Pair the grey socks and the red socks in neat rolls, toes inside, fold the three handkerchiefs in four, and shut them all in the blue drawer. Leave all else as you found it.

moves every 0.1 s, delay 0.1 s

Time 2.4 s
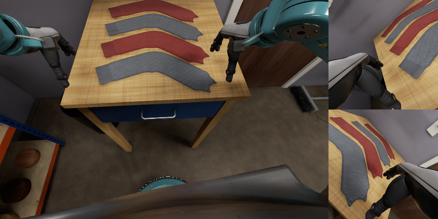C563 R538574327500600500482500598096t515488623i521606624m504606625e609554290 L430573321500600500518500402096t515512623i521394624m504394625e378552258 E490563

hold
E502490
E507464
E512433
E517410
E517407
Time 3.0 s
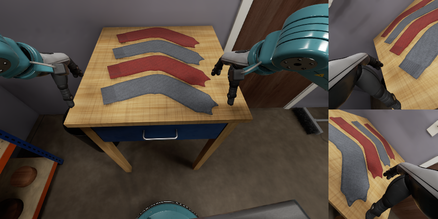C547 R543579320500600500487500599096t515488623i521606624m504606625e612560279 L435579320500600500513500401096t515512623i521394624m504394625e380557260 E493547

E514426
hold
hold
hold
hold
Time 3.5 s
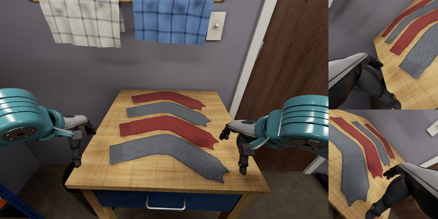C535 R547584315500600500491500600096t515488623i521606624m504606625e614564273 L439583320500600500509500400096t515512623i521394624m504394625e381562262 E495535

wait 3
E502494
E510472
E521439
E533406
E540384
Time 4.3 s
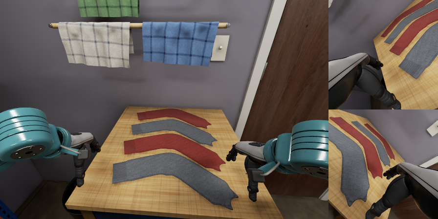C523 R553589310500600500498500600096t515488623i521606624m504606625e617569263 L446588323500600500502500400096t515512623i521394624m504394625e384567269 E499523

E542379
E538392
E528422
hold
hold
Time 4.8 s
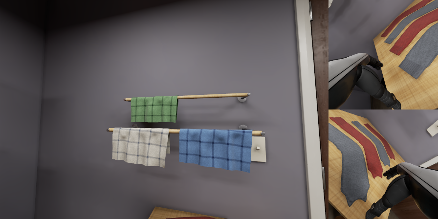C493 R568602300500600500517500599096t515488623i521606624m504606625e622583241 L465602332500600500483500401096t515512623i521394624m504394625e394580291 E510493

hold
hold
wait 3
R500498500 L500498500
R500493499e501489498 L500492499e503500498
R500485499e501479495 L500484499e506496495
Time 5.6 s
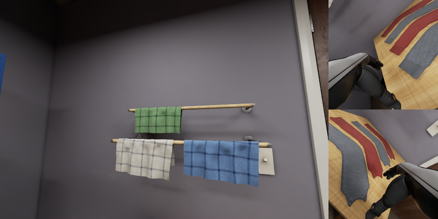C492 R568602300500600500518500598096t515488623i521606624m504606625e622582241 L465601333500600500482500402096t515512623i521394624m504394625e395581292 E510492

R500477499501500500500e500472493 L500477499501500500500e506489493
R500472499e499470494 L500473499e507485494
R500473500e499470495 L500473500e507484495
R500476500e498473495 L500476500e506484494
R500478500e498474495 L499478500e505483494
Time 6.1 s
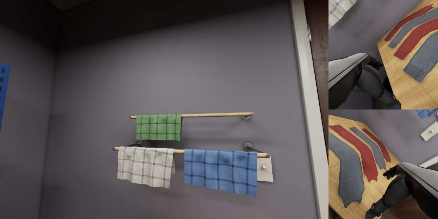C492 R569600305500600501518499598096t515488623i521606624m504606625e623579244 L466600338500600501482501402096t515512623i521394624m504394625e400585295 E510492

R500479500e498476495 L500479500e504483494
R500480500e498477495 L500480500e504483494
R500480500e498477495 L500480501e504483494
R500480500e498476495 L500480501e505484494
R500480501e498476495 L501481501e506485494
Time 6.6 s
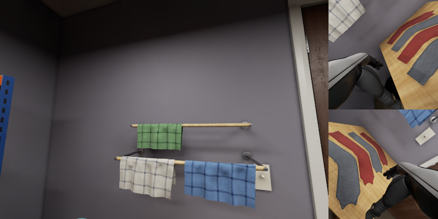C492 R570601310500600501518499598096t515488623i521606624m504606625e623577246 L467600343500600501482501402096t515512623i521394624m504394625e403587296 E510492

R500483501e498477495 L501484500e506486493
R500489501499500500500e499481495 L500489501e505491493
Re499490497 L500497500499500500500e504499495
Le503502498
hold
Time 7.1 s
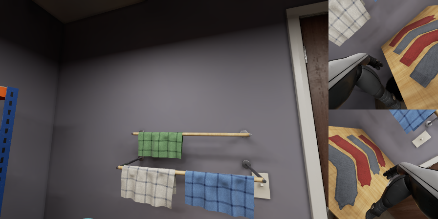C492 R571604314500600500518500598096t515488623i521606624m504606625e623578248 L468603347500600500482500402096t515512623i521394624m504394625e406592297 E510492

hold
hold
R500500500 L500499500
hold
R497501500500500503500
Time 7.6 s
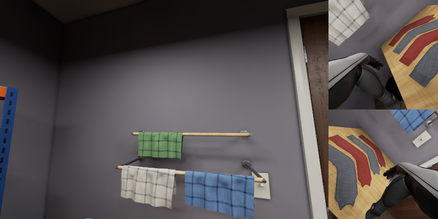C492 R571604314500600500518500598096t515488623i521606624m504606625e623578247 L468603347500600500482500402096t515512623i521394624m504394625e406592297 E510492

R492503499499500506500
R486505497497500510500e501500499
R480506496496500514500e501499499
R475506495495501519500e500500498
R470506494493502523500e501502497
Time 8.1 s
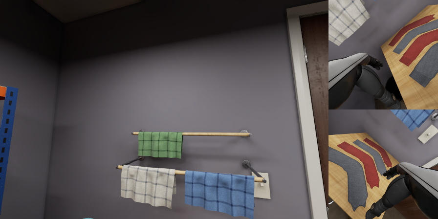C492 R562606312480598494517509598096t515488623i521606624m504606625e623578247 L468603347500600500482500402096t515512623i521394624m504394625e406592297 E510492

R465504492490504527500e501502497
R462501491488506531500e501503497
R459495491486508536500e501504495
R459488491482511539500e501504495
R461480494479514542500e501503495
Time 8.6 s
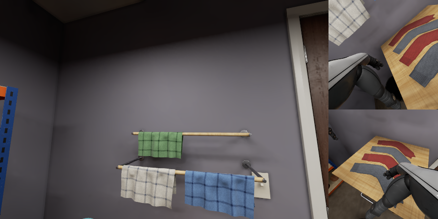C492 R538602307423561480513546588096t515488623i521606624m504606625e623580245 L468603347500600500482500402096t515512623i521394624m504394625e406592297 E510492

R466473499475517545500e502504494
R474467507471520548500e502505493
R483462515468523550500e502505493
R496460525465526551500e502504493
R509461534462527552500e501504494
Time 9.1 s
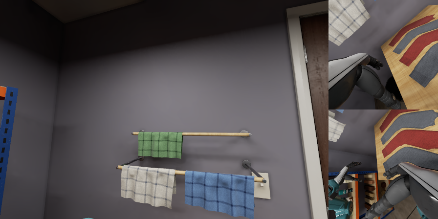C492 R528580315404473510481585549096t515488623i521606624m504606625e624582242 L468603347500600500482500402096t515512623i521394624m504394625e406592297 E510492

R522465541461528552500e501503495
R532472544461528552500e501503496
R539479544463527551500e500501498
R541485541466526549500
R538489534468524545500
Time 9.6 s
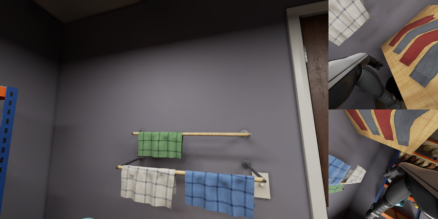C492 R546568338464439571428566520096t515488623i521606624m504606625e624583241 L468603347500600500482500402096t515512623i521394624m504394625e406592297 E510492

R531493526471521541500e499495508
R522496518472518536500e498494510
R513501512473516531500e497493512
R507505506473514526500e496491514
R502514503471512523500e495492515
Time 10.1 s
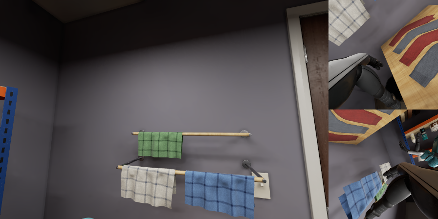C492 R559569348523485596406521526096t515488623i521606624m504606625e623579246 L468603347500600500482500402096t515512623i521394624m504394625e406592297 E510492

R501523501469511522500e494494515
R501530500468511521500e493496515
R501536498466511521500e492499514
R501539498466511522500e491502514
R500542496466512522500e490504513
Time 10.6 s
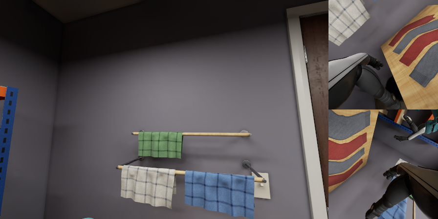C492 R560589347534550579408503538096t515488623i521606624m504606625e619578254 L468603347500600500482500402096t515512623i521394624m504394625e406592297 E510492

R499542494466513522500e490506512
R497538492467513522500e490507511
R495534490469512521500e490509510
R494529490472511519500e490509509
R493524489474510517500
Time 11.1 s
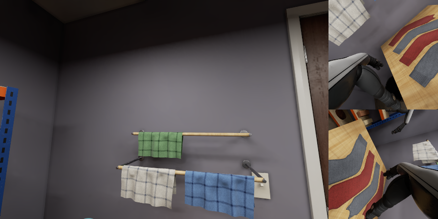C492 R557609340519593532418497558096t515488623i521606624m504606625e614582259 L468603347500600500482500402096t515512623i521394624m504394625e406592297 E510492

R492518489477508515500
R492514490481507513500
R493510492485506510500
R494507494489504508500
R496504495492502505500
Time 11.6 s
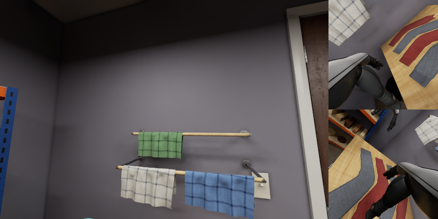C492 R553615335503600504425499566096t515488623i521606624m504606625e611585262 L468603347500600500482500402096t515512623i521394624m504394625e406592297 E510492

R498502497496501503500
hold
hold
R500502500500500500500t500501500i500499500m500499500 L500504500500505500500t500499500i500501500m500501500
R500505501t500504501i500497501m500498500 L500508500500510500500t500495501i500503501m500502500
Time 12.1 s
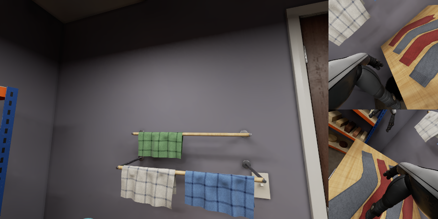C492 R552616334500600500426500567096t515488623i521605624m504606625e610585262 L468603347500600500480500402096t515512623i521395624m504394625e406592297 E510492

R499507501t500516504i500490503m500494501 L499511500500513500500t500481504i500512503m500507501
R499507501t500503501i500497501m500498500 L500511500500514500500t500496501i500505501m500502500
R500507500t500499500m500498500 L500512499500515500500i500501500m500499500
R500507500t500497499m500499500 L500513499500516500500t500498500i500501500m500501500
R500508501t500501500m500499500 L500515499500517500500t500501499i500500499m500502500
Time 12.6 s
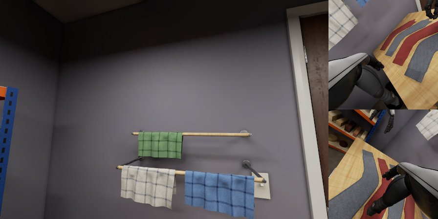C492 R552620334500600500426500567091t515494625i521599626m504602626e610587262 L468610346500600500453500412088t515502625i521402626m504398626e401594293 E510492

R499508501t500514502i500495501m500496500 L500515499500518499500t500498499i500503499m500507499
R499508501t500502500i500501499 L500515500500519499500t500499499i500502499m500504499
R499508501t500500499m500496500 L500515500500519500500t500496500i500505500m500505500
R500509501t500497499i500506498m500496500 L500516499500519500500t500495500i500505500m500506500
R500509501t500500499i500502498m500496500 L500517499500519500500t500495500i500506500
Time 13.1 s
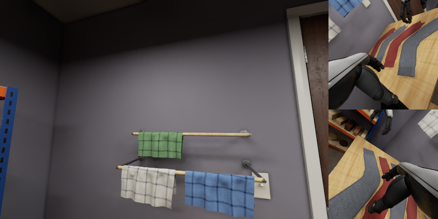C492 R552624335500600500426500567083t515499625i521595627m504597626e609589261 L468618346500600500428500430078t515499625i521408625m504405625e397596289 E510492

R499508501t500501500i500500499m500499500 L500516499501519500500t500496500i500505500m500505500
R499508501t500512501i500498500m500497500 L500515499501518500500t500496500i500506500m500505500
R499508500t500501500i500503499m500498500 L500514499500517500500t500496500m500505500
R500508500t500501499i500499499m500495500 L500514500499517500500t500496500i500505500m500505500
R500507501t500499499i500494499m500496500 L501513500500516500500t500496500m500505500
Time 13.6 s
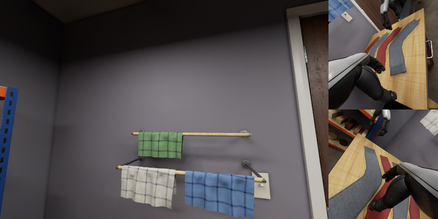C492 R552628335500600500426500567075t515503625i521595626m504592626e609590261 L468626346500600500409500460062t515492624i521416625m504414625e398597288 E510492

R500507501t500502499i500492499m500495499 L500512500500515500500t500496500i500504500m500505500
R499506501i500497500m500497500 L500511499500514500500t500496500m500505500
R499505500t500504500i500499500 L500509499500512500500i500503500m500501500
R500503500t500501500i500499500 L500506499500507500500t501485498i500510499m500505499
L500502500t500498500i500502500m500501500
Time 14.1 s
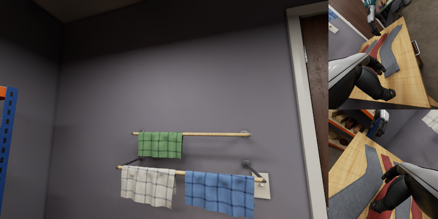C492 R551631335500600500426500567067t515506624i521589625m504588625e608592261 L468631345500600500402500478045t516482624i521424625m504420625e400598289 E510492

Rt500499500 Li500498500
R500500500
hold
E498507
E495528
E490560
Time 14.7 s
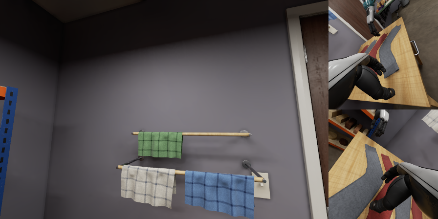C494 R551630336500600500425500566067t515506624i521588625m504588625e608591261 L467630345500600500403500477051t515486624i521420625m504420625e399597288 E510494

E484593
E480621
E477637
E477640
E478629
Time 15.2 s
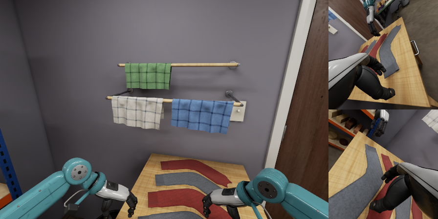C525 R540616339500600500419500559067t515506624i521588625m504588625e604577270 L457616340500600500405500468051t515486624i521420625m504420625e394584278 E505525

E482605
E488572
hold
hold
hold
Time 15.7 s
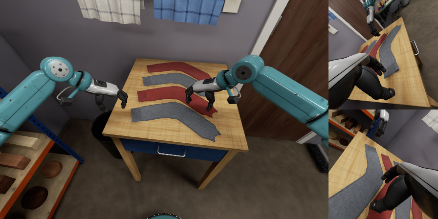C551 R531606347500600500415500553067t515506624i521588625m504588625e600567283 L448606342500600500408500461051t515486624i521420625m504420625e390573275 E500551

hold
hold
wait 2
B504501497
B515503489
B529506478
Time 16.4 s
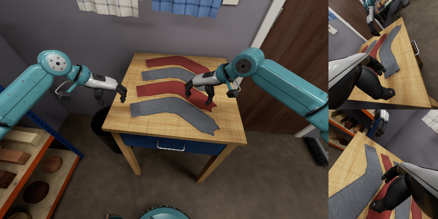C552 R531605347500600501415499553067t515506624i521588625m504588625e600567284 L447605342500600500408500461051t515486624i521420625m504420625e390573276 E500552

B543508467
B552509460
B556510458
B554510460
B547508464
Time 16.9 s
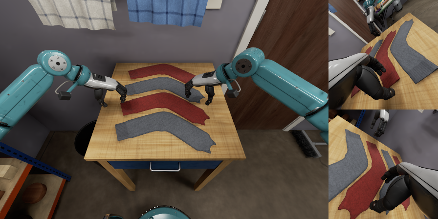C552 R531606347500600500415500553067t515506624i521588625m504588625e600566282 L448605342500600500408500461051t515486624i521420625m504420625e390573270 E500552

B536506472
B521504484
R500499498500500499500 L500499498
hold
hold
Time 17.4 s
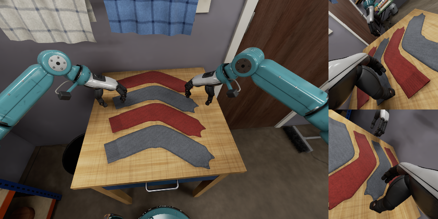C552 R531605347501600500415500553067t515506624i521588625m504588625e600566284 L447605342500600500408500461051t515486624i521420625m504419625e390573275 E500552

hold
hold
hold
hold
hold
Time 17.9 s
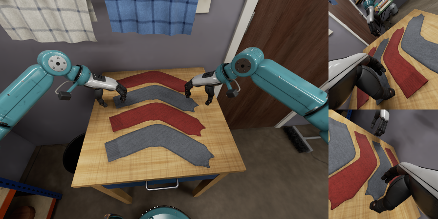C552 R531606347501600500415501553067t515506624i521588625m504588625e600566284 L447605342500600500408500461051t515486624i521420625m504419625e390573275 E500552

R496502504t500501500i500499500m500499500 L502501507
R491504507t500502500i500497500m500498500 L503503514
R489506509t500507500i500496500 L504505519500499500500
R488508510500501500500t500502500i500498500m500498500 L504506520
R488509510t500506500i500496500m500497500 L504508519500499500500
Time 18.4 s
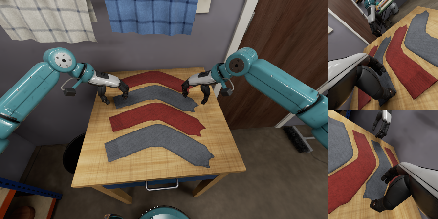C552 R527608351501600500415501553060t515510624i521585625m504586626e595567286 L449608349500600500408500460051t515486624i521420625m504419625e395573279 E500552

R489510510t500514499i500490500m500494499 L504509519
R491512509t500501500i500499500m500499500 L503512518500499500500
R492513508t500508500i500494500m500496500 L502513517
R494513507500501501500t500495500i500502500m500498500 L501513515501499501500
R495513507t500497500 L501513513
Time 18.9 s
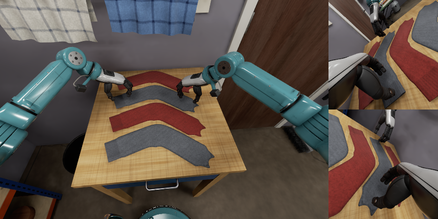C552 R522615355500600499416500554048t515516624i521579625m504580625e589570289 L450614358500600500409500458051t515486624i521420625m504419625e403573285 E500552

R498514505 L499514510500499500500
R499514504 L499515508500499500500
R500513503 L498515506
R499511502 L499514504
R500507501 L499509503
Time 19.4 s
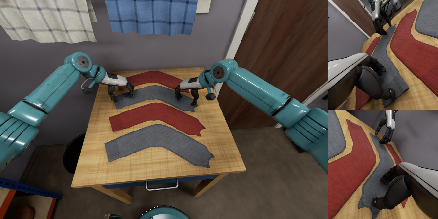C552 R522621357500600499416500554052t515514624i521580625m504580625e586572289 L450621361500600500409500458051t515486624i521420625m504419625e407574286 E500552

hold
R500500500
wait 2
R500501500 L500501500
R500502500 L500502500
R500503500 L501503500
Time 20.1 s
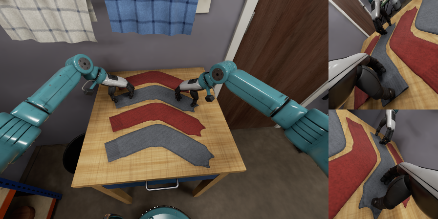C552 R522622357500600500416500554052t515514624i521580625m504580625e586572289 L450622362500600500409500458051t515486624i521420625m504420625e407574287 E500552

R500503500 L501503500
R500503500
hold
Ri501500500
R500502500500500499500
Rm499501501 Li500499501
Lm499500501
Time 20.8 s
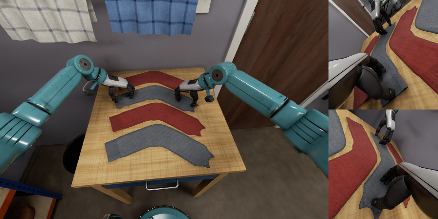C552 R522622357500600500416500554052t515513624i521580625m504580625e586573289 L450622362500600500409500458052t515487624i521420625m504420625e408574287 E500552

Rt500503500i500498500m500499500 Lt500499500i500501500
R499503501t501511499i500493499m500497499 L502503501t500491499i500505499m500503500
R497503502t501518498i499488499m500494499 L504503501t501483498i500510499m500505499
R497502503t501520496i499487498m500493499 L504502502t501479496i500513498m500507498
R497502503t501516496i500489498m500493499 L503502502t501482496i500512498m500507499
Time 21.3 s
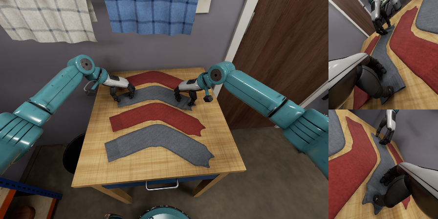C552 R520622358500600500416500554028t516529622i521570624m504574624e584573289 L451622363500600500409500458030t516472623i521429625m504425624e409574287 E500552

R497502502t501511497i500491498m500493499 L503502502t501488497i500510498m500507499
R497501502t500507499i500493499m500494500 L503501501t501492499i500508499m500506500
R497501502i500494500m500495500 L503501501i500506499m500505500
R498501502t500504500i500495500m500495500 L503501501t500495499i500506499m500505500
R498501501i500496500m500496500 L503501502t500497500m500504500
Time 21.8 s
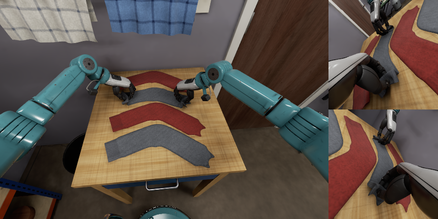C552 R519622359500600500416500554007t517540620i521559623m504565623e583572290 L453623363500600500409500458007t517459620i521440623m504435623e410574288 E500552

R498501501t500505499i500495499m500495500 L502500502t500495499i500505499m500504500
R498501502 L502500501m500503500
R498501502t500506499i500495499m500496500 L502501501t500493498i500506499m500504500
R498501501t500507498i500494499m500497500 L502501501t500493498i499507499
R498501501t500508498m500497500 L502501501t501492497m500503499
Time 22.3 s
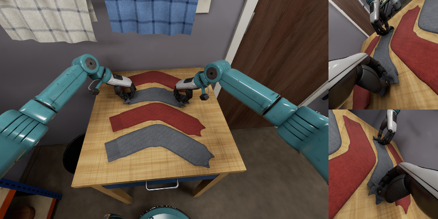C552 R518622360500600500416500554001t517542621i521556624m504559623e581572291 L454622364500600500409500458002t516458621i521443624m504440623e411574289 E500552

R498501501t500509497i499492497m500496499 L502501501t501491497i499508498m500503500
Ri499492497 Lm500503500
Rt500507498i499493498 Lt501490497i500508497
Rt501508497 Lt501489496i500509497m500503499
R499501501t501510496i500491497m500497499
Rm500497500 L501501501t501489496i500510497
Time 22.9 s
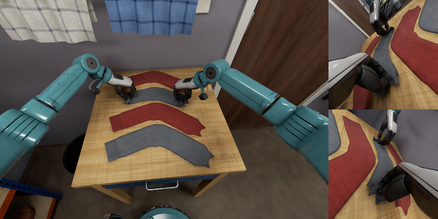C552 R517622360500600500416500554000t516542622i521556624m504556623e581572291 L454622364500600500409500458000t516458622i521443624m504444623e412573289 E500552

Rt501511496i500491497
Lt501488496
Ri499490497m501497499 Li499510496m500503499
Rt501512495
Ri499490496 Lt501488495i499511496
Rm500497499 Lt501487495
hold
Rt501513495
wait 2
R500498500i500489496 L501498500502500501500
R500494500 L501494499504500502500
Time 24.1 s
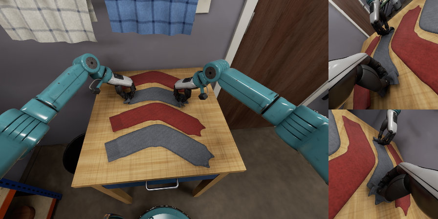C552 R517622360500600500416500554000t516542622i521555624m504554624e581572291 L455622364500600500409500457000t516458622i522443625m504445623e411574289 E500552

R500490500i499489496 L501490499506500502500
R500488500m500497499 L500488498506500503500
R500486499t501513495 L500487498507500503500
R500485498 L500486498507500503500
R500484498 L501484496507500503500
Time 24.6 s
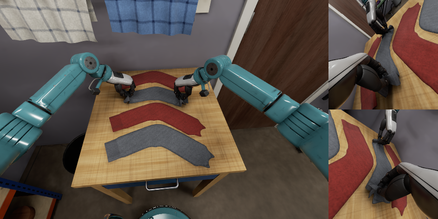C552 R517617359500600500416500554000t516543622i521555625m504554624e582570292 L455617364495599511410500457000t516458622i522443625m504445623e406574285 E500552

R501483498t501514495m500497499 L501483495507500503500
R501480495 L501481494505500502500
R501478492i500488495 L501479492503500502500
R501476488m500496498e512490500 L502475488502500501500
R501475484t501514494 L501474484502500501500
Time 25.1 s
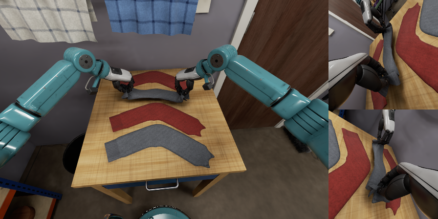C552 R517606357500600500416500554000t516543623i521556625m504554624e586566292 L455607361490597520410500457000t516458622i522443625m504445623e401573283 E500552

R502477481 L501477481502500501500
R502480480 L502481480e486494494
R502485479 L502486479499501500500
R501490479 L502490479497501499500
R502493478 L502493478495500498500
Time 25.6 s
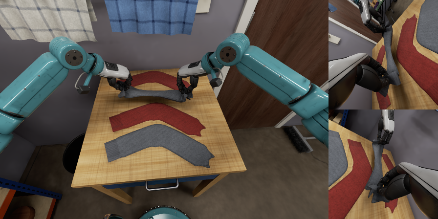C552 R518596346500600500416500554000t517543623i522555625m504553624e593564289 L456596351489597522409500458000t516458622i522443625m504445623e394570280 E500552

R502495476 L502494477494500497500
R503496475 L502495476495500497500
R502496475 L502496476495500498500
R502496475 L501497476495500498500
R502498476 L502497476495500498500
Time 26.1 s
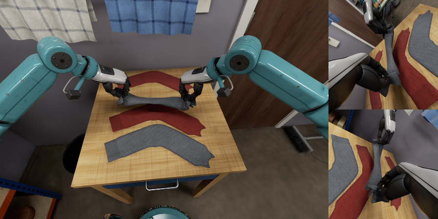C552 R520593333500600500416500554000t517543623i522555625m504553624e600564285 L457593337494599513409500458000t516458622i522443625m504445623e390570276 E500552

R502499477 L502498477496500498500
R502499479 L502499480497500498500
R501500487 L501500488498500499500
R500500495 L500500496
L500501500499500500500
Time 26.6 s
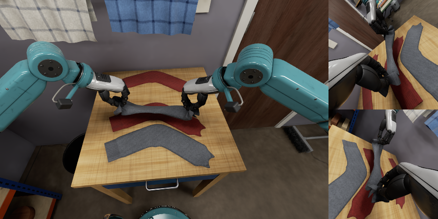C552 R520593324500600500416500554000t517543623i522555625m504553624e603565282 L458593329496600508409500458000t516458622i522443625m504445623e387571273 E500552

hold
hold
hold
hold
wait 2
R500503496 L500503496499500500500
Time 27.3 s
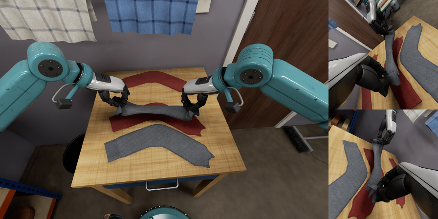C552 R520593324500600500416500554000t517543623i522555625m504553624e603565282 L458593329496600508409500457000t516458622i522443625m504445623e387571273 E500552

R501507491 L501506491498500499500
R501509488 L501509488497500498500
R501510487 L501509488496500498500
R501511486 L501510487496500498500
R502511485 L501511486496500498500
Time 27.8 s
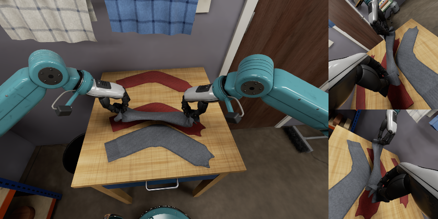C552 R521597318500600500416500554000t517543623i522555625m504553624e606567278 L459597323499600502410500457000t516458622i522443625m504445623e386573269 E500552

R502512484 L501512484
R502512484 L501512483
R501513483 L501513483
R501513483 L502513483
R502514483e507502489 L501514484
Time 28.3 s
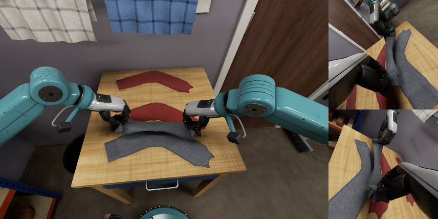C552 R522604309500600500416500554000t517543623i522555625m504553624e609570273 L459604313500600500410500457000t516458622i522443625m504445623e383575263 E500552

R502515484 L501515484
R501516485 L501516485
R501517487 L502517486
R501517490 L501517489
R501517492 L501517492
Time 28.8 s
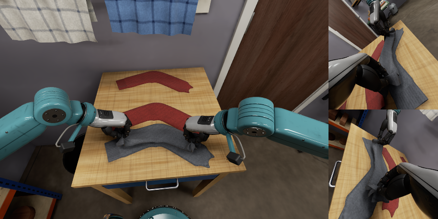C552 R522613303500600500416500554000t517543623i522555625m504553624e611573268 L460613307500600500410500457000t516458622i522443625m504445623e381577257 E500552

R500516494 L500517495
R500516496 L500516497
R500515498 L500515497
R500513498 L501513498
R500508499 L500509499
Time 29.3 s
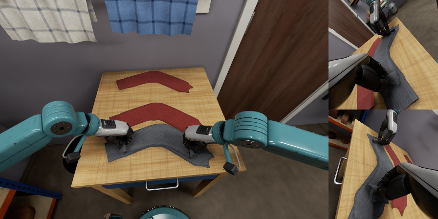C552 R522620301500600500416500554000t517543623i522555625m504553624e611576264 L460620305500600500410500457000t516458622i522443625m504445623e381579254 E500552

hold
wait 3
R500501500
R500502500 L500501501t501488495
Rt500509497i498491497m500498500 Lt501490496i499510496m501502500
R501501500t499499500i499498499m500503501 L500501500i499509497
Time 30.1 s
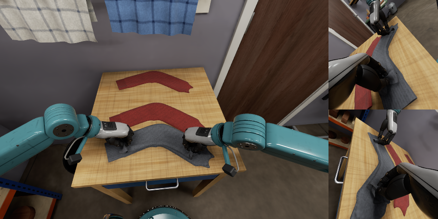C552 R522621301500600500416500554000t517543623i522555625m504553624e611576264 L460621305500600500410500457000t516458622i522443625m504445623e381579253 E500552

Rt499491501i499504500m500506501 Lt501495498i499507498m500501500
Rt499490502i500504500m500507501 Lt500502501i499501500m500498501
Rt499490502i500505501 Lt499508502i499497500m500496501
Rt500496501i500502501m500502501 Lt499508502m500495501
Rt500499500i500501500 Lt500508502i500497501m500497501
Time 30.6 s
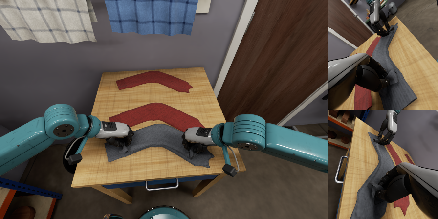C552 R523621301500600500416500554012t515533625i521560626m504560625e611576264 L460621305500600500410500457008t515464624i521441625m504441625e381579253 E500552

Rt500499500i500503500m500502500 Lt500505501i500496501m500497501
R501500500t500498500i500504500m500503500 L499500500t500503500m500497500
R501500499m500504500 L499500499i500498500m500498500
R501500499t500496500i499506500m500505500 L498500499t500504500i500495500m500496500
R501501499t500497500i499504500m500502500 Lt500502500i501497500m500498501
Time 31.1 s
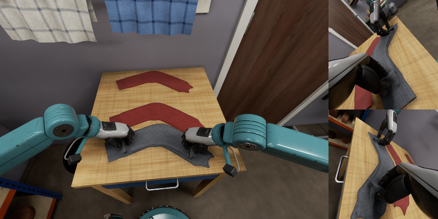C552 R523621301500600500416500554018t515531624i521564625m504564625e612576263 L460621305500600500410500457017t515469625i521437626m504437625e380579253 E500552

R502501499t500494500i500508500m500505500 L498501499t500505500i501493499m500494500
R503500499t500497500i500505500m500502500 L498501499t500502500i500497500m500498500
R503500498t500494500i500508499m500507500 L497500499t500506500i500492500m500493500
R502500498t500497500i500504500m500503500 L497500499t500503500i500495500m500497500
R503500498t500494500i500504500m500506500 L497500498t500507500i500491499m500493500
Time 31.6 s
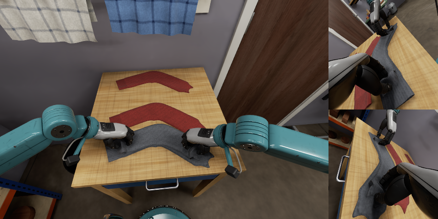C552 R524621300500600500416500554032t515525624i521573625m504570625e613575262 L458621304500600500410500457030t515475625i521429625m504431625e379578252 E500552

R503500498t500496500i500500501m500503500 L497500498t500502500i500496500m500498500
R503501498t500493500i500503500m500506500 L497500498t501507500i500495500m500494500
R503501498t500497500i501500500m500502500 L496500498t501503500i500500501m500498500
R504500498t500494500i501505500m500506500 L496501498t500507500i500496500m500493500
R504500498t500498500i500503500m500503500 L496501499t500503500i499500500m500498500
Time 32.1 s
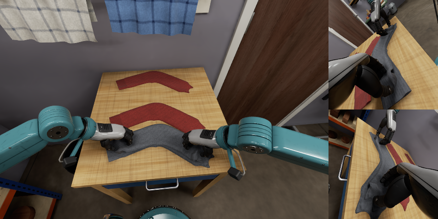C552 R526621299500600500416500554043t515518624i521576625m504576625e614574261 L456621303500600500410500457042t515481625i521423625m504425625e378577250 E500552

R504500497t500493500i500508500m500507500 L496500498t500507500i500495500m500493500
R504500497 L496500498i500495500m500494500
L497500499i500495500m500496500
Ri499500500 Li500499500
Ri500499500
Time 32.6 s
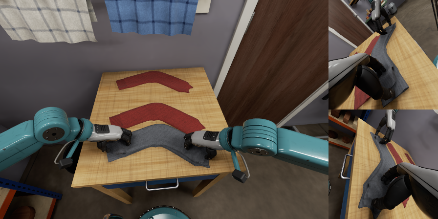C552 R527621298500600500416500554056t514512624i521583625m504582625e616573260 L455621303500600500410500457055t515488625i521418625m504418625e377576249 E500552

hold
Ri500499500
R500499500i500499500 L500499500
R500497500 L500498500
R500495500t501501500m500499500 L500497500
R500495500 L499498500
R501495499t501503500i500498500 L497499498
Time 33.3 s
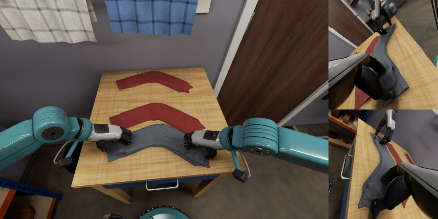C552 R527620298500600500416500554055t515512624i521582625m504582625e616573260 L455621303500600500410500457055t515488625i521418625m504418625e376575249 E500552

R502495498t500507500i500495500m500498500 L493500496
R502495498t500502500i500499500m500499500 L489501495
R502496498t500499500 L487501494
R503496498t500498500i500501500m500499500 L487500494
R504496498i500499500 L487500494
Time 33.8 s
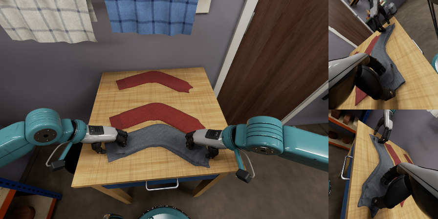C552 R528618297500600500416500554051t515515624i521580625m504581625e617571259 L450621300500600500410500457055t515488625i521418625m504418625e372570245 E500552

R504497498t500502500 L487500494
R503498498t500508499i500495500m500498500 L487500494
R503499498t500501500i500499500m501500500 L487498494
R504500497t500506500i500495500m500497500 L487494494
R505501497t500499500i500499500m500498500 L486488494
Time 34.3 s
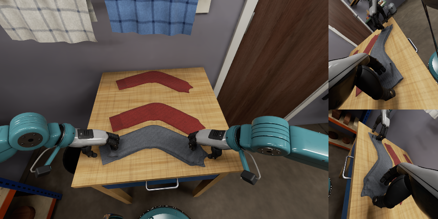C552 R530616296500600500416500554045t515518624i521577625m504579625e619569258 L444620297500600500410500457055t515488625i521418625m504418625e368562241 E500552

R504501498t500503500i500498500m500499500 L487484494
R503501498t500498500i500501500m500498500 L487481493
R502501498 L487480494
R502502499t500499500i501500500 L487479494
Ri500499500 L488479495
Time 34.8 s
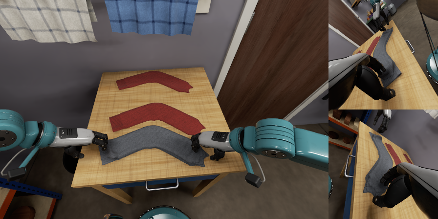C552 R532617295500600500416500554042t515518624i521576625m504576625e620568256 L436610294500600500410500457055t515488625i521418625m504418625e363546237 E500552

R501502500 L491484496
L495492498
hold
L500500500
hold
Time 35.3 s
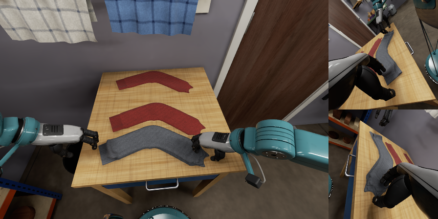C552 R532618294500600500416500554042t515518624i521575625m504575625e620568256 L434605292500600500410500457055t515488625i521418625m504418625e362539235 E500552

R499500500t500502500i500499500m500498500
R495501500501499502500t500504500i500497500m500499500
R491503501501499503500t500501500i500498500m500499500
R490505501502499503500t500502500i500498500
R491505501502498503500t500508499i500495499m500497500
R494505500502498503500t500499500i500499500m500500501
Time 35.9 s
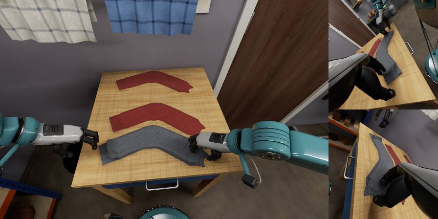C552 R529619295497600502415496553037t515521624i521572625m504574625e619571256 L434605293500600500410500457055t515488625i521418625m504418625e362539235 E500552

R497506500t500506499i500496499m500498500
R499507500501499501500t500498500i500501500m500498500
R499507500
Rt500497501i500502501
R500502500
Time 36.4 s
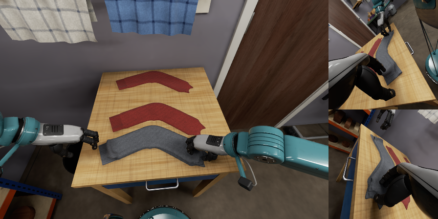C552 R527622295494600504414493551032t515524624i521570625m504571625e619572255 L434605293500600500410500457055t515488625i521418625m504418625e362539235 E500552

hold
Ri500501500
hold
Rt500498500
hold
Rt500501500i500499500
R498501501t500506499i500496499m500498499
R497501502t500504500i500496500m500495500
R496501503i500498500m500499500
R496501502499500499500t500499501m500500501
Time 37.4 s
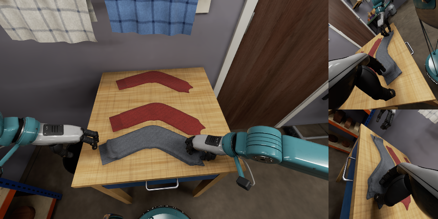C552 R526622296494600504414493551025t515527624i521567625m504568625e618573256 L434605293500600500410500457055t515488625i521418625m504418625e362539235 E500552

R497501502t500503500i500497500m500496500
R497501502t500504499m500498500
R497501502t501511497i500493498m500496499
Rt501515496i500491498m500496499
R498501501
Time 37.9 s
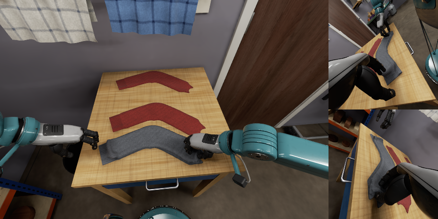C552 R525622297495600503414494551014t516534623i521562624m504564624e616574258 L434605293500600500410500457055t515488625i521418625m504418625e362539235 E500552

R498501501m500497499
Rt500505499i500496499m500497500
R499500501m500497500
Rt500506499i499495499m500497500
R500500500499500499500t500506498m500497499
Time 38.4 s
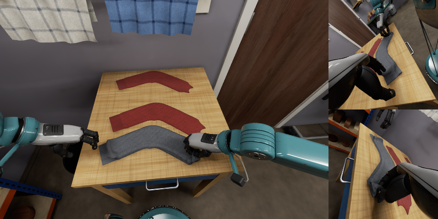C552 R524622297495600503414494551003t516541622i521558624m504560624e615575258 L434605293500600500410500457055t515488625i521418625m504418625e362539235 E500552

R500501500t500507498i499494498m500497499
Ri500493498m500497499
hold
Rt501508497
Rm500497499
hold
R500500500
R500498501498500497500
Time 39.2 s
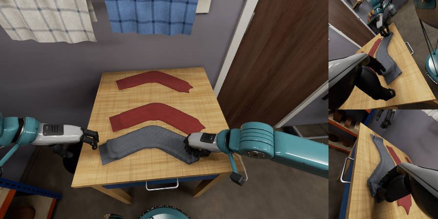C552 R524622297496600502414495551002t516541622i521557624m504558624e615575259 L434605293500600500410500457055t515488625i521418625m504418625e362539235 E500552

R499495501496500493500
R498493501495500490500
R497493501494500489500i500493497
R497493502493500489500
R497493502492500488500
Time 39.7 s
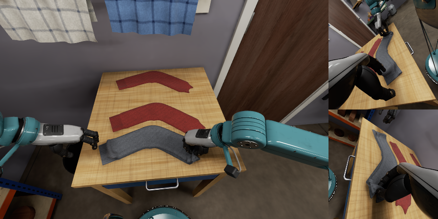C552 R524619297514599491415516550002t516540622i521557624m504558624e608576269 L434605293500600500410500457055t515488625i521418625m504418625e362539235 E500552

R497493502492500487500i499493498
R496494503492500486500
R495494504492500486500
R493494504492500486500m501497500
R492495504491500486500t501509497
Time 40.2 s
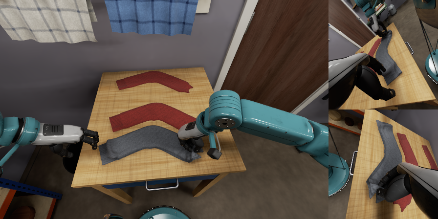C552 R522615298535591479422541547002t516540622i521557624m504558624e594574283 L434605293500600500410500457055t515488625i521418625m504418625e362539235 E500552

R492497504491500485500e468491525
R491499505492500486500t501510497i500493498m500497499e469486524
R490500506492500486500e470483522
R490502506492500487500i500492497e469482520
R489503507493500488500t501511496m500496499e469483517
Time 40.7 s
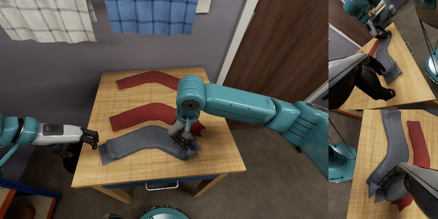C552 R518614300557575466435566538001t516540623i521556625m504557624e578567295 L434605293500600500410500457055t515488625i521418625m504418625e362539235 E500552

R489504507493500488500e469484515
R489505506494500489500i499492497e470485512
R491508505494500490500e472487509
R492509505495500492500e475489506
R495507503e485493503
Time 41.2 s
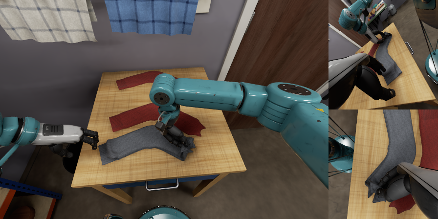C552 R514617303570558458451582529001t516540623i521556624m504556625e562560300 L434605293500600500410500457055t515488625i521418625m504418625e362539235 E500552

hold
R500500500500500500500
R501500500
hold
hold
R497500502501500502500
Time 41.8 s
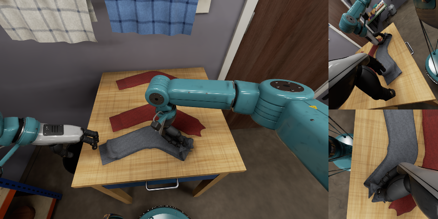C552 R514618303570557458451582529001t516540623i521556624m504556625e561560300 L434606293500600500410500457055t515488625i521418625m504418625e362539235 E500552

R494501504502500503500
R493501504503500504500
R494502503503500505500
R495502503503500506500
R496502502503500506500
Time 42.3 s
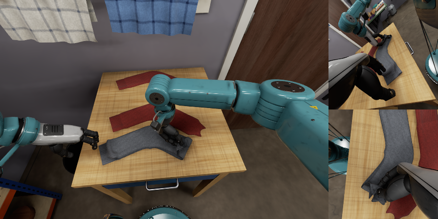C552 R510619305566564460445577533001t516540623i521556625m504556625e562560300 L434605293500600500410500457055t515488625i521418625m504418625e362539235 E500552

R497502502503500505500
R499502501503500504500
R500502500t501511496
R500501500
hold
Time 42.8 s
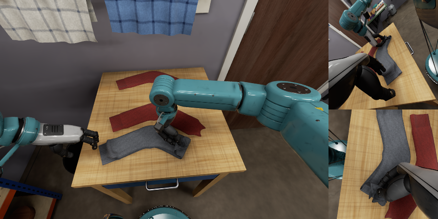C552 R509620306562569463440572536000t516540623i521556625m504556625e564560300 L434606293500600500410500457055t515488625i521418625m504418625e362539235 E500552

hold
R501499499t501510497
R503498499t501509497i499493498m500498499
R503497499t500505498i499496498m500499499
R502497499t500498500i499500500m500502500
R502498498t500491501i500506500m500507500
R502498499t500492502i501505501m500505501
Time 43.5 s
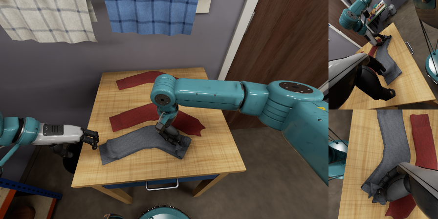C552 R510618305562569463440572536003t515539623i520557625m504557625e566560300 L434605293500600500410500457055t515488625i521418625m504418625e362539235 E500552

Rt500491502i501507501m500506501
Rt500495500
hold
Rm500501500
hold
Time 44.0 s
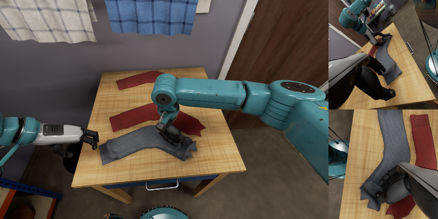C552 R511618305562569463440572536020t515529624i521564626m504564625e566560300 L434605293500600500410500457055t515488625i521418625m504418625e362539235 E500552

hold
R498500501m500501500
R496499502501500501500
R494498503501500502500
R492497504
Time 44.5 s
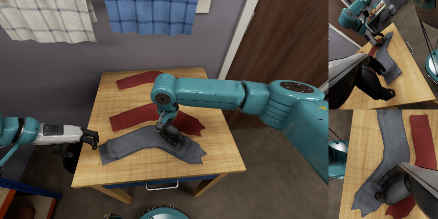C552 R510618306561570463440571536020t515529624i521564626m504564625e565560300 L434606293500600500410500457055t515488625i521418625m504418625e362539235 E500552

R491496505501500501500
R492495505501500502500t500497501i500502500m500503500
R496493503503500506500
R499491501506500510500t500497500i500503500
R500489500507500512500t500497500i500504500m500503500
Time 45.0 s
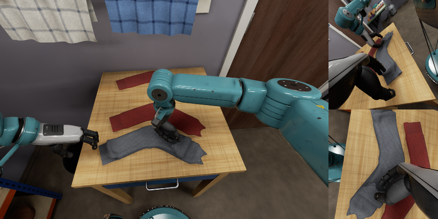C552 R506615308555577467434564539025t515527625i522567626m504567625e567559300 L434606293500600500410500457055t515488625i521418625m504418625e362539235 E500552

R500489500507500512500t500499500i500502500m500501500
R501491500507500512500t500495500i500505500m500505500
R501492499507500512500t500498500i500501500m500502500
R503495498507500512500t500494500i500505500m500506500
R504496498508500513500t500498500i500501500m500501500
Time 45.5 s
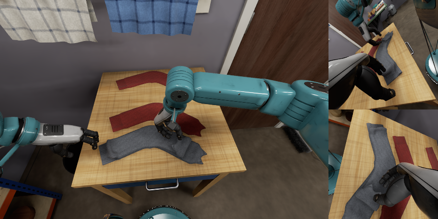C552 R506611308536591478422542546034t515522625i522571626m504572625e579559297 L434606293500600500410500457055t515488625i521418625m504418625e362539235 E500552

R505497497508500514500t500494500i500506500m500506500
R507497496508500514500t500499500i500501500m500501500
R508498495508500514500t500494500i500506500m500506500
R509499494508500514500t500499500i500501500m500501500
R510499494508500514500t500494500i499506500m500506500e533504477
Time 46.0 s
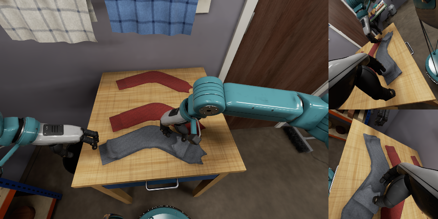C552 R508610307515599491415517550045t515517625i522577626m504577625e596563288 L434606293500600500410500457055t515488625i521418625m504418625e362539235 E500552

R511499494508500513500
R507500496505500508500
hold
hold
R500500500
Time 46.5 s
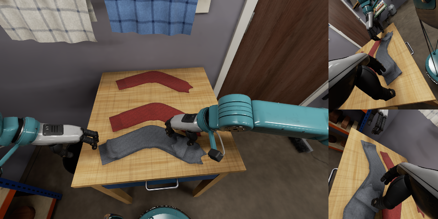C552 R511609305500600500414500551054t515513625i521581626m504582625e604564281 L434605292500600500410500457055t515488625i521418625m504418625e362539235 E500552

hold
B495500500
B483500500
B469500500
B461500499
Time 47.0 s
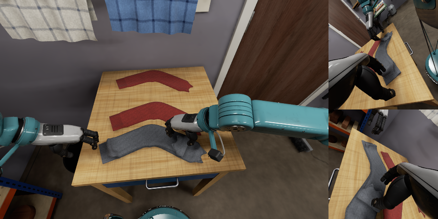C552 R511609305500600500414500551054t515512625i521581626m504582625e604564281 L434605292500600500410500457055t515488625i521418625m504418625e362539234 E500552

B463500499
B476500500
hold
hold
hold
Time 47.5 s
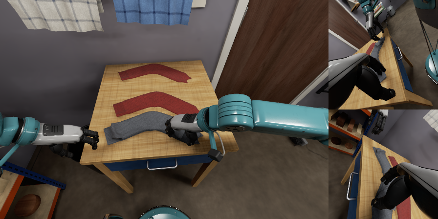C552 R511609305500600500414500551054t515512625i521581626m504582625e604564281 L434605292500600500410500457055t515488625i521418625m504418625e362539235 E500552

hold
hold
hold
hold
hold
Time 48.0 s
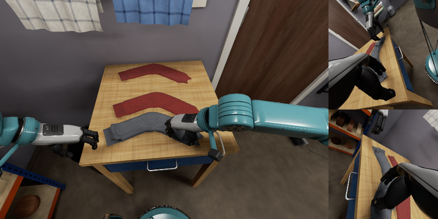C552 R511609305500600500414500551054t515512625i521581626m504582625e604564281 L434605292500600500410500457055t515488625i521418625m504418625e362539235 E500552

R506500499501500502500m500499500 L513501505500498500500
R512501499502500503500t500502500 L526501511500496500500t500499500
R516501499502500504500t500501500i500498500m500498500 L535501515500495500500i500501500m500501500
R516500498502500504500t500502500i500497500m500498500 L536501516500494500500m500500501
R517501498503500505500t500504500 L537501516500494500500t500495500i500503500m500502500
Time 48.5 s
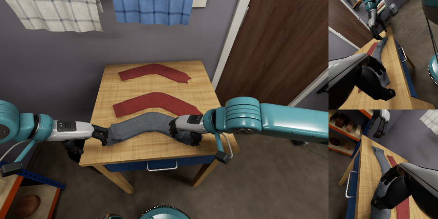C552 R516609304495600503414494551051t515514625i521580626m504580626e611563275 L446606298500600500413500451054t515487625i521419625m504418625e368561244 E500552

R518502498503500505500t500502500i500498500m500498500 L538501515500494500500t500499500i500502500
R518502498503500505500t500503500i500497500 L540501514500494500500t500495499i500503500m500502499
R518501498503500505500t501508499i500494499m500496499 L540501513501493500500t500501500i500501500
R517501499503500505500t500502500i500498500m500499500 L539501511501493500500t500501500m500501500
R517502498503500505500t500506499i500495499m500497499 L539501509500493500500t500501500m500501500
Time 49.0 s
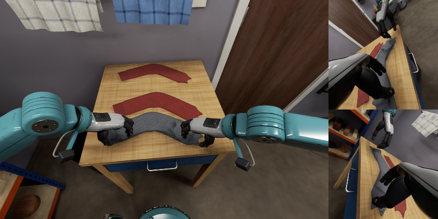C552 R525610304486599509415483550040t516520624i521574625m504577625e621560263 L466607305500600500419500441049t515485624i521421625m504421625e385580260 E500552

R517503498503500505500t499498500i501501500m500499500 L540501508500493500500
R518503498503500505500t500499500i501500500m500498500 L540500508500493500500t500499500i500501500m500502500
R518503499502500505500 L539500507501492500500t500496500i500503500m500501500
R517503499502500504500t500501500i500499500m500498500 L538501507501492500500t500499500i500502500m500502500
R516504498503500504500t500503500i500498500m500499500 L537501507500492500500t500497500i500502500m500501500
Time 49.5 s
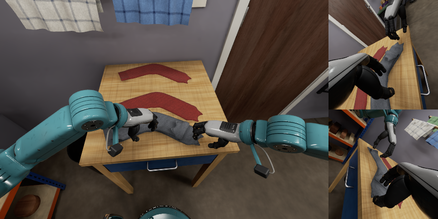C552 R533611303478597513417475550040t515520624i521574625m504575625e627554253 L485607309500600500427500432045t515483624i521423625m504422625e406589272 E500552

R515504498503500505500t500507499i499495499m500499500 L536501506500493500500t499500500m500502500
R514504498502500505500t500499500i500499500 L536500505500493500500t500497500i500503500m500501500
R513503499502500504500t500504500i500497500m500498500 L535501504500493500500t500499500i500501500m500502500
R511503499502500504500t500499501i500500501 L536503503501493500500t500496500i500502500m500501500
R511504499502500503500t500502500i500499500m500499500 L538505502501494499500t500499500m500501500
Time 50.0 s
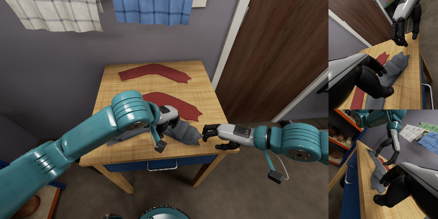C552 R540613302470594517419466548033t515524624i521571625m504573625e630550246 L503607312500600499436499423041t515481624i521425625m504425625e427592278 E500552

R510504498502500503500t500507499i500495499m500497500 L538507500500494499500t500497500i500503500
R509503499502500503500t500501500i500499500m500498500 L536509498500494500500t501492499i500506499m500503500
R508503499t500501500i500498500m500499500 L532510497501495500500t500499500i500501500m500500501
R507503499501500502500t500497500i500501500m500499500 L527510497501496500500m500501500
R505503499501499502500t500498500 L520510498500496499500m500502500e517500498
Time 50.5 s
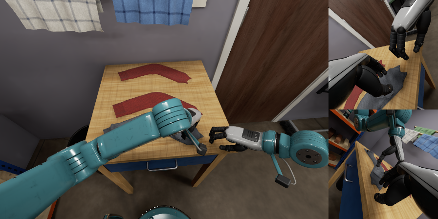C552 R545614302466592520421461548028t515526624i521568625m504570625e631547243 L522611311500600500445500417033t516476624i521429625m504426625e444594278 E500552

R504503499501499502500i500501500 L514510500500496500500m500502500e508494500
R503502499502500502500 L509508500500497499500e502490501
R502504498 L505514500e499497503
R502501501 L503512503e498499502
R501500500 L502512503
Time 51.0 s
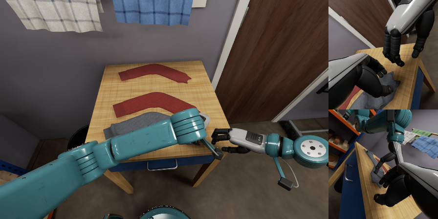C552 R546616302464591522422457546029t515525624i521569625m504569625e631549241 L528618311500600500449500414035t515478624i521428625m504428625e446592279 E500552

R501500499 L501512502
R501500499 L500511503
L500508502
hold
hold
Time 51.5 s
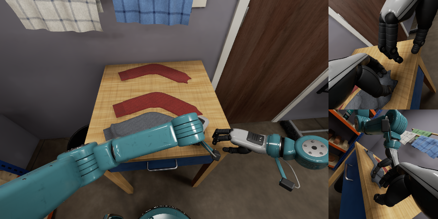C552 R547616301464591522422458546029t515525624i521569625m504569625e632549240 L528622312500600500449500414035t515478624i521428625m504428625e446592278 E500552

Lt500499500i500501500m500501500
L499501500t500497500i500502500
Lt500492498i500505499m500502499
Lt501487497i500508498m500504499
L500501500t501488497i500508498m500504499
Li500505499
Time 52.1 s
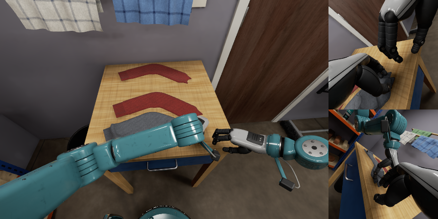C552 R547616301464591522422458546029t515525624i521569625m504569625e632549240 L528622312500600500449500414016t516465622i521437623m504433624e445593278 E500552

Lt500496500i500503500m500503500
Lt500497500i500502500
Li500503500m500503500
Lt500497500i500503500m500503500
Lt500497500i500503500m500503500
Lt500497499i500503499m500503500
Lt500496499i500503499m500503500
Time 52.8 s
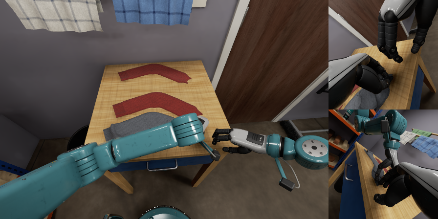C552 R547616301464591522422457546029t515525624i521569625m504569625e632549240 L528622312500600500449500414005t516460621i521442623m504438624e446593278 E500552

Li500503500m500503500
hold
Li500503500m500502500
Lt500496499i500504499m500502500
hold
Lt500495499m500502500
Li499504499
hold
Lt500495499i500505499m500502500
Lt501494498
Li500506498
Lt501493498m500502499
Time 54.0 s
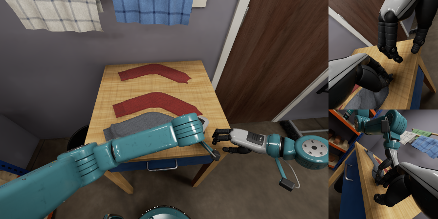C552 R547616301464591522422458546029t515525624i521569625m504569625e632549240 L528622312500600500449500414000t516459622i521444624m504444624e446592278 E500552

L500500500500500499500
L499497501498500496500
L497495502496500493500
L496493502494500491500i499507498
L496493502494500490500
L496493503493500489500m500502500
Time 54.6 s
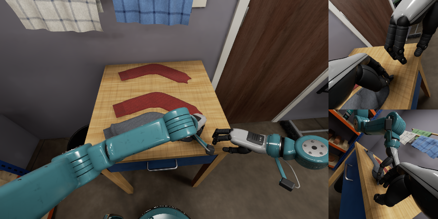C552 R547616301464591522422457546029t515525624i521569625m504569625e632549240 L527620313512599493449500414000t516459623i521443625m504444624e441594277 E500552

L495493503493500488500t501492497
L494494503493500487500
L494494504493500487500m500502499
L493495504492500487500
L492496505492500487500
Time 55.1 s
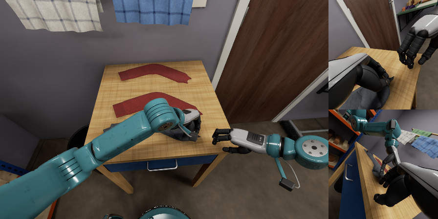C552 R547616301464591522422457546029t515525624i521569625m504569625e632549240 L525616314534592480449500414000t516459623i520444625m504445624e433596274 E500552

L492496505492500487500
L492498505492500487500
L492499505493500488500
L491499505493500488500
L491499505493500489500
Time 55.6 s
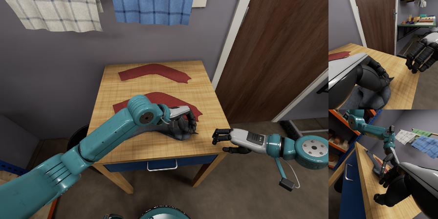C552 R547616301464591522422457546029t515525624i521569625m504569625e632549240 L521614317555577467449500414000t516459623i520444625m504445624e426598270 E500552

L492500505494500490500
L493501504494500491500
L494501504496500493500e492499498
L497500502498500496500
hold
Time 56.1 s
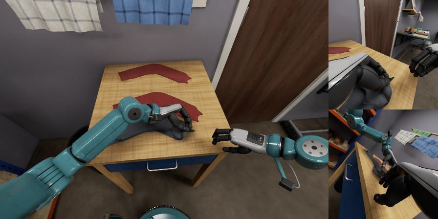C552 R547616301464591522422457546029t515525624i521569625m504569625e632549240 L519614318564567462449500414000t516459623i520444625m504445624e422598269 E500552

hold
hold
R496501502499500500500t500499500i500501500 L499500501
R492502504499500499500t500498500i500502500m500502500 L498500501500500499500
R489502505e497496520 L497501502499500499500
R489501505e497490523 L497501501
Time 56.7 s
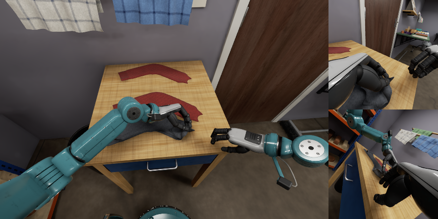C552 R545616302464591521422458547032t515524624i521570625m504570625e631548245 L518614318564566462449500414000t516459623i520444625m504445624e422598268 E500552

R490500505t500498500i500502500m500502500e495485527 L497500502
R490501505499500499500e493481531 L497499502500500499500
R489502507499500498500t500497500i500503500m500502500 L497500502
R488502508499500498500 L497500502499500498500
R488502508499500498500t500497500i500502500m500502500 L496500502
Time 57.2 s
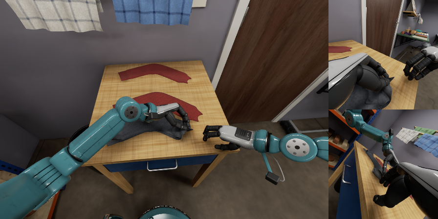C552 R538617306466592520421460547038t515521624i521574625m504573625e626541260 L517614319565565461449500414000t516459623i520444625m504445624e421598268 E500552

R487501508499500498500e488493524 L496501502499500499500
R487501508499500498500i500502500m500502500 L496501502499500499500
R487501507499500498500 L496501503
R488501507t500498500 L496502502499500499500
R488501507499500498500m500501500 L497502502
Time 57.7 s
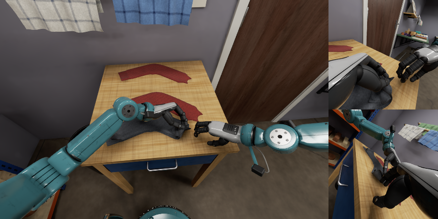C552 R532618309469593519420463548042t515519624i521576625m504576625e620537272 L515614320567563460449500414000t516459623i520444625m504445624e420598268 E500552

R489500506i500501500m500501500 L497502502500500499500
R491500506499500499500 L497501502500500499500
R493500505499500499500 L498501501499500499500
hold
hold
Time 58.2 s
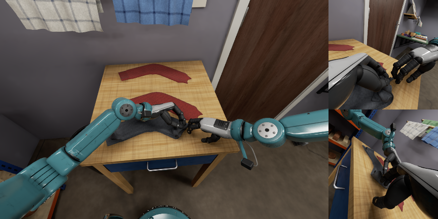C552 R528618312471594517419466548044t515517624i521577625m504576625e614534279 L513615321568562459449500414000t516459623i520444625m504445624e419598268 E500552

L500500500
hold
Lt501493498
R498500501500499500500 Lt500494498i500506498
R495500503500497499500 Lt500495498i500505498
R495500504499496499500 Lt500497499i500504499m501500500
R496500504499496499500 Lt500502501i500501500m500498501
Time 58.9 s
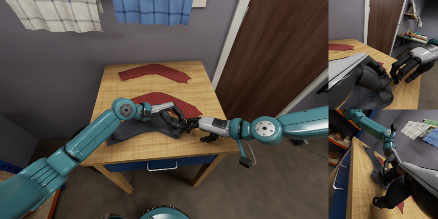C552 R526618313471594516417467546044t515517624i521577625m504576625e613534280 L513615321568562459449500414000t515459623i521444625m504445624e419598268 E500552

R497500503500497499500 Lt500508501i500495500m500494501
R498500502500498499500 Lt500506501i500497500m499497501
R498500502499498499500m500502500 Lt500510501i501490501m500493501
R498500502499497499500m500503501 Lt500503500i501493501m500498500
Rm500504501 Lt500507500i501487501m500493500
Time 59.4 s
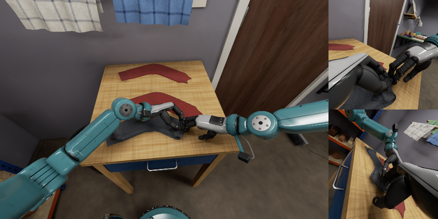C552 R525618314472595514415468543043t515517624i521577625m504574624e612534281 L513615321568562460449500414014t515468624i521440625m504438626e419598268 E500552

R499500501500497499500 Li501489501
R499500502500497500500m500503501 L499498500i500492500
R499500502500497500500m500501500 L496496503i499500500
Rm500499499 L493492505i500504500
R500499501500498500500m500499499 L491489505
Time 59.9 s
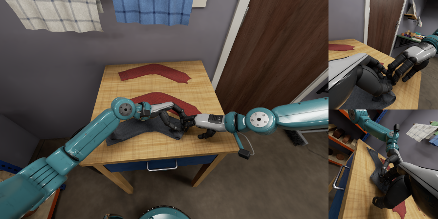C552 R525618315472595513413469538045t515517624i521577625m504578625e612535281 L512613322568561459449500414027t515473624i521430625m504433625e418597269 E500552

R499499501500498500500m500499500 L489488505i500503500
R499499501500498499500 L488488505
R499499501499498499500 L486488504
R500499501499498499500 L484487503
R500499501 L482486502
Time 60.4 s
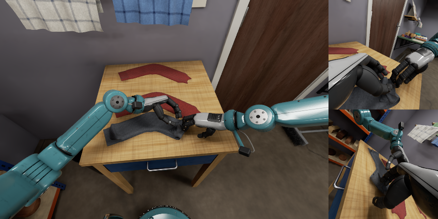C552 R525617315472595511411470535045t515517624i521577625m504577625e612535281 L505607324568562460449500414026t515473624i521433625m504433625e414594270 E500552

R499499501500499499500 L481485502
R499500501 L486490502
R500500501500499500500 L494496501
hold
hold
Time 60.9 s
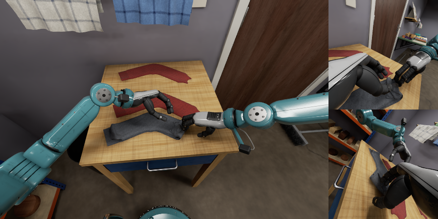C552 R524617316473596510411471534045t515517624i521577625m504577625e612535282 L500603325568562459449500414026t515473624i521433625m504433625e410593270 E500552

hold
hold
hold
R498500501 L495499500502502502500t500501500
R497499502500499499500 L488498499504504505500i500499500m500499500
R496498503500498499500 L484497499505506507500
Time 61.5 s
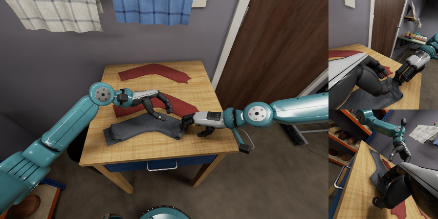C552 R524617316473596510410471533045t515517624i521577625m504577625e611534282 L496603325563566459446500416027t515474624i521433625m504432625e408592270 E500552

R495498504500497499500 L483497499505506507500t500501500i500498500m500498500
R495499504499498499500 L481497499506507507500t500501500
R495500504499498499500 L479498498506507508500t500502500i500498500m500498500
R494500504500497499500 L477498496507508509500i500499500
R494500504500497498500 L475499495507508510500t500503500i500498500m500498500
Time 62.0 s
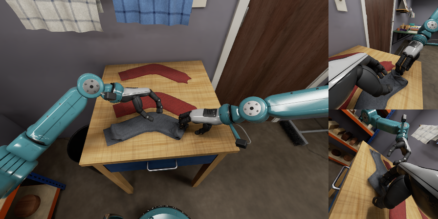C552 R521616318474596508408473529045t515517624i521577625m504577625e608534285 L485602324548579460435501424031t515476624i521430625m504430626e402586272 E500552

R494500504 L473499494509509510500
R494500504500500499500 L472500493511509511500t500503500i500498500m500498500
R494501504500501499500 L470501492512510511500i500498500m500498500
R494501504499502498500 L468502491513510511500t500502500i500498500m500498500
R493502503 L467503491513510512500t500502500i500497500m500497500
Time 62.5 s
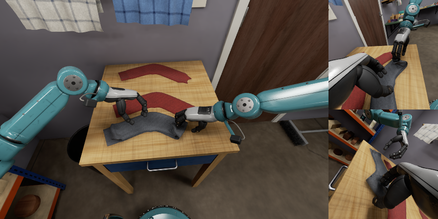C552 R518617320477597507408476530045t515517624i521577625m504577625e603531289 L469603320525593473423502436037t515479624i521427626m504427626e392580269 E500552

R493503503500502499500 L468504491513509511500t501502500
R494504502500502499500m500499500 L471504492512509508500t501503500i500497500m500497500
R495503502500502499500 L473504492512508505500
R495503502500503499500 L475504493511507503500t500504500i500497500m500497500
R496503502500503500500 L477503494510506501500
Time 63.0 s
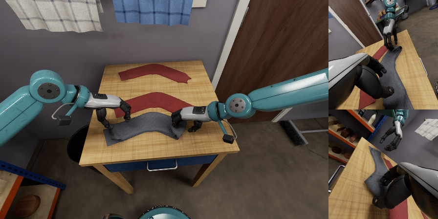C552 R515618321479597508408478533044t515517624i521577625m504576625e598529293 L455605317512599490415505447044t515482624i521424626m504423626e381575260 E500552

R496504501500503500500i500499500 L479503494510506499500t500503501i500497500m500497500
R496505501 L481503495509505499500
R496504501500502500500 L484504495508505499500t500502500i500498500m500498500
R497504501500502500500 L487504496507504499500
L492502498505503500500i500499500
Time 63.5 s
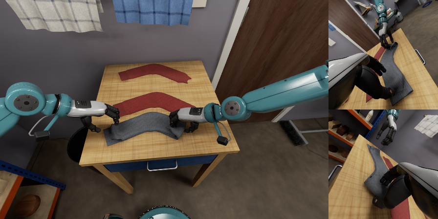C552 R513620322479597509410477537044t515517624i521576625m504576625e594529295 L446607315513599505411514457051t515486625i521420626m504420626e373570249 E500552

hold
hold
L500500500
R500500500
R500501500500500501500t501501500i500499500m500499500
R500502500500500502500t501506500i500497500m500498500
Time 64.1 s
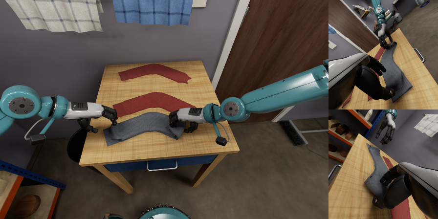C552 R513621322478597509410477537043t515517624i521575625m504576625e594529295 L445607315513599506410514458052t515486624i521420626m504420626e373569248 E500552

R499502500500500503500t500504500i500497500m500496500
R498502501499499503500t500503500m500499500
R498502502499499503500t500506499i500496499m500497499
R498502502499498503500t501510499i500494499m500497499
R498502502499498503500
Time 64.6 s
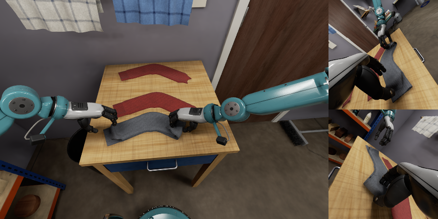C552 R512621323474596507411473536028t516527623i521569624m504571624e598535293 L445607315513599506410514458052t515486624i521420626m504420626e373569248 E500552

R497500502499499503500t500506499i500495500m500497500
R497499502498499502500t500504499i500496500m500496500
R497499502497498500500t500504500i500496500
R497499502497498498500m500497500
R496498502497499498500t500504500i500497500m500497500
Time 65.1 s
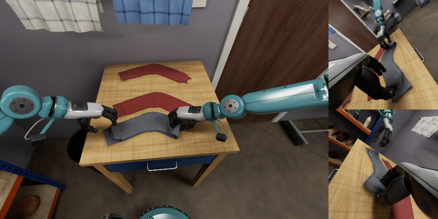C552 R510621323473596502410474535017t516533623i521563624m504567624e599539292 L445607315513599506410514458052t515486624i521420626m504420626e373569248 E500552

R496498502498499498500t500504499i500496499m500496500
R497498502498499498500t500504499m500496500
R498499501497499497500t500504499i500497499
R499500501497499498500i500497500m500498500
R499500501m500498500
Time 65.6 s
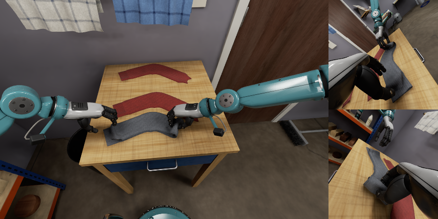C552 R509620324477597497408479534010t516536622i521560624m504563625e595536294 L445607315513599506410514458052t515486624i521420626m504420626e373569248 E500552

Rt500503500i499497500
Ri499497499m500498499
R500500500500499499500t500504499i500496499m500497499
Rt500505499i500496499
R500500500500500500500
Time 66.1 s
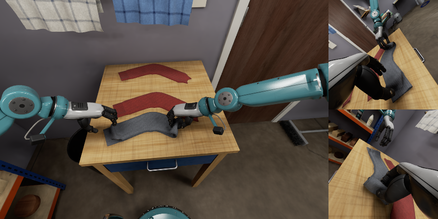C552 R509620324477597497408480533007t516537623i521559624m504560624e595536295 L445607315513599506410514458052t515486624i521420626m504420626e373569248 E500552

Rm500498500
Ri500496499
Rt500505499m500497500
R499500500500500499500i500495499
R498499500499500496500t500506498m500497499
R498498500498499493500m500497499
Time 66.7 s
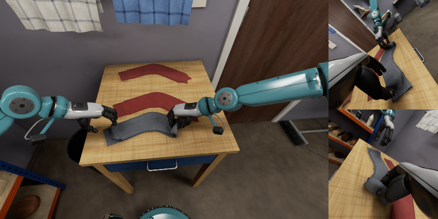C552 R509620324479598496408481534007t516537623i521558625m504559625e593534296 L445607315513599506410514458052t515486624i521420626m504420626e373569248 E500552

R498497501497499491500i499495498
R498497501497500490500e476475508
R498497501497500489500
R497497501496499488500i500495499
R496497502496499487500e472482505
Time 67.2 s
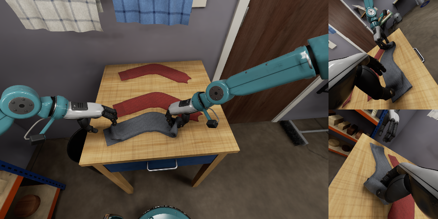C552 R509618324497600491406500533006t515537623i520558624m504559625e580522300 L445607315513599506410514458052t515486624i521420626m504420626e373569248 E500552

R496497502496499486500e473486504
R496497503496500486500t501507498m500497499e474488503
R496498502496500486500e473492503
R495498502496500486500e475497503
R495497502496501485500e475500503
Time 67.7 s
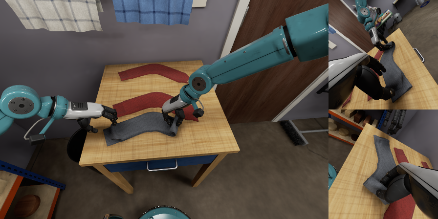C552 R507617325524595483410529531006t515537623i521557625m504558624e567517302 L445607315513599506410514458052t515486624i521420626m504420626e373569248 E500552

R494498502496502485500e476504503
R494499503496502484500e476506502
R494499503496501485500e474508502
R494500502496501485500e473512502
R494500502496502485500e475516502
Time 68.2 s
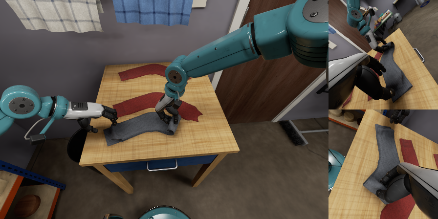C552 R506616326546585476420552531006t515536623i521557625m504558624e554521303 L445607315513599506410514458052t515486624i521420626m504420626e373569248 E500552

R493500503496502486500e477519501
R494501503496502487500e477521500
R494502502496502488500e477522499
R495502502496502488500e477523497
R495502502496502489500t501506499e477524496
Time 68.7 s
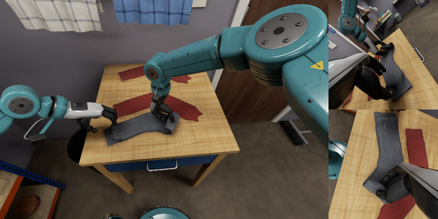C552 R503616327565568467438573529006t515536623i521557625m504557624e542532303 L445607315512599506410514458052t515486624i521420626m504420626e373569248 E500552

R495501503496501489500e476525493
R495502503497501490500e474525492
R495502503497501491500t500506498i500497499e471524489
R496501502497501492500t500504499i500498500m500499500e472522487
R498500500498501495500t500503499i500499500
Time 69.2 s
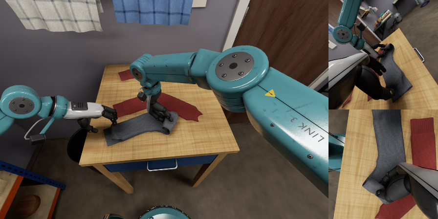C552 R501616328574555461451583525006t515536624i521557625m504558625e528544298 L445607315513599506410514458052t515486624i521420626m504420626e373569248 E500552

R499500500t500502500
hold
Rt500501500i500499500
Rm500499500
R500500500501500501500
R500501500502500503500t500500499i500501500m500501501
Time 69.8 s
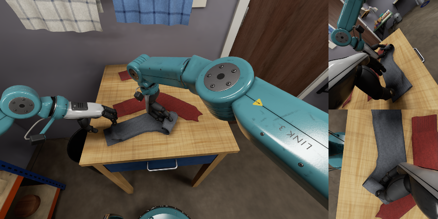C552 R501616328574555461451584526008t515535625i521557626m504558625e527545297 L445607315513599506410514458052t515486624i521420626m504420626e373569248 E500552

R500501501503500506500t500497500i500504500m500504500
R499500501503500507500t500497500i500504500e522493509
R498500501504500507500t500496500i500505500m501505500
R498500500504500506500
R499500501504500507500t500496500i500504500m500504500e521497506
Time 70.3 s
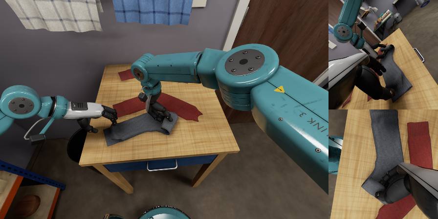C552 R500617328568565465443576530018t515531624i521563625m504563625e536541301 L445606315513599506410514458052t515486624i521420626m504420626e373569248 E500552

R498500501504500509500e527501505
R498500501505500510500t500496500i500504500m500504500
R498499501505500511500e527504505
R498499501505500511500t500496500i500504500m500504500
R498500501505501511500m500502500
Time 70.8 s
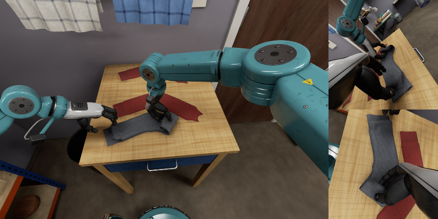C552 R498617329553580472429560537029t515525624i521569625m504569625e550542304 L445607315513599506410514458052t515486624i521420626m504420626e373569248 E500552

R498500501505500510500t500497500i500503500m500503500
R498500501505500509500
R498500502505499509500t501497500i500502500m500503500
R497501501504499509500
R498501501504499508500t500497500i500502500m500502500
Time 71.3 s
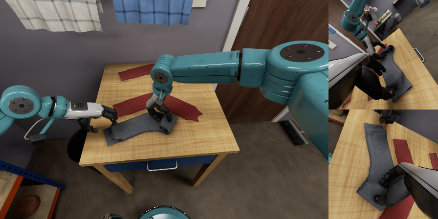C552 R497617330540589479421545541035t515522624i521571626m504572625e560542304 L445607315513599506410514458052t515486624i521420626m504420626e373569248 E500552

R498501501504500508500t500498500i500502500
R498501501504500508500t500498500i500502500m500502500
R498501501504499508500m500501500
R498500501504499509500i500501500m500501500
R498500501504499509500
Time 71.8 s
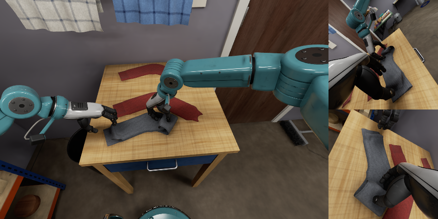C552 R495618331525596487414528543040t515520624i521574626m504574625e567543303 L445607315513599506410514458052t515486624i521420626m504420626e373569248 E500552

R498501501504499508500t500499500i500501500m500501500
R498501501504499508500
R498500500503499507500
hold
hold
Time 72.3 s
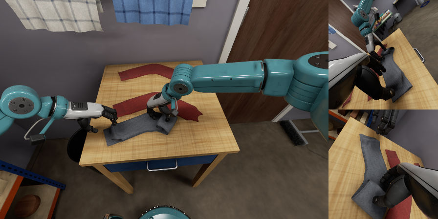C552 R494618331515599492411517543041t515519624i521575626m504575626e573545302 L445607315513599506410514458052t515486624i521420626m504420626e373569248 E500552

hold
R501498500t500501500i500499500m500499500
R502494500501500501500
R502492499502500502500t500505499i500496499m500498499
R502492499502500503500t500502500i500498500m500497500
R502493498501500503500t500502500i500498500m500499500
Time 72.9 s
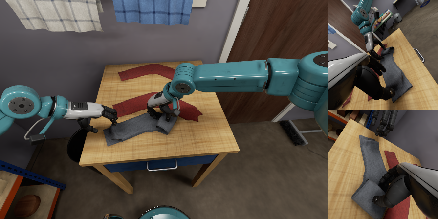C552 R494616331514599494411515543037t515521624i521572625m504574625e576544302 L445607315513599506410514458052t515486624i521420626m504420626e373569248 E500552

R503493499501500504500t500505500i500496500m500498500
R503493499502500504500t500500501i500499500m500499500
R504494498502500504500t500504500i500497500m500498500
R504495498501500503500t500499500i500500501m500498500
R504497498501500503500t500501500i500499500m500498500
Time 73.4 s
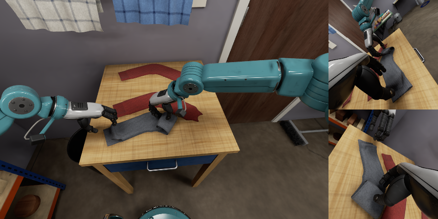C552 R496612331506600497410507543030t515525624i521569626m504571625e581544300 L445607315513599506410514458052t515486624i521420626m504420626e373569248 E500552

R503498498501500503500
R502498498501500502500
R501499499501500501500
hold
R500500500
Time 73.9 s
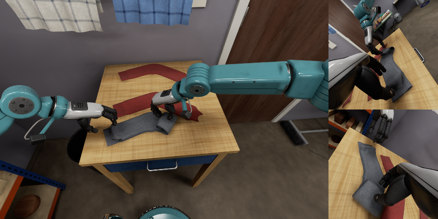C552 R497611330503600499410503543029t515525625i521569625m504569625e584544299 L445607315513599506410514458052t515486624i521420626m504420626e373569248 E500552

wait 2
R502500500
R505500499500501500500 B501501503
R508500498 B502503506
R512501497500502500500 B503505509
R515501496500503500500 B504506511
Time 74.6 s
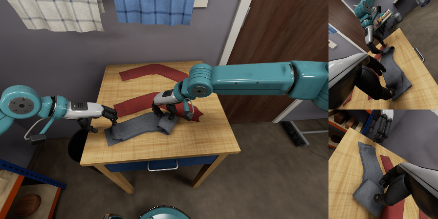C552 R500611329503600499411503545029t515525625i521569625m504569625e587544298 L445607315513599506410514458052t515486624i521420626m504420626e373569248 E500552

R519500495500503500500 B505507514
R522500493499503500500e519496491 B505508516
R525500492499504500500e522495489 B506509518
R526500491500504500500 B507510519
R528500491500504500500 B507511521
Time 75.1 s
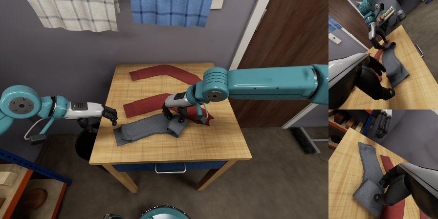C552 R512611326503600498414503550029t515525625i521569625m504569625e598543293 L445606315513599506410514458052t515486624i521420626m504420626e373569248 E500552

R530500490500504500500 B507511522
R530500488500505500500 B507511523
R530500487500505500500 B507511523
R530500488499505499500 B507511522
R529500488499504499500 B507511522
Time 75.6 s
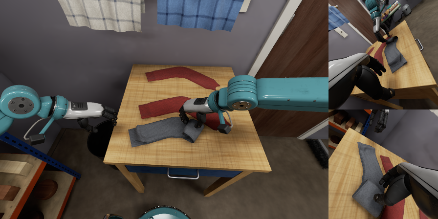C552 R526611320502600498418503557029t515525625i521569625m504569625e610543283 L445606315513599506410514458052t515486624i521420626m504420626e372569247 E500552

R528501488500504500500 B507511521
R526501488500504500500 B507510520
R523500488500504500500e516495479 B506509518
R520500490500503500500 B505508516
R517500491500503500500 B504507513
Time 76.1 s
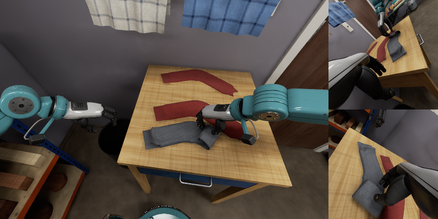C552 R539611314502600498422503563029t515525625i521569625m504569625e620541271 L445607315513599506410514458052t515486624i521420626m504420626e372569247 E500552

R514500493 B504506511
R511500494500502500500 B503504509
R507500497 B502503506
R504500498
hold
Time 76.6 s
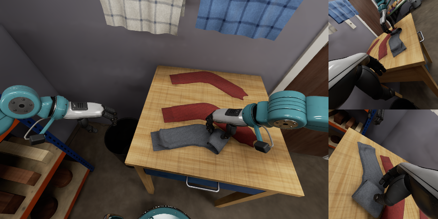C552 R545611311502600498424503565029t515525625i521569625m504569625e624541265 L445607315513599506410514458052t515486624i521420626m504420626e373569248 E500552

hold
hold
hold
hold
Re501505498
Re502511495
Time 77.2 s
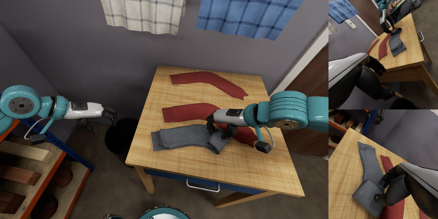C552 R545611311502600498424503565029t515525625i521569625m504569625e624542264 L445607315513599506410514458052t515486624i521420626m504420626e373569248 E500552

Re502516493
Re501518493
Re500519493
Re500518493
Re499518493
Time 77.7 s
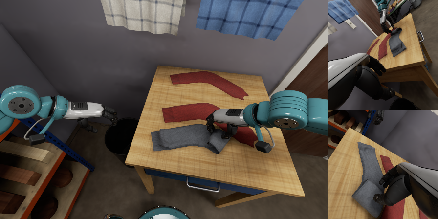C552 R545611311502600498424503565029t515525625i521569625m504569625e625551261 L445606315513599506410514458052t515486624i521420626m504420626e373569248 E500552

Re498518493
Re498518493
Re497519493
Re496521493
Re495521493
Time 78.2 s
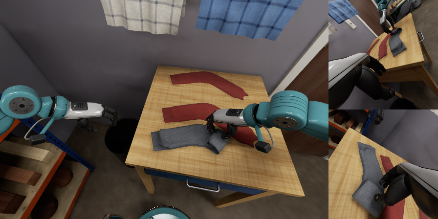C552 R545611311502600498424503565029t515525625i521569625m504569625e623561257 L445607315513599506410514458052t515486624i521420626m504420626e373569248 E500552

Re494522493
hold
hold
hold
R502500498501500501500t500498500i500502500m500502500
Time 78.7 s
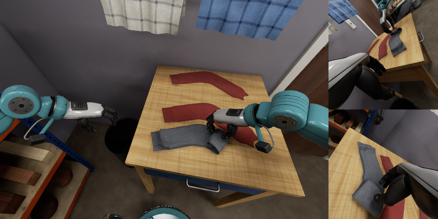C552 R545611311502600498424503565030t515525625i521569625m504569625e622566256 L445606315513599506410514458052t515486624i521420626m504420626e373569248 E500552

R504500497502501502500t500497500i500503500
R505500496503501503500t500496500i500504500m500504500
R505500496503501504500t500498500i500502500m500502500
R505501496503501504500t500496500i500504500m500504500
R506501495504501504500t500498500i500502500m500502500
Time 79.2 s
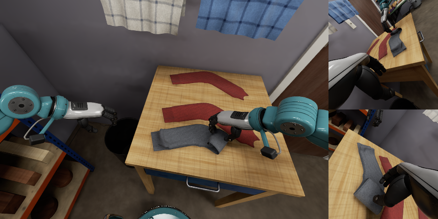C552 R547611309497600503425496566037t515521625i521573625m504573625e625563250 L445606315513599506410514458052t515486624i521420626m504420626e373569248 E500552

R505501496505501505500t500494500i500505500m500505500
R504501496505501506500t500498500i500502500m500501500
R503503497505500506500t500495500i500505500m500504500
R503504497505500506500t500498500i500502500m500502500
R503506497506501506500t500496500i500504500m500504500
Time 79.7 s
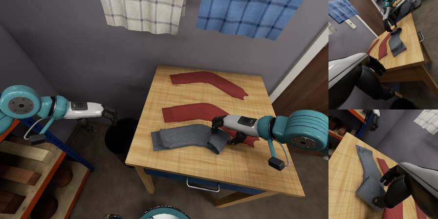C552 R549612308487598512427482566048t515515625i521579625m504578625e629557243 L445606315513599506410514458052t515486624i521420626m504420626e373569248 E500552

R503507497506501506500t500498500i500501500m500502500
R502508497505501506500t500497500i500503500m500503500
R502509497505500506500
R502512497505500505500
R502514498504500504500
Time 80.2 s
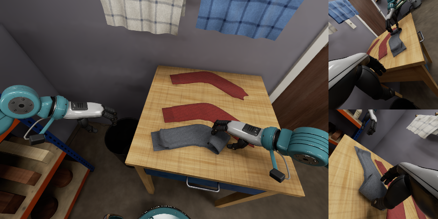C552 R550618307477595522431468564055t515512625i521582625m504582625e630555238 L445606315513599506410514458052t515486624i521420626m504420626e373569248 E500552

R501509499
hold
R500501500500500500500
Rt501499500
hold
Rt501502500i500499500m500499500
R499501501500500501500t501507500i500496500m500498500
R498502502501500501500t501510499i500494499m500497499
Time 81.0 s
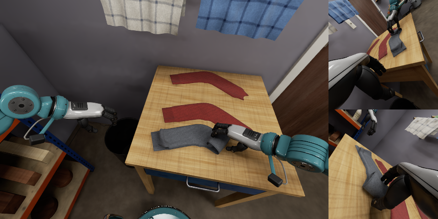C552 R550619307475594523431466564052t515514625i521581625m504581625e630557237 L445606315513599506410514458052t515486624i521420626m504420626e373569248 E500552

R498502502t501511498i500493499m500496499
R499502501501500501500t500507499i500494500m500496500
R499501501t500507499i500494500m500495500
R499501501501500501500t500506500i500495500m500495500
R499501502t500506499i500495499m500495499
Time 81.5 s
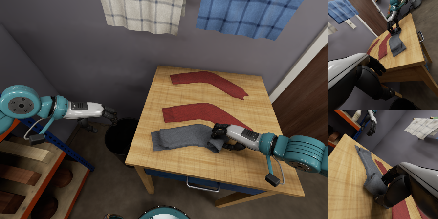C552 R549620307473593525432463563030t516528623i521571625m504574625e630558237 L445606315513599506410514458052t515486624i521420626m504420626e373569248 E500552

R499501502t500505499i500495499m500495499
R498500502t500504500i500495500m500496500
R498499502499500499500t500503500
R497499502t500503500i500497500m500497501
R497499502499499499500t500504499i500496499m500496500
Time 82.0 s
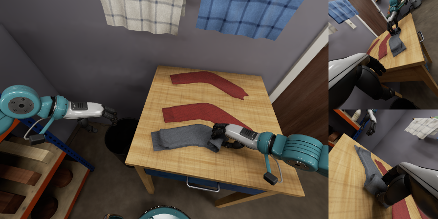C552 R548620308474593524431465563020t516532623i521565625m504568625e629560238 L445606315513599506410514458052t515486624i521420626m504420626e373569248 E500552

R498499502498499498500t500504499
R499498502t500504499i500496499m500497499
R498499501498500498500
R498500501t500503500m500498500
R499500501499499499500
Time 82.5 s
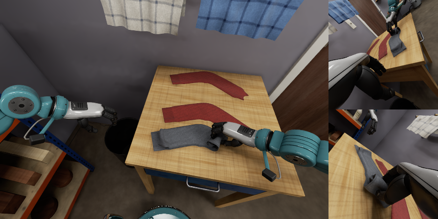C552 R547619309477595521430468564013t516535622i521562624m504565624e629560240 L445606315513599506410514458052t515486624i521420626m504420626e373569248 E500552

R500500501t500503500i499498500m500498500
Rt500504499i499497500m500498500
hold
Ri500496499m500498500
Rt500504499
Rm500498499
R500500500
R500500500499500499500
R499499501497499497500
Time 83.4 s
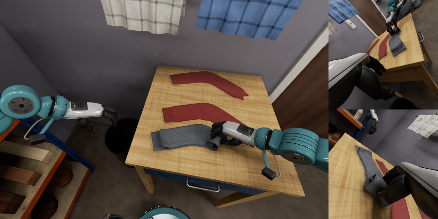C552 R547619309477595521429469563010t516537622i521561624m504562624e629560241 L445606315513599506410514458052t515486624i521420626m504420626e373569248 E500552

R498499502496498494500
R498498502495497492500
R498498502493497491500
R497498502492497491500
R497498503493497491500
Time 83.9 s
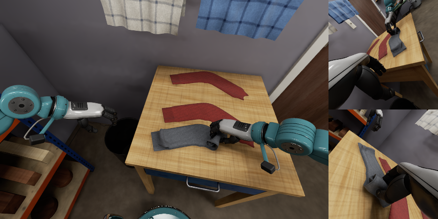C552 R546619310489599509423486562010t516537622i521561624m504562624e626562247 L445606315513599506410514458052t515486624i521420626m504420626e373569248 E500552

R497498503493496490500m500499500
R496498503492496489500
R496498503491496489500
R496498503491495489500i500497500
R495498503491495488500t500503500
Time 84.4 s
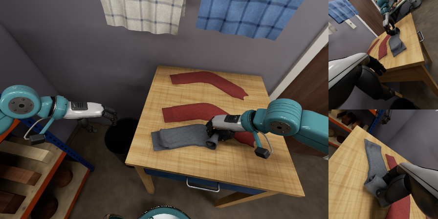C552 R546618311506600496419507558010t516537623i521561624m504562624e620567258 L445606315512599506410514458052t515486624i521420626m504420626e373569248 E500552

R495498503492494487500
R495498503493494487500t500502500i500498500
R494499503493494487500t500501500i500499500m500499501
R494498503493493487500t499500500
R494498503493493487500t499500500i500499500
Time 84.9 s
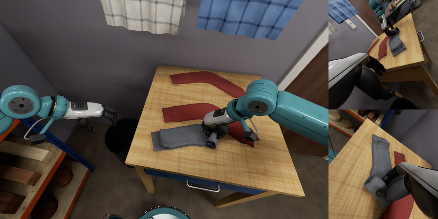C552 R543617312532593484418536544011t516535624i521561625m504562625e609569273 L445606315512599506410514458052t515486624i521420626m504420626e373569248 E500552

R494499503493493487500t499500500
R494499503493494487500
R494499502494494487500
R494500502496494487500t499500500
R494500502496494487500
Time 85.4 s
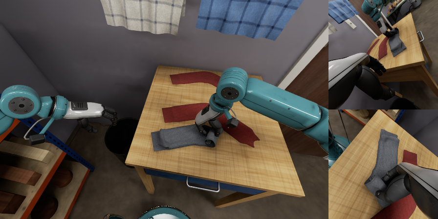C552 R541616313555581479425558530012t515534624i521561625m504561625e597569285 L445606315512599506410514458052t515486624i521420626m504420626e373569248 E500552

R494500501496494488500i501500500e477494517
R494500501496494489500e480489517
R495500501497494489500e481485517
R495501502497494489500i499500500e481485516
R495501502497495490500e481485514
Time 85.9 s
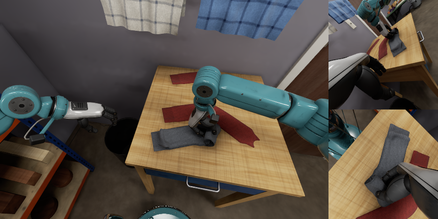C552 R539615314572566481436575518012t515534624i522561625m504561625e586563293 L445607315512599506410514458052t515486624i521420626m504420626e373569248 E500552

R495501501497496491500e482486512
R496500500497496492500e484487510
Re491492506
hold
hold
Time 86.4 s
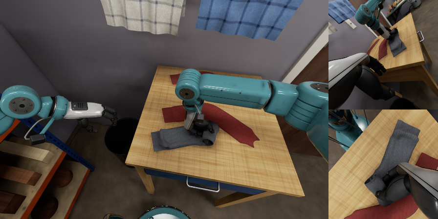C552 R538615314580557483444582512013t515534624i521561625m504561625e579558298 L445607315513599506410514458052t515486624i521420626m504420626e373569248 E500552

hold
hold
hold
R499501500500496499500e498494503
R498501499500492499500e496488505
R496500499500490499500
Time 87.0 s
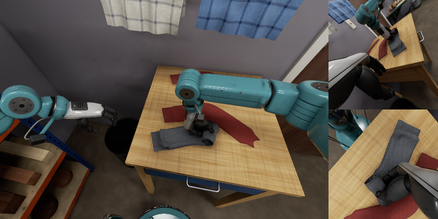C552 R538615314581557487444582509013t515534624i521561625m504561625e579556299 L445606315513599506410514458052t515486624i521420626m504420626e373569248 E500552

R497499499500490499500t501500500
R498500499500492501500t500499500m500501500
R498500499500494503500t500497500i500501500m500502500
R498500499500497504500t500496500i500503500m500503500
R498501499500499505500
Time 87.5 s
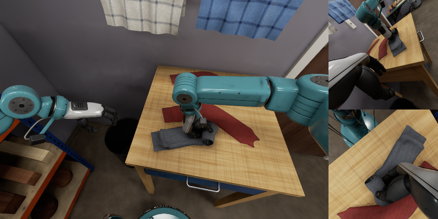C552 R536615314581559498441581502017t515531624i521563625m504563625e579555299 L445607315513599506410514458052t515486624i521420626m504420626e373569248 E500552

R498501499500499505500t500496500i500504500m500503500
R499501499500499506500
R499500499500500507500t500497500i500503500m500503500
R498500499500500509500t500498500
R497500500500500510500t500496500i500503500m500504500
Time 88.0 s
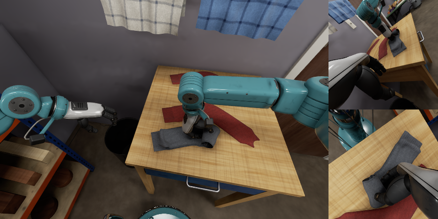C552 R535616313574567499433574501025t515527624i521567625m504567625e584556297 L445607315513599506410514458052t515486624i521420626m504420626e373569248 E500552

R497500500500500511500t500497500m500502500
R497500500500500512500t500496500i500504500m500504500
R497500500500500512500i500502500m500502500
R496499500501500511500t500496500i500504500m500504500
R496499500501500511500i500502500m500502500
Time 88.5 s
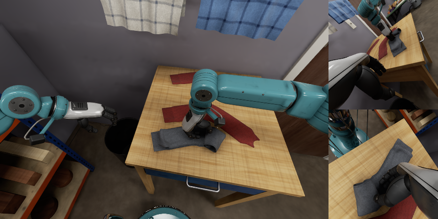C552 R533616313559581499420559501034t515522624i521571625m504571625e591557293 L445607315513599506410514458052t515486624i521420626m504420626e373569248 E500552

R496500500500499511500t500497500i500503500m500503500
R497500500500499510500i500502500m500502500
R496500500500499509500t501498500i500502500m500503500
R496500500500500509500t501498500i500502500
R496500500500500510500t500498500i500502500m500502500
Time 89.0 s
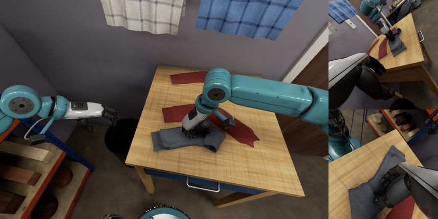C552 R530617313542591500409542501042t515519624i521575625m504576625e597559289 L445607315513599506410514458052t515486624i521420626m504420626e373569248 E500552

R497499500500499510500t500498500i500502500
R496499500500499509500
R496500500500499508500m500501500
R496501500500499508500t500499500
R496500499500499508500t500499500i500501500
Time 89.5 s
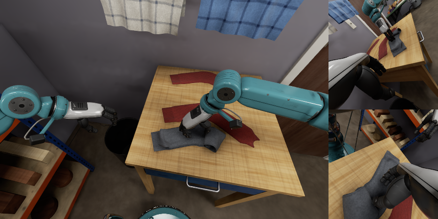C552 R528617313529596500404529499045t515517624i521577625m504577625e601561285 L445607315513599506410514458052t515486624i521420626m504420626e373569248 E500552

R497500499500499508500
R497500499500499507500
R498500500500500505500
hold
hold
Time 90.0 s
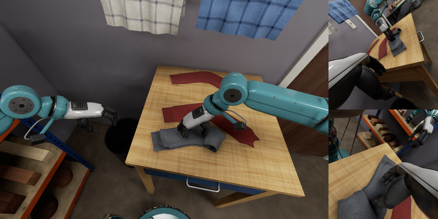C552 R526617313517598501402517498047t515516624i521578625m504578625e604562283 L445607315513599506410514458052t515486624i521420626m504420626e373569248 E500552

hold
R499496500500502502500t500499500m500501500e503496500
R499492501500504504500i500501500
R500489501500505505500
R500488501500506506500t500499500m500501500
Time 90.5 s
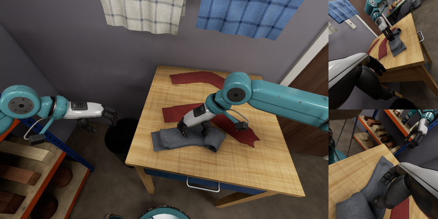C552 R525614313513599500401513503048t515516624i521578625m504578625e606561282 L445606315513599506410514458052t515486624i521420626m504420626e373569248 E500552

R501490500500506506500
R502492500500507506500t500499500i500501500
R505494499501507506500t500499500
R509495498501508506500t500499500i500501500m500501500
R513496497501509506500t500499500
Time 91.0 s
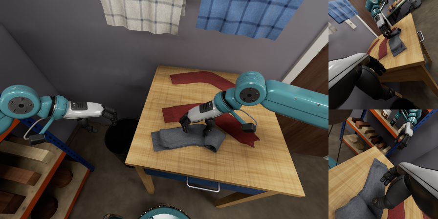C552 R528609313501600500401501517050t515514624i521579625m504580625e612560276 L445606315513599506410514458052t515486624i521420626m504420626e373569248 E500552

R516496497501509506500t500498500i500501500m500501500
R518497496502509506500
R519497496502509507500i500501500m500501500
R518499496502508507500
R516500496502508507500i500501500
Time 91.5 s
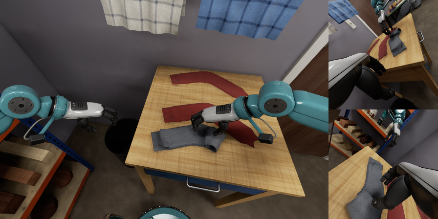C552 R536608311491599504405490531053t515513624i521580625m504581625e622557263 L445606315513599506410514458052t515486624i521420626m504420626e372569248 E500552

R515502496503507508500
R515504495503507508500i500501500m500501500
R515505495503507508500
R513506495503506507500
R511507495504506507500t500499500
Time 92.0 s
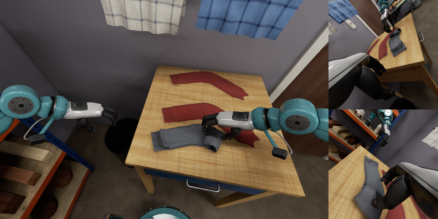C552 R543610309477597512413474542054t515513624i521581625m504581625e628553250 L445606315513599506410514458052t515486624i521420626m504420626e373569248 E500552

R510508495503505507500
R508511494503505507500
R506513494503504506500
R504516493503503506500
R504517494503502505500
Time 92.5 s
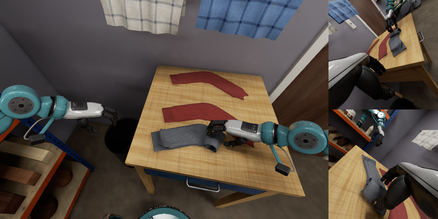C552 R546615306468593519420463547054t515512624i521581625m504582625e630552244 L445606315513599506410514458052t515486624i521420626m504420626e373569248 E500552

R503513496502502503500
hold
hold
hold
R499501501t501503500i500498500m500499500
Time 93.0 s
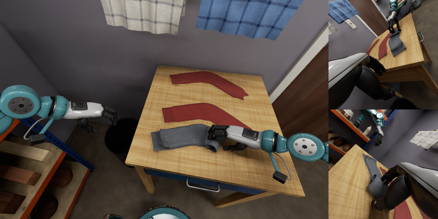C552 R547619306466592521422460547054t515513624i521581625m504582625e630553242 L445606315513599506410514458052t515486624i521420626m504420626e373569248 E500552

R499502501501500501500t501507500i500496500m500498500
R498502501t501511499i500493499m500496499
R498502501t500507500i500495500
R498501501t500508499i500494499m500495499
R498501501t500507499i500494500m500495500
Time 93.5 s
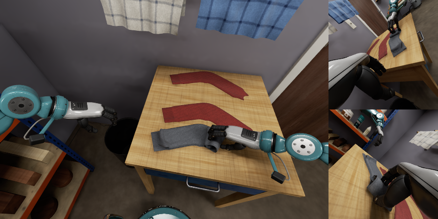C552 R546619306465591522422459547036t516524624i521573625m504576624e630554242 L445606315513599506410514458052t515486624i521420626m504420626e373569248 E500552

R498501501500500501500t500507499i500494499m500495500
Rt500505499i500495499m500496500
R499501501t500505500i500496500m500496500
R498500501500499500500i500496500m500496500
R497499502t500504500
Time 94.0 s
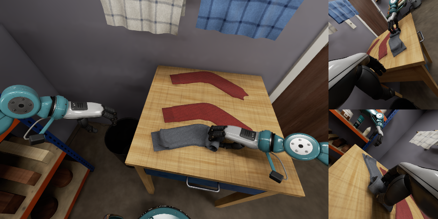C552 R545620307464591521422458546022t516531623i521567624m504570624e629556243 L445606315513599506410514458052t515486624i521420626m504420626e373569248 E500552

R497499502t500504499i500496499m500496499
R497500502500500499500t500504499i500496499m500496500
Ri500496500
R498499501500499499500t500503500
R498499501t500503500i500497500m500498500
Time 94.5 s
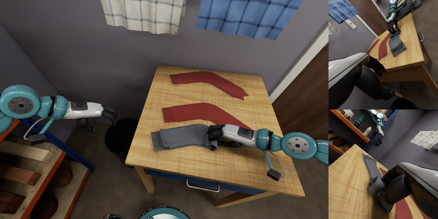C552 R544619307465591521421459546015t516534622i521563624m504566624e629555245 L445606315513599506410514458052t515486624i521420626m504420626e373569248 E500552

Rt500504499i500497499m500497499
Rt500504499i500496499
Rt500504499m500497500
hold
hold
Rt500504499i499496499
Rm500498499
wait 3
R498499501498498497500t500503500i500497500
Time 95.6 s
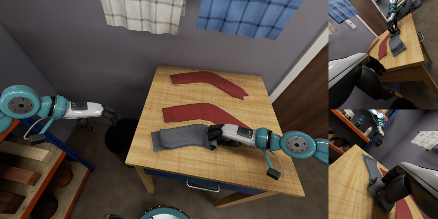C552 R543619308465591521421459546010t515536623i520561624m504562624e629555245 L445606315513599506410514458052t515486624i521420626m504420626e373569248 E500552

R497497502496497493500m500499500
R497496503496497491500e498494513
R498496503496497490500t500502499i500498499
R498496502495496490500t500501500i500499500
R497496502494496490500t500499500m500499500
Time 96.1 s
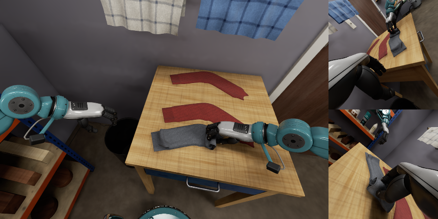C552 R543618308478597512413475543011t515535623i521561625m504562624e628554251 L445607315513599506410514458052t515486624i521420626m504420626e373569248 E500552

R496496503494496489500
R495496504495496488500t500499500i501500500
R495496504495495487500
R496496503494495487500
R495496503494495487500
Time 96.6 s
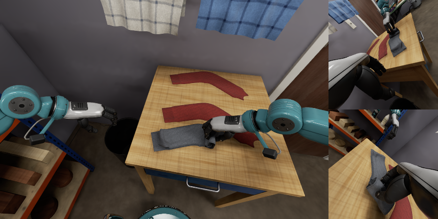C552 R541616310499600501407499537013t515533624i522561625m504561625e623556262 L445607315513599506410514458052t515486624i521420626m504420626e373569248 E500552

R494497503495495487500
R494497503496494486500m500501500
R494497503496494485500
R493497504496494485500t500500501
R492498503496493485500
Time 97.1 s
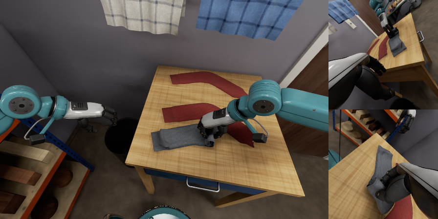C552 R539614311524597494407525527014t515533624i522561625m504562625e613557276 L445607315512599506410514458052t515486624i521420626m504420626e373569248 E500552

R492498503496493485500
R492498503496494486500m500499501e474494527
R492499502497494486500t500501499
R492500502497494486500
R491501502498494486500i499499500m500499500
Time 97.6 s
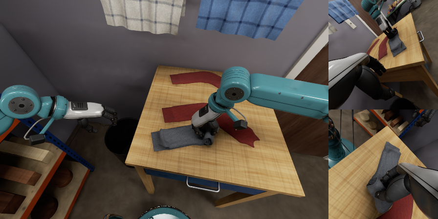C552 R536613312547588493413547515014t515533624i522561625m504562626e600555289 L445606315512599506410514458052t515486624i521420626m504420626e373569248 E500552

R491501502499494486500t500501500
R491502501499494486500
R492502501499495487500i500499500
R492502500499495488500
R492502500500495489500
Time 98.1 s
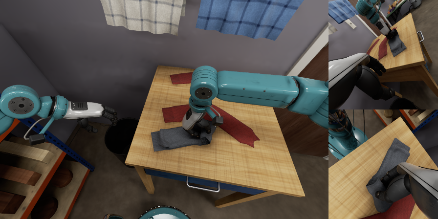C552 R533614313569572497428569505013t515533624i521561625m504561626e585554297 L445606315512599506410514458052t515486624i521420626m504420626e373569248 E500552

R492502501500495489500
R492502501500495490500
R493503500499496491500
R494503500499496491500
R496502500
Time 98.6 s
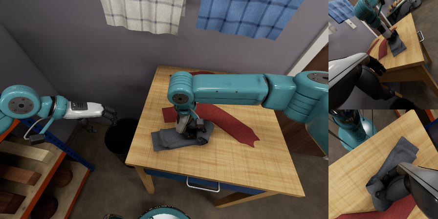C552 R530614313580560502440580499013t515533624i521561625m504561626e573554301 L445606315512599506410514458052t515486624i521420626m504420626e373569248 E500552

hold
hold
hold
hold
R498502500500498502500
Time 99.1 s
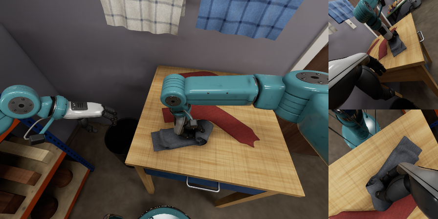C552 R529615313582558503442582498013t515533624i521561625m504561626e571554301 L445606315513599506410514458052t515486624i521420626m504420626e373569248 E500552

R497503500500496505500
R497504499499496506500
R497504499499496506500
R497503499500496506500
R497502499500497507500
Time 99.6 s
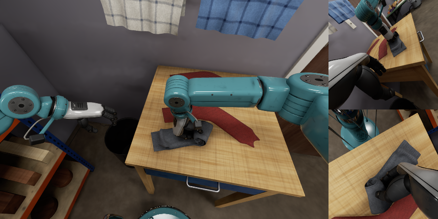C552 R527617313575566509434575493013t515533624i521561625m504561626e575555300 L445606315513599506410514458052t515486624i521420626m504420626e373569248 E500552

R497501499499498508500t500499500i500501500
R499501499499499509500t500498500i500502500m500501500
R499501499499500509500t500495500i500504500m500504500
R499500499499500509500t500498500i500502500m500502500
R498500498498500509500t500496500i500504500m500504500
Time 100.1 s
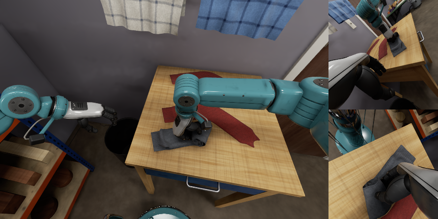C552 R526617313563577508424564491020t515529624i521564625m504564626e581557298 L445606315513599506410514458052t515486624i521420626m504420626e373569248 E500552

R499500498498500509500t500498500i500502500m500502500
R499500498499500509500t500496500i500503500m500504500
R498499499499500509500t500498500m500502500
R498499499499500510500t500497500i500503500m500503500
R497499499499499510500i500502500
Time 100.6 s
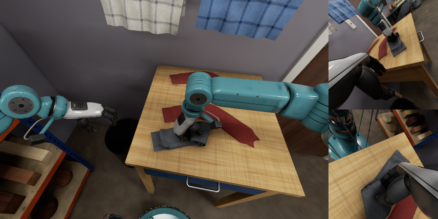C552 R524617312551586507415551490027t515526624i521568625m504568626e588558294 L445606315513599506410514458052t515486624i521420626m504420626e373569248 E500552

R497499499499499509500t500497500i500503500m500503500e511500494
R497499500498499509500
R496499500498500510500t500497500i500503500m500503500
R496499500499500510500
R496498499499499509500t500497500i500503500m500503500
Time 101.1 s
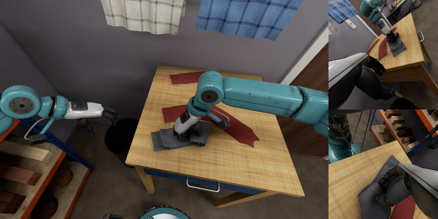C552 R521617311534594505407534487035t515522624i521572626m504572626e593560291 L445607315513599506410514458052t515486624i521420626m504420626e373569248 E500552

R496498499499499509500
R495499500499500509500t501497500i500502500m500502500
R496499500499500508500
R495499500499500508500t500498500i500502500m501502500
R495499500499500508500t500498500i500502500
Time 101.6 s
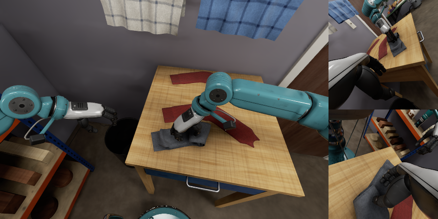C552 R519617311521598503403521486041t515519624i521575626m504575626e597562288 L445607315513599506410514458052t515486624i521420626m504420626e373569248 E500552

R495499499498500508500t500498500i500502500m500502500
R495498500499500508500
hold
hold
hold
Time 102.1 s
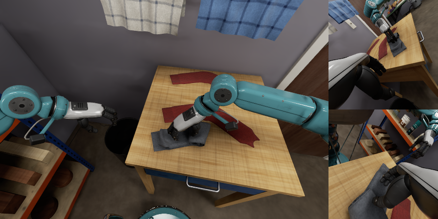C552 R516616311511599502402511486045t515517624i521576626m504577626e599563286 L445607315513599506410514458052t515486624i521420626m504420626e373569248 E500552

R500496500499501502500t500499500i500501500m500501500
R501491500499501504500
R501488501500501505500i500501500
R502489501500501505500t500498500i500502500m500502500
R503490501499501505500
R506491502499502505500t500498500i500502500
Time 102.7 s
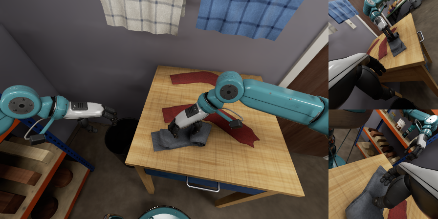C552 R517612311503600501401503488048t515516624i521578626m504578626e602563284 L445607315513599506410514458052t515486624i521420626m504420626e373569248 E500552

R510492502499502506500t500498500i500502500m500502500
R514492502499501507500t500498500i500502500
R515494502499501507500t500498500i500502500m500502500
R515496502500502506500t500498500i500502500
R515499502500502506500t500497500i500502500m500502500
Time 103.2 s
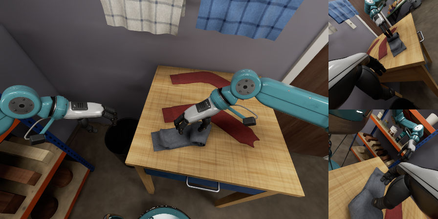C552 R522608312492600499401492490053t515513624i521581626m504581626e609562277 L445607315513599506410514458052t515486624i521420626m504420626e373569248 E500552

R514499502500502506500i500502500
R513501502499502505500t500498500i500502500m500502500
R511501502499502505500t500498500i500502500m500502500
R510503501499501505500i500502500m500502500
R509503501500501504500
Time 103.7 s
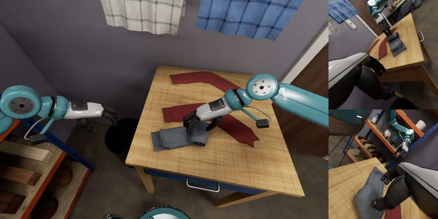C552 R529608313482598499402482494059t515510624i521584626m504583626e614563271 L445607315513599506410514458052t515486624i521420626m504420626e373569248 E500552

R506502501
hold
hold
hold
R502501500500500502500m500501500
R505503501500500504500t500499500i500501500
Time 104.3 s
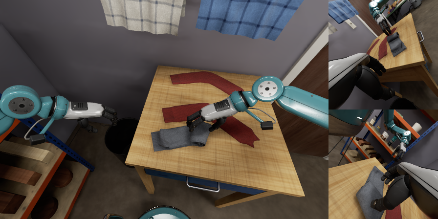C552 R531608314479598499402479495060t515509624i521585626m504584626e616563269 L445607315513599506410514458052t515486624i521420626m504420626e373569248 E500552

R507506501500500505500e504500494
R506507501500500505500t500498500i500501500m500501500
R505509500499500505500
R504511500499500506500
R503512500500500506500
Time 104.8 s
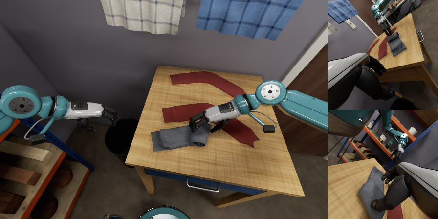C552 R533612314469595498405469495063t515508624i521586626m504586626e617565266 L445607315513599506410514458052t515486624i521420626m504420626e373569248 E500552

R502514500500500505500
R501514500500500504500
R500513500500500504500
R500508500
hold
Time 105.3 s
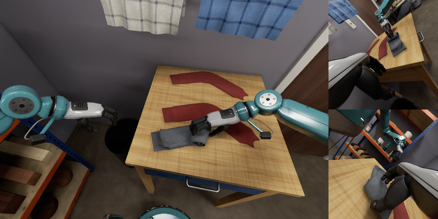C552 R533618314462593498408462495063t515508624i521586626m504586626e616569264 L445607315513599506410514458052t515486624i521420626m504420626e373569248 E500552

hold
hold
R499501500t500502500i500498500m500498500
R498502500500500501500t501504500
Rt501508500i500495500m501497499
R498502499t501512499i500493499m501496499
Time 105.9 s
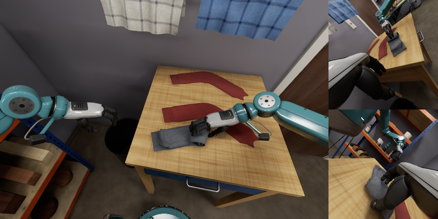C552 R533619314462592499408462495055t515513624i521582626m504583625e616570264 L445607315513599506410514458052t515486624i521420626m504420626e373569248 E500552

R497502499500500501500t500511499i500493499m500495499
R497501500t500509499i500493500m500494500
R497500500500500502500t500507499i500494500m500494500
R497500500t500506500i500494500m500494500
R497500500t500506499i500494499m500495499
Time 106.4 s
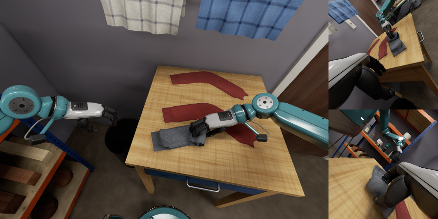C552 R531619314460592498409460495033t516525623i521572625m504574625e615571264 L445607315513599506410514458052t515486624i521420626m504420626e373569248 E500552

R498500500500500501500t500505500m500496500
R498500500499499502500t500504500i500496500m500496500
R497500500499499502500t500503500
R497500501500499502500t500504499i500496500m500496500
R497500500500499502500t500504499i500496499m500496500
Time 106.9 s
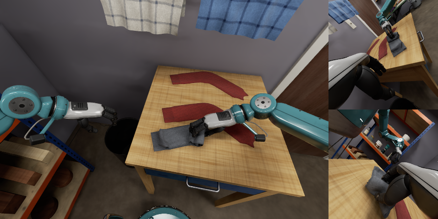C552 R530619314457590497410457494023t516530623i521567625m504569624e614572264 L445607315513599506410514458052t515486624i521420626m504420626e373569248 E500552

R497500500500499502500t500505499i499496499m500496500
R497500500500499502500i499496500
R498500500500499502500t500504500i500497500m500498500
R499500500500499502500i500497500m500497500
Rt501504499i500496499m500497499
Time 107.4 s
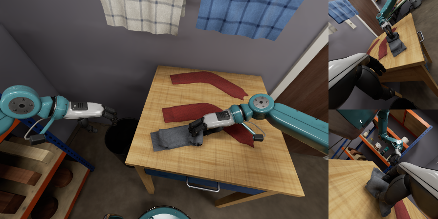C552 R529619314454589496412454493015t515534623i521563625m504565625e613573265 L445607315513599506410514458052t515486624i521420626m504420626e373569248 E500552

R500500500500499501500m500497499
Rt500502500i500498500m500498500
Rt500499500i500499500
Rt500498501i500500501m500499500
Rm500499500
Rt500499501
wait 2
R499498500500500496500
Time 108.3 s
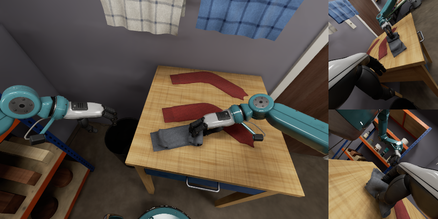C552 R529619314453588496412453492017t515531624i521563626m504563625e613574265 L445607315513599506410514458052t515486624i521420626m504420626e373569248 E500552

R498496500500500493500
R497495500501500490500t500499500i500500499
R496495500501500489500i500501500m500501500
R496495500501500489500t500498500i500502500m500502500
R496495500501500488500
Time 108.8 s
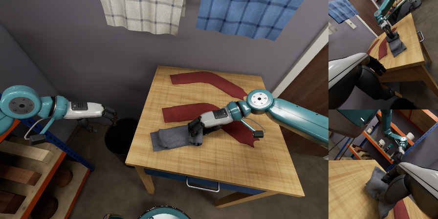C552 R528617314467594497406467491019t515529624i521564625m504564625e613569269 L445607315513599506410514458052t515486624i521420626m504420626e373569248 E500552

R496495500502499487500e498486514
R495495499501499487500
R494495499501499486500
R494496499501500486500t500501500
R494496499502500485500m500499500
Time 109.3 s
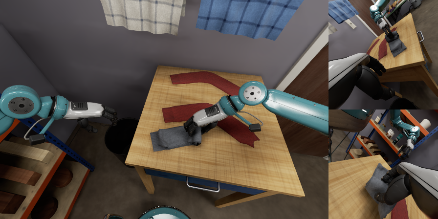C552 R526615313490600499401490490022t515528624i521565625m504565625e610563277 L445606315513599506410514458052t515486624i521420626m504420626e373569248 E500552

R494497499502499485500
R493496499502499485500
R492497499501499485500
R492497499501500484500
R492498499502500484500
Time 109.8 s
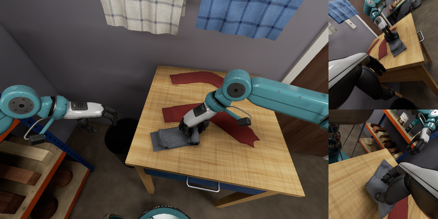C552 R524613313517598502402518489021t515529624i521565625m504565625e601559286 L445606315512599506410514458052t515486624i521420626m504420626e373569248 E500552

R491498499502499484500
R491498499502499484500
R491499499502500484500
R491500499502500485500e471490517
R491501499502499485500
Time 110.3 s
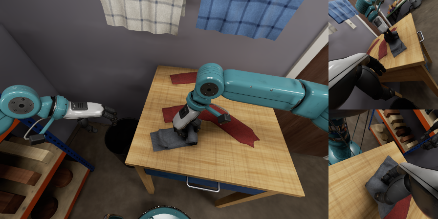C552 R520612313547588506413548490021t515529624i521565625m504565625e587555296 L445606315512599506410514458052t515486624i521420626m504420626e373569248 E500552

R492501499502499486500
R492502498502500486500
R492502499502500487500
R492503498501499487500
R492503499501499488500
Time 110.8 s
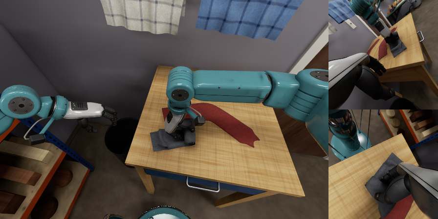C552 R517613312566575509426566491021t515529624i521565625m504565625e571553301 L445606315512599506410514458052t515486624i521420626m504420626e373569248 E500552

R492503499502499488500
R493503499502500489500
R493503499501500490500
R494503499501500491500
R496502499
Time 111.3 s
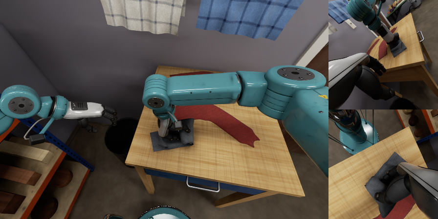C552 R514614312580559511442581492021t515529624i521565625m504565625e558553302 L445606315512599506410514458052t515486624i521420626m504420626e373569248 E500552

hold
R500501500500500500500
hold
R500500500
hold
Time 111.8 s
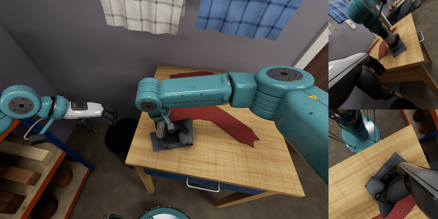C552 R514614311581557511443582492021t515529624i521565625m504565625e557553302 L445606315513599506410514458052t515486624i521420626m504420626e373569248 E500552

R500500500500499501500
R498501500500499504500
R497502500499499506500
R497503499499499507500
R497503499499499508500t500499500m500501500
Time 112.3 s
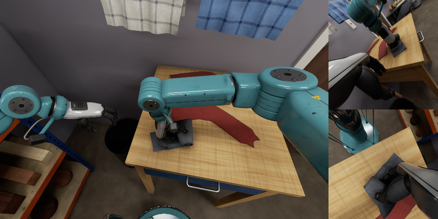C552 R512615311576564512436577491021t515529624i521565625m504565625e559554302 L445606315513599506410514458052t515486624i521420626m504420626e373569248 E500552

R498501500499499508500
R498500500498500509500t500498500i500502500m500502500
R498500499498500510500
R498500499498500510500t500498500i500503500m500502500
R498500499498500510500m500502500
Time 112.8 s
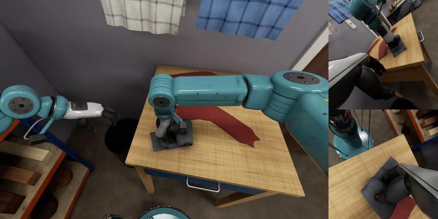C552 R511616311564576510425565488026t515526624i521568625m504567625e567555301 L445606315513599506410514458052t515486624i521420626m504420626e373569248 E500552

R498500499498500510500t500497500i500503500m500503500
R498500499499500511500i500502500
R497499499499500511500t501497500i500503500m500503500
R497499500498500511500
R497499499498500511500t500497500i500503500m500503500
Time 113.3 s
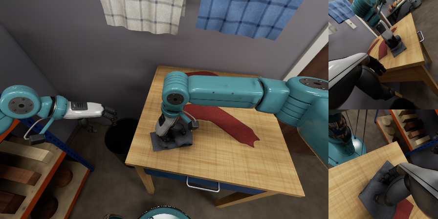C552 R508616310547588508413548486033t515523624i521571625m504571625e575558299 L445606315513599506410514458052t515486624i521420626m504420626e373569248 E500552

R497498499498500511500t500498500
R497497500498500511500t500497500i500503500m500503500e515502494
R496498500498500512500
R496498499498500512500t500497500i500502500m500502500
R496498499498500511500
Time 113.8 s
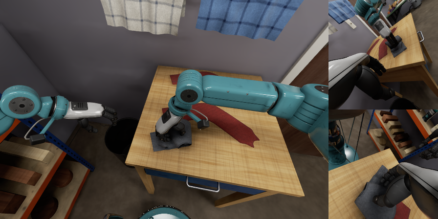C552 R506615310529596505405529485041t515519624i521575625m504575625e582561296 L445607315513599506410514458052t515486624i521420626m504420626e373569248 E500552

R496498499498500510500t500498500i500502500m500502500
R495499500499500509500
R495499500499500508500t500498500m500502500
R494499499499500508500i500501500
R494499499499500508500t500498500i500501500m500501500
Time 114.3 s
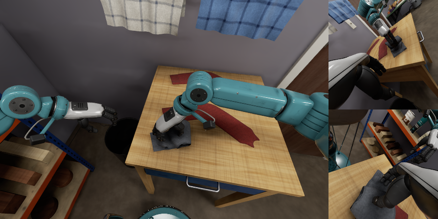C552 R503615310515599503402515485045t515517624i521577625m504577625e587564293 L445607315513599506410514458052t515486624i521420626m504420626e373569248 E500552

R494500499499500508500i500501500m500501500
R495499500499500507500
hold
hold
hold
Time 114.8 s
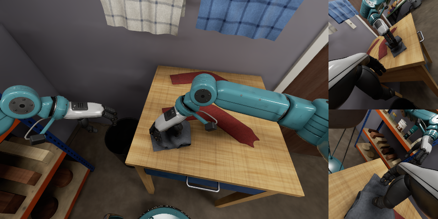C552 R501614310506600501401506484047t515516624i521577625m504578625e588566291 L445607315513599506410514458052t515486624i521420626m504420626e373569248 E500552

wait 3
R500496500500500502500i500501500
R500491500499500503500t500499500m500501500
R501489500499500504500i500501500
R502489500499500504500t500498500i500502500m500502500
R505490501499500504500
R508490501499500505500t501498500i500502500m500502500
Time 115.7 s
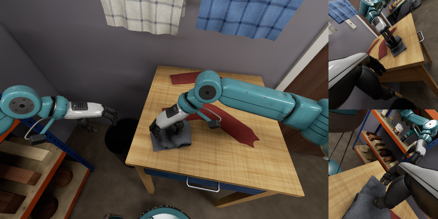C552 R501609310499600500401499484050t515515624i521579625m504580625e591565290 L445607315513599506410514458052t515486624i521420626m504420626e373569248 E500552

R513491502499500505500t501497500i500502500m500502500
R516493501499500505500i500502500m500502500
R517495502499500505500t500497500i500503500m500502500
R516498502499500505500m500502500
R514499502499500505500t500497500i500503500m500503500
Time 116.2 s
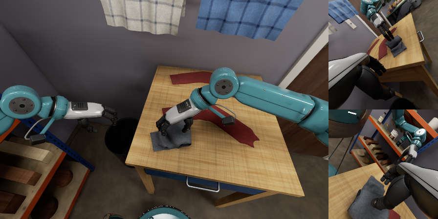C552 R509606311490599498402490485057t515511624i521583625m504582625e599565285 L445607315513599506410514458052t515486624i521420626m504420626e373569248 E500552

R513500502499500505500
R511501502500500505500t500497500i500502500m500503500
R510502502500500505500i500502500
R509502501499500504500t500498500i500502500m500502500
R508502501499500503500e507499495
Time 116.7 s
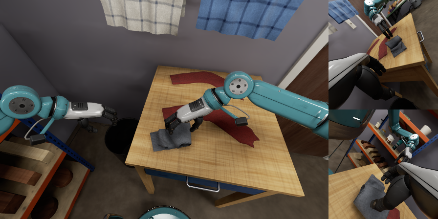C552 R514606311482598498403481485063t515508624i521585625m504586625e605566280 L445607315513599506410514458052t515486624i521420626m504420626e373569248 E500552

R504502500
hold
R500500500
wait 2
R502502501500500502500
R504504502499500504500
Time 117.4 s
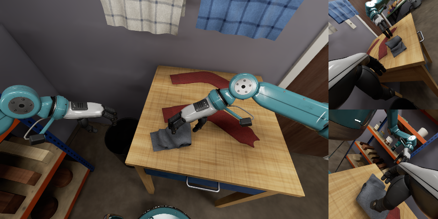C552 R515607311479598497404479485064t515507624i521586625m504587625e606566278 L445607315513599506410514458052t515486624i521420626m504420626e373569248 E500552

R505506502499499505500
R504508502499499506500
R503510501499499507500
R503512501499499507500
R502514500499499506500
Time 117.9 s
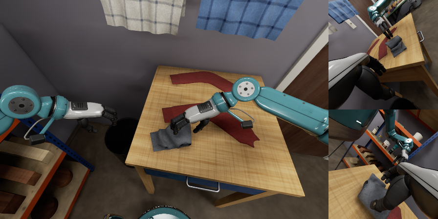C552 R517611312468595495407468484064t515507624i521586625m504587625e607570275 L445606315513599506410514458052t515486624i521420626m504420626e373569248 E500552

R501515500499500506500
R501515500499500506500
R501514500499500505500
R500509500
hold
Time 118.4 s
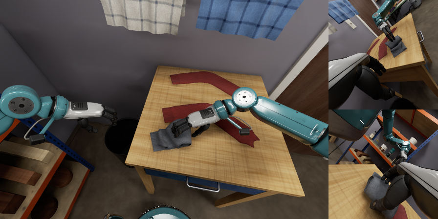C552 R517618312460591493410459484064t515507624i521586625m504587625e606576272 L445607315513599506410514458052t515486624i521420626m504420626e373569248 E500552

hold
hold
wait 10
R499501500500500501500t500502500i500499500m500499500
R498501500t500506500i500496500m500498500
R497501500t500501500i499500500m501500500
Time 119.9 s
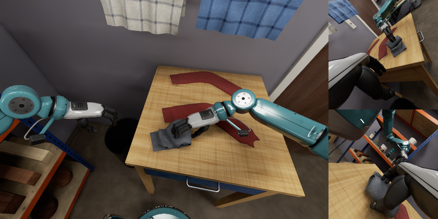C552 R517618312459591493410459484063t515508624i521586625m504586625e605576272 L445607315513599506410514458052t515486624i521420626m504420626e373569248 E500552

R497501500500500501500t500504500i500497500m500498500
R498501499t500508500i500495500m500496500
R498501499500500501500t500511499i500492499m500495499
R498501500500500501500t500510499i500493499m500495499
R498500500499500501500t501509499i500493500m500494500
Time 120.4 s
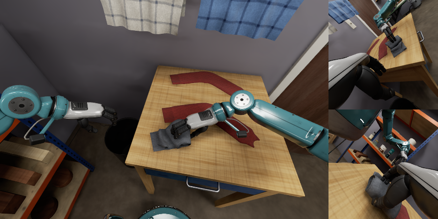C552 R516619312458591493411458484047t515518624i521578625m504581625e605577272 L445607315513599506410514458052t515486624i521420626m504420626e373569248 E500552

R498500500499500501500t500507499i500494500m500494500
R497500500500500502500t500506499i500495500m500495500
R497500500t500506499i500495499m500495499
R498500499500500501500i500495500m500495500
R498500499500500501500t500504500i500496500m500496500
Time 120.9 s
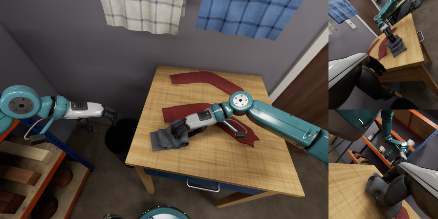C552 R514618312456589492412455484028t516528623i521569624m504573624e604578271 L445607315513599506410514458052t515486624i521420626m504420626e373569248 E500552

R497500499500500502500t500503500i500497500m500497500
R497499500t500503500i500497500m500497500
R498499500499500501500t500503500i500497500m500497500
R498499500499500502500t500504500i500496500m500496500
hold
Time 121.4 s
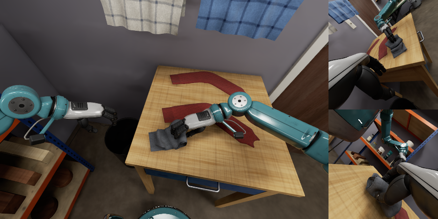C552 R513618312454588492413453485021t516531623i521566625m504569625e603579271 L445607315513599506410514458052t515486624i521420626m504420626e373569248 E500552

R499500500500500501500t500502500m500497500
Rt500501500
Rt499500500
Rt499499500i500499500
hold
Rt500499500
Ri500501500
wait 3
R499498499501500497500t500500501
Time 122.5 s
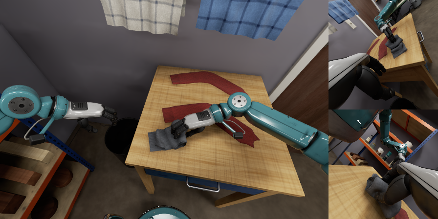C552 R512618312453588492414452485021t515530624i521566625m504566625e603579271 L445607315513599506410514458052t515486624i521420626m504420626e373569248 E500552

R498496499501500493500
R498495500502500490500t500499500m500501500e502485511
R497495500502500489500t500498500i500501500
R497494499502500489500t500497500i500502500m500502501
R496494499502500488500t500498500
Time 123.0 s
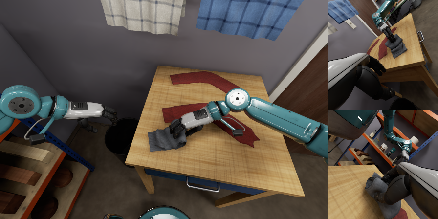C552 R512616311468594494407467483025t515527624i521567625m504567625e604573276 L445607315513599506410514458052t515486624i521420626m504420626e373569248 E500552

R496494499502500487500m500501500
R495495499502500487500
R494495499502500486500
R494495499503500486500t500501500i500499500m500499500
R494495499503500485500
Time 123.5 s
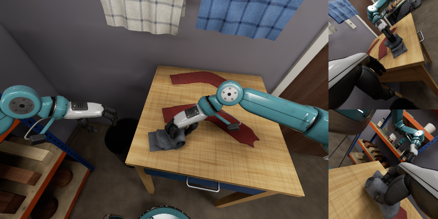C552 R510614311489599498402489483027t515526624i521568625m504568625e599567284 L445607315513599506410514458052t515486624i521420626m504420626e373569248 E500552

R493496498503500485500
R492496499503500484500
R492497499502500484500
R492497499502500484500
R491497499503500484500
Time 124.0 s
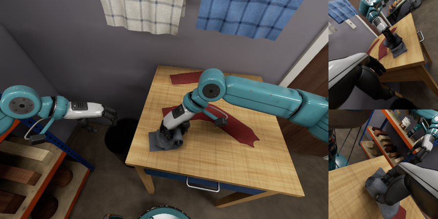C552 R507612311520598503403520483026t515526625i521567625m504567625e588561293 L445607315512599506410514458052t515486624i521420626m504420626e373569248 E500552

R491497498503500484500e471485517
R490498498503500485500
R490499499503500485500
R490500498503500485500
R491501498503500485500
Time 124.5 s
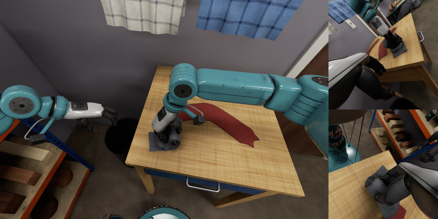C552 R504611310544590508412544485026t515526625i521567625m504567625e572554301 L445607315512599506410514458052t515486624i521420626m504420626e373569248 E500552

R491501498503500485500
R490502498502500486500
R490503498502500487500
R491503498502500487500
R492503498503500487500
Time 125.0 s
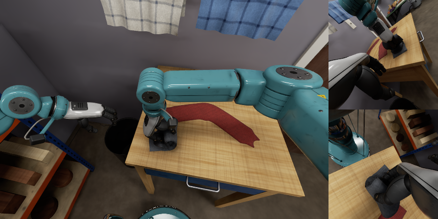C552 R500611309567574512428568487026t515526625i521567625m504567625e555552303 L445607315512599506410514458052t515486624i521420626m504420626e373569248 E500552

R492503498502500488500
R492503499502500489500e473508495
R492504499502500490500
R493504498502500491500
R496502499
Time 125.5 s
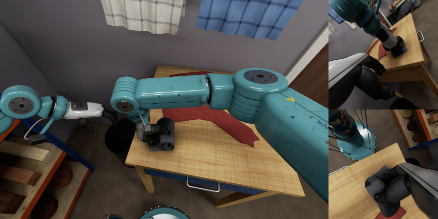C552 R496612308580559514442581490026t515526625i521567625m504567625e541553300 L445606315513599506410514458052t515486624i521420626m504420626e373569248 E500552

hold
R500500500
hold
hold
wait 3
R499502500499500502500
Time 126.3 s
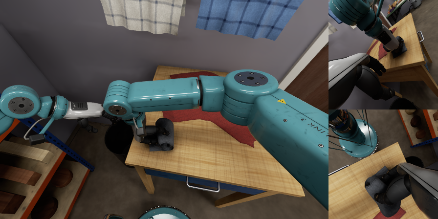C552 R496613308580558514443582491026t515526625i521567625m504567625e540553300 L445606315513599506410514458052t515486624i521420626m504420626e373569248 E500552

R497503500499500505500
R496503500499500506500
R496502500499500506500i500501500m500501500
R497502499499500507500
R497501499499500508500t500498500i500502500m500502500
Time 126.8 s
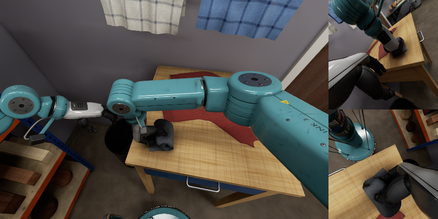C552 R494614308573567513434574489027t515526625i521568625m504568625e543555300 L445606315513599506410514458052t515486624i521420626m504420626e373569248 E500552

R497500499498500509500i500501500
R497499499498499510500t500497500i500502500m500502500
R498499499498500511500m500502500
R498500499498500511500t500498500i500502500m500502500
R497500498498500510500m500502500
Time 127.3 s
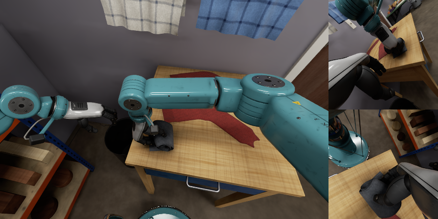C552 R492614307560580511422561486033t515523625i521571625m504571625e551557301 L445606315513599506410514458052t515486624i521420626m504420626e372569248 E500552

R497499498498500510500t500498500i500502500m500502500
R497499499498500511500t500498500i500502500m500502500
R496499499498500511500t500498500i500502500m500502500
R496499499498500511500t500498500i500502500m500502500
R495498499498500511500t500498500i500502500m500502500
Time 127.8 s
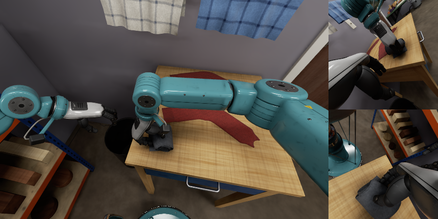C552 R489614306545589508412546485038t515521625i521573625m504573625e559560300 L445606315513599506410514458052t515486624i521420626m504420626e373569248 E500552

R495498499498500512500t500497500i500503500m500503500
R495497499498500512500t500498500i500502500m500502500
R496498499498500511500t500497500i500502500m500502500
R495498499498500511500
R494499499498500510500i500502500m500502500
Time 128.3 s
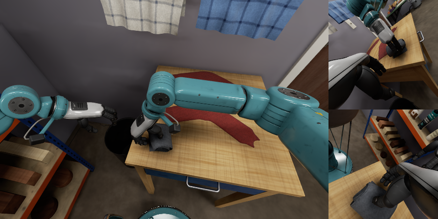C552 R486613306526597505405526483044t515517625i521576626m504577625e566564298 L445606315513599506410514458052t515486624i521420626m504420626e373569248 E500552

R494499499498500509500t500498500
R493499498498500509500
R493500498498500509500i500501500m500501500
R494500499499500509500i500501500
R494500499499500508500
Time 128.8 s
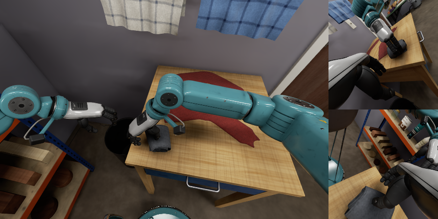C552 R482613305508600502402508483048t515515625i521578625m504578625e570569296 L445606315513599506410514458052t515486624i521420626m504420626e373569248 E500552

hold
R498500500
hold
hold
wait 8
R502489500499501503500
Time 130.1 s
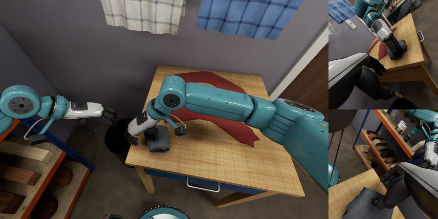C552 R481613305505600501402506483048t515515625i521578625m504579625e570570295 L445606315513599506410514458052t515486624i521420626m504420626e373569248 E500552

R504479501499503505500
R508479503500506504500
R512484506500507502500
R519488511499509501500e521491498
R526489515499510501500
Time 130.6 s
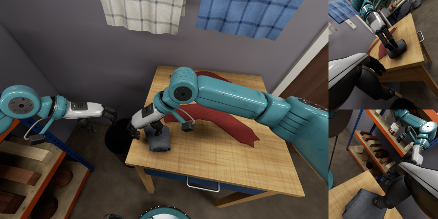C552 R486604307500600500400500493048t515515625i521578625m504579625e578567295 L445606315513599506410514458052t515486624i521420626m504420626e373569248 E500552

R532492518500511500500
R535495521500511500500t500501500i500499500m500499500
R534497522500512500500
R533500521500512500500t500503500i500498500m500498500
R532503521500512500500t501505500i500497500
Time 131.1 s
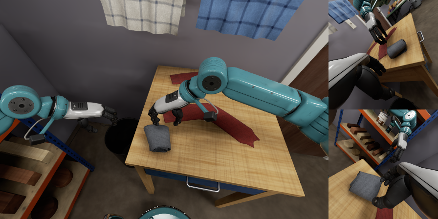C552 R504602319499600500401499516045t515517625i521577626m504577625e592564290 L445607315513599506410514458052t515486624i521420626m504420626e373569248 E500552

R532506521500512499500t500502500m500498500
R532508522500512499500t500503500i500498500
R531508522500512500500t500506499i500495499m500497499
R530509522500512500500t500501500i500499500m500499500
R528509521500511500500t500504500i500497500m500498500
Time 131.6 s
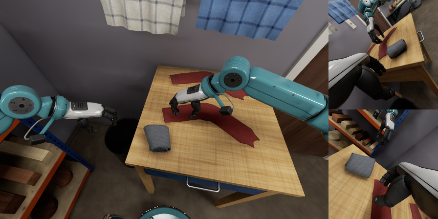C552 R519605329500600500406500535036t515522624i521572625m504574625e602564283 L445607315513599506410514458052t515486624i521420626m504420626e373569248 E500552

R526510521500510500500t500498500i500501500
R524510520501510500500t500499500
R522510519501509499500i500501500
R520510518500508500500
R518510517500508500500
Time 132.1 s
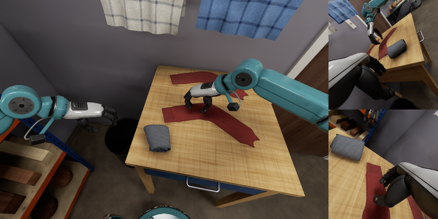C552 R531611339500600500413500550037t515521624i521573625m504573625e605565280 L445607315513599506410514458052t515486624i521420626m504420626e373569248 E500552

R516510515500507500500
R510506509
R503502504500502500500
R500500501
hold
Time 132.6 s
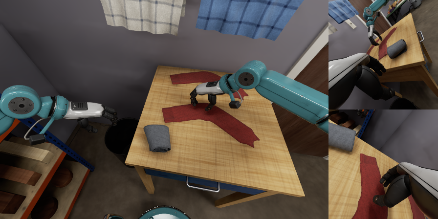C552 R535613344500600500417500556037t515521624i521573625m504573625e605565280 L445607315513599506410514458052t515486624i521420626m504420626e373569248 E500552

hold
B503498495
B513491483
B526481466
R503503502500500500500 B536472451
R503502502 B541468444
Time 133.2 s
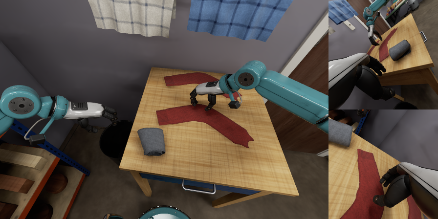C552 R536613344500600500417500556037t515521624i521573625m504573625e606565279 L445607315513599506410514458052t515486624i521420626m504420626e373569248 E500552

B541468444
B535473452
B525481466
B511491484
hold
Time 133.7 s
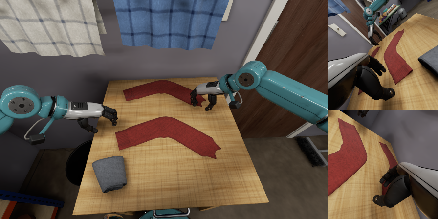C552 R535613343500600500417500556037t515521624i521573625m504573625e605565279 L445607314512599506410513458052t515486624i521420626m504420626e372569247 E500552

hold
hold
hold
hold
hold
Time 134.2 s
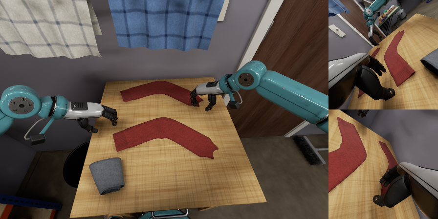C552 R536613344500600500417500556037t515521624i521573625m504573625e606565279 L445607315513599506410514458052t515486624i521420626m504420626e373569248 E500552

hold
hold
R500502502 L502507504501500501500t500498500i500501500m500501500
R499504504 L503514509503501503500t500494500i500504500m500503500
R498505506 L504518514504501503500t500496500m500505500
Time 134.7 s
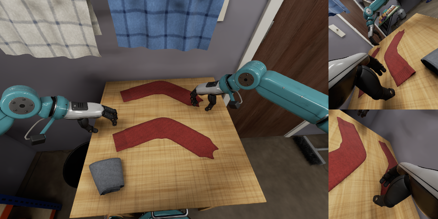C552 R536614344500600500417500556037t515521624i521573625m504573625e605566280 L445608316512599507410513458051t515486624i521420626m504420626e374571249 E500552

R498505508501500499500 L504517517504501504500t500496500m500502500
R498504509 L505514520504501504500t500499500i500502500m500502500
R498504510 L506512523503501504500t500499500i500502500
R497503513 L506509529502500503500t500494499i500505499m500504499
R495503515501500500500 L507506535500500503500t500499500i500501500m500501500
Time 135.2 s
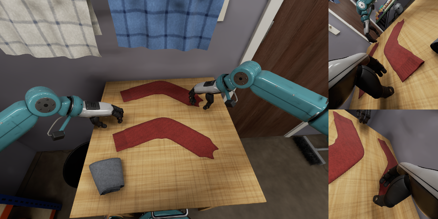C552 R535616349501600501417500556037t515521624i521573625m504573625e601567283 L448616326505599513408510461042t515481624i521425626m504424626e381578257 E500552

R495502517 L507505541t500495499i500504499m500503499
R495502517501500499500 L508504545500499502500t500501500i500500501m500501500
R495502516501500499500 L508503545500499503500
R495503514 L508501545i500499500
R495503513502500500500 L509501545499500502500
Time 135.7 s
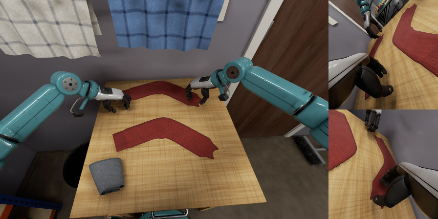C552 R532617357502600502417500556037t515521624i521573625m504573625e594567287 L451618348501599512408505460037t515479624i521427626m504427625e396579275 E500552

R496502512 L510501545499500502500
R497503511 L509501540
R497503509501500500500 L507501533500499502500
R498504505 L504502522
R499504503501500500500 L501503512
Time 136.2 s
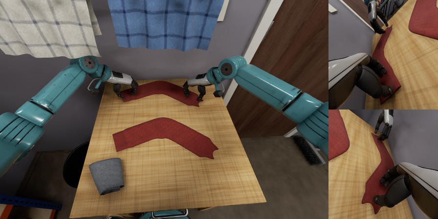C552 R530619363502600504417499556037t515521624i521573625m504573625e590567290 L456619369498600510408502460037t515479624i521427625m504427625e413572290 E500552

R500506502 L500505505
R499506501 L499506503
R500507500 L500507502
R500506500 L500507501
R500504500
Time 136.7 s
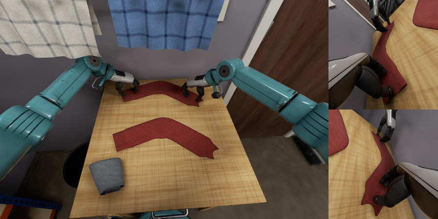C552 R530622363502600505417499556037t515521624i521573625m504573625e589568290 L455622371498599510408502460037t515479624i521427625m504427625e415572291 E500552

hold
hold
R499502501t500502500i500498500m500498500 L501502501t500498500i500501500m500502500
R497502502t500504500m500499500 L502502501t500496500m500501500
R496503503t501512498i500494499m500497499 L503502502t501489498i500506499m500503499
R497503503t502518496i500490498m500494499 L504502502t502483496i500510498m500505498
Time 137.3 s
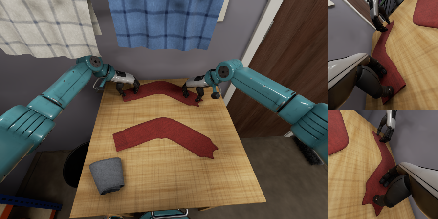C552 R529622364502600505417499556031t515524624i521570625m504571625e587569290 L456622371498599510409502460032t515476624i521430625m504429625e416572291 E500552

R497502502t502518496i500490498m500494499 L504502502t502484496i500510498m500506498
R498502502t501512497i499491498m500494499 L503501501t501489497i499508498m500505499
R498501502t500507498i499494499m500495499 L502501501t500494499i499505499m500504500
R498501501t500504499i500495499m500496499 L502501501t500496499i500504499m500504500
R498500501t500504499i500496499m500496499 L503500501t500496500i500504500m500504500
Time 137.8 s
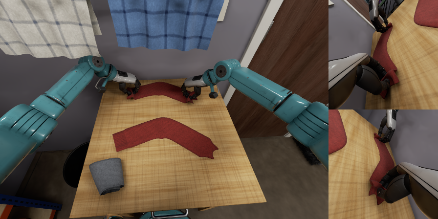C552 R528622365502600505417499556004t517542620i520559623m504563623e586569291 L458623372498599510409502460007t517460620i520440623m504436623e417572292 E500552

R498500502t500504499i500496499m500497500 L502500501i500504500
R498500502t500505499i500496499m500497500 L502500501t500495499i500505499m500503500
R498501501i500495499 L501501501t500495499i500505499m500504500
Rt500506498i500494499m500498500 L501501501t500494499i500506499
Rm500497500 Lm500503500
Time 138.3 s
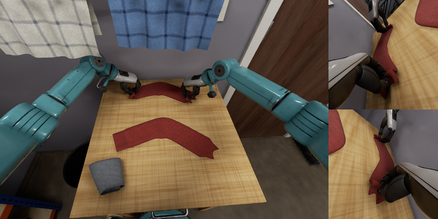C552 R527622366502600505417499556000t517543621i521557623m504559623e585568291 L459622372498599510409502460001t516458621i521443623m504442623e418572292 E500552

R500501500t500507498i500493498 Lt500493498i500507498m500503500
Lt501492497i500508497m500503499
R500501500t500508498m500498500
Ri499492498 L501501500t501491497m500502499
R499501501t501508497m500498500
Rt501509496i499491497m500497499
Li499509497
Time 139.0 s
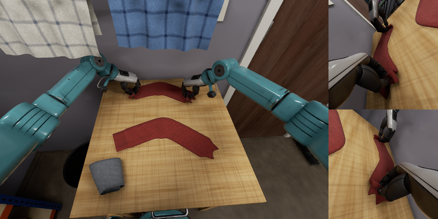C552 R526622366502600505417499556000t516543622i521556624m504555624e584568292 L459622372498599510409502460000t516458622i521443624m504445623e418572292 E500552

Rt501510496i500491497m500497499
Lm501502500
hold
Lt500490496
Li499510497
hold
hold
L500502501t501489496m500502499
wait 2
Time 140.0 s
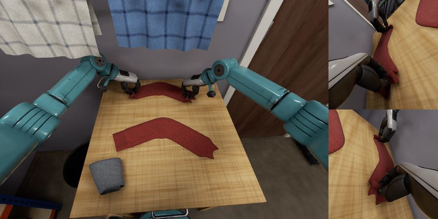C552 R526622366502600505417499556000t516543622i521556624m504555623e584568292 L459622373498599510409502460000t516458622i521444625m505446623e418571293 E500552

L500502500
R500500498500500500500 L500500499501500501500
R501496496501500500500 L500497496503500502500
R501493493 L501493493505500503500
R501491491 L501491491506500503500i499510496
R500491490501500500500 L501491489506500502500
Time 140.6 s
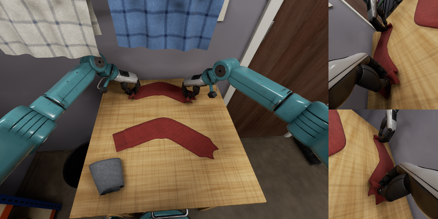C552 R527620363502600506417498556000t516543622i521556624m504555623e588568290 L459620370494599516408501460000t516458622i521443625m505446623e413574289 E500552

R501492489 L501493488506500502500
R501494487 L501494486506500502500
R501495484e514496494 L501495483506500502500
R501495481500500500500 L501496480506500502500
R502495479501500500500 L502497478506500502500
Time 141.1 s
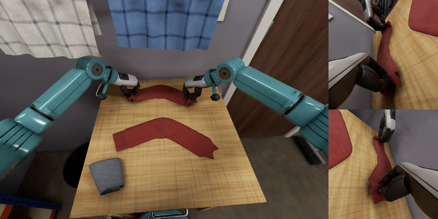C552 R527616356502600507417498556000t516543622i521556624m504555623e595567287 L460616362491596527408502460000t516458622i520443625m505446623e405578282 E500552

R502497477 L502497477506501502500
R502496477 L502496476506501503500
R502494478500500500500 L502494477505500502500e484502486
R502491480 L502491479504500501500
R501487481 L501487482503500501500
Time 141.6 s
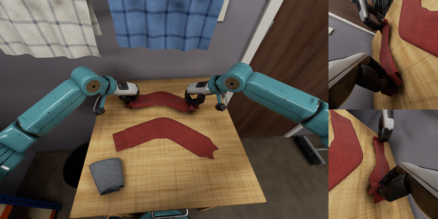C552 R528614345502600509417497556000t516543622i521556624m504555623e602567281 L461614352487592536408503460000t516458622i520443625m505446623e396580274 E500552

R501482483 L501483483502500501500
R501479484500500500500 L501480483501500501500
R501478484 L501478484501500501500
R502478484 L500477485500500500500
R501478485499499501500 L501478485498500498500
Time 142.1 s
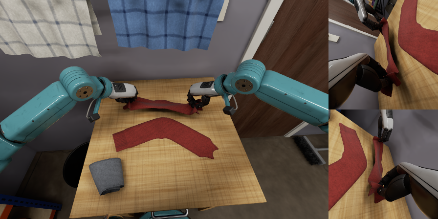C552 R529603336502600509417497556000t516543622i521556624m504555623e608563279 L461603342486591539408503461000t516458622i520443625m505446623e392578272 E500552

R501479486 L501479486496500498500
R501481487498500501500 L501480487494501498500
R502486487498500501500 L500485488493501497500
R502493486498500502500 L500493487492500496500
R501500485497500502500 L500500487492500496500
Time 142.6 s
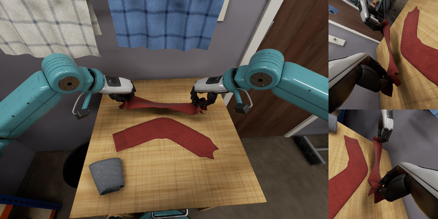C552 R529595329500600507417496556000t516543622i521556624m504555623e611560276 L461595336490594531408504461000t516458622i520443625m505446623e390575273 E500552

R501506486497500502500 L500506487491500496500
R501510486498500502500 L500510487491500496500
R502512485498500502500 L501511487491500496500
R502512484 L501512486493500496500
R501512484 L501512485494500497500
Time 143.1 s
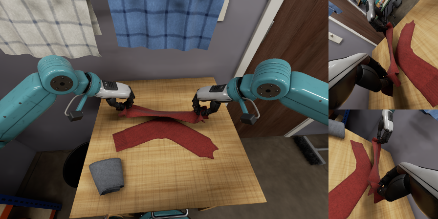C552 R530599320496600503417495556000t516543622i521556624m504555623e615561271 L462599327498599516408505460000t516458622i520443625m505446623e388576269 E500552

R501513483 L500513484494500498500
R501514484 L501514484495500498500
R502515485 L501514486495500498500
R501514486 L501514487496500498500
R501514487 L500514488497500498500
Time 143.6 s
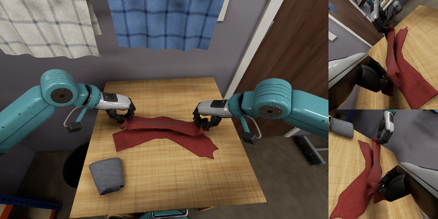C552 R531606313496600503417496556000t516543622i521556624m504555623e617564266 L463606320502600507409504460000t516458622i520443625m505446623e386579264 E500552

R501514488500500501500 L500515488497500498500
R501514489 L500515490
R501514491 L501514492498500499500
R500514493 L500513494498500499500
R500513496 L500513496
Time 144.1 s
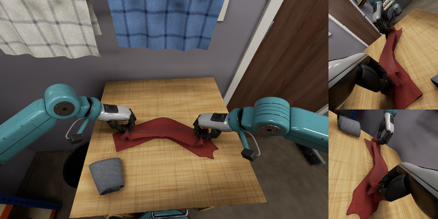C552 R531613307496600503417495556000t516543622i521556624m504555623e619566262 L463613315504600503409505460000t516458622i520443625m505446623e385581259 E500552

R500512497 L500512497
R500511498e500501499 L500512498
R500511498 L500511498
R501511499 L500511499
R501509499 L500508499
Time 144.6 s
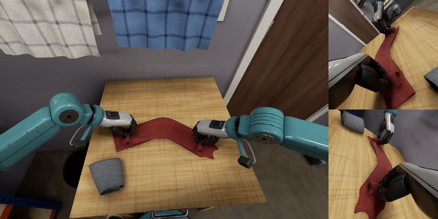C552 R531619306496600503417495556000t516543622i521556624m504555623e619567260 L463619313505600502409505460000t516458622i520443625m505446623e385582257 E500552

R500504500 L500504500
hold
hold
hold
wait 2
R500502500501500501500 L500502500501500498500
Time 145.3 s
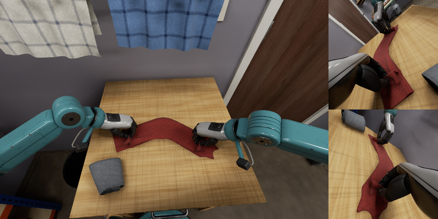C552 R531621306495600503417495556000t516543622i521556624m504555623e619568260 L463621313505600502409506460000t516458622i520443625m505446623e385583257 E500552

R501504500502500502500 L500503500501500497500
L499503500
R501502500501500501500 Lm500502500
R500501500t500506498i499493498m500499500 Lt501493498i500508498m500500501
Rt500497501i499500500m500503501 L500501499t500503501i500501500m499496502
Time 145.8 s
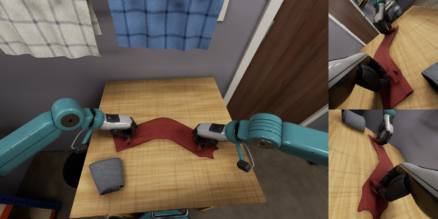C552 R531622306493600505417492556000t516543622i521556625m504555624e619568259 L463621313507600503409508460000t516458622i521443625m505446624e385583256 E500552

R501500499499500500500t499491503i500504501m500506502 L499501499t499509502i501497500m499493501
Rt499490503i500505501m500506502 Lt499509502m500494501
R501501499499500499500t500487502i501507501m500507501 L498501499500500501500t499512502i500493500m500493501
R502501499i501505500 L498501499t500511502
R502501499t500486501i501507500m500508500 L498501499t500514501i500494500m500494500
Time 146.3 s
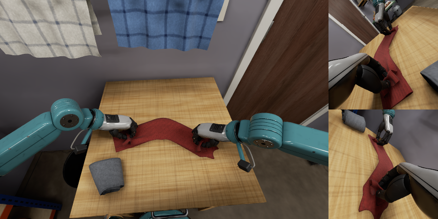C552 R532621306494600504417493556014t515533624i521563625m504562625e620568259 L462621313507600503409507460014t515466624i521437625m504438625e384583255 E500552

R502501499t500489501i500505500m500505500 L497501499t500512501i500498500
R502501498t500487500i500507500m500506500 L497502499499500501500t500514501i500496501m500496500
R503502498500500499500t500489500i499502500m500502500 L497502499t500512501
R504502498t500488500i500502500m500502500 L497502499t500513500i500496500m500496500
R504502498499500499500t500489500i500503500m500503500 L496502498t500511500i500497500
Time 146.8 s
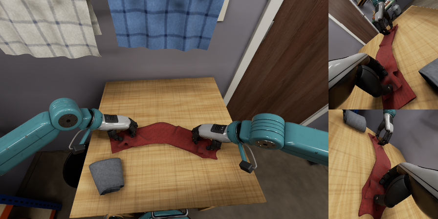C552 R533621305495600504417493556033t515521624i521569625m504569625e620567258 L461621313506600503409506460031t515478624i521432626m504432625e384582255 E500552

R503501498 L496502498t500511500i500496500m500496500
R503501498t500490500i500505500m500505500 L496502498500500501500t500510500i500495500m500496500
R504501498t500492501 L495502498t500510500i500495500m500496500
R504501497t500495501 L495502498t500507501i500497500
Rt500498501i500499500m500499500 Lt500504501
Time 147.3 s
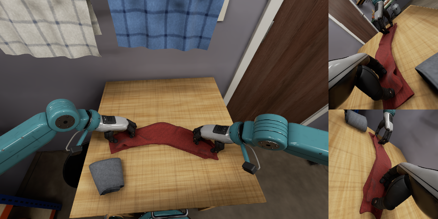C552 R535621304495600503417494556046t515514624i521574625m504574625e621566257 L459621311505600503409505460046t515487624i521426625m504426625e382581254 E500552

Rt500509499i500494499m500497499 L499501500t500496500i500504499m500502500
Rt501516498i499490498m500495499 Lt501487499i500508499m500504500
Rt501520497i499489498m500494499 Lt501480497i500512498m500506499
Rt500512498i500493499 Lt501482497i500510498m500506499
Rt500503500i500497500m500496500 Lt500491499i500506499
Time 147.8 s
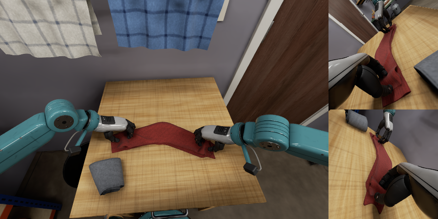C552 R535621303495600503417494556018t516532622i521563623m504568624e622566257 L459622311505600502409505460021t516470622i521437624m504431624e382581254 E500552

Rt499498501 Lt500500501i500501501m500503500
Rt499496502i500501501 Lt500504501
Rm500499501 Lt500504501m500502501
Rt500497501m500499501
Rm500498501 Lt500502501m500502500
Rm500498500 Lt500502501
Ri500500501 Lm500501500
Rt500498501
hold
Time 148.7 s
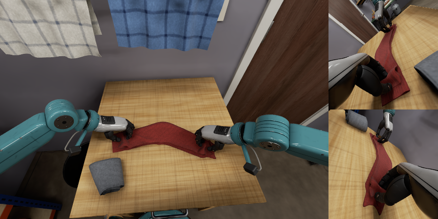C552 R535621303495600503417494556019t516529624i521562625m504564625e622566257 L459621311505600503409506460020t516472624i521438625m504436625e382581254 E500552

Ri500499500m500499500 Lm500501500
Rm500498500 Lt500502500
R501500500 L500500500i500499501
R501499500 L500499500
R500497500t499499500 L500497500
R500496500i500499500 L500496500
R500495500 L499494500
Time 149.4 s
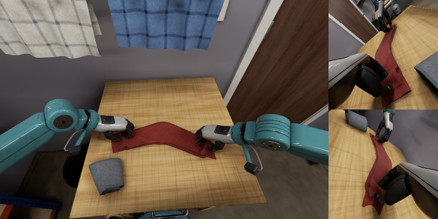C552 R535620303495600503417495556019t515528624i521562625m504562625e622565257 L459620311505600503409505460022t515474624i521437626m504437625e382580254 E500552

R501494500501500501500 L498492500499499500500
R503493498502500502500 L496489499
R505492496502500503500t500496500i500508500m500507500 L494487497500499500500t500504501i500491500m500492500
R507492495502500503500t500491500i500513500m500511500 L492485496500498500500t500507501i500488500m500489500
R508492495502500503500m500511500 L491484495i500490500
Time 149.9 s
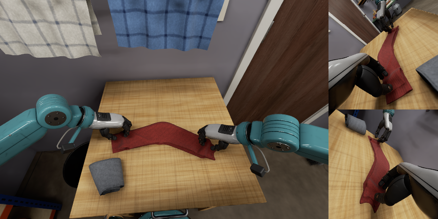C552 R537616302491599506418489556033t515523624i521571625m504570625e625562253 L456614310505600502410505457035t515478625i521428626m504428625e379577253 E500552

R508493495502500503500 L490484496500499500500
R507494495 L492486496
R505496497500500501500 L495492498
hold
R500500500 L500500500
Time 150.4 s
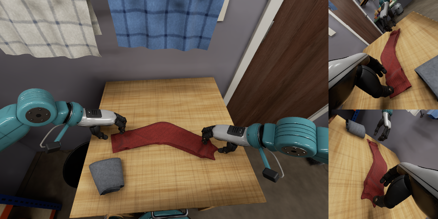C552 R540614300489599507418486555040t515519624i521574625m504575625e627557249 L453609309505600502410505457040t515480625i521426626m504426625e376573252 E500552

hold
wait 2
L500500501
L498500501 B499499500
L496500502 B498497500
L494500503500499500500 B496494500
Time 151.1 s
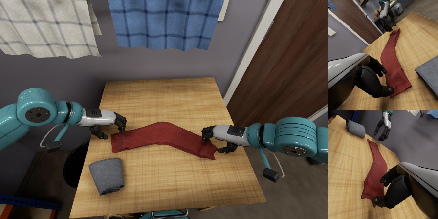C552 R540614300489599507418487555040t515519624i521574625m504575625e628557249 L453609309505600502410505457040t515480625i521426626m504426625e376573251 E500552

L492500505 B495492499
L490500506 B494490499
L488500507 B493489499
L487500508 B493488499
L486500507 B493487499
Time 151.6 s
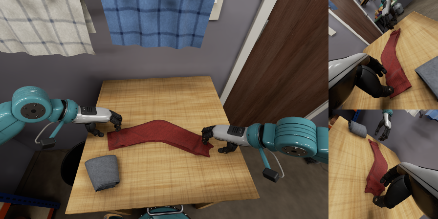C552 R540614300489599507418487555040t515519624i521574625m504575625e628557249 L448609312505600502410505456040t515480625i521426626m504426625e375571250 E500552

L486500508 B493487500
L487500507 B492488500
L488500507 B493489499
L489500506 B494490499
L491500506 B495491499
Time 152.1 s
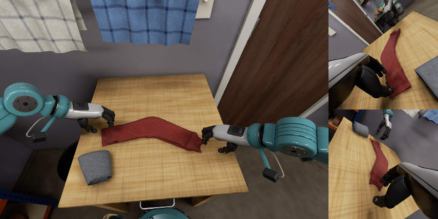C552 R540614300489599507418487555040t515519624i521574625m504575625e628557249 L441609316505600502410505456040t515480625i521426626m504426625e373569250 E500552

L492500504 B496493500
L495500502 B497496500
L497501502
hold
hold
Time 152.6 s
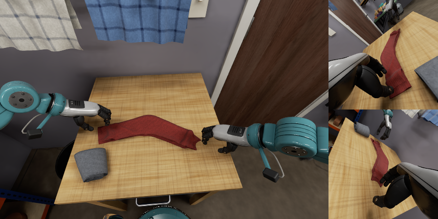C552 R540614300489599507418487555040t515519624i521574625m504575625e627557249 L438609317505600502410505456040t515480625i521426626m504426625e372568250 E500552

hold
hold
L510499501500497500500
R500500500500499500500 L519499502499495501500t500501500
R501500499 L526499502499494502500
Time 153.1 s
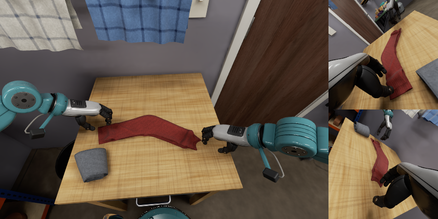C552 R540614300489599507418487555040t515519624i521574625m504575625e627557249 L442609318504600502412505453040t515480625i521426626m504426625e374570252 E500552

R501500499500499501500 L528499502499493502500
R501500499501499501500 L530498501499492501500
R501500500501499501500t500501500 L531498501499492501500m500499500
R501500499i500499500m500499500 L534498501500492502500
R501500499500499501500 L536499500500491502500
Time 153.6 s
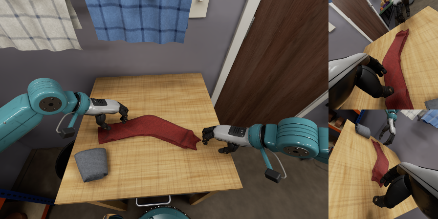C552 R540614300487599508417485554040t515520624i521574625m504575625e628556248 L457608319501600501419501441041t515481625i521426626m504425625e383578261 E500552

R501500499500498501500 L537500499499491501500
L538500498500491500500m500501500
R501500500501498500500 L540500497500491500500
R501500499 L541499496500491500500t500499500i500501500
R502500499500499501500 L541500495500491500500
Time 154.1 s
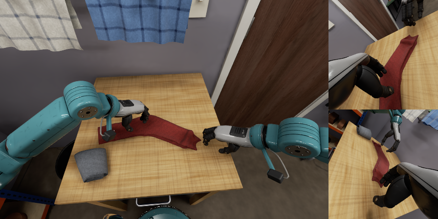C552 R540614299486599508415484551038t515520624i521573625m504574625e628555248 L480608317500600500431500428040t515481625i521426626m504426625e400586271 E500552

R501500499500499501500 L542500494500490500500
R501499500501498501500t501504500i500498500m500499500 L542500493500490500500m500501500
R501500499501498501500t500501500i500499500 L542500492501491500500t500499500i500501500m500499500
R501500499t500504500i500497500m500498500 L544503489501492500500m500501500
R501500499500499501500t500499500i501500500m501500500 L546505487500493499500m500499500
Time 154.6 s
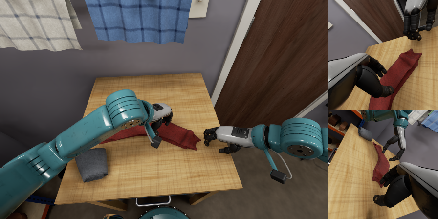C552 R541614299484598509415482549034t515523624i521571625m504572625e629554247 L502609313500600500444500417038t515480625i521427626m504426625e423592276 E500552

R501500499500498501500m500500501 L546508486500493499500t500499500m500502500
R501500499i500501500m500501500 L543509487500493500500i500501500
R501500499501499501500 L535510489500494500500
R501499499501499501500m500499499 L526511492500495500500
Rm500499500 L516512496500496500500
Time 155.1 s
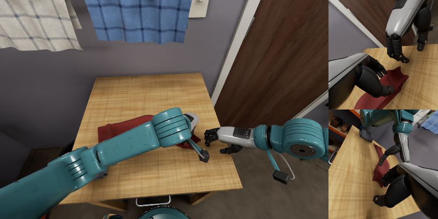C552 R541614299483598509414480547036t515521624i521572625m504573625e629553246 L519613308500600500453500412037t515479625i521428626m504428625e442595275 E500552

R500500499500498500500 L509511499
L504512501500499500500
R501500500500499501500 L502512502
L501513503
R501500500501499501500 L500512504
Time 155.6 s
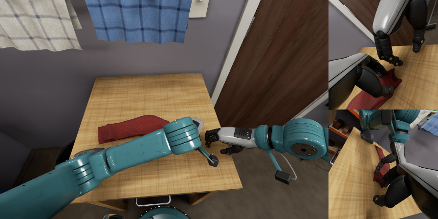C552 R542614298482598509413479545036t515521624i521572625m504572625e630553246 L522620308500600500455500411036t515479625i521428626m504428625e444597273 E500552

hold
hold
L500501500
hold
Li500499500
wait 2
L500501500m500500501
L500502500t500497500i500502500m500502501
L500503500t500495499m500501500
L500503500500500500500t500489498i500507499m500503499
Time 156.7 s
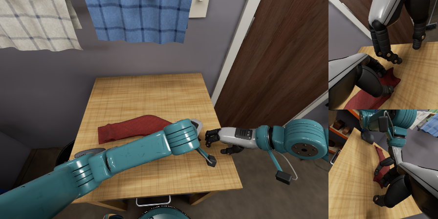C552 R542614298481598510413479544036t515521624i521572625m504572625e630553246 L522621309500600500455500411033t516477625i521429625m504429625e443597272 E500552

Lt501484496i500510497m500505498
L499502499t501488497i500509498m500504499
Lt501492498i500506499m500503500
Lt500495499i500504500m500503500
L500501500t500495499i500504499m500503500
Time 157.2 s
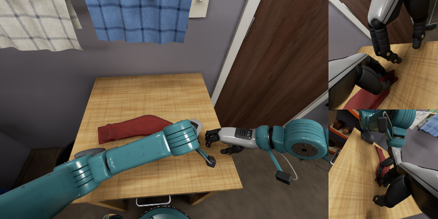C552 R542614298481598510413479544036t515521624i521572625m504572625e630553246 L522622309500600500455500411010t516462621i521439624m504435624e443597272 E500552

Lt500495499i500504499m500503500
Li500504499m500503500
Lt500496499
Lt500496499i499504499m500503500
Lt500495499i499505499
hold
Lt500494499i500505499m500502500
Lt500493498i500506499m500503500
hold
Lt501492497i500507498m500503499
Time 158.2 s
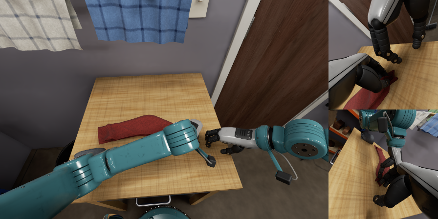C552 R542614298481598510413479544036t515521624i521572625m504572625e630553246 L522622309500600500455500411003t516459622i521443624m504441624e443597272 E500552

Lm500503499
Li500507497
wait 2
Li499507498
L500501500499500499500
L499499500498500496500
L497497501496500493500m500503499e489501500
L497494502495500490500
L497493503495500489500i500508497
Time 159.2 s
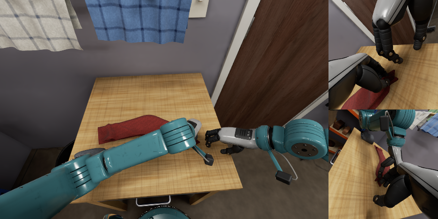C552 R542614298481598510413479544036t515521624i521572625m504572625e630553246 L522620309509600495455500411002t516459622i521443624m504442624e440598272 E500552

L496493502495500488500t500491497
L495494502494500488500
L494494503493500487500
L494495504493500487500
L494495503493500486500
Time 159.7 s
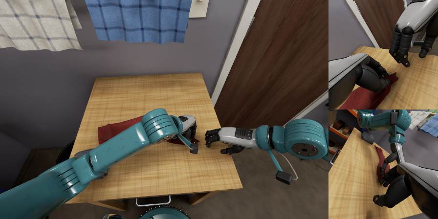C552 R542614298481598510413479544036t515521624i521572625m504572625e630553246 L520617310530594485455500411002t516459622i521443624m504442624e432600268 E500552

L493496503493500486500
L492497504493500487500
L492498504493500487500
L492499504494500487500
L492499504494500487500
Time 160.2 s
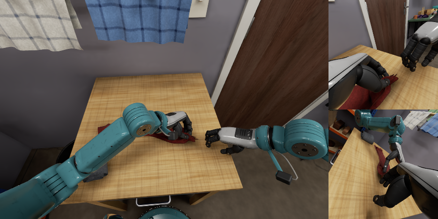C552 R542614298481598510413479544036t515521624i521572625m504572625e630553246 L517615311550583474455500411002t516459622i521443624m504442624e424601264 E500552

L491499505494500489500
L491500505494500490500
L492500504495500490500
L493501503496500492500
hold
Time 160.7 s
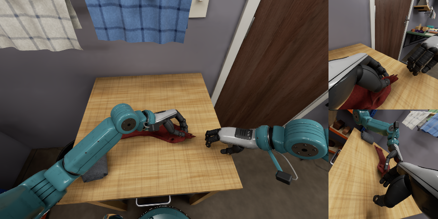C552 R542614298481598510413479544036t515521624i521572625m504572625e630553246 L514614313565569467455500411002t516459622i521443624m504442624e418602260 E500552

hold
hold
L500500500
R499500500 L500500500500500499500
R495502502 L499500501
R491504504t500499500i500501500m500501500 L497500501499499499500
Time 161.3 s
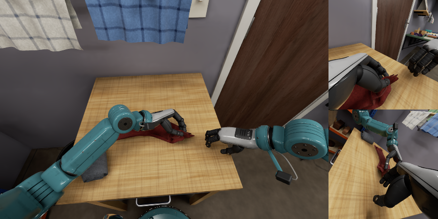C552 R541614298481598510413479544036t515521624i521572625m504572625e629553246 L513614313567567466455500411002t516459622i521443624m504442624e418602260 E500552

R488506506500500501500 L497500502499500498500
R487506507i500501500m500502500 L497500502499500498500
R486505507501500501500i500501500m500501500 L496500502499500498500
R486505508501500501500t500499500i500501500m500501500 L496500502499500498500
R485504507i500501500 L496501502499500497500
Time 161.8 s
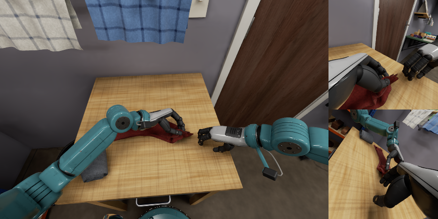C552 R535616302480597510413477544038t515521624i521573625m504574625e626560251 L511614314569564466455500411002t516459622i521443624m504442624e417601260 E500552

R485503507501500502500t500498500i500501500m500501500 L496501502499500497500
R485502508 L496501502498500497500
R485502508i500501500m500501500 L496501502498500498500
R486501507501500501500 L496501502499500498500
R487500507i500501500m500501500 L496501502499500498500
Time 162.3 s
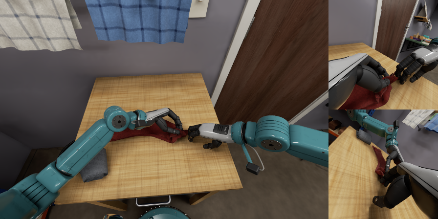C552 R526618306477597511414475543041t515519624i521575625m504575625e621567257 L509614315572559464455500411002t516459622i521443624m504442624e415601259 E500552

R488500506501500502500 L496502502499500498500
R488500506t500499500i500501500 L496502502499500498500
R490501505 L496502501499500498500
R492500504 L497501501499500498500
hold
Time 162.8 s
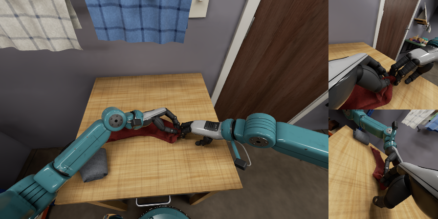C552 R521618309476596512414473543041t515518624i521576625m504573625e617571260 L507615316574556463455500411002t516459622i521443624m504442624e414601258 E500552

R498500501m500503500
hold
Rm500505501
Rm500506501
L502500499
Rm500507501
hold
Rm499507501 L501500499
Rm499507501 Lt500492498i499507498m500502500
Rm500507501 L501500499t500498499i499503499m500501500
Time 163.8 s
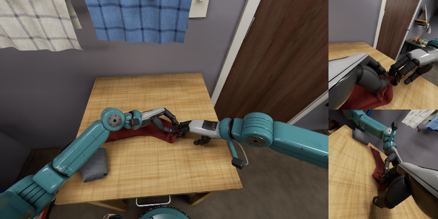C552 R521618309476596512414473543042t515518624i521576625m504575625e617571260 L507615317574556463455500410002t516459623i521443624m504442624e414601258 E500552

Rm500507501 L501500499t499507501i500497501m500497501
R499499501 Lt499509502i500495501m500495501
Lt499509502i501494501
Lt500505501i501494501
Lt500504500i501491501m500497500
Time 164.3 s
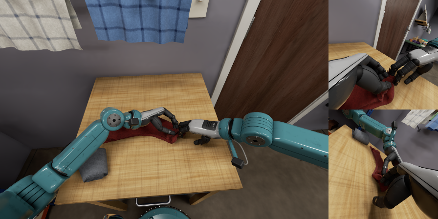C552 R521618309476596512414473543043t515518624i521576625m504577625e617571260 L506615317574556463455500411016t515469624i521439625m504437625e414601258 E500552

Rm500505501
Rm500504501 Li500492501
R499500500
R499500500m500502500 L501500500t500503500i500495500m500497500
Rm500501500
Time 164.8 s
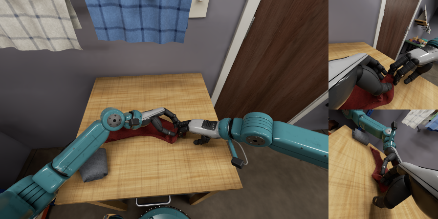C552 R520618309476596512414473543045t515518624i521576625m504580626e616571260 L507615316574556463455500411024t515471624i521430626m504435625e414601258 E500552

Rm500499499
R500500500m500497499 Li500502500
R499499500m500496499 Lt500502500m500498500
L499499501
R499499501 L496495502
R499499501 L492491504i500501500
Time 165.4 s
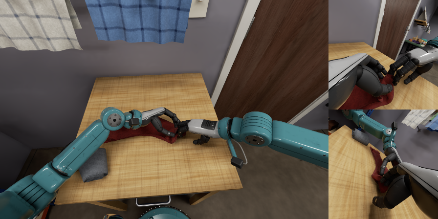C552 R520618309476596512414473543043t515518624i521576625m504576625e616572261 L506614317574556463455500411029t515475624i521430626m504431625e414601258 E500552

R498499501 L490488505
R498499501 L488487505
R498499501 L485486504
R499499501 L482485503
R499499501 L479484503
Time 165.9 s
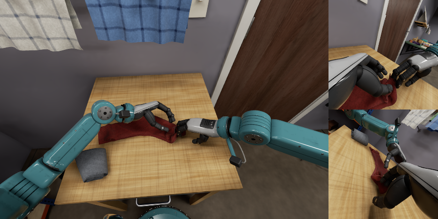C552 R519617310476596512414473543043t515518624i521576625m504576625e616572262 L498607319574556463455500411029t515475624i521431626m504431625e409598260 E500552

R498499501 L477483502
L480486502
hold
hold
L500500500
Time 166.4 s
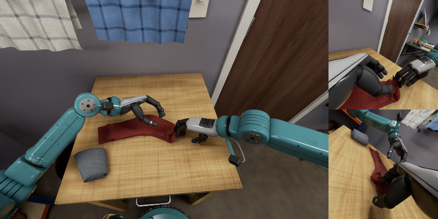C552 R518617310476596512414473543043t515518624i521576625m504576625e615572262 L492602320574556463455500411029t515475624i521431626m504431625e403596260 E500552

hold
hold
hold
R498499501 L495500500502502503500t500501500
R497498502 L490499500503504505500t500502500i500499500m500499500
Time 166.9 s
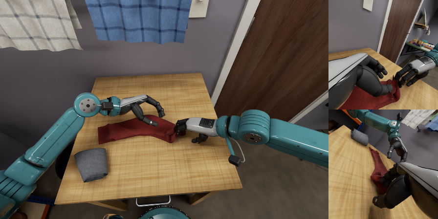C552 R518616310476596512414473543043t515518624i521576625m504576625e615572262 L490602320572558462453500411030t515475624i521431626m504431625e403595260 E500552

R496498502 L487498500504506506500
R496498502 L486498499505506507500i500498500m500499500
R495498503 L484498499505506508500m500499500
R495498503t500499500i500501500m500501500 L483498499506507508500t501501500m500498500
R494498503 L482499499506508509500i500499500
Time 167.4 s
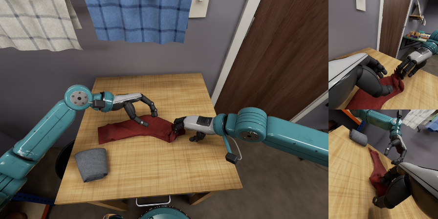C552 R516616312476596512414473543043t515518624i521576625m504576625e613573264 L483602319561569461445501417033t515477624i521429626m504429625e398590263 E500552

R494499502499500499500 L481499499506508509500t500502500i500498500
R494499502 L479498498506508509500i500499500
R494500503 L478498497507508509500t500502500i500499500m500499500
R494500503 L477499497509509510500i500499500
R494501503500500499500t501499500 L476501497510509511500t500502500m500498500
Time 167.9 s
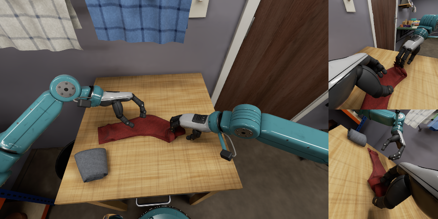C552 R513615313477597511414474543045t515517624i521577625m504577625e610575267 L471602318542583463433501426037t515479624i521427626m504427625e392584265 E500552

R494501503 L475501496511510511500i500499500
R494502504i500501500m500501500 L474502495512510510500t500502500i500498500
R494502503 L474503495512511510500
R494503503500500499500 L475504494511510510500t500502500m500499500
R494503503 L476503494511510509500i500499500
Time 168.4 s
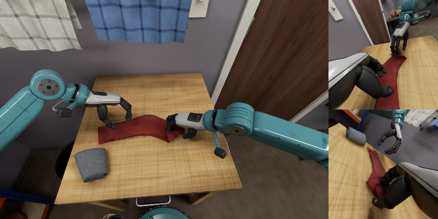C552 R509617315478597511413476543046t515516624i521577625m504578625e607577269 L456603316518596478419501441041t515481624i521425626m504425625e384578261 E500552

R495503503 L476503494511509507500t500502500i500498500m500497500
R495503502 L477502495510508504500
R495503502 L478502495509507501500t500502500i500498500
R496504502 L480502495509507499500i500498500m500498500
R496504502 L481503495509507499500t500502500i500498500
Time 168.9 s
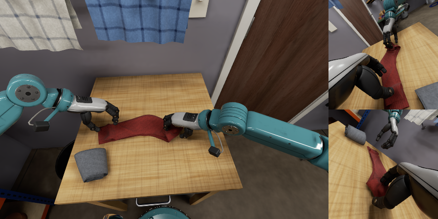C552 R507618316478597511413476543046t515516624i521578625m504578625e604578271 L445605314512599492412507452046t515483624i521423626m504422625e376573252 E500552

R496504502 L482503495508507499500t501502500i500498500m500498500
R497503502 L483502496507506499500t501503500i500498500
R498504501 L485502496506505499500m500498500
R498503501 L487502496506505500500
L492501498504503500500
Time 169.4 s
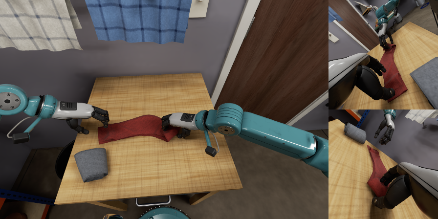C552 R505620317478597511413476543046t515516624i521578625m504578625e603579271 L436606312513599505408514464052t515487624i521420626m504420625e371568244 E500552

R499501500
L500501500
R500500500
hold
L500500500
R500501500m500499500
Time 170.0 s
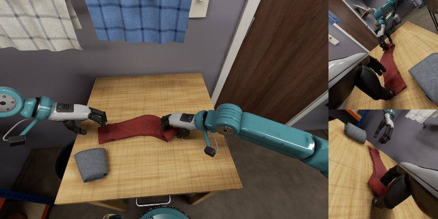C552 R505620317478597511413475543046t515516624i521577625m504577625e603580271 L436606312513599505408514464052t515487624i521420626m504420625e370568243 E500552

R499502501i500499500
R498503501t500503500i500497500m500497500
R498503501500500501500i500498500m500499500
R498503501500500502500t500508500i500496500m500499500
R498503501501500502500t500511499i500494499m500497499
R497502501501500502500t500507500i500496500m500498500
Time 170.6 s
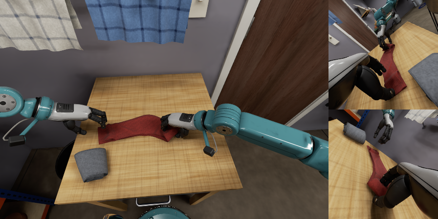C552 R504621317477597512414474543036t515523624i521573625m504575625e602580271 L436606312513599505408514464052t515487624i521420626m504420625e370568243 E500552

R497502502501500502500t500508499i500495499m500496500
R497501502501500502500t500506499i500495499m500496500
R498500501t500506499i500495499m500495499
R497499501t500504499i500496499
R497499502500500499500t500504500i500496500m500497500
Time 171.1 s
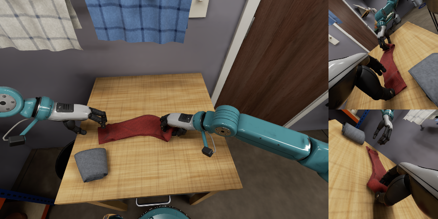C552 R503621318474596513414471543020t515532622i521565624m504569624e601581271 L436606312513599505408514464052t515487624i521420626m504420625e370567243 E500552

R497499502m500497500
R497499502499500498500i500497500
R497499502t500504499i500497500m500497500
R497498501499500498500i500496500m500497500
R498499501t500504499m500497500
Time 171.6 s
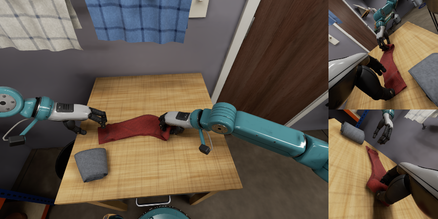C552 R501620319477597511413475543012t515536622i521561624m504565624e599581273 L436606312513599505408514464052t515487624i521420626m504420625e370567243 E500552

R499499501499500499500m500497500
R499500500t501504500i500497499
hold
Ri500496499m500498499
Rt500504499m500497500
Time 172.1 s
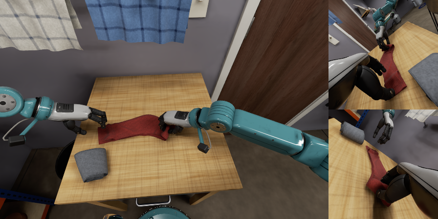C552 R501620319478597511413475543008t515537623i521560624m504561625e598581274 L436606312513599505408514464052t515487624i521420626m504420625e370567243 E500552

Ri499496499
hold
Rt500505498i500496499m500497499
hold
R500499501499500497500
R499498501497500494500
R498497501496500491500i499496499
R498496501495500490500
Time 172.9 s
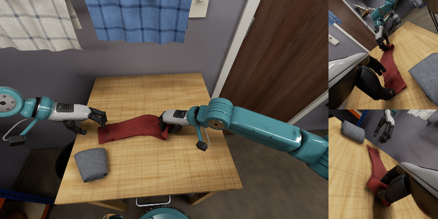C552 R501619319485599507412483544007t516538622i521559624m504560625e596580277 L436606312513599505408514464052t515487624i521420626m504420625e370567243 E500552

R497495502495500490500
R497496502495500489500
R496496502494500488500i500496499e482488520
R496496502494500488500t501505499e480487520
R496496502494500488500e478488519
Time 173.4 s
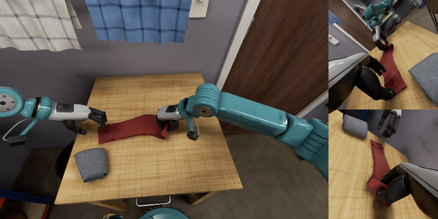C552 R500617319507600496411508545007t515537623i521559624m504560624e587574287 L436606312513599505408514464052t515487624i521420626m504420625e370567243 E500552

R496497502493500487500e476489518
R495497503493500487500t501506499i500496499e474488517
R494497503494500487500m500498500
R494497503494500487500
R494498503493500486500t501507498i500495499m500497500
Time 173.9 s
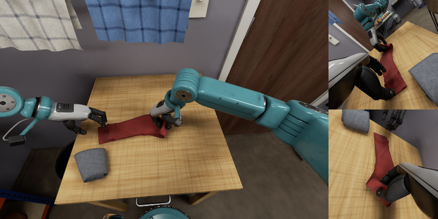C552 R498616320528595486415531542007t516537624i521559625m504560625e574568295 L436606312513599505408514464052t515487624i521420626m504420625e370568243 E500552

R494498504493500486500
R493498503494500487500t500506498
R493499503494500487500t500504499i500497499
R493501503494500487500t500503499
R494501503494500488500t500502500i500498500m500499500
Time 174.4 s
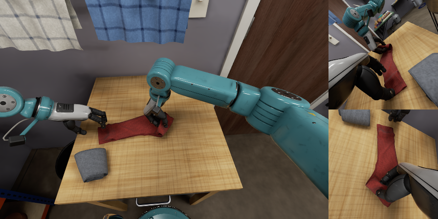C552 R496615322551582474427558537007t515536624i521558625m504558625e557563299 L436606312513599505408514464052t515487624i521420626m504420625e370568243 E500552

R494501503494500488500t500501500i500499500e468487502
R494501503494500489500e468484502
R494502503495500489500e468483500
R494502503495500490500e467485498
R494502503496500491500e466489495
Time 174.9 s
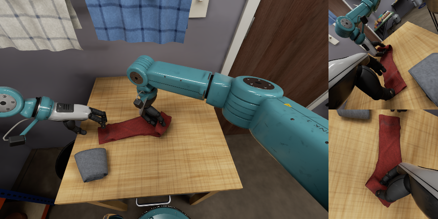C552 R493615323565568467439573530008t515535624i521558625m504559625e540555299 L436606312513599505408514464052t515487624i521420626m504420625e370567243 E500552

R494502504496500492500
R495502503496500492500t500501500i500499500
R497502501498500494500
R499501500
hold
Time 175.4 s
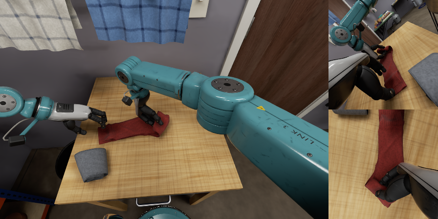C552 R492615323572559463448581527009t515535625i521558625m504558625e526554295 L436606312513599505408514464052t515487624i521420626m504420625e370568243 E500552

hold
hold
R500502501501500503500
R500503501503500506500
R500504500504500507500
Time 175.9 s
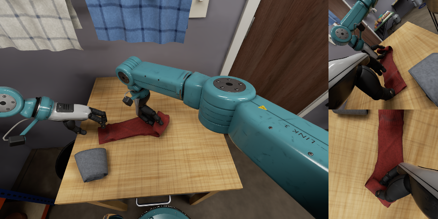C552 R492616324570562465444578528009t515535625i521558625m504558625e530554297 L436606312513599505408514464052t515487624i521420626m504420625e370568243 E500552

R500503499503500507500
R499502500503500508500i499500500
R499501500504499509500t500500499i500501500m500501500
R499500500505499510500t500497500i500504500m500504500
R498500501505499510500t500498500i500502500m500502500
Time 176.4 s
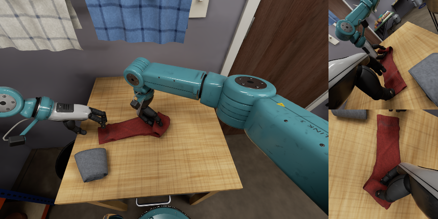C552 R491617324559576471432565533013t515533624i521561626m504561625e542556300 L436606312513599505408514464052t515487624i521420626m504420625e370568243 E500552

R497500501505499510500t500494500i500505500m500505500
R497500501505498511500t500497500i500502500m500502500
R498500501504498511500t500493500i500505500m500505500
R498500501504499510500t500498500i500502500m500502500
R497500501504499509500t500496500i500504500m500504500
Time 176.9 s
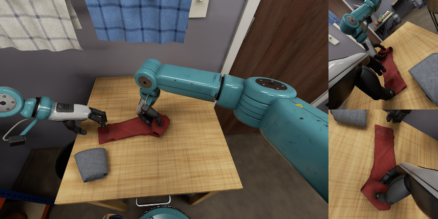C552 R489618325544587480420549536024t515527625i521566626m504566625e553559301 L436606312513599505408514464052t515487624i521420626m504420625e370568243 E500552

R497500501504499509500t500499500i500502500m500502500
R497500501504499508500t500497500i500504500m500504500e514502500
R497500501504499508500t500499500i500502500m501502500
R497500502504498508500t500496500i500504500m501504500
R496500501503498509500t500498500i500501500m500501500
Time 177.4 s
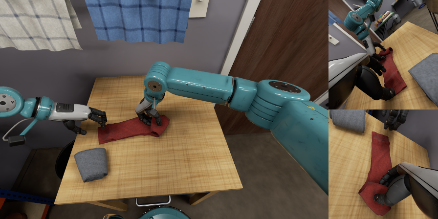C552 R487618326532594486414535537030t515524625i521570626m504570626e560561300 L436606312513599505408514464052t515487624i521420626m504420625e370567243 E500552

R496500501503499509500t500496500i500503500m500503500
R497500502503499509500t500498500
R496500502504499509500t500497500i500503500m500503500
R496499502504499508500
R496499501503499508500t500498500i500502500m500502500
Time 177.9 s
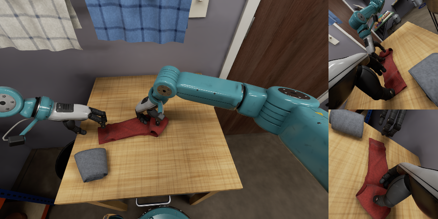C552 R484618327516599494409517537039t515520625i521574626m504574626e566564298 L436606312513599505408514464052t515487624i521420626m504420625e370567243 E500552

R497500501503499508500
R498500501502500505500
R499500501501500502500
Rt501500500
hold
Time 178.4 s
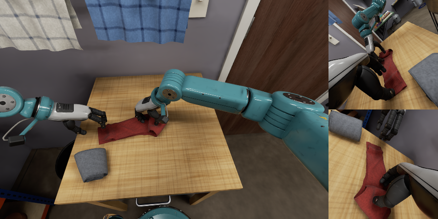C552 R483618327510599496408510537041t515519625i521575626m504575626e569566297 L436606312513599505408514464052t515487624i521420626m504420625e370567243 E500552

hold
R501497499500499501500
R501494499
R500493499501498502500
R500493499501498502500
R501493499501498502500
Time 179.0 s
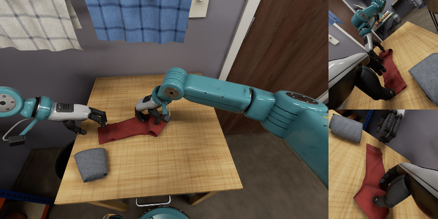C552 R483615327507600497406508534041t515519625i521575626m504575626e570565297 L436606312513599505408514464052t515487624i521420626m504420625e370567243 E500552

R502493499501498503500
R502493498501497503500
R502494498501497503500
R502495498501498503500
R503496498500498502500
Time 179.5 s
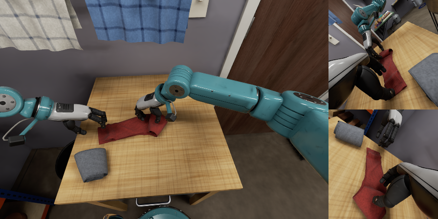C552 R484612326502600500405502531041t515519625i521575626m504575626e574565297 L436606312513599505408514464052t515487624i521420626m504420625e370567243 E500552

R504497498500498502500
R503497499
hold
R500499500500500501500
R500500500
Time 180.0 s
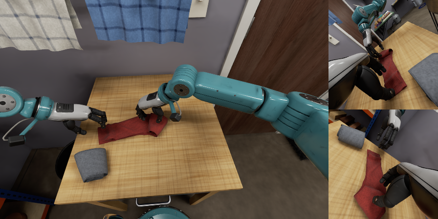C552 R485611326500600500404500529041t515519625i521575626m504575626e576565296 L436606312513599505408514464052t515487624i521420626m504420625e370567243 E500552

hold
hold
R501500500
R505500500 B501502503
R510500499500501500500 B501504506
R513500499500502500500 B501506509
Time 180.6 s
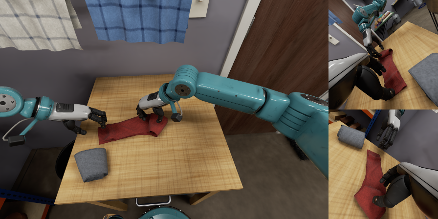C552 R487611326499600500404500530041t515519625i521575626m504575626e578565295 L436606312513599505408514464052t515487624i521420626m504420625e370567243 E500552

R517500498500503500500e517496496 B502508511
R521500498500503500500e520496494 B503510514
R525500498500503499500 B503511517
R528501497500504499500 B503512519
R531500495500504500500 B503513520
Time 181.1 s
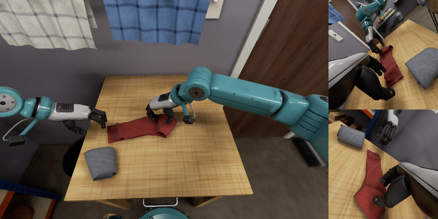C552 R497611325500600500406500534041t515519625i521575626m504575626e587564292 L436606312513599505408514464052t515487624i521420626m504420625e369568242 E500552

R533500495500504500500 B504515521
R534500494500505500500 B504515522
R534500494500505500500 B504515522
R534500493499505500500 B504515522
R534500493499504500500 B504515522
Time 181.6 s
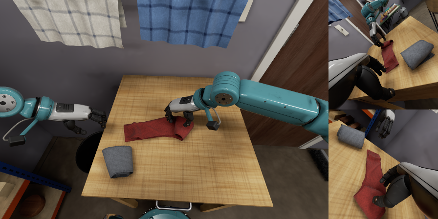C552 R514611322500600500409499542041t515519625i521575626m504575626e602563283 L436606312513599505408514464052t515487624i521420626m504420625e369568242 E500552

R532501493500504500500 B504515522
R531500492500504500500 B504514521
R528500492500504500500 B503513519
R525500493500504499500 B503511517
R522501493499503499500 B502510515
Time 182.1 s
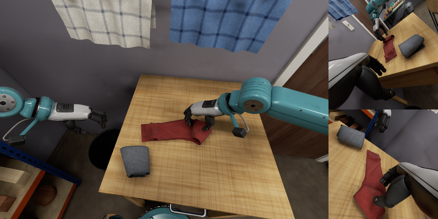C552 R530611318499600500413499549041t515519625i521575626m504575626e615560272 L436606312513599505408514464052t515487624i521420626m504420625e370568242 E500552

R519500494499503500500 B502508513
R515500495 B502507510
R510500497500501500500 B502505507
R506500499
hold
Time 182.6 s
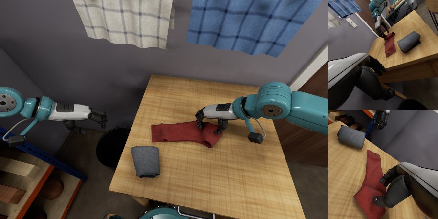C552 R538611315500600500415500552041t515519625i521575626m504575626e620558266 L436606312513599505408514464052t515487624i521420626m504420625e371568243 E500552

R501500499
hold
hold
hold
hold
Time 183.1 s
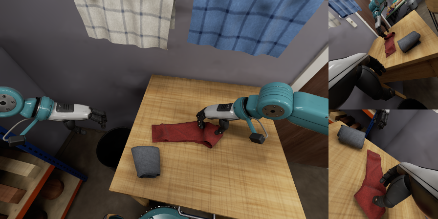C552 R538611315500600500415500552041t515519625i521575626m504575626e620557266 L436606312513599505408514464052t515487624i521420626m504420625e370568243 E500552

R503500498501500502500t500499500i500501500m500501500
R505500496502499504500t500498500i500502500m500502500
R507500494503499505500t500497500i500503500m500503500
R508500494504498506500t500498500i500502500m500502500
R508501494504498507500t500497500i500503500m500503500
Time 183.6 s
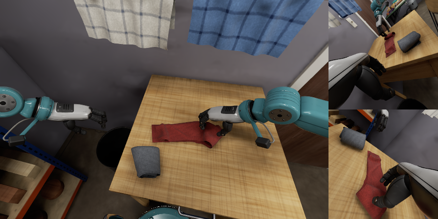C552 R541611313493600504414492550046t515517625i521577626m504577626e624556260 L436606312513599505408514464052t515487624i521420626m504420625e370568243 E500552

R508501495504499507500t500498500i500502500m500502500
R508502495504499507500t500498500i500502500m500502500
R507503496504499507500
R506506497504499508500t500499500
R506509497504499508500t500499500i500501500
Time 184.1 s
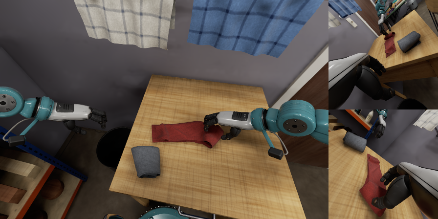C552 R544613311478597511415476547050t515514625i521579626m504580626e628553252 L436606312513599505408514464052t515487624i521420626m504420625e370568243 E500552

R506512498504499507500
R505514498504499506500
R503514498503499506500
R503512499503500505500
R502507501
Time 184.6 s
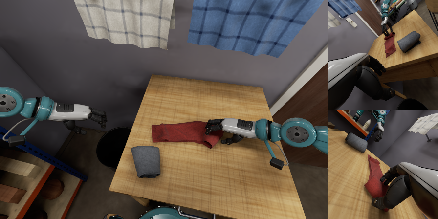C552 R546619311469593517418464545051t515514625i521580626m504580626e629555248 L436606312513599505408514464052t515487624i521420626m504420625e370568243 E500552

hold
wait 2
Rt500499500
Rt500503500i500498500m500499500
R499501500t500507499i499495499m500497499
R498502501t500510499i499494499m500496499
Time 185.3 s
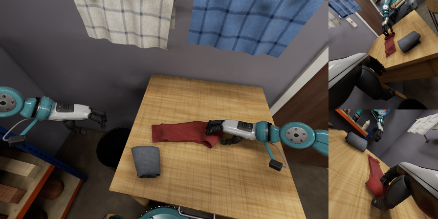C552 R546619311469593517418464545047t515516624i521578625m504579625e628555248 L436606312513599505408514464052t515487624i521420626m504420625e370568243 E500552

R498502501501500501500t501510499i500493499m500495499
R498501501t500499500i500499500m500499500
R498501501t500499500
R498501501t500502500i500498500m500499500
R498501501500500501500t500509499i500494500m500497500
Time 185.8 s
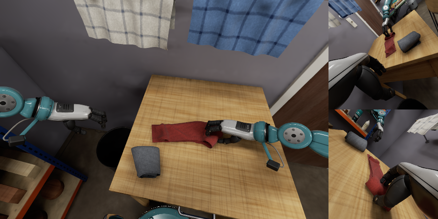C552 R545620311468593518418463544038t515522624i521574625m504576625e628556248 L436606312513599505408514464052t515487624i521420626m504420625e370568243 E500552

R498500501
R498500501t500507499i500495500m500496500
R498500501t501506499i500495499m500496500
R497500502500499501500i500495499m500496499
R497500502t500504499i500496499m500497499
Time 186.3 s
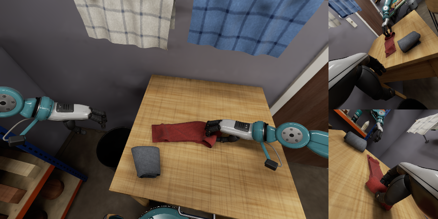C552 R543620312466592518419462544020t516532623i521566624m504569624e627557249 L436606312513599505408514464052t515487624i521420626m504420625e370568243 E500552

R497500502t500504500i500496500m500497500
R498500501501499500500
R498500501t501504499m500498500
Rt501504499i500496499m500497500
Rt501504499i500496499m500497500
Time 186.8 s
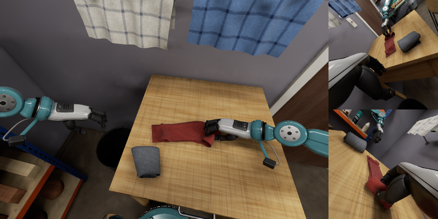C552 R542620313466592518418461542013t516536622i521563624m504565625e627558250 L436606312513599505408514464052t515487624i521420626m504420625e370568243 E500552

R500500500
Rt500504499i500496499
Rm500498499
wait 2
Rm500498500
R499499500499499499500
R498498501498498496500
R497496502497498493500t501504499i500496499e498492513
R497496502496498491500e497492515
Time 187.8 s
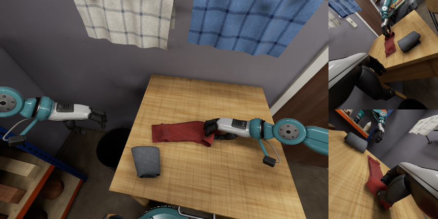C552 R542619313470594515415467542012t515536622i521562624m504564625e627557252 L436606312513599505408514464052t515487624i521420626m504420625e370568243 E500552

R497496502495497490500
R497496502495497489500t501505499
R497495503495497489500
R496495503495496489500
R496496503495496488500i499496499m500498499
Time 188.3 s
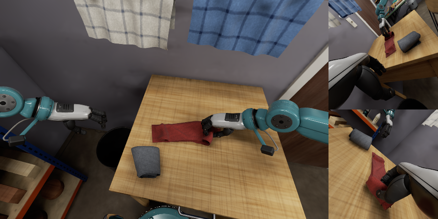C552 R541617314488599505409487539011t516536623i521561624m504564625e624556260 L436606312513599505408514464052t515487624i521420626m504420625e370568243 E500552

R495496502495496488500
R494496502495496487500m500498500
R494496502495496487500
R494497502495496486500t500504499
R494497502496496486500i500497500
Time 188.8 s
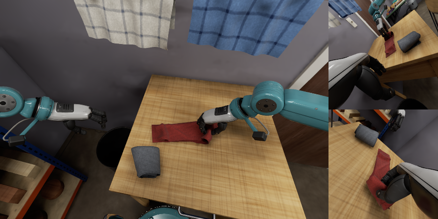C552 R539615315514599496406515531011t515536623i521561624m504563625e616556272 L436606312513599505408514464052t515487624i521420626m504420625e370567243 E500552

R493497503496495485500t500502500i500498500m500499500
R493497503496495485500t500501500i500499500
R492497502496495486500
R492498502496496486500t500501500
R492499501496495485500t500500501i500499500m500501500
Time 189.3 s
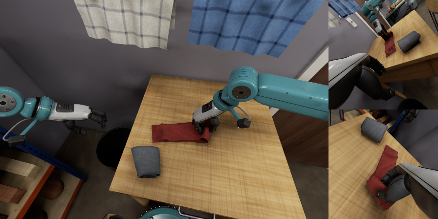C552 R536613316540591491411541522013t515534624i521561625m504563625e605554285 L436606312513599505408514464052t515487624i521420626m504420625e370568243 E500552

R492499502496495486500t500499500e472493523
R492500501497495486500m500500501
R492501501498496486500m500499500
R492502500499496487500t500501500
R492502500499495487500
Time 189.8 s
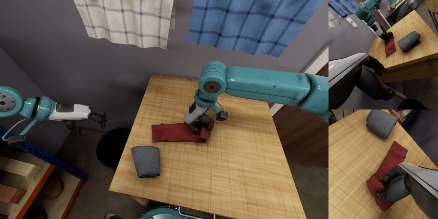C552 R533613316560580491421560513015t515533624i521561625m504563625e590552295 L436606312513599505408514464052t515487624i521420626m504420625e370567243 E500552

R492502500498495488500
R492502501498496488500
R492502501499496489500i501500500
R493502500499496490500
R493503500499496490500
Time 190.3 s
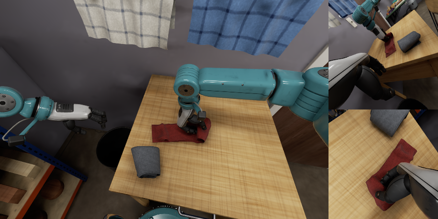C552 R530614316577564495436577505015t515533624i522562625m504563625e576551300 L436606312513599505408514464052t515487624i521420626m504420625e370567243 E500552

R493503500499497491500
R495502500499498493500i499500500
hold
hold
hold
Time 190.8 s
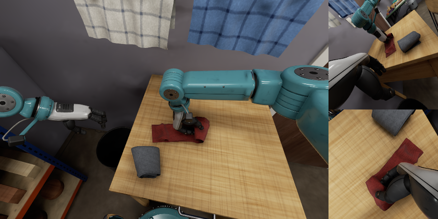C552 R528614316582557496443582503015t515533624i521562625m504563625e569552302 L436606312513599505408514464052t515487624i521420626m504420625e370567243 E500552

hold
hold
R498502499500498502500
R496504499500497505500
R496504499500496506500
R497504500500497506500
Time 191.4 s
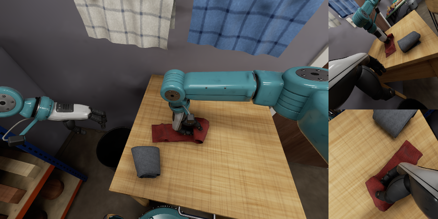C552 R527615316579562499438579500015t515533624i521562625m504563625e571553301 L436606312513599505408514464052t515487624i521420626m504420625e370567243 E500552

R497503500500497506500
R497502499500497507500
R498501499500498508500t500499500
R499501499500500509500t500497500i500501500m500501500
R499501500500500509500t500495500i500503500m500503500
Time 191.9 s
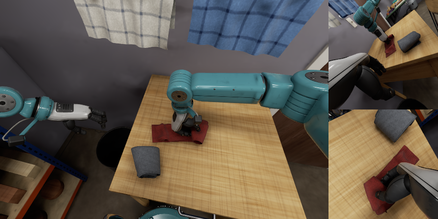C552 R525617316569573502427569498017t515531624i521563625m504563625e576554300 L436606312513599505408514464052t515487624i521420626m504420625e370567243 E500552

R499501500500500509500t500497500m500502500
R499500500500500509500t500496500i500503500m500503500
R498499499499500510500i500503500
R498500499499500510500m500503500
R498500499500500509500t500498500i500502500e513500495
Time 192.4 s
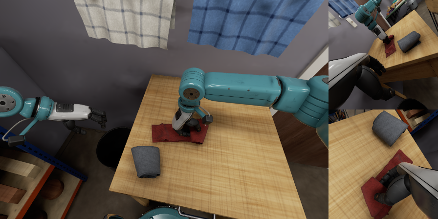C552 R524617315555583501417555497026t515526624i521567625m504568625e584555297 L436606312513599505408514464052t515487624i521420626m504420625e370567243 E500552

R498499499500500509500t500498500i500502500m500503500
R498499500500499509500t500498500i500502500
R497499500499499510500t501497500i500503500m500503500
R496499500499499510500
R496499499500500510500t500497500i500503500m500503500
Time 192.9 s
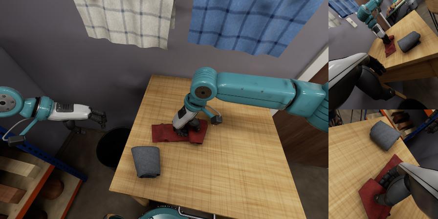C552 R522617315540592501409540496033t515523624i521571625m504571625e590557294 L436606312513599505408514464052t515487624i521420626m504420625e370567243 E500552

R496499499500500509500
R496499500500499509500t500497500i500503500m500502500
R495499500499499509500m500502500
R495499500499500509500t500498500i500502500m500502500
R495499500499500508500t500498500i500502500m500502500
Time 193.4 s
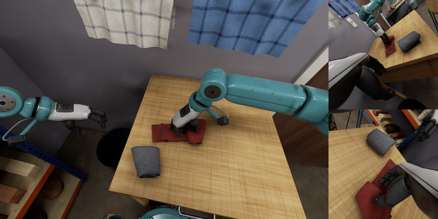C552 R519617315525597501403525495040t515519624i521574625m504575625e594559291 L436606312513599505408514464052t515487624i521420626m504420625e370567243 E500552

R495499500500500508500
R495499500500500508500t500498500i500502500m500502500
R495499499500500509500
R495499500500500508500
R497499501500500505500
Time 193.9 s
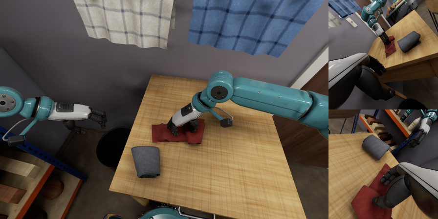C552 R515616315511599501401511495045t515517624i521577625m504577625e598562288 L436606312513599505408514464052t515487624i521420626m504420625e370567243 E500552

hold
hold
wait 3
R500495500500500502500t501499500i500501500
R500489499500500504500m500501500
R501487499500500505500i500501500
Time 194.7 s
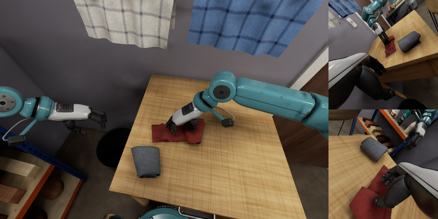C552 R515614315508600501400508495046t515516624i521577625m504577625e599561287 L436606312513599505408514464052t515487624i521420626m504420625e370567243 E500552

R503488500499501506500t500498500i500502500m500502500
R505490501499501506500m500502500
R506491501500501506500t500497500i500502500m500502500
R508493501500502506500i500502500m500502500
R510494502500502507500t500498500i500502500m500502500
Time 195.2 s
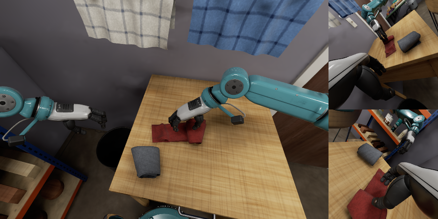C552 R517609316497600500400497497051t515514624i521580625m504580625e604561283 L436606312513599505408514464052t515487624i521420626m504420625e370567243 E500552

R513496502500502507500t500498500i500502500m500502500
R514496503500502506500t500498500i500502500m500502500
R513498502499502505500t500498500i500502500m500502500
R511499502500501504500
R507500501
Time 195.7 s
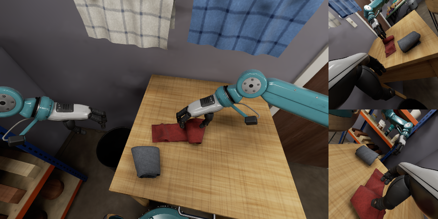C552 R524607317486599500401486500056t515511624i521582625m504583625e610561277 L436606312513599505408514464052t515487624i521420626m504420625e370567243 E500552

R503500501500500501500
hold
hold
hold
R504501500500501502500e504497496
R509502499500502504500
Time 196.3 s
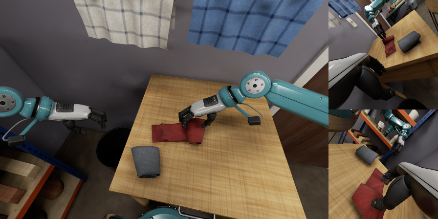C552 R525607317485599500401485501056t515511624i521582625m504583625e612561276 L436606312513599505408514464052t515487624i521420626m504420625e370567243 E500552

R512503499500502506500
R511505499500501506500i500499500m500499500
R510507500500502507500
R510509500500502507500
R508510500500502507500
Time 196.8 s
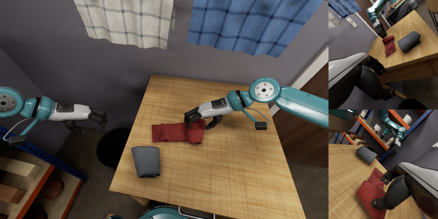C552 R529610317475597501403475504056t515511624i521582625m504582625e616563269 L436606312513599505408514464052t515487624i521420626m504420625e370568243 E500552

R506511500500502507500t500501500
R504512500501502507500
R502514499501501507500
R502515500501501506500
R501514500500501505500
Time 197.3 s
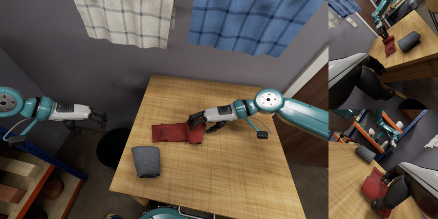C552 R531616317463593503407463506055t515512624i521582625m504582625e617568264 L436606312513599505408514464052t515487624i521420626m504420625e370568243 E500552

R501508500500501503500
hold
hold
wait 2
R499501500500500501500t500502500i500499500m500499500
R498501500t500506500i500496500m500498500
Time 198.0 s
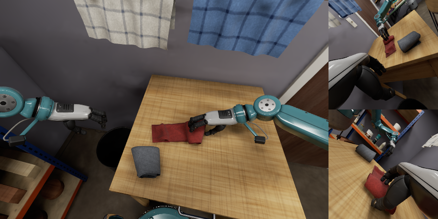C552 R531619317459591503409459507055t515512624i521582625m504582625e616570262 L436606312513599505408514464052t515487624i521420626m504420625e370568243 E500552

R497502500500500501500t501510499i500493499m500496499
R497502500500500501500t500507499i500495499
R498501500500500501500t500509499i500493500m500495500
R498500500500500501500t500507499i500494500m500495500
R498500500500500502500t500507500
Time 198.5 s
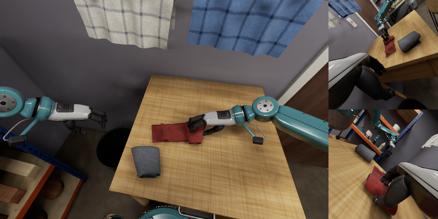C552 R530619317458591503410458507038t515523623i521574625m504577625e616571263 L436606312513599505408514464052t515487624i521420626m504420625e370568243 E500552

R498500500t500506499i500495499m500495499
R498500500t500505499i500495499m500495499
R498500500500499501500t500505499i500495499m500495500
R497500500
R497500501500499501500t500504500i500497500m500497500
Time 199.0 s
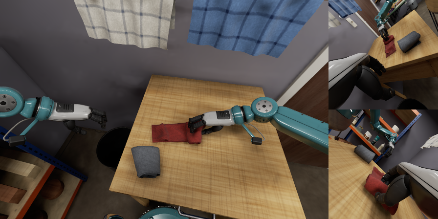C552 R529619317456590503411455507024t515530623i521567624m504570624e615572263 L436606312513599505408514464052t515487624i521420626m504420625e370568243 E500552

R497500501i500497500
R498499501500500501500t501504500i500496500m500497500
R498500500500500501500t501504499i500496499m500497500
R498500500500500501500t501505499i500496499m500497500
R499500500500499501500i500496499m500497499
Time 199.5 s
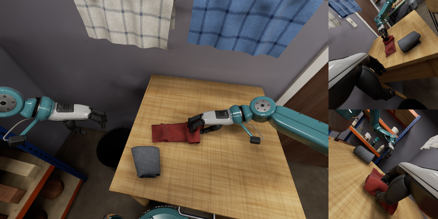C552 R528619317454589503411454506018t516533623i521564624m504567625e614573263 L436606312513599505408514464052t515487624i521420626m504420625e370568243 E500552

hold
R500500500500500501500
Rt500504499i500497500m500498500
hold
Ri499496499m500498500
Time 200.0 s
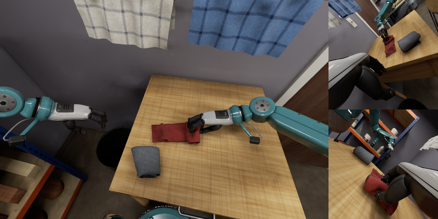C552 R528619317453588503412453506015t515534623i520562624m504564625e614573263 L436606312513599505408514464052t515487624i521420626m504420625e370568243 E500552

Rt501505499m500497500
Rt501504499
Ri500497500
Rt500502500i500498500
Rt500501500i500499500m500499499
hold
Rt500501500m500499500
Rt500500501i500499500
Rt500499500
Ri501500500
R499500500500500499500i500499500
R498499500500499496500
R498497500500499493500i500499500e502489509
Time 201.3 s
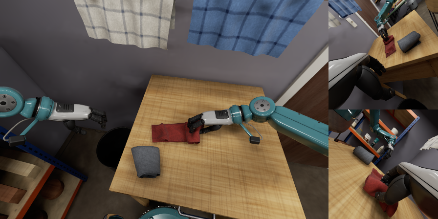C552 R527618317456590502410456505018t515530624i521563625m504564625e614572264 L436606312513599505408514464052t515487624i521420626m504420625e370568243 E500552

R498496500500500490500t500500501
R497495500500500489500
R496495500499500489500
R496495500499499488500
R496495500499499487500i500501500
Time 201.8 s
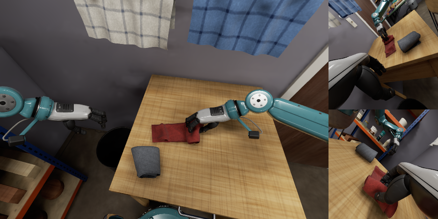C552 R526616317473596501404473505020t515529625i521563625m504564625e614566270 L436606312513599505408514464052t515487624i521420626m504420625e370567243 E500552

R495495500499500487500t500500499m500501500
R494496500499500486500
R494496500499499485500
R494496500500499485500
R494496500500499485500
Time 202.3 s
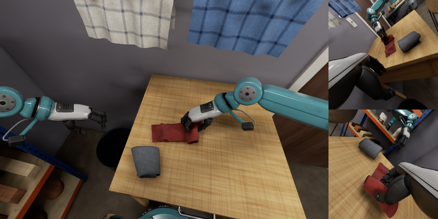C552 R524614317501600500400501504022t515528624i521565625m504565625e609561279 L436606312513599505408514464052t515487624i521420626m504420625e370567243 E500552

R494497500499499485500t501501500
R493497500499499484500e480488522
R492497500500499484500t501501501
R491497500500499484500
R491498499500499484500
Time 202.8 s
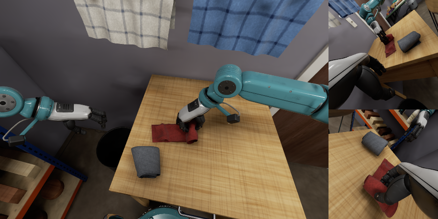C552 R522612317529596500404529502022t516528625i521565625m504565625e598556290 L436606312513599505408514464052t515487624i521420626m504420625e370567243 E500552

R491499499500499484500
R492499500500499484500t500501499
R491500500499499485500
R491501499500499485500
R491502499500499485500t499501500
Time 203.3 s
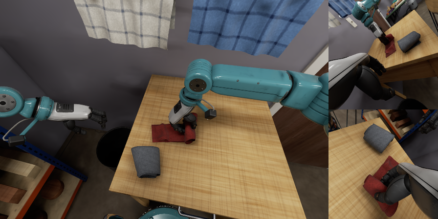C552 R518612316554584500416554500022t516529624i521565625m504565625e582552298 L436606312513599505408514464052t515487624i521420626m504420625e370567243 E500552

R492502499500499486500
R492502499500499487500
R492502499500499487500
R492503499500499488500
R492503499500499488500
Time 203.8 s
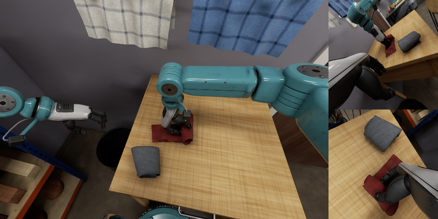C552 R515613316572569501431572499021t515529625i521565625m504565625e566551302 L436606312513599505408514464052t515487624i521420626m504420625e370567243 E500552

R493503500501499489500i499500500
R493503500501499490500t500502499
R494503499500499491500
Rt500501499i500499500
R499501500500500498500
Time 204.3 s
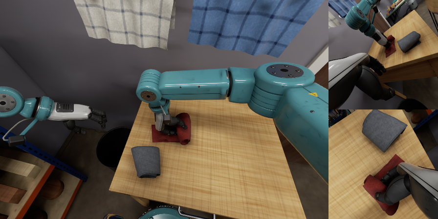C552 R513614316582558502442582498021t515530624i520565626m504565625e555551303 L436606312513599505408514464052t515487624i521420626m504420625e370567243 E500552

hold
Ri501499500
hold
Rt500501500
R500501500500500502500
R498502500500500504500
R497502500500500506500
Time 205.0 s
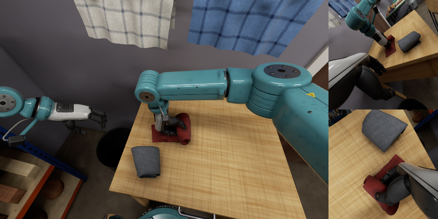C552 R512614316580560502440580499021t515529624i521565626m504565625e555551303 L436606312513599505408514464052t515487624i521420626m504420625e370567243 E500552

R497502499500500507500t500500501
R498502499500500508500i500500499e512499500
R498502500499500509500
R497501500499500509500t501499500i500502499m500502500
R497500500500500510500t501498500
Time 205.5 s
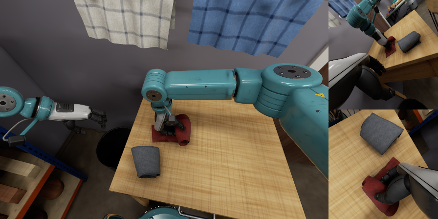C552 R510616316571571502429571498022t515528625i521565625m504566625e561552302 L436606312513599505408514464052t515487624i521420626m504420625e370568243 E500552

R498500500500500511500t501497500i500503501m500503500
R498500500500500511500
R498499500500500510500t500497500i500503501m500502500
R498499499500500510500t499498499
R498499499499500511500t499497500i500503500m501503500
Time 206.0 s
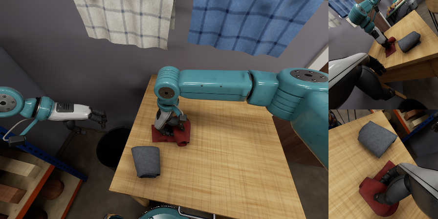C552 R509616316558582502418558498029t516524625i521569626m504569625e570554301 L436606312513599505408514464052t515487624i521420626m504420625e370568243 E500552

R497500500499500511500t500498500
R497499500500500511500t500497500i500503500m500503500
R497498500500500512500
R496497500500500512500t500497500i500503500m500503500
R496498500499500512500m500502500
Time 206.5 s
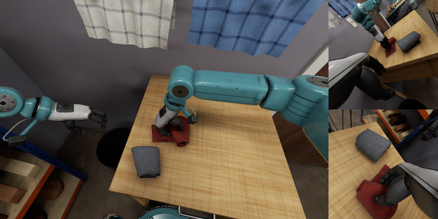C552 R506615316538593501407538498038t515520625i522573626m504573625e578557298 L436606312513599505408514464052t515487624i521420626m504420625e370568243 E500552

R496498500499500511500t500498500i500502500m500503500
R496498500500500511500
R496498499500500510500t500498500i500502500m500502500
R496499499500500509500
R495499500500500509500t500498500m500501500
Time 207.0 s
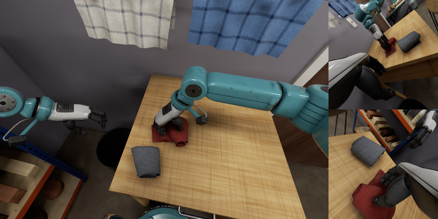C552 R503614315520598501402520498043t515518625i522576626m504576625e584561295 L436606312513599505408514464052t515487624i521420626m504420625e370568243 E500552

R494499500500500508500
R494499500499500508500t500498500i499502500m500501500
R494499500499500508500m500501500
R496500500500500507500
Re503499499
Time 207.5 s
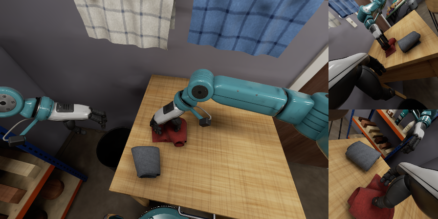C552 R500614315507600500400507498047t515515625i521578626m504577626e587564292 L436606312513599505408514464052t515487624i521420626m504420625e370568243 E500552

R499500500
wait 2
Rt501501500
Rm500501500
R500496499500500501500
R500492499500500502500t500500499
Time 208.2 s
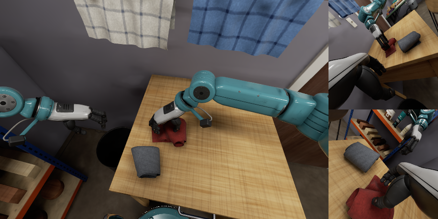C552 R499614315505600500400505497047t515516625i521578626m504578626e588563293 L436606312513599505408514464052t515487624i521420626m504420625e370568243 E500552

R501489500500500503500
R502489500500500504500t500498500i500502500m500501500
R505489500500499505500m500502500
R507490500499499505500
R511492501499499505500t500498500i500502500m500502500
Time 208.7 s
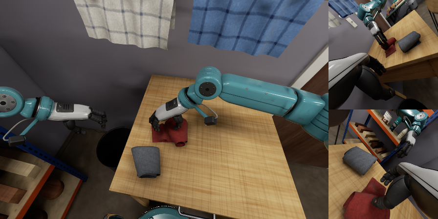C552 R501608315497600500400497497051t515514624i521580626m504580626e592562291 L436606312513599505408514464052t515487624i521420626m504420625e370568243 E500552

R514492501500499505500
R515494501500499505500t500497500i500503500m500503500
R515496501500500506500t500498500i500502500m500502500
R514499501499500506500t500497500i500503500m500503500
R513501501499500505500
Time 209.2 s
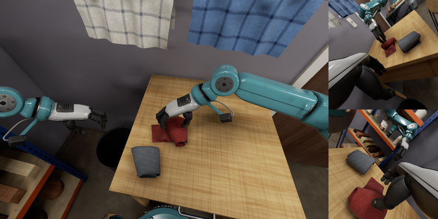C552 R508605316487599500401487496057t515511624i521583626m504583625e600563285 L436606312513599505408514464052t515487624i521420626m504420625e370568243 E500552

R511501501500500504500t500497500m500502500
R510501501500500504500i500502500m500502500
R509501501500500504500
R509502501500500504500
hold
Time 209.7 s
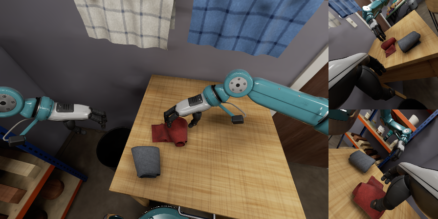C552 R513606316480598500402480496062t515508624i521586626m504586625e605564280 L436606312513599505408514464052t515487624i521420626m504420625e370568243 E500552

R502501500
hold
hold
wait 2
R501502501499499502500
R502505501499499504500t500499500
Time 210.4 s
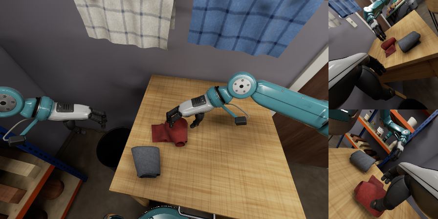C552 R513606316478598499402478495062t515508624i521586626m504586625e605565280 L436606312513599505408514464052t515487624i521420626m504420625e370568243 E500552

R503509501499499506500
R503510501500498507500
R502512501500498507500
R501513501500498507500
R501514501499499507500
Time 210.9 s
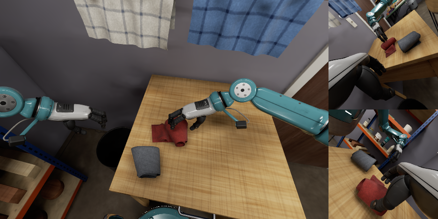C552 R514612317466594497406466492063t515508624i521586626m504586625e606570276 L436606312513599505408514464052t515487624i521420626m504420625e370568243 E500552

R501514501499500507500
R501514500500500506500
R500512500500500505500
R500507500500500503500
hold
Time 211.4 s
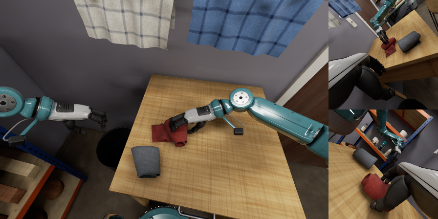C552 R514618317458591497410458493063t515508624i521586626m504586625e604576273 L436606312513599505408514464052t515487624i521420626m504420625e370568243 E500552

hold
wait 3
R499501500t500501500i500501500
R498501500500500501500t500505500i500498500m500498500
R497502500t500502500i500499500e500499501
R498501500500500501500t500505500i500497500m500495500
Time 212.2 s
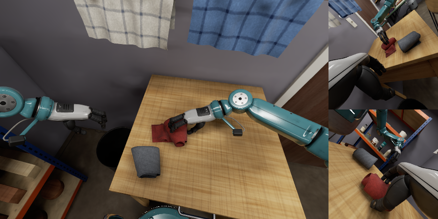C552 R513618317457590497410457493059t515510624i521585626m504585625e604576273 L436606312513599505408514464052t515487624i521420626m504420625e370568243 E500552

R498501500500500501500t500503500i500496500
R498501499t500504500m500495500
R498501499500500501500t500503500i500496500
R498501500500500501500t500502500i500499500m500499500
R498500500499500502500t500506499i500496499m500498499
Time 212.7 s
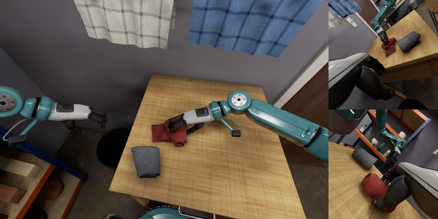C552 R512618317455589497411455493050t515515624i521580626m504579626e604577273 L436606312513599505408514464052t515487624i521420626m504420625e370568243 E500552

R498500500t500510499i500494499m500496499
R498500500500500501500t501511499i500493499m500495499
R497500500t501509499i500494500m500495500
R497499499500500501500t500507499i500495500m500495500
R497499499t500506499i500495500m500495500
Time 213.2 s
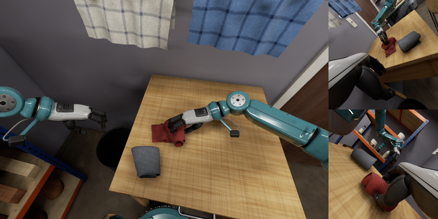C552 R511618317454589496412454493032t516526623i521572625m504573625e603577273 L436606312513599505408514464052t515487624i521420626m504420625e370568243 E500552

R498499500500500501500t500505499i500495499m500495499
R498500500500500501500t500505499i500495499m500496499
R498500500500500501500t500505499i500495499m500496499
R498500500500500501500m500497500
hold
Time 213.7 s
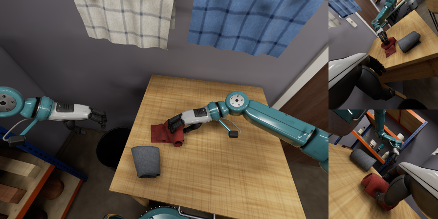C552 R510618316452588496413452493023t515530623i521567624m504568624e602578273 L436606312513599505408514464052t515487624i521420626m504420625e370568243 E500552

R500500500500500501500t500505500i500497500m500497500
hold
R500500500i500496499
Ri500496499m500497500
Rt500502500i500497500
Rt500501500i500499500
Rt500501500i500499500
Rt500501500
Ri500499500
Rt500501500m500499500
R500499500500500498500t500501500
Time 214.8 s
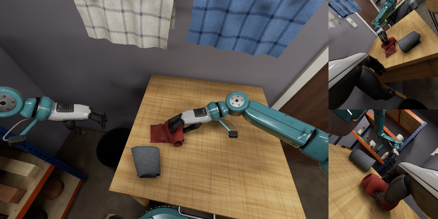C552 R510618316452587496413451493023t515529624i521567625m504566625e602578273 L436606312513599505408514464052t515487624i521420626m504420625e370568243 E500552

R499497500500500495500
R498496501501500492500t500501500i500499500
R497495500501500490500t500500499i501500500m500499500
R497495501501501489500t500499500i500501500m500501500
R497494500501500488500t500499500m500502500
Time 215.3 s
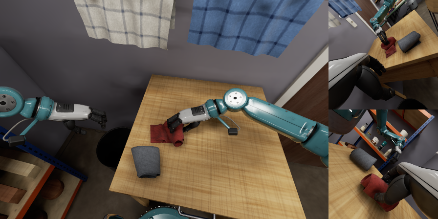C552 R509616317465593497407464493026t515527624i521567625m504567626e602573277 L436606312513599505408514464052t515487624i521420626m504420625e370567243 E500552

R496494500501500488500m500501500
R496494500501500487500i500499500
R496495500501500486500
R495495500501500486500m501499499e488482519
R494495500501500485500i500498500
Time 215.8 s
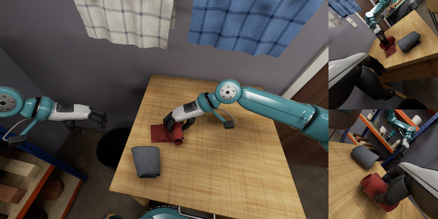C552 R508614317488599499401488492028t515525625i521568625m504568625e598565285 L436606312513599505408514464052t515487624i521420626m504420625e370567243 E500552

R494495500501500485500t501502500
R494496500501500485500m500499500
R493497500501500484500t501503499
R492497500501500484500
R491496500501500484500
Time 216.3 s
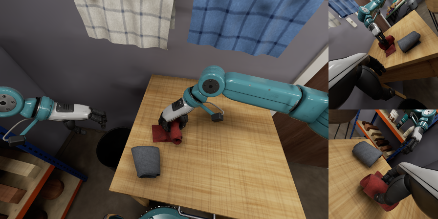C552 R506612317516599501402516492026t515527624i521567626m505567625e588558294 L436606312513599505408514464052t515487624i521420626m504420625e370568243 E500552

R492497500502500484500
R491497500502500484500
R491498500501500484500m499499500
R490500499501500484500
R490500499501500485500
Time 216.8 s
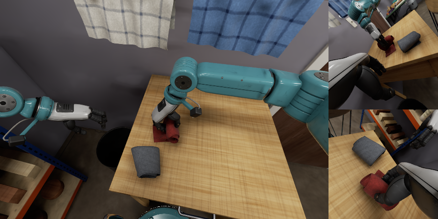C552 R502610317543590503410543493025t515527624i521567626m504567625e572552301 L436606312513599505408514464052t515487624i521420626m504420625e370568243 E500552

R491501499501500485500t500501500
R491502500502500485500
R491503500502500486500
R491502499501500487500
R491503499501500487500i500499499m501499500
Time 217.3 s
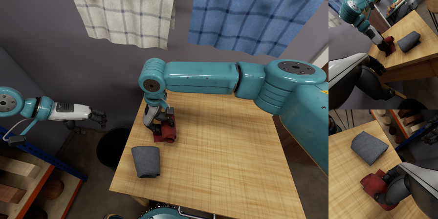C552 R499611317563577505423563494026t515526624i521567626m504567625e554549303 L436606312513599505408514464052t515487624i521420626m504420625e370568243 E500552

R491504499501500487500t500502500
R491504499501500488500i500500499e470506494
R492504499501499489500e473508493
R493504499501499490500e475508492
R494503500501500492500i500499500m499500500e479505493
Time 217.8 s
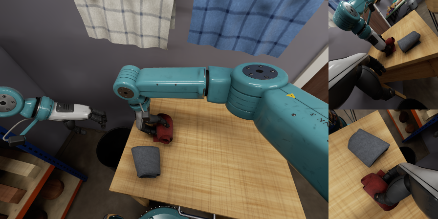C552 R495612316578562506438579495025t515527624i521567625m505567625e538551300 L436606312513599505408514464052t515487624i521420626m504420625e370567243 E500552

hold
Ri500499501
hold
R500500500500500500500m501500500
hold
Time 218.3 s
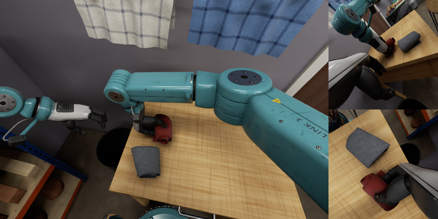C552 R494613316581558506443582496025t515527624i521567626m504567625e536552299 L436606312513599505408514464052t515487624i521420626m504420625e370567243 E500552

hold
R499501500500500502500
R498503500500500505500t499501500
R498503501499500506500
R497503501499500506500m500501500
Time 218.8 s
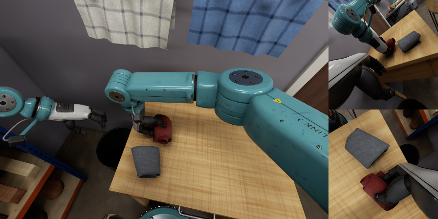C552 R493614316578562506438579495026t515526625i521567626m505567625e538553300 L436606312513599505408514464052t515487624i521420626m504420625e370567243 E500552

R497502500500500507500t500501500m499501500
R497501500500500508500i500500499
R497500500499500509500t500499499i500501499m499501499
R497500500499500510500t500500499i500500499
R497499499499500511500t501497500i500503500m500503500
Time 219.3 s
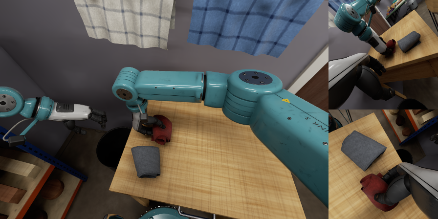C552 R491614316568573505427569494028t514525624i521568625m503569625e544554301 L436606312513599505408514464052t515487624i521420626m504420625e370567243 E500552

R497499499499500511500t501497500i500503500
R497499499499500510500t501496500i500504500
R497500499499500510500t500497500
R497499499499500511500t500498500m501502500
R497499499499500511500t500498500i500502500
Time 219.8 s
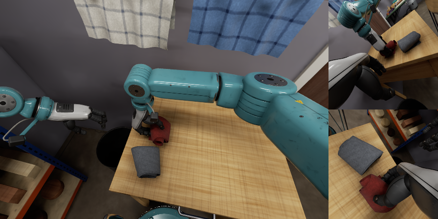C552 R489614316553585504416553493037t515521624i521573625m504572625e552557301 L436606312513599505408514464052t515487624i521420626m504420625e370567243 E500552

R497499500499500511500m500503500
R496498500499500512500
R495498500499500512500t500498500i500502500m500502500
R495498500499500512500
R495498500499500511500t500497500i500503500m500502500
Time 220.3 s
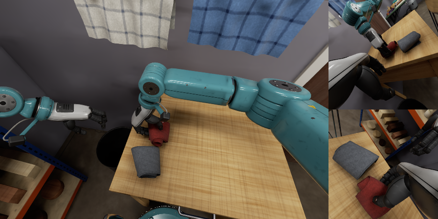C552 R486614316534594503406534493042t515518624i521575625m504575625e561561300 L436606312513599505408514464052t515487624i521420626m504420625e370568243 E500552

R495498500499500511500t500498500i500502500
R495499500499500510500t500498500m500502500
R495499499499500509500i500501500m500502500
R495498499499500509500t500499500
R494499499499500509500t500499500i500502500e509505497
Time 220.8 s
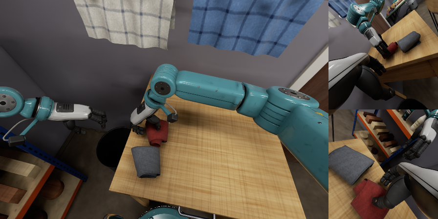C552 R483613315517599501402517492047t515516624i521578625m504578625e566565298 L436606312513599505408514464052t515487624i521420626m504420625e370568243 E500552

R494499499499500509500t500499500m500501500
R494499499500500509500
R496499499500500506500
hold
hold
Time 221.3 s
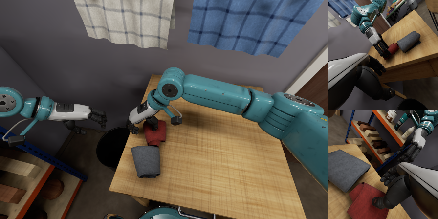C552 R480612315505600501400505492049t515515624i521579625m504579625e569567297 L436606312513599505408514464052t515487624i521420626m504420625e370567243 E500552

hold
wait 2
R501492500500501502500
R502484500500502503500t500498500i500502500m500502500
R505481500500502503500
R507484500500503502500t500497500m500502500
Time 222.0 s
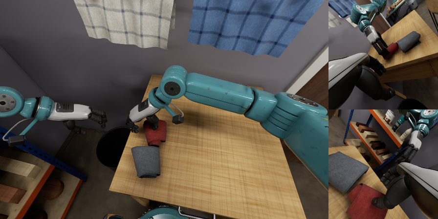C552 R481607315502600501400502494052t515514624i521580625m504580625e571566297 L436606312513599505408514464052t515487624i521420626m504420625e370567243 E500552

R510486500499504501500t500496500i500504500m500504500
R513487499499504501500t500498500i500502500m500502500
R518488498500505501500t500494500i500506500m500506500
R521490498500505501500t500498500i500502500m500502500
R522493497500505500500t500493500i500507500m500507500
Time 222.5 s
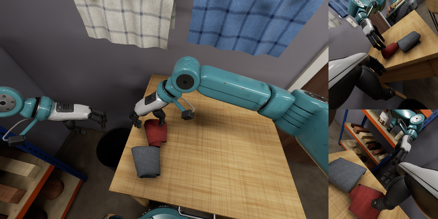C552 R489601314500600500400500502062t515508624i521586625m504586625e580564295 L436606312513599505408514464052t515487624i521420626m504420625e370567243 E500552

R523495497500505500500
R523496496500507500500
R524498494500508500500
R524499492500508500500
R524499491500508500500
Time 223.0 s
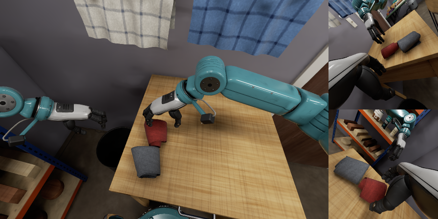C552 R501599312500600501401500515072t515504624i521591625m504591625e593563290 L436606312513599505408514464052t515487624i521420626m504420625e370567243 E500552

R522499491499507500500
R519500491499506500500
R512500495
Re505496498
R500500500500500500500
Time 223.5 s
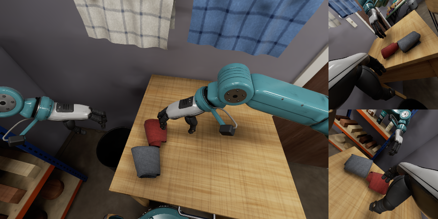C552 R509599308500600500403500523072t515504624i521591625m504591625e601562285 L436606312513599505408514464052t515487624i521420626m504420625e370567243 E500552

hold
hold
E499491
E495467
E489436
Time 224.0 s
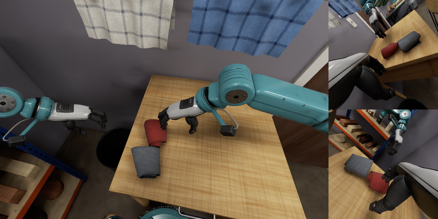C551 R508599308500600500403500523072t515504624i521591625m504591625e601562285 L436606312513599505408514464052t515487624i521420626m504420625e370568242 E500551

E485410
E483402
E486414
E491444
hold
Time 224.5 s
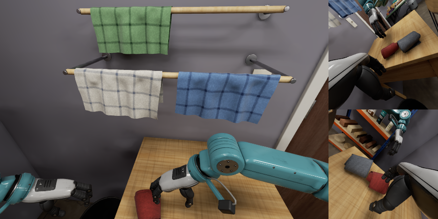C525 R503610304500600500401500516072t515504624i521591625m504591625e596573288 L430617302513599506411514457052t515487624i521420626m504420625e370578228 E496526

hold
hold
hold
hold
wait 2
B493495494
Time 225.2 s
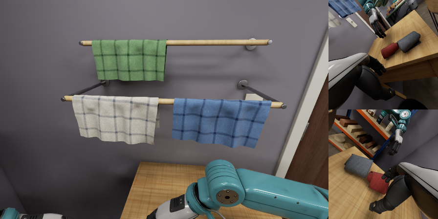C522 R502611304500600500401500515072t515504624i521591625m504591625e596574289 L429618301513599506411514456052t515487624i521420626m504420625e370580227 E495522

B481488484
B467481474
B457475467
B452472463
B452472462
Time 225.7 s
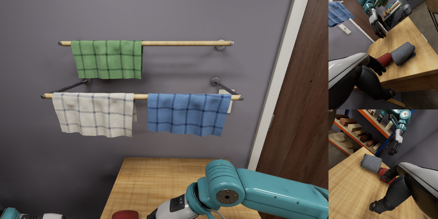C522 R502611304500600500401500515072t515504624i521591625m504591625e596574289 L429618302513599506411514457052t515487624i521420626m504420625e370580227 E495522

B457475465
B465480471
B476486481
B490494492
hold
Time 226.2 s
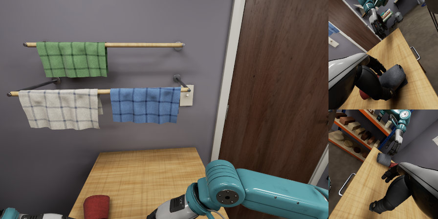C522 R502611304499600500401499515072t515504624i521591625m504591625e595574289 L429618302512599506411514456052t515487624i521420626m504419625e369580228 E495522

hold
hold
hold
hold
hold
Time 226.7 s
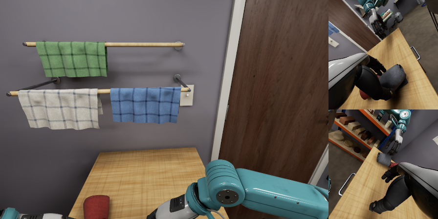C522 R502611304500600500401500515072t515504624i521591625m504591625e596574289 L429618302513599506411514456052t515487624i521420626m504419625e370580227 E495522

hold
hold
E502507
E509525
E517545
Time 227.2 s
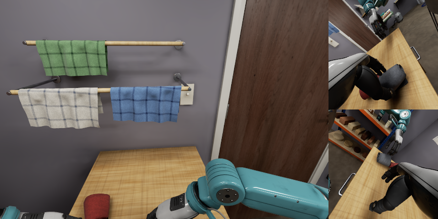C524 R503610304500600500401500516072t515504624i521591625m504591625e596573288 L430617302513599506411514457052t515487624i521420626m504419625e370579228 E496524

E521553
E516541
hold
hold
hold
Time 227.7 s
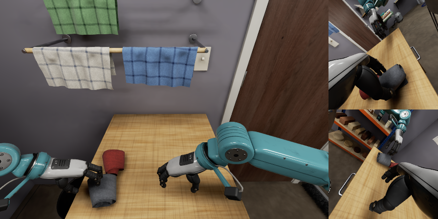C535 R509606305500600500403500523072t515504624i521591625m504591625e601569281 L436613308513599505408514464052t515487624i521420626m504419625e370574239 E500535

hold
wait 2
R504498503500504500500i500499500m500499500 L501498502500496500500
R509497506500509500500t500501500i500498500m500500499 L502495505500491500500t500499500m501501500
R512496508501512501500m500499500 L503494506500489500500
R512496508501512501500t500502500i500498500m500498500 L503493506500488500500i500501500
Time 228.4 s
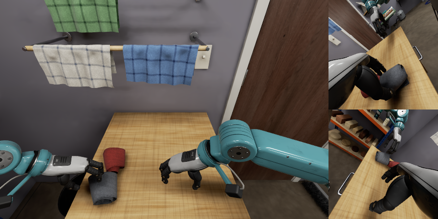C535 R512604307499600500406499533071t515504624i521589625m504590625e603568280 L437611310513599506412514455051t515486624i521420626m504420625e370574239 E500535

R512495508500512500500t501505500i500496500 L503493506499488501500m500501500
R512495509500513500500t500502500i500498500m500498500 L503493507499488501500t500499500
R513495509501514501500t500501500 L503494507500487500500
R513496509501514501500t500501500m500498500 L503493507500486500500i500501500
R513496509500514500500 L504493507500486500500m500501500
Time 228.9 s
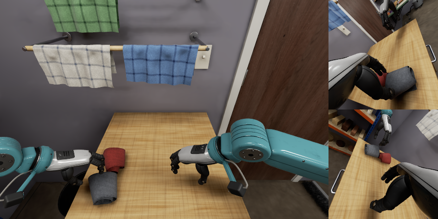C535 R517602311498600502415498552065t515507624i521586625m504588625e607567276 L438608313510599508423513438050t516485624i521421626m504421625e370574240 E500535

R513495509500514500500t500502500i500498500m500497500 L504493507499486500500
R513495509501514500500t500504500i500496500m500499500 L503493507499486500500t500499500
R513495509501515500500t500502500i500498500m500498500 L503492507500485501500t499500500i500501500
R512494509501516501500t500503500i500497500 L503492507500485501500t500496500i500504500m500502500
R511494509501516501500t500501500i500499500m500497500 L503492507499485501500t500498500i500501500
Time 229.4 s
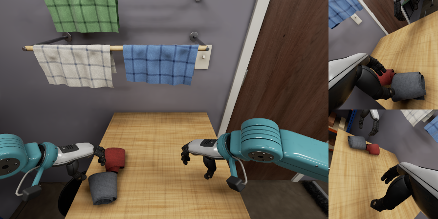C535 R524600316498600503431497573059t515510624i521584625m504585625e610566274 L440604317507599509441512420048t515485624i521422626m504422625e373577244 E500535

R510495509501516500500t500503500i500497500m500499500 L504493507499484500500t500496500i500503500
R510495509500517500500t500502500i500499500m500498500 L504493507500484500500t500501500i500500499
R508494508500517501500t500502500i500498500m500499500 L504492508500483501500t499500500
R507494508501517501500t500506500i500495500m500497500 L503493507499483501500m500501500
R506495507501517501500t500501500i500499500m500499500 L503492507499483500500t500499500
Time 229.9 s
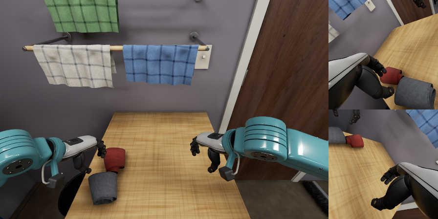C535 R529596320498600504459495591052t515514624i521580625m504582625e609566275 L442600321504599509470510405044t515483624i521424625m504424625e379583252 E500535

R505495507500517502500t500504500i500497500m500498500e495498506 L503493507499483500500t501500500i500499501
R504495507498517505500t500498500i500502500 L503493507499483500500t501495500i500502501m500501500
R504495507498516508500i500501500 L503493506499483499500t500499500i500501500
R504496506498516509500 L502493506499484496500i500501500
R504496506497516509500 L501494506498484493500
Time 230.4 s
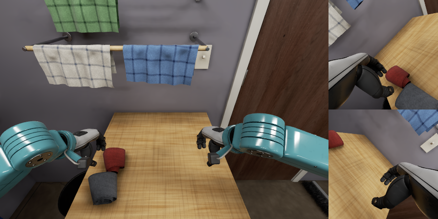C535 R531594324489599504488495599051t515514624i521580625m504580625e607567276 L443596324504600508500508400041t515481624i521425625m504425625e388586261 E500535

R503496506497516509500 L501494506498484490500
R503496506497516509500m500499500 L501494506498485489500
R503496505498517509500 L501495505498485490500
R503496504498517509500 L500495505498485490500
R503497504497517509500 L501495504498484490500
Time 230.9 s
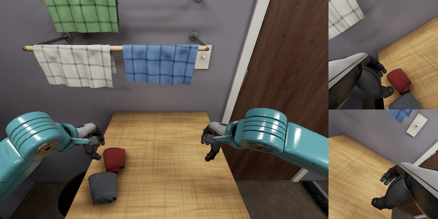C535 R532592327473596504519501598051t515514624i521580625m504580625e606569277 L444593327520598508529502404042t515481624i521425626m504425625e394589265 E500535

R503497505497517509500t500501500 L501495504499484490500e506501505
R502497505497517510500i500499500 L501496504499484489500e500496505
R502496504498516509500 L500496504498486490500e497494505
R501498502499510505500 L500498502498491494500e498496503
hold
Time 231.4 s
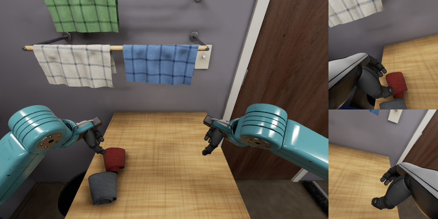C535 R533590329461592509543510590050t515514624i521579625m504580625e604571277 L445591329533594512551492414042t515481624i521425626m504425625e395588267 E500535

L500500500
R500500500500500500500 L500500500500500500500
hold
R501499501499504502500 L500499501500497498500e499499500
R502498502498510506500 L500498502499491494500e498496503
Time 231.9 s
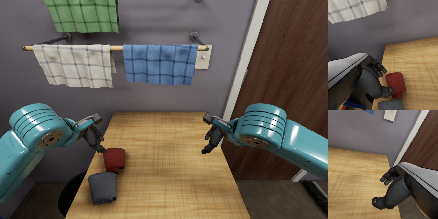C535 R533590329460591510546510588050t515514624i521579625m504580625e604572277 L445591330534593512553492416042t515481624i521425626m504425625e395588267 E500535

R502497503498515509500m500499500 L500497503498486490500e498494504
R502497504497517510500 L501496504498484489500e498494505
R501495504497517509500 L501495504499484489500e499493505
R501496504497517509500 L501495503498484489500e499493505
R501496504498517509500t500501500e496499504 L501495503498484490500e499493506
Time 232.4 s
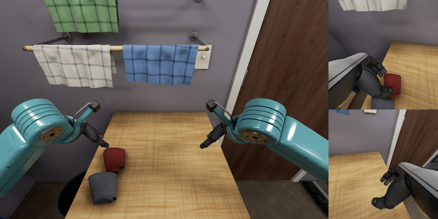C535 R534587332449584520568525569049t515515624i521579625m504579625e601574278 L446588332548585522572476435042t515481624i521425626m504425625e394585270 E500535

R502496504498517509500e499494504 L501495504498485490500e499492506
R502495504497516509500e501491505 L501494504498485490500e499492506
R502494505497516509500e500490505 L501494504498485489500e499492506
R501495505497516509500i500499500m500499500e499493505 L501493505499485490500e499492506
R501494505498516509500e495497505 L502493505499485490500e499491506
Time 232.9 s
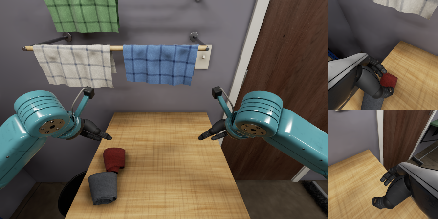C535 R534584334443576532579540545048t515515624i521579625m504578625e600570281 L447584335555576534581460457042t515481624i521425626m504425625e393581273 E500535

R501493505498516509500 L502493505499486490500e499491506
R501493505499515509500 L501493505500488490500e497491504
R500494506503510508500t500501500 L501491506504492491500m500499500e494494499
R501493506510503507500 L501490506511497493500e492500492
R502491506514499506500 L502489505515501495500e490504487
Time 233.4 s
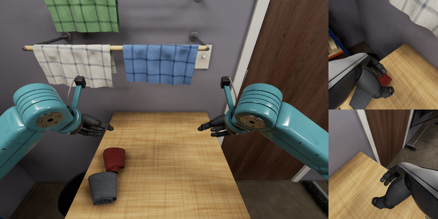C535 R535580338439564547579550535047t515516624i521578625m504578625e599572281 L448579338560564548580451465042t515481624i521425626m504424625e391578273 E500535

R502490506516497506500 L502487506516502495500
R501488507516497505500 L501486508515502495500t500501500i500499500
R501487507515497505500 L501486508515502495500
R501486508515497505500i500499500 L501484508515502495500
R501486508515498506500 L501483508515502495500
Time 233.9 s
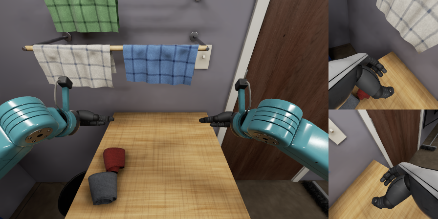C535 R535574342432546557573545551047t515516624i521578625m504578625e606574274 L449572342567545559574455451043t515482624i521424626m504424625e387580267 E500535

R500486508514498506500 L501483509514502495500
R500486509514498505500 L502484509514502495500
R501485509514498505500e507502490 L502483510513502495500
R501485509513498505500 L501483509513502496500
R501485509513498505500m500499500 L501483509513501496500t500501500m500499500
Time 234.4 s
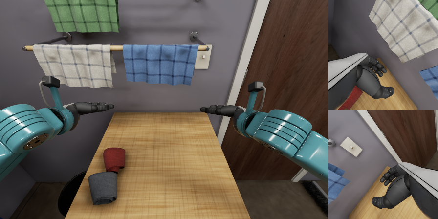C535 R535564347426522564567537565047t515516624i521577625m504578625e609576269 L450561347572523565569464437043t515482624i521424626m504424625e386583263 E500535

R500486509513498505500 L501483509512501496500
R500486508512498504500 L501483510512501495500e502504498
R500486508511498504500 L502484509512502496500
R500486508511498504500e495513495 L501485509511502496500i500499500
R500487508511498504500e490519495 L501485509510501496500
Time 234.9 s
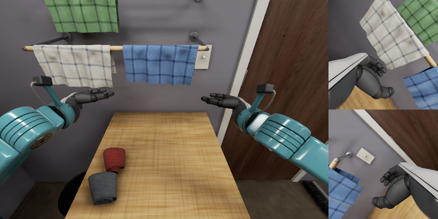C535 R535556351423503563561527574046t515516624i521577625m504577625e609580266 L450552352575503566564473428045t515483624i521423626m504423625e387585262 E500535

R500490507508499503500e490516497 L501488507508501497500
R500495503504500502500
hold
hold
L500500500
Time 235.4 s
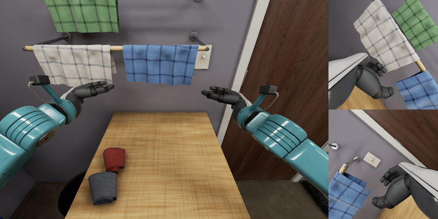C535 R535554353422497563561524576046t515516624i521577625m504577625e606584265 L451550354575498566563476427045t515483624i521423626m504423625e389587262 E500535

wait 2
R495499508t500502500i500499500m500499500 L506499507t500499500i500501500m500501500
R489497516t500506500i500497500m500498500 L512498514t500498500i500503500m500502500
R486497520t499500500i500500501m500499500 L515497519t500496500
R485497520t500504500i500498500m500498500 L515498519t500498500m500502500
R485497518t500501500i500498500m500498500 L515497517t500498500i500502500
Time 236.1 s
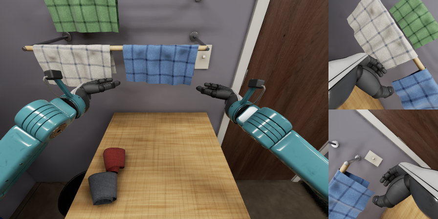C535 R529552361422497563560524576041t515519624i521575625m504575625e600585271 L457548361576499566563476427039t515480624i521426626m504426625e395587269 E500535

R485497517t500502500m500499500 L516498516t500494499i500505499m500503499
R485497515t500506499i500495499m500498499 L515498514t500497500i500503500m500504500
R486498512t500504500i500496500m500495500e487497512 L514498512t500497500i500503500m500502500e513498512
R488498508t500501500i500499500m500499500 L512498508t500501500i500501500e510498509
R489499504t500504499i500497500m500498500 L511499504t500499500m500501500e508499506
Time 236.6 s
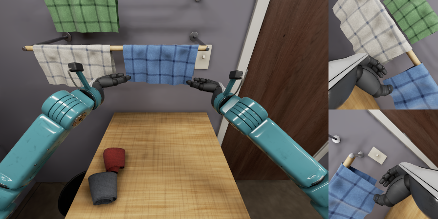C535 R522551367422497563561524576033t515524624i521571625m504571625e592584278 L464547367576499566563476427032t515477624i521430625m504429625e403586276 E500535

R491500501t500499500i500501500m499500500 L508500501t500493499i500505499m500503499e507501504
R492500500t500503500i500498500m500498500 L507500499t500500501i499500500m499500500e505501502
R493500499t500499500 L506500499t500495499i500504499m500502499e504501502
R494500498t500501500m500499500 L506500498t500502501i500498501m500500501e504501501
R495500498t500505499i500496499m500498499 L505500498e503502501
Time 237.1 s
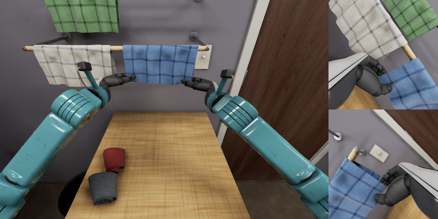C535 R518552367422497563561524576029t515525624i521569625m504570625e588585280 L468548367575498566563476427027t515473624i521432625m504431625e406587277 E500535

R496500499t500501500i500499500m500499500 L504500498e503501501
Rt500504500i500498500m500499500 L503500499e502501501
R499500500t500497501i500502501m500500501 Le501500500
hold
hold
R500500500
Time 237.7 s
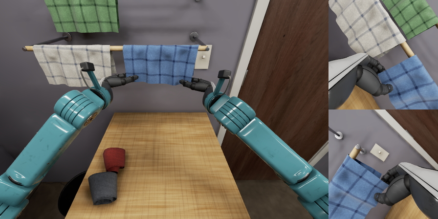C535 R517552367422497563561524576028t515526624i521569626m504569625e588585280 L469547366575498566563476427030t515475625i521431626m504430626e407587278 E500535

hold
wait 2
R501500501t500502500i500497500m500497500 L499500501t500497500i500503500m500503500
R502501502t500504499i500497499m500498499 L498501502t500495499i500503499m500502499
R503501503t500502500i500497500m500498500 L497501503t500490498i500506499m500503499
R502501503t500504500i500495500m500495500 L497501503t500495500i500505500m500505500
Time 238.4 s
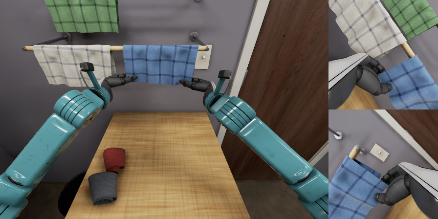C535 R518552367422497563561524576024t515528624i521566625m504567625e588585280 L468548367575498566563476427022t515470624i521434625m504433625e406587277 E500535

R502501502 L498501502
R501501502t500504500i500495500m500495500 L498500502t500499501i500504500m500504500
R502501502t500504500i500495500m500495500 L499501502t500497500i500505500m500505500
Ri500495500m500495500 L499500502t500496500m500505500
Rt499504500i500497500 Lt500499500i500501500m500501500
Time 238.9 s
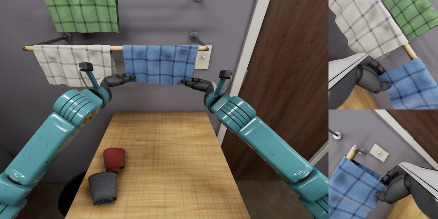C535 R518552368422497563561524576011t516533624i521559626m504559625e588585280 L467548368575499566563476427010t515465624i521441625m504440625e406587277 E500535

Rt500501500m500499500 Lt500492498i500504499m500502499
Rt500505499i500496499m500498499 Lt501487496i499508497m500504498
Rt500504500i500494500m500495500 Lt501485495i499510497m500505498
R500500501
Rt500503500i500495500m500495500
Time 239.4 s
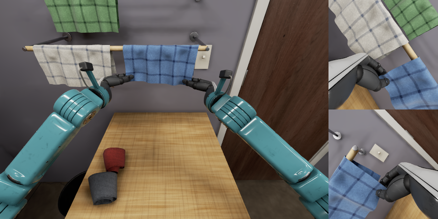C535 R518552369422497563561524576001t515538624i521553626m504554625e588584280 L467548368575498566563476427000t515457623i521445624m504445623e406587278 E500535

Rt500504500i500494499m500495500 Lt501490496i500508497m500502500
Rt500504500m500495500
Rt500505500m500495500
Rt500507500
Rt500506498i499495498m500498499
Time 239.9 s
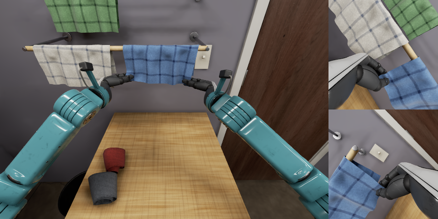C535 R518552369422497563561524576000t515539626i522551626m504548626e588584280 L467548368575498566563476427000t515457622i521446625m504446624e406587278 E500535

Rt501513495i499490496m501495497
Rt502519492i498486494m501493496
Rt502520492
Rt502519493
hold
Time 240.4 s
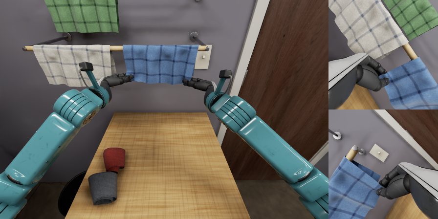C535 R518552369422497563561524576000t515540625i522549625m504547626e588584280 L467548368575498566563476427000t515457622i521446625m504446624e406587278 E500535

hold
hold
hold
hold
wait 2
R500496494 L499497495
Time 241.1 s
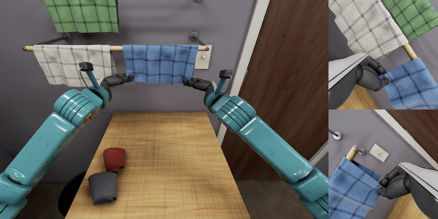C535 R518552368422497563561524576000t514540625i522549625m504547625e588584280 L467548368575499566563476427000t515457622i521446625m504446624e406587277 E500535

R500491489 L499494489
R501488485 L499491485
R501487483 L500489484
R500486482 L500488483e493496499
R500484482 L500488482501501500500e492496499
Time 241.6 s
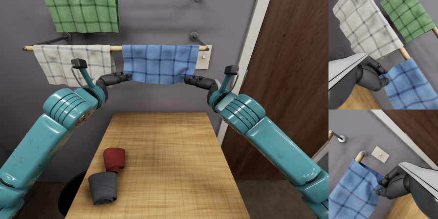C535 R519546360422498563561524576000t514541625i522549625m504547625e590584280 L467543360575498566563476427000t515457622i521446625m504446624e404586277 E500535

R500484482e506493502 L500488481
R500486483 L500489483500501499500
R500488484 L500489485
R500489487 L500492487
R500493492 L500495492
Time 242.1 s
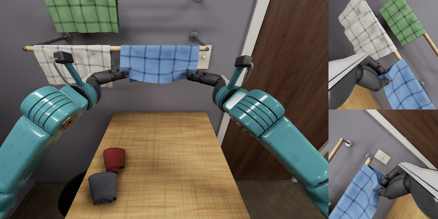C535 R519539352422497563561524576000t514541625i522549625m504547625e591581281 L467538352576498565562475426000t515457622i521446625m504446624e402585277 E500535

hold
hold
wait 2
R500493498501500500500 L500493497501501501500
R500486495502500499500 L500486495
R500480493502499498500 L500480493502500502500
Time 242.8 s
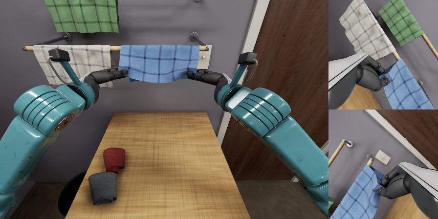C535 R519537351422497563561524576000t514541625i522549625m504547625e591580282 L467536351577498564562477425000t515457622i521446624m504446624e402583278 E500535

R500478493502499498500e501486509 L500479493502500502500
R500477492502500499500e501484509 L500478492503501502500e497486509
R500476492502500498500 L500477491e497484508
R500474491503500498500 L500474490503501502500
R500473490503500498500 L500473490503501502500
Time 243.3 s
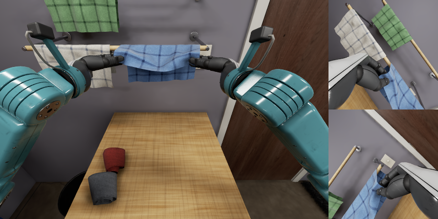C535 R519524347422497562561518577000t514541625i522549625m504547625e591572286 L467523346577497563562482424000t515457622i521446624m504446624e402576282 E500535

R500472490503500498500 L500473491503501502500
R500471490503499498500 L500472490503501502500
R500471489503499498500 L500472489503501503500
R500471489503500497500e498477509 L500472489504500503500e500478510
R500471490504500497500e499476508 L500472490504500502500e500477509
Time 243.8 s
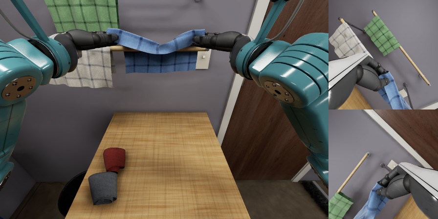C535 R519509341421497562561511578000t514541624i522549625m504547625e589562291 L467508341578497562562489422000t515456622i521446624m504446624e402566288 E500535

R500471490504500497500e497477507 L499472490504500502500
R501471489504500498500e497479505 L500472490504500503500
R501472489504500498500e497479505 L500473490504500503500
R500474490504500497500e497480504 L500474490503500503500
R500476492503500497500e496481504 L500476491503500502500
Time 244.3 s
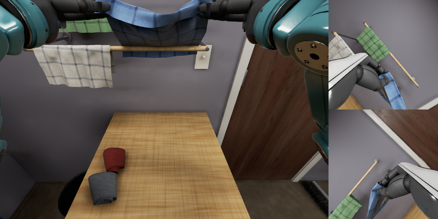C535 R519495336421497561561504579000t514541624i522549625m504547625e587550294 L467495336578497562562497422000t515456622i521446624m504446624e403554291 E500535

R500476492503500498500e497481503 L500477491503500502500
R500478491503500498500e498482502 L500479492503500502500
R500480492503500498500 L500480493503500502500
R500483493502500498500 L500483494502500502500
R500490496 L500490496
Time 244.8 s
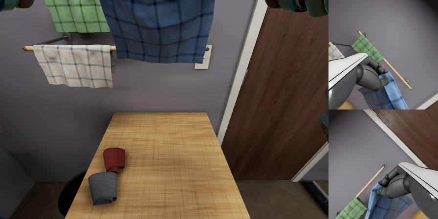C535 R519483332421497561561496579000t514542624i522548625m504547625e586542295 L467484332578497562562504422000t515456622i521446624m504446624e404546293 E500535

R500496499501500500500 L500496498501500500500
hold
hold
hold
hold
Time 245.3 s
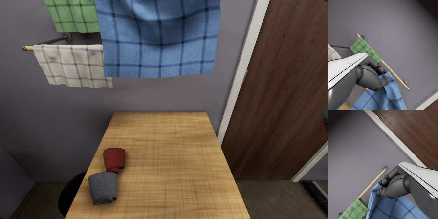C535 R519482331421497561561496579000t514542624i522548625m504547625e586541295 L467482331579497562562504422000t515456622i521446624m504446624e405545293 E500535

hold
hold
hold
hold
hold
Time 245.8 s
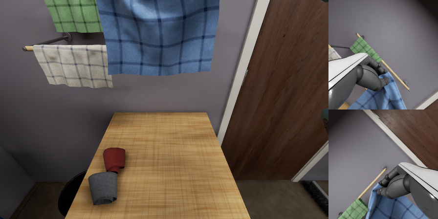C535 R519482331421497561561496579000t513542624i522548625m504547626e586541295 L467483331578497562562504422000t515456622i521446624m504446624e405545293 E500535

hold
R501510502498500500500 L501509502498500500500t501491497
R502520504496501500500 L503520504496500500500
R504528505495501500500 L504527506495499500500m500502499
R504529505495501500500e509518496 L504529506495499500500i499508497
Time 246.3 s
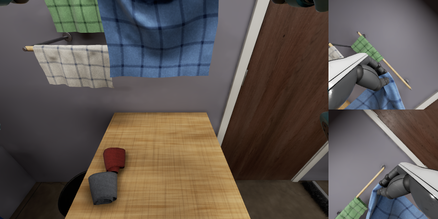C535 R520488332421499562562498579000t513542624i522548625m504548626e587546295 L467488332578499562562501422000t516456622i521446624m504446624e405549293 E500535

R505531506494501500500e511517494 L504531505494500500500
R505533507494501500500 L504533506494499501500
R504535507493500500500 L504535507494499501500t501491496
R505536508493500499500 L505537508493499500500e498520495
R505537508493501499500 L505538508493499500500e497520494
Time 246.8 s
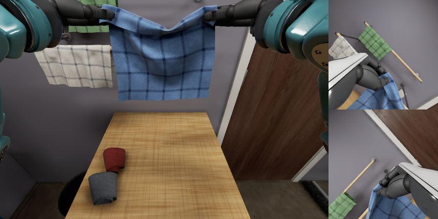C535 R522507336422506562563508578000t513542624i522548625m504548626e592556291 L470507336577506563563492423000t515456622i521446625m504446624e404559291 E500535

R505539509493501500500 L505538509493499500500e498520493
R505540509492501500500 L506539509492499500500e500521493
R506540509492501500500 L506540509491499500500e500520493
R506540509490501500500 L505541510490499501500
R506540510489501499500 L504540511489499501500
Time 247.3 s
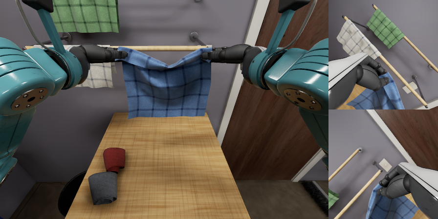C535 R525528341423515562564519575000t513542624i522549625m504548626e596568285 L472528341576516563565482426000t516456622i521446625m504446624e404570287 E500535

R506539511488501499500e506512491 L505539510488499501500
R505538511488501499500e506511491 L505539510488499500500
R505537511488501500500e504510492 L505538510488499500500
R505537510488501500500 L504536511489499500500
R505535510489501499500 L504534510489500501500
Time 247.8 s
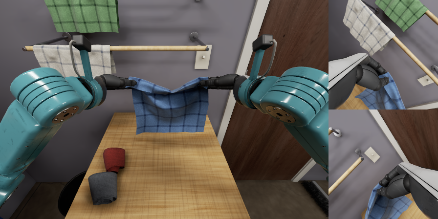C535 R528546346424528559565532569000t514542624i522549625m504548626e598574280 L475547346575528560566468432000t516456622i521446625m504446624e406577285 E500535

R505533510490501499500 L504533510490500501500e503507497
R504531509490501500500 L504531509490499500500e503506498
R504529509491501500500 L503529509491499500500
R504526508492500499500 L503527508492499500500
R503523507493500499500 L503523507493499501500
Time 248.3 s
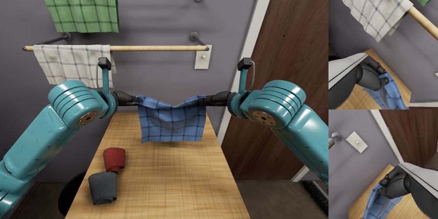C535 R530565351425539554566544561000t514542624i522549625m504548626e598578278 L477565351574539554567456440000t516455622i521446625m504446624e408581283 E500535

R502514505 L502514505
R501505502498501500500 L500505502498500500500
hold
hold
Lt501491497
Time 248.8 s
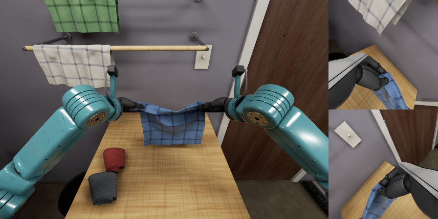C535 R531568352426542553567546558000t514542624i522549625m504548626e598579278 L477568352574541553567454442000t516455622i521446625m504446624e409582283 E500535

R500500500
hold
hold
hold
Li499509496
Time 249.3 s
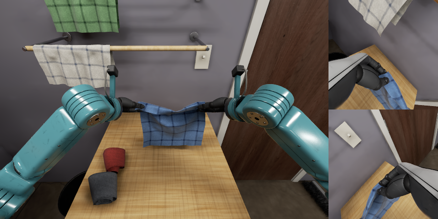C535 R531568352426542553567546558000t514542624i522549625m504548626e598579278 L477568352574541553567454442000t516455622i521445625m504446624e409581283 E500535

hold
hold
hold
hold
R500506502 L500506502499500500500
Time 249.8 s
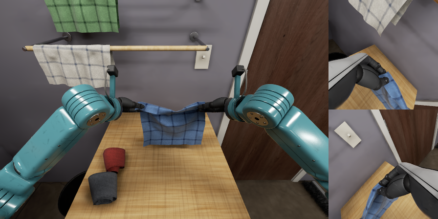C535 R531568352426541553567546558000t514543624i522549625m504548626e598579278 L477568352574541553567454442000t516455622i521445625m504446624e409581283 E500535

R500512504498500500500 L500512504498500500500
R500516505497500500500e501502498 L501516505498500500500
R500516506497500500500 L500516506498499501500
R500516507497501499500 L500516508497499501500
R500516509497501499500 L500516509497500501500
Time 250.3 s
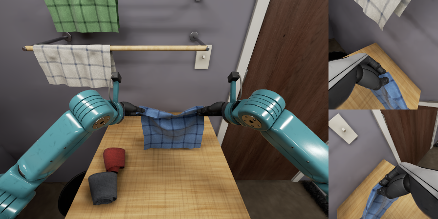C535 R531576355426544551568548556000t514543624i522549625m504548626e597580277 L477576355573544552568453444000t516454622i521445625m504446624e410584282 E500535

R500516511 L500516510497500500500e501500500
R501515512498500500500 L500516512497499500500
R500514514498501500500 L499514515
R500514517 L499514517499499501500
R500513520499501499500 L499514519
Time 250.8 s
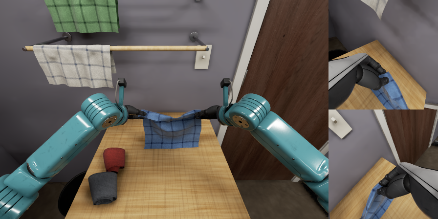C535 R531584362427546550568550554000t514543624i522549625m504548626e594582278 L477584362572547551569451447000t516454622i521445625m504446624e412584282 E500535

R501513521499500499500 L500512520499500500500
R500513521499500500500 L501512521499500500500
R500513521499501500500 L500513521499499501500
R500513520499501499500 L500513520499499501500
R500513520499501499500 L499513520499499501500
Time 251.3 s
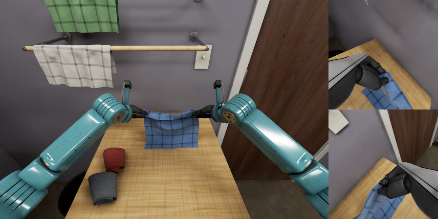C535 R531591374428548550569550552000t514543624i522549625m504547626e589582281 L477591373572549550570450448000t516454622i521445625m504446624e416584285 E500535

R500513519499501499500e491495508 L500513519498499500500e508494507
R500513519498501499500 L500513519
R500513518 L500512518499499501500
R500513517499501500500 L500513517499499501500
R500512516499501500500 L500512516499499501500
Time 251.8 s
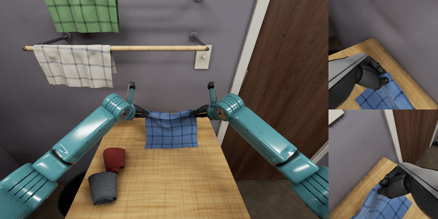C535 R531598382429550549570551550000t514543624i522549625m504547626e583580285 L477598382570551550571450451000t516454622i521445625m504446624e421581288 E500535

R500511516499501499500 L500511516
R500511515499501499500 L500511515499499501500
R500510514499501499500 L500510514
R500509513 L500509513499499500500
R499508511499500499500 L500508511499500500500
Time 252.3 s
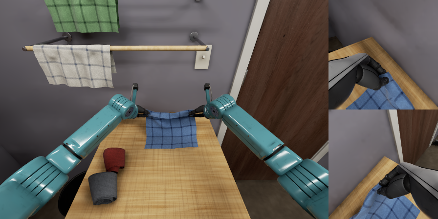C535 R531604391430552549572551548000t514543624i522549625m504547626e577578289 L477604390570552550572449452000t516454622i521445625m504446624e427578291 E500535

R500505507 L499505507
R500501502
L500500500
hold
hold
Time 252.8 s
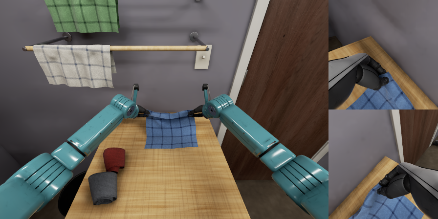C535 R531604392430553549572551548000t514543624i522549625m504547625e575577290 L477604392570552549572449452000t516454622i521445625m504446624e429577291 E500535

hold
R501504501499500500500 L501504500498499500500
R502508501497501500500 L502509499497499501500
R502511502496501500500 L502511499496500501500
R502511501496501499500 L502511498496500501500
R501511501496500499500 L502510498496499500500
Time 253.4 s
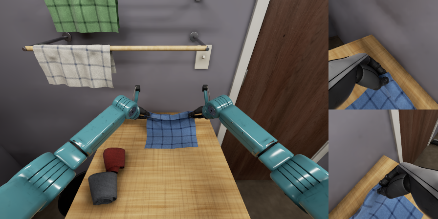C535 R532608392431555547573553544000t514544624i522549625m504547625e573577291 L478608391569555547573448455000t516454622i521445625m504446624e431577292 E500535

R501511500496500499500 L502511497495499501500
R501510498496501499500 L501510495495499501500
R500509495496501498500 L501509492496499502500
R500508491496501498500 L502509489496499502500
R501508487496501498500 L502508487496499502500
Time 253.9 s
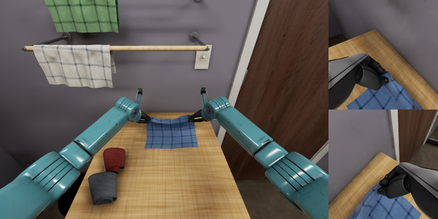C535 R532613391433560544574554540000t514544624i522549625m504547625e572577291 L478613388567560544575446461000t516454622i521445625m504446624e433578291 E500535

R502508484495502499500 L502508485495499501500
R502508483495502498500 L502507485495499501500e494505497
R502507484496501498500e510504495 L502508485496499501500e494504497
R501508485496500499500 L502508486497499502500
R501507486496500499500 L501508486496500501500
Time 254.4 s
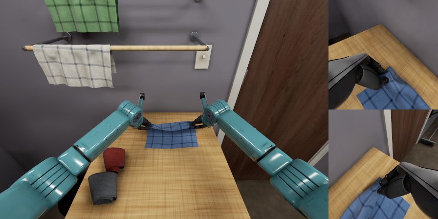C535 R533617382436565541577554534000t514544624i522549625m504547625e576580288 L479618381564565541577445466000t516454622i521445625m504446624e431581289 E500535

R500508486497500499500 L501508486496500501500
R500508487497500499500 L500507487497500501500
R500507487497501499500 L500507487497500501500
R500506488497501499500 L500506488497499501500
R500506488497500500500 L500506488497499501500
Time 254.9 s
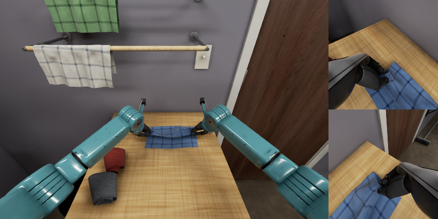C535 R533622375437569537578555530000t514544624i522549625m504547625e578583285 L479622373562569537578445470000t516454622i521445625m504446624e429584287 E500535

R500506489497500500500 L500505489498500501500
R499505489498500499500 L500505489498500501500
R499505490498500499500 L500505490498500500500
R500504491 L499504492498500500500
R500502495499500500500 L499502495
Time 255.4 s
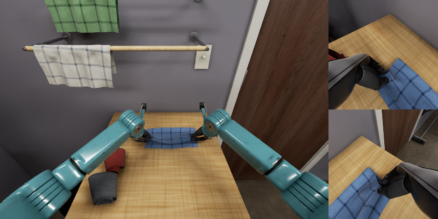C535 R533624369438570535578555528000t514544624i522550625m504547625e580585283 L479624367562571535579445472000t516454622i521445625m504446624e427587285 E500535

hold
hold
hold
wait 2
R500500498499500500500 L500500498499500500500
R500500495498500500500 L500501495498500500500
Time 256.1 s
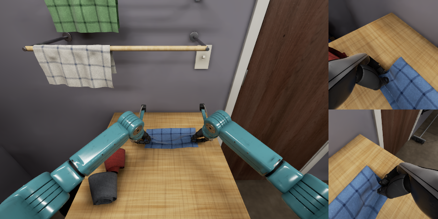C535 R533625369438571534579555528000t514544624i522550625m504547625e580585283 L479625367562571535579445473000t516454622i521445625m504446624e427587285 E500535

R500501493498500500500 L500501493497500500500
R500501493497500500500 L500501493497500500500
R500501493497500500500 L500501493497500500500
R500500494498500500500 L500501494
L501500496499500500500
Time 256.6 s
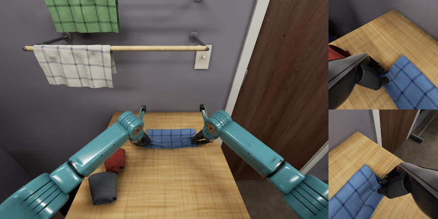C535 R533625365438572531579557525000t514544624i523550626m504547625e581586282 L479625363562572531579444476000t516454622i521445625m504446624e426588284 E500535

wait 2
R500500500
hold
Rt502513495i497488495m500496497 Lt501493497i500509497
Rt501505498i499496498m500502499 Lt501500500i500504499m500500501
Rt501496500i499505500m500509501 Lt500507502i500499500m500497501
Rt501492501i500506500m500511501 Lt500509502i500498500m500497501
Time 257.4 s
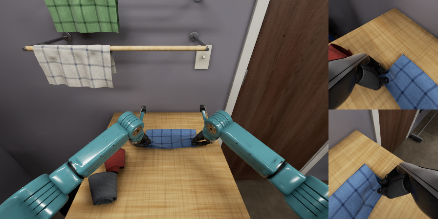C535 R533625365438572531579557525000t514544624i522552626m504548625e581586282 L479625363562573531579443476000t515456622i521445625m504446624e426588284 E500535

Rt501491501i498505499 Lt500508502m500497501
Rm500505500
Rt500498500i500501500m500501500 Lt500502500
hold
Rt500498500i500502500m500502500 Lt500502500i500497500m500497500
hold
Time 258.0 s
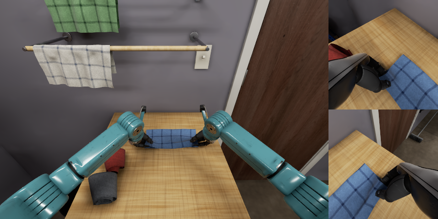C535 R533625365438572531579557525008t515535624i521558625m504558626e581586282 L479625363562573531579443476008t515465624i521442625m504442625e426588284 E500535

Lt500502500
Ri500501500
Rt500497500i500504500m500503500 Lt500504500i500497500m500497500
hold
Rt500497500
hold
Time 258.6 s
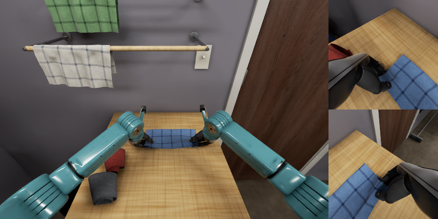C535 R533625365438572531579557525017t515531624i521563625m504563626e581586282 L479625363562573531579443476017t515469624i521438625m504437625e426588284 E500535

Rt500496500i500503500m500503500 L500499500t500503500i500496500m500497500
R500499500t500497500 Lm500497500
hold
hold
R502500500 L498500500
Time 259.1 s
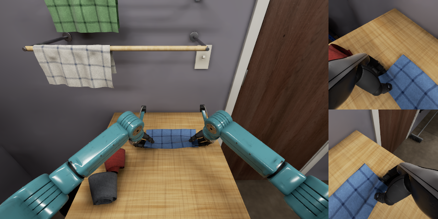C535 R533625365438572531579557525023t515528624i521566625m504566626e581586282 L479625363562573531579443476024t515472624i521434625m504434625e426588284 E500535

R504500500 L496500500
R507499500 L493499500
R509499500 L491498500
R510498500 L489497500
R511496500 L489497500
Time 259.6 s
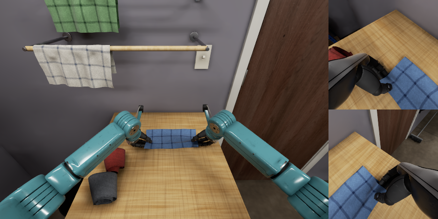C535 R536624365438572531579557525023t515528624i521566625m504566626e583586281 L476624363561573531579444476024t515472624i521434625m504434625e424588284 E500535

R511494500e509495500 L489495500
R511493500e509494500 L490493500
R509492500499501499500t500498500i500501500m500502500e506494502 L491491500499499501500t500502500i500499500m500498500
R507490499497501497500 L493490500497499503500
R505489499495501496500t500497500i500503500m500503500 L494489500495499504500t500503500i500498500m500497500e500488509
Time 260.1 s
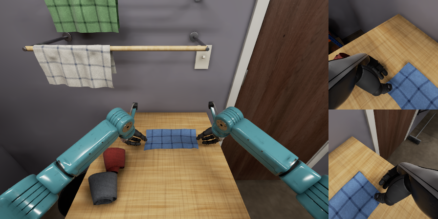C535 R542620364440575529580555523026t515526624i521567625m504567626e587583282 L470620362559575530580445478026t515474624i521433625m504432625e421586284 E500535

R504486499495501496500 L495487499495499505500
R504485498495502495500t500497500i500503500m500503500 L495485498495498505500t501503500i500497500m500497500
R503484498495502495500 L497483497495498504500
R503483498495502495500t500497500i500503500m500503500 L499482498495498504500t500503500i500497500m500497500
R502481498495501496500 L499481498495499505500t500502500
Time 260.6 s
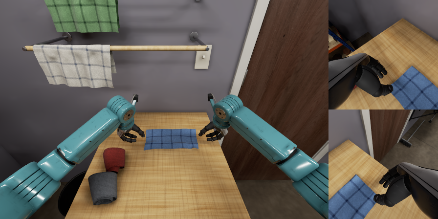C535 R544612363448582524585550515034t515523624i521571625m504571626e585577286 L468612361552582524585450486034t515477624i521429625m504428625e423580289 E500535

R500484498496501497500 L499485498496499504500
R500491499 L500492498
hold
hold
hold
hold
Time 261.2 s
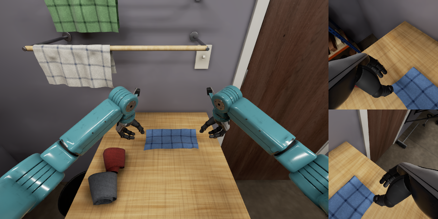C535 R544608363450583522586549513035t515522624i521572625m504572626e583575288 L468609361550584523587452487035t515478624i521428625m504428626e424577291 E500535

R499499500501496498500 L501499497501504502500
R499498499501491496500 L501497494501509504500
R498497499501489495500 L501497492501511505500
R498496499501489495500 L502497492501511505500
R497496499502488494500 L502497492501512505500
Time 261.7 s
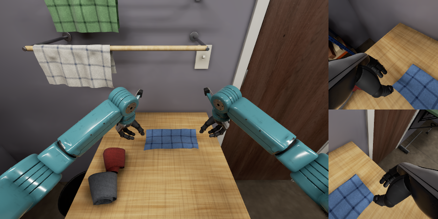C535 R543607362452586517587543526035t515522624i521572625m504572626e584574289 L469608357547586517587457474035t515478624i521428625m504428626e422577290 E500535

R497497498502487494500 L502496492502513506500
R496497498502487494500 L502496491502513506500
R497497499502486494500 L503497491502513506500
R496497499502486494500 L503497491501514506500
R496497499502486494500 L503498491501515506500e492495500
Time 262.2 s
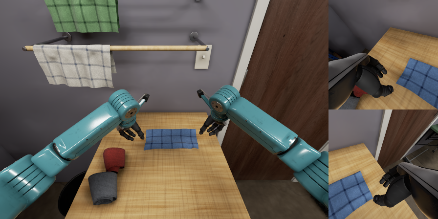C535 R542606361459591509582532548035t515522624i521572625m504572626e586572289 L470606353541591510582468453035t515478624i521428625m504428626e419577290 E500535

R495497498502485494500 L503497490502515506500
R495498498501485493500 L504497490502515507500
R494498498502484493500 L505497490502516507500
R494498499502484493500t501499500e504494501 L504498491502516507500t500501500i500499500
R494498498502484493500e504493501 L504499491502516507500
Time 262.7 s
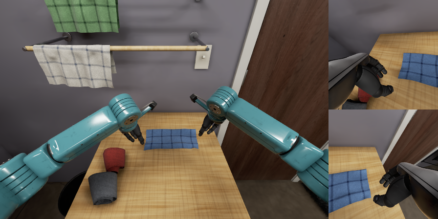C535 R539605360470595502567520572036t515522624i521572625m504572626e587570289 L471605347530595502567481429036t515478624i521428625m504428626e415575289 E500535

R493498498502483493500 L505498491502517507500
R493498498502483493500 L505498490502517507500
R493498498502483492500 L505499490502517508500
R492499498502482492500 L505499491502518508500
R491499498502482492500i500501500m500501500 L506499492502518508500
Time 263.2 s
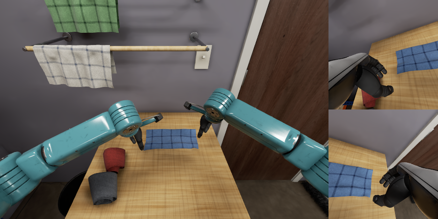C535 R536604359484599498543509590036t515521624i521572625m504572626e588568289 L474605342516599499543492410037t515479624i521427625m504428626e413573289 E500535

R491499498502482493500 L506499492502518508500
R491499498503482493500 L506499492502518508500
R491500498503482492500 L505499493502518508500e494492502
R491500497502482492500 L506500493502518507500
R490500498501481495500 L506500494501519505500
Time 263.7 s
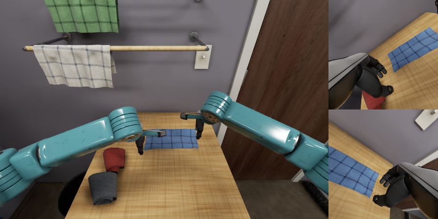C535 R532604357498600499512501599037t515521624i521573625m504573626e588567290 L476604338502600500513499401037t515479624i521427625m504428626e410570290 E500535

R492500498501482497500e505495499 L505500494501518503500
R495500499501488499500 L503500496501512502500
hold
hold
hold
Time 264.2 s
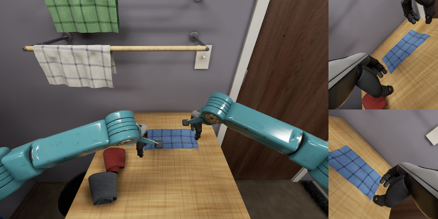C535 R530604357500600500498500600037t515521624i521573625m504573626e590566289 L477604337500600500498500400037t515479624i521427625m504428626e408569289 E500535

hold
hold
R496501499500492500500 L502501498500508500500
R492501498500484500500 L505501496500516500500
R490502498500480500500 L507502495499520500500
R490502498500479500500 L508502495499520500500
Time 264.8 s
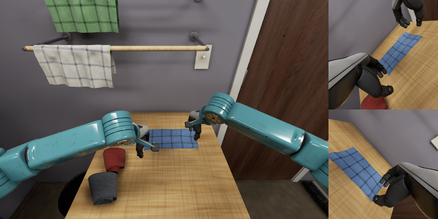C535 R527605357500600500476500597037t515521624i521573625m504573626e591566289 L479605335499600500477500403037t515479624i521427625m504428626e406569288 E500535

R489503498500480500500 L509503495500520499500
R489503498500480500500 L509503495500520499500
R488504498500480500500 L509503496500520500500
R488504498500481500500 L509504497500519500500
R488505498500481500500 L510504497500519500500e498496501
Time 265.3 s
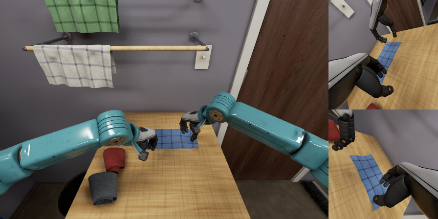C535 R521606355500600500444500583037t515521624i521573625m504573626e590566289 L484607333500600500444500417037t515479624i521427625m504428626e403569287 E500535

R488505498500481500500 L511505497500518500500e499496502
R488505498500482500500 L511505497500518499500
R488505498500482500500 L511505497500518499500
R487505498500483500500 L511505497500518500500
R487505498500483500500 L511506498500517500500
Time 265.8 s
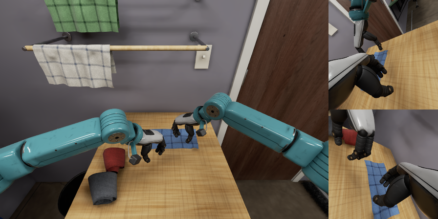C535 R515609354500600500422500563037t515521624i521573625m504573626e586566291 L489609332500600500423500437037t515479624i521427625m504428626e404568288 E500535

R488506499500483500500 L511506499500516500500
R488506499500484500500 L511505499500516500500
R488506498500484500500 L511505499500516500500
R488505498500485500500 L510506499500515500500
R488505498500485500500 L510506499500515500500
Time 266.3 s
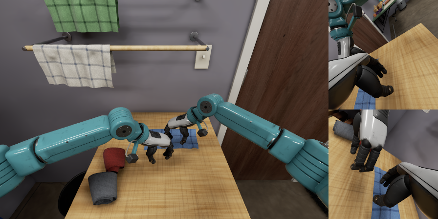C535 R508612353500600500406500535037t515521624i521573625m504573626e579567293 L495612331500600500407500464037t515479624i521427625m504428626e409568290 E500535

R489505498500486500500 L510505499500514500500
R489506499500487500500 L510505500500513500500
R490505499500487500500 L509505500500513500500
R490505499500488500500 L508505500500512500500
R491504499500489500500 L508505500500511500500
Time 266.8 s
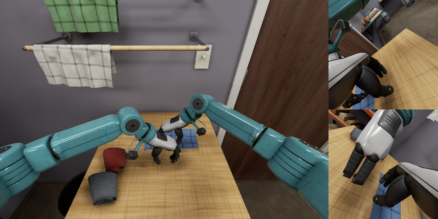C535 R503614353500600500401500514037t515521624i521573625m504573626e570567295 L500614331500600500401500485037t515479624i521427625m504428626e415569292 E500535

R494503499500493500500 L505503500500507500500
L502501500
hold
R500500500
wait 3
L499500501
hold
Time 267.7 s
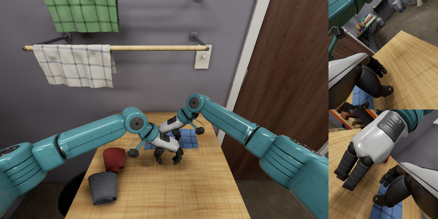C535 R501615353500600500400500508037t515521624i521573625m504573626e567567296 L501615331500600500400500491037t515479624i521427625m504428626e417569292 E500535

hold
hold
B504500500
B516498500
B531495500
B545493500
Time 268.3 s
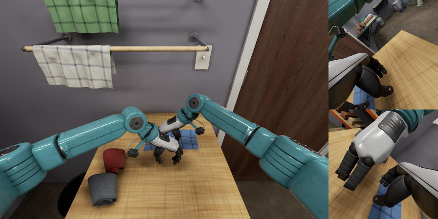C535 R502615353500600501400500508037t515521624i521573625m504573626e567567299 L501615331500600501400500491037t515479624i521427625m504428626e418570296 E500535

B552492500
B552492500
B545493500
B533495500
B517497500
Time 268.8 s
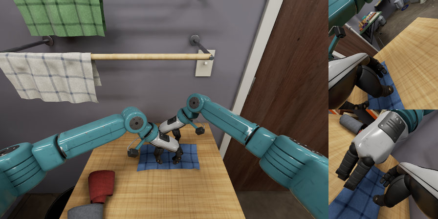C535 R501615352500600500400500508037t515521624i521573625m504573626e567567297 L501615331500600500400500491037t515479624i521427625m504428626e417569293 E500535

hold
hold
hold
hold
hold
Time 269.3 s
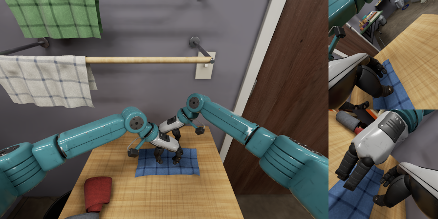C535 R501615352500600500400500508037t515521624i521573625m504573626e567567296 L501615331500600500400500491037t515479624i521427625m504428626e417569292 E500535

hold
R500500500 L500500500
R500504500 L500504500
R500509500 L500509500
R500512500 L500512500
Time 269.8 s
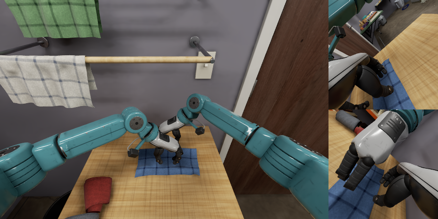C535 R501617353500600500400500508037t515521624i521573625m504573626e566568296 L501617331500600500400500491037t515479624i521427625m504428626e417570292 E500535

R500514500 L501514500
R500515500 L501515500
R500515500 L501515500
R500514501 L500515500
R500514500 L500515499
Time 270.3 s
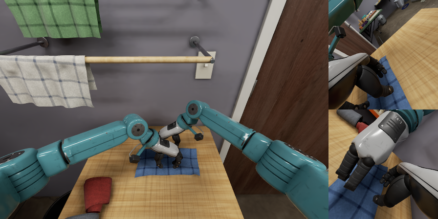C535 R501624353500600500400500508037t515521624i521573625m504573626e564571295 L501624331500600500400500491037t515479624i521427625m504428626e418574291 E500535

R500513500 L500513500
R500511500 L501510500
R500506501 L500506500
hold
R500502500 Lm500499500
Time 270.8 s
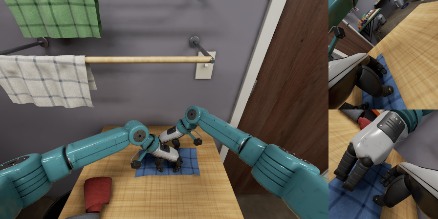C535 R501628353500600500400500508037t516521624i521573625m504573625e563572294 L501628331500600500400500491037t515479624i521427625m504427625e419576290 E500535

hold
Rt499500500m501500500
Rt500503500i500499500m500499500 Lt500497500i500501500m500501500
R501502500500500501500t500509498i500495499m500497499 L500502500500500499500t501492498i500504499m500503499
Rt501515497i500491498m500495498 L500502500500500498500t501486497i499508499m500505499
Rt501515496i500490498m500494498 Lt501485497i499509499m500505499
Rt501511498 Li500507499m500504499
Ri500496500m500497500 Lt500494499i500505499m500504499
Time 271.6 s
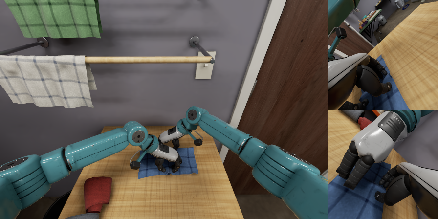C535 R502629353499600500400499508013t517536621i521563623m504567623e563573294 L501629331502600500400502491015t516464622i521436624m504433624e419576290 E500535

Rt500504500i500497500m500497501 Lt500495499i500505499m500504500
Ri500497500m500497501 Lt500498500i500503500
Rt500504499i500496499m500496500 Lt500496499i500504499m500503500
Rt499501500i500498500 Lt500499500i500502500
Rt500502500i500497500m500497500 Lt500496499i500503499m500503499
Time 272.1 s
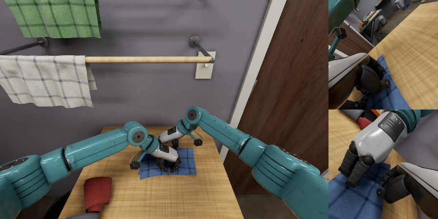C535 R502629353499600500400499508005t517541621i521559623m504562624e563573294 L501629331502600500400502491006t516460621i521441623m504437624e419576290 E500535

Li500503500m500503500
Rt500504499i500496499m500497499 Lt500495499i500504499
Rt500504499m500497499 Lm500502500
Rt500505499i500496499 Lt501495499i500504499m500502500
Rm500498500 Lm500503500
Rt500506498i500495499m500498500 Lt501495499i500505499
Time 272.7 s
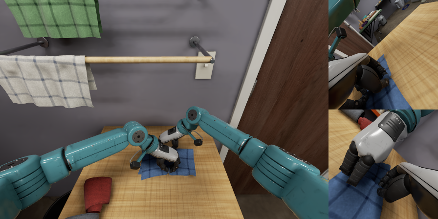C535 R502629353499600500400499508000t517542622i521557624m504558624e563573294 L501629331502600500400502491000t516457622i521442624m504442624e419576290 E500535

Rm500497500
Rt500507498i499494498 Lt501494498i499506498m500502499
Rm500497499 Lt501493498i499507498m500503499
hold
Rt500508497i500493498m500497499
hold
Lt501492497m501503499
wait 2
Li500508497
Rt500509497
hold
Ri499492497
Rm501497499
L499500500
R500497500 L499497500
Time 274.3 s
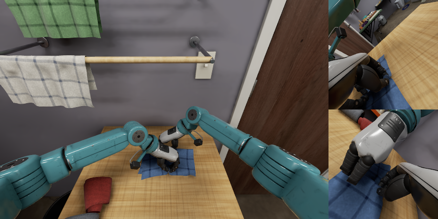C535 R502629353499600500400499508000t516542622i521557624m504556624e563573294 L501629331502600500400502491000t515457622i521443624m505444624e418576290 E500535

R500492500 L500492500
R499487501 L500487500
R500485501 L500484500
R500484500 L500484500i499507498
R500484500 L500485500
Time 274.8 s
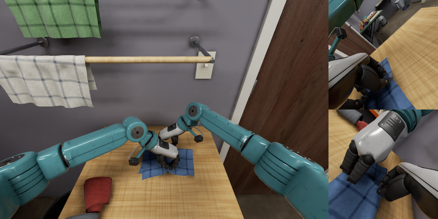C535 R502622353499600500400499508000t516542622i520557624m505556624e565571295 L501622331502600500400502491000t515457622i521443624m505444624e417574291 E500535

R500486500 L500486500
R500488500 L500488500
R500493500 L500493500i500508497
hold
hold
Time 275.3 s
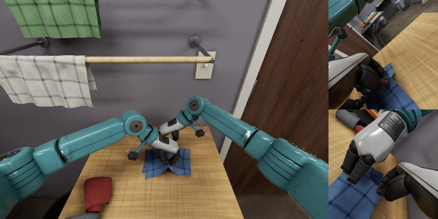C535 R502618353499600500400499508000t516542622i520557624m505556624e566569295 L501618331502600500400502491000t515457622i521443624m505444624e417572291 E500535

hold
hold
hold
L501500499
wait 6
R500494500 L500495500
R500488500 L500489500
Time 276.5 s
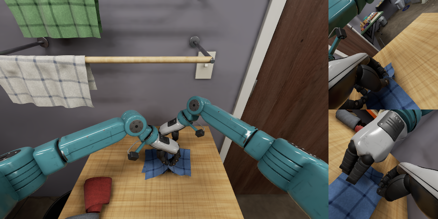C535 R501617353499600500400499508000t516542622i520557624m505556624e566569295 L501617331502600500400502491000t515457622i521443624m505444624e417572291 E500535

R500484499 L500484500
R500484499 L500483499e497489504
R500483498e506490502 L500482498
R500482498 L500482498
R500481497 L500481496
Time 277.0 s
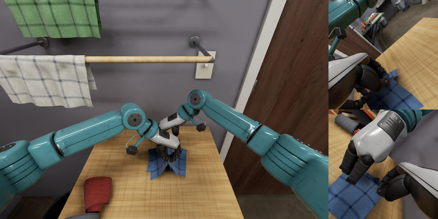C535 R501608352499600500400499508000t516542622i520557624m505556624e569565296 L501608330502600501400502491000t515457622i521443624m505445624e416567293 E500535

R500481496 L500481495
R500482494 L500482494
R500483492 L500483493
R500484491 L500484491
R500485491 L500485490
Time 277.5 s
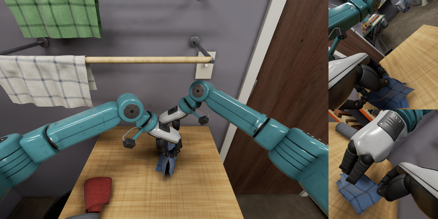C535 R501600349499600500400499508000t516542622i520557624m505556624e572562297 L501600327502600501400502491000t515457622i521443624m505445624e414563294 E500535

R500487490 L500488491
R500489491 L500490492
R501494495 L500494495
L500497498
hold
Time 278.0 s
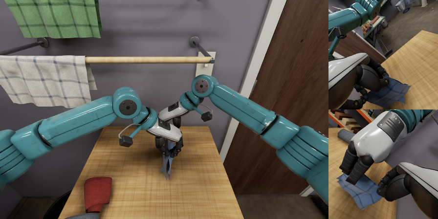C535 R502595345499600500400499508000t516542622i520557624m505556624e575561296 L501595323502600501400502491000t515457622i521443624m505445624e413561294 E500535

hold
hold
hold
hold
hold
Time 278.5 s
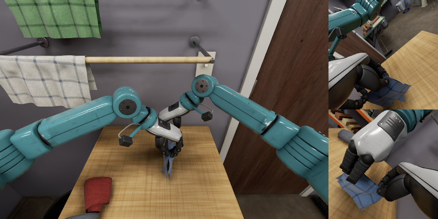C535 R502595345499600500400499508000t516542622i520557624m505556624e575561296 L501595323502600500400502491000t515457622i521443624m505445624e413561294 E500535

hold
hold
R500499499
R500496499503500500500 L500499499503500500500
R500493499507500500500 L500498499507500500500
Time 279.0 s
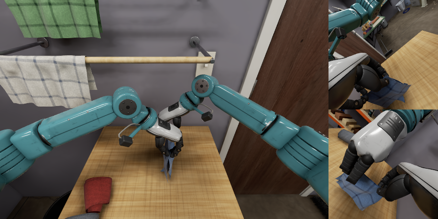C535 R502594345499600502400499508000t516542622i520557624m505556624e575561296 L501595323502600502400502491000t515457622i521443624m505445624e413561294 E500535

R500491498509500501500 L500498499509500500500
R500490497510500501500 L500498498510500500500
R500490497511500500500 L500498498511500500500
R500490497512500500500 L500499498512500500500
R500490496512500500500 L500500498512500500500
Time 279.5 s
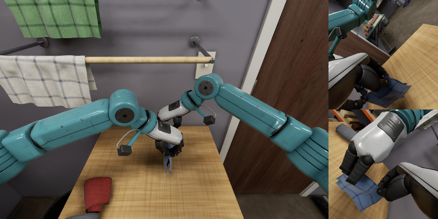C535 R501589345498598520400497507000t516542622i520557624m505556624e581561294 L501593323502598521400504491000t515457622i521443624m505445624e409561293 E500535

R500491496513500500500e514497496 L500500498513500500500
R500493496513500500500 L500501498513500500500
R500493496513500500500 L499502499513500500500
R500494496513500500500 L500502499513500500500
R500494496513500500500 L500503500513500500500
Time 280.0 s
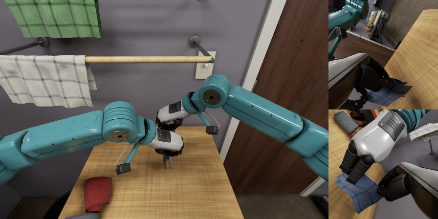C535 R501585344498591541400495507000t516542622i520557624m505556624e588560292 L501594323502591541400505492000t515457622i521443624m505445624e407563291 E500535

R501495496512500500500 L500503500513500500500
R500496496512500500500 L500504501512500500500e497505497
R500497496511500500500 L500505501511500500500
R500498496511500500500 L500505501511500500500
R500499496510500500500 L500505501510500501500
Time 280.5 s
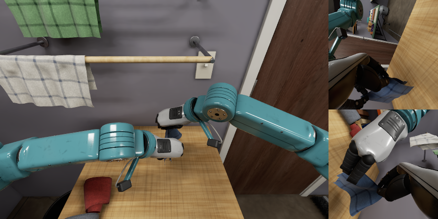C535 R501582342498579561400494506000t516542622i520557624m505556624e591562290 L501595324502579561400507493000t515457622i521443624m505445624e405567289 E500535

R500499497508500500500 L500504501508500501500
R500499498505500500500 L500503500505500500500
L500501500
hold
hold
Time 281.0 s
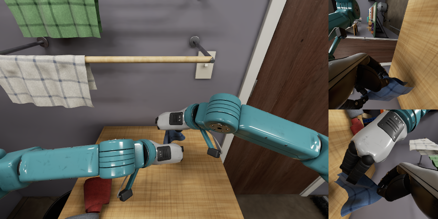C535 R502581341498574567400493505000t516542622i520557624m505556624e593564289 L501596325501574567400507494000t515457622i521443624m505445624e405569288 E500535

hold
hold
hold
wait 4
L500503503502500500500
L500506505504500500500
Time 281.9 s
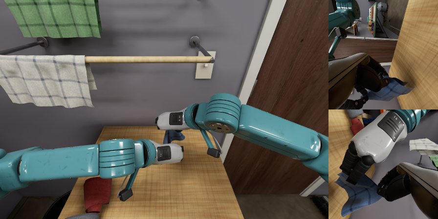C535 R502581341498574567400493505000t516542622i520557624m505556624e593564289 L501596325501573568400507494000t515457622i521443624m505445624e405569288 E500535

L500509508506500500500
L500509509507500500500
L500509510507500500500
L500508510507500500500
L500507510506500500500
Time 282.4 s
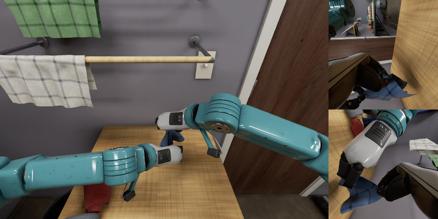C535 R502582341498574567400493505000t516542622i520557624m505556624e592564289 L501600330501565576400508495000t515457622i521443624m505445624e405574286 E500535

L500506508505500500500
L500503505
hold
L500500501501500500500
hold
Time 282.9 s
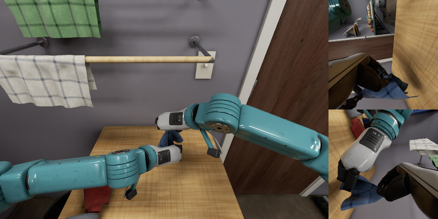C535 R502582341498574567400493505000t516542622i520557624m505556624e593564289 L501602333502561579400508495000t515457622i521443624m505445624e405575285 E500535

hold
hold
hold
hold
hold
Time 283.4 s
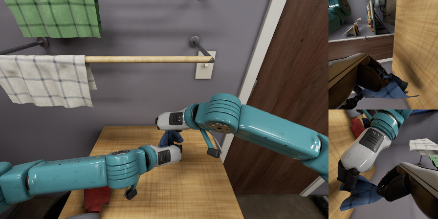C535 R502582341498574567400493505000t516542622i520557624m505556624e593564289 L501602333501561579400508495000t515458622i521444625m505445624e405576285 E500535

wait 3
Lt501493498i500507498m500502500
Li500506498
Lt501495498i499505498m500501500
Lt500501500i499501499m500499500
Lt500507502i500497501m499496501
Lt500509502i500496501m499495501
Lt500509502
Lt500505500
Lt500502500
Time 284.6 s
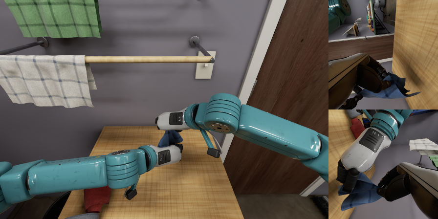C535 R502581341498574567400493505000t516542622i520557624m505556624e593564289 L501602333501561579400508495013t515467624i521440625m504439625e405576285 E500535

hold
Lt500503500i500496500m500496500
hold
hold
hold
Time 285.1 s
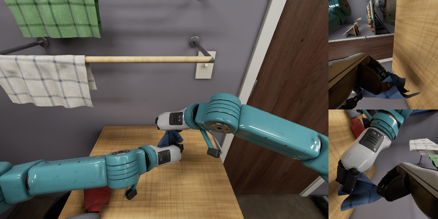C535 R502581341498574567400493505000t516542622i520557624m505556624e593564289 L501602333501561579400508495019t515470624i521436625m504436625e405576285 E500535

L500498497501500500500t500503500i500497500m500497500
R500499500 L500494494502500500500
R500498500 L499492490504500500500t500505500i500495500m500495500
R500496500 L500491487505500500500t500504500
R500496500 L499494487506500500500
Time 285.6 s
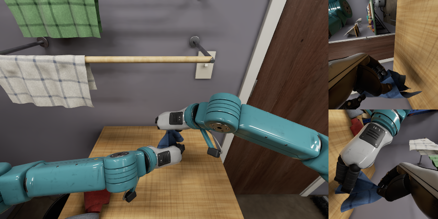C535 R502581341498574567400493505000t516542622i520557624m505556624e592563289 L501599330501558582400508496028t515474624i521432625m504431625e405577284 E500535

R500495500 L499499488506500500500
R500494500 L497503490507500500500
R500492500 L496505491507500500500
R500491500 L495508491507500500500
R500491500 L495510491507500500500
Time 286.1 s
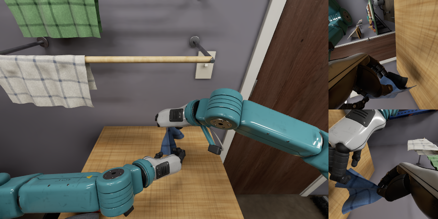C535 R502577341498574567400493505000t516542622i520557624m505556624e592561290 L500600324502547588400509497031t515476624i521430625m504430625e403582279 E500535

R500490500 L495513492508500500500
R500488500 L494516494508500500500e494512485
R500490500 L494514495506500500500
L497507497
hold
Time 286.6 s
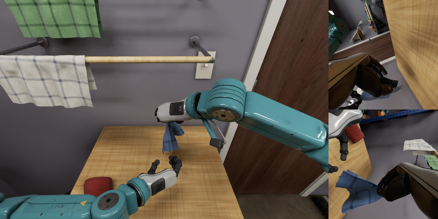C535 R502573341498574567400493505000t516542622i520557624m505556624e592559290 L497606321502537593400510498031t515476624i521430625m504430625e400587273 E500535

hold
hold
hold
hold
hold
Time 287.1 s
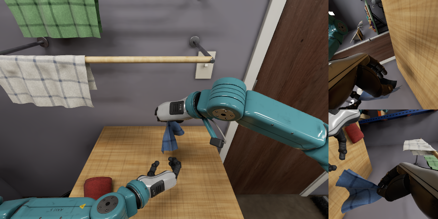C535 R502573341498574567400493505000t516542622i520557624m505556624e592559290 L497606321502537593400509498031t515476624i521430625m504430625e400587273 E500535

hold
hold
hold
hold
L496502503501503501500
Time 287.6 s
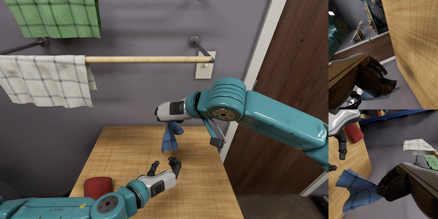C535 R502573341498574567400493505000t516542622i520557624m505556624e592559290 L497606321502537593400509498031t515476624i521430625m504430625e400587273 E500535

L491504505502507502500t500499500
L488505506503509502500i500501500m500501500
L488505507504511502500t501500500i501500500m501500500
L489506509504512502500t501496499i500503499m501502499
L490506510504512503500t500499500i500502500m500502500
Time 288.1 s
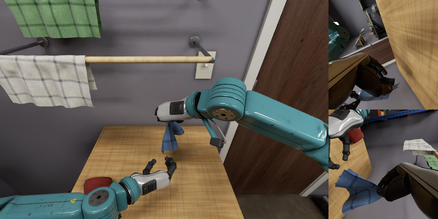C535 R502573341498574567400493505000t516542622i520557624m505556624e592559290 L493608325516532593401506515029t515475624i521431625m504431625e391581270 E500535

L491506511504513503500t500497500i500502500m500501500
L493506511504513503500t500501501i500500501m500501501
L495505512503510502500t500498500i500501500m500501500
L498505512502506501500t500493498i500505499m500503499
L500505512t500501500i500501500m500501500
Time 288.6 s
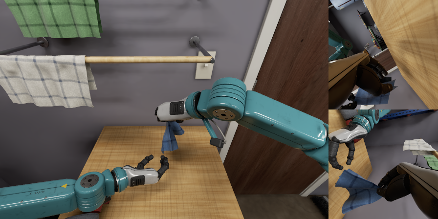C535 R502573341498574567400493505000t516542622i520557624m505556624e592559290 L490611330532527591406500533023t515471624i521434625m504433625e387577270 E500535

L502504512500501500500i500499500
L504504512t500504501
L506503511
L506503510
L506502509
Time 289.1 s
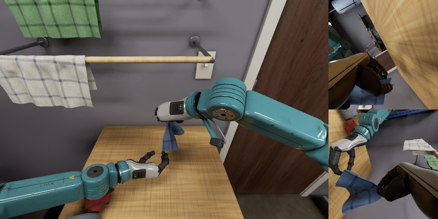C535 R502573341498574567400493505000t516542622i520557624m505556624e592559290 L492612336533527590406500534025t515473624i521433625m504433625e391578272 E500535

L504501506
hold
hold
hold
hold
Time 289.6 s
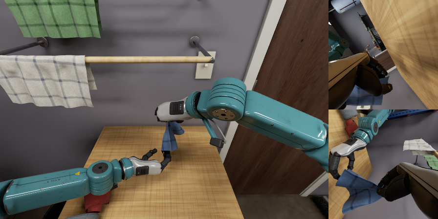C535 R502573341498574567400493505000t516542622i520557624m505556624e592559290 L493613338533527590406500534025t515473624i521433625m504433625e392579273 E500535

hold
hold
hold
hold
hold
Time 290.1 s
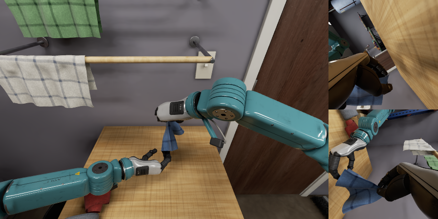C535 R502573341498574567400493505000t516542622i520557624m505556624e592559290 L493613338533527590406500534025t515473624i521433625m504433625e392579273 E500535

hold
hold
L502500500t500498500i500502500m500502500
L503500500t500497500i500501500
L504500500t500492498i500504499m500503499
L504501499t500496500i500504500m500505500
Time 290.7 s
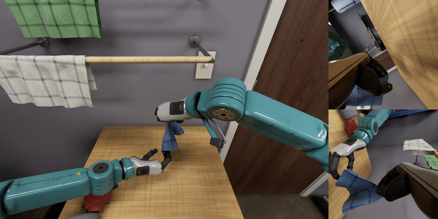C535 R502573341498574567400493505000t516542622i520557624m505556624e592559290 L494613338533527590406500534022t515471624i521434625m504435625e393579274 E500535

L503501499t500497500m500505500
L503500500i500503501m500504500
L502500500t500498501i500504501m500505500
L502500500t500497500i500505500m500503500
Lt500496500
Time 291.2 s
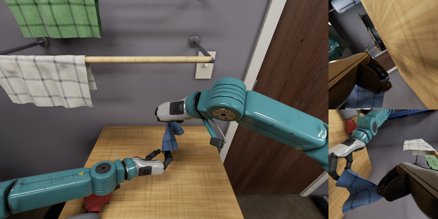C535 R502573341498574567400493505000t516542622i520557624m505556624e592559290 L495613338533527590406500534011t515467624i521440626m504442625e394579275 E500535

Lt500497499i500504499m500501500
Lt500493498i500506498m500503499
Lt500497500i500505500m500505500
hold
Lt500499501i500503500m500504500
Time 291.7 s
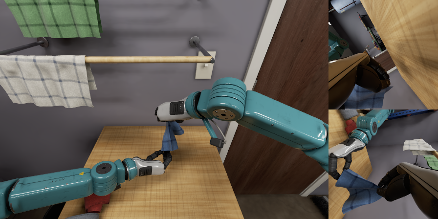C535 R502573341498574567400493505000t516542622i520557624m505556624e592559290 L496613338533527590406500534000t515461624i521447625m504447625e394579275 E500535

Lt500497501i500505500m500505500
Lt500496500i500505499m500505500
Lt500494500i500505499m500505500
Li499503499m500501499
Lt500489497i499506498m500503498
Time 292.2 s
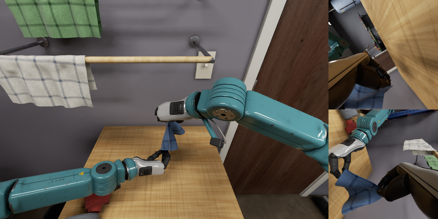C535 R502573341498574567400493505000t516542622i520557624m505556624e592559290 L496613338533527590406500534000t516461626i522448626m504450626e394579275 E500535

Lt501483494i498511496m500506497
Lt501480492i498514494m501508496
hold
hold
hold
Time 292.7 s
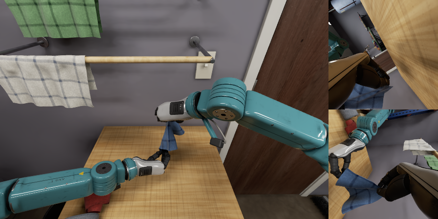C535 R502573341498574567400493505000t516542622i520557624m505556624e592559290 L496613338533528590406500534000t513458625i519448626m505451626e394579275 E500535

hold
hold
hold
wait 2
L499499499496498501500
L498498498492496501500
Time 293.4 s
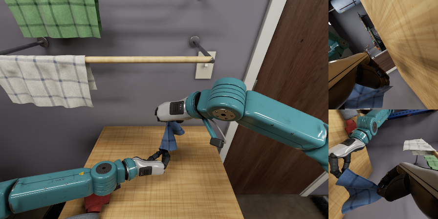C535 R502573341498574567400493505000t516542622i520557624m505556624e592559290 L496613338532528590406500534000t513458625i519448626m505451626e394578275 E500535

L497496497489495501500
L496495496488494502500
L495493495487494503500
L495491494486493503500
L494490494485493502500
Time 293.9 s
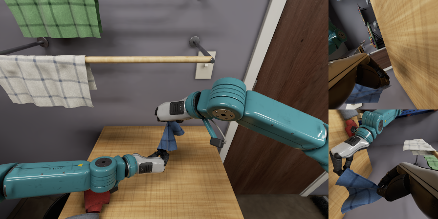C535 R502573341498574567400493505000t516542622i520557624m505556624e592559290 L493611335521549585403503522000t513457624i519449626m505451626e393565282 E500535

L494489493484493502500e502464512
L493487493484493503500
L492486492484493503500
L491486492484495499500
L490484492485497494500
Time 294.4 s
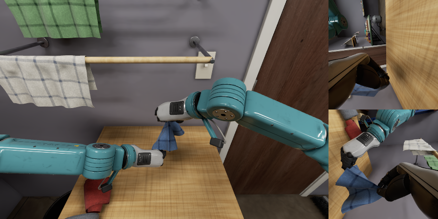C535 R502573341498574567400493505000t516542622i520557624m505556624e592559290 L488605331510572569401505510000t512457624i519449625m505450626e393547286 E500535

L489481491485499492500
L489480490486500491500
L490479490487500491500
L490480490488499492500
L491480491489499493500
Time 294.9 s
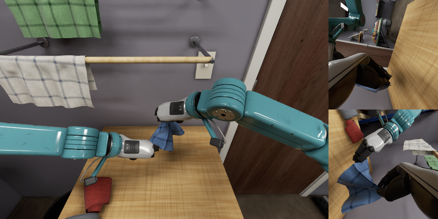C535 R502573341498574567400493505000t516542622i520557624m505556624e592559290 L484596325520583552402520506000t512457624i519450625m505450626e387533280 E500535

L492482492490500494500
L495489495494500497500
L498496499
hold
hold
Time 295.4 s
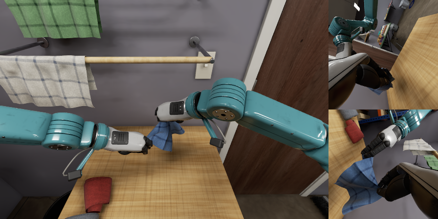C535 R502573341498574567400493505000t516542622i520557624m505556624e592559290 L481590322526587543404527503000t512456624i519450625m505450626e388522278 E500535

hold
hold
B497500500
B487500500
B472499500
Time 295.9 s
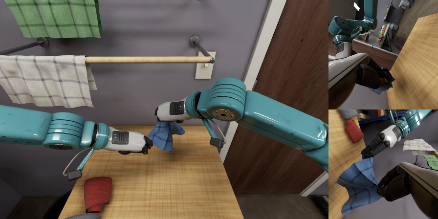C535 R502573341498574567400493505000t516542622i520557624m505556624e592559289 L481591322525587543404527503000t512456624i519450625m505450626e388521277 E500535

R500498497 B457499500
B449499500
B448498501
B454498501
B465499500
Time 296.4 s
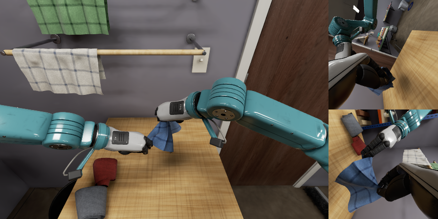C535 R502573341498574567400493505000t516542622i520557624m505556624e592559291 L481590323525587543404527503000t512456624i519450625m505450626e388522278 E500535

B480500500
hold
hold
hold
hold
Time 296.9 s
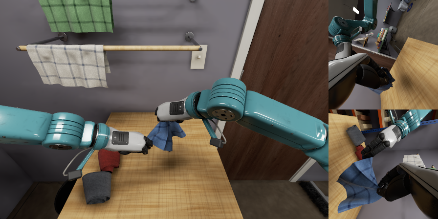C535 R502573341498574567400493505000t516542622i520557624m505556624e592559290 L481591322525587543404527503000t512456624i519450625m505450626e388522277 E500535

hold
hold
hold
hold
hold
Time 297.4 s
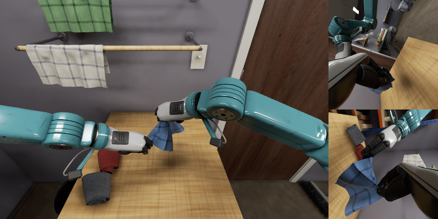C535 R502573341498574567400493505000t516542622i520557624m505556624e592559290 L481591322525587543404527503000t512456624i519450625m505450626e388522278 E500535

hold
hold
hold
hold
hold
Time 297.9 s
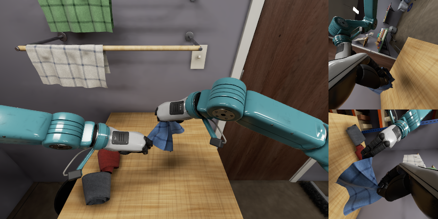C535 R502573341498574567400493505000t516542622i520557624m505556624e592559290 L481591322525587543404527503000t512456624i519450625m505450626e388522278 E500535

Le496507499
Le491517498
Le490522497
Le490526497
Le491530497
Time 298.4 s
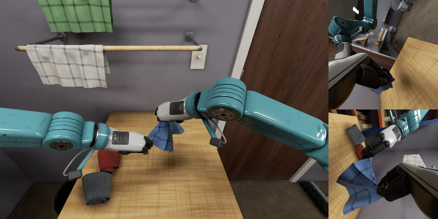C535 R502573341498574567400493505000t516542622i520557624m505556624e592559290 L481591322525587543404527503000t512456624i519450625m505450626e384530277 E500535

Le491533496
Le492532495
Le496533496
Le497531496
Le499530496
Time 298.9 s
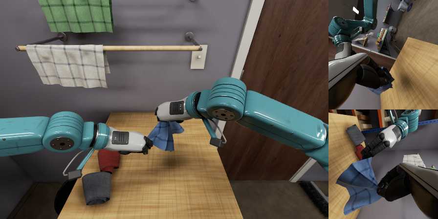C535 R502573341498574567400493505000t516542622i520557624m505556624e592559290 L481591322525587543404527503000t512456624i519450625m505450626e381546275 E500535

Le501530496
Le502531495
Le504532495
Le505531495
hold
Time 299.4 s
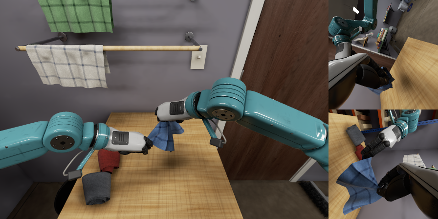C535 R502573341498574567400493505000t516542622i520557624m505556624e592559290 L481591322525587543404527503000t512456624i519450625m505450626e382562273 E500535

hold
hold
hold
hold
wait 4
R501501500 L491489503496499499500
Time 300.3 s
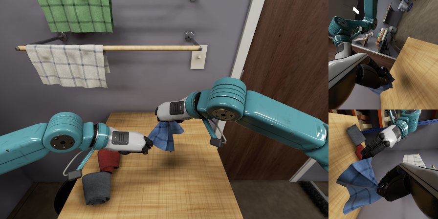C535 R502573341498574567400493505000t516542622i520557624m505556624e592559290 L481591322525587543404527503000t512455624i519449625m505450627e383563272 E500535

R501502500 L482478505492498499500
R502502500 L478474506489497499500
R502502500 L480477505489497499500
R502502500 L485479505489497499500
R501502500t500508497 L490481505490497499500
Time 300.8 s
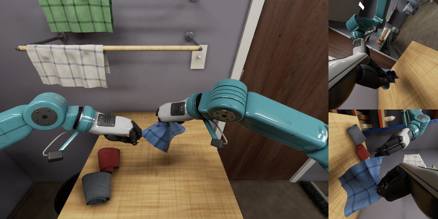C535 R502574341498574567400493505000t516542622i520557624m505556624e593560290 L471578325526593527404529493000t512455624i519450625m505448628e380557271 E500535

R501501500t500506498i500493498m500498499 L494485505491497499500
R501501500i500494498 L496489505492498498500
R501501500t500502499i500496499m499500500 L497491505493498498500
R501502500t499496501i500501500m499503501 L498492504493498498500
R502501500t499488502i500507501m500509501 L498493503493498498500
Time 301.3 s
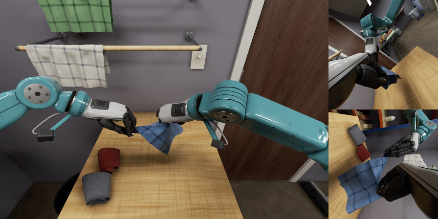C535 R503575341498574567400493505002t516540623i521557625m504556624e593560289 L470573326528595516406530486000t511455623i519450625m505448627e381555274 E500535

R502501500t499492502i500504501m500505501 L498492504493498498500
Rt500489501i500509501m500508501 L498491504493498498500
R503499499t500497500i500502500m500502500 L499489505494498498500
R510494497t500493500i500506500m500506500 L501483505496497498500
R517489495t500499500i500501500m500501500 L504477505499495498500
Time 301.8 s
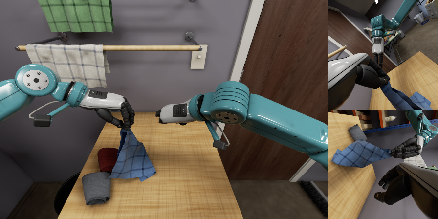C535 R506573341498574567400493505024t515527624i521566626m504566625e595560289 L470566328531595507408532478000t511455623i519452625m505447628e383553276 E500535

R524486492t500494500i500506500m500506500 L506474506501494498500
R528486490t500495500i500505500m500505500 L507474505501494498500
R526491491497503502500 L507476505
R522497493495506504500 L507479505
R519501494494507504500 L507482505
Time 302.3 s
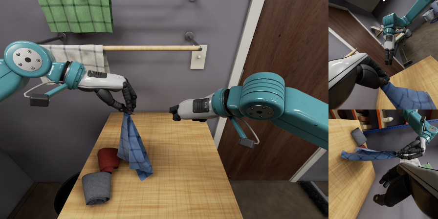C535 R518569336499577564401490511035t515522624i521572626m504572625e605557282 L473554331533594510410534472000t511455623i519452625m505447628e386548280 E500535

R518502494494507504500 L507484505t506486495
R517503494494507505500 L507484504
R517504494494508505500 L507486504
R516507495494508505500 L508487504
R514510496494507505500 L507489503
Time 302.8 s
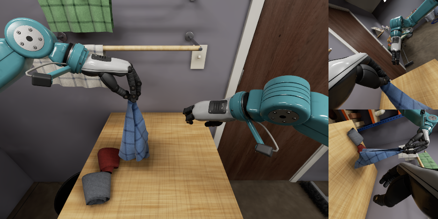C535 R526571333500583556404484524035t515522624i521572626m504572625e612558275 L477547333533594510410534472000t510454623i519453624m505446628e390544284 E500535

R512514496494507505500 L508491502
R511516496494507504500 L507493502
R507511497 L505497502
hold
R500500500500500500500
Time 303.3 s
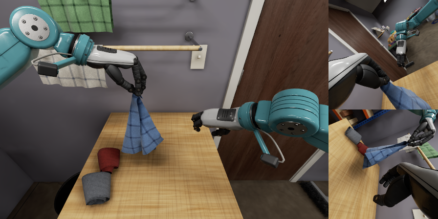C535 R531577331500587550408481533035t515522624i521572626m504572625e615560271 L479544334532594510410534472000t510454623i519453624m505446628e393542286 E500535

hold
hold
hold
hold
hold
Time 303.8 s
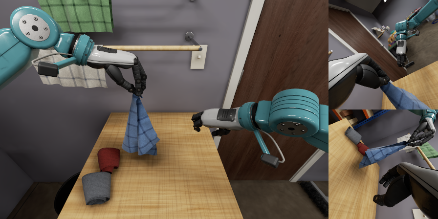C535 R531577331500587550408481533035t515522624i521572626m504572625e615560271 L479544334533594510410534472000t510454623i519453624m505446628e393542286 E500535

L500500501
hold
hold
hold
hold
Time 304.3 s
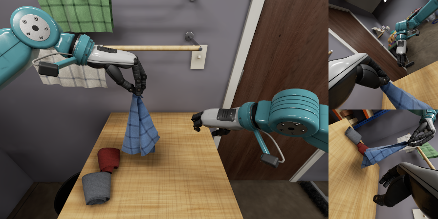C535 R531577331500587550408481533035t515522624i521572626m504572625e615560271 L479544334533594510410534472000t510454623i519453624m505446628e393542286 E500535

hold
hold
hold
hold
hold
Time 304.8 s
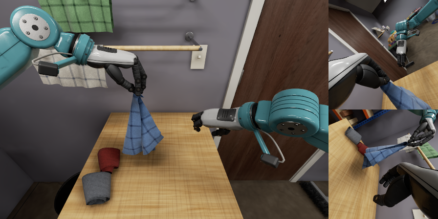C535 R531577331500587550408481533035t515522624i521572626m504572625e615560271 L479544334532594510410534472000t510454623i519454624m505446628e393542286 E500535

hold
hold
hold
hold
hold
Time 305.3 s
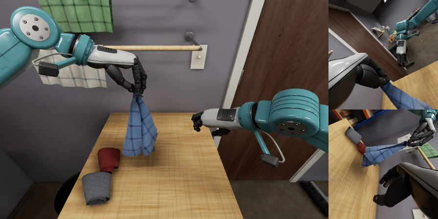C535 R531577331500587550408481533035t515522624i521572626m504572625e615560271 L479544334533594510410534472000t510454623i519455623m505446628e393542286 E500535

hold
hold
hold
hold
hold
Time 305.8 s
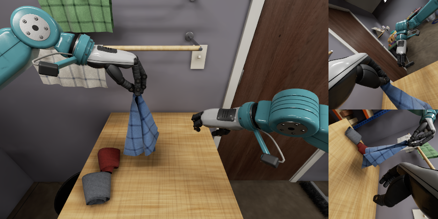C535 R531577331500587550408481533035t515522624i521572626m504572625e615560271 L479544334533594510410534472000t510453623i519456623m505445628e393542286 E500535

hold
hold
hold
hold
hold
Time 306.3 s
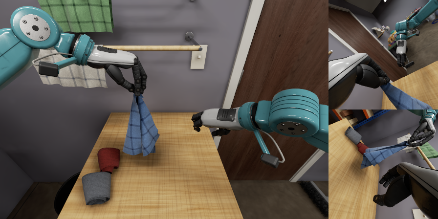C535 R531577331500587550408481533035t515522624i521572626m504572625e615560271 L479544334532594510410534472000t510453623i519456623m505445629e393542286 E500535

hold
hold
hold
hold
hold
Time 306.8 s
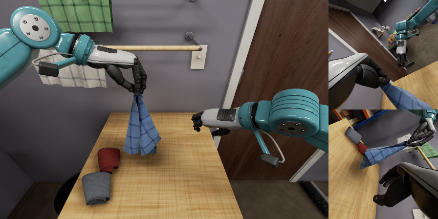C535 R531577331500587550408481533035t515522624i521572626m504572625e615560271 L479544334533594510410534472000t510453623i519456623m505445628e393542286 E500535

hold
R493500504496502501500
R485500508491504503500
R481500511488504504500 L499500500
R481500511488504504500t500501500i500499500m500499500
R481499510487505504500
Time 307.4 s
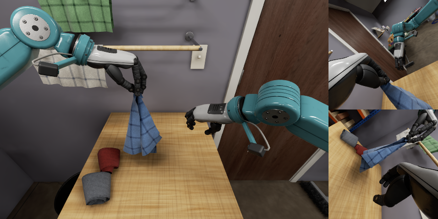C535 R523577335498594534411482542034t515522624i521571626m504571625e608560279 L479544334532594510410534472000t510453623i519456623m505445628e393542286 E500535

R480500510486505504500
R480501510485506505500
R480503510485506505500i500499500
R481502509485506505500
R481503508484506505500t500501500i500498500
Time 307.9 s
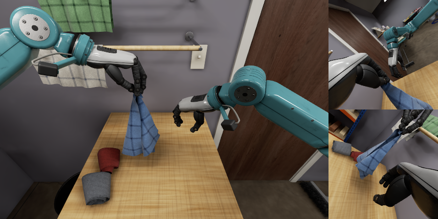C535 R513578339493599511417488554033t515523624i521570626m504571625e596560288 L479544334532594510410534472000t510453623i519456623m504445629e393542286 E500535

R481504508483506506500i500499500m500499500
R482504508483506506500m500499500e479497511
R483504507483507506500t500501500m500499500
R484505506482507505500i500499500
R485506504482507506500t500501500m500499500
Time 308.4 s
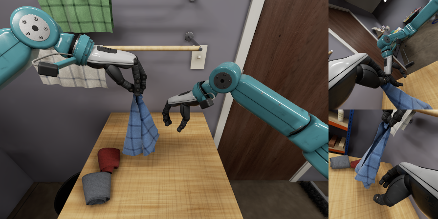C535 R504580341482596481424499565030t515524625i521569626m504570625e584559294 L479544334532594510410534472000t510453623i519456623m504445629e393542286 E500535

R487506504482507506500m501500500
R488507503483506506500t500501500m500499500
R489507502483506505500m499500500
R491508501485506504500t500501500m500499500
R492507501489505504500m500499500
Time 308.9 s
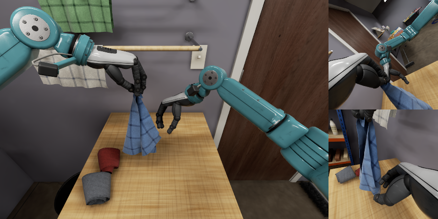C535 R497583342470584455432514572029t515525625i521568626m504569625e576561296 L479544334532594510410534472000t510453623i519456623m504445629e393542286 E500535

R493508498494502502500
R493509496
R494511494500500500500
R496511494
R497511494
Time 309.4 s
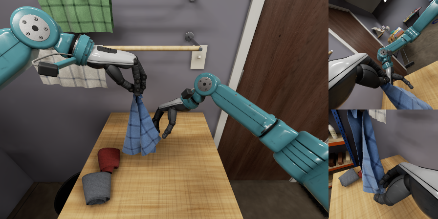C535 R494588339467581451433516572028t515525625i521568626m504568625e574565295 L479544334533594510410534472000t510453623i519456623m504445629e393542286 E500535

R497511493
R498510492
R499509493
R499506496
hold
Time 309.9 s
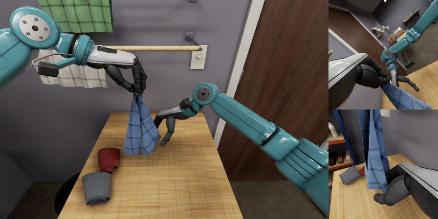C535 R493593336467581451433516572028t515525625i521568626m504568625e576568294 L479544334533594510410534472000t510452623i519456623m504445629e393542286 E500535

hold
hold
R499500501t500503500i500497500m500497500
R498500502t500504499i500497499m500499500
R497501502t500508498i500495498m500498499
R497501502t500504500i500495500m500496500
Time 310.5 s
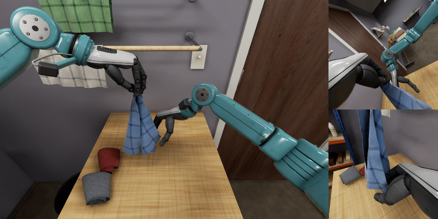C535 R492593337467581451433516572019t515531623i521564624m504566625e575568294 L479544334532594510410534472000t510452623i519456623m504446628e393542286 E500535

R498500502i500498501
R498500502t500501501i500498501m500496501
R498500501t500503500i500495500m500495500
Rt500504500m500495500
R499500501t500501500i500499500m500499500
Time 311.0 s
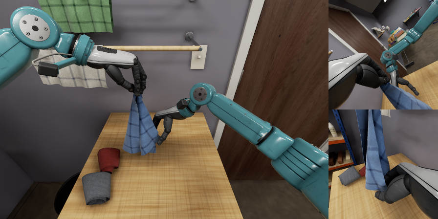C535 R491593337467581451433516572010t515534624i521559625m504559625e573568294 L479544334532594510410534472000t510452623i519456623m504446628e393542286 E500535

Rt500504499i500497499m500499499
Rt500501500i500498500m500498500
Rt500504500i500495500m500495500
hold
Rt500504500i500495500m500495500
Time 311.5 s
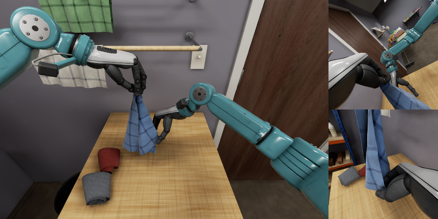C535 R491593338467581451433516572001t516538624i521554625m504555625e573568294 L479544334532594510410534472000t510452622i519456623m504446628e393542286 E500535

Rt499504500i500495500m500495500
Rt499504500i500495499m500495500
Rt500505500i500494498m500495500
Rt500506500m500495500
Rt501504499i500497499m500499499
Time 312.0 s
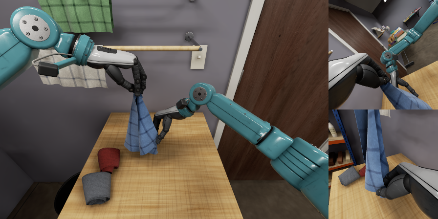C535 R491593338467581451433516572000t515539626i521552626m504549626e573568294 L479544334532594510410534472000t510452622i519455623m504446628e393542286 E500535

Rt501509497i499493498m500498498
Rt501514495i499490497m500496497
Rt502515495
Rt502514495
hold
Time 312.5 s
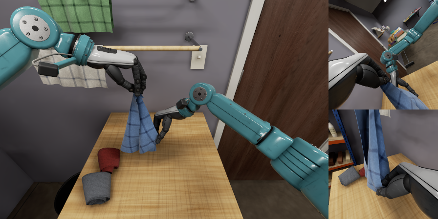C535 R491593338467581451433516572000t515540625i522551626m503548625e573568294 L479544334532594510410534472000t510452622i519455623m504446628e393542286 E500535

hold
hold
hold
hold
hold
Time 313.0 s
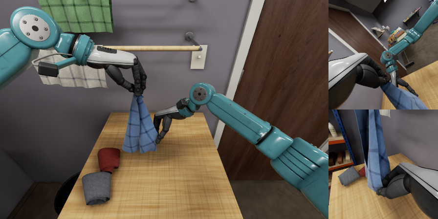C535 R491593338467581451433516572000t515540625i522551626m503548625e573568294 L479544334532594510410534472000t510452622i519455623m504446628e393542286 E500535

hold
hold
hold
hold
hold
hold
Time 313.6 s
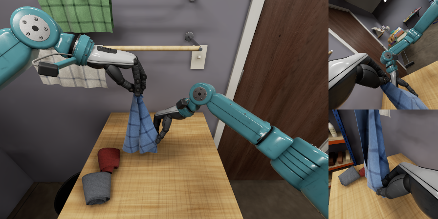C535 R491593338467581451433516572000t515540625i522551626m503548625e573568294 L479544334532594510410534472000t510452622i519455623m504446628e393542286 E500535

hold
hold
hold
hold
hold
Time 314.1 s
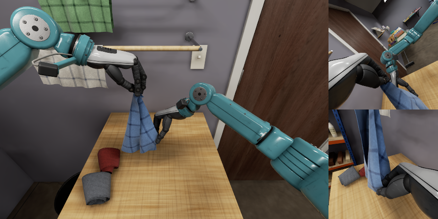C535 R491593338467581451433516572000t515540625i522551626m503548625e573568294 L479544334533594510410534472000t511452622i519455623m504446628e393542286 E500535

hold
hold
hold
hold
hold
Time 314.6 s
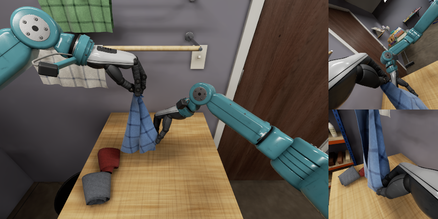C535 R491593338467581451433516572000t515540625i522551626m503548625e573568294 L479544334533594510410534472000t511451622i519455623m504446628e393542286 E500535

hold
hold
hold
hold
hold
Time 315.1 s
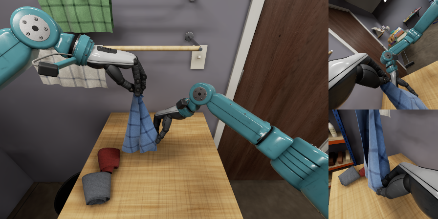C535 R491593338467581451433516572000t514541625i522551626m503548625e573568294 L479544334533594510410534472000t511451622i519455623m504446628e393542286 E500535

R503499499503501497500 L500501500
R506498498507501494500 L499503500t506490496
R508496498509501491500 L499504499
R508495498510501491500 L499504499
R508495498510501490500m501497499 L499504499500500501500
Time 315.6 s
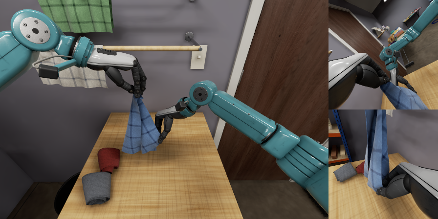C535 R495592337477590463436514575000t515541625i522551626m503548625e577565295 L479546334532594510410534472000t511451622i519455623m504446628e392543286 E500535

R509495498511502490500e509487502 L499504499
R509494497511502489500 L499505499
R509494497512502489500 L499505499
R509493496512501488500 L499505499499500501500
R509493496513501487500 L498505499
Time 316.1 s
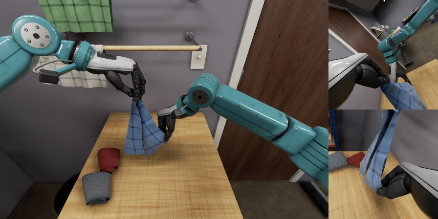C535 R499589336493598482440511580000t515541625i522551626m504548625e581559295 L478548333531594510410533472000t511451622i519455623m504446628e392544285 E500535

R510492496513502487500 L499506499
R509492496513502487500 L499506498
R509492496514502487500 L499506498500500501500e496499497
R509492495514502486500 L498506498
R509492495514502486500 L498506499
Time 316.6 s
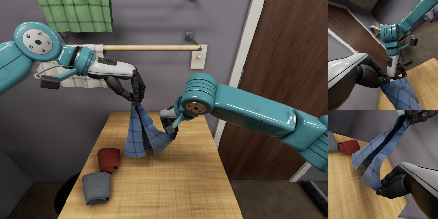C535 R506585335519598509446503584000t515541625i522551626m504548625e581552296 L477551332530595509409531472000t511451622i519455623m504446628e390544284 E500535

R509492495513502487500 L499507499
R510490496509503495500 L500507499500499501500
R512489496505504503500 L500507498
R513489497502504508500 L500506498499499501500
R512489497501504509500 L499507498499500501500
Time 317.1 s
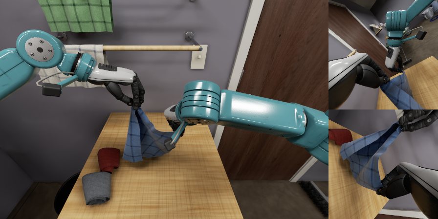C535 R512579334521596519451493587000t515541625i522551626m504547625e584550296 L477555332529595509409530471000t511451622i519455623m504446628e389546283 E500535

R511488497501504509500 L499507498500500501500
R511487496502504508500 L499507498500499501500
R510487496502504508500e516497493 L499506498500499501500
R510487496501504508500 L499506498500499501500
R509487497501504508500 L500506498499499501500i500507497
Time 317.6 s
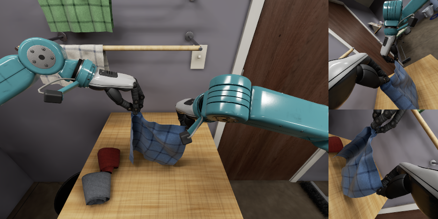C535 R516573332509597521458485590000t515541625i522551626m504547625e593549292 L477558331527596509409529470000t511451622i519455623m504446628e388547282 E500535

R509487497502504507500 L500506498
R509487496502504507500 L500506498500500501500
R508488496501503506500 L500506498500500501500
R508488496501503506500 L500505498500499501500
R507489497501503506500 L499505499
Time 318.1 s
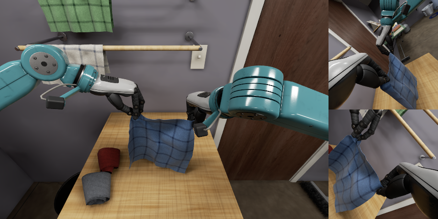C535 R521566330497597523467477592000t515541625i522551626m504547625e599549288 L477561330525596509409527468000t511451622i520455624m504446628e388548282 E500535

R506489497501503506500 L499505499
R505490497501502505500 L500504499500500501500
R504494498501502503500 L500502499
hold
R500499500500500500500
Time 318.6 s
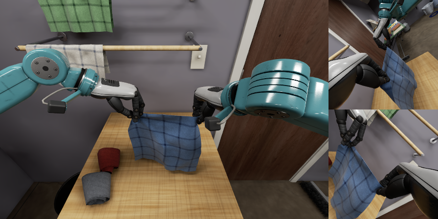C535 R522563329492597525472474592000t515541625i522551626m504547625e601549286 L476563329524597509409526468000t511451622i520455624m504446628e387548281 E500535

hold
L500500500
hold
hold
hold
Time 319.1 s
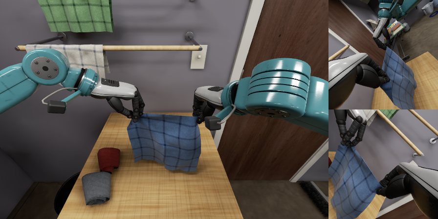C535 R522563329492597525471474592000t515541625i522551626m504547625e601549286 L476563329524597509409526468000t511451622i520455624m504446628e387548281 E500535

hold
hold
hold
Li500507497
hold
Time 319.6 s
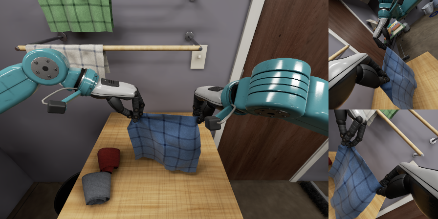C535 R522563329492597525471474592000t515541625i522551626m504547625e601549286 L476563329524597509409526468000t511450622i520455624m504446628e387548281 E500535

hold
hold
R501500512499500500500 L501501509
R502500523498501500500 L502501518500501500500
R502501529 L503502522
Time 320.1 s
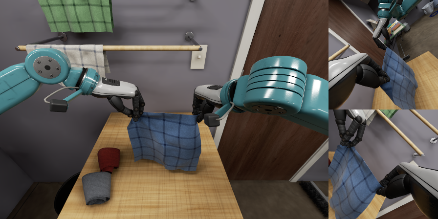C535 R523563333493597523472476593000t515541625i522551626m504547625e601549287 L477563333524597509409526469000t512450622i520455624m504446628e389549283 E500535

R502501528498501499500 L503503522500502500500
R502500526 L503504520500502500500
R502499525498501499500e494495504 L503505518500502500500
R502500522 L502506517
R501500519498501500500 L502507514500502500500
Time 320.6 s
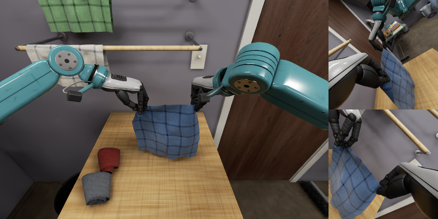C535 R524563348495598520473480594000t515541625i522551626m504547625e597548289 L478566344525597507408526472000t512450622i520455624m504446628e396550288 E500535

R500501514498501500500 L501509510500502500500
R500501510498501499500 L501509507500502500500
R501504504498501499500 L501510503500502501500
R500508499498501499500 L501512499
R500514495497500499500 L500516495500501502500
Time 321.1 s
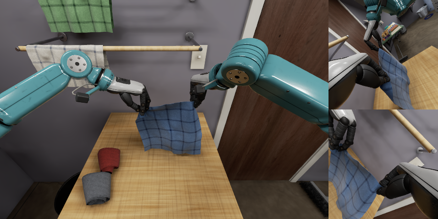C535 R524566350496599515474484595000t515542625i522551626m504547625e594548291 L479572346524597506406525475000t512450622i520455624m504446628e399552289 E500535

R500518492 L500518493500501503500e495503497
R500519490497500500500 L500517490
R500517488496500499500 L500516488499501502500
R500515485495500499500 L500516486499501502500
R500516483495500499500 L500515484499501502500
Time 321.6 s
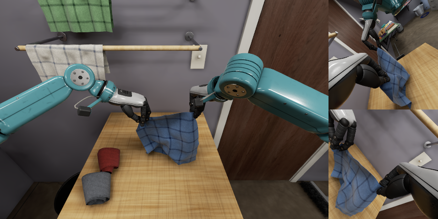C535 R524574345497599510474490596000t515542624i522551626m504547625e596552290 L479579340520598505405521477000t512450622i520455624m504446628e396555287 E500535

R500515482496500499500 L501514481
R500515481496500498500 L500514480500502501500
R500515480495500498500e504502497 L500516480500502502500
R499515481495500499500 L500515481499501502500
R500515482496500499500 L501515482499501502500
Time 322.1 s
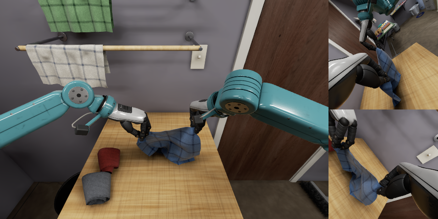C535 R524582335500600502473498596000t515542624i522551626m504547625e598554288 L479587330518598504404518478000t512450622i520455624m504446628e391558283 E500535

R500516482496500499500 L500516483499502502500
R500516483496500499500 L500516484499502502500
R500515483496500499500 L500516484499501502500
R500515484496500499500 L500516485500501502500
R500515485496500499500 L500516486500501502500
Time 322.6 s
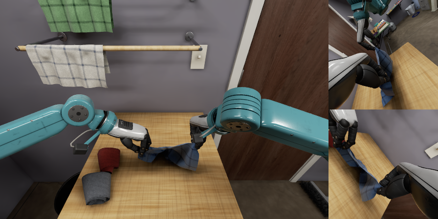C535 R524590325501600495474505596000t515542624i522551626m504547625e599558286 L479595322514599503403514481000t512450622i520455624m504447628e389561280 E500535

R499515485496500499500 L501515487499502503500
R500515486496500499500 L501514487
R500514486497500499500 L501514487499501502500
R500513487497500499500 L500514488500501502500e497501497
R500513488497500499500 L500513490500501502500
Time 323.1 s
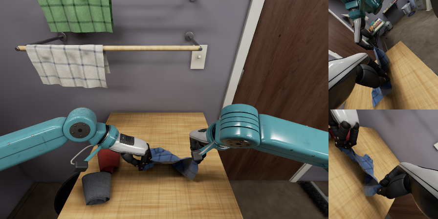C535 R524597318503599489474511596000t515542624i522551626m504547625e600562285 L479603315510599502402510483000t512450622i520455624m504447628e388563278 E500535

R500512489497500499500 L500511491500501502500
R500507493 L500507494
hold
hold
R500500500
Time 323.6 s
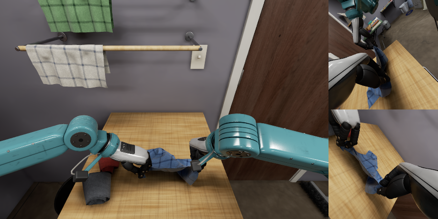C535 R524600315504599487474514596000t515542624i522551626m504547625e600563284 L479606313508600502402509484000t512450622i520455624m504447628e387564277 E500535

hold
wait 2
R500496500 L500496500500504502500
R500492500500501499500 L501492501501508505500
R500489500501501498500 L501489501501510507500
R499488500501501497500 L501488501501511508500
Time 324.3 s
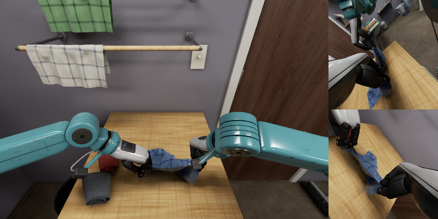C535 R524598315505599487475514596000t515542624i522551626m504547625e599562285 L479604313504600502400504491000t512450622i520455624m504447628e390561280 E500535

R499486500501501497500 L501487501501512509500
R499486500500501497500 L501486501501513509500
R500486500500501497500e494488507 L501486501501513510500
R500485500501501497500e493487507 L501485501502514510500
R499485500501501497500e494487506 L501485500502515510500
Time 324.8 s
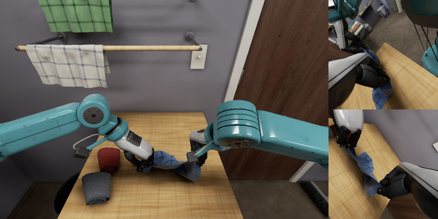C535 R524591315510599488477514596000t515543624i522551626m504547625e596557289 L479597313489599505402488514000t512450622i520455624m504446628e398555288 E500535

R499484500501501497500e494483506 L500484500502515510500
R500484500501501496500e495477506 L501484500502515511500
R500484500501502496500e496473506 L501484499502515511500
R500484500501502497500e497472504 L501483499503516511500
R499483500501502497500e497472503 L500482499504516511500
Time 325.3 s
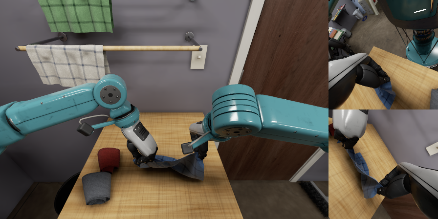C535 R524583315516598489480514597000t515543624i522551626m504547625e593545292 L478589314473595514413470539000t512450622i520455624m504446628e408546294 E500535

R499483500501502497500e496472502 L501482498507515510500
R499484499501502497500e496472501 L500484498508515509500
R500484499501501497500e495475500 L500484498509515509500
R500484500502502497500e496475499 L500484497508514509500
R500485500502502498500e495477498 L500484497508514508500
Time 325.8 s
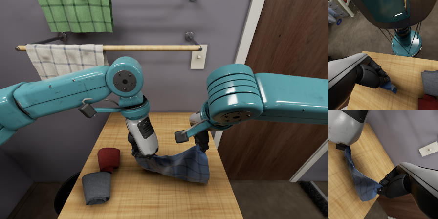C535 R524573315521597491485512598000t515543624i522551626m504547625e591531292 L478578313463585537435448556000t512450622i520455624m504446628e415537297 E500535

R499486499502502498500e495479498 L499485498508513508500
R499486499501501498500e495482498 L499485498508513508500
R499487499501501497500e495482499 L499487497507512507500
R500488500501501497500e495484498 L499487498507512507500e505480498
R500489499501502498500e496485497 L499488498506511506500e504475496
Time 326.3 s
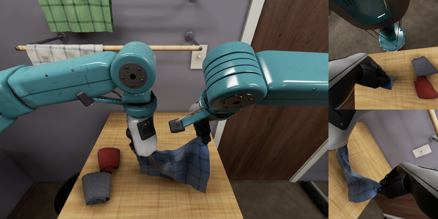C535 R524567314524597493487510599000t515543624i522551626m504547625e588521291 L477571313463575555455434560000t511450622i520455624m504446628e419529297 E500535

R500489499502502498500e496485497 L500488497506510506500e502477496
R500491500e496487497 L499490498505508505500e503481497
R500494500e499491497 L499494499503505503500e502487498
R500498500 L500498500501502501500e500494498
L500500500
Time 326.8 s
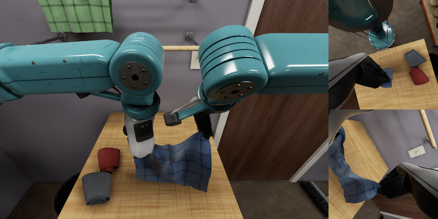C535 R524563314527596495490508599000t515543624i522551626m504547625e587516290 L477566313466567566469426559000t511450622i520455624m504446628e420521295 E500535

hold
hold
hold
hold
hold
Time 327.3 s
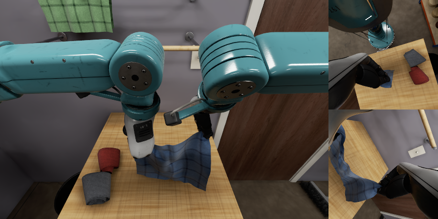C535 R524563314526596495490508599000t515543624i522551626m504547625e587516290 L477566313466567566469426559000t511450622i520455624m504446628e420521295 E500535

hold
hold
hold
hold
hold
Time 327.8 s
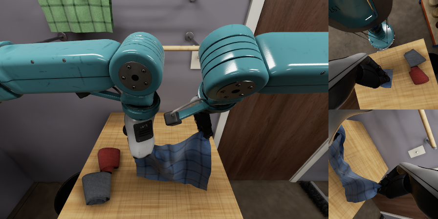C535 R524563314526596495490508599000t515543624i522551626m504547625e587516290 L477566313466567566469426560000t512450622i520455624m504446628e420521295 E500535

hold
hold
R501500501501500500500 L499500501
R502501502502500501500 L498500502
R503502503502499502500 L498500503
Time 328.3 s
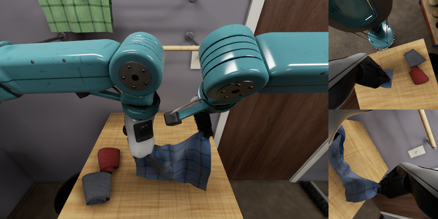C535 R524563315526596495490508599000t514543624i522551626m504547625e588516289 L477566313466567566469426559000t512450622i520455624m504446628e419521295 E500535

R504503504502499502500 L498500504
R504503505503499502500 L498500506
R503503506503499502500 L498500507
R502504508503499503500 L498500508
R503505509503500503500 L498501510
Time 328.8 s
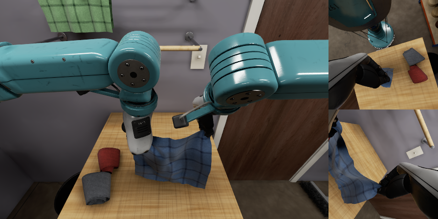C535 R526565318522598501487502599000t515543624i522551626m504547625e592519288 L476566316466567566469426559000t511450622i520455624m504445629e418522295 E500535

R502507511504500503500 L499502512
R501508513504499502500 L500505514
R501509516505499502500 L500508517
R501509519505499503500 L500511519
R500510520504499503500 L500511520
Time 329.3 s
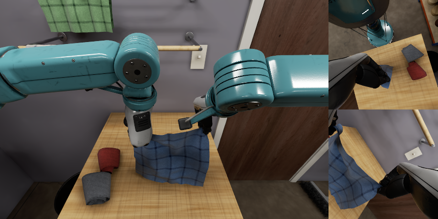C535 R526568324518598508487495599000t515543624i522551626m504548625e594523288 L475569323466567566469426560000t511450622i520455624m504445629e419524296 E500535

R500510520504499502500 L500511520
R500510520504499502500 L500510521
R500510521503499502500 L500510522
R501510522503500501500 L500510522
R501510522503500501500 L500510522
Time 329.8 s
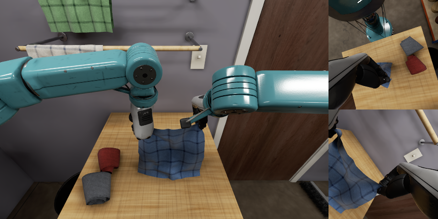C535 R526574335514598514485488598000t515543624i522551626m504548625e595529289 L475574334466567566469426560000t511450622i520456623m504444629e422528298 E500535

R500510521503499502500e498507502 L500510521
R500511520503499502500e498507502 L500511521
R500512519503500502500e499507502 L501512519
R500513517503500502500 L500513517
R500514515502499502500 L500514516
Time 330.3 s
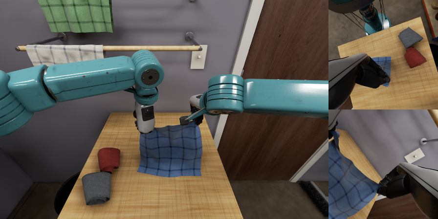C535 R526580347511598519486483597000t515543624i522550626m504548625e594532290 L475581345466567566469426560000t510450622i520456623m505444629e425532299 E500535

R500514515502499502500 L500515515
R500515514502500502500 L500516514
R500517513502500501500 L500516513
R500517512503500501500 L500517512
R501517511 L500517511
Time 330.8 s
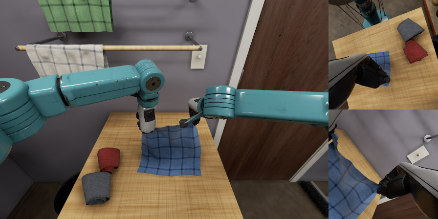C535 R526588354509597522485479597000t515543624i522550626m504547625e593538292 L475589353466567566469426560000t511450622i520456623m505444629e429537300 E500535

R501516510502500502500 L500517510e506506501
R500516510502499502500 L500516509
R500516509502499502500 L501516508
R500516508 L501517507
R501516507502500501500e498507501 L500516507
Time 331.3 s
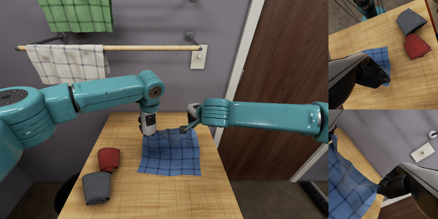C535 R526596359506597525485476596000t515543624i522550626m504547625e593544292 L476598357466567566469426560000t511450621i520456623m505444629e432541300 E500535

R500514506 L499514505
R500508503501500501500 L500508503
hold
R500500500 L500500500
hold
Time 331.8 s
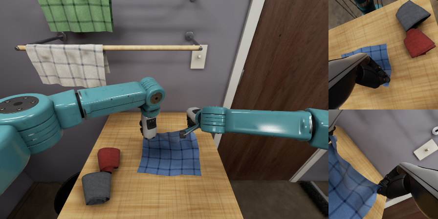C535 R526600361505596527486474596000t514543624i522550626m504547625e592546292 L476602359466567566469426559000t511450621i520456623m505444629e433543300 E500535

hold
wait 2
R503504499501500500500 L502504501
R505508498502500501500 L504509502499500500500
R506512496503500502500 L505513501
R506512495503500502500 L505513501499500499500
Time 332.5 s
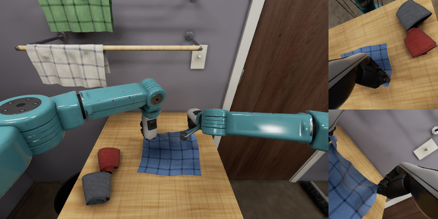C535 R527602360504596529486472595000t515543624i522550626m504547625e594548291 L476604359466568565469426560000t511450621i520456623m505444629e435545300 E500535

R506513494504500502500 L504513501499500499500
R505513492504499502500 L503512501499500499500
R504513491504499502500 L502513499498500499500
R502513489503500503500 L501512497498500499500
R502513487503500503500 L500511492498501499500
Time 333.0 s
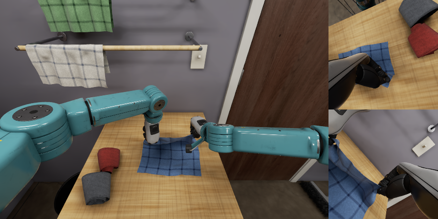C535 R529609357500594535486465593000t515543624i522550626m504547625e598554288 L478611359467570563468428562000t511450621i520456623m505444629e437549300 E500535

R501513485504500503500 L500510488498501499500
R501513483504500503500e507510492 L500510484498500499500
R500513482504500503500 L499510482498499499500
R500512482503500502500 L499510481498500499500
R501513481503500501500 L499510482498500499500
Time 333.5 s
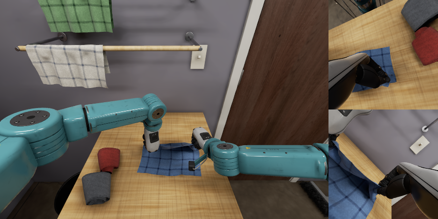C535 R530616348495591542488458590000t514543624i522550626m504548625e602561284 L478617351468573561467431565000t511450621i520456623m505444629e432552300 E500535

R500511482503500501500 L500509483498500499500e490501499
R500511482503500501500 L499509484498500499500
R499510482503500501500 L499509484498500499500
R500510483503500500500 L499509484498500499500
R500510483502500500500e501507496 L500508484498500499500
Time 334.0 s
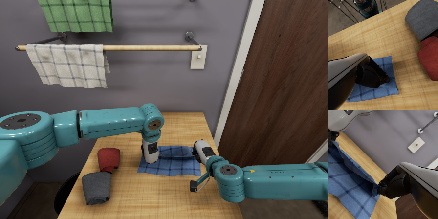C535 R530621339494589546489454588000t514543624i522550626m504548625e604567280 L478621343469575559466434566000t511450621i520456623m505444629e427554299 E500535

R499509484502500500500 L500507485498500499500
R499507486502500500500 L499506486
R499507487502500500500 L499506488499500499500
R500504492 L500504492
R500501497 L500501497499500500500
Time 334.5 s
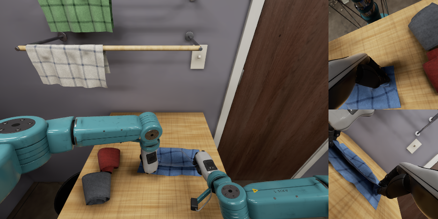C535 R529625332494587550489450586000t514543624i522550626m504548625e604571278 L478625336471577557465436568000t511450621i520456623m505445629e424556298 E500535

hold
hold
hold
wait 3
R500501498501500501500 L499501498500501500500
R500501496503500502500 L499501496500502500500
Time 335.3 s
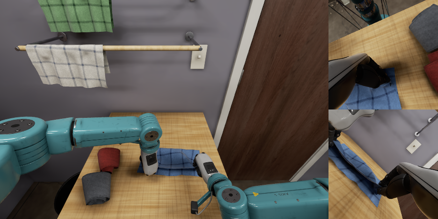C535 R529625332494586550489450586000t514543624i522550626m504548625e604571278 L478625335471577557465436569000t511450621i520456623m505444629e424556298 E500535

R500501494503500502500 L498501495500503500500
R500501494504500503500 L499500494500503500500
R500502494504500503500 L499501494500503500500
R500502494504500503500 L499501494500503500500
R500501494503500502500 L498501494500503500500
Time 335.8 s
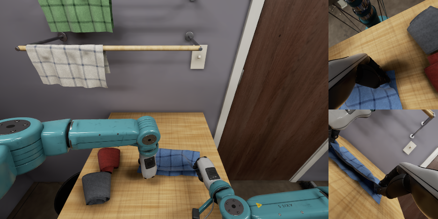C535 R529626329489582556492443582000t514543624i522550626m504548625e605574275 L477625332475577559469436570000t510451622i520457623m505444629e422556298 E500535

R501501495503500502500 L498501495500503501500
R501501497 L499501497
hold
hold
hold
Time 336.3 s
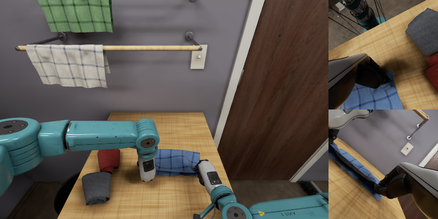C535 R529626327488581558493441581000t514543624i522550626m504548625e605575274 L477625331475576560471436571000t510451622i520457623m505443629e421556297 E500535

hold
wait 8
Rt502509497i498493497m500497498 Lt506492497i500502499m500513493
Rt502503499i499498499m500502499 Lt506500500i501496501m500508495
Rt501496500i500504500m500507500 Lt505508502i501489503m500502496
Rt501494500i500506500m500507500 Lt505512502i501486502m500500496
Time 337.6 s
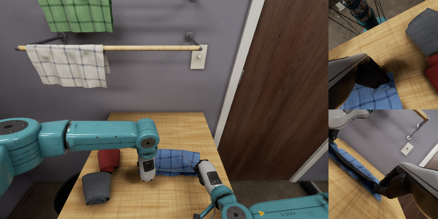C535 R529626327488581558493441581000t514542624i522552626m504552626e605575274 L477625331475576559471436571000t510452622i521455623m504443628e421556297 E500535

Rt501494500i499505499m501506500 Lt506514503i501488502m500501496
Rt501496500m500503500 Lt507515504
Rt501499500 Li500494502
Lt501501501
Rt500498500i500502500m500502500 Lt499500500i500497501m500497501
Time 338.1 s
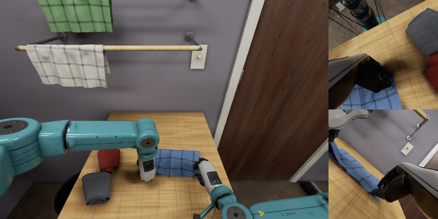C535 R529626327488581558493441581006t515537624i521557625m504557625e605575274 L477625331475576559471436571008t517466625i521443625m504444624e421556297 E500535

Lt498499499i500498500
R500499500t500496500i500504500m500504500 Lt499502499i500496500m500495500
Lm500497500
hold
hold
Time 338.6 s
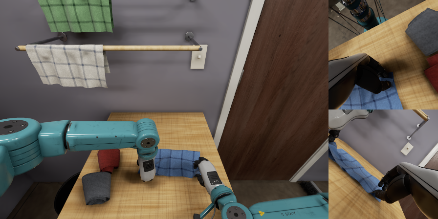C535 R529626327488581558493441581013t515533624i521561625m504561625e605575274 L477625331475576559471436571013t515467624i521439625m504439625e421556297 E500535

Rt500497500i500502500m500503500 Lt500503500i500497500m500497500
R500499500
L500499500m500498500
hold
Rt500497500i500503500m500502500 Lt500503500i500498500m500498500
R500499500 Li500498500
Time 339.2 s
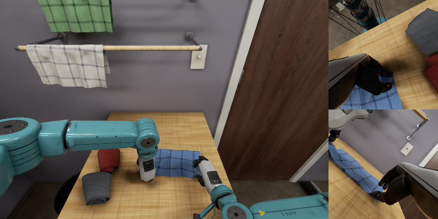C535 R529625327488581558493441581020t515529624i521564625m504564625e605575274 L477625331475576559471436571020t515470624i521436625m504436625e421555297 E500535

L500500499i500498500m500498500
R502498498 L498500497
R504497496e503495500 L497499494
R505495495 L496498492
R505493494 L496497491
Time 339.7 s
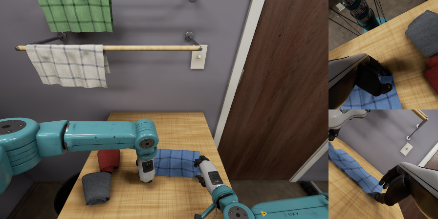C535 R531624326488581558493441581024t515527624i521566625m504566625e607574273 L476625329475576560471436571024t515472624i521434625m504434625e419555297 E500535

R506492493 L495496490
R506491493 L496494490
R505489494 L497492491
R503488497499498499500t500498500i500502500m500502500 L498490493499498499500t500502500i500498500m500498500
R502487499496495498500 L499489496497495498500
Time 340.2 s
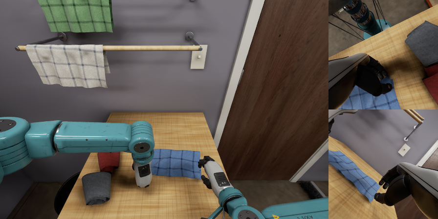C535 R533619323488581558492441581024t515527624i521566625m504566625e611571271 L474622324475576560471436571024t515473624i521434625m504434625e416554296 E500535

R501487501494492497500t500496500i500504500m500504500 L500487498495492497500t500504500i500496500m500496500
R500486502494491497500 L501486498494491497500
R500486502494491496500t500496500i500504500m500504500 L501485498494491497500t500504500i500496500m500496500e499491501
R500485502494491496500 L501483499495491497500
R500485502494490497500t500496500i500504500m500504500e508475498 L501481500495490497500t500504500i500496500m500496500
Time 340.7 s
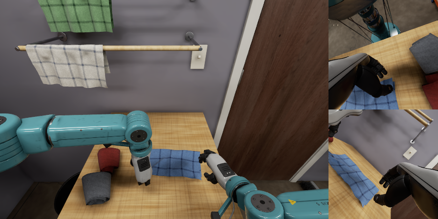C535 R533613323486587547477450584033t515523624i521571625m504571625e616560270 L474615323472583549458444571034t515477624i521429625m504429625e414550296 E500535

R500484503494491497500 L501480500495491497500
R500487502495493497500 L501484501496493498500
L500492500
L500498500499499500500
hold
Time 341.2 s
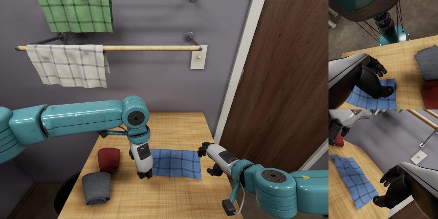C535 R533607324484591539466458584040t514520624i521574625m504574625e618553269 L474608322469587540448450569040t515480624i521426625m504426625e414548296 E500535

R500500501
R500500502500499500500t501498501i500502501m500502500 L501501500500499499500t500502500i500498500m500498500
R499500508498495499500 L505500502499496498500
R498500515497491497500t500497500i500502500m500503500 L508500503497493496500t500503500i500498500m500498500
R496499519496489496500i500502500 L511500504496490495500t500503500i500498500m500498500
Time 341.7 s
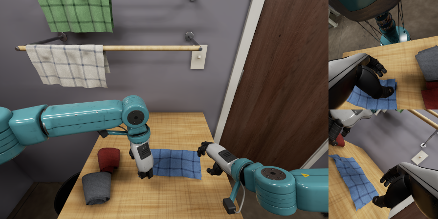C535 R533607326484592537461460583044t515518625i521576626m504576625e618551270 L476608323470588538444452568043t515482624i521424625m504424625e415549297 E500535

R495499520495487496500 L511500505496489495500t501503500i500498500m500498500
R494498521494486496500t500497500i500503500m501503500 L512500505496488494500t501504500i500497500m500497500
R493499521494485496500 L513501505496488494500t500502500
R491499521494484495500t500495500i500504500m500505500e480466521 L514501505495487494500t500504500i500496500m500496500
R491499520494484495500t500498500i500502500m500502500e470456525 L514501505495486493500t500502500i500498500m500498500
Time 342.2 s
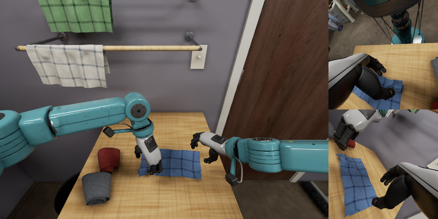C535 R530607336483596524439471574050t515514624i521580626m504580625e612539278 L482608325472593524427463557051t515486624i521421625m504420625e418552297 E500535

R490499519493484495500t500495500i500505500m500505500 L513501506495486493500t500505500i500495500m500495500
R490499518494485495500 L512501505495487493500
R495497513497490497500m500503500 L508500504497491495500
R499498505
R501500499499500500500
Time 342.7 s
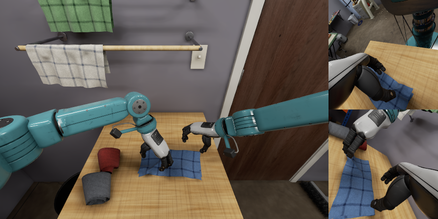C535 R526606344486598512421482559061t515509624i521585626m504585625e593518287 L488609326479597512413476543061t515491624i521415625m504415625e419554297 E500535

R500501499
hold
hold
hold
hold
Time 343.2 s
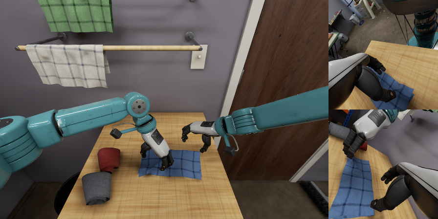C535 R526606344486598512422482560061t515509624i521585626m504585625e592517288 L488609326479597512413475543061t515491624i521415625m504415625e419554297 E500535

hold
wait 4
Re502502500
Re503502500
R497500503499496499500t500497500i500502500m500502500e489496504 L504501501499497499500t500503500i500497500m500498500
R492501508497490497500e479496509 L509502503497492496500
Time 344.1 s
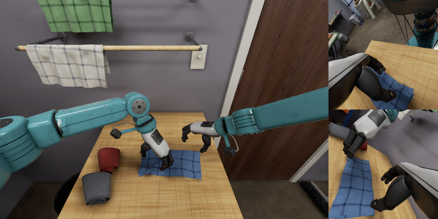C535 R525606344486598511421482558062t515508624i521585626m504586625e591517288 L488609327479597511412476542062t515492624i521415625m504415625e419554297 E500535

R486503511496485495500t500496500i500504500m500504500e479506512 L514504505497488493500t500504500i500496500m500496500
R481506512497485494500e509550510 L516505506498487493500e500507499
R477510511498485495500t501496500i500504500m500504500e508557511 L518507506498488493500t500504500i500497500m500496500e504507499
R475513514500486495500 L518508506498488493500
R474520516500486493500t500497500i500503500m500503500 L516512505499488493500t500504500i500497500m500497500
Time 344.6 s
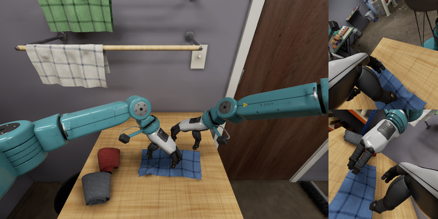C535 R515609349491600504407491536072t515503624i521591626m504591625e586532295 L497612329489599503403488523072t515497624i521410625m504410625e420559297 E500535

R472519510499485495500t500498500 L514513505499488493500
R476515505499485497500t500497500i500503500m500503500 L512512504499489493500t500503500i500497500m500497500
R483515503499486497500 L509512502499489493500
R489515502500489497500t500498500m500502500 L505512502499491495500i500498500m500498500
R494514501500494498500 L501513501499494497500
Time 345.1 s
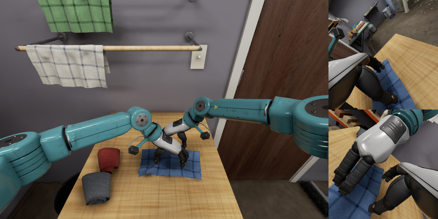C535 R505619351499600500401499511080t515499624i521594626m504594625e571545299 L503619331500600500400500502080t515500624i522406626m504406625e420565295 E500535

R499514500 L500512500
R500514500500499500500 L500513499
R500513500 L500513500
R500512500 L500513500
R500512500 L500513500
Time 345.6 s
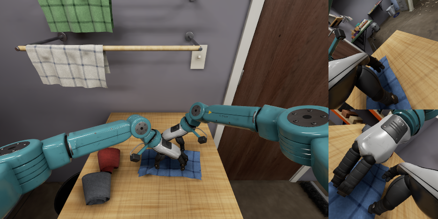C535 R505626351499600500400499510080t515499624i521594626m504594625e568551299 L503626331501600499400501501080t515501624i522406626m504406625e421569294 E500535

R500511500 L500512500
R500509500 L500509500
hold
hold
hold
hold
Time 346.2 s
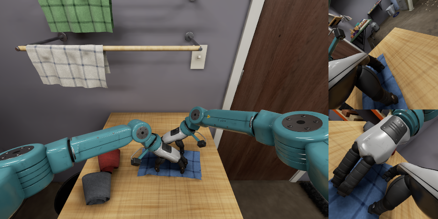C535 R504629352499600500401499510080t515499624i521594626m504594625e567553299 L503629331501600500400501501080t515500624i522406626m504406625e421571293 E500535

R500502500 L500501500
Rt500503500i500499500m500498500 Lt500498500i500502500m500502500
Rm500499500 L500502500t500494501
Rt500509501i500496500m500497500 Lt501488501i499506501m500504500
Rt500514501i500492501m500495500 Lt501484501i499508501m500505500
Rt501515500i500492500m500494500 Lt501488500
Rt501511500 Lt500493500i500503500
Rt501506500m500497500 Lt500498499i500501499m500502500
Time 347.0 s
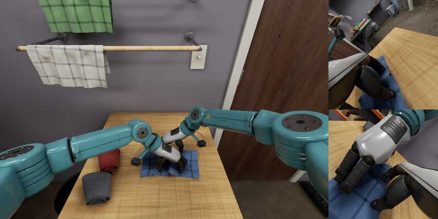C535 R505628352499600500401499510060t515511625i521585626m504588625e567553299 L503629331501600500400501501061t515488625i521414626m504411625e421570293 E500535

Rt500503500i500498500m500496500 Li500501499m500502500
Rt500501500i500500499m500498500 Lt500501500i500500499
Rt500496500i500503500m500501500 Lt500504500i500498500m500499500
Rt500493500i500506500m500504500 Lt500507500i500497500m500498500
Rt500493500 Lt500507500i500497500
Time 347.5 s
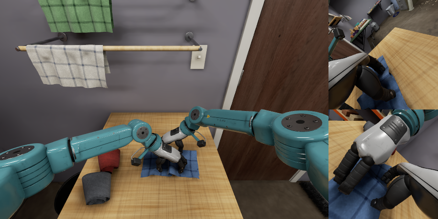C535 R504628352499600500400499510063t515510625i521587626m504587625e567553299 L503629331501600500400501501064t515491624i521413625m504412625e421570293 E500535

Rt500493499 Lt500507500
Rt500494499 Lt500505500i501498500m500499500
Lt500504500
Rt500497500
Li500499500
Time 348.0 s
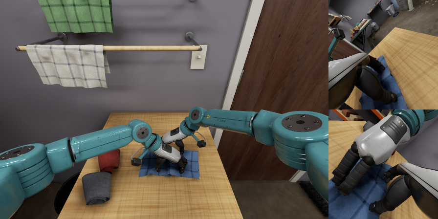C535 R504629352499600500400499510072t515502624i521589626m504589625e567553299 L503629331501600500400501501072t515498624i521410625m504411625e421570293 E500535

Rt500503500i500498499m500498500 Lt500498500i500502500m500502500
Rt500505500i500499500m500499500 Lt500496500m500501500
Rt501511500i500496500m500497500 Lt500491500i500505500m500503500
Rt501516500i500492500m500494500 Lt501485500i499509500m500505500
Rt501516500i500491500m500494500 Lt501485500i499509500m500506500
Rt501514500i500492500m500493500 Lt501486500i500509500m500507500
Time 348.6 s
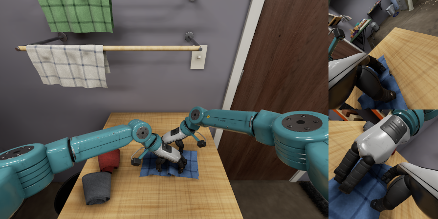C535 R505629352499600500401499510053t515514624i521581625m504584625e567553299 L503629331501600500400501501055t515487624i521419625m504416625e421570293 E500535

Rt500510499i500494500m500493500 Lt500489499i500508499m500507499
Rt500505500m500494500 Lt500493499m500506499
Ri500497500m500496500 Lm500505500
Rt500499500i500499500 Lt500501500i500500501m500502500
Rt500495500i500502500m500501500 Lt500505501i500497501m500499501
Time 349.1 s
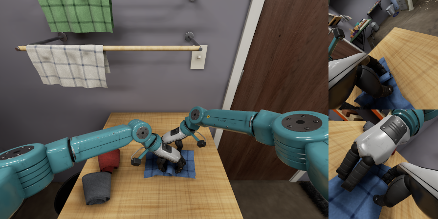C535 R504629352499600500400499510039t516522624i521575625m504576625e567553299 L503629331501600500400501501039t515478624i521426625m504424624e421570293 E500535

Rt500492500i500504500m500503500 Lt500507501i500495501m500497501
Ri500504500 Lt500508501i500494500m500497501
Rt499493501i500503500 Lt500507500i500495500
Rt499494501i500503500 Lt500506500
Ri500502500 Lt500505500i501498500
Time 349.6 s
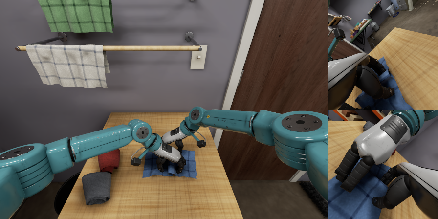C535 R504628352499600500401499510050t515515624i521580625m504579625e567553299 L503629331501600500400501501050t515485624i521420625m504421625e421570293 E500535

Rt500500501i500498500m500498500 Lt500500501i501502500m500502500
Rt500506500i500497500m500499500 Lt500494500i500503500
Rt501511499i500494500m500498500 Lt500489499i500506499m500503499
Rt501515497i500492499m500497499 Lt501484498i499508499m500504499
Rt501514497i500492499m500495499 Lt501486498i500508499m500505499
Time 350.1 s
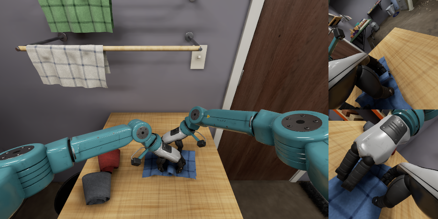C535 R505629352499600500400499510039t515522624i521575625m504577625e567553299 L503629331501600500400501501038t515478624i521426625m504424625e421570293 E500535

Rt501511498i500493499m500494499 Lt501490498i500507499m500505499
Rt500505499m500496500 Lt500495499m500504500
Rt500500501i500498500 Lt500500501i500502500
Rt499498501m500499501 Li500500501
Rt499496502i500501501 Lt499503501
Rt499493502 Lt499500500i500501500m500502500
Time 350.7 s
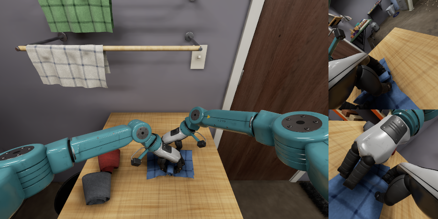C535 R504629352499600500401499510027t515528624i521569625m505571625e567553299 L503629331501600500400501501024t516470623i521432625m504431624e421571293 E500535

Rt500498501 Lt500497500i500503500m500503500
Rt500504500i500497500m500498500 Lt500495499i500504499m500504500
Rt501510498i500494499m500497500 Lt500492498i500506499m500504499
Rt501511497i500493498m500496499 Lt500492498i500506499m500504499
Rt500509497i500494498m500496499
Rt500505499i500496499 Lt500496499i500504499m500502500
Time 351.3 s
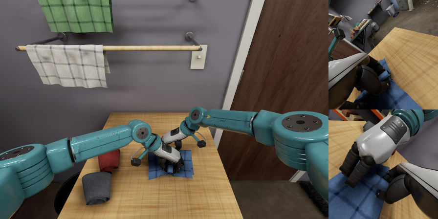C535 R504629351499600500400499510009t516540621i521562623m505566624e567553299 L503629331501600500400501501012t516463622i521437624m504436624e421571293 E500535

Rm500498500 Lt500496499m500502500
Ri500498500m500498500 Li500504499m500502500
Rt500502500i500498500m500498500 Lt501497500i500503500m500502500
Rt500503499i500497500m500498500 Lt501498500
Rm500498500 Lt500498500i500502500m500502500
Rm500498500 Lt500497500i500503500m500502500
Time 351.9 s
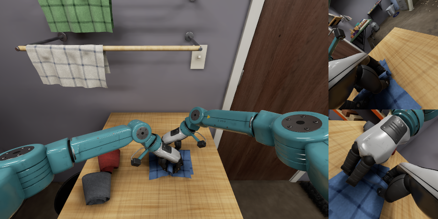C535 R505629351499600500401499510003t516542621i521558623m505562624e567553299 L503629331501600500400501501003t516459622i521442624m504439624e421571293 E500535

Rt500503499i500497499 Lt500497499m500502500
Lt501496499i500503499m500503500
Rm500499500 Li499504499
hold
Rt500503500 Lt501496499m500503499
Lt501495499i500504499
Rm500499500
Rt500503499i500497500
R500501501m500498500 Lm500503499
Rt500504499i499496499 Lt501494498i500505498
Ri499496499
Rm500498500
Ri500495499
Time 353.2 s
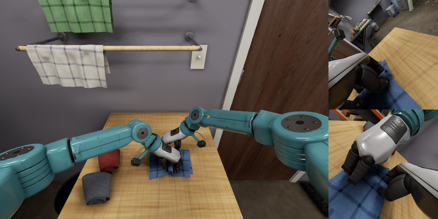C535 R504629352499600500400499510001t516543622i521558624m505560624e567553299 L503629331501600500400501501002t516458622i521443624m504441624e421571293 E500535

R500500500t500505498 L500500501
R500496500m500498499 L500496500
R501492501t500506498i500495498 L500491500
R500488501 L500488500e496491502
R500486500 L500486500
R500486500 L500486500
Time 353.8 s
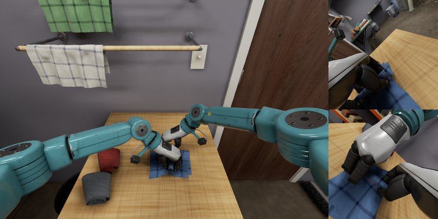C535 R504624352499600500400499510001t516543622i521558624m505559624e569550299 L503624331501600500400501501001t516458622i521443624m504442624e420568294 E500535

R500487500 L500487500
R500488500 L500488500
R500491500 L500490500
R500495500
hold
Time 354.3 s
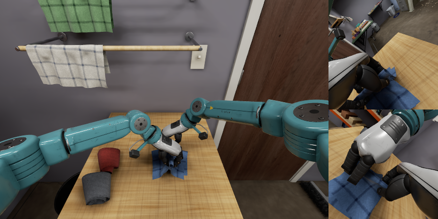C535 R504619352499600500401499510001t516543622i521558624m505559624e570546300 L503619331501600500400501501001t516458622i521443624m504442624e420565295 E500535

hold
R500495500 L500495500
R500489500 L500489500
R500484500 L500484500
R500483500 L500483500
R500484500 L500483500
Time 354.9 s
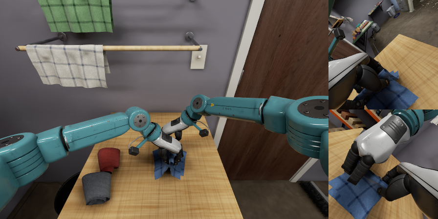C535 R504614352499600500400499510001t516543622i521558624m505559624e571543299 L503614331501600500400501501001t516458622i521443624m504442624e419563295 E500535

R500486500 L500486500
R500492500 L500492500
L500497500
hold
R500500500
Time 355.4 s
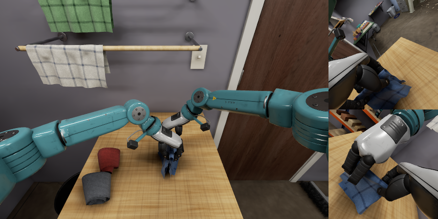C535 R504610352499600500400499510001t516543622i521558624m505559624e571540299 L503609331501600500400501501001t516458622i521443624m504442624e419561296 E500535

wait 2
R500492500 L500492500
R500483500 L500484500
R500479500 L500479500e498487502
R500481500 L500481500e498487502
R500488500 L500488500
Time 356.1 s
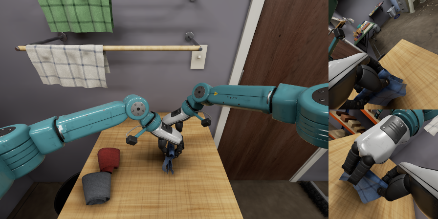C535 R505603352499600500400499510001t516543622i521558624m505559624e572536299 L503603331501600500400501501000t516458622i521443624m504442624e418557297 E500535

L500496500
hold
hold
hold
L500500500 B497502500
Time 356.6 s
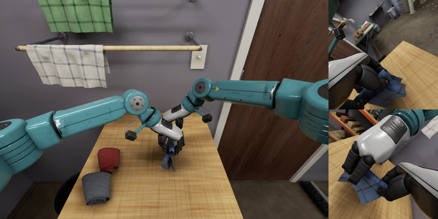C535 R505601352499600500401499510001t516543622i521558624m505559624e572535299 L503601331501600500400501501000t516458622i521443624m504442624e418556297 E500535

B488509500
B476519499
B465527499
L498498498501500499500 B458532499
B457532499
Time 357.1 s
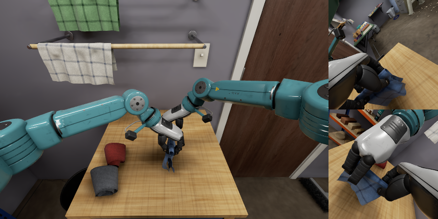C535 R504601351499600500400499510001t516543622i521558624m505559624e572535299 L503601331501600500400501501000t516458622i521443624m504442624e418556297 E500535

B462528499
B471522500
B484513500
hold
hold
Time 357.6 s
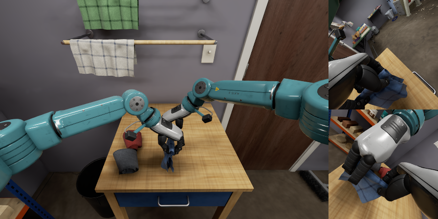C535 R505601352499600500401499510001t516543622i521558624m505559624e573535299 L503601331502600500400502501000t516458622i521443624m504443624e418556297 E500535

hold
hold
hold
R500500500
hold
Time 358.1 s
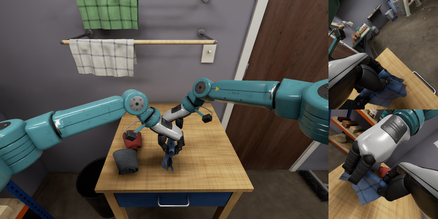C535 R505601351499600500400499510001t516543622i521558624m505559624e572535299 L503601331501600500400501501000t516458622i521443624m504443624e418556297 E500535

hold
hold
hold
hold
hold
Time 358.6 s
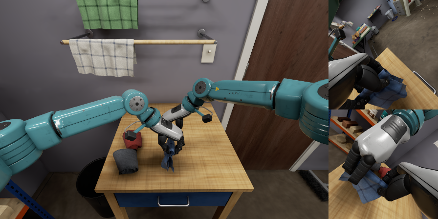C535 R505601351499600500400499510001t516543622i521558624m505559624e572535299 L503601331501600500400501501000t516458622i521443624m504443624e418556297 E500535

R501500500501503502500 L498500500501504502500
R502500500502507504500 L497500501501507504500
R504500500502509506500 L497500502502510506500
R504500499502510507500 L497500501502511507500
R504500500503511507500 L495500502502511507500
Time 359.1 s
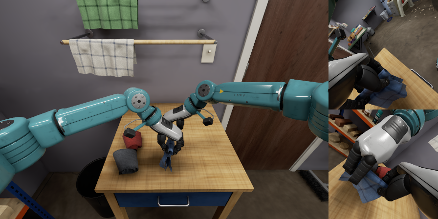C535 R505601352493600502402492519001t516543622i521558624m505559624e579534297 L502601331495600502401495512000t516458622i521443624m504443624e421554298 E500535

R504500500503511507500 L495500502502511507500
R503500499503511508500 L495500502502512508500
R503501499503512508500 L495500502502513508500
R503500499503513508500 L495500503502514508500
R503500499503513508500 L494500503503514508500
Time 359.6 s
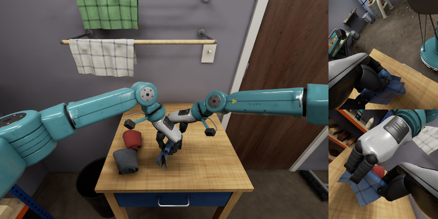C535 R507601352480597512412477541001t516543622i521558624m505559624e587532294 L498601333482598509408480535000t516458622i521443624m504443624e428551299 E500535

R502500498503513509500 L494500503503515509500
R502500498503514509500 L493500504503515509500
R501501497504515507500 L494501504504515509500
R500501497505516505500e484474501 L493501504506516508500
R501500497505517505500 L492500505507517507500
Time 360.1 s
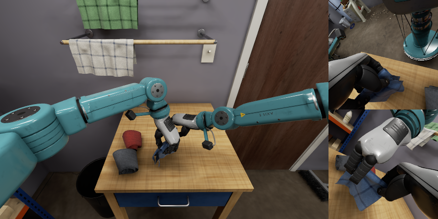C535 R507601351471593524429462559001t516543622i521558624m505559624e585522293 L494601335472593522425464556000t516458622i521443624m504443624e435548300 E500535

R502500497505518504500e487488501 L493500505507517507500
R501501497506517504500 L494501505507517507500
R500501497505517504500e493502503 L493501505507517507500
R499500497503517503500e495505503 L492501506506516506500
R500500498500516501500 L493501506505516505500e498494500
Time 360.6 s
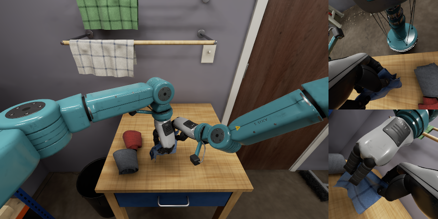C535 R508601350474588539451453573001t515543622i521558624m505559624e580521294 L491601338471586541448450569000t516458622i521443624m504443624e436546301 E500535

R499500499496515499500e488499503 L493500506505515503500
R497498499493515498500e488496502 L493499506505514502500
R497500498491514498500e488497502 L494501505504514501500
R497499499491513497500e487497502 L495501506503514501500
R497499499492513497500e489498502 L494501506503513501500
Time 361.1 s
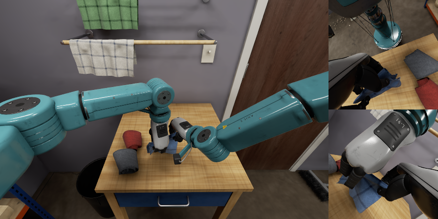C535 R507601349486592536471462588000t515543622i521558624m505559624e574519295 L488601342480581554470442576000t516458622i521443624m504443624e433544300 E500535

R497499498492513498500e489503503 L495500505503512501500
R497501498493512498500e492507504 L495501504503511501500
R497500499493511498500e492506504 L496500506503511501500
R497499499494510498500e495507503 L496500506503510501500
R497500499494509498500e495511504 L497500504503509501500
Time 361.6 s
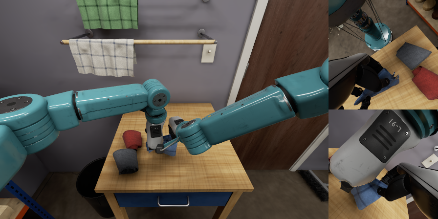C535 R506601347497597524492476597000t515543622i521558624m505559624e570521297 L485601345491578562489437577000t516458622i521443624m504443624e430543300 E500535

L498500502502506501500
R499500500
L500499501500500500500
R500500499500500500500
hold
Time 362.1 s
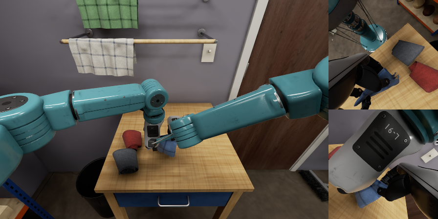C535 R505601347499598521496479598000t515543622i521558624m505559624e569523297 L485601346494577564493436576000t516458622i521443624m504443624e430543300 E500535

hold
hold
hold
hold
hold
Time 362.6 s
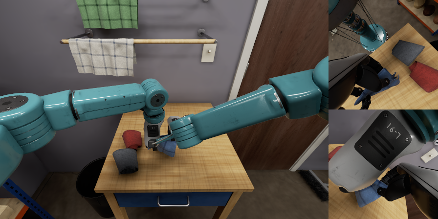C535 R506601347499598521496479598000t515543622i521558624m505559624e569523297 L485601346494577564493436576000t516458622i521443624m504443624e430543300 E500535

hold
R500501496501501500500 L500501496
R500502491503501500500 L500502492500501500500
R500504488504501500500 L499504489
R500504487504501500500 L499505488500502500500
R500505486504502500500e502509502 L500506488
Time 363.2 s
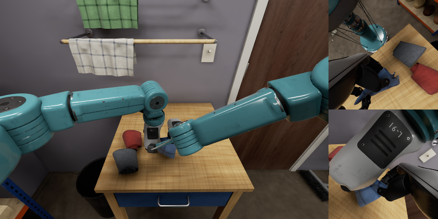C535 R506602343500597525497475597000t515543622i521558624m505559624e569524297 L485602343495576564494436576000t516458622i521443624m504443624e427544300 E500535

R500506486505502500500e503516503 L500506487
R500508485504501500500 L500507486499501500500
R500510484503501500500 L500509485
R500511484502501500500 L500510485
R500512484502500500500e498516502 L500511484
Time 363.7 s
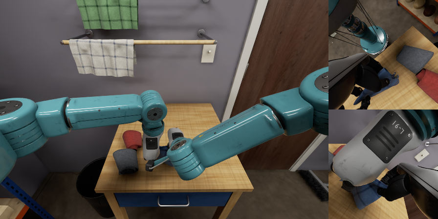C535 R506607335500595532500468595000t515543622i521558624m505559624e569531299 L485607335496577564495436577000t516458622i521443624m504443624e425546299 E500535

R500513483e502522502 L500513484499500500500
R500514483501500500500 L500514484
R500515483501500500500 L500515484498500500500
R500515484e498520501 L500515483
R500515483501500500500e501525500 L500515483498501500500
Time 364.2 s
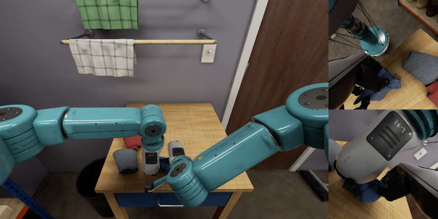C535 R506613327500594534499466594000t515543622i521558624m505559624e568541300 L485613327496578562495437578000t516458622i521443624m504443624e423550299 E500535

R500516484e499525499 L501515484
R500515485e500523498 L500515485498500500500
R500515485e502523498 L500515485
R500513487e501520498 L500513488498500499500
R500512488 L500511489498500499500
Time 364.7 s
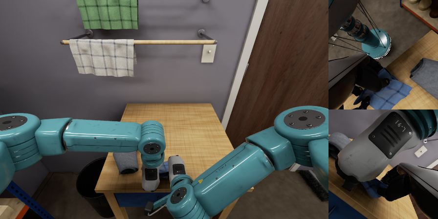C535 R506621319500594534499466594000t515543622i521558624m505559624e569553299 L485621319496579561496439579000t516458622i521443624m504443624e422554298 E500535

R500510489 L500510489498500500500
R500509490e500514497 L500509490498500500500
R500508492e503516496 L500508491498500500500
R500508493e503515496 L500507493498500500500
R500505495 L500504496
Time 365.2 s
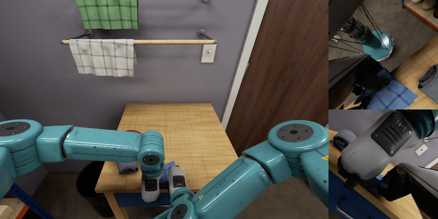C535 R506626314500594534499466594000t515543622i521558624m505559624e569561297 L485626314497582557495443582000t516458622i521443624m504443624e422557297 E500535

hold
R500500500
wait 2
R500500501 L500500501
R500500502 L500500502i500505499
Rt501502499i500496499m500499500 L500500502t500498499i500503499m500501500
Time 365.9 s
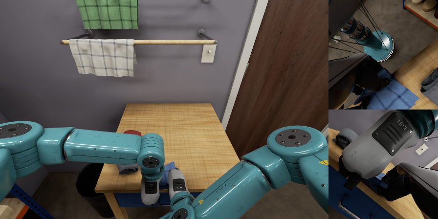C535 R506627314500594534499466594000t515543622i521558624m505559624e569561297 L485627314497582557495443582000t516458622i521443624m504443624e422558297 E500535

R500500502t500494501i500501500m500502501 L500500502t499505501i500498501m500497501
R500500502t500489502i500504501m499503501 L500500502t499510502i500495501m500495501
R500500502t500489502i500506501 Lt499510502i500494501m500495501
Rt500490502i500507501m500505501 L500500501t500510502i500494501m500494501
L500500501t500506501
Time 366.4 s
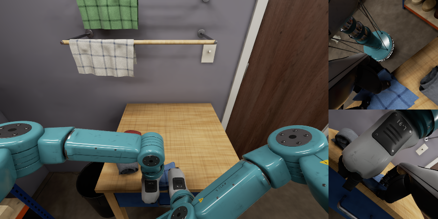C535 R506627315500594534500466594016t515531624i521563625m504563625e569561297 L485627314497582557495443582017t515469624i521437625m504437625e422558297 E500535

Rt500497500 Lt500503500
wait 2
Rt500498500i500502500m500502500 Lt500502500i500498500m500498500
Rt500497500i500503500m500503500 Lt500503500i500497500m500497500
Li500497500
Ri500501500
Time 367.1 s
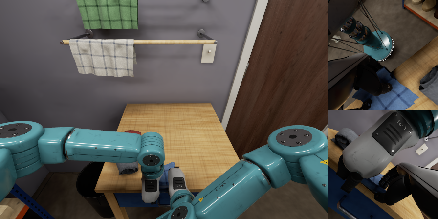C535 R506627315500594534500466594026t515527624i521567625m504568626e569561297 L485627315497582557495443582026t515473624i521433625m504432625e422558297 E500535

Rt500498500i500502500m500502500 Lt500502500i500498500m500498500
Rt500497500i500503500m500503500 Lt500503500i500497500m500497500
Rt500497500
hold
Rt500497500i500502500m500502500 Lt500502500i500498500m500498500
Rt500496500i500503500m500503500 Lt500504500i500497500m500497500
Rt500497500
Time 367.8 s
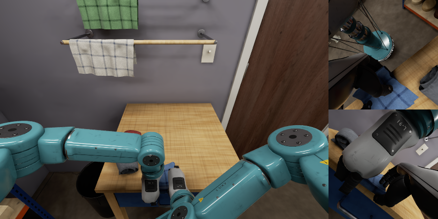C535 R506627315500594534500466594035t515522624i521572625m504572626e569561297 L485627315497582557495443582034t515477624i521429626m504428626e422558297 E500535

hold
Rt500498500i500502500m500502500 Lt501502500i500498500m500498500
Rt500497500i500503500m500503500 Lt501503500i500497500m500497500
Li500497500
Lt500502500
Rt500498500i500502500m500502499 Lt500502500i500498500m500498500
Rt500496500i500503500m500503499 Lt500504500i500497500m500497500
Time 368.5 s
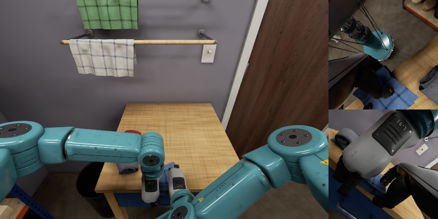C535 R506627315500594534500466594045t515517624i521577625m504577626e569561297 L485627315497582557495443582045t515483624i521423626m504423626e422558297 E500535

Rm500503500 L500499500
R500499501
Rt500498500i500502500m500502500 Lt500502500i500498500m500498500
Rt500497500i500504500m500503500 Lt500503500i500496500m500497500
hold
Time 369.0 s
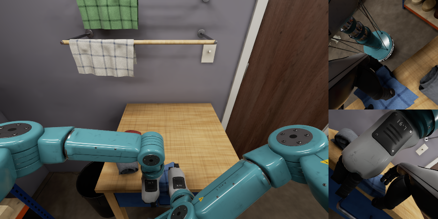C535 R506626315500594534500466594053t515513624i521581625m504581625e569561297 L485626315497582557495443582053t515487624i522419626m504419626e422557297 E500535

hold
R500500499 L500500499
R500500497 L500499497
R500499495 L500499494
R500498492 L501498490e500496501
R500497490 L501498487
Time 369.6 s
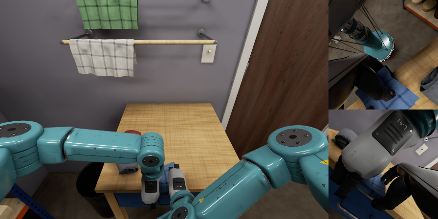C535 R506626314500594534500466594056t514511624i521583625m504582625e569562297 L485626313497582557495443582057t515489624i522417626m504418626e422557297 E500535

R500496490 L500496488
R500496492 L499496491500499500500
R501494494497500500500 L498494495499496500500
R502491497494500500500 L497491498498494500500
R504486500493500500500 L496487500497492499500
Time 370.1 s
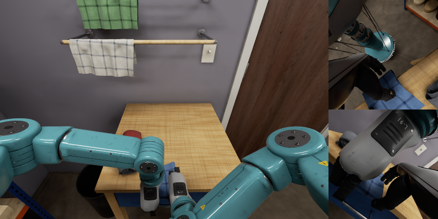C535 R506623309500595531499469595056t514511624i521583625m504582625e570561297 L485623308494583556491444582057t515489624i522417626m504418626e420555297 E500535

R506483500493500500500e513482502 L495483500497491499500
R508479500493500500500 L493479500497491500500
R509477501492500500500 L492476500497492500500
R510474502492500500500 L491474500497492500500
R510474502493500500500 L491475501497492499500
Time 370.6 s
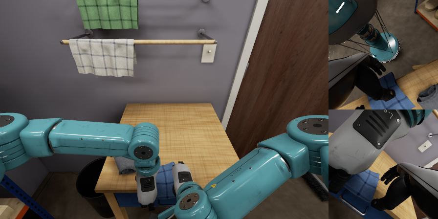C535 R510613309500598519500481598056t514511624i521583625m504582625e578551297 L481613308488585551479448583057t515489624i522417626m504418626e416550297 E500535

R507483501e511484498 L494484500
L498494500499498500500
R500499501 L500499500
hold
hold
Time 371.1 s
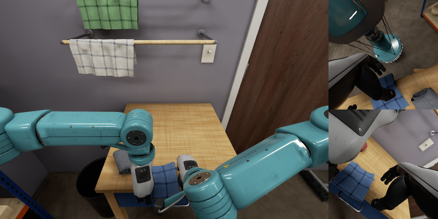C535 R512608309500599514499486599056t514511624i521583625m504582625e581547297 L479608308485587548474450583057t515489624i522417626m504418626e414549297 E500535

hold
R505497503499501500500t501501500i500498500m500499500 L499499501500496499500i500501500
R510494506498503500500t501505500 L498498501499491497500
R512492507498505500500t500503500m500498500 L497498501499489496500
R512492507498505500500t500503500i500498500m500499500 L497498501499488496500t500499500
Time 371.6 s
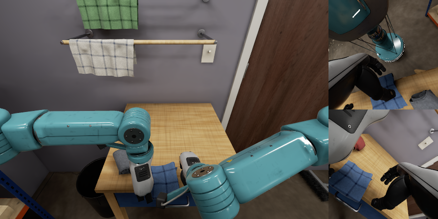C535 R515606311500599512503488599052t515514624i521581625m504582625e584546296 L478607308483588545464452580056t515489624i521418626m504418626e412549296 E500535

R512493508498505500500t500506500i500495500m500497500 L497497502499488497500
R511493508498505500500t500504500m500495500 L497497502498488497500m501501500
R510493508498505500500i500496500m500495500 L496497502498488496500i500501500
R508493508498505500500t500502500m500499500 L496498502499488496500t500499500
R507494508498506500500t500507499i500495499m500498499 L496497502499487496500e488499495
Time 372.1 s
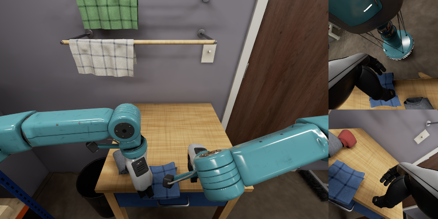C535 R521602315501600508512492599043t515519624i521576626m504576625e589543294 L476606309480590539445456571055t515488624i521418626m504419626e407550294 E500535

R507495508498506500500t500501500i500498500m500499500 L497497502499487496500e488499495
R506495508497506501500t500498500i500501500 L496497503499486496500t500499500i500501500m500501500
R506495508497506501500i500502500 L496497503498486495500
R506495509497506501500 L495497503498486495500t500495500i500503500m500502500
R505496509497507501500 L496497503499486495500t500499500i499500500m500501500
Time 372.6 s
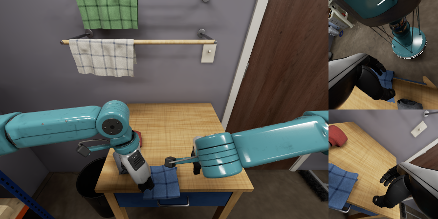C535 R524599319500600503523497597042t515519624i521575625m504575625e591542293 L474604310478592531425464556052t515487624i521420626m505420626e401550291 E500535

R505496509497507501500 L496496503499486496500i500501500
R505496508497507501500 L495496503498485496500t500501500
R504496509497507501500e500494500 L495496504498485495500
R504496509497507501500 L495497504499485495500t500499500m500501500
R503496508497507501500 L495497504499485495500i500501500
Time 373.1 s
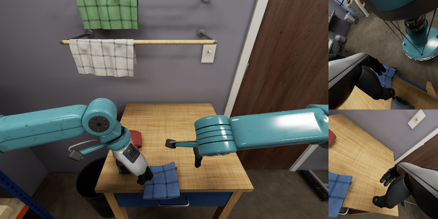C535 R526597324498600497536503593042t515518624i521575625m504575625e591540293 L472603312479595523409472532050t515486624i521421626m505421626e395551287 E500535

R503497507496507501500 L495497504498484495500
R502496507496507501500 L495496504498484495500e488497492
R502496507497507501500 L494495504499484495500
R502496506499507503500 L494495505499483495500t500496500i500503500m500502500
R503497505501507504500 L494496505498483495500t500498500i500502500
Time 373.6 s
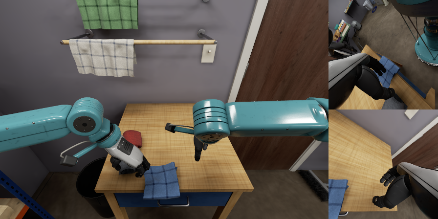C535 R527595327495600493547509588042t515518624i521575625m504575625e590540293 L469600313482597515402480507048t515485624i521422626m505421626e389550283 E500535

R503497505502507505500 L494496505498483494500t500496500i500503500
R502497505502506505500 L494496505498483494500t499500500i500501500
R502497505502506506500 L494496505499483495500i500500499
R503497504502507506500 L494496505498483495500t500501500m500501500
R502497504502507506500 L494496505498482494500
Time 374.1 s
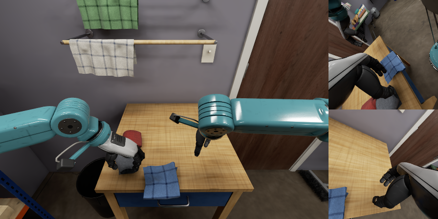C535 R528593330483599498557512581042t515518624i521575625m504575625e592541292 L466598316489599506404491474045t515483624i521424625m505423626e384551278 E500535

R502497504502506506500 L493496505498482494500t500499500
R502497503502506506500 L493495505499482494500t500495499i500503500m500502499
R502498503502507506500 L493495505499482495500t500499500i500501501m500501500
R502498503502507506500 L493496505498482495500t500498500m500502500
R502498503502507506500 L493496506498481495500t500501500m499500500
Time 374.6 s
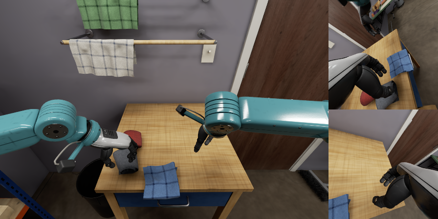C535 R529592332474596503564515575042t515518624i521575625m504575625e595543291 L463596318497600501415498447041t515481624i521425625m505425625e380551273 E500535

R502498503502507506500 L493496506499481496500t500501500
R502498503502507506500 L494495506500480498500e498495498
R501498502502507506500 L493495506500480500500
R501498502502507506500e505500497 L493495507500480500500
R502498503502507507500 L493495508500480500500
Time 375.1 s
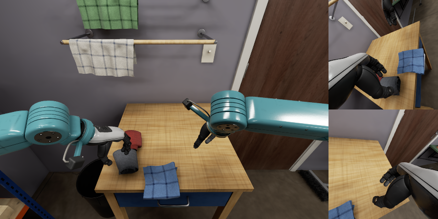C535 R529591333464593511571520567042t515518624i521575625m504575625e598544289 L460594321500600500439500421042t515481624i521424626m504425625e378550271 E500535

R502497503502507507500 L493494508500480500500
R502498502502507506500 L493494508500480500500
R501498503503507506500 L493495509500480500500
R501498503502507506500 L492495509500480500500
R501498502502507506500 L493495509500481500500
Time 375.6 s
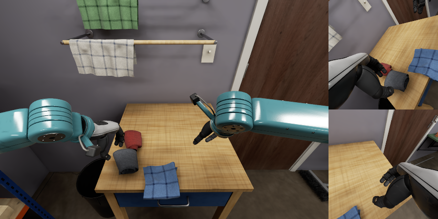C535 R530590335456587519577526559042t515518624i521575625m504575625e600545288 L456591326501600500471500404042t515481624i521424626m504425625e380549274 E500535

L496497505500488501500
L498499502500495501500
R500500500500500500500
L500500500
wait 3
L501500499
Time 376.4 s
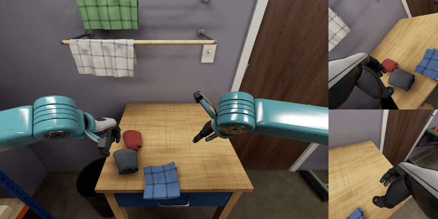C535 R530589335454586522578528556042t515518624i521575625m504575625e601546287 L455590327500600500482500402042t515481624i521424626m504425625e382549276 E500535

hold
hold
hold
R500499501501503503500 L497498504500492500500
R501498502502506505500 L495496507500484500500
R502498503502508507500 L494495509500480500500
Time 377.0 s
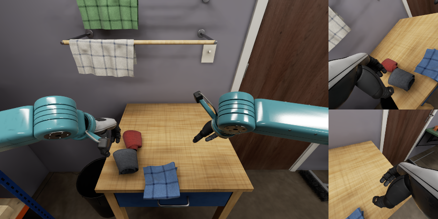C535 R530589336452584525579530554042t515518624i521575625m504575625e601547287 L454590328500600500493500400042t515481624i521424626m504425625e383549277 E500535

R501498503502508507500 L494495509500479500500
R500497503502507506500 L495495508500479500500e512495512
R500497502502507506500 L496495507500480499500
R501497502502507506500 L495496506500482497500
R501497503502507507500 L495496505501483494500
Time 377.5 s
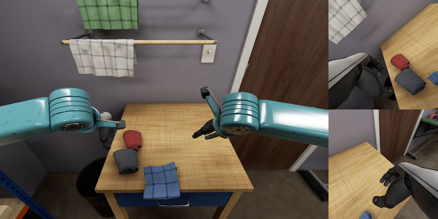C535 R530587338446577535582537544042t515518624i521575625m504575625e602548286 L451587332502600500528499404042t515481624i521424626m504425625e389548282 E500535

R500497503502507507500 L495496505502484490500
R500497503502507506500e502499499 L496497505502485488500
R500497503502507506500 L496497504502485487500
R500496504503506506500 L496497503502485487500
R500496504504504505500 L496497503502485488500
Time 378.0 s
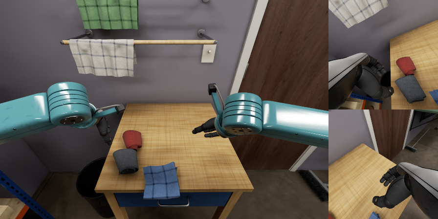C535 R530585340443569544582545536042t515518624i521575625m504575625e603549285 L450585335522597507553494416042t515481624i521424626m504425625e387550280 E500535

R501495504506502504500 L496498502502486488500
R501496504507501504500 L496498503502486488500
R500495504508499504500e506509495 L497499502502486487500e494502493
R499495504508498503500e504511495 L497498502502486487500
R500494504508499503500e505511494 L497498502502486488500
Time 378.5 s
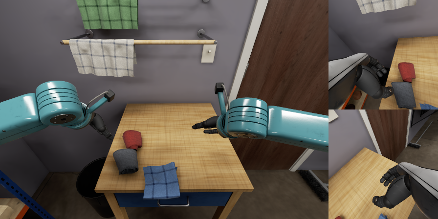C535 R530582342438559553579546541042t515518624i521575625m504575625e606552283 L449583336540590518571482431042t515481624i521424626m504425625e384552277 E500535

R500493504509499503500e505510494 L497498503501486488500
R500493505509499503500e505510494 L497498503501486488500
R501494505508499503500e504510494 L497498502502486489500
R500493505508499503500e504510494 L498497502502487489500
R500493505508498503500e504510494 L498497503502487489500
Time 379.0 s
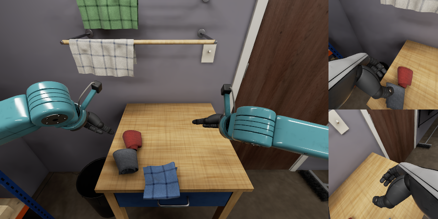C535 R530578345435547559576544549042t515518624i521575625m504575625e608557280 L448582338552579532580468450042t515481624i521424626m504425625e382554275 E500535

R500492505508498503500e503510494 L498496504502487489500
R500492505508499503500e502509495 L499497504502487489500
R500492504508499503500e502509495 L499496503502488489500
R500492504507499503500e502509495 L498495504505492490500
R500491505507499503500e502509495 L498495505509497492500
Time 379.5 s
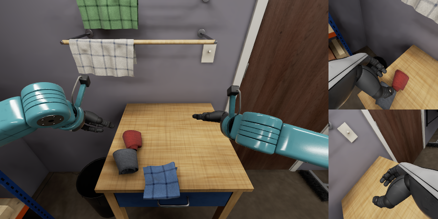C535 R530574347431536563572540556042t515518624i521575625m504575625e609562277 L447579340557568546582455465042t515481624i521424626m504425625e381556273 E500535

R500491505507499503500e501509495 L498493506513501494500
R500492505508499503500e501510495 L498492506514502494500
R500492505508499503500e500510495 L497490506514503494500
R500492505507499502500e500510496 L497489506514503495500
R499491505506499502500e499509497 L498487507514503495500
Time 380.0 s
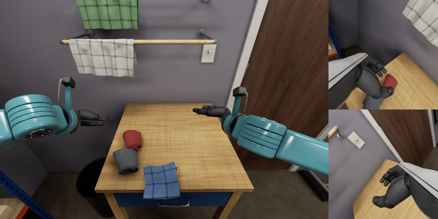C535 R530569350428524566569536562042t515518624i521575625m504575625e609567275 L446575344565549558576455453042t515481624i521425626m504425625e375558265 E500535

R499492505506499503500e499509496 L498486508514503495500
R499492505507499503500e499509496 L498486509513503495500
R500492505507499502500e499509496 L498486509513502495500
R500492505506499502500e498510497 L497485509513502495500
R500492505506499502500e497510497 L498485509513502495500
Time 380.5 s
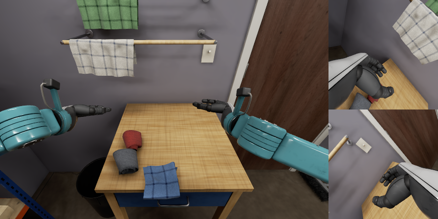C535 R529564353426513566566531568042t515518624i521575625m504575625e609571273 L445566349572526564569463438042t515481624i521425626m504425625e373559260 E500535

R499492505506499503500e497510497 L498484509512502495500e499508494
R499492505506499503500e497509497 L498485509511503495500e501512495
R500493504506499502500e496509498 L498485509511503495500e502515496
R500492504506499502500e496510498 L498485509512502495500e504516498
R499493504505499502500e495510498 L499485509511502496500e506517499
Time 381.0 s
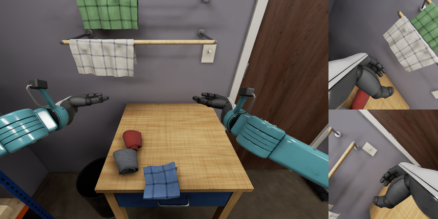C535 R529560355425504566564527572042t515518624i521575625m504575625e607576272 L445558353576508564563470429042t515481624i521425626m504425625e373565258 E500535

R500493504505499502500e495508498 L499486509510502496500e507517500
R500496503503500501500 L499491505
L499497502503500499500
hold
hold
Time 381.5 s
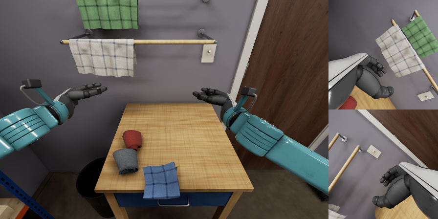C535 R529557356424498565563524574042t515518624i521575625m504575625e606578271 L444553356577497563561476424042t515481624i521425626m504425625e375569258 E500535

hold
B502503500
B506511500
B512522500
B519534500
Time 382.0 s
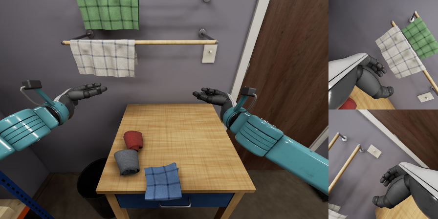C535 R529557356424498565563524574042t515518624i521575625m504575625e607578271 L444552356577497563561476424042t515481624i521425626m504425625e376569257 E500535

B524544500
B527550500
B529554499
L500500500 B529554499
B528552500
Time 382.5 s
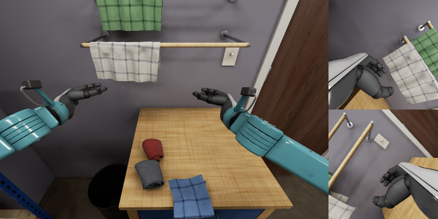C535 R529557356424499565563524574042t515518624i521575625m504575625e609578270 L444553356577497563561476424042t515481624i521425626m504425625e378569256 E500535

B525547500
B521539500
B516529500
B510518500
hold
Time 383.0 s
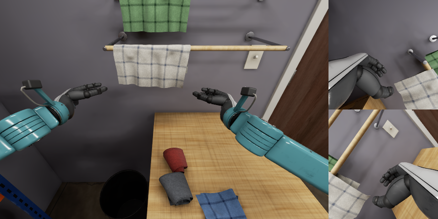C535 R529557356424499565563524574042t515518624i521575625m504575625e606578271 L444553356578497563561476424042t515481624i521425626m504425625e375569257 E500535

hold
R501499500 L503499500i500501500 B500500500
R495499505t500502500m500499500e491506504 L506499505t500498500i500503499m500501500e507507507
R488498511t500506500i500497500m500498500e483511508 L510498510t501494499i500505499m501502499e514514513
R487497513t500501500i500501500m500499500e478513510 L515497511t500499500i500501500m501500500e519517517
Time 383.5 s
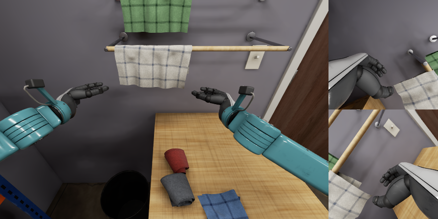C535 R527557358424499565563524574039t515520624i521575625m504575625e602581273 L447552358578497563561476424038t515480624i521427625m504426625e378572260 E500535

R488496512t500504500i500497500m500498500e476513510 L517495511t500496500i500503500m500501500e521516517
R486496512t500500501i500499500m500498500e474513509 L516496511t500501501i500500501e519512517
R485496513t500502500m500499500e475511509 L515497511t500499500i500501500
R486497511t500506499i500496500m500497500 L515498509t500494499i500504499m500503500
R487497509t500502500m500497500 L514497508t500497500i500502500m500504500
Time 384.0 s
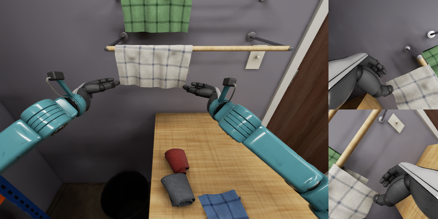C535 R519555365424499565563524574031t515525624i521571625m504571625e590586278 L456550364578497563561476424031t515475624i521431625m504428625e387577269 E500535

R488498507t500503500i500499500m500499500 L513498505i500502500m501500500
R489499505500500501500t500499500i500499500m500498500 L511499503t500495500i500504500m500501500
R491500503t500499500m500499500 L510500501t500501500i500501500
R492500501 L508500499t500496499i500503499m500503499
R493500500 L507500498t500503500i500498500m500502500
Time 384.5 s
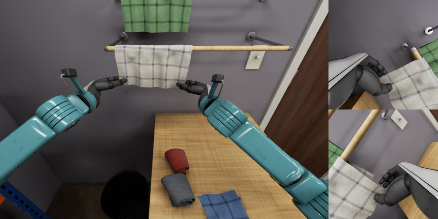C535 R514554367424498565563525574029t515525624i521569625m504569625e584586281 L460550365577497563561476424027t515473624i521433625m504430625e392579273 E500535

R494500500 L505500498
R495500500 L505500499i500497501m500500501
R496500500 L504500499
L503500499
R499500500
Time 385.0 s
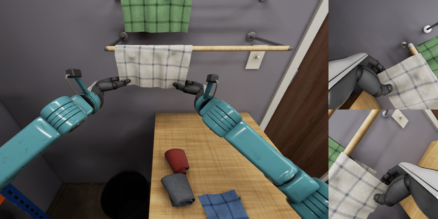C535 R512554367424498565563525574029t515525624i521569625m504569625e582586281 L463550364577497563561476424030t515475624i521431626m504431625e393580273 E500535

hold
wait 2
R501500501 L499500501i500501500
R502501502t500504500i500498500m500499500 L498501502t500496499i500504499m500502499
R503501503t500502500i500499500m500498500 L497501503t500499501i500503500m500502500
R503501502t500504500i500496500m500495500 L497501503t500494501i500505500m500505500
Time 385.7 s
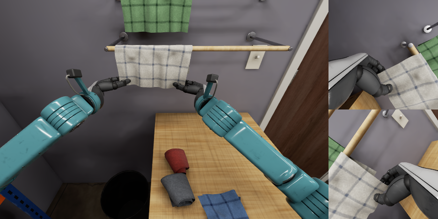C535 R512555368424498565563525574026t515527624i521568625m504568625e582586281 L462550365577497563561476424026t515473624i521434625m504432625e393580273 E500535

R502501502t500504500m500495500 L498500502t500498500
R501501502i500494500m500495500 L499500502t500495500i500505500m500505500
R501500502t500504500i500496500m500495500 L499501502t500496500i500505500m500505500
R501500501t500503500i500496500m500495500 L499501501i500505500m500505500
R501500501t500504500i500496500m500495500 Lt500496500i500504500m500505500
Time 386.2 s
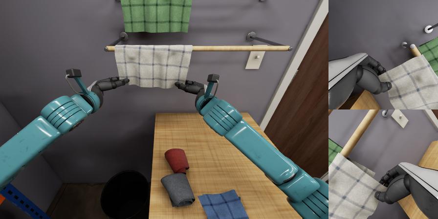C535 R513555369424498565563525574013t516533624i521561625m504560625e583586281 L461550366577497563561476424012t516467624i521441626m504440625e393580273 E500535

Rt500504500i500496500 Lt500498500i500502500m500501500
Rt500501500i500499500m500499500 Lt500494498i500504498m500502499
Rt500506498i500497499m500498499 Lt499496500i500503500m500504500
Rt500510497i499494498m500496499 L500500501t499496500i500504500
Rt501510497i499493498 Lm500504501
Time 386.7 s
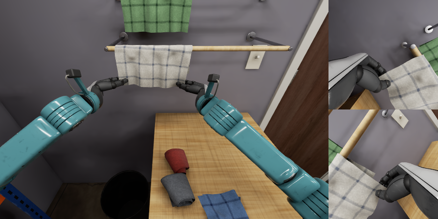C535 R513555369424498565563525574000t516541622i521555624m504555625e583586281 L461550366577497563561476424002t515462624i521446625m504445625e393580273 E500535

Rm500497499 Lt500496500i500505500m500505500
Rt501505498m500498499 Lt500496500i500504500m500506500
Rt501506498i500496499 Lt500496500i500505499m500506499
Lt500494500i500506499m500505500
Li500504499m500502499
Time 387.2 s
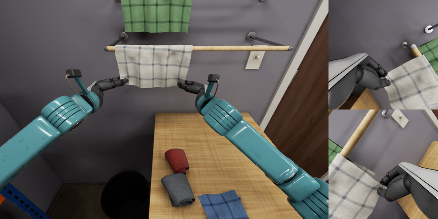C535 R513555369424498565563525574000t515542622i521555624m504553624e583586281 L461550366577497563561476424000t515461626i522448626m504450627e393579273 E500535

Rm500499500 Lt501492497i499505498m500503498
Lt501486495i498509497m500506497
Lt501483494i498511496m501507497
Ri500495498
hold
Lm500506497
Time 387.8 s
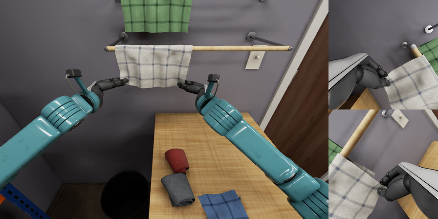C535 R513555369424498565563525574000t515542622i521554624m504553624e583586281 L461550366577497563561476424000t515461626i521450626m504451626e393580273 E500535

hold
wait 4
R500496492 L500496492500499500500
R500492485e506498498 L500492485e493496497
R501488480 L499489481
R500487479500499500500 L499488480
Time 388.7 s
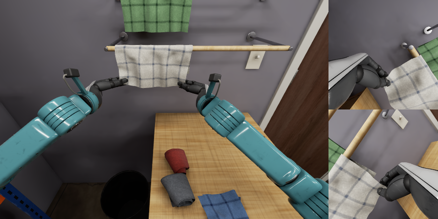C535 R513553365424498565563525574000t515542622i521554624m504553624e584586281 L461548362577497564561476425000t514461626i521450626m504451626e391578272 E500535

R500486479 L500487480499500500500
R500484479 L501485481499499500500
R500481480501499500500 L501482482
R500480481e503491505 L500481483
R500477483501499499500e503488507 L500479484501500501500
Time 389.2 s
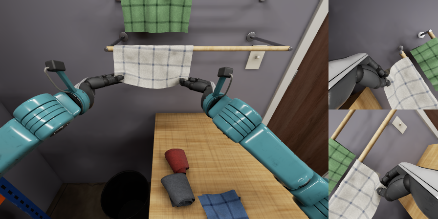C535 R513544354423498564562524575000t516542622i521554624m504553624e586584282 L461541352576498565562475426000t514461626i521450626m504451626e389575272 E500535

R500476484501499499500e501487509 L500477486503501502500
R500473486502499499500e499486510 L500474488503501503500
R500471488503499498500e498484511 L500472489503501503500
R500468489503499498500e497481511 L500469489503501502500
R500468490503499498500e497480512 L500469490503501502500
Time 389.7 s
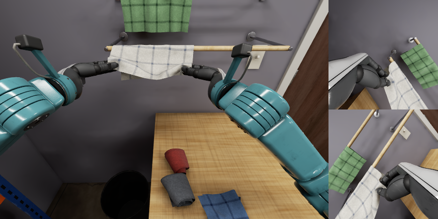C535 R513529346422497563561520577000t516543622i521554624m504553624e586576287 L461526345577498564562482424000t514461626i521450626m504451626e388568276 E500535

R500467490503499498500e497478512 L500469490503501502500
R500467490503499497500 L500469490503501502500
R500467489504499497500 L500469489504501502500e500479507
R501468488504500497500 L500471488504500503500
R501469489504500498500 L500472489504500503500
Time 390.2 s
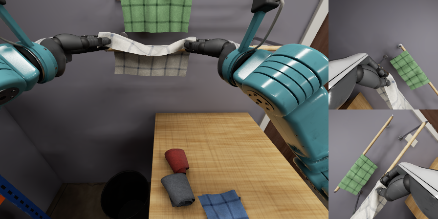C535 R513512340421497562561512578000t516543622i521554624m504553624e584564293 L461510339578497563562489422000t514460626i521450626m504451626e388558280 E500535

R500470489504500497500 L501472489504500503500
R500471489504500497500e498476506 L500473490503500503500
R500472489504500497500e499476505 L500474490503501503500
R500474490504500497500e498478504 L500475490504501502500
R500476490504500498500e497480504 L500477491504500502500
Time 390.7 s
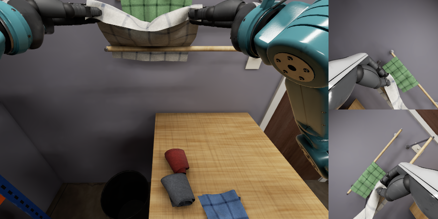C535 R513498335421497561561504579000t515543622i521554624m504553624e582553296 L461498334578497562562496422000t514460626i521450626m504451626e389549283 E500535

R500477491503500498500 L500478492503500502500
R500477491503500498500 L500479492503500502500
R500478492503500498500 L500480492503500502500
R500482493503500498500 L500483493502500502500
R500489496 L500489496
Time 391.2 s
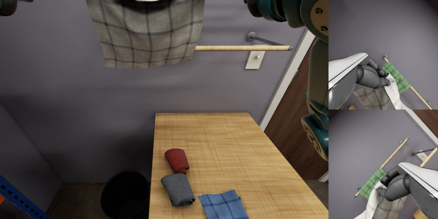C535 R513486330421496561561497579000t515543622i521554624m504553624e580543297 L461486330578497562562503422000t514460626i521450626m504451626e391542285 E500535

hold
L500500500501500500500
hold
hold
hold
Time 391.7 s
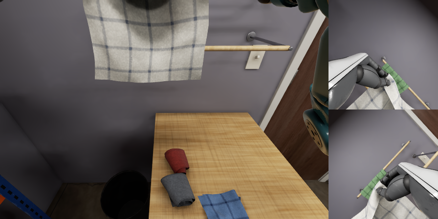C535 R513485330421496561561496579000t515543622i521554624m504553624e580543297 L461484329579497562562504422000t514460626i521450626m504452626e391541285 E500535

hold
hold
hold
hold
hold
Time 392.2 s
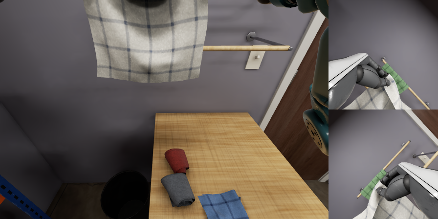C535 R513485330421496561561496579000t515543622i521554624m504553624e580543297 L461484329579497562562504422000t514460625i521450626m504452626e391541285 E500535

hold
hold
hold
hold
hold
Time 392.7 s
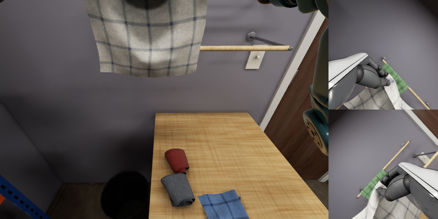C535 R513485330421496561561496579000t515543622i521554624m504553624e580543297 L461484329579497562562504422000t514460625i521450626m504452626e391541285 E500535

hold
hold
hold
hold
hold
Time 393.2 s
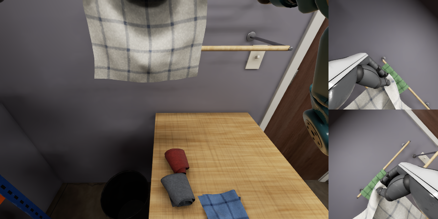C535 R513485330421496561561496579000t515543622i521554624m504553624e580543297 L461484329579496562562504422000t514460625i521450626m504452626e391541285 E500535

hold
hold
hold
hold
hold
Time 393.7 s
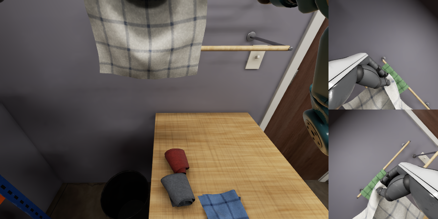C535 R513485330421496561561496579000t515543622i521554624m504553624e580543297 L461484329579496562562504422000t515460625i521450626m504452626e391541285 E500535

hold
hold
hold
hold
hold
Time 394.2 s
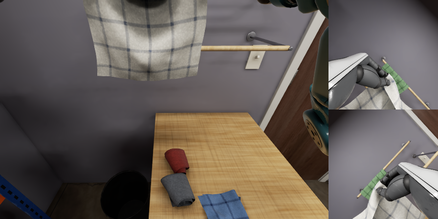C535 R513485330421496561561496579000t515543622i521554624m504553624e580543297 L461484329579496562562504422000t515460625i521450626m504452626e391541285 E500535

hold
hold
hold
hold
hold
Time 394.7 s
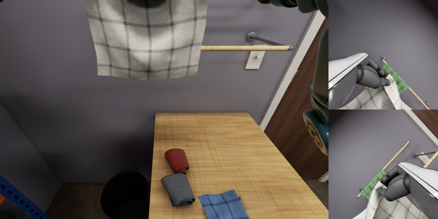C535 R513485330421496561561496579000t515543622i521554624m504553624e580543297 L461484329579496562562504422000t515460625i521450626m504452626e391541285 E500535

hold
B500494500
B500484500
B499472500
B498460500
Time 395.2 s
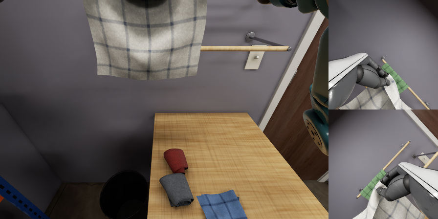C535 R513485330421497561561496579000t515543622i521554624m504553624e580543297 L461484329579496562562504422000t515460625i521450626m504452626e392541284 E500535

R503500499 B498450500
B499443500
B499438500
B498436500
B498436500
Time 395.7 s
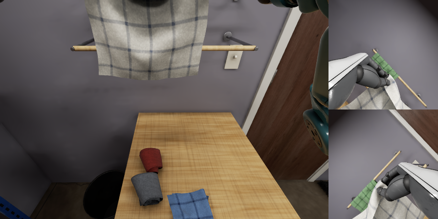C535 R513485330421497561561496579000t515543622i521554624m504553624e583543297 L461484329579497562562504422000t515460625i521450626m504452626e395541284 E500535

B498439499
B498444499
B498451500
B499460500
B499471500
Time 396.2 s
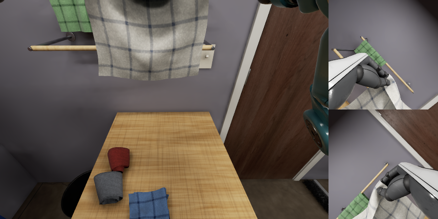C535 R513485330421496561561496579000t515543622i521554624m504553624e579543297 L461484329579497562562505422000t515460625i521450626m504452626e391541285 E500535

B499483500
hold
hold
hold
hold
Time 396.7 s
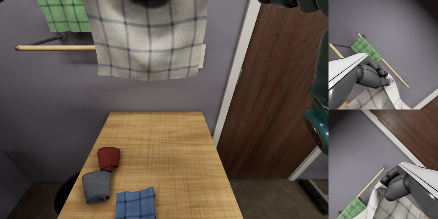C535 R513485330421497561561496579000t515543622i521554624m504553624e580543297 L461484329579496562562504422000t515460625i521450626m504452626e391541285 E500535

hold
hold
hold
hold
hold
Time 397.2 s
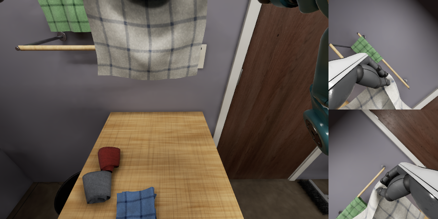C535 R513485330421496561561496579000t515543622i521554624m504553624e580543297 L461484329579496562562504422000t515460625i521450626m504452626e391541285 E500535

hold
hold
hold
R502510500498500500500 L502510500498500500500
R504520500495500500500 L504520500495500500500
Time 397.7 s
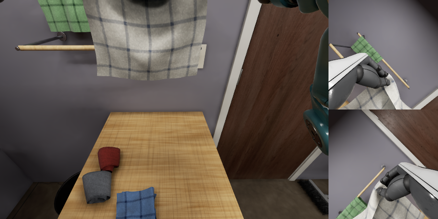C535 R514486330421497561561497579000t515543622i521554624m504553624e580544297 L462486329579497562562504422000t515460625i521450626m504452626e391542285 E500535

R506526501494500500500 L505526501494500500500
R506528501494500500500 L506528501493500500500
R506531501493500500500e510518495 L506531501493500500500
R506533501492500500500 L506533501492500500500
R507534501492500499500 L506535501492500500500e498512497
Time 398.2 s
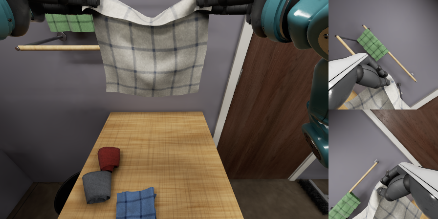C535 R516499330421503561561505579000t515543622i521554624m504553624e584553295 L464499330579503562562495422000t515460625i521450626m504452626e391548284 E500535

R507535501492500499500 L507536501492500500500
R507537501491500500500 L506537501491500500500
R506539501490500500500 L506538500490500500500
R506539500490500500500e511522488 L506539500490500500500
R506539500490500499500e513520487 L506540500491500501500
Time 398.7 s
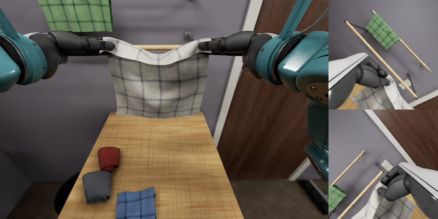C535 R520519330421513560561517577000t515543622i521554624m504553624e589565290 L467519330578513561562483423000t515460625i521450626m504452626e391556283 E500535

R506540499489500499500e510519487 L505540500489499501500
R506540499488501499500e507519488 L504540499487499501500
R505539498487501500500e506517489 L505539497486499500500
R505538496487501499500 L505538496487499500500
R506537495487501499500 L505537495487499501500e501511498
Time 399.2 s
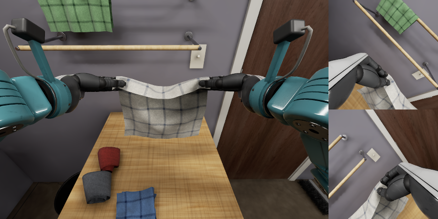C535 R523540329421526556562532572000t515543622i521555624m504553624e593574284 L470540329578526558563467430000t515460625i521450626m504452626e392564281 E500535

R505536494487500499500 L504536494488500501500
R505534493488500500500 L504535493488500501500
R505533493489501500500 L503533493488499500500
R504531493489501499500 L504531493489499500500
R503529493490500499500 L503529493490499500500
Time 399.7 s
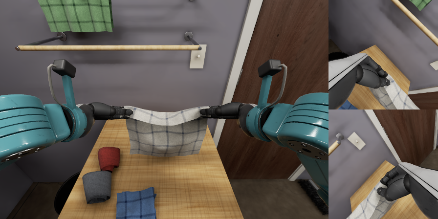C535 R526559326422538551563546562000t515543622i521555624m504553624e595582277 L472559325577538552564454439000t515459625i521450626m504452626e393571279 E500535

R503526493491500499500e506508489 L503526493491500501500
R503523494492501499500e506506491 L502523494492500501500
R502514496 L501514497
R501506499498500500500 L500506499
hold
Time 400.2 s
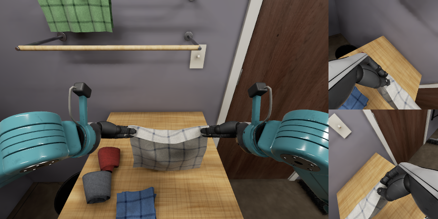C535 R527570323423545546564553556000t515543622i521555624m504553624e597585273 L473570323576545547565447445000t515459625i521450626m504453626e394574278 E500535

hold
hold
hold
hold
L499499500
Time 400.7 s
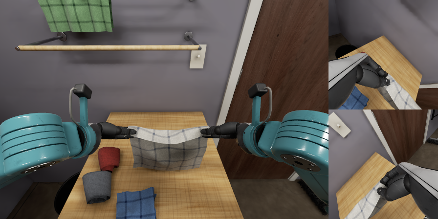C535 R527570323423545545564553556000t515543622i521555624m504553624e598585273 L473570323576545547565447445000t515459625i521450626m504453626e394574278 E500535

hold
hold
hold
hold
hold
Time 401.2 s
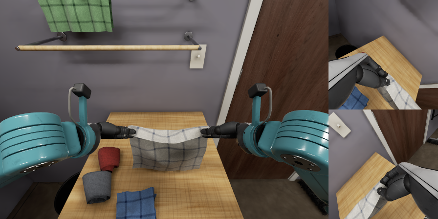C535 R527570323423545546564553556000t515543622i521555624m504553624e598585273 L473570323576545547565447445000t515459625i521450626m504453626e394574278 E500535

hold
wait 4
R500505501 L500505501499500500500
R500510502499501500500 L500510502
R500513503499501499500 L500513503499499500500e497503496
R500513503 L500513504
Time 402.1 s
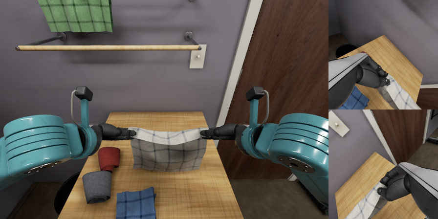C535 R527573324424545546564553555000t515543622i521555624m504553624e598587271 L473573323576545547565447446000t515459625i521450626m504453626e393575277 E500535

R500512505 L499512505499499501500
R500512506499501499500 L499512506
R500510509 L500511508499499501500
R500509511499501499500 L500509511500499501500
R500508514500501499500 L500508514500499501500
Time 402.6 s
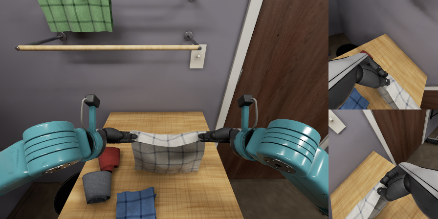C535 R527579327425547546566553553000t515543622i521555624m504553624e598588270 L473579327575547547567447448000t515459625i521450626m504453626e393577275 E500535

R500508516 L500508516500499501500
R500508518500501499500 L500508518500499501500
R500508518500502499500 L500508519500499501500
R499509518 L500509519500499501500
R499511518500501499500e498499503 L500511518500499501500
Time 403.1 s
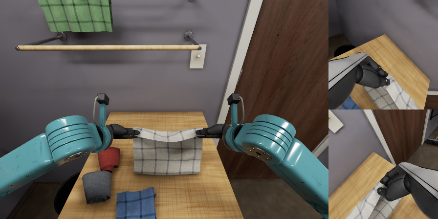C535 R527583337426548548568552552000t515543622i521555624m504553624e596589271 L473583336573548549569448449000t515459625i521450626m504453626e395578276 E500535

R500513519 L500513518
R501513519499501499500 L500513519499499500500e503500502
R500514518 L500514519
R500514518 L500514518500499501500
R500515517 L499515517
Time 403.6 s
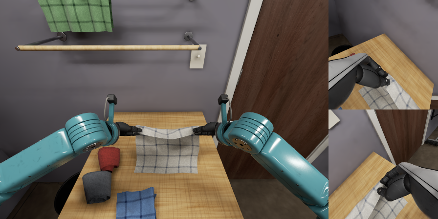C535 R527591346428550548569552551000t515543622i521555624m504553624e594590272 L473591346572550549570448450000t515459625i521450626m504453626e397580277 E500535

R500514516499501499500 L500514516499499501500
R500514515 L500513515
R500513515 L500513515
R500513514500501499500 L500513514500499501500
R500513513 L500513513
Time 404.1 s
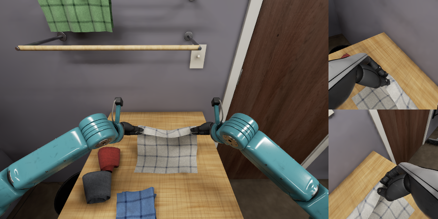C535 R527598355429551548570551549000t515543622i521555624m504553624e591591273 L473598355570551549571449452000t515459625i521450626m504453626e401582278 E500535

R500512512499501499500 L500512512499499501500
R500512511 L499512511
R499511510 L500511510
R500510508500501499500 L500510508500499501500
R500506505 L500506505e502498502
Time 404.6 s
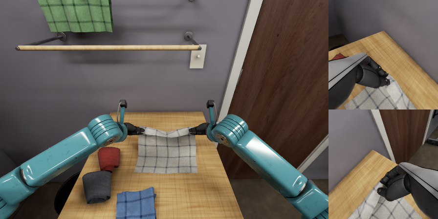C535 R527604360430553548572551548000t515543622i521555624m504553624e588592274 L473604360569553550572449453000t515459625i521450626m504453625e404583279 E500535

hold
hold
hold
R500500500
L500500500
hold
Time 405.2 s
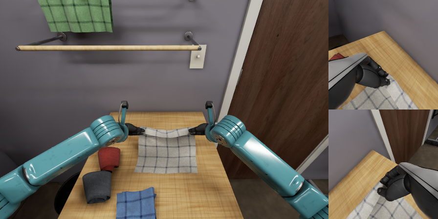C535 R527605361430553549572551548000t515543622i521555624m504553624e588592274 L473604360569553550572449453000t515458625i521450626m504453625e404582279 E500535

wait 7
L500501500
R500503500499500500500 L500503500499500500500
R500506500498500500500 L500506500498500500500
R499509499497500500500 L500508500497500500500
R499509499496501500500e500499502 L500509500496500501500
R500509498496501499500 L499509499496499501500
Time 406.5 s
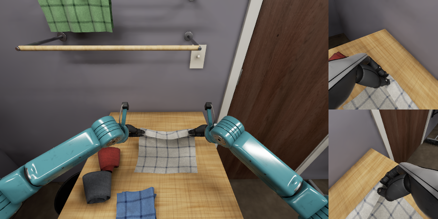C535 R526608360431555547572553546000t515543622i521555624m504553624e587592274 L473608360569555548573448455000t515458625i521450626m504453625e405583280 E500535

R500509498497501499500 L499509499497499501500
R499509497497500499500 L499509499496499501500
R499509495496500499500 L499509498496500501500
R499509493495501499500 L500509494496499501500
R499509490496501498500 L499509490496499501500
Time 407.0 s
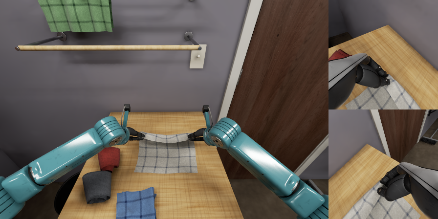C535 R526612358432559544573554541000t515543622i521555624m504553624e586592274 L472612359567559545574446460000t515458625i521450626m504453625e406584280 E500535

R499508486496501498500 L500508486496499502500
R500508484496501498500 L500508484496499502500
R500508484495502498500 L500508483495499502500
R500508484495501498500 L500508483495499502500e497501498
R499508484496501498500 L500509484496499502500e497501498
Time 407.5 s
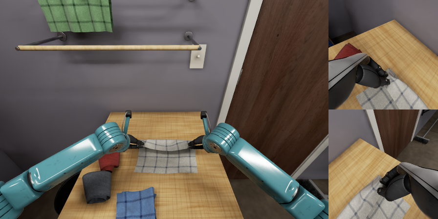C535 R526617350435565540576554535000t515543622i521555624m504553624e586594272 L472617351564565541577446466000t515458625i521450626m504453625e405585278 E500535

R500508485496501499500 L500508485496499501500
R500508486496501499500 L500508485496499501500
R500508486496501498500 L501508486496499502500
R499508486497501498500 L501508486497499502500
R499507486497500499500e503501496 L501507487497499501500
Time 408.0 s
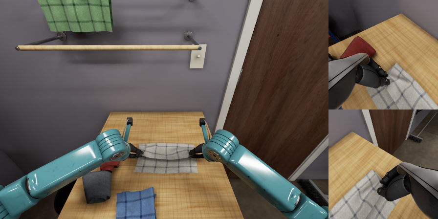C535 R526621342438569537578554530000t515543622i521555624m504553624e587596270 L472621343562569538579446471000t515458625i521450626m504453625e404587276 E500535

R500506487497500499500 L500506488497499501500
R501505489497501498500 L500505489496500502500
R500505490497501498500 L500504490496500502500
R499504491497501499500 L501503491497499501500
R499503492496501499500 L501503492497499501500
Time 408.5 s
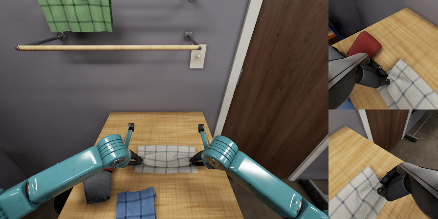C535 R526624336440573534580554526000t515543622i521555624m504553624e587597268 L472624337559573535580446476000t515458625i521450626m504453625e405588275 E500535

R500502493497500498500 L501503493497499502500
R500501494497500498500 L500502494497499502500
R500501495498501498500 L500501495
R499500497 L500500497499500501500
R500500499499500500500
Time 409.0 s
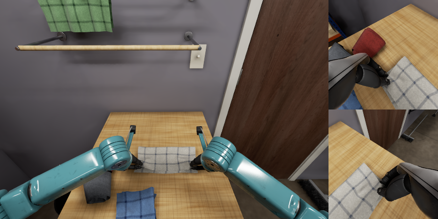C535 R526625333443575532582553523000t515543622i521555624m504553624e586597268 L472625334557575533582447478000t515458625i521450626m504453625e406589275 E500535

L500500500
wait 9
Lt502487495i499510496
Rt501502500i499497499m500501500 Lt501491497i499506498m501500499
Rt500497501i499500500m500503500 Lt501499499i500498500m500494500
Rt500494502i500502501m500504501 Lt500505499i500491501m500490500
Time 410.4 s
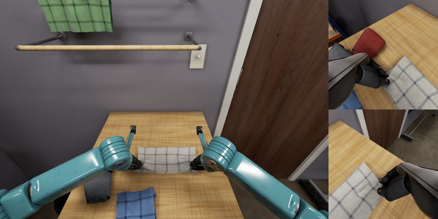C535 R526625333442575531582553523000t515542622i521555624m504554624e586597268 L472625334557575532582447478000t514459625i521449626m504451626e406589275 E500535

Rt500493502i500502501 Lt501505500i500493500m500491500
Lt502504499i500491499m500494500
Rt500498501 Li500495498m500498500
Lt500501500i500498500
Rt500498500i500503500m500503500 Lt500503500i500498500m500498500
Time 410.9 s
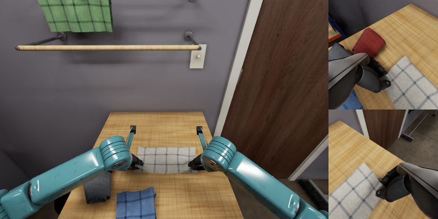C535 R526625333442575531582553523006t515536625i521557625m504557625e586597268 L472625334557575532582447478008t515464624i521441625m504442625e406589275 E500535

hold
Rt500498500
hold
Rt500497500i500502500m500502500 Lt500503500i500497500m500497500
Rt500496500i500503500m500504500
Rm500503500 Lm500497500
Ri500502500
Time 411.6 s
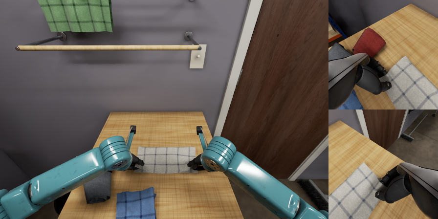C535 R526625333442575531582553523016t515531625i521562625m504562625e586597268 L472625334557575532582447478016t515469624i521438625m504438625e406589275 E500535

Rt500498500i500503500m500502500 Lt500503500i500497500m500497500
Rt500497500i500504500m500503500 Lt500503500m500497500
Ri500503500
R500499500
L500499500
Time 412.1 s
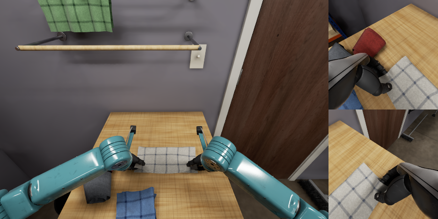C535 R526625333442576531582553523023t514528625i521566625m504566625e586597269 L472625334557575532582447478023t515472624i521435625m504434625e406589275 E500535

R502499500 L498499500
R505499500 L495499500
R508499500 L493499500
R510499500 L492497499
R511497500 L492494498e492494499
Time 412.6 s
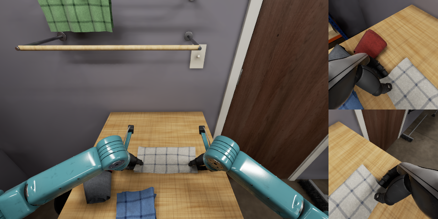C535 R530624333442575531582553523024t514528625i521566625m504566625e588597268 L469624334557575532582447478023t515472624i521435625m504434625e404588275 E500535

R511495500 L492492498e491493500
R510493500 L494489498
R508491500t501498500i500502500m500502500 L495487497t500503500i500497500m500498500
R506489501498501498500 L497486498498499502500
R503488501496502496500m500502500 L500486498495498504500t500503500m500497500
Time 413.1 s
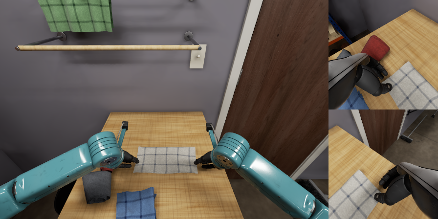C535 R534620333443576531582552522026t515526625i521568625m504567625e591595268 L466618333556576532583448479027t515474624i521432625m504433625e401585275 E500535

R501488502495502495500t500497500i500503500m500503500 L501486499494498505500t500503500i500497500m500497500
R501487502495502494500i500502500 L501486499494499505500t500503500i500497500m500497500
R501485502494501494500t500496500i500504500m500504500e492488518 L501486499495499505500t500504500i500496500m500497500
R500483502494501495500t500498500i500502500m500502500e496482520 L501485499495498505500m500497500
R499482503495501495500t500496500i500504500m500504500e503471524 L501485500494498506500t500504500i500497500m500496500e510484515
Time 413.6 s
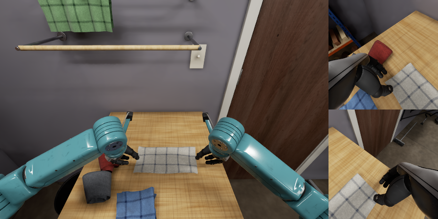C535 R534612334452585524588546514034t515522624i521572625m504572625e587589276 L467610332547584525588454487036t515479624i521428625m504428625e407581282 E500535

R499483503495502495500e506464524 L501486500495499505500e507480516
R501489502t500497500e505474516 L500491500497499503500e503485510
hold
hold
R500500500500500500500
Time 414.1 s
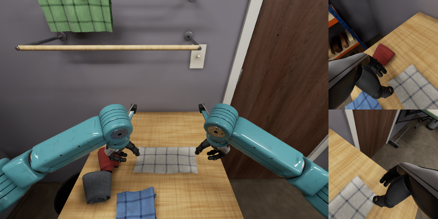C535 R535609335456587522590543511040t515519624i521574625m504574625e589579283 L467607331544587522590457490040t515481624i521426625m504425625e408576286 E500535

hold
R500499501500497499500 L500500500500502501500
R499498502500493498500e505489504 L501499501500506502500e496489504
R499498503500490497500t500499500i500501500m500501500e508482506 L501498501500510504500i500499501
R500498503501489496500e509480506 L500498502501511504500e494485504
R500497503501488496500i500501500m500501500e508481505 L500498501501512504500t500501500i500499500m500499500
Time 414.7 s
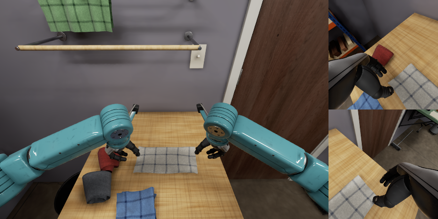C535 R535608335457589517590539520041t515519624i521575625m504575625e592574285 L467607332542589518590461481041t515481624i521425626m504425625e407571288 E500535

R499497503501487496500e507481505 L500498501500512504500e495486503
R499498504500487496500t500499500i500501500m500501500 L501498501500513504500t501502501i500499500m500499500
R499498504500487496500 L501498502501513504500t501501500
R498498504501487496500t500498500i500501500m500501500e502492503 L502499502501513504500t500501500i500499500m500499500
R498498504501486495500i500501500 L502498502501514505500e499492503
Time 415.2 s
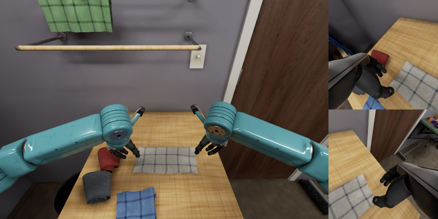C535 R534607337461592509585533541043t515518624i521576625m504576625e594567287 L467606332539592510586468461044t515482624i522424626m504424625e405566289 E500535

R498498504501485495500i500501500m500501500 L502499501500514505500t500501500i500499500m500499500
R498498504501485495500i500501500 L502498501500514505500t500501500
R497498504501485495500t501499500i500501500m500501500 L503499501501515505500t500502500i500498500m500499500
R497498504501485495500i500501500m500501500 L503499502501515505500
R497498504501484495500t500498500i500501500m500501500 L503499502501515505500m500498500
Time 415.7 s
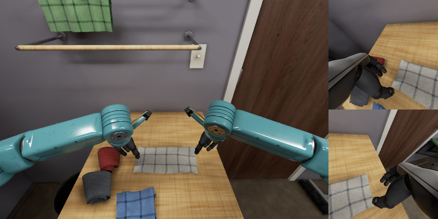C535 R533606339468595501574524563046t515517624i521577625m504577625e594564288 L468605332532595502576476439047t515484624i522422626m504423626e405563290 E500535

R497499504501484495500i500501500m500501500 L504499502501516505500
R496499504501483495500i500502500m500502500 L504499501501516505500t500501500i500499500
R496499504501483494500t500499500m500501500 L504499501500517506500
R496499505501483494500t500499500m500501500 L504499501500517506500t500502500i500499500m500499500e500491502
R495499505501483494500m500501500 L505500501501517506500e500491502
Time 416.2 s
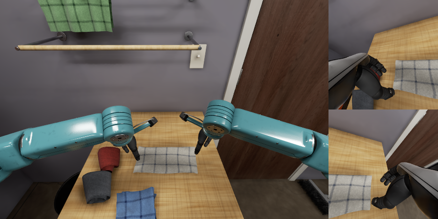C535 R532605340479598494554517583049t515515624i521579625m504579625e594561289 L470605333521598495557483419049t515485624i522421626m504421626e405560291 E500535

R495499505501482494500t500498500i500501500 L505500501501517506500i500498500m500498500
R495499504501482494500m500501500 L505500501501517506500
R495500504501482494500t500498500i500502500m500502500 L505499501501518505500t500502500
R495500504501481494500e500493502 L505499500501518506500
R495500504501481495500t500498500i500502500e501492502 L505500500501518506500i499499500m500499500
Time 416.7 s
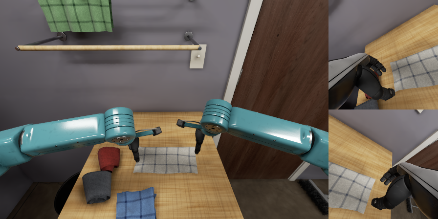C535 R529605343494599491522510597054t515513624i521581625m504581625e593559290 L472605333507599492527490404054t515487624i522419626m504419626e405557291 E500535

R495500505501482496500t500499500m500501500 L506500501501518505500
R495500505501482497500t500498500i500502500m500502500 L505500501501518503500t500502500i500498500m500498500
R494500504501481499500i500501500 L505500500500518501500
R494501504501481500500t500498500i500502500m500502500 L506501500500518500500t500502500i500498500m500498500
R493502504500482501500 L507502500501518499500e494496497
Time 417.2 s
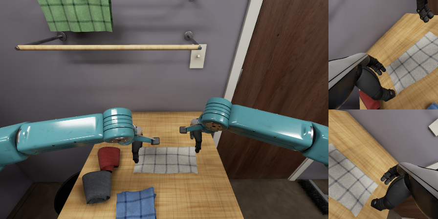C535 R527605345501600492492508599057t515511624i521583625m504583625e594557290 L474605333500600492498492400057t515489624i521417626m504417626e403556291 E500535

R492502504500482501500t500498500i500502500m500502500 L507503500501519499500t501502500i500498500m500498500e492497496
R491502504501482500500m500501500 L507502499500519499500
R493502503501485500500 L506502499500514500500
L504501500500507500500
hold
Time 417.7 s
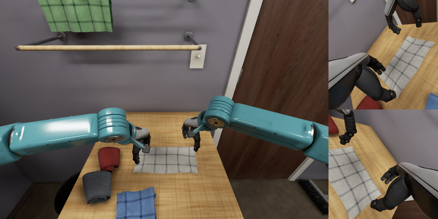C535 R523606347503600493464507593061t515509625i521585625m504585625e594557290 L477606333498600493469493405061t515491624i521415626m504415625e401555290 E500535

R500500500
hold
hold
hold
R496502502500492500500t500499500i500501500m500501500 L503501500500507500500t500501500i500499500m501499500
R492503504500485500500t500498500i500502500m500502500 L507503499501515500500t500502500i500498500m501498500
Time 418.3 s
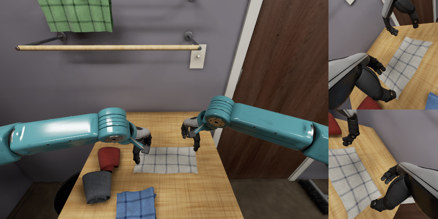C535 R522607348503600493457507590062t515508625i521585625m504585625e594558290 L478606333497600493463493407062t515491624i521415626m504415625e401555290 E500535

R489504504501482501500 L509504499501519499500m500498500
R489503504501482501500t500498500i500502500m500502500 L510504499500519499500t500502500i500498500m500498500
R490504504501481500500 L510504500500518500500
R489504504501481500500t500498500i500502500m500502500 L510504500501518500500t500502500i500498500m500498500
R489505504500482500500 L510504500501518499500
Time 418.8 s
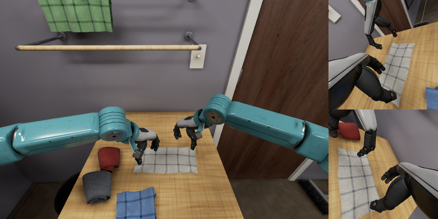C535 R517609349504600496432506573066t515506625i521588625m504587625e590559291 L483609333496600495437494423066t515494624i521413626m504412625e401556290 E500535

R489504504500482501500t500498500i500502500m500502500 L510504499501518499500t500503500i500498500m500498500
R489504504501483501500e489500505 L510505500501517500500t500502500e505498503
R489505504501484501500t500498500i500502500m500502500 L510505500500517499500t500502500i500498500m500498500
R488506504501485501500 L511505500500517499500
R487507504500485502500t500497500i500502500m500502500 L512507500501517498500t500502500i500498500m500498500
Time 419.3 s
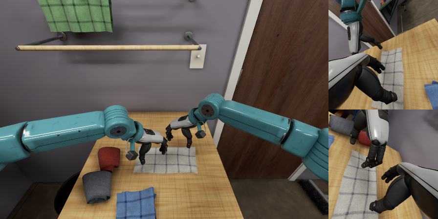C535 R511612352503600498412504548071t515504625i521590625m504590625e584560294 L489611333497600498414496449072t515496624i521410626m504410625e404557291 E500535

R486508504501485502500 L513508501501517498500
R486508504501486501500i500502500m500502500 L514508501501516498500t500502500i500498500m500498500
R486508504501486501500 L514509500500516499500t500502500
R487509504500486501500t500498500i500502500m500502500 L513509500500516499500t500502500i500498500m500498500
R488510503500487502500 L511509501501515498500
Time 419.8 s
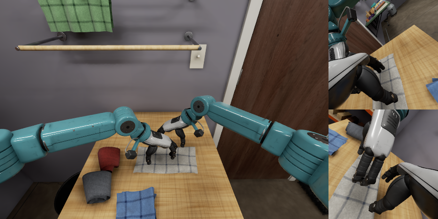C535 R503616354501600499403501524077t515501625i522593626m504593625e573563296 L496616333499600499403499476077t515499624i521407626m504407625e411560293 E500535

R490509502501487502500t501498500i500502500m500502500 L509509501501515498500t500502500i500498500m500498500
R493509502501487501500 L507509500501515499500
R495509502501488501500 L505509500501514499500
R497510501500492501500 L502510500500510499500
R499509500500496500500 L501509500500505499500
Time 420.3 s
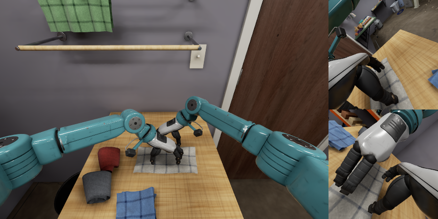C535 R500620355499600500400499506080t515500625i522594626m504594625e562565297 L499620333501600500400501497080t515501624i521406626m504406625e417565294 E500535

R500509500 L500509500500502500500
R500509500 L500509500
R500509500 L500509500
R500508500 L500509500
R500509500 L500509500e501501500
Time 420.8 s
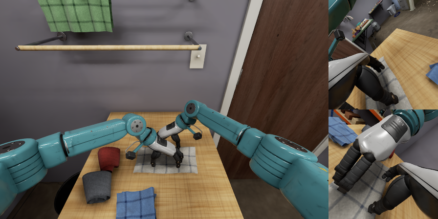C535 R500625355499600500400499505080t515500625i522594626m504594625e560567296 L499625333501600500400501499080t515501624i521406626m504406625e418568294 E500535

R500509500 L500509500
R500509500 L500508500
R500508500 L500508500
L500505500
hold
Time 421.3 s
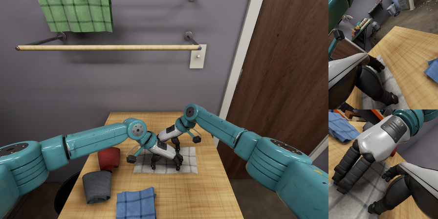C535 R500628355499600500400499505080t515499625i522594626m504594625e558568296 L499628334501600500400501499080t515501624i521406626m504406625e419569294 E500535

hold
Rt500501500m500499500 Lt500498500
Rt500506500i499497500m500498500 Lt500493501i500503500m500502500
Rt500511501i499493501m500496501 Lt500488501i499507501m500504500
Rt500515501i499491501m500494501 Lt501485501i499508501m500505500
Rt500514500i500492500m500494500 Lt501487500i500507500m500505500
Lt501489500i500505500m500504500
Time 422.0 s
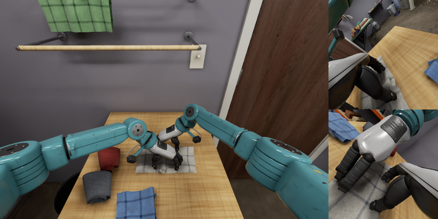C535 R500628355499600500400499505061t515511625i521585626m504588625e558568296 L499628334501600500400501499061t515489625i521415626m504411625e419568294 E500535

Rt501510499i500495499m500495499 Lt501491499i500505499m500505499
Rt501509499i500494499m500493499 Lt500492499i500505499m500506499
R500503500i500494499m500493500 Lt500491499i500507499m500507500
Rm500494501 Li500506499m500506500
Rt500502500m500497500 Lt500496500i500503500
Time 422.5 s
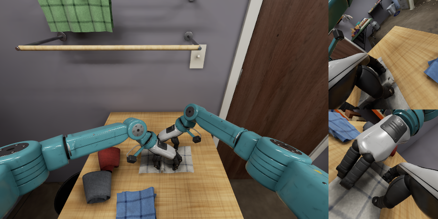C535 R500628355499600500400499505046t516518624i521578625m504580625e558568296 L499628334501600500400501499044t515480624i521422625m504420625e419568294 E500535

Rt500498500i500501500m501500500 Lt500502500i500499500m500501500
Rt499494500i500504500m500502500 Lt500507500i500496500m500498500
Rt500493500m500503500 Lt500509500i500495500m500497500
Rt500493501i500503501 Lt500509500
Rt500494501m500502501 Lt500508501m500499501
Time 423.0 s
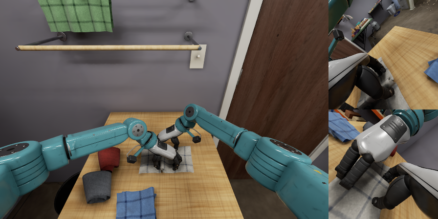C535 R500628355499600500400499505052t515514624i521581625m504581625e558568296 L499628334501600500400501499052t515486624i521419625m504418625e419569294 E500535

Rt500495501m500502501
Rt500496500m500501500 Lt500505500
Rt500502500i500499500m500499500 Lt500498500i500501500
Rt500508499i500496499m500497499 Lt501491499i500505500m500502499
Rt501514499i500492499m500496500 Lt501485499i500508500m500504499
Rt501515498i500492499m500496499 Lt501485498i500508499m500504499
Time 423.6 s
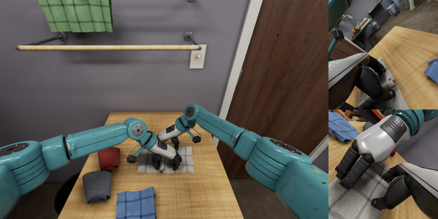C535 R500628355499600500400499505047t515516624i521578625m504580625e558568296 L499628334501600500400501499047t515484624i521422625m504420625e419568294 E500535

Rt501513498i500492499m500495499 Lt501487498i500508499m500505499
Rm500495500 Lt500492499m500505500
Rt500507499i500494499m500495500 Lt500494500i500506500m500505500
Ri500496500m500496500 Lt500496500m500505500
Rt500505500i500495500m500496500 Lt500495500i500505500m500505500
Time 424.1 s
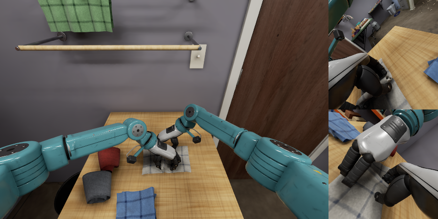C535 R500629355499600500400499505025t516531622i521568624m504573624e558568296 L499629333501600500400501499025t516470623i521432624m504428624e419569293 E500535

Rt500504500i500496500m500496500 Lt500497500m500504500
Rt500504500i500496500m500496500 Lt500495499i500505499m500504500
Rt500504500i500496500m500496500 Lt500497500m500503500
Rt500504499i500495499m500496500 Lt500495499i500504499m500504500
Rt500504499i500495499m500496500 Lt500496499i500504500
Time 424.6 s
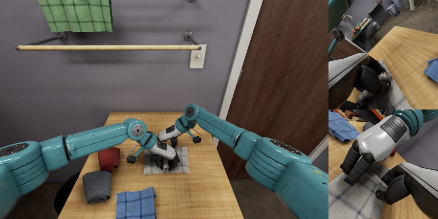C535 R500629355499600500400499505014t516536622i521563624m504567624e558569296 L499629333501600500400501499014t516464622i521438623m504434624e419569293 E500535

Rt500504499i500496499m500496500 Lt500495499i500504500m500503500
Ri500497500 Li500503500m500503500
Rt500503500i500497500m500498500 Lt500496499i500503499m500503499
Rm500498500 Li500503499m500503499
Rt500503500i500497500m500498500 Lm500503500
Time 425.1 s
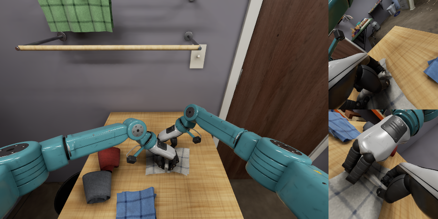C535 R500629355499600500400499505004t516541621i521558623m504562624e558569296 L499629333501600500400501499005t516459621i521442623m504438623e419569293 E500535

Rt500503499m500498500 Lt500498500
Rt500503499i500497499m500497500 Lt500497500i500503500
Rt500503499i500496499 Lm500502500
Rt500503499m500498500 Lt501496499i500504499
Lt501495499i500504499m500503500
Rt500504499m500498500
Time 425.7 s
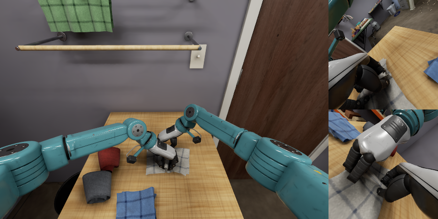C535 R500629355499600500400499505001t516542621i521557624m504559624e558569296 L499629334501600500400501499002t516459622i521443624m504441624e419569293 E500535

Ri500496499 Li500505499
Lt501495498m500502499
Rt500505499 Lt501494498
Li499506498m500503499
Ri500495499m500498500
Rt500506498
Rm500497499
R500502500500499500500i499494498
Rt500507498m500497499
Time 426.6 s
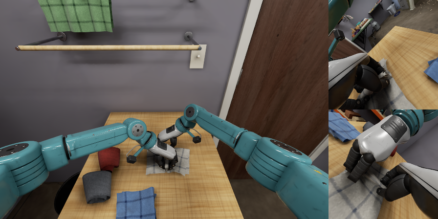C535 R500629355499600500400499504000t517542622i521556624m504557624e558568296 L499628334501600500400501499001t515459622i520443624m504442624e419569293 E500535

hold
R501501500i500494498 L500501500
R501497500 L500497500
R500492500m500497499 L500492500
R500487501 L500487500
R500485501t500507497 L500485500
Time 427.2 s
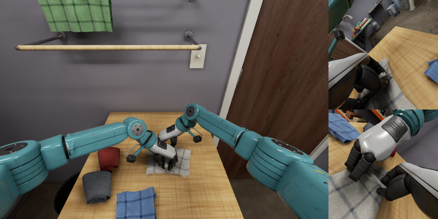C535 R501626355499600500400499504000t516542623i521557625m504556624e560567296 L499625333501600500400501499001t515459622i520444624m504443624e418567294 E500535

R500484500 L500484500
R499483500 L500483500
R499482500e507489503 L500481500
R500481500i500493498e507489503 L500481500
R501481500e506490502 L500481500
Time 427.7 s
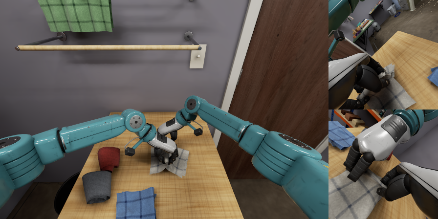C535 R500618355499600500400499504000t516542622i521557625m504556624e563563298 L499617333501600500400501499001t515459622i520444624m504443624e417563295 E500535

R500481500 L501481500
R500481500 L500481500
R500481500 L500481500
R500482500 L500482500
R500482500 L500482500e498488502
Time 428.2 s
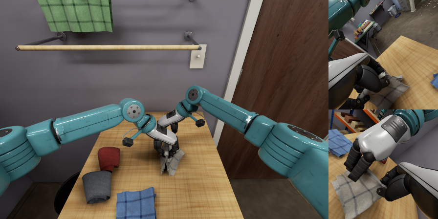C535 R501607355499600500400499504000t516542622i522556625m504556624e565559298 L499606333501600500400501499001t515459622i520444624m504443624e416558296 E500535

R500483500 L500484500
R500485500 L500485500
R500487500 L500487500
R499489500 L500488500
R500493500 L500493500
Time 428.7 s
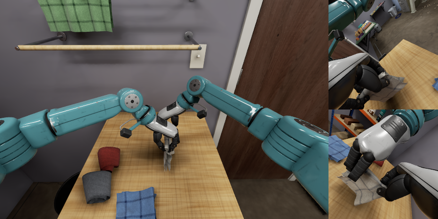C535 R500599355499600500400499504000t516542622i522556625m504556624e565555299 L499599333501600500400501499001t515459622i520444624m504443624e416554296 E500535

hold
L500500500
hold
hold
hold
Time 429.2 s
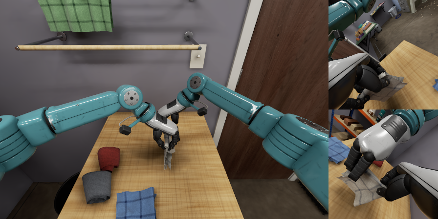C535 R501598355499600500400499504000t516542622i522556625m504556624e565555299 L499598333501600500400501499001t515459622i520444624m504443624e416553296 E500535

hold
hold
hold
hold
hold
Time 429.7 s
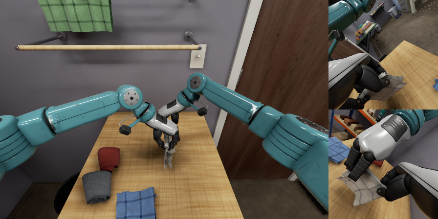C535 R501598355499600500400499504000t516542622i522556625m504556624e565555299 L499598333501600500400501499001t515459622i520444624m504443624e416553296 E500535

B499500500
B492495500
B480487501
B467479502
B459473502
B457472501
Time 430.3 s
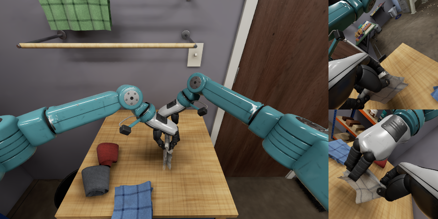C535 R501598355499600500400499504000t516542622i522556625m504556624e565555299 L499598333501600500400501499001t515459622i520444624m504443624e416554296 E500535

B462475501
B472482501
B486491501
hold
hold
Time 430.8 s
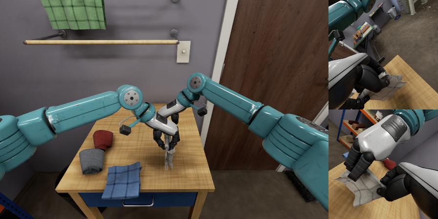C535 R500598355499600500400499504000t516542622i522556625m504556624e565555300 L499598334501600500400501499001t515459622i520444624m504443624e415554297 E500535

hold
hold
R500499499
hold
hold
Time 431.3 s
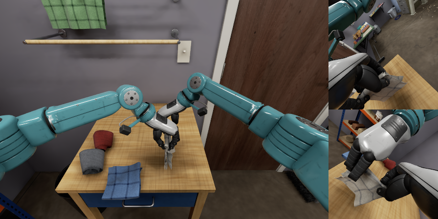C535 R500598355499600500400499504000t516542622i522556625m504556624e566555299 L499598333501600500400501499001t515459622i520444624m504443624e416553296 E500535

hold
hold
hold
hold
hold
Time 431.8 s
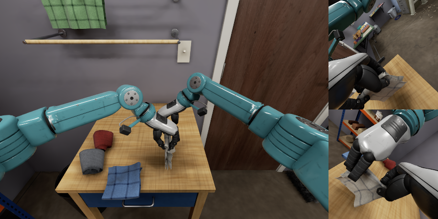C535 R500598355499600500400499504000t516542622i522556625m504556624e565555299 L499598333501600500400501499001t515459622i520444624m504443624e416553296 E500535

hold
R501500500500504500500 L499500500501504502500
R502500500500508499500 L497500501501508504500
R504500500500510499500 L497500501501510506500
R504500500499511499500 L497499501501511506500
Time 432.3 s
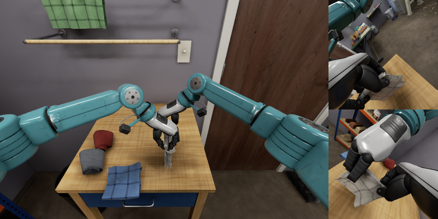C535 R501598355500600500401500511000t516542622i522556625m504556624e569555299 L498598334498600501400498506001t515459622i520444624m504443624e418553297 E500535

R504500500499512499500 L496500502502512506500
R503500499500513498500 L496500502502512507500
R503499500500513498500 L496500502502513507500
R503499499500513499500 L496500502502513508500
R504499499500514499500 L496500503502514508500
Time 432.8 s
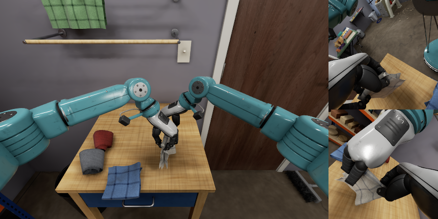C535 R503598354502600499406502533000t516542622i522556625m504556624e574555298 L496598335487599506405486528001t516459622i520444624m504443624e425550299 E500535

R504500499500515498500 L496500503502514508500
R504500499499516498500 L496500502503515508500
R503500499499516499500e508493499 L495500503504516508500
R503500498500516500500 L495500503505516507500
R504499498501517501500 L495500504505517507500
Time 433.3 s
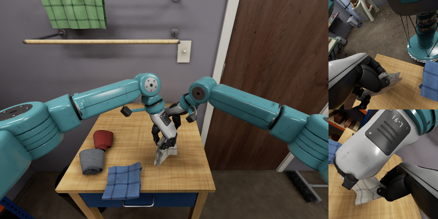C535 R505598354504600497420505560000t516542622i522556625m504556624e579552297 L493598337475595518421469552001t516459622i520444624m504443624e432547300 E500535

R504499497502518502500 L495500504506517507500e509491501
R504500497502518502500 L495500504506517506500
R503500496501517501500 L495500505506517506500
R503500496501517501500 L495500505506517506500
R502500496502517501500 L495500505506517506500
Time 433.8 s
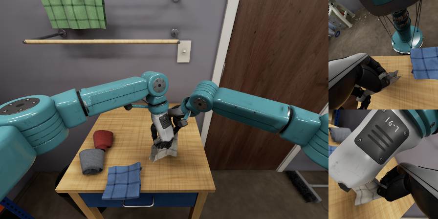C535 R507598352501600499442501582000t515542622i522556625m504556624e583552295 L490598340473589536444455570001t516459622i520444624m504443624e436544300 E500535

R502500496502517501500 L495500505505516505500
R501500496503516501500 L496500505505515504500
R500500496505514502500 L496500505506515502500
R500500495506513502500 L496500505505514502500
R500499495506513502500 L496500505505513502500
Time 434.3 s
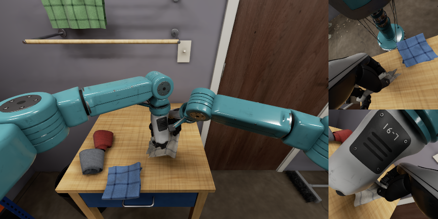C535 R507598350499600506464494593000t515542622i522556625m504556624e584553295 L488598343479584550466446577001t516459622i520444624m504443624e435543300 E500535

R500499496506513502500e497501501 L497500504505513502500
R500500496506513501500 L497501504505512501500
R500500496505512501500 L498500504504511501500e496496500
R500500496505511501500 L498500505504511501500e496495500
R500500497504510501500 L498500504504510501500
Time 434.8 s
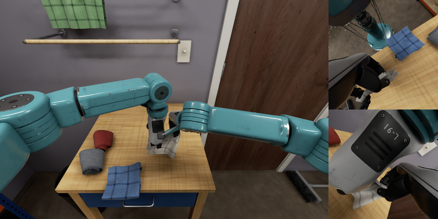C535 R507597349498599516486484598000t515542622i522556625m504556624e582555295 L487597346489579560484439577001t516459622i520444624m504443624e433541300 E500535

R500501497504509501500 L498501503503509501500
L499500502
R500500499
L500500501500500500500
hold
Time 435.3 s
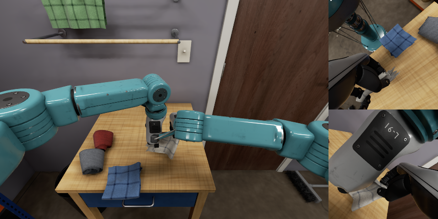C535 R507597348499598521496479598000t515542622i522556625m504556624e580556296 L487597347494577564493436576001t516459622i520444624m504443624e431541300 E500535

L500500500
hold
hold
hold
hold
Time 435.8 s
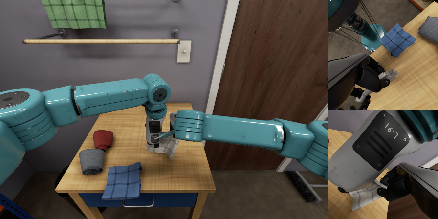C535 R507597348499598521496479598000t515542622i522556625m504556624e581556296 L487597347494577564493436576001t516459622i520444624m504443624e431541300 E500535

hold
hold
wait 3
R500500499504496501500 L500499500501500500500
R501499498508491502500 L500499499
R501500497510487502500 L500499499501500500500
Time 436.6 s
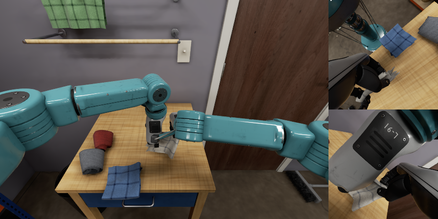C535 R507597348498597524493476597000t515542622i522556625m504556624e584557295 L487597347494576564493435576001t516459622i520444624m504443624e431541300 E500535

R502499498511486502500 L500498499501500500500
R501499498512485503500 L500498499502500500500
R502499498512485503500
R502500498511486503500e520504487 L500499499501500501500
R501500499509489503500
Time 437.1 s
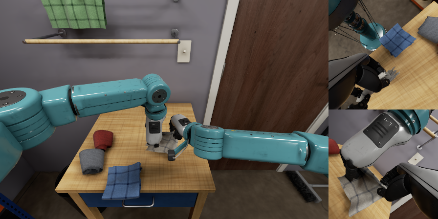C535 R508596347484589543469454583000t515542622i522556625m504556624e595560288 L487597347494575566493433574001t516459622i520444624m504443624e430540300 E500535

R500500499505493502500
L500500500
hold
hold
hold
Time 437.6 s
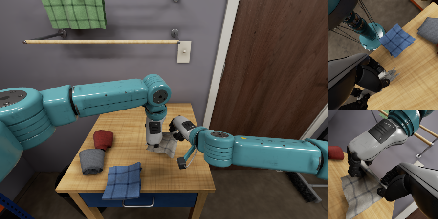C535 R507597347479587545465450579000t515542622i522556625m504556624e597561287 L487597347494575566493433574001t516459622i520444624m504443624e431540300 E500535

hold
hold
hold
hold
R500503496500502500500 L499503497500501500500
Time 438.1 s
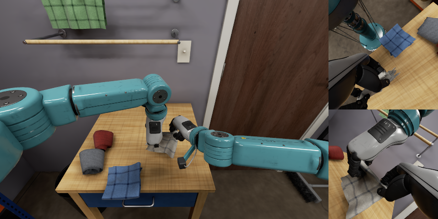C535 R508597347479587545465450579000t515542622i522556625m504556624e597561287 L487597347494575566493433574001t516459622i520444624m504443624e431540300 E500535

R500505492499504499500 L499505493
R499507490499505499500 L499507491499502500500
R499507489498505499500 L500507490499502500500
R499508488498506499500 L500508490499502500500
R500507487498506499500 L500508488499502500500
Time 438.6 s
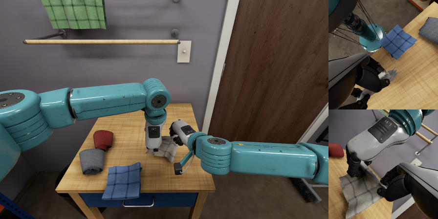C535 R508599343484588545470452583000t515542622i522556625m504556624e595564287 L487599343496575566495434575001t516459622i520444624m504443624e428542300 E500535

R499507485498506499500 L499508487499502500500
R499507485497507500500e492505503 L500507486499502500500
R499508484497508500500 L500507486499502499500
R500508484497508499500 L500508485499502499500
R499508483497507499500 L500508484499502500500
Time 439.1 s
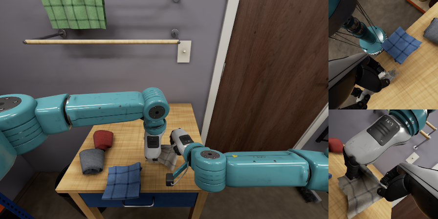C535 R508603335490590543481456588000t515542622i522556625m504556624e590568288 L487603336499576565498435576001t516459622i520444624m504443624e425544299 E500535

R499508483497507499500 L500509484499503500500
R499511483497507499500 L499511485499503500500
R499513484498507499500 L499513486498502500500
R500515485499506500500e490511499 L500514487498502500500
R500515485499506500500 L500515487498502500500
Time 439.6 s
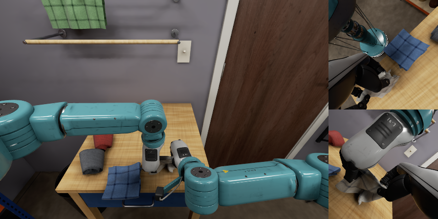C535 R507610326497592539492460591000t515542622i522556625m504556624e585574288 L487610327502578563501437578001t516459622i520444624m504443624e423547299 E500535

R500516485498506500500 L500516487499502500500
R499516486498506499500 L500516487499502500500
R499516486498505500500 L500515487498502500500
R500515487499505500500 L500514488498502500500e500504500
R500514487499505500500 L500514488498502500500
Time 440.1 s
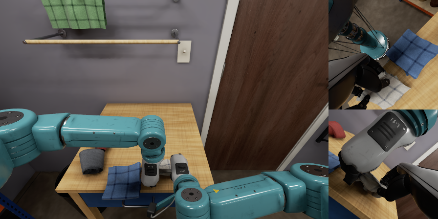C535 R507618318500593537502463593000t515542622i522556625m504556624e580581286 L487618320504579561504439579001t516459622i520444624m504443624e422551298 E500535

R500513488499504500500 L500514489498502500500
R499513489498504500500e493507496 L499513490497501501500
R499513489498504500500e493507497 L500512490
R500512490499503500500 L500511491498501500500
R500510491499503500500 L500511492
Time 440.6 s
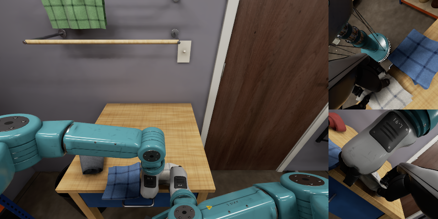C535 R507624312503594535508465593000t515542622i522556625m504556624e576586284 L487624315504581558506442581001t516459622i520444624m504443624e422555298 E500535

R500506495 L500506496499501500500
R500502498 L500502498
hold
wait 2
R500500501t501506498i499494498 L500500501
R500500502i499495498 L500500502
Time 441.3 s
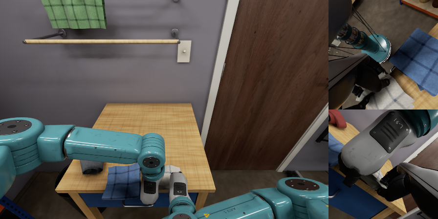C535 R507626311503594534510466593000t515542622i522556625m504556624e576587283 L487626314505582557507443582001t516459622i520444624m504443624e422556298 E500535

R500500502t501503500i499497499m500499500 L500500502t500497499i500503499m500501500
R500500502t500496501i500501500m500503501 Lt499504501i501498501m500497501
R500500502t500490502i500506501m500506501 L500500501t499509502i501494501m500495501
R500500502t500492502i500504501m500504501 L500500502t499509502
Rt500490501i500508500m500507500 Lt500510501i500493500m500494500
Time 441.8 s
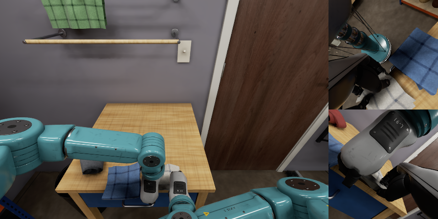C535 R507626312503594534510466593008t515536624i521559625m504560625e576587283 L487626314505582557507443582010t515464624i521440625m504439625e422556298 E500535

R500500501 Lt500506500i500496500m500496500
Lt500503500
Rm500501500
hold
Rt500497500i500502500m500502500 Lt500503500i500497500m500497500
Ri500503500m500503500
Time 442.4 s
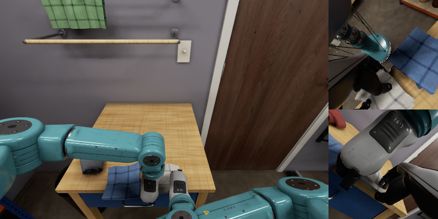C535 R507626312503594534510466593024t515527624i521566625m504566625e576587283 L487626315505582557507443582024t515473624i521434625m504433625e422556298 E500535

hold
hold
Rt500497500i500502500m500502500 Lt500503500i500497500m500497500
Ri500503500m500503500
hold
hold
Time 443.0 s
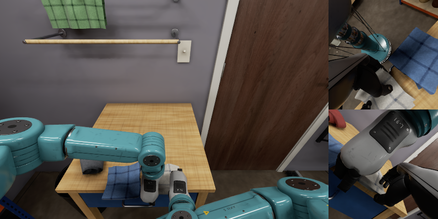C535 R507626312503594534510466593033t515523624i521571625m504571625e576587283 L487626315505582557507443582033t515477624i521430625m504429625e422556298 E500535

Rt501497500i500502500m500502500 Lt500503500i500497500m500497500
R500500501t501496500i500503500m500503500 Lt500504500i500496500
Lm500497500
Rt500498500
Rt500498500i500502500m500502500 Lt501503500i500498500m500497500
Rt500497500i500503500m500503500 Lt501503500i500497500m500497500
hold
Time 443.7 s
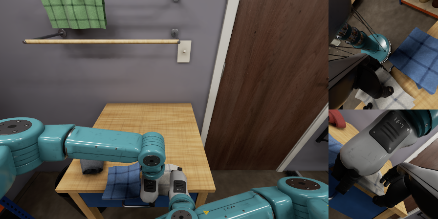C535 R507626312503594534510466593041t515519624i521575625m504575625e576587283 L487626315505582557507443582043t515482624i521424625m504424625e422556298 E500535

L500499500
Rt500498500i500502500m500502500 Lt500503500i500498500m500497500
Rt500496500i500503500m500503500 Lt500504500i500497500m500497500
Rm500503500 Lt500503500
Rt500498500
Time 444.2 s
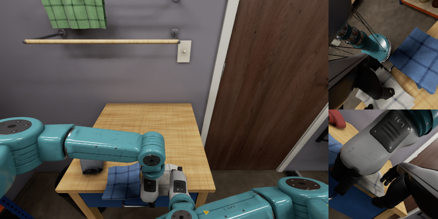C535 R507626312503594534510466593050t515514624i521579625m504579625e576587283 L487626315505582557507443582051t515486624i521421625m504420625e422555298 E500535

R500499500t500498500i500502500m500502500 Lt500502500i500498500m500498500
Rt500497500i500504500m500503500 Lt500503500i500497500m500497500
Ri500503500
hold
L500500499
R500500498 L500499497
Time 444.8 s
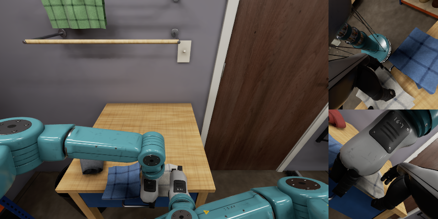C535 R507626312503594534510466593056t515511624i521582625m504582625e576587283 L487626315505582557507443582056t515489624i521418625m504418625e422555298 E500535

R500499495 L500499494
R500498492 L501498490
R500497491 L501497488
R500497491 L500497489
R500496493 L499496492500499500500
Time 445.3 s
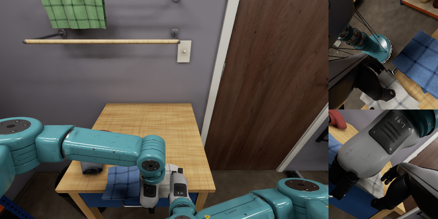C535 R507625309503594534510466593056t515511624i521582625m504582625e575588283 L487625310505582557507443582056t515489624i521418625m504418625e422555298 E500535

R501494497497500500500 L498494495498493500500
R502491501493499500500 L498490498497487499500
R504486502491498500500e509488506 L497487500496484499500
R506483502491498501500 L495483500495484499500
R508479503492498501500 L494480500495484500500
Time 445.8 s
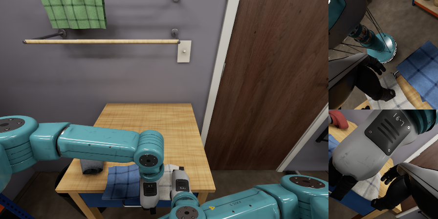C535 R509619308502597524508476597056t515511624i521582625m504582625e578584285 L485619308494585553489447584056t515489624i521418625m504418625e420554297 E500535

R509477503492498501500 L493477501496484500500
R510473503492498501500 L492474501496484500500
R511474503492498500500 L491474500496485499500
R507483502495499500500 L494483500497490499500
L498493500499496500500
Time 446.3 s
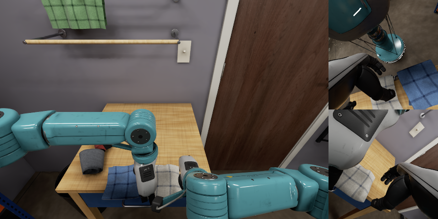C535 R514607309500599511505489599056t515511624i521582625m504582625e583578286 L481607308483588543467453582056t515489624i521418625m504418625e415549297 E500535

hold
R500500500
hold
hold
R505496504499501500500t500502500i500499500e504494502 L499499501500496499500
R510491508499503500500t500503500i500497500m500497500 L499498502499491497500
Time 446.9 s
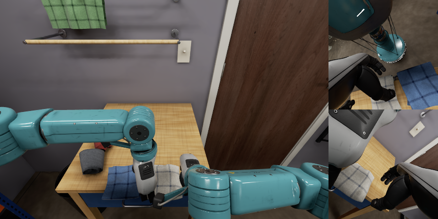C535 R514607309500599510505490599056t515511624i521582625m504582625e584578287 L480607308482588543465453581056t515489624i521418625m504418625e415549297 E500535

R512489510499504500500t500504500m500499500 L498497503499489496500
R512489509498504500500t500502500m500498500e509486503 L498497502499489496500t500499500i500501500m500501500
R512488509498504500500t500502500i500499500e510480505 L498496502499488497500
R511488510499504500500t500506500i500496500m500497500e510477506 L498496502499488497500
R510489510499504500500t500503500i500497500m500496500e509477505 L498496503499488496500
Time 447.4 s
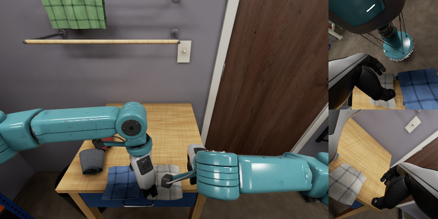C535 R521600315501600508513492599046t515517624i521578625m504579625e589569288 L479605309479591537444458572055t515488624i521418625m504418625e411549295 E500535

R509489510498504500500t500503500i500497500m500498500e508477505 L498496503499488496500t500499500
R508489509498505500500m500498500e506477505 L498496503499487496500
R507489509498505501500t500502500i500498500e504478505 L497496502499487496500
R506489510498506501500t500508499i500495500m500497500e502481504 L497496503499487496500i500501500m500501500e489497496
R505490510498507500500t500499500i500499500m500499500e499484504 L497496503499487496500m501500500
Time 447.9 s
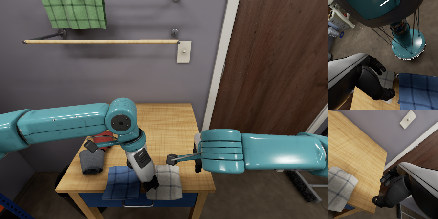C535 R524595319501600504521496598039t515521624i521574625m504576625e592558291 L478603310478593531428463559054t515487624i521419625m504419625e406549293 E500535

R504490510498507500500t500498500i500501500e498483504 L497495504499486496500t500495500i500503500m500501500
R504490511498507501500e498482504 L497495504499486495500t500499500i500500501
R503490511498508501500e498483504 L497495504499486495500t500496500i500503500m500502500
R503490511498508501500e496485504 L497495504499485496500t500501500i500501500
R503490511498508501500e496486503 L497495504499485496500m500501500
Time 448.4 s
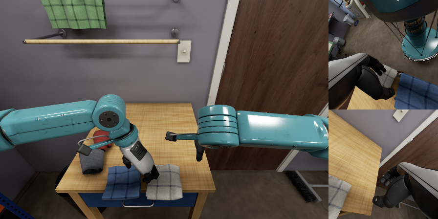C535 R526590324500600500535500594041t515519624i521575625m504575625e590550293 L476601312478595523413470538049t515484624i521421625m504420625e400548290 E500535

R503491511498507501500e495487503 L496495504498485495500t500501500m500501500
R502491510498507501500e495487503 L496495505498485495500
R502491509498508501500e494488503 L496495504499484495500
R502490509498509501500e493488503 L496494505499484495500t500499500i500501500m500501500
R502491508498508501500e495488502 L496494505499484495500t500499500i499500500m499500500
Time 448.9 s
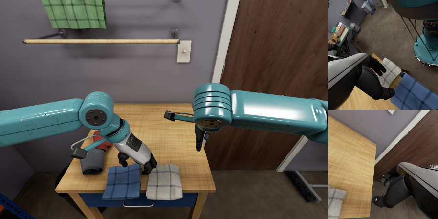C535 R527585329498600497548504588041t515519624i521575625m504575625e588543294 L475598314481597515403479513049t515485624i521421625m504421625e395548287 E500535

R501492507500507503500e500489500 L496495505499484495500t500496500i500503500m500501500
R502492506502506505500e504491498 L495494505499483495500t500499500i500501500m500501500
R502492505503505507500e506494497 L495494505498483495500t500496500i500502500m500502500
R502492504503505507500e508493496 L495494505498483495500t499500500
R502493505503505507500e508493496 L496494505499483495500t499500500
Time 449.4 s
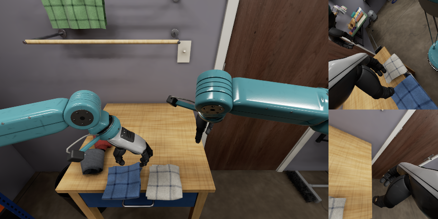C535 R528580333487599500557507582041t515519624i521575625m504575625e590539293 L472595317487599506403489480044t515482624i521424625m504423625e389548283 E500535

R502493505503505507500e508494496 L495493505499483495500t500501500
R501494504503505508500e507497496 L495493506499483494500
R502494503503506508500 L494493506499482494500
R502494503502506507500 L495494506498482494500t500495500i500503500m500501500
R502495503502505507500 L495494505498482495500t500499500i500501500
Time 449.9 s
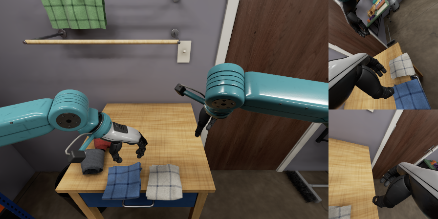C535 R528577335474596507564511576041t515519624i521575625m504575625e594537292 L470592320496600501413497451041t515481624i521425625m504424625e385548279 E500535

R501495504503505507500 L495493506499482496500t500496500i500502500m500502500
R501495503503506508500 L494493506500481497500t500501500i500499500m500501500
R501494503503506508500 L494493506500481498500
R502495503503506508500 L495493507500481499500
R501495503503506507500 L495493507500480500500
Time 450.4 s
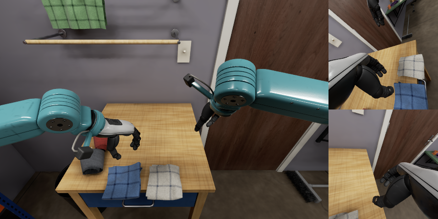C535 R529575337463592514569516571041t515519624i521575625m504575625e597539290 L467588322500600500432500427041t515481624i521425625m504425625e383547277 E500535

R501495502503506507500 L494493507500480500500
R501496502503506508500 L494493508500480500500
R501496503503505508500 L494493508500480500500
R501495503503505508500 L494493508500480500500
R501495502504506508500 L494492508500480501500e508492508
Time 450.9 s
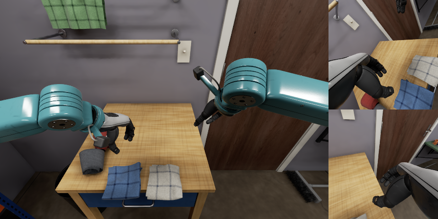C535 R529572339452584524573523564041t515519624i521575625m504575625e600541288 L464584327501600500466500406041t515481624i521425625m504425625e386546280 E500535

R501495502504506508500 L494492508500480501500e509491509
R501495502503506507500 L494493508500482500500e508493507
R501497502 L496496505500488500500
hold
hold
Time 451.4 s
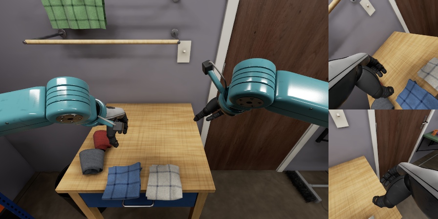C535 R529570340448579531576527560041t515519624i521575625m504575625e601542287 L462582329500600500487500401041t515481624i521425625m504425625e389543283 E500535

hold
R500500500500500501500
hold
R500499500501501502500 L499498502500496500500
R500496501502504504500 L497495505500488500500
R501494502503505507500 L495492508500482500500
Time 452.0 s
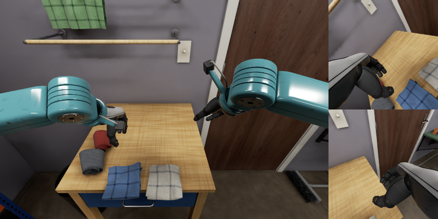C535 R529569340446577533576529558041t515519624i521575625m504575625e602542286 L461581330500600500494500400041t515481624i521425625m504425625e390542284 E500535

R501494503503506508500 L495491508500480500500
R501494503503506508500 L495492508500480500500
R501493503503506508500 L495492508500480500500
R501493504503506508500 L495491507500482497500
R501492504503506507500e503498498 L496491506502485492500
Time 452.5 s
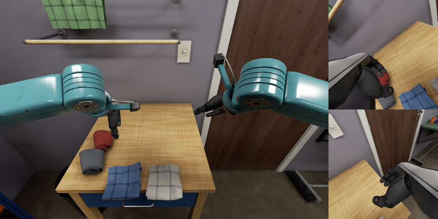C535 R529565342439567543577537552041t515519624i521575625m504575625e604544285 L459576334502600500529500404041t515481624i521425625m504425625e396540288 E500535

R500492504503506507500 L495492506503486487500
R500491504503506508500 L494492505503487485500
R500491504503505508500 L495492505503487486500e490501493
R501489505504504507500 L496493504503488486500
R501488505505502505500 L496493504503488486500
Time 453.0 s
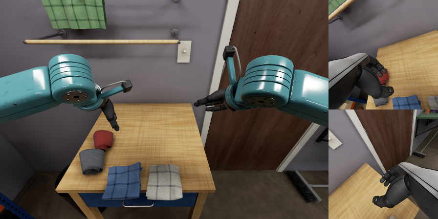C535 R529560345436556553577544547041t515519624i521575625m504575625e604544284 L457572337525596509550495414041t515481624i521425625m504425625e392541285 E500535

R501486506506499502500 L495493504503488486500
R501482506507497501500 L496492504503488486500
R501478506507496500500 L496493503503487486500
R501475507507496500500 L496493503503488486500
R501473507507496500500 L497492504504488486500
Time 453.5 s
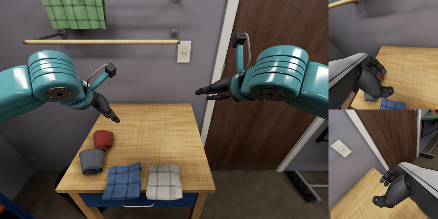C535 R530548349432547556573539556041t515519624i521575625m504575625e606542283 L456567340547585523567483427041t515481624i521425625m504425625e387544281 E500535

R501471507507496500500e502489498 L497491504503488486500
R501470507508496500500e502489498 L497491504503488487500
R501470508508496500500e500490499 L497490504503488487500
R501470508507496500500e500491499 L497490504503489487500
R501471509507496500500 L497489505503489487500
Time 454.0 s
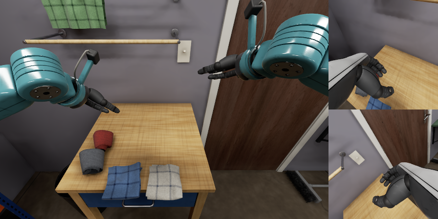C535 R530532352428540556568531566041t515519624i521575625m504575625e607537282 L455562343559571539575469441041t515481624i521425625m504425625e385546279 E500535

R501472509507497500500 L497488505503489487500
R501474509507497500500 L497488506503489487500
R501475509507496500500 L497487506503489488500e497498498
R501478510507496500500 L497484507504492490500
R501481511506497500500 L497480507507498493500
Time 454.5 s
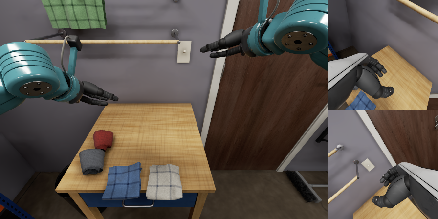C535 R530519357424533556564522574041t515519624i521575625m504575625e606534283 L453553347565555553576457452041t515481624i521425625m504425625e384546278 E500535

R501484511506497500500 L497473509510503497500
R501487511506497500500 L496465510512506499500
R502490511505497500500 L496458512513507500500
R502492512504499500500 L495453513514507500500
R501493514502500501500e496496503 L495453514513507500500e499488499
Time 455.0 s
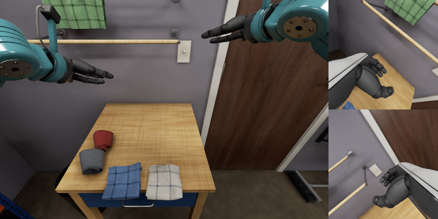C535 R531513363422529555561516578041t515519624i521575625m504575625e605534284 L452533353571541556569468435041t515481624i521425625m504425625e382543276 E500535

R501493516501500501500 L495455515513507500500e499488499
R502494517501500501500 L495459517513507500500
R502494517 L496465518513506500500
R502495518501501501500 L496474520510505500500
R502495519502501501500 L496481522507503499500
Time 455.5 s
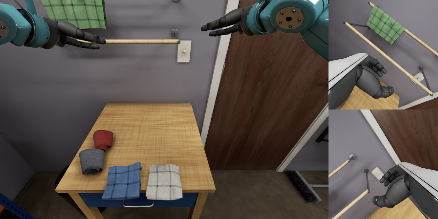C535 R531510371422527556561516578041t515519624i521575625m504575625e601532286 L450515361577531555562482424041t515481624i521425625m504425625e383539277 E500535

R502496520 L497485524505501499500
R502497520 L497488528503500499500
R502497520501500501500 L496490531502500499500
R502498520 L495492534502499498500
R502499520501501501500 L495493535503499498500
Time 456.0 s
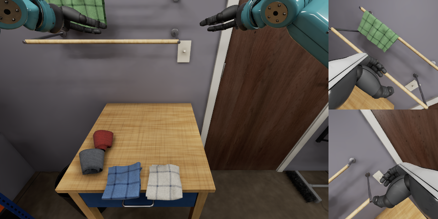C535 R533508383421525556561515578041t515519624i521575625m504575625e596532289 L448508378578526556561485422041t515481624i521425625m504425625e390538284 E500535

R502499519 L496496536e518494512
R502499515501500500500 L496498528502499499500
R501500507501500500500 L498499514
hold
hold
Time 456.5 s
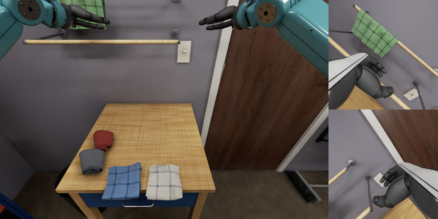C535 R533508388422524557561514578041t515519624i521575625m504575625e593532291 L446508387578524557561486422041t515481624i521425625m504425625e396536288 E500535

hold
B501501500
B502505500
B504514500
B507525500
B511535500
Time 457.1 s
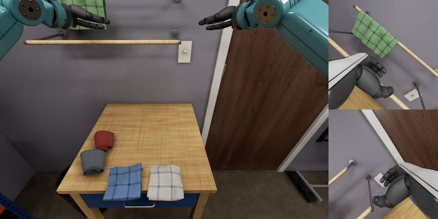C535 R533508388422524557561514578041t515519624i521575625m504575625e590532292 L446507387578524558561486422041t515481624i521425625m504425625e393536288 E500535

B514543499
B516550499
B517556499
B518561499
B519563499
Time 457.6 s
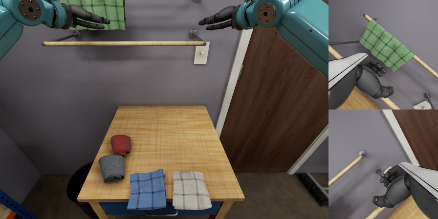C535 R533508388422524557561514578041t515519624i521575625m504575625e592532291 L446508387578524558561486422041t515481624i521425625m504425625e396536288 E500535

B520564500
B520563500
B519560499
L500500500 B517556499
B516551499
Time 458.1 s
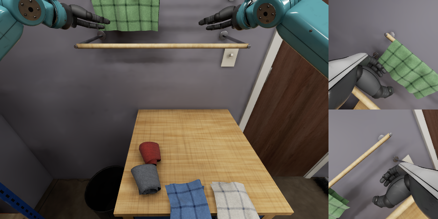C535 R533508388422524557561514578041t515519624i521575625m504575625e590532292 L446508387578524558561486422041t515481624i521425625m504425625e393536289 E500535

B514544500
B511536500
R502500500 B508526500
B505516499
hold
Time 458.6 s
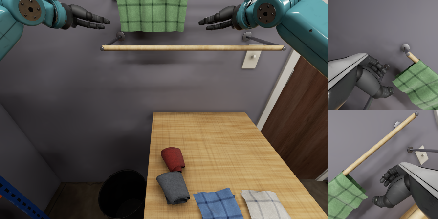C535 R533508388422524557561514578041t515519624i521575625m504575625e593532291 L446508387578523557561486422041t515481624i521425625m504425625e397536288 E500535

hold
hold
hold
hold
hold
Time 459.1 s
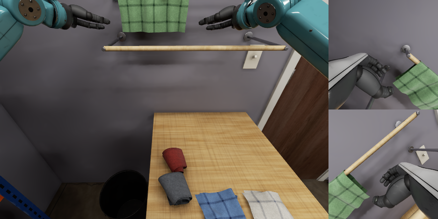C535 R533508388422524557561514578041t515519624i521575625m504575625e593532291 L446508387578524558561486422041t515481624i521425625m504425625e396536288 E500535

hold
R494502505 L505502506
R486504511t500504500i500498500m500499500 L510504513t500496500i500502500m500501500
R482506515t500502500m500498500 L513506517t500498500m500502500
R482506516t500503500m500499500 L514506516t500497500m500501500
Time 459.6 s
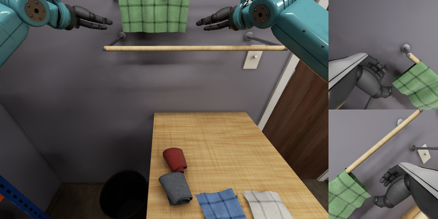C535 R529509391421524557561514578039t515520624i521574625m504575625e588532294 L449509390578524557561486422039t515480624i521426625m504426625e400536290 E500535

R482505514t500507499i500496500m500497500 L515505515t501493499i500504500m500503500
R481505513t500502500m500496500 L514504514t500501500i500501500m500501500
R482504512t500502500i500498500m500498500 L513504513500499500500t500497500i500502500m500502500
R484504510i500499500m500498500 L513503511t499500500i500502500m500502500
R486502506i500499500 L512502507t500499500i500501500m500501500
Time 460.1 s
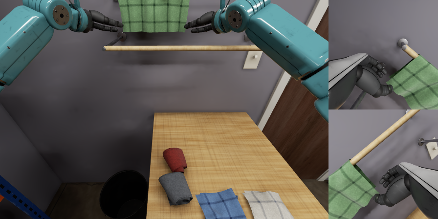C535 R520512398421524557561514578031t515524624i521570625m504571625e577532297 L456511398578524558562486422033t515476624i521429625m504428625e409535294 E500535

R488501503t500506499i500496499m500498499 L511501504t500494499i500504499m500502499
R490500501t500501500i500499500m500499500 L509501501t500499500i500501500m500501500
R491500500500499500500t500505499i500497500m500498500 L509501499t500495500i500503500m500502500
R494500500t500497501i500501501m500500501 L507500499t500503501i500499501m500501501
R495500499 L506500499
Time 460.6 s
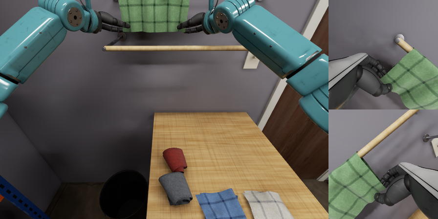C535 R514512399421524556560514578025t515528624i521567625m504569625e573531298 L462512399578524558562486423026t515472624i521432625m504431625e412535296 E500535

R495500499 L505500498
R495501499 L504500497
L502500498
R499500500
hold
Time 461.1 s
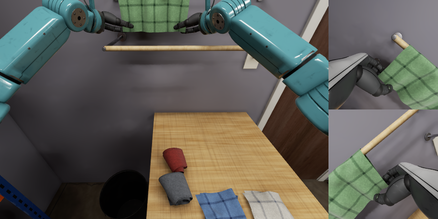C535 R513513399421524556560514578029t515525625i521569626m504569626e572531298 L463512398578524558562486423030t515475625i521431626m504431626e412535296 E500535

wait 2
R501500501t500503499i500498499m500499499 L499500502t500497499i500503499m500501499
R502501502t500507499i500495499m500497499 L498501503t500493499i500505499m500503499
R502501502t500505500i500495500m500495500 L498501503t500495500i500505500m500505500
R502501502 L499500502
R502500503t500503500i500496500m500496500 L499500502t500497500i500504500m500504500
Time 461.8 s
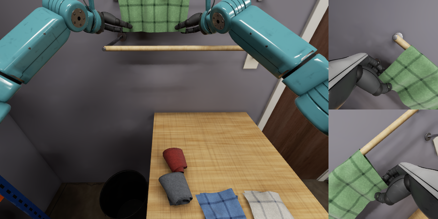C535 R513513399421524556560514578020t515530624i521564625m504566625e572531298 L462512399578524558562486423020t515470624i521435625m504435625e413535296 E500535

R502500503t500504500i500495500m500495500 L499500502t500497500i500505500m500505500
Rt500504500i500495500m500495500 L499501502t500496500i500505500m500505500
R501500501t500504500i500496500m500495500 L499500501t500496500i500504500m500505500
Rt500502499i500498499m500499499 Lt500498500i500501500m500501500
Rt500506498i500496499m500498499 Lt500497499i500503499m500501499
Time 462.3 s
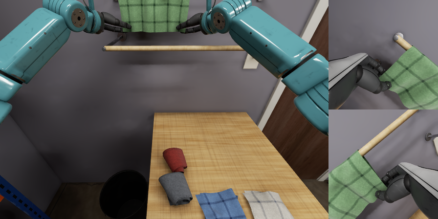C535 R514513401421524556560514578008t515535624i521557625m504559625e571531299 L462512400578524558562486423009t515465624i521442625m504442625e413535296 E500535

Rt500504500i500497500m500496500 Lt500492498i500506498m500503499
Rt500502501 L500500501t501489497i500508498m500504499
Rt500501501i500497501m500496501 Li500506498
Rt500503500i500496500m500495500 L500500500m500502500
Rt500504500i500495500m500495500 Lt501493498i499505499m500502500
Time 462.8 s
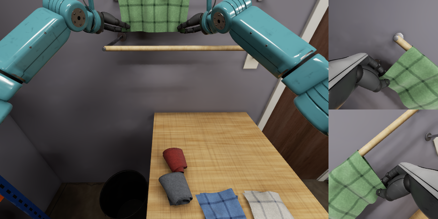C535 R514513401421524556560514578000t515539624i521553626m504554626e571531298 L462512400578524558562486423000t516459623i521446624m504445624e413535296 E500535

Rt500504500i500494499m500495500
Rt500506500i500494498m500495500 Li500506498m500502499
Rt500507499 Lt501492497i500507497m500502499
Rt500505498i499495498m500498499
Rt501510496i498492497m501497498 Li499507498
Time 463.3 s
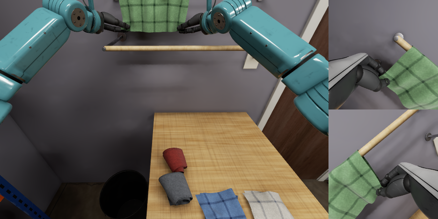C535 R514513401421524556560514578000t515540626i522552626m504549626e571531299 L462512400578524558562486423000t515459623i521446625m504448623e413535296 E500535

Rt501514495i498489496m501496497
Rt502516495i499489496
Rm500496498
Rt502515495
hold
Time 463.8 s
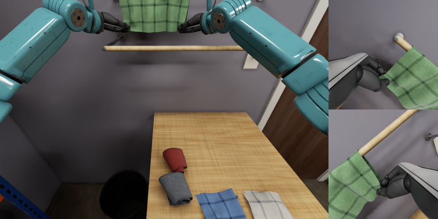C535 R514513401421524556560514578000t515540625i523550626m504548625e571531299 L462512400578524558562486423000t515459623i521447625m504448623e413535296 E500535

hold
hold
hold
hold
hold
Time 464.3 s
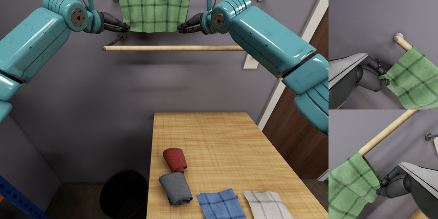C535 R514513401421524556560514578000t515540625i523550626m504548625e571531299 L462512400578524558562486423000t515459623i521447625m504448623e413535296 E500535

hold
hold
hold
L501501500
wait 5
R500495494501500500500e507497498 L500495493
R500490487 L500489486501500500500
R501485481502501501500 L499484481502500500500e485497493
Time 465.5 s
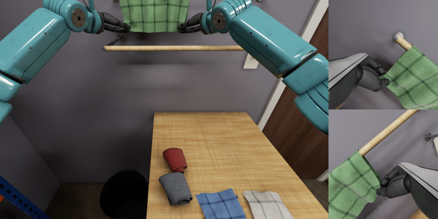C535 R514511398421524557560514578000t515541625i523550626m504548625e574530298 L462510397578523558562486423000t515459623i521447625m504448623e411535295 E500535

R501483478 L499483479502500499500e485497493
R500482478502500501500 L500483478502500499500e485495493
R500482479502500501500 L500484478502500499500e487497494
R500485481502500501500 L500485480502500500500
R500487483 L500487484
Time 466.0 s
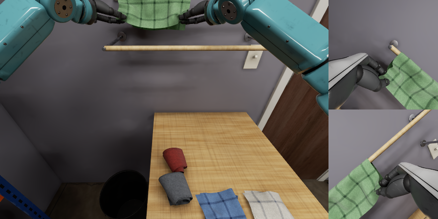C535 R514503388421520558561512578000t515541625i523550625m504548625e580528296 L462502388578520559562488422000t515459623i521447625m504448623e404533292 E500535

R500493490501499500500 L500492490501500500500
R500497497
hold
hold
hold
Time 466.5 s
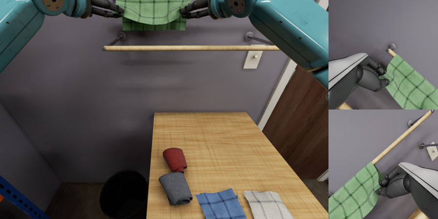C535 R514500385421520558560511579000t515541625i523549625m504548625e582528295 L462500384578520560562489422000t515459623i521447625m504448623e403533292 E500535

hold
hold
hold
hold
hold
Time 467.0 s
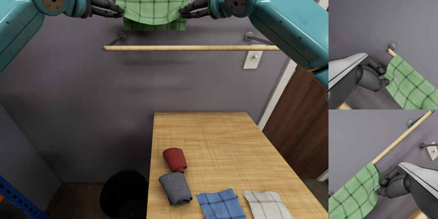C535 R514500385421520558560511579000t515541625i523549625m504548625e582528295 L462500384578520559562489422000t515459623i521447625m504448623e403533292 E500535

hold
hold
hold
hold
hold
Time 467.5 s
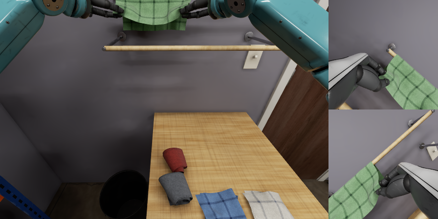C535 R514500385421520558560511579000t515541625i523549625m504548625e582528295 L462500384578520559562489422000t515459623i521447625m504448623e403533292 E500535

hold
hold
hold
hold
hold
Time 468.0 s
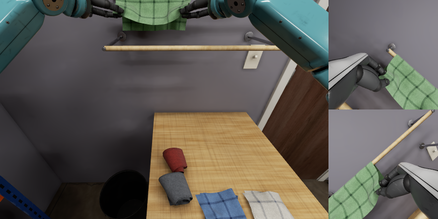C535 R514500385421520558560511579000t515541625i523549625m504548625e582528295 L462500384578520559562489422000t515459623i521447625m504448623e403533292 E500535

hold
hold
hold
hold
hold
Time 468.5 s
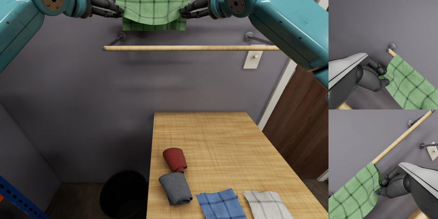C535 R514500385421520558560511579000t515541625i523549625m504548625e582528295 L462500384578520559562489422000t515459623i521447625m504448623e403533292 E500535

hold
hold
hold
hold
hold
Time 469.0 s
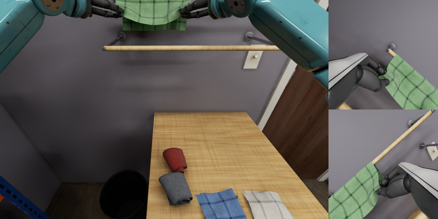C535 R514500385421520558560511579000t515541625i523549625m504548625e582528295 L462500384578520560562489422000t515459623i521447625m504448623e403533292 E500535

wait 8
R500493495501501500500 L500493495501500499500
R500486490502501501500 L500486490502500499500
R500481486504500501500 L500481486504500499500
R501480485504500501500 L500481485504500499500
R501480484504500502500 L500481484504500499500
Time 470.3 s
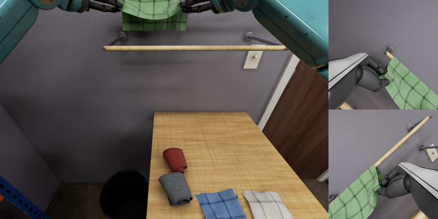C535 R514493380421516559561508579000t514541625i523549625m504548625e583526294 L462493379578516560562492422000t514458623i521447625m504448624e402531291 E500535

R500479483504500502500e507491495 L500480483504500499500
R500478482504500501500 L500478482504500498500
R500477480504500501500 L500478480504500498500
R500478479505500502500 L500478479505500498500e494492495
R500478479505500502500 L500477479505500498500e495491495
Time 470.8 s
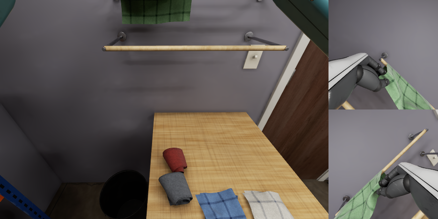C535 R514482370421509560561504579000t514541625i523549625m504548625e586522292 L462482369578509562562496422000t514458623i521447625m504448624e399528289 E500535

R500477478505500501500 L501477478505500499500e495492495
R500475477505500501500 L501475477505500499500e496490495
R500475477504500502500 L500476477504500499500
R500472476505500502500 L500473476505500498500t502493498
R500475475505500501500 L501476475505500499500
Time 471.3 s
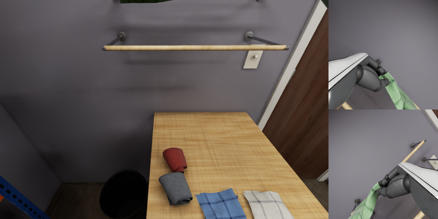C535 R514470359421502561561500579000t514541625i523549625m504548625e587517290 L462470359578503562562500422000t514458623i521447625m504448624e398523286 E500535

R500479475505500501500 L501478475505500499500
R501485477504500501500e505491494 L500485476504500499500
R500491478503500501500 L500491477503500499500m500502500
R500498478 L500498478
R499504479 L500504479
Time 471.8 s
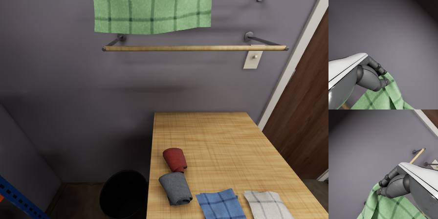C535 R515462346421496561561495579000t514541625i522549625m504548625e590514288 L462462345578496562562505422000t514458623i521447625m504448624e395521284 E500535

R500510480498500500500 L500510481498501500500t502492497i500507497
R500514481 L500514482
R500518482498500500500 L500517482498500500500e488504492
R500520484498500500500e509505497 L501520483498500500500
R500521485498500500500e510506497 L501521484498500500500
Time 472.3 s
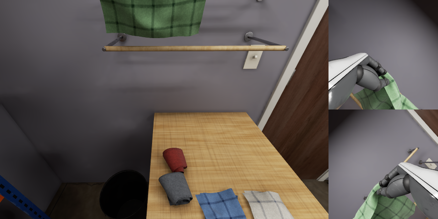C535 R515468337421498561561497579000t514541625i522549625m504548625e593516286 L462468336578498562562503422000t514458623i522447625m504448624e390523281 E500535

R500520486498499500500e507506498 L500521486498500500500
R500514492e506504498 L500514492
Re502501499
hold
R500500500
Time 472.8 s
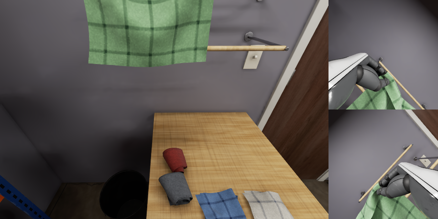C535 R515475332421499561561499579000t514541625i522549625m504548625e596518286 L462475332578499562562501422000t514458623i522447625m504448624e388525279 E500535

hold
hold
hold
hold
hold
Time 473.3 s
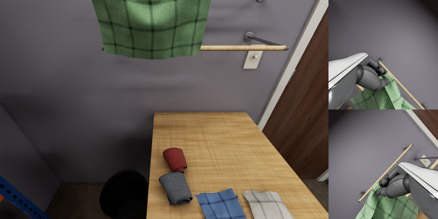C535 R515475332420499561561499580000t514542625i522548625m504548625e596518286 L463475332578499562562501422000t514458623i522447625m504448624e388525279 E500535

hold
hold
hold
hold
hold
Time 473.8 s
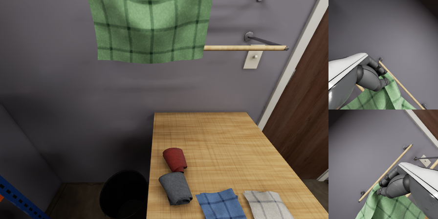C535 R515475332420499561561499580000t514542625i522548625m504548625e596518286 L463475332578499562562501422000t514458623i522447625m504448624e388525279 E500535

hold
hold
hold
hold
hold
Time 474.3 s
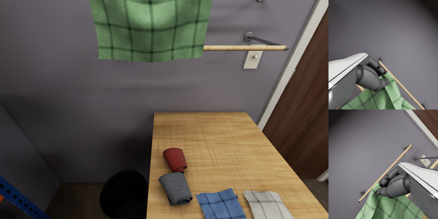C535 R515475332420499561561499580000t514542625i522548625m504548625e596518286 L463475332578499562562501422000t514458623i522447625m504448624e388525279 E500535

hold
hold
hold
hold
hold
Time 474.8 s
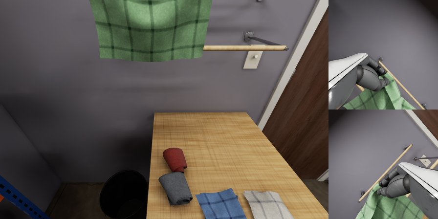C535 R515475332420499561561499580000t514542625i523548625m504548625e596518286 L463475332578499562562501422000t514458623i522447625m504448624e388525279 E500535

hold
hold
hold
hold
hold
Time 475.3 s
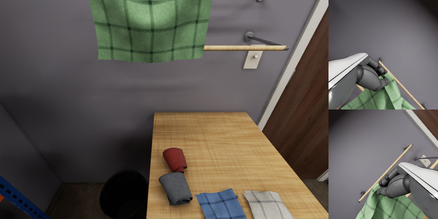C535 R515475332420499561561499580000t514542625i523548625m504548625e596518286 L463475332578499562562501422000t514458623i522447625m504448624e388525279 E500535

hold
hold
hold
hold
Lt502493498
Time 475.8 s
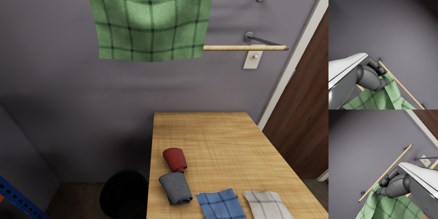C535 R515475332420499561561499580000t514542625i523549625m504548625e596518286 L463475332578499562562501422000t514458623i522447625m504448624e388525279 E500535

hold
hold
hold
B500497500
B500489500
B500478500
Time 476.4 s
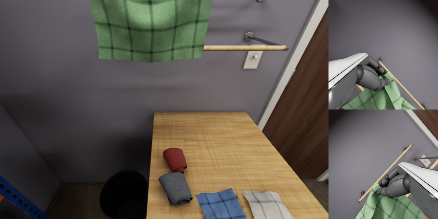C535 R515475332421499561561499579000t514542625i523549625m504548625e597518286 L463475332578499562562501422000t514457623i522447625m504448624e389525279 E500535

B500466501
B500455501
B500446501
B500440501
B500437501
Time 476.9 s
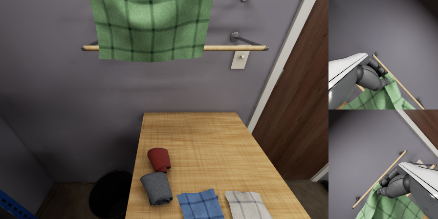C535 R515475332421499561561499579000t514542625i523549625m504548625e600518286 L463475332578499562562501422000t514457623i522447625m504448624e391525279 E500535

B500436501
B500437501
B500441501
B500448501
B499456501
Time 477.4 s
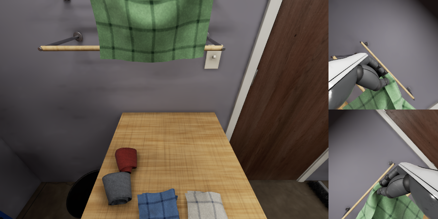C535 R515475332420499561561499580000t514542625i523549625m504548625e598518286 L463475332578499562562502422000t514457623i522447625m504448624e390525279 E500535

B499466501
B500478500
B501490500
hold
hold
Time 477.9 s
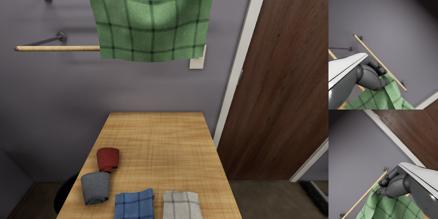C535 R515475332420499561561499580000t514542625i523549625m504548625e595518286 L463475332578499562562501422000t514457623i522447625m504448624e387525279 E500535

hold
hold
hold
hold
hold
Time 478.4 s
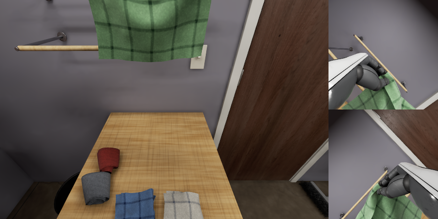C535 R515475332420499561561499580000t514543625i523549625m504548625e596518286 L463475332578499562562501422000t514457623i522447625m504448624e388525279 E500535

hold
hold
hold
hold
hold
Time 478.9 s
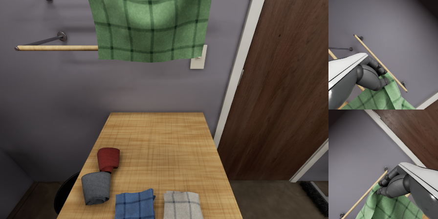C535 R515475332420499561561499579000t514543624i523549625m504548625e596518286 L463475332578499562562501422000t514457623i522447625m504448624e388525279 E500535

R502511500498500500500 L502511500498500500500
R504523500496500500500 L503523500496500500500
R505530500495500500500 L504530501495500500500
R505532500494500500500 L504532500494500500500
R505534499494500500500e511514496 L505535499494500500500
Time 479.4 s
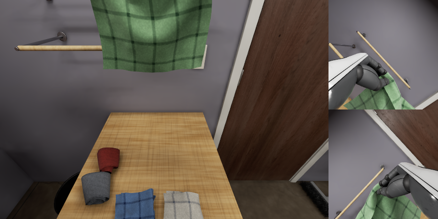C535 R516484332420502561561503579000t514543624i523549625m504548625e599523285 L464484332578502562562497422000t514457623i522447625m504448624e387530279 E500535

R505536499494500500500e512513496 L505537499494500500500e495512497
R506539498493501499500 L505538499493500500500
R506541498492501499500 L505539499492501500500
R506543498492500500500 L505543499492501500500
R505543498492500500500e510519495 L505544499492500501500
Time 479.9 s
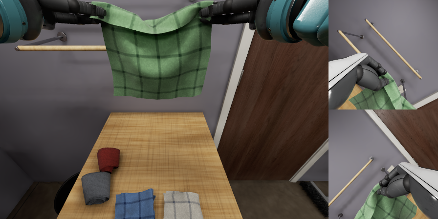C535 R519504332421510561561512578000t514543624i523549625m504548625e605533284 L466504331579509561562487422000t514457623i522447625m504448624e384538279 E500535

R506544497492500500500 L505544497492500501500
R506544496492500500500e507526496 L505544496492500500500e496514496
R505545496490500499500e505527497 L505545497490500500500
R505544496488501499500e505521496 L504544497488500501500
R505544495487501499500e506515494 L504544496486500501500
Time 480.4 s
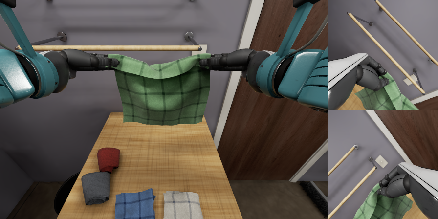C535 R522530329421521558562526574000t514543624i523549625m504548625e609544281 L469530329579521558562474426000t514457623i522447625m504448624e383545277 E500535

R505543494486501499500e507512493 L505543494486499501500
R505542494486501499500 L505542494487499501500
R505541494487501500500 L504540494487499501500
R504539493488501500500 L503539493487499500500
R504536493488501499500 L503537493488499500500
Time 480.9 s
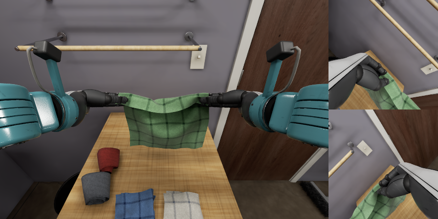C535 R525550326422533554563541566000t514543624i523549625m504548625e612552277 L471550326577533554563460434000t514457623i522447625m504448624e385552278 E500535

R504534494489500499500 L503534493489500500500
R503533494489500499500e504508494 L503532493490500501500
R503530494490500499500e504506494 L503530493490499501500e502508500
R503525495492501500500e503506495 L502526494491499501500t502493498e501506500
R502516496495501500500 L501516497
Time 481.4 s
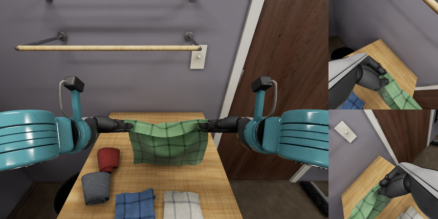C535 R526568323423543547564551557000t514543624i523550626m504548625e614556274 L473568322577543547564448443000t514457623i522447625m504448624e386558278 E500535

hold
Li499508497
Lm501502499
hold
L500500500
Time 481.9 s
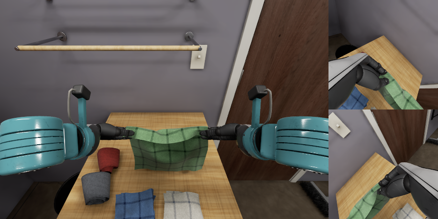C535 R527570322424545547565553555000t514543624i523550626m504548626e614557274 L473570322576545546565447445000t515456623i522447625m504448625e386558278 E500535

hold
Lm500503499
hold
hold
hold
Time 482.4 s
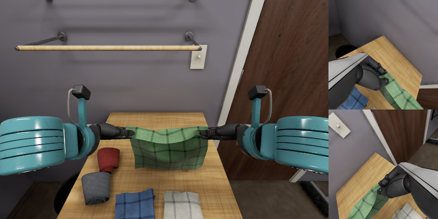C535 R527570322424545547565553555000t514543624i523550626m504548626e614557274 L473570322576545546565447445000t515456623i522447625m504448625e386558278 E500535

hold
hold
R500505501 L500504501
R500509501 L500509501e501510497
R500512502 L500512503e502515497
R500512504500501499500e498511498 L500512504500499500500e503515498
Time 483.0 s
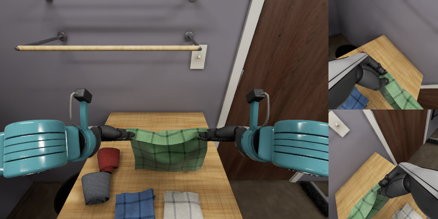C535 R527574323424545547565553555000t514543624i523550625m504548626e614558273 L473574323576545546565447445000t515456623i522447625m504448625e386562277 E500535

R501511506e497513499 L500511505500499501500e503513498
R500510506e497513499 L500510506e503512498
R500510508500501499500e496512500 L500509509500499501500e505513499
R500509511499501499500e494511501 L500509512e505510500
R500507515499501499500e493511502 L500508515499499501500e504506501
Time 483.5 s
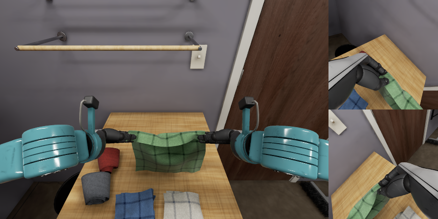C535 R527579327425546548566552554000t514543624i523550625m504548626e612565273 L473579327575546547566448446000t514456623i522447625m504448625e388568276 E500535

R500508517499501499500 L500508517499499501500
R500508519 L500507519499498501500
R500509520500501499500 L500509519
R500510519500501499500 L500510519500499501500
R500511518499501499500 L500511518
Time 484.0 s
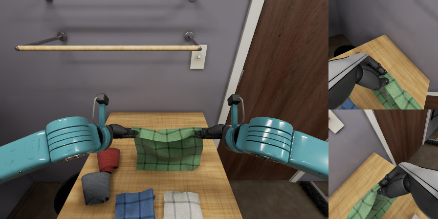C535 R527584337427548548568552552000t514543624i523550625m504548626e609568275 L473584337573548548568448448000t514456623i522447625m504448625e391570278 E500535

R500512518 L500512518499499501500
R500513518 L500514518
R500514517499501499500 L500514518
R500515517 L500514517e504501502
R500514517 L499514516499499501500
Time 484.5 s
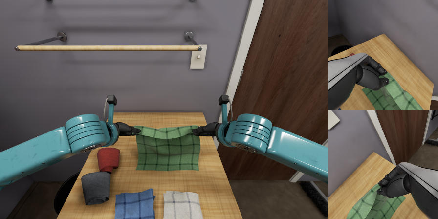C535 R527590346428550548569552550000t514543624i523549625m504548626e605571277 L473590346572549548569448449000t514456623i522447625m504448625e393572279 E500535

R500514516500501500500 L500514516
R500514515500501499500 L500514515
R500514514499501499500 L500514514500499501500
R500513513499501499500 L500513513
R500513512e494501504 L501513513499499501500
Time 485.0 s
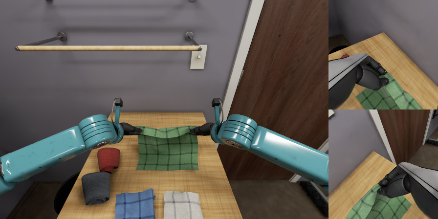C535 R527598354429552548571551549000t514543624i523549625m504549626e602574278 L473598354571551549571449451000t514456623i522447625m504448625e397574280 E500535

R500513512500501499500e495501504 L500513512
R500512511 L500512511
R500511510500501499500 L500511509500499501500
R500510508 L500510508
R500506505 L500506505
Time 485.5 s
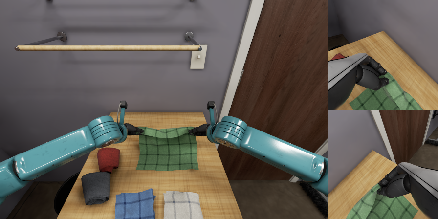C535 R527604359431553549572551548000t514543624i523549625m504548626e599575280 L473604359569553549572449452000t514456623i522447625m504448625e400576281 E500535

R500502502 L500502502
hold
hold
hold
R500503503498500500500 L500503503498500500500
R501507506497500500500 L501506506497500500500
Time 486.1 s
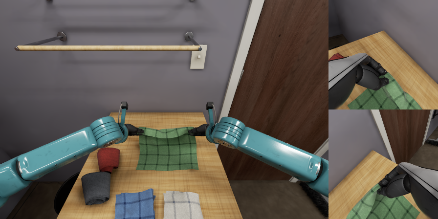C535 R527605360431553548572551547000t514543624i523549625m504549626e598575280 L473605360569553548572449453000t514456623i522447625m504448625e400576282 E500535

R501509508497501500500 L501508507497500500500
R501509506497501499500 L501509505497499501500
R500508504497500499500 L501509504497499501500
R500509503496500499500 L501509503497499501500
R501509502496501499500 L501509501496499501500e503498503
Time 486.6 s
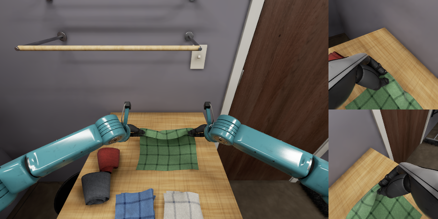C535 R527610362431556546573553544000t514543624i523549625m504549626e595575282 L473609362568556547573447456000t514456623i522447625m504448625e404577283 E500535

R501509500496501499500 L500509499496499501500
R500508495496501499500 L500509495496499501500
R500509491496501498500 L501509491496499501500
R500509487496501498500 L502508487496499502500
R500509484496501498500e504500497 L502508484495499502500
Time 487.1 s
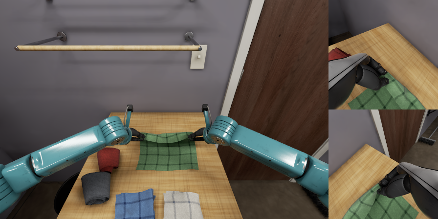C535 R528614359434561543575554538000t514543624i523549625m504549626e595576282 L473614359566561544575446462000t514456623i522447625m504448625e405577283 E500535

R501508482495501498500 L502508482495499502500
R501507482495501498500 L501508482495499502500
R500508483496501499500 L501509484496499502500
R500509485496501499500 L501508485496499501500
R500508486496501498500 L501508485496499501500
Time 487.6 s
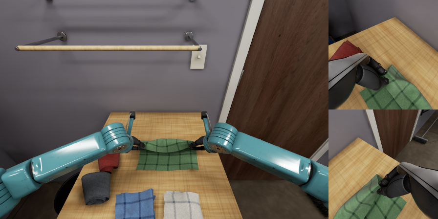C535 R528619350436566540577555533000t514543624i523549625m504549626e596577280 L474619350563566540577446468000t514456623i522447625m504448625e404579282 E500535

R499508486496501498500 L500508486496500502500
R499508486497501499500 L500508486497500502500e498500499
R500507487497501499500 L500507487497499501500
R500506488497500498500 L500506488497499501500
R500505489497500498500 L499506488496499502500
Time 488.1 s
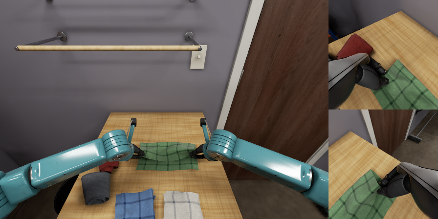C535 R528623343439570536579554528000t514543624i523549625m504549626e597579278 L474623343561570536579446472000t514456623i522447625m504448625e404580281 E500535

R499504489497501499500 L500504490
R500503491496501499500 L500503491497499501500
R500503492496501498500 L500503492497499502500
R499502493497501498500e499497503 L501502493497500502500
R499502493498501498500 L501502494497500502500
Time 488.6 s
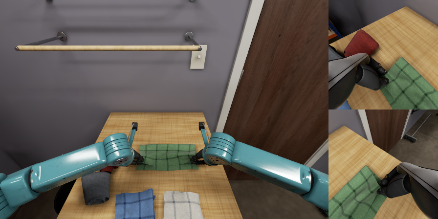C535 R528624338442574533581553523000t514543624i523549625m504549626e596579279 L474625338558574533581447476000t514456623i522447625m504448625e404581281 E500535

R500501495498500499500 L500501495497499501500
R500501497498500499500 L500501497
hold
hold
Lt502494498
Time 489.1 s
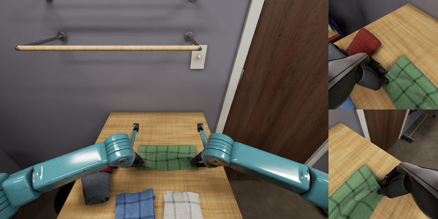C535 R528625337443576532582553522000t513543624i522550626m504549626e596579279 L474625337558575532582447478000t514456623i521448625m504448625e405581281 E500535

hold
Rt502511496i497492497 Lt502495498i498507498m500502499
Rt502504498i498498499m500501499 Lt502500500i499502499m500499500
Rt502496500i499508501m500507500 Lt501506501i499497500m500496500
Rt502493500i500510501m500509500 Lt502507501i500495500m500495500
Rt503494500i500511501m501507499 Lt502507501m500496500
Rt502496500i500510500m500503500 Lt501504501
Rt501499500i500504499
Ri500499499
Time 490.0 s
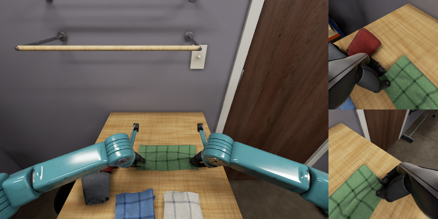C535 R528625337443576532582553522008t515536624i521560626m504558625e596579279 L474625337558575532582447478007t516464624i521443625m504443625e405581281 E500535

Rt500498500i500500499m500502500 Lt500502500i500497500m500497500
Ri500500499
hold
hold
Rt500496500i500503500m500503500 Lt500504500i500497500m500497500
R500499500
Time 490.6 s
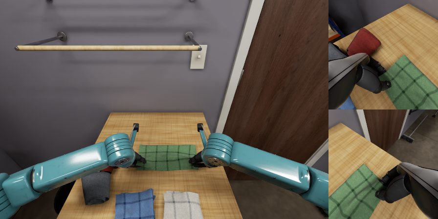C535 R528625337443576532582553522014t515532624i521561625m504561625e596579279 L474625337558575532582447478015t515468624i521438625m504438625e405581281 E500535

Rm500503500
Rt500499500
Rt500497500i500504500m500504500 L500499500t500503500i500497500m500497500
Rm500503500
hold
Ri500501500
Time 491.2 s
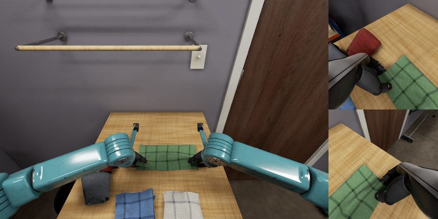C535 R528625337443576532582553522023t515528624i521566625m504566625e596579279 L474625337558575532582447478023t515472624i521434625m504434625e405581281 E500535

R501500500 L499500500
R504499500 L497499500
R507499500 L494499500
R509499500 L492498499
R510498500 L491496499
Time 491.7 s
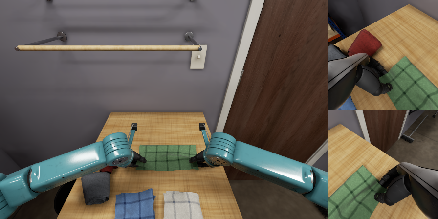C535 R530624337443576532582553522023t515528624i521566625m504566625e598578278 L472624336558575532582447478023t515472624i521434625m504434625e403581280 E500535

R511496500 L492493498
R510494500 L493490498
R509492500 L494488497
R507490500499500499500t500498500i500502500m500502500 L497486497499500502500t500502500i500498500m500498500
R505489501497501497500 L499486498497499503500e504490509
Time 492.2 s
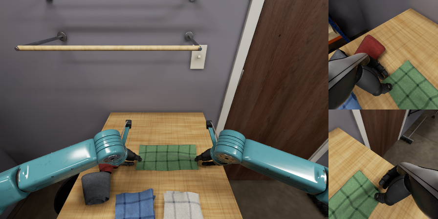C535 R535620337444576531583552522025t515527624i521567625m504567625e601576277 L469618335556576532583448478025t515473624i521433625m504433625e400578280 E500535

R503488502495502496500t500496500i500504500m500504500 L501486499495499505500t500504500i500496500m500496500
R501487502494502495500 L501487499494498505500
R500485502495502495500t500496500i500504500m500504500 L501486499494498505500t500505500i500496500m500496500
R501484502495501494500 L501485499495498505500t500503500
R500483502494501494500t500496500i500504500m500504500 L501485500495499506500t500504500i500496500m500496500
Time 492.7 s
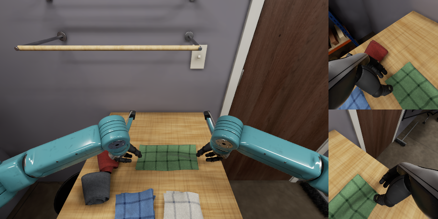C535 R536613338452584525588546514035t515522624i521572625m504572626e597572282 L469611334548584526588454486035t515478624i521428625m504428625e405574286 E500535

R499482503494502495500 L501485500494499505500
R499486503496502496500e491488510 L501488500495499504500
R500493501
hold
hold
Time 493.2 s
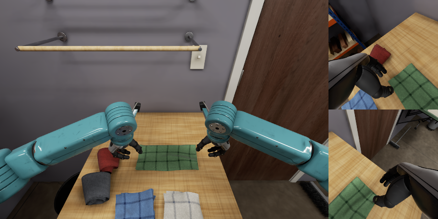C535 R536609338456587522590542511040t515520624i521575625m504574626e593568286 L469608334544587521590457489040t515480624i521426625m504426625e409571289 E500535

L500500500
R500499500500499500500t500499500 Lt500501500i500499500
R500499501500495499500 L500499500501504502500
R500498503500492497500m500501500 L500499501501508503500m500499500
R500498503501489496500 L500498502500511504500
R499498503501488496500t501499500i500501500 L500498502500512504500t500501500i500499500m500499500
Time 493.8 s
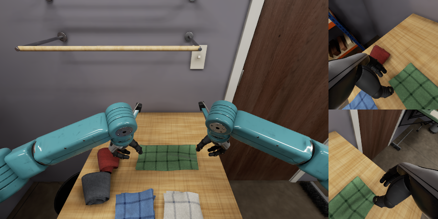C535 R536608339457588519590540518041t515519624i521575625m504575626e594567287 L469607334543588519590460482041t515481624i521425625m504425625e409570289 E500535

R499498503501488496500 L501498502501512504500
R498497503500488496500t500498500i500501500m500501500 L501498502501512504500t500502500m500499500
R498497503500487496500 L501498502501512504500
R498498503501486496500i500501500m500501500 L501499502500513504500i500499500m500499500
R498498504501486495500t500499500 L501499501500514504500m500499500
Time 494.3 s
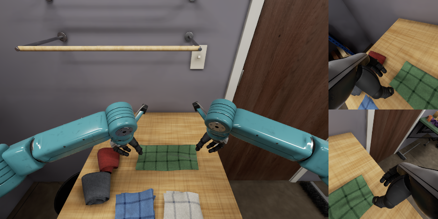C535 R536607340460591510586533538044t515517624i521576625m504576626e594565287 L469607335539591511587467462044t515483624i521424625m504424625e408567290 E500535

R498498504501486495500t500499500i500501500m500501500 L502498501501514505500t501501500i500499500m500499500
R497498504501485495500i500501500 L502499501501514505500m500499500e498491503
R498499503501485495500t500499500i500501500m500501500 L503499502501514505500t500502500i500499500m500499500
R497498503501485495500t500499500i500501500 L502499502501515505500t500501500
R497498504501484495500t500498500i500502500m500501500e501492502 L503498502501516505500t500501500i500498500m500499500
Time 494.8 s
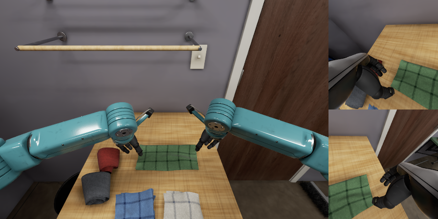C535 R535606341467595502576525561046t515516624i521577625m504577626e594563288 L470606335533594502577475441046t515484624i522423625m504423625e407563291 E500535

R496498504501484495500e500491502 L503499501501516505500t500501500m500499500
R496499504501484495500m500502499 L504499501501516505500t500502500m500498500
R496499504501483495500 L504499501501516506500m500499500
R496499504501483494500t500499500i500501500m500502500 L504500501500516506500i500499500m500499500
R496499504501483494500 L504499501500517506500m500499500
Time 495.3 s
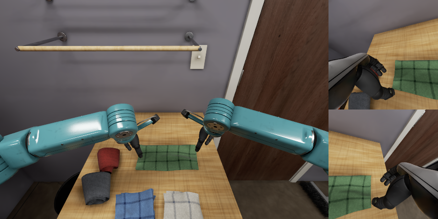C535 R533606344478598495554516583049t515515624i521579625m504580625e594560289 L471606336521598495556483419050t515486624i522421625m504421625e407561292 E500535

R494499504501482494500t500498500i500502500 L504499501501517505500t500501500i500498500
R494499504501482494500 L504499501501517506500m500499500
R495500504501482494500t500498500m500501500 L505500501501517506500t500502500m500498500
R495500504500482494500 L505500501501518506500
R495499504501482494500t500498500i500501500m500502500 L505500501501518506500t500502500i500498500
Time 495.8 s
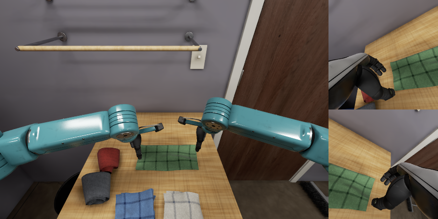C535 R531606345492599491526511596053t515513624i521581625m504581625e593558290 L473606336508599491530489405053t515487624i522419625m504419625e407559292 E500535

R494499504501481495500 L505500501501518505500m500499500
R494500504501481496500i500502500m500502500e502494501 L506500500501518504500t500502500m500498500e497493500
R494501504501482498500 L505501500501519502500
R494501504501482500500t500498500i500502500m500502500 L505501500500519500500t500502500i499498500m500498500
R494502504500482501500 L506501500500518499500
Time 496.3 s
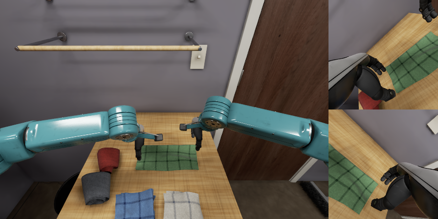C535 R528606348501600492493508599057t515511624i521583625m504583625e593556290 L476606336500600492497492400058t515489624i521417625m504417625e405556292 E500535

R493502505500482501500t500498500i500502500m501502500 L507501500501518499500t500502500i500498500m500498500
R492502505501481500500 L508502499501518500500
R491502504501482500500m500501500 L507503499500517500500m500499500
R494501502501489501500 L505502500500511500500
R498500501500496501500
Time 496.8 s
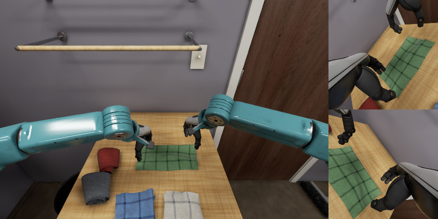C535 R524607350502600493465507593060t515509624i521584625m504585625e594556290 L479607336498600493469493405061t515491624i521416625m504415625e403557291 E500535

R500500500
hold
hold
R496501502500493500500t501498500i500501500m500501500 L504501500500508500500t500501500i500499500m500499500
R492503503500485500500i500502500m500502500 L508503499500515499500t500502500i500498500m500498500
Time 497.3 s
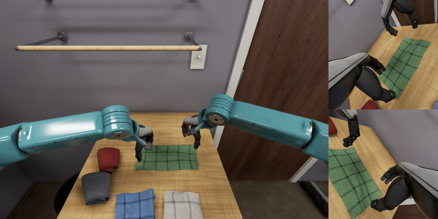C535 R523607350502600493458507590062t515508624i521585625m504585625e593556290 L480607336497600493461493408062t515492624i521415625m504415625e403557291 E500535

R490504504501482500500 L509504499501518499500e499498500
R489504504501482500500t500498500i500502500m500502500 L509504499501518500500t500502500i500498500m500498500
R489504504501481500500e492499504 L510503500501519500500
R489504504500481501500t500498500i500502500m500502500e492499504 L511504499500519499500t500502500i500498500m500498500
R490504504500482501500t500498500 L510505499500518499500
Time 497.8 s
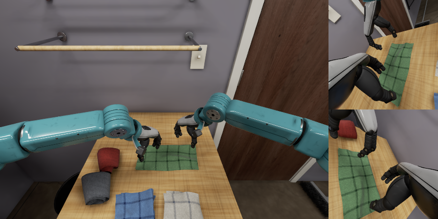C535 R518609352504600495430506572067t515506624i522588625m504588625e590557292 L485609336496600495433494426067t515494624i521412625m504412625e404556291 E500535

R489505504501482500500t500498500i500502500m500502500 L510505499501518500500t500503500i500498500m500498500
R489505504501483500500t500498500 L510504500501517500500
R489505504501484501500t500498500i500502500m500502500 L510505500500517499500i500498500m500498500
R489506504501485501500t500498500 L511506500500517498500
R487507504501485502500t500498500i500502500m500502500 L512506500501517498500t501502500i500498500m500498500
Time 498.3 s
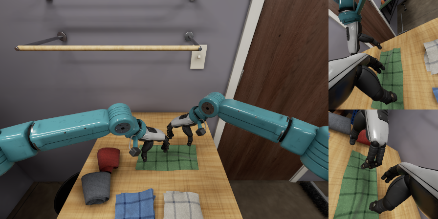C535 R512612354504600498413504548072t515504624i522590625m504590625e583559294 L491612336497600497414496450072t515496624i521410625m504410625e407558292 E500535

R486507504500485502500t500498500 L514507500501517498500
R486508505500486501500t500498500i499502500m500502500 L514508500501516499500t500502500i500498500m500498500
R486509504501486501500 L514509501501516499500
R486509504501486502500t500498500i500502500m500502500 L513509501500516498500t500502500i500498500m500498500
R488509504501487502500 L511509500500515498500
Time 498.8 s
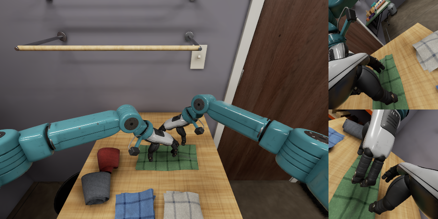C535 R504616357500600499403501525077t515501624i521593625m504593625e571563297 L498616336499600499403499477077t515499624i522407625m504407625e414561294 E500535

R490510503501487501500t500498500i500502500m500502500 L509510500501515498500t500502500i500498500m500498500
R493510502501487501500 L507510500501515499500
R495509502500488501500 L505509500501514499500
R498509501500492501500 L502508501500509499500
R499508500501496500500 L500509500500505500500
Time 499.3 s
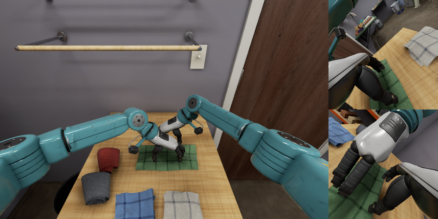C535 R502621357498600500400498506080t515499624i521594625m504594625e559564297 L501621336501600500400501498080t515501624i522406625m504406625e421566295 E500535

R500509500501498500500 L500509500
R500509500 L501509500e502501500
R500509500 L500509500e501501500
R500509500 L500509500
R500509500 L500509500
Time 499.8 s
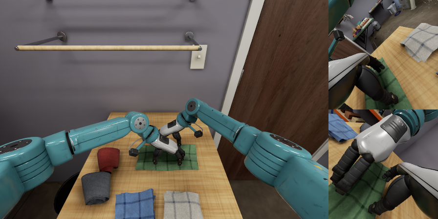C535 R501625357498600500400498505080t515499624i521594625m504594625e557566297 L501625336501600500400501499080t515501624i522406625m504406625e422567294 E500535

R500509500 L500509500
R500508500 L500509500
R500508500 L500508500
hold
L500502500
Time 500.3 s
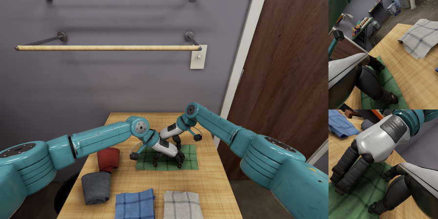C535 R501628358498600500400498505080t515499624i521594625m504594625e555567297 L501629336501600500400501499080t515501624i522406625m504406625e423569294 E500535

hold
Rm501500500
hold
Rt500503500i500498500m500499500 Lt500497500i499501500m500501500
Rt500509501i500495501m500497500 Lt500492501i499504501m500503501
Rt501514501i500491501m500495500 Lt500487501i499508501m500505501
Rt501515501i500491501m500495500 Lt501486500i500509500m500506500
Rt501513500i500493500m500496500 Lt501489500
Rt500511499i500495499m500496500 Lt501490499i500506499m500505499
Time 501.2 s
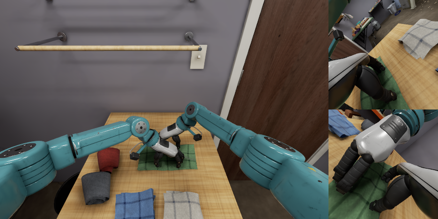C535 R502628358499600501400499505064t515508625i521585626m504589625e554567297 L501628336501600500400501499063t515490625i521414626m504411625e423569294 E500535

Rt500510499i500495499m500495500 Lt500491499i500506499m500506499
Rt500508499i500495499m500493500 Lt500494500m500506500
R500503500m500495500 Lt500498500
Rt500499500i500501500m500498500 Lt500503500i500499500m500500501
Rt500493500i500505500m500502500 Lt500506500i500496500m500498500
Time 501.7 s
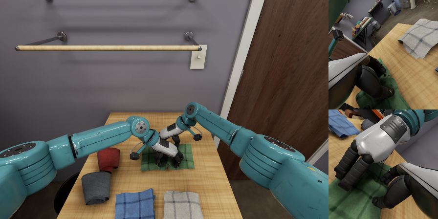C535 R501628358499600500400499505047t515518624i521578625m504582625e554567297 L501628336501600500400501499050t515484624i521420625m504418625e423569294 E500535

Rt500492500i500506500 Lt500507500m500498500
Rt500491500 L499502500t500507500i500496500m500497500
Rt500492500 Lt500507500
Ri500501500m500501500 Lm500498501
Rt500495500 Lt501504500i500500501
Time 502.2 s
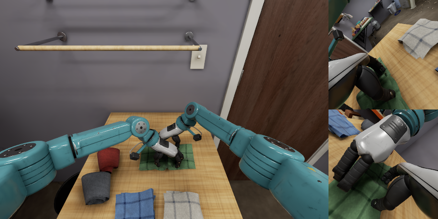C535 R501628358499600500400499505059t515509624i521584625m504584625e554567297 L501628336501600500400501499061t515491624i521415625m504415625e423569294 E500535

Rt500504500i500498500m500499500 Lt501497500i500502500m500500501
Rt501511500i500495500m500497500 L500502500t501490500i500506500m500502500
Rt501516500i500492500m500496500 Lt501485500i500508500m500504500
Rt501516499i500492500m500495500 Lt501485499i500509500m500505500
Rt501513498i500492499m500495499 Lt500487498i500508499m500506499
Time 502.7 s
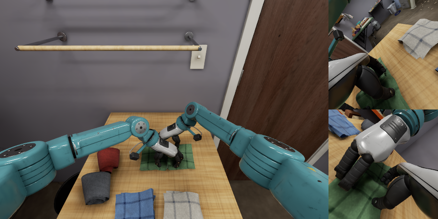C535 R501628358499600500400499505044t515520624i521577625m504580625e554567297 L501628336501600500400501499045t516480624i521423625m504419625e423569294 E500535

Rt500508499m500495499 Lt500492499i500507499m500506499
Rt500503500m500496500 Lm500505500
Rt500500501 Lt500500501i500502500
Rt500503500i500497500m500497500 Lt500499500i500503500m500503500
Rt500501500m500497500 Lt500500501i500501500
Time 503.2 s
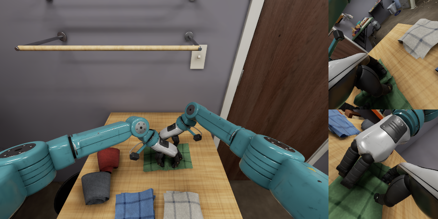C535 R501628358499600500400499505031t516526623i521571624m504575625e554567297 L501629336501600500400501499031t516473623i521429624m504426625e423569294 E500535

Rt500505499i500496500m500496500 Lt500496499i500504500m500504500
Rt500507499i500495500m500496500 Lt500495499i500504500m500504500
Rt500508499i500495500m500496500 Lt500492498i500506499m500504500
Rt500507499i500495500m500496500 Lt500492498i500506499m500504499
Rt500506499i500495499m500496500 Li500505499m500503500
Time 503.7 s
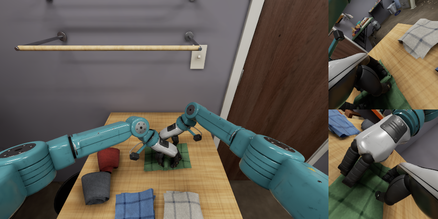C535 R501629358498600500400498505017t516535622i521564624m504569624e554567296 L501629336501600500400501499018t516466622i521435624m504431624e423569294 E500535

Rt500505499i500496499m500496499 Lt500496500i500504500m500503500
Rt500504499i500496499m500496499 Lt500497500i500503500
Rm500497500 Lt500497500i500503500m500503500
Rt500503500i500497500 Lt500496499i500504499m500503500
Rm500498500 Lm500503500
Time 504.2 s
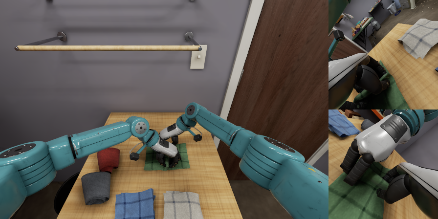C535 R501629358498600500400498505006t516540621i521559623m504563624e555567296 L501629336501600500400501499006t516460621i521441623m504437624e423569294 E500535

Ri500498500m500498500 Lt500497500i500503500
Rt500503499i500497499m500497500 Li500502500m500502500
Lt500497500i500503500m500502500
Rt500503499i500497499m500498500 Lt500496499i500503499m500503500
Li500504499
Lt500496499m500503500
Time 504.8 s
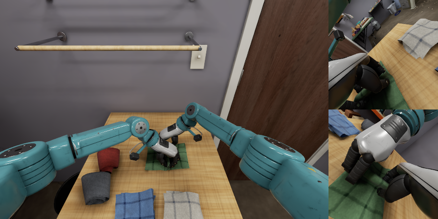C535 R501629358498600500400498505001t516542621i521557623m504560624e555567296 L501629336501600500400501499002t516458622i521443624m504441624e423569294 E500535

Rm500499500 Li500504499
Rt500503499i500497500
Lt501495499i500505499
hold
Rt500504499i500497499m500499500 Lm500502499
Rm500498500 Lt500494498i499506498m500503499
hold
Rt500505499
Ri500496499 Li500506498
L500501500
R500497500m500498500 L500498500
R500493500t500506498 L500494500
R500490500i499495498m500497499 L500490500
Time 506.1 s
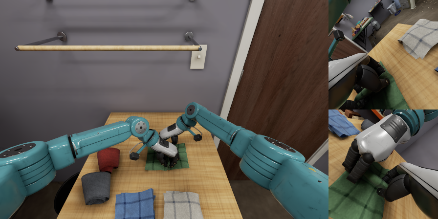C535 R502627357499600500400499505001t516542622i521557624m504559624e556567296 L501628336501600500400501499000t516458622i521443624m504442624e422569294 E500535

R500488500 L500488500
R500487500 L500487500
R500487501 L500487500
R500486500 L500486500
R499485500 L500485500
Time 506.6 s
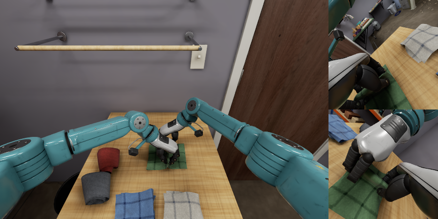C535 R502621358499600500400499505000t516542622i521557624m504558624e559564297 L501621336501600500400501499000t516458622i521443624m504442624e421566295 E500535

R500485500e505490503 L500485500
R500485500 L500485500
R501485500 L500484500
R500484500 L501484500t501493498
R500484501 L500484500e498489503
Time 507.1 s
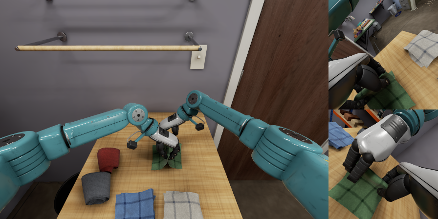C535 R502613358499600500400499505000t516542622i521557624m504558624e561560298 L501613336501600500400501499000t516458622i521443624m504442624e420562296 E500535

R500484500 L500485500
R500484500 L500485500i500507498m500503500
R500484500 L500484500
R500485500 L500484500
R500486500 L500486500t501492497i499507498
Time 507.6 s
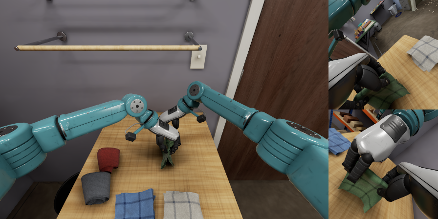C535 R502605358498600500400498505000t516542622i521557624m504558624e563557299 L501605336501600500400501499000t516458623i521443625m504443625e419557297 E500535

R500486500 L500486500m501503499
R500487500 L500486500i499508497
R500487500 L500487500
R500488500 L500489500
R500489500 L500489500
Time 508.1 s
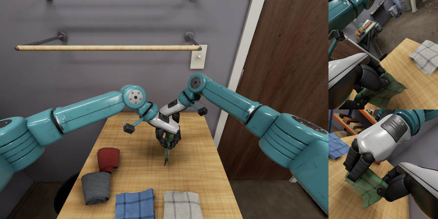C535 R502598357499600500400498505000t516542622i521557624m504558624e564554299 L501598336501600500400501499000t516459623i521444625m505443625e419554297 E500535

R500491500 L500491500
R500494500 L500494500
hold
hold
hold
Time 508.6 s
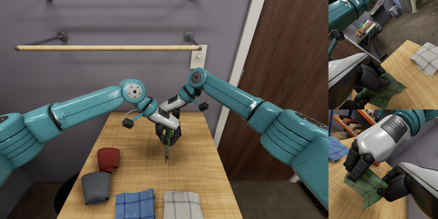C535 R501595357498600500400498505000t516542622i521557624m504558624e564552300 L501595336501600500400501499000t516459623i521444625m505443625e419553297 E500535

hold
hold
hold
hold
hold
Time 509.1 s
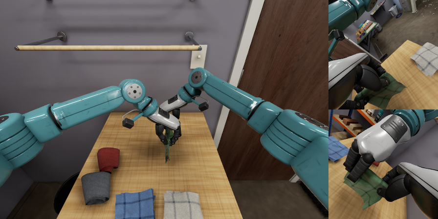C535 R502595357498600500400498505000t516542622i521557624m504558624e564552300 L501595336501600500400501499000t516459623i521444625m505443625e419553297 E500535

hold
hold
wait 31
B498502500
B490508500
B479518500
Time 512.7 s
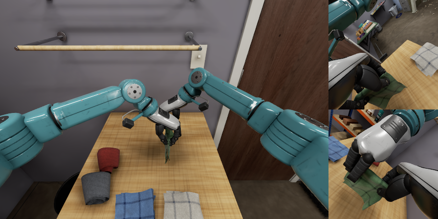C535 R501595357498600500400498505000t516542622i521557624m504558624e563552299 L500595336501600500400501499000t516459623i521444625m505443625e418553297 E500535

B468527500
B461533500
B459535500
B462532499
B470526499
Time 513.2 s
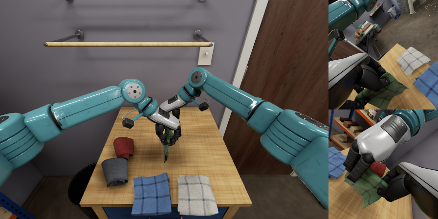C535 R502595357499600500400499505000t516542622i521557624m504558624e564552300 L501595336501600500400501499000t516459623i521444625m505443625e419553298 E500535

B481516500
B493506500
hold
hold
hold
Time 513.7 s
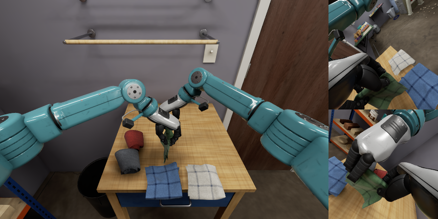C535 R501595357498600500400498505000t516542622i521557624m504558624e564552299 L501595336501600500400501499000t516459623i521444625m505443625e419553297 E500535

hold
hold
hold
hold
hold
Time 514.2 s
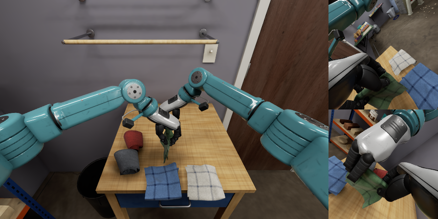C535 R502595357498600500400498505000t516542622i521557624m504558624e564552300 L501595336501600500400501499000t516459623i521444625m505443625e419553297 E500535

hold
hold
hold
hold
hold
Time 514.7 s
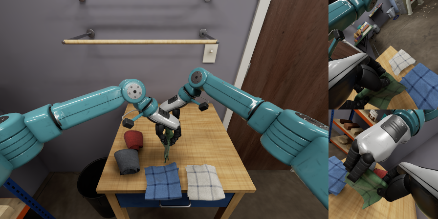C535 R501595357498600500400498505000t516542622i521557624m504558624e564552300 L501595336501600500400501499000t516459623i521444625m505443625e419553297 E500535

hold
hold
hold
hold
hold
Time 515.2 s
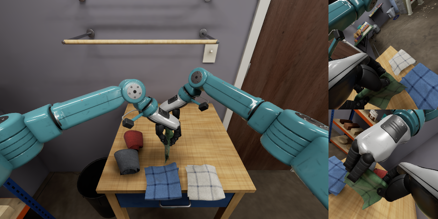C535 R501595357498600500400498505000t516542622i521557624m504558624e564552300 L501595336501600500400501499000t516459623i521444625m505443625e419553297 E500535

hold
hold
hold
hold
hold
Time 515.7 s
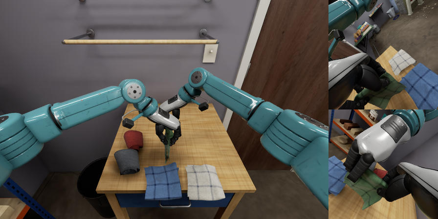C535 R501595357498600500400498505000t516542622i521557624m504558624e564552300 L501595336501600500400501499000t516459623i521444625m505443625e419553297 E500535

hold
hold
hold
hold
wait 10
R501500500500504500500 L498500500501504502500
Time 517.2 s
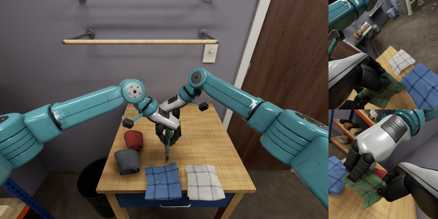C535 R501595357498600500400498505000t516542622i521557624m504558624e564552300 L501595336501600500400501499000t516459623i521444625m505443625e419553297 E500535

R502500499500508499500 L497500500501508504500
R503500498499510499500 L496500500501510505500
R503500498499511499500 L496500499501511506500
R502500498500512499500 L495500499502512507500
R503500498500512498500 L495500500502512507500
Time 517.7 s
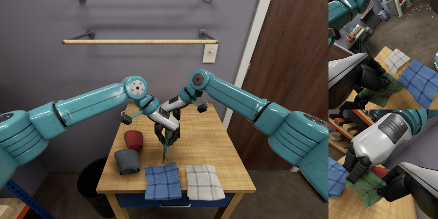C535 R503595357500600500403500522000t516542622i521557624m504558624e570553299 L498595336492600503402491517000t516459623i521444625m505443625e423551299 E500535

R503500497499513498500 L495500500502513507500
R503500497499513499500 L494500500502513507500
R502500497500514499500 L495500499502514508500
R503500496500515498500 L495501499502515508500
R503500496500515499500 L495501500502515508500
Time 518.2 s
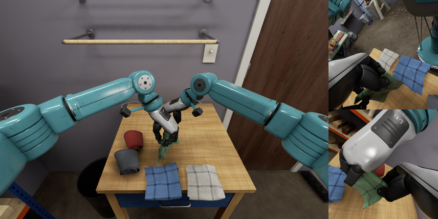C535 R504595355503600498411504545000t516542622i521557624m504558624e576552298 L495595336480598510411478540000t516459623i521444625m505444625e430548300 E500535

R503500495501515501500e514495497 L494500500503515508500t500491497
R504501494503516503500 L494500500505516507500
R504501492505517505500 L494501499506517507500
R503501491506517506500 L494501499506517506500
R503501491506517506500 L493501500506517506500e502492501
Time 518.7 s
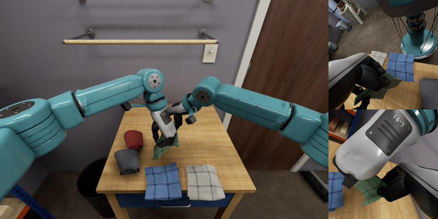C535 R506595352499600503426497567000t515542622i521557624m504558624e586552294 L492595337474594523427465559000t516459623i521444625m505444625e433545300 E500535

R503501491506518506500 L493501500505517506500
R503501490507518506500 L494501500505517506500
R503501490507517506500 L495501500506517506500
R502500491508516506500 L496501500506516505500
R501501491510514505500 L496501500506514504500
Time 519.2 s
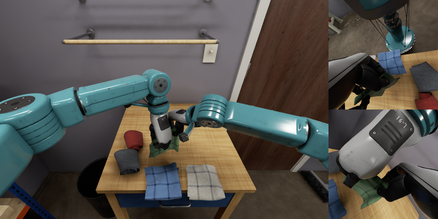C535 R507596347491598519453479586000t515542622i521557624m504558624e592558291 L489596337475587543455450574000t516459623i521444625m505444625e433543300 E500535

R501502491512513504500 L496502500506512503500
R501502491512512503500 L496502500506512502500
R500501492512511503500 L497501500506511502500
R499501492512510503500 L497501501506511502500
R500501492512510503500e493515498 L497501500506511502500
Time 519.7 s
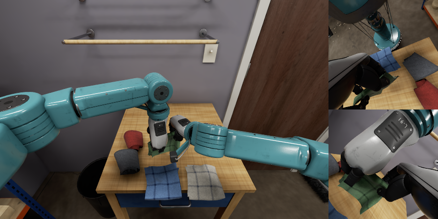C535 R507596344491592539472460587000t515542622i521557624m504558624e591567288 L487596338481581555471441576000t516459623i521444625m505444625e430542300 E500535

R500502493511510503500e491513499 L498501500505510501500
R500502493510510503500 L498501500505509501500
R499501493510509503500 L498501501504509502500
R499501494509509502500 L498501501504509502500
R499501495508508502500 L499501500504508501500
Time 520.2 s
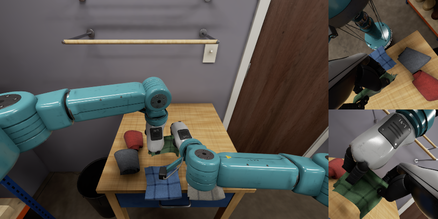C535 R507596341495581558491441581000t515542622i521557624m504558624e586574288 L486597339490575566488434574000t516459623i521444625m505444625e427542300 E500535

R499502495507507502500 L499501500504507501500e495496499
R499502496505504501500
R500500499
L500500500500500500500
hold
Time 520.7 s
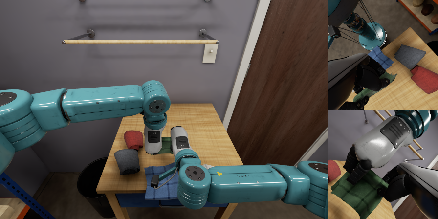C535 R507597340497577564497436576000t515542622i521557624m504558624e583577287 L486597339494572569493431572000t516459623i521444625m505444625e426541300 E500535

hold
hold
R500500500500501500500
R501501501
hold
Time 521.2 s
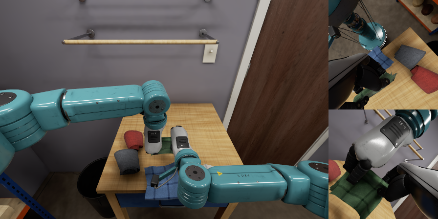C535 R507597340498577564498436577000t515542622i521557624m504558624e583577287 L486597339494572569493431572000t516459623i521444625m505444625e426541300 E500535

hold
R500500500
hold
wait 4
R500503499501500500500 L500503500
R500506499503500500500 L500506500501500500500
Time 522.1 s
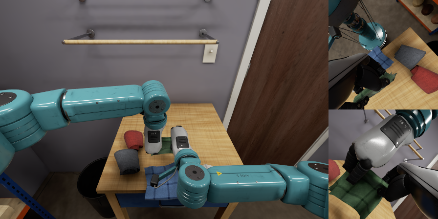C535 R507597340498576565498435576000t515542622i521557624m504558624e583578287 L486597339494572569493431572000t516459623i521444625m505444625e426541300 E500535

R500508499504500500500 L500508500
R500508500504500500500 L500508500
R500508499504499500500 L500508499501500500500
R500508499504499500500 L500507499
R500508499504500500500 L499507500
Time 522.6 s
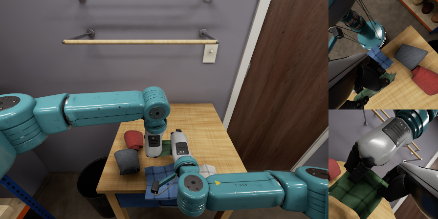C535 R507602340497571570497430571000t515542622i521557624m504558624e583581285 L486601339494571570493429571000t516459623i521444625m505444625e426543300 E500535

R500508499504500500500 L500508500501500500500
R500508499505500500500e499503499 L500508499
R500507499505500500500 L500507498501501500500
R500506499504500500500 L500506499
R500506498503500500500 L500505499501500500500
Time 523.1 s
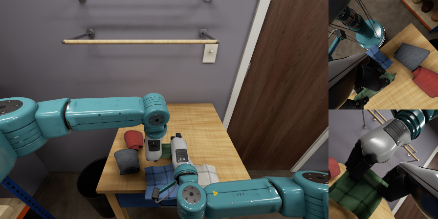C535 R507604339497566575497425566000t515542622i521557624m504558624e583583284 L486605338494570571494428570000t516459623i521444625m505444625e426545299 E500535

R500506496 L500505497
R500505495 L500505494
R500504492 L500504492
R501504490 L500503490
R501504489 L500504489
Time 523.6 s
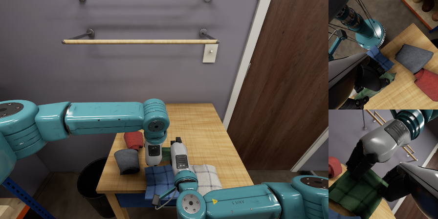C535 R507607336497565576497424564000t515542622i521557624m504558624e582585282 L486607335494569572494428569000t516459623i521444625m505444625e425546299 E500535

R500504489 L500505488
R500504489499500500500 L499505489499500500500
R500505489497500500500 L499505489498500500500
R500506489496501500500e499501499 L500506489497500500500
R500506489495501500500 L500507489497500500500
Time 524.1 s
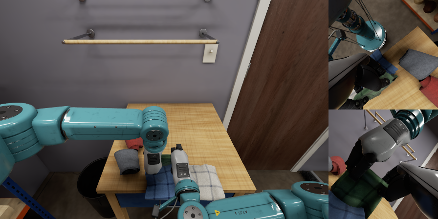C535 R507610330498568574498426568000t515542622i521557624m504558624e582587281 L486610329494571570494430571000t516459623i521444625m505444625e424548299 E500535

R500507489495500500500 L500507488497500500500
R500508488495500500500 L500507488
R500507488495500500500 L500508488498500500500
R500507489495500500500 L500508489497500500500
R500508490494500500500 L500508489497500499500
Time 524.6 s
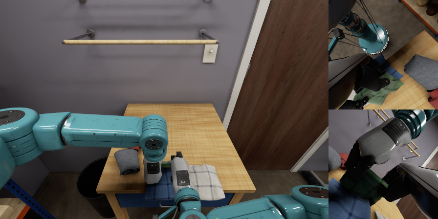C535 R507614324498573568497432573000t515542622i521557624m504558624e582589279 L486614323494574567494433574000t516459623i521444625m505444625e423551299 E500535

R500508491493500499500 L500508490497500499500
R500508491493500499500 L500508490496500500500
R500508491493500500500 L500508491496500500500e501502500
R500508491493500500500 L500509491496500500500
R500508492493500500500 L500508492497500500500
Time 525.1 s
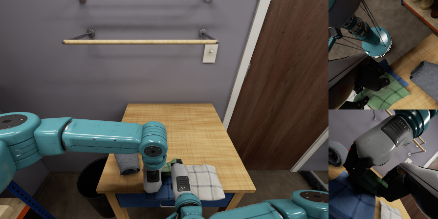C535 R507618319498581558497442581000t515542622i521557624m504558624e582591278 L486618318494578562493438578000t516459623i521444625m505444625e423553298 E500535

R500507493493500500500e500500501 L500507492497500500500
R500507493494500500500 L500507492497500499500
R500506494494500500500 L500507493497500499500
R500505494494500500500 L500505495497500500500
R500504495495500499500 L500504496
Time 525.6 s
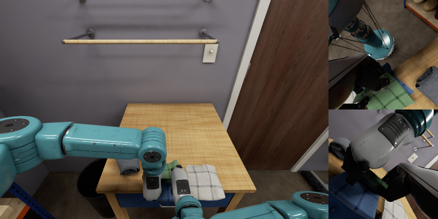C535 R507622315498588548497452588000t515542622i521557624m504558624e582591277 L486622314495582558493442581000t516459623i521444625m505444625e422555298 E500535

R500504496495500499500 L500504496498500500500
R500504497496500500500 L500504495
R500503497496500500500 L500503496498500500500
L500502498
hold
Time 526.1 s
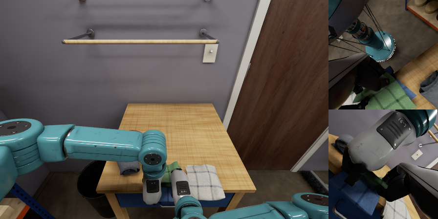C535 R507623313499591542497458591000t515542622i521557624m504558624e582592277 L486623312495583555493444583000t516459623i521444625m505444625e422556298 E500535

R500500500
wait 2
Lt500492497i500507498
R500500501t501506498i500495499 L500499501t500498499i500502499m500500499
R500500502t501503499i500497499m500499500 L500499502t499505501i500498500m500497500
R500499502t500495501i500502501m500502501 L500499502t499507501i500496500
R500499502t500490502i500506501m500504501 Lt499511501i500493501m499494501
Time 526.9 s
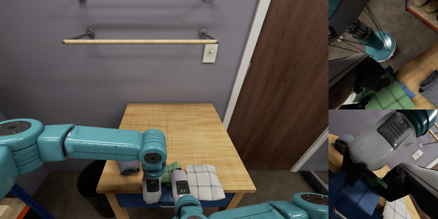C535 R507623313499591542497458590003t515540623i521557624m504559625e582592277 L486623313495583555493444583008t515464624i521441625m505441625e423556298 E500535

L500499501t500506501i500496501m500497501
Rt500491501i500507500m500506500 L500499501t500506500i500495500m500495500
R500499501i500504500m500504500 L500499501
hold
R500500500
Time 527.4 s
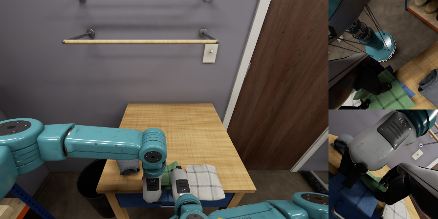C535 R507623314499591543497457590021t515529624i521565625m504565625e582591277 L486623313495583555493444583021t515471624i521435625m504435625e423556298 E500535

hold
Rt500497500i500503500m500503500 Lt500503500i500497500m500497500
hold
L500499500
hold
R500499500t500497500i500503500m500503500 Lt500503500i500497500m500497500
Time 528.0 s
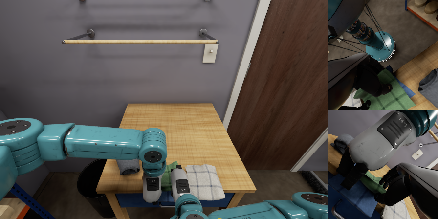C535 R507623314499591542497458590026t515526624i521568625m504568625e582591277 L486622313495583555493444583026t515474624i521432625m504432625e423556298 E500535

hold
R500499501
hold
Rt500496500i500503500m500503500 Lt500503500i500497500m500497500
L500499500
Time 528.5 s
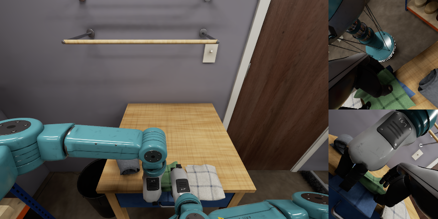C535 R507623314499591542497458590033t515523624i521571625m504571625e582591277 L486622313495583555493444583033t515477624i521429625m504429625e423556298 E500535

hold
hold
Rt500497500i500503500m500503500 Lt501504500i500497500m500497500
hold
Rm500502500 L500499500
hold
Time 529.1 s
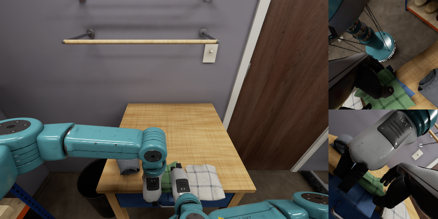C535 R507623314499591542497458590042t515518624i521576625m504576625e582591277 L486622313495583555493444583043t515482624i521424625m504424625e422556298 E500535

Rt500497500i500502500m500503500 Lt500503500i500497500m500497500
R500499500
Ri500502500m500502500 Li500498500m500498500
L500499500
Rt500497500i500503500m500502500 Lt500503500i500498500m500498500
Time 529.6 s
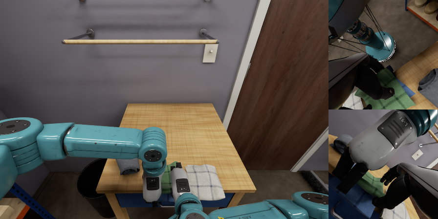C535 R507622314499591542497458590047t515516624i521578625m504578625e582591277 L486622313495583555493444583048t515484624i521422625m504422625e422556298 E500535

hold
R500499500m500502500 L500499499i500498500m500498500
R500499498 L500498498
R500498495 L500498495
R500498492 L500498492
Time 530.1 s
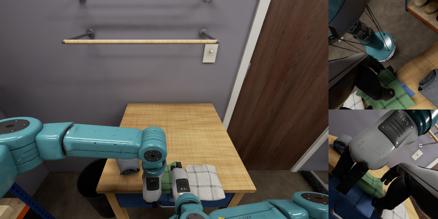C535 R507622313499591542497458590052t514513624i521580625m504580625e582591277 L486621311495583556493444583053t515487624i521420625m504419625e422555298 E500535

R500497490e498500500 L500498489
R500497490e498500501 L500497489
R500496492499500500500e498500501 L499496489
R500495495496501500500 L498494490
R501493497494501500500 L496492491501500500500
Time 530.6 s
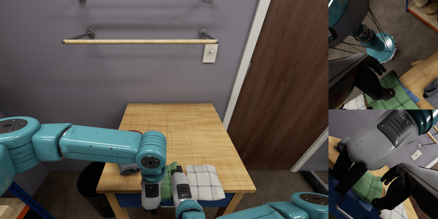C535 R508620309499592539497461592052t514513624i521580625m504581625e581592277 L486619306495583556493444583053t515487624i521420625m504419625e421555298 E500535

R502492498493501500500 L492489492
R504490499492501500500 L489485492501500500500
R505488500492501500500 L486482492501499500500
R505487501492501500500 L485480493
R506486501492501499500 L482477493501500500500
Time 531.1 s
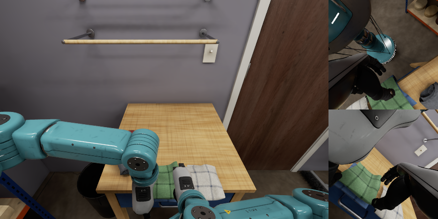C535 R510615308499596528499472596052t514513624i521580625m504581625e582590279 L480611302495582557492442581053t515487624i521420625m504419625e415550297 E500535

R506485501493501499500 L482477493
R504490501496501500500 L488485496501500500500e489488496
hold
hold
hold
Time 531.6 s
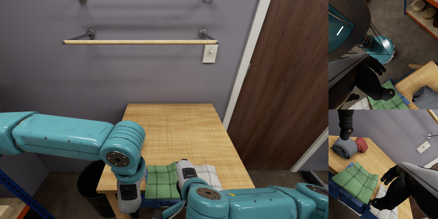C535 R511611308500598521500479598052t514513624i521580625m504581625e582588280 L475605301495581558492441581053t515487624i521420625m504419625e410546295 E500535

R500500500 L500500500
B497499500
B489497500
B476493500
R500499498500500500500 B463490500
B453487500
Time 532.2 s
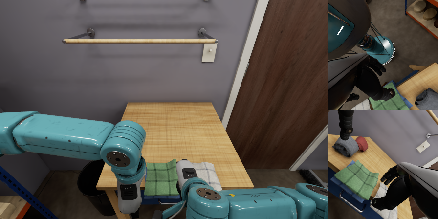C535 R511611308500598521500479598052t514513624i521580625m504581625e583588277 L475605300495581558492442581053t515487624i521420625m504419625e410546292 E500535

B446486500
B441485500
B439484500
B440484500
B445485500
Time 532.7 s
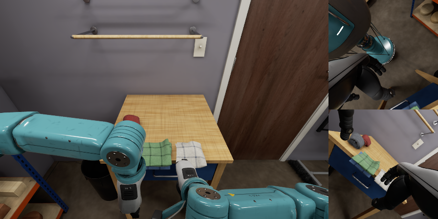C535 R511611308500598521500479598052t514513624i521580625m504581625e582588280 L475605301495581558492441581053t515487624i521420625m504419625e410546295 E500535

B452487500
B461490500
B472493500
B485496500
hold
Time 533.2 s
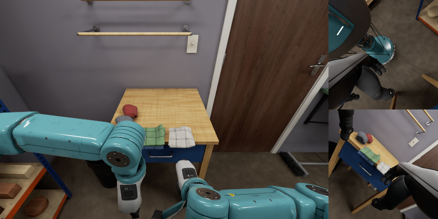C535 R511611308500598521500479598052t514513624i521580625m504581625e582588280 L475605301495581559492441580053t515487624i521420625m504419625e410546295 E500535

hold
R500500501
hold
hold
hold
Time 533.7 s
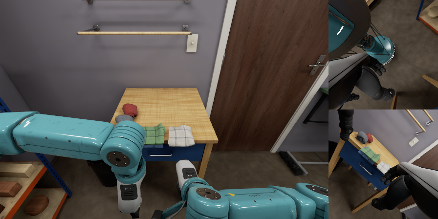C535 R511611308500598521500479598052t514513624i521580625m504581625e582588280 L475605301495581558492441581053t515487624i521420625m504419625e410546295 E500535

R507500503501500500500t501501500i500499500m500499500 L501505502502500500500t500499500
R515499506502500500500t501502500i500498500m500498500 L503510504504501500500t500498500i500502500m500502500
R520499508503500500500t501505500i500497500m500499500 L504514506505501500500t500495500i500503500m500501500
R521499509503500500500t500502500i500498500m500498500 L504515507506501501500t500498500i500502500m500502500
R521499509504500500500t500502500 L504517508506501501500t500498500i500501500m500501500
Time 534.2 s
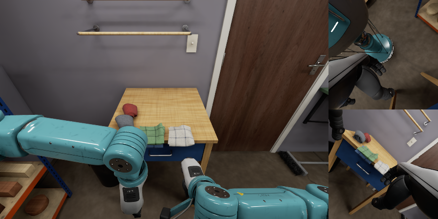C535 R518611311500597524500476597047t515516624i521578625m504579625e590586277 L476610303495577564494436577048t515484624i521422625m504421625e411549296 E500535

R522499509504500500500t500506500i500496500m500497500 L506518510507502500500t500494500i500504500m500503500
R522500509504500500500t500499500i500501500m500499500 L507519512507502500500t500498500i500503500m500504500
R521500510504500500500t500503500i500497500m500498500e523489490 L507520513507502501500t500497500m500501500
R519500510504500500500t500501500m500498500e522488491 L507522514507502501500t500500501i500501500m500501500
R518500510505500500500i500499500m500499500 L507523516508502500500t500499500
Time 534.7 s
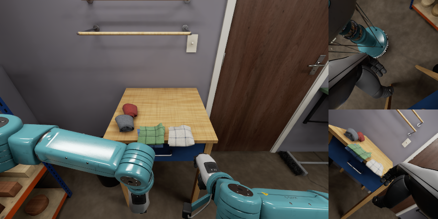C535 R529610316500595531500469595041t515519624i521575625m504576625e602581272 L480620310496568573497427568041t515480624i521425625m504424625e416554296 E500535

R517500510506500500500t500506500i500497500m500498500 L509525518509501500500t500495500i500504500m500503500
R516501509507500500500t499500500i500499500m500499500 L510527520511501500500t500499500i500500501m500500501
R515502510508500500500t500505500i500496500m500498500 L512531522511502500500t500495499i500503500m500502500
R514503510508500500500t500498500i500499500 L512532524512502500500t500502500i500501500
R513503510508500500500t500499500 L512532526512501500500i500501500
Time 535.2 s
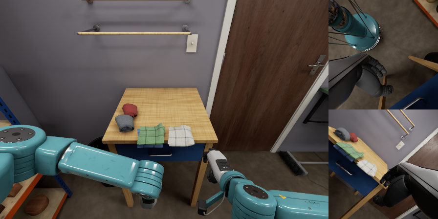C535 R537611322500590543499457590035t515523624i521572625m504574625e610579265 L485634321498554584499416554035t516477624i521428625m504426625e424563296 E500535

R511502509508500500500i500501500 L512530528512501500500i500499500
R508502507508500500500 L511527528511502500500
R506503506508500500500 L509523527510502500500
R505503505507500500500 L507518527508501500500
R503503503505500500500 L505514526506500500500
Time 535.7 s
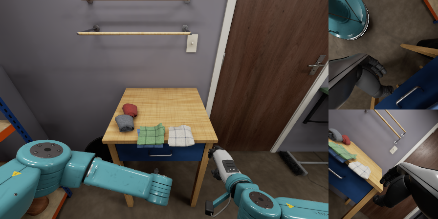C535 R541612326500584554499446584037t515521624i521573625m504573625e613579261 L490646335499538592500408538038t515479624i521427625m504426625e433572294 E500535

R503502503503500500500 L504512525505500500500
R502501503503500500500 L504510525504500499500
R501501503503500500500 L503509524503500500500
R501502502503500500500 L502507522503501500500
R501502502503500500500 L501505520503501500500
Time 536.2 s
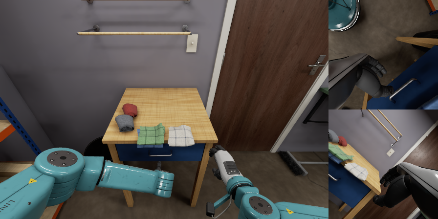C535 R542613328500580559499441580037t515521624i521573625m504573625e613580260 L492652348499531595500405531038t515479624i521427625m504426625e439575293 E500535

L501504518503500500500
R500501501 L501502511
hold
hold
hold
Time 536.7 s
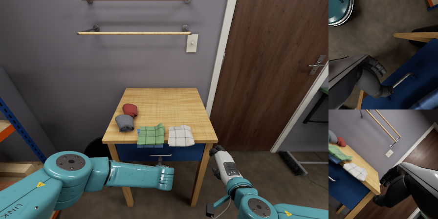C535 R543613328500579561499439579037t515521624i521573625m504573625e613580259 L493653354500528596500404528038t515479624i521427625m504426625e442576292 E500535

hold
hold
R499499500 L499500501
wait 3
L500501504
L500503508t500499500i500501500
L500504511m500501500
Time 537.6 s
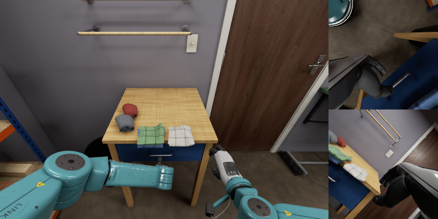C535 R543613328500579561499439579037t515521624i521573625m504573625e613580260 L492653356499528596500404528038t515479624i521427625m504426625e443577292 E500535

L500504513
L501504514
L501504514
L500504515e510507495
L500505515e510510493
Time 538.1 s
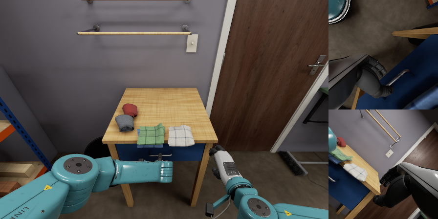C535 R542613328500579561499439579037t515521624i521573625m504573625e613580260 L493655363500528596500404528036t515479624i521428625m504427625e448579290 E500535

L500505515e513509491
L501504513e515507492
L500503512e516505492
L499504509
L500502506
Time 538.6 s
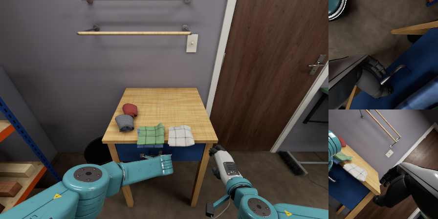C535 R543613328500579561499439579037t515521624i521573625m504573625e613580260 L493657369500528596500404528036t515479624i521428625m504427625e456582286 E500535

L500501502
hold
hold
Lt500496500i500505500m500505500
hold
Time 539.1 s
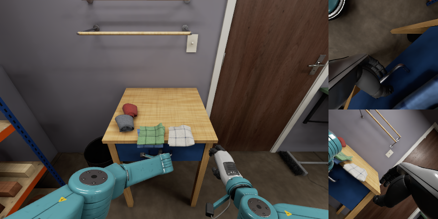C535 R543613328500579561499439579037t515521624i521573625m504573625e613580260 L492658370500528596500404528034t516478624i521429625m504428625e457583286 E500535

Lt500496500i500505500m500505500
Lt500496500i500505500m500505500
Lt499496500i500505500m500505500
Lt499496500i500506500m500505500
Lt500496500i500506500m500505500
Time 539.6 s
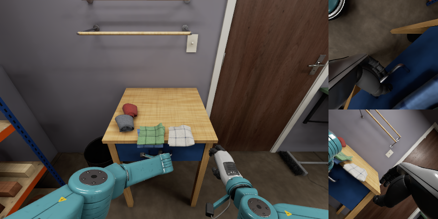C535 R543613328500579561499439579037t515521624i521573625m504573625e613580260 L492658370500528596500404528020t515471624i521437626m504437625e457582286 E500535

Lt500496500i500506500m500505500
Lt500496500i500506500m500505500
Lt500496500i500506500m500505500
Lt500496500i500506500m500505500
Lt500496500i500505499m500505500
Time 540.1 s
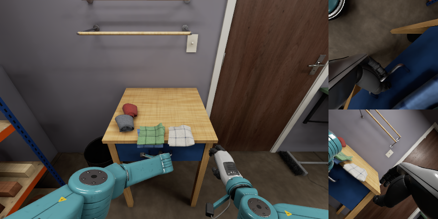C535 R543613328500579561499439579037t515521624i521573625m504573625e613580260 L492658370500528596500404528007t515466624i521445626m504444625e457582286 E500535

Lt500496500i500502499m500505500
Lt500495500
Lt500495500
Lt500498500
Lt501491496i499508497m500504498
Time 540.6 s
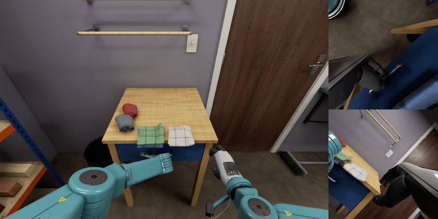C535 R543613328500579561499439579037t515521624i521573625m504573625e613580260 L492658370500528596500404528000t515461625i521447626m504449626e457582286 E500535

Lt502481492i499515494m500507496
Lt503474487i498519491m501510495
L500500498m501508495
L500500494i497518491
L500500491t502478489
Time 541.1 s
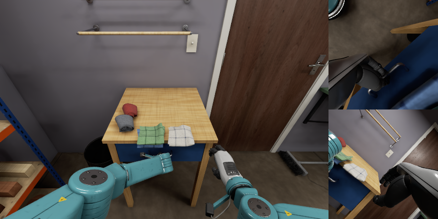C535 R542613328500579561499439579037t515521624i521573625m504573625e613580260 L492657369500528596500404528000t515457623i521449625m505452624e456582286 E500535

L500501488t503478490e484504501
L501501487e484506500
L501501486e484506499
L501500485e485506498
L501500484t503477489e486506497
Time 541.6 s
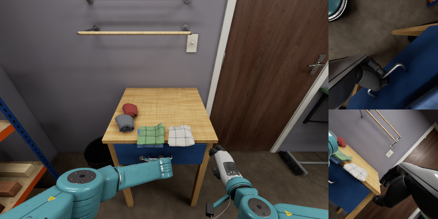C535 R543613328500579561499439579037t515521624i521573625m504573625e613580259 L492657363500528596500404528000t515457623i520449625m505453623e449585286 E500535

L501500483e486506497
L501500483
L501500482
L501500482
L501500481
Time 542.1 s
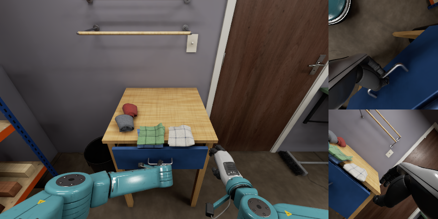C535 R543613328500579561499439579037t515521624i521573625m504573625e613580259 L492657357500528596500404528000t515457623i520449625m505452623e443587285 E500535

L501500481
L501500481
L501500482
L501500482
L501500482
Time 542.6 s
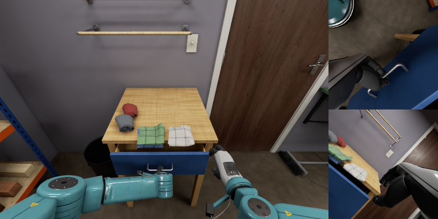C535 R543613328500579561499439579037t515521624i521573625m504573625e613580259 L492657348500528596500404528000t515457623i520449625m505452623e438589284 E500535

L501500482
L501500483
L501500484
L501500485
L500500486
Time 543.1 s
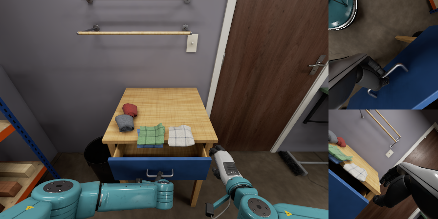C535 R543613328500579561499439579037t515521624i521573625m504573625e613580259 L492657341500527596500404527000t515457623i520449625m505452623e435590283 E500535

L501500487
L501500488
L501500491
hold
hold
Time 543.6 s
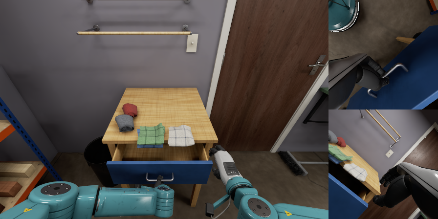C535 R543613328500579561499439579037t515521624i521573625m504573625e613580260 L492657337500527596500404527000t515457623i520449625m505452623e434591282 E500535

hold
L500500494t503480491i500515493m500505498
L500500491t503483492i500514494m500504498
L501500488t502484493i501513494
L501500487t502486494i501512495m499504498
L500500486m499503498
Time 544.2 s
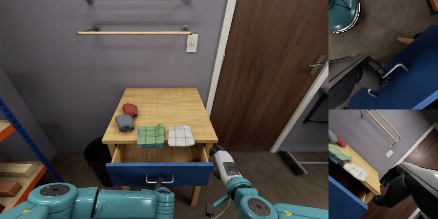C535 R542613328500579561499439579037t515521624i521573625m504573625e613580259 L493657334500528596500404528000t516457623i522449625m505452624e433592282 E500535

L500500485t501487495i498511496
L500500484t501488495
L500501483m501503499
L500500483
L500500484
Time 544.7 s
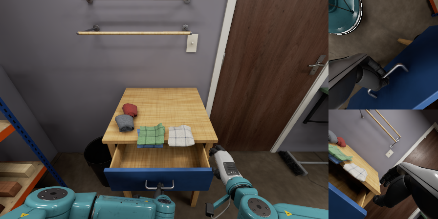C535 R543613328500579561499439579037t515521624i521573625m504573625e613580260 L492657327500528596500404528000t515457623i521448626m505452624e432593280 E500535

L500500485
L500500485i499511495
L500500485t501488495
L500500486
L500500487i500510496
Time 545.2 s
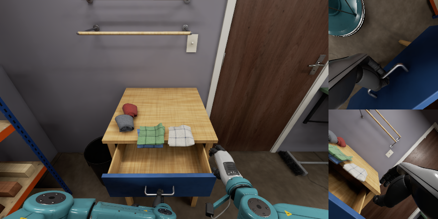C535 R543613328500579561499439579037t515521624i521573625m504573625e613580260 L492657321500527596500404527000t515457623i520448625m505452624e431595279 E500535

L500500488
hold
hold
hold
L500500492
L500500488
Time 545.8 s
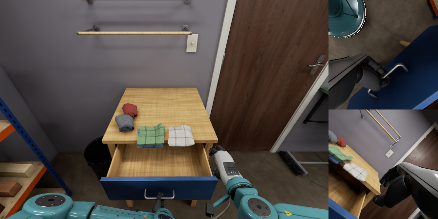C535 R543613328500579561499439579037t515521624i521573625m504573625e613580259 L493657318500527596500404527000t515457623i521448625m505452624e431596278 E500535

L500500485
L500500486
L500500489
hold
hold
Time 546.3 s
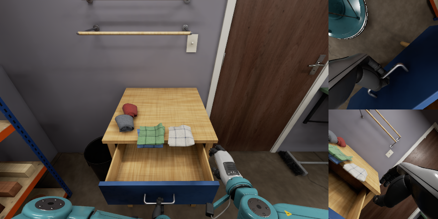C535 R543613328500579561499439579037t515521624i521573625m504573625e613580260 L493657314500528596500404528000t515457623i521448625m505452624e430597276 E500535

hold
L500500494
L500500490
L500500487
L500500487
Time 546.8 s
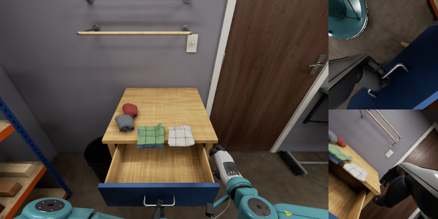C535 R543613328500579561499439579037t515521624i521573625m504573625e613580259 L493657311500527596500404527000t515457623i521448625m505452624e430598276 E500535

hold
L500500495
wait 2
L500500493
L500500489
L500500486
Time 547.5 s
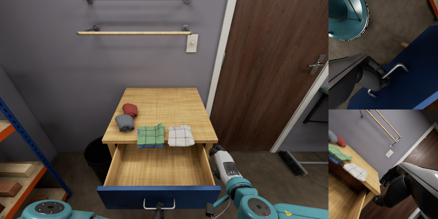C535 R543613328500579561499439579037t515521624i521573625m504573625e613580259 L493657308500528596500404528000t515457623i521448625m505452624e430599275 E500535

L500500487
hold
L499500495
hold
hold
L500500493
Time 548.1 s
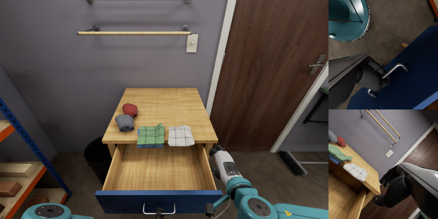C535 R542613328500579561499439579037t515521624i521573625m504573625e613580259 L493657305500527596500404527000t515457623i521448625m505452624e430599274 E500535

L500500489
L500500486
L500500487
L500500491
hold
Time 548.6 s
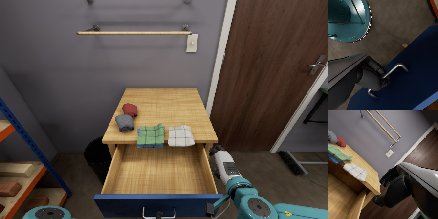C535 R543613328500579561499439579037t515521624i521573625m504573625e613580260 L493657301500528596500404528000t515457623i521448625m505452624e430601272 E500535

hold
hold
R500500501502495495500 Lt500494498i499505498m500501499
R499500502503490490500t500499500i500501500 L500500498t500499500i500501500m500501500
R499501502503487487500e508487500 Lt500501500i500499500m500499500
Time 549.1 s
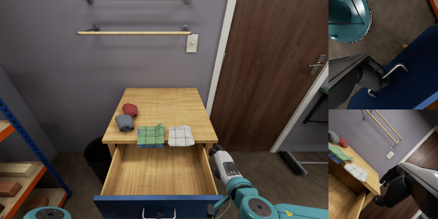C535 R542613329502577563487437577038t515521624i521573625m504573625e614579259 L493658301500528596500404528000t515458623i521447626m505452625e430601272 E500535

R499501502502487487500 L500500499
R500501503502487487500 Lm500499500
R500501503503487487500m500501500
R499500502503487488500 Lt500505500i500494500m500494500
R499500502503488488500t500499500i500501500 L500500500i500495499m500494500
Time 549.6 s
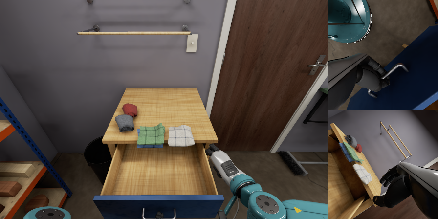C535 R542613330504574567458440568039t515520624i521574625m504574625e618573259 L493658301500528596500404528000t515460623i521446625m505450625e430601272 E500535

R499501502503488487500 Lt500511501i500491500m500489501
R499501502503487487500 Lt500505501i500497500m500494501
R499501502502487487500 Lt500509501i500494501m500491501
R499500502502488487500t500499500m500501500 Lt500504500i500498500m500495500
R499501501502487487500 Lt500509500i500492500m500491500
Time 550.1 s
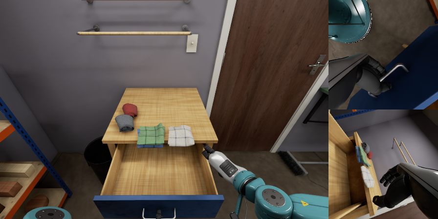C535 R541613332505569572429452551040t515519624i521574625m504575625e621568259 L493658301500528596500404528020t515472624i521437625m505437625e430601273 E500535

R499501501502487488500t500499500i500501500e504487502 Lt500502500i500498500m500498500
R499501501503488488500 L500499498499500500500t500507500i500493500m500494500
R499501501503488487500t500499500i500501500m500501500 L500499494498500500500t500503500i500497500m500497500
R498502501503488486500i500501500 L500499489497500500500t500507500i500493500m500493500
R498501501503488487500t500498500i500501500m500502500 L500498485497500500500t500502500i500498500m500497500e499500500
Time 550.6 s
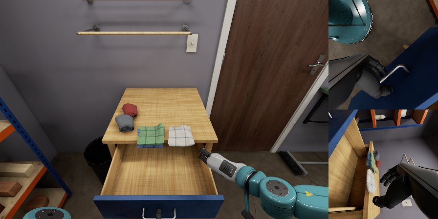C535 R541614332504564577410469531043t515518624i521576625m504576625e622562260 L493657298500531595500405531036t515480624i521428625m504428625e430601272 E500535

R498502500503488487500i500501500m500501500 L499497485497500500500t500503500i500496500m500495500
R498502500504488487500t500498500i500502500m500502500 L500496488496500500500m500497500
R498502500504488487500 L500494493495501499500i500497500
R498502499503488486500t501498500i500502500m500502500 L500490497494501499500t500502500m500499500
R498502498503488486500 L501483499494502499500t500501500
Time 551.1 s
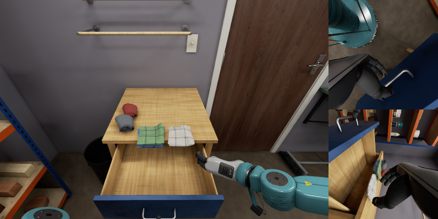C535 R540615332502558581401488511047t515516624i521578625m504578625e622557263 L493655293501538593500407538042t515481624i522425625m504425625e428600273 E500535

R498502498503488486500t500497500i500502500m500502500 L501478500494502499500t500501500i500499500m500499500
R499502498503488487500i500502500 L501475500494502499500
R498502498503488487500t500497500i500503500m500502500 L501473500493502499500t500501500i500499500m500499500
R498502497503488486500 L502473501493502499500
R498502497504489486500m500502500e492476515 L502475501494502499500t500502500i500498500m500499500
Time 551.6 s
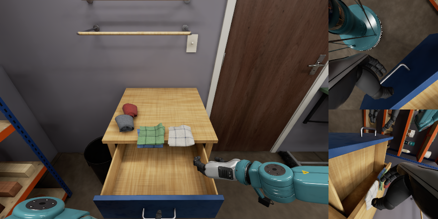C535 R539615331497553585401513489053t515513624i521581625m504581625e620549268 L493642293505548587500413549044t515482624i522424625m504424626e426596277 E500535

R498502497503489486500m500501500 L502478501495502499500m500499500
R497503497503489486500 L503480502496502499500t500502500m500498500
R497503497503488486500e489483513 L504482504498503498500
R497503496503488486500 L505483506499503498500t500502500i500498500m500498500
R497503494503489486500e488484512 L505484508499503498500
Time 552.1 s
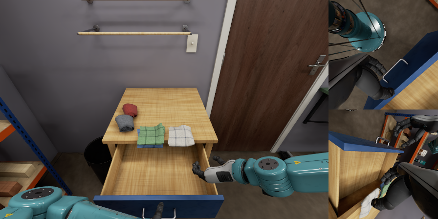C535 R537617330492549587412538471054t515512624i521581625m504582625e614538275 L495632294511554584500416554048t515485624i522422625m504422626e425591281 E500535

R496503494503489486500e487485512 L506485509499504498500t500502500i500498500m500498500
R496504493503489486500e486487512 L506486510499504498500
R496503493503489486500e485487512 L507487512499503498500t501502500i499498500m500498500
R496503493503489486500e484487512 L507490513499503498500
R496503494503489486500e483487512 L508492513500503498500
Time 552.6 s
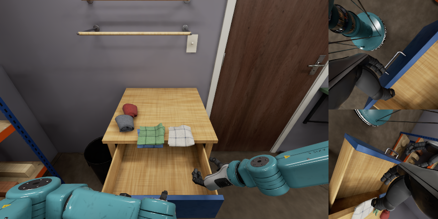C535 R535618326487546588432560458054t515512624i521581625m504582625e607531281 L499625300518555582500417556053t515487624i521419625m504419626e426587285 E500535

R496503494503489486500e482485512 L507494512500503497500t500501500i500499500
R496504493502489486500e478486513 L507496512501503497500
R496504493502489485500e479488512 L506498513502504498500
R496503494502489485500e479490511 L506499514502504498500
R496503494503489486500e480491510 L507499515502504498500
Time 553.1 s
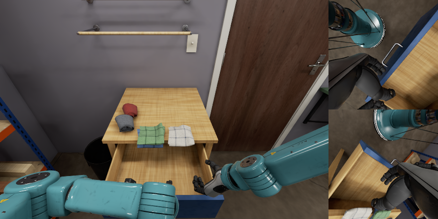C535 R533620323481546586459576450054t515512624i521581625m504582625e597525287 L503623306525552581500416554054t515488624i521418625m504419626e425585286 E500535

R496504493503490486500e480493510 L507499515502503498500
R495503493503490485500e479495510 L507498517502503498500
R495503493502489485500e477496509 L507499517502504497500
R495503493502489485500e476495508 L507499518502504497500
R496503494502490487500e477495509 L507500517502503498500
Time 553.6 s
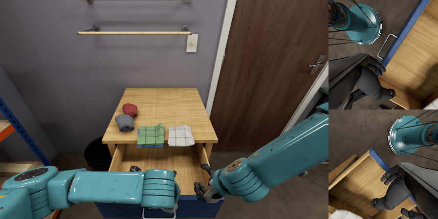C535 R530622319476548584494586449054t515512624i521581625m504582625e586522292 L507622316533548581500414551054t515488624i521418625m504419626e425583288 E500535

R497502496502494492500 L505500511
R499501498501498497500
hold
hold
hold
B505500500
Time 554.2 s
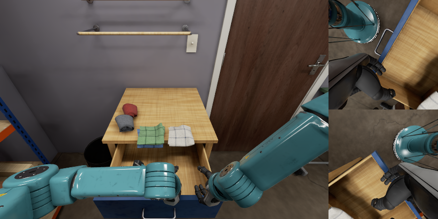C535 R529622318476548584500587450054t515512624i521581625m504582625e582522294 L508622318534547581500414550054t515488624i521418625m504419626e426582288 E500535

B516500500
B531500500
B544500500
B553500499
B555500499
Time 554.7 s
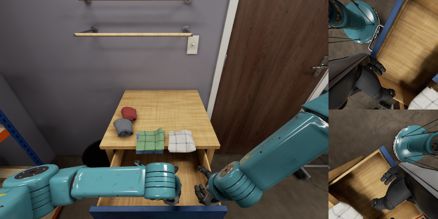C535 R529622318476548584500587450054t515512624i521581625m504582625e582522297 L508623318534547581500414550054t515488624i521418625m504419626e426582291 E500535

B551500500
B541500500
B527500500
B511500500
hold
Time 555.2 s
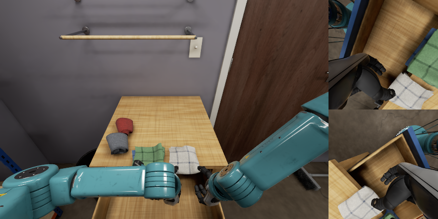C535 R529623318476549584500587450054t515512624i521581625m504582625e582521293 L508623318534548581500414551054t515488624i521418625m504419626e425582287 E500535

hold
R500500500 L500500500
hold
hold
hold
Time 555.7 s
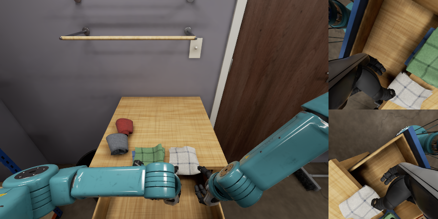C535 R529622318476548584500587450054t515512624i521581625m504582625e582522294 L508623318534547581500414550054t515488624i521418625m504419626e425582288 E500535

R500505500502500500500 L500505500502500500500
R500511501504500500500e507521503 L500511501504500500500
R500515502505500500500e510529503 L500514502505500500500
R500515503505500500500e509529502 L500514503506500500500
R499514504506500500500e506528502 L500515504506500500500
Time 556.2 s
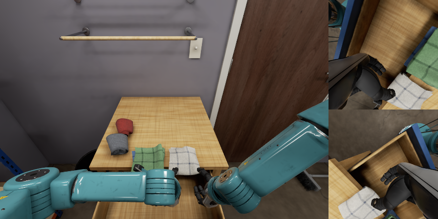C535 R529628319476543587500590456054t515512624i521581625m504582625e584532295 L508628319534542584500410544054t515488624i521418625m504419626e425585286 E500535

R499514505507500500500e505528501 L499514505506500500500
R499512506507500500500e505526500 L499512506507500500500
R499510507507500500500e505523499 L500509507507500500500
R499506508506500500500e505518498 L500507508506500500500
R499503510504500500500e504511498 L500503510504500500500
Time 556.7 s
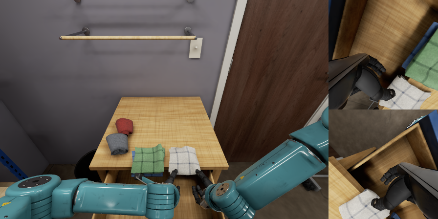C535 R529632322476532591500594467054t515512624i521581625m504582625e587544295 L508633323534532589500406534054t515488624i521418625m504419626e425587284 E500535

R500502512e504507498 L500502511
R500502513501500500500e505506498 L500501513501500500500
R500501514e506507497 L500501514
R500500514e507508496 L500501515
R500500514e506507496 L500500514
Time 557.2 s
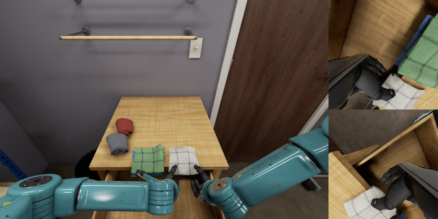C535 R529633329476531592500595469054t515512624i521581625m504582625e590547293 L508633328534530589500405532054t515488624i521418625m504419626e426586285 E500535

R500500513501500500500e503505498 L500499513501500500500
R500500508e502503499 L500500508
hold
hold
hold
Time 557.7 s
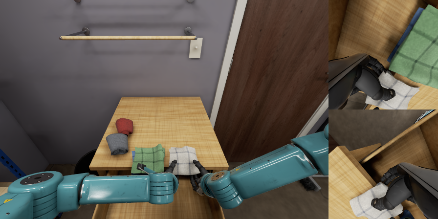C535 R529633333476530592500595469054t515512624i521581625m504582625e591549293 L508633333534529590500405531054t515488624i521418625m504419626e426586286 E500535

R500500500
hold
R500501499 L500500499
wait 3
R500499500t500502500i500499500 Lt500498500i500501500m500501500
R500498500t500506500i500497500m500498500e504502498 L500499500t500494500i500503500m500502500
Rt500503500i500498500e507505496 L500498500t500497500i500502500m500503500
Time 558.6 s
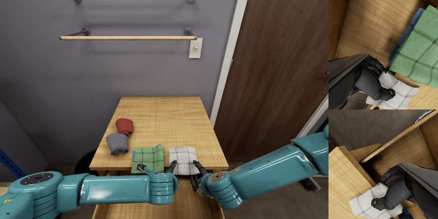C535 R529633333476530592500595469050t515515624i521580625m504581625e591549292 L508633333534529590500405531050t515485624i521420625m504420626e426586286 E500535

R501498500t500505500i500495500m500495500 L500498500t500495500i500505500m500505500
Rt500504500i500495500m500495500e505504497 L500498500t500496500i500505500m500505500
R500498500t500506500i500493500m500493500e506506496 L500498500t500494500i500507500m500506500
R500499500t500503500e506507496 L500498500t500497500m500506500
Rt500503500i500495500m500495500e505505497 Lt500497500i500505500m500506500
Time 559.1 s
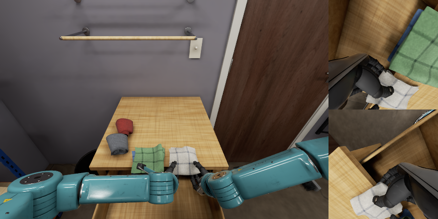C535 R529632333476530592500595469037t515521624i521572625m504573625e594552291 L508632333534529590500405531036t516479624i521428625m504428626e426585286 E500535

R500500500t500503500i500495500m500495500 Lt500497500i500505500
Rt500503500 Lt500497500
Rt500504500i500498500 Lt500499500i500501500
R500499500i500498500 L500499500t500497499i500503499m500503499
Rt500501500m500498500 Lt499499500i500503500m500503500
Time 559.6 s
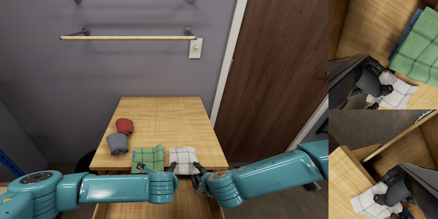C535 R529632333476530592500595469028t515525624i521567625m504568625e594553290 L508632333534529590500405531028t516475624i521433625m504433625e426585286 E500535

Rt500504500i500497500m500496500 Lt499496500i500503500m500503500
Rt500504499m500498499
Rt500501500m500498500 Lt500496500
Rt500501500 Li500503499m500502499
Rt500505499i500496499m500498500 Lt500499500i500501500m500501500
Rt501511497i500493498m500496499 Lt500498500i500501500m500501500
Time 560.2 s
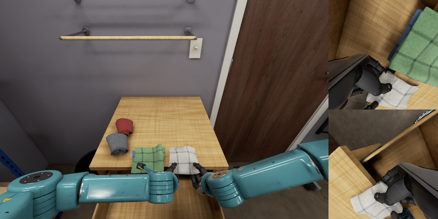C535 R529632333476530592500595469020t516529624i521564625m504565625e594553290 L508632333534529590500405531021t515471624i521436625m504436625e426585286 E500535

Rt501512497i500492498m500496499 Lt501494499i500503500m500502500
R500499500m500496499 L500499500t500496500i500503500m500503500
Ri500497499 Lt500498500i500502500m500501500
Rt500503500i500498500m500497500 Lt499501500m500501500
Ri500498500 Lt500499500i500501500
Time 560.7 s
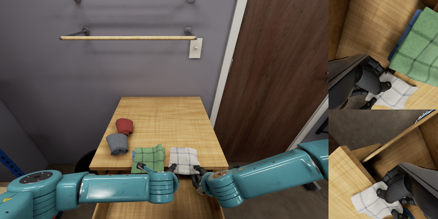C535 R529632333476530592500595469003t517540621i521556623m504559624e595553290 L508632333534529590500405531015t515468624i521439625m505438625e426585286 E500535

Rt500503500i500497500m500498500 Lt500494498i500504499m500503499
Rm500498499 Lt501489497i500507498m500504499
Rt499501500i500498500m500498500 Lt501489497i500507498m500504499
Rt500504499i499496499m500497500
Rt500505498i499495498 Li500503499m500502499
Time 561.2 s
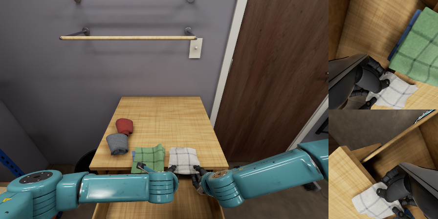C535 R529632333476530592500595469000t516540622i521555624m504556624e595553290 L508631333534529590500405531002t516460622i521444624m505442624e426585286 E500535

Rt500506498i500495498m500497499 Lt500495499i500504499
Ri500495498 Lt500494498m500502499
Lm500502500
Li500505499m500503500
hold
Lt501493498
Li499505498m500503499
hold
Lt500492498
Li500505498
Lm500503499
Lt501491497i500506498
hold
R500500500 L500500500
R500500497499500500500 L500500498499500500500m500504499
R500500494 L500500495
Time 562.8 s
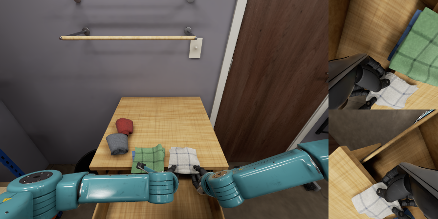C535 R529632332476530592500595469000t516540622i521555624m504556624e595553290 L508631332534529589500405531001t516460623i521445625m504443625e426585286 E500535

R500500493498500500500 L500500492498500500500
R500500492 L500501491498500500500i499507498m500504498
R500500492498499500500t500506498 L500501491498500500500t501490497
R500502490497500500500 L500501491498500500500
R500502490497500500500 L500501491498500500500
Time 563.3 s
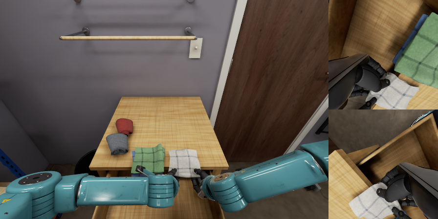C535 R529632327476534591500594465000t516540622i521555624m504556624e595552290 L508632327534533588500406535000t516460623i521445625m504445625e426586286 E500535

R500502490498500500500 L500502490497500500500
R500502490498500500500 L500502490497500500500t501490496i500508497m500504499
R500502489497500500500 L501502490497500500500
R501503489496500500500 L501503489496500500500
R501504490495500500500 L501504489495500500500
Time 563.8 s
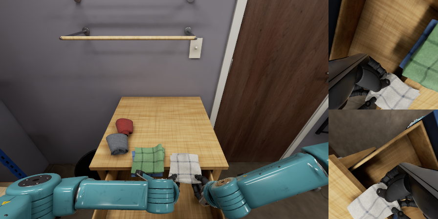C535 R529633322476539589500592460000t516540622i521555624m504556624e596553289 L508633322534538586500408540000t516461623i521446625m504446625e425587285 E500535

R501505489494500500500 L501505489495500500500
R501505489495500500500 L501506489495500500500
R501506489495500500500 L501507489495500500500
R501507490495500500500 L501507489495500500500
R501507490495500500500 L502507490495500500500
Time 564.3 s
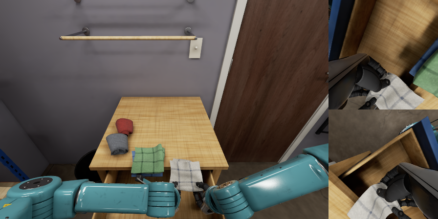C535 R529636317476546585500588452000t516540622i521555624m504556624e596553289 L508637316534545583500412548000t516461623i521446625m504446625e426588284 E500535

R501507491495500500500e503506497 L502507491495500500500
R501507491495500500500e505509495 L501507491495500500500
R501507491496500500500e505509495 L501507491496500500500
R501507491496500500500 L501507491496500500500
R501507492496500500500 L501507493496500500500
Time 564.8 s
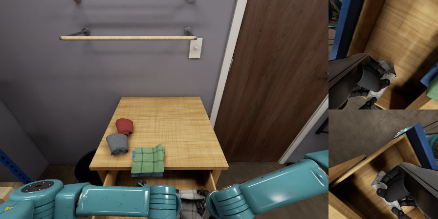C535 R530641312476553581500584445000t516540622i521555624m504556624e598556287 L509641311534551579500416555000t516461623i521446625m504446625e427590283 E500535

R501507495496500500500 L501506495496500500500
R501506497497500500500 L501506497496500500500
R501505499497500500500 L501505498497500500500
R501504500497500500500 L500504500497500500500
R501504501497500500500 L501504501497500500500
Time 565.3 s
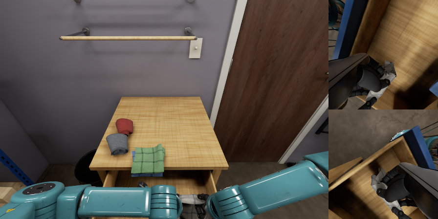C535 R531644310476558578500580440000t516540622i521555624m504556624e598557288 L510644310534557575500420560000t516461623i521446625m504446625e427590282 E500535

R501503502497500500500 L501503502
R501502501 L501502501499501500500
hold
hold
R500500500
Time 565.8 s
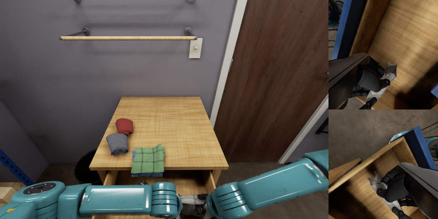C535 R531645310476560576500579438000t516540622i521555624m504556624e598556288 L510645310534558574500421561000t516461623i521446625m504446625e428590282 E500535

hold
hold
hold
hold
hold
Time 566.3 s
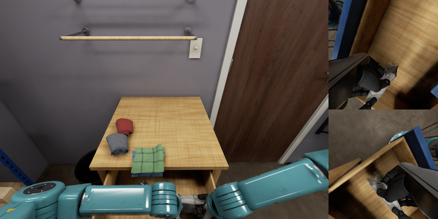C535 R531645310476560576500579438000t516540622i521555624m504556624e598556288 L510645310534558574500421561000t516461623i521446625m504446625e428590282 E500535

hold
hold
hold
hold
hold
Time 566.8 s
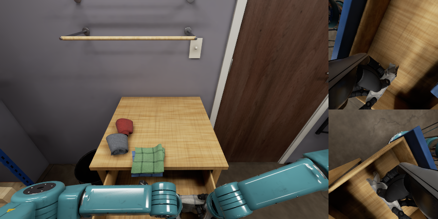C535 R531645310476560576500579438000t516540622i521555624m504556624e598556288 L510645310534558574500421561000t516461623i521446625m504446625e428590282 E500535

hold
hold
hold
hold
hold
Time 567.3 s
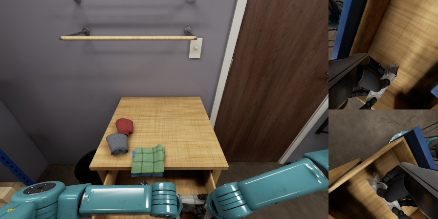C535 R531645310476560576500579438000t516540622i521555624m504556624e598556288 L510645310534558574500421561000t516461623i521446625m504446625e428590282 E500535

hold
hold
hold
hold
hold
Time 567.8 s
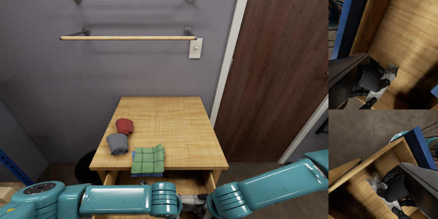C535 R531645310476560576500579438000t516540622i521555624m504556624e598556288 L510645310534558574500421561000t516461623i521446625m504446625e428590282 E500535

hold
hold
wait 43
R500500503502500500500 L500500503501500500500
R500501506504500500500 L500500506503500500500
R500501508505500500500 L500501508505500500500
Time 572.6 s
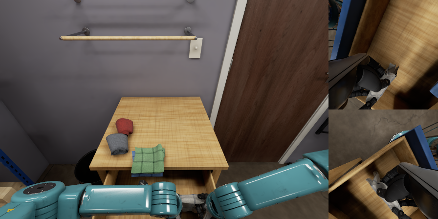C535 R531645312476557578500581441000t516540622i521555624m504556624e598557288 L510645312534556576500419559000t516461623i521446625m504446625e428590283 E500535

R500501509505500500500 L500501509505500500500
R500501511506500500500 L500501511506500500500
R500501512506500500500 L500501512506500500500
R500501513506500500500 L500501513507500500500
R500501514507500500500 L500501514507500500500
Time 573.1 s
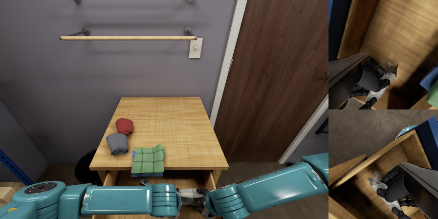C535 R531645318476550583500586449000t516540622i521555624m504556624e597559287 L510645317534548581500414551000t516461623i521446625m504446625e428590283 E500535

R500502515507500500500 L500502515507500500500
R500502515507500500500 L500502515507500500500
R500503516506500500500 L500503515506500500500
R500504515506500500500 L500504516505500500500
R500504515505500500500 L500504516505500500500
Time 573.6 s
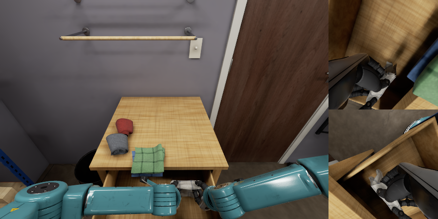C535 R531646326476539589500591459000t516540622i521555624m504556624e596562287 L510646326534539586500409541000t516461623i521446625m504446625e429590283 E500535

R500505515505500500500 L500505515505500500500
R500505514504500500500 L499505513505500500500
R500504511504500500500 L500504511504500500500
R500502507 L500502507
hold
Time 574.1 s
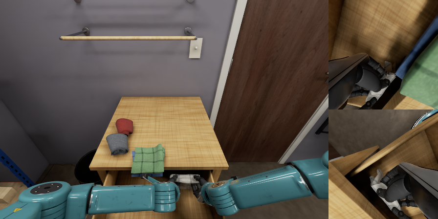C535 R531648332476533591500594466000t516540622i521555624m504556624e594565287 L510648332534532588500406534000t516461623i521446625m504446625e431591283 E500535

hold
hold
hold
hold
hold
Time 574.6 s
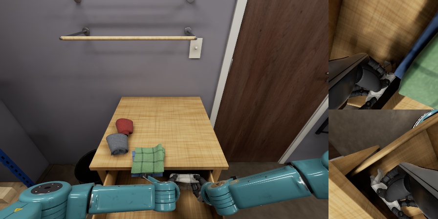C535 R531648332476533591500594466000t516540622i521555624m504556624e594565287 L510648332534532588500406534000t516461623i521446625m504446625e431591283 E500535

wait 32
R500502500 L500502499
R500504499 L500504499
R500505497 L500505498
R500505496 L500505497
R500505496 L500505495
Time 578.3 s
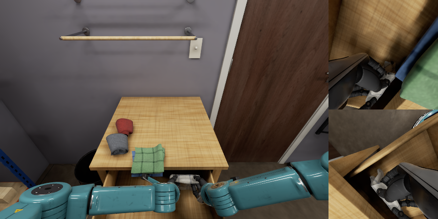C535 R531649332476533591500594466000t516540622i521555624m504556624e594566287 L510649332534532588500406534000t516461623i521446625m504446625e431591282 E500535

R500504495 L500505495499500499500
R500503494498500500500 L500504494498500499500
R500503493497500500500 L500503493497500500500
R500503493496500500500 L500503492496500500500
R500504492496500500500 L500503492496500500500
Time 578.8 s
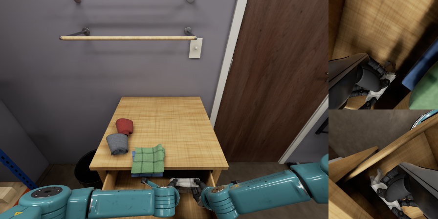C535 R531651329476536590500593463000t516540622i521555624m504556624e594567286 L510651328534535587500407537000t516461623i521446625m504446625e430592281 E500535

R500503491496500500500 L500503491496500500500
R500503490496500500500 L500503490496500500500
R500502489496500500500 L500503489497500500500
R500502488496500500500 L500502488497500500500
R500502488497500500500 L500502488496500500500
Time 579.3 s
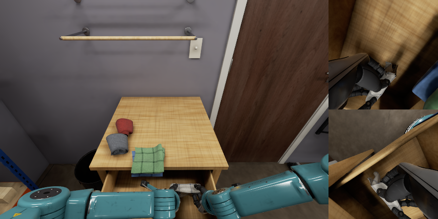C535 R531653323476542587500590456000t516540622i521555624m504556624e595567286 L510653323534540585500410543000t516461623i521446625m504446625e430593280 E500535

R500502488497500500500 L500502488496500500500
R500501488497500500500 L500501488497500500500
R500500489497500500500 L500501488497500500500
R500500489497500500500 L500500489497500500500
R500500490 L500500491
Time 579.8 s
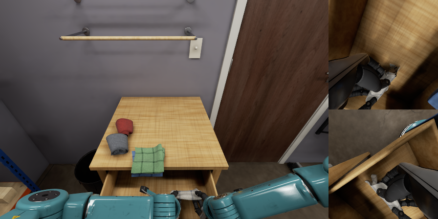C535 R531654316476547585500587451000t516540622i521555624m504556624e596567286 L510654316534546582500413549000t516461623i521446625m504446625e429594279 E500535

R500500494499500500500 L500500495499500501500
L500500498
hold
hold
hold
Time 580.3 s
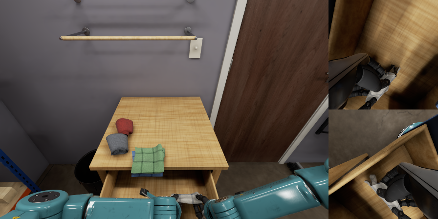C535 R531654315476548584500587450000t516540622i521555624m504556624e596567286 L510654315534547582500413550000t516461623i521446625m504446625e429594279 E500535

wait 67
R500502499498500500500 L500501499498500500500
R500503497496500500500 L500503497496500499500
R500504496495500500500 L500504497495500499500
R500504496494500500500 L500505496494500500500
R500505496494500500500 L500505496494500501500
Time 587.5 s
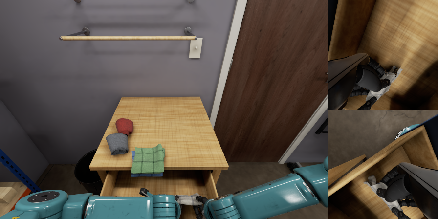C535 R531656313476554581500583445000t516540622i521555624m504556624e595566286 L510656313534552578500417556000t516461623i521446625m504446625e429594279 E500535

R500506496494500500500 L500505495494500500500
R500507495493500500500e500501500 L500505495493500500500
R500506494493500500500e501503499 L500506495493500500500
R500507494493500500500e499501500 L500507495493500500500
R500507495492500500500e497499502 L500507494493500500500
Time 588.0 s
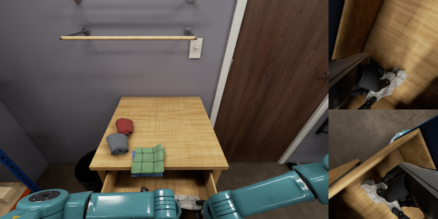C535 R531659310476563574500576435000t516540622i521555624m504556624e595566287 L510659310534561571500424565000t516461623i521446625m504446625e430594280 E500535

R500508494492500500500e496500502 L500508494492500500500
R500509494492500500500e497502501 L500509494491500500500
R500510494491500500500e497504501 L500510494491500500500
R500511494490500500500e496504501 L500511494491500500500
R500511494490500500500e495503502 L500511494491500500500
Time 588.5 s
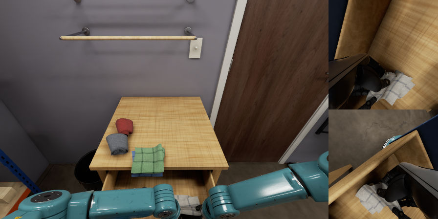C535 R531664307476574563500565424000t516540622i521555624m504556624e593567287 L510664307534571561500435576000t516461623i521446625m504446625e431594279 E500535

R500510494491500500500 L500510494491500500500
R500509494491500500500 L500509493491500500500
R500506494491500500500 L500507494491500500500
R500504494492500500500 L500504494491500500500
R500503494492500500500 L500502494492500500500
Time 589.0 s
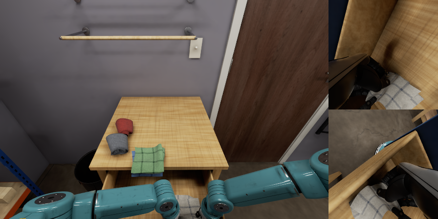C535 R531669303476583551500552415000t516540622i521555624m504556624e590568288 L510668303534580549500448585000t516461623i521446625m504446625e434595279 E500535

R500502494493500500500 L500502494493500500500
R500501494493500500500 L500502494493500500500
R501501494493500500500 L500501494493500500500
R500501495493500500500 L500501495493500500500
R500501495494500500500 L500501495494500500500
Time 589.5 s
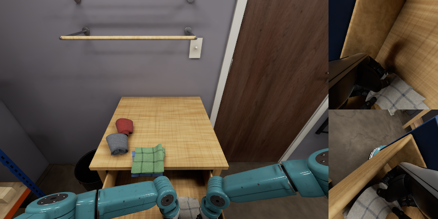C535 R531670299476589539500540408000t516540622i521555624m504556624e589569288 L510670299534586537500460592000t516461623i521446625m504446625e435595279 E500535

R500501495494500500500 L500500495494500500500
R500500495494500500500 L500500495495500500500
R500500495495500500500 L500500495495500500500
R500500496495500500500 L500500496495500500500
R499500496496499500500 L500500497495500500500
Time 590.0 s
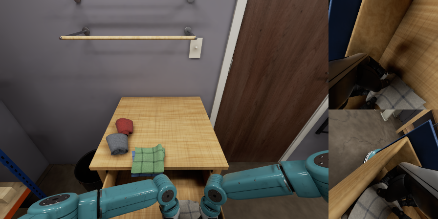C535 R531670297476592531500532405000t516540622i521555624m504556624e589570288 L510670297534589530500468595000t516461623i521446625m504445625e436596278 E500535

hold
R500500499499500500500
L500500499
hold
hold
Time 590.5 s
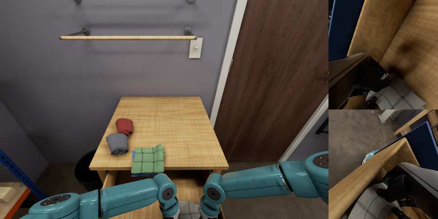C535 R531670296476593528500529404000t516540622i521555624m504556624e588570288 L510670296534590528500471596000t516461623i521446625m504445625e437596278 E500535

hold
R500502500e497499501 L500502500
R500504499e496500501 L500504499499500500500
R500505499499500500500 L500505498
R500505498 L500505498
R500503499499500500500
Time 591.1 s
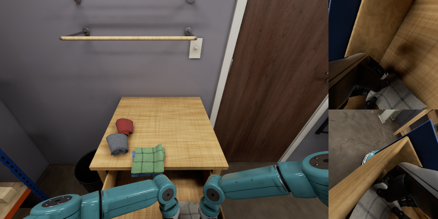C535 R531672296476593527500528404000t516540622i521555624m504556624e587571288 L510672296534590527500472596000t516461623i521446625m504445625e438596278 E500535

L500502500499500500500
R500501500 L500501500t501493498i499505498m500502499
Lt500499500i500499500m500498500
Rt500503500i500497500m500500499 Lt500506501i500494500m500494500
Rt500497501i500502501m500503501 Lt500507501i500494500m500494500
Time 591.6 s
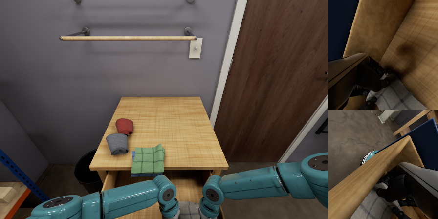C535 R531673296476593527500528404001t516540623i521556625m504556624e587572288 L510672296534590526500473596006t515463624i521442625m504442625e438597278 E500535

Rt499493502i500505501m500505501 Lt500507501i500495500
Rt499492502i500505501 Lt500503500
hold
Rt500496500i500503500m500503500 Lt500502500i500498500m500497500
Rt500497500i500504500m500504500 Lt500503500i500497500
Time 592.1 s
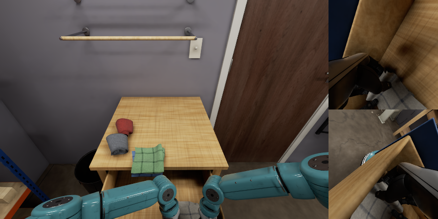C535 R531673296476593527500528404015t515532624i521561625m504562625e587572288 L510672296534590526500472596016t515468624i521438625m504438625e438597278 E500535

Ri500503500
hold
Rt500497500i500502500m500502500 Lt500503500i500497500m500497500
R500500501t500496500i500503500m500503500 Lt500503500
Ri500503500 L500500501
hold
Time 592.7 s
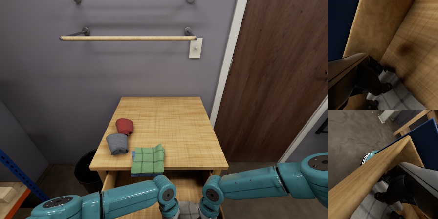C535 R531673296476593527500528404024t515527624i521566626m504566625e587572288 L510672296534590526500472596024t515473624i521434625m504434625e438597278 E500535

Rt501498500i500502500m500502500 Lt500503500i500497500m500497500
Rt501496500i500504500m500503500 Lt500504500i500496500m500496500
Ri500503500m500503500
Rt500498500
R500499500t500498500i500502500m500502500 Lt500503500i500498500m501498500
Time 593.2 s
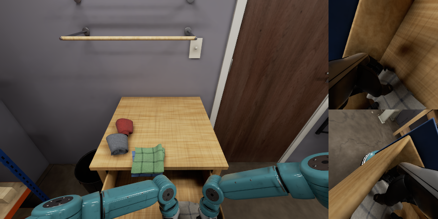C535 R531673296476593527500528404031t515524624i521570626m504570625e587572288 L510672296534590526500472596032t515476624i521430625m504430625e438597278 E500535

Rt500497500i500503500m500504500 Lt500503500i500497500m501497500
Rt500497500i500503500m500503500 L500499500t500503500m500497500
R500500501
Rt500498500i500502500m500502500 L500500501t500503500i500497500m500498500
Rt500496500i500504500m500503500 Lt500504500i500496500m500497500
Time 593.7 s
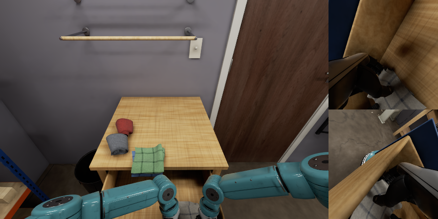C535 R531672296476593527500528404038t515521624i521573626m504574625e587572288 L510672296534590526500472596039t515480624i521426625m504426625e438596278 E500535

Ri500503500m500503500 Li500497500
hold
Rt500498500i500501500m500502500 Lt500502500i500498500m500497500
Rt500496500i500504500m500504500 Lt500503500i500497500m500496500
L500499500m500497500
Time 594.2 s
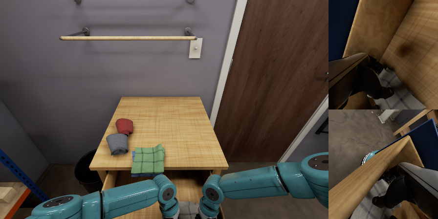C535 R531672296476593527500528404047t515516624i521577626m504578625e587572288 L510672296534590526500472596048t515484624i521422625m504422625e438596278 E500535

hold
hold
R500499500
L500499500
R500497500499500500500 L500497499499500500500
R500495499498500500500 L500495499498500500500
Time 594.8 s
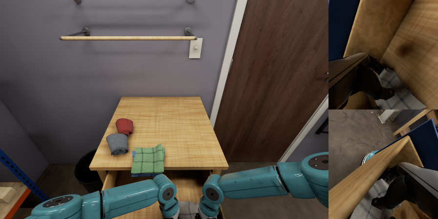C535 R531672296476593527500528404051t515514624i521580626m504580625e587572288 L510672296534590526500473596050t514486624i521421625m504420625e438596278 E500535

R500492498497500500500 L500493498498500500500
R501491497497500500500 L500491497498500500500
R501490497498500500500 L500490497497500500500
R500489497498500500500 L500489498
R499489498 L500488499
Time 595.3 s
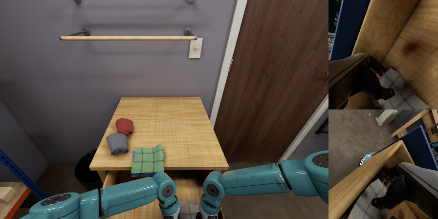C535 R531668295476594523500524403051t515514624i521580626m504579625e589569288 L510668295534591522499477597050t514486624i521421625m504421625e437595279 E500535

R499489498 L500488499m500499500
R499488499 L499489500
R499487499 L499488500
R499487500501500500500m500502500 L499487500
R499486500e502489503 L499487500501500500500
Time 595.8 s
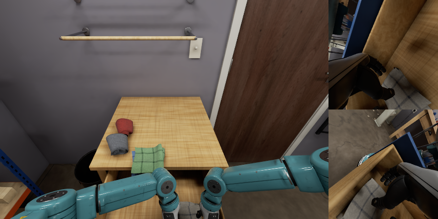C535 R530662295476594523500523403051t515514624i521580626m504579625e591566289 L510661295534591522500477597051t515486624i521421625m504420625e434594280 E500535

R498486500m500503500 L498486501
R498486500 L498486501
R499491500 L499491501
hold
hold
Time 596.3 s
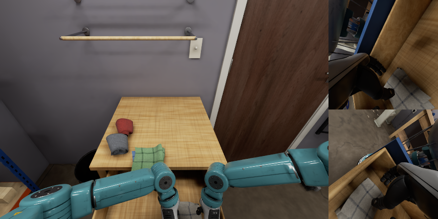C535 R530656295476594523500524403052t515514624i521580626m504580625e592562290 L509656295534591523500476597051t515486624i521421625m504420625e432592282 E500535

hold
R498494501504500500500t500499500i500501500m500503500 L498494501503500500500t501501500i500498500m500499500
R496488503507500501500t500498500i500502500m500504500 L496488503507500501500t501503500i500497500m500498500
R494484505509499501500 L494484504509500502500
R493483506509499502500t500497500i500503500 L492483505509499502500m500498500
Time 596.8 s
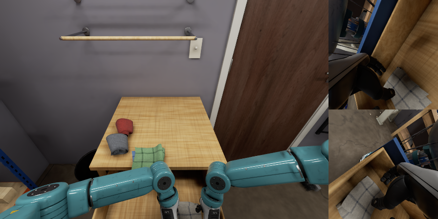C535 R528651297474591532501534406056t515512624i521582626m504584625e593559290 L507650297533589531500467594055t515488624i521418625m504418625e430590283 E500535

R490483506510499502500 L490483506510499501500t500502500i500498500m500498500
R488483507511500502500t500497500i500503500m500501500 L488483507511499502500t500502500m500498500
R486483508511499502500e495486506 L487483508511499502500t500503500i500497500m500497500
R484483509512499502500t500498500i500502500m500502500 L485483509512499502500m500498500
R481483510514499501500m500501500 L481484510514500501500t500502500m500498500
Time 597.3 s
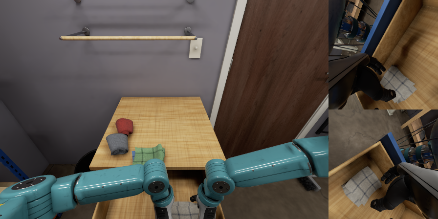C535 R521641301471582550500552415062t515509624i521585626m504585625e592552292 L500641301529582550500448585061t515491624i521415625m504415625e422586284 E500535

R478483511515500501500 L478484511515500501500
R473484512516500500500 L473484512516500500500
R470485513517500500500 L470485514516500500500
R469488514517500500500 L469488514516500500500
R470491514517500500500 L470491514516500500500
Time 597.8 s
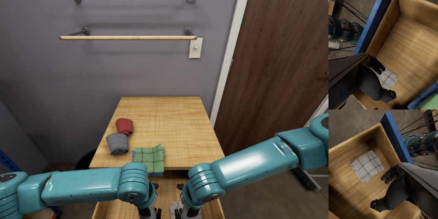C535 R508633308471566569500572431062t515508624i521586626m504586625e581551296 L487633308529566569500428569062t515492624i521415625m504414625e407581282 E500535

R474496514516500500500 L474496513516500500500
R478499513514500500500 L477500513515500500500
R481501511513500500500 L481502512513500501500
R483501511512500501500 L483501511512500501500
R485502510511500501500e487516498 L485502510511500500500
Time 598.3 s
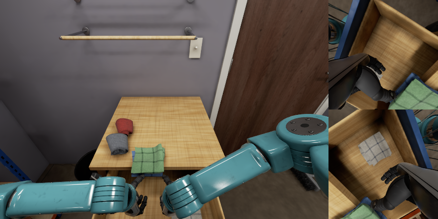C535 R496632315470546583500587451062t515508624i521586626m504586625e569556299 L476632315529547584500413549063t515492624i521415625m504414625e396580276 E500535

R488503510511500500500e490521496 L488503509511500500500
R490504508510500500500e491520496 L490503509510500500500
R492504508509500500500 L491503508508500500500
R495501505 L494502505505500500500
hold
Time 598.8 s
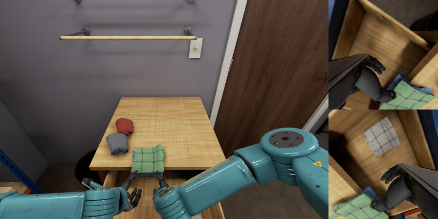C535 R491633320471533590500594466062t515508624i521586626m504586625e564563297 L471633320529533590500406534063t515492624i521415625m504414625e392581271 E500535

R500500500
hold
hold
R500500503 L500500504
R500500508501500500500 L500500508
R500501512 L500500512501500500500
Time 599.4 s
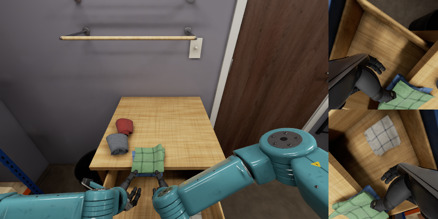C535 R491633322471532590500594466062t515508624i521586626m504586625e564563297 L470633322529533590500406534063t515492624i521415625m504414625e392581272 E500535

R500501513501500500500 L500501513
R500500513501500500500 L500501513501500500500
R500500514 L500500513
R500500514501500500500 L500500513502500500500
R500500513502500500500 L500500513
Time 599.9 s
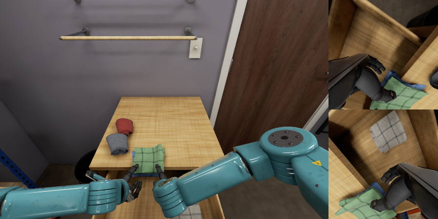C535 R491633328471531591500595468062t515508624i521586626m504586625e564562298 L470633328529531591500405532063t515492624i521415625m504414625e393580274 E500535

R500500511 L500500512
R499500509 L499500510
R500500506 L499501506
L500500502
hold
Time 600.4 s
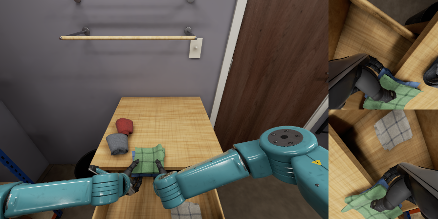C535 R491633332471530591500595469062t515508624i521586626m504586625e564562298 L470633332529530591500405531062t515492624i521415625m504414625e394579275 E500535

R500500500
hold
Lt500498500i500502500
R500499500t501505500i500498500m500498500 L500499500t500493500i500505500m500502500
R500498500t500502500i500499500 L500498500t500497500i500503500
R500497500t500505500i500496500m500495500 L500497501t500495500i500505500m500505500
Rt500504500i500491500m500495500 Lt500496500i500505500m500505500
R500498501t500504500i500496500m500495500 L500498500i500505500m500505500
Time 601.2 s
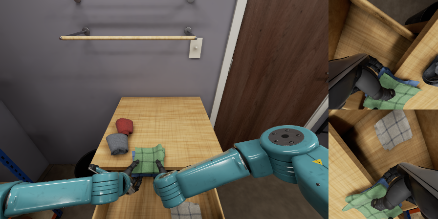C535 R491632332471530591500595469051t515514624i521579626m504580625e564561298 L470632332529530591500405531050t515485624i521422625m504419625e394579275 E500535

R500498501t500508500i500495500m500495500 L500498500t500496500i500505500m500505500
Rt500504500i500494500m500495500 Lt500496500i500504500m500505500
R500499500t500508500m500491500 L500499501t500492500i500504500m500509500
R500498500t500503500i500494500m500495500 L500498500t500496500i500504500m500505500
Rt500508500i500494500m500495500 L500498500t500493500i500504500m500505500
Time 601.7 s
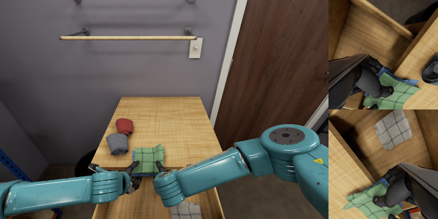C535 R491631332471530591500595469035t515521625i521572626m504571625e564561298 L470631332529530591500405531035t515478624i521428625m504428625e394579275 E500535

R500499500t500504500i500494500m500495500 Lt500497500i500504500m500505500
R500499500t500504500i500494500 Lt500496500i500504500m500505500
Rt500505500i500494500m500495500 L500499501t500496500i500504500m500505500
Ri500494500m500495500 Li500504500m500505500
Rt500505500m500495500 L500499500t499496500i500504500m500505500
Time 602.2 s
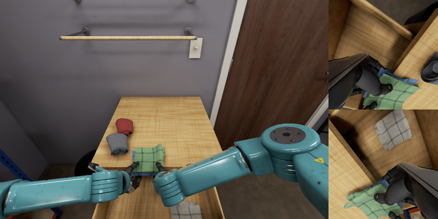C535 R491631332471530591500595469021t515528625i521563626m504565625e564561298 L470631333529530591500405531024t516473624i521434625m504435625e394578275 E500535

Rt500502499i500497499m500499500 Lt499496500i500504500
Rt500507498i500494498m500498499 Lt500499500i500501500m500501500
Rt500501500i500498500m500499500 Lt501495498i500503499m500502499
Rt500506499i500496499m500497499 Lt500498500i500501500m500501500
Rt501510497i499494498m500496499 Lt500496499i500502499m500502499
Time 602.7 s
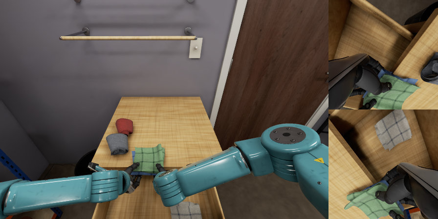C535 R491631332471530591500595469009t516535624i521557625m504561625e564561298 L470631333529530591500405531015t515468624i521438625m504439625e394578275 E500535

Rt500499500i500503500m500500501 Lt500492498i500505499m500503499
Rt499496501i500506501 Lt501486496i499508498m500505498
R500499501t499497502i500504502m500501501 Lt500499501i500501501m500502501
Rt500501500i500498500m500499499 Lt500504502i500500502m500501501
Rt500501500i500499500m500497499 Lt500501500i500499500m500501500
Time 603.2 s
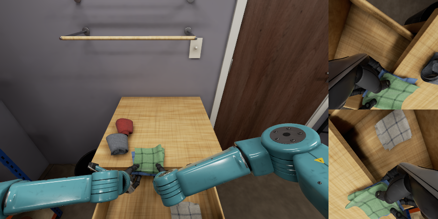C535 R491631333471530591500595469011t515534624i521560626m504560625e564560298 L470631333529530591500405531008t515464624i521441625m504441625e394578275 E500535

R500500500t500503499i500498499m500498499 Lt500500501i500501500m500501500
Rt501508498i500495498m500497499 Lt500496499i500503499m500502499
Rt500499500i501500500m500501500 Lt501491498i500506499m500504499
Rt500504499i500498499m500499500 Lt499500500i500501500m500501500
Rt501509497i500495498m500497499 Lm500499500
Rt501512496i499492498m500496499
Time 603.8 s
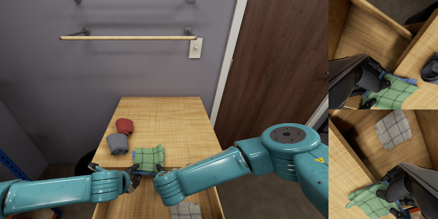C535 R491631333471530591500595469002t515539623i521556624m504557624e564560298 L470631333529530591500405531008t515464624i521442625m504442625e394578275 E500535

Ri499493498
Rt500495501i500505501m500501501
Rt501501500i500501500m500500501 Lm500501500
Rt500496501i500503501 Lt500495500i500504500m500505500
Rt500497501i500503501m500496500
Rm500495500 Lt500494500i500505500m500506500
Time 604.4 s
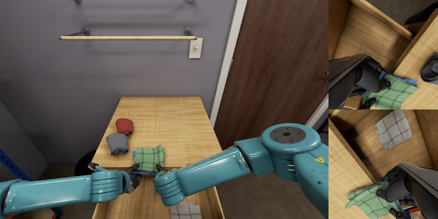C535 R491631333471530591500595469007t515536624i521559625m504556625e564560298 L470631332529530591500405531006t515464625i521444626m504443626e394578275 E500535

Rm500495500 Lt500498499i500506499m500507499
Rm500495500 Li500507499m500507499
Rm500495500 Li500508499m501508499
Rm500495500 Lt500496499m501507499
Rt500506499i500496499m500499499 L500499501501500500500t500493498i500504498m501503498
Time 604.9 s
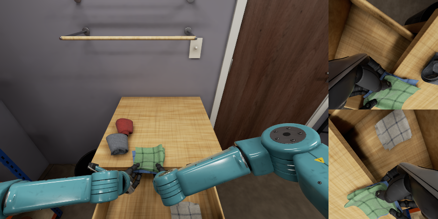C535 R491631333471530591500595469006t515534624i521561625m504550626e564560298 L470631332529530591500405532003t515467625i521448626m504449627e394578275 E500535

Rt500502500i500498500m500497499 Lt501487497i499507498m500504497
Rt500505500i500495500 Lt502480494i499510496m500506496
Rt500505500 Lt502477493i499512495m500508496
Rt500507500i500495500
Rt500503499i500495500
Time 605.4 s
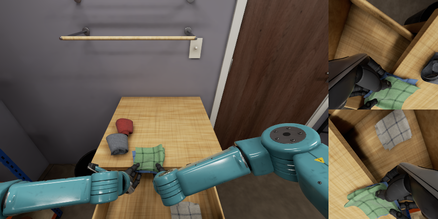C535 R491631333471530591500595469003t515535626i521556626m503550627e564560298 L470630332529530591500405531002t516465625i523448626m503449627e394578275 E500535

Ri500494500
Ri500493499
Rt500505499
Rt501512497i500494498m501495498
Rt502518495i499492497m501493497
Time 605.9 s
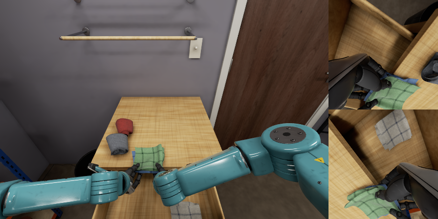C535 R491631332471530591500595469002t515534626i522551626m504550627e564560298 L470630332529530591500405531002t516465626i523448626m503449627e394578275 E500535

Rt502522493i499489495m501491496
hold
Rt502522493m501491495
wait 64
R500500498 L499500500
R500500495 L499500497499500500500
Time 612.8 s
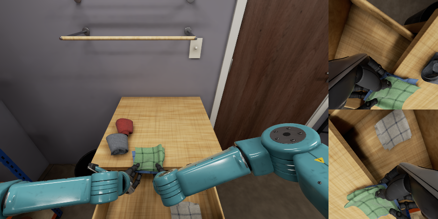C535 R491630332471530591500595469001t515535626i523551626m504550627e564560298 L470630332529530591500405531002t516465626i523448626m503449627e394578275 E500535

R500501493499500500500 L500501493
R500501492 L500501491
R500501491499500500500 L500501491499500500500
R500501490499500500500 L500501491
R501502490 L501502490499500500500
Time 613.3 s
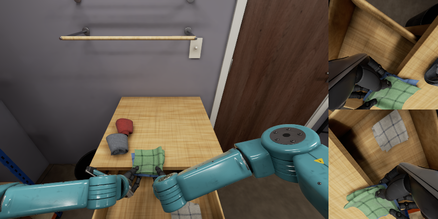C535 R491631328471531591500595468001t515535626i523551626m504551627e565561298 L470631328529531590500405532002t516465626i523448626m503449627e393579274 E500535

R501502490498500500500 L501502490498500500500
R501502490 L501502490
R500502490498500500500 L501502489498500500500
R500503489498500500500 L501503489498500500500
R501503489498500500500 L501504489498500500500
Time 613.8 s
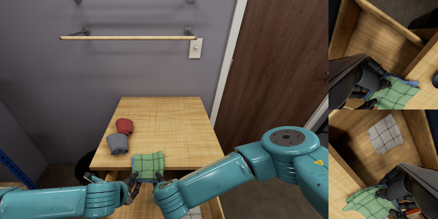C535 R491632322471534590500594465001t515535626i523551626m504551627e565562298 L471632322529534589500406535002t516465626i523448626m503449627e393580273 E500535

R501505488498500500500 L501505488498500500500
R501507489497500500500 L501506488497500500500
R501508489497500500500 L500508489497500500500
R501507489497500500500 L501508490497500500500
R501507490497500500500 L501507490497500500500
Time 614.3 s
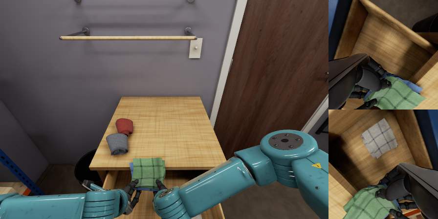C535 R492636316471538588500592460001t515535626i523551626m504551627e565565297 L471636316529538588500408540002t516465626i523448626m503449627e393582271 E500535

R501507490497500500500 L501506490497500500500
R502507490497500500500 L501507490497500500500
R502507490e502508497 L502507490497500500500
R502507491498500500500e504511496 L502507491
R501507492497500500500e504512495 L502507492498500500500
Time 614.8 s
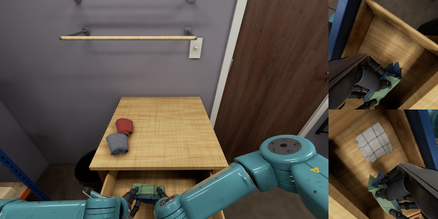C535 R493639311471542586500590457001t515535626i523551626m504551627e566568296 L472639311529542586500410544002t516465626i523448626m503449627e393583270 E500535

R501507494497500500500e503509496 L501507494497500500500
R501506497498500500500 L501506496
R501506499 L501506498498500500500
R501506500499500500500 L501506500
R502506502 L501506502
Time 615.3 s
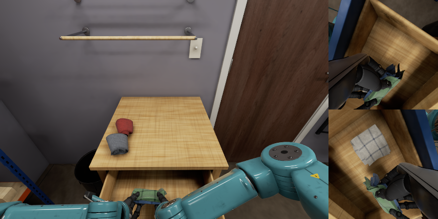C535 R493643310471545585500588453001t515535626i523551626m504551627e567571294 L472643310529545584500412547002t516465625i523448626m503449627e394585270 E500535

R502505502 L501505502
hold
hold
hold
L500500501
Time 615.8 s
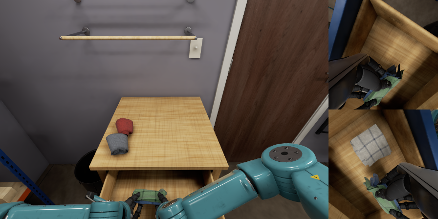C535 R494644310471545584500588453001t515535626i523551626m504551627e567572294 L473644310529545584500412547002t516465625i523448626m503449627e394585270 E500535

hold
hold
hold
hold
hold
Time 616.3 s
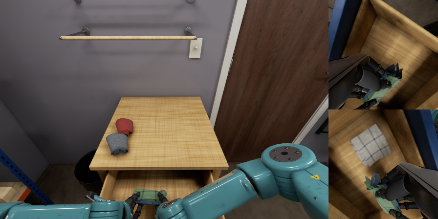C535 R494644310471545584500588453001t515535626i523551626m504551627e567572294 L473644310529545584500412547002t516465625i523448626m503449627e394585270 E500535

hold
hold
hold
hold
hold
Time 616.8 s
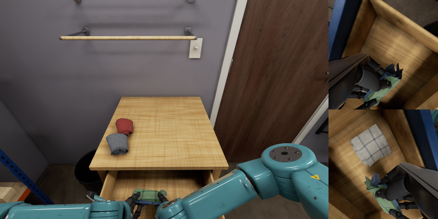C535 R494644310471545584500588453001t515535626i523551626m504551627e567572294 L473644310529545584500412547002t516465625i523448626m503449627e394585270 E500535

hold
hold
hold
hold
hold
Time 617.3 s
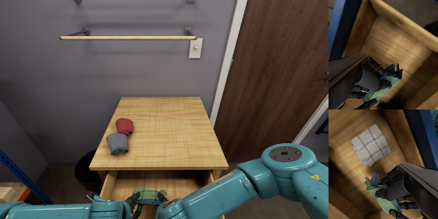C535 R494644310471545584500588453001t515535626i523551626m504551627e567572294 L473644310529545584500412547002t516465625i523448626m503449627e394585270 E500535

hold
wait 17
R500500505501500500500 L500500504501500500500
R500500509502500500500 L500500508502500500500
R500501511502500500500 L500501511502500500500
R500501511502500500500 L500501511502500500500
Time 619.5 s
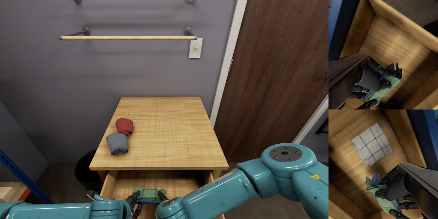C535 R494644313471543585500589455001t515535626i523551626m504551627e567571294 L473644313529543585500411545002t516465625i523448626m503449627e395585271 E500535

R500502512503500500500 L500501511503500500500
R500502512503500500500 L500502512503500500500
R500502512503500500500 L500503512503500500500
R500502513503500500500 L500503513503500500500
R500503513503500500500 L500503512503500500500
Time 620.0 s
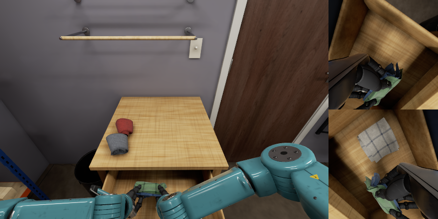C535 R494645319471539587500591459001t515535626i523551626m504551627e567572294 L473645319529539587500409541002t516465625i523448626m503449627e396585271 E500535

R500504513503500500500 L500503513503500500500
R500504513 L500503513
R500504514502500500500 L500504514502500500500
R500505515 L499505515502500500500
R500506516501500500500 L500506516
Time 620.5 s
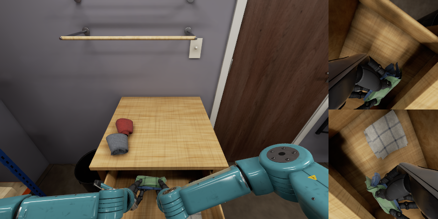C535 R494647327471535589500593463001t515535626i523551626m504551627e566572294 L473647327529535589500407537002t516465626i523448626m503449627e398586273 E500535

R500506516501500500500 L500506517501500500500
R500507515502499500500 L500507516501500500500
R500508513 L500508514501500500500
R500509511501500500500 L500508511501500500500
R501509507 L500508506
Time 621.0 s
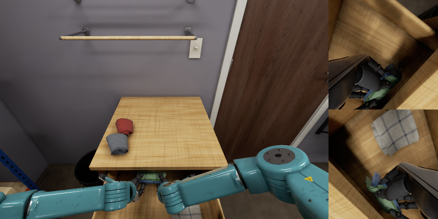C535 R493651334470533590500594465001t515535626i523551626m504551627e564574293 L473651335529534590500406535002t516465626i523448626m503449627e401586275 E500535

R501509503501500500500 L500509502501500500500
R500509498 L500509498
R500509496 L500509496
R500507495499500500500 L499508495499500500500
R500506495 L500507495
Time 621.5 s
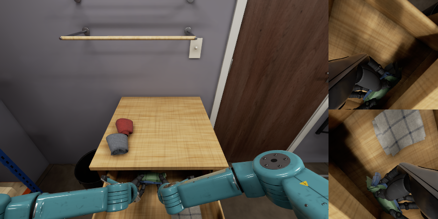C535 R494655334470532590500594466001t515535626i523551626m504551627e563577292 L473655334529533590500406534002t516465626i523448626m503449627e402588274 E500535

R500505494498500500500 L500505494498500500500
R500505493497500500500 L500505493497500500500
R500504493497500500500 L500504492497500500500
R500504492497500500500 L500504492497500500500
R500504491497500500500 L500504491497500500500
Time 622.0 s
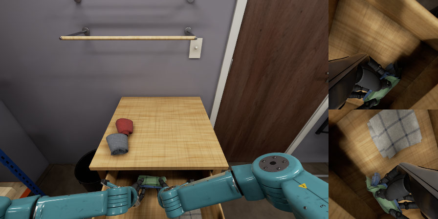C535 R494658330470537588500592461001t515535626i523551626m504551627e563578292 L473658330529537588500408539002t516465626i523448626m503449627e402589273 E500535

R500503491497500500500 L500503491497500500500
R500503490497500499500 L500503490497500500500
R500502490497500499500 L500502490497500500500
R500502490498500500500 L499502490
R500502490498500501500 L500501490498500500500
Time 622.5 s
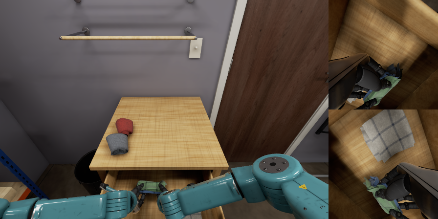C535 R494659326471541586501590457001t515535626i523551626m504551627e563578291 L473659326529541586500410543002t516465626i523448626m503449627e401589272 E500535

R500501490498500500500 L500501489498500500500
R500501490498500500500e503504497 L500501490498500500500
R500501490498500500500e505506496 L500501490498500500500
R500500491498500500500e505507496 L500500491498500500500
R500500495 L500500494
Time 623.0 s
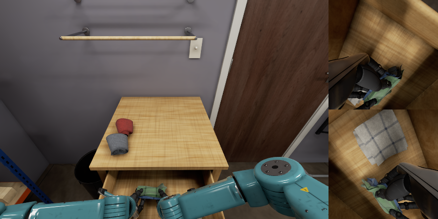C535 R494660320470544585500589454001t515535626i523551626m504551627e565580290 L473660320529544585500411546002t516465625i523448626m503449627e400589271 E500535

R500500497
hold
hold
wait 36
R500500498498500500500 L500500498498500500500
R500500496497500500500 L500500496497500500500
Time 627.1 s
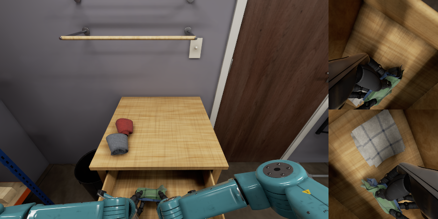C535 R494660319470545584500588453001t515535626i523551626m504551627e566581290 L473660319529545584500412547002t516465625i523448626m503449627e400589271 E500535

R500501495496500500500 L500501495496500500500
R500501494496500500500 L500501494496500500500
R500501494495500500500 L500501494495500500500
R500502494495500500500 L500502493495500500500
R500503494495500500500 L500503493495500500500
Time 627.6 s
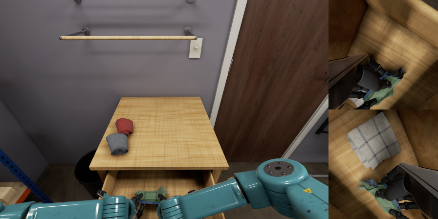C535 R493661316470552580500584446001t515535626i523551626m504551627e566580290 L473661316529552581500416554002t516465625i523448626m503449627e400588271 E500535

R500503493494500500500 L500503493494500500500
R500503493494500500500 L500503493494500500500
R500504493493500500500 L500504493493500500500
R500505493492500500500 L500505493492500500500
R500506493492500500500 L500506493492500500500
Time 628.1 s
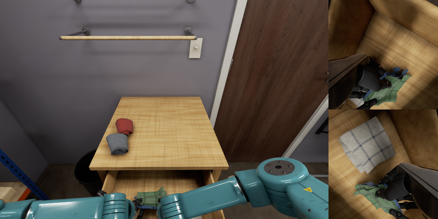C535 R494663312470560575500578438001t515535626i523551626m504551627e566579290 L473663312529560575500422562002t516465625i523448626m503449627e400588272 E500535

R500507493492500500500 L500507493492501500500e503496505
R500508493492500500500 L500508493492500500500e503496505
R500508494491500500500i497488495 L500507494492500500500
R500507493491500500500 L500507493491500500500
R500506494492500499500 L500506494491500500500
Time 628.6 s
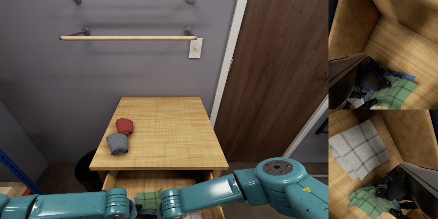C535 R494668308470571564500567426001t515535626i521552626m504551627e565580290 L473667308529571564500433574002t515465625i523448626m503449627e402587274 E500535

R500505495492500500500 L500506495492500500500
R500505496492500500500 L500505496492500500500
R501505496493500500500 L500504496493500500500
R500505495493500500500 L500504496493500500500
R500504496493500500500 L500504496493500500500
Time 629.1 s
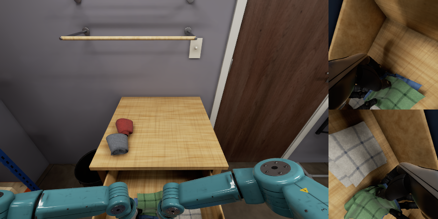C535 R494671305471579554500556417001t514535625i521552626m504551627e563581290 L473670305529579554500444583002t515465625i523448626m503449627e404587276 E500535

R500503496494500500500 L500503496494500500500
R500503497495500500500 L500503497495500500500
L500502498
hold
hold
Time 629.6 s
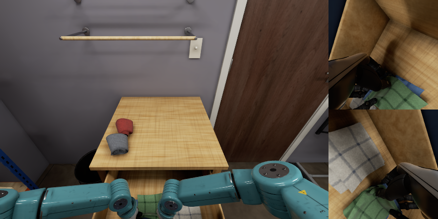C535 R494672304471583548500550414001t514535625i521552626m504551627e563581289 L473672304529583548500450586002t515465625i523448626m503449627e405587276 E500535

hold
hold
L500501499
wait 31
R500500500499500500500t502519493i499489495m501492495 L499500500499500500500t501481494i497511496m501507496
R500500501t502514496i500494497m501496496 Lt501486496i497506497m501504497
R500500501498500500500t501502498i500504499m500506498 L500500501498500500500t500498498i498495499m501494498
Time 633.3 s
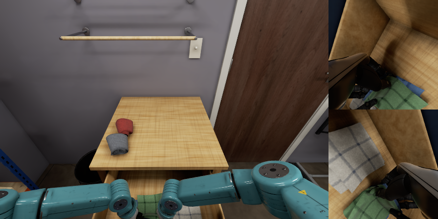C535 R494672304471583548500550413001t514536625i521552626m504552627e563581289 L473672303529583548500450587002t515465626i522448626m503448627e405587276 E500535

Rt501503499i500502500m500503498 Lt500495499i499498499m501498499
Rt501497499i500507499m500507498 Lt501501499i500490500m501493499
R500500500499500500500t501498500i500505500m500504499 L500500501499500500500t501500499i500495498m500496499
Rt500492500i500509500m500509500 Lt501506499i499491498m500491499
R500499501498500500500t500497500i500503500m500503500 L500499501498500500500t500502500i500499499m500498500
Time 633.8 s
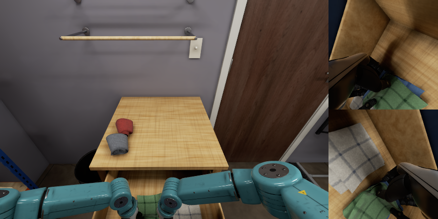C535 R494672304471584546500548412012t515534624i521561625m504561625e563582289 L473672304529584546500452588011t515465624i521439624m504440625e405587277 E500535

R500499501498500500500t500493500i500506500m500506500 L500499500498500499500t500507500i500495501m500494500
R500499501497500500500t500497500i500502500m500502500 L500499501497500499500
R500499500497500500500t500492500i500507500m500507500 L500499501497500500500t500510500i500492500m500491500
R500499500497500500500t500497500i500502500m500502500 L500499501497500500500t500503500i500498500m500498500
R500499500497500500500t500493500i500507500m500507500 L500499500497500500500t500507500i500494500m500494500
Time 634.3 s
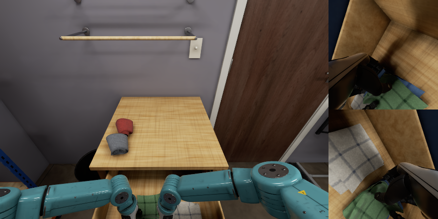C535 R494671304471586542500544410027t515526624i521568625m504568625e562582289 L473671304529586542500457590029t515475624i521432625m504431625e406587277 E500535

R500499500497500500500t500498500i500502500m500502500 L500499500497500500500t500503500i500497500m500498500
R500499500497500500500t500493500i500507500m500507500 L500499500497500500500t500508500i500492500m500492500
R500499500496500500500t500498500i500502500m500502500 L500499500496500500500t500503500i500497500m500498500
R500499500496500500500t500493500i500507500m500507500 L500499501496500500500t500507500i500493500m500493500
R500499500497500500500t500498500i500502500m500502500 L500499501497500500500t500503500i500498500m500498500
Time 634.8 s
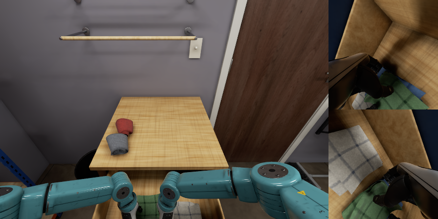C535 R494671304470589536500538407039t515520624i521574625m504574625e561582289 L473671304529589536500462593041t515481624i521425625m504425625e407587278 E500535

R500499501497500500500t500493500i500507500m500507500 L500499500497500500500t500508500i500493500m500493500
R500499500497500500500t500493500i500506500m500506500 L500499499497500500500m500494500
R500499498496500500500 L500499498496500500500i500495500
R500499496496500500500i500503500 L500499496496500500500
R500499493495500500500 L500498493495500500500
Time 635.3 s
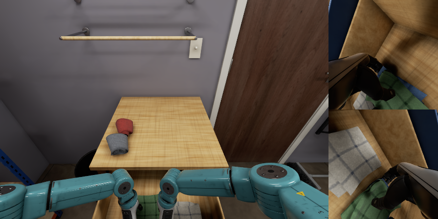C535 R494670303471591530500532405056t515512624i521582625m504582625e561583289 L473671303529591531500468595057t515489624i521418625m504417625e408587279 E500535

R500499490495500500500 L500499490495500500500
R500499490495500500500 L500499490495500500500
R500498492496500500500 L500498491496500500500
R500497494497500500500 L499497494497500500500
R500496495 L499496496
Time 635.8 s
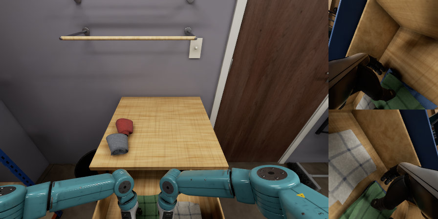C535 R494670298470593523500524403056t515511624i521583625m504582625e561583288 L473670298529593524500476597057t515489624i521417625m504417625e408587278 E500535

R500494497499500500500 L500494497499500500500
R500492498 L501492497499500500500
R500490498499500500500 L501490498
R500490499e503492505 L500490499499500500500
R500489500 L500490500
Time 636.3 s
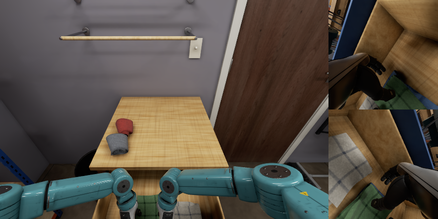C535 R494666297470593522500523403056t515511624i521583625m504582625e563581290 L473666297529593522499477597057t515489624i521417625m504417625e406585279 E500535

R500489500 L500489500
R500488500 L500488500501500500500
R500488500 L499487500
R500486501501500500500 L500486501
R500485502 L500485502
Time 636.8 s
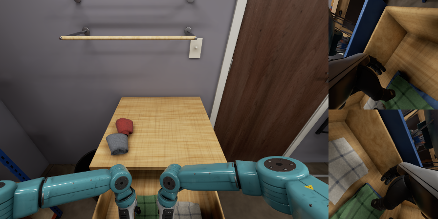C535 R494659297470593523500524403056t515511624i521583625m504582625e565577292 L473659297529593523500476597057t515489624i521417625m504417625e404583279 E500535

R500484502 L500485502e497490505
R500485502 L500485502501500500500
R500490502 L500490501
hold
hold
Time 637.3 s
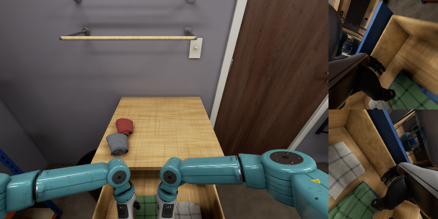C535 R494653298470593523500524403056t515511624i521583625m504582625e566575293 L473653297529593524499476597057t515489624i521417625m504417625e402579281 E500535

hold
R500500500 L500500500
Re501499503 Le500502501
R500499500e502501504 L500499500e498504503
Re504504506 Le497507504
Re505506506 Le496508504
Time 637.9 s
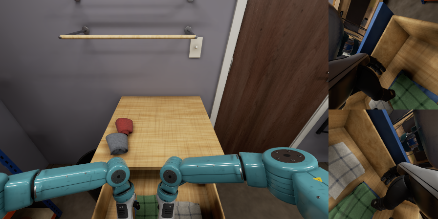C535 R494651297470593523500524403056t515511624i521583625m504582625e567573293 L473651296529593523500476597057t515489624i521417625m504417625e402578281 E500535

Re505508508 Le495510505
Re506509509 Le495511506
Re506511510 Le494513507
Re506511510 Le494514508
Re506512511 Le495515508
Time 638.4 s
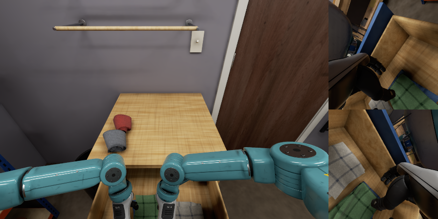C535 R494640292470593523500524403056t515511624i521583625m504582625e570567293 L473640292529593524499475597057t515489624i521417625m504417625e398574279 E500535

Re505512511 Le495515509
Re505512511 Le495515509
Re504512510 Le496515509
Re504512510 Le497515509
Re503511509 Le497514508
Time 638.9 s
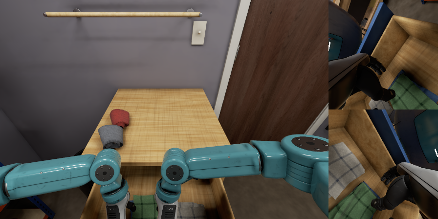C535 R494628287470593523500524403056t515511624i521583625m504582625e573562293 L473628286529593524499475597057t515489624i521417625m504417625e396570278 E500535

R500501500e502510508 Le498512507
Re502508506 L500501500e499510506
Re501507505 Le499508505
hold
R500501500e500504502 Le500503503
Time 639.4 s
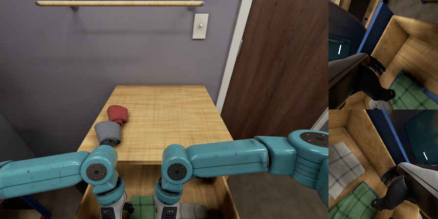C535 R494622284470593523500524403056t515511624i521583625m504582625e573560293 L473623283529593524499476597057t515489624i521417625m504417625e395569278 E500535

hold
hold
hold
hold
hold
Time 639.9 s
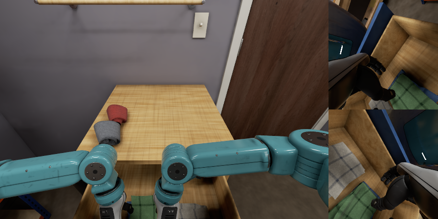C535 R494622283470593523500524403056t515511624i521583625m504582625e573560293 L473622283529593524499476597057t515489624i521417625m504417625e395569278 E500535

L499494500500498500500t500502500i500499500m500499500
L499486501500496501500i500498500m500498500
L498481502500494501500t500506500i500495500m500495500
L497480503500494501500t500502500i500498500m500498500
L496480503500494501500t500506500i500494500m500494500
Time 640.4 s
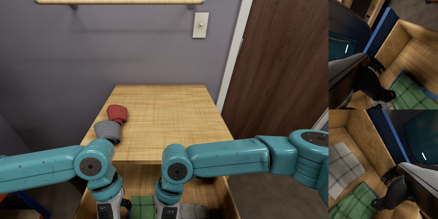C535 R494622283470593523500524403056t515511624i521583625m504582625e573560293 L472615284526593526493475597065t515493624i521414625m504413625e393566278 E500535

L497480504500493501500t500502500i500498500m500498500
L497480505500493501500t500507500i500493500m500493500
L496479506500493500500t500502500i500499500m500499500
L495479507500492500500t500506500i500494500m500494500
L494479509500492501500t500502500i500498500m500498500
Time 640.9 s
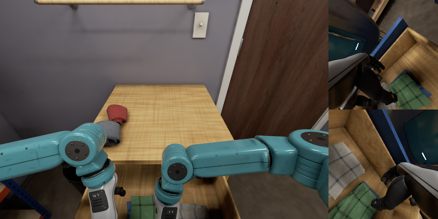C535 R494622283470593523500524403056t515511624i521583625m504582625e573560293 L469604287522593529481475595076t515498624i521408625m504408625e391560278 E500535

L494480509500492501500t500507500i500493500m500493500
L494480510500491501500t500502500i500498500m500498500
L494481511500490501500t500506500i500494500m500494500
L494481512499488501500t500508499i500492499m500492500
L492481514498485501500i500493499m500492500
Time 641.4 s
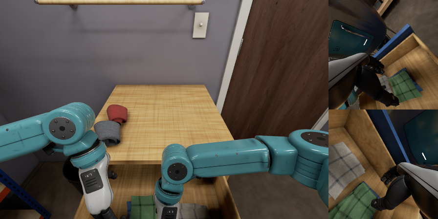C535 R494622283470593523500524403056t515511624i521583625m504582625e573560293 L466594292515594532465475590094t515507624i522398625m504399625e389555278 E500535

L490480517498482501500e494486497
L489480521498481501500e494485497
L488480524498480501500
L488481526498480501500
L487482527497480501500
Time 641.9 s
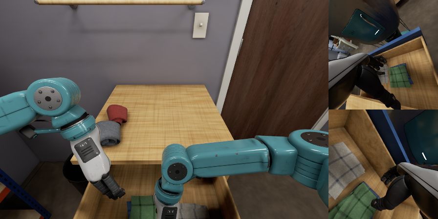C535 R494622283470593523500524403056t515511624i521583625m504582625e573560293 L459582305501595530434478572096t515512623i522395624m504395625e386549277 E500535

L487483528497480501500
L487485529498480501500
L489488528498480501500
L490491527498481501500
L492494525498482501500
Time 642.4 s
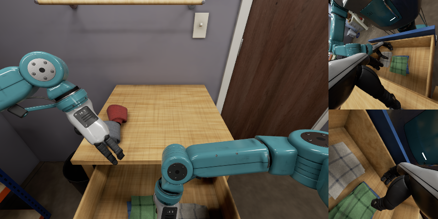C535 R494622283470593523500524403056t515511624i521583625m504582625e573560293 L452576319490597524413480546096t515512623i522395624m504395625e387545278 E500535

L493497523498482501500
L494499521498483500500
L494500520498485499500e502495502
L495500519498486499500
L495500519499487499500
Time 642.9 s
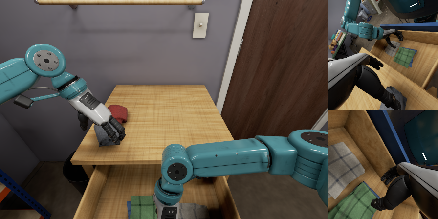C535 R494622283470593523500524403056t515511624i521583625m504582625e573560293 L449575329485598516404482520096t515512623i522395624m504395625e389543279 E500535

L496501518499487499500
L496501517499487499500
L496501516498487499500
L496501516498488499500
L496501515499488499500
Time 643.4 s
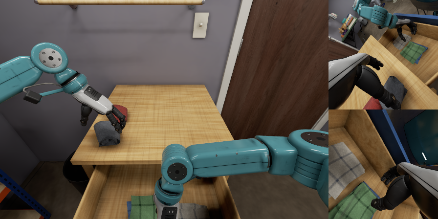C535 R494622283470593523500524403056t515511624i521583625m504582625e573560293 L447576337484598509401484500096t515512623i522395624m504395625e391543281 E500535

L497502514499489499500
L497502513499489499500
L498502512498489499500
L498502512499490499500
L498502511499491499500
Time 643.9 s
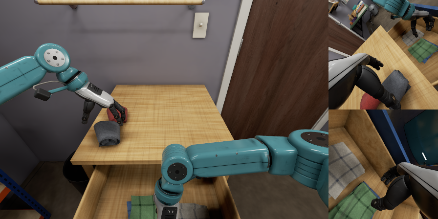C535 R494622283470593523500524403056t515511624i521583625m504582625e573560293 L446577344484599504403485481096t515512623i522395624m504395625e393543283 E500535

L498503509499491499500
L499503508499491500500
L499502506
L500500502500498500500
L500500500
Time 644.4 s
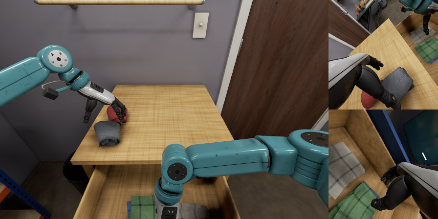C535 R494622283470593523500524403056t515511624i521583625m504582625e573560293 L445578347485599501406486470096t515512623i522395624m504395625e394543283 E500535

hold
hold
L500505500
L499509501
L499513501
L499515501500499500500
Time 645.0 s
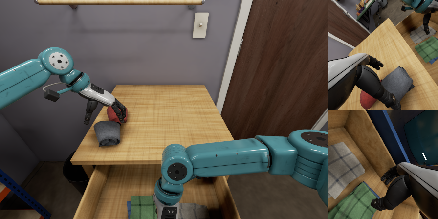C535 R494622283470593523500524403056t515511624i521583625m504582625e573560293 L445580347485599501406486470096t515512623i522395624m504395625e394545283 E500535

L500516501e498504498
L500516501500499500500
L500516502500499500500
L499517501500499500500
L499517501
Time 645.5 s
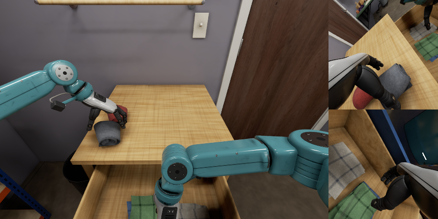C535 R494622283470593523500524403056t515511624i521583625m504582625e573560293 L445590348485599500406486469096t515512623i522395624m504395625e393548283 E500535

L499515501500499500500
L500514501
L500511501
L500507501
hold
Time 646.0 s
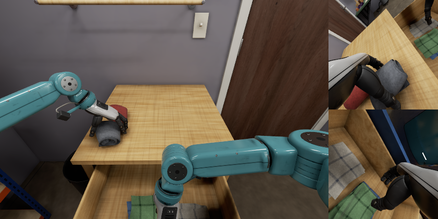C535 R494622283470593523500524403056t515511624i521583625m504582625e573560293 L445596348485599500406486468096t515512623i522395624m504395625e393551282 E500535

L500501500
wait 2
Lt500497501i500503501m500503500
hold
L500501500t500495501i500505501m500506500
L500501500t500494502m500501501
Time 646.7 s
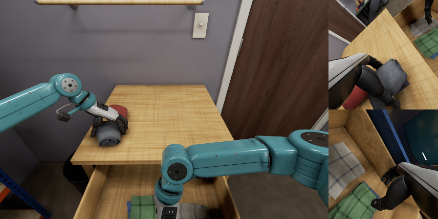C535 R494622283470593523500524403056t515511624i521583625m504582625e573560293 L445596348485599500406486468093t515507624i521400626m504399625e393551282 E500535

Lt500491502i499506501m500502501
Lt500489502i499507501m500503501
Lt500493501i500505501
Lt501495500i500503500
L499502500t501497500i500502500m500503500
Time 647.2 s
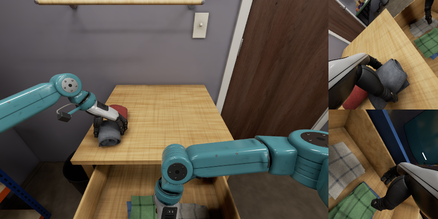C535 R494622284470593523500524403056t515511624i521583625m504582625e573560293 L445596348485599500406486468077t515496626i521407626m504400626e393551282 E500535

Lt500497500i500502500m500503500
Lt500497500i500502500m500504500
Li500503500
Lt500497500i500504500m500502500
Lm500502500
L500502500t500498499i500504500
Lt500498499m500502500
L499502500t500498499i500504500m500502500
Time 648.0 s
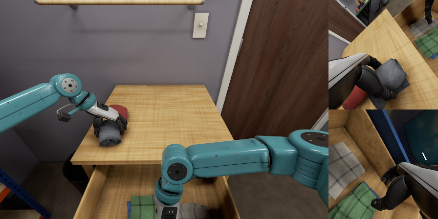C535 R494622284470593523500524403056t515511624i521583625m504582625e573560293 L445596348485599500406486468068t515491625i521409626m504406625e393551282 E500535

Lt500496500i500506500m500504500
Lt500495500i500507500m500505500
L499502500i500507500m500505500
Lt500495499i500506500m500504500
Lt500494499i500507500m500505500
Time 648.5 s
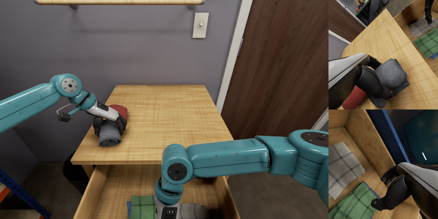C535 R494622284470593523500524403056t515511624i521583625m504582625e573560293 L445596348485599500406486468056t515484625i521416626m504412626e393551282 E500535

L499502500t500494498i500507499m500505499
Lt500493499i500508499m500507499
Lt500493499i500508499m500507499
Lt500494500i500507500m500506500
Lt500494499i500506499m500505500
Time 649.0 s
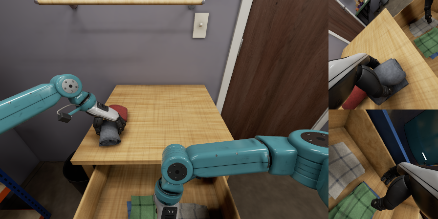C535 R494622283470593523500524403056t515511624i521583625m504582625e573560293 L445597348485599500406486468039t515477624i521425625m504421624e393551282 E500535

Lt500494499i500506499m500505500
Lt501494499i500506499m500505500
Li500505500m500504500
Lt500495499i500505500m500503500
Lm500503500
Lt500498500
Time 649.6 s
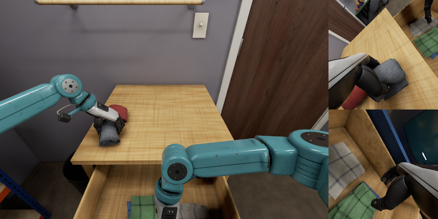C535 R494622283470593523500524403056t515511624i521583625m504582625e573560293 L445597348485599500406486468026t515471623i521432625m504428625e393551282 E500535

Lt500500501i500501500
Lt500501501
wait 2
Lt501500500
Lt500501500i501500500
Lt500502500i500499500
Lm500502500
Li500500501m500502501
Lt500498500i500501500m500500501
L500499500t501493499i500504499m500501500
L500497500t501489498i500506499m500502499
L500495500t500492498i500504499
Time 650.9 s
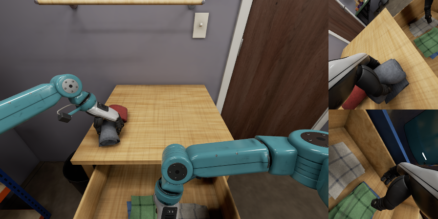C535 R494622283470593523500524403056t515511624i521583625m504582625e573560293 L445596348485599500406486468028t515473624i521432625m504430625e393551282 E500535

L501493499t500496500
L501491499t500499500i500501500
L500489499t500501500
L500488499
L501486498i500501500
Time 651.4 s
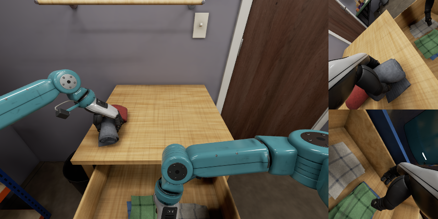C535 R494622283470593523500524403056t515511624i521583625m504582625e573560293 L445591348485599500406486468025t515472624i521433625m504431625e393549282 E500535

L501485498
L500485498t500500501
L500486499i500501500m500500501
L501486499i500501500
L501487499e500491500
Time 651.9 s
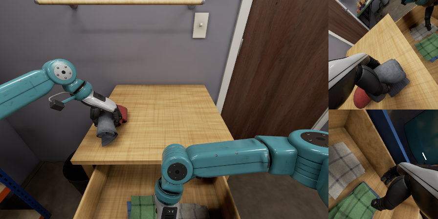C535 R494622283470593523500524403056t515511624i521583625m504582625e573560293 L445585347485599500406486468027t515473625i521433625m504431625e393546283 E500535

L501492499
Lt500498500
hold
Lm500501500
Lt500498499m500502499
hold
L500498498i500502500
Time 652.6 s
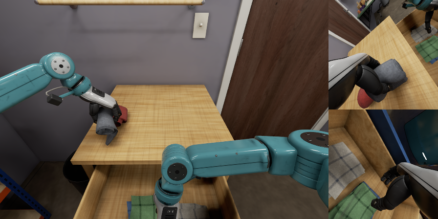C535 R494622284470593523500524403056t515511624i521583625m504582625e573560293 L445582347485599500406486468026t515472624i521432625m504431625e393545283 E500535

L500495494500501501500
L501492490499502502500
L501491487499503503500
L502491486499503503500
L502492484499503502500
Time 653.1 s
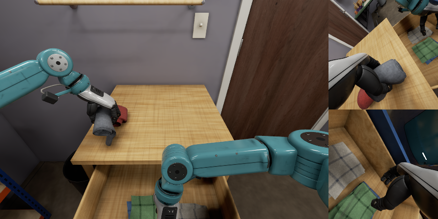C535 R494622284470593523500524403056t515511624i521583625m504582625e573560293 L446578341481598500406481472025t515472624i521433626m504432625e391543282 E500535

L502494482499503502500
L502497479499503503500
L503499476498504503500
L504500472498505503500
L504501468498505503500
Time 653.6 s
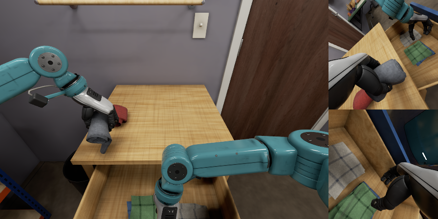C535 R494622284470593523500524403056t515511624i521583625m504582625e573560293 L447577330476597499405477478025t515472624i521433626m504432625e388542278 E500535

L504503464498505503500e488497489
L505504463498506503500
L505504463498506503500
L504504464498506503500
L504505467498506502500
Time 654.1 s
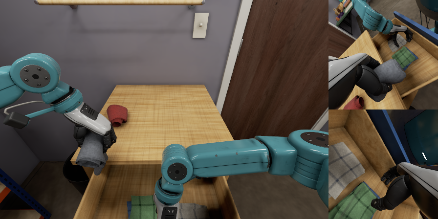C535 R494622284470593523500524403056t515511624i521583625m504582625e573560293 L449578311471596500405471488025t515472624i521433626m504432625e382542273 E500535

L504508472497505503500
L503512477497503503500
L502518481497502503500
L501526483498502503500
L501533485498502504500
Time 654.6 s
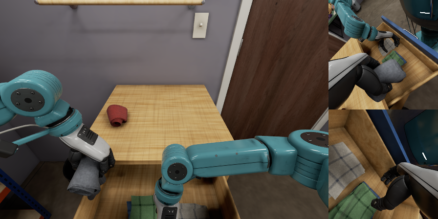C535 R494622284470593523500524403056t515511624i521583625m504582625e573560293 L450588298465594498406465496025t515472624i521433626m504432625e381545272 E500535

L501536486498502504500e499511499
L500537487498502503500
L500535488498502503500
L500533488499501503500
L501529488499501503500
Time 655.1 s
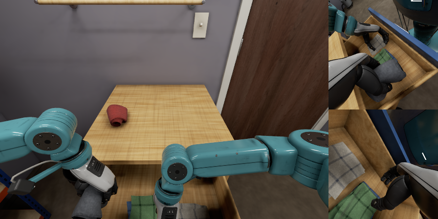C535 R494622283470593523500524403056t515511624i521583625m504582625e573560293 L450604292460591496409459499025t515472624i521433626m504432625e381551271 E500535

L500525488
L501522489500500502500
L500521489500500502500
L501520490500500502500
L500519490500500502500
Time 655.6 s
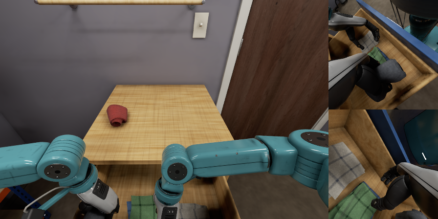C535 R494622283470593523500524403056t515511624i521583625m504582625e573560293 L450617286456589496410455500025t515472624i521433626m504432625e382557270 E500535

L500518491500500502500
L500516492500500502500
L501514492
L501511494500500501500
L500506497
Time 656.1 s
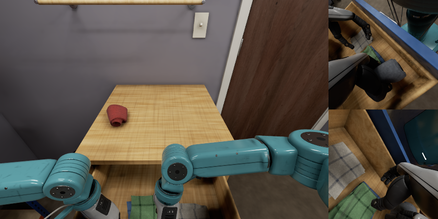C535 R494622283470593523500524403056t515511624i521583625m504582625e573560293 L450625282453588496412453500025t515472624i521433626m504432625e383561270 E500535

Le500497501
hold
hold
hold
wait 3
L498500500500500503500
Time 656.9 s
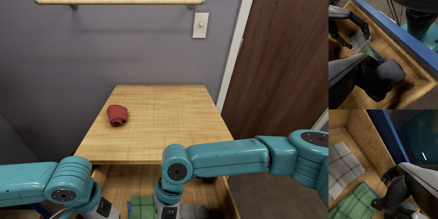C535 R494622283470593523500524403056t515511624i521583625m504582625e573560293 L450625282453588496412453500025t515472624i521433626m504432625e383561270 E500535

L497501499500500506500
L497501499500500508500
L497501499500500509500
L497501500500500510500
L498501500500501510500
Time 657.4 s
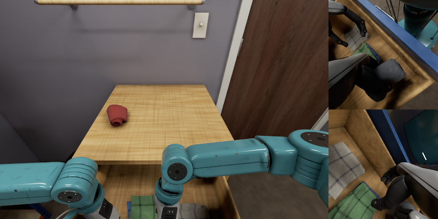C535 R494622283471593523500524403056t515511624i521583625m504582625e573560293 L448625282441581496419441500025t515472624i521433626m504432625e387561275 E500535

L499501500500500511500
L500502500500500511500
L501503499500500509500
L502503499500500506500
L502505500500500503500
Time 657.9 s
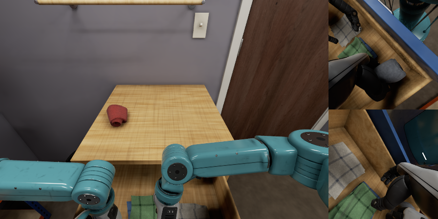C535 R494622283471593523500524403056t515511624i521583625m504582625e573560293 L448626282429570496430429500025t515472624i521433626m504432625e395563280 E500535

L504508500
L505509499
L505507500
L505506500500500498500
L505505500
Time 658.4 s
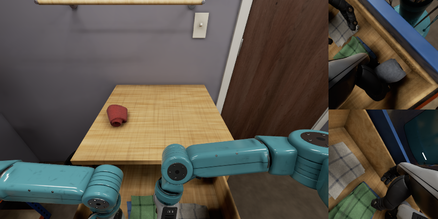C535 R494622283470593523500524403056t515511624i521583625m504582625e573560293 L450629282428570496430428500025t515472624i521433626m504432625e397565281 E500535

L505505500500500498500
L506504500500500498500
L506504500500500498500
L505503500501500498500
L505503500500500498500
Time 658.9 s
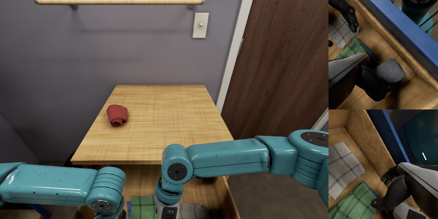C535 R494622283470593523500524403056t515511624i521583625m504582625e573560293 L453632282431572496428431500025t515472624i521433626m504432625e399567281 E500535

L505502500500500498500
L505502500
L504502500500500499500
L503501500
L501500500
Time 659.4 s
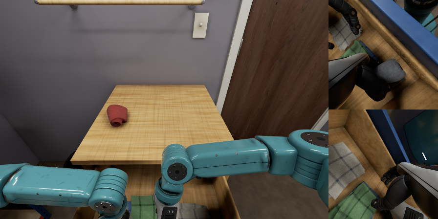C535 R494622283470593523500524403056t515511624i521583625m504582625e573560293 L455633282433574496426433500025t515472624i521433626m504432625e400568282 E500535

hold
hold
hold
L500502500500500497500
L500503500500500495500
L499504500500500493500
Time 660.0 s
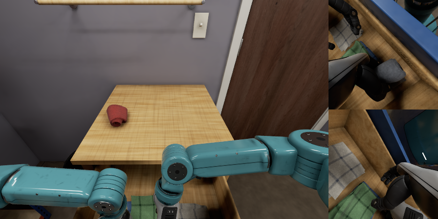C535 R494622283470593523500524403056t515511624i521583625m504582625e573560293 L455634282436577496423436500025t515472624i521433626m504432625e398568280 E500535

L499505500500500492500
L499505500500500492500
L499505500500500491500
L499505500500500491500
L499506500500500490500
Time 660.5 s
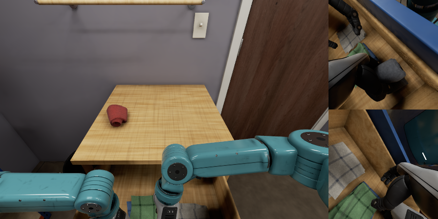C535 R494622283470593523500524403056t515511624i521583625m504582625e573560293 L455637282448585496415448500025t515472624i521433626m504432625e391569275 E500535

L499506500500500490500
L498506500500500490500
L497505500500500490500
L496505500500500490500
L496505500500500490500
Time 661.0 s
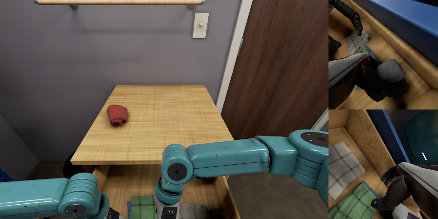C535 R494622283470593523500524403056t515511624i521583625m504582625e573560293 L455640282464593496407464500025t515472624i521433626m504432625e383569267 E500535

L496505500500500490500e487495487
L496504500500500491500
L496504500500500492500
L496504499500500492500
L496503500500500493500
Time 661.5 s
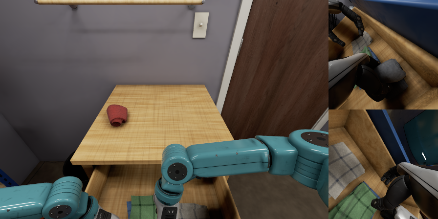C535 R494622283470593523500524403056t515511624i521583625m504582625e573560293 L453642281480598496402480500025t515472624i521433626m504432625e377567260 E500535

hold
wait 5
Lt500499500
Lt500501500i500499500m500499500
Lt500504500i500497500m500498500
Lt500505500i500496500m500497500
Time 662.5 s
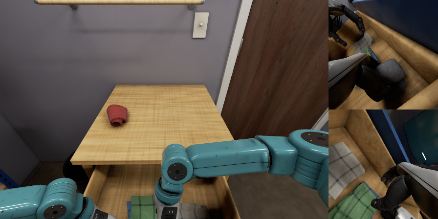C535 R494622283470593523500524403056t515511624i521583625m504582625e573560293 L453642281482598496402482500027t515474624i521432626m504431625e376566259 E500535

Lt500505500i500496500
hold
Lt500502500i500498500m500498500
Lt500503500i500498500m500497500
Lt500502500
Lm500499500
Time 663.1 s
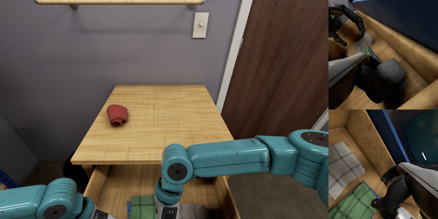C535 R494622283470593523500524403056t515511624i521583625m504582625e573560293 L453642281482598496402482500039t515480624i521426626m504426625e376566259 E500535

Lt500502500i500498500m500498500
Lt500503500i500497500m500498500
Lm500498500
hold
Lt500502500i500498499m500498500
Lt500503500i500497499m500497500
Li500498500
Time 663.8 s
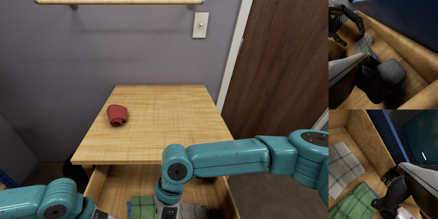C535 R494622283470593523500524403056t515511624i521583625m504582625e573560293 L453642281482598496402482500048t515484624i521422625m504422625e376566259 E500535

hold
Lt500502500i500498500m500498500
L500499500t500503500i500497500m500497500
Li500498500m500498500
Lt500504500i500496500m500496500
L500499500500500501500t500502500i500498500m500498500
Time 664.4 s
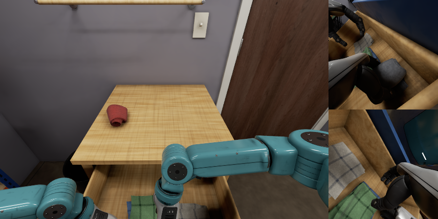C535 R494622283470593523500524403056t515511624i521583625m504582625e573560293 L453642281482598496402482500055t515488624i521418625m504418625e376566259 E500535

L500498500t500505500i500495500m500495500
L501498500t501502500i500498500m500498500
L501498500t501507500i500494500m500494500
L501498500500500501500t500502500i500498500m500498500
L501498500t500507500i500494500m500493500
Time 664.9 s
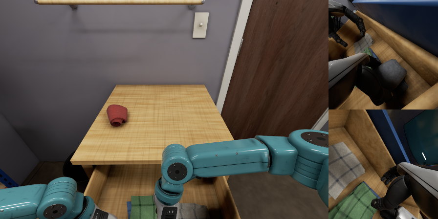C535 R494622283470593523500524403056t515511624i521583625m504582625e573560293 L453641281480598496402480500068t515494624i521412625m504412625e377566259 E500535

L501498500t500502500i500498500m500498500
L500498500500500501500t500507500i500493500m500493500
L500498500t500502500i500498500m500498500
L501497500t500507500i500493500m500493500
L501497500
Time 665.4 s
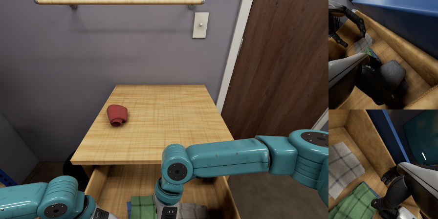C535 R494622283470593523500524403056t515511624i521583625m504582625e573560293 L453640282479598496402479500080t515501624i521406626m504406625e377566260 E500535

L500497500
L500496500500500501500
L500495500
L500495500
L499493500
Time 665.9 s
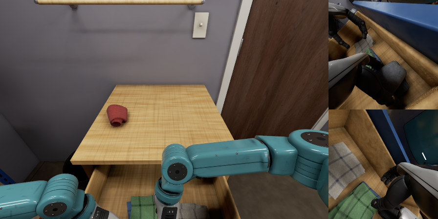C535 R494622283470593523500524403056t515511624i521583625m504582625e573560293 L453638281479598496402479500088t515505624i521401626m504402625e377565260 E500535

L500491501
L500489501500500501500
L500487502
L500485503500500501500
L501483503500500501500
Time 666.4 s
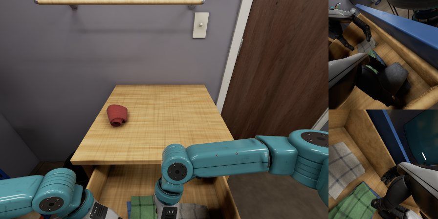C535 R494622283470593523500524403056t515511624i521583625m504582625e573560293 L453632282478597496403478500088t515505624i521401626m504402625e376563261 E500535

L501481503500500501500
L500479504500500501500
L500477504500500501500
L500477504500500501500
L500485503
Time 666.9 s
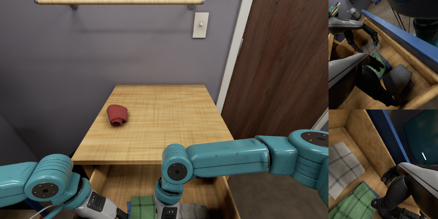C535 R494622283470593523500524403056t515511624i521583625m504582625e573560293 L453621284476597496403476500088t515505624i521401626m504402625e376558262 E500535

hold
hold
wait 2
L500491502501500500500
L500482504502500500500
L500477507503500500500
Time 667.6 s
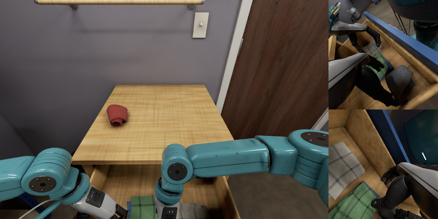C535 R494622283470593523500524403056t515511624i521583625m504582625e573560293 L453617285476597497403476500088t515505624i521401626m504402625e376556263 E500535

L500476509e500486504
L499474511502499500500
L499473514503499500500
L499473516504499501500
L499472519504500500500t500501500i500499500m500499500
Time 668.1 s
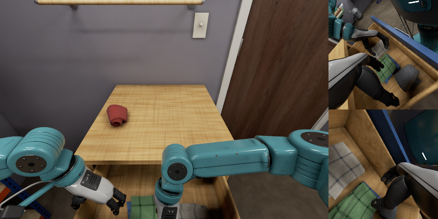C535 R494622283470593523500524403056t515511624i521583625m504582625e573560293 L453602292475597503403476497088t515505624i521401626m504402625e376550265 E500535

L498472521504500500500
L497471524504499500500t500503500i500498500m500497500
L497469530505497499500
L496467536505496499500t500502500i500498500m500497500
L495467541506496499500t500502500i500498500m500497500
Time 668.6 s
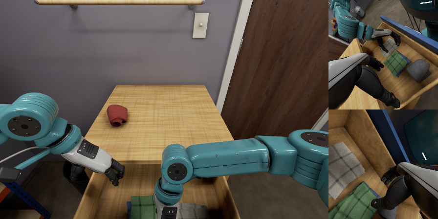C535 R494622283470593523500524403056t515511624i521583625m504582625e573560293 L452588304476597509403477493094t515508624i522399625m504399625e378545268 E500535

L495469544506497499500t500502499i500497499m500497500e511487513
L495477545506496498500t500503499m500497500e510490512
L495485544506496498500e511494512
L495493542506496499500e511498512
L496497541505496500500e512499512
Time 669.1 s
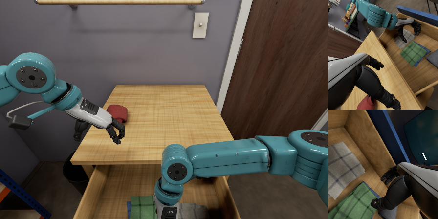C535 R494622283471593523500524403056t515511624i521583625m504582625e573560293 L449576327478596516403481484096t515511623i521399626m504395626e384540275 E500535

L496501540505496500500
L497501539505496500500
L497501537504496500500i500496499
L498501535504496500500
L498502534504496500500
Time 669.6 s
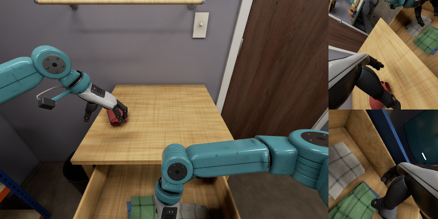C535 R494622283471593523500524403056t515511624i521583625m504582625e573560293 L447576349477595522405483475096t515511623i521396625m504395625e392541282 E500535

L498502532504497499500
L498502531504497499500
L498502529504497500500
L499501527504497500500
L499501523503498500500e514496507
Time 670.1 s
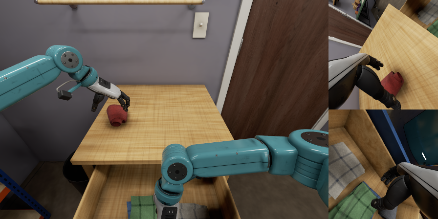C535 R494622283471593523500524403056t515511624i521583625m504582625e573560293 L446577365476594526406485469096t515512623i521395624m504395625e400542287 E500535

L499501514
L499500505501499500500
hold
hold
hold
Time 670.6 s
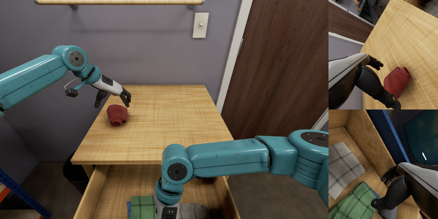C535 R494622283470593523500524403056t515511624i521583625m504582625e573560293 L446577369476593528407486467096t515512623i521395624m504395625e403541289 E500535

hold
hold
L501499501
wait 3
L500505502
L499510504500501500500
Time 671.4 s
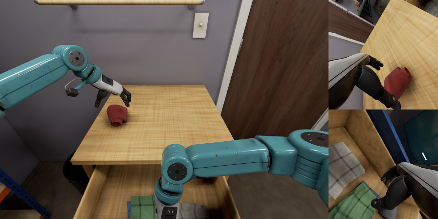C535 R494622283470593523500524403056t515511624i521583625m504582625e573560293 L446578370476593528407486467096t515512623i521395624m504395625e403541289 E500535

L499514506
L499515507
L499516507500501500500
L500517507
L500517508500501500500
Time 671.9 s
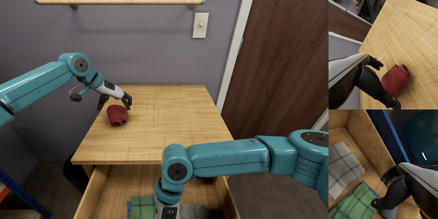C535 R494622283470593523500524403056t515511624i521583625m504582625e573560293 L446585373477593528406486469096t515512623i521395624m504395625e406545290 E500535

L499517508
L499517507500501500500
L499516507
L499513507
L500512505
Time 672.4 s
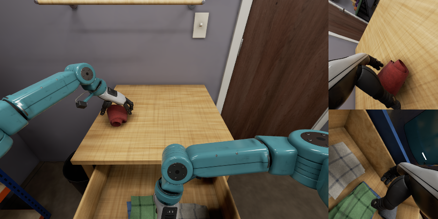C535 R494622283471593523500524403056t515511624i521583625m504582625e573560293 L445593376477593528406486470096t515512623i521395624m504395625e411548292 E500535

L500507503
hold
hold
L500500500500501500500
hold
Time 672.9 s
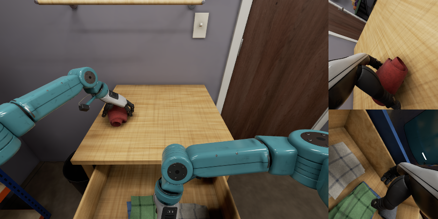C535 R494622283470593523500524403056t515511624i521583625m504582625e573560293 L445596378477593528405486471096t515512623i521395624m504395625e412549292 E500535

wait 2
Lt500497501i500503501m500503500
hold
Lt500495501i500505501m500505500
Lt500496501i500502501m501500500
Lt500492502i500504501m500501500
Lt500489502i500507502m500502501
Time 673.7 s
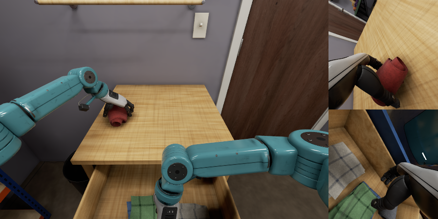C535 R494622283470593523500524403056t515511624i521583625m504582625e573560293 L445596378478593528405486471093t515506625i521399626m504398625e412549292 E500535

Lt500491501i500506501m500502500
Lt501493501i500505501m500502500
L499502500
Lt500497500i500503500m500502500
hold
hold
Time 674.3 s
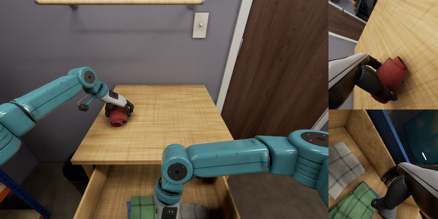C535 R494622284470593523500524403056t515511624i521583625m504582625e573560293 L445596378478593528405486471076t515494627i521404627m504402626e412549292 E500535

Lt500498500i500504501m500501500
Lm500502500
hold
R500500500 Li500504500
L499503500
hold
Lt500499499
Lm500501500
Lt500498499i501503500
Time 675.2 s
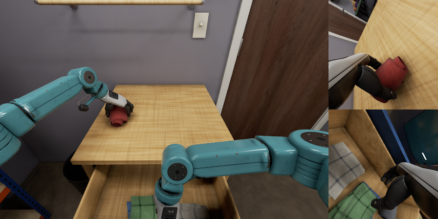C535 R494622283470593523500524403056t515511624i521583625m504582625e573560293 L445596378478593529405487471071t515491626i520407626m504404626e412549292 E500535

Lt500497500i501505500m500503500
Lt500496500i501506500m500504500
Li500506500
Lt500497500i500505500m500503500
Lt500496499i500506500m500503500
Lm500503500
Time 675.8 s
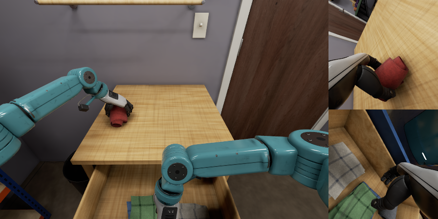C535 R494622283470593523500524403056t515511624i521583625m504582625e573560293 L445596378478593528405487471063t515487625i520412626m504409626e412549292 E500535

Lt501495499i501506500m500505500
Lt501494499i501508499m500506499
L500502500500500501500t501494499i501508499m500506499
L500502500t500493499i500508499m500506499
Lt500493499i500507500m500506500
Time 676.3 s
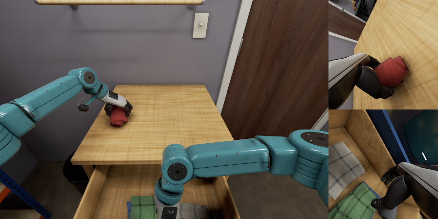C535 R494622283470593523500524403056t515511624i521583625m504582625e573560293 L445596378477593529405486471047t516480624i521421625m504416625e412549292 E500535

Lt500493499i500506500m500506500
Lt500494499i500506499m500505500
Lt500494499i500506499m500505499
Lm500504500
Lt501495500i500505500m500504500
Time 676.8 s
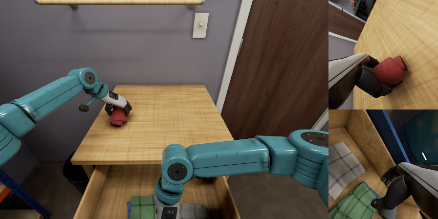C535 R494622283470593523500524403056t515511624i521583625m504582625e573560293 L445596378477593528405486471031t515473623i521429624m504425624e412550292 E500535

Lt500499500i500502500m500502500
Lt500501500i500501500m500501500
Lt500500501i500501500m500501500
Lt500499500
hold
Lm500501500
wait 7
L500500500
L500498500
L500496499
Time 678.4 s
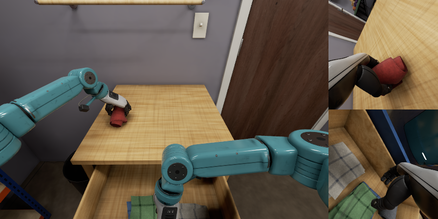C535 R494622283470593523500524403056t515511624i521583625m504582625e573560293 L445596377477593528405486471030t515474623i521430625m504427625e412549292 E500535

L500493498
L500491497
L501489497
L501488496
L501486496
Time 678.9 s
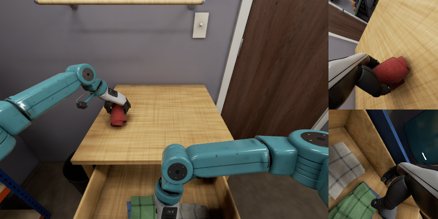C535 R494622283470593523500524403056t515511624i521583625m504582625e573560293 L446591376477593529405486471030t515473623i521430625m504428625e410548292 E500535

L500485496
L501485495
L501485495e494490498
L501485496
L500486496
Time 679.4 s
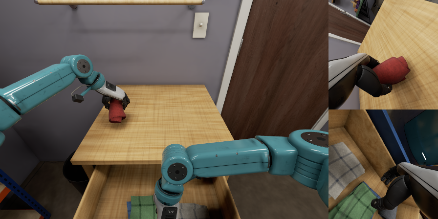C535 R494622283470593523500524403056t515511624i521583625m504582625e573560293 L446582373477593529405486471030t515473623i521430625m504428625e407543291 E500535

L501490497
hold
L500499500
hold
hold
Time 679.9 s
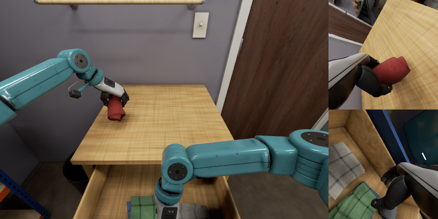C535 R494622283470593523500524403056t515511624i521583625m504582625e573560293 L446581373477593528405486471030t515473623i521430625m504428625e407542291 E500535

hold
hold
hold
hold
L500498494499500501500
L501495488
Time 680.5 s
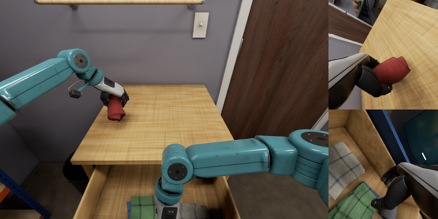C535 R494622283470593523500524403056t515511624i521583625m504582625e573560293 L446581372477593528405485471030t515473623i521430625m504428625e406542290 E500535

L500493483498501501500
L500493482498502501500
L501494481497502502500
L501495479
L501496477497501502500
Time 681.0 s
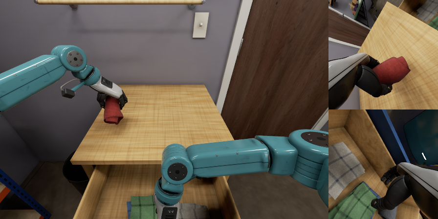C535 R494622283470593523500524403056t515511624i521583625m504582625e573560293 L446577361475593525405481474030t515473623i521430625m504428625e400541287 E500535

L501496475497502502500t500498500i500502500m500501500
L502497472497502502500t501497500
L501499469497502502500e484496489
L501500463497503502500t500497500i500502500m500501500e482496487
L502500458497504503500t500496499i500503499m500502500e481497485
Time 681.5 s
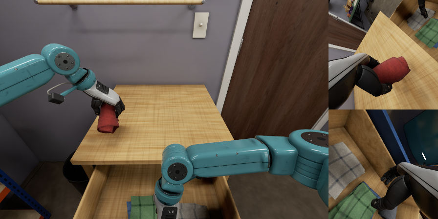C535 R494622283470593523500524403056t515511624i521583625m504582625e573560293 L447576345472593522405476479027t516471624i521431625m504429625e392540282 E500535

L503501453497504503500t500494499i500504499m500503500
L503501450497503503500t500494499i500505499
L503502449497503503500t500493499m500503500
L503502450497504503500i500505500
L503502453496504503500t500497499i500503500
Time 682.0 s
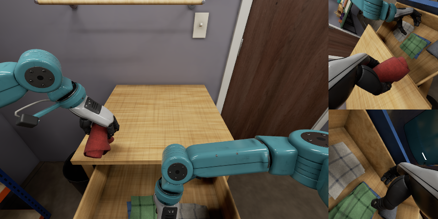C535 R494622283470593523500524403056t515511624i521583625m504582625e573560293 L448577319468592521406470486020t516467623i521434625m504432625e382540273 E500535

L502502458496504503500t500499500e491496490
L502503468496504503500i500502500e495495494
L502504478497504503500t500500501i500501500
L502509486498503504500
L501517492498503505500t500499500
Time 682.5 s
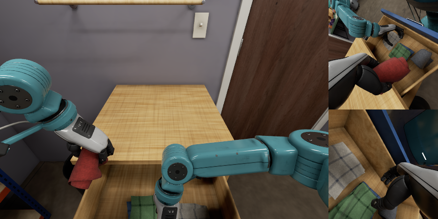C535 R494622283470593523500524403056t515511624i521583625m504582625e573560293 L449580306463591519407463494023t515470625i521434625m504432625e380539271 E500535

L501527495499503505500
L501534496499503505500
L501539496500502505500
L501539497500502505500
L501536498500502505500t500499500
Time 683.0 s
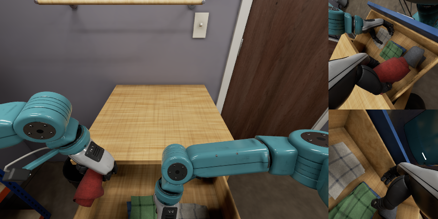C535 R494622283470593523500524403056t515511624i521583625m504582625e573560293 L449596304456588519410456498023t516470625i521434625m504432625e382546273 E500535

L501533499500502505500
L501530501500502505500
L500527502500501505500e508508507
L500525503500500505500
L500523504500500505500
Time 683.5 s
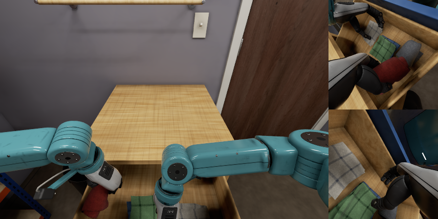C535 R494622283471593523500524403056t515511624i521583625m504582625e573560293 L449613304448583520415447500023t516471625i521434625m504432625e386551276 E500535

L500521504500500505500
L499519504500500505500
L499515505500500505500
L500513505500500505500
L500511506500500505500
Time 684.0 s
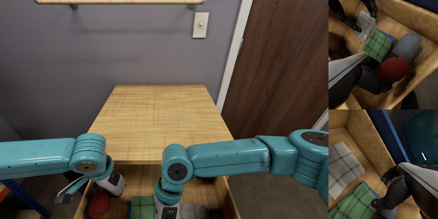C535 R494622283471593523500524403056t515511624i521583625m504582625e573560293 L449620307441578520420440500023t516471625i521434625m504432625e391556280 E500535

L499510507500500506500
L499508507500501506500
L499507507500501505500
L499505507501500505500
L499504507501500505500
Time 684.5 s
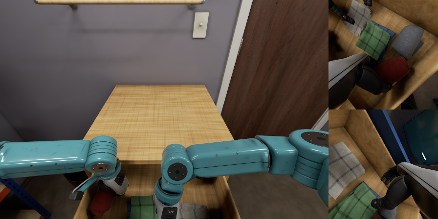C535 R494622283471593523500524403056t515511624i521583625m504582625e573560293 L448625311433571521427432500023t516471625i521434625m504432625e396557283 E500535

L499503504500500503500
hold
L500500500
hold
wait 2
L500502500
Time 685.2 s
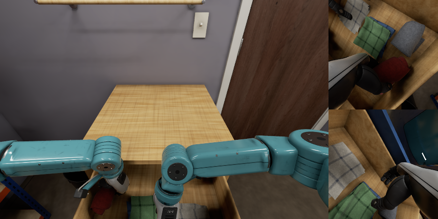C535 R494622283470593523500524403056t515511624i521583625m504582625e573560293 L447625311432570520428430500023t516471625i521434625m504432625e397558284 E500535

L500504500
L501506500500500499500
L502507500
L502507500
L502507500500500499500
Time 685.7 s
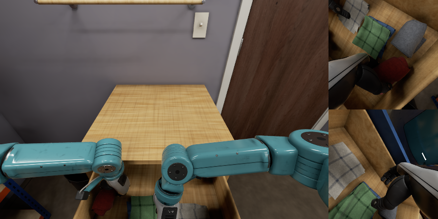C535 R494622283470593523500524403056t515511624i521583625m504582625e573560293 L448628311432571520428431500023t516471625i521434625m504432625e398559284 E500535

L503506500
L503506500500500498500
L505506500500500498500
L505506500500500497500
L506505500
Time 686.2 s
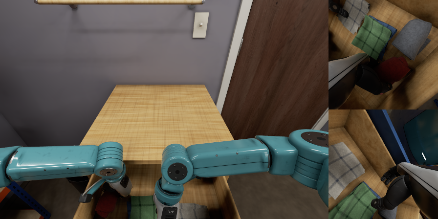C535 R494622283470593523500524403056t515511624i521583625m504582625e573560293 L450631311435573520425433500023t516471625i521434625m504432625e399561283 E500535

L506505500500500498500
L507504500500500498500
L507504500500500498500
L507503500500500498500
L506502500500500498500
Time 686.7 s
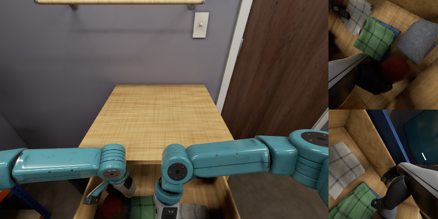C535 R494622283470593523500524403056t515511624i521583625m504582625e573560293 L454634311438576520423436500023t516471625i521434625m504432625e400563284 E500535

L503501500
hold
hold
L500501500500500498500
L500503500500500495500
L499504500501500494500
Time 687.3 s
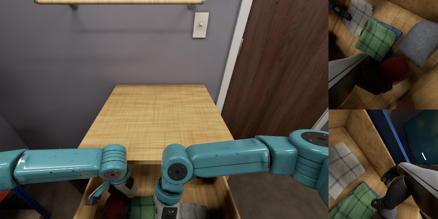C535 R494622283470593523500524403056t515511624i521583625m504582625e573560293 L455634311440577520421438500023t516471625i521434625m504432625e399564283 E500535

L498504501501500493500
L499504501500501492500e489499492
L499505501500501492500e489499492
L498505501501500492500
L498505500501500491500
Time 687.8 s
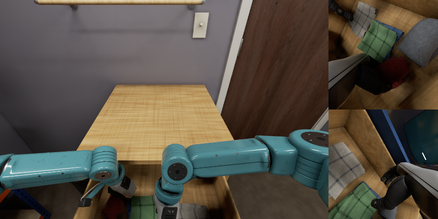C535 R494622283470593523500524403056t515511624i521583625m504582625e573560293 L454638312452585522413451500023t516471625i521434625m504432625e393564279 E500535

L498504501501500490500
L498504501500501490500
L497505501500501490500
L496505500500500490500
L496504500501500491500
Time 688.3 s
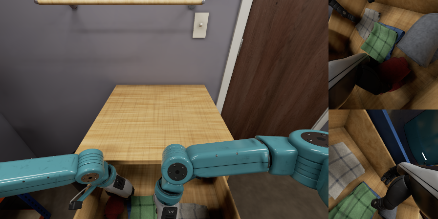C535 R494622283470593523500524403056t515511624i521583625m504582625e573560293 L454640312468592522406467500023t516471625i521434625m504432625e387565272 E500535

L496504500501500491500
L496504500501500492500
L495503500500500492500
L496503500500500493500
L496503501500500494500
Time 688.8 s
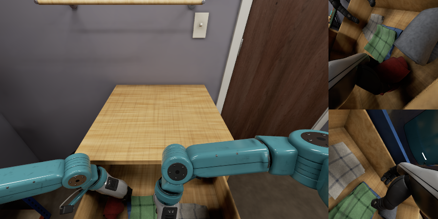C535 R494622283470593523500524403056t515511624i521583625m504582625e573560293 L452642313481595523402481500023t515471625i521434625m504432625e382566267 E500535

hold
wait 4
Li500501500
Lt500500499i501500500
Lt500506499i500495500m500496500
Lt500503500i500498500m500499501
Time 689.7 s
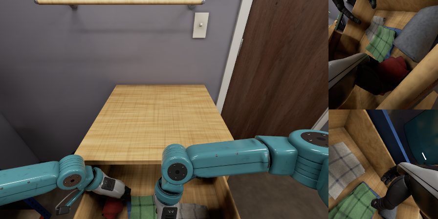C535 R494622283470593523500524403056t515511624i521583625m504582625e573560293 L452642313484596523401484500026t515473624i521432625m504432625e381566266 E500535

L500500500500500501500t500508500i500493500m500494501
L501500500t500505500i500496500m500498500
Lt500508500i500492500m500493500
Lt500502500i500499500m500499500
L500499500501500501500t500505500i500495500m500494500
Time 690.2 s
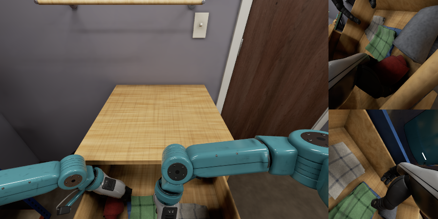C535 R494622283470593523500524403056t515511624i521583625m504582625e573560293 L452642313483596523402483500042t515482624i521424626m504425626e381566266 E500535

L501499500t500502500i500499500m500498500
L501499500500500501500t500507500i500493500m500493500
L501499500t500502500i500499500m500498500
L501499501500500501500t500506500i500494500m500494500
L501498500500500501500t500502500i500499500m500498500
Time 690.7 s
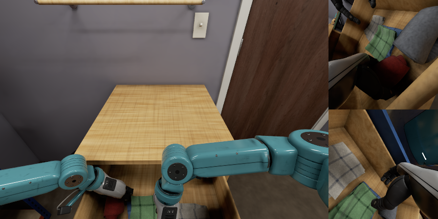C535 R494622283470593523500524403056t515511624i521583625m504582625e573560293 L452642313481595524402481500053t515487624i521419626m504419626e382566267 E500535

L501498500500500501500t500507500i500493500m500493500
L501498500500500501500t500502500i500498500m500498500
L501498500500500501500t500507500i500494500m500494500
L501498500500500501500t500502500i500498500m500498500
L501497500500500501500t500507500i500493500m500493500
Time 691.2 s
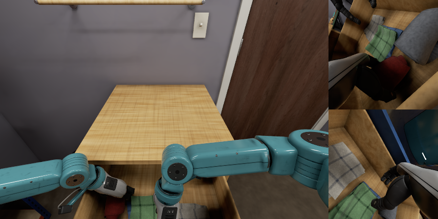C535 R494622283470593523500524403056t515511624i521583625m504582625e573560293 L453641313479595524402479500067t515494625i521412626m504412626e382566268 E500535

L501497500500500501500t500503500i500497500m500497500
L500497500500500501500t500508500i500493500m500493500
L500497500500500501500t500507500i500494500m500494500
L500497500
L500497500
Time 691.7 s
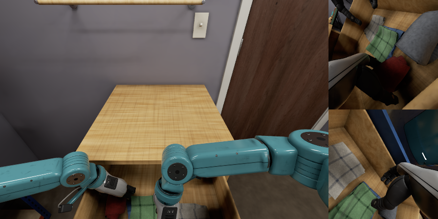C535 R494622283470593523500524403056t515511624i521583625m504582625e573560293 L453639313478595524403478500085t515504625i522403626m504403626e382565268 E500535

L500496499
L500494499
L500493499499500501500
L500491499
L501488497499500502500
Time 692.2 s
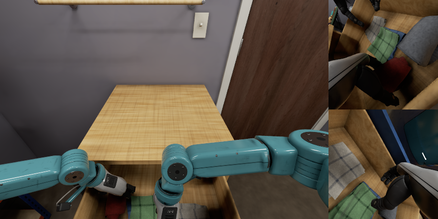C535 R494622283470593523500524403056t515511624i521583625m504582625e573560293 L453635312477595523403476500086t515504625i522403626m504403626e382564268 E500535

L500486496
L501484496499500501500
L501482495499500501500
L501480495499499502500e498488502
L501478494499499502500
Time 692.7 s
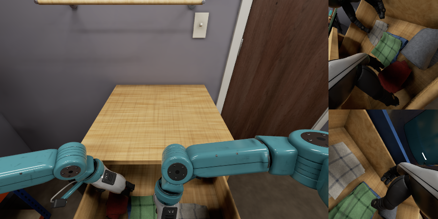C535 R494622283470593523500524403056t515511624i521583625m504582625e573560293 L453627310475594522403474500086t515504625i522403626m504403626e381560269 E500535

L501476493
L500476492499500501500
L500484495499500501500
hold
hold
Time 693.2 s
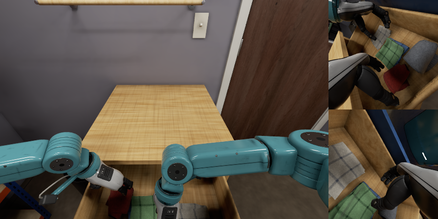C535 R494622284470593523500524403056t515511624i521583625m504582625e573560293 L453618307473594521404472500086t515504625i522403626m504403626e380556269 E500535

hold
hold
hold
L503500500500500502500t500497500i500502500m500502500
L505501501499500503500i500501500m500501500
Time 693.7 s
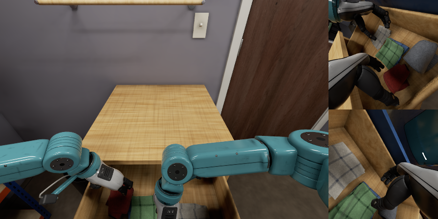C535 R494622284470593523500524403056t515511624i521583625m504582625e574560293 L454618307471594520404471500083t515502625i521404626m504404626e381556269 E500535

L506501501499499504500t500493501i499504501m500502500
L504501501499499504500t500497500i500503500m500504500
L504502501499500504500t500497500
L504503500499500504500i500503499m500504500
L505503500499500505500t500498500m500505500
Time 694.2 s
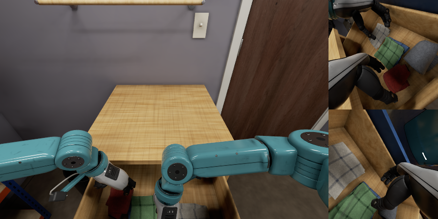C535 R494622283471593523500524403056t515511624i521583625m504582625e573560293 L456619307464592518407464500074t515497625i521409626m504409626e385556274 E500535

L504503500499499505500t500495500i500505500m500505500
L504503501500499504500t500492500i500505500m500505500
L503503501500500504500t500491500i500507500m500505500
L503504500499500504500t500498500i500504500m500505500
L503504500499500504500t500497500i500505500m500505500
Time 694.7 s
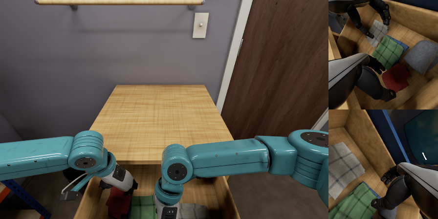C535 R494622283470593523500524403056t515511624i521583625m504582625e573560293 L458621308457589517410457500058t515490625i521416626m504417626e390557278 E500535

L503505500499500504500i500505500m500505500
L502505501499499504500t500495500i500505500m500506500
L503505501499499504500t500492500i500505500m500506500
L502505500500500504500t500495500i500505500m500506500
L502505500500500504500t500496500i500505500m500506500
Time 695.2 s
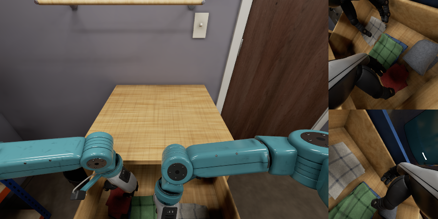C535 R494622283470593523500524403056t515511624i521583625m504582625e573560293 L458623308451586516413450500043t515482625i521424626m504426626e394558281 E500535

L501505500499500504500t500496500i500506500m500506500
L501506500499500504500t500495500i500505500m500505500
L501506500499500504500t500495500i500506500m500506500
L502506500499499504500t500494500i500506500
L501506500499499504500t500494500
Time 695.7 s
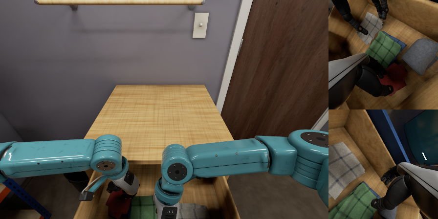C535 R494622283470593523500524403056t515511624i521583625m504582625e573560293 L459626308444582514417444500027t515476625i521433626m504434626e398559284 E500535

L500507500t500496499m500502499
L500509500500500501500t500492498i500505499m500503499
L499511500t500498500i500501500m500501500
L499511500
L498509500i500498500m500499500
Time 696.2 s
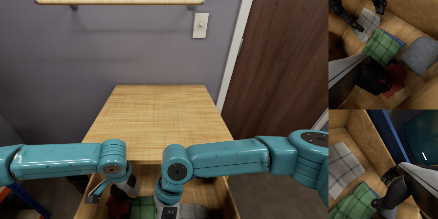C535 R494622283470593523500524403056t515511624i521583625m504582625e573560293 L458631308443581513418442500020t515471625i521436625m504436625e400561284 E500535

L498507500t500501500e500500500
L497504500
L497501500
L495500500
L493500500
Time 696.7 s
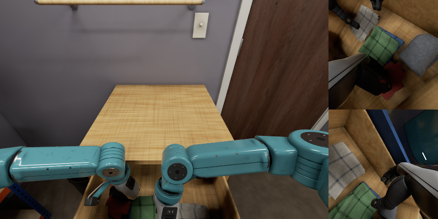C535 R494622283470593523500524403056t515511624i521583625m504582625e573560293 L457633308443581513418442500022t515471624i521435625m504435625e399561284 E500535

L491501500
L491501500
L490500500
L490500500
L490500500
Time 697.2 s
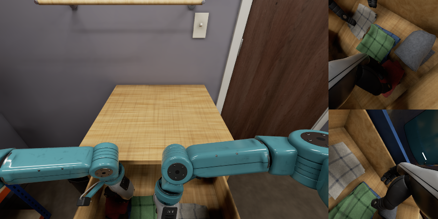C535 R494622283470593523500524403056t515511624i521583625m504582625e573560293 L451633308443581513418443500022t515471624i521435625m504435625e395561281 E500535

L490500500
L491500500
L492500500
L494500500
L496500500
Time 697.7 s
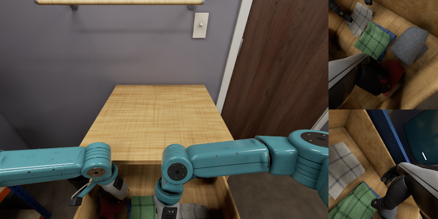C535 R494622283470593523500524403056t515511624i521583625m504582625e573560293 L448633308443581513418443500022t515471624i521435625m504435625e392560279 E500535

L497498500
L498495500
L498490500
L498486500
L499483499
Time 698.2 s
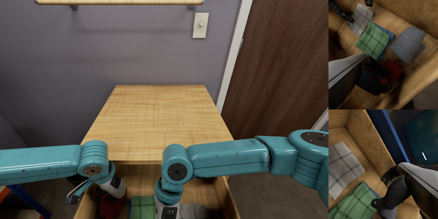C535 R494622283470593523500524403056t515511624i521583625m504582625e573560293 L446628308443581513418443500022t515471624i521435625m504435625e390558278 E500535

L499484499
L500490500
L500496500
hold
hold
L503497493499499500500
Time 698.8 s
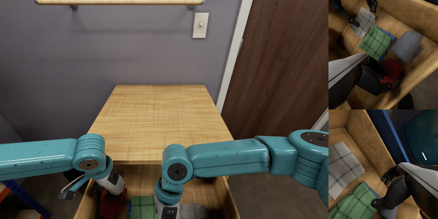C535 R494622283470593523500524403056t515511624i521583625m504582625e573560293 L446624307443581513418443500022t515471624i521435625m504435625e390556278 E500535

L506495485498499500500
L508495482498499499500
L508496481497498499500e501498502
L507497481497498500500
L507498480497498500500
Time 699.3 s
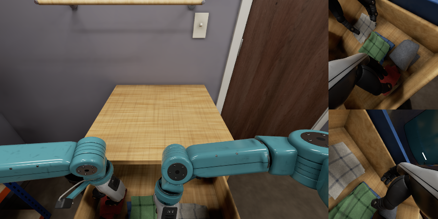C535 R494622283470593523500524403056t515511624i521583625m504582625e573560293 L450622299443582509418443500022t515471624i521435625m504435625e390556279 E500535

L507499480497498499500
L506499479497498499500
L507501477497498499500
L507502475497498499500
L507504473497498499500
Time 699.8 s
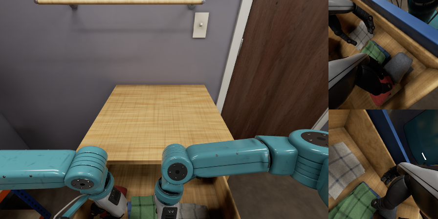C535 R494622283470593523500524403056t515511624i521583625m504582625e573560293 L454622286444583503417444500022t515471624i521435625m504435625e390558279 E500535

L507506474497498499500
L506507478496498499500
L504507484496498499500
L502509491
L500510496
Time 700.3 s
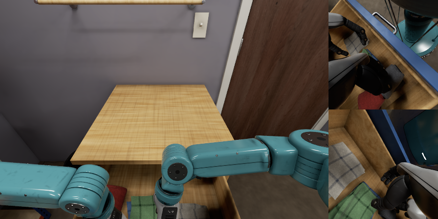C535 R494622283470593523500524403056t515511624i521583625m504582625e573560293 L456626276446584496416446500022t515471624i521435625m504435625e391562278 E500535

L500511499
L499512500
L499510500e501501500
L499507500
L499503500
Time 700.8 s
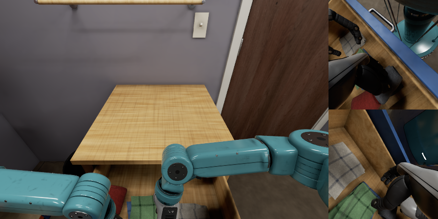C535 R494622283470593523500524403056t515511624i521583625m504582625e574560293 L456631276446584496416446500022t515471624i521435625m504435625e392563278 E500535

L497501500
L495501500
L493501499
L492500499
L491500500
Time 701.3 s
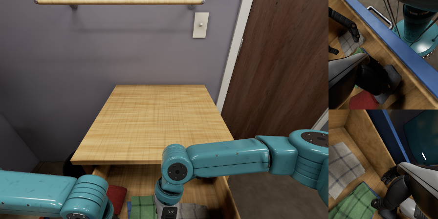C535 R494622283470593523500524403056t515511624i521583625m504582625e573560293 L453631276446584496416446500022t515471624i521435625m504435625e389563276 E500535

L491500500
L491500500
L491500500
L492500500
L493500501
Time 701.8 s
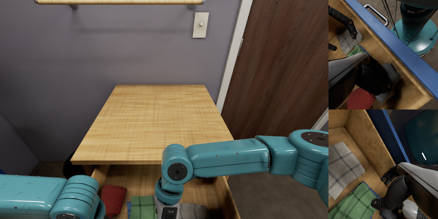C535 R494622283470593523500524403056t515511624i521583625m504582625e573560293 L449631276446584496416446500022t515471624i521435625m504435625e385562272 E500535

L495500501
L497497501
L499494501
L499489502
L499485502
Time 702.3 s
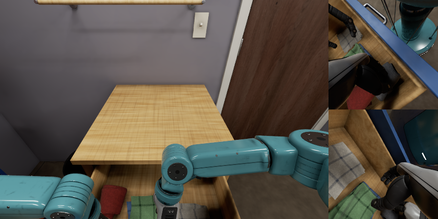C535 R494622283470593523500524403056t515511624i521583625m504582625e573560293 L447629276446584496416446500022t515471624i521435625m504435625e384560271 E500535

L500482502
L500482501
L500488501
hold
L500500500
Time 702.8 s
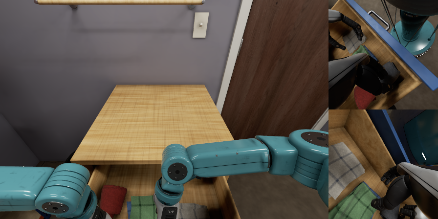C535 R494622283470593523500524403056t515511624i521583625m504582625e573560293 L447622277446584496416446500022t515471624i521435625m504435625e383557272 E500535

hold
hold
R500498500 L500498500
R500492500501500500500e501505493 L500492500e500499495
R500484500e501504488 L500484500e500495490
R500478499e500498485 L500478500501500500500e501490488
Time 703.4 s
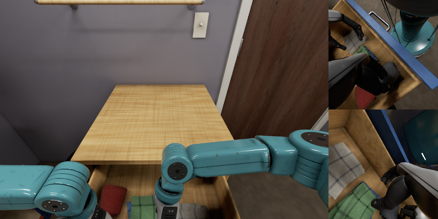C535 R494621285470593523501525403056t515511624i521583625m504582625e574564292 L447622278446584496416446500022t515471624i521435625m504435625e383559271 E500535

R500473500e499492486 L500474499e501487489
R500474500e498488488 L500474500e502485490
R500476500e498486489 L500475500e502484491
R500478500e498486489 L500478500e502484492
R500479500e498486490 L500480500e502484492
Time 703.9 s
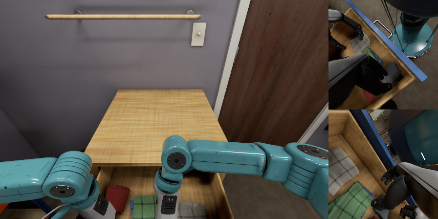C535 R494620290470593524501525403056t515511624i521583625m504582625e573569292 L447620284446584497416446500022t515471624i521435625m504435625e384562272 E500535

R500481500e498486490 L500481500e502484493
R500481500e497486490 L500480500e503484493
R500480500e497486490 L500479500e503485493
R500480500e497486490 L500480500e503486492
R500483500e496488489 L500483500e503488492
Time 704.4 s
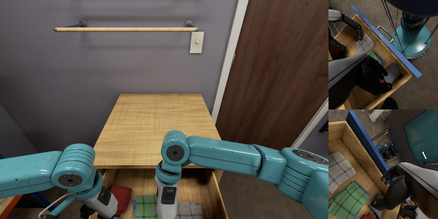C535 R494621296471593523500525403056t515511624i521583625m504582625e572574292 L447621289446584497416446500022t515471624i521435625m504435625e385566273 E500535

R499489500e496492489 L500489501e504492492
Re496500492 L500496500499500500500e503499494
hold
hold
hold
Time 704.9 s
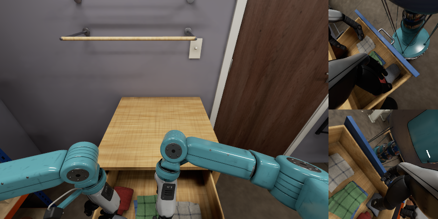C535 R493623298470593523501525403056t515511624i521583625m504582625e571578290 L447624291446584496416446500022t515471624i521435625m504435625e386570273 E500535

hold
hold
B494500500
B482500500
B467500500
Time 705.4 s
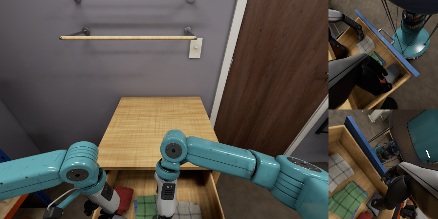C535 R494623297470593523500524403056t515511624i521583625m504582625e571577290 L447624291446584496416446500022t515471624i521435625m504435625e386570272 E500535

R500498497500500500500 B454499499
B447499499
B448500500
B456500500
B469500500
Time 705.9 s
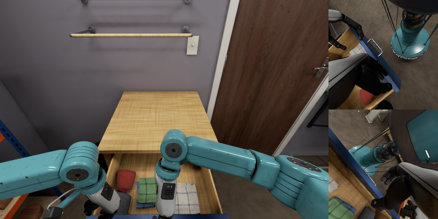C535 R493623298470593523501525403056t515511624i521583625m504582625e571578289 L447623292446584496416446500022t515471624i521435625m504435625e386570271 E500535

R501501502 B485500499
hold
hold
hold
hold
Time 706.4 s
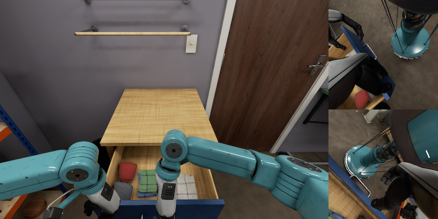C535 R494623298470593523500524403056t515511624i521583625m504582625e571577290 L447623291446584496416446500022t515471624i521435625m504435625e386570272 E500535

hold
hold
R505500498503500500500t500502500i500498500m500498500
R511500495507500500500t501505500i500497500m500499500
R514501494509500500500t500503500i500498500m500498500
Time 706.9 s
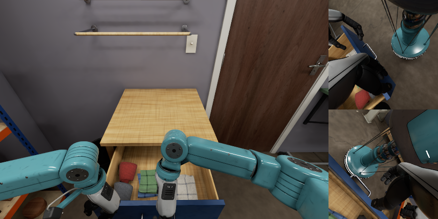C535 R496623297471592527501529404053t515513624i521581625m504581625e574577290 L447623291446584496416446500022t515471624i521435625m504435625e386570273 E500535

R515502494509500499500t500503500i500498500
R515503494509500499500t500509499i500494499m500496499
R516503494510500500500t500504500i500495500m500496500
R517504494511500500500t500504500i500495500m500496500
R517505495512500499500t500502501i500496501m500496501
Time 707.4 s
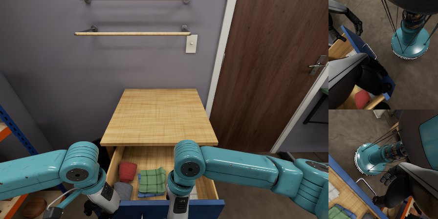C535 R503624295471586542500544410042t515520624i521576625m504577625e583578287 L447623291446584496416446500022t515471624i521435625m504435625e386570273 E500535

R517506496513501499500t500503500i500496500m500496500
R517508497513501499500t500503500i500495500m500495500
R518514498514501499500t500504500i500494500m500495500
R518520498514501499500t500504500m500493500
R517525499515501499500t500504500i500495500m500495500
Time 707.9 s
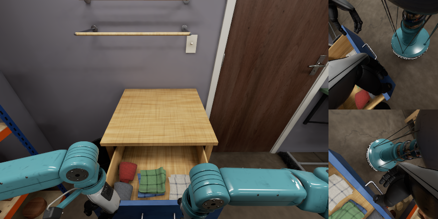C535 R513630294473572564500566425029t515525624i521568626m504569625e592580281 L447623291446584496416446500022t515471624i521435625m504435625e386570273 E500535

R516529499515501499500t500504500i500494500m500495500
R513529499514501499500t500504500i500494500m500495500
R509526499513501499500t500504500i500494500m500495500
R506523500512500499500t500504500m500495500
R504521501510500500500t500504500i500496500m500495500
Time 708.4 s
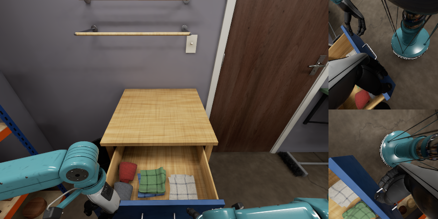C535 R519642294475557579500581441017t515530624i521560626m504562625e597587272 L447623291446584496416446500022t515471624i521435625m504435625e386570273 E500535

R503519502508500500500t500505500m500495500
R503518504507500500500t500505500i500497500m500495500
R502517504507500500500t500505500m500497500
R501515504507500500500t500503499i500497499
R500513504506500500500t500509497i499492497m500497498
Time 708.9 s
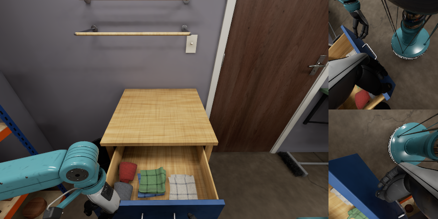C535 R520651296475545586500589454004t516536624i521556626m504556625e597591268 L447623291446584496416446500022t515471624i521435625m504435625e386570273 E500535

R500512504505500500500t499504500i500495500m500495500
R500507503
Rt500501501
R500500500i500498499
Rt501510496i499493497m500497498
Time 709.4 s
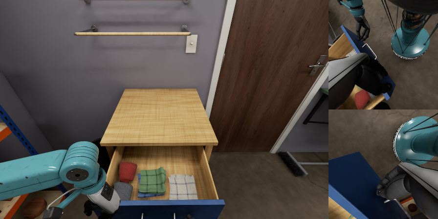C535 R520655298475540588500591459000t515542624i521551625m504550625e596593266 L447623291446584496416446500022t515471624i521435625m504435625e386570273 E500535

Rt502517493i499488495m501494497
hold
Rt501507498i499494498m500498500
R500500501t500501500i499498500m500501501
Ri499499499
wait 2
R500500504
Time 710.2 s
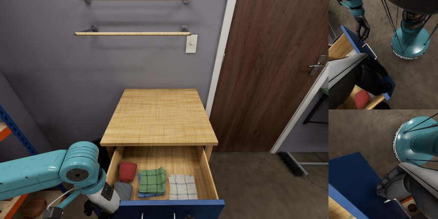C535 R520655298475540588500591459000t515541624i522551625m505550625e596593266 L447623291446584496416446500022t515471624i521435625m504435625e386570273 E500535

R500500509
R500499512
R500499512m500499499
R500500514501500500500t501507497i499493498m500497498
R500500515t502514494i499488496m500494497
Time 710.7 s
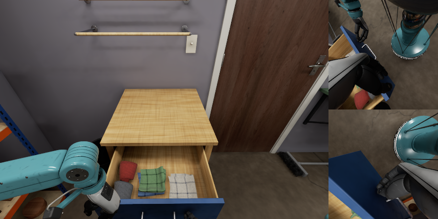C535 R520655303475540588500591459000t514543623i522552625m504550625e596592268 L447623291446584496416446500022t515471624i521435625m504435625e386570273 E500535

R500500516t502516493i498487495m500494497
R500500517
R500500518t501507497i498494497m500497499
R500500518t501499500i500499499m500501500
R500500518t501498500i501499500
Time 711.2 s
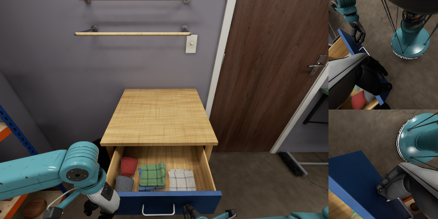C535 R520655310475540588500591459000t514544623i522551625m504550625e595590271 L447623291446584496416446500022t515471624i521435625m504435625e386570273 E500535

R500500518t501498500i500499500
R500500519t501504498i500494498m500497499
R500500519t502511495i499489495m500495498
R500500520t502514494i499489495m500494498
R500500520i498490495m501495497
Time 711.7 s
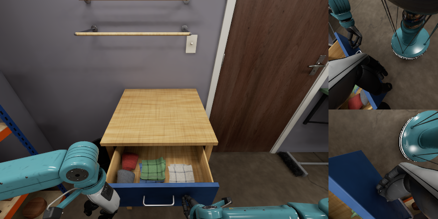C535 R520655317475540588500591459000t514545622i524549625m503549625e593588274 L447623291446584496416446500022t515471624i521435625m504435625e386570273 E500535

R501499521t502513495
R501500521i496491496
R501499521t502512495
R500500521
R500500521t503512495i496491496
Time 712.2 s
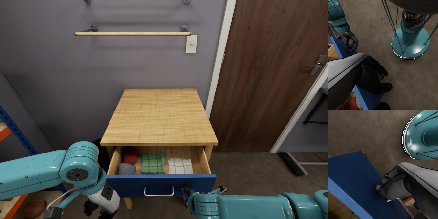C535 R520655327475540588500591459000t514547621i524548624m504549624e591586277 L447623291446584496416446500022t515471624i521435625m504435625e386570273 E500535

R500500521
R500500521t502505498i498495498m500497499
R499500521t501497501i499500500m500500501
R499500521t501496501
R500500521i500501500
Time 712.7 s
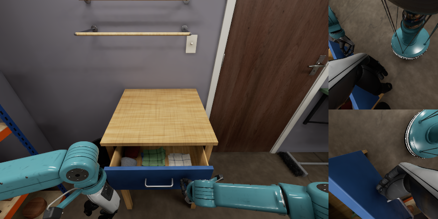C535 R520655336476540589500591459000t513545622i522550625m504550626e588584280 L447623291446584496416446500022t515471624i521435625m504435625e386570273 E500535

R500500521t501501500i500497499m500499499
R500500521t502508497i499492497m500496497
R500500520t503514495i498488495m500494497
R501500520
R501499520m501495497
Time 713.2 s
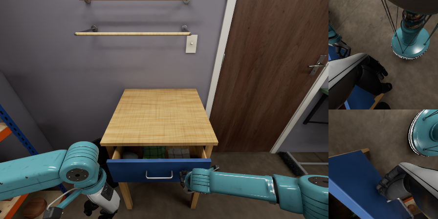C535 R520656345475540588500591459000t513547621i523549625m503549625e584583283 L447623291446584496416446500022t515471624i521435625m504435625e386570273 E500535

R501499520t504512495i496489495
R500499519i496489495
R500500518m501494497
R500500518
R499500518t503505498i500493497m501496498
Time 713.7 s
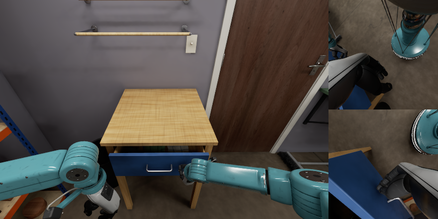C535 R520656354475540588500591459000t512548621i521549625m503550625e580581286 L447623291446584496416446500022t515471624i521435625m504435625e386570273 E500535

R500500517t502496501i501499500m501499500
R500499516t502495501i501500500m501500500
R501500516
R501500516t502500500i500497499m500499499
R501500515t502508497i499492497m500496498
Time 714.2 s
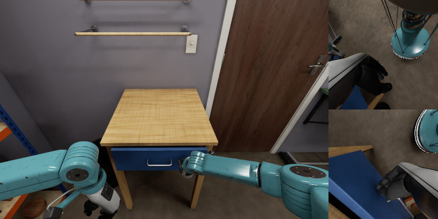C535 R520656361475540588500591459000t513545622i522550625m504550625e575580288 L447623291446584496416446500022t515471624i521435625m504435625e386570273 E500535

R501500514t503514495i498489495m500494497
R501500514t503513495i498489495m501494497
R501499513
R501499509t504512496i497489495
Ri496490495
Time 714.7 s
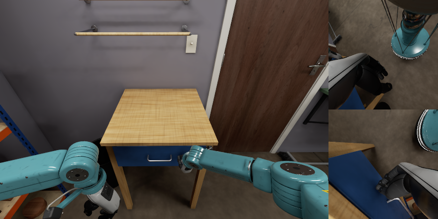C535 R520656367475540588500591459000t514548621i524548625m504550625e571580289 L447623291446584496416446500022t515471624i521435625m504435625e386570273 E500535

hold
Rt503508496i498492496m500495497
Rt502499499i500497499m500498499
Rt501495501i500500501m500499500
R501500502t501495501
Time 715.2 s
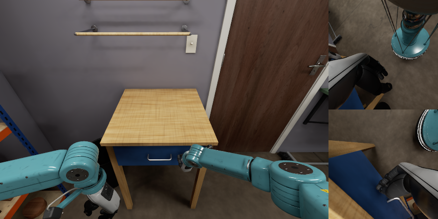C535 R520656368475539589500591459000t513547621i523549625m503550626e571580289 L447623291446584496416446500022t515471624i521435625m504435625e386570273 E500535

R501500504i500501501
R500501506t501497500m500500499
R500501506
R500501505t500497500i501501500
Rm500500501
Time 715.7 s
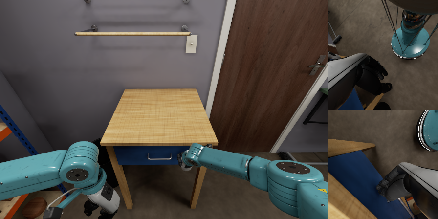C535 R520656369475539589500591459000t513545621i522548625m503550625e569580290 L447623291446584496416446500022t515471624i521435625m504435625e386570273 E500535

R501500502
hold
Rt502505499i500498499m500498498
Rt503512496i499493497m501495497
R500500503t503514495i498492496m501494496
R500500504t504513495i498493496
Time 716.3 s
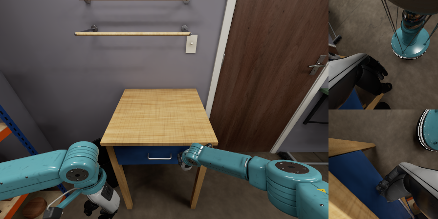C535 R520656370475540588500591459000t512546621i523545624m503550625e569580290 L447623291446584496416446500022t515471624i521435625m504435625e386570273 E500535

R500499505
R500499504t504512496
Rt504512496i497494497
Rt504513496
Rt504512495
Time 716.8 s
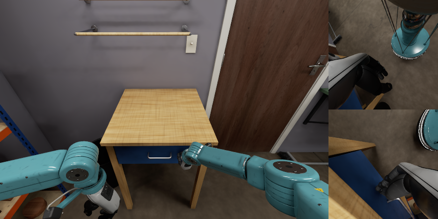C535 R520656371476540589500591459000t513547621i523545624m503551625e568580290 L447623291446584496416446500022t515471624i521435625m504435625e386570273 E500535

R500500502t502504498i499499499m501497498
Rt501495501i500504501m501499499
Ri500503501
Rm500498499
R499500503t501497501m500498500
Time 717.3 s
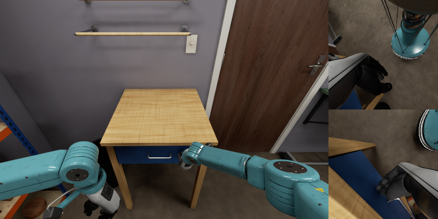C535 R520656371476540589500591459000t512546621i522547624m503552626e568580290 L447623291446584496416446500022t515471624i521435625m504435625e386570273 E500535

R499500504i501503501
R499500505
R500500506
R500500506t501497500m500499499
Rt500497500
Ri502504501
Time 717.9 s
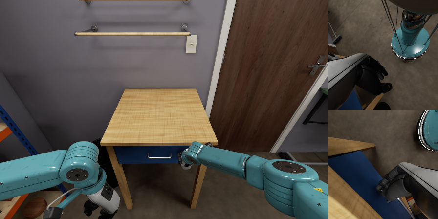C535 R520656371476540588500591459000t512546621i522547624m503552626e567580290 L447623291446584496416446500022t515471624i521435625m504435625e386570273 E500535

Rt500497501i502504502
R500500505t500497501 Lt500501500i500499500m500498500
R500500502
R500500499t500497501 Lt500503500i500497500m500497500
R500500494t500495501i502505502m500501500
R499500490t500493501i501506501m500504500 Lt500503500i500497500m500498500
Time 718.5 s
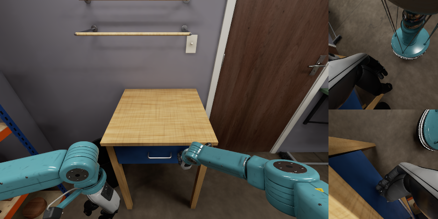C535 R520656370476539589500591460000t512544621i524550626m503551626e569580290 L447623291446584496416446500026t515473624i521433625m504433625e386570273 E500535

R500500488t499491501i500508501m500506500 Lm500498500
R500500488t500494502i499508501 Lt500503500i500498500m500498500
R500500488t501496502i499509501m500504500 Lt500503500i500497500m500497500
R500499487t502498501i500509501m501503500
R501499486i500508501 Lt500503500i500497500m500497500
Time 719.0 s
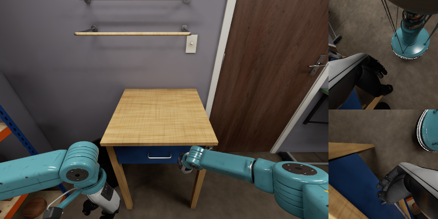C535 R520655363475539589500591460008t513534624i523555627m503559626e574580288 L447623291446584496416446500034t515477624i521429625m504429625e386570273 E500535

R501500486t501499500i500507500e511498498
R501499485499500500500t501497501i499506499m500503500 Lt500504500i500496500m500496500
R501498485498500500500t501499501i499504499m500501500 Li500498500m500498500
R502497484497500500500t501495501i500507498m500505500 Lt500505500i500495500m500495500
R503497484497500500500t501500500i500502498m500501499 Lt500502500i500498500m500498500
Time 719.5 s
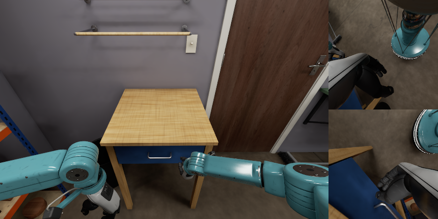C535 R520654355475541588500590457015t514532624i521561626m504562626e580579287 L447623291446584496416446500043t515482624i521424625m504424625e386570273 E500535

R503495484497500500500t501494500i500506499m500506499 Lt500506500i500495500m500495500
R503495483497500500500t501499500i499501500m500501500 Lt501502500i500498500m500498500
R503493483497500500500t500493500i500507500m500507500 Lt501506500i500494500m500494500
R504493483497500500500t500497500i500502500m500502500 Lt500502500i500498500m500498500
R504491482497500500500t500492500i500507500m500507500 Lt500507500i500494500m500494500
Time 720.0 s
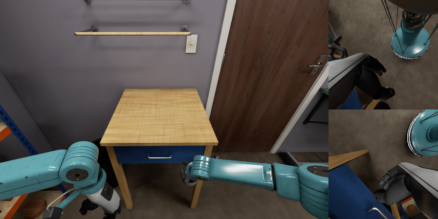C535 R522652347476546585500588453027t515526624i521568625m504568625e586578285 L447623291446584496416446500055t515488624i521418625m504418625e386570273 E500535

R504490482497500500500t500498500i500502500m500502500 Lt500502500i500498500m500498500
R505489482496500500500t500494500i500507500m500506500 Lt500507500i500493500m500493500
R505489482496500500500t500498500i500502500m500502500 Lt500502500i500498500m500498500
R505488482497500500500t500493500i500507500m500507500 Lt500507500i500494500m500493500
R506488482497500500500t500498500i500501500m500502500 Lt500503500i500498500m500498500
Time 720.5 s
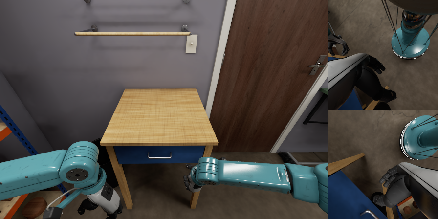C535 R525646337476551582500585448040t515520624i521574625m504574625e593574284 L447623291446584496416446500067t515494625i521412625m504412625e386570273 E500535

R506487482497500500500t500493500i500506500m500506500 Lt500507500i500494500m500494500
R506486483497500500500t500498500i500501500m500501500 Lt500503500i500497500m500498500
R506486483497500500500t500493500i500507500m500507500 Lt500506500i500494500m500494500
R506486483497500500500t501498500i500502500m500502500 Lt500503500i500497500m500497500
R506486483497500500500t501493500i500507500m500507500 Lt500505500i500494500m500494500
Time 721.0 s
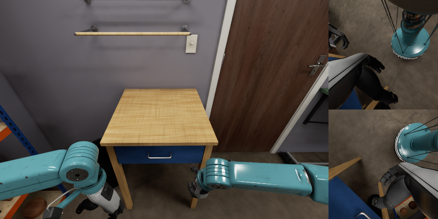C535 R528640328475555580500582443052t515513624i521580626m504581625e600571281 L447623291446584496416446500081t515501625i521405625m504406625e386570273 E500535

R506485484497500500500t500498500i500502500m500501500 Li500497500m500497500
R506485484497500500500t500493500i500507500m500506500 Lt500505500i500495500m500495500
R507485484497500500500t500498500i500502500m500502500 Li500498500
R507486485497500500500t500493500i500506500m500507500 Lt500504499i500497500m500495500
R507486486498500500500t500498500i500502500m500503500 Li500497500
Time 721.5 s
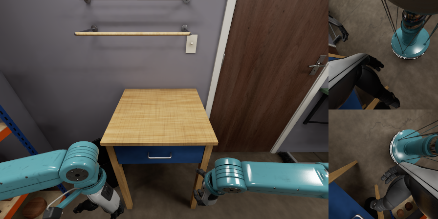C535 R531631319475559577500579439065t515507625i521587626m504587625e605566279 L447623291446584496416446500094t515508624i522399625m504399625e386570273 E500535

R506487486498500500500t500493500i500507500m500507500 Lt500503499i500497499m500496500
R506487486498500500500t500497500i500503500m500503500 Lm500498500
R506488487498500500500t500492500i500507500m500507500 Lt501503499i500497499m500497500
R505489489498500500500t500489499i499507500m500511500
R503493493t500487499i500512499m501513500
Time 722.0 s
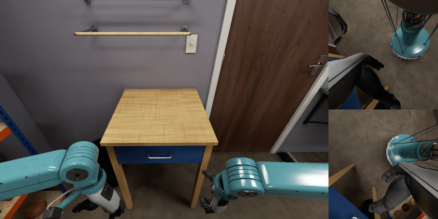C535 R534625312475562575500577436086t515496624i521597626m504597625e610563276 L447623291446584496416446500096t515512623i521397625m504394625e386570273 E500535

R501497498
Ri500505499m500504500
Rt500498500
hold
hold
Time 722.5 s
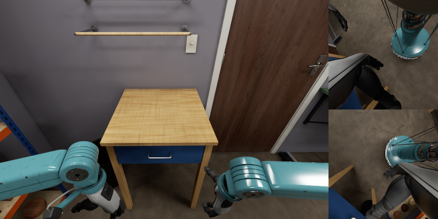C535 R535624311475562574500577436096t515487623i521606624m504606626e610562276 L447623291446584496416446500096t515512623i522395625m504394625e386570273 E500535

hold
L500500501
hold
hold
hold
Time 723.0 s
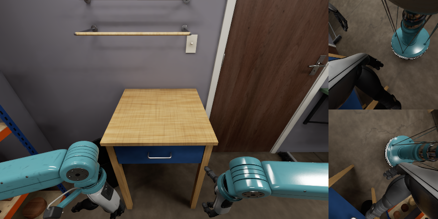C535 R535624311475562574500577436096t515488623i521606624m504606626e610562276 L447623292446584496416446500096t516512623i522395625m504394625e386570273 E500535

hold
hold
hold
hold
hold
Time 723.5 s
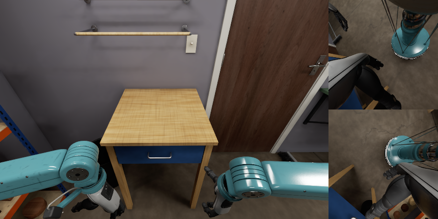C535 R535624311475562574500577436096t515488623i521606624m504606626e610562276 L447623292446584496416446500096t516512623i522395625m504394625e386570273 E500535

hold
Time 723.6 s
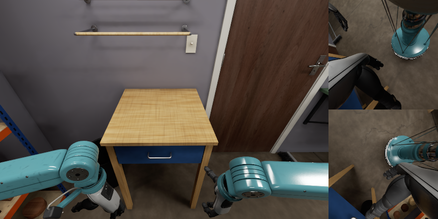C535 R535624311475562574500577436096t515488623i521606624m504606626e610562276 L447623292446584496416446500096t516512623i522395625m504394625e386570273 E500535

hold
hold
hold
hold
hold
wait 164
done
